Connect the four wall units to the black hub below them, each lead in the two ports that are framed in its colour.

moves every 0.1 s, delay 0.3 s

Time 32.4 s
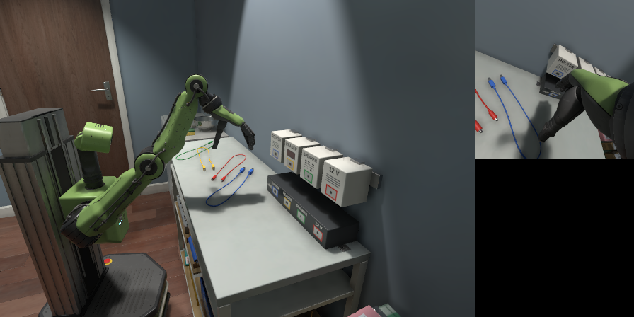C521 R491566455500600500600500506096t515488623i521606624m504606625r487607622e426577444

hold
Rm500498500
Ri498500500m500481499r500489501
Ri496500500m500456485r500458494
Ri495500500m502445462r502437467
Rm502460457r503451448
Ri498500500m502484470r502479458
Rm501496488r501497480
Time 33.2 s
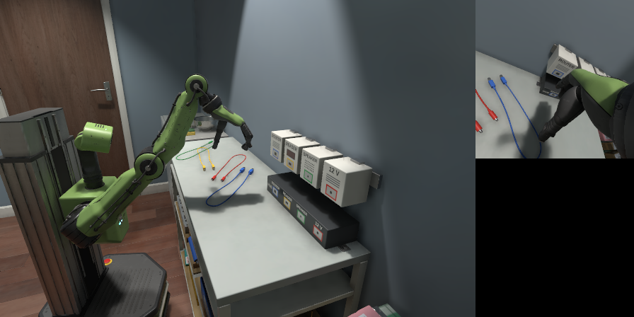C521 R491566455500600500600500506085t515488623i518605624m504571617r487576620e426577444

Rm500499494r500499493
Rt500501500i500499500m500500495r500500495
R500499500498498500500t500509501i500491501
R500498499496495499500t500514501i500488501
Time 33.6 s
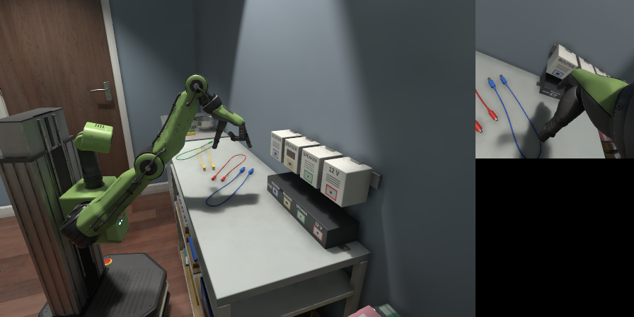C521 R491566455500600500600500506072t515488623i515605624m506544579r490540570e426577444

R501503495494492501500t500515501i500485501
R505514490493491505500t500513500i500486500
R508525486493490508500t500513500i500487500
R511532483493490510500t500513500i500488500
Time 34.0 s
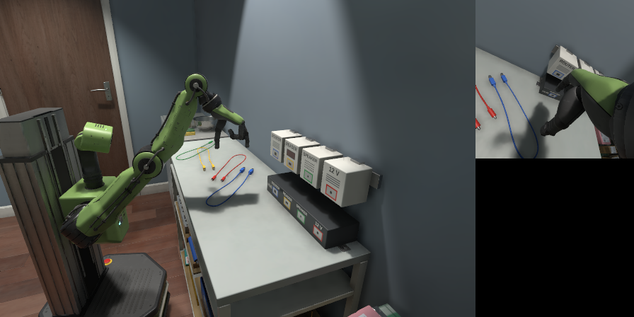C521 R491566455501600496599500511055t515499624i515594625m506544574r490540566e425576444

R514537481494491510500t500512500i500488500
R513537480495492509500t500510500i500488500
R513535483497493508500t500509500i500488500
R510529487498495506500t500509500i500496500
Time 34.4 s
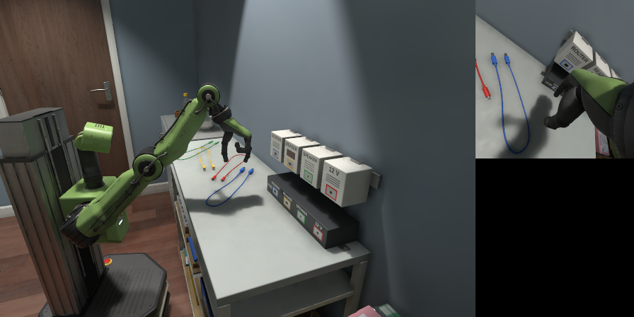C521 R495577448489598485596514525030t515515624i515577625m506544574r490540566e426576441

R505517492498497504500t500505500i500495500
R502508496t501511497i502487496m500500499r500500499
R500501500t500503500i500497500m500500501r500501500
R500500501500500500500t501512497i501490497m500500499r500500499
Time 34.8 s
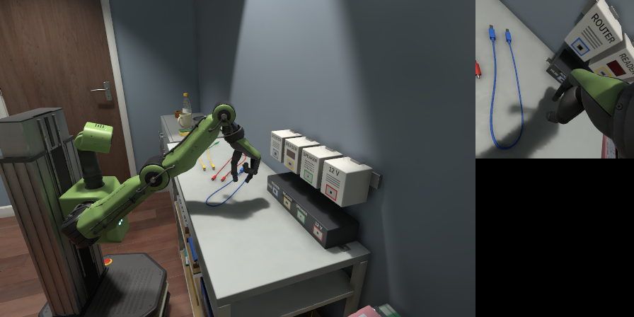C521 R500591441481596479591526533013t515526625i516566625m506544574r490540566e432583438

R500499501t502524491i503479491m500500497r500500497
R500499500t499497501i499505501m500500501r500500501
Rm500500502r500500501
Rm500500502r500500502
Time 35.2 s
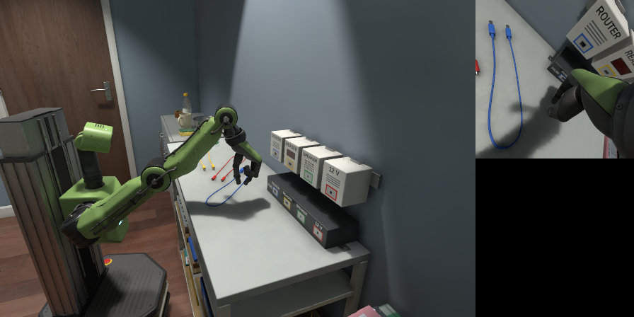C521 R500592440480595478590527533000t516537622i517555623m506544573r490540565e433584437

hold
R500499500
R500497500e501499500
R500493500e503497500
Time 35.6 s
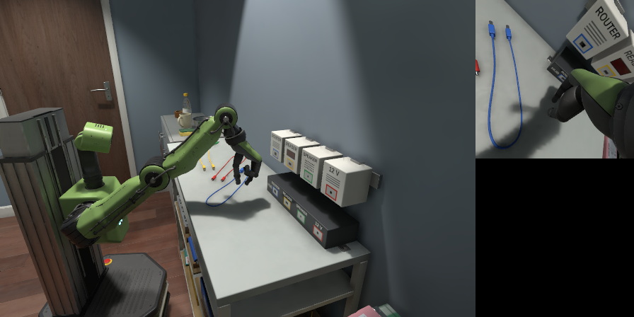C521 R500592440480596478591527533007t515531624i516563625m506544574r490540566e432583437

R501490500e502492500
R500487500e500487500
R500484500e500484500
R500481500e500481500
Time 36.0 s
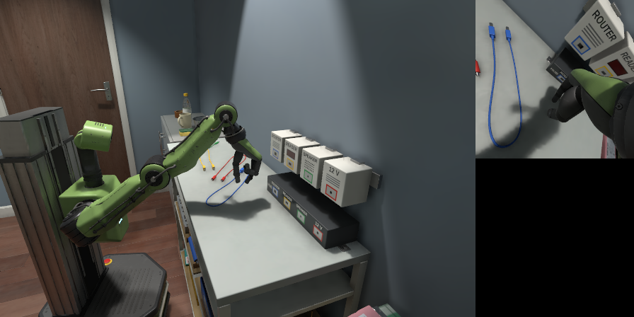C521 R500590440480596478591527533008t515531624i516563625m506544574r490540566e433582437

R500477501e497475500
R500475501e494471500
R500472500e494471500
R501473500e497474500
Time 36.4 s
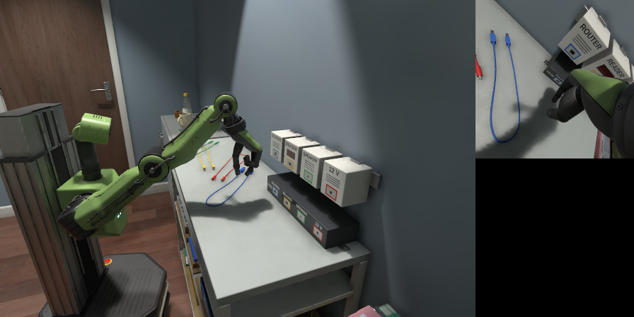C521 R500582440480596478591527533008t515531624i516563625m506544574r490540566e433575437

R501475500e499477500
R502476500e499477500
R501477500e500478500
R501478500e500479500
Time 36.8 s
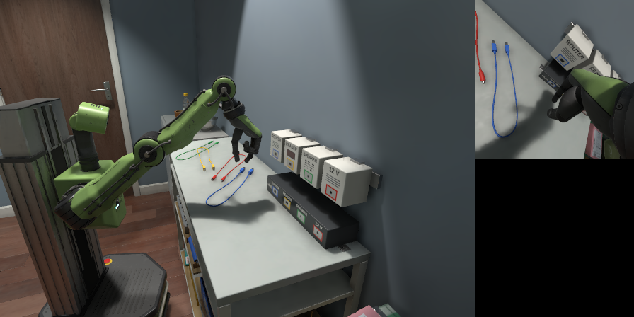C521 R499571440481596478591526533008t515531624i516563625m506544574r490540566e431563437

R502476500e500478500
R501476500e499477500
R501476500e499477500
R501476500e500478500
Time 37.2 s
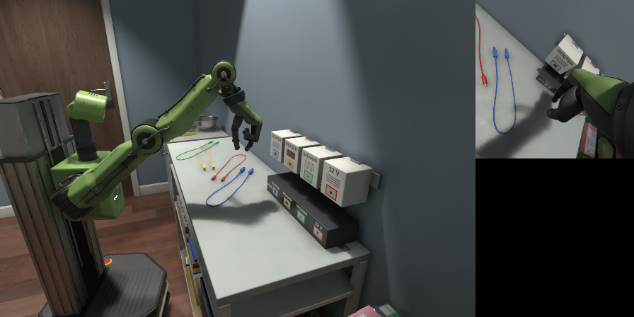C521 R500561440481596478591526533008t515531624i516563625m506544574r490540566e431553437

R501476500e500478500
R501478501e500479500
R502478501e500478500
R502476500e499478500
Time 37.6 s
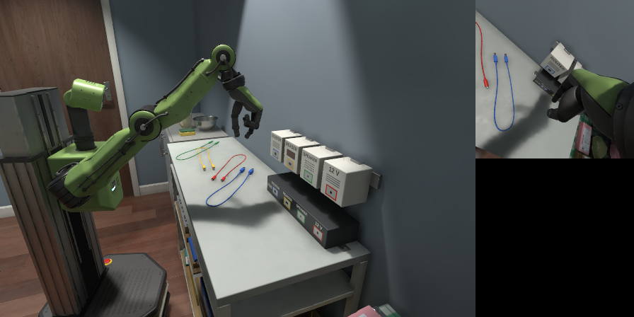C521 R499551440481596478591525533008t515531624i516563625m506544574r490540566e431542437

R501475500e499477500
R501475500e499477500
R501477500e500478500
R501478500e500479500
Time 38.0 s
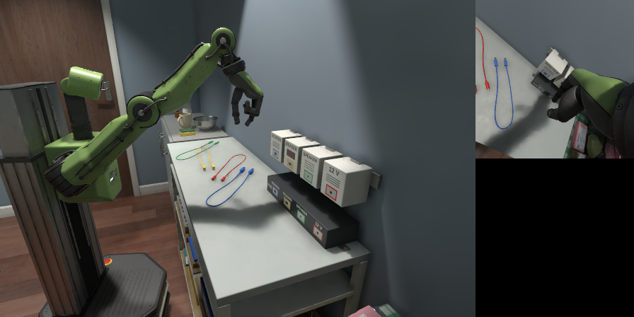C521 R500541440481596478591525533008t515531624i516563625m506544574r490540566e431533437

R501477500e500478500
R501476500e500478500
R501477500e500478500
R501476500e499477500
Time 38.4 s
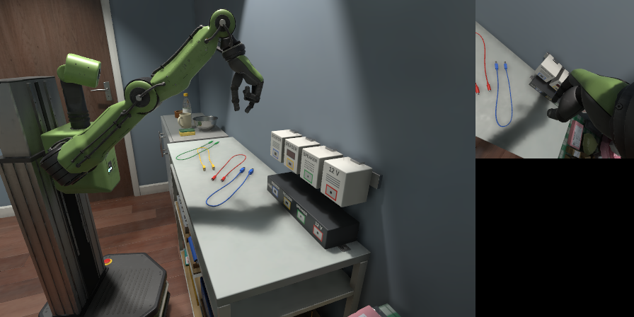C521 R500531440481596478591526533008t515531624i516563625m506544574r490540566e431523437

R501476500e499477500
R501476501e499478500
R501477501e500479500
R501476500e500478500
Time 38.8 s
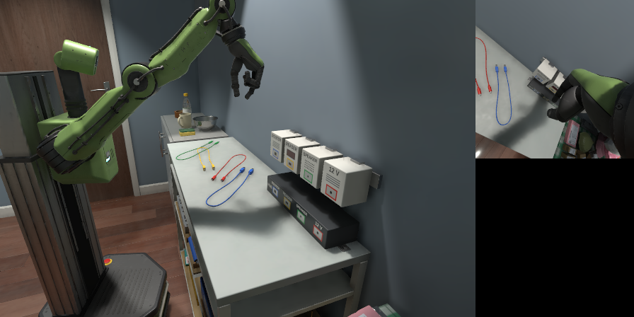C521 R500521440481596478591526533008t515531624i516563625m506544574r490540566e431513437

R501477500e500478500
R501477500e499478500
R501477500e500478500
R501476500e499478500
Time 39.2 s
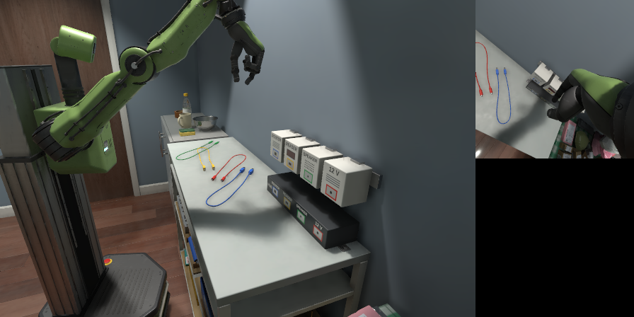C521 R500511440481596478591526533008t515531624i516563625m506544574r490540566e431503437

R501477500e500478500
R501479500e501479500
R501482500e505484500
R501485501e507491501
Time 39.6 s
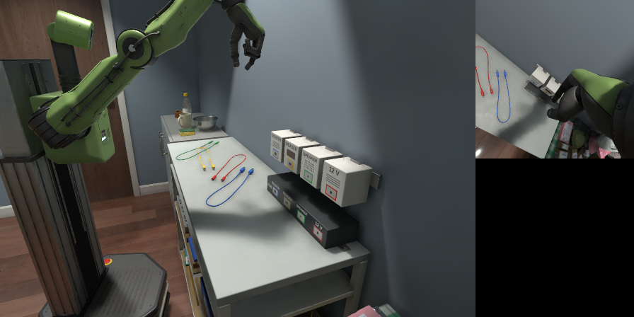C521 R500501440481596478591526533008t515531624i516563625m506544574r490540566e431493437

R501489501e504493500
R500492500e500493500
R499495500e499495500
Re499498500
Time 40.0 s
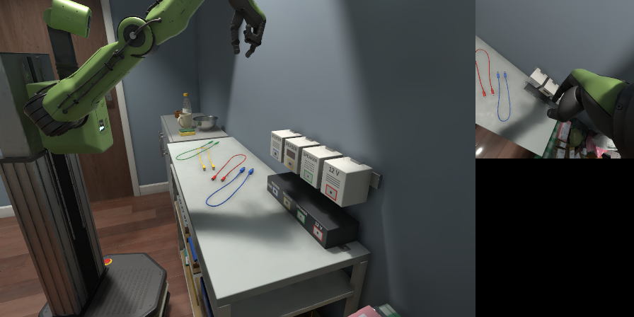C521 R500494440480596478591527533008t515531624i516563625m506544574r490540566e432486437

hold
hold
R500498500
R499494500e500495500
R499487500e502491500
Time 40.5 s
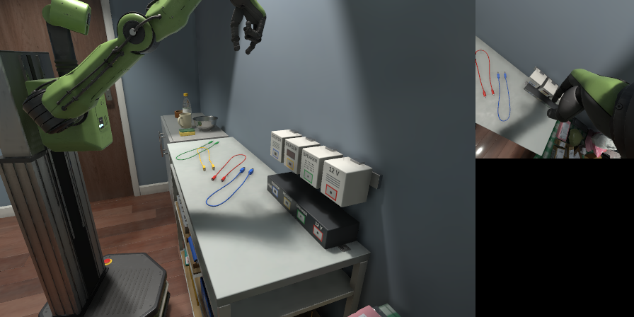C521 R500492440480596478591527533008t515531624i516563625m506544574r490540566e433484437

R501482500e501483500
R501477500e495473500
R500472500e493468500
R499472500e495472500
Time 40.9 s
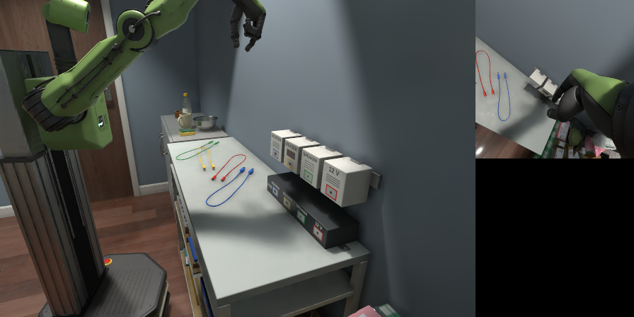C521 R500489440480596478591527533008t515531624i516563625m506544574r490540566e433481437

R500475500e498476500
R502476500e499477500
R502476500e499478500
R501476500e500478500
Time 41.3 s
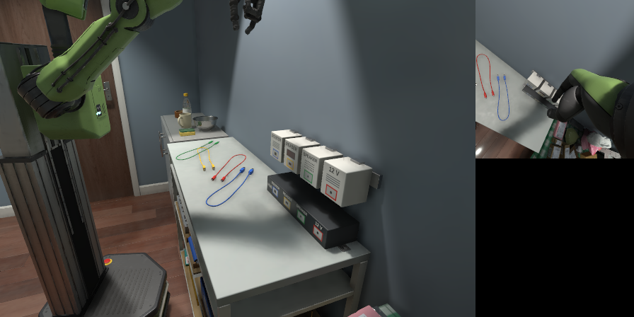C521 R499477440481596478591526533008t515531624i516563625m506544574r490540566e431466437

R501477501e500479500
R501477501e500478500
R501477500e500478500
R501479500e501480500
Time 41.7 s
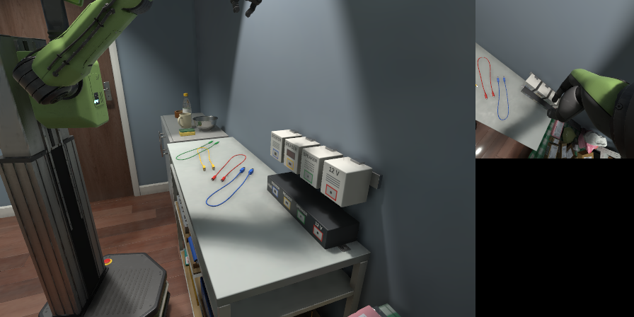C521 R500468440481596478591526533008t515531624i516563625m506544574r490540566e431459437

R501485500e508491500
R501493500
hold
hold
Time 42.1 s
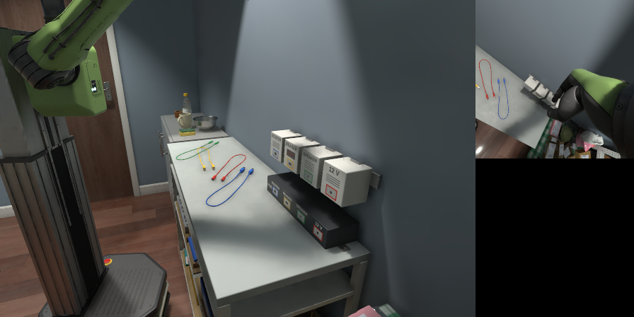C521 R500459440481596478591526533008t515531624i516563625m506544574r490540566e431449437

hold
hold
hold
B500500507
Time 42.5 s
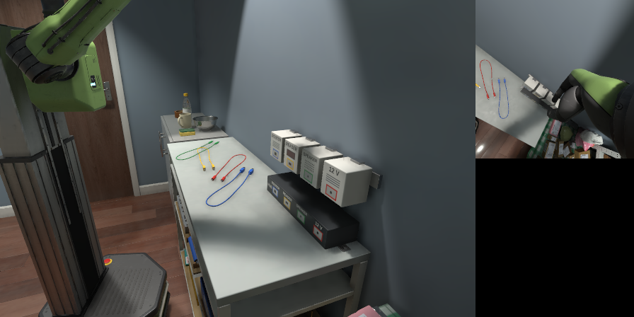C521 R500457440480596478591527533008t515531624i516563625m506544574r490540566e432448437

B500500521
R500500502 B500500539
Re495493501 B500500553
R501499505e492491500 B500500561
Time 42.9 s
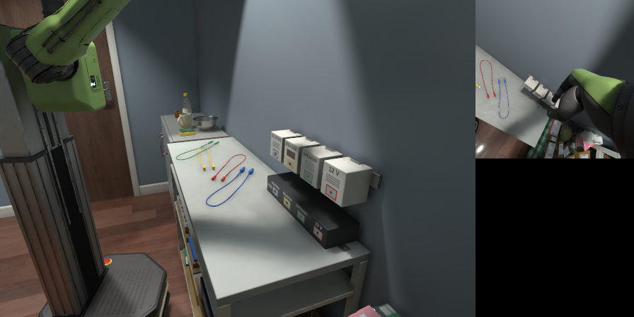C521 R500457442480596478590526534008t515531624i516563625m506544574r490540566e433448439

Re496496500 B500500560
B500500553
B500500539
R500500498 B500500522
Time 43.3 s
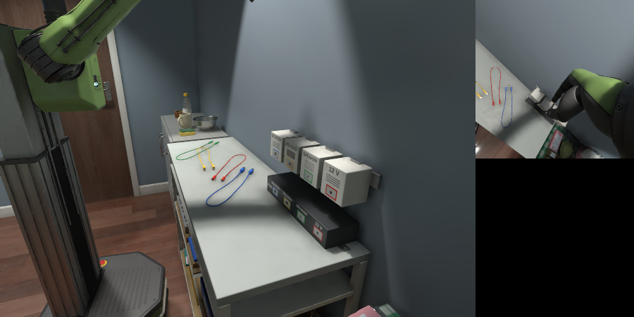C521 R504457465483595476584527546008t515531624i516563625m506544574r490540566e435446451

R500500497 B496500506
Re508512502 B483500499
B469500498
R494497497 B461500499
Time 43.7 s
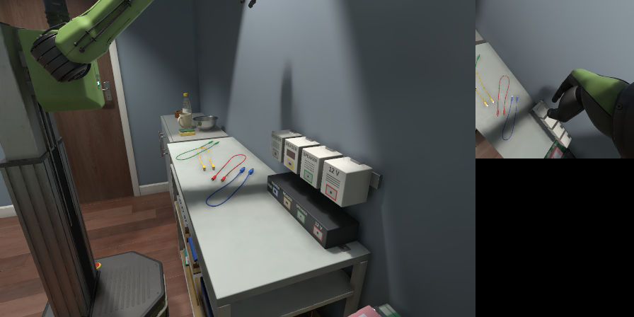C521 R504457485487595473578527557008t515531624i516563625m506544574r490540566e438446463

R492495498 B464500499
B476500500
B492500502
B501500508
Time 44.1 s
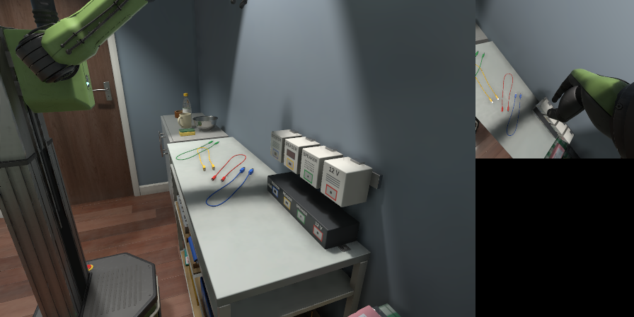C521 R494457480486595474578527556008t515531624i516563625m506544574r490540566e429448459

B502500518
B501500529
R493496501e491488497 B500500538
Re491488497 B499500546
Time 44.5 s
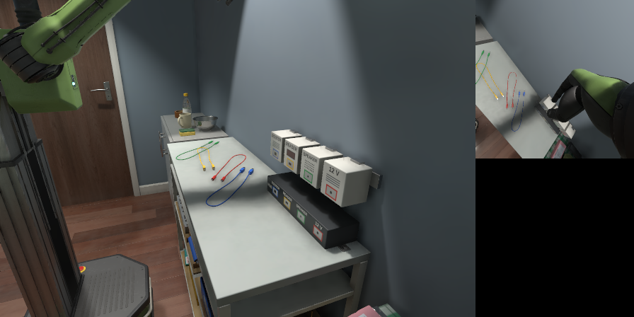C521 R487457479487596474578526557008t515531624i516563625m506544574r490540566e424448458

B499500554
B500500561
R502501502 B501500566
B500500571
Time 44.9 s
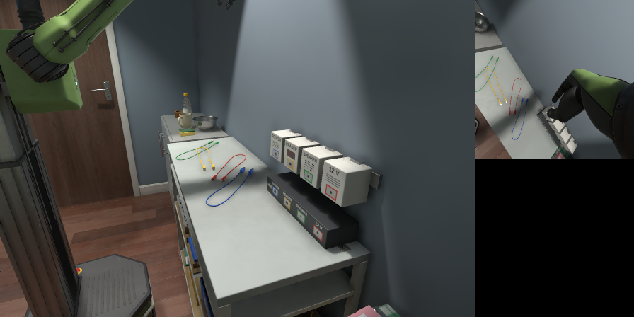C521 R485457497490596472571527565008t515531624i516563625m506544574r490540566e422445467

B500500576
B500500579
B500500580
R500500501 B500500580
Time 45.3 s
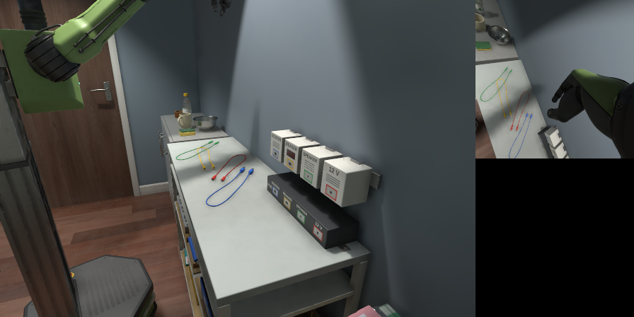C521 R478457528495596471557527578008t515531624i516563625m506544574r490540566e421446487

B500500579
B500500577
B500500574
B500500569
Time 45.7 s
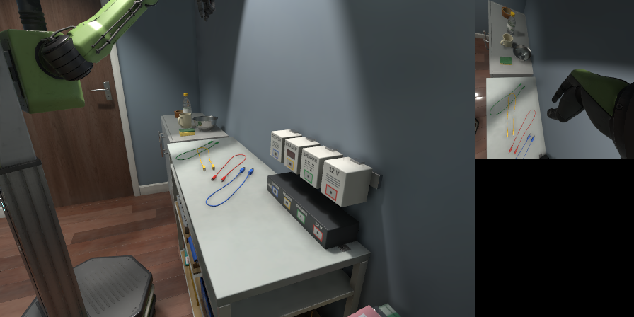C521 R459457563502596470536527589008t515531624i516563625m506544574r490540566e415446509

R501500499 B500500563
B500500557
B500500550
B500500541
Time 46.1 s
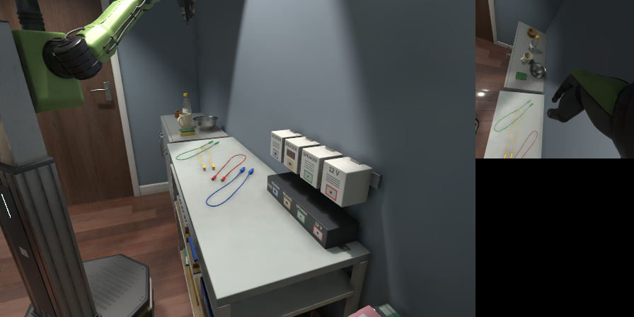C521 R434457590509595472515527595008t515531624i516563625m506544574r490540566e404446528

R501499499 B500500532
B500500522
R502500499 B500500513
R502500499e503511507
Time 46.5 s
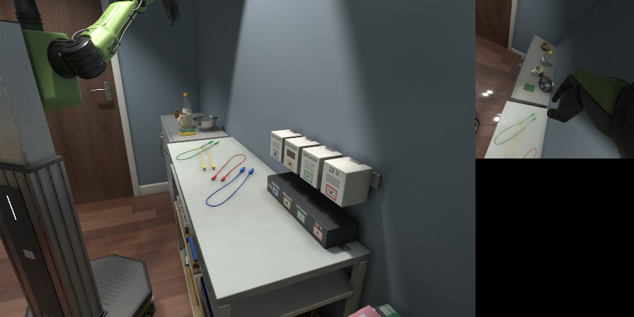C521 R415457605513595473500527596008t515531624i516563625m506544574r490540566e394446539

Re503511507
R501501500
Re500500499
hold
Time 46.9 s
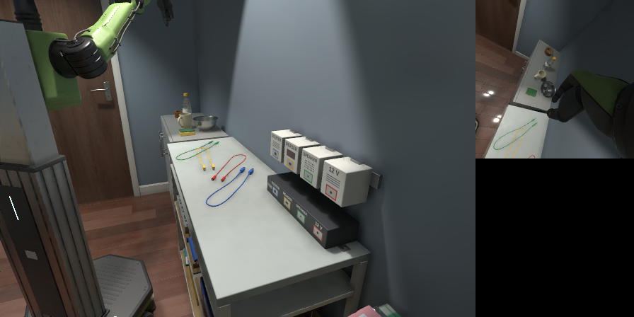C521 R409457609515596474496526596008t515531624i516563625m506544574r490540566e391448543

hold
hold
R509509505501502501500
R519519510501504501500
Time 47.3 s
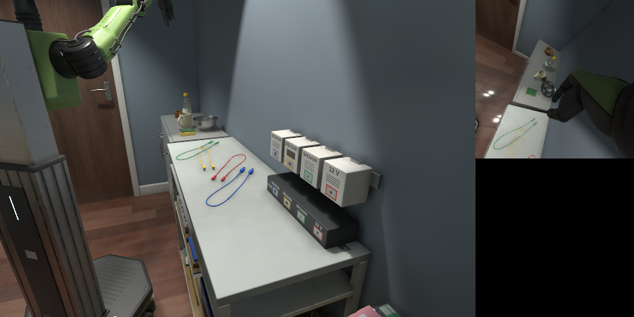C521 R409457609515596474496527596008t515531624i516563625m506544574r490540566e392449544

R528529513502505501500
R533534513503506501500
R534538511503507500500
R533539508503508500500
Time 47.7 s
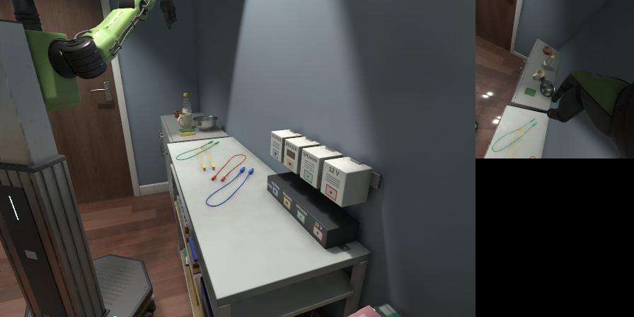C521 R413461611513596475498526597008t515531624i516563625m506544574r490540566e394453546

R532540504503508499500
R531541500503508498500
R530543496503509497500
R529543493502509497500
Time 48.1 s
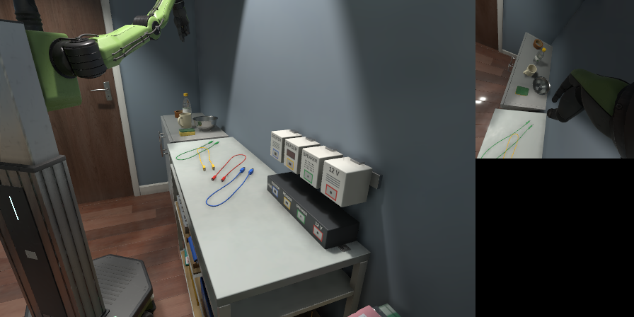C521 R427477616510597478509521597008t515531624i516563625m506544574r490540566e403471552

R527543489501509497500
R526542485501509496500
R524542482501509495500
R522542479501510495500
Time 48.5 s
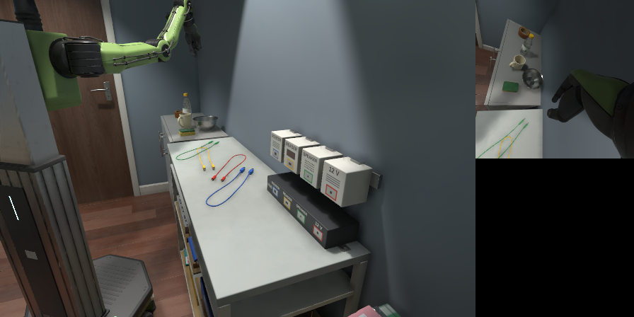C521 R441495615511598481522517596008t515531624i516563625m506544574r490540566e411493553

R520542476501510495500
R519541473500510495500
R517540470499510495500
R514538468499510495500
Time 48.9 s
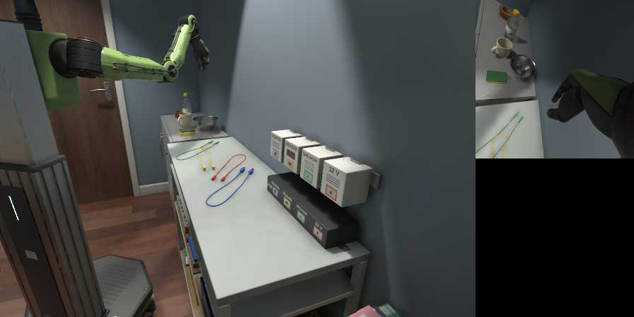C521 R451514608514597481536513592008t515531624i516563625m506544574r490540566e417515548

R512537466499510495500
R512536465499510494500
R510535463498509494500
R509534461498509494500
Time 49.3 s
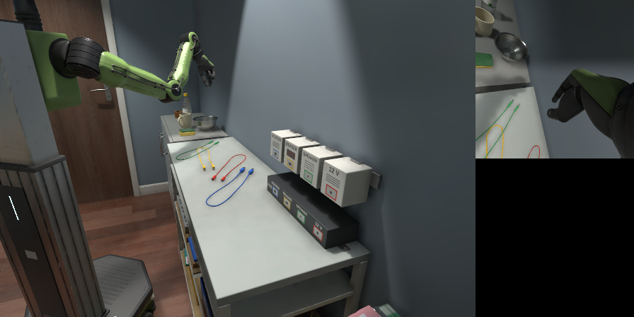C521 R459531595519596479551509586008t515531624i516563625m506544574r490540566e423534536

R508533460498510495500
R506532460497510495500
R505530459497509495500
R505529458497509494500
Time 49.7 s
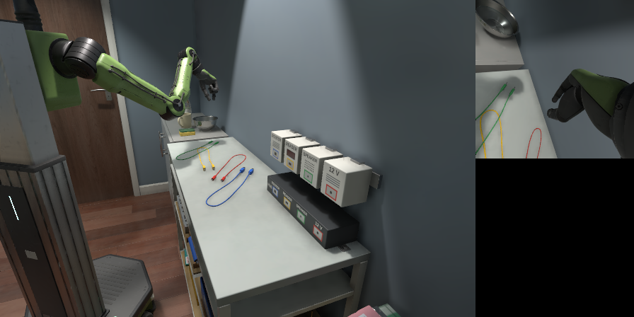C521 R464547579524594474563505577008t515531624i516563625m506544574r490540566e427548519

R504528457496509495500
R504528457496509495500
R503528457496509495500
R502527457495509495500
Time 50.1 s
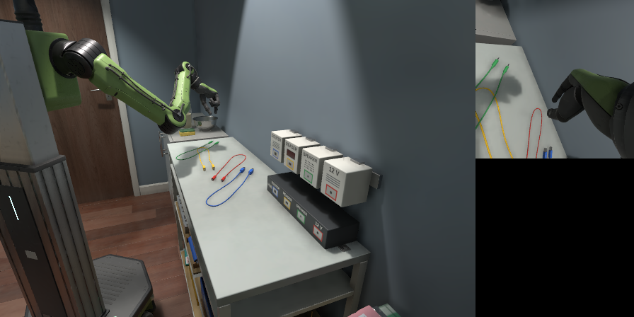C521 R466560561528590467574502567008t515531624i516563625m506544574r490540566e432556499

R502527456495509496500
R501527457495510497500
R501529458496512498500
R501531460497513498500
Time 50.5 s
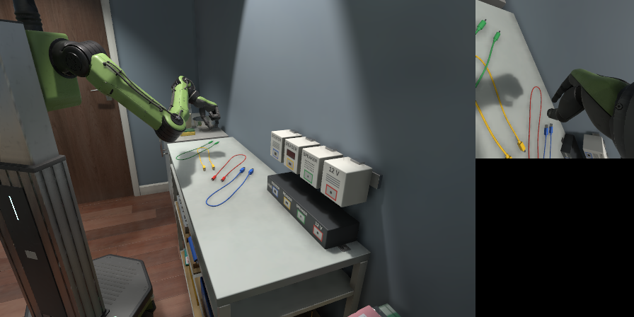C521 R468572541529586458582500557008t515531624i516563625m506544574r490540566e435556478

R500534465499515500500
R500535472501516501500
R500529483502513501500
R499518493503508501500
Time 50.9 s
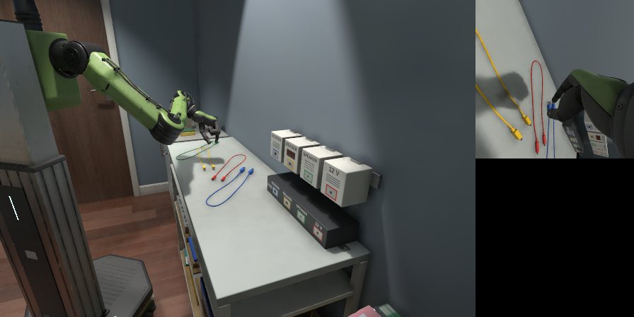C521 R468585522525582448591499542008t515531624i516563625m506544574r490540566e436554463

R499508498
hold
R500500500
hold
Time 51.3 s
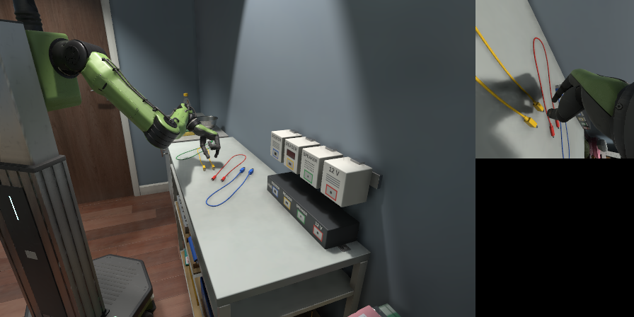C521 R468597514514584447597499524008t515531624i516563625m506544574r490540566e433556459

hold
R500506501501500501500
R501512501502500501500
R501514500502500501500
R500514500502500501500
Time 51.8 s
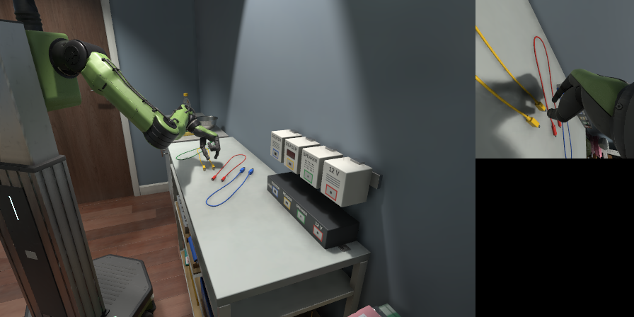C521 R468598514514584448597499524008t515531624i516563625m506544574r490540566e433556459

R500513500502501501500
R500511500502501501500
R500508500
R500506500501500500500
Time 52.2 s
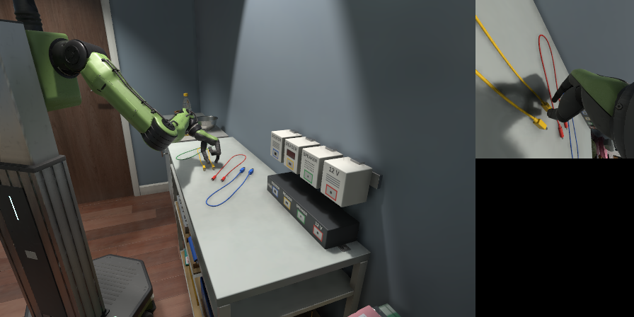C521 R468604514512586450597500524008t515531624i516563625m506544574r490540566e431557458

R499503500
hold
hold
Rt500504500i500497500
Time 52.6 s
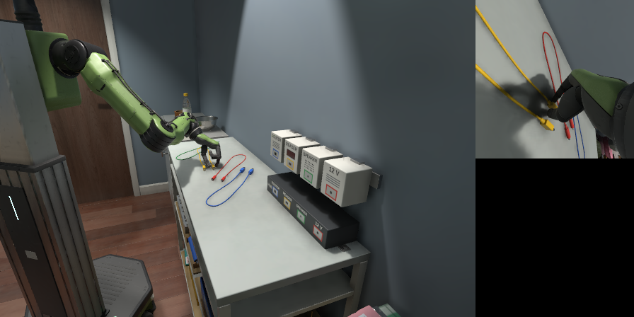C521 R468608514510587452597501523008t515531624i516563625m506544574r490540566e430558458

Rt500505500
Rt500505500i500496500
Rt500505500i500496500
Rt500504500i500496500
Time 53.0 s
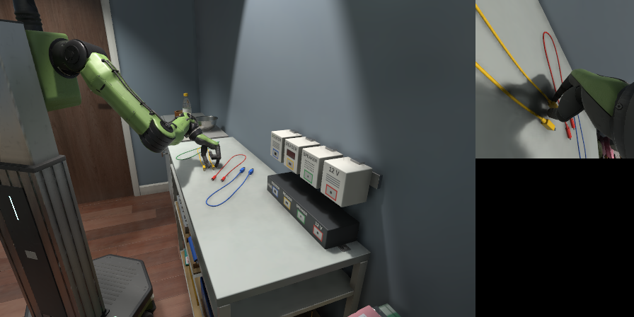C521 R468608514510587452597501523005t515532624i516562625m506544574r490540566e430558457

Rt500501500i500499500
Rt501508497i501492497m500500499r500500499
Rt502516494i503485494m500500497r500500497
Rt503521491i504480491
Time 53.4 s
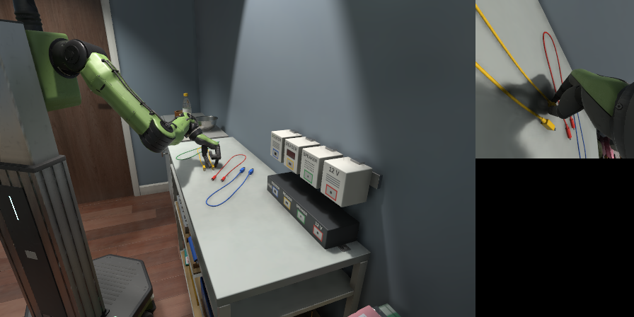C521 R468608514510587452597501523000t515536625i516559626m506544574r490540566e430558457

R500496500t502520492i503481492m500500497r500500497
R500491501499500499500m500500497r500500497
R500484501497500499500i502480492m500500497
R500477501495500499500t503519492m500500497r500500497
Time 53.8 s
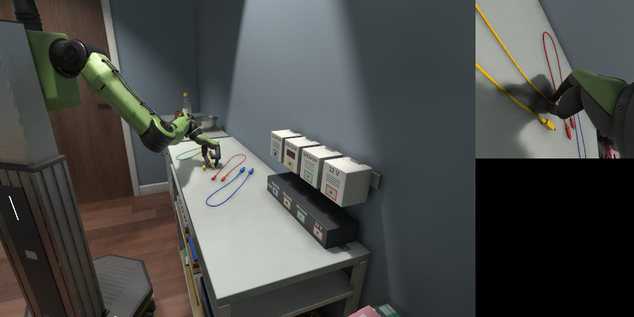C521 R468608514510587452597501523000t515539624i518557625m506544572r490540563e430558457

R500476501495500499500
R499480500496500499500m500500497r500501497
R500487500498500499500
Rm500500497r500501498
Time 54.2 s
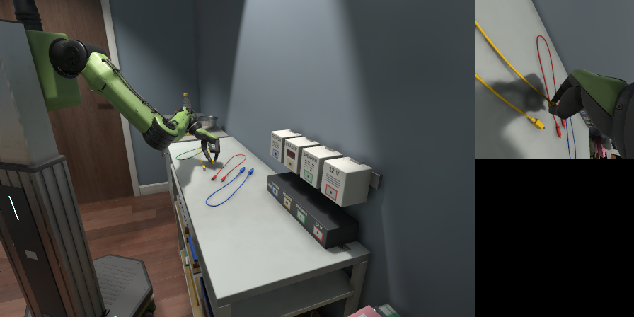C521 R468600514512584448597500523000t514538624i516557625m506544568r490540560e432557459

hold
Rm500501497r500501499
R499500500500499500500
R498499500498496501500
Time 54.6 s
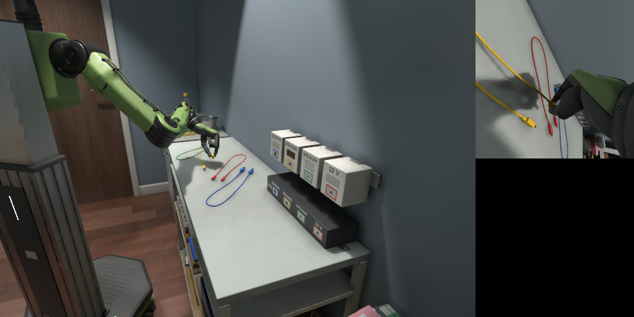C521 R468596514513583446597500523000t514538624i516557625m506544565r490542557e433556460

R497497501497492501500
R494496503497488502500
R490496505496485503500
R485496508496483504500
R481497510497483504500
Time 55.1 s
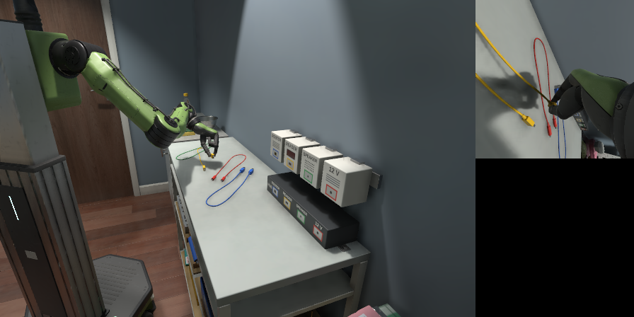C521 R467595514516582444596501529000t514538624i516557625m506545563r490542556e434555460

R477497512499484505500
R474497513499484505500
R471497514499484506500t504519492r500501499
R468497514499484506500
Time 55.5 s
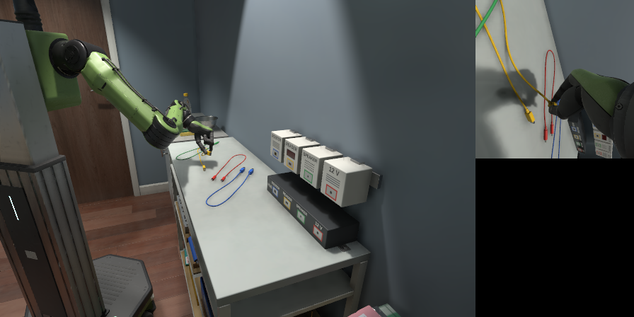C521 R462593517525580445586508551000t514538624i516557625m506545563r490542556e433556457

R466496515500484507500
R465496515501484507500
R463496514501484507500
R463496514502485507500
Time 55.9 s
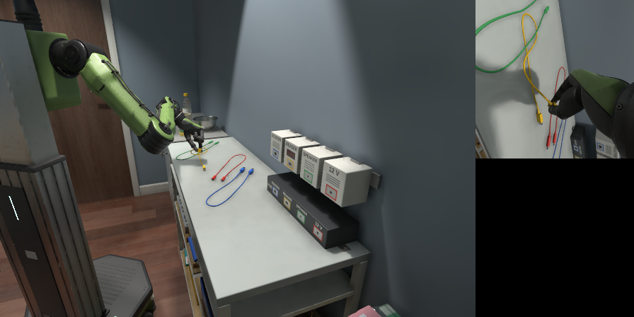C521 R450592523531581451570515570000t515538624i516557625m506545563r490543556e427561458

R468497512502487506500
R475498509501490505500
R485499505
hold
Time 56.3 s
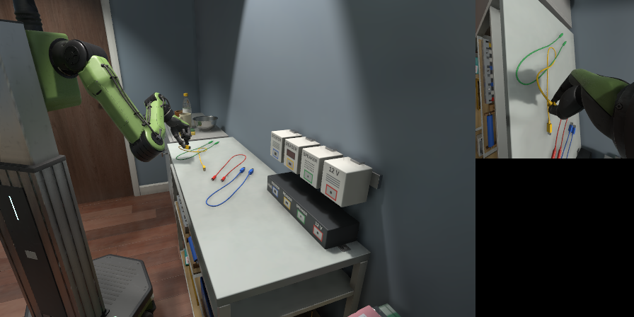C521 R434590530534585460549520585000t515538624i516557625m506545563r490543556e418569460

R499500501500500500500
R500500500
B500500499
B500500492
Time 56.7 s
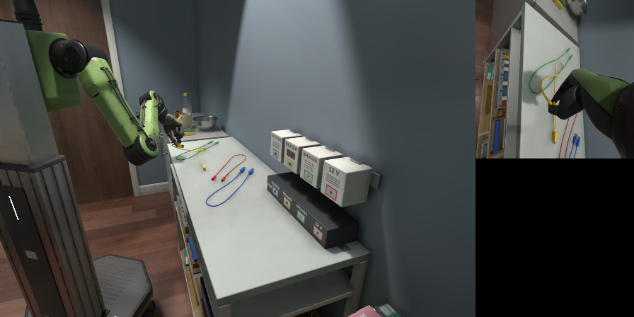C521 R427589532533587464540521589000t515538624i516557625m506545563r490543556e412572463

B500500479
B500500464
B500500451
R500500499 B500500441
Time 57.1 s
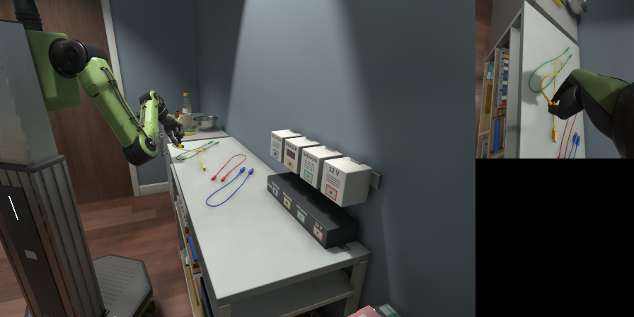C521 R428589531533587464541521589000t515538624i516557625m506545563r490543556e412572462

R500500499 B500500433
B500500429
B500500428
B500500430
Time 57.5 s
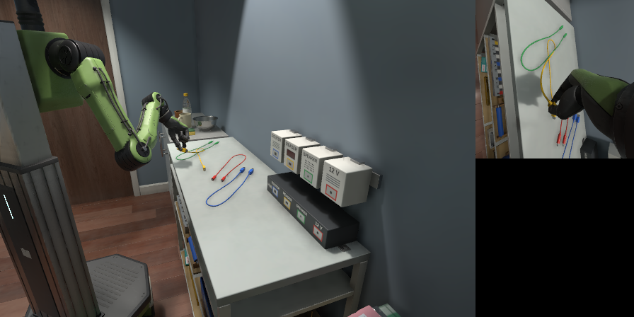C521 R437589514527587459555521581000t515538624i516557625m506545563r490543556e410572450

B500500435
B500500443
B500500454
B500500468
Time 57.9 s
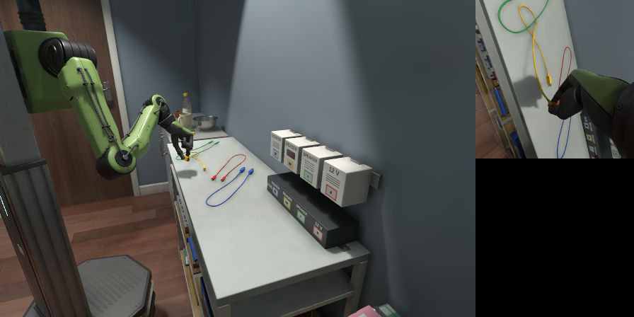C521 R443589489517587454571521567000t515538624i516557625m506545563r490543556e404572432

R500500501 B500500483
Rt504518493i504480491
hold
hold
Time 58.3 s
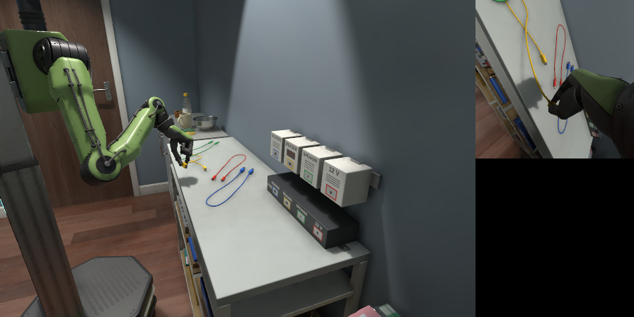C521 R445590474511587452579521558000t515538624i516557625m506545563r490543556e397572421

Rt504518493i495480490
Rt507518493i494480490
hold
R500500501t510519493i499480491
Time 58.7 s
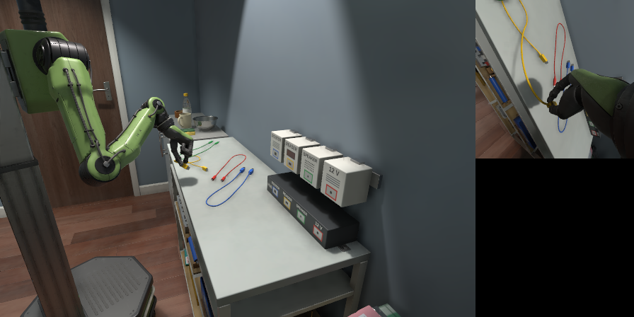C521 R445590475511587452579521558000t514539623i526555625m506545563r490543556e397572421

Ri502482492
hold
Rt502520492
Ri497479490
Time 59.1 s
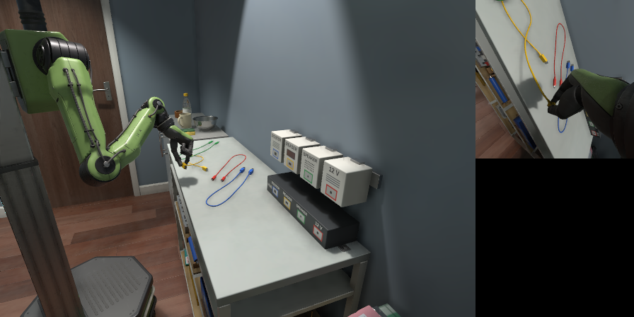C521 R445590475511587452579521558000t518537624i516556625m506545562r490543556e397572422

hold
Rt505520492
Rt506520492i500480491
hold
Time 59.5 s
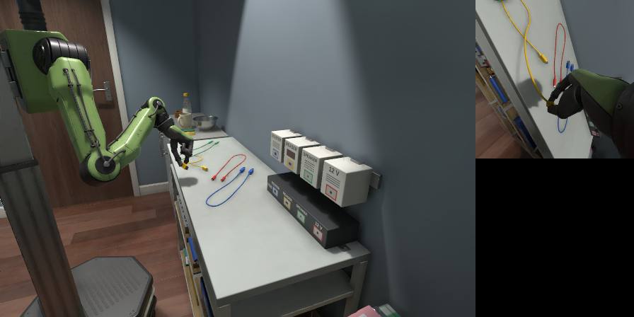C521 R445590475511587452579521558000t517538624i521556625m506545562r490543556e397572422

hold
hold
R509501496496498500500
R518503491491496499500
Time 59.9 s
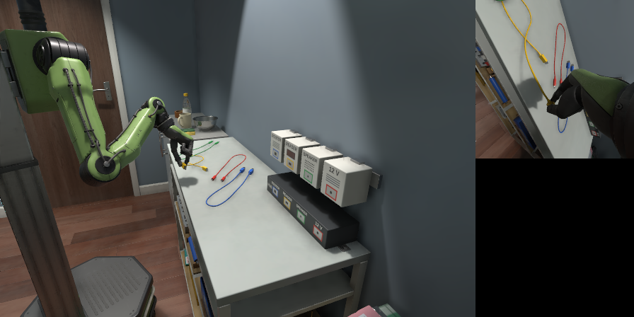C521 R445590475511587452579521558000t519537624i519557625m506545562r490543556e397572422

R527504487487495500500
R533504484485494500500
R536503482484493500500
R536502480483492501500
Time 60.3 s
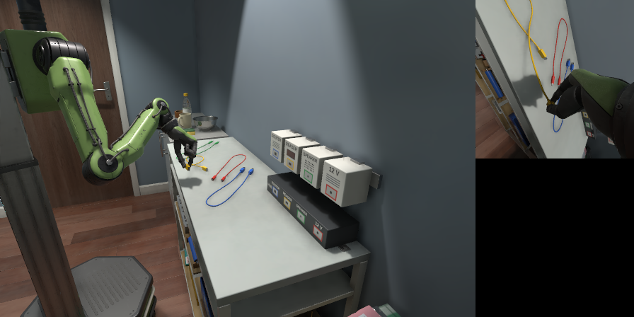C521 R450590472514583445577526559000t519537624i519557625m506545562r490543556e399571421

R536502479483492502500
R536501478484492502500
R536501477485492502500
R536501476485492503500
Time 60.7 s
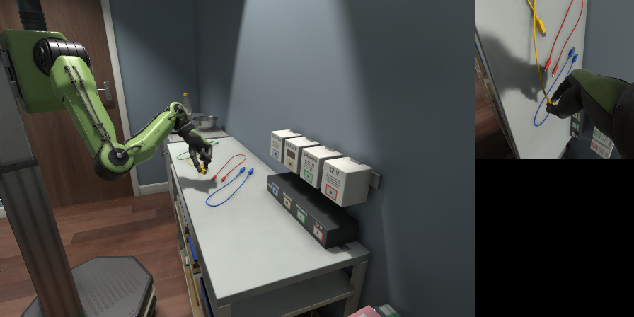C521 R466591463519567428570542558000t519537624i519557625m506545562r490543556e408568422

R536500476485492504500t502520492i501481491
R535500476485491505500
R534501477486490505500
R532503477487490506500
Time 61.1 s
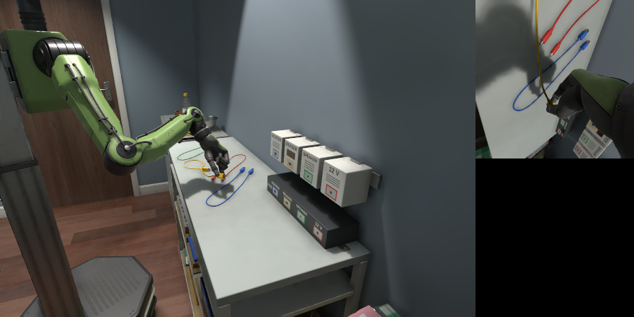C521 R482591453526549417561558554000t519537624i519557625m506545562r490543556e415563421

R529505477487490507500
R526508478488489508500
R524510480489489508500
R522512481489489509500
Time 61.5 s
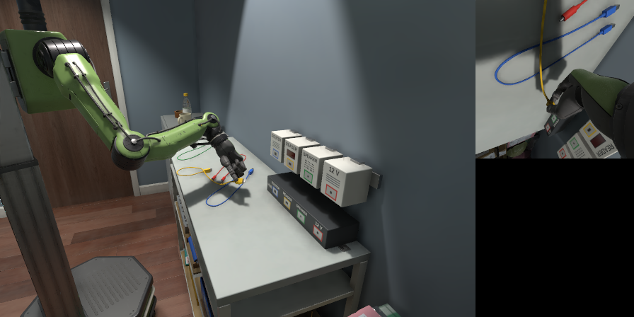C521 R499592441535532412545576546000t519537624i520557625m506545562r490543556e422558423

R519513483490488509500
R517513485490488509500
R516511487490488510500
R516509489491488510500
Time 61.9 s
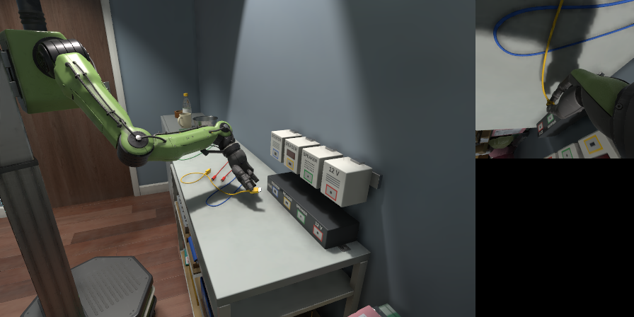C521 R508596433545524414529587539000t519537624i520557625m506545562r490543556e424557424

R514508492491488510500
R512506494491488510500
R510505497492488510500
R509504499492488509500
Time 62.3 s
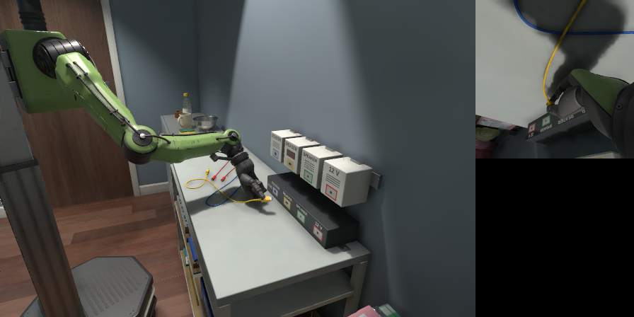C521 R516600427557519420509595530000t519537624i520557625m506545562r490543556e426557427

R505503499494491508500
R503501500496495505500
hold
hold
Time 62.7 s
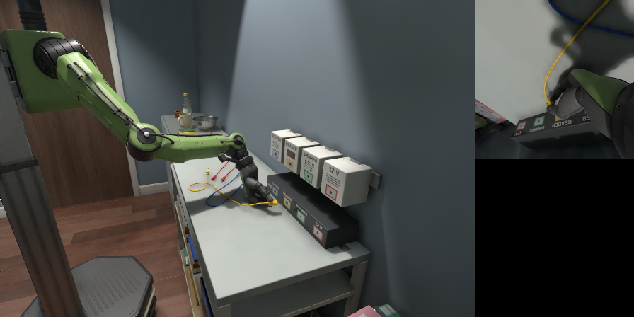C521 R521603426567519429491598518000t519537624i520557625m506545562r490543556e428556431

R500500500500500500500
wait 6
R502500501500498499500
R504501502500497499500
R505502502501496498500
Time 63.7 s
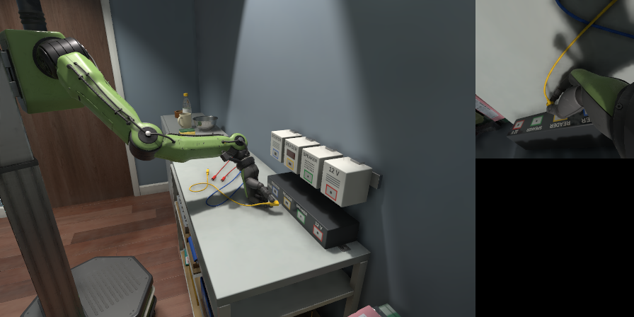C521 R521603426569520430487598515000t519537624i520557625m506545562r490543556e429556432

R505503503501495497500
R505502502501496498500
R505501501501497499500
R505501502
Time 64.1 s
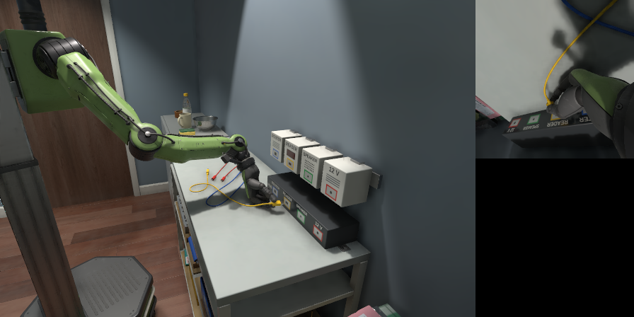C521 R523604427572519434489598516000t519537624i520557625m506545562r490543556e429556432

R504500502
R504499502500499501500
R504500501
R504500500
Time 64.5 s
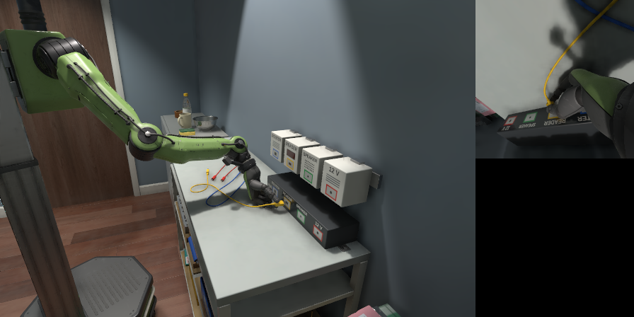C521 R526604428575518437490598516000t519537624i520557625m506545562r490543556e429556432

R504500499
R504500500i499480491
hold
Ri497479489
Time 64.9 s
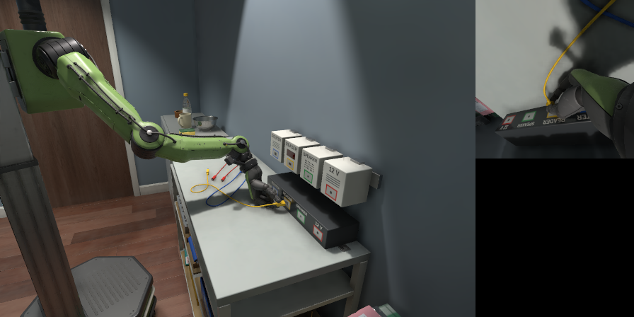C521 R527604428575519437489598516000t520538624i520557625m506545562r490543556e430555434

Rt500521492i492479489
hold
Rt503521492i500481492
hold
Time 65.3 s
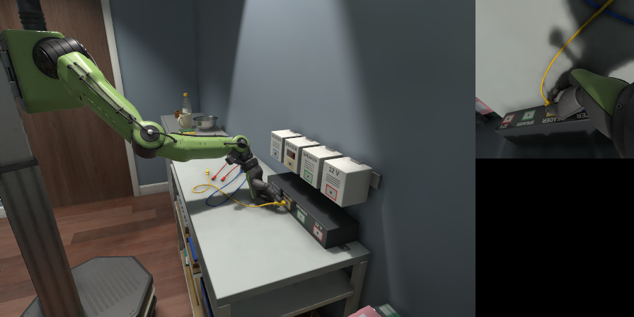C521 R527604428575519437489598516000t521537624i522556625m506545562r490543556e430555434

hold
hold
R504497501t503523490i504475488m500500501
R506496502t504536479i508463476r500499501
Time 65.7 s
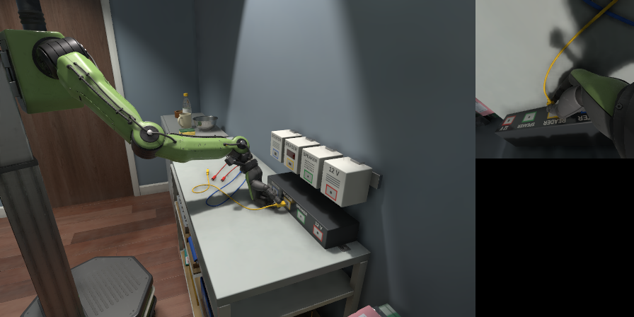C521 R527605428575519437488598516000t520538624i517557625m506545562r490543556e430555434

R507496502t505541474i510458471r500500501
R508495503501499499500t504541474i511457470
R510494503i511456469
R510495503501499499500t502536477i511455469m500500499r500500499
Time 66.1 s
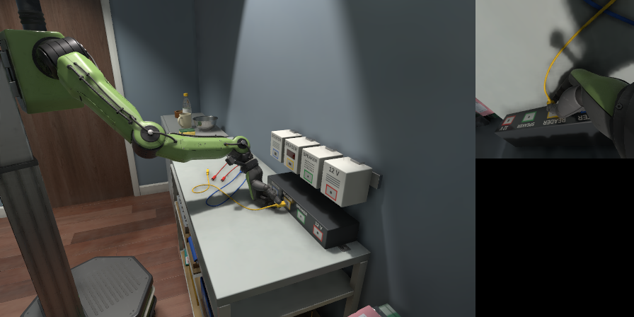C521 R527605428575520437488598516000t521540623i516558625m506545563r490543556e430555434

R510495502t500531481
R509495502t498528483i512451468
Rt496525484i512450467
R506496500500499497500
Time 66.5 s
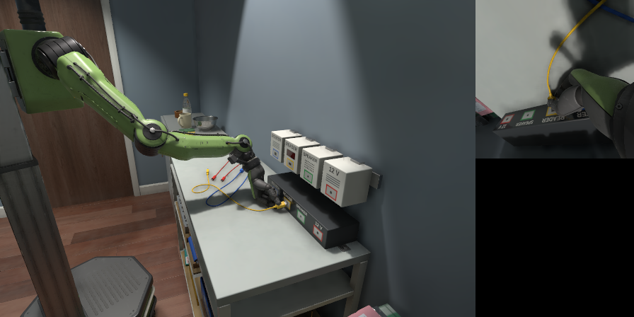C521 R529604429575521437486598516000t525550620i515564626m507545563r490543556e432554437

Rt497528479i512449468
hold
hold
Rt495526481
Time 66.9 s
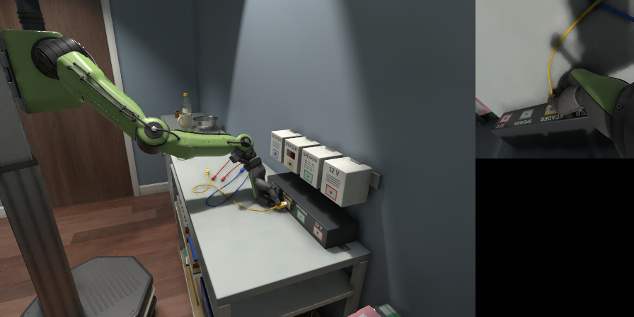C521 R529604429575522438485598516000t526552619i515565626m507545562r490543556e433553438

hold
R502495498
R500495498500501496500
R500493497
R501491496500501497500
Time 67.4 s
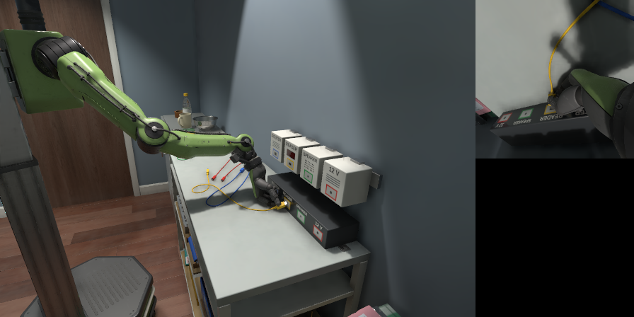C521 R530604429575522438485598516000t527554618i515566626m507545562r490543556e433553438

R501490496500501498500t494524483i512447467
R502489496500501498500
R502489494500502498500t494521486i513445466
R503489494
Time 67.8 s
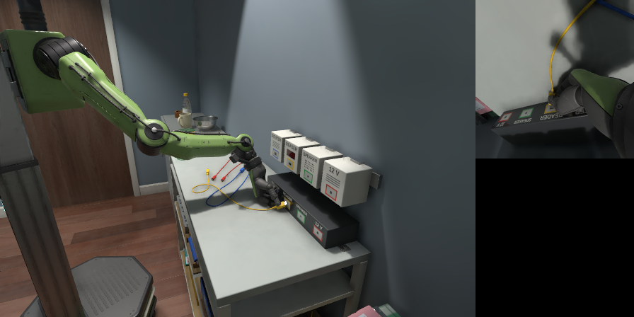C521 R530603429575521437487598516000t527556617i514567626m507545562r490543556e432554437

R504490494499501499500t494517488i513442464
R504490494
R505492496t495515490
R505494497
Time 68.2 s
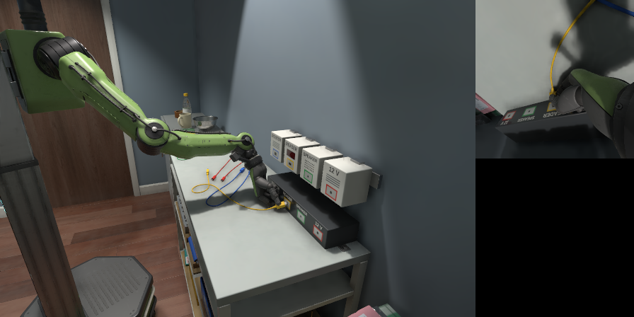C521 R530602428574520436487598516000t525559615i514572626m507545562r490543556e433553436

R504495499501500498500
R504494500
R505492500
R505491499
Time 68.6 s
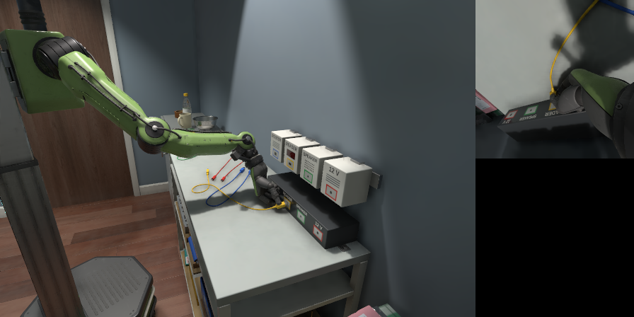C521 R530601427574521436486598516000t525560615i514573626m507545562r490543555e433552437

R505492498t495514491i514439464
hold
R506493497
hold
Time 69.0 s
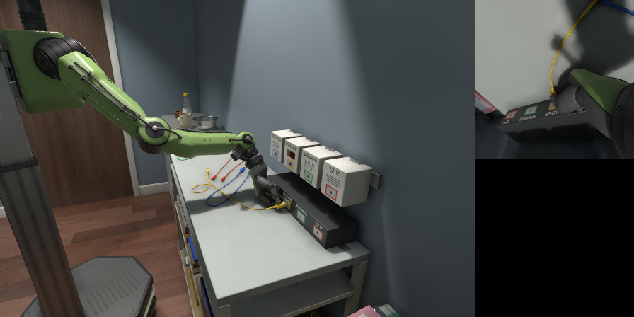C521 R530601427573521435486598516000t525560615i514573626m507545562r490543555e433552437

hold
hold
R504491498t495513492
R504490497500501497500
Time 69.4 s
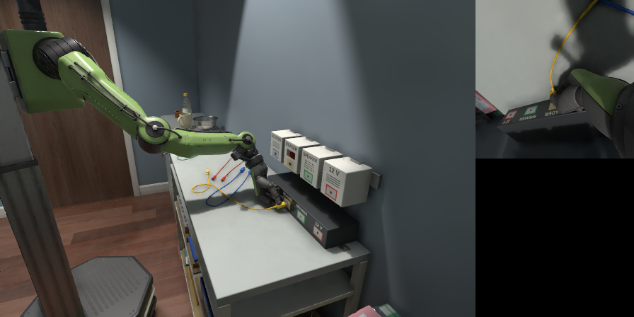C521 R530601427573521435486598516000t525560615i514573626m507545562r490543555e434552437

R504489496
R504488496500501498500
R505488496t495510493
R505488496500501498500
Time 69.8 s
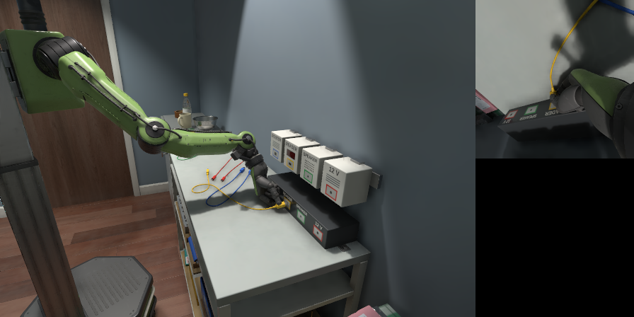C521 R530601427573521435487598516000t525561615i514573626m507545562r490543555e434552437

R506489495
R507490495
R507491497t497509495
R506493499
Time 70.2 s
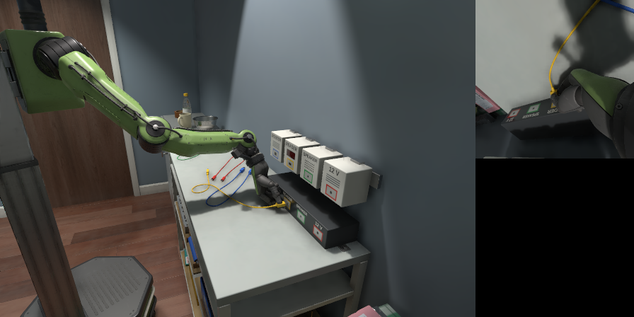C521 R531599426572521434486598515000t523562614i513576626m507545562r490543555e434552437

R505493501t498517487i513438468
R503496503t495525479i511448472
R504495503
R504494503t490522484i510455472
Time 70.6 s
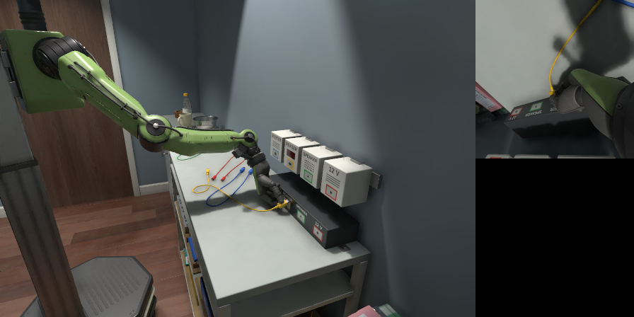C521 R531598424572520434487598515000t527557617i514569626m507545562r490543556e435551437

R504494502
R504496502
hold
R504497502501501499500t490511492i503485489
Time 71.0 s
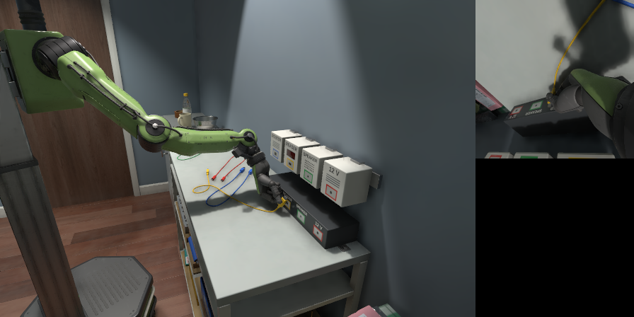C521 R531598425573520434487598515000t534558615i516559624m507545562r489543556e435551436

R504496501t490510493
R504496501t490510494
Ri504482487
Rt489509495i504482486
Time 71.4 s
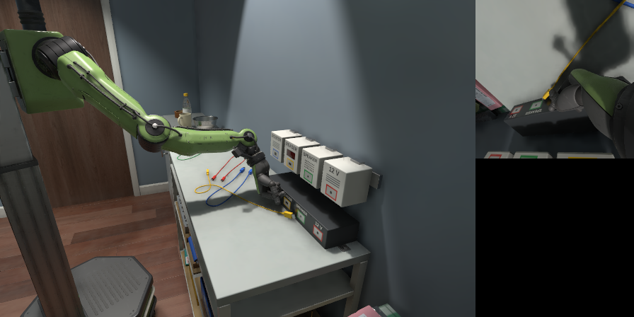C521 R531598425573520435487598514000t532566609i520536615m507545562r489543556e435551436

R501501501500500500500
hold
Rt489507494
Ri504482486
Rt489505495i504483486
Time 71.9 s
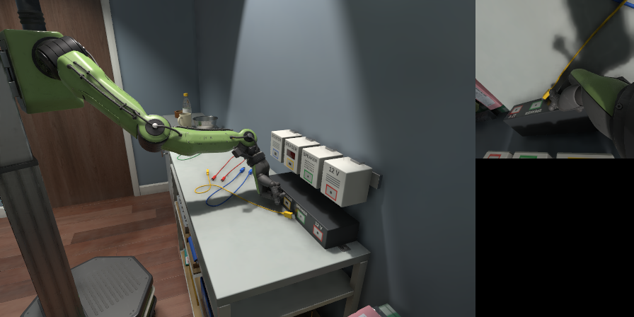C521 R532598425574519435486598514000t532567609i520538617m507545562r489543555e435551436

Rt489504497i503484487
Rt489498503i501490493m500501498r500501499
Rt488492508i499497498m500501497r500501498
Rt488486511i497503502r500501498
Rt487481513i495509504m500501498r500501498
Rt487475515i494515506m500501498
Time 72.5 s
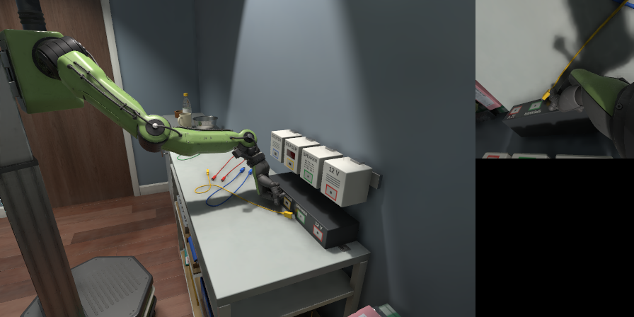C521 R532599425574520435486598514000t532567607i520537616m507546561r489543554e435551436

Rt488474514i493516505m500499502r500500501
Rt490479510m500498505r500499504
Rm500498506r500499505
R500498500t495494502m500499505r500499505
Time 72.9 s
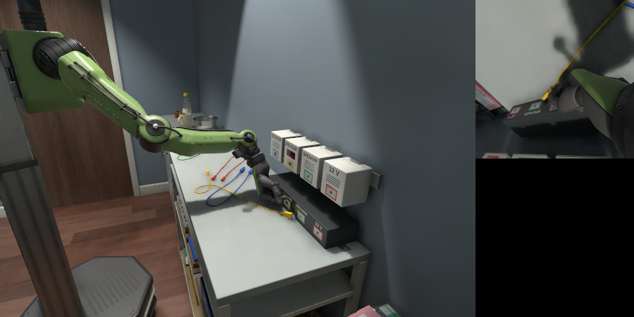C521 R532599425573520435486598514000t529555618i518548621m507546559r489544553e434551436

R497499499500502500500t499511496i498489495m500500504r501499504
R493500497499503500500t501524489i500477488m500500502
R488499496499504499500t502523489i500478488m500500499r500501499
R485497495499504499500t500514493i499488493m500500497r500501497
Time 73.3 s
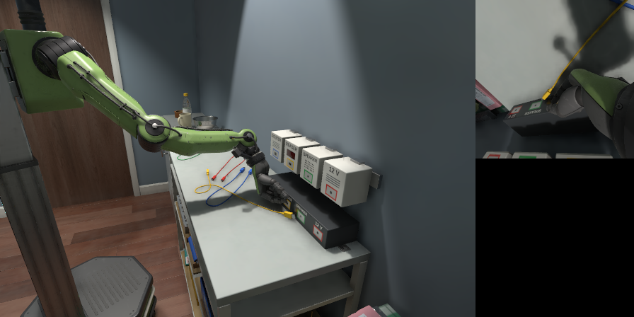C521 R531598425573519435487598514000t520540624i516557624m507544565r489542558e434551436

R485496495498504499500t496506497i487497498
R487497496498504499500t495497502i488513502m499499509r500498509
R488497497499504499500t497495502i494510502
R488496497498504499500t498496502
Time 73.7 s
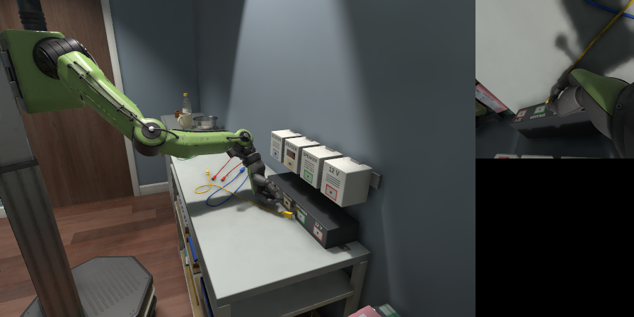C521 R526598423570518431488598513000t522544623i519553622m507544565r490542557e432553433

R487494497498503499500t499499501i496503500r500500502
R489494497498503499500i496502500
R492495497499503500500t499502500
R495496498499502500500
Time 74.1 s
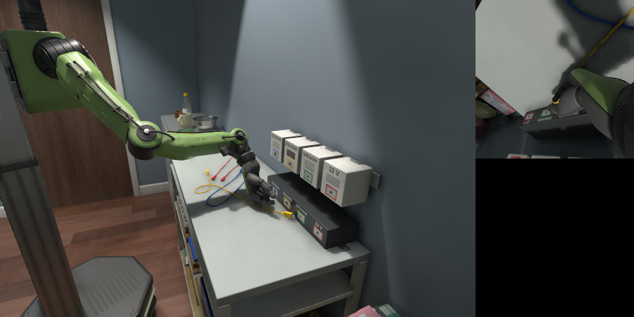C521 R521596422566515427490599512000t518540625i515564625m506543574r490540566e430554428

Rt499501499i496504499
Rt500508497i497496497m500500499r500500499
Rt499501500i496502499m500501500r500500499
Ri496503500r500500501
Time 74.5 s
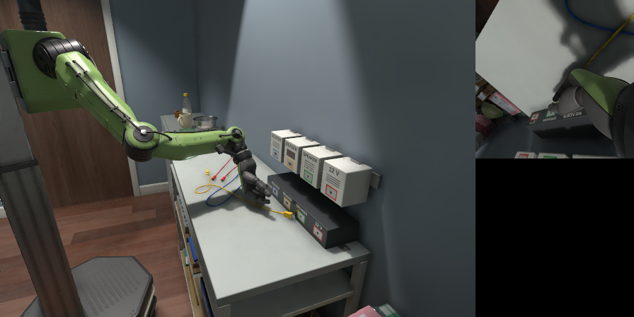C521 R517594421564513424491599510000t517541625i515567625m506543574r490540566e428554426

Rm500500501r500500501
hold
hold
hold
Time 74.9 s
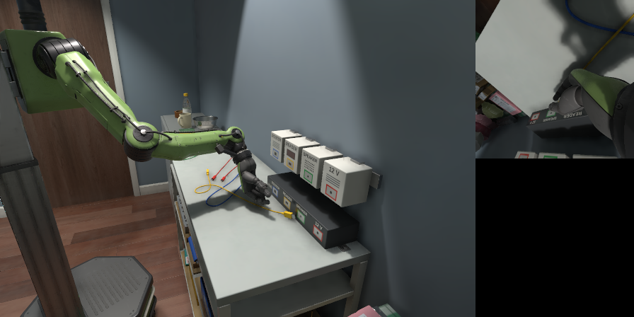C521 R517594421564513424491599510000t516543624i514570625m506544574r490540566e428554426

Rt500503499i497501499r500500499
Rt501512495i498493496m500500497r500500497
Rt501519491i499485494
Rt501517492i499485494m500500497r500500497
Rt501510495i498490496m500500497r500500497
Rt500502499i497498499m500500497r500500497
Rt499493502i496506502m500500497r500500497
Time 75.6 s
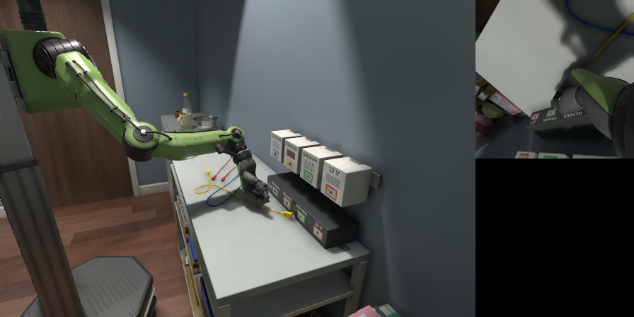C521 R517594421564513424491599510000t516554620i515564622m506544572r490540564e428554426

Rt499491503i496508502m500500497r500501497
Rm500500497
Rt500504499i498495499m500500499r500501500
Rt502514494i501484496m500501499r500501500
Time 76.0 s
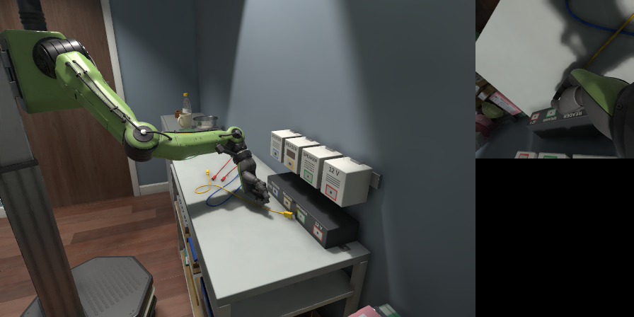C521 R517594421564513424491599510000t516551621i515568623m506544568r490540560e428554426

Rt502516493i501482495m500501498r500501499
Rt501509495i500488496r500501498
Rt500499500i499498500m500500497r500501498
Rt499491503i498507502m500500497r500501498
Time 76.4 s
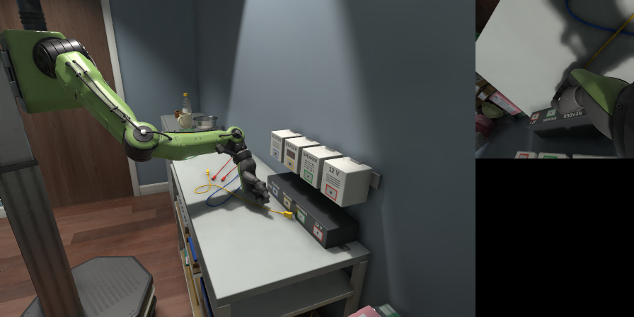C521 R517594421564513424491599510000t516553620i515564623m506544566r490542559e428554426

Rm500500499r500500499
Rt500495502i499504501m500500503r500499502
Rt501507497i501491498m500500504r500499503
Rt502516493i502482495m500500502r500500502
Rt501515493i502484495m500500499r500500499
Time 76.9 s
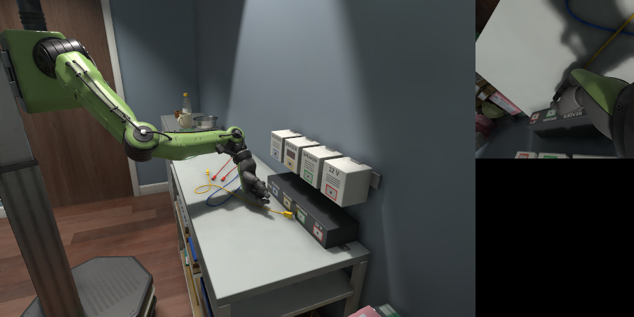C521 R517594421564513424491599510000t516547622i515569624m506545562r490543556e428554426

Rt501509496i501490497m500501498r500501498
Rt499500500i500499500m500500497r500501498
Rt499492503i499507502m500500497r500501498
Rt499493502m500500501r500499500
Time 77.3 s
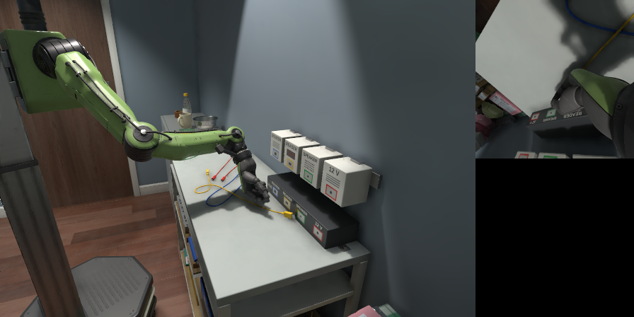C521 R517594421564513424491599510000t516553620i516562623m506544565r490542558e428554426

Rt500496502i500503501m500500503r500499502
Rt501507497i501491498m500499504r500499503
Rt502516493i503483494m500500502r500500501
Rt501515493i502484495m500500499r500500499
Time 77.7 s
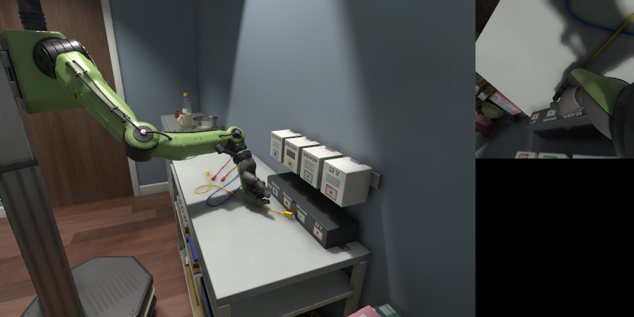C521 R517594421564513424491599510000t515546622i515568625m506545563r490543556e428554426

Rt501506497i501494498m500500497r500501498
Rt500497501i500503501m500500497r500501498
Rt499493502i499506501m500501499
Rt499494502i499505501m500500502r500499501
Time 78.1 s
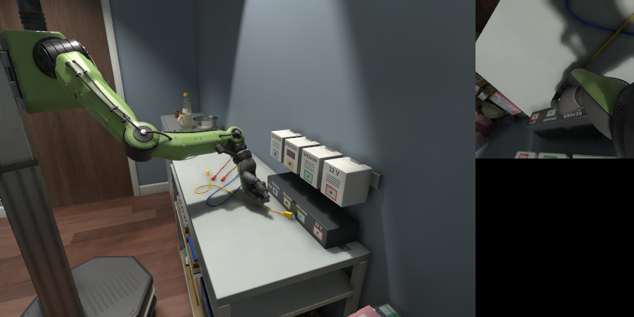C521 R517594421564513424491599510000t516552620i516562623m506544565r490542557e428554426

Rt500501500i500498500m500500504r500499503
Rt501511496i502488497
Rt502516493i503483495m500501500r499500500
Rt501512495i502488496m500501498r500501498
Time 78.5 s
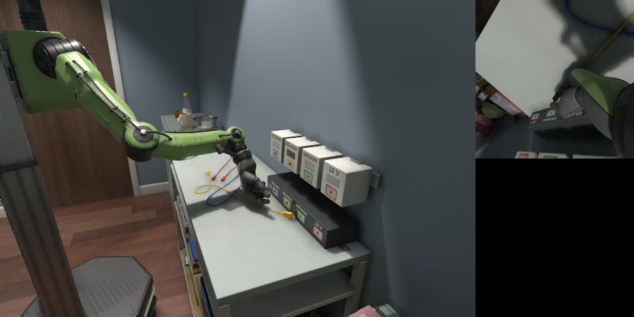C521 R517594421564513424491599510000t515546622i515567624m507544564r490543557e428554426

Rt500502499i500498499m500500497
Rt499494502i499506501m500500497r500501498
Rm500499500r500499500
Rt500496501i500503501m500499503r500499502
Rt501507497i501492498r500499503
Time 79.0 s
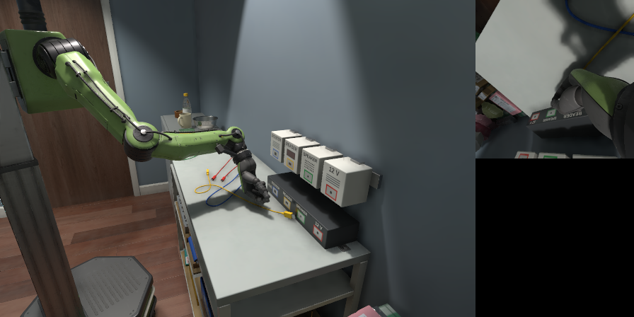C521 R517594421564513424491599510000t516552621i516562624m507545564r490543557e428554426

Rt502515493i502483495r500500501
Rt502515493i502485495m500501499r500500499
Rt501507497i501493498m500500497r500501498
Rt500497501i500502501m500500497r500501498
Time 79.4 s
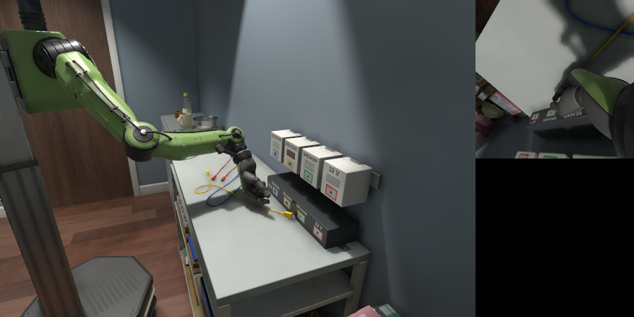C521 R517594421564513424491599510000t516548622i516565624m507544565r490542558e428554426

Rt500494502i500506502m500501498
Rm500501502r500499501
Rt500501500i500498500m500500504r500499503
Rt501511495i502488496
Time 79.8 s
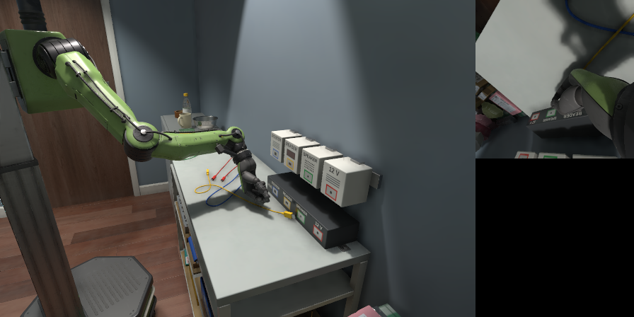C521 R517594421564513424491599510000t516551621i516562624m507544563r490543557e428554426

Rt501516493i502483494m499500500r500501500
Rt501512495i502488496m500500498r500501498
Rt500502499i500498499m500500497
Rt499494502i499506501m500500497r500501498
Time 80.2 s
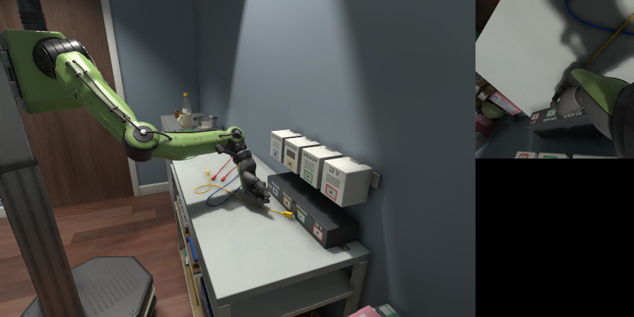C521 R517594421564513424491599510000t516550621i516562624m507544566r490542559e428554426

Rt500494502i499505501m500501500r500499500
Rt500496501i500503501m500500503r500499502
Rt501507497i501492498r500498503
Rt502516493i503484495r500500501
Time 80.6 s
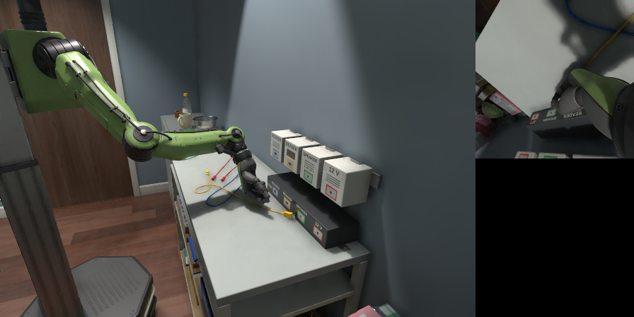C521 R517594421564513424491599510000t516550621i516563624m506544563r490543557e428554426

Rt502515494i502485495m500500499r500500499
Rt501508496i501491497m500500497r500501497
Rt500499500i499500500
Rt499493502i499505502m500501498r500501498
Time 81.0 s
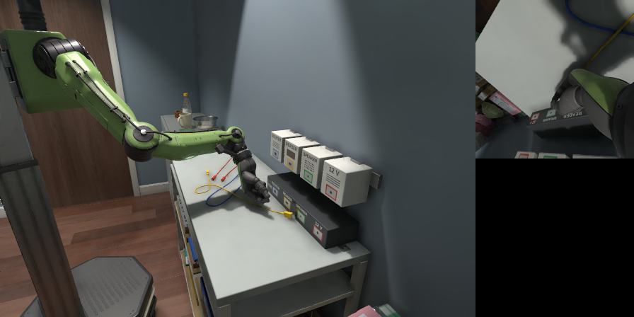C521 R517594421564513424491599510000t516551620i517562624m506544566r490542559e428554426

Rm500500501r500500501
Rt500498501i500501500m500499503r500499503
Rt501509497i501490497m500499504
Rt502517493i502483494m500500501r500500501
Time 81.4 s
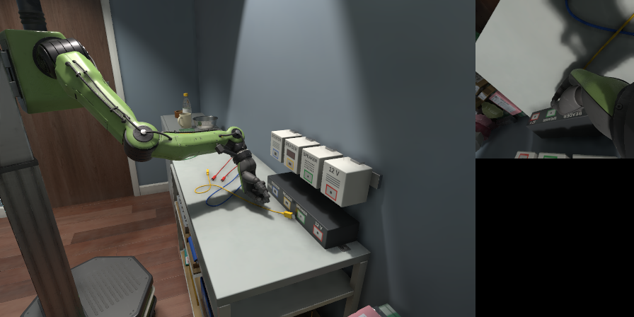C521 R517594421564513424491599510000t516550621i516564624m506545563r490543556e428554426

Rm500501499r500501499
Rt501507497i501493498m500500497r500501498
Rt500498501i500502501m500500497r500501498
Rt500494502i500505502m500501498
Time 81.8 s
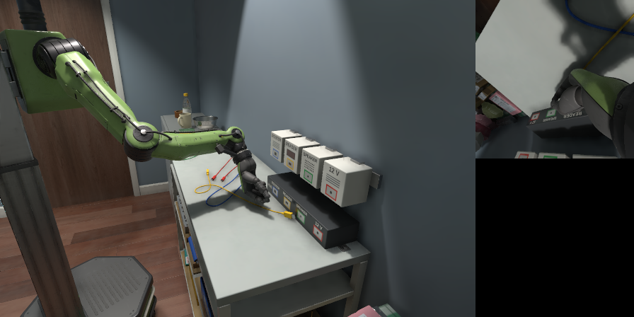C521 R517594421564513424491599510000t516551621i516561624m507544566r490542558e428554426

Rm500500502r500499501
Rt500498500i500501500m500500504r500498503
Rt501508497i501490497m500499504
Rt502517493i502482494m500500501r500500501
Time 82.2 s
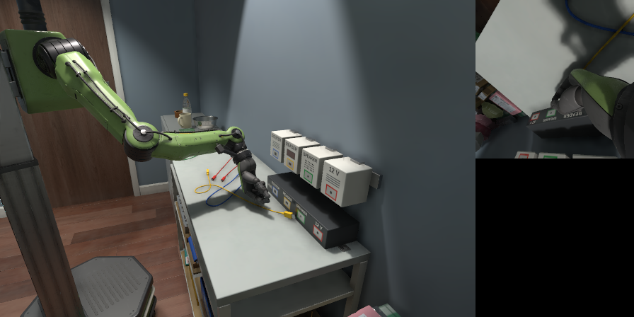C521 R517594421564513424491599510000t515550622i516564625m507545562r490543556e428554426

Rm500500498r500501498
Rt501507496i501493497m500500497
Rt499489503i499507502m500499500r500499500
Rt499490503i500502502m500499510r500498509
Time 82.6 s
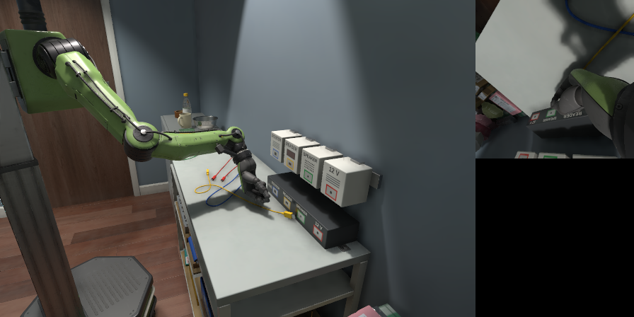C521 R517594421564513424491599510000t516551621i516561624m507544566r490542559e428554426

hold
Ri500496500
Ri500495500
Rt500497500i500498500
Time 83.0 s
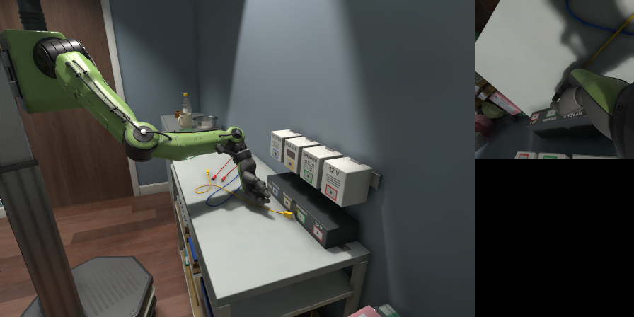C521 R517594421564513424491599510000t515545623i515565626m507543567r490541560e428554426

R500498501502502497500t500490500i500502500
R499496501504503494500
R497495503506505490500i500502500
R496495506508506488500
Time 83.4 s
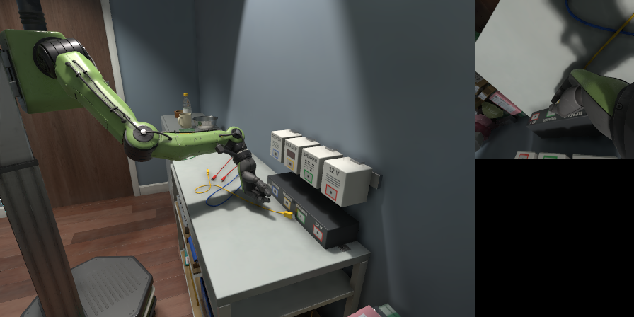C521 R517594421564513424491599510000t515541624i515561626m507543574r490540566e428554426

R494495509509507487500
R492496511510507487500
R490497514511506488500
R489497517512506488500
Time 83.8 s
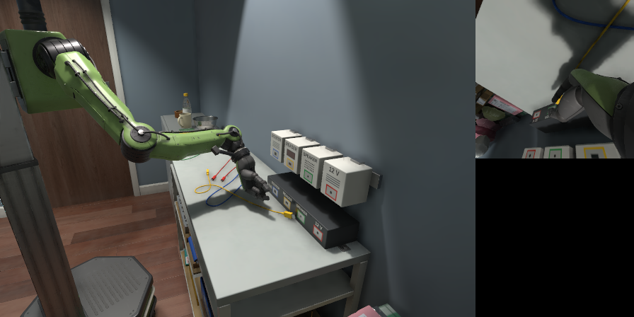C521 R516592422560512421505598519006t515532624i516563626m507543574r490541566e427554423

R487498519513506489500
R486499519513506490500
R485500520514505491500
R484500520514505491500
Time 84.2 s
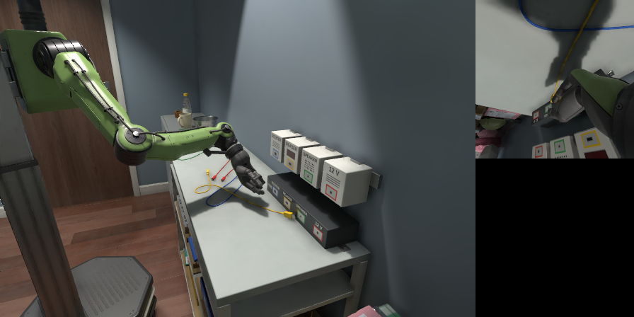C521 R512591428555515418526591533006t515532624i516563626m507543574r490541566e424554419

R483500520515505491500
R483500520515504492500
R483500519515504492500
R483500519516504493500
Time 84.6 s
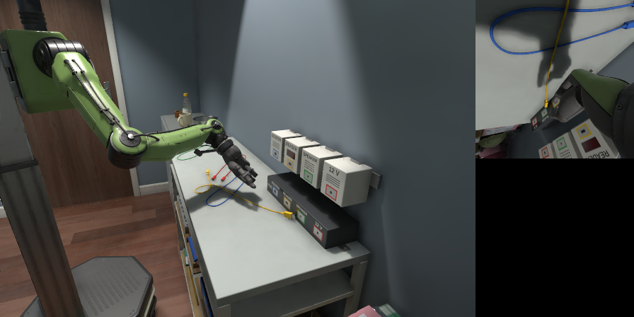C521 R504591438550526418544575550006t515532624i516563626m507543574r490541566e420555415

R484500518516504494500
R484501517516504494500
R485501516517504495500
R485501515517504495500
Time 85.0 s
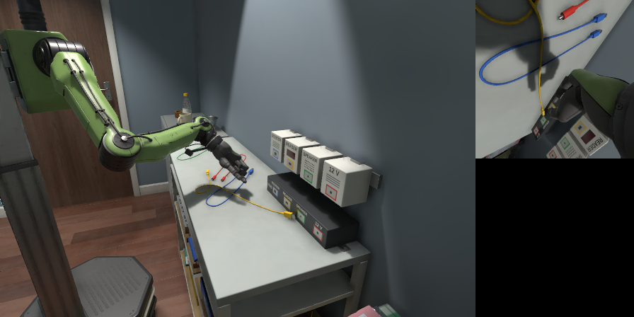C521 R498591445549537421553558561006t515532624i516563626m507543574r490541566e417555412

R486502514517504496500
R487503512517504497500
R489505511517504497500
R491506509517504498500
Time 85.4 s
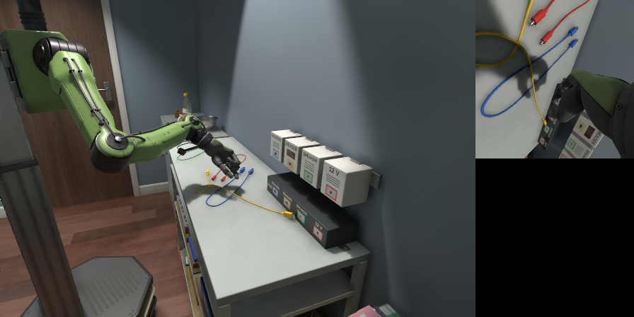C521 R491592452549552430561537570006t515532624i516563626m507543574r490541566e415554408

R493508507517504499500
R495509505517505499500
R497508503514504500500
R498506501509503500500
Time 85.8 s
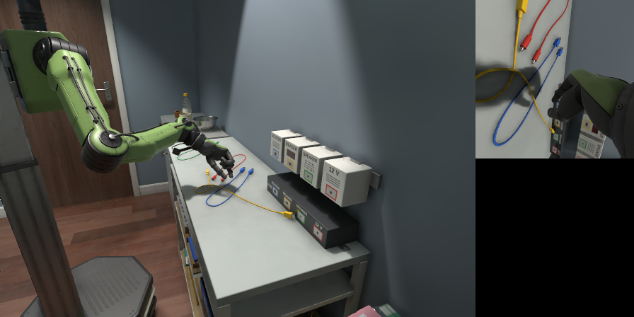C521 R486595458547567442567515573006t515532624i516563626m507543574r490541566e413552403

R499503501505501500500
hold
R500500500500500500500
hold
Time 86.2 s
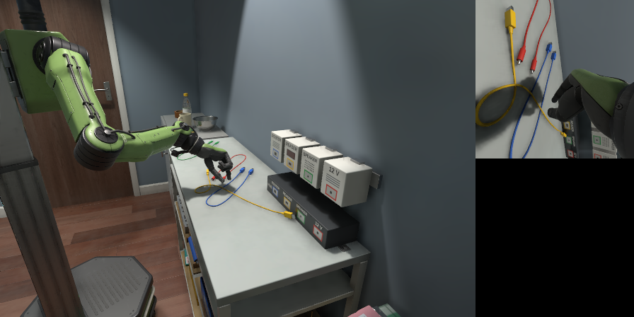C521 R484598459544578455571500570006t515532624i516563626m507543574r490541566e412548399

hold
R499506499500500501500
R499511499501500502500
R500513499
R500513500501499502500
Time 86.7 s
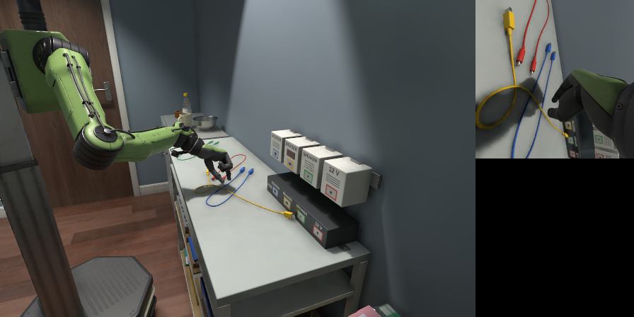C521 R484600459544578456571500570006t515532624i516563626m507543574r490541566e412549399

R499513500
R499510500501500501500
R500508500501500501500
R500506500
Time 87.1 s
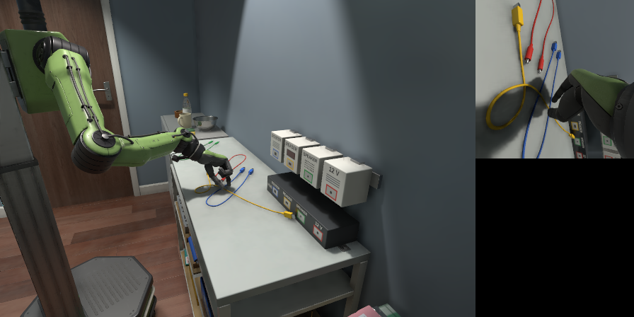C521 R484605459542580457571500571006t515532624i516563626m507543574r490541566e410551400

R500503500501500500500
hold
hold
Rt500503500i500496500
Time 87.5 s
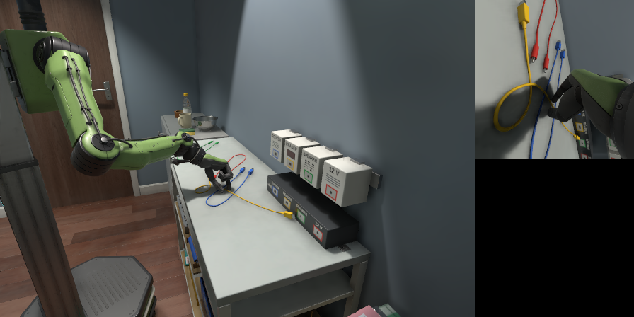C521 R484608459541581458571501571006t515532624i516563626m507543574r490541566e408553401

Rt500504500
Ri500495500
Rt500503500i501495500
Rt500503500i501495500
Ri501494500
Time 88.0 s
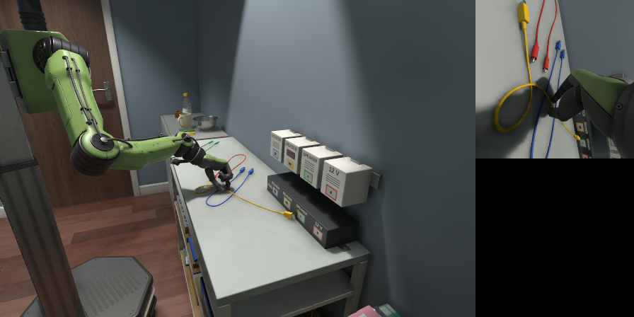C521 R484608459541581458571500571001t515535624i516560626m507543574r490541566e408553401

Rt500503500i501494499
Rt500503501i501494499
R499499500t500504501i500495499
R497497502t500505500
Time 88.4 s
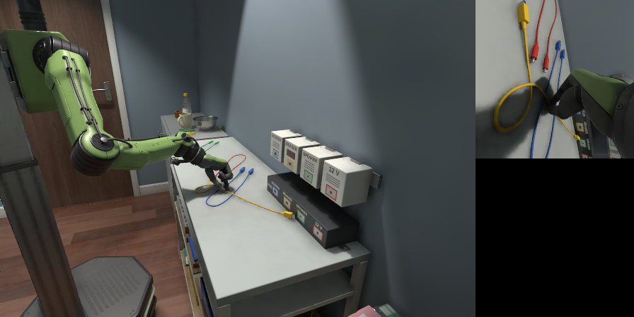C521 R484608459541581458571500571000t515538624i517554626m507543574r490541566e408553401

R493494505t500507499i500496499
R486492509500500501500i500498499
R480492513501500502500t501510496i502492497m500500498r500500499
R477494515501500503500t502516494i503486494m500500497r500500497
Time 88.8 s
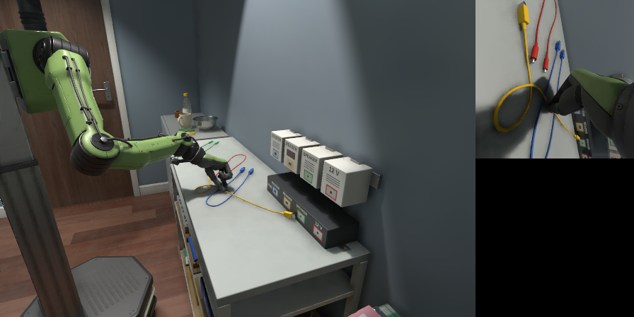C521 R484607459541581458571500571000t515540626i517551625m507543574r490541566e408553401

R477496516501500503500t502520493i503484493m500500497
R477498516502500504500m500500497r500500497
R476500516502500504500t501503499i497503501m500500497r500500497
R476501516503499504500t503510496i501493497r500501498
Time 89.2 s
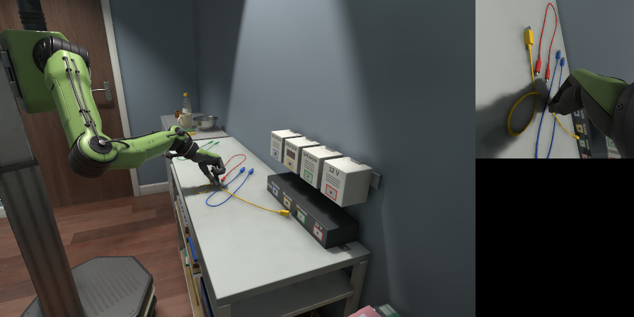C521 R476604464539582459571501571000t514540625i519548625m507543572r490541565e406555402

R478502515503499504500t503511496i502491497m500500498r500501498
R484505511502500504500t502508498i501493498m500500497r500501497
R491505507t502506498i501495498m500501498
Rt502504498i500498499m500501500r500500501
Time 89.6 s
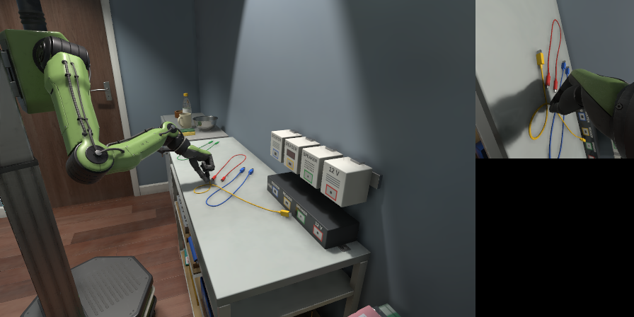C521 R466604471535586462570503571000t513541625i517551626m507543569r490541561e400562405

R499501501t502502499i500501500m500500503r500499503
R499501500500500500500i500502501m500499505r500499505
Rt501503499i500503501m500499505r500499504
R500500500t501504499i500501500r500499503
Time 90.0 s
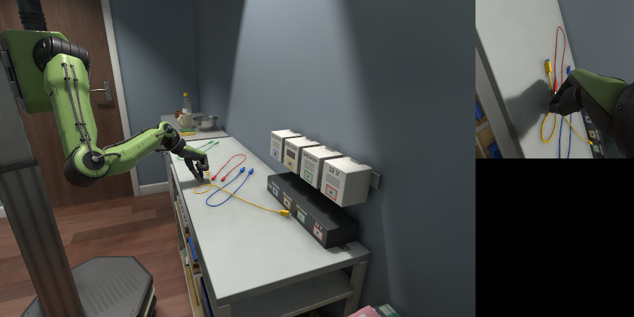C521 R461606475531588464570504571000t513540625i517549625m507544567r490542559e397565408

Rt501507498i500496499r500500501
R501499499500499499500m500501499r500500499
R506494494500498497500t501504499i500501500m500500499r500500499
R513488487499497494500t502497499i500505500m500500501r500500501
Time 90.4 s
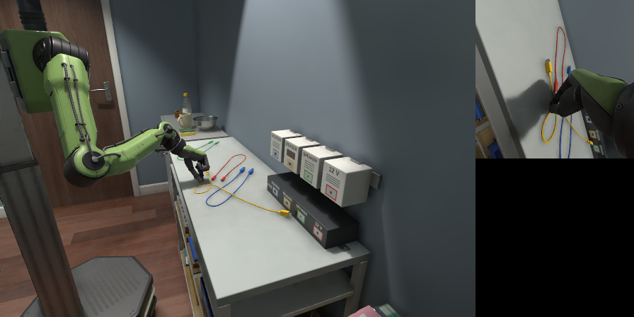C521 R461606475531588464570504571000t514539625i517551625m507543572r490540564e396565408

R523484480497497492500t501493499i499509500m500500503r500500502
R531482476495497491500t501493500r500500502
R536482476493498492500
R537483477493499492500t500499500
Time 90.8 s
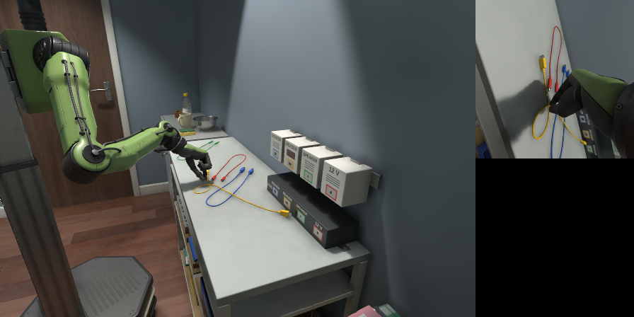C521 R465602471538585464568501574000t514539624i517554625m507543573r490540564e400560403

R539484477494499492500i500499500
R540486476494499493500i500499500
R539489475494500494500
R539492473494500495500
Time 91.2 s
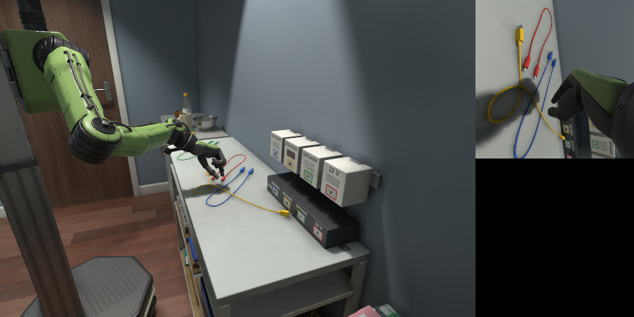C521 R483594459550575457565500576003t515534624i516560626m507544575r490540566e416538394

R538496471495500496500
R536500469496499497500
R533505467497499499500
R531509465497498500500
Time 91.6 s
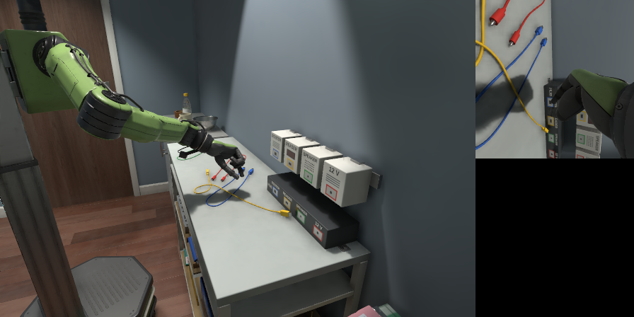C521 R499590448555568452565501576002t515534624i516559626m507544575r490540566e422528394

R528513464499496500500
R525515466502495501500
R522513473504492500500
R518510482506490499500
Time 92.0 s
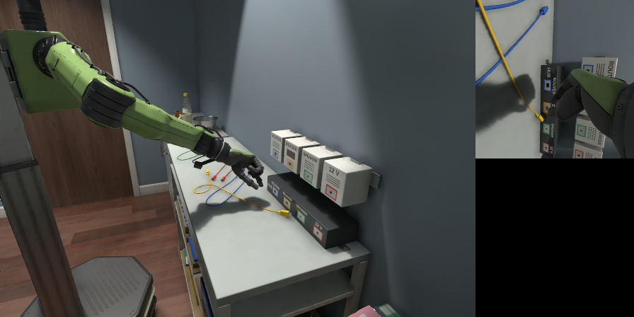C521 R513593433558565450563503578002t515534624i516559626m507544575r490540566e426521394

R512506491506492499500
R506503497504495499500
R502501500502497499500
hold
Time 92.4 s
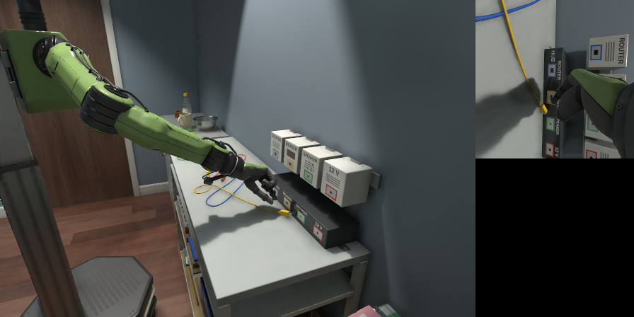C521 R523599422563568463553497585002t515534624i516559626m507544575r490540566e424526394

hold
R500500500
hold
hold
hold
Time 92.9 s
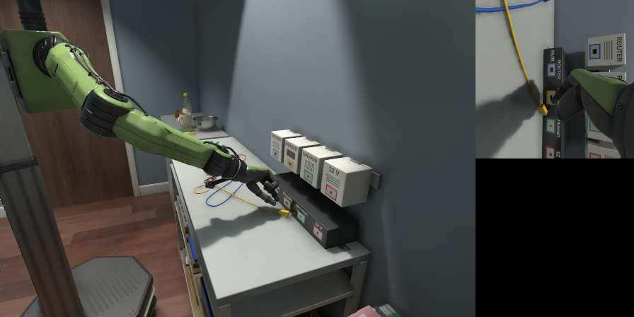C521 R523599422564569466550495586002t515534624i516559626m507544575r490540566e424527394

R502504500499500498500
R504508501498500496500
R505510501498500496500
R506511501498500496500
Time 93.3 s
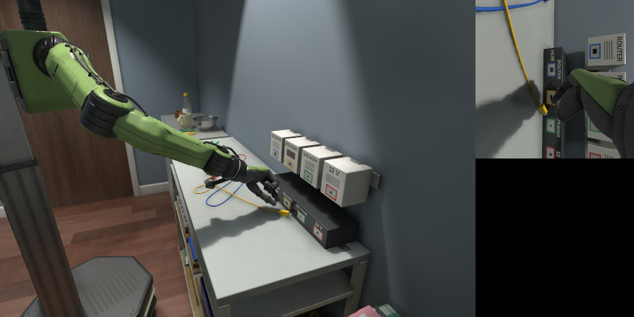C521 R524599422565568466550495586002t515534624i516559626m507544575r490540566e423527394

R505512501499500497500
R503511501499500498500
R502509501
R501508501500500499500
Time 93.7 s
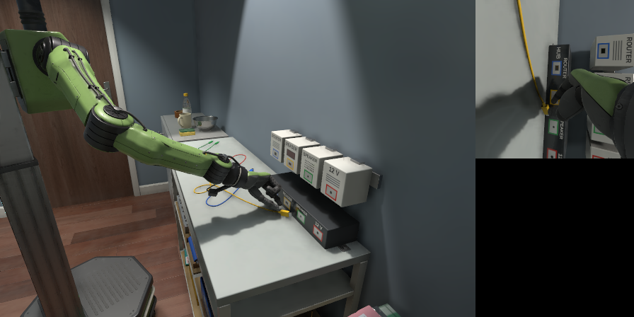C521 R526604423568563464550495586002t515534624i516559626m507544575r490540566e421536398

R501507501
R500506501
hold
hold
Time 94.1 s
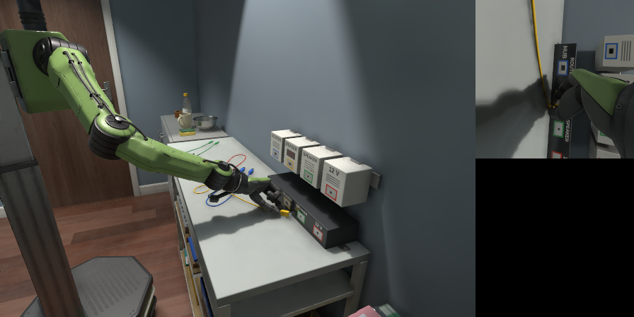C521 R527608423570562464550494586002t515534624i516559626m507544575r490540566e420542401

R500500500500500500500t500502501i500495500
Rt500503501
Rt501504501i501494500
Rt501506500i501494500
Rt501504498i501496498
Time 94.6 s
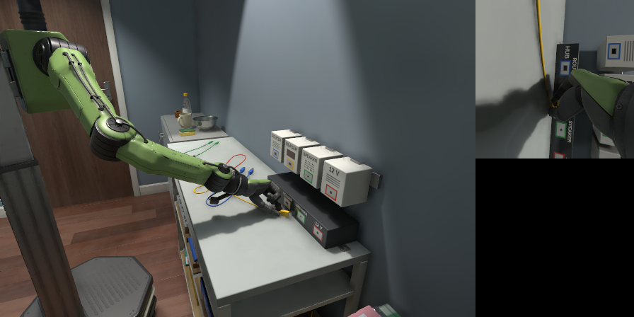C521 R527609423570562464550494586002t515534624i516558626m507544575r490540566e420544403

Rt501511497i501489497m500500497r500500498
R499500500r500500497
R496500500500501502500t501510498i501493498m500500497
R492499500500503503500m500500497r500500497
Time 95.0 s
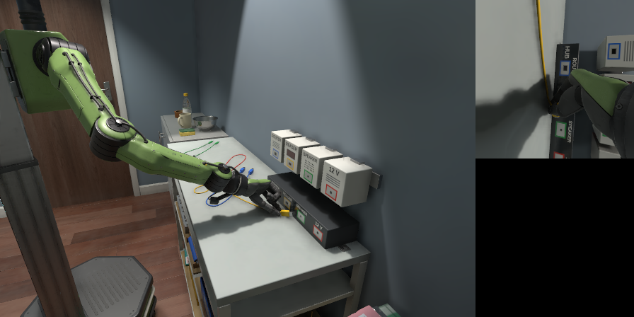C521 R527609423570562464550494586000t515536625i517554626m507544575r490540566e420544403

R488499500501505505500m500500497
R483499500501507506500m500500497r500501498
R481499500501508506500
R480498501500508506500t501510497i501491497m500500498r500501498
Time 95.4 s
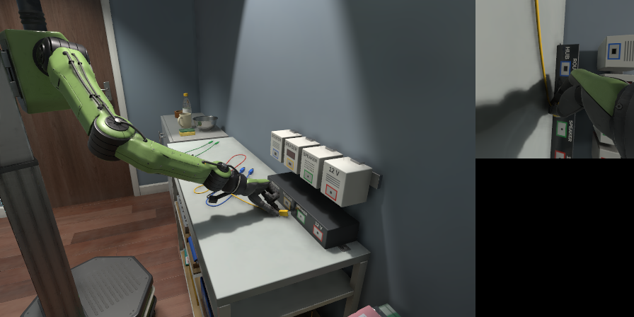C521 R525609423568563462552495585000t514537625i516554626m507544571r490540562e420543401

R481499501500508505500t501509497
R483499500500508504500t501510497
R487499500500506503500t501509497
R491500500
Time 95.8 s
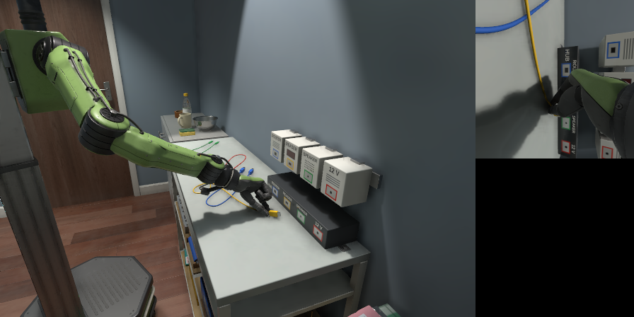C521 R517609423557569456561499579000t514537625i516553626m507544568r490541560e419537396

R496500500500501501500t501505498i501495498m500500502r500500502
Rt501498499i500503499m500500505r500499505
Rt501494499i499509499m499500506r500499506
Rt501493500i499509500m499500505r500499505
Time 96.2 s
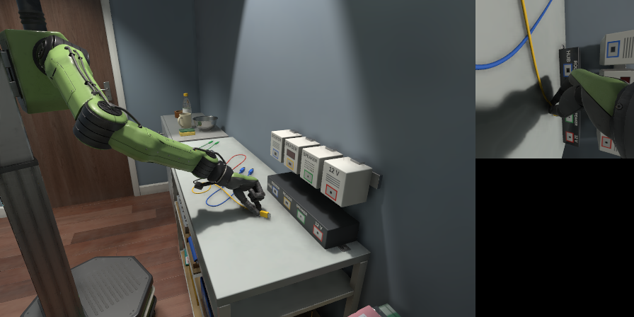C521 R511608423550572452568502573000t514537625i516554626m507544567r490542559e419533394

Ri499508500
Rt500498500i499503500m500500501
Ri500501500
hold
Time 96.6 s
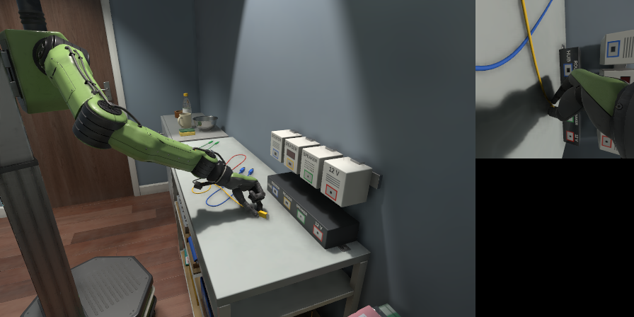C521 R511608423550572452568502573007t515531624i516562625m506544574r490540566e419533394

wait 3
R504500495501502499500
R507499491502503499500t500504500i500496500
R505499493i500495500
R502500498500501500500t500504500i500495500
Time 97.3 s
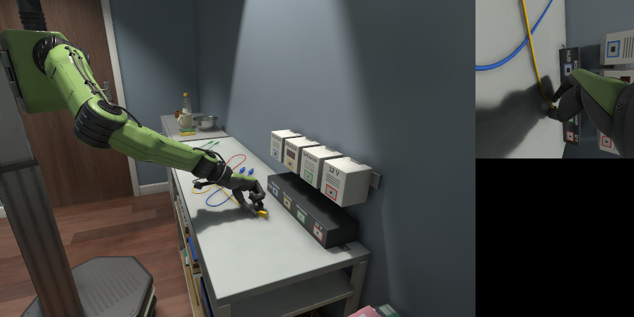C521 R511608423550572452568502573008t515531624i516563625m506544574r490540566e419533394

R500500500t500504500i501495500
Rt500504500i501495500
Rt499500500i500498500
Rt500507498i501491497m500500499r500500499
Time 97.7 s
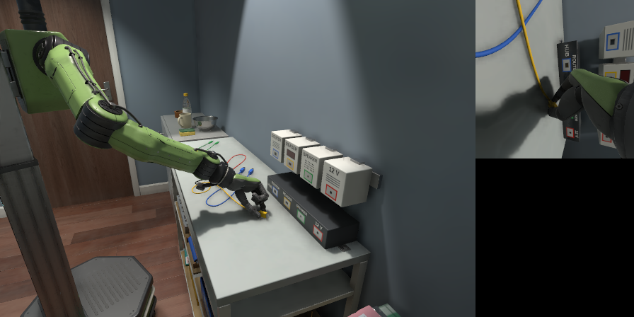C521 R513608420549572451570500571002t515534624i516559626m506544574r490540566e419533394

Rt502515494i503484493m500500497r500500497
R500499500t503521491i504480490
R500494500m500500497r500500497
R500488500t502521492i503480492m500500497r500500497
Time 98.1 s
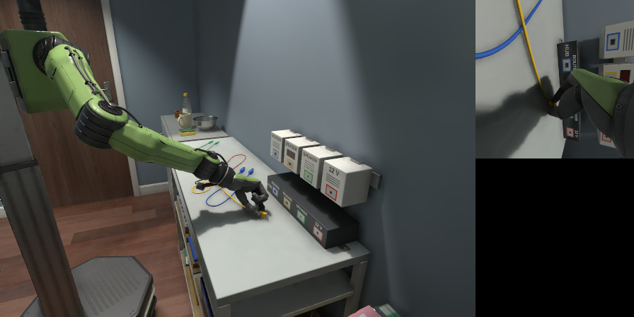C521 R513608420549572451570500571000t515535625i516557626m506544574r490540566e419533394

R500483500t503521492m500500497
R500481501501501501500m500500497r500500497
R499488501
Rt505519493i501479490m500500497r500501497
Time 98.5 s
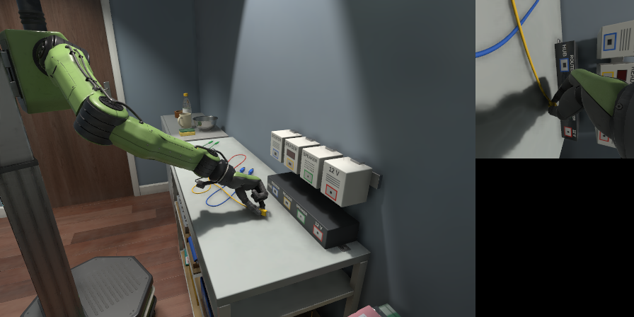C521 R513606420549572451570500571000t515537624i517556625m506544570r490540562e421530393

hold
Ri502479490m500500497r500501498
hold
R500499500499499500500t505521492i504481491m500501498r500501499
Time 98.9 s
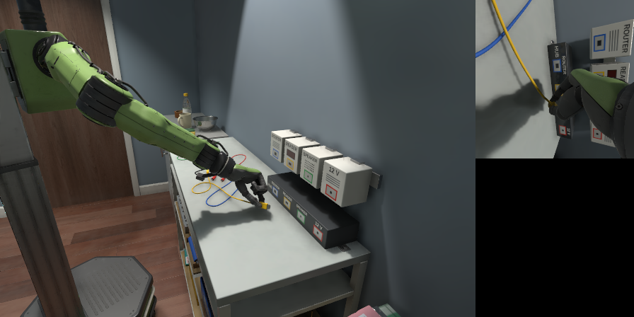C521 R513601420548573451571500570000t513537623i518556626m506544567r490540559e425520392

R500498500496498500500
R500497500492496499500
R502495500489494498500
R504494499487493498500
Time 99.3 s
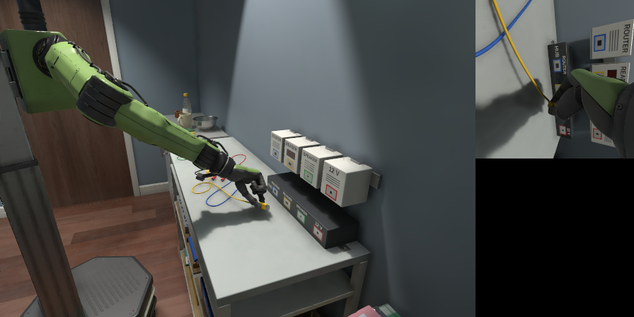C521 R513601420548573451571501571000t515536624i516555625m506544564r490542557e425520392

R506493498487493498500
R508492498487493498500
R511491496486492497500
R513491495486492497500
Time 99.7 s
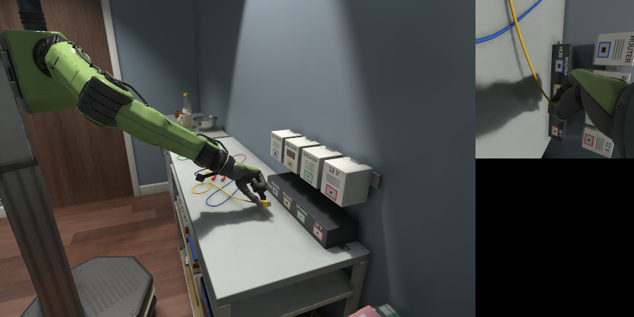C521 R514599420554563445565510575000t515536624i516555625m506545563r490542557e425521393

R514489495486493497500
R514489494487493497500
R513490495489494497500
R511492496492496498500
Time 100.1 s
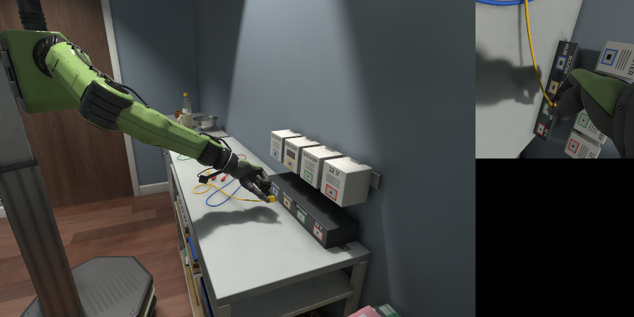C521 R519594418563549440557524579000t516536624i516555625m506545563r490542557e425523393

R506496498495498499500
hold
R500500500500500500500
hold
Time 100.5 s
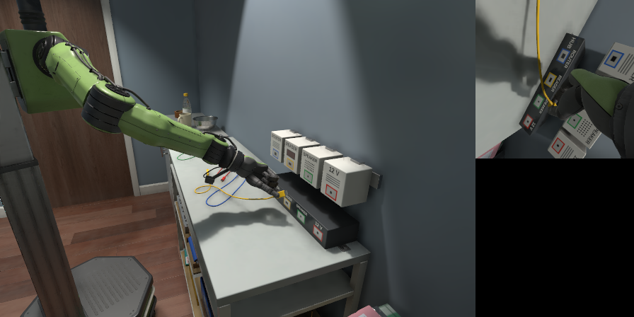C521 R525590415570537438551535578000t516536624i516555625m506545563r490542557e425525395

R500499500
R500494500e500494500
R499487501e500487500
R499479501e501479500
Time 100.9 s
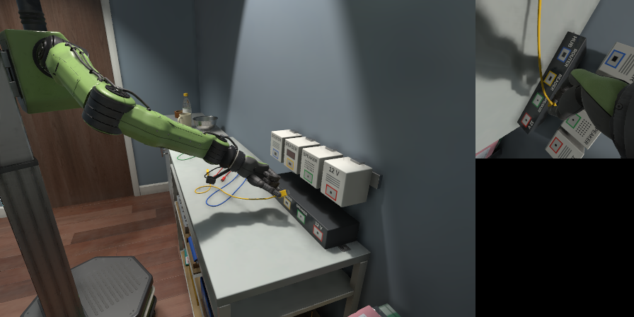C521 R525589415570535438551536578000t516536624i516555625m506545563r490542557e425525395

R499474500e502471499
R500473500e503468499
R500478500e502475500
R500482500e500482500
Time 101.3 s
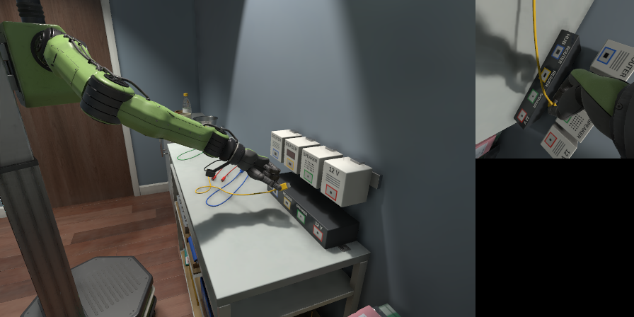C521 R525583415570535438551536578000t516536624i516555625m506545563r490542557e425520395

R500482500e499483500
R500481501e499482500
R499484501e497488501
R499492500e496497501
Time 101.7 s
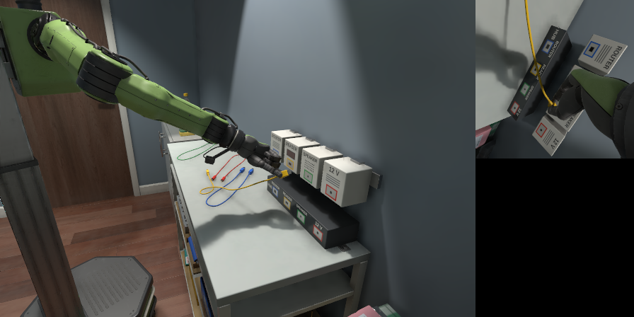C521 R525572415570535438551536578000t516536624i516555625m506545563r490542557e426506394

hold
R501500500
hold
hold
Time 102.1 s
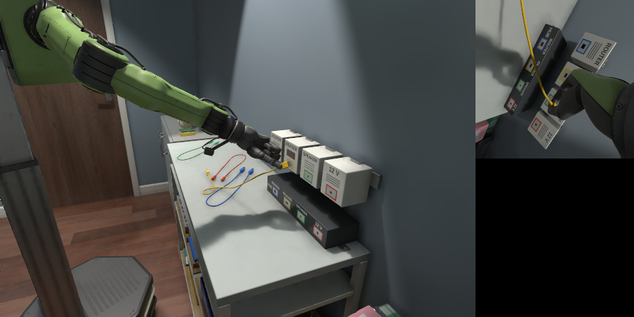C521 R525568415570536438551536578000t516536624i516555625m506545563r490542557e425503395

R496508501497499501500
R492518503494497502500
R490526505490496503500
R490531506488496504500
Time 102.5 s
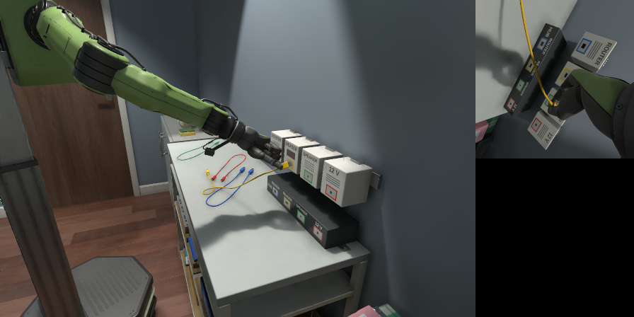C521 R525568415570535438550537578000t516536624i516555625m506545563r490542557e425504395

R491533508487495505500
R493533509486495506500
R495531510485495507500t504522491i503482492r500501499
R496528510485495508500
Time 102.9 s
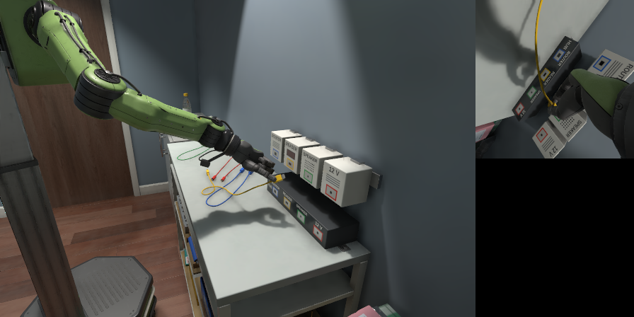C521 R521582418572529437542553573000t516536624i516555625m506545563r490542557e419521400

R499525509485495508500
R501522508485495509500
R503519507486495509500
R504516507486495509500
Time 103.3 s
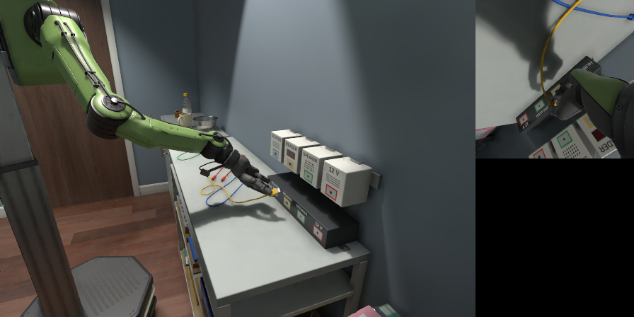C521 R519593421574524437532570563000t516537624i516556625m506545563r490543556e417532409

R505513506486494510500
R507510505487494510500
R506506503491496508500
R503504502495497505500
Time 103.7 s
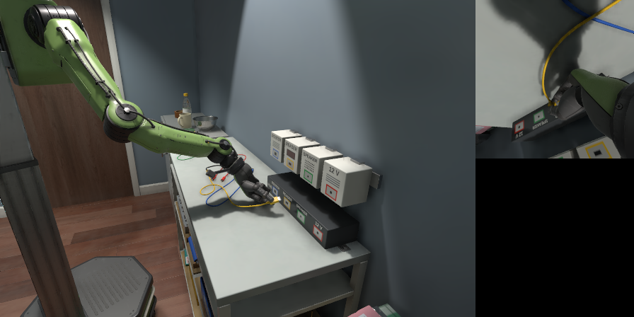C521 R521601424576520438516586548000t516537624i516556625m506545563r490543556e419538422

R501501501
hold
R500499500500500500500
hold
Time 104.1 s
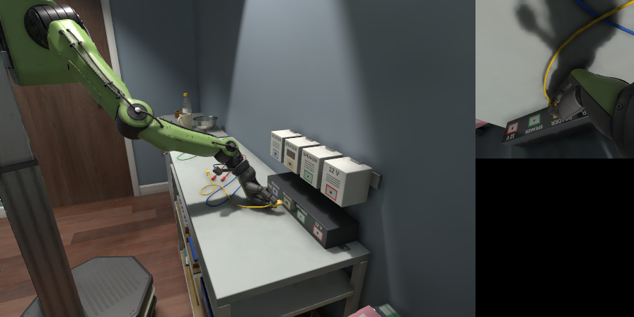C521 R523604425577521440505592538000t516537624i516556625m506545563r490543556e423539431

hold
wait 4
R499495500496499502500
R498489500492498505500
R497482499489497507500
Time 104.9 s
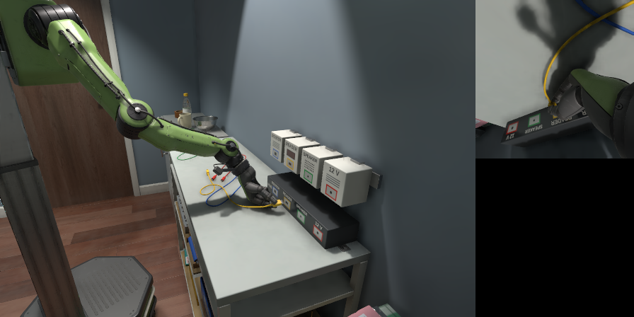C521 R523604425577521440505592538000t516537624i516556625m506545563r490543556e424539431

R498475498486497508500
R500467499486496508500
R503462501486496508500
R504464501488497507500
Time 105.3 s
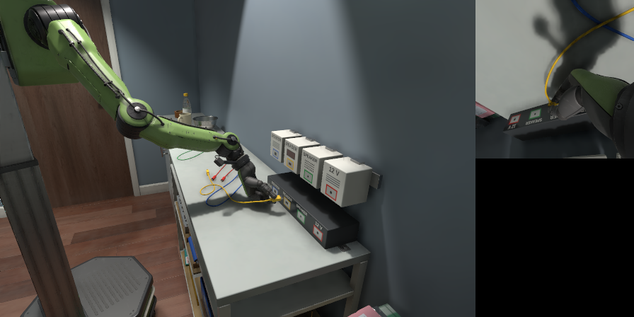C521 R522598425578519440496597525000t516537624i516556625m506545563r490543556e424538430

R504470501492498504500
R502483500496499502500
hold
hold
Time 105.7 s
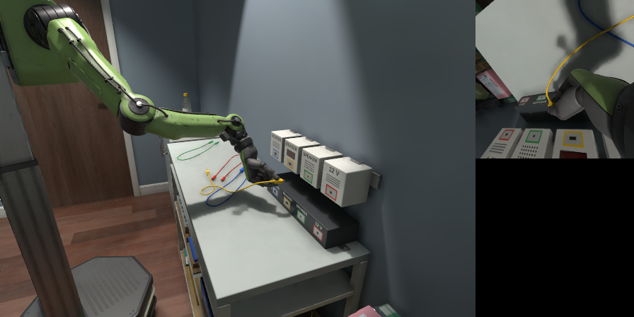C521 R524582426579516441484599505000t516537624i516556625m506545563r490543556e427535428

R499499499
hold
R500500500500500500500
R500504500e500504500
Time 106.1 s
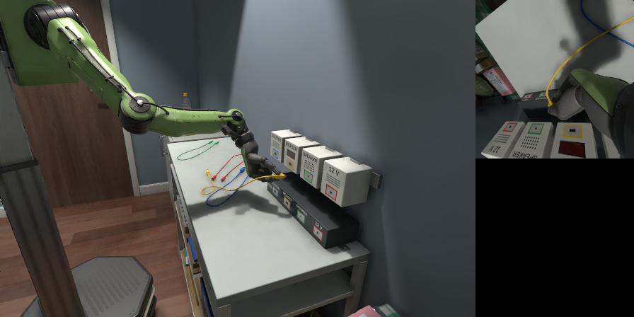C521 R524580426579516441483599504000t516537624i516556625m506545563r490543556e427534428

R500512500e500512500
R500520500e500519500
R500525501e500522501
R500527501e500523502
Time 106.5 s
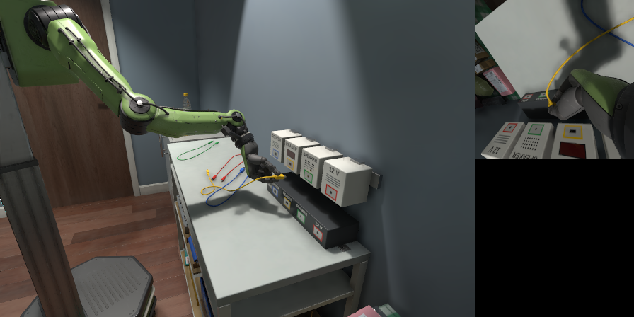C521 R524581425579516441483599504000t516537624i516556625m506545563r490543556e427535428

R500525501e500523501
R500523501e500522500
R500521501e500522500
R500519500e500521499
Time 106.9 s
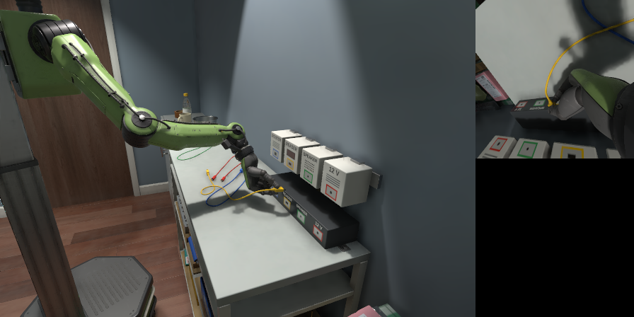C521 R524593425579516441483598504000t516537624i516556625m506545563r490543556e427544429

R500514500e501519498
R500507500e500510499
hold
hold
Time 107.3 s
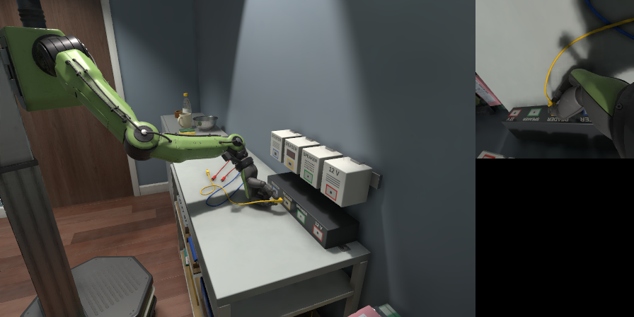C521 R524602425579516441483598504000t516537624i516556625m506545563r490543556e427554428

hold
hold
R501502500500499500500
R502503501
R503503501500498500500
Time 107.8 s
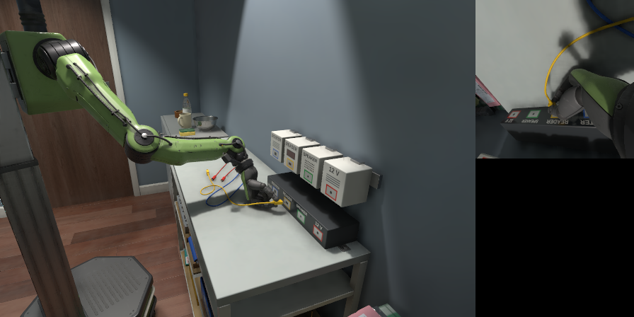C521 R524602425579516441483599504000t516537624i516556625m506545563r490543556e427557428

R504503501500498500500
R504502501
R503501502500499500500
R503501501
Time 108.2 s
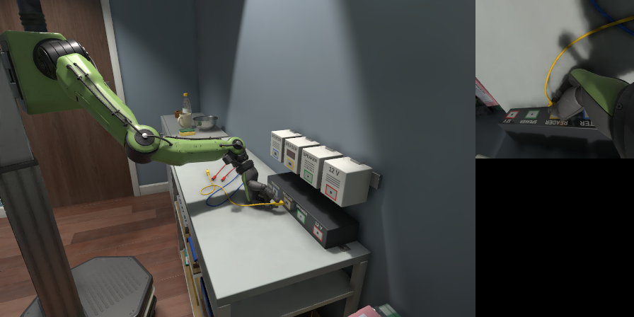C521 R525603426581516443483599504000t516537624i516556625m506545563r490543556e428557429

R503500501
R503500502500500500500
R503500502500499500500
R503500501
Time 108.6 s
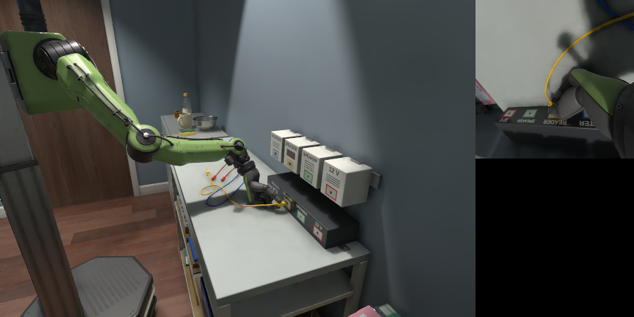C521 R526604426581516444483598504000t516537624i516556625m506545563r490543556e428556430

hold
R502500501
hold
hold
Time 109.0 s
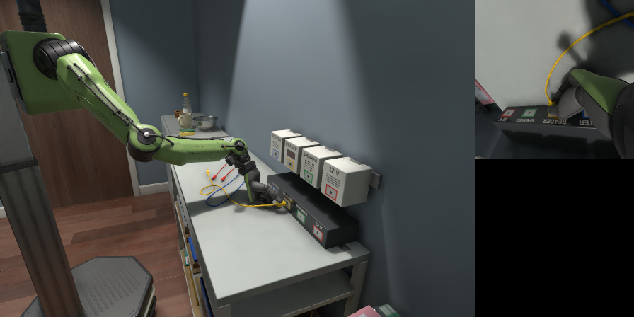C521 R527604426582517445483598504000t517537624i516556625m506545563r490543556e429556431

R504499501t502525489i504475488
R505498502t504538479i508463477r500500501
R506498503500499500500t505543473i509458471
R507499503i509457470
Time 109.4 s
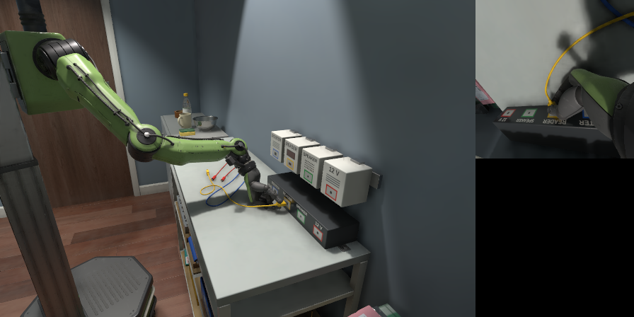C521 R527604426582517445482598504000t517537624i516556625m506545563r490543556e429556431

R508498503501499499500t505542473i510456469
R508498503t505538475i511453467r500500499
Rt503533479i512449464
Rt501529482i511449467
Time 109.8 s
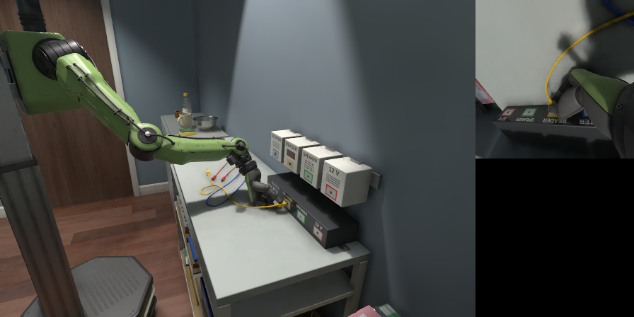C521 R528604426582517445482598504000t518541622i516559626m506545563r490543556e429556432

R504498502500499499500
hold
R504498502
hold
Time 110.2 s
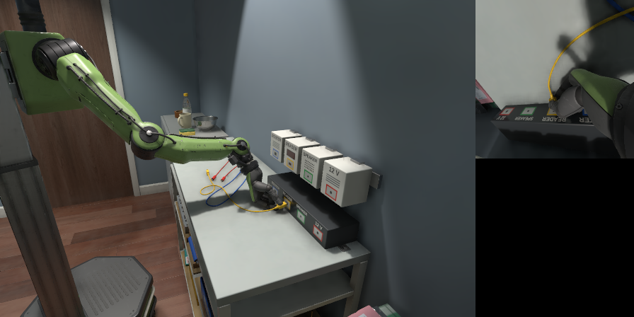C521 R529604427582518445481598504000t520547620i515563627m506545563r490543556e430556433

Rt499529482i511449466
R504496502
R504494502
R505493502501500498500t498528483i512446462
R505492502
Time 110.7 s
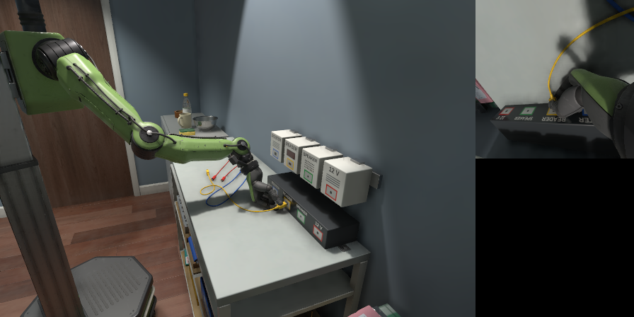C521 R529604427582518446481598504000t520547620i516563627m506545563r490543556e430556433

hold
hold
R505494503t498525484i512444461
hold
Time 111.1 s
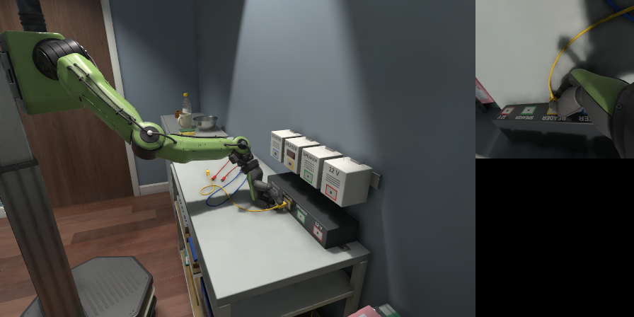C521 R529603427581518445481598504000t520548620i515565626m506545563r490543556e430555433

hold
Rt497525485
hold
R506494503500499500500
R507494503499500502500
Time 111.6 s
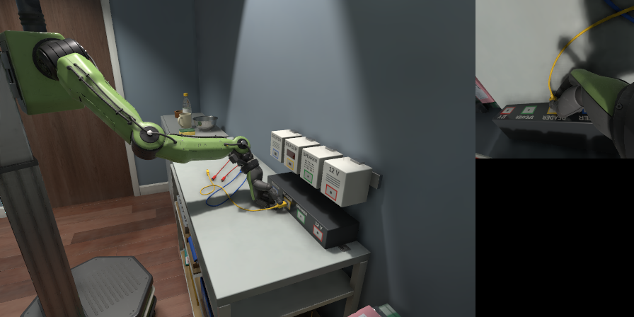C521 R529603427581518445481598504000t519548620i516565626m506545563r490543556e430555433

R507495503499500504500t497524485i512444460
R508495503498499504500
R508495502498498504500
R508496503499498505500t496524486
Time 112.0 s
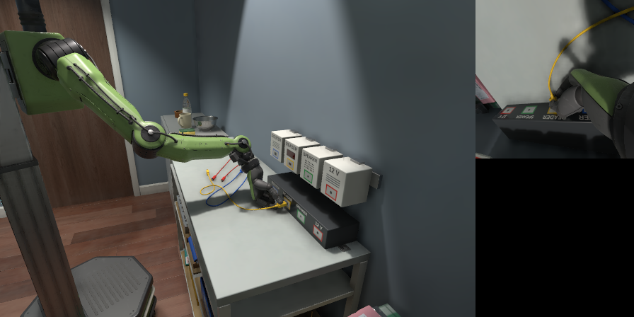C521 R529603427580520444478598503000t519548620i516565626m506545563r490543556e431555434

R508496503499498504500
R508497503499498503500t503531479i511447468
R506498502
hold
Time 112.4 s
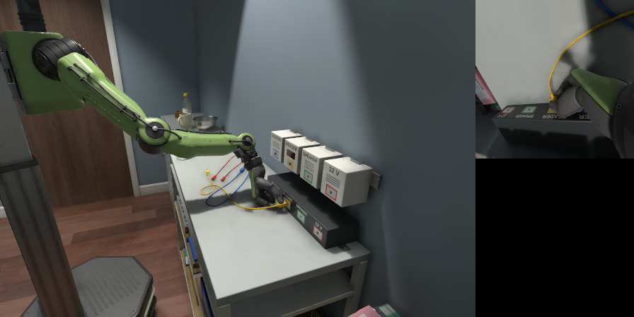C521 R529603427579525444469595500000t519548620i516565626m506545563r490543556e434553438

hold
Rt502528480i512445466
hold
hold
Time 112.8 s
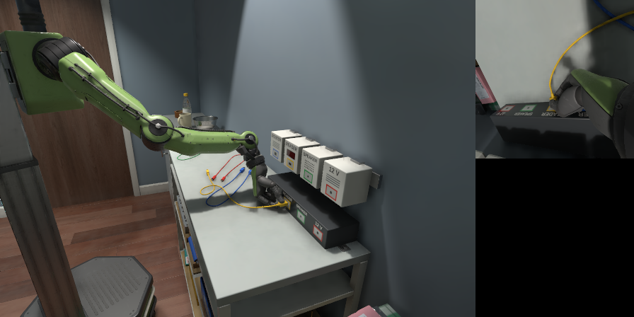C521 R530602427578528445466594498000t520550619i515566626m506545563r490543556e436551440

R501501501
R499503501500501499500
R496505501
R495506501t501523486i509456479
R495505501t500509496i503485496
Rt500502499i500503500
Rt500502499i499506500
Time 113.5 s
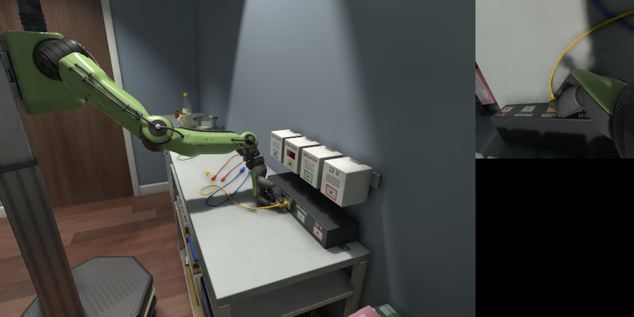C521 R530603427578527444466594499000t520548620i515565626m506545563r490543556e435552439

Rt500501498i499506500
hold
Ri500500499
Rt500504498i500498500
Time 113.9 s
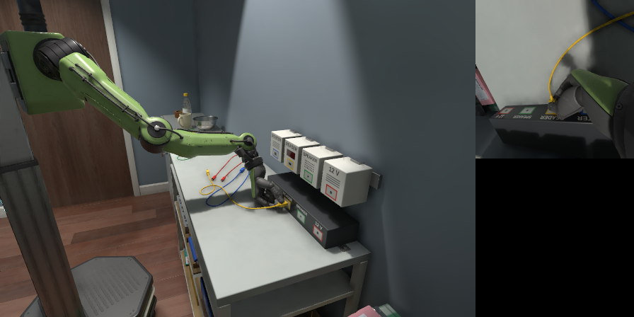C521 R529604427578527444467594498000t520543622i515566626m506545563r490543556e434553439

R498501500t500505498
R495500503499500500500
R489499507499499499500t500506497
R483496511498499499500
R479492512t500505498
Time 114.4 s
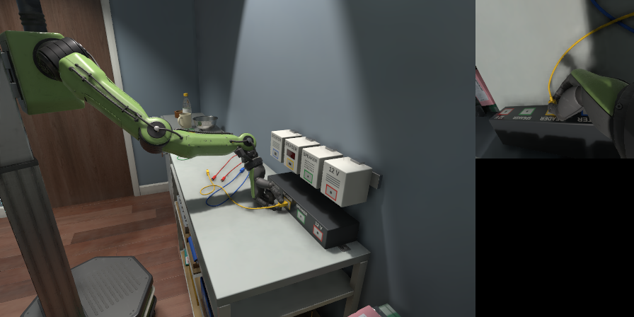C521 R529604427578527444467594498000t519542621i515567626m506545563r490543556e434553439

R480485510498501499500t498493503i500498500m500500502r500499503
R483481506497501499500t497487505m500499507r500497506
R490486502t497486504i501497499m500499505r500498507
Rt497491503i500497499m500498505r500499506
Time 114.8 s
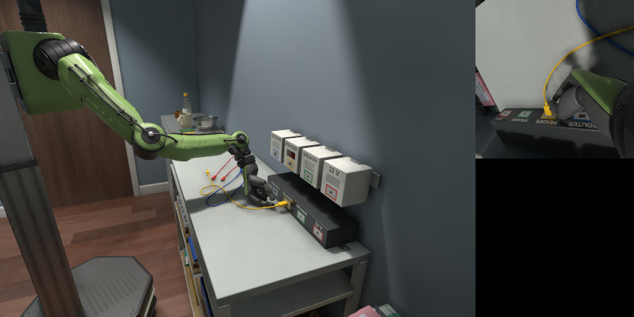C521 R522602431579525444467594496000t520547618i515567626m506545563r490543556e429557434

Rt498495501m500498504r500500504
Rt499497501r500500503
Rm500501502
Rt500494501i500506501
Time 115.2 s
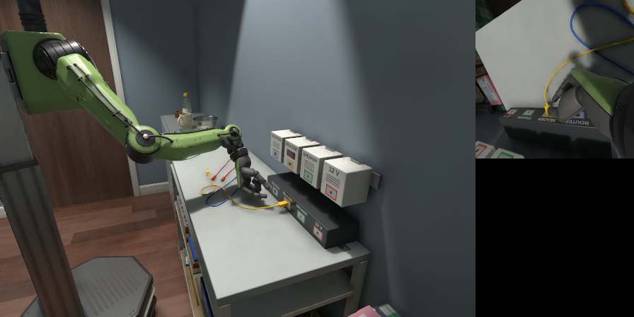C521 R517597433579523443468595494005t516534623i515564626m506543569r490541563e427558430

Rt499482502i499520502m500501501
Rt499468501i499533500m500501502
Rt500465498i500533497
Rt501475496i501521496
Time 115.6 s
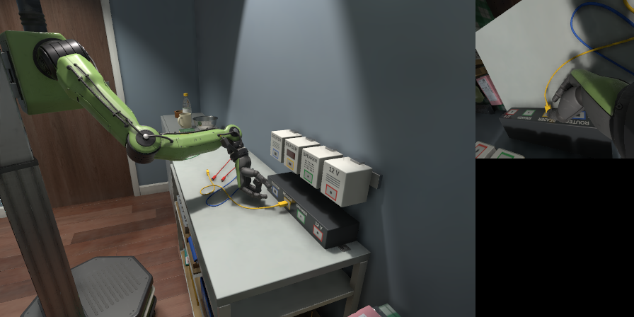C521 R518597433579523443468595494012t515528625i515568626m506543572r490541566e427557430

Rt501487497
Ri501504499
Ri501505499
Ri501505498
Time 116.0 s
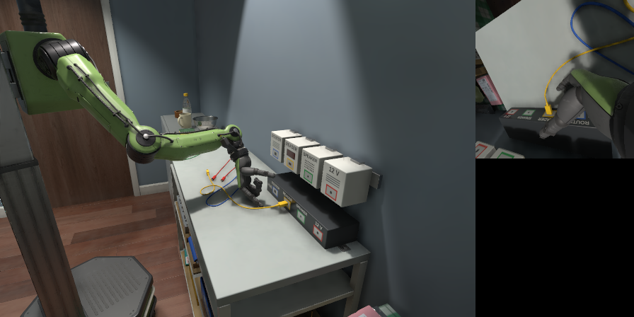C521 R518597433579523443468595494068t515490623i515602625m506544574r490541566e428557430

Ri500506498
hold
Ri500507497
Ri500507497
Ri500508497
hold
Ri500509496
Ri500509496
R500502500500500500500i500509496
Ri500510496
hold
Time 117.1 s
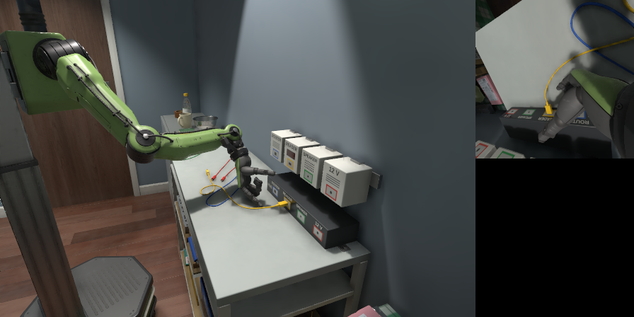C521 R518596433579522443469595494071t515488623i515603624m506544574r490541566e428557430

Ri500511496
Rt500505501i499503498
R499501500502502498500t499515502i499489501
R499500500504505495500t500516499i500483496
R498497502506508492500t500513496i500483493
R496495504508510490500t500510489i501485483
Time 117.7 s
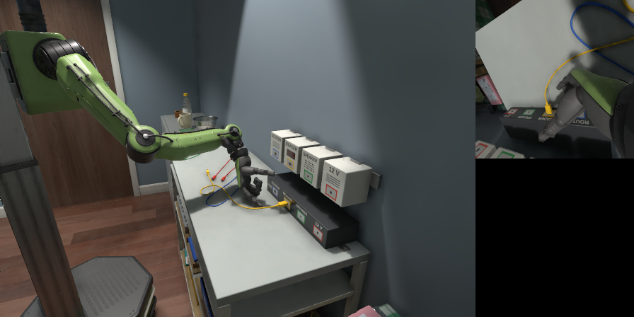C521 R517596433579522443469595494068t515491624i516604624m506544574r490541566e428557431

R494494506509512489500t501511484i501488487
R491494507510512489500t501510487i501489492
R488494510510512490500t501512492i501490498
R485493512510512491500t501510497i502489500
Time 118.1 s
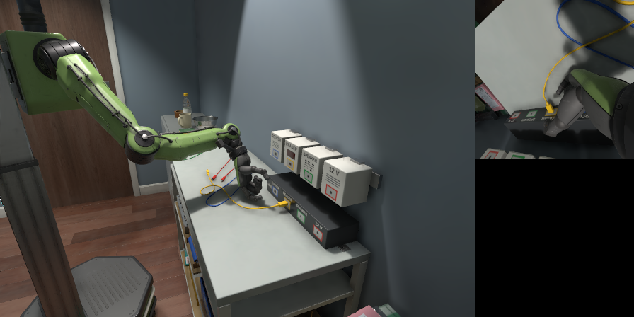C521 R516595434573519435481598507037t515510617i516579612m506544574r490541566e427558429

R482494514510512491500t501511499i501495500
R479496515511512491500i501496500
R476497517512512491500t500503501i500499500
R473498518512512492500t500500499i501491497m500500499r500500499
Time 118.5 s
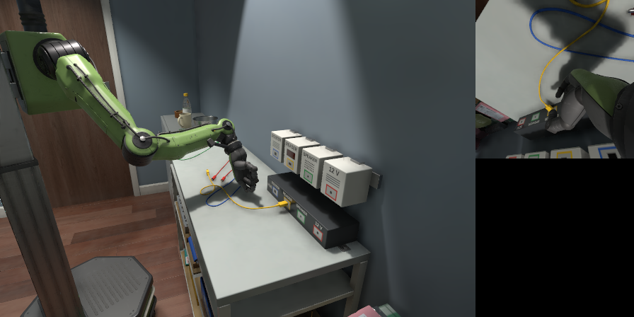C521 R510592438563519425499597524016t517524606i518566608m506544574r490541566e425559428

R470499519512511493500t500499500i500499500m500500501r500499500
R468499520513511493500t500504498i500496499m499500500
R466499521514511493500t500500501i499503501m500500501r500500501
R464499521514511494500t500501500
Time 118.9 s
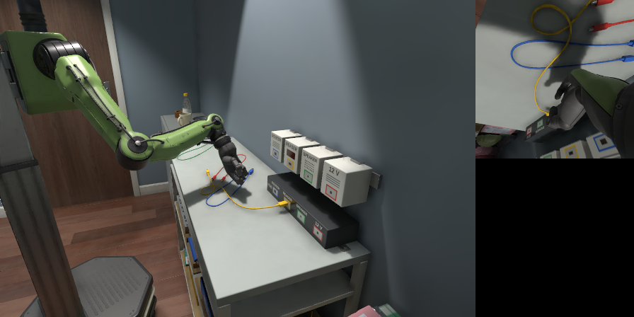C521 R498592445552526419517590540009t517529606i518561606m506544573r490541565e422561427

R462499521515510495500
R461498521515510495500i500501501
R461498520516509496500
R460497519516509497500
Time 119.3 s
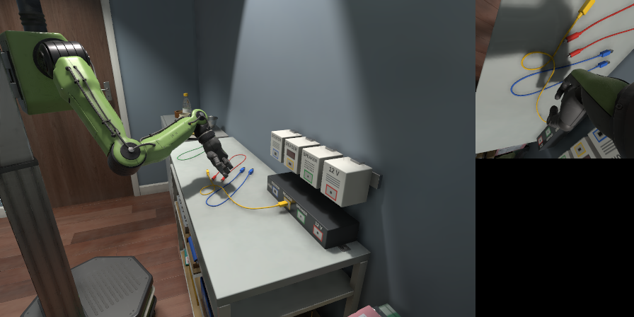C521 R483592455542539418533578554008t517530606i518563607m506544574r490540566e416565425

R459498518516509498500
R460498517516508498500
R460499516517508499500
R460501515517509501500
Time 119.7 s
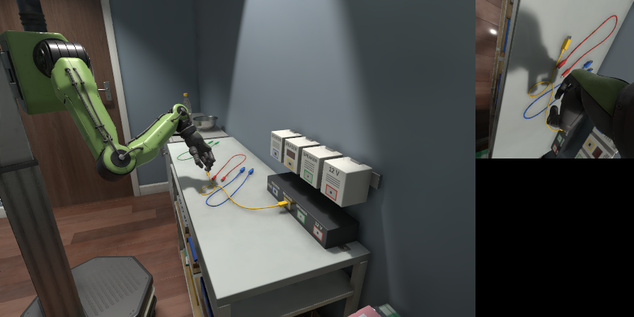C521 R462591464533558426546559566008t517530606i518563608m506544574r490540566e406570424

R464502512514508502500
R471502509511506502500
R482502506507504502500
hold
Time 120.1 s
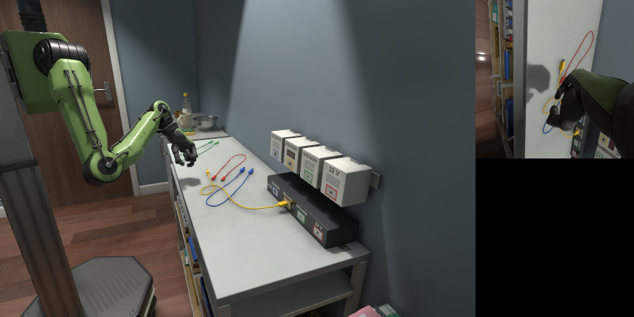C521 R447592470526573437554543572008t517530606i518563608m506544574r490540566e398573423

hold
R500500501500500500500
hold
R500500500 B500500505
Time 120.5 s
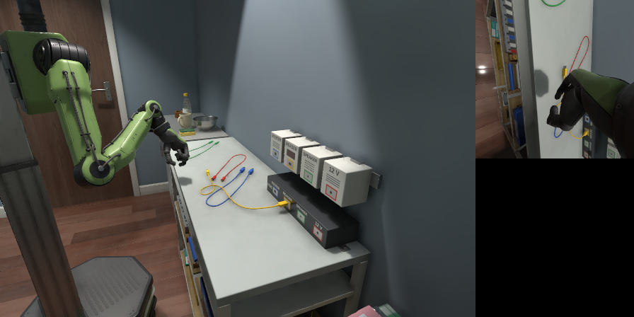C521 R440593472522579442557538573008t517530606i518563608m506544574r490540566e392575422

B500500518
B500500535
B500500549
R500499502 B500500560
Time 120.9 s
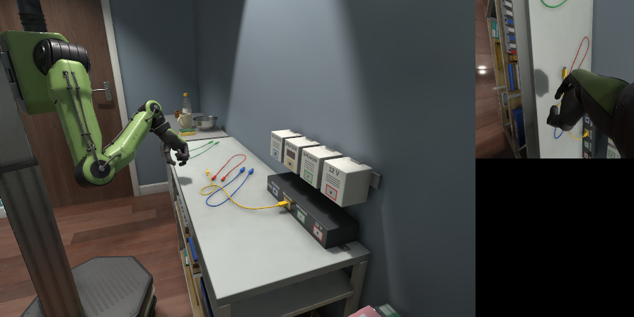C521 R440593475523579443555538574008t517530606i518563608m506544574r490540566e393575424

B500500566
B500500569
B500500567
B500500561
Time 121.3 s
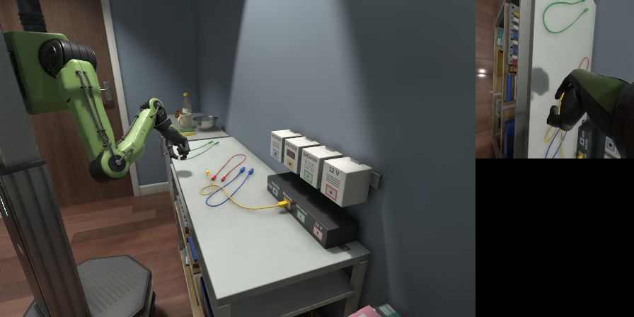C521 R439592492531579447544538581008t517530606i518563608m506544574r490540566e398575432

B500500551
B500500539
R500500499 B500500523
B500500508
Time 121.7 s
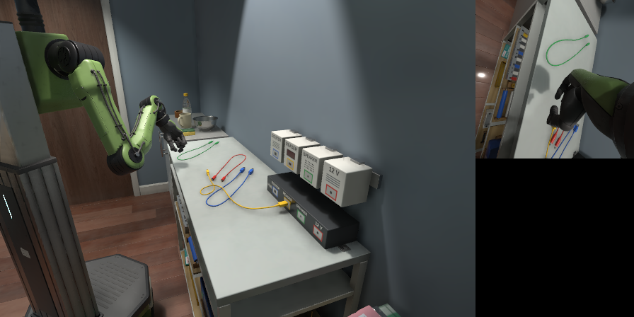C521 R432592513541579454527538588008t517530606i518563608m506544574r490540566e405575447

hold
R500500499
hold
hold
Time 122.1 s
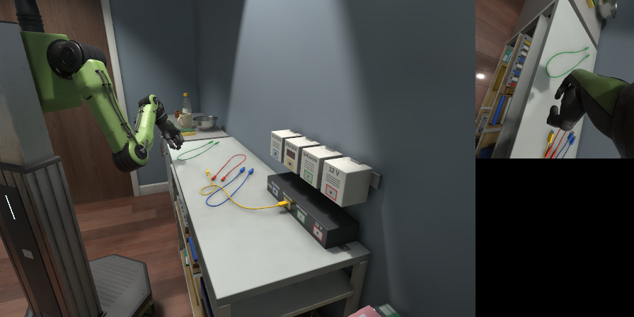C521 R430592519544579456522538590008t517530606i518563608m506544574r490540566e406575454

hold
R500497500
R500491500e500491500
R500483500e500482500
R500476500e501478501
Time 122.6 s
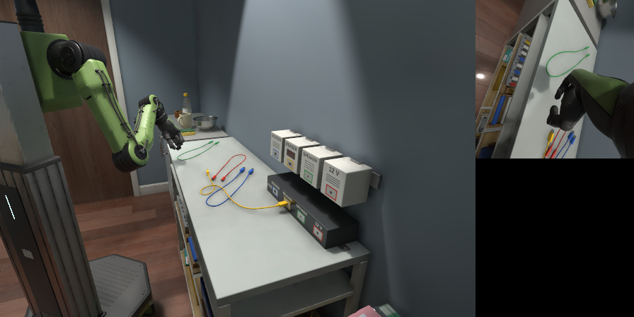C521 R430592519543579456522538590008t517530606i518563608m506544574r490540566e406575453

R500474500e501478502
R500475500e501478502
R500478500e500478500
R500478500e500478500
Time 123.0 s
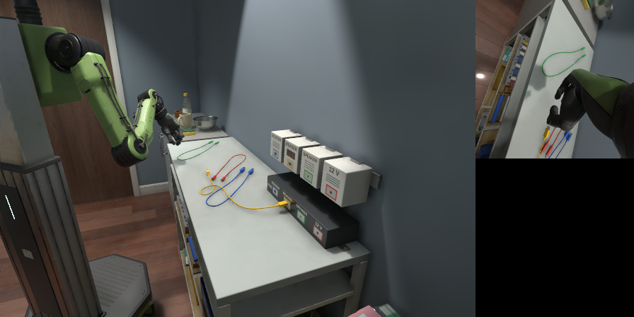C521 R430585519544579456522538590008t517530606i518563608m506544574r490540566e407569454

R500478499e500478499
R500482499e499478497
R501490500e499484496
hold
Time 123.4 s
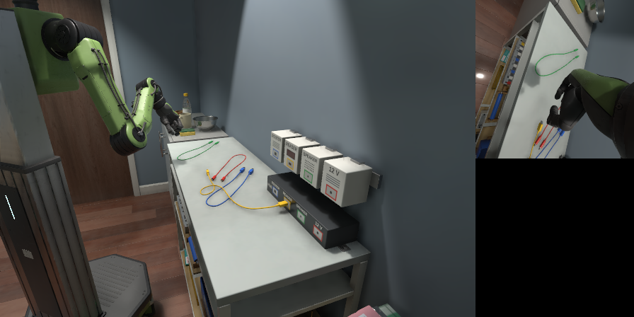C521 R430575519544578456522538590008t517530606i518563608m506544574r490540566e407559454

R500500500
hold
hold
hold
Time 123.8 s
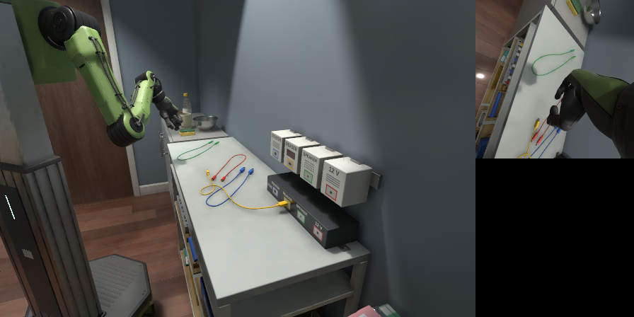C521 R430570519543579456522538590008t517530606i518563608m506544574r490540566e406552453

R508503496499504499500
R517508491499509497500
R526513486499514496500
R531515483499516495500
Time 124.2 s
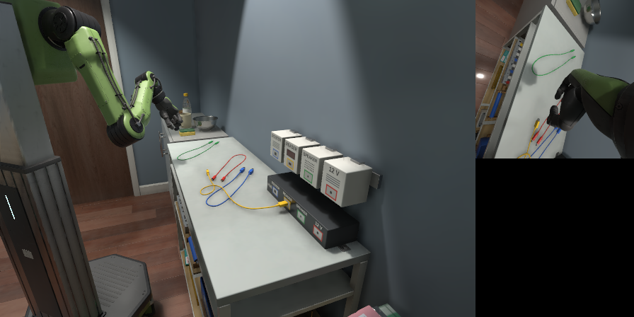C521 R430570518543579456523538590008t517530606i518563608m506544574r490540566e406552453

R532515482499517495500
R531514481499517494500
R531514481500517494500
R531514481501517494500
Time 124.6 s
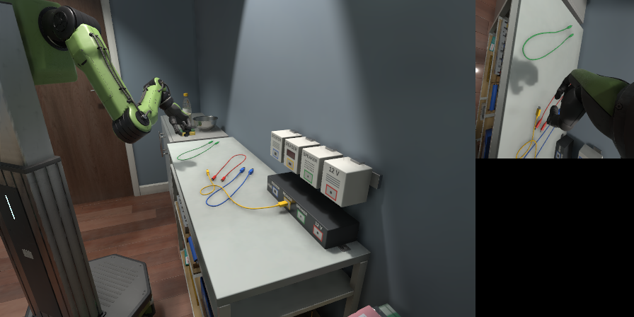C521 R442576512537575446544538582008t517530606i518563608m506544574r490540566e414547448

R529513481501517494500
R528513480501516494500
R527512481501516494500
R525512482502517494500
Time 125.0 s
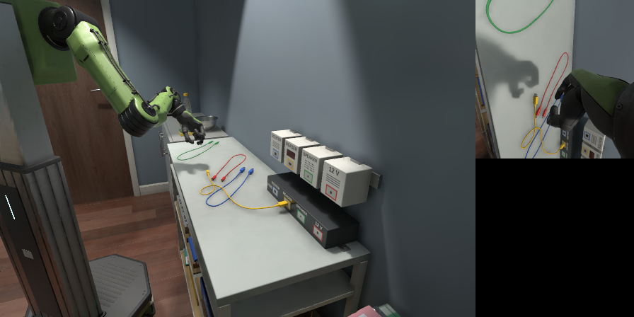C521 R455582503528572437567533567008t517530606i518563608m506544574r490540566e421541444

R523511482502517494500
R522511483502517494500
R521511484503516494500
R519510485503516494500
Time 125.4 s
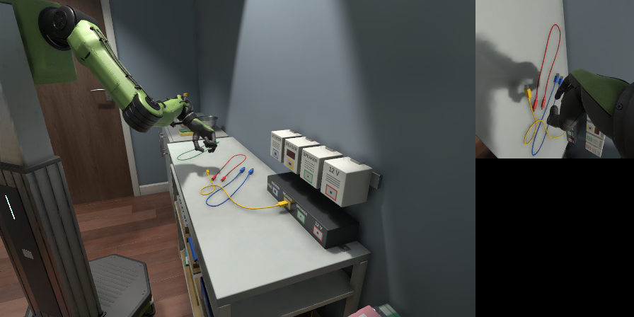C521 R467589494516572432586524545008t517530606i518563608m506544574r490540566e426536443

R517510486503517494500
R515510487503517494500
R513509489503516494500
R511509490504516494500
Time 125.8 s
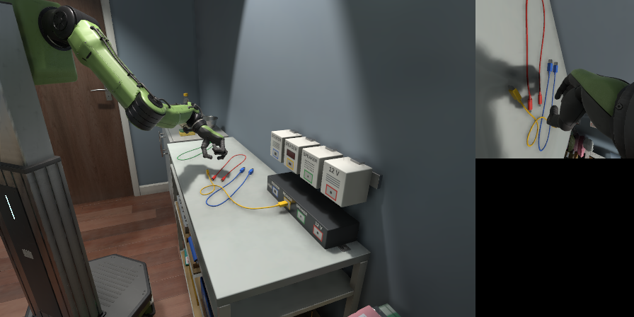C521 R474593488506574433595516526008t517530606i518563608m506544574r490540566e427536444

R509509492504516494500
R507509494504517495500
R505509496504517495500
R504508497503516495500
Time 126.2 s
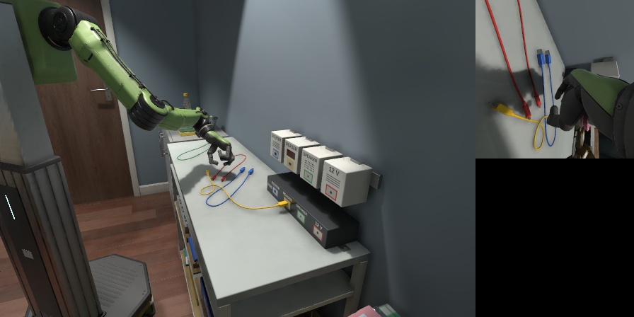C521 R480598483496577437600507501008t517530606i518563608m506544574r490540566e428537447

R503506498503512496500
R501503499502507497500
R500501499
hold
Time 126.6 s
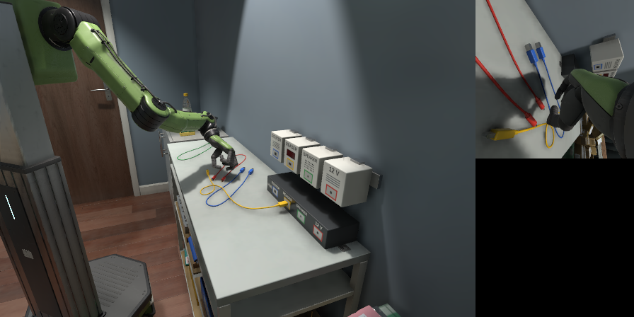C521 R482602482486582444597500475008t517530606i518563608m506544574r490540566e428539454

hold
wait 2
R500506500501501500500
R500512500502501500500
R499515501503500501500
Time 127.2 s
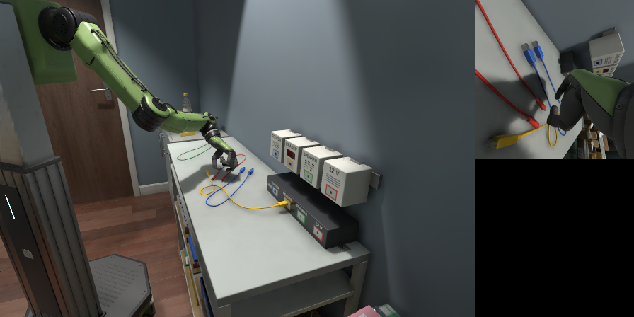C521 R482602482486582445596499473008t517530606i518563608m506544574r490540566e428539454

R500515500503500500500
R500513500503500500500
R499511500503500500500
R499508500
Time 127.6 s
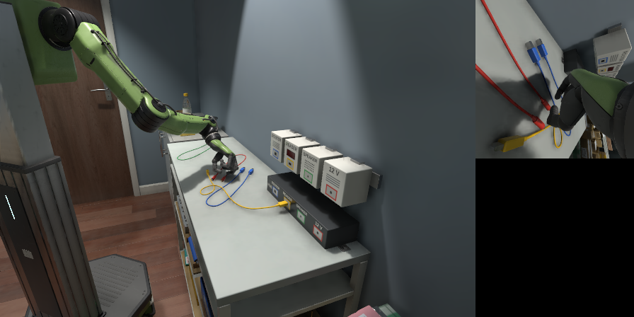C521 R482607482485584448596500472008t517530606i518563608m506544574r490540566e427540455

R500506500501500500500
R500505499501500500500
Rt503504501i500495500
hold
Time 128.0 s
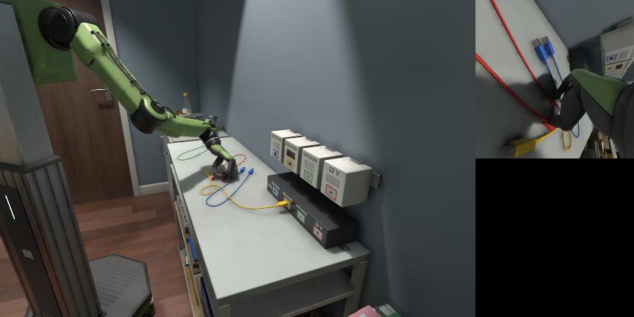C521 R482611482485586451596501472008t516531606i518563608m506544574r490540566e425542456

R499502495i501495500
Rt505503500i501495500
Ri501495500
Rt504497500i500499500
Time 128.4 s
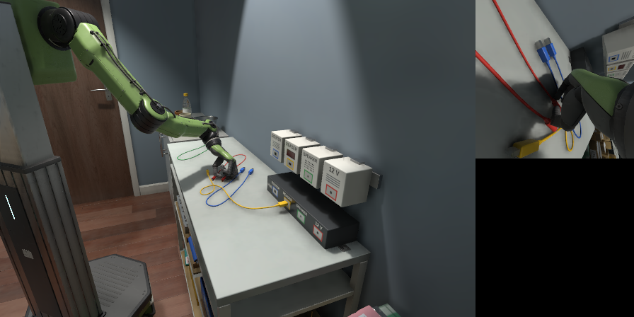C521 R482612483484586452596502472004t513533606i518561608m506544574r490540566e425542457

Rt503503498i500495498m500500498r500500498
Rt503510495i501491495m500500497r500500497
Rt504514493i503487493m500500497r500500497
Rm500500497r500500497
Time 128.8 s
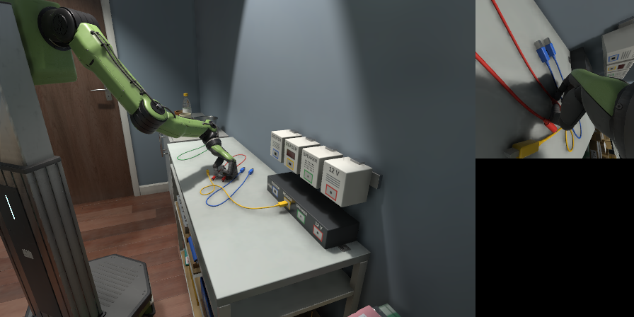C521 R482612483485586452596502472001t515535606i519558607m506544574r490540566e425542456

R499499496499500500500t504515492i503486492m500500497r500500497
R499496496498500500500m500500497r500500497
R499488497496500500500m500500497r500500497
R500478499495500500500t503511494i502490495m500500497r500501497
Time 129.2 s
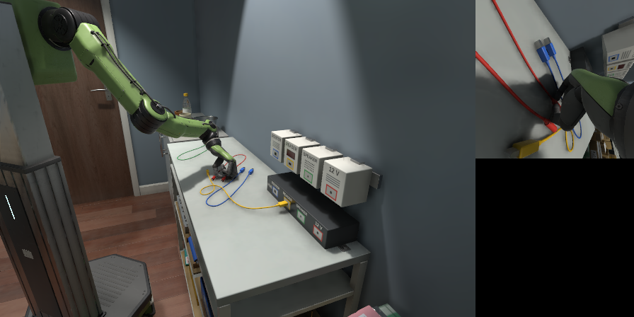C521 R482612483485586452596502472001t515535606i518558607m507544571r490540563e425542456

R500474500494500500500t502507496i501494497m500500497r500501497
R499476500494500501500m500500497
R500483500495500501500m500500497r500501498
Rt501503499i501496499m500501498
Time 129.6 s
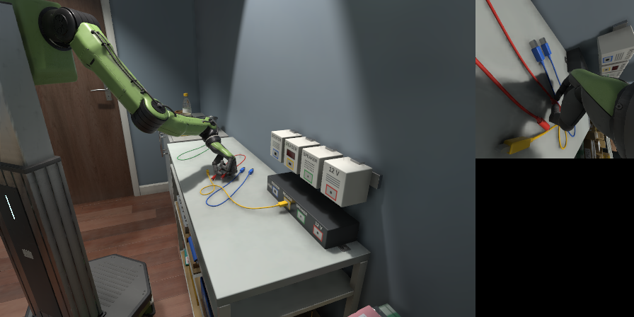C521 R482607482485584448596500472001t516535606i519557607m507544567r490541559e426541455

Rt500498503i499500503m499500510r500499509
R499500500t500500503i500498502r500498510
Rt500502502m500500509
Rt500504501i500498500
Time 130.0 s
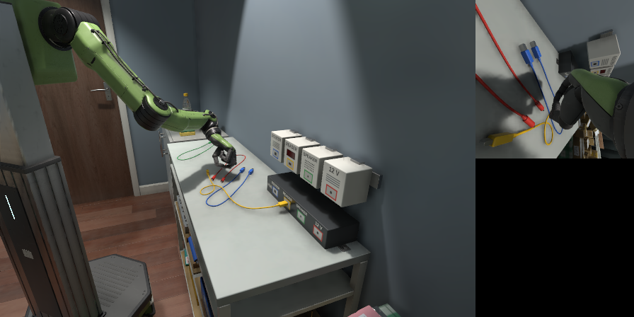C521 R482600482484580443596500472000t517540603i519553605m507544563r490542556e428539455

R500500500t500501500i500501500
Rt500497500i499504500
Rt500492499i499508499
Rt501490501i499510499
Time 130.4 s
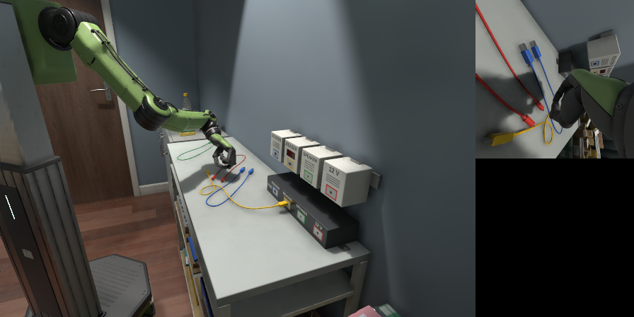C521 R481600482484580443596500472000t517541607i519553608m506544574r490540566e428539455

Ri499507500
Rt500496500
hold
hold
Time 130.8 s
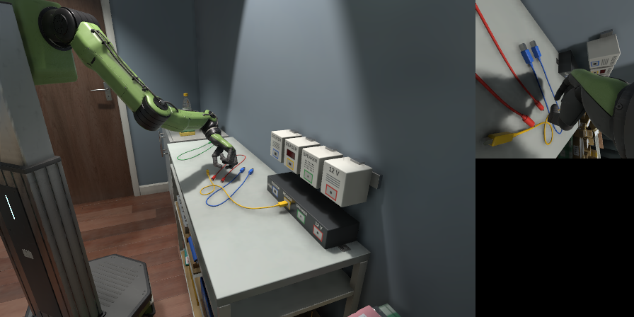C521 R481600482484580443596500472007t518531607i518563607m506544575r490540566e428539455

hold
R500507498501499500500
R499514497502499500500
R499518496503498500500
R500519496504498500500
R500518497504498499500
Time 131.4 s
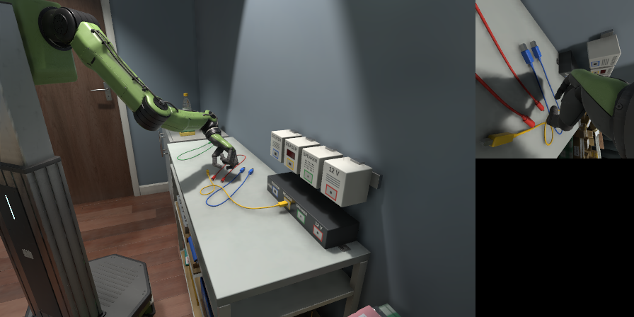C521 R482601482484581443596500473009t517530607i518563608m506544575r490540566e428539455

R499515498504499499500
R499511499
R500508500502500500500
R499505500t501500500
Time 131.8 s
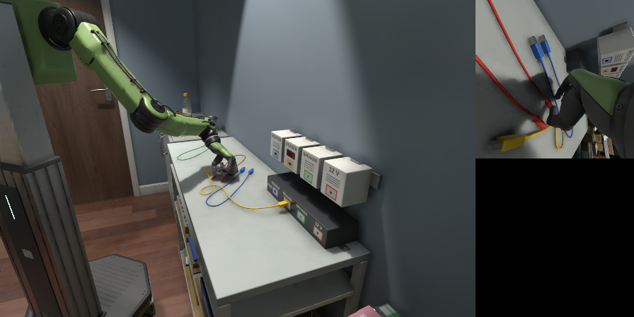C521 R482609480486584447597501475009t517530607i518563608m506544575r490540566e426541453

Rt504499501
hold
R499503497t506498501
Rt507498501
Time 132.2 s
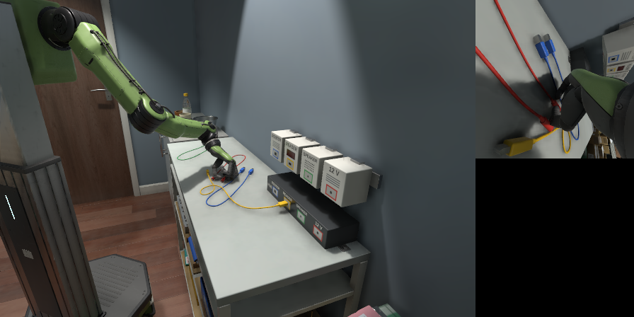C521 R482612481486585450597502476007t514532606i518564608m506544575r490540566e425541454

Rt508497501
hold
Rt509496501
R499502496t510496502
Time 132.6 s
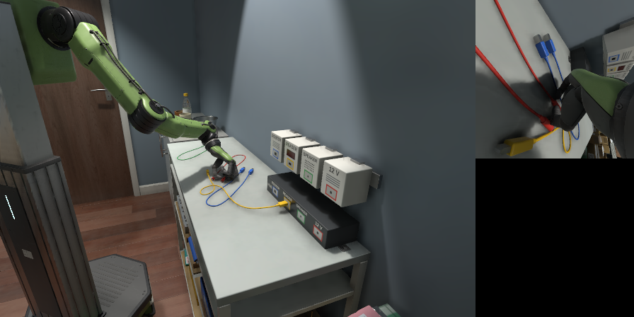C521 R482612481485585450597502475007t514532606i518564607m506544575r490540566e425541455

R498498496499499499500t511496502
R498494496499497499500t512495502
R500491495499492499500t504498502
R500490496500488499500t500498501
R499491496500486499500t495501500
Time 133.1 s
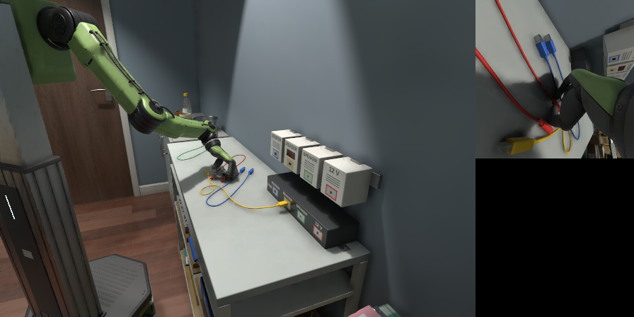C521 R481612481486585450597502476009t520530606i518564607m506544575r490540566e425542454

R499494497501486499500t494502499
R499499498502486500500
R500501500502486500500
R499503500503487501500
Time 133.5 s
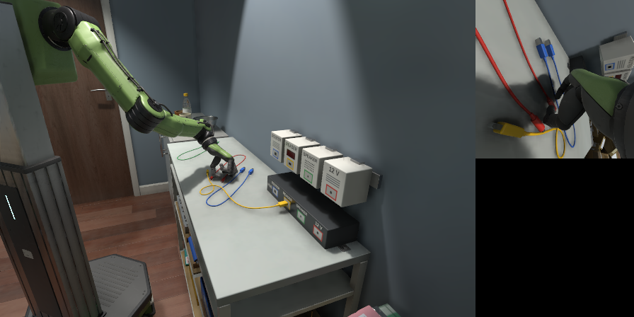C521 R482609480495585448600501492011t522528607i518564608m506544574r490540566e426538446

R499504499503490501500
R499506499503494501500
R499507500
R500507500502500501500
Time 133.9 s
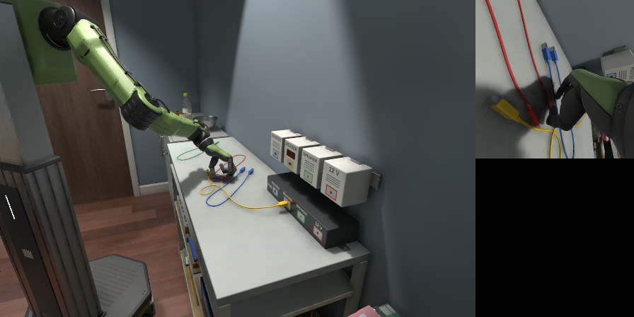C521 R482609479506587451599501513009t518530607i518564608m506544574r490540566e426534438

R500505500
R500503500
hold
hold
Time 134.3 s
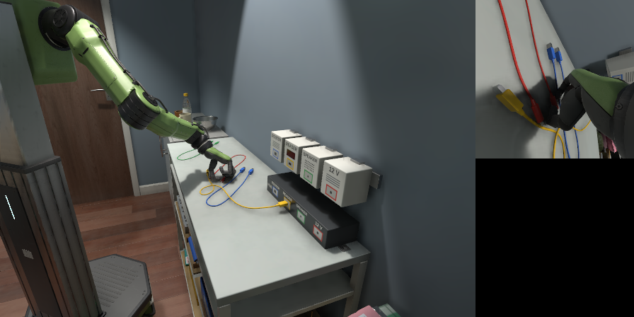C521 R482612479508589454598501518009t518530607i518564608m506544574r490540566e425533437

Rt500504500i501496500
hold
Rt500504500i501495500
R499501499i500496501
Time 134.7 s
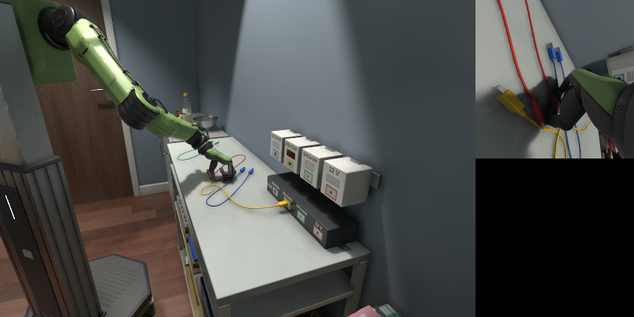C521 R482612479507589455598501518009t518530606i518564607m506544574r490540566e425533437

Rt500502500i500496501
Rt500500499i500498500
Rt501506496i501494496m500500497r500500498
Rt502512493i503489493r500500497
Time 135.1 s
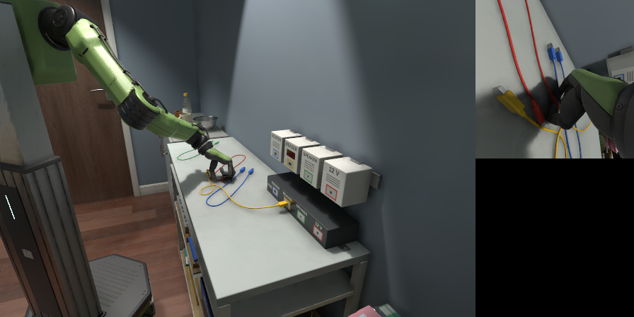C521 R482612479508589455598501518003t517534607i518560608m506544574r490540566e425533437

Rt502513493i503488493m500500497
R499497500t501510494i501490495m500500497r500500497
R499494501498500500500t502511494m500500497r500500497
R501487500495500499500i497490495m500500497
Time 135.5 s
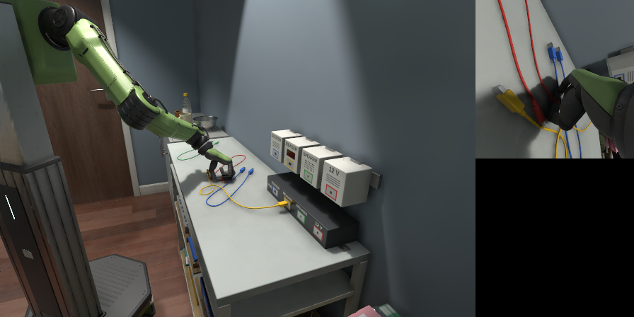C521 R482612479507589455598501518000t518535605i521557606m507544572r490540564e425533437

R501479501494500498500t502509496i501491496m500500497r500501497
R499477500494500498500t501505498i501495498m500500497
R499480500495500498500m500500497r500501497
R500489500497500499500t501505498m500500497r500501497
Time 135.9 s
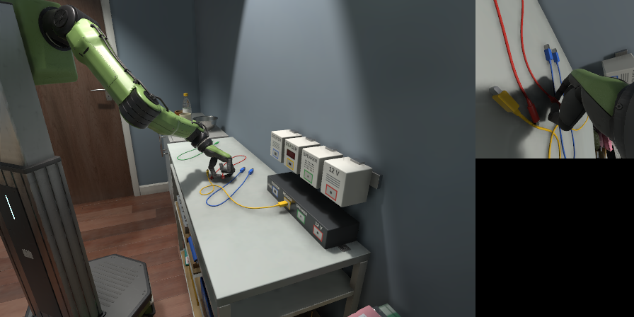C521 R482608479509587451598500518000t518536605i519557606m507544568r490540561e426532436

hold
hold
Rm500501499r500501499
R499499500500499500500
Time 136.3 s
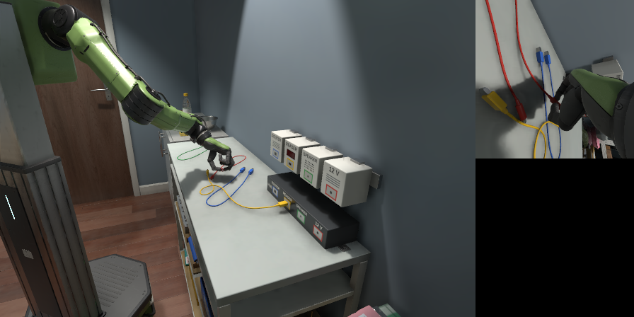C521 R482601479511583446598499518000t518535605i519557607m507544564r490542557e429530436

R499497501500495500500
R499496501500491500500
R497495501500488501500
R496493503500485501500
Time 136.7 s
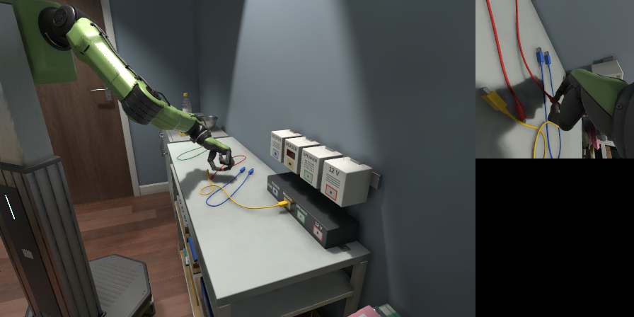C521 R482601479512583446598499520001t518535606i519557607m507545563r490543555e429529436

R494494505500483502500
R493494506500483502500
R492495508500484503500
R490495510500484503500
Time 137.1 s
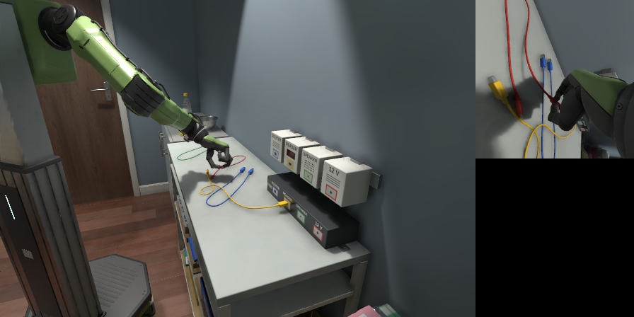C521 R481598480522583449592500539001t518535606i519557607m507545563r490543555e431523431

R489495511501484504500
R488495513501483504500
R487496514500484504500
R486496515500484504500
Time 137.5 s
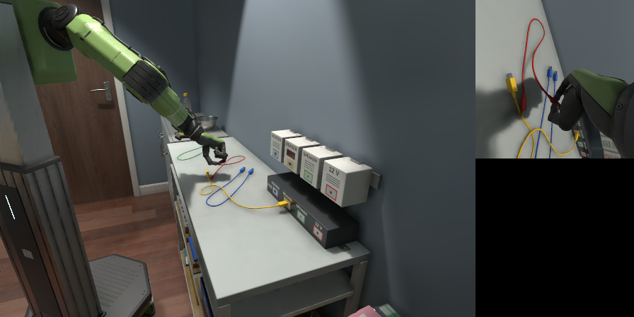C521 R477596484530584456579503561001t518535606i519557607m507545563r490543555e436514428

R485495516501484505500
R484495515501484505500
R486496513500487504500
R489497511500490503500
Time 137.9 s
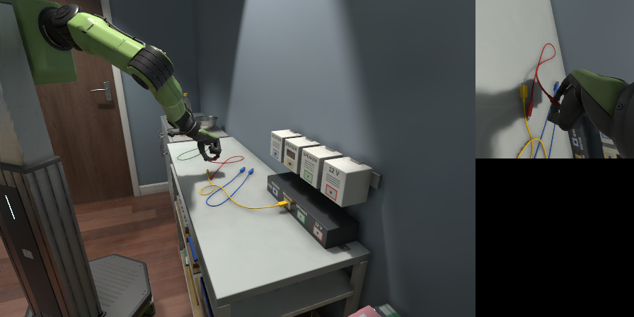C521 R472594491535587465561507579001t518535606i519557607m507545563r490543555e440505429

R494498506
R498499502500498501500
hold
hold
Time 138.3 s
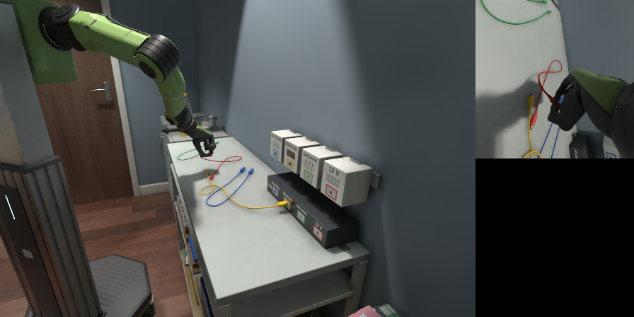C521 R467592496537589472546510588001t518535606i519557607m507545563r490543555e444499432

B500500499
B500500492
B500500478
B500500462
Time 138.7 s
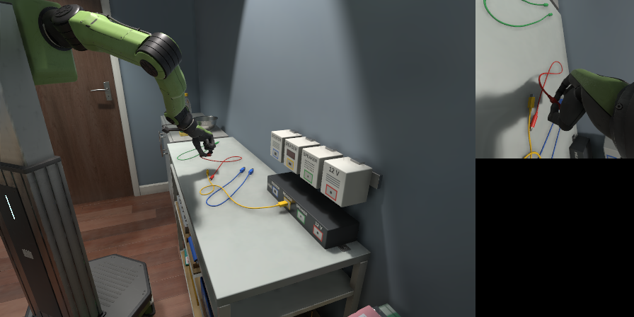C521 R467592496536589472545510589001t518535606i519557607m507545563r490543555e445497433

R500500499 B500500449
R500500498 B500500440
B500500433
B500500430
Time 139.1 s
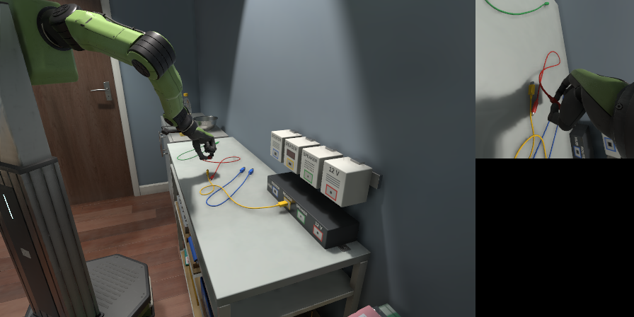C521 R468592485534589469552510585001t518535606i519557607m507545563r490543555e443497425

B500500430
B500500434
B500500441
B500500451
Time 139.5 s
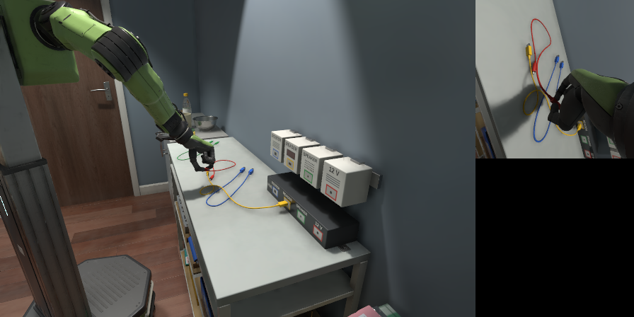C521 R468592456527589463568510572001t518535606i519557607m507545563r490543555e432497404

B500500465
B500500480
R500499502
hold
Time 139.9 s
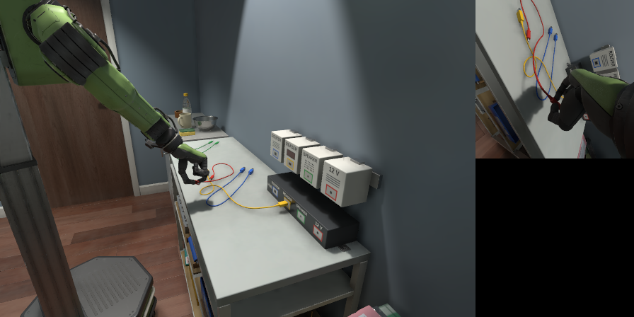C521 R464592432520589459580510560001t518535606i519557607m507545563r490543555e418497386

R500500501
hold
hold
R510504494499497500500
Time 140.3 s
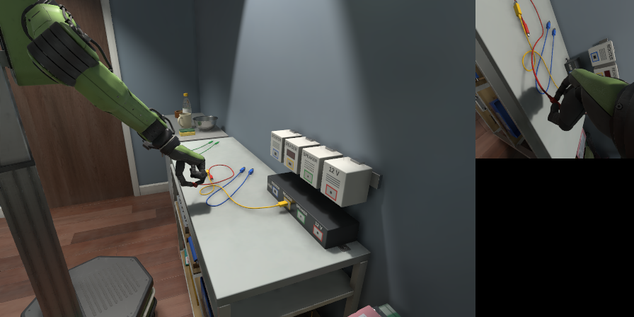C521 R463592430519589458581510558001t518535606i519557607m507545563r490543555e415497383

R521508488499494499500
R530511482499492499500
R535512477499489498500
R534513476500486498500t501506498i501493496
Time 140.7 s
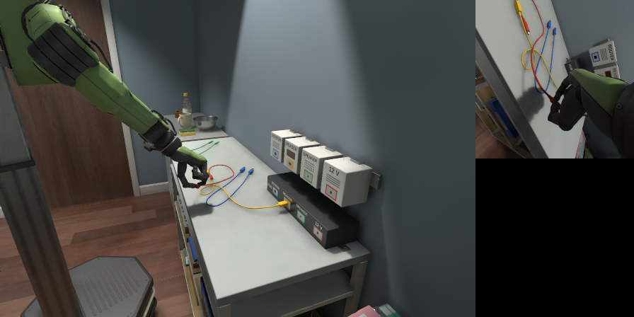C521 R466593428521588458579510561001t518535606i519557607m507545563r490543555e415497383

R528513477502485497500t501507497i501492495
R521514481503485496500t501509496i501491495
R513514487503485496500t501511495i502490494
R506511493503488496500t502512494i503488493
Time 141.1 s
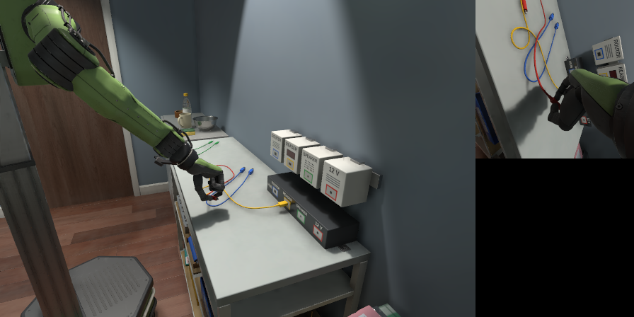C521 R480599418530588463567508574001t518535606i519557607m507545563r490543555e414500383

R502507498502493497500t502514493i503487492
R500504500501497498500t501509496i502490495m500500499
Rt500505498i501495497
hold
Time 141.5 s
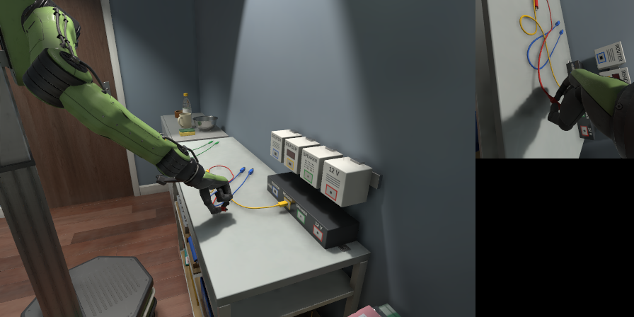C521 R486604413541587473552502585001t518535606i519557607m507545563r490543555e409508383

hold
Ri501494497
hold
hold
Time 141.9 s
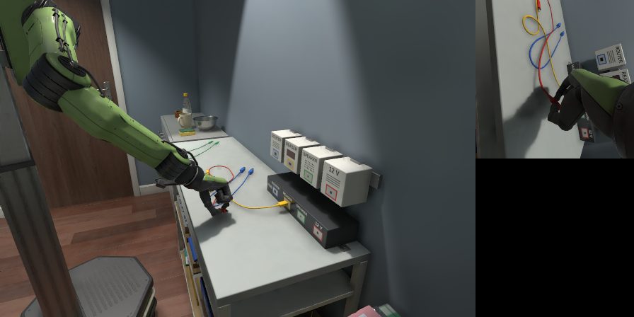C521 R486605413542587474551501586001t518535606i519557607m507545562r490543555e408510383

R500503500500500499500
R500508500499500498500
R499511500498500497500
R500512500498500497500
R500511500499500497500
R500509501499500498500
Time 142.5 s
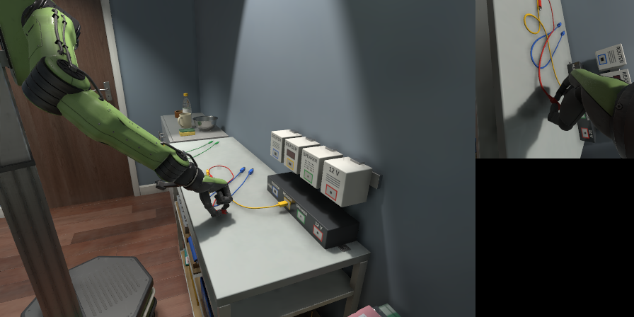C521 R486606413544586474551500586001t518535606i519557607m507545562r490543555e406513384

R500506501
R500504500t500504498i501495497
R500502500500500500500t500501499i500498499
Rt500499500i500501500
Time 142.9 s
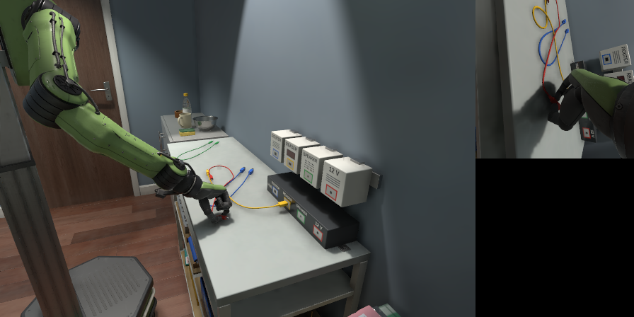C521 R486611413547583472551500586001t518535606i519557607m507545562r490543555e403520386

R500501500500500500500t500498500i499502500
Rt500496501i499503500
Ri499504500
Rt501496500i500503500
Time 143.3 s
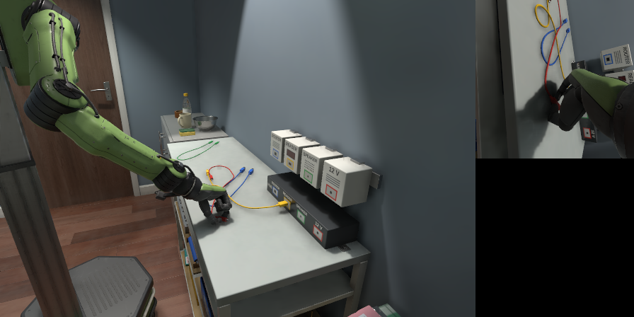C521 R486612413548583472551500586002t518534606i519558607m507545562r490543555e402521387

Ri500502500
R500498500
R500489500501500502500
R500480500502500505500t499500500i500501500m500499503r500499503
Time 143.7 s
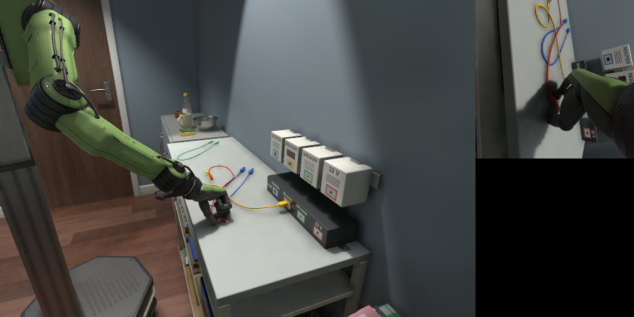C521 R486612413548583472551500586008t518531606i518562607m507545562r490543555e402521387

R500476499503499507500t499501500m500498507r500499505
R500478500504499508500m500498508r500499505
R500486501503500506500m500499507r500499506
Rm500501505r500499505
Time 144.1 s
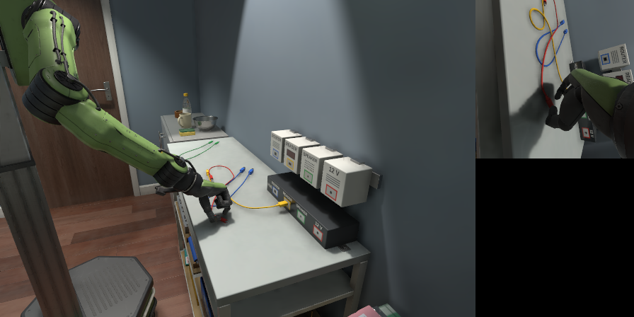C521 R486608413545585473551500586010t518529606i518563607m507545563r490543556e405515384

Rr500499504
Rm500501502
Rr500500501
R501499500500504501500r500500501
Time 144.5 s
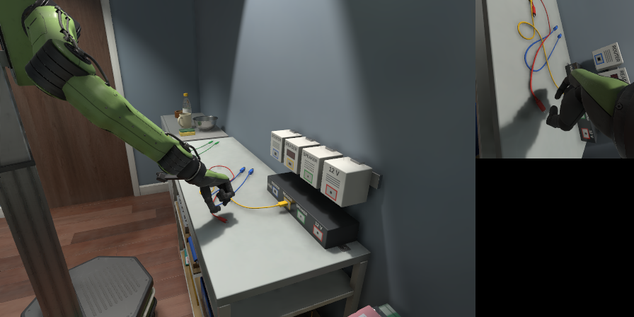C521 R486602414538589477550501586008t518530606i518563607m507543572r490541564e411504383

R501498501501510502500
R501497502502514502500
R501497502502517502500
R501497501503518501500
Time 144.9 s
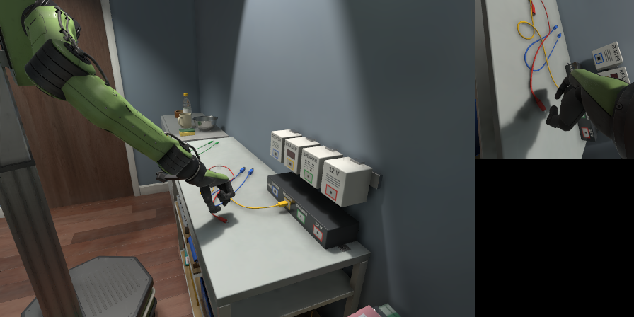C521 R486602413537590476552501585009t518530606i518563607m507544574r490540566e411504383

R500497501503518500500
R500497501504518500500
R500496501504518499500
R500496501504518499500
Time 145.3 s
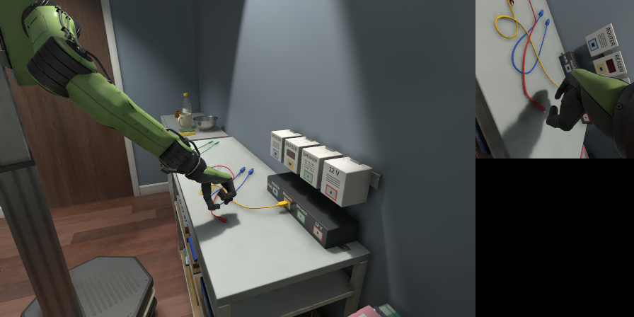C521 R486600414528592471571500570009t518530606i518563607m507544574r490540566e412503383

R499497501505518498500
R499497501505518498500
R500497501506518497500
R499498501506517497500
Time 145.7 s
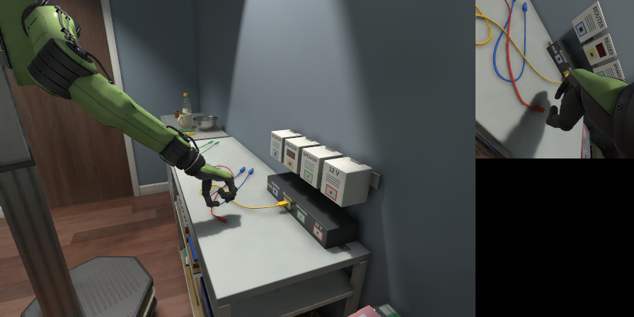C521 R485599414520593470589495545009t518530606i518563607m507544574r490540566e412505383

R499498501505517497500
R499497501505517497500
R498498501506517497500
R499498500506517496500
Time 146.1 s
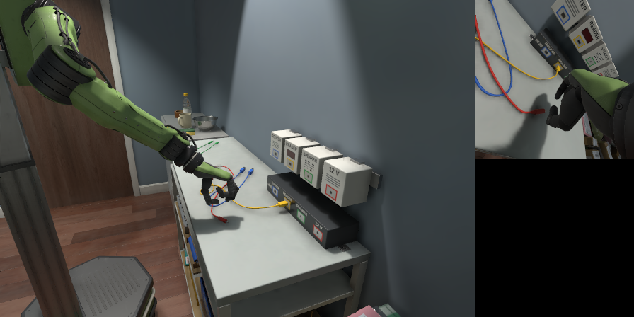C521 R485598414516595474598489518009t518530606i518563607m507544574r490540566e410508384

R499498500506518496500
R498497501506517496500
R497498500506517496500
R498498500505517496500
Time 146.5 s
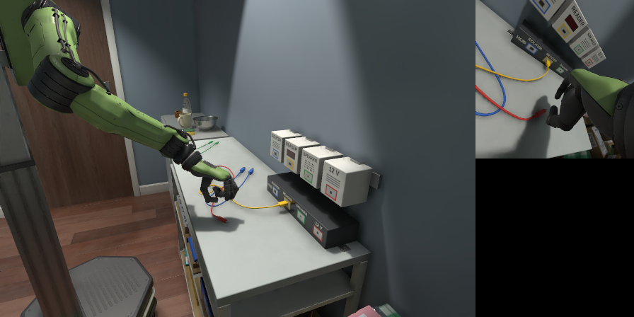C521 R484597415515596478598484494009t518530606i518563607m507544574r490540566e409511385

R498499500505517496500
R498499500506517496500
R497499500506517496500
R497499500505517496500
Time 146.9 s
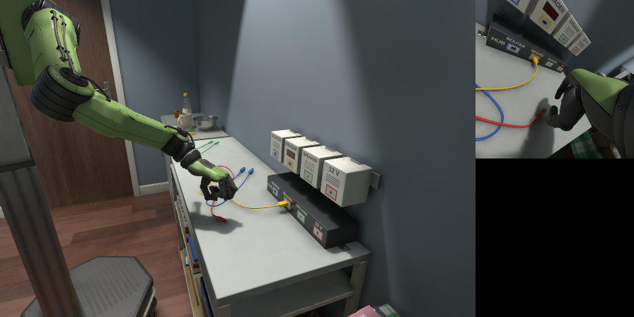C521 R483597415515597483592480467009t518530606i518563607m507544574r490540566e407516386

R497500501505518496500
R497500501505518496500
R497500500505517495500
R497500500505517495500
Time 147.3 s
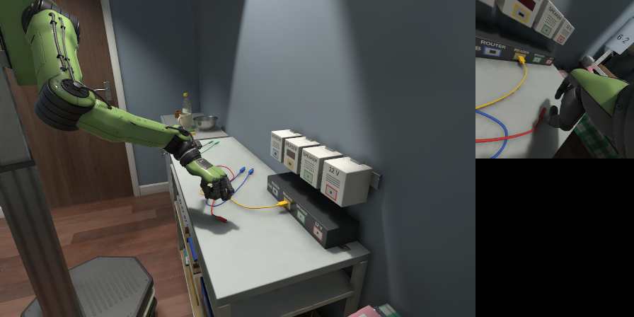C521 R482596415518598487579478443009t518530606i518563607m507544574r490540566e405522389

R497501501505517495500
R497502501505517495500
R497502501505517495500
R497502502505517495500
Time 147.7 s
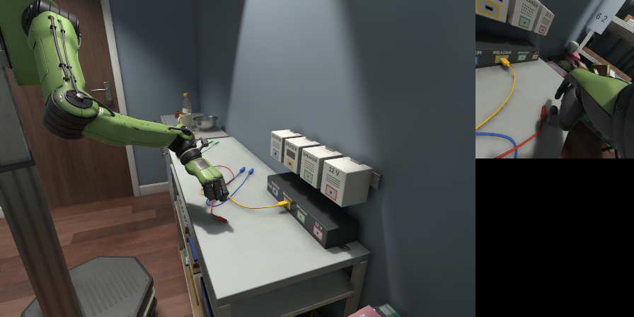C521 R481596415521597490559479422009t518530606i518563607m507544574r490540566e404528393

R497502502504518496500
R497502502504518496500
R498502502504517495500
R498503502504517495500
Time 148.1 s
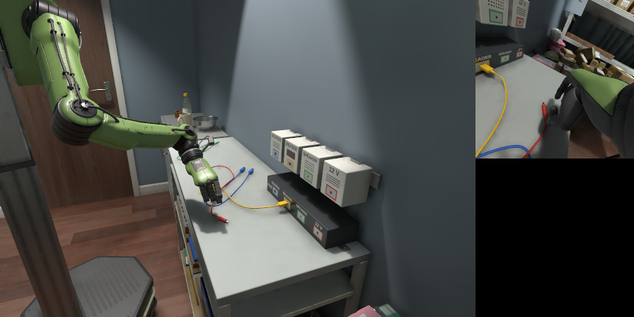C521 R480597416526596491535482408009t518530606i518563607m507544574r490540566e404533398

R497504502504518495500
R498505502503518495500
R499504501503517495500
R499504501502517494500
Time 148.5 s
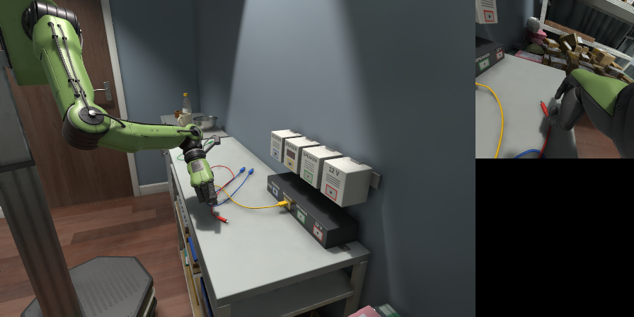C521 R479599417530595490508486401009t518530606i518563607m507544574r490540566e405537404

R499505501502518494500
R499506501502518494500
R499506501501517494500
R500506501501517494500
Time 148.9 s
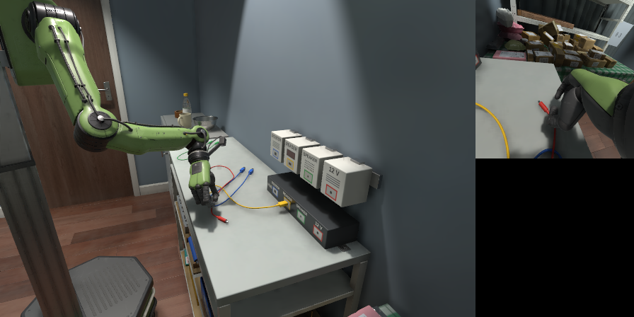C521 R479601417535592485481491402009t518530606i518563607m507544574r490540566e407541411

R500505501501517495500
R500504501500513496500
R500503501500508497500
hold
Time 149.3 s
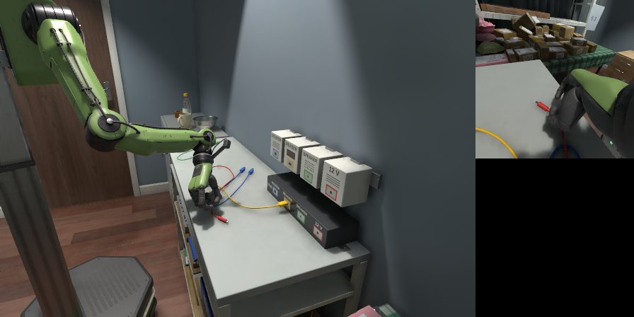C521 R478603417538590477455497411009t518530606i518563607m507544574r490540566e410543418

hold
R500500500500500500500
hold
hold
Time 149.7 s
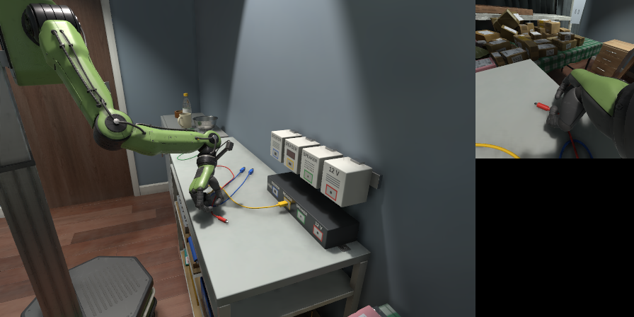C521 R479605418539588472443499418009t518530606i518563607m507544574r490540566e411544422

R505503497500502500500
R510507493500504500500
R511510492501506500500
R510512493501507501500
R507512496502505501500
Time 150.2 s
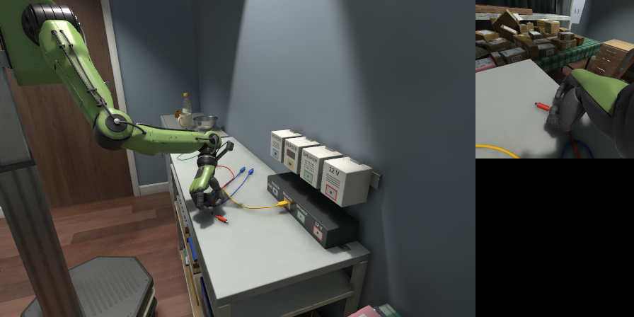C521 R480606416538588472441499419009t518530606i518563607m507544574r490540566e414544424

R504511498502502501500
R501509499502500501500
R500507500
R499504501501500501500
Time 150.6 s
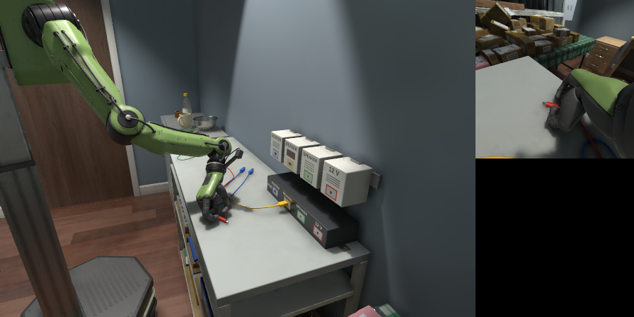C521 R484610414535589470435500424009t518530606i518563607m507544574r490540566e418542429

hold
Ri499500501
Rt499504501i500497501
Ri500496501
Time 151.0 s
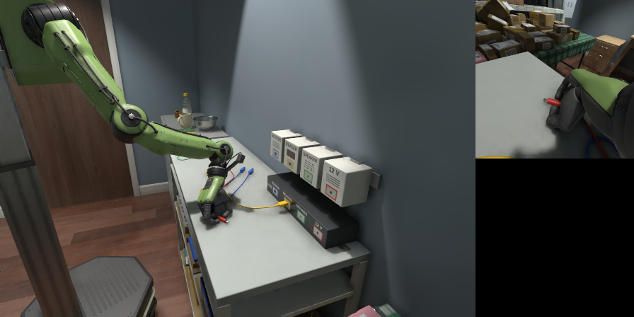C521 R484613414534590472435501424009t518530606i518563607m507544574r490540566e419542431

R500501500i500496500
Rt499503500i500495500
Ri501495500
Ri500498500
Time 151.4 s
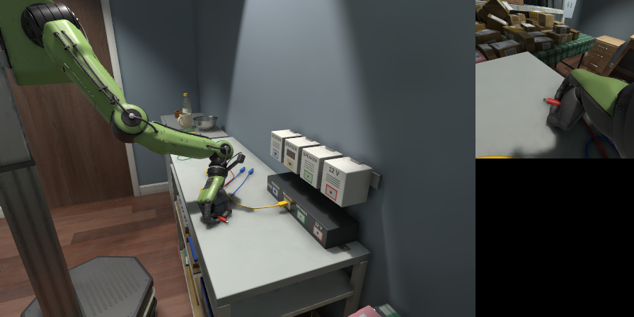C521 R484613414533590472435501424004t518533607i518561608m507544574r490540566e419542431

Rt500501498i500498498
Rt501507495i502493495m500500497r500500497
Rt501513493i502488493
Rt501511495i502490495m500500497r500500497
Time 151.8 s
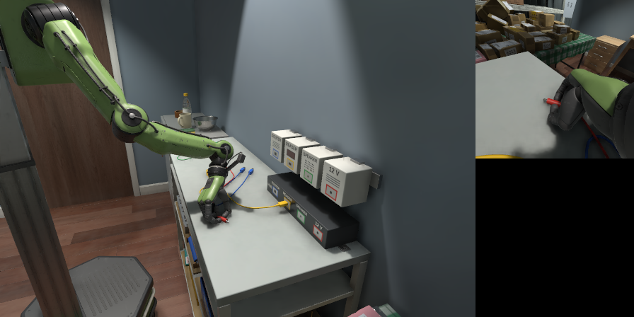C521 R484613414533590472435501424002t518534607i518558608m507544574r490540566e420542431

R499499500t501509496i502492496m500500497r500500497
R499496500499500499500t501510495i502491495m500500497
R500491500t501506497i500494497m500500497r500500497
R500483499497500498500t500504498i499496498m500500497r500501497
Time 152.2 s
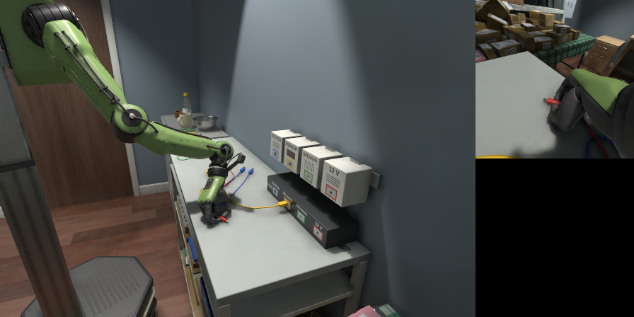C521 R484613414533590472435501424000t518535605i519556607m507544571r490540563e419542431

R500477500496500496500m500500497
R499476500496500496500m500500497r500501497
R500479500497500498500t501507498i501494498m500500497
R500488500498500499500
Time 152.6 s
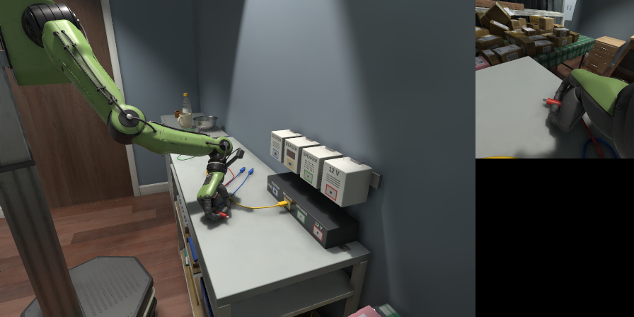C521 R484608414536588469435500424000t518535605i519556607m507544567r490541559e418542429

R500496500m500501498r500501499
hold
hold
R501497499500496501500
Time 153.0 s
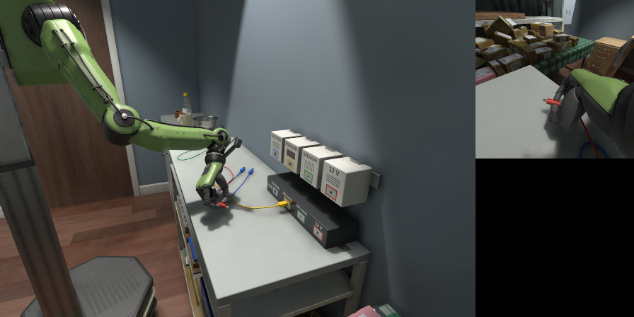C521 R484601414538586466435499424000t518535606i519557608m507544563r490542557e417542424

R503493497499491502500
R507487494499487503500
R513482491498485504500
R520476487496484503500
R526471485495484502500
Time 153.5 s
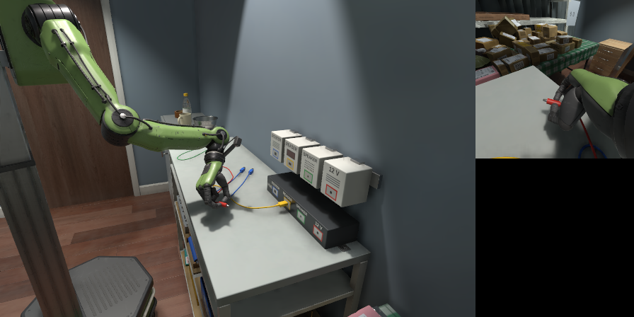C521 R485599413539586468440498420000t518535606i519557608m507545562r490543556e416541422

R529468483495485502500
R531467483495487501500
R532466483495488500500
R531466484495489500500
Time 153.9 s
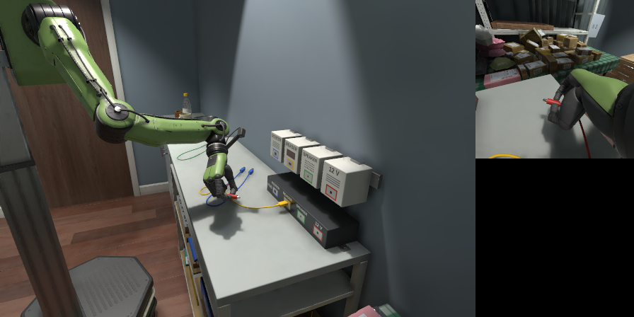C521 R493589408542587473460491409000t518535606i519557608m507545562r490543556e418536414

R530466484495490500500
R530466483495490500500i501493496
R529465483495490499500
R528464483495491499500
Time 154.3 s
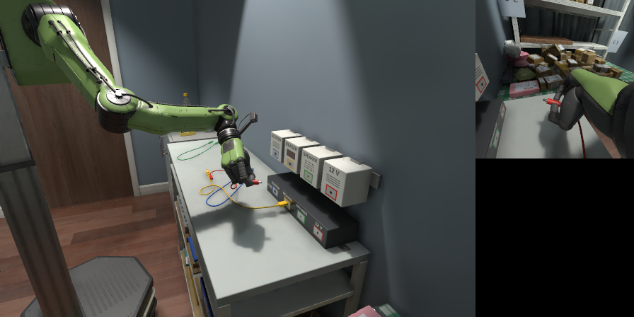C521 R507575401546585475478483404000t518535606i519557608m507545562r490543556e423527410

R528463484495491499500
R527463484495491498500
R526463484495492498500
R524463484495492498500
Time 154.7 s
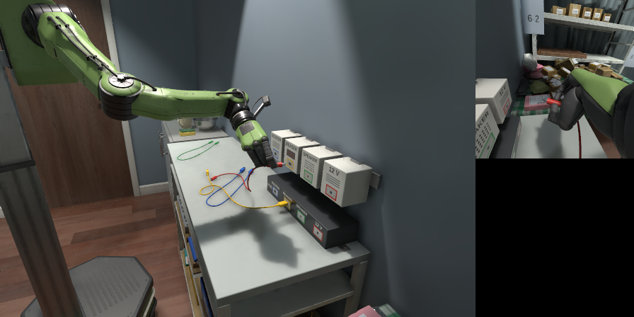C521 R520559393549583475492476403000t518535606i519556608m507545562r490543556e428519407

R520468486496493498500
R514475490497495499500
R507486495498497499500
R502495499
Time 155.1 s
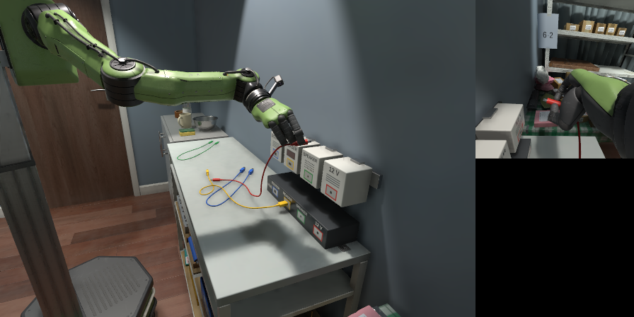C521 R532543386554581476504469405000t518535606i519556608m507545562r490543556e432510405

hold
hold
hold
R500500500
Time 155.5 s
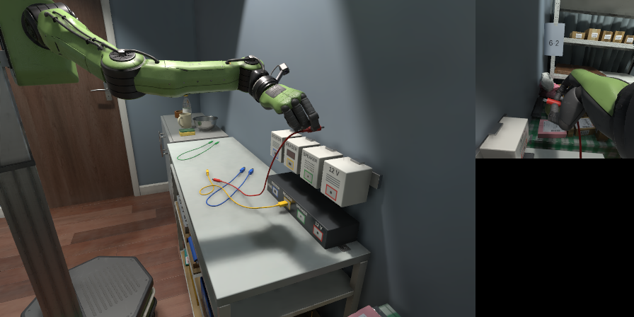C521 R536536383556579477509466406000t518535606i519556608m507545562r490543556e433507405

R500503500e500504500
R500509500e500509500
R500514500e500514500
R500518500e500518500
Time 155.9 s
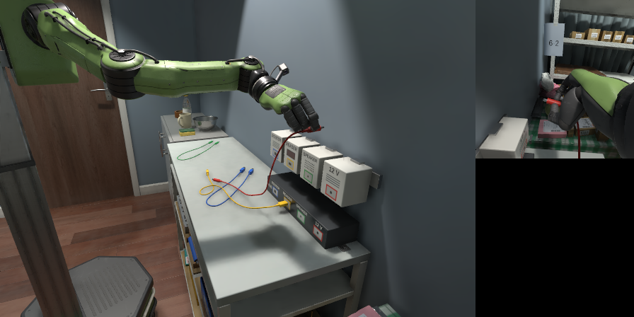C521 R536536383557579477509466406000t518535606i519556608m507545562r490543556e433507405

R500522501e500521500
R500526501e500523501
R500527500e500524501
R500523500e500522500
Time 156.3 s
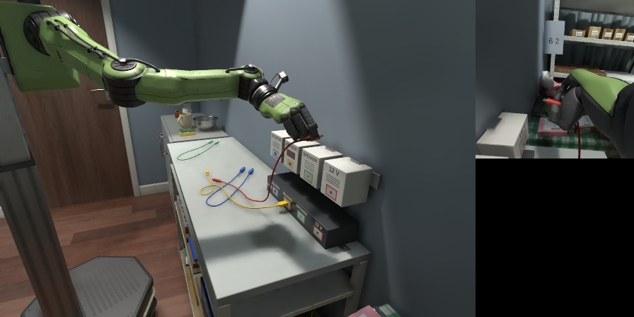C521 R536542383557579477509466406000t518535606i519556608m507545562r490543556e433513405

R500522501e500522500
R500521501e500522500
R500523500e500522501
R500523500e500522501
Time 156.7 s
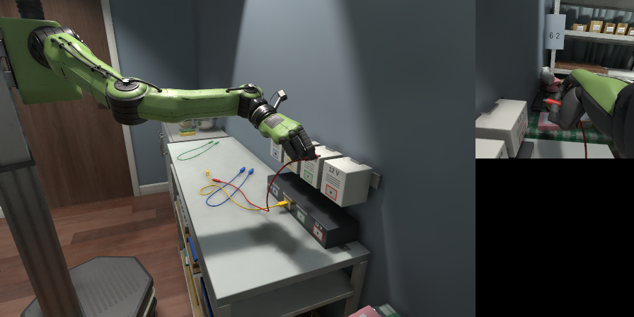C521 R536554383557579477509467406000t518535606i519556608m507545562r490543556e433523405

R500522500e500522501
R500521501e500522501
R500521501e500522501
R500523500e500522501
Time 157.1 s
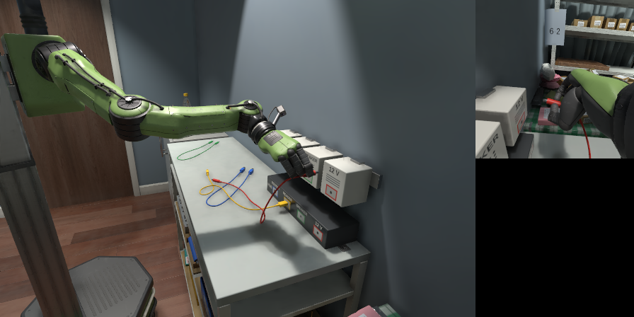C521 R536564383557579477509467406000t518535606i519556608m507545562r490543556e433533405

R500522500e500522501
R500522500e500522501
R501522501e500522501
R500522501e500522501
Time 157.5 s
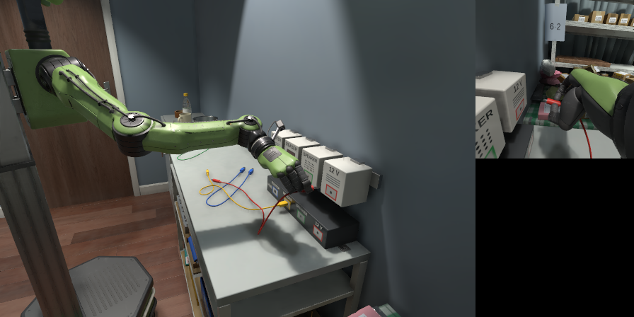C521 R536574383557579477509467406000t518535606i519556608m507545562r490543556e433543405

R500522500e500522500
R500521500e500522500
R500518500e501521500
R500514501e501518500
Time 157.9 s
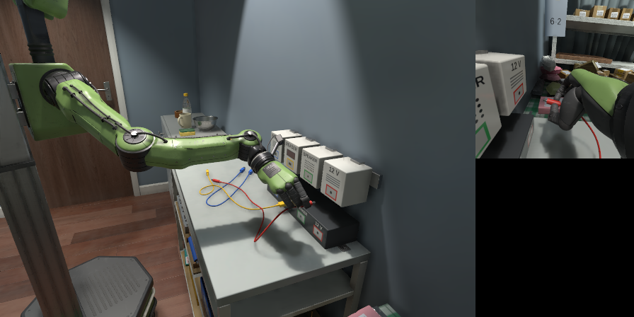C521 R536584383557579477509467406000t518535606i519556608m507545562r490543556e433553405

R500509501e501511500
hold
hold
hold
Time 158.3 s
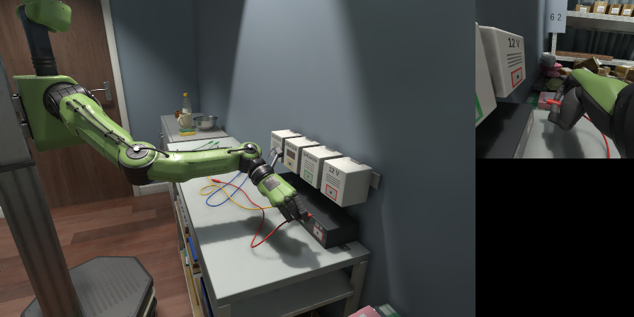C521 R536592383557579477509466406000t518535606i519556608m507545562r490543556e433562405

hold
R498518501499497505500
R498534502499494508500
R505535504500491507500
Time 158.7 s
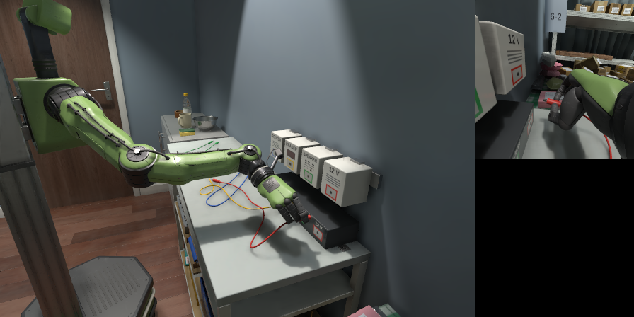C521 R536592383557579477509466406000t518535606i519556608m507545562r490543556e433563405

R512526505501489505500
R509514505501493503500t502507496
Rt502509495i502491495
R501500501t502508496i502492496
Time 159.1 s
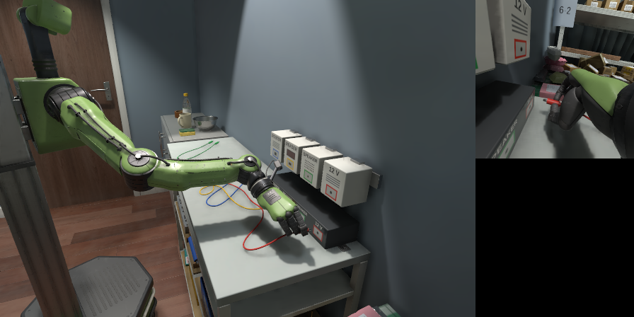C521 R536603384551584481519467408000t518535606i519556608m507545562r490543556e433567407

R500500500500500500500t501506497i501493496e500500500
hold
hold
hold
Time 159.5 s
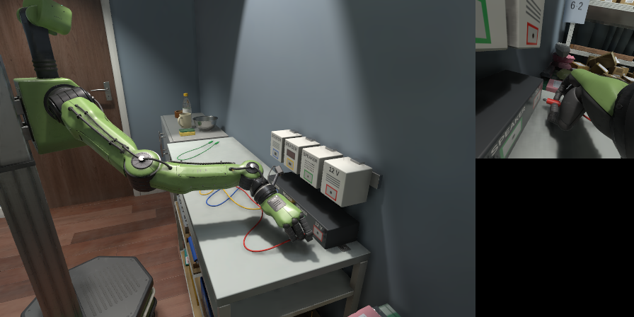C521 R539607386550585485526468409000t519535606i519556608m507545562r490543556e434569409

hold
hold
R502499500500498500500
R504499501499497500500
R504500501500497501500
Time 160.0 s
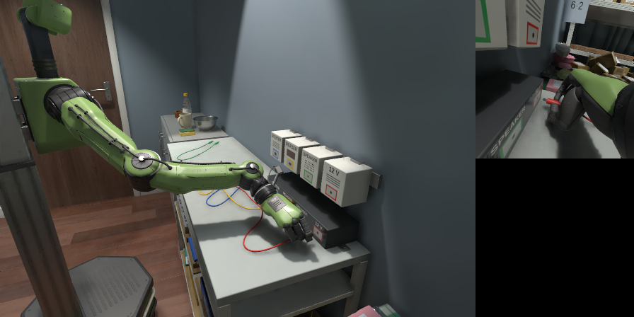C521 R539607386550585485526469409000t519535606i519556607m507545562r490543556e434569409

R505501502500497501500
R504500502501498501500
R503500501
R503500501502500500500
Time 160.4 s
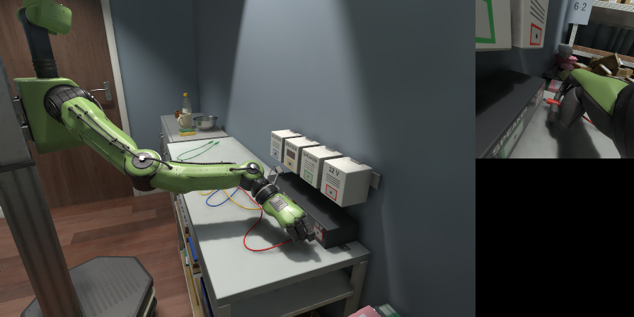C521 R540607386550586486529469410000t519535606i519556607m507545562r490543556e434568410

R503500502502500500500
R503500502502500501500
R503500501t501507497
Rt502509496i502491495
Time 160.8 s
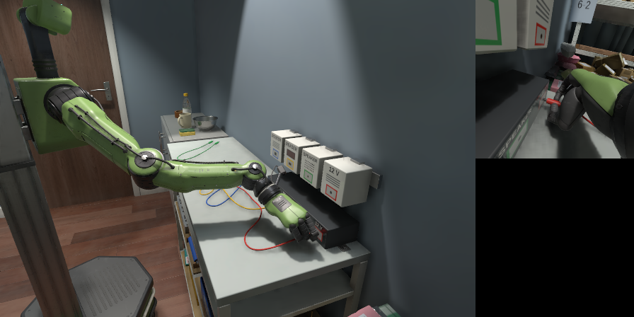C521 R542607387549586489531470410000t519535606i519556607m507545562r490543556e436568412

Rt502510495i502490494
Rt502512494i502489493
Rt503513494i503487493
Rt503515493i502485491
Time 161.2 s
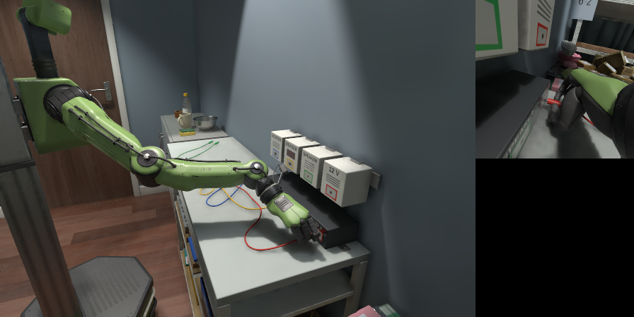C521 R543608387549587490531472409000t518535606i519556607m507545562r490543556e437568414

hold
Ri503486491
R501499501
Rt503517490i504484489m500500501
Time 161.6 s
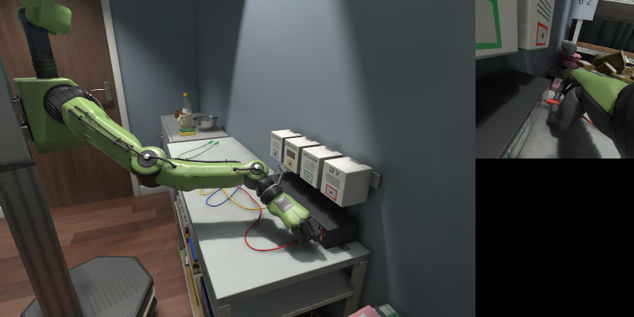C521 R543608387549587490531472409000t518536606i519556608m507545562r490543556e437568414

R502500502501500500500t504524484i505478483
R503500503502500500500t505525483i506477482
R504500503502500500500t505525483
R505500504502500501500i506476481
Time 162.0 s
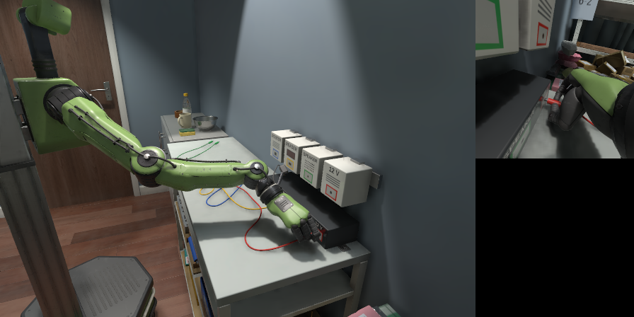C521 R543608387549587490532472409000t518536606i519556608m507545562r490543556e437568414

R506500504502500501500
R506500505502499500500
R507500505502499500500
R507500505503499501500t505525483i506476482m500500499
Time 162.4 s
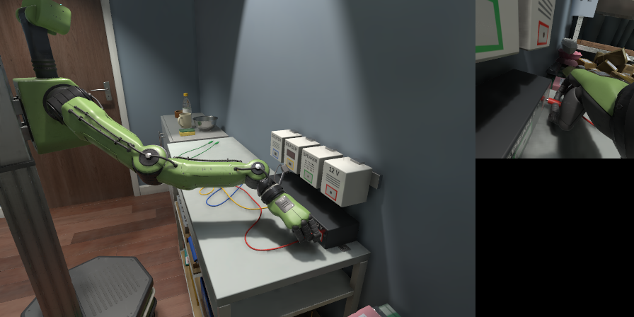C521 R543608387547588493531476408000t517536606i519556607m507545563r490543556e439567417

hold
R505500506
hold
hold
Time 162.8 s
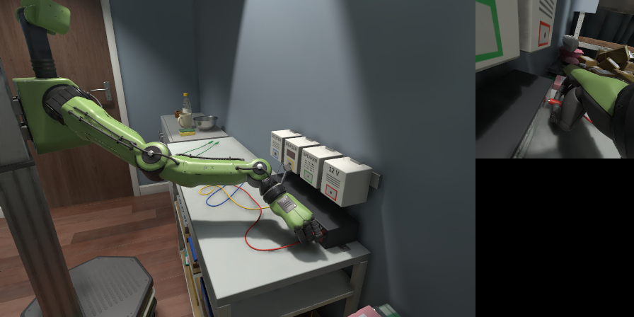C521 R544608387547588496531479407000t515537605i519556607m507545563r490543556e440566419

R501500504498499499500
R499499503496499498500
R498499503
R499498505498500500500
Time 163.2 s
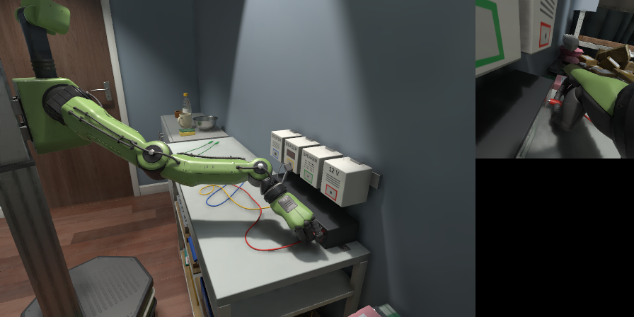C521 R544608387546588496531479407000t513537605i519556608m507545562r490543556e441565419

R499497506
R501496506
hold
R503498506i506475479
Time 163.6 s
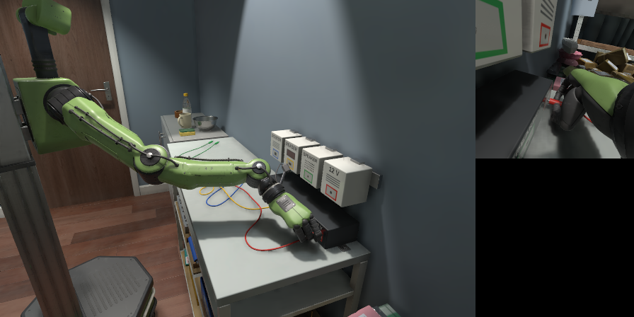C521 R544608388548587493531475408000t514537605i518557608m507545562r490543556e438567416

R503499506501499500500e502500503
R504499508
R503498509
R503499509501499499500
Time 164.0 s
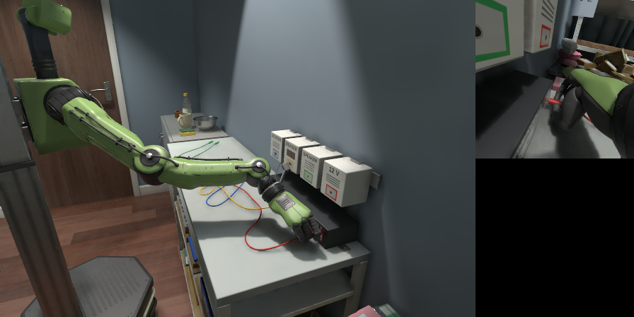C521 R544607388547588492531475408000t515538606i518557609m507545562r490543556e438568416

R504497508
hold
R504497507500498500500
R504498506
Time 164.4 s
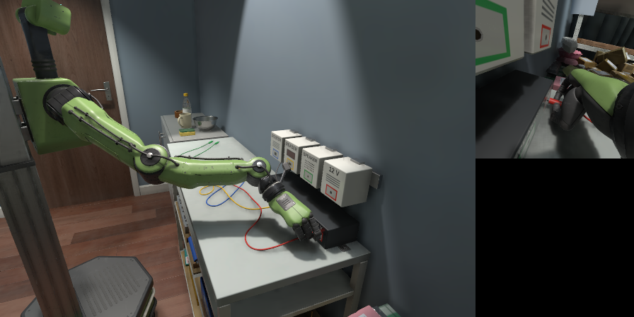C521 R544607388547588494530477407000t515538605i518557609m507545562r490543556e439567417

hold
R504499507
hold
hold
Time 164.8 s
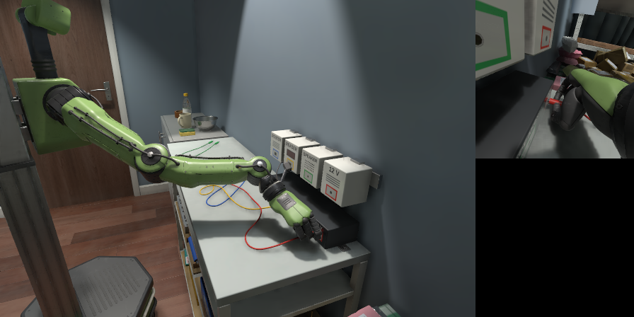C521 R544607388547588494531477408000t514538605i518558609m507545562r490543556e439567417

R505499508501499500500
R506500509502499500500
R505500509
hold
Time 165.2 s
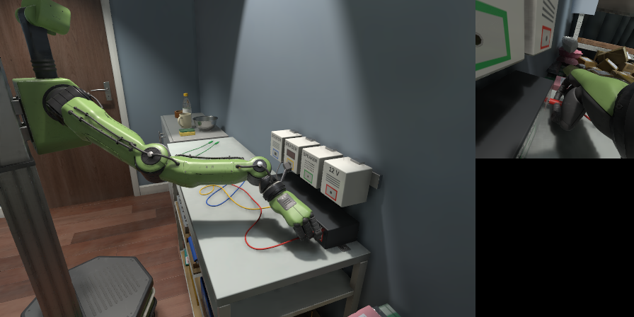C521 R544607388547588494531477408000t514538605i518558609m507545562r490543556e439567417

hold
R502500505
R500500502498498499500
R499500500497498499500
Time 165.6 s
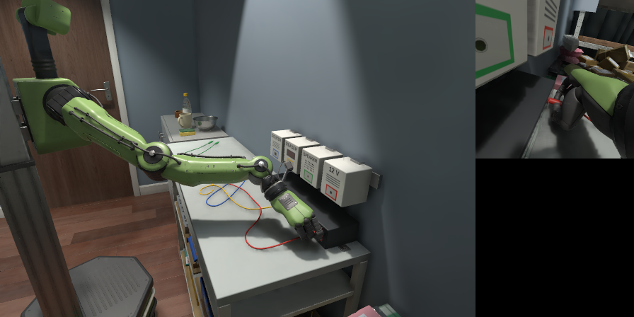C521 R545607389546588496531479407000t514538605i518558609m507545562r490543556e440566419

R498500498497499499500t505518488i505479486
R499500498t501507496i501492496
R499500498t499500500i500501500
Rt499498500i500502500
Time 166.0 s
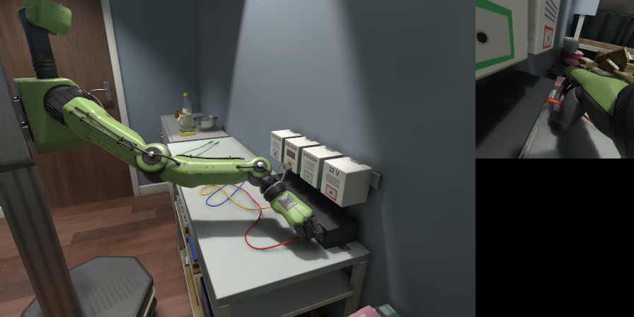C521 R545607389547588494532476408000t516538605i518558609m507545562r490543556e439567417

Rt499497500i500503500
Rt499496500i499504500
Rt501493501i499506499m500499505r500498504
Rt502493501m500499506r500499505
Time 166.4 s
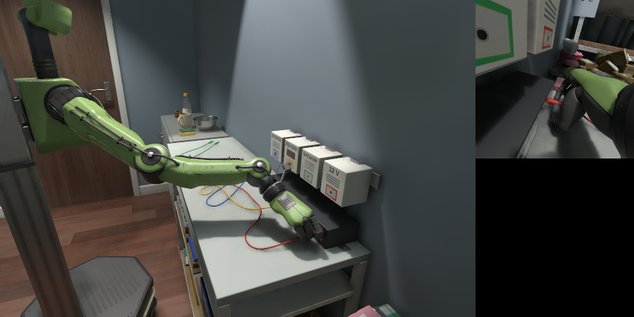C521 R544607388548588493532475408002t515536606i518560609m507545562r490543556e439567416

Rt502496500i500502499m500500506r500499505
R500499501t501500500m499500506r500499506
R500498502m499500506
R498494501499501500500t501501500
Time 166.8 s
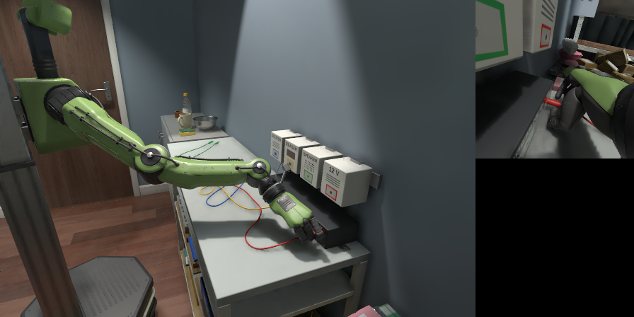C521 R544607387548588493531475408012t516528607i517566608m507544567r490541560e439567416

R494487499496502499500m500500502r500500501
R488480496492502497500r500500501
R483478495490502496500
R481481495489502496500
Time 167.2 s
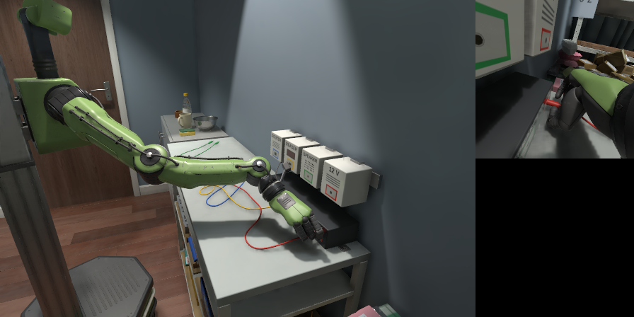C521 R544606388548587491530474408011t517529606i518566608m506544574r490540565e438567416

R482487495490502497500
R489493497494501498500
hold
hold
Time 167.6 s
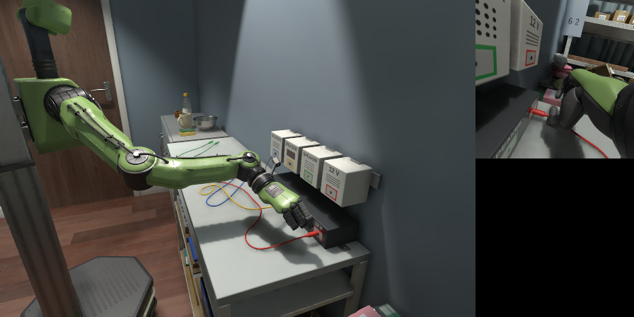C521 R536596384553581475525457413011t518529606i518566608m506544574r490540566e431564402

hold
R498496506497498503500t500501500
R496492513494496506500t500504498i501495498r500500499
R492492528493493508500t500502500i500498500r501500500
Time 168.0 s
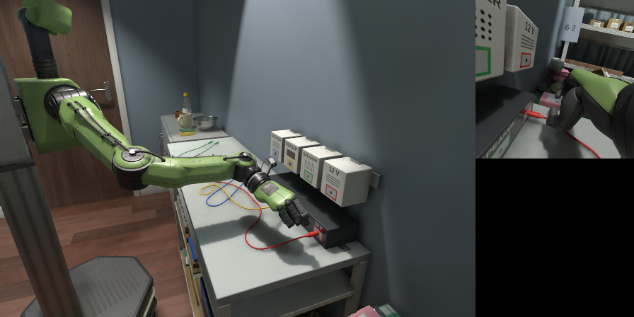C521 R535596384553580473525455414011t518529606i518566608m506544574r490540566e431563401

R488494543494492508500t501505498i501494498m500500499r500500499
R485496549496491508500t500499501i500500501m500500501r500500501
R484497549498492507500t500503499i500496498m500500499r500500499
R483499549500492506500t499498501i499502501m500500501r500500501
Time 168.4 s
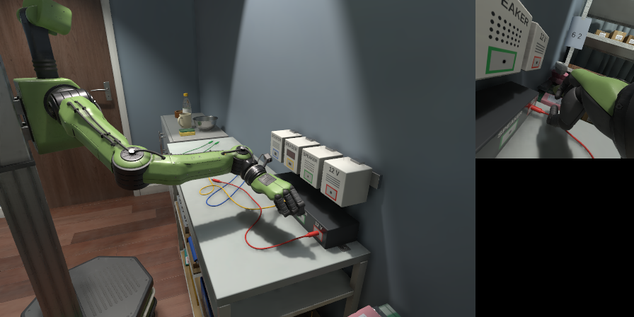C521 R532593393548583470535451420007t518531606i518563607m506544574r490540566e430563400

R481500548501492505500
R479501548502491505500
R478500547502491505500
R476500546503491505500
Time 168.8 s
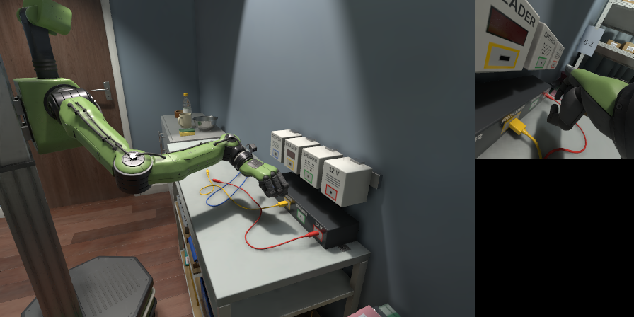C521 R524592415543586474550453427005t518533606i518562607m506543574r490540566e430566402

R476500544503491505500
R479500537503492504500
R483499528503494503500
R490500516
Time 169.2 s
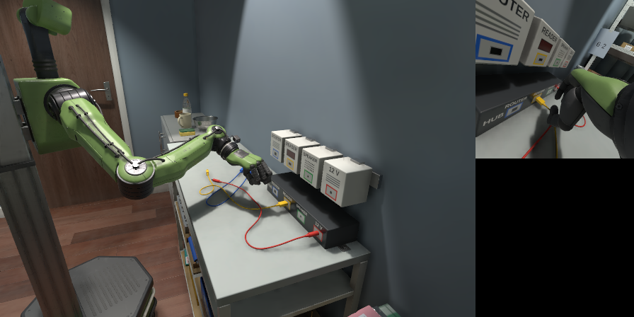C521 R514592435540590482562459433007t517531606i518563608m506543574r490540566e429572406

hold
hold
hold
B500500503
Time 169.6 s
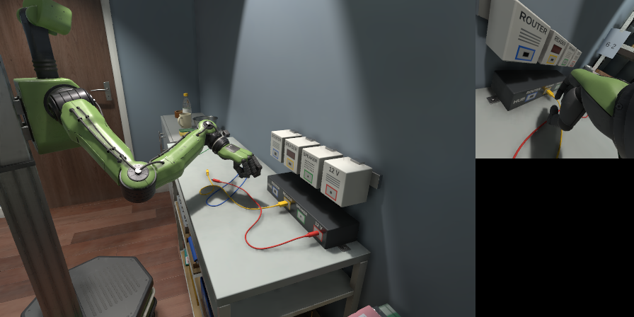C521 R508592445538592488568463437007t517531606i518563608m506543574r490540566e428577409

B500500512
B500500525
R500499501 B500500538
R500499502500499500500 B500500549
B500500559
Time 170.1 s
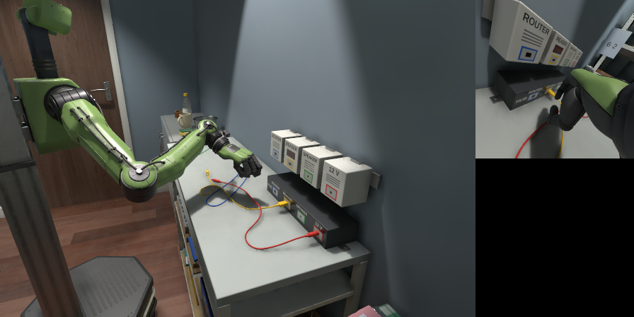C521 R508593447538592489569464437007t517531606i518563608m506543574r490540566e429577411

B500500567
B500500572
B500500574
B500500575
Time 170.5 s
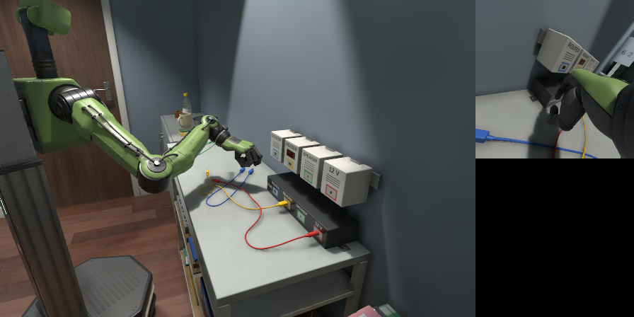C521 R510592473539592494577464448007t517531606i518563608m506543574r490540566e437577426

B500500574
B500500570
B500500564
B500500556
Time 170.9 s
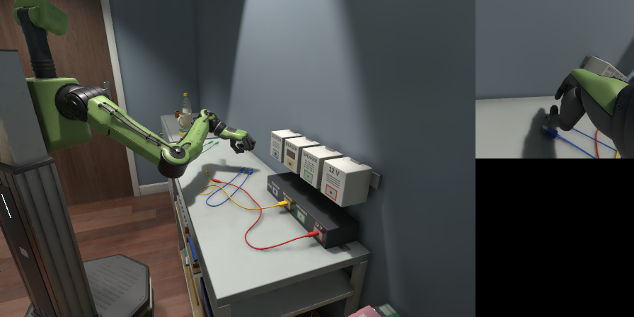C521 R504592514540592503587464467007t517531606i518563608m506543574r490540566e444577451

B500500545
R500500500500500500500 B500500533
B500500521
R500500499
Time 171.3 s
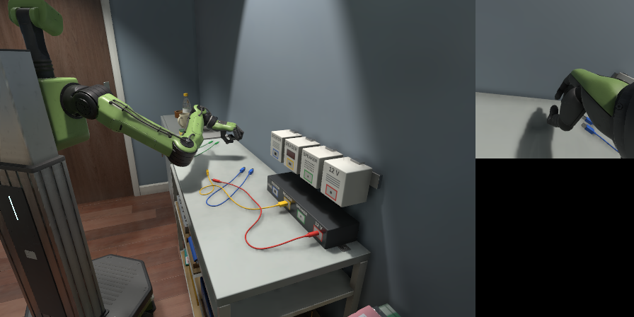C521 R492592548538592511592464485007t517531606i518563608m506543574r490540566e445577475

hold
hold
R500500500
hold
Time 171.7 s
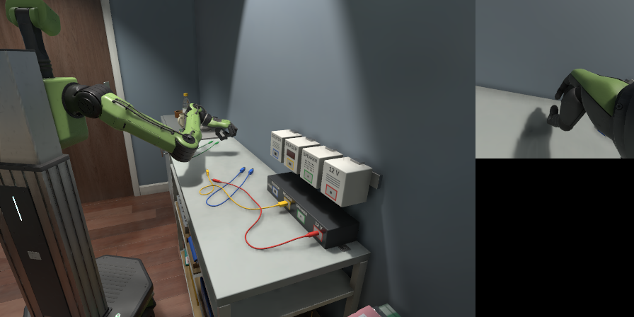C521 R486592559537592513593463491007t517531606i518563608m506543574r490540566e445577483

hold
R500497500
R500491500e500491500
R500483500e500482499
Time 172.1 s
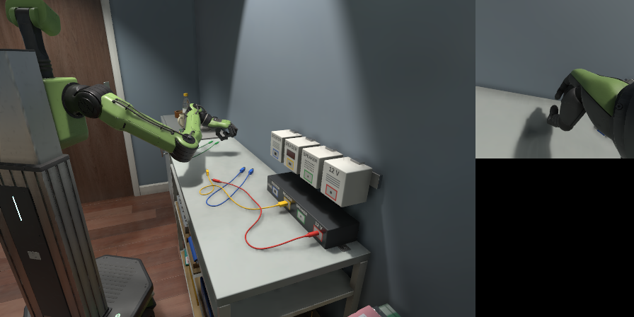C521 R487592559538592513593463491007t517531606i518563608m506543574r490540566e445577483

R499478499e500477499
R499478499e500478499
R500483500e500483500
R500491500e500491500
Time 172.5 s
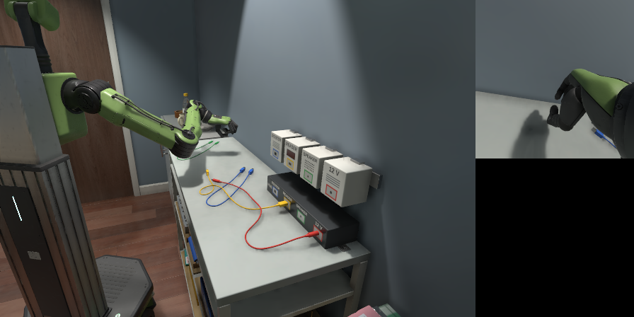C521 R487586559538592513593463491007t517531606i518563608m506543574r490540566e445571483

hold
hold
R495504509503498502500
R490508519506497505500
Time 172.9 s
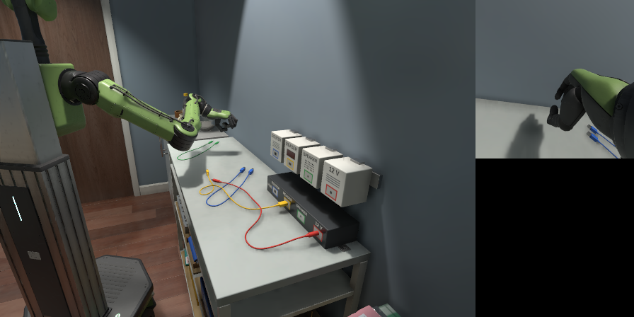C521 R487581559537592513593464491007t517531606i518563608m506543574r490540566e445566482

R485512528507496507500
R481514533509495509500
R480516536510495509500
R480516536510495509500
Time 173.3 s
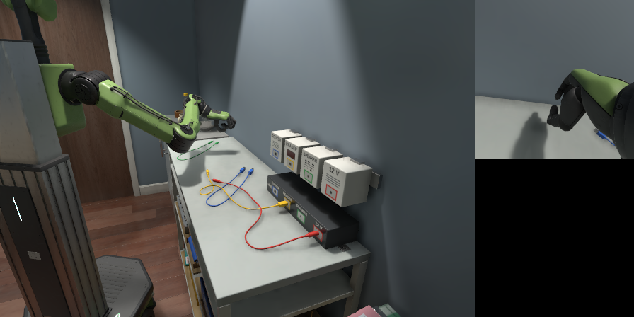C521 R484584565532593520595469492007t517531606i518563608m506543574r490540566e443569485

R481518535509496509500
R481520534510496508500
R483524532511497508500
R485527528510498508500
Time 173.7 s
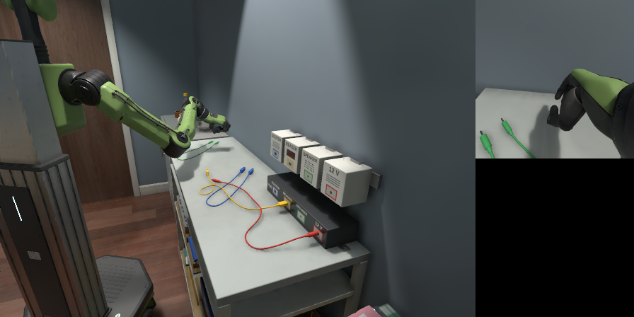C521 R475591580517592534598483496007t517531606i518563608m506543574r490540566e435577494

R490523519508499506500
R495516510506500503500
R499508503
R500502500
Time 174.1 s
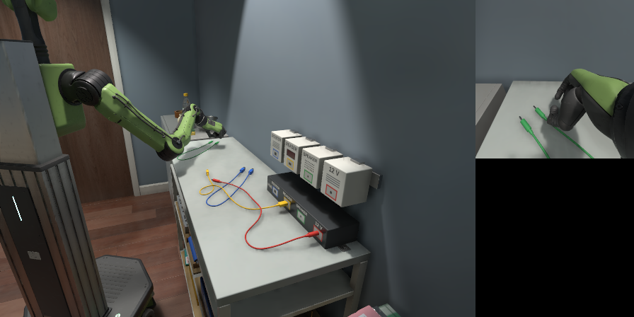C521 R467601594505588548600496498007t517531606i518563608m506543574r490540566e427584501

hold
hold
hold
R500504505500500501500
R500508511501499502500
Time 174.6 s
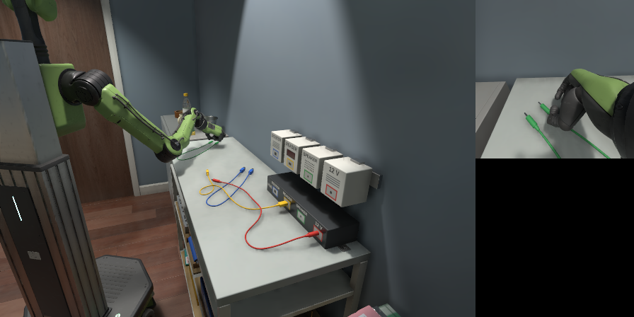C521 R467604596503586551600497498007t517531606i518563608m506543574r490540566e425585501

R499511512501498502500
R499512509
R500512506500499501500
R500511503501499501500
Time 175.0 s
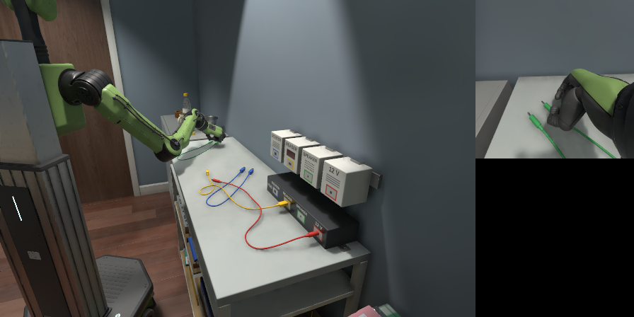C521 R467607599501586552600499499007t517531606i518563608m506543574r490540566e424586503

R500509501
R500506500
R500503500
hold
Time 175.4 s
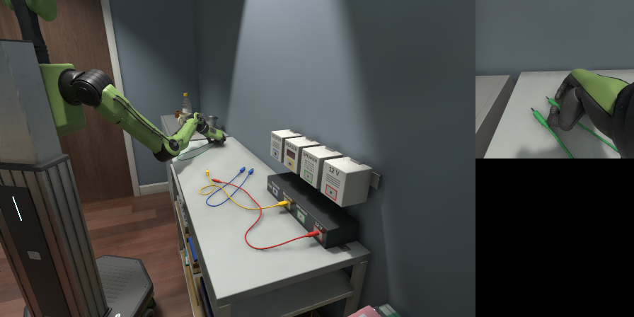C521 R466612601499585552600501500007t517531606i518563608m506543574r490540566e422586505

hold
Rt500504500i500496500
Rt500505500
Ri500495500
Ri500495500
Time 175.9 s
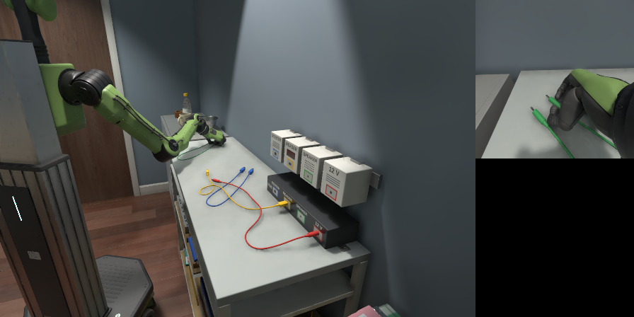C521 R466613601499585553600501501007t517531606i518563608m506543574r490540566e421587505

Rt500499499i500498499r500500499
Rt501505496i501493496m500500497r500500497
Rt502511493i503489493
Ri502490494m500500497r500500497
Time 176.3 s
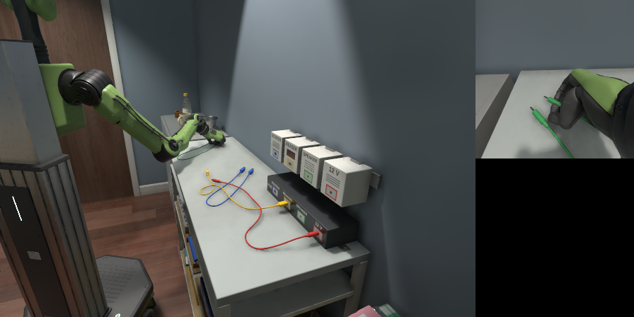C521 R466613601499585553600501501001t517535606i518559608m506543574r490540566e422587505

R499500500t501507497i501493496m500500497r500500497
R499496501m500500497r500500497
R500491501m500500497r500500497
R500482500499501499500t501507498i501492497m500500497r500500497
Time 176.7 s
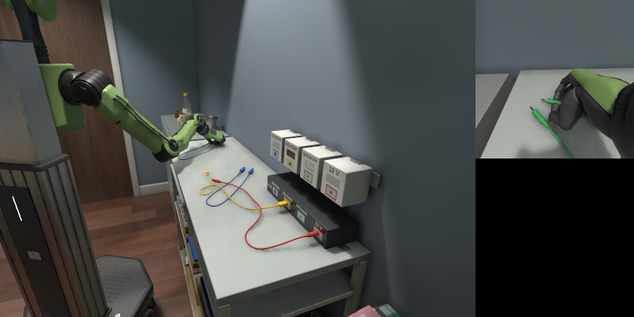C521 R466613601499585552600501501000t517536604i520557607m506543571r490540563e421587505

R500476500498502499500t501505499i500494498m500500497
R500476500m500500497r500501497
R499479500499501500500m500500497
R500487500499501500500t501506497i501493496m500501498
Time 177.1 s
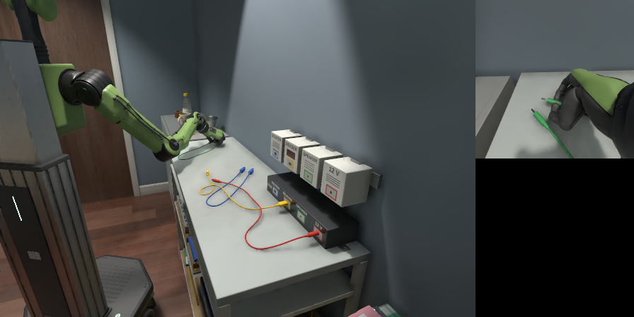C521 R466609601500585552600501500000t517537605i519557607m506543567r490540559e422586505

R500496500r500501499
hold
hold
R502496495503502500500
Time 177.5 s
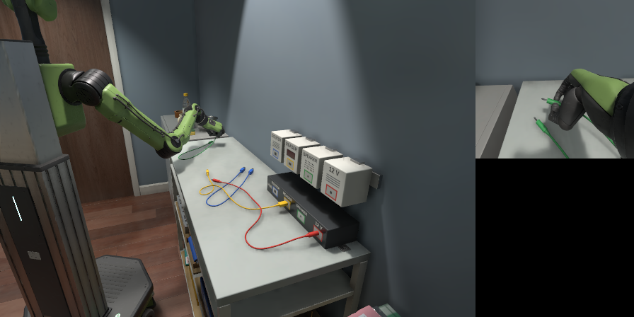C521 R466601601501586550600500498000t517537606i518557608m506544564r490541557e424584508

R505491488506505499500
R510488476506508497500
R515488466506510496500
R518489462504510495500
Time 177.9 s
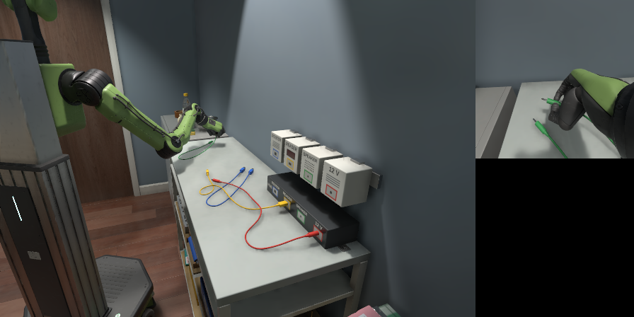C521 R467599599503585553600500495000t517537606i518557608m506544563r490542556e424584507

R518491462502509494500
R515493468501508495500
R511495475501506496500
R506497486500504498500
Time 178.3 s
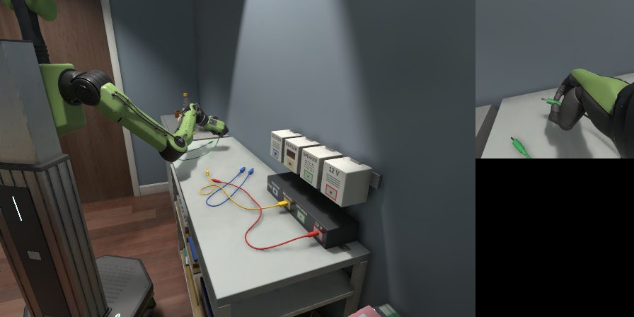C521 R474594585516580557598494481000t517537606i518557608m506544563r490542556e432581493

hold
hold
hold
hold
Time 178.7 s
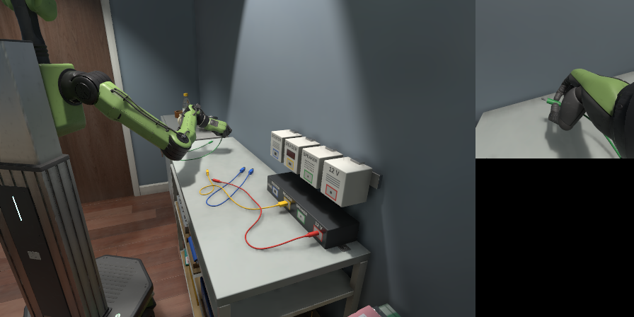C521 R479593576525579557596489473000t517537606i518557608m506544563r490542556e438576483

hold
B500500494
B500500485
B500500473
R501500499 B500500462
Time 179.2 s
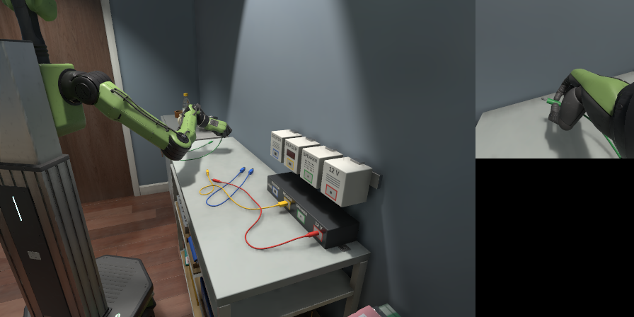C521 R479593576525579556596489473000t517536606i518557608m506544563r490542556e438576483

B500500452
R500500499 B500500443
R500500499 B500500436
Rt502506498m500501499r500501500 B500500431
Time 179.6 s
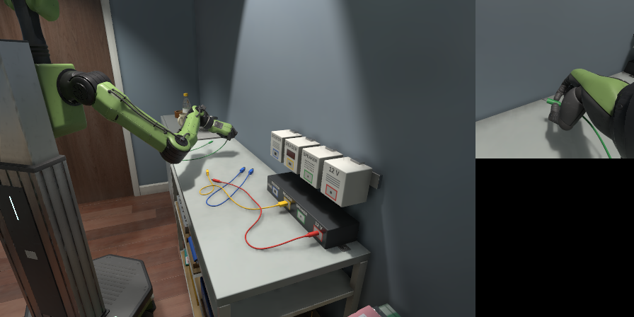C521 R488593562530579554593489464000t517537606i518557608m506544563r490542556e438576475

R500499499 B500500427
B500500423
B500500422
R500500499500500500500 B500500422
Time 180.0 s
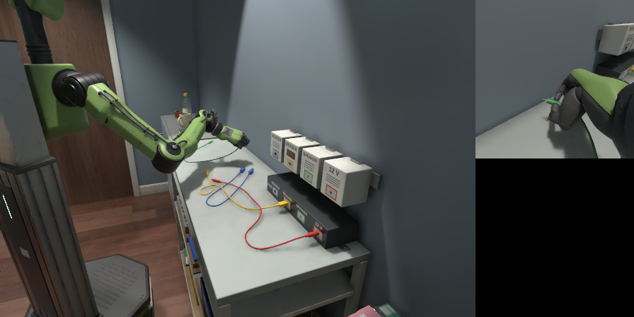C521 R503593528540579547584489447000t517536606i518557608m506545563r490543556e437576454

B500500424
R500499500 B500500427
B500500433
B500500439
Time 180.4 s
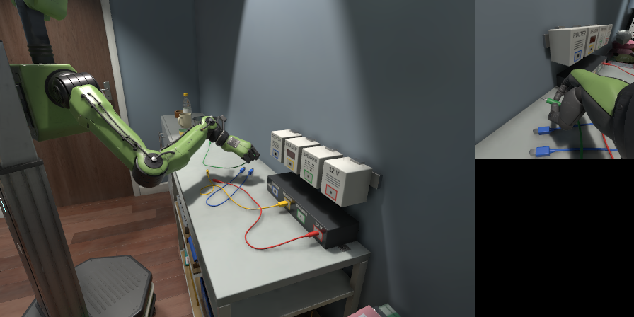C521 R511593484550579536569489428000t518536606i518557608m506545562r490543556e430575428

B500500447
R500500501 B500500456
B500500466
R500499501 B500500477
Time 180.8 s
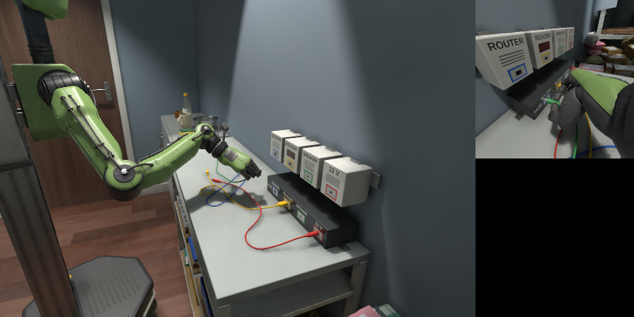C521 R511593448556579525553489416000t518536606i518557608m506545562r490543556e419575408

R500499501 B500500488
R500499502
R500500501
hold
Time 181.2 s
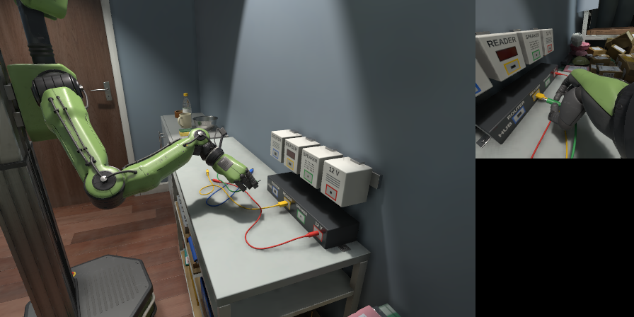C521 R508593431558579520545489411000t518536606i518557608m506545562r490543556e412576399

hold
hold
R506504491499501501500
R514508481498503502500
R520512472497504502500
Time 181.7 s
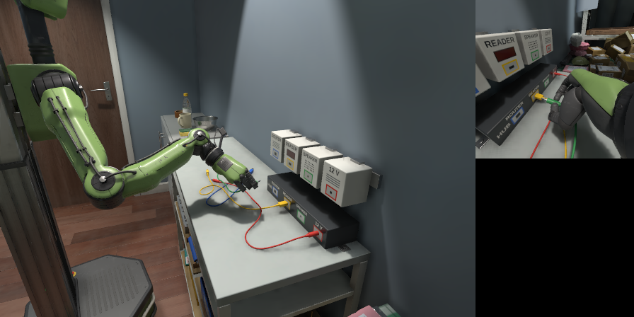C521 R508593431558579520545489411000t518536606i518557608m506545562r490543556e412576398

R524514466496505503500
R525515464497505504500t501507497i501492495
R526516465497504504500t502508496i502491494
R527516469499504505500t501510496i502490494
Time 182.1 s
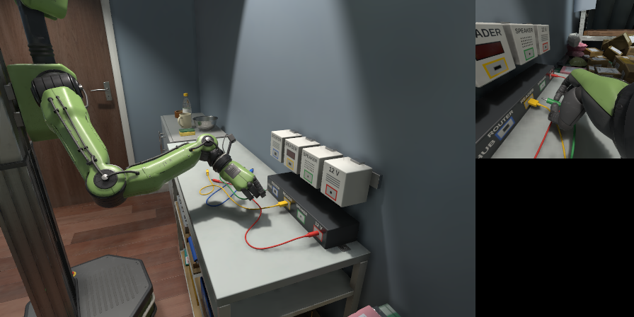C521 R514597422557581515541487410000t518536606i518557608m506545562r490543556e413575399

R527515475501503506500t502511495i503488493
R521511486501502505500t502513494i503487492
R512506496501501504500t502514492i503486490
R505502500501500502500
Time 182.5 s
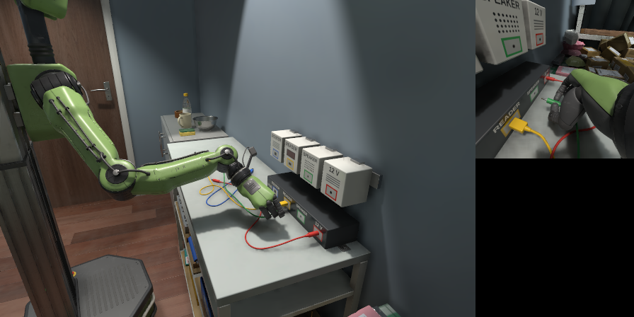C521 R526604407551586510537488408000t518537606i518557608m506545562r490543556e419573404

Rt502510495i502489493
Rt501505498i501493496r500500499
hold
hold
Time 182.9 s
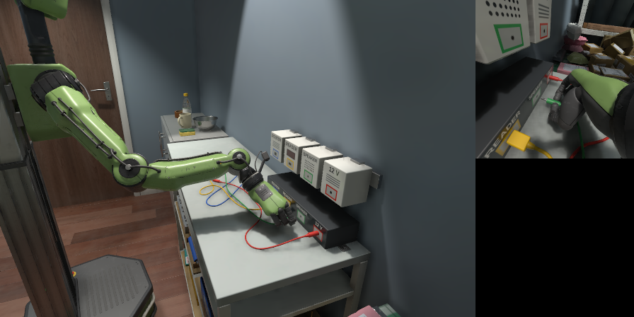C521 R531607405546588511536492407000t518537606i519557608m506545562r490543556e426571411

hold
hold
hold
hold
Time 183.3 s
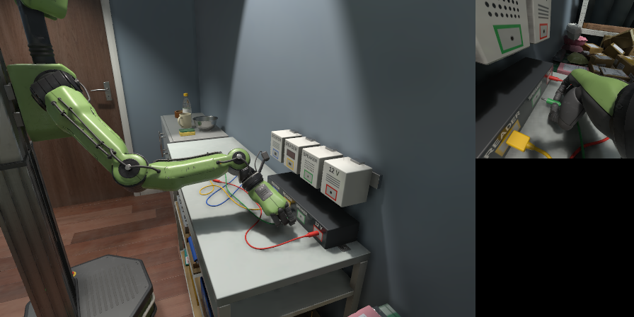C521 R531607405547588511536492407000t518536606i519557608m506545562r490543555e425571411

R502499500500500501500
R503499501501501503500
R504499502501501504500
R505500502501500503500
R504500502501500501500
R503500502501500501500
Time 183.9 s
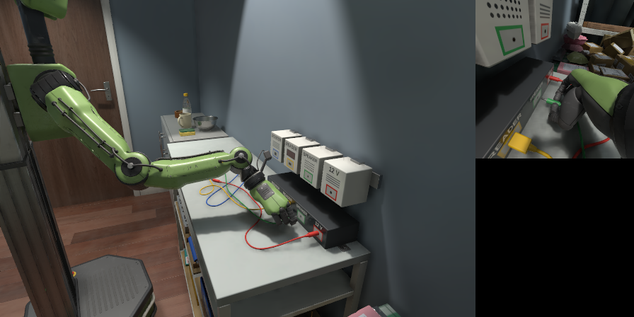C521 R532607405544589511536494407000t518536606i519557608m506545562r490543555e427570412

R504499501
R504499501501500500500
R503500501501500500500
R503500502501500500500
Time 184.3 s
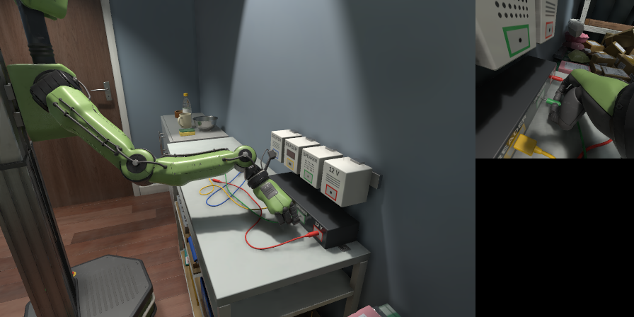C521 R534607406542590512536496407000t518536606i519557608m506545562r490543555e430568416

Rt502507497r500500501
Rt502508496i502491494
Rt502510495i502489493
Rt502511494i502488492
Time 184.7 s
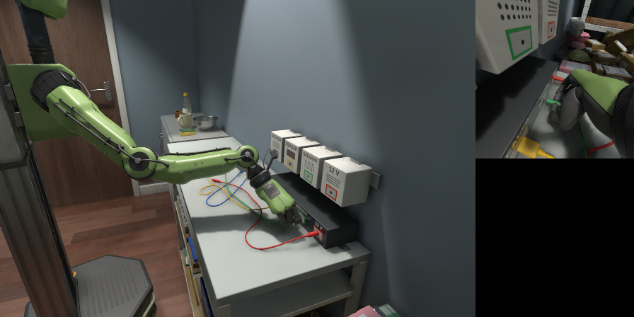C521 R535607406542590514536497407000t518536606i519557608m506545562r490543555e431568417

R500499501500500500500t502513493i502486491
Rt503514492i503486490
hold
hold
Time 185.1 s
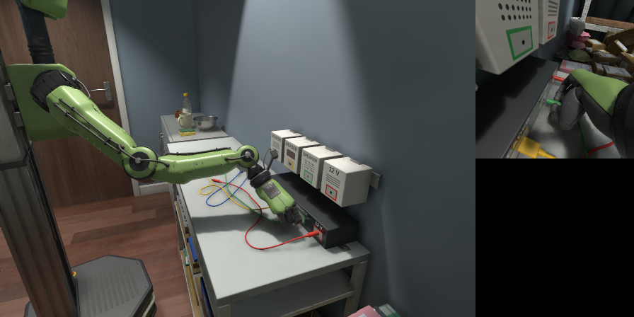C521 R535607406542590514536498407000t518537606i518557608m506545562r490543556e431568417

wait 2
R501500501
R502500501t504521487i505480485m500500501
R503500503501500500500t504524483i505477481
R504501504t505525483i506476481
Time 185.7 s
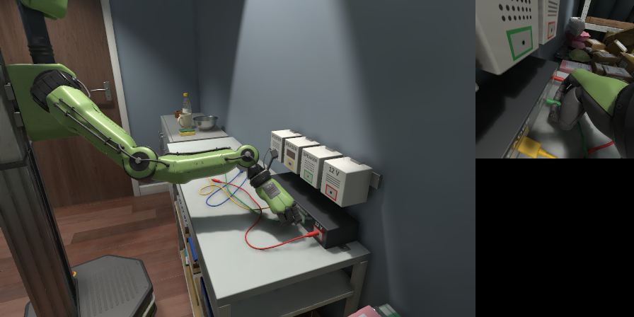C521 R535607406542590514535498407000t518537606i519557608m506545562r490543556e431568417

R504501504502500501500
R505500504t505525482
R506500504i506476480
R507500505502499500500
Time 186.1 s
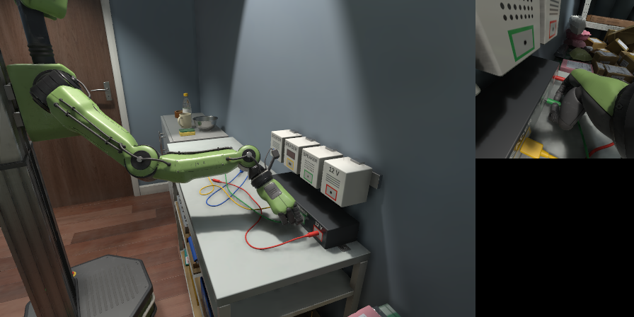C521 R536607407541590515535499406000t518537606i518557608m506545563r490543556e432567418

R507500505
R506500504
R506500504501500500500
R506500504
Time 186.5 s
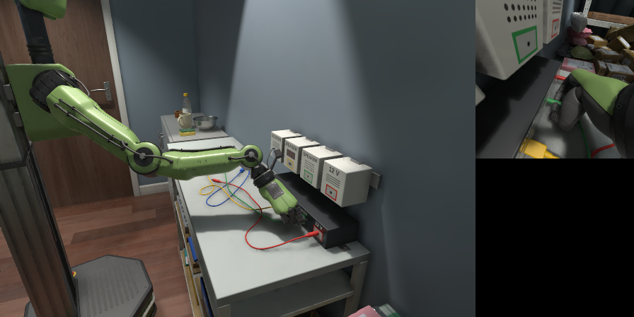C521 R537608407540590517535502406000t517538606i518557608m506545563r490543556e434565420

hold
hold
R503500503499499499500
R500500501498499499500
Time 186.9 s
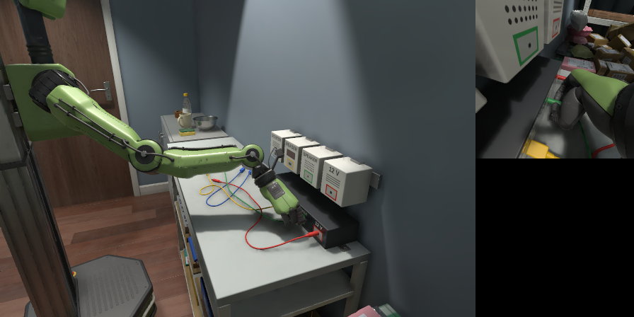C521 R537607408540590518535503406000t517538606i518557608m506545563r490543556e435564421

R498501500498499499500
R496501499498499499500t503519487i504480486
Rt501507496i502492496
R497500499499500500500t499499500i500501500
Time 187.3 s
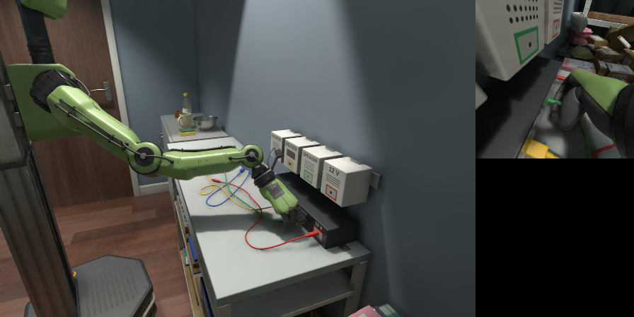C521 R537607408541590516535501406000t517538606i518557608m506545563r490543556e434565420

Rt499498500i499502500
Rt499496500i499503500
R499502499t499495501i499504499
Rt499492501i499506499m500499505r500498504
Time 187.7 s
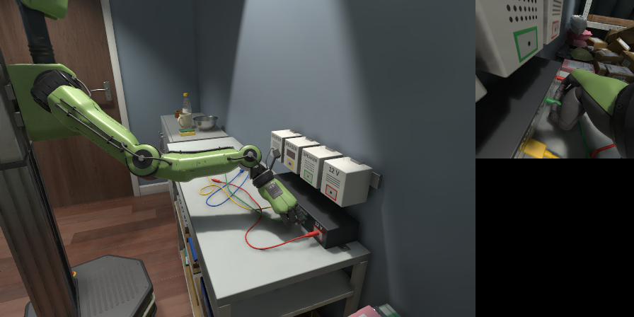C521 R537607407542590515536499407000t518537606i519558609m506545563r490543556e433566419

R500500500t500495501m500500506r500497506
R500499501t501498500i500502500m500500506r500498507
Rm500500505r500499506
R500499501m500499504
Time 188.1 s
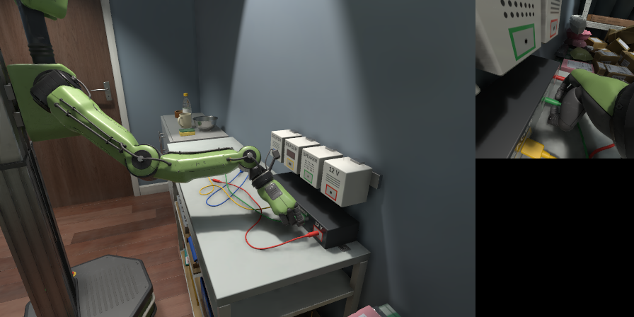C521 R536608407542590515536499407009t517530607i518564608m506544566r490542558e432567418

R498495501m500499504r500500502
R495488500498501500500m500500502
R490482497496502500500m500500501
R486479495495502499500
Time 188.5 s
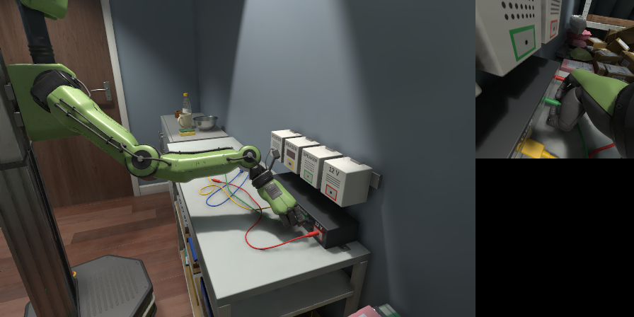C521 R536607407542590515536499407010t518529607i518565608m506544572r490540565e432567418

R481481494494501498500
R480484494493501498500
R487491497
R496497499
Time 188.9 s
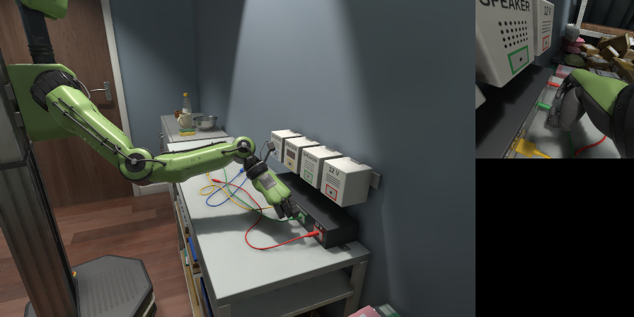C521 R531600405543590508533493406010t518529607i518565608m506544574r490540566e429568414

R500500500500500500500
hold
R500500501500499500500
R499497501498497499500t500503499i500497499
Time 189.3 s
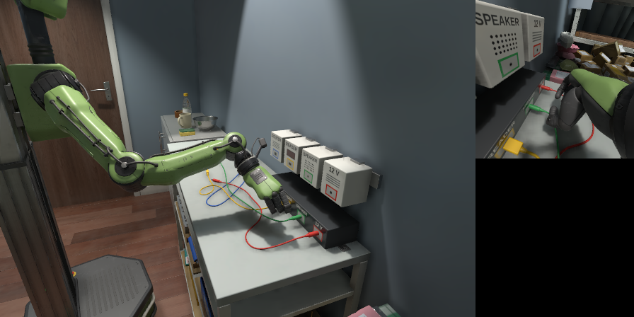C521 R527596404544590503532488406010t518529607i518565608m506544574r490540566e425569407

R498494503495493499500t500500499i500499500
R494491506492490499500t500503499i500497499m500500499
R490489511491488498500t500499500i500500501m500500501
R486490517491487499500i500500501m500500501
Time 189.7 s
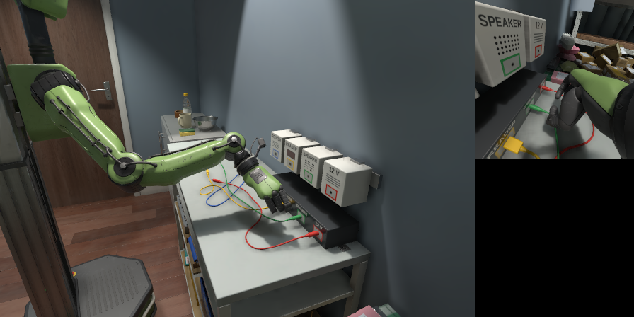C521 R526595404545589503535485408008t518531606i518564608m506544574r490540566e425569407

R482492522491486500500i500501500
R478494527492486500500
R475495529493486500500
R477496527494488500500
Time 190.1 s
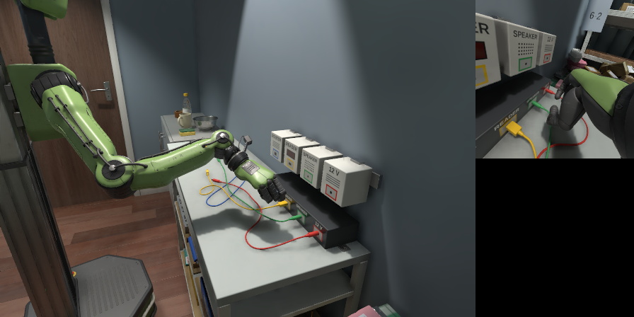C521 R521591409547588499551472419008t518530606i518564608m506544574r490540566e420569400

R481498522496491501500
R489500513498495501500
hold
hold
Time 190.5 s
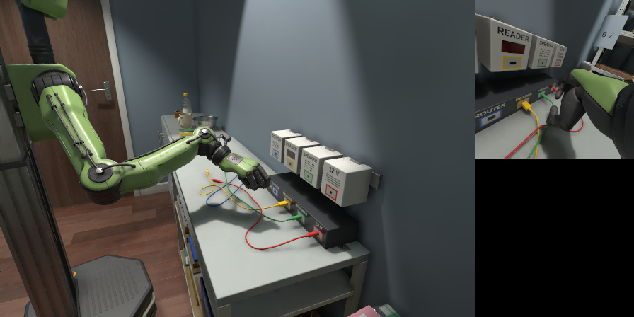C521 R510589422547588499566464434009t518530606i518564608m506544574r490540566e413569393

hold
hold
R500496500e500496500
R500490500e500490500
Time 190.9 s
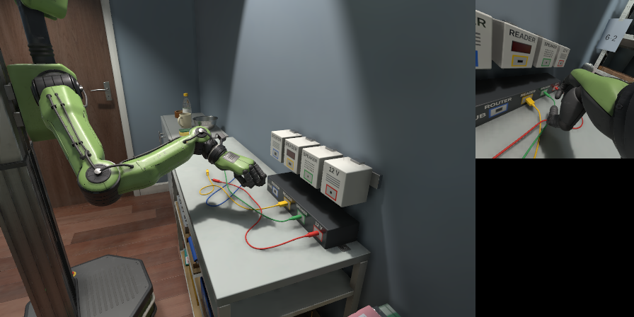C521 R509589423547588499567464435009t518530606i518564608m506544574r490540566e413569393

R500483500e500483499
R500478500e500479499
R500473500e501476499
R500472500e501476499
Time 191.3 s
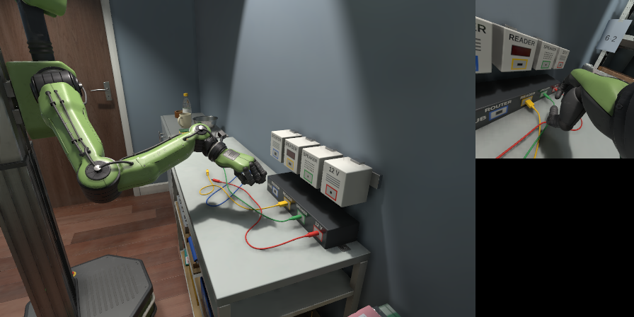C521 R510586423547589499567464435009t518530606i518564608m506544574r490540566e413567393

R500474500e501477499
R499476500e500477499
R499477500e500477499
R500478499e500478499
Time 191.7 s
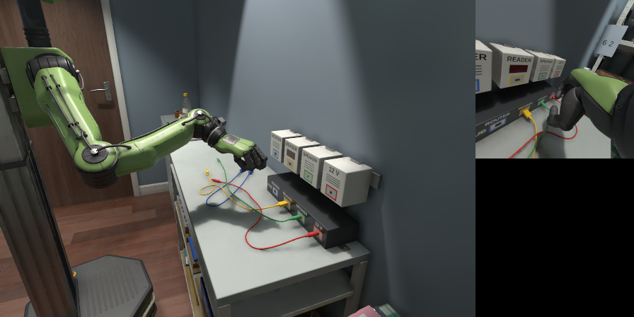C521 R510575423547588499567463435009t518530606i518564608m506544574r490540566e413558393

R500477499e500478499
R500478500e500478499
R500478500e499478499
R499482500e499479499
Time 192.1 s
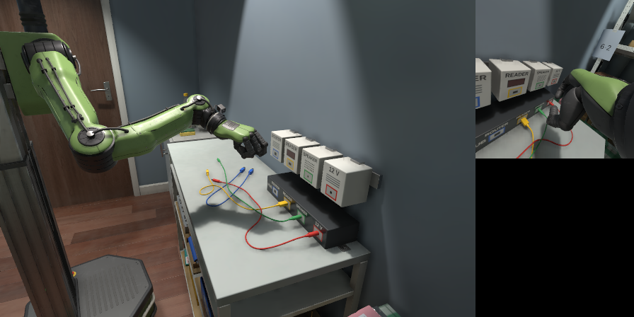C521 R510563423547588498567463435009t518530606i518564608m506544574r490540566e413545393

R499487500e498483499
hold
hold
hold
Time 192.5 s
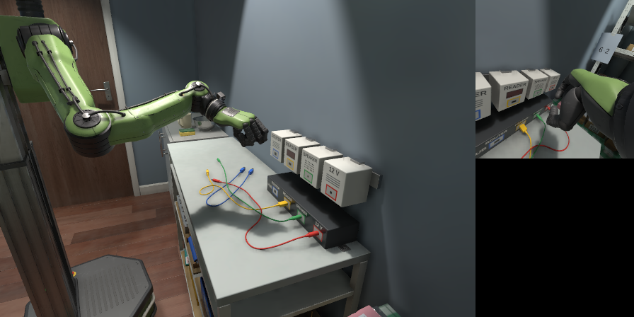C521 R509556423547588499567464435009t518530606i518564608m506544574r490540566e413538393

hold
hold
hold
B500500505
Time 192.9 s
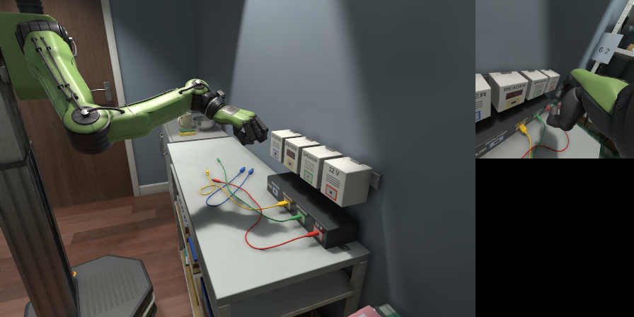C521 R509555423547589499567464435009t518530606i518564608m506544574r490540566e413536393

B500500515
B500500527
R501499502 B500500539
B500500549
B500500557
R500500501 B500500564
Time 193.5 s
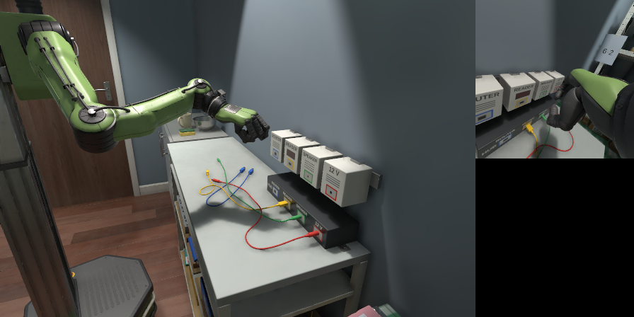C521 R511555430547588501570464438009t518530606i518564608m506544574r490540566e416536397

R499500501500499500500 B500500570
B500500575
R500499501 B500500577
B500500578
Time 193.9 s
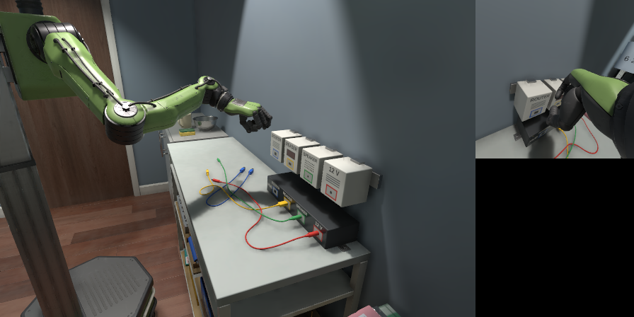C521 R516555462545589509579464451009t518530606i518564608m506544574r490540566e427536413

B500500576
B500500573
B500500569
B500500562
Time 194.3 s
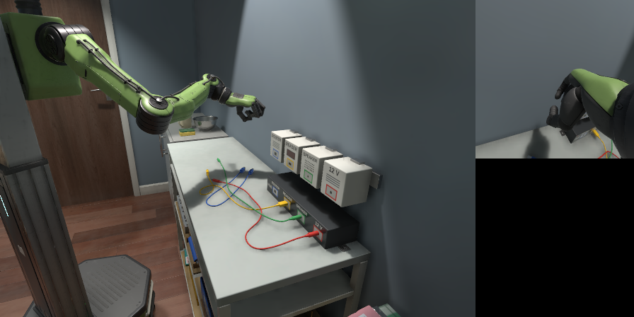C521 R512555506542589519589464471009t518530606i518564608m506544574r490540566e438536438

B500500554
R500500499 B500500545
B500500535
R500500499500500500500 B500500523
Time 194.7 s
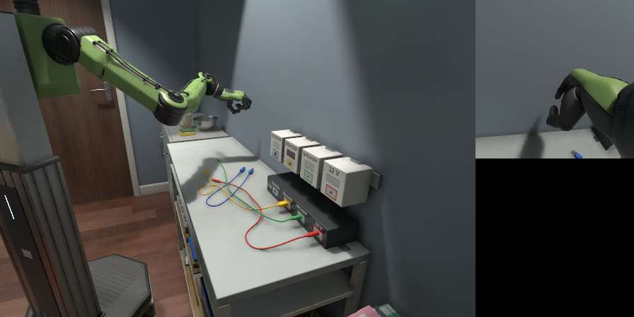C521 R501555544537589528593464491009t518530606i518564608m506544574r490540566e442536462

R500499499 B500500511
R500500498
hold
R500500500500500500500
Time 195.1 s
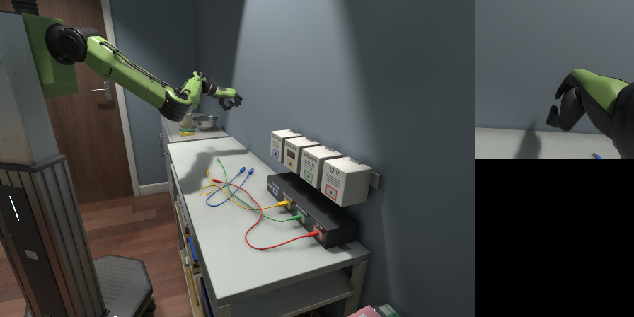C521 R492555563534589532593464501009t518530606i518564608m506544574r490540566e443536474

hold
hold
hold
R504512496501497499500
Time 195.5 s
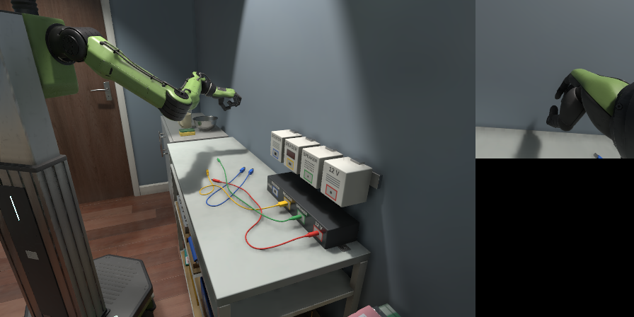C521 R491555563534588532593464501009t518530606i518564608m506544574r490540566e443536474

R508526491502493498500
R511537485502489499500
R512541481502487500500
R511540479502485502500
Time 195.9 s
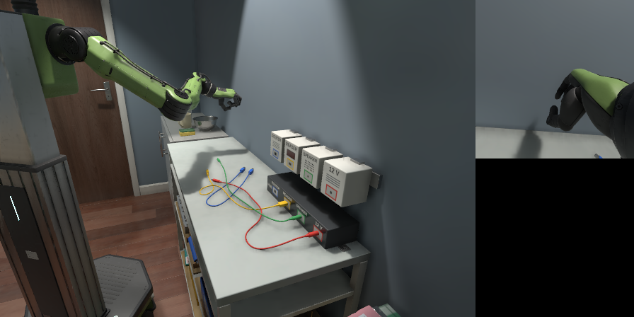C521 R492557563534588533593463503009t518530606i518564608m506544574r490540566e443535473

R509537477502485505500
R508533475501485506500
R508528474500485507500
R507522473499485509500
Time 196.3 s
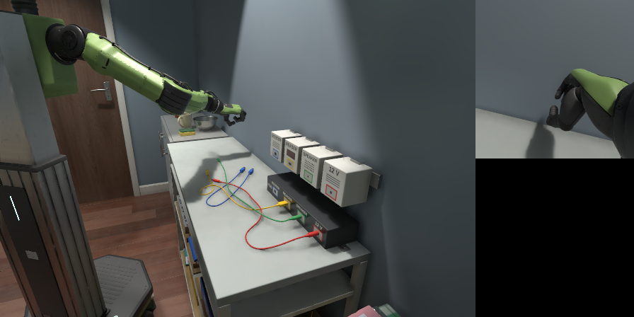C521 R497574555527587541591463519009t518530606i518564608m506544574r490540566e446527459

R506517472499485510500
R506513471499486511500
R505509469498486511500
R503506467498486511500
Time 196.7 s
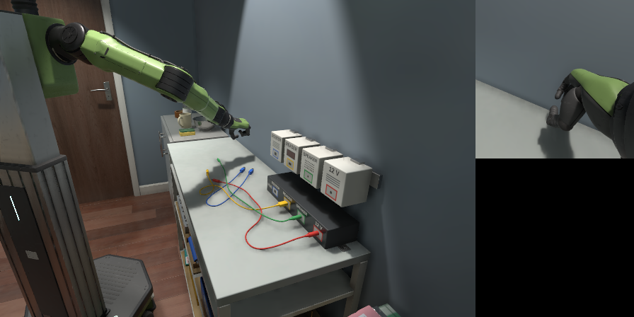C521 R500587544508589545588473539009t518530606i518564608m506544574r490540566e449515454

R501503465498486511500
R498500461498487511500
R495499457498487511500
R490500454498487511500
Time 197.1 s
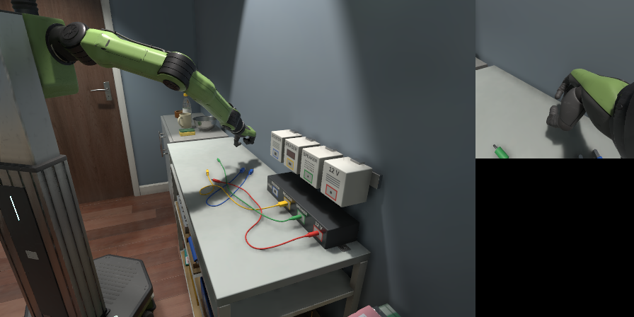C521 R502591531484589542581488558009t518530606i518564608m506544574r490540566e452508453

R486501452499488510500
R482504452500490509500
R479508452500491508500
R476511454501492506500
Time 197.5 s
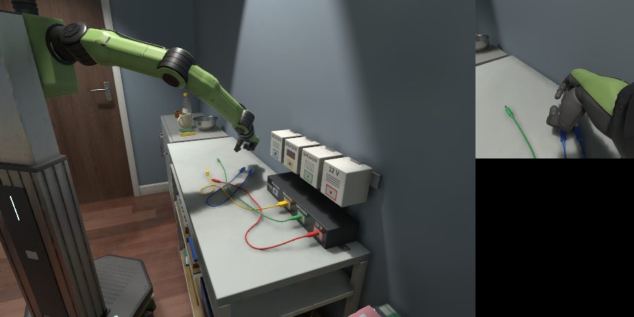C521 R499592512462586534569502572009t518530606i518564608m506544574r490540566e452506452

R474513456502494504500
R474518460503495500500
R475521464503495496500
R483518478503496495500
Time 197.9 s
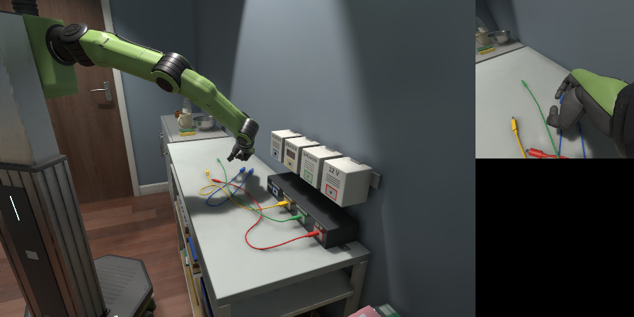C521 R490595490448581528558508581009t518530606i518564608m506544574r490540566e449510446

R493512492502498495500
R499506499501499497500
hold
hold
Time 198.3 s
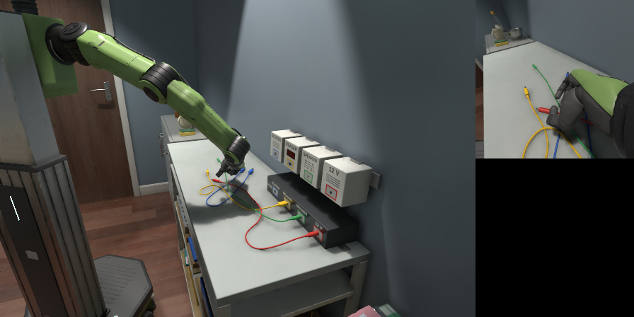C521 R481603476449581529552502585009t518530606i518564608m506544574r490540566e443516439

hold
hold
R495503504
R490507507
R489511507
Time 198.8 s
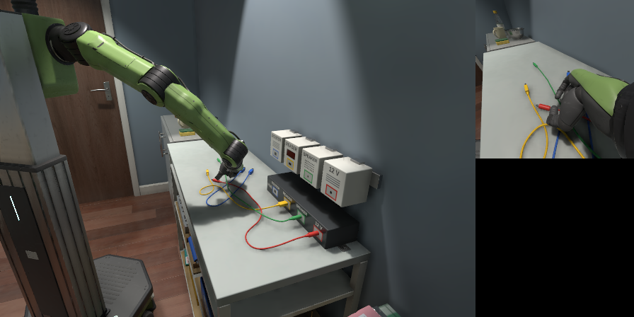C521 R480605475451582529552500586009t518530606i518564608m506544574r490540566e442517438

R490512506499501499500
R493512504499501497500
R497511502498501496500
R499509501498501497500
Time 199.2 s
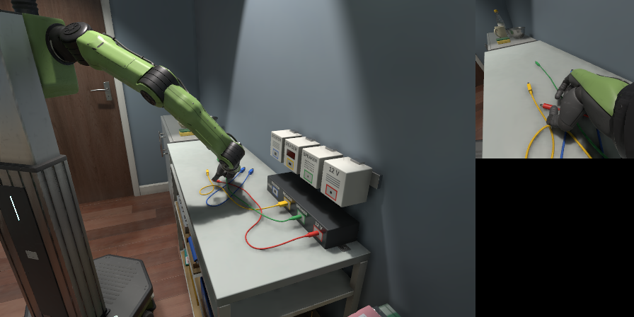C521 R477607478451582529552500586009t518530606i518564608m506544574r490540566e441517437

R499507500499501498500
R499504500499501499500r500500501
Rt500504500i500496500
Ri501495500
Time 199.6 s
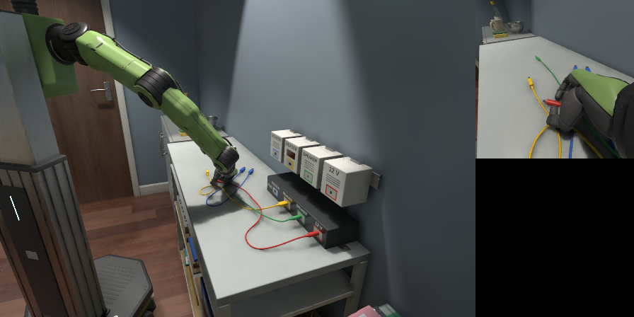C521 R475612479455585528553500585009t518530606i518564608m506544574r490540565e440518436

Rt500505500
Rt500499500i501495500
Rt500499500i500495500
Ri500495500
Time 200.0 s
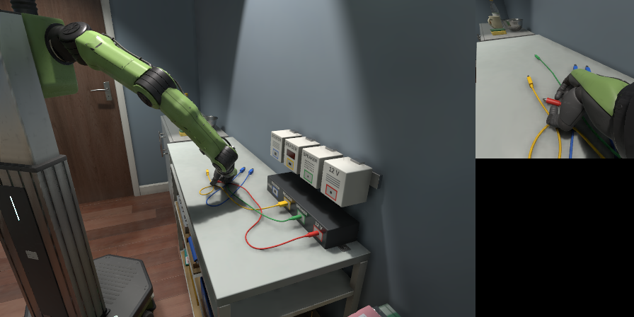C521 R475613479457586527553500585007t518531606i518561608m506544574r490540565e440518436

Ri500495500
Ri501495500
Rt500504498i501497498m500500499
Rt501511496i502492495m500500497r500501498
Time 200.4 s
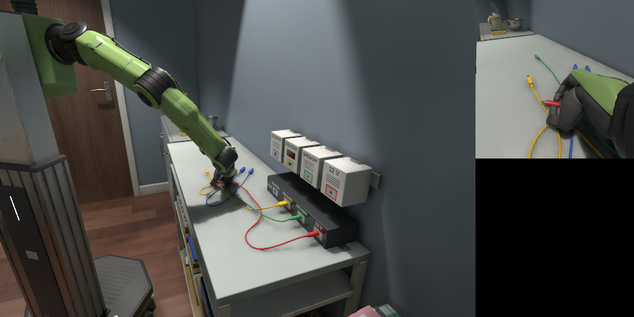C521 R476613479457586527553500585005t518530607i519555608m506544574r490540565e440518436

R499502500t501517493i502487491r500500497
Rt501517491i502486490m500500497r500500497
Rt500517490i501484489m500500497r500500497
R499498499502500502500m500500497
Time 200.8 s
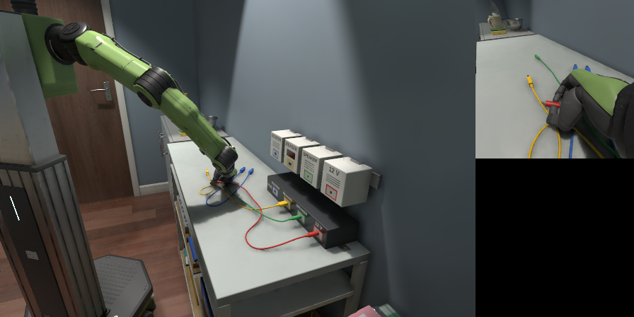C521 R476613479457586527553500585002t519532607i520553608m506544573r490540565e440518436

R499493499503499504500i503484489m500500497r500500497
R499484499504498507500t501517490m500500497
R500476500505497510500t501515492i503485490m500500497r500501497
R499475500506497509500t500510494i502489493m500500497
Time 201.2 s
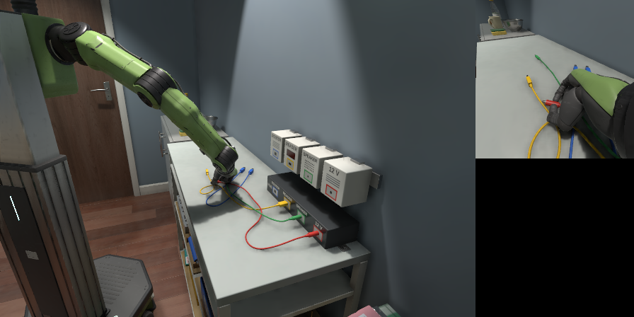C521 R476612479456586527553500585001t519533607i519554609m506544569r490541561e440519436

R499479501505497508500t500508496i502491495m500500497r500501497
R500487500r500501498
Rm500501498
Rr500501499
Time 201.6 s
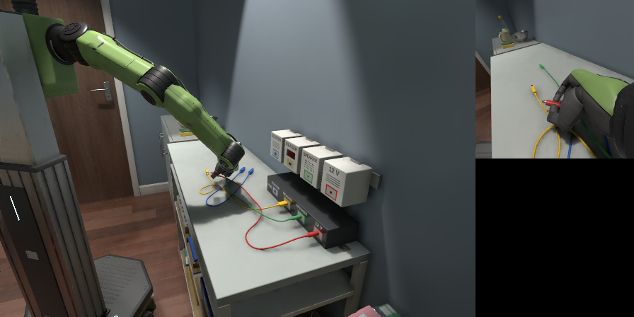C521 R475604479445578531550500587001t519533607i519554609m506544565r490542558e442517438

hold
hold
hold
R501498501504499498500
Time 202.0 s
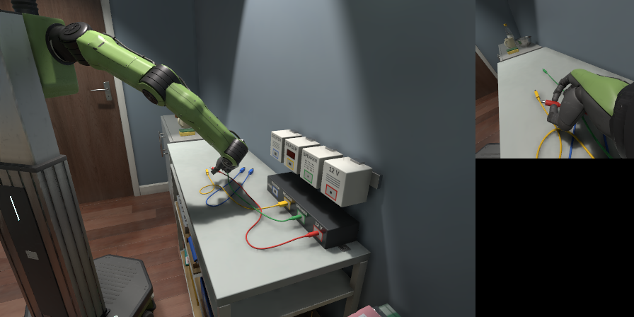C521 R475600479442575532548500588001t518533607i521554609m506545563r490543556e442517439

R504495502507498496500
R513492504509499492500
R522490507509500489500
R529487511508501487500
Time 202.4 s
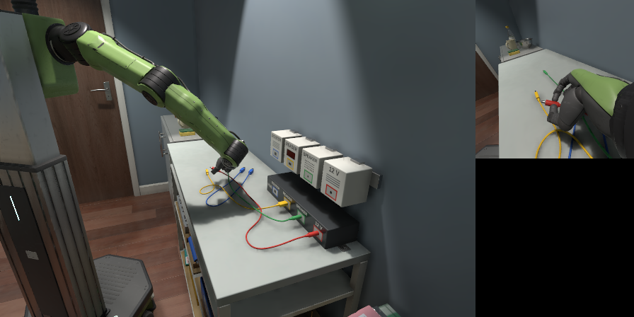C521 R476600479443575534548496588001t518533607i521554609m506545563r490543555e442517439

R533484514507503487500
R533486516507504487500
R531491515506506487500
R524497512504506489500t501509495
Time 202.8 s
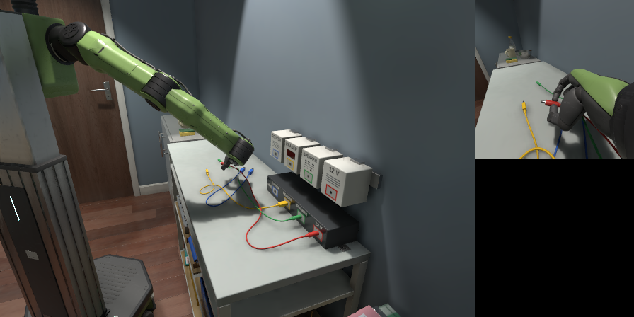C521 R487595483456578544545477586001t518533607i521554609m506545563r490543555e442522442

R516503509502505492500i500490494
R508504504501503495500
Rt501509495
R500500500t502509495i496489493
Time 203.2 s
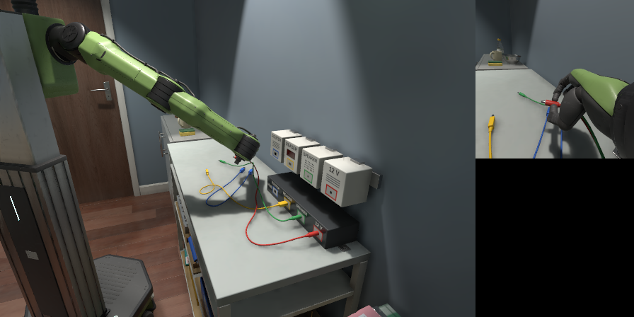C521 R499592489474581553547463580001t519533607i521554609m506545563r490543555e443525448

hold
hold
Rt503509495i500491494
hold
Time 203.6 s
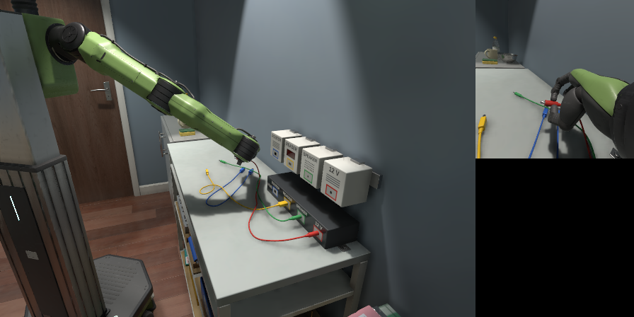C521 R500593490477581554547461579001t517533608i522554610m506545563r490543555e443526449

B500500498
B500500492
B500500482
B500500472
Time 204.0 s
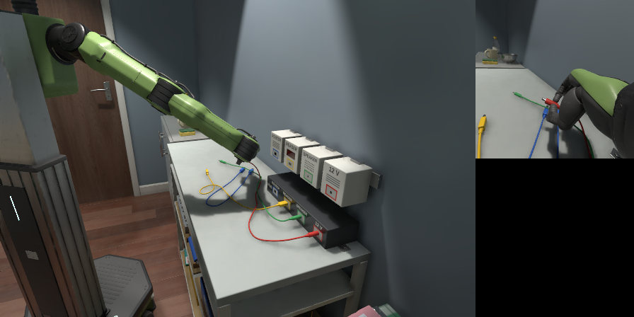C521 R500593490477581554547461579001t520533607i519554610m506545562r490543555e443526449

R500500498 B500500463
B500500455
B500500447
B500500440
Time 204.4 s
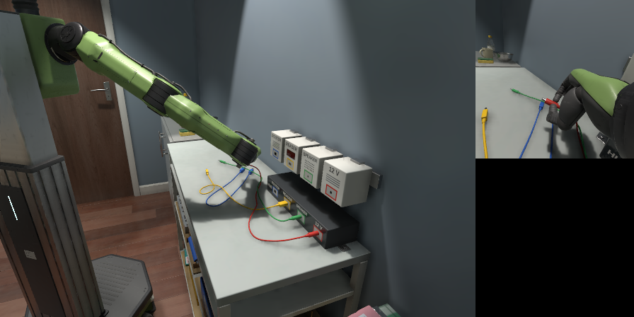C521 R501593479481581555552461576001t520533607i519554610m506545562r490543555e442526444

R500500499 B500500434
B500500430
B500500426
B500500423
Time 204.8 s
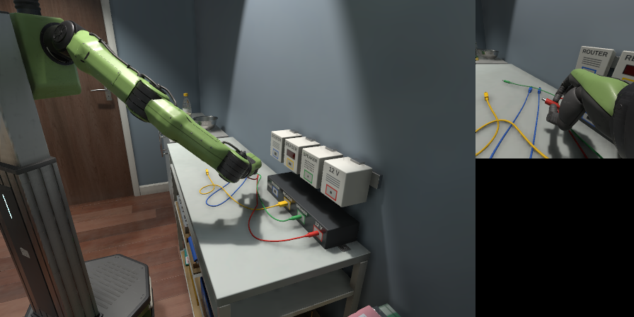C521 R500593450490581557564461566001t520533607i519554610m506545562r490543555e436526426

B500500420
R500499499500500500500 B500500419
B500500420
R500500500 B500500421
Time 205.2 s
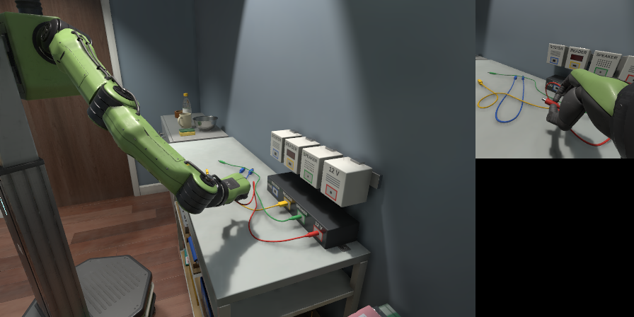C521 R491593410504581558578461550001t520533607i519554610m506545562r490543555e423526403

B500500424
B500500427
B500500432
B500500438
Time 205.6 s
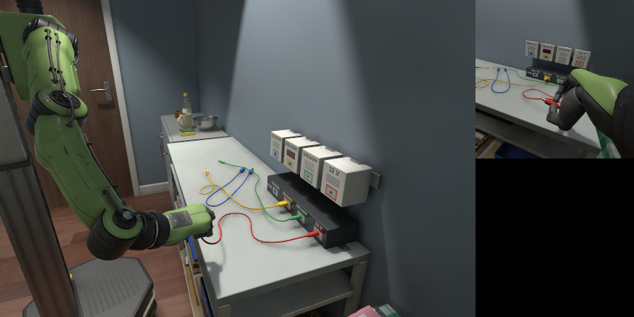C521 R468593368519581555588461527001t520533607i519554610m506545562r490543555e399526377

B500500445
R501499501 B500500452
B500500460
R501500501 B500500468
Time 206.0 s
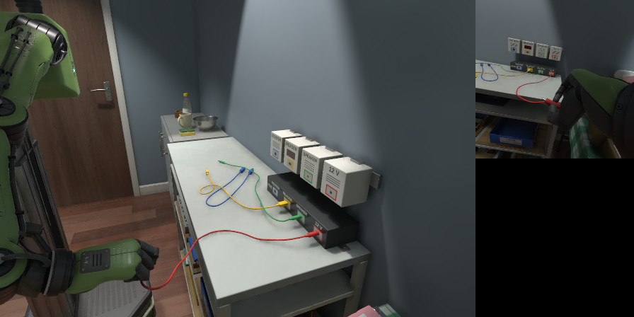C521 R449593346528581551591461511001t520533607i519554610m506545562r490543555e384526368

B500500477
R501500501t500508496 B500500487
B502500496
B512500500
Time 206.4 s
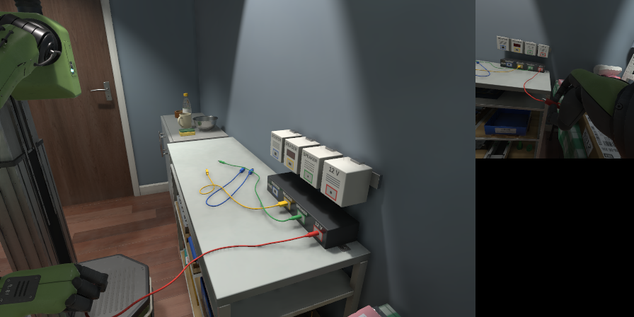C521 R434593333534581547592461501001t520533607i519554610m506545562r490543555e370526361

R501500501 B528500500
B542500500
B549500500
B549500499
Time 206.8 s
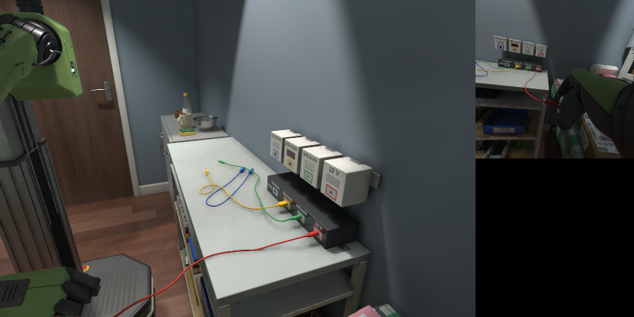C521 R434592332535581547592461499001t519533607i519554610m506545562r490543555e370526361

B541500499
B527500499
B511500501
B501500509
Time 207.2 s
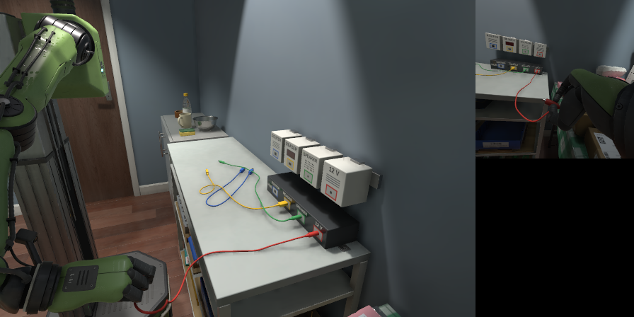C521 R455593339534581547592461499001t519533607i519554610m506545562r490543555e388526367

B498500519
B499500521
B500500512
R502500501
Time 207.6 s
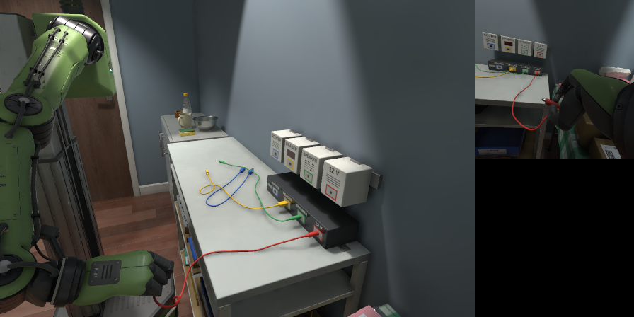C521 R461593341534581547592461501001t519533607i519554610m506545562r490543555e396526369

hold
hold
B500500500
hold
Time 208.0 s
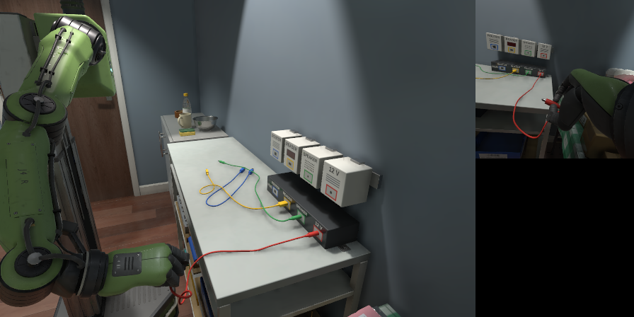C521 R466593345532581548592461504001t519533607i519554610m506545562r490543555e400526371

hold
hold
hold
hold
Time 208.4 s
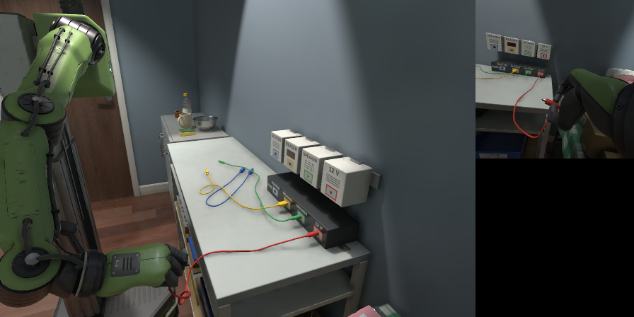C521 R466593345532581548592461504001t519533607i519554610m506545562r490543555e400526371

hold
hold
R512501504501502500500
R526502508501504501500
R538502512501507501500
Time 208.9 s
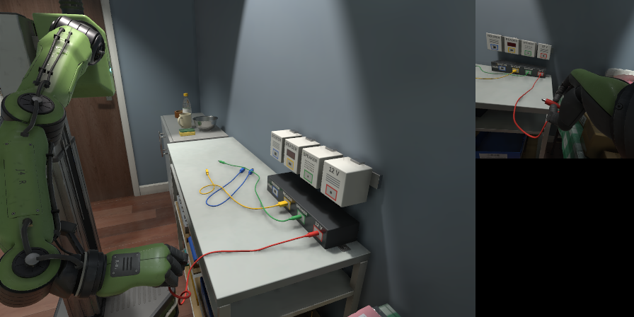C521 R466593345532581548592461504001t519533607i519554610m506545562r490543555e400526371

R545502515502509501500t500509496i502490493
R547501517502511501500t500511495i503488492
R547499518501512501500t500512493i502487490
R547498520501513500500t501514492i502486489
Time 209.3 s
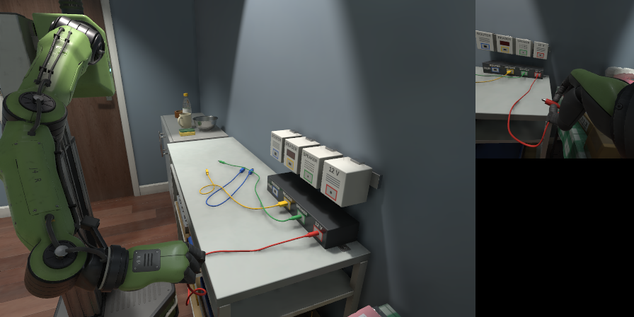C521 R476593348535581547592462497001t519533607i519554610m506545562r490543555e402526371

R546496522501514500500t502515491i504485488
R543496522501515500500t502517490i504483487
R540494522501516499500
R537493522501517499500
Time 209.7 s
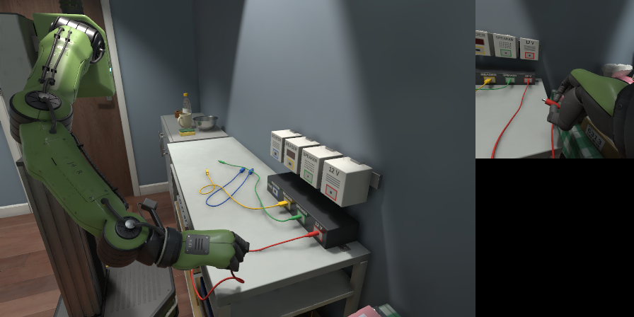C521 R496593356541580543591464480001t519533607i519554609m506545562r490543555e404525371

R533492522501517500500
R530491522501517500500
R527490521501518500500t501513493i503487490
R525489519501518501500t501508496i502491494
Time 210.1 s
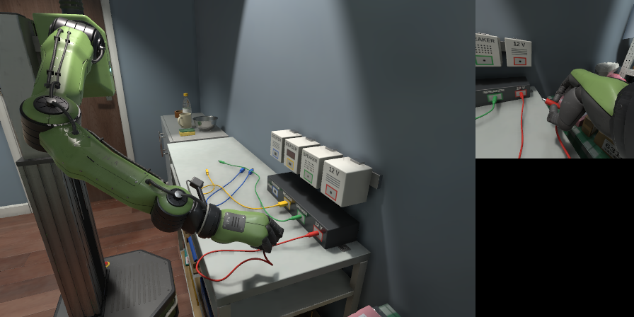C521 R514591366551579534584464459001t519533607i519553609m506545562r490543555e407528374

R522489518502518502500
R519488516503518503500
R518488515503517504500i502491493
R516488513504516505500
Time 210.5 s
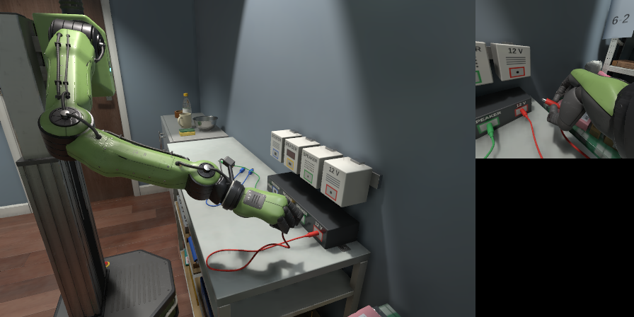C521 R528586375558579520568466435001t519533607i519554609m506545562r490543555e413537382

R514489511505516506500
R513490509506516507500
R513492508506515508500
R512494507507514509500
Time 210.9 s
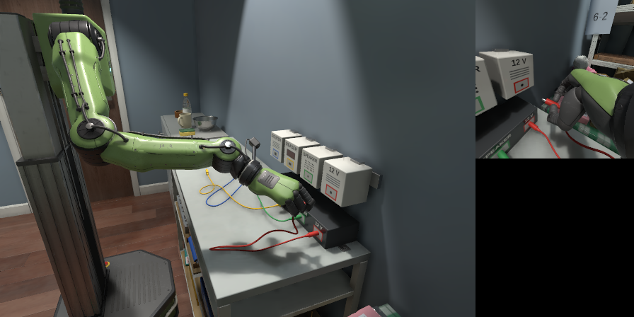C521 R534581381557581510553473420001t519533607i519554609m506545562r490543555e420541389

R511495505508513509500
R509496503508512510500
R508498502508511510500
R505499502507508507500
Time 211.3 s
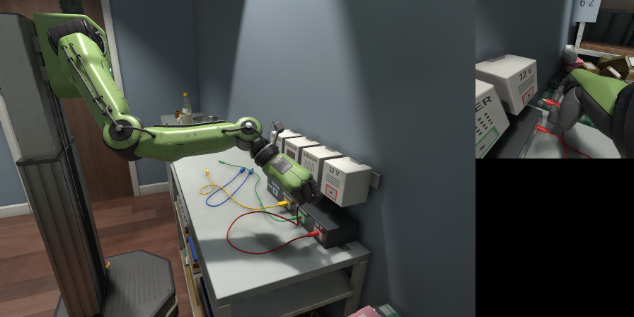C521 R540578385548588507534489407001t519533607i520554609m506545562r490543555e436542403

R502499501504505504500
R500499500502503502500
hold
hold
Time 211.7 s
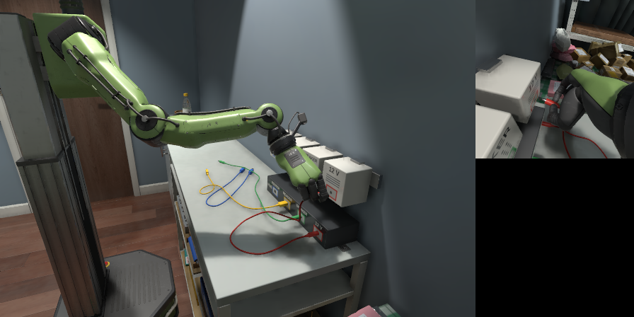C521 R543577386538592511521502402001t519533607i520554609m506545562r490543555e444538409

hold
hold
hold
hold
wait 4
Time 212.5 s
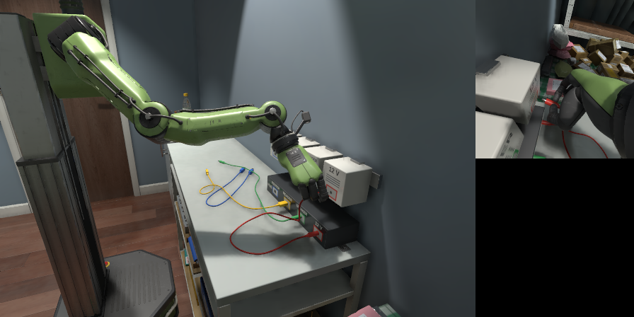C521 R543577386537592511519504402001t519533607i520554609m506545562r490543555e446537410

R501500501
hold
R500499501500500500500
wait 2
R501501500499498500500
R502501501498495501500
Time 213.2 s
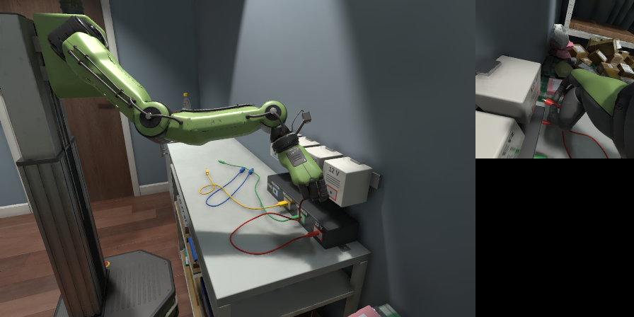C521 R543577386537592512519505402001t519533607i520554609m506545562r490543555e446537410

R502501501497494501500
R502501501497493501500
R502501501496493501500
R502501501496493501500
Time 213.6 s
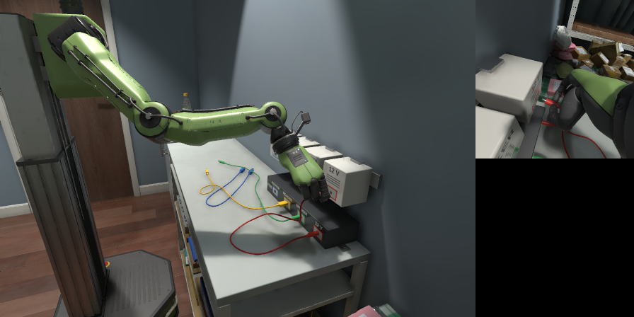C521 R544577386536593511523503403001t519533607i520554609m506545562r490543555e446537410

R501501501497495501500
R501500501498496500500
R501500501499498500500
R500500500
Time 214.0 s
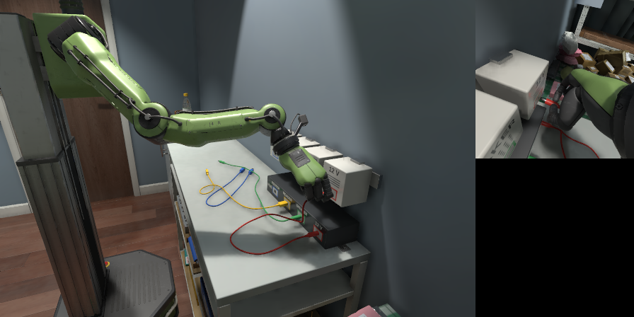C521 R544578387533594510534498406001t519533607i520554609m506545562r490543555e445537410

hold
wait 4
R501500500501501500500
R503500501502502501500
R504500502502502501500
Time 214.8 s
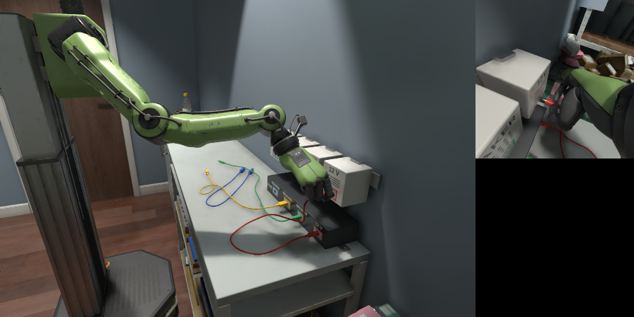C521 R545578387533594509536497407001t519533607i520554609m506545562r490543555e445537410

R504500502502501500500
R504499501501500500500
R503499501
R503498501501500500500t502509495i501490493
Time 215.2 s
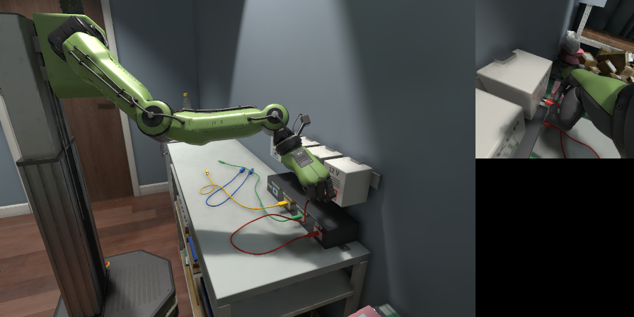C521 R546579387532594511534500406001t519533607i520554609m506545562r490543555e447536411

R503498501t503511494i502488492
R503498502t503512494i501486491
Rt503514493i501485489
Rt503515492i503485489
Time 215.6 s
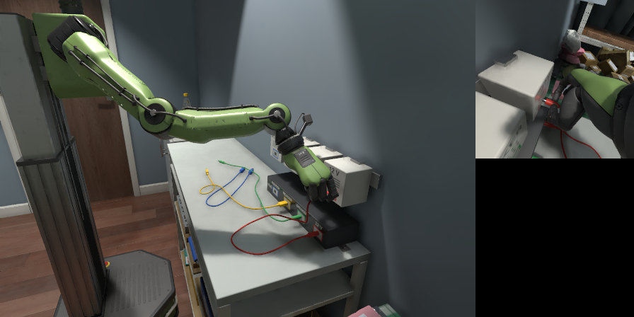C521 R547578387532594513533501406001t518533607i521554609m506545562r490543555e449534413

Rt503517491i503484488
hold
hold
hold
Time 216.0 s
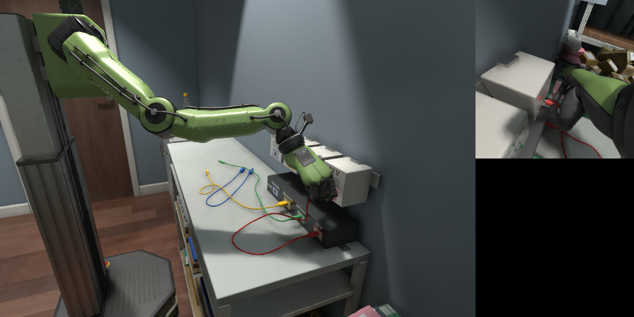C521 R547578388532594513534501406001t518533607i519554609m506545562r490543555e449534413

R502499501t504524485i505478482r500500501
R504499502501500500500t505527481i506475478
R505500503i507475477
R505500504502500500500t505528481i507475477
R506499504r500500499
R508500504502500500500
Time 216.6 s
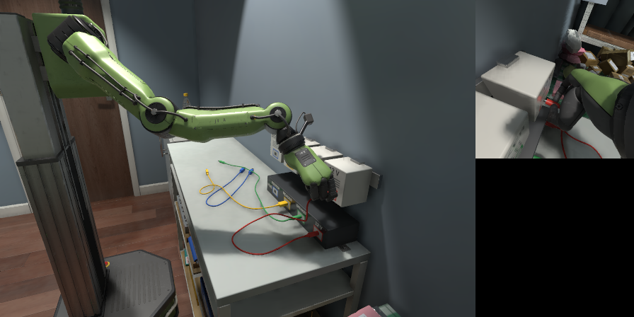C521 R547578388532594513534502406000t518534607i519553609m506545562r490543556e449534413

R509500505502499500500
R509500506502499500500t504527480
R509500506
R508500506
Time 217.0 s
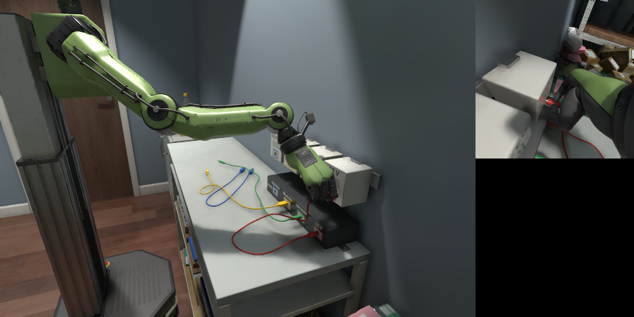C521 R548578388531594515533504406000t517534607i519554609m506545562r490543556e451532414

R507501505501499500500
R507501505
hold
hold
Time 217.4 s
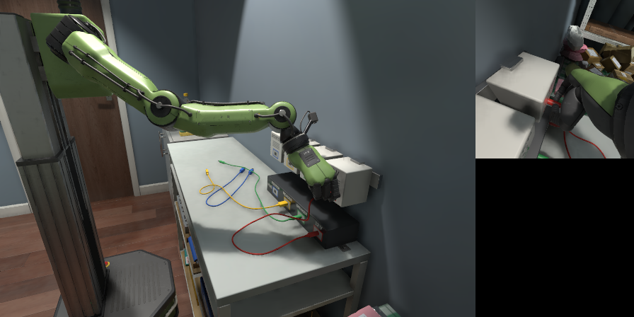C521 R549578389531594517533506406000t516535606i519554609m506545562r490543555e453530416

hold
R504501503499499499500
R502500501498499499500
R499500500498500499500
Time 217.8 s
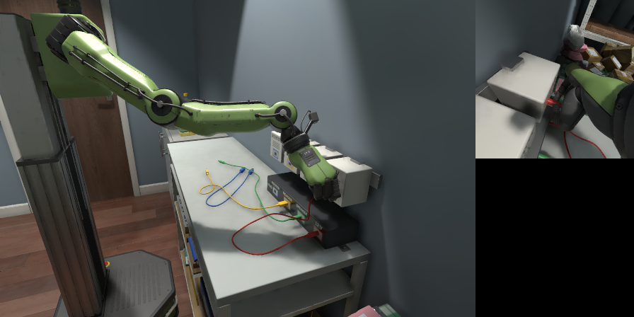C521 R549578389530594517533507406000t515536606i519555609m506545562r490543555e454530416

R498500499498500499500t504520487i505478484
R498500499t501507496i501491495
Rt499499500i500501500
R499501499t499498500i500502500
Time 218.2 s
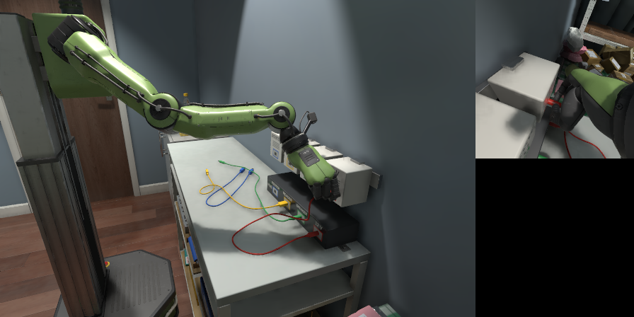C521 R549578389532594515533504406000t516536606i519555609m506545562r490543555e452532415

R499501499t500497500i500503500
Rt500496500i500504500
Rt501492501i499510499m500499505r500498504
R500500500500500500500t501492501i499507498m500499506r500499505
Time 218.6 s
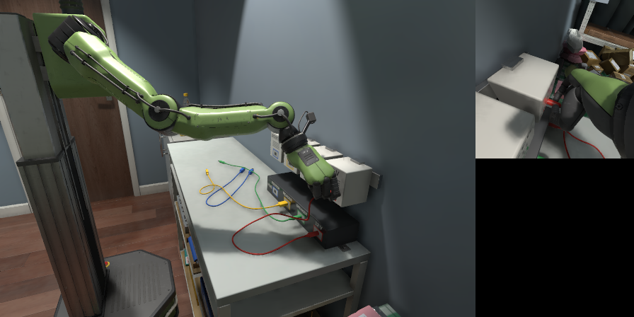C521 R549578389532594514534503406003t515533606i518557610m506545562r490543555e451533414

R500500502t501498500i499503499m500500507r500500506
Rt501503499i500500499m500500506r500499506
R500499501t501504499m500500505
R498494499r500499503
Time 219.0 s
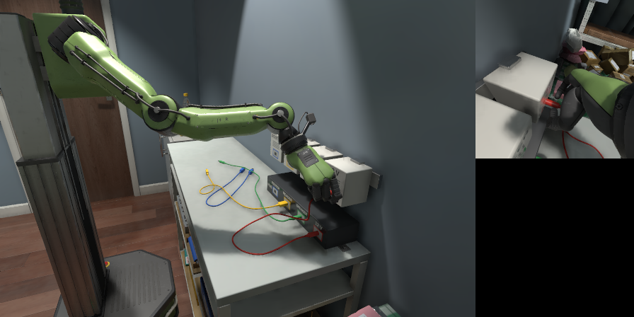C521 R549578388532594514533503406014t516525607i517565608m506544568r490542560e450533414

R495488498498501501500m500500502r500499502
R490482497496501500500
R485478496495501499500r500500501
R481480494494501498500
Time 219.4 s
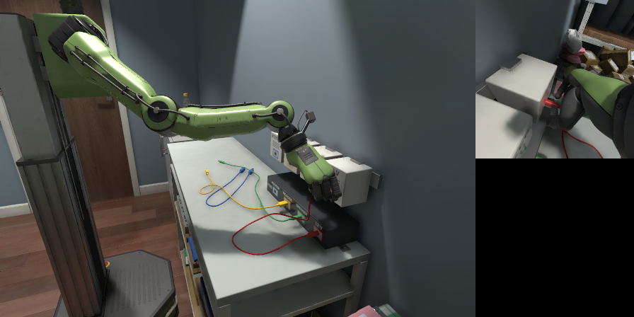C521 R548577388531594513533502406010t517529606i518565608m506544573r490541565e450533413

R480484494494501498500
R487491496496501499500
hold
hold
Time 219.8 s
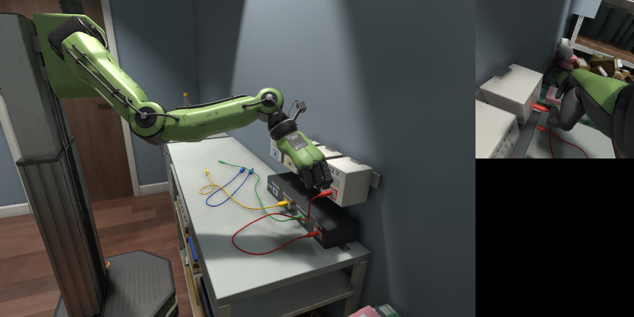C521 R541568386533594505531494405010t517529606i518565608m506544574r490540566e444536407

hold
R500499501498497498500
R498498501495493496500t501504499i501497499m500500499r500500499
R497498502492489494500t500501500i500498500m500500501r501500500
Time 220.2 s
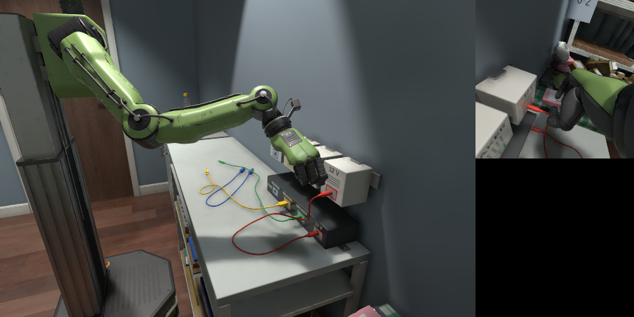C521 R539567385534594503531491405010t517529606i518565608m506544574r490540566e441537404

R496498503491487494500t501505498i501496498m500500499r500500499
R494500505491486494500t500499500i499500500m500500501r500500501
R493502507492485494500t500499501i500501501
R491503509492484494500
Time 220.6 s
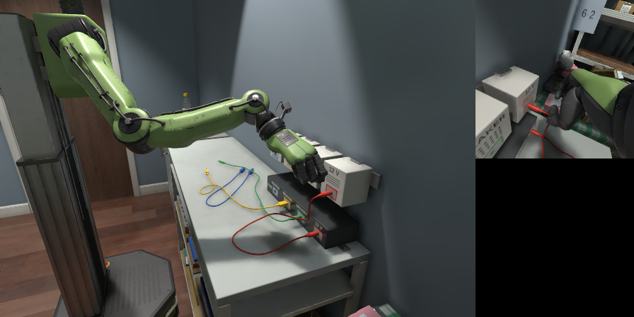C521 R538566385540592499541481411007t518531606i518563607m506543574r490540566e437539401

R490505511493484495500
R488508512494484496500r500500499
R487509513494483497500
R485511514495482498500
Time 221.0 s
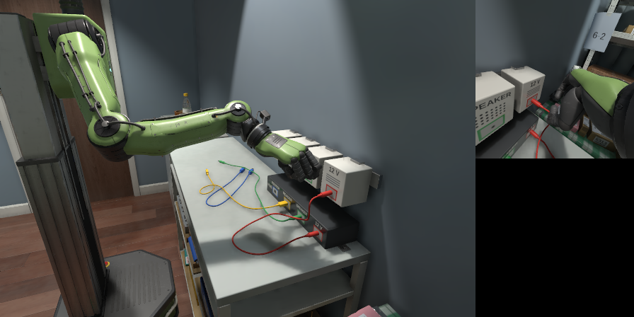C521 R535566388548588497558466426007t518531606i518563608m506544575r490540567e426540392

R483513515496482498500
R482515516496482500500
R480516516496482501500
R478517517497482501500
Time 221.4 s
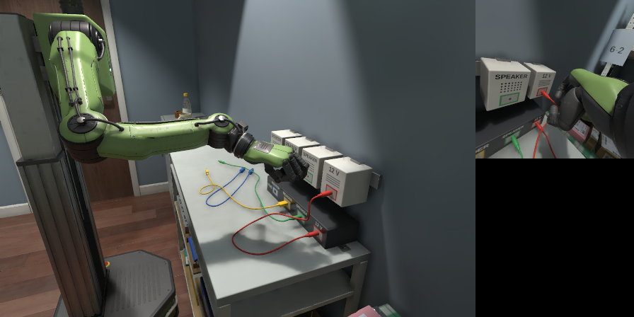C521 R529570394552585503573457446008t518531607i518563608m506544575r490540566e416538384

R476517517498482502500
R474518517498482502500
R473518517498482503500
R471517517499482503500
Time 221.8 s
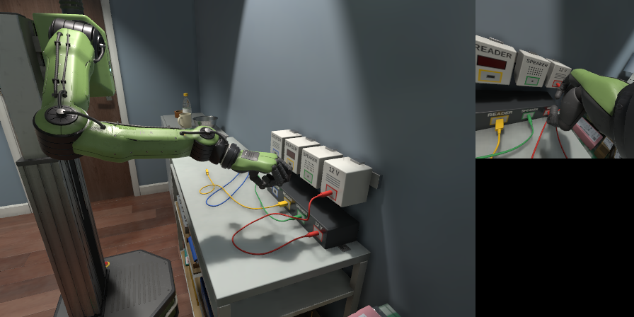C521 R519578403549586513586456474008t518531607i518563608m506544575r490540566e408532376

R469517517499482503500
R467517517499482503500
R467515517499482503500
R470512514500485502500
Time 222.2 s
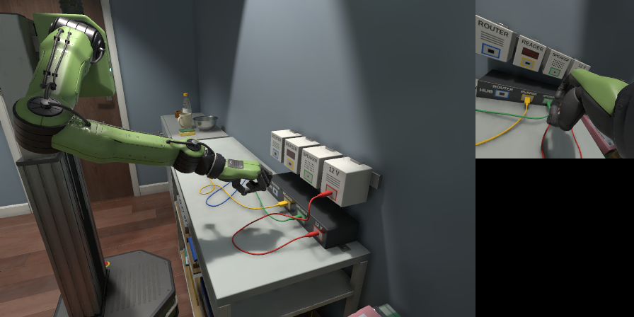C521 R508585410541588522591459496008t518531607i518563608m506544575r490540566e404528373

R476509510500488502500
R486505505500493501500
hold
hold
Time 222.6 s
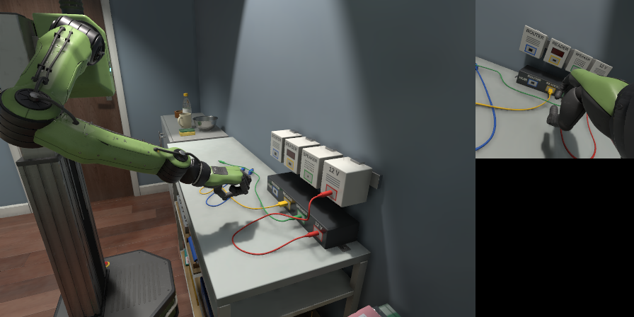C521 R495592417532590530591462518008t518531607i518563608m506544575r490540566e400524370

R500499500
B500500501
B500500505
B500500512
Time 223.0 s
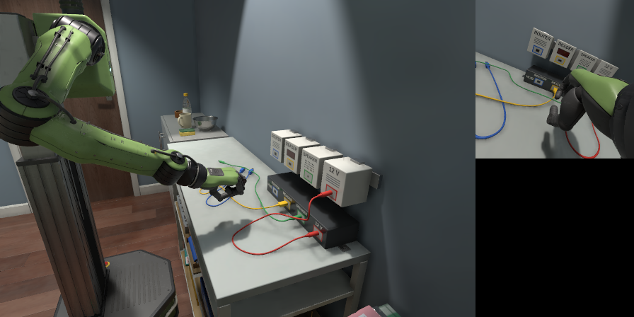C521 R492593417530590531590462522008t518531607i518563608m506544575r490540566e399523369

B500500522
R500500501 B500500531
B500500539
B500500547
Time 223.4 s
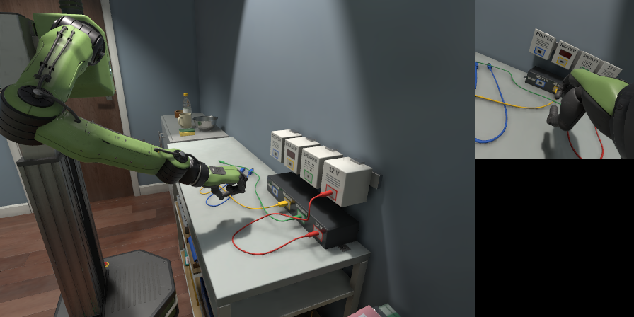C521 R494592421529590532589462524008t518531607i518563608m506544575r490540566e401523370

R500499501 B500500554
B500500560
B500500566
B500500571
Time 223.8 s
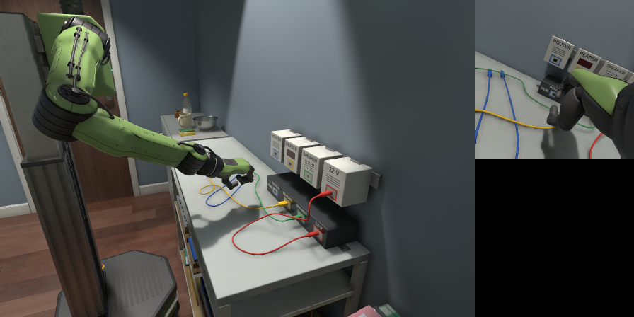C521 R500592439525590536586462535008t518531607i518563608m506544575r490540566e413523376

B500500575
B500500578
B500500580
R499500501 B500500581
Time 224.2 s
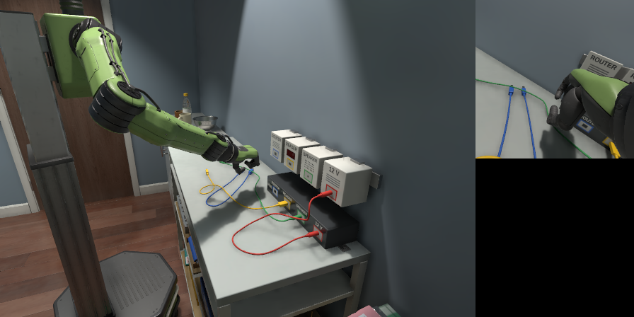C521 R505592470517590540577462552008t518531607i518563608m506544575r490540566e432523389

B500500581
B500500580
R500499500 B500500579
B500500576
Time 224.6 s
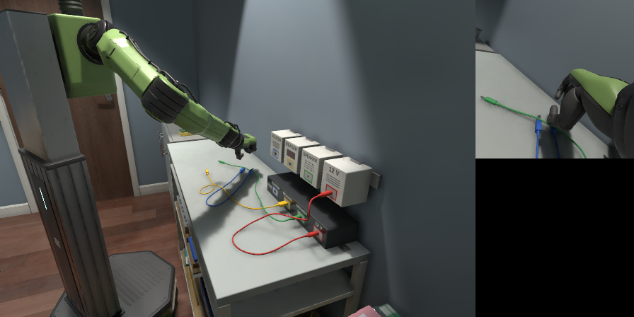C521 R503592507507590543562462569008t518531607i518563608m506544575r490540566e452523411

B500500572
B500500568
B500500562
B500500555
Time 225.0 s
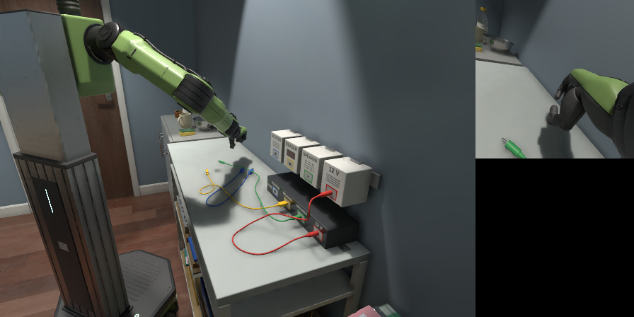C521 R492592541497590543543462582008t518531607i518563608m506544575r490540566e465523436

B500500548
B500500540
R500500499 B500500532
B500500524
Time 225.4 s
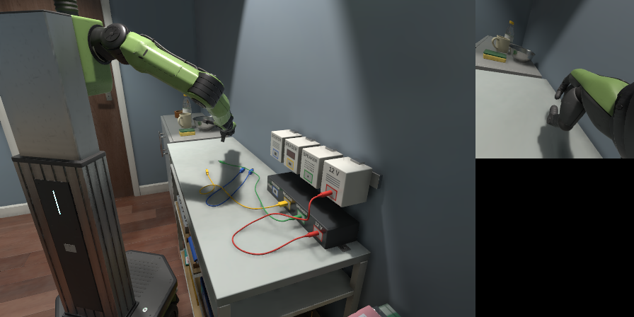C521 R479592565489590542528462588008t518531607i518563608m506544575r490540566e472523458

R501500499 B500500516
hold
hold
R500500500
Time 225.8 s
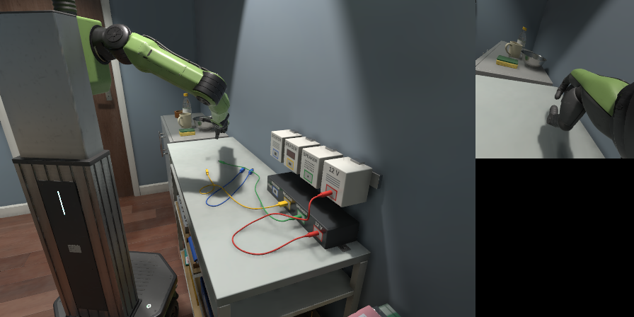C521 R470592576485590541520463591008t518531607i518563608m506544575r490540566e473522470

R500500500
hold
hold
R500498500
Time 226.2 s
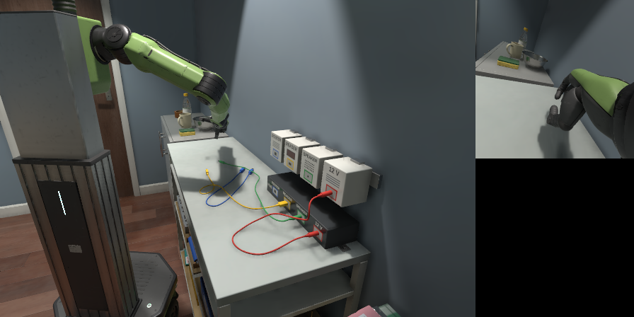C521 R470592576485590541519462591008t518531607i518563608m506544575r490540566e473523472

R500493500e500493500
R500485500e500485500
R499478500e502477501
R499473499e504471502
R499473499e503472502
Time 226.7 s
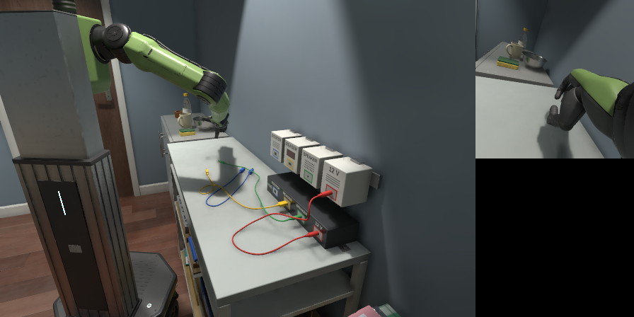C521 R470591576485590541519462591008t518531607i518563608m506544575r490540566e473521471

R500475499e502475501
R500476499e501476501
R500477498e500477500
R499481498e497483498
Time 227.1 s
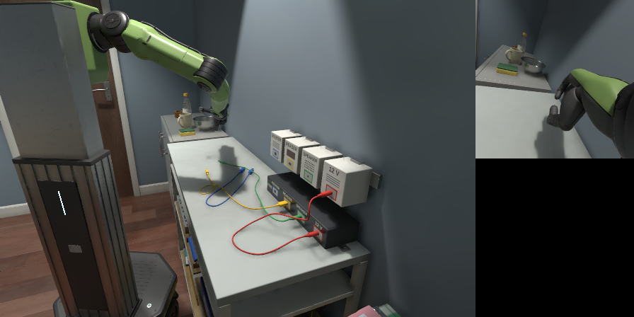C521 R470580577485590540519463591008t518531607i518563608m506544575r490540566e474510472

R499488499e495491497
hold
R500500500
hold
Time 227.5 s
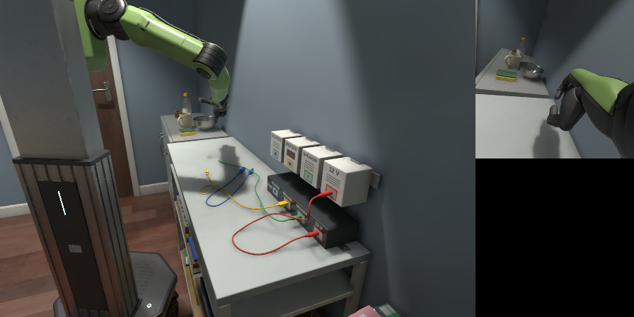C521 R470571576485590540519463591008t518531607i518563608m506544575r490540566e474501472

hold
hold
R503507491498501502500
R507516481496501504500
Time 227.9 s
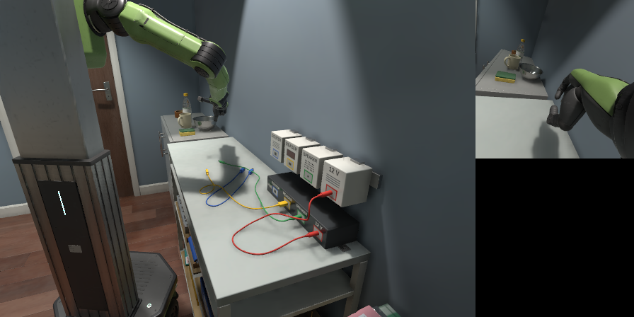C521 R470570576485590541519462591008t518531607i518563608m506544575r490540566e473500471

R510523472494502506500
R511526466493503508500
R511526463493504509500
R511525462493504509500
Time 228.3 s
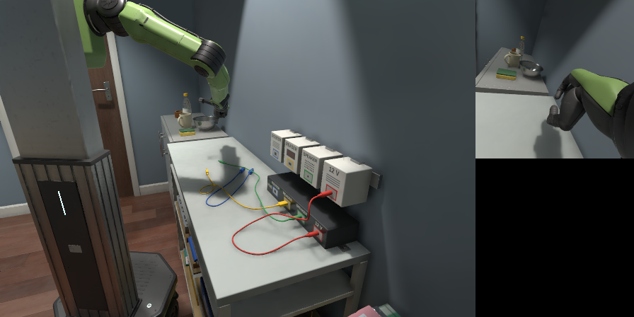C521 R472573572483591538521466592008t518531607i518563608m506544575r490540566e473500470

R510523460493505508500
R510522459494505508500
R510520458494506509500
R509520458494508510500
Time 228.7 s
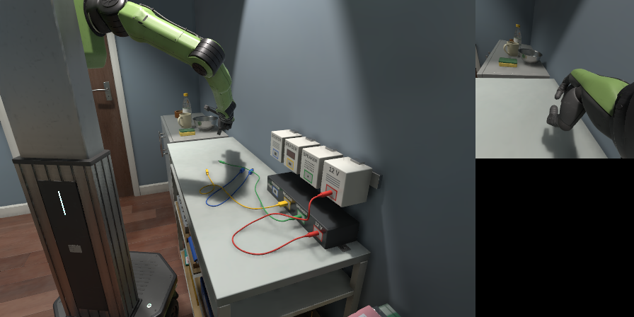C521 R476585556473591530530478593008t518531607i518563608m506544575r490540566e472499466

R508519459494510510500
R506519462495511510500
R504519471497513508500
R502518481499514507500
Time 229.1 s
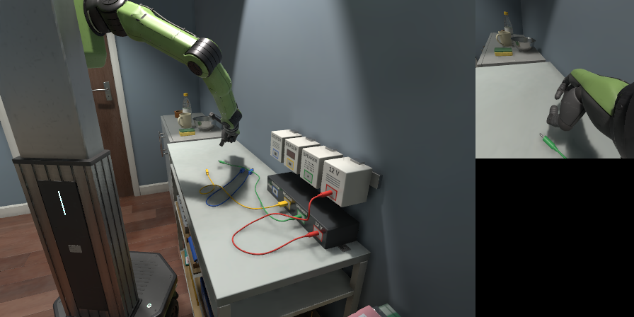C521 R481595536462589525543493590008t518531607i518563608m506544575r490540566e469499459

R500513491500511505500
R499508497500507502500
R499504500
R500501500500501500500
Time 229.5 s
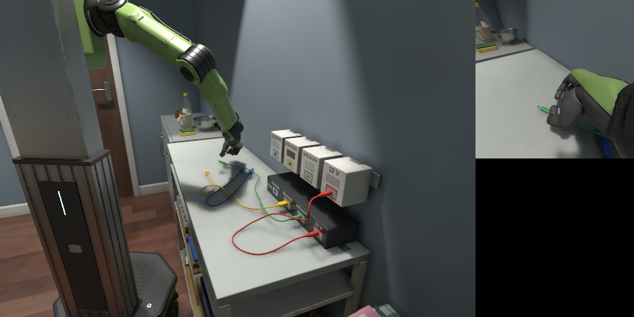C521 R482602525456585529558502581008t518531607i518563608m506544575r490540566e465504456

hold
hold
hold
hold
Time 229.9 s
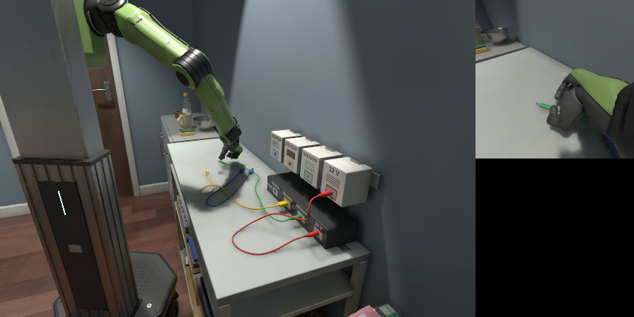C521 R482605524456584532563503577008t518531607i518563608m506544575r490540566e463506455

R495503504501502499500
R491507508501504499500
R490510509501505499500
R492513508501505499500
R495513505500504499500
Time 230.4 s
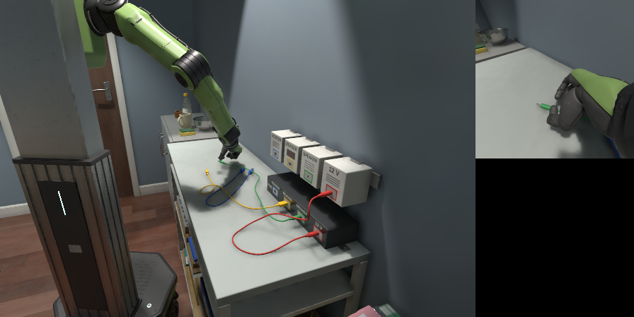C521 R481605525458584534565502576008t518531607i518563608m506544575r490540566e462507454

R497512503500503498500
R498509502499502498500
R499506501
R500504500
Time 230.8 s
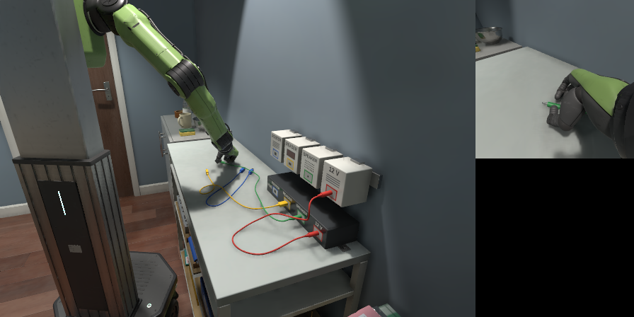C521 R478611528462585537570500572008t518531607i518563608m506544575r490540566e457514454

R500502500500500500500
hold
Rt499505500i500495500
hold
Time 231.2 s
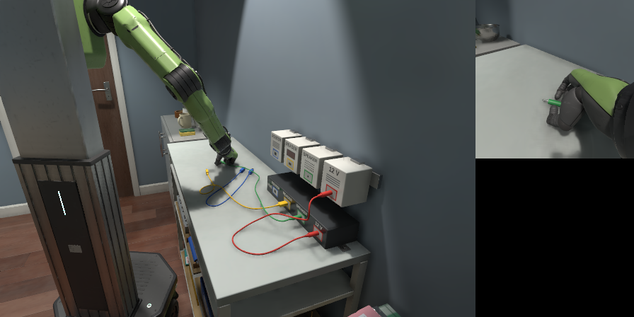C521 R478613529463585537571499571007t518531606i518563608m506544575r490540566e455517454

Ri500495500
Ri500495500
Rt500497500i501495500
Rt500500499i501497499m500500499
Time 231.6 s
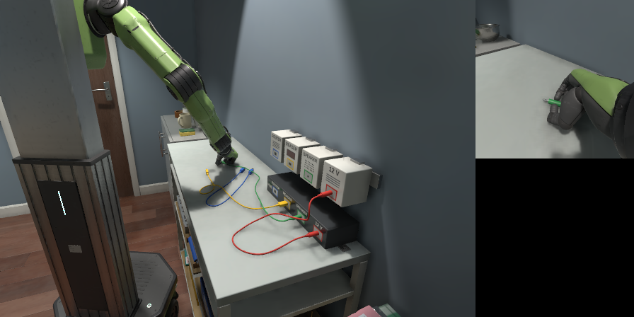C521 R478613529463585537571500571002t518534606i518559608m506544575r490540566e455517454

Rt501508496i502492495m500500497r500500498
Rt501515493i502488492r500500497
R499498499t501515492i502487492m500500497r500500497
R500494499501499501500t501514493i502488493m500500497r500500497
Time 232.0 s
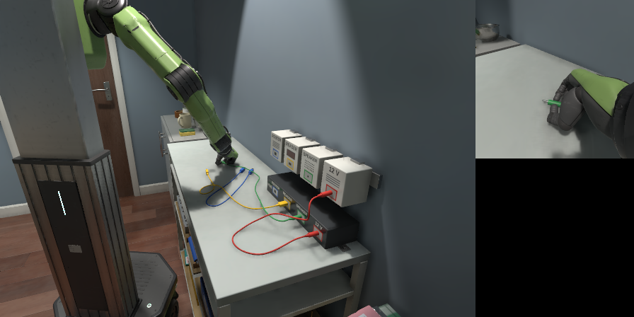C521 R478613529463585537571500571001t518533606i519556607m507544574r490540566e455517454

R500487500501497503500t501509495i501491495m500500497r500500497
R500480500501494505500t500506497i501494497m500500497r500500497
R500475501502492506500m500500497r500501497
R500477500503492507500m500500497r500501497
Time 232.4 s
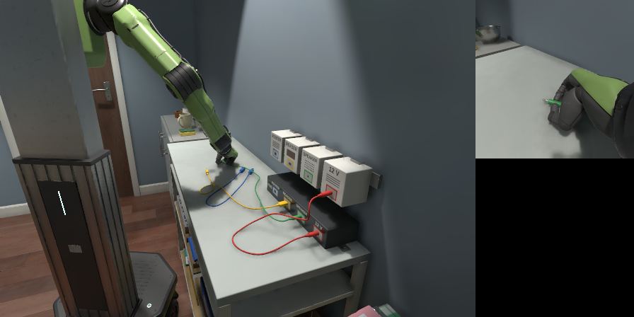C521 R478611528462585538570500571000t518536606i519555607m507544570r490540562e455516454

R500484500503494506500m500500497
R500492500
Rm500501498r500501499
R500500501500500501500
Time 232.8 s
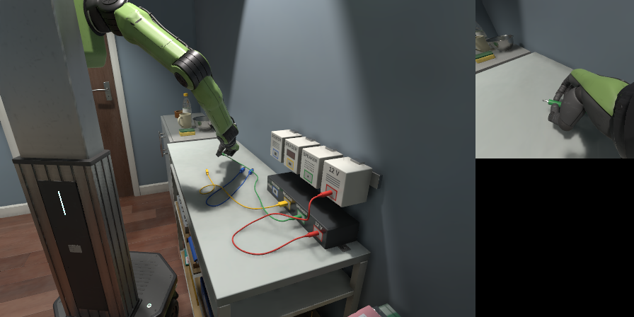C521 R477602529452580536562503578000t517535606i519555607m507544566r490541558e462507455

hold
R500500500
hold
R499498500502498500500
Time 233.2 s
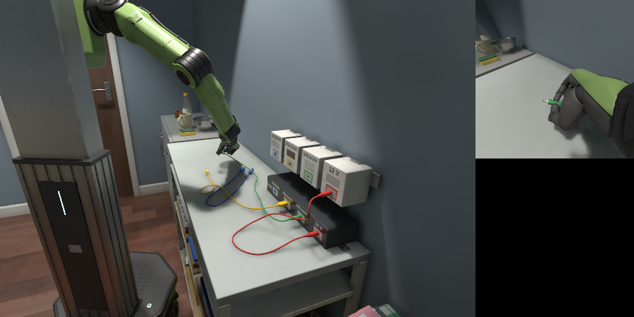C521 R477601529449579536561503579000t517535606i519555607m507545564r490542557e463506455

R499495499504495500500
R498490498506492500500
R496483497508488501500
R494478496508486503500
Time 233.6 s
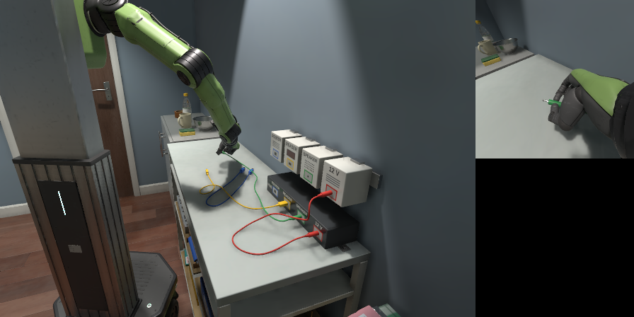C521 R477600529448578536559502580000t517535606i519555607m507545564r490542557e464506455

R492475496507486503500
R491474496507485504500
R491473495507485505500
R491473495506485505500t501507496i501493496m500500499r500501499
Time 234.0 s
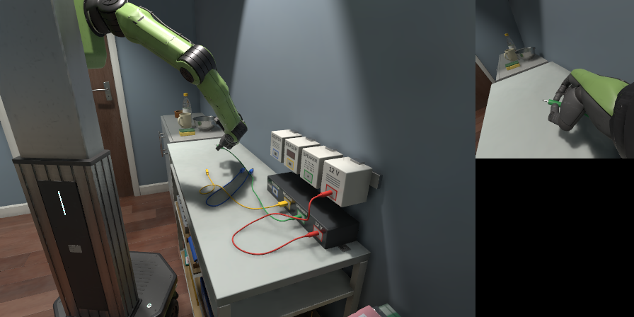C521 R474591527439572534542493591000t517535606i519555607m507545564r490542557e467502457

R490472495506485505500t501507497i501494497
R489472495506486506500i502493496
R489472495506486506500t501509496i502492496
R490474496505487506500t501510495i502490495
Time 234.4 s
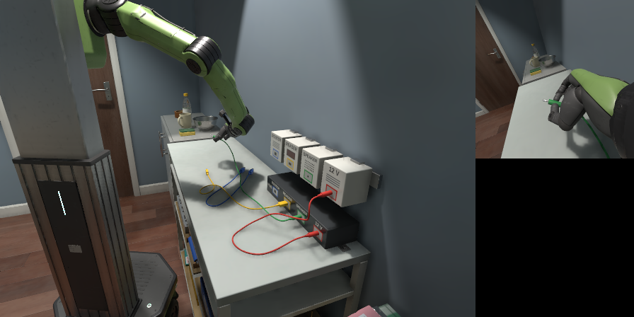C521 R471580525428565526523487596000t517535606i519555607m507545563r490543556e470498459

R492478497504489505500t501512493i501489493
R494485498503492503500t501511494i500490493
R497493498t501507496i499494496
Ri499494496
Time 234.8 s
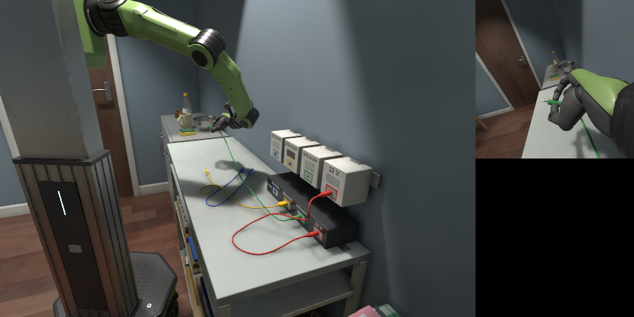C521 R466568522418556514503480598000t517535606i522555608m507545563r490543556e474491464

hold
hold
hold
hold
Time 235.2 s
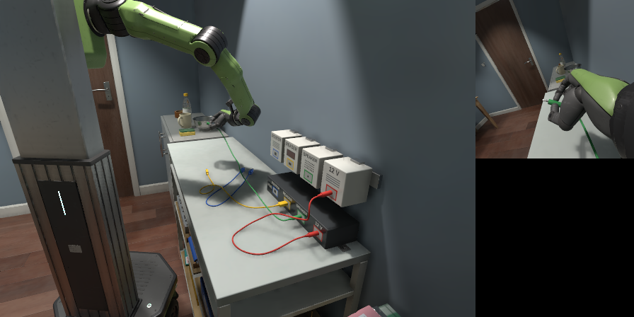C521 R465566522417555512500478598000t518535606i519555608m507545563r490543556e475491464

hold
hold
hold
B500500498
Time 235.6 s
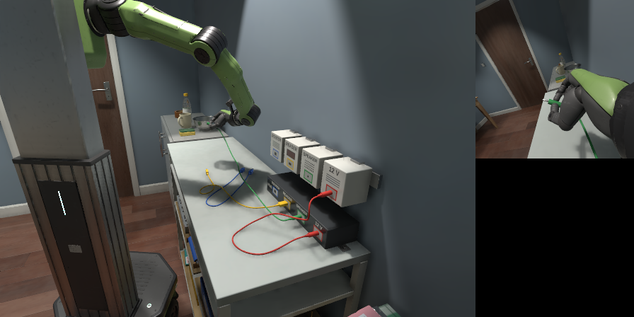C521 R465566522417555512500479598000t518535606i519555608m507545563r490543556e475491464

B500500491
B500500480
B500500468
R500500498 B500500457
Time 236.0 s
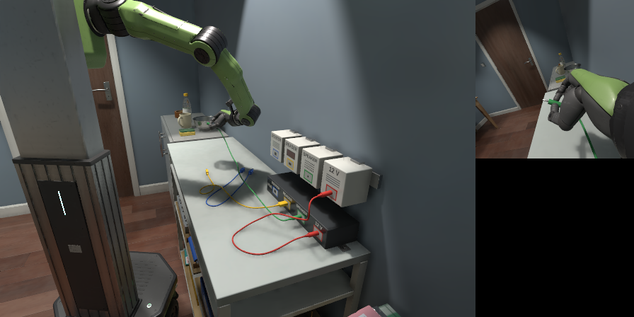C521 R465566521417555512500479598000t518535606i519555608m507545563r490543556e475491464

B500500448
B500500440
B500500434
B500500428
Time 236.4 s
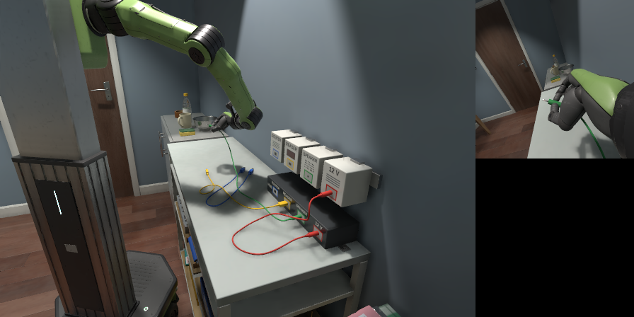C521 R470566507420555523513479597000t518535606i519556608m507545563r490543556e472491448

B500500424
R500500499 B500500423
B500500423
B500500423
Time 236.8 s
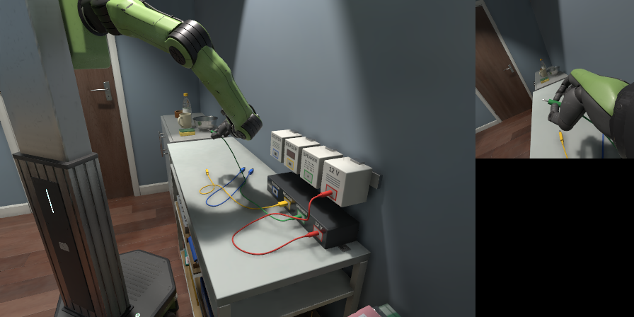C521 R473566485425555537531479593000t518535606i519556608m507545563r490543556e465491431

B500500426
B500500431
B500500437
B500500445
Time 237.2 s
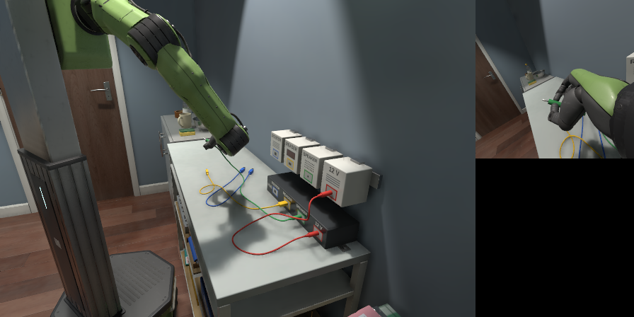C521 R471566457436555554552479583000t518535606i519556608m507545563r490543556e451491406

R500499502 B500500454
B500500464
B500500474
B500500485
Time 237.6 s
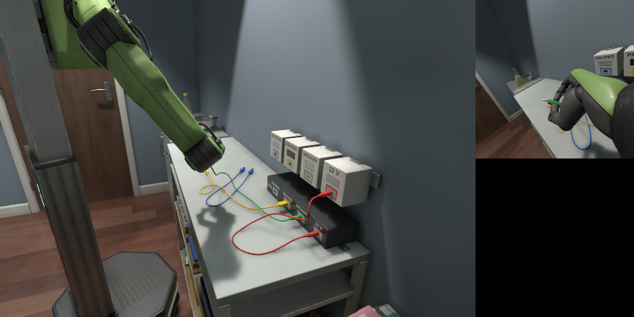C521 R465566436447555565566478572000t518535606i519556608m507545563r490543556e435491388

Rt500506497
hold
hold
R500500501
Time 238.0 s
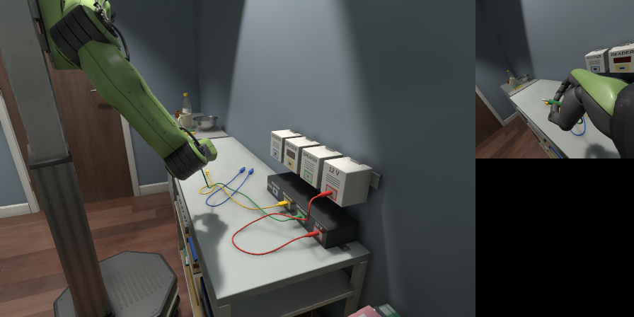C521 R462566428452555568571478567000t518535606i519556608m507545563r490543556e427491382

hold
hold
R509503499498504501500
R520506498495508502500
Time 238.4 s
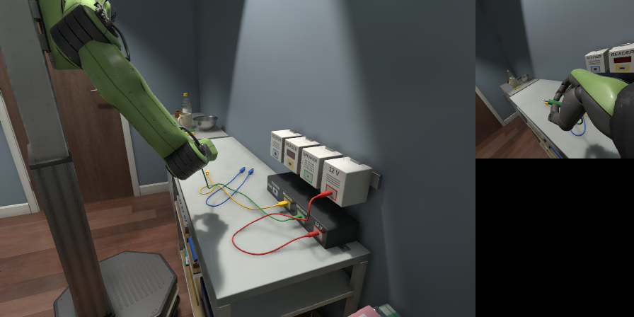C521 R462566429452555568571479568000t517535606i519555607m507545563r490543556e427491382

R528509496493511502500
R533511495492514502500
R536511494492516502500t500507496i501493496
R536510493492516503500
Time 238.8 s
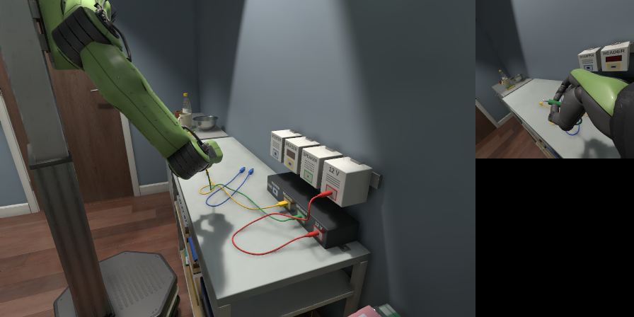C521 R469569428457558569578484561000t517535606i519555607m507545563r490543556e428492383

R534510493492516503500t500509495i502491495
R534509493492516502500t501510495i502490494
R533509492493517501500t501512494i502489493
R532508492493517501500t501513493i502487492
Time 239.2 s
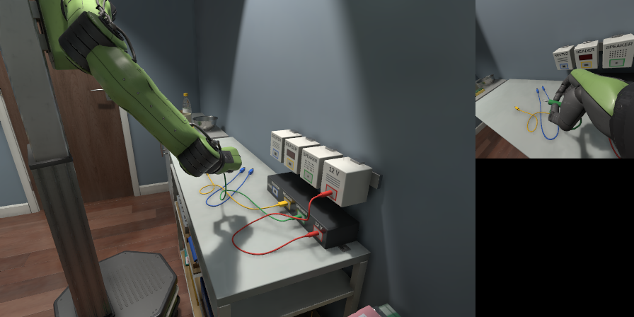C521 R483573425469564570589493545000t517535606i519555607m507545563r490543556e429493384

R530507492493517501500t501515492i502486491
R530505492493517501500t502515491
R528505492494517501500
R526505493494517500500
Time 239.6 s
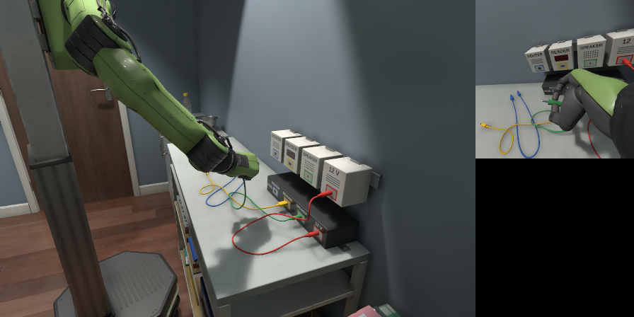C521 R498577422485571569598499522000t516536606i522555607m507545563r490543556e430494385

R525504493494517500500t503513493i502488493
R523503492495517500500t503511494i502490494
R521503493495517499500t503510495i502491495
R520503494495517499500t502506497i501494497
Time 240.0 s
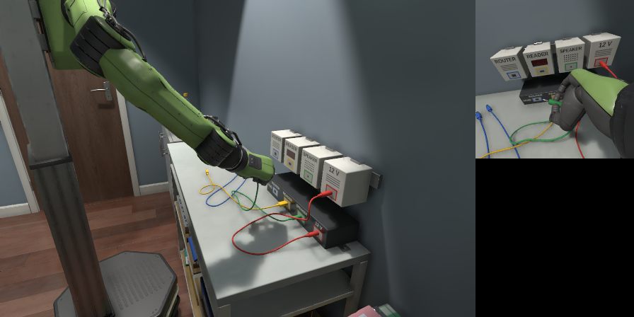C521 R511579418501577564600502496000t516536606i519555608m507545563r490543556e432494386

R518501494495517498500
R516500494495517498500
R514499495495518498500
R513499495496518498500
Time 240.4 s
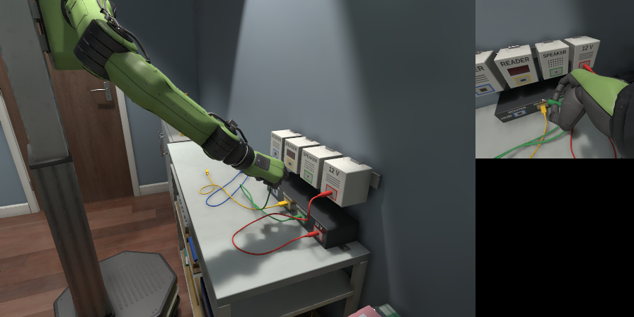C521 R521580415518581556596499471000t517535606i520555608m507545563r490543556e433496387

R511499495496517498500
R510498496496517498500
R509497497496517498500
R508497498497518498500
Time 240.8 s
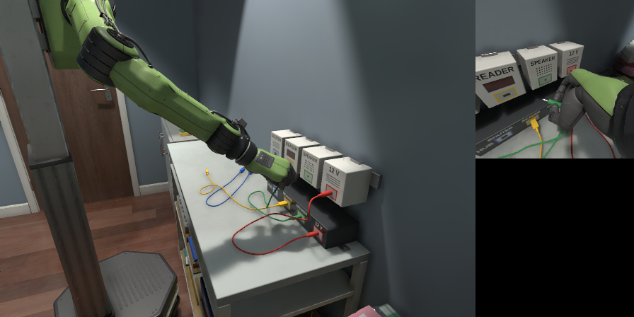C521 R528580411535584542583493444000t517535606i519555608m507545563r490543556e432500389

R508497498497518498500
R508498499498518499500
R507498500499518500500
R507498500499518501500
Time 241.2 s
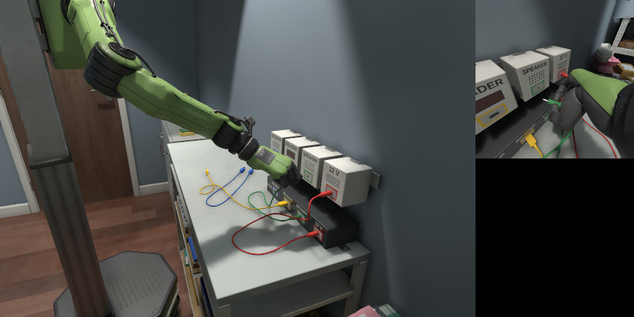C521 R531579410546584529567489427000t517535606i519555608m507545563r490543556e432504391

R507499501499517502500
R506499502500516503500
R504499502500513502500
R502499502500508502500
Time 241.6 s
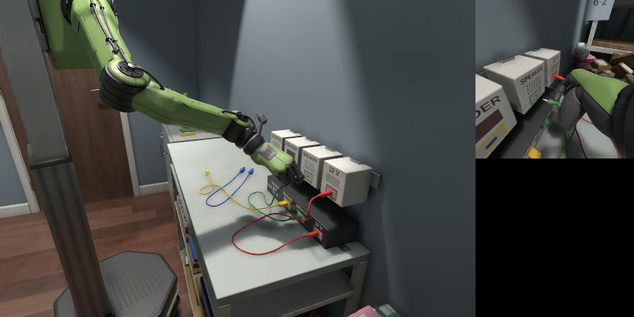C521 R535578409551585514545488412000t517535606i519555608m507545563r490543556e434513398

R500499500500504501500
hold
R500499500
hold
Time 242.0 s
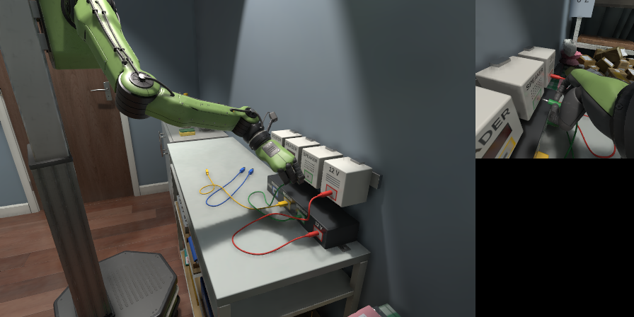C521 R536578410549587506531490405000t517535606i519555608m507545563r490543556e437519406

hold
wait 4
R500500500
hold
hold
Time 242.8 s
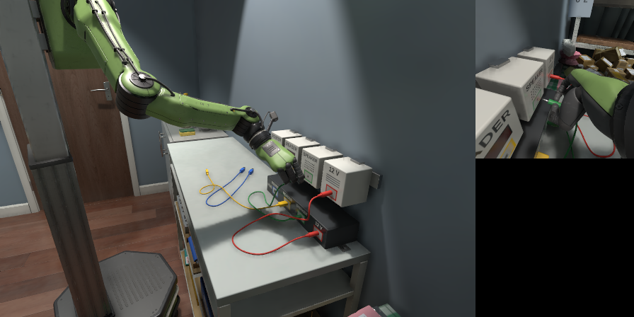C521 R536578410550587506530490405000t517535606i519555608m507545563r490543556e438519406

hold
R500499500498500502500
R501499500496500505500
R501500501496501506500
R501500502496501507500
R501500502496500506500
R501499501497500504500
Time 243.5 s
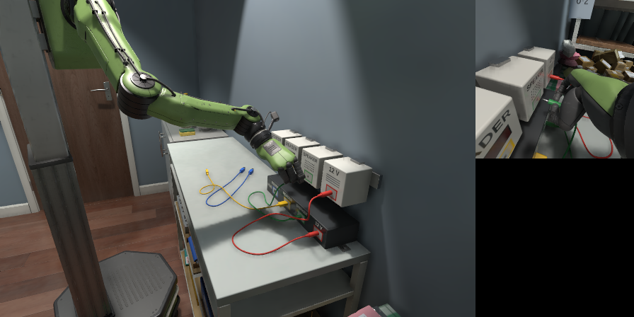C521 R536578409546588504531488406000t517535606i519555608m507545563r490543556e439519408

hold
R500500500499500501500
hold
hold
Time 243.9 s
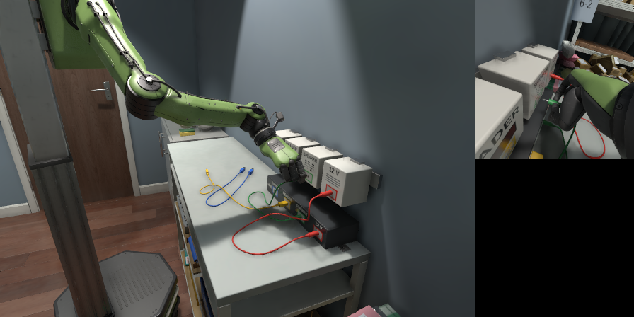C521 R537578410539592499531486406000t517535606i519555608m507545563r490543556e441520411

hold
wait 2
R502499501500502500500
R504499502501502501500
R504500503
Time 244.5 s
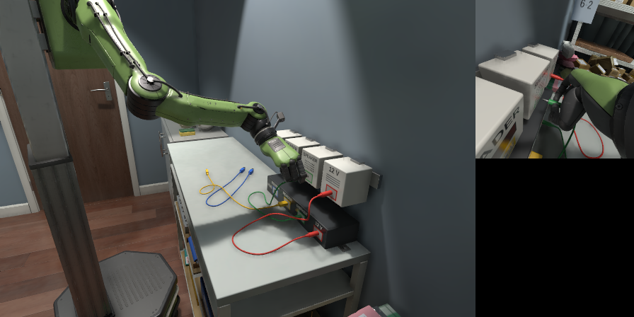C521 R537578410538593498531486406000t517535606i519555608m507545563r490543556e441520412

R503500502501501500500
R503499502
R504499502
R504500501
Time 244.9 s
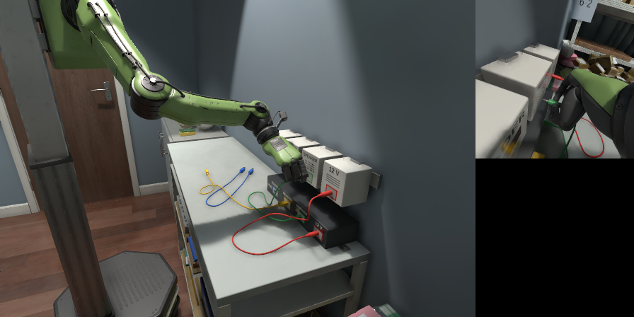C521 R538578410537593499530487405000t517535606i519555608m507545563r490543556e443521414

R503500501500500500500
Rt502508496i501493495
R502499501t502509496i501492495
Rt502511495i502491494
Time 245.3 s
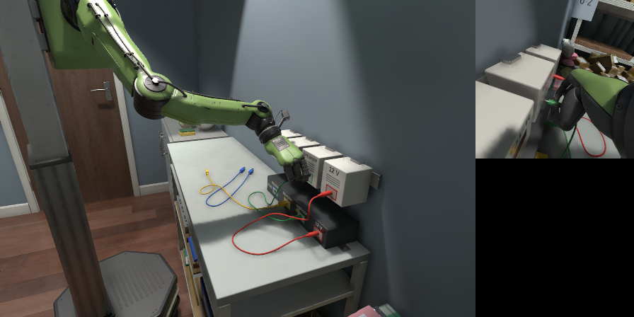C521 R539578411537593500529488405000t517535606i519555608m507545563r490543556e444521415

Rt502512494i502489493
Rt503514493i503488492
Rt503515492i501486490
hold
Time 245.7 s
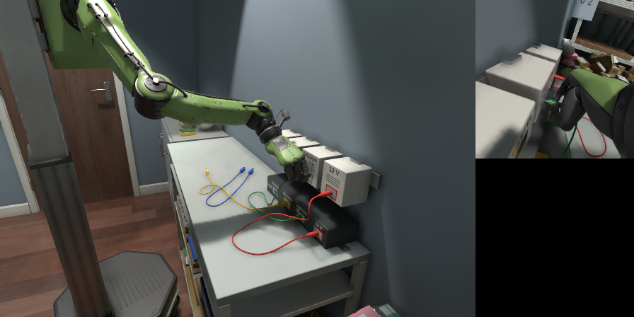C521 R539578411537593500529488405000t517535606i519555608m507545563r490543556e444521416

hold
hold
R503500501500500500500t503517489i503484488
R504500503t505524483i505478482
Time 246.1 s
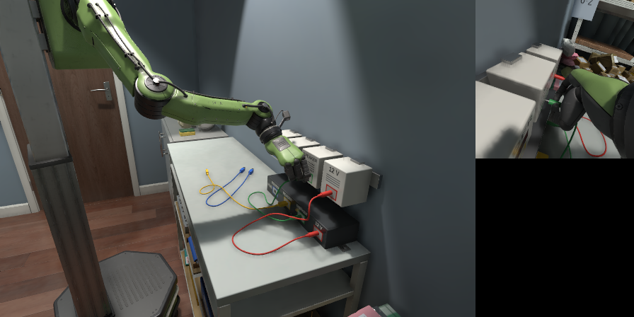C521 R539578411537593500529488405000t517536606i519555608m507545563r490543556e444521416

R505499504501500500500
R507499503t506525482i506476481
R507500503501500500500t505525482
R508499504
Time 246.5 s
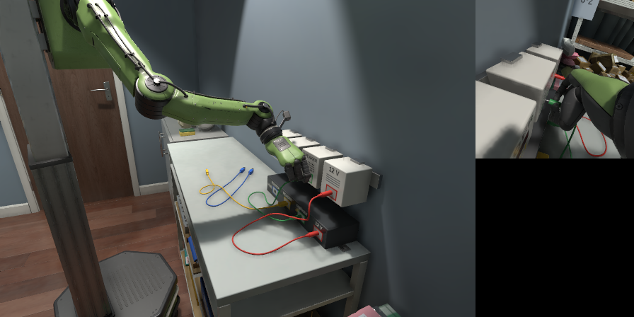C521 R540578411536593500529489405000t516536606i519555608m507545563r490543556e445521416

R509499504501500500500
R510500504
R511500505501499500500
R511500505
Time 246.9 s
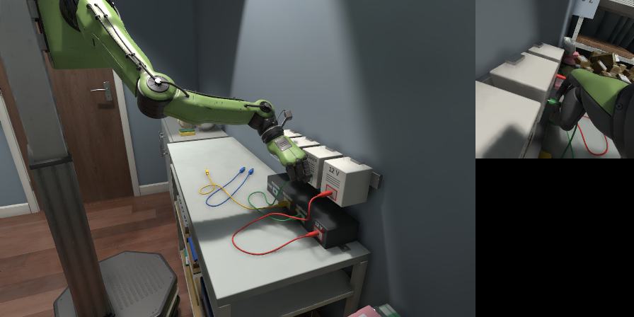C521 R541578412536593501529490405000t516537605i519555608m507545563r490543556e446521418

hold
R510499505
hold
hold
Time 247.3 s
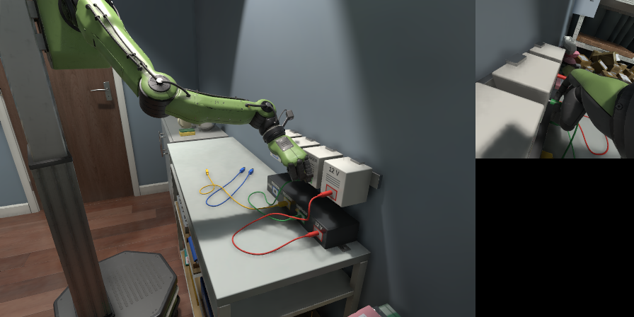C521 R542579412535594502529491405000t514537605i519556608m507545563r490543556e447521420

R507499504
R504499503499499499500
R501498501
R500498501
R501497502499500500500
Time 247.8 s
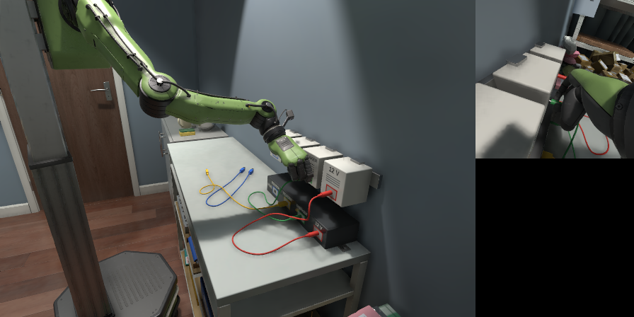C521 R542578412536593502529491405000t514538605i519556608m507545563r490543556e447521420

R502497503
R504497502
R505498501
R506499502501499499500
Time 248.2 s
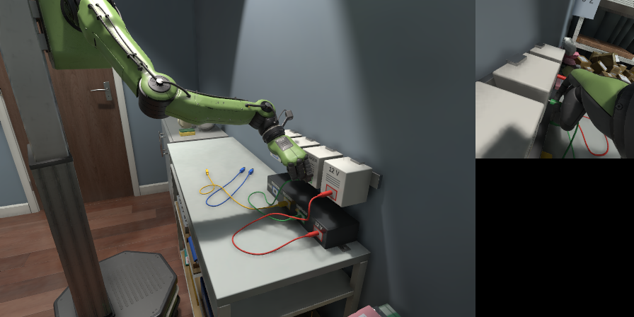C521 R541578412536593501529490405000t514537605i519556608m507545563r490543556e446521418

R506500503
R507500503501500500500
R508501505
R508500506501499500500
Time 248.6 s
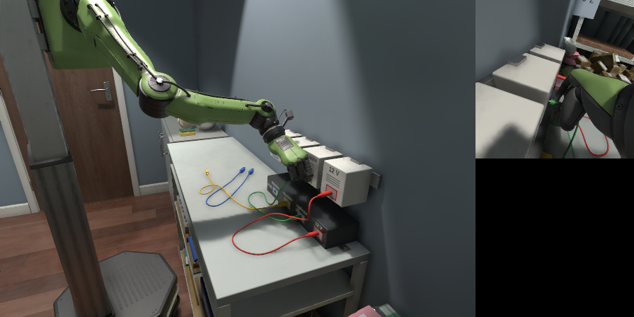C521 R541578412536593501529490405000t514537605i519555608m507545563r490543556e446521418

R508499506
R509498505
R510497505
R510498505
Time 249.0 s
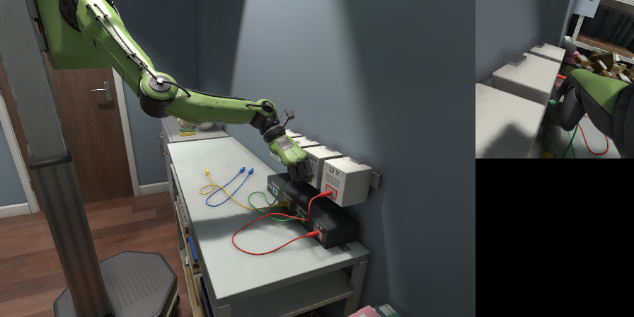C521 R542578412535594502529491405000t514537605i519556608m507545563r490543556e447521419

R509499505
hold
R506499503
hold
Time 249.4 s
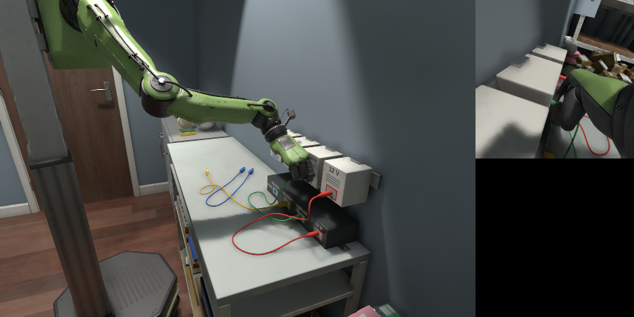C521 R543578413535594502529491405000t513537605i519556608m507545563r490543556e447521420

hold
R505499502t507521486i505479484
R503499501t506517490i504482488
R501499500499499499500t506515492i504484490
R500499500t504511494i502488493
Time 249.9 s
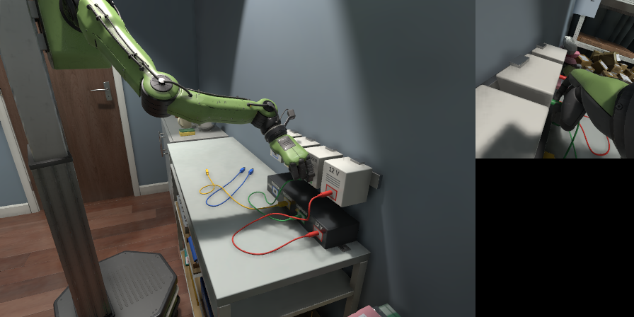C521 R543578413535594502529491405000t514537605i519556608m507545563r490543556e447521420

Rt501504498i501496498
R501500500t499500500i499500500
R502500500500500500500t499498499i498502499
Rt499497499i499503499
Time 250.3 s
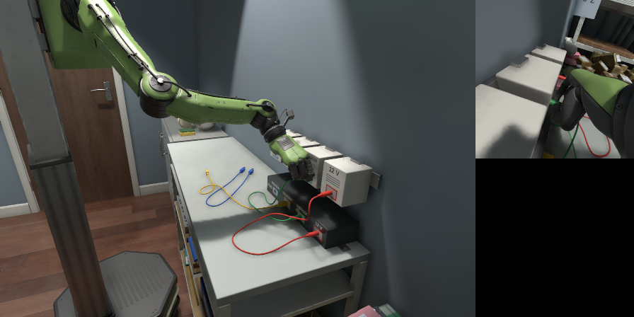C521 R542578412536593502530490405000t515537606i519555608m507545563r490543556e446521418

Rt500497500i500503500
hold
hold
R499499500
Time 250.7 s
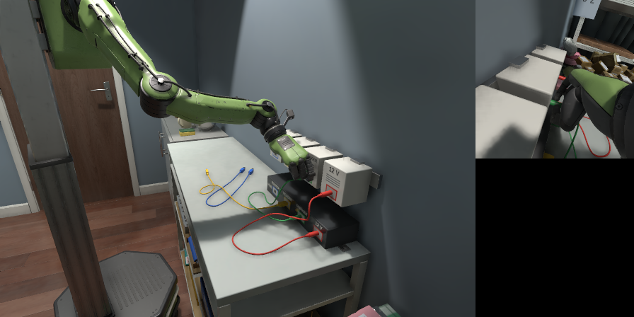C521 R543578412536593502529490405002t514534605i518558608m507545563r490543556e446521418

R497499500499500500500
R495500499t501501500i499502500m500499503r500499502
R492500498498500500500t502501500m500499506r500499505
R490499497498500499500t503501500i500501499m500500506r500499505
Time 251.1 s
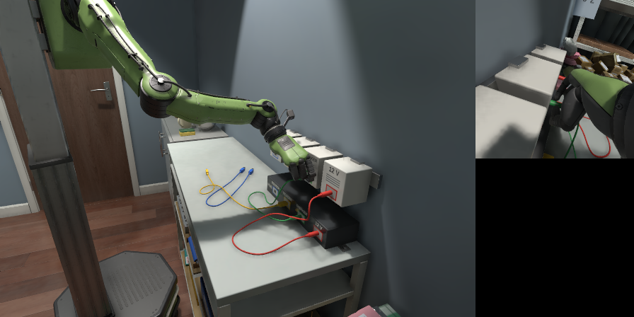C521 R543578412536593501529490405005t514532606i518560609m507545563r490543556e446521418

R490499496498500499500m500500506r500499505
R490500496498500499500t502500501m500500506r500499505
R492500498r500499504
R495500499499500500500r500499503
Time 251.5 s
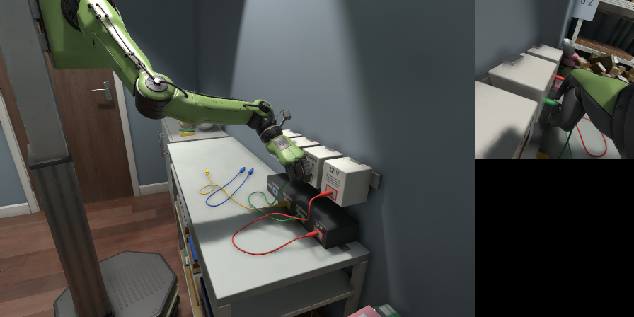C521 R539578411537593499529488405005t516533606i518561608m507544568r490542560e444521415

R497500499
hold
R500500500
Rt500504500i500496500
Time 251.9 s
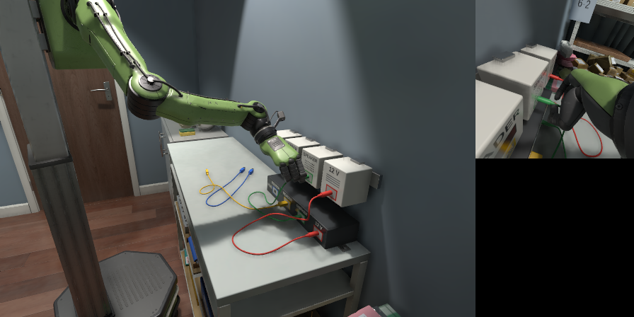C521 R536578410538593498529486405005t517533607i518561608m507544574r490541565e441520412

Rt500505500i500495500
Ri500495500
Ri501495500
Rt500496500i501495500
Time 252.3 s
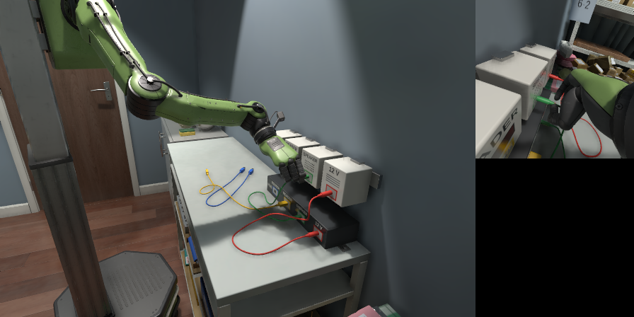C521 R536578409537593497529486406002t517535607i518559608m507544574r490540566e441520412

Ri501495500
Ri500495499
Rt500500499i500500499
Rt501505498i501498498m500500499r500500499
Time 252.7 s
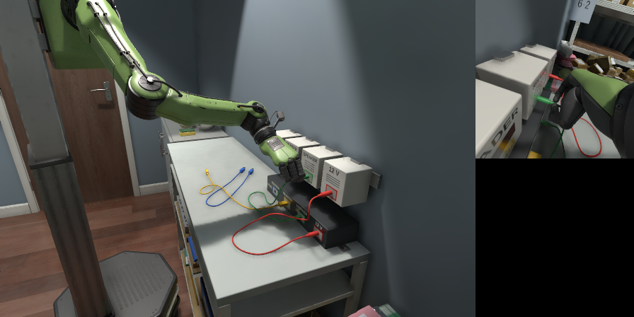C521 R536578410537593497529486406000t517535607i519553608m507544574r490540566e441520412

Rm500500497r500500498
Ri500497499r500500497
Rt500505498i500496498m500500497r500500497
Ri500495498m500500497r500500497
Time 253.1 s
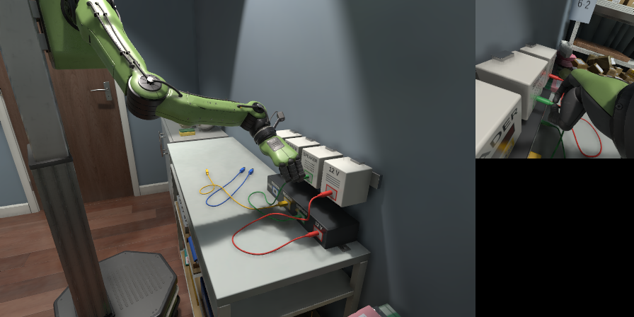C521 R536578409537593497529486406000t518535606i520551607m507544573r490540565e441520412

Rt501506497i501494497m500500497
R501500501t501507497m500500497r500501498
R503500501t501508496i502493496r500501498
R505500502501500500500t501509496i502492496m500500498
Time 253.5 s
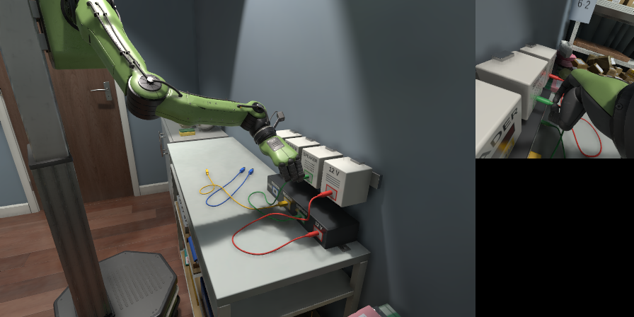C521 R536578409537593497529486406000t517535606i519551608m507544569r490540561e441520412

R507500503i500491494r500501498
R508500504
R508501503501500500500t504511495i502490493m500501498r500501498
R509501504
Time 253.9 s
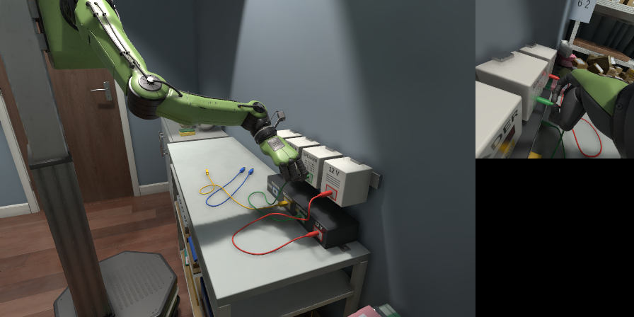C521 R536578410537593498529486405000t516536606i520552609m507544566r490541559e442520412

R510500504501499500500t504512494i501488492
R511501504
R512500505501499500500
Rm500500499r500501499
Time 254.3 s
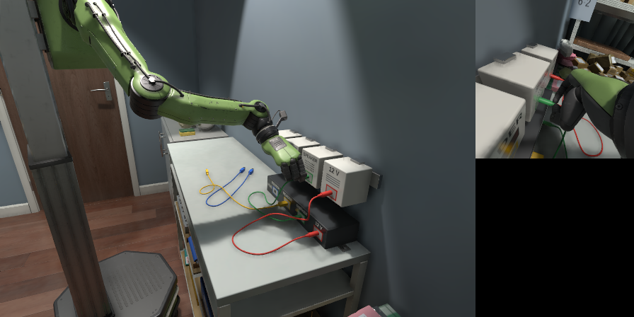C521 R537578410537593499529487405000t515536606i519552608m507545564r490543557e443521414

hold
R512500506
hold
hold
R510500505
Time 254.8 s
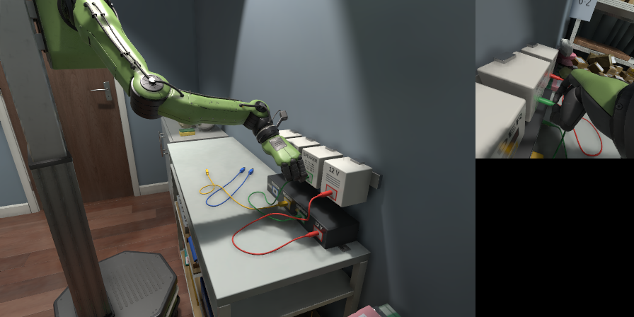C521 R537578410536593499529488405000t515536606i520552608m507545563r490544556e443521415

R507500504500499499500
R504499503
R502499501499499499500
R499499501
R497499501499500500500
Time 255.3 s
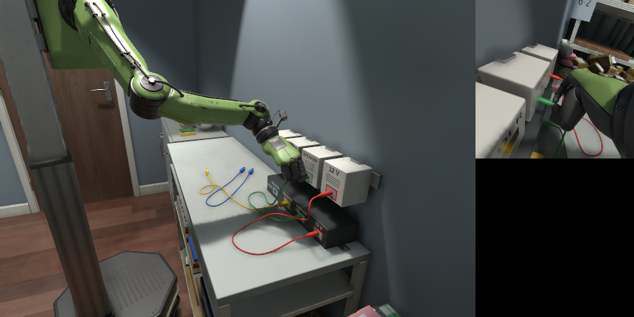C521 R537578410537593499529487405000t515536606i520552608m507545563r490544556e443521414

R497500500t503508496i501494495m500500502r500499502
R498500499t502500500i499503498m499499507r500497506
Rt501494501i498510499m499500508r500499507
Rt500493502i498512500r500499506
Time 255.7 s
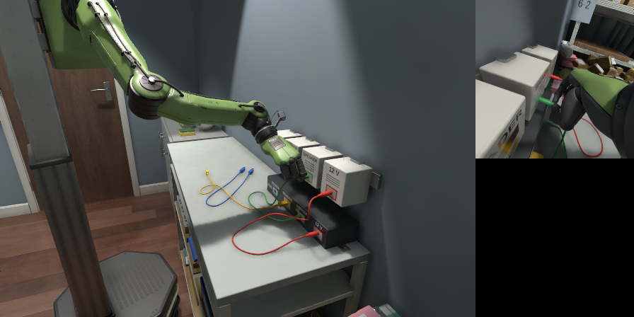C521 R537577410538593498529486405000t516536606i520552609m507545563r490544556e442520412

Rt500494501i498509501m500500505r500499505
Rt500498499i499503500
Rm500500502
R499499501m500500501
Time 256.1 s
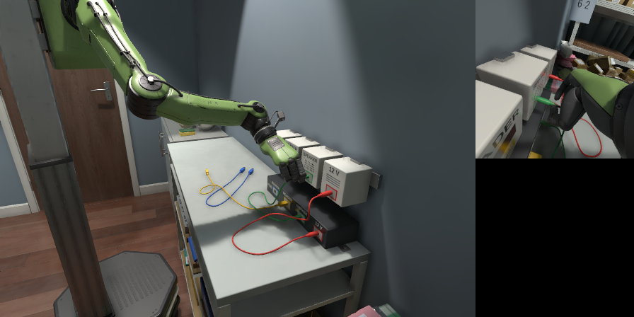C521 R536578409537593497529485405008t517531607i518563608m506545571r490541564e442520412

R498494501499500499500
R496488499498500499500
R491482498496500498500
R485480496494501498500
R481481494494501497500
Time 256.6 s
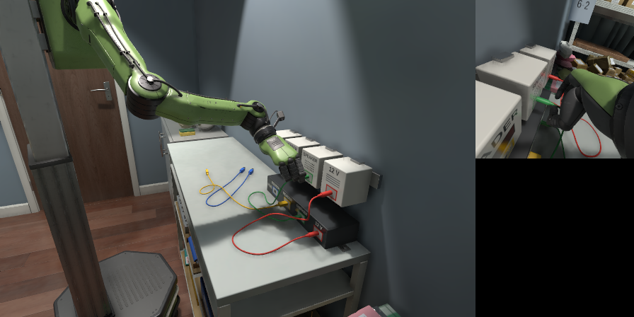C521 R536577409538593497529485406009t517530606i518564608m506544574r490540566e441520411

R480485494494500497500
R487491496
hold
hold
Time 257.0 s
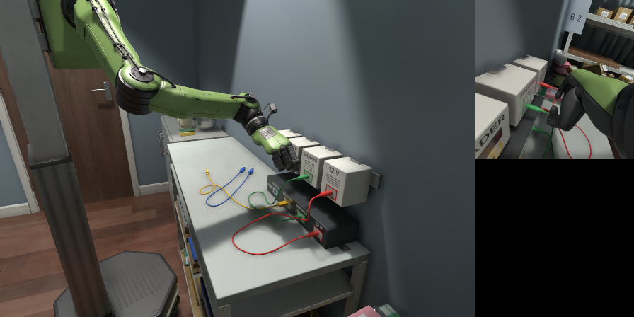C521 R530568407541591489528477407009t517530606i518564608m506544574r490540566e438515403

hold
hold
R499500500t501497505i499504506
Rt500486514i497516515
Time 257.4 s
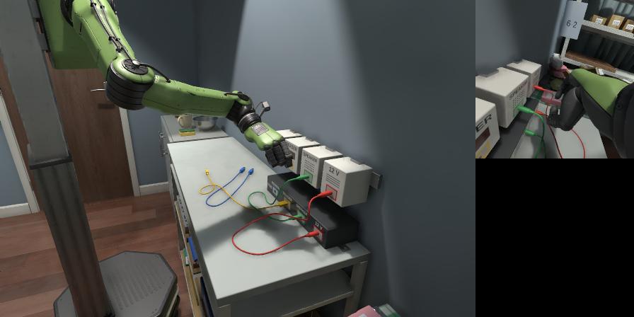C521 R527566406542590487527473408009t517530606i518564608m506544574r490540566e437512400

Rt501474518i497531516
Rt501469512i499534508
Rt498473503
Rt497485499i501509498
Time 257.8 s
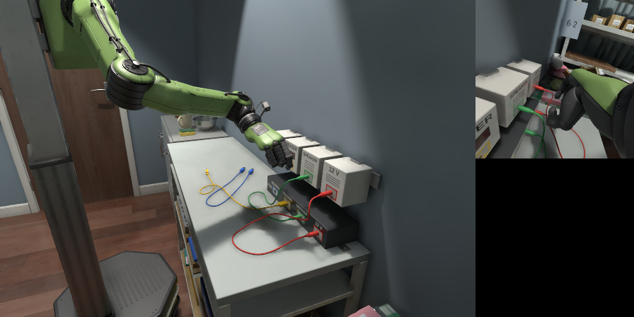C521 R527566406542590487527473408024t518521617i515576620m506544575r490540566e437512400

Rt497492498
hold
R500499500499500500500t499504501i500496501
R500499501498496501500t500513501i500488501
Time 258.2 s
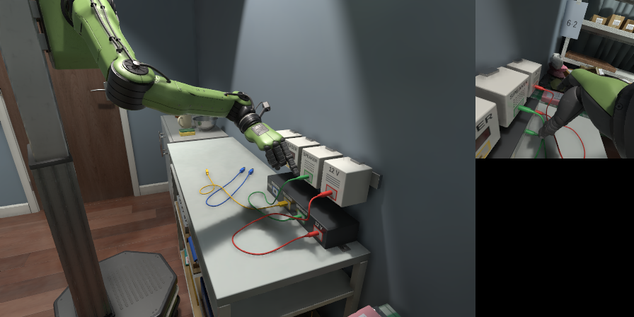C521 R527566406542590487527473408068t516491624i515604624m506544575r490540566e437512400

R499498501496492502500t500515501i500489500
R498497501494489503500t500511500i500492499
R498498502493486504500t500511499i500492499
R497499503493485505500t500512500i500488500
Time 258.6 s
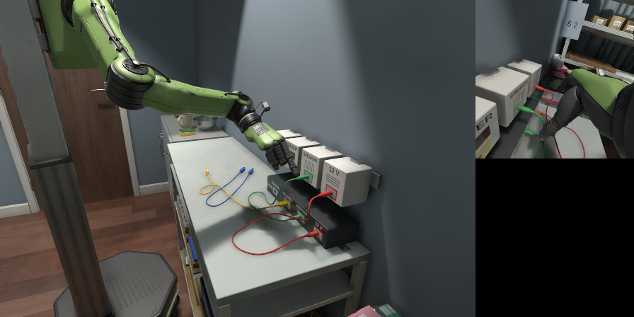C521 R527566406542590487530472409062t515494624i515597626m506544575r490540566e437512399

R496501504493485506500t500513500i500488500
R495502506493485506500t500511500i500488500
R494503507493485506500t500509500i500488500
R493504508494484506500t500508500i500489500
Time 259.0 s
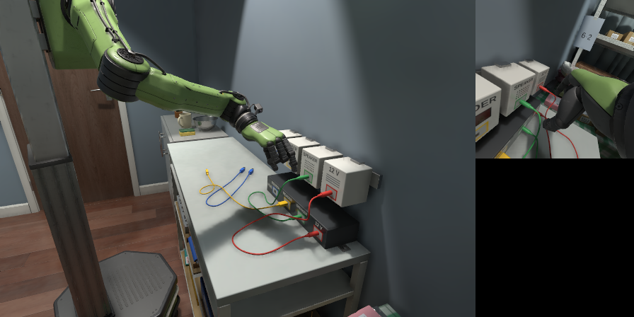C521 R526565407539591486549467419039t515510624i515583625m506544575r490540566e436506395

R492505509494484506500t500509500i500495500
R491507511495485506500t500500499i500498500
R490508512495485507500t501506498i501491498m500500498r500500498
R489509513495485507500t500500499i500498500m500499500r500500499
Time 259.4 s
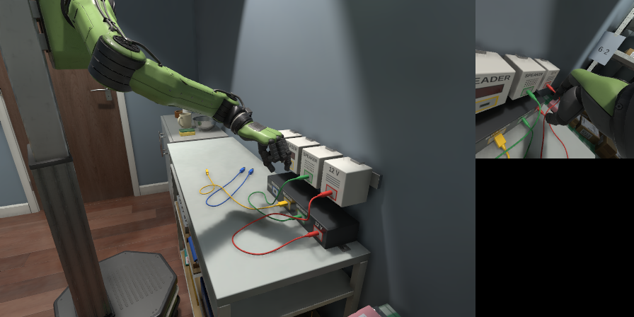C521 R523566409534593485569465437019t515522624i515568626m506544575r490540566e435500391

R488509513496484507500t501508499i501493498m500500499r500500499
R486510514497484507500t501513497i502489496m500500497r500500497
R484511515497485507500t499498502i499503501m500500501r500500501
R483511515496485507500t499497501i499503501m500500501
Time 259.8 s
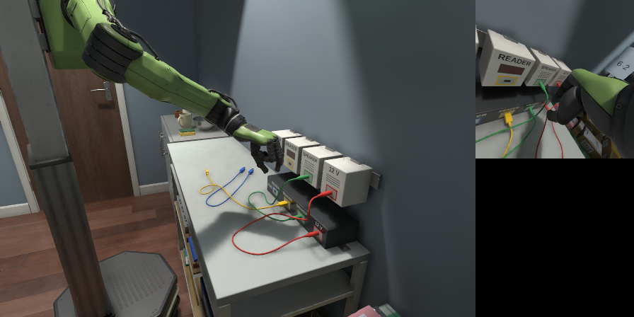C521 R518570414528595484585468458010t516528623i516562625m506544573r490540565e435496388

R482512515497484507500t499494502i498509502m500500502
R480512516497484507500i499504501
R479512516497484507500
R477512515498484507500t500499500
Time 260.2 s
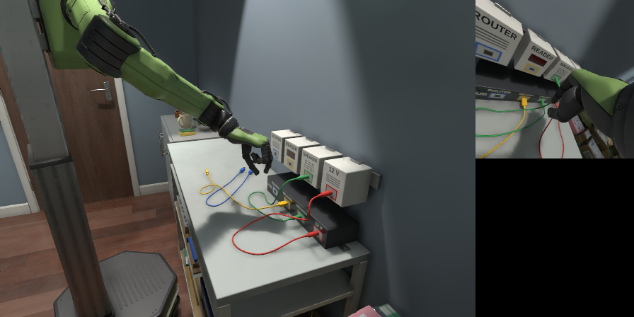C521 R512574421522596485595476481006t515531624i516561625m506543574r490540565e434494387

R475512515499484507500
R473512516499484506500
R472512516499483506500
R471512515499483506500
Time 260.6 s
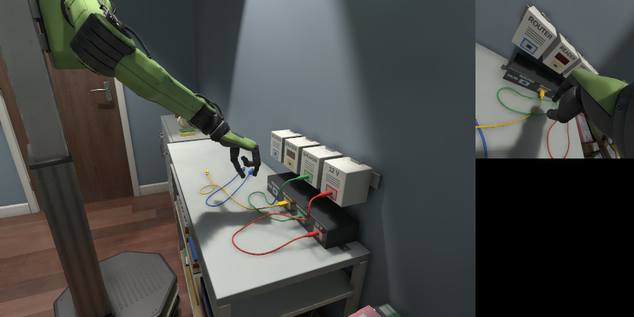C521 R503579428515598485599485506010t515529624i515565626m506544574r490540566e432493386

R469511514499483505500
R467510514499484505500
R465510514500483505500
R464509514501483505500
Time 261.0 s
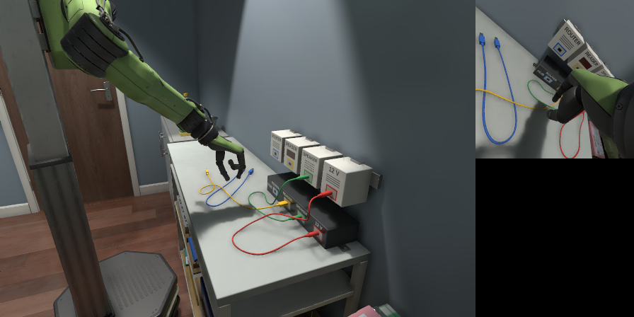C521 R490585434510599486595494531010t515529624i515565626m506544574r490540566e429494384

R464507513501484504500
R468506510501486503500
R475504507501489502500
R486502504501494502500
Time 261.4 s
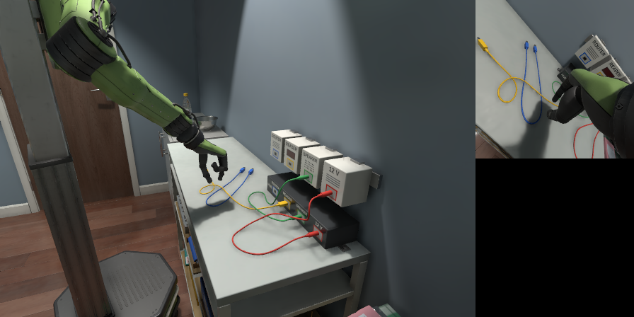C521 R475589441507599488584500554010t515529624i515565626m506544574r490540566e423495382

hold
hold
hold
hold
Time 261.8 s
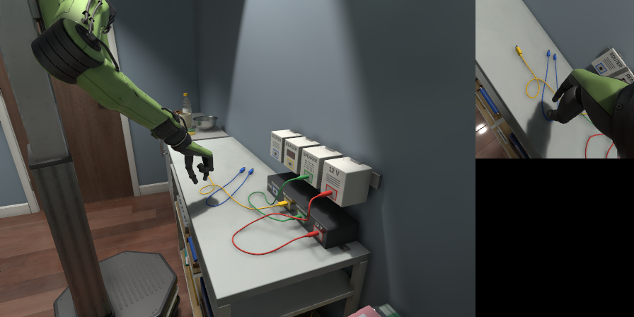C521 R465591444506599491574502567010t515529624i515565626m506544574r490540566e418496381

B500500504
B500500511
B500500521
B500500529
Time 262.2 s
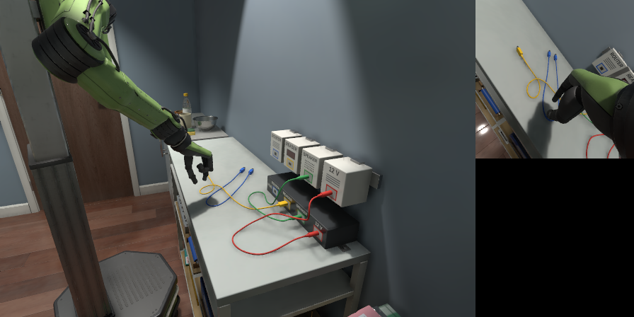C521 R464591444505599491574502567010t515529624i515565626m506544574r490540566e419496381

B500500537
R500499501500499500500 B500500544
B500500551
B500500557
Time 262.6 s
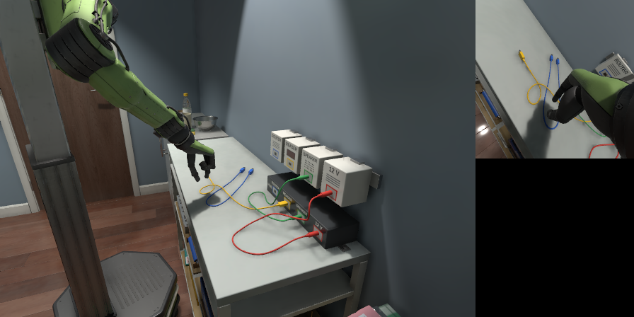C521 R466591450506599491570502571010t515529624i515565626m506544574r490540566e424496385

R500500501 B500500562
B500500567
B500500572
B500500576
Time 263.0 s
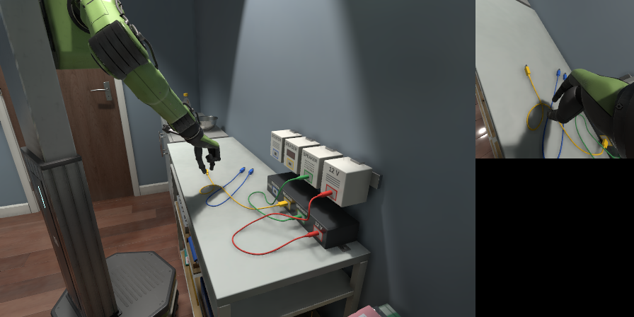C521 R469591467507599492558502581010t515529624i515565626m506544574r490540566e438495396

B500500579
B500500580
B500500581
B500500582
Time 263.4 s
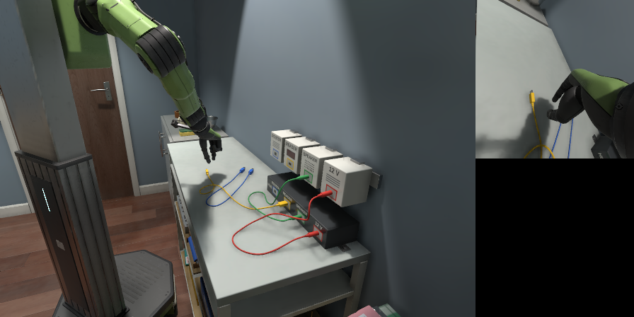C521 R469591493509599494539502592010t515529624i515565626m506544574r490540566e454495416

B500500582
B500500581
B500500578
B500500575
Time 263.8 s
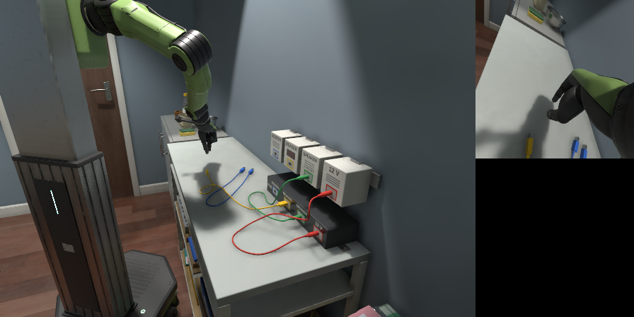C521 R462591520510599496516502599010t515529624i515565626m506544574r490540566e466495442

B500500571
B500500567
B500500561
B500500555
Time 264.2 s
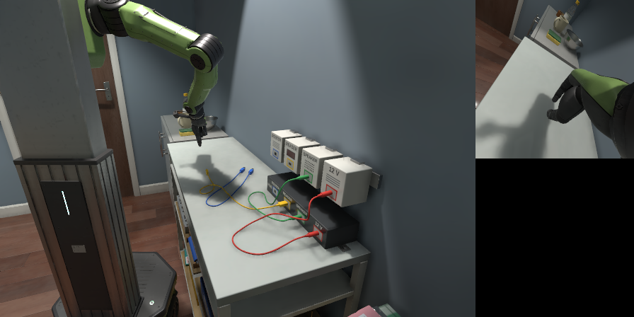C521 R450591545510599499492502600010t515529624i515565626m506544574r490540566e472495470

B500500549
B500500542
B500500534
B500500526
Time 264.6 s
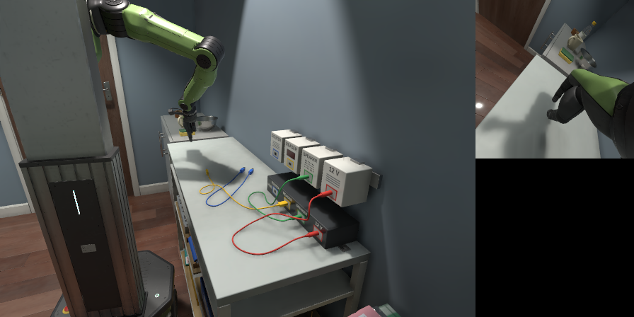C521 R435591562510599501473502596010t515529624i515565626m506544574r490540566e471495492

B500500518
B500500510
B498500503
B491500500
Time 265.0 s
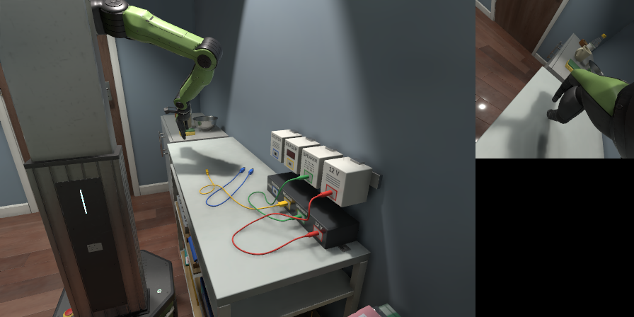C521 R426591570510599502462502593010t515529624i515565626m506544574r490540566e469495505

R501500499 B480500499
B469500499
B460500499
B451500498
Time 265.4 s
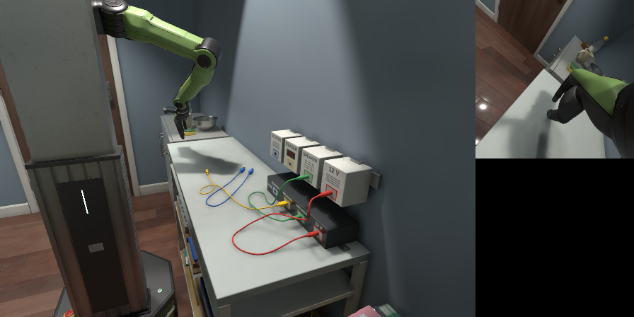C521 R425591570510599502461502592010t515529624i515565626m506544574r490540566e469495506

B444500498
B439500499
B436500499
B434500499
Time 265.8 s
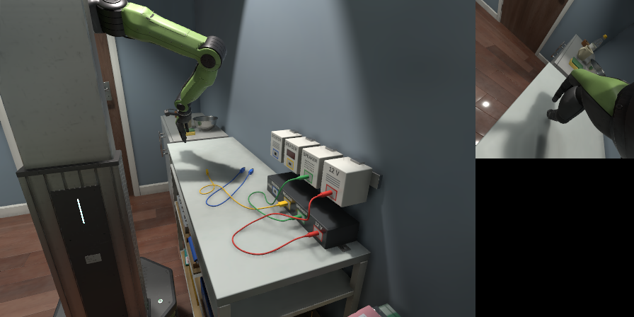C521 R431591554510599502461502592010t515529624i515565626m506544574r490540566e475495490

B434500499
B437500499
B441500499
B447500499
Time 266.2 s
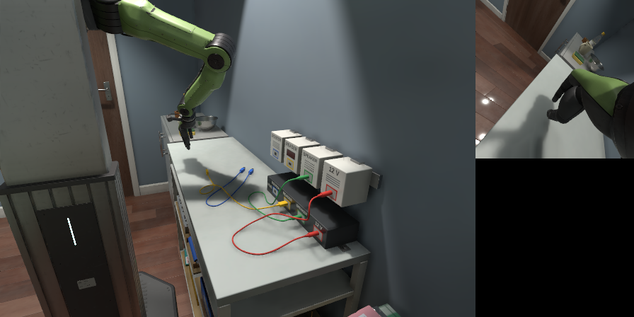C521 R440591527510599502461502592010t515529624i515565626m506544574r490540566e484495463

B455500499
B464500499
B474500499
B484500500
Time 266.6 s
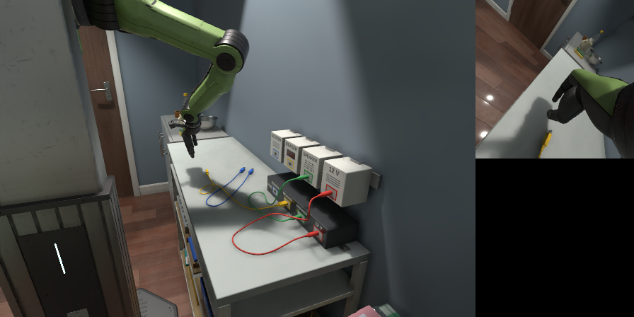C521 R448591502510599502462502592010t515529624i515565626m506544574r490540566e492495438

B494500501
B500500506
B501500510
B500500508
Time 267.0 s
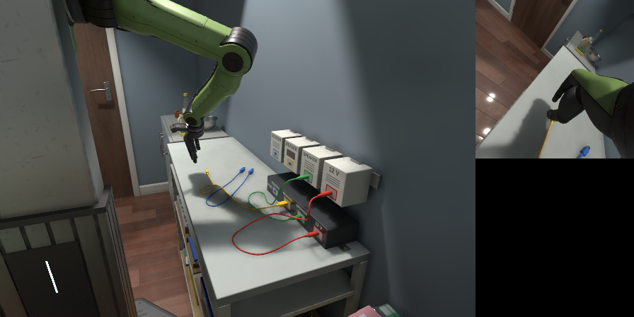C521 R452591490510599502462502592010t515529624i515565626m506544574r490540566e496495426

hold
hold
hold
hold
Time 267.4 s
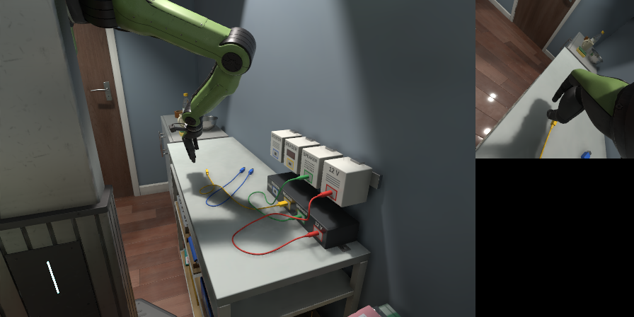C521 R450591492510599502460502592010t515529624i515565626m506544574r490540566e495495428

R510501508500496498500
R521502515501491497500
R533502520501487495500
R540501523501484494500
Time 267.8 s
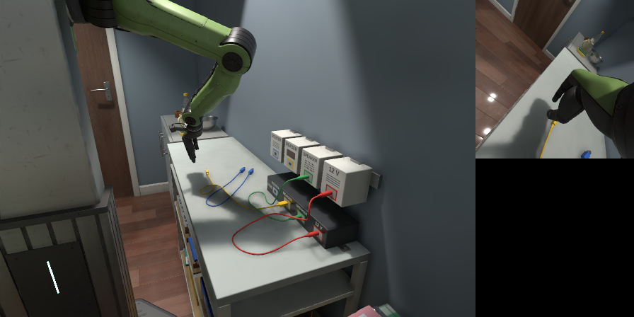C521 R450591491510599502460502592010t515529624i515565626m506544574r490540566e495495428

R544501522502483494500
R546501518503483494500
R547501511504484494500
R546501504505484495500
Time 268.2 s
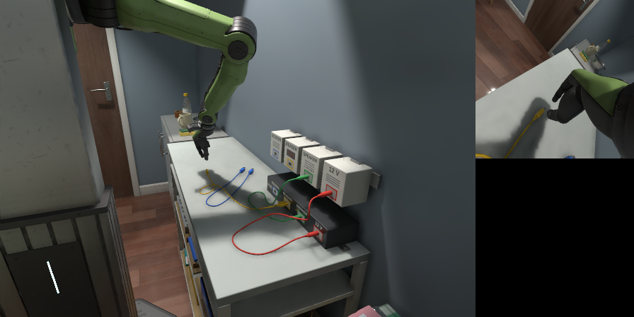C521 R464592500516598506444504583010t515529624i515565626m506544574r490540566e497487439

R542504496506484495500
R536507489508485495500
R528508488511486496500
R521508489512487496500
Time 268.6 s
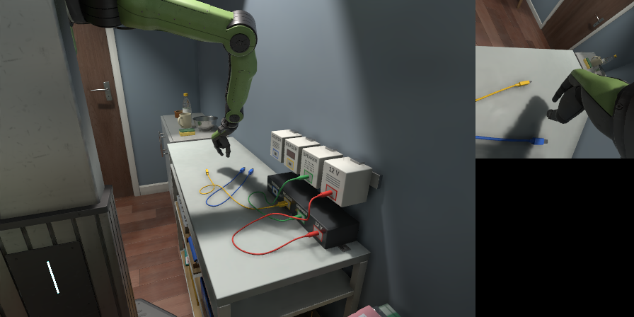C521 R484592505521596517425505566010t515529624i515565626m506544574r490540566e498484443

R513509493513489495500
R508511496514492495500
R503510498511494496500
R501507499507497497500
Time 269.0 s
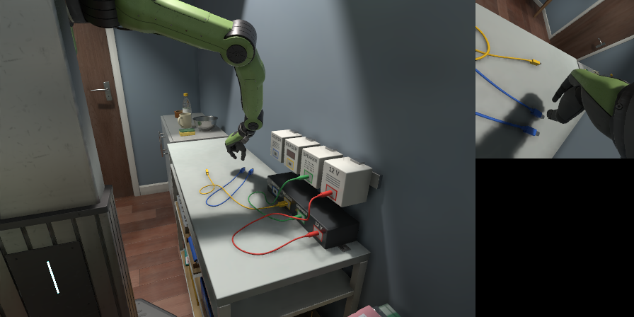C521 R498595502522591536413502549010t515529624i515565626m506544574r490540566e496491435

R500503500503499498500
hold
hold
hold
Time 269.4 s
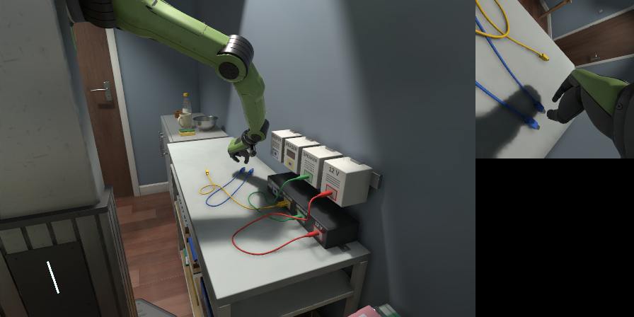C521 R500599501523582552409500541010t515529624i515565626m506544574r490540566e493500429

hold
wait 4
R498506500502501499500
R498512500504503498500
R498516499505504498500
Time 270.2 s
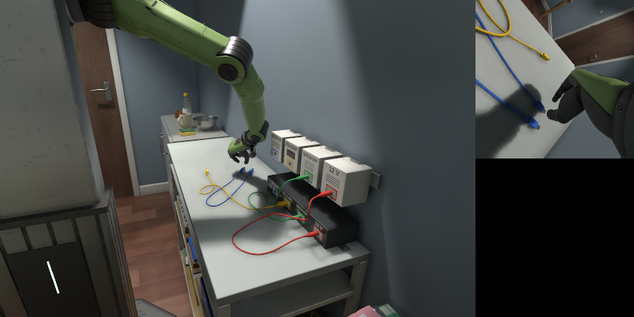C521 R500599501523582553409500541010t515529624i515565626m506544574r490540566e493500429

R499516499505504498500
R499514500504503498500
R499511500503502498500
R499509500503501498500
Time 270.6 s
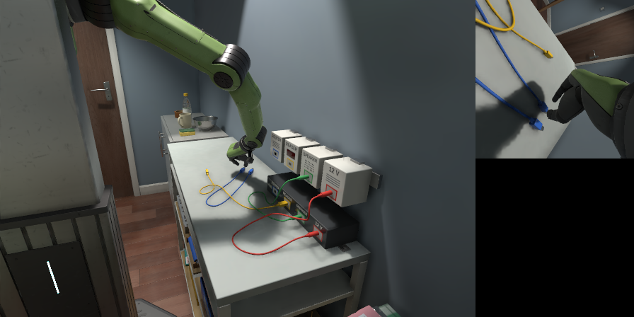C521 R499603501527578556410500544010t515529624i515565626m506544574r490540566e490506427

R499506500
R500504499501501499500
R500501500
R500500500500500500500
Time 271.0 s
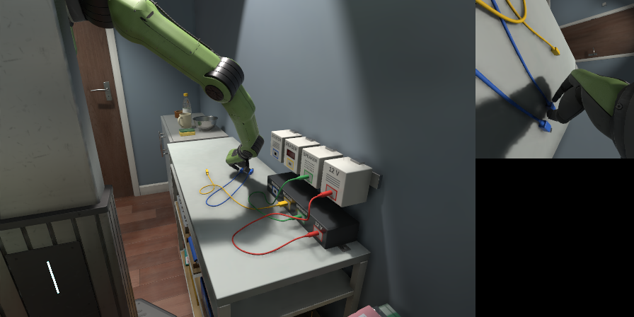C521 R499608501531574559412500547010t515529624i515565626m506544574r490540566e486513425

Rt500504500i500495500
hold
Rt500504500i501494500
R500500500t500504500i501493499
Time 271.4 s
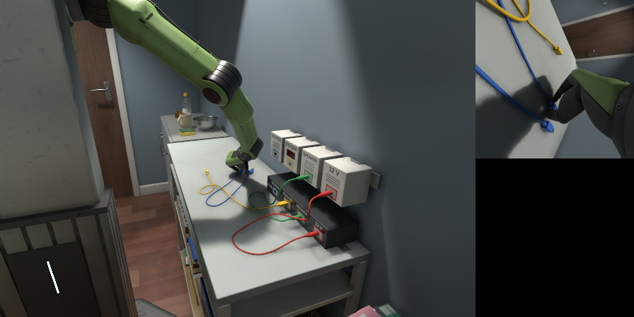C521 R499609501532574560412500548010t515529624i515564626m506544574r490540566e485514425

Ri501493499
Rt500501500
Rt501507498i502491497m500500499r500500499
Rt502515495i503484494m500500497r500500497
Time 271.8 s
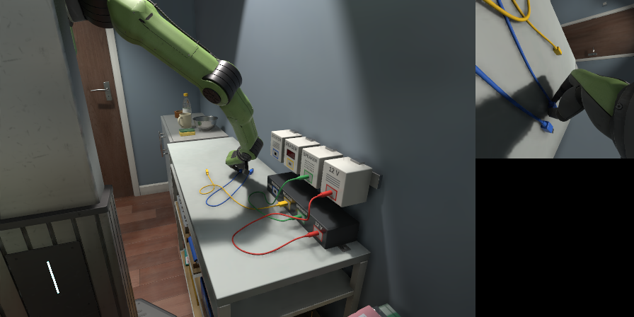C521 R499609501532574560412500548003t515533624i516559626m506544574r490540566e485514425

R500499500t502521492i504479491
R501496500498500501500m500500497r500500497
R501491500497499502500i503478491m500500497r500500497
R501482501494497503500t502516494i501481492m500500497r500500497
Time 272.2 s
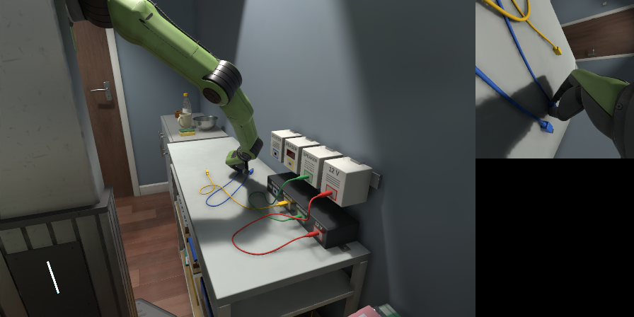C521 R499609501532574560412500547001t515535624i516557626m506544572r490540564e485514425

R501475501490496504500t503510497i500487495m500500497r500500497
R500474501489496505500t503508498i501490497m500500497r500501497
R500478502490497506500m500500497
R500487501m500500497r500501498
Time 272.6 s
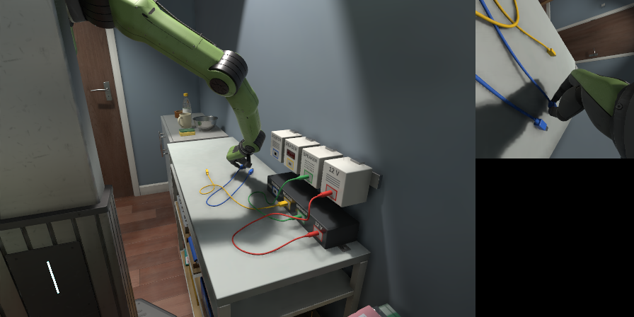C521 R500603501528579555411500545000t514535624i516557626m506544569r490540560e489508426

R500496500498499501500m500500497r500501498
R500499499
R500499500500500500500
Rm500501499r500501499
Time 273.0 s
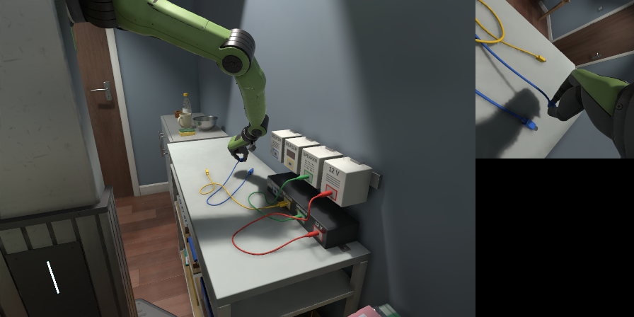C521 R499596501521586546409500542002t515534624i516557626m506544565r490542557e495496432

R500500500500500499500
R499499500498498496500
R497498501496497492500
R494497503495496488500
R490496506495495486500
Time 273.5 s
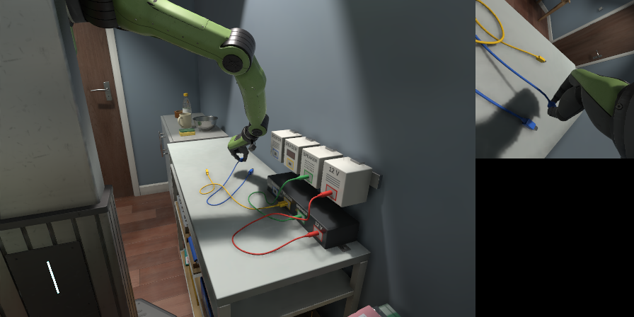C521 R499596501521586546409500542002t515534624i516557626m507545563r490543556e495495432

R486495510496494484500
R481493512498495483500
R474494509501495483500
R468495503503495484500
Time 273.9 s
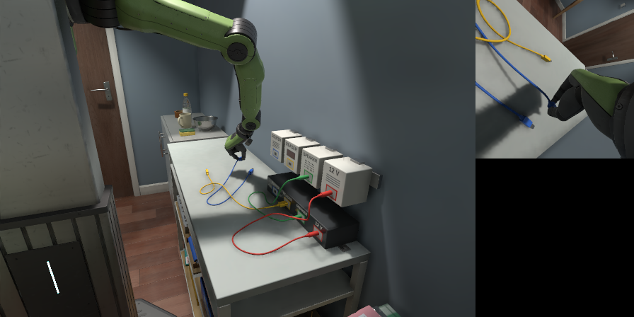C521 R497595503533585542408518536002t515534624i516557626m507545563r490543555e497488437

R461497493505497486500
R456499484505498488500
R454500481504498489500t502512496i502488495
R455500483503498490500t501510497i501491496
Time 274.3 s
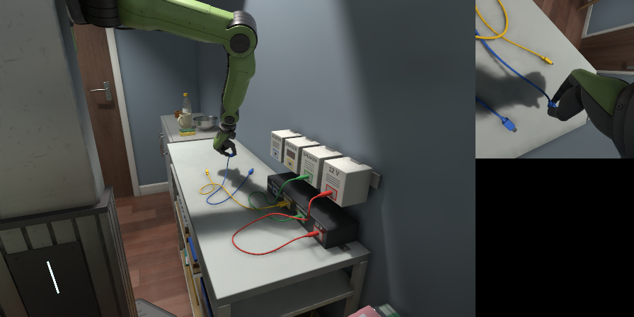C521 R487592506550574546413540529002t515534624i516557626m507545563r490543555e498484441

R461500488501498492500i501491497
R470499492500498495500
R484499496
R495500499500500499500
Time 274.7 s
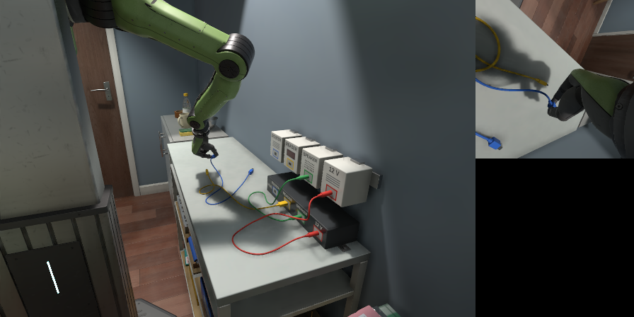C521 R468591499560562551420553529002t515534624i516557625m507545563r490543555e492502424

hold
hold
hold
hold
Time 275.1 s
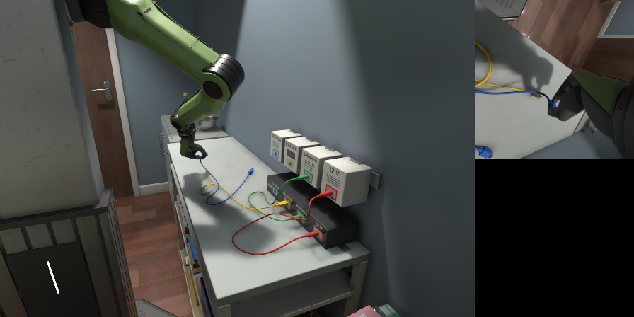C521 R460591497562558552423557528002t515534624i516557626m507545563r490543555e486511417

R501500500
R501501500500500500500
hold
hold
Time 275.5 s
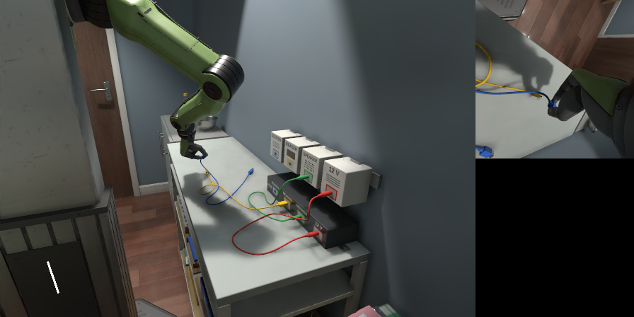C521 R460591497562558552423557528002t515534624i516557626m507545563r490543555e486511417

hold
B500500496
B500500485
B500500468
R501499499 B500500452
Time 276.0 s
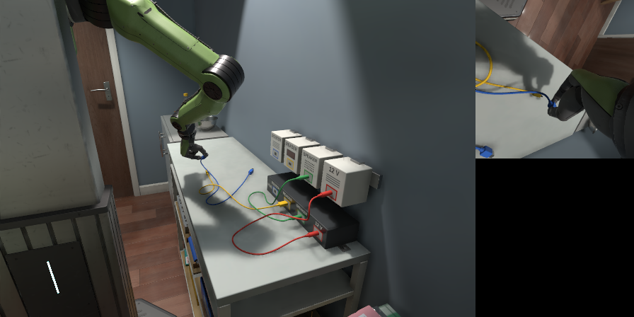C521 R460591497562558552423557528002t515534624i516557626m507545563r490543555e486511417

B500500441
R501500499 B500500434
B500500432
B500500434
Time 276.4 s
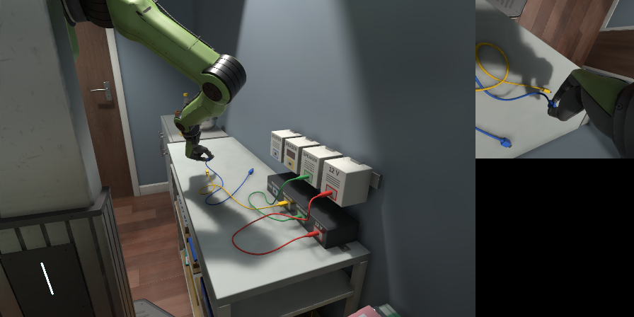C521 R468591490566559547425557535002t515534624i516557626m507545563r490543555e488511408

B500500440
B500500451
R499500500 B500500465
B500500481
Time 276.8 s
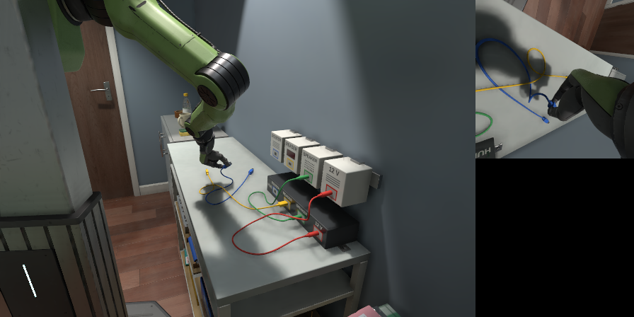C521 R485591470574559532434557549002t515534624i516557626m507545563r490543555e488510387

hold
R499500502
R499500501
hold
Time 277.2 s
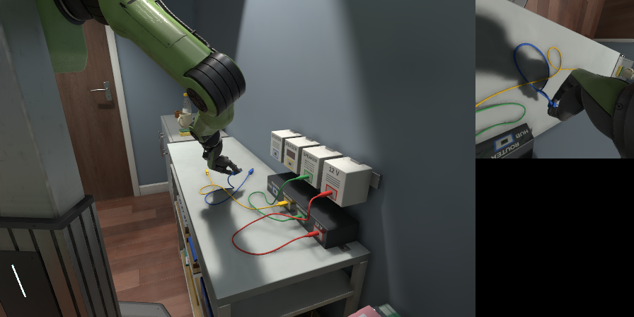C521 R493591458577559524440557556002t515534624i516557626m507545563r490543555e485511374

hold
R504503496497502498500
R508506492494504495500
R511508489491506493500
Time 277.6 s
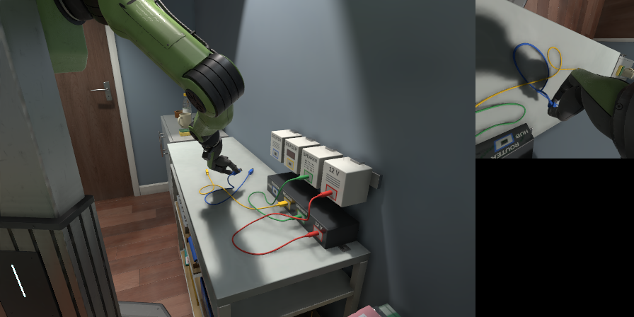C521 R492591458578559524440557556002t515534624i516557626m507545563r490543555e485511374

R513509487489508492500
R514509487487508492500
R514508488487508493500
R514508490487508494500
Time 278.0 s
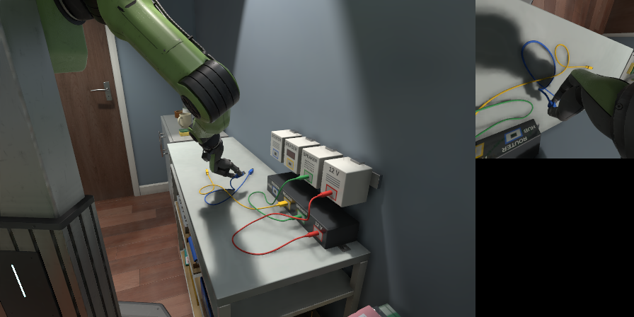C521 R496594455582555515447565554002t515534624i516557626m507545563r490543555e482515375

R514507491486508494500
R514506493486508495500
R514506494486508496500
R513505495485508497500
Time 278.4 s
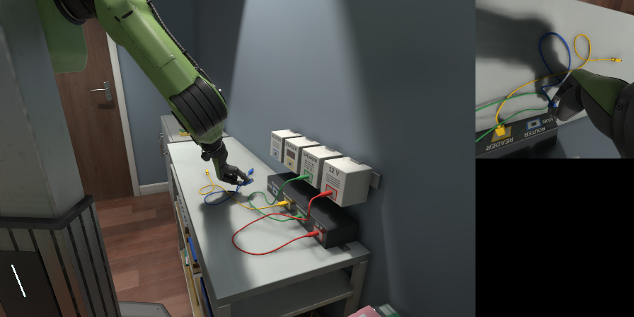C521 R503598448589546492462581544002t515534624i516557626m507545563r490543555e475525380

R514504497485508497500
R513504498486508498500t502511497i502489496
R513505499486508499500t501509497i501490496
R512505501486509501500
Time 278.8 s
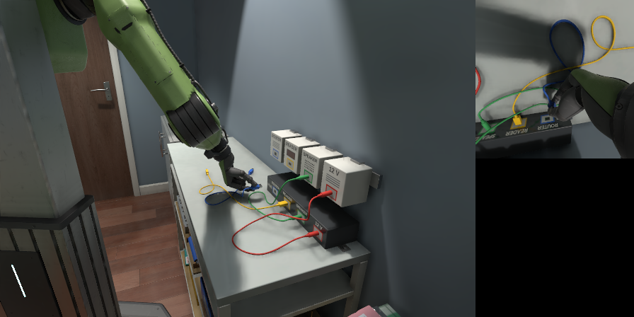C521 R508599445589537474471591531002t515534624i516557626m507545563r490543555e472530387

R511505502486509502500i502490497
R509504502490506502500t501510497
R505502502494504502500
hold
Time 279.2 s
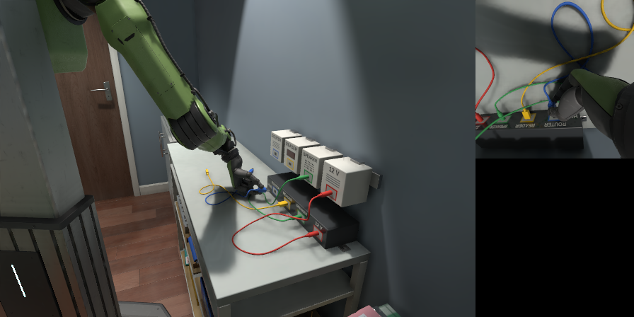C521 R514601444585529456475596514002t515534624i516557625m507545563r490543555e470536400

R500500500
hold
hold
hold
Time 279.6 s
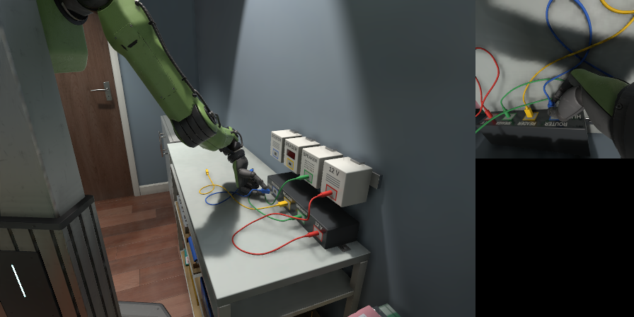C521 R516602444581525447473596505002t515534624i516557626m507545563r490543555e469537408

hold
R500500500500500500500
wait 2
R501500500500498500500
R502500500501496500500
R502500500501495500500
R503500500501495500500
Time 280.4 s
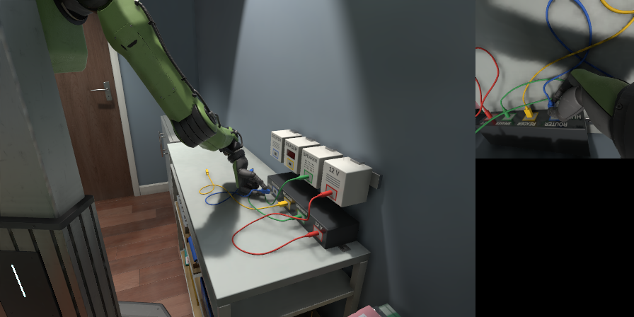C521 R516603444581526447473596505002t515534624i516557626m507545563r490543555e469537408

R504500500501497500500
R504500501
R504500502
R504501502
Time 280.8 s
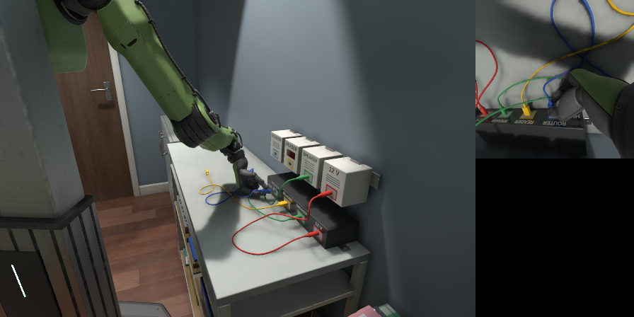C521 R518603445584527453472596505002t515534624i516557626m507545563r490543555e470537406

R503502501
R502502501t501510497i501489496
R503503501t501512496i501487495
R504503501t501514495i502485494
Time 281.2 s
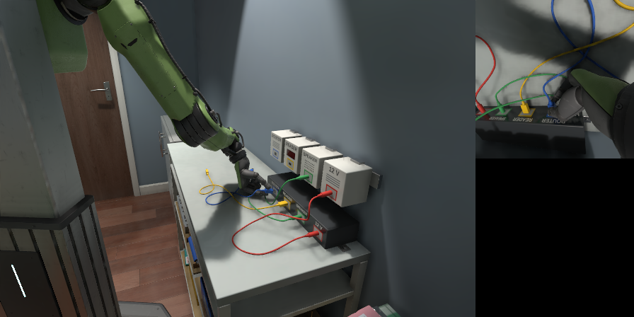C521 R519603445585526454473596505002t516534624i517557626m507545563r490543555e470537407

Rt501516495i503483493
Rt501517494i504480492
Rt500519493i504478490
hold
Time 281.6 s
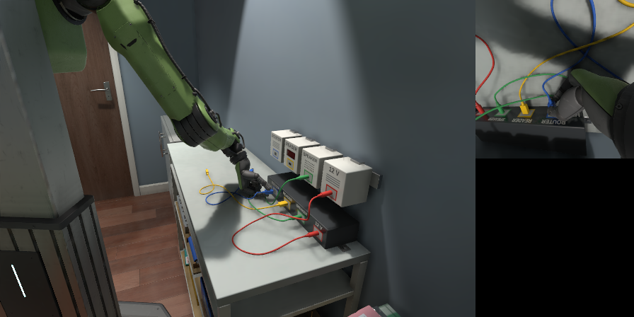C521 R520604445585527454473596505001t517535623i516558626m507545563r490543555e470537407

R501501501i500478490
hold
hold
hold
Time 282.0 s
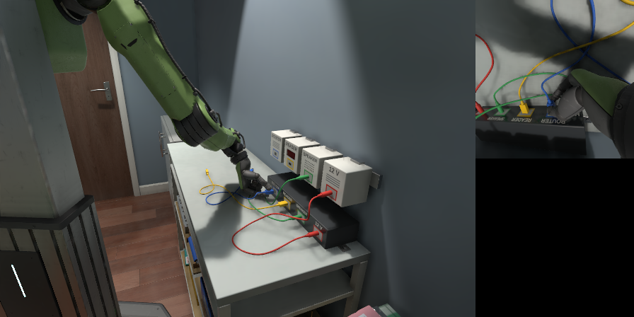C521 R520604445585527454473596505001t518535623i519557626m507545563r490543555e470537407

R503501502t502523491i505475488
R504501503t504533484i508465480r500500501
R505500503500499500500t504534483i508464479
R505500503i508463478
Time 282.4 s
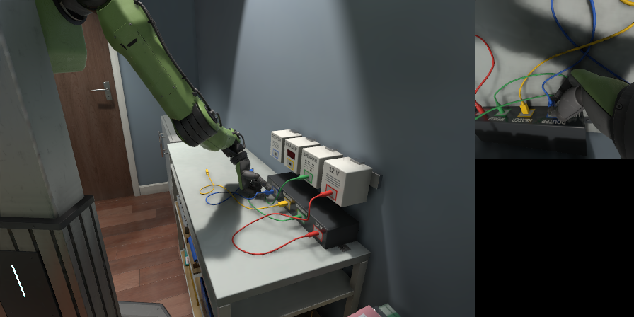C521 R520604445585527454473596505001t516535623i516557626m507545563r490543555e470537407

R506500504t503534483
R507500504
R507500504
R507500504
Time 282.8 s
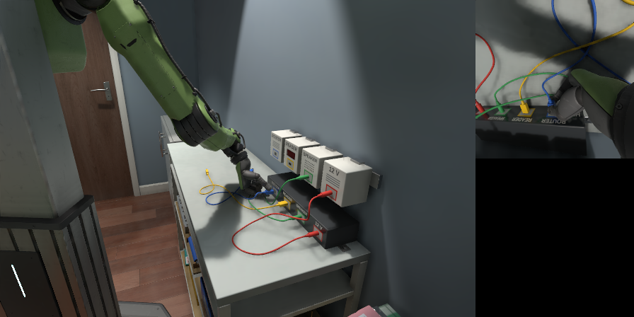C521 R520604445585526454472596504000t517537623i516557626m507545563r490543556e470537408

hold
Rt502532483r500500499
hold
hold
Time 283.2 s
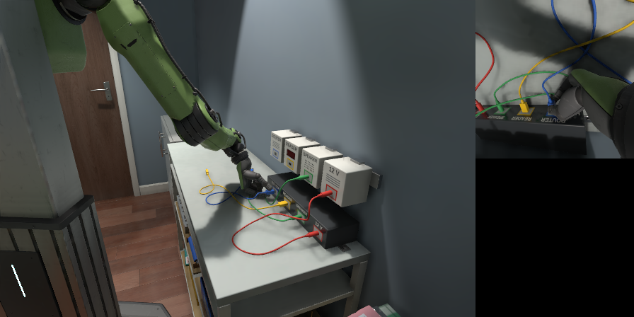C521 R521604445585526454473596504000t517538623i516558626m507545563r490543556e471537408

R507500504t502534482i509457473
R507500504t502534481i509456471
R507500505
R508500505
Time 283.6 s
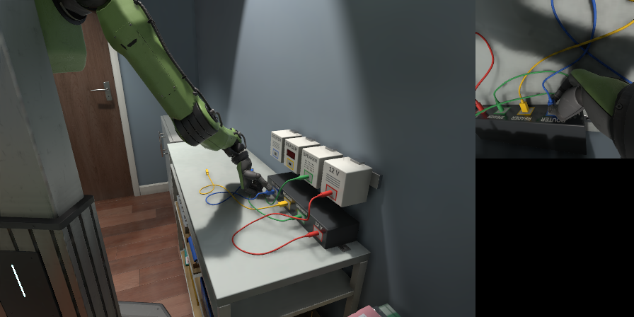C521 R521604446585526454473596504000t517539623i516559626m507545563r490543555e471537408

R509500505501499499500
R508500504t503535480i509455472
R507500504
R507500504
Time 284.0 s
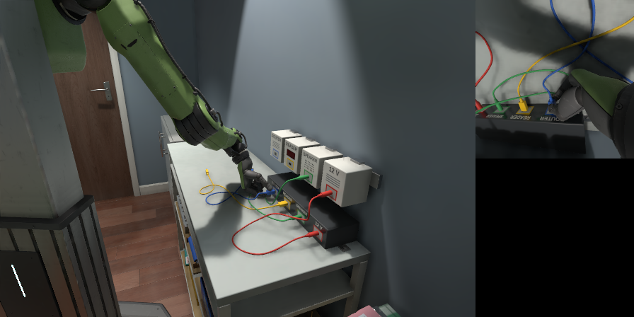C521 R522604446585526454473596504000t518540622i516560626m507545563r490543555e471536409

R507500504
hold
hold
R504500502
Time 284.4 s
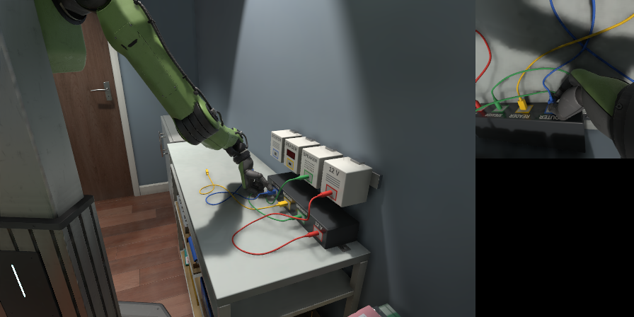C521 R523604447585526454473596504000t519541622i516561626m507545563r490543555e471536410

R502500501
R499500500500500500500
R497500499t502533481i509455472
Rt501524488i507464482m500500502r500499502
Rt499505498i502486494m500499504r500499505
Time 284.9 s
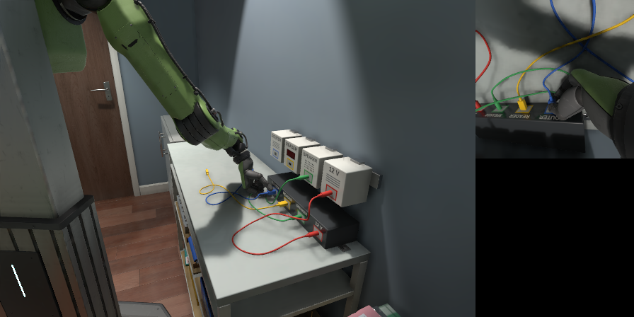C521 R523604447585526454473596505000t519541622i516561626m507545563r490543555e471536409

Rt498490502i500503499m500499509r500498509
Rt498489502i500505499m500499506r500498508
Rt497489502i499506500r500499505
R499500500t498494501m500500502
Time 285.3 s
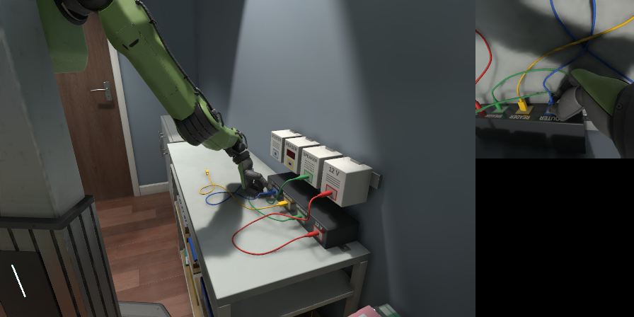C521 R522604446585526454473596505000t517539623i515560626m507544565r490542558e471536409

Rt499499500i499504500r500500501
R498500500m500500502
R494500503501500501500t501501500m499500502
R489498506502500501500
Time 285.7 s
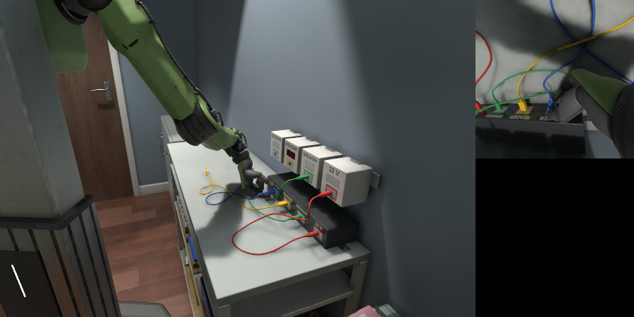C521 R522604446585526454473596505012t515527625i515564625m507543571r490540566e471536409

R482495509503500501500i499504501
R477491510503500502500m500500501
R478484508i500501501
R483480504500500500500i500498500
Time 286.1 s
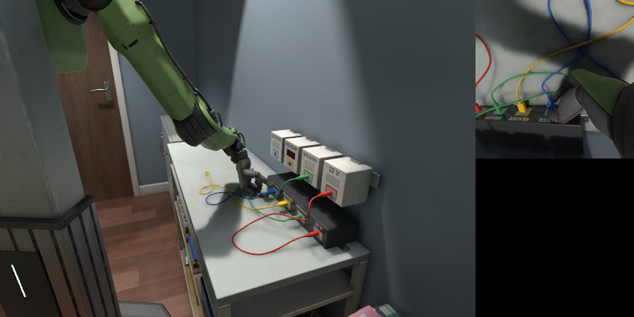C521 R520603447585528455472596506011t515528625i515565625m506543574r490540566e470537408

R491487502
R498495500
hold
Ri500499500
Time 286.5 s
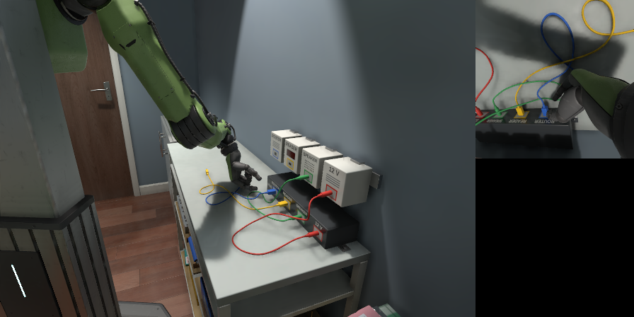C521 R510598451584530456470595508012t515528625i515567626m506543574r490540566e468538406

Rt500502500
R499498500503497499500t500508498i501493498m500500499r500500499
R498496499507493499500t500502500i500498500m500501500r499500500
R496495497509490499500r499500500
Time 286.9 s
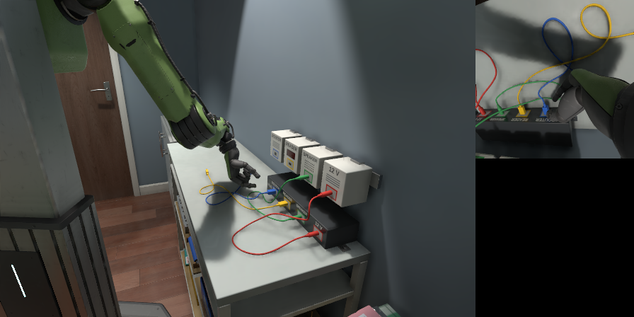C521 R510596451584530456471595508012t515528625i515566626m506543574r490540566e469538406

R493495496511488499500m500500501r500500501
R488496496512487501500t500499500r501500500
R484497496512487502500
R481498496512487504500
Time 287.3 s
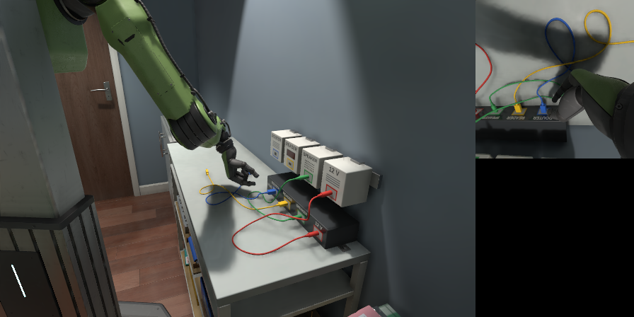C521 R509595451589533469471594515008t515531625i515564626m506544574r489540566e470536399

R478499496512487505500
R475500496511487507500
R473500495510488508500
R470499495510488509500
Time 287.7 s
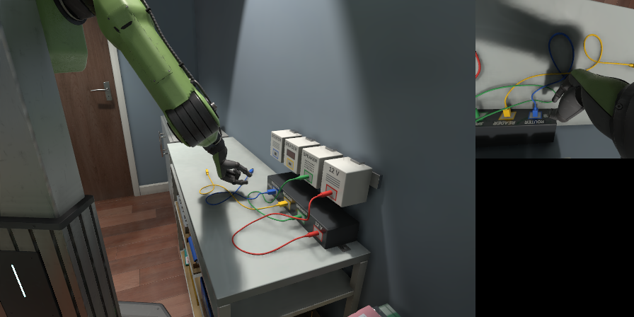C521 R502594450591540494463589525008t515530624i515564626m506543575r490540566e473529384

R469499495510488510500
R467500494510489510500
R466499494509489510500
R465498493509489511500
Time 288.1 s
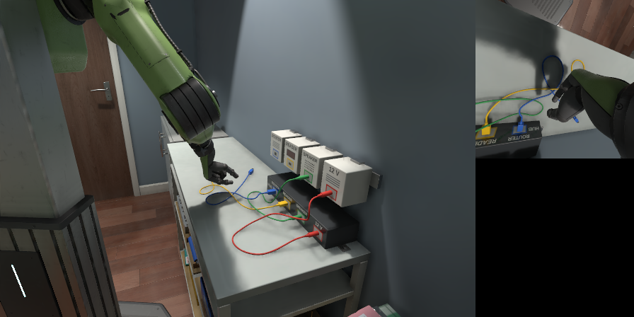C521 R489594449585550518447579530008t515530624i515564626m506543575r490540566e474521372

R464497491510489511500
R463494489510489511500
R464492488510490510500
R470492489509492509500
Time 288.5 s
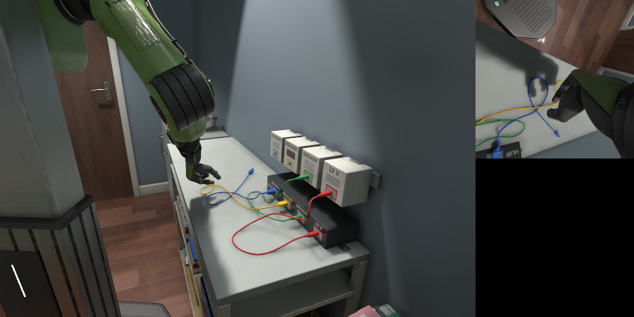C521 R474594447571559539430565531008t515530624i515564626m506543575r490540566e472515363

R478493492508494507500
R488496495
R496498498501499501500
hold
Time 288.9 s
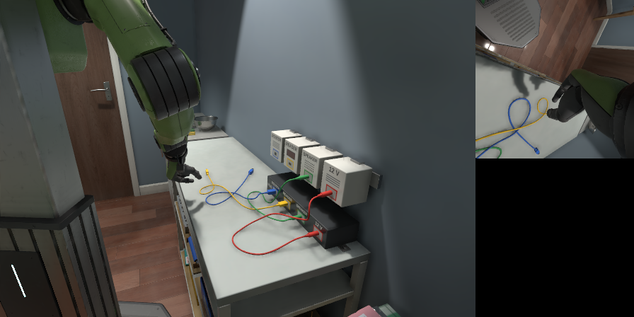C521 R459591443556561556418550529008t515530624i515564626m506543575r490540566e468508354

hold
hold
B500500505
B500500515
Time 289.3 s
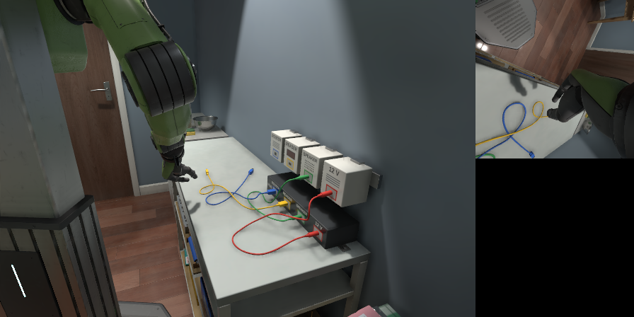C521 R457590442554560558417547528008t515530624i515564626m506543575r490540566e467506352

B500500527
B500500538
R500500501 B500500547
B500500555
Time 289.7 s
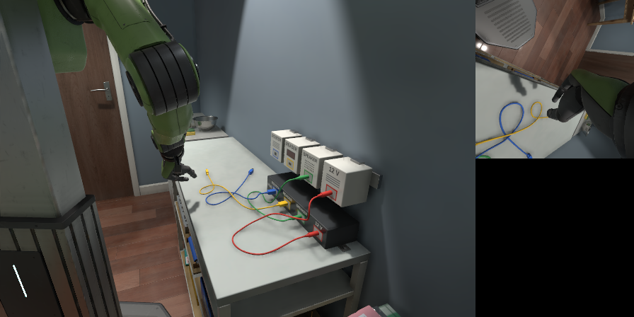C521 R455590444552560560416547526008t515530624i515564626m506543575r490540566e468506354

B500500562
B500500569
B500500574
B500500577
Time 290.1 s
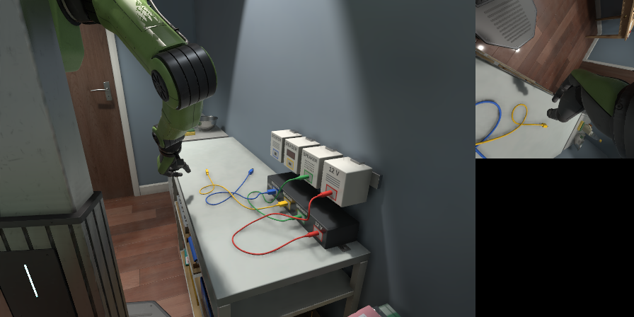C521 R448590455543560567413547513008t515530624i515564626m506543575r490540566e473506366

B500500578
B500500579
B500500577
B500500574
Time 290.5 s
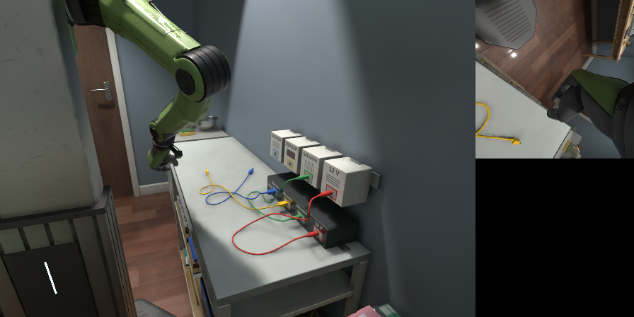C521 R433590469527560575412547493008t515530624i515564626m506543575r490540566e478506387

B500500569
B500500564
B500500557
B500500548
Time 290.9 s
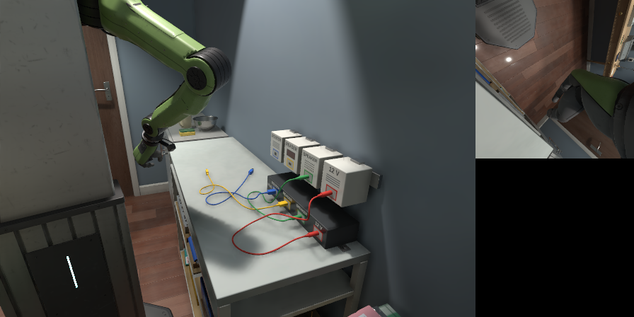C521 R414590480507560579417547471008t515530624i515564626m506543575r490540566e478506415

B500500538
B500500528
B500500517
B500500507
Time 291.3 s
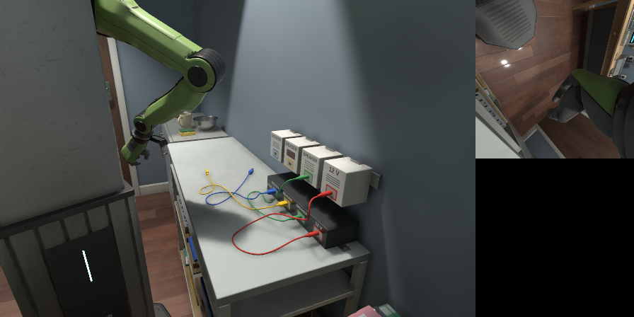C521 R401590484495560579422547459008t515530624i515564626m506543575r490540566e474506429

hold
hold
R505502504499498503500 B500500500
R510504508498495507500
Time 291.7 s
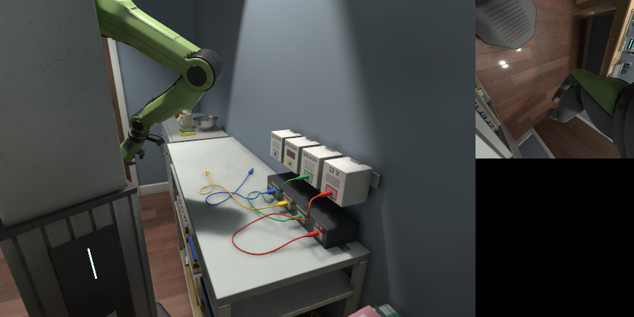C521 R398590484492560579424547456008t515530624i515564626m506543575r490540566e473506432

R513504512496492510500
R513503516494491512500
R513501518492490513500
R513498519491490512500
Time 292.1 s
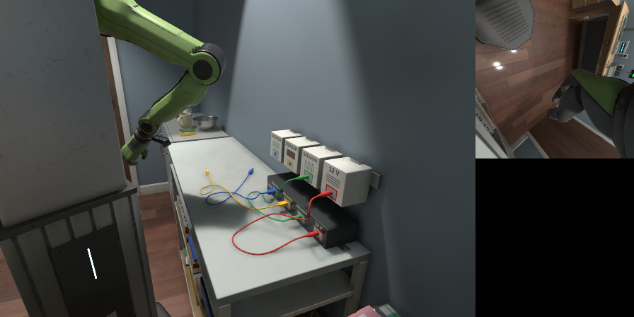C521 R401591486484561577423541451008t515530624i515564626m506543575r490540566e475503439

R516496520490491511500
R521495522490492510500
R529495524491494509500
R536494524491496507500
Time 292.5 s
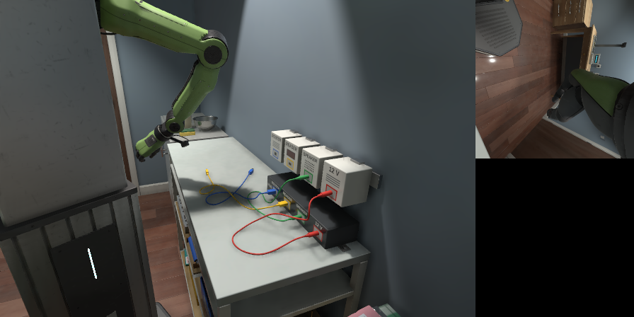C521 R406591494461566565426520436008t515530624i515564626m506543575r490540566e477493461

R543495520492498505500
R547496515493501503500
R550498507494505501500
R550500500495508500500
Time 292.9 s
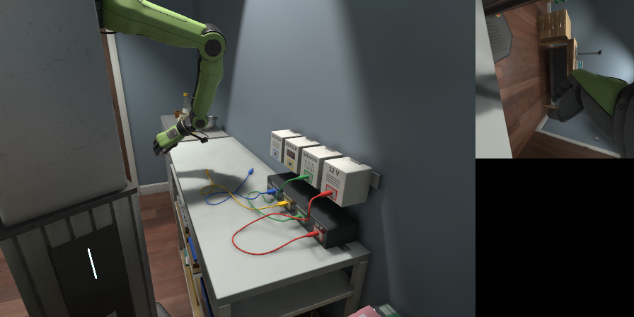C521 R419589504448569551430501428008t515530624i515564626m506543575r490540566e475487474

R547506489496511499500
R543512481495514497500
R539515476494516496500
R536515477493516495500
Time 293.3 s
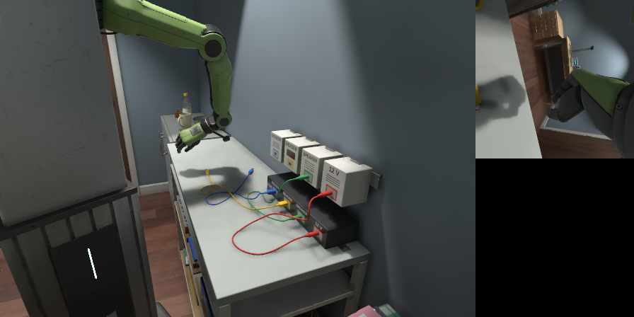C521 R441589506451573549425493435008t515530624i515564626m506543575r490540566e475488473

R531513485492515494500
R524511494491513494500
R513508500492510495500
R504506501495506496500
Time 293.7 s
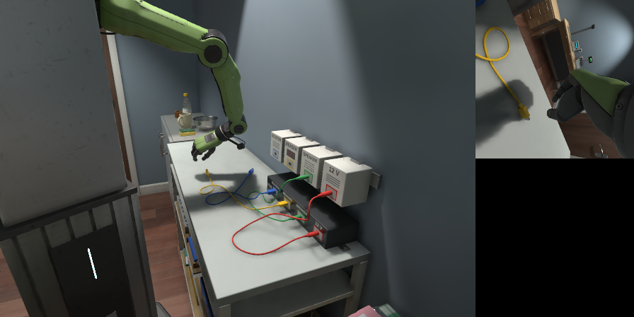C521 R459595497467580551411493454008t515530624i515564626m506543575r490540566e477492462

R500503501498503498500
R500501500
hold
hold
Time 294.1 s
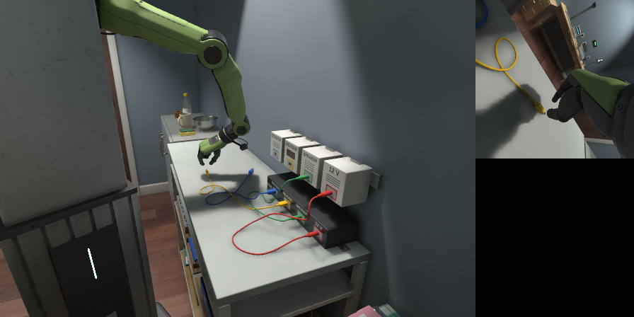C521 R464599496479586546406495467008t515530624i515564626m506543575r490540566e477493460

hold
R499506499500503498500
R499512499500506497500
R498515499501507497500
R498515499501507497500
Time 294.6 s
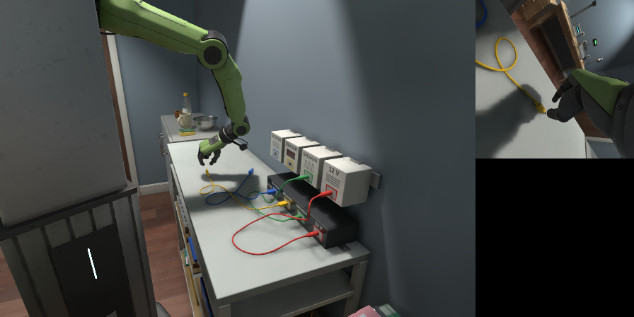C521 R465599496480586546405495468008t515530624i515564626m506543575r490540566e477493459

R499513499502505498500
R500511499504504499500
R500509499504503500500
R500506499503502500500
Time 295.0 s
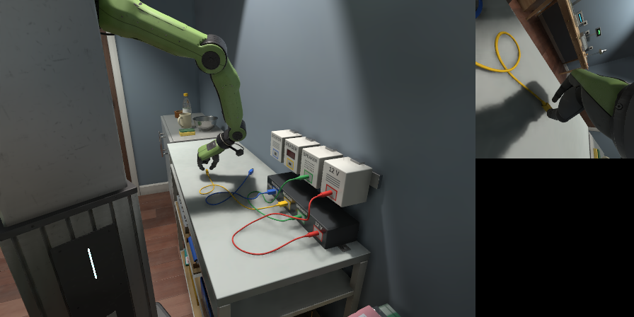C521 R464605496488587548403499477008t515530624i515564626m506543575r490540566e477497456

R500503499
hold
hold
R500500500500500500500t500505500i501495500
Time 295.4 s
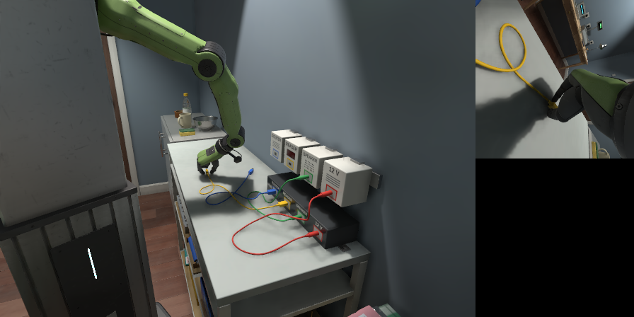C521 R464609496491584553402501481008t515530624i515564626m506543575r490540566e475502452

hold
Rt500505500i501494500
Rt500505500i501492500
Rt500505500i501492499
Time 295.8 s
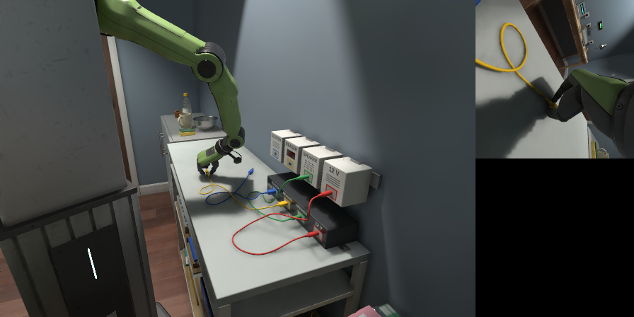C521 R464609496490584554402501481006t515532625i515563626m506543575r490540566e475502452

Rt500505500i501490499
Rt501504498i502490497m500500499
Rt501512495i503482494m500500497r500500498
Rt502520491i504476489r500500497
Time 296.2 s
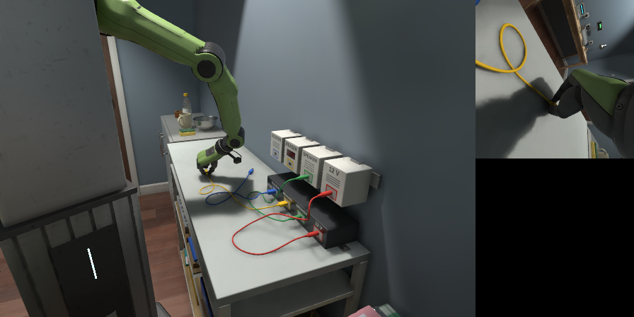C521 R464608496490584554402500481000t515537625i515560627m506543575r490540566e475502452

Rt502522491i504476489m500500497
Ri504475489m500500497r500500497
R503498499498499499500m500500497r500500497
R503492500495498499500m500500497r500500497
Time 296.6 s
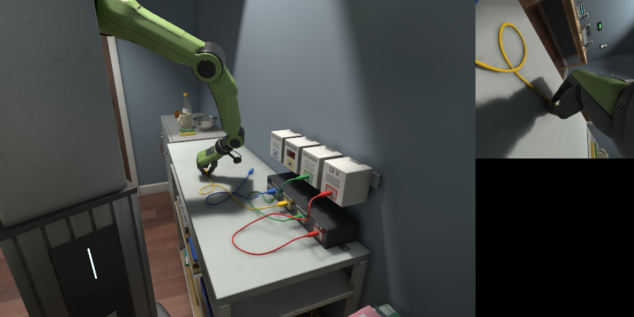C521 R464608496490584554402500481000t515538624i518557626m506544572r490540564e475502452

R501482502491495500500t503518493i503478491m500500497r500500497
R500475502488493501500t503511496i503485494m500500497
R500475501492492504500t503509497i501487495m500500497r500501497
R501479501498492507500m500500497
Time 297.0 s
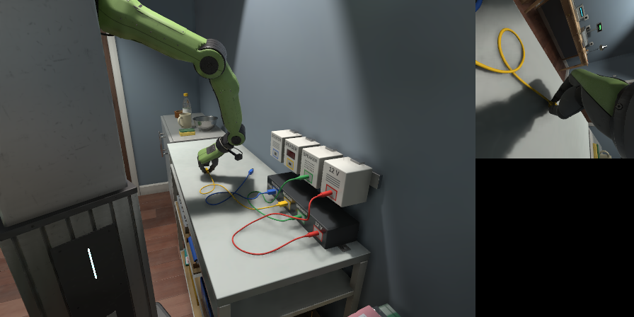C521 R465605496488587547403499478000t514538624i517557626m506544568r490540560e477496456

R502488500501495506500t502511497i500488496
Rm500501498r499501499
hold
Rr500502499
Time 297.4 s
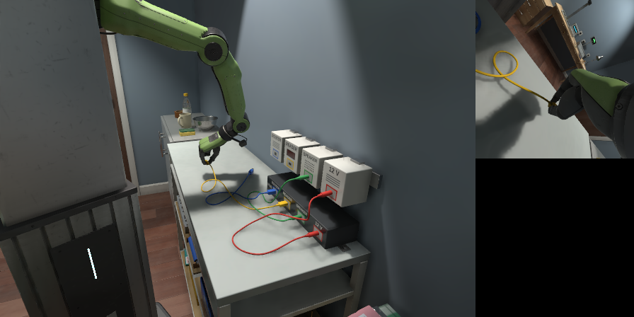C521 R465596496479589540406491468000t515537624i517556626m506544564r490541557e478491462

hold
hold
R498497498499501504500
R495494496497503508500
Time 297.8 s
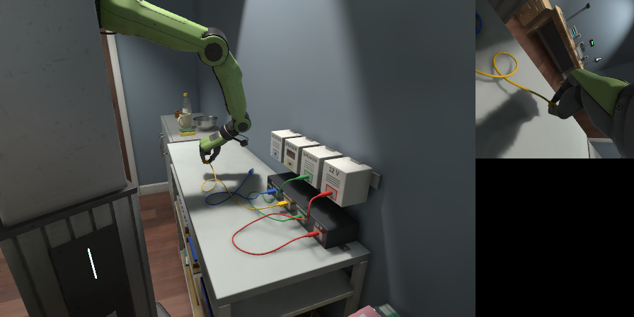C521 R465596496477589540406491468000t515537624i516557626m506545563r490543556e477491462

R487493492496504512500
R478494487495504515500
R472496481495504516500
R467497478496504516500
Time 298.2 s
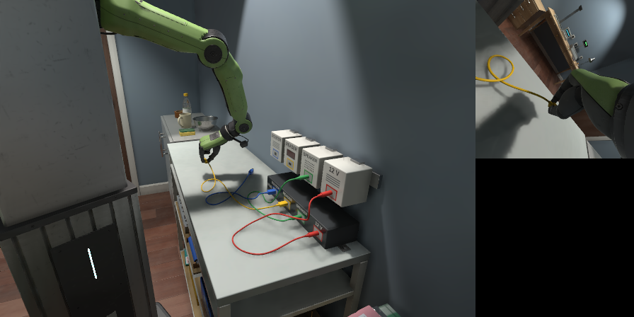C521 R463594495471588538406482471000t515537625i516557626m506545563r490543556e477492461

R469497479497504514500
R475498484497503510500
R485498491498501506500
hold
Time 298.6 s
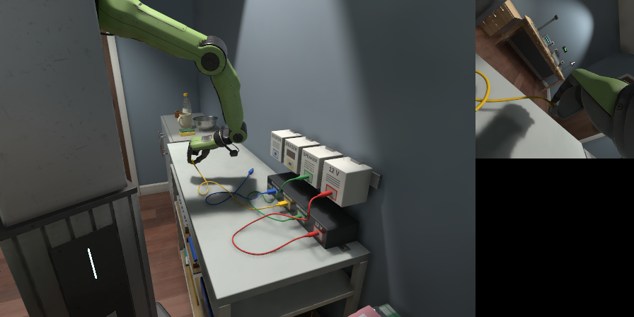C521 R450593486454581535411459479000t515537625i516557626m506545563r490543556e477497455

hold
Rt501512496
hold
B500500499
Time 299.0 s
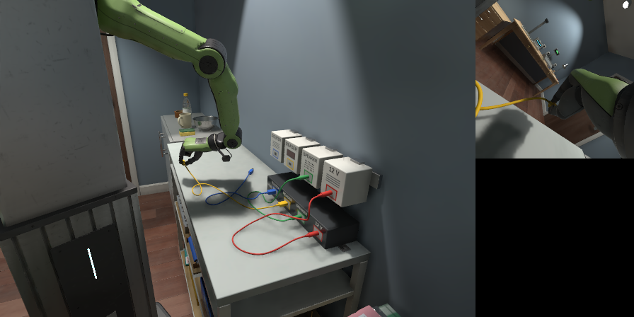C521 R444592483449579535414452482000t515537625i516557626m506545563r490543556e476499451

B500500494
B500500484
B500500472
B500500461
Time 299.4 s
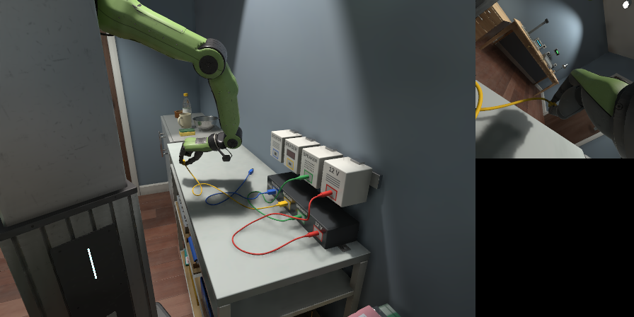C521 R445592483449579535414452482000t514537624i516557626m506545563r490543556e477499450

B500500452
R501501499 B500500444
B500500437
R500500499 B500500431
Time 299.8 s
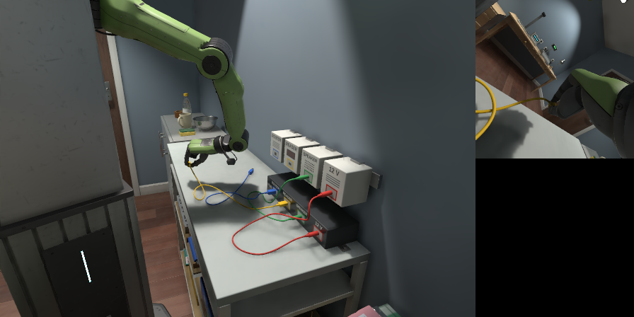C521 R453592475453579540413452492000t514537624i516557626m506545563r490543556e482499439

R500499499500501500500 B500500427
B500500423
B500500422
B500500422
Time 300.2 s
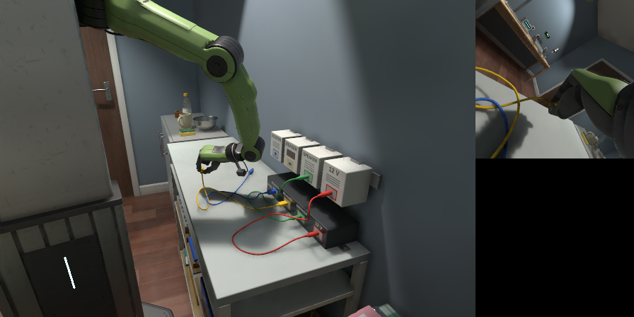C521 R466592461460579548413452507000t514537624i516557626m506545563r490543556e487500424

B500500423
Rt500511496 B500500426
B500500431
B500500438
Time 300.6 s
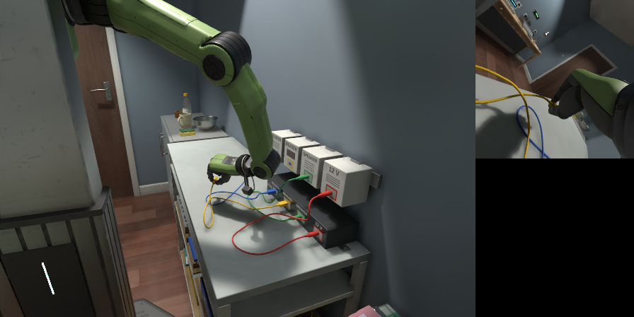C521 R478592439473579556417452528000t514537624i516557626m506545563r490543556e489499398

B500500445
B500500453
R499500501 B500500462
B500500473
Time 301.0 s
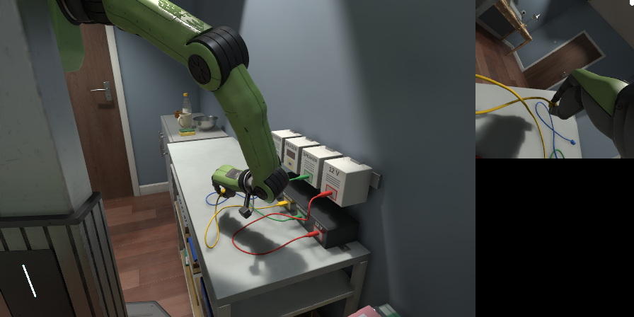C521 R484592419485579560424452544000t513537624i516557626m506545563r490543556e487499375

R500500501 B500500484
hold
R500500502500499500500
hold
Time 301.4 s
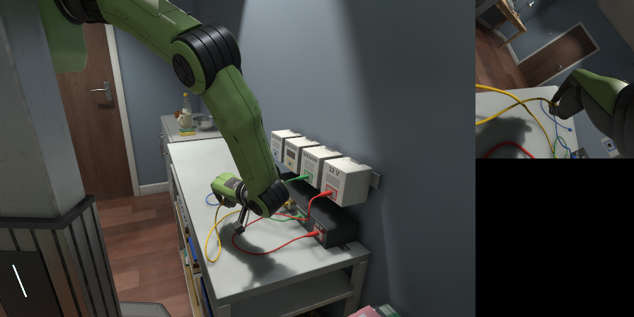C521 R486592408492578561429452552000t513537624i516557626m506545563r490543556e483499363

R500500500
hold
hold
R500499500500500500500
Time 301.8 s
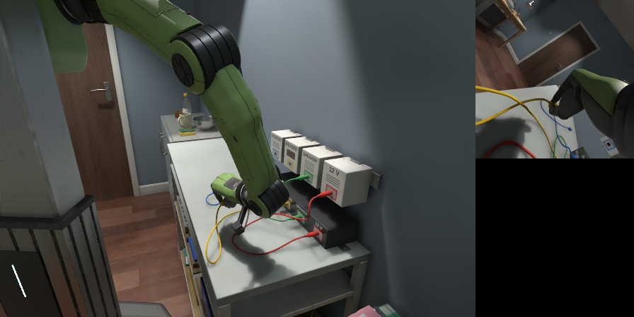C521 R486592408492579561429452552000t513537624i516557626m506545563r490543556e483499362

R500494500e500494500
R500486500e500486500
R499478500e501479500
R499474500e502476501
R499473501e502476501
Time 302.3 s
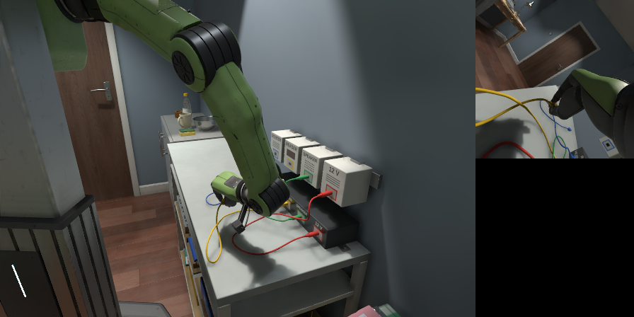C521 R486590408492579561429452552000t513537624i516557626m506545563r490543556e483498362

R500475501t503511497e501477501
R500481500e499480499
R500489500e498488499
hold
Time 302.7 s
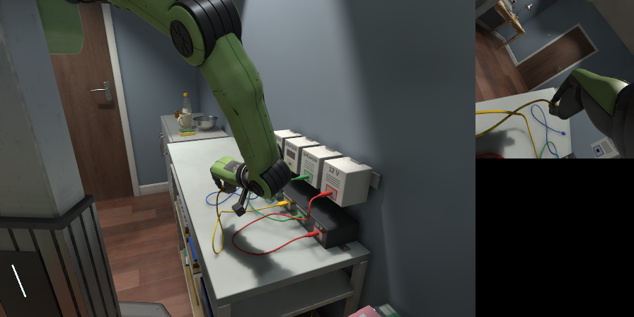C521 R486580408491578561429451551000t513537624i516557626m506545563r490543556e484488362

hold
R500501500
hold
hold
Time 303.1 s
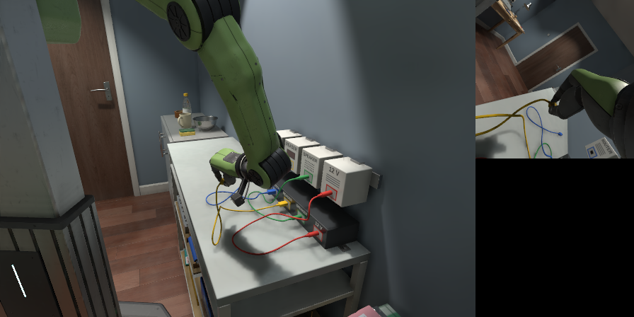C521 R486576408492579561429452552000t514537624i516557626m506545563r490543556e483483362

hold
hold
hold
R500501501
R503506505497500497500
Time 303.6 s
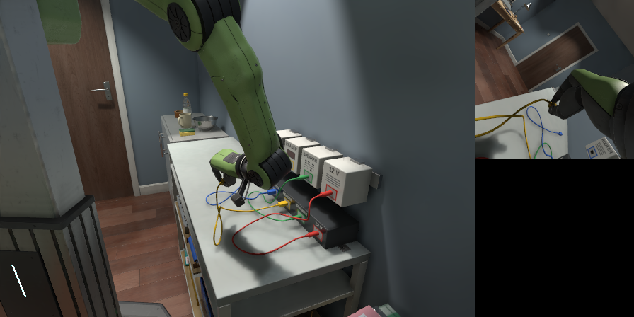C521 R486576408492579561429452552000t514537624i516557626m506545563r490543556e483483362

R506511510493500493500
R509516514490500489500
R512518517488500487500t502513496
R513518517488500486500t501515495i502485495
R512517516488501485500t502517494i503483494
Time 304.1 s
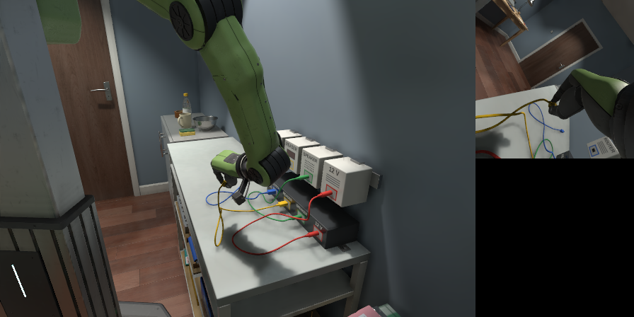C521 R487578410496582557427458554000t514537624i516557626m506545563r490543556e484482363

R511516515488502485500t502518493i503480492
R511513515489502485500t503520492i503478491
R512511514490502485500t504522491i504476490
R511509512490503485500
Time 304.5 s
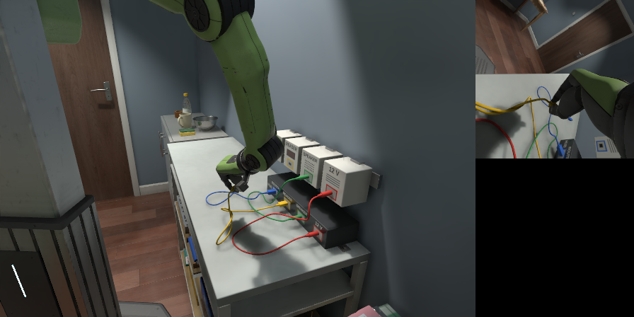C521 R493586417514590542421484560000t513538624i517557627m506545563r490543556e489479367

R511507511490503484500
R511504511490503484500t504519493i504479492
R511501510491504484500t504517494i504481493
R510500508491505484500t503511497i502488496
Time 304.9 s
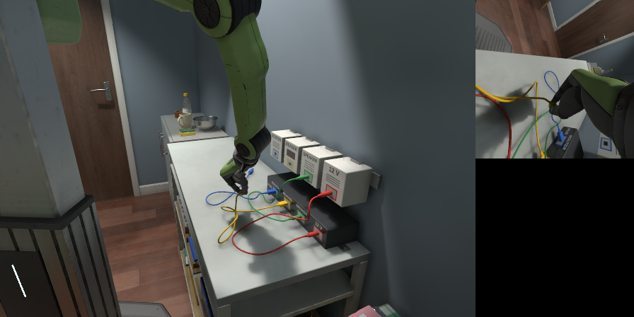C521 R499591422536589527423512563000t513538624i516557626m506545563r490543556e492478370

R510498507491505484500
R510495507491505484500
R510493506491505484500
R510492506491505484500
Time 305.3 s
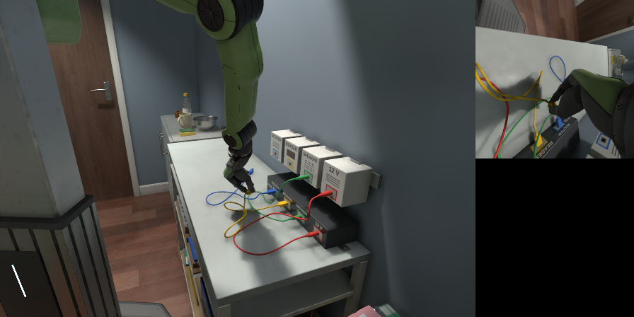C521 R505592426558581512433539564000t513538624i519557627m506545563r490543556e492479371

R511491505490505485500
R511490505490506485500
R511489506489507486500
R511488506488507487500
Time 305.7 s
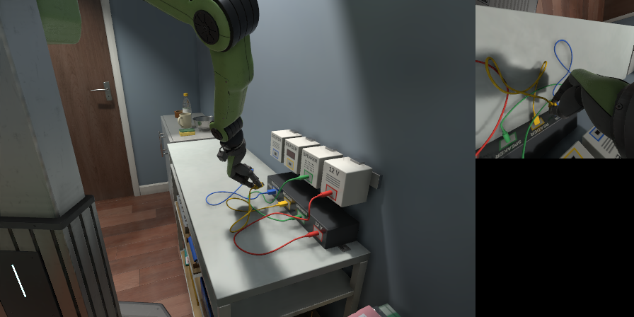C521 R510589428576565497450561561000t513537625i516557627m506545563r490543556e490483372

R511488506487507488500
R512488507487508489500
R512488507486508491500t502512496
R511489507485509492500
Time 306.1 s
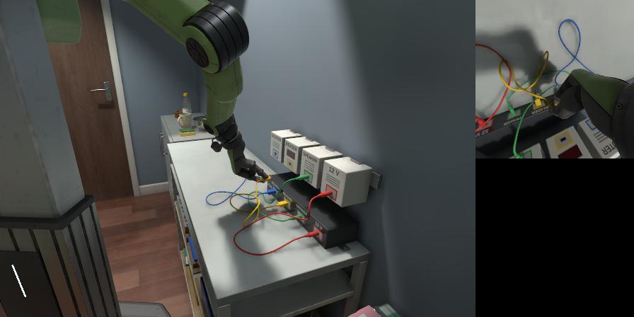C521 R515583429587546480471579554000t513537625i516557627m506545563r490543556e486492374

R511491507484510494500
R510493506484510497500t502513495i502487495
R509496506485510499500
R509498505485510501500t502511496i502488496
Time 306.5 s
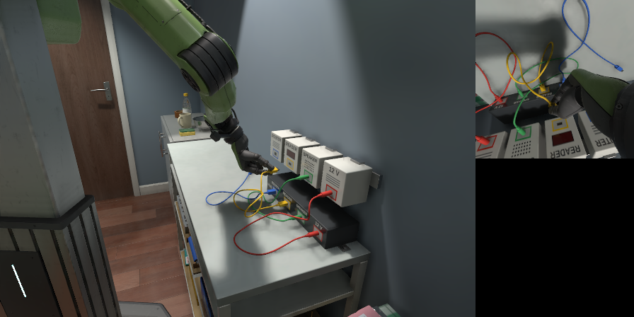C521 R520578432588527461488592538000t513537624i516557627m506545563r490543556e482504382

R509499504485510503500t502512496i502487496
R507499504486510504500t502511496i502488496
R505499503490508504500t502512496i503486495
R503500501494505503500t501511497i502487496
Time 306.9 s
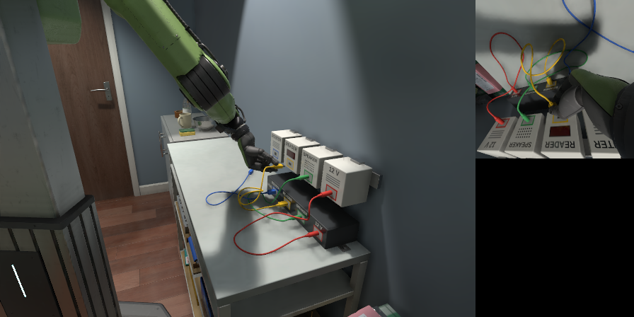C521 R524576434581514444494598516000t514538624i516557626m506545563r490543556e478513396

R500500500497502501500i502488496
hold
Rt502511496
R500500500
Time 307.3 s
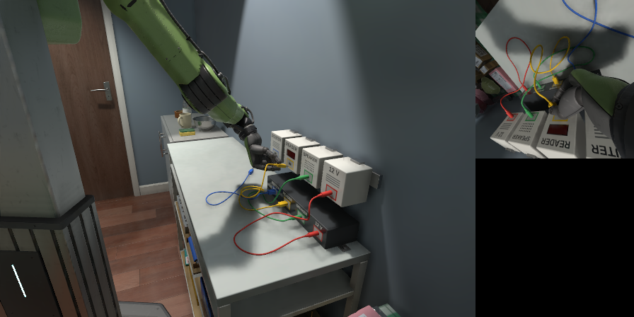C521 R526575434573508432490599500000t513537624i516557627m506545563r490543556e476516408

hold
hold
hold
hold
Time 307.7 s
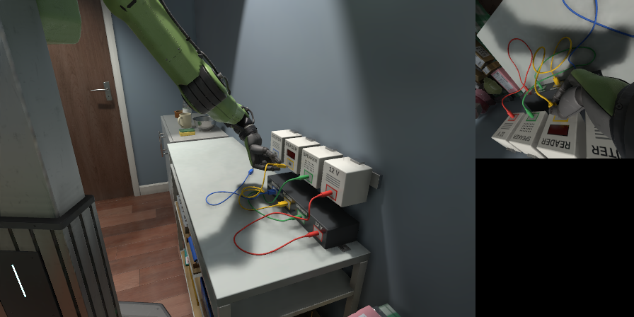C521 R526575434573508432490599500000t513537624i517557627m506545563r490543556e476516408

hold
hold
R500500500502499499500
R500499500505497497500
R500499500506497497500
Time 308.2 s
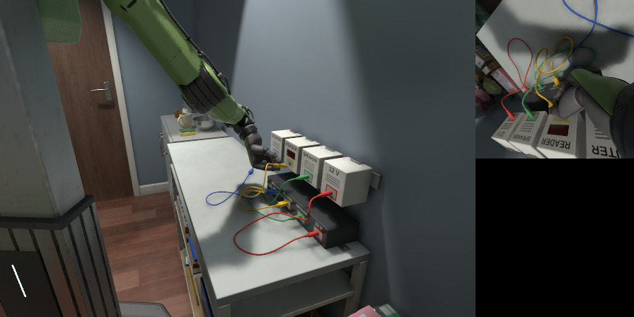C521 R526575434573508432490599501000t513537624i517557627m506545563r490543556e476516408

R500499500506497497500
R500499500507496497500
R500499500507496497500
R500499500506497498500
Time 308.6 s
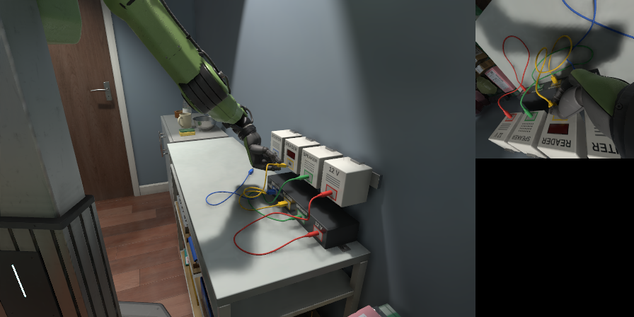C521 R526575435575509435493600506000t513537624i517557627m506545563r490543556e477515405

R500499500504498498500
hold
hold
R500500501500500500500
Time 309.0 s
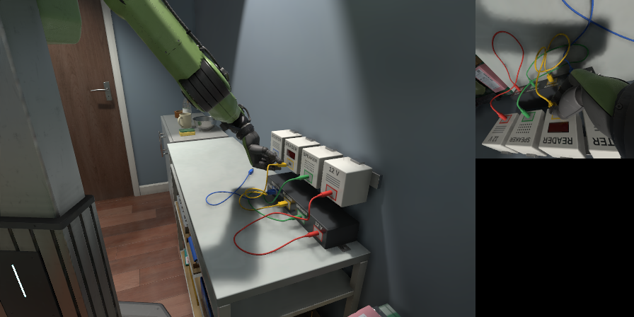C521 R526575435579512440496599516000t513537624i517557627m506545563r490543556e478513399

hold
hold
hold
hold
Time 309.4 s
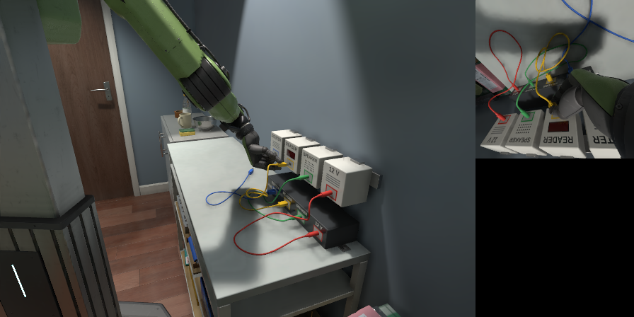C521 R526575435580513441497598517000t513537624i517557627m506545563r490543556e478513398

R501500501501499500500
R503500501501499499500t503512496
R504500501
R504500501
R504500502
R503500502
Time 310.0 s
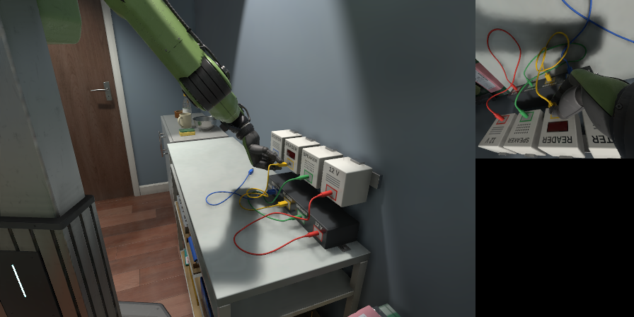C521 R527575435580513442497598518000t514537624i517557627m506545563r490543556e479513398

R503501502
R503502501t502514495i501486495
Rt502516494i502484494
Rt502518493i503482493
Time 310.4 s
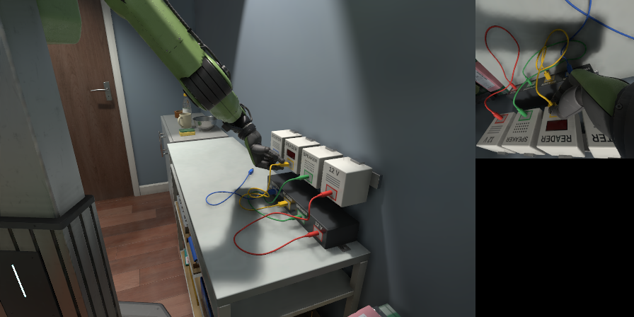C521 R529575436580513442497598518000t514537624i517557627m506545563r490543556e479513399

Rt502520493i503480492
Rt502521491i502478490
Rt501522491i502477490
Rt502522491
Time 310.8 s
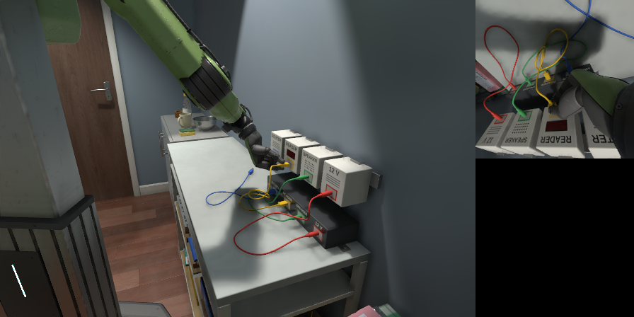C521 R529575436580513442497598518000t515538624i518557627m506545563r490543556e479513399

hold
hold
R502500501499498501500t504532484i505467482
R503500501497497501500t505539478i506460476
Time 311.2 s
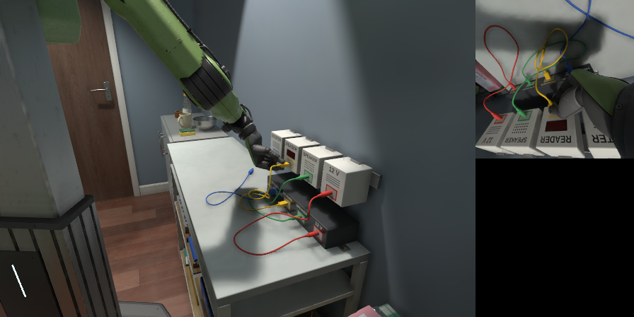C521 R529575436580513442497598518000t515538624i518557626m506545563r490543556e479513399

R504500501496496502500t505539477i507460475
R504500501496496502500
R505500502496496502500i508459474
R505500502495495502500
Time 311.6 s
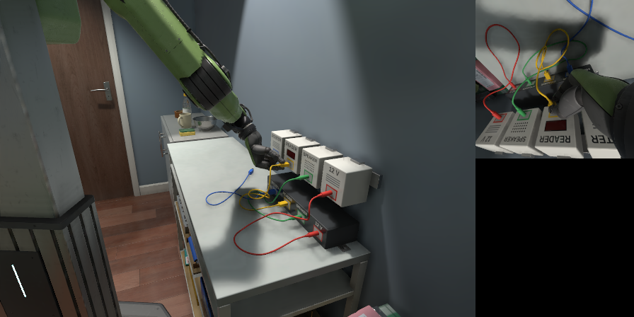C521 R529575436581513443496599516000t515539624i517557626m506545563r490543556e479513399

R506499502495495502500
R507500503496497502500
R507500503498498501500t504536479
R508500503
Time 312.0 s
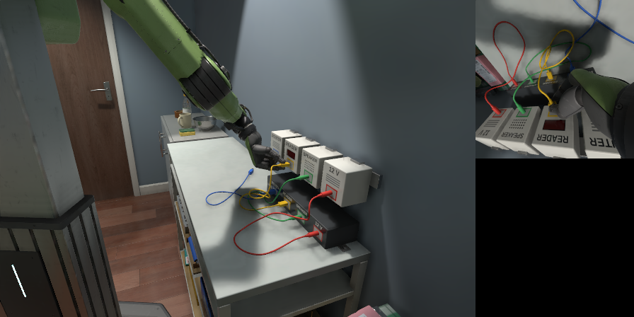C521 R529575436584512447492599509000t515540623i517558627m506545563r490543556e479513400

hold
hold
hold
R508499504t503537478i509455471
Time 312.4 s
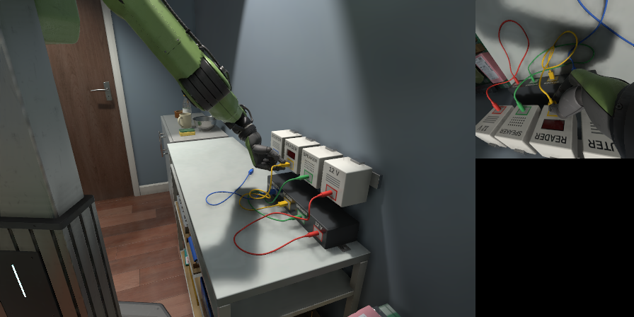C521 R530575436585512449490599505000t516541623i516558627m506545563r490543556e479513400

R509499505i509455470
R510498505i509454470
R511498505500499499500t505537478i509455471
R510499505
R509499504
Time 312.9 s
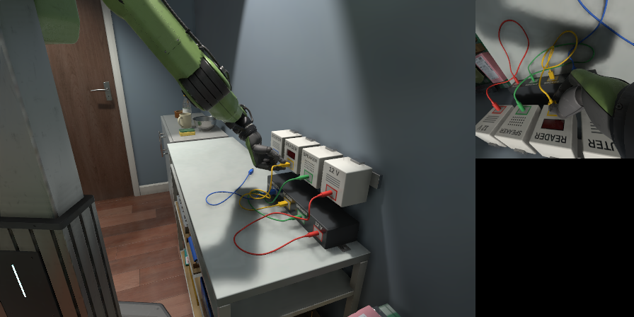C521 R530575436585512448490599505000t516541623i517559627m506545563r490543556e479513400

R509499504
hold
hold
R505500502
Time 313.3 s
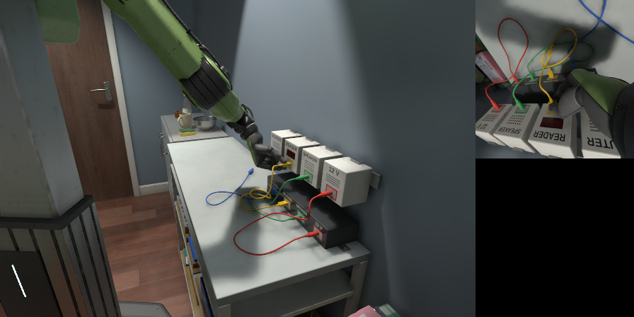C521 R531575436585511448490599505000t517542623i517560627m506545563r490543556e479513401

R502500500
R499500499500499500500
R497500498t503529485i506463481
R497500498t502510496i502486496
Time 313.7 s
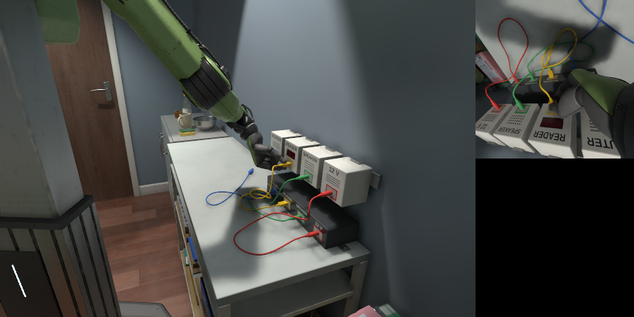C521 R531575436585511449490599505000t517542623i516560627m506545563r490543556e479513401

Rt501500500i500501500
Rt501499500i500503500
Rt501498499i500503499
Rt501497499i500504499
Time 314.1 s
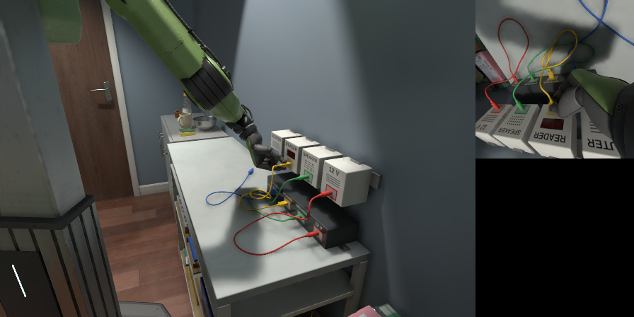C521 R530575436585512449490599505000t516540623i516560627m506545563r490543556e479513400

Rt500491500i499505499m500499505r500498504
Rt499492501i499502499m500499504r500497506
Rm500499508r500498507
R499500500r500499506
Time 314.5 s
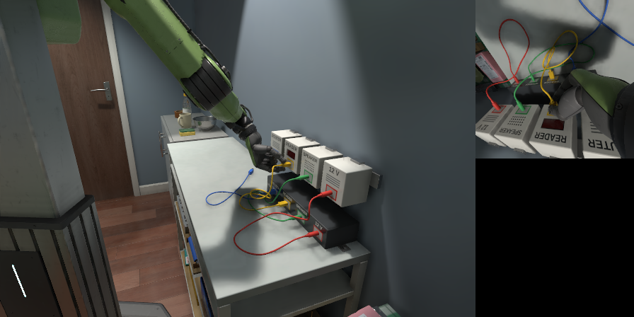C521 R530575436585512449490599505002t516537623i516564626m506545563r490543556e479513400

R498500501t500499501i500499500m500501504
R491499505502500501500i500499500m500500502r500500502
R483497509503500501500m500500502r500500501
R475494511504500502500m500500502r500500501
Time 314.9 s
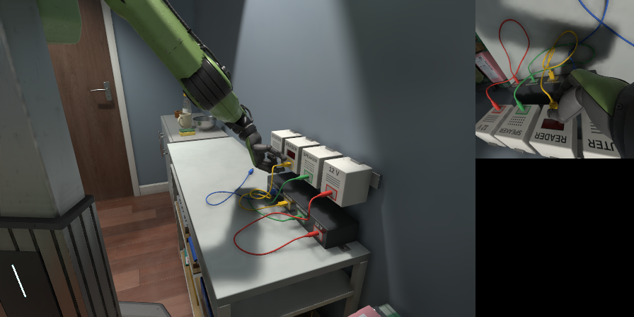C521 R530575436585512449489599505009t515530624i515566625m506543571r490540564e479513399

R472492511503500502500
R481494507502500502500
Rm500500501
R500500500
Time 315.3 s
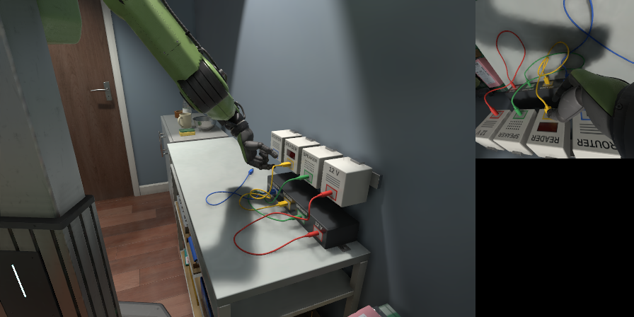C521 R521573440585516450487599510009t515530624i515565625m506543573r490540566e477514399

hold
B500500501
B500500509
B500500524
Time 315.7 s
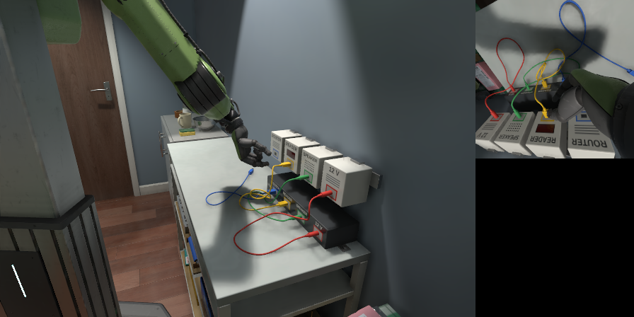C521 R518572441585518450486598511009t515530624i515565625m507543574r490540566e476515398

B500500541
R499499502 B500500554
B500500563
B500500568
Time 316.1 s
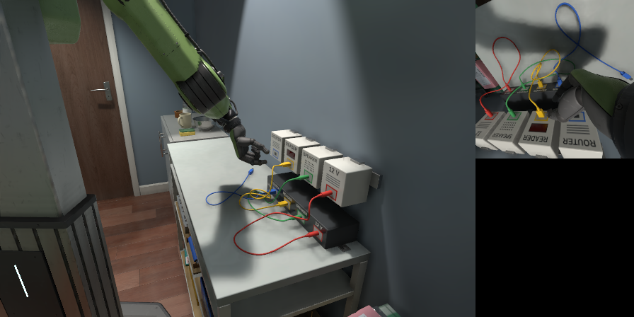C521 R516572447587518454485598510009t515530624i515565625m507543574r490540566e476515401

B500500568
B500500562
B500500553
B500500540
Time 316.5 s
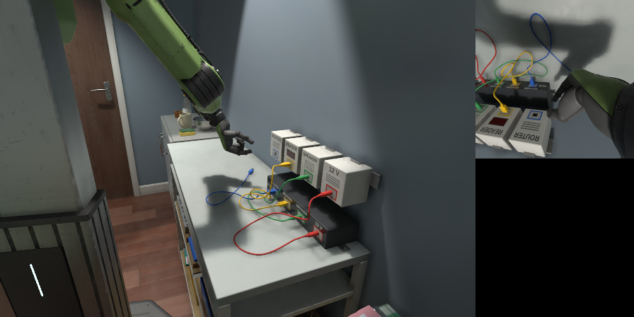C521 R504572473594518472484598507009t515530624i515565625m507543574r490540566e474515419

B500500524
R501500499
R501500498
hold
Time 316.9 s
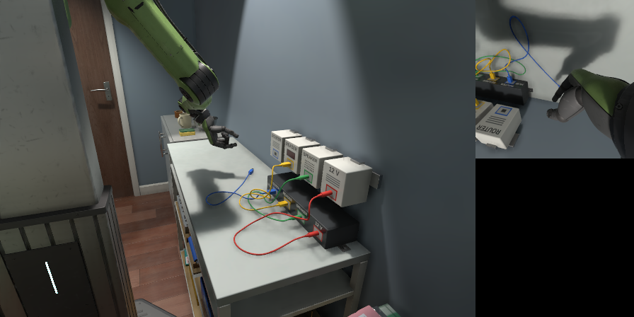C521 R492572490597518486483598505009t515530624i515565625m507543574r490540566e469515434

R500500500
hold
hold
hold
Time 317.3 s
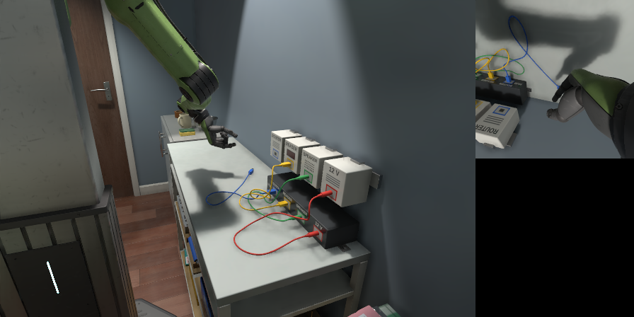C521 R492572490597518486483598505009t515530624i515565625m507543574r490540566e469515435

hold
R500503500e500503500
R500510500e500511500
R499518500e500518500
R499522500e500522500
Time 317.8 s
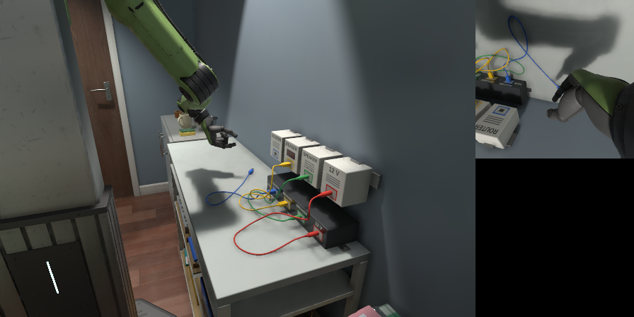C521 R492572490597518486483598505009t515530624i515565625m507543574r490540566e469515435

R500521500e500522500
R500516500e501517500
Re501508500
R499501500
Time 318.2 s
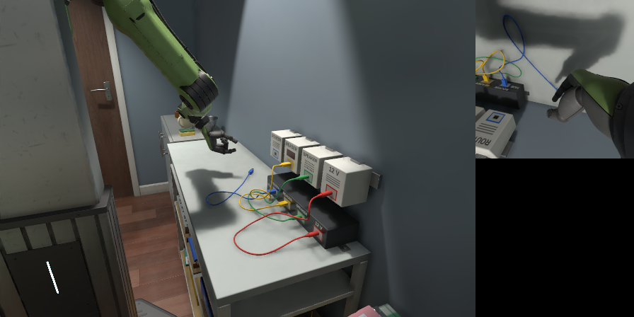C521 R492579490597518486483598505009t515530624i515565625m507543574r490540566e469522435

R500500500
hold
hold
R503503500504498500500t500499500
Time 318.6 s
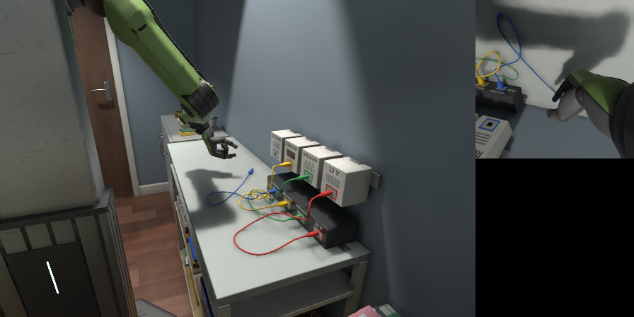C521 R492583490597518486483598505009t515530624i515565625m507543574r490540566e469526435

R505506500509497501500
R508509500514495503500
R510510500516494504500
R511510500516494505500
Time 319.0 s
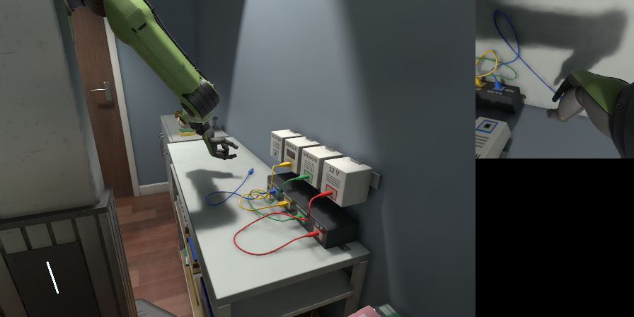C521 R493584490598519489482598508010t515529625i515565625m507543574r490540566e470525434

R511509501516494507500
R510508502516493509500
R511507502515493510500
R511506502513494512500
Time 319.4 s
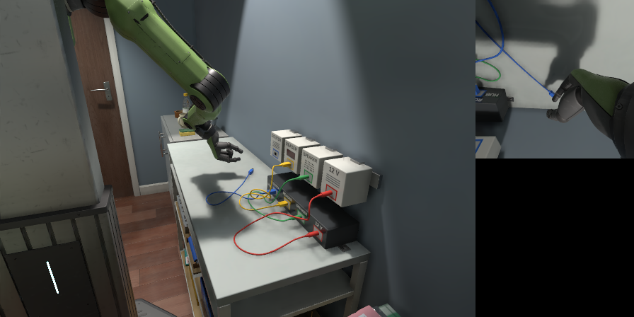C521 R497589491596527502474592529010t515529625i515565625m507543574r490540566e477519427

R511505503512495513500
R511505504510495515500
R510505505508495516500
R509503506507495517500
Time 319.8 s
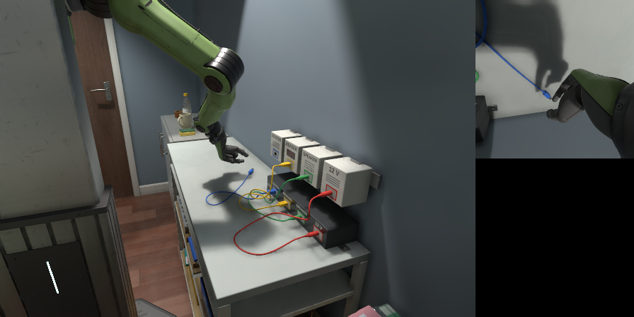C521 R502592493590540518457578545010t515529625i515565625m507543574r490540566e486507424

R509502506505496518500
R508502505504496518500
R507502504503496518500
R506501503503497518500
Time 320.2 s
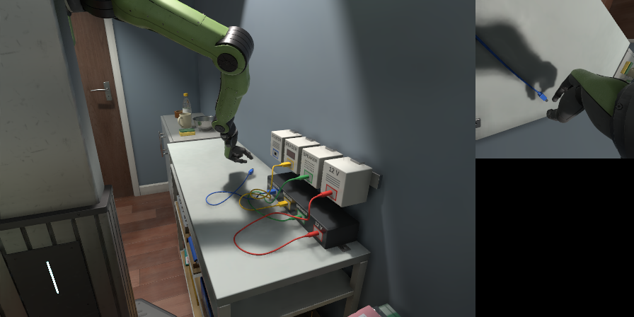C521 R506595496574560530434557549010t515529625i515565625m507543574r490540566e494492428

R505501502504498518500
R504502501505499518500
R504503499507500518500
R503504499508502516500
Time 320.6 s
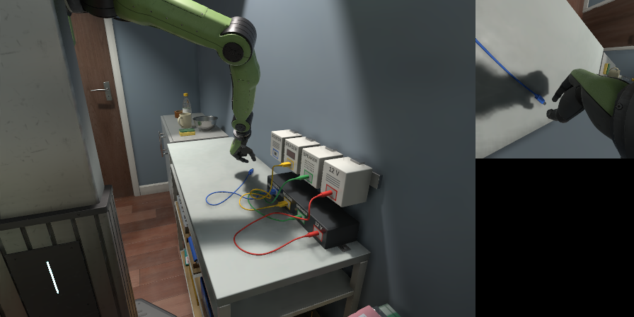C521 R508596497557574536421537548010t515529625i515565625m507543574r490540566e496489430

R502505499509503514500
R501505499508503511500
R500504499506502507500
hold
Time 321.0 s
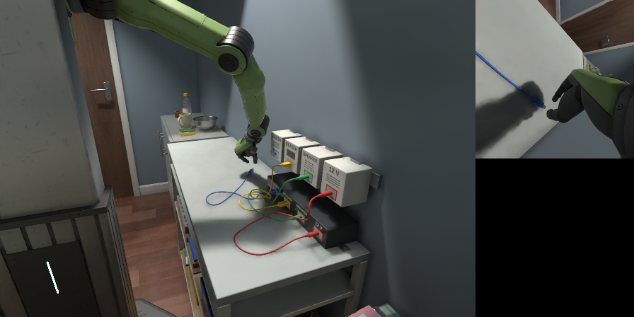C521 R509597498537582544415511552010t515529625i515565625m507543574r490540566e494495428

hold
hold
hold
hold
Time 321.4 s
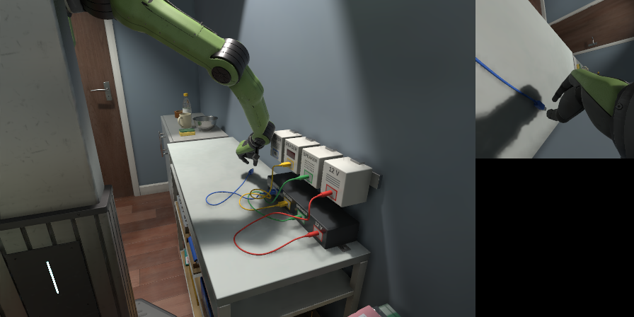C521 R509599497531582549416500555010t515529625i515565625m507543574r490540566e490502427

R499506500501502499500
R498512499502504498500
R498514499503504498500
R499514500503504497500
R499513500503503497500
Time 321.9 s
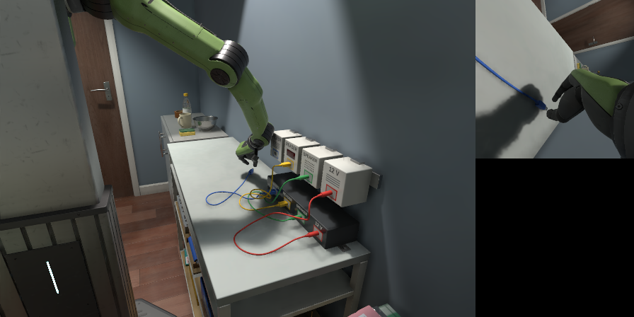C521 R509601497533581549417500556010t515529625i515565625m507543574r490540566e489503426

R499511500503502498500
R499509500503501498500
R499507499
R499503500501501499500
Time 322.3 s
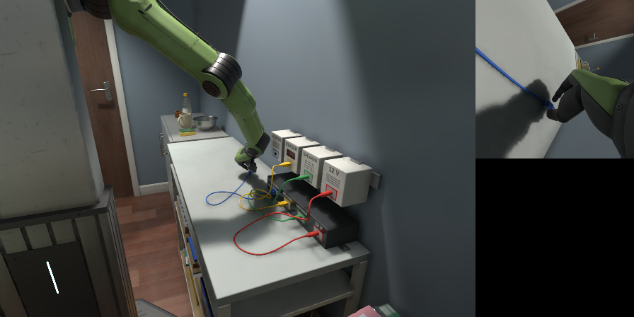C521 R509607497539577551420500560010t515529625i515565625m507543574r490540566e484511426

hold
hold
R500500499500500500500t500505500i500496500
hold
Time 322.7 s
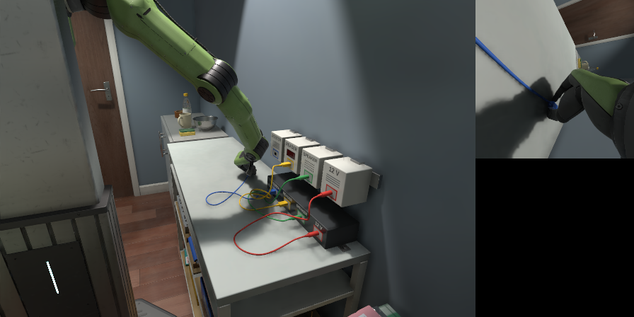C521 R509609497540575552421500561010t515529624i515565625m507543574r490540566e482513426

Rt500506500i500495500
Rt500505500i500495500
Rt501505500i501494500
R500500500t500501500i500497500
Rt501508497i502490497m500500499r500500499
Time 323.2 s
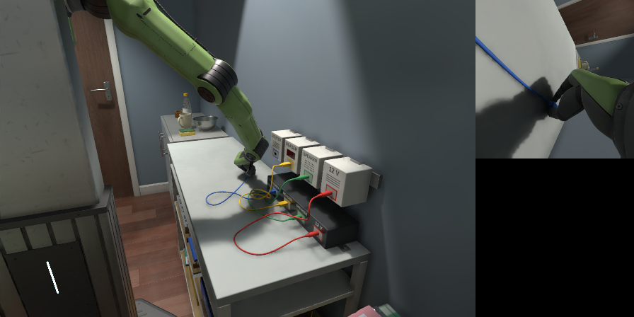C521 R509609497540576552421500561004t515533625i515562626m507543574r490540566e482513426

Rt502516494i503483493m500500497r500500497
R501499500t502522491i504478490
R501496500499500501500i504479491m500500497r500500497
R500491500498499502500t501515495i502485495m500500497r500500497
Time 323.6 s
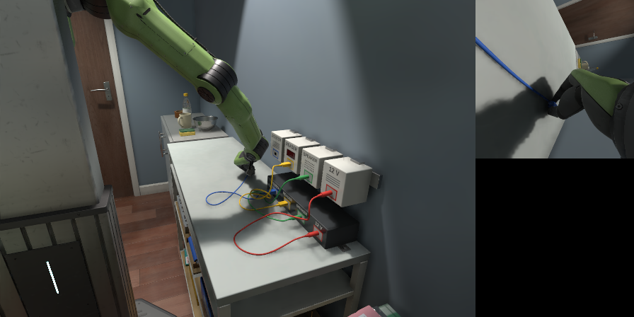C521 R509609497540575552421500561001t515536624i516560626m507543574r490540565e482513426

R500482501495498503500t501509497i502490497m500500497
R501474502493498505500m500500497r500500497
R501474501492498506500m500500497
R500478501492497506500m500500497r500501497
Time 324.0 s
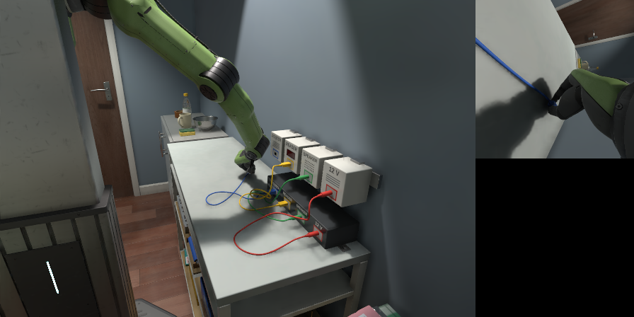C521 R509607497538577551420500560000t515537624i516559626m507544570r490540562e484511425

R500487501
Rm500500497r500501498
R501499500500500500500r500501498
R500501500m500501498
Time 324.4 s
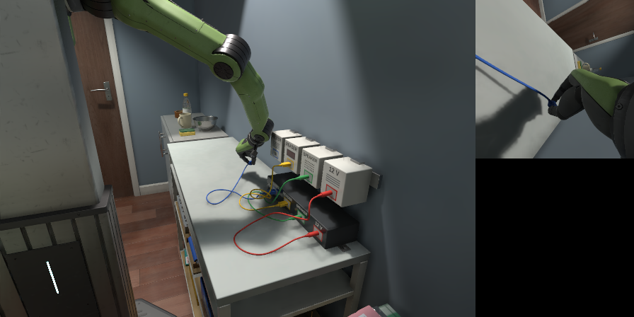C521 R509597497530585543418500557000t515536624i516560626m507544566r490541558e492498428

Rr500501499
Rm500501499
R500500500498500497500
R498499500496499494500
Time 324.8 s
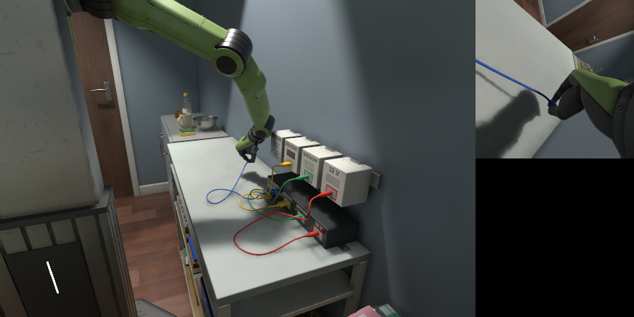C521 R509596497529586542418500557001t515536624i516560626m507545563r490542556e493496428

R493496502493497491500
R486493504492495488500
R476492506492494486500i501489496
R467492506493493486500
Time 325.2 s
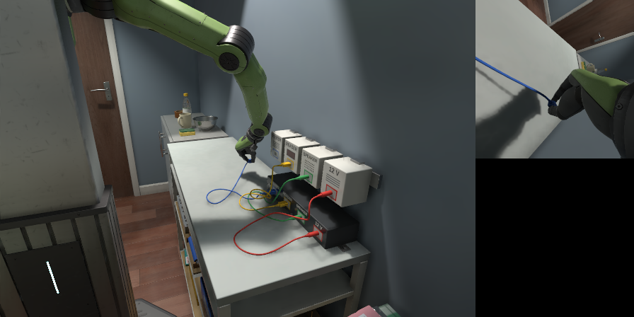C521 R508595498535586537417510555001t515536624i516560626m507545563r490543555e495492430

R459494500496494488500
R454497492498495490500
R452499484500497492500
R453500480500497494500
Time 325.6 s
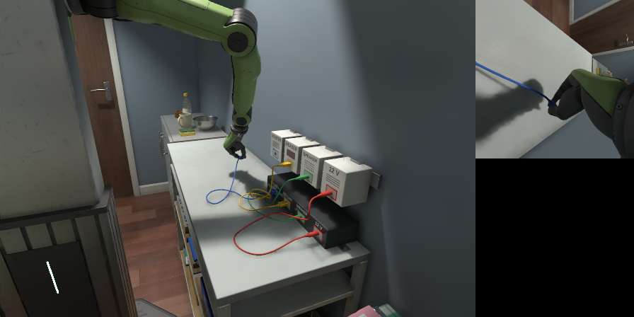C521 R497592499548581533416530546001t515536624i516559626m507545563r490543555e497484435

R454500479501498495500
R454500479501498496500
R454500479500498497500
R455500479
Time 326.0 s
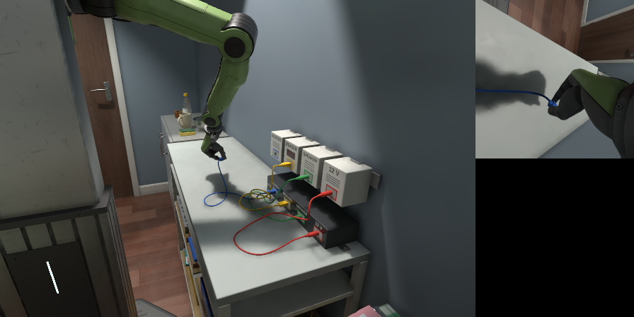C521 R477592492555575536418540542001t515536624i516559626m507545563r490543555e496487429

R460499481499499499500
R468499485498499499500
R480499491
R492500497
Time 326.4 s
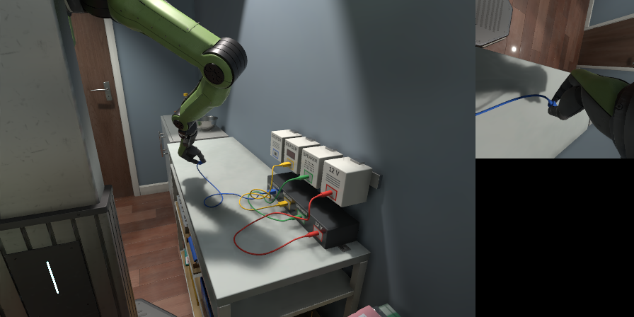C521 R457592483557573537419543540001t515536624i516559626m507545563r490543555e488502412

hold
hold
hold
hold
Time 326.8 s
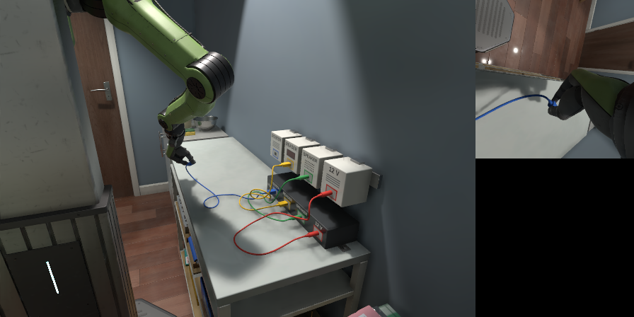C521 R450591480558573537419544539001t515536624i516559626m507545563r490543555e480509404

B500500498
B500500487
B500500470
R501500499 B500500454
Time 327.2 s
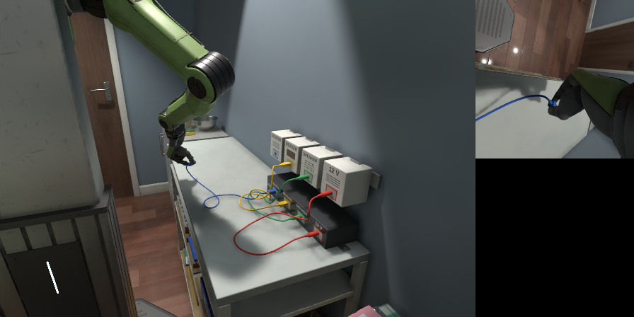C521 R450592480558573537419544539001t515536624i516559626m507545563r490543555e480509404

B500500443
B500500437
B500500437
B500500445
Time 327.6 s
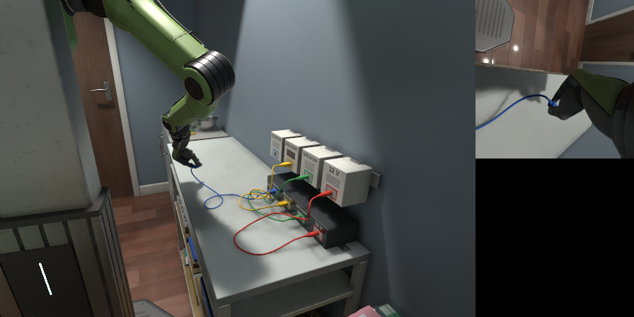C521 R458592473561573531424544547001t515536624i516559626m507545563r490543555e481509396

B500500457
B500500474
hold
hold
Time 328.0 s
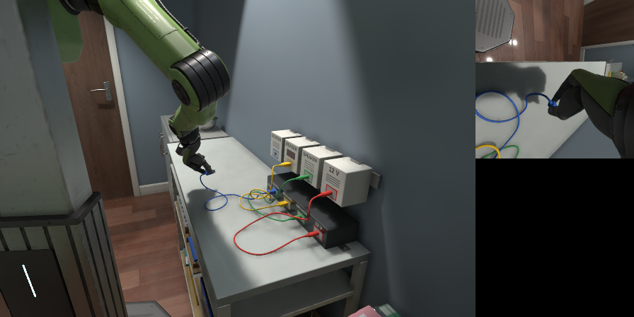C521 R470592458566573519433544560001t515536624i516559626m507545563r490543555e478509378

B500500500
hold
hold
R507499501498501497500
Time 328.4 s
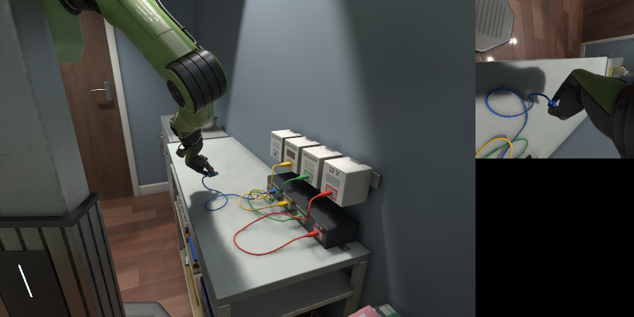C521 R472592455566573517435544562001t515536624i516559626m507545563r490543555e477509373

R514497502495502493500
R520495503492503490500
R524493503491505488500
R526492502490505487500
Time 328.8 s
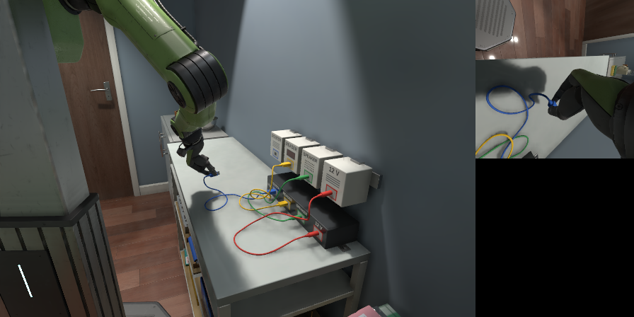C521 R474591455569571515437548562001t515536624i516559626m507545563r490543555e478509374

R526491502489505487500
R526490503489505488500
R526489503489505488500t502510497i502488496
R526489503489506489500i502489497
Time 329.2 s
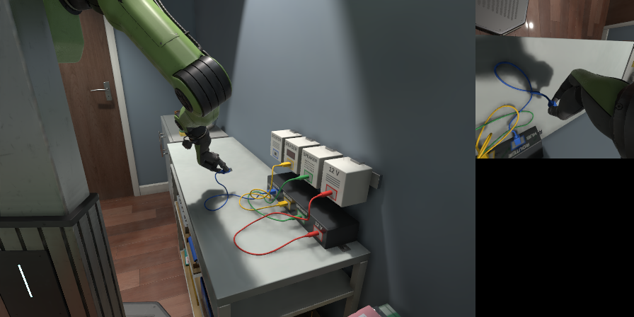C521 R485588455581559501451566557001t515536624i516559626m507545563r490543555e479512379

R525489503488506489500i502488496
R525489503487506490500i501489496
R524489503487506491500t500509497
R523489503487507492500
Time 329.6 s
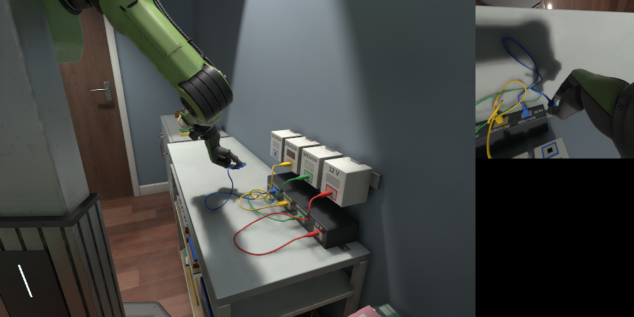C521 R497583456589543485469582548001t516536624i516559626m507545563r490543555e480516387

R523489503487507493500
R522491503486507495500t500510497i502490497
R521492503485508496500
R518494503485508498500
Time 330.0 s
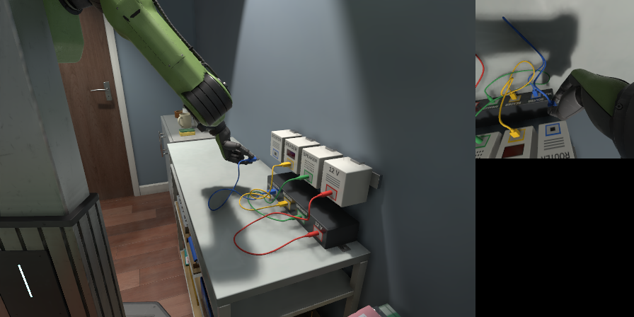C521 R507578456591527469484593533001t516536624i516559625m507545563r490543555e479521397

R515496504487508500500
R510498503490506501500t501511497i502487496
R505499502494504501500t500509497i501489496
R502500500497502501500
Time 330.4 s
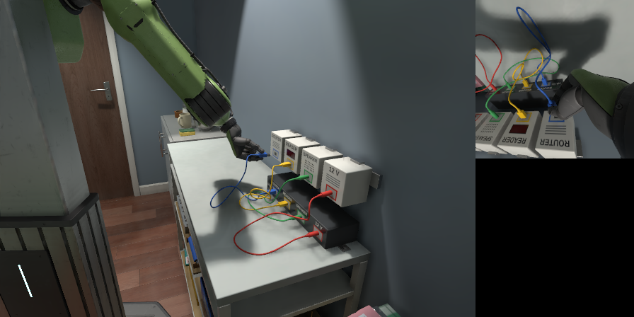C521 R516574457587515454490599513001t516536624i516559626m507545563r490543555e478524409

hold
hold
hold
hold
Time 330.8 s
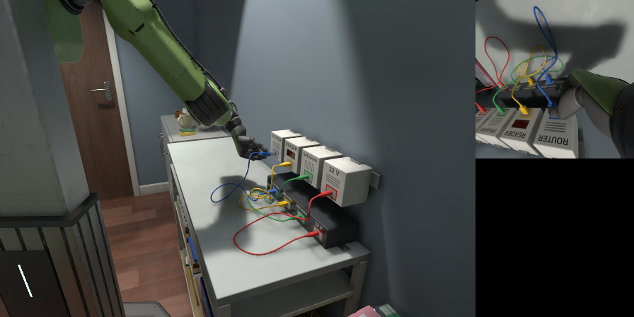C521 R518574458584512448489599505001t516536624i516559625m507545563r490543555e477526416

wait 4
R501499501498499501500
R502499501497498502500
R502499501496497502500
R502499501496497502500
R503499502497498502500
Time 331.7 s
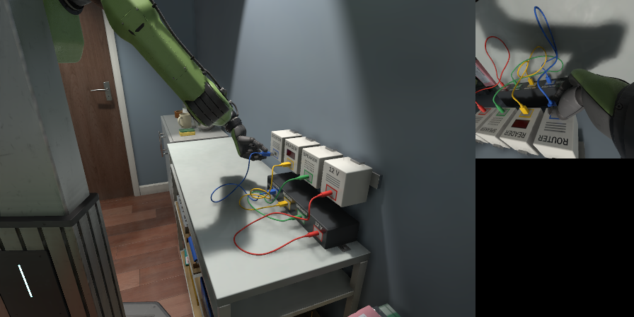C521 R518574458585512448489599504001t516536624i516559625m507545563r490543555e477526416

R504499502
R504500501
R504501501500499500500
R503502501
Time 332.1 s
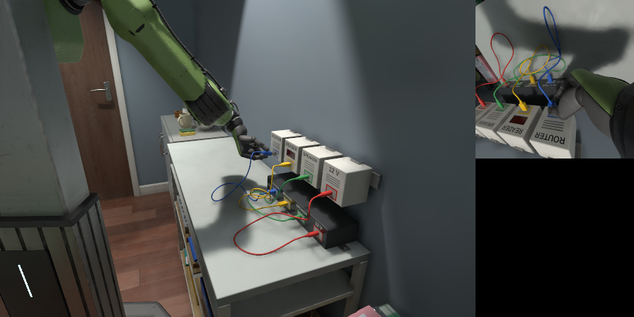C521 R519574458586512451486599498001t516536624i516559625m507545563r490543555e477526417

R502502501500500500500
R503503501t499512497i502487496
R504504502t499514496i503485495
Rt499516495i503483494
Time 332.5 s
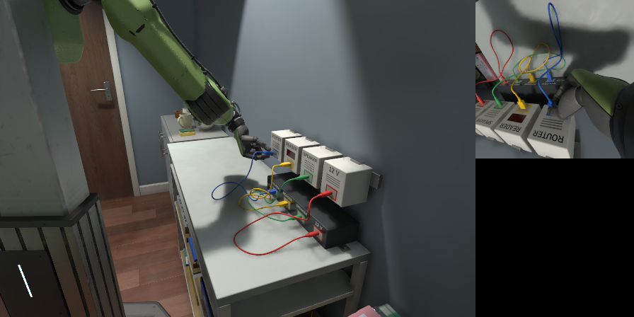C521 R521574459587512452485599497001t516536624i516559625m507545563r490543555e477526418

Rt499518493i503481492
Rt499520492i503479491
Ri504478491
hold
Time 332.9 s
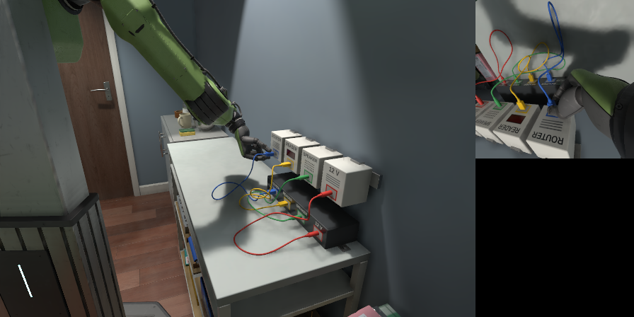C521 R521575459587512451485599498000t517536624i516559626m507545563r490543555e477526418

hold
R503501502t500529486i506469484
R504500502t501535482i507464479
R505500503t501535481i507463478
R505500503i507463478
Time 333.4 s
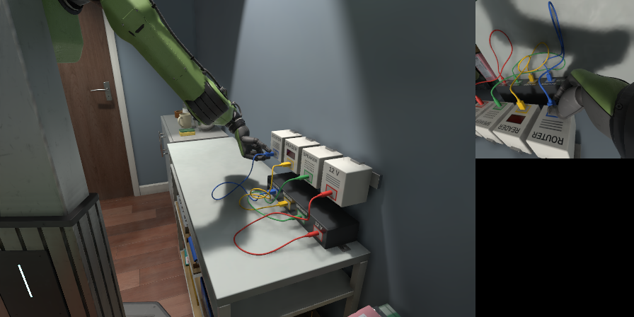C521 R521575459587512451485599498000t517537624i516559625m507545563r490543555e477526418

R506500503
R507500503
hold
R507500503
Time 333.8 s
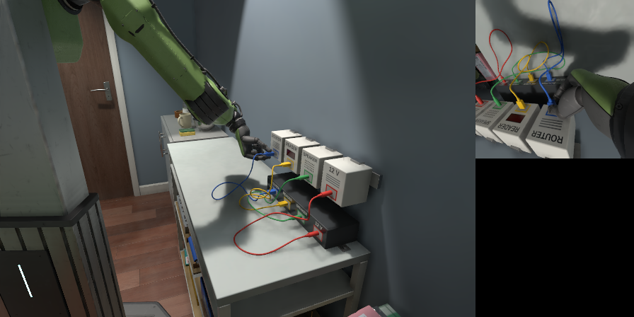C521 R522575460587512451485599498000t517538624i516559626m507545563r490543555e477526419

Rt500533483
hold
hold
R508500502t500536480i508458473
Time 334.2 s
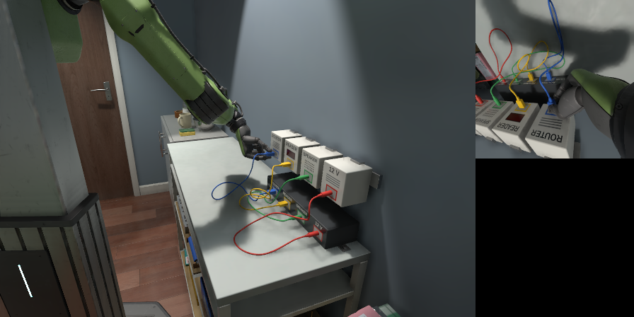C521 R522575460586512451485599497000t517539623i516560626m507545563r490543555e477526419

R509500503t501537479
R509499503i509457472
R510500503
R511500503500499500500t500535480
R511500504t504537478i509457474
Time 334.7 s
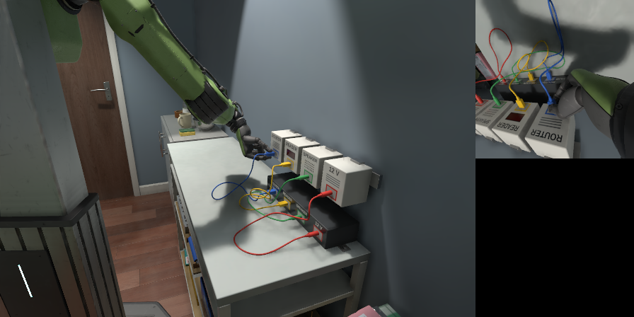C521 R522574460586511451485599497000t518540623i516561626m507545563r490543555e477525420

R511500504
R511500503
hold
hold
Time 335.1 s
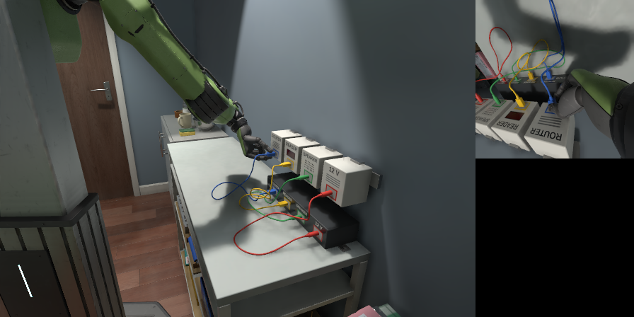C521 R523574460587511451485599497000t518542623i516562626m507545563r490543555e477525420

hold
R505500501
R501501500
R499502499
R497502499t501527485i506465483
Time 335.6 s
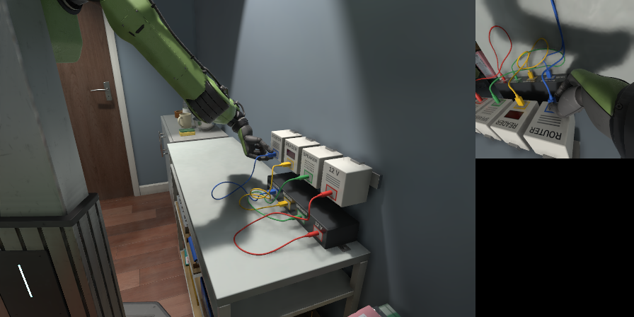C521 R524574460587511451485599496000t520543622i516563626m507545563r490543555e478525420

R497502499500500500500t500510496i502487496
Rt501500500i500501500
Rt501500499i500503500
Rt501499499i500504500
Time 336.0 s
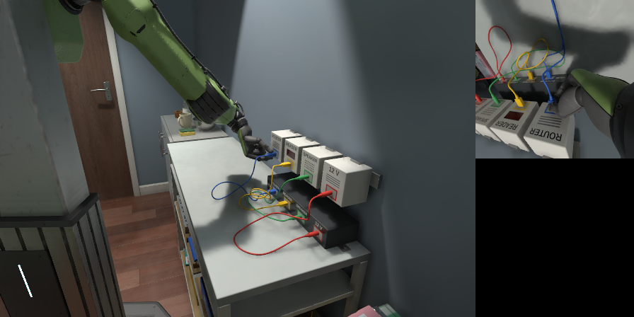C521 R524575460587512452485599497000t518542623i515562626m507545563r490543555e478525419

Rt501498499i500505500
Rt499492501i500503500m500499505r500498505
R499500500t497490501i499500500m500499506r500497506
Rt497492501m500500506r500498506
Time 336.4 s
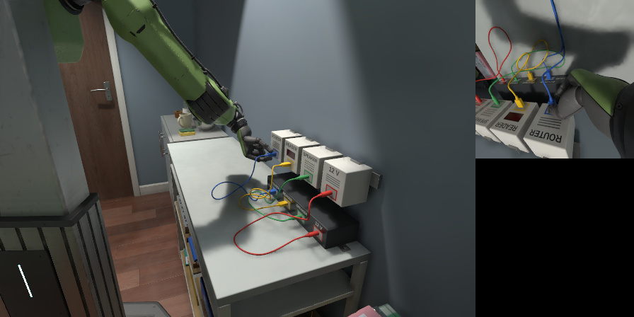C521 R523575460587512452485599497002t519538623i516565626m507545563r490543555e477525419

R495499502501500500500t498497501i500498500m499501504r500500505
R490498505503500501500m499501503r500500504
R484497508503500501500t499500500r500500503
R479495510503500502500m500500502
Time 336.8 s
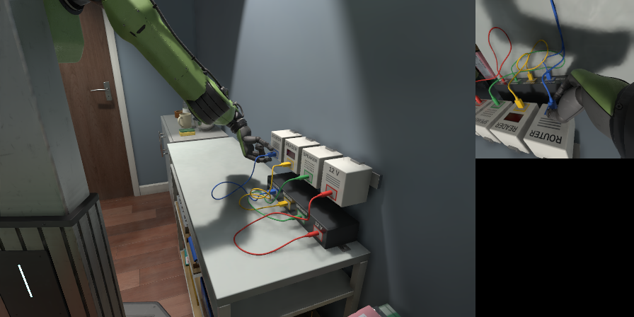C521 R523575460587512452485599497012t517529624i515567626m507544568r490540561e477526419

R473491508503500502500m500500502
R468488503503500502500
R466487495504499502500m500500501
R466487489506497501500m500499501
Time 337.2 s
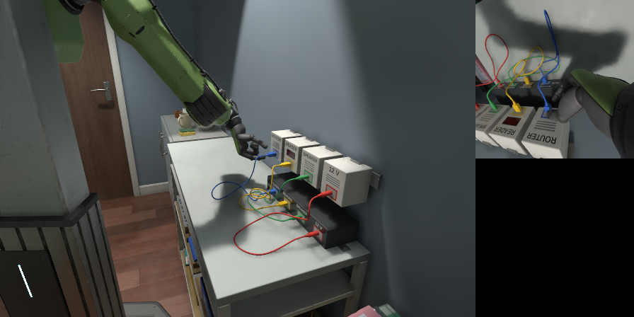C521 R516574463586516452483598501012t515528624i515566626m506545571r490540565e475527419

R466488485508495501500
R467490484509494502500m500499501
R471491485508494503500
R476492487507496503500
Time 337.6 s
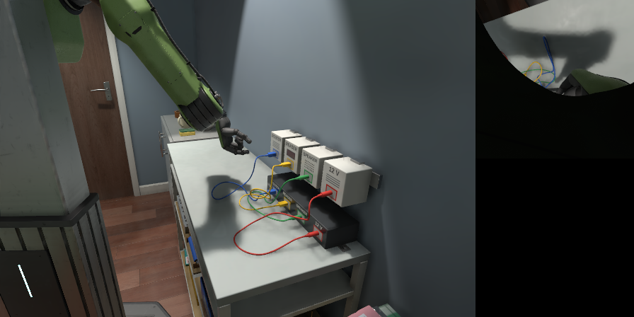C521 R502569462587521456480598508012t515528624i515566626m506544573r490540566e473529414

R486495493504498502500
R495499498
hold
hold
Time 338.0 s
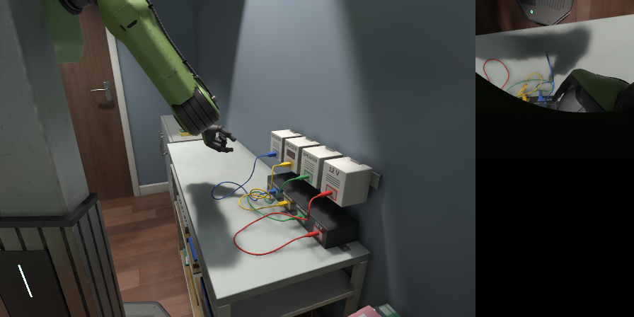C521 R489565456590530467475595518012t515528624i515566626m506543574r490540566e472528402

hold
hold
hold
hold
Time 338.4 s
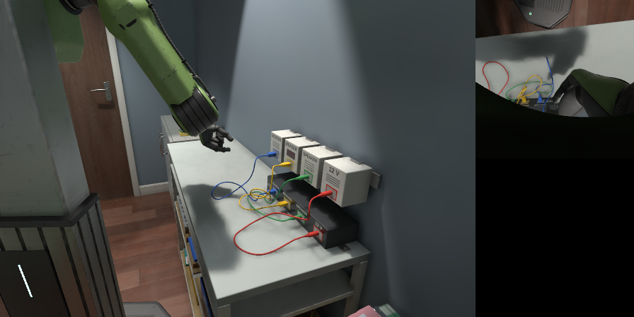C521 R488565455589531468474595519012t515528624i515566626m506543574r490540566e471528401

hold
hold
hold
hold
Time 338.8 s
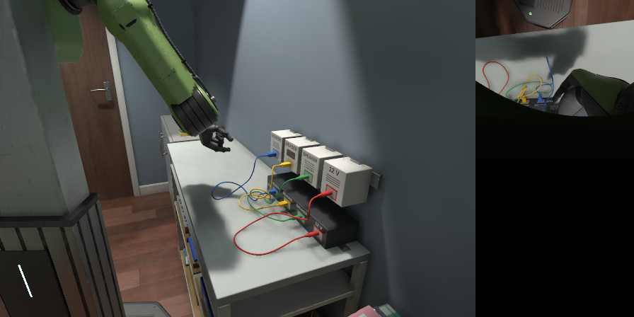C521 R488565455589531468474595519012t515528624i515566626m506543574r490540566e471528401

hold
hold
hold
hold
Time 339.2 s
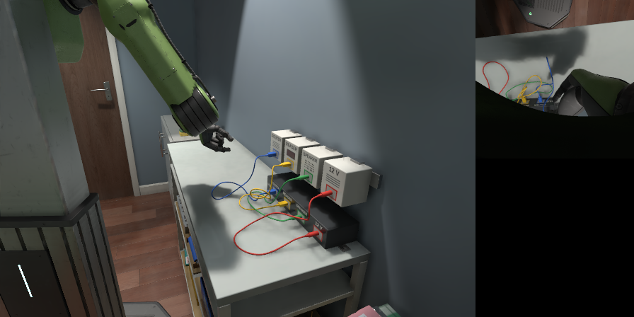C521 R488565455589531468474595519012t515528624i515566626m506543574r490540566e471528401

done
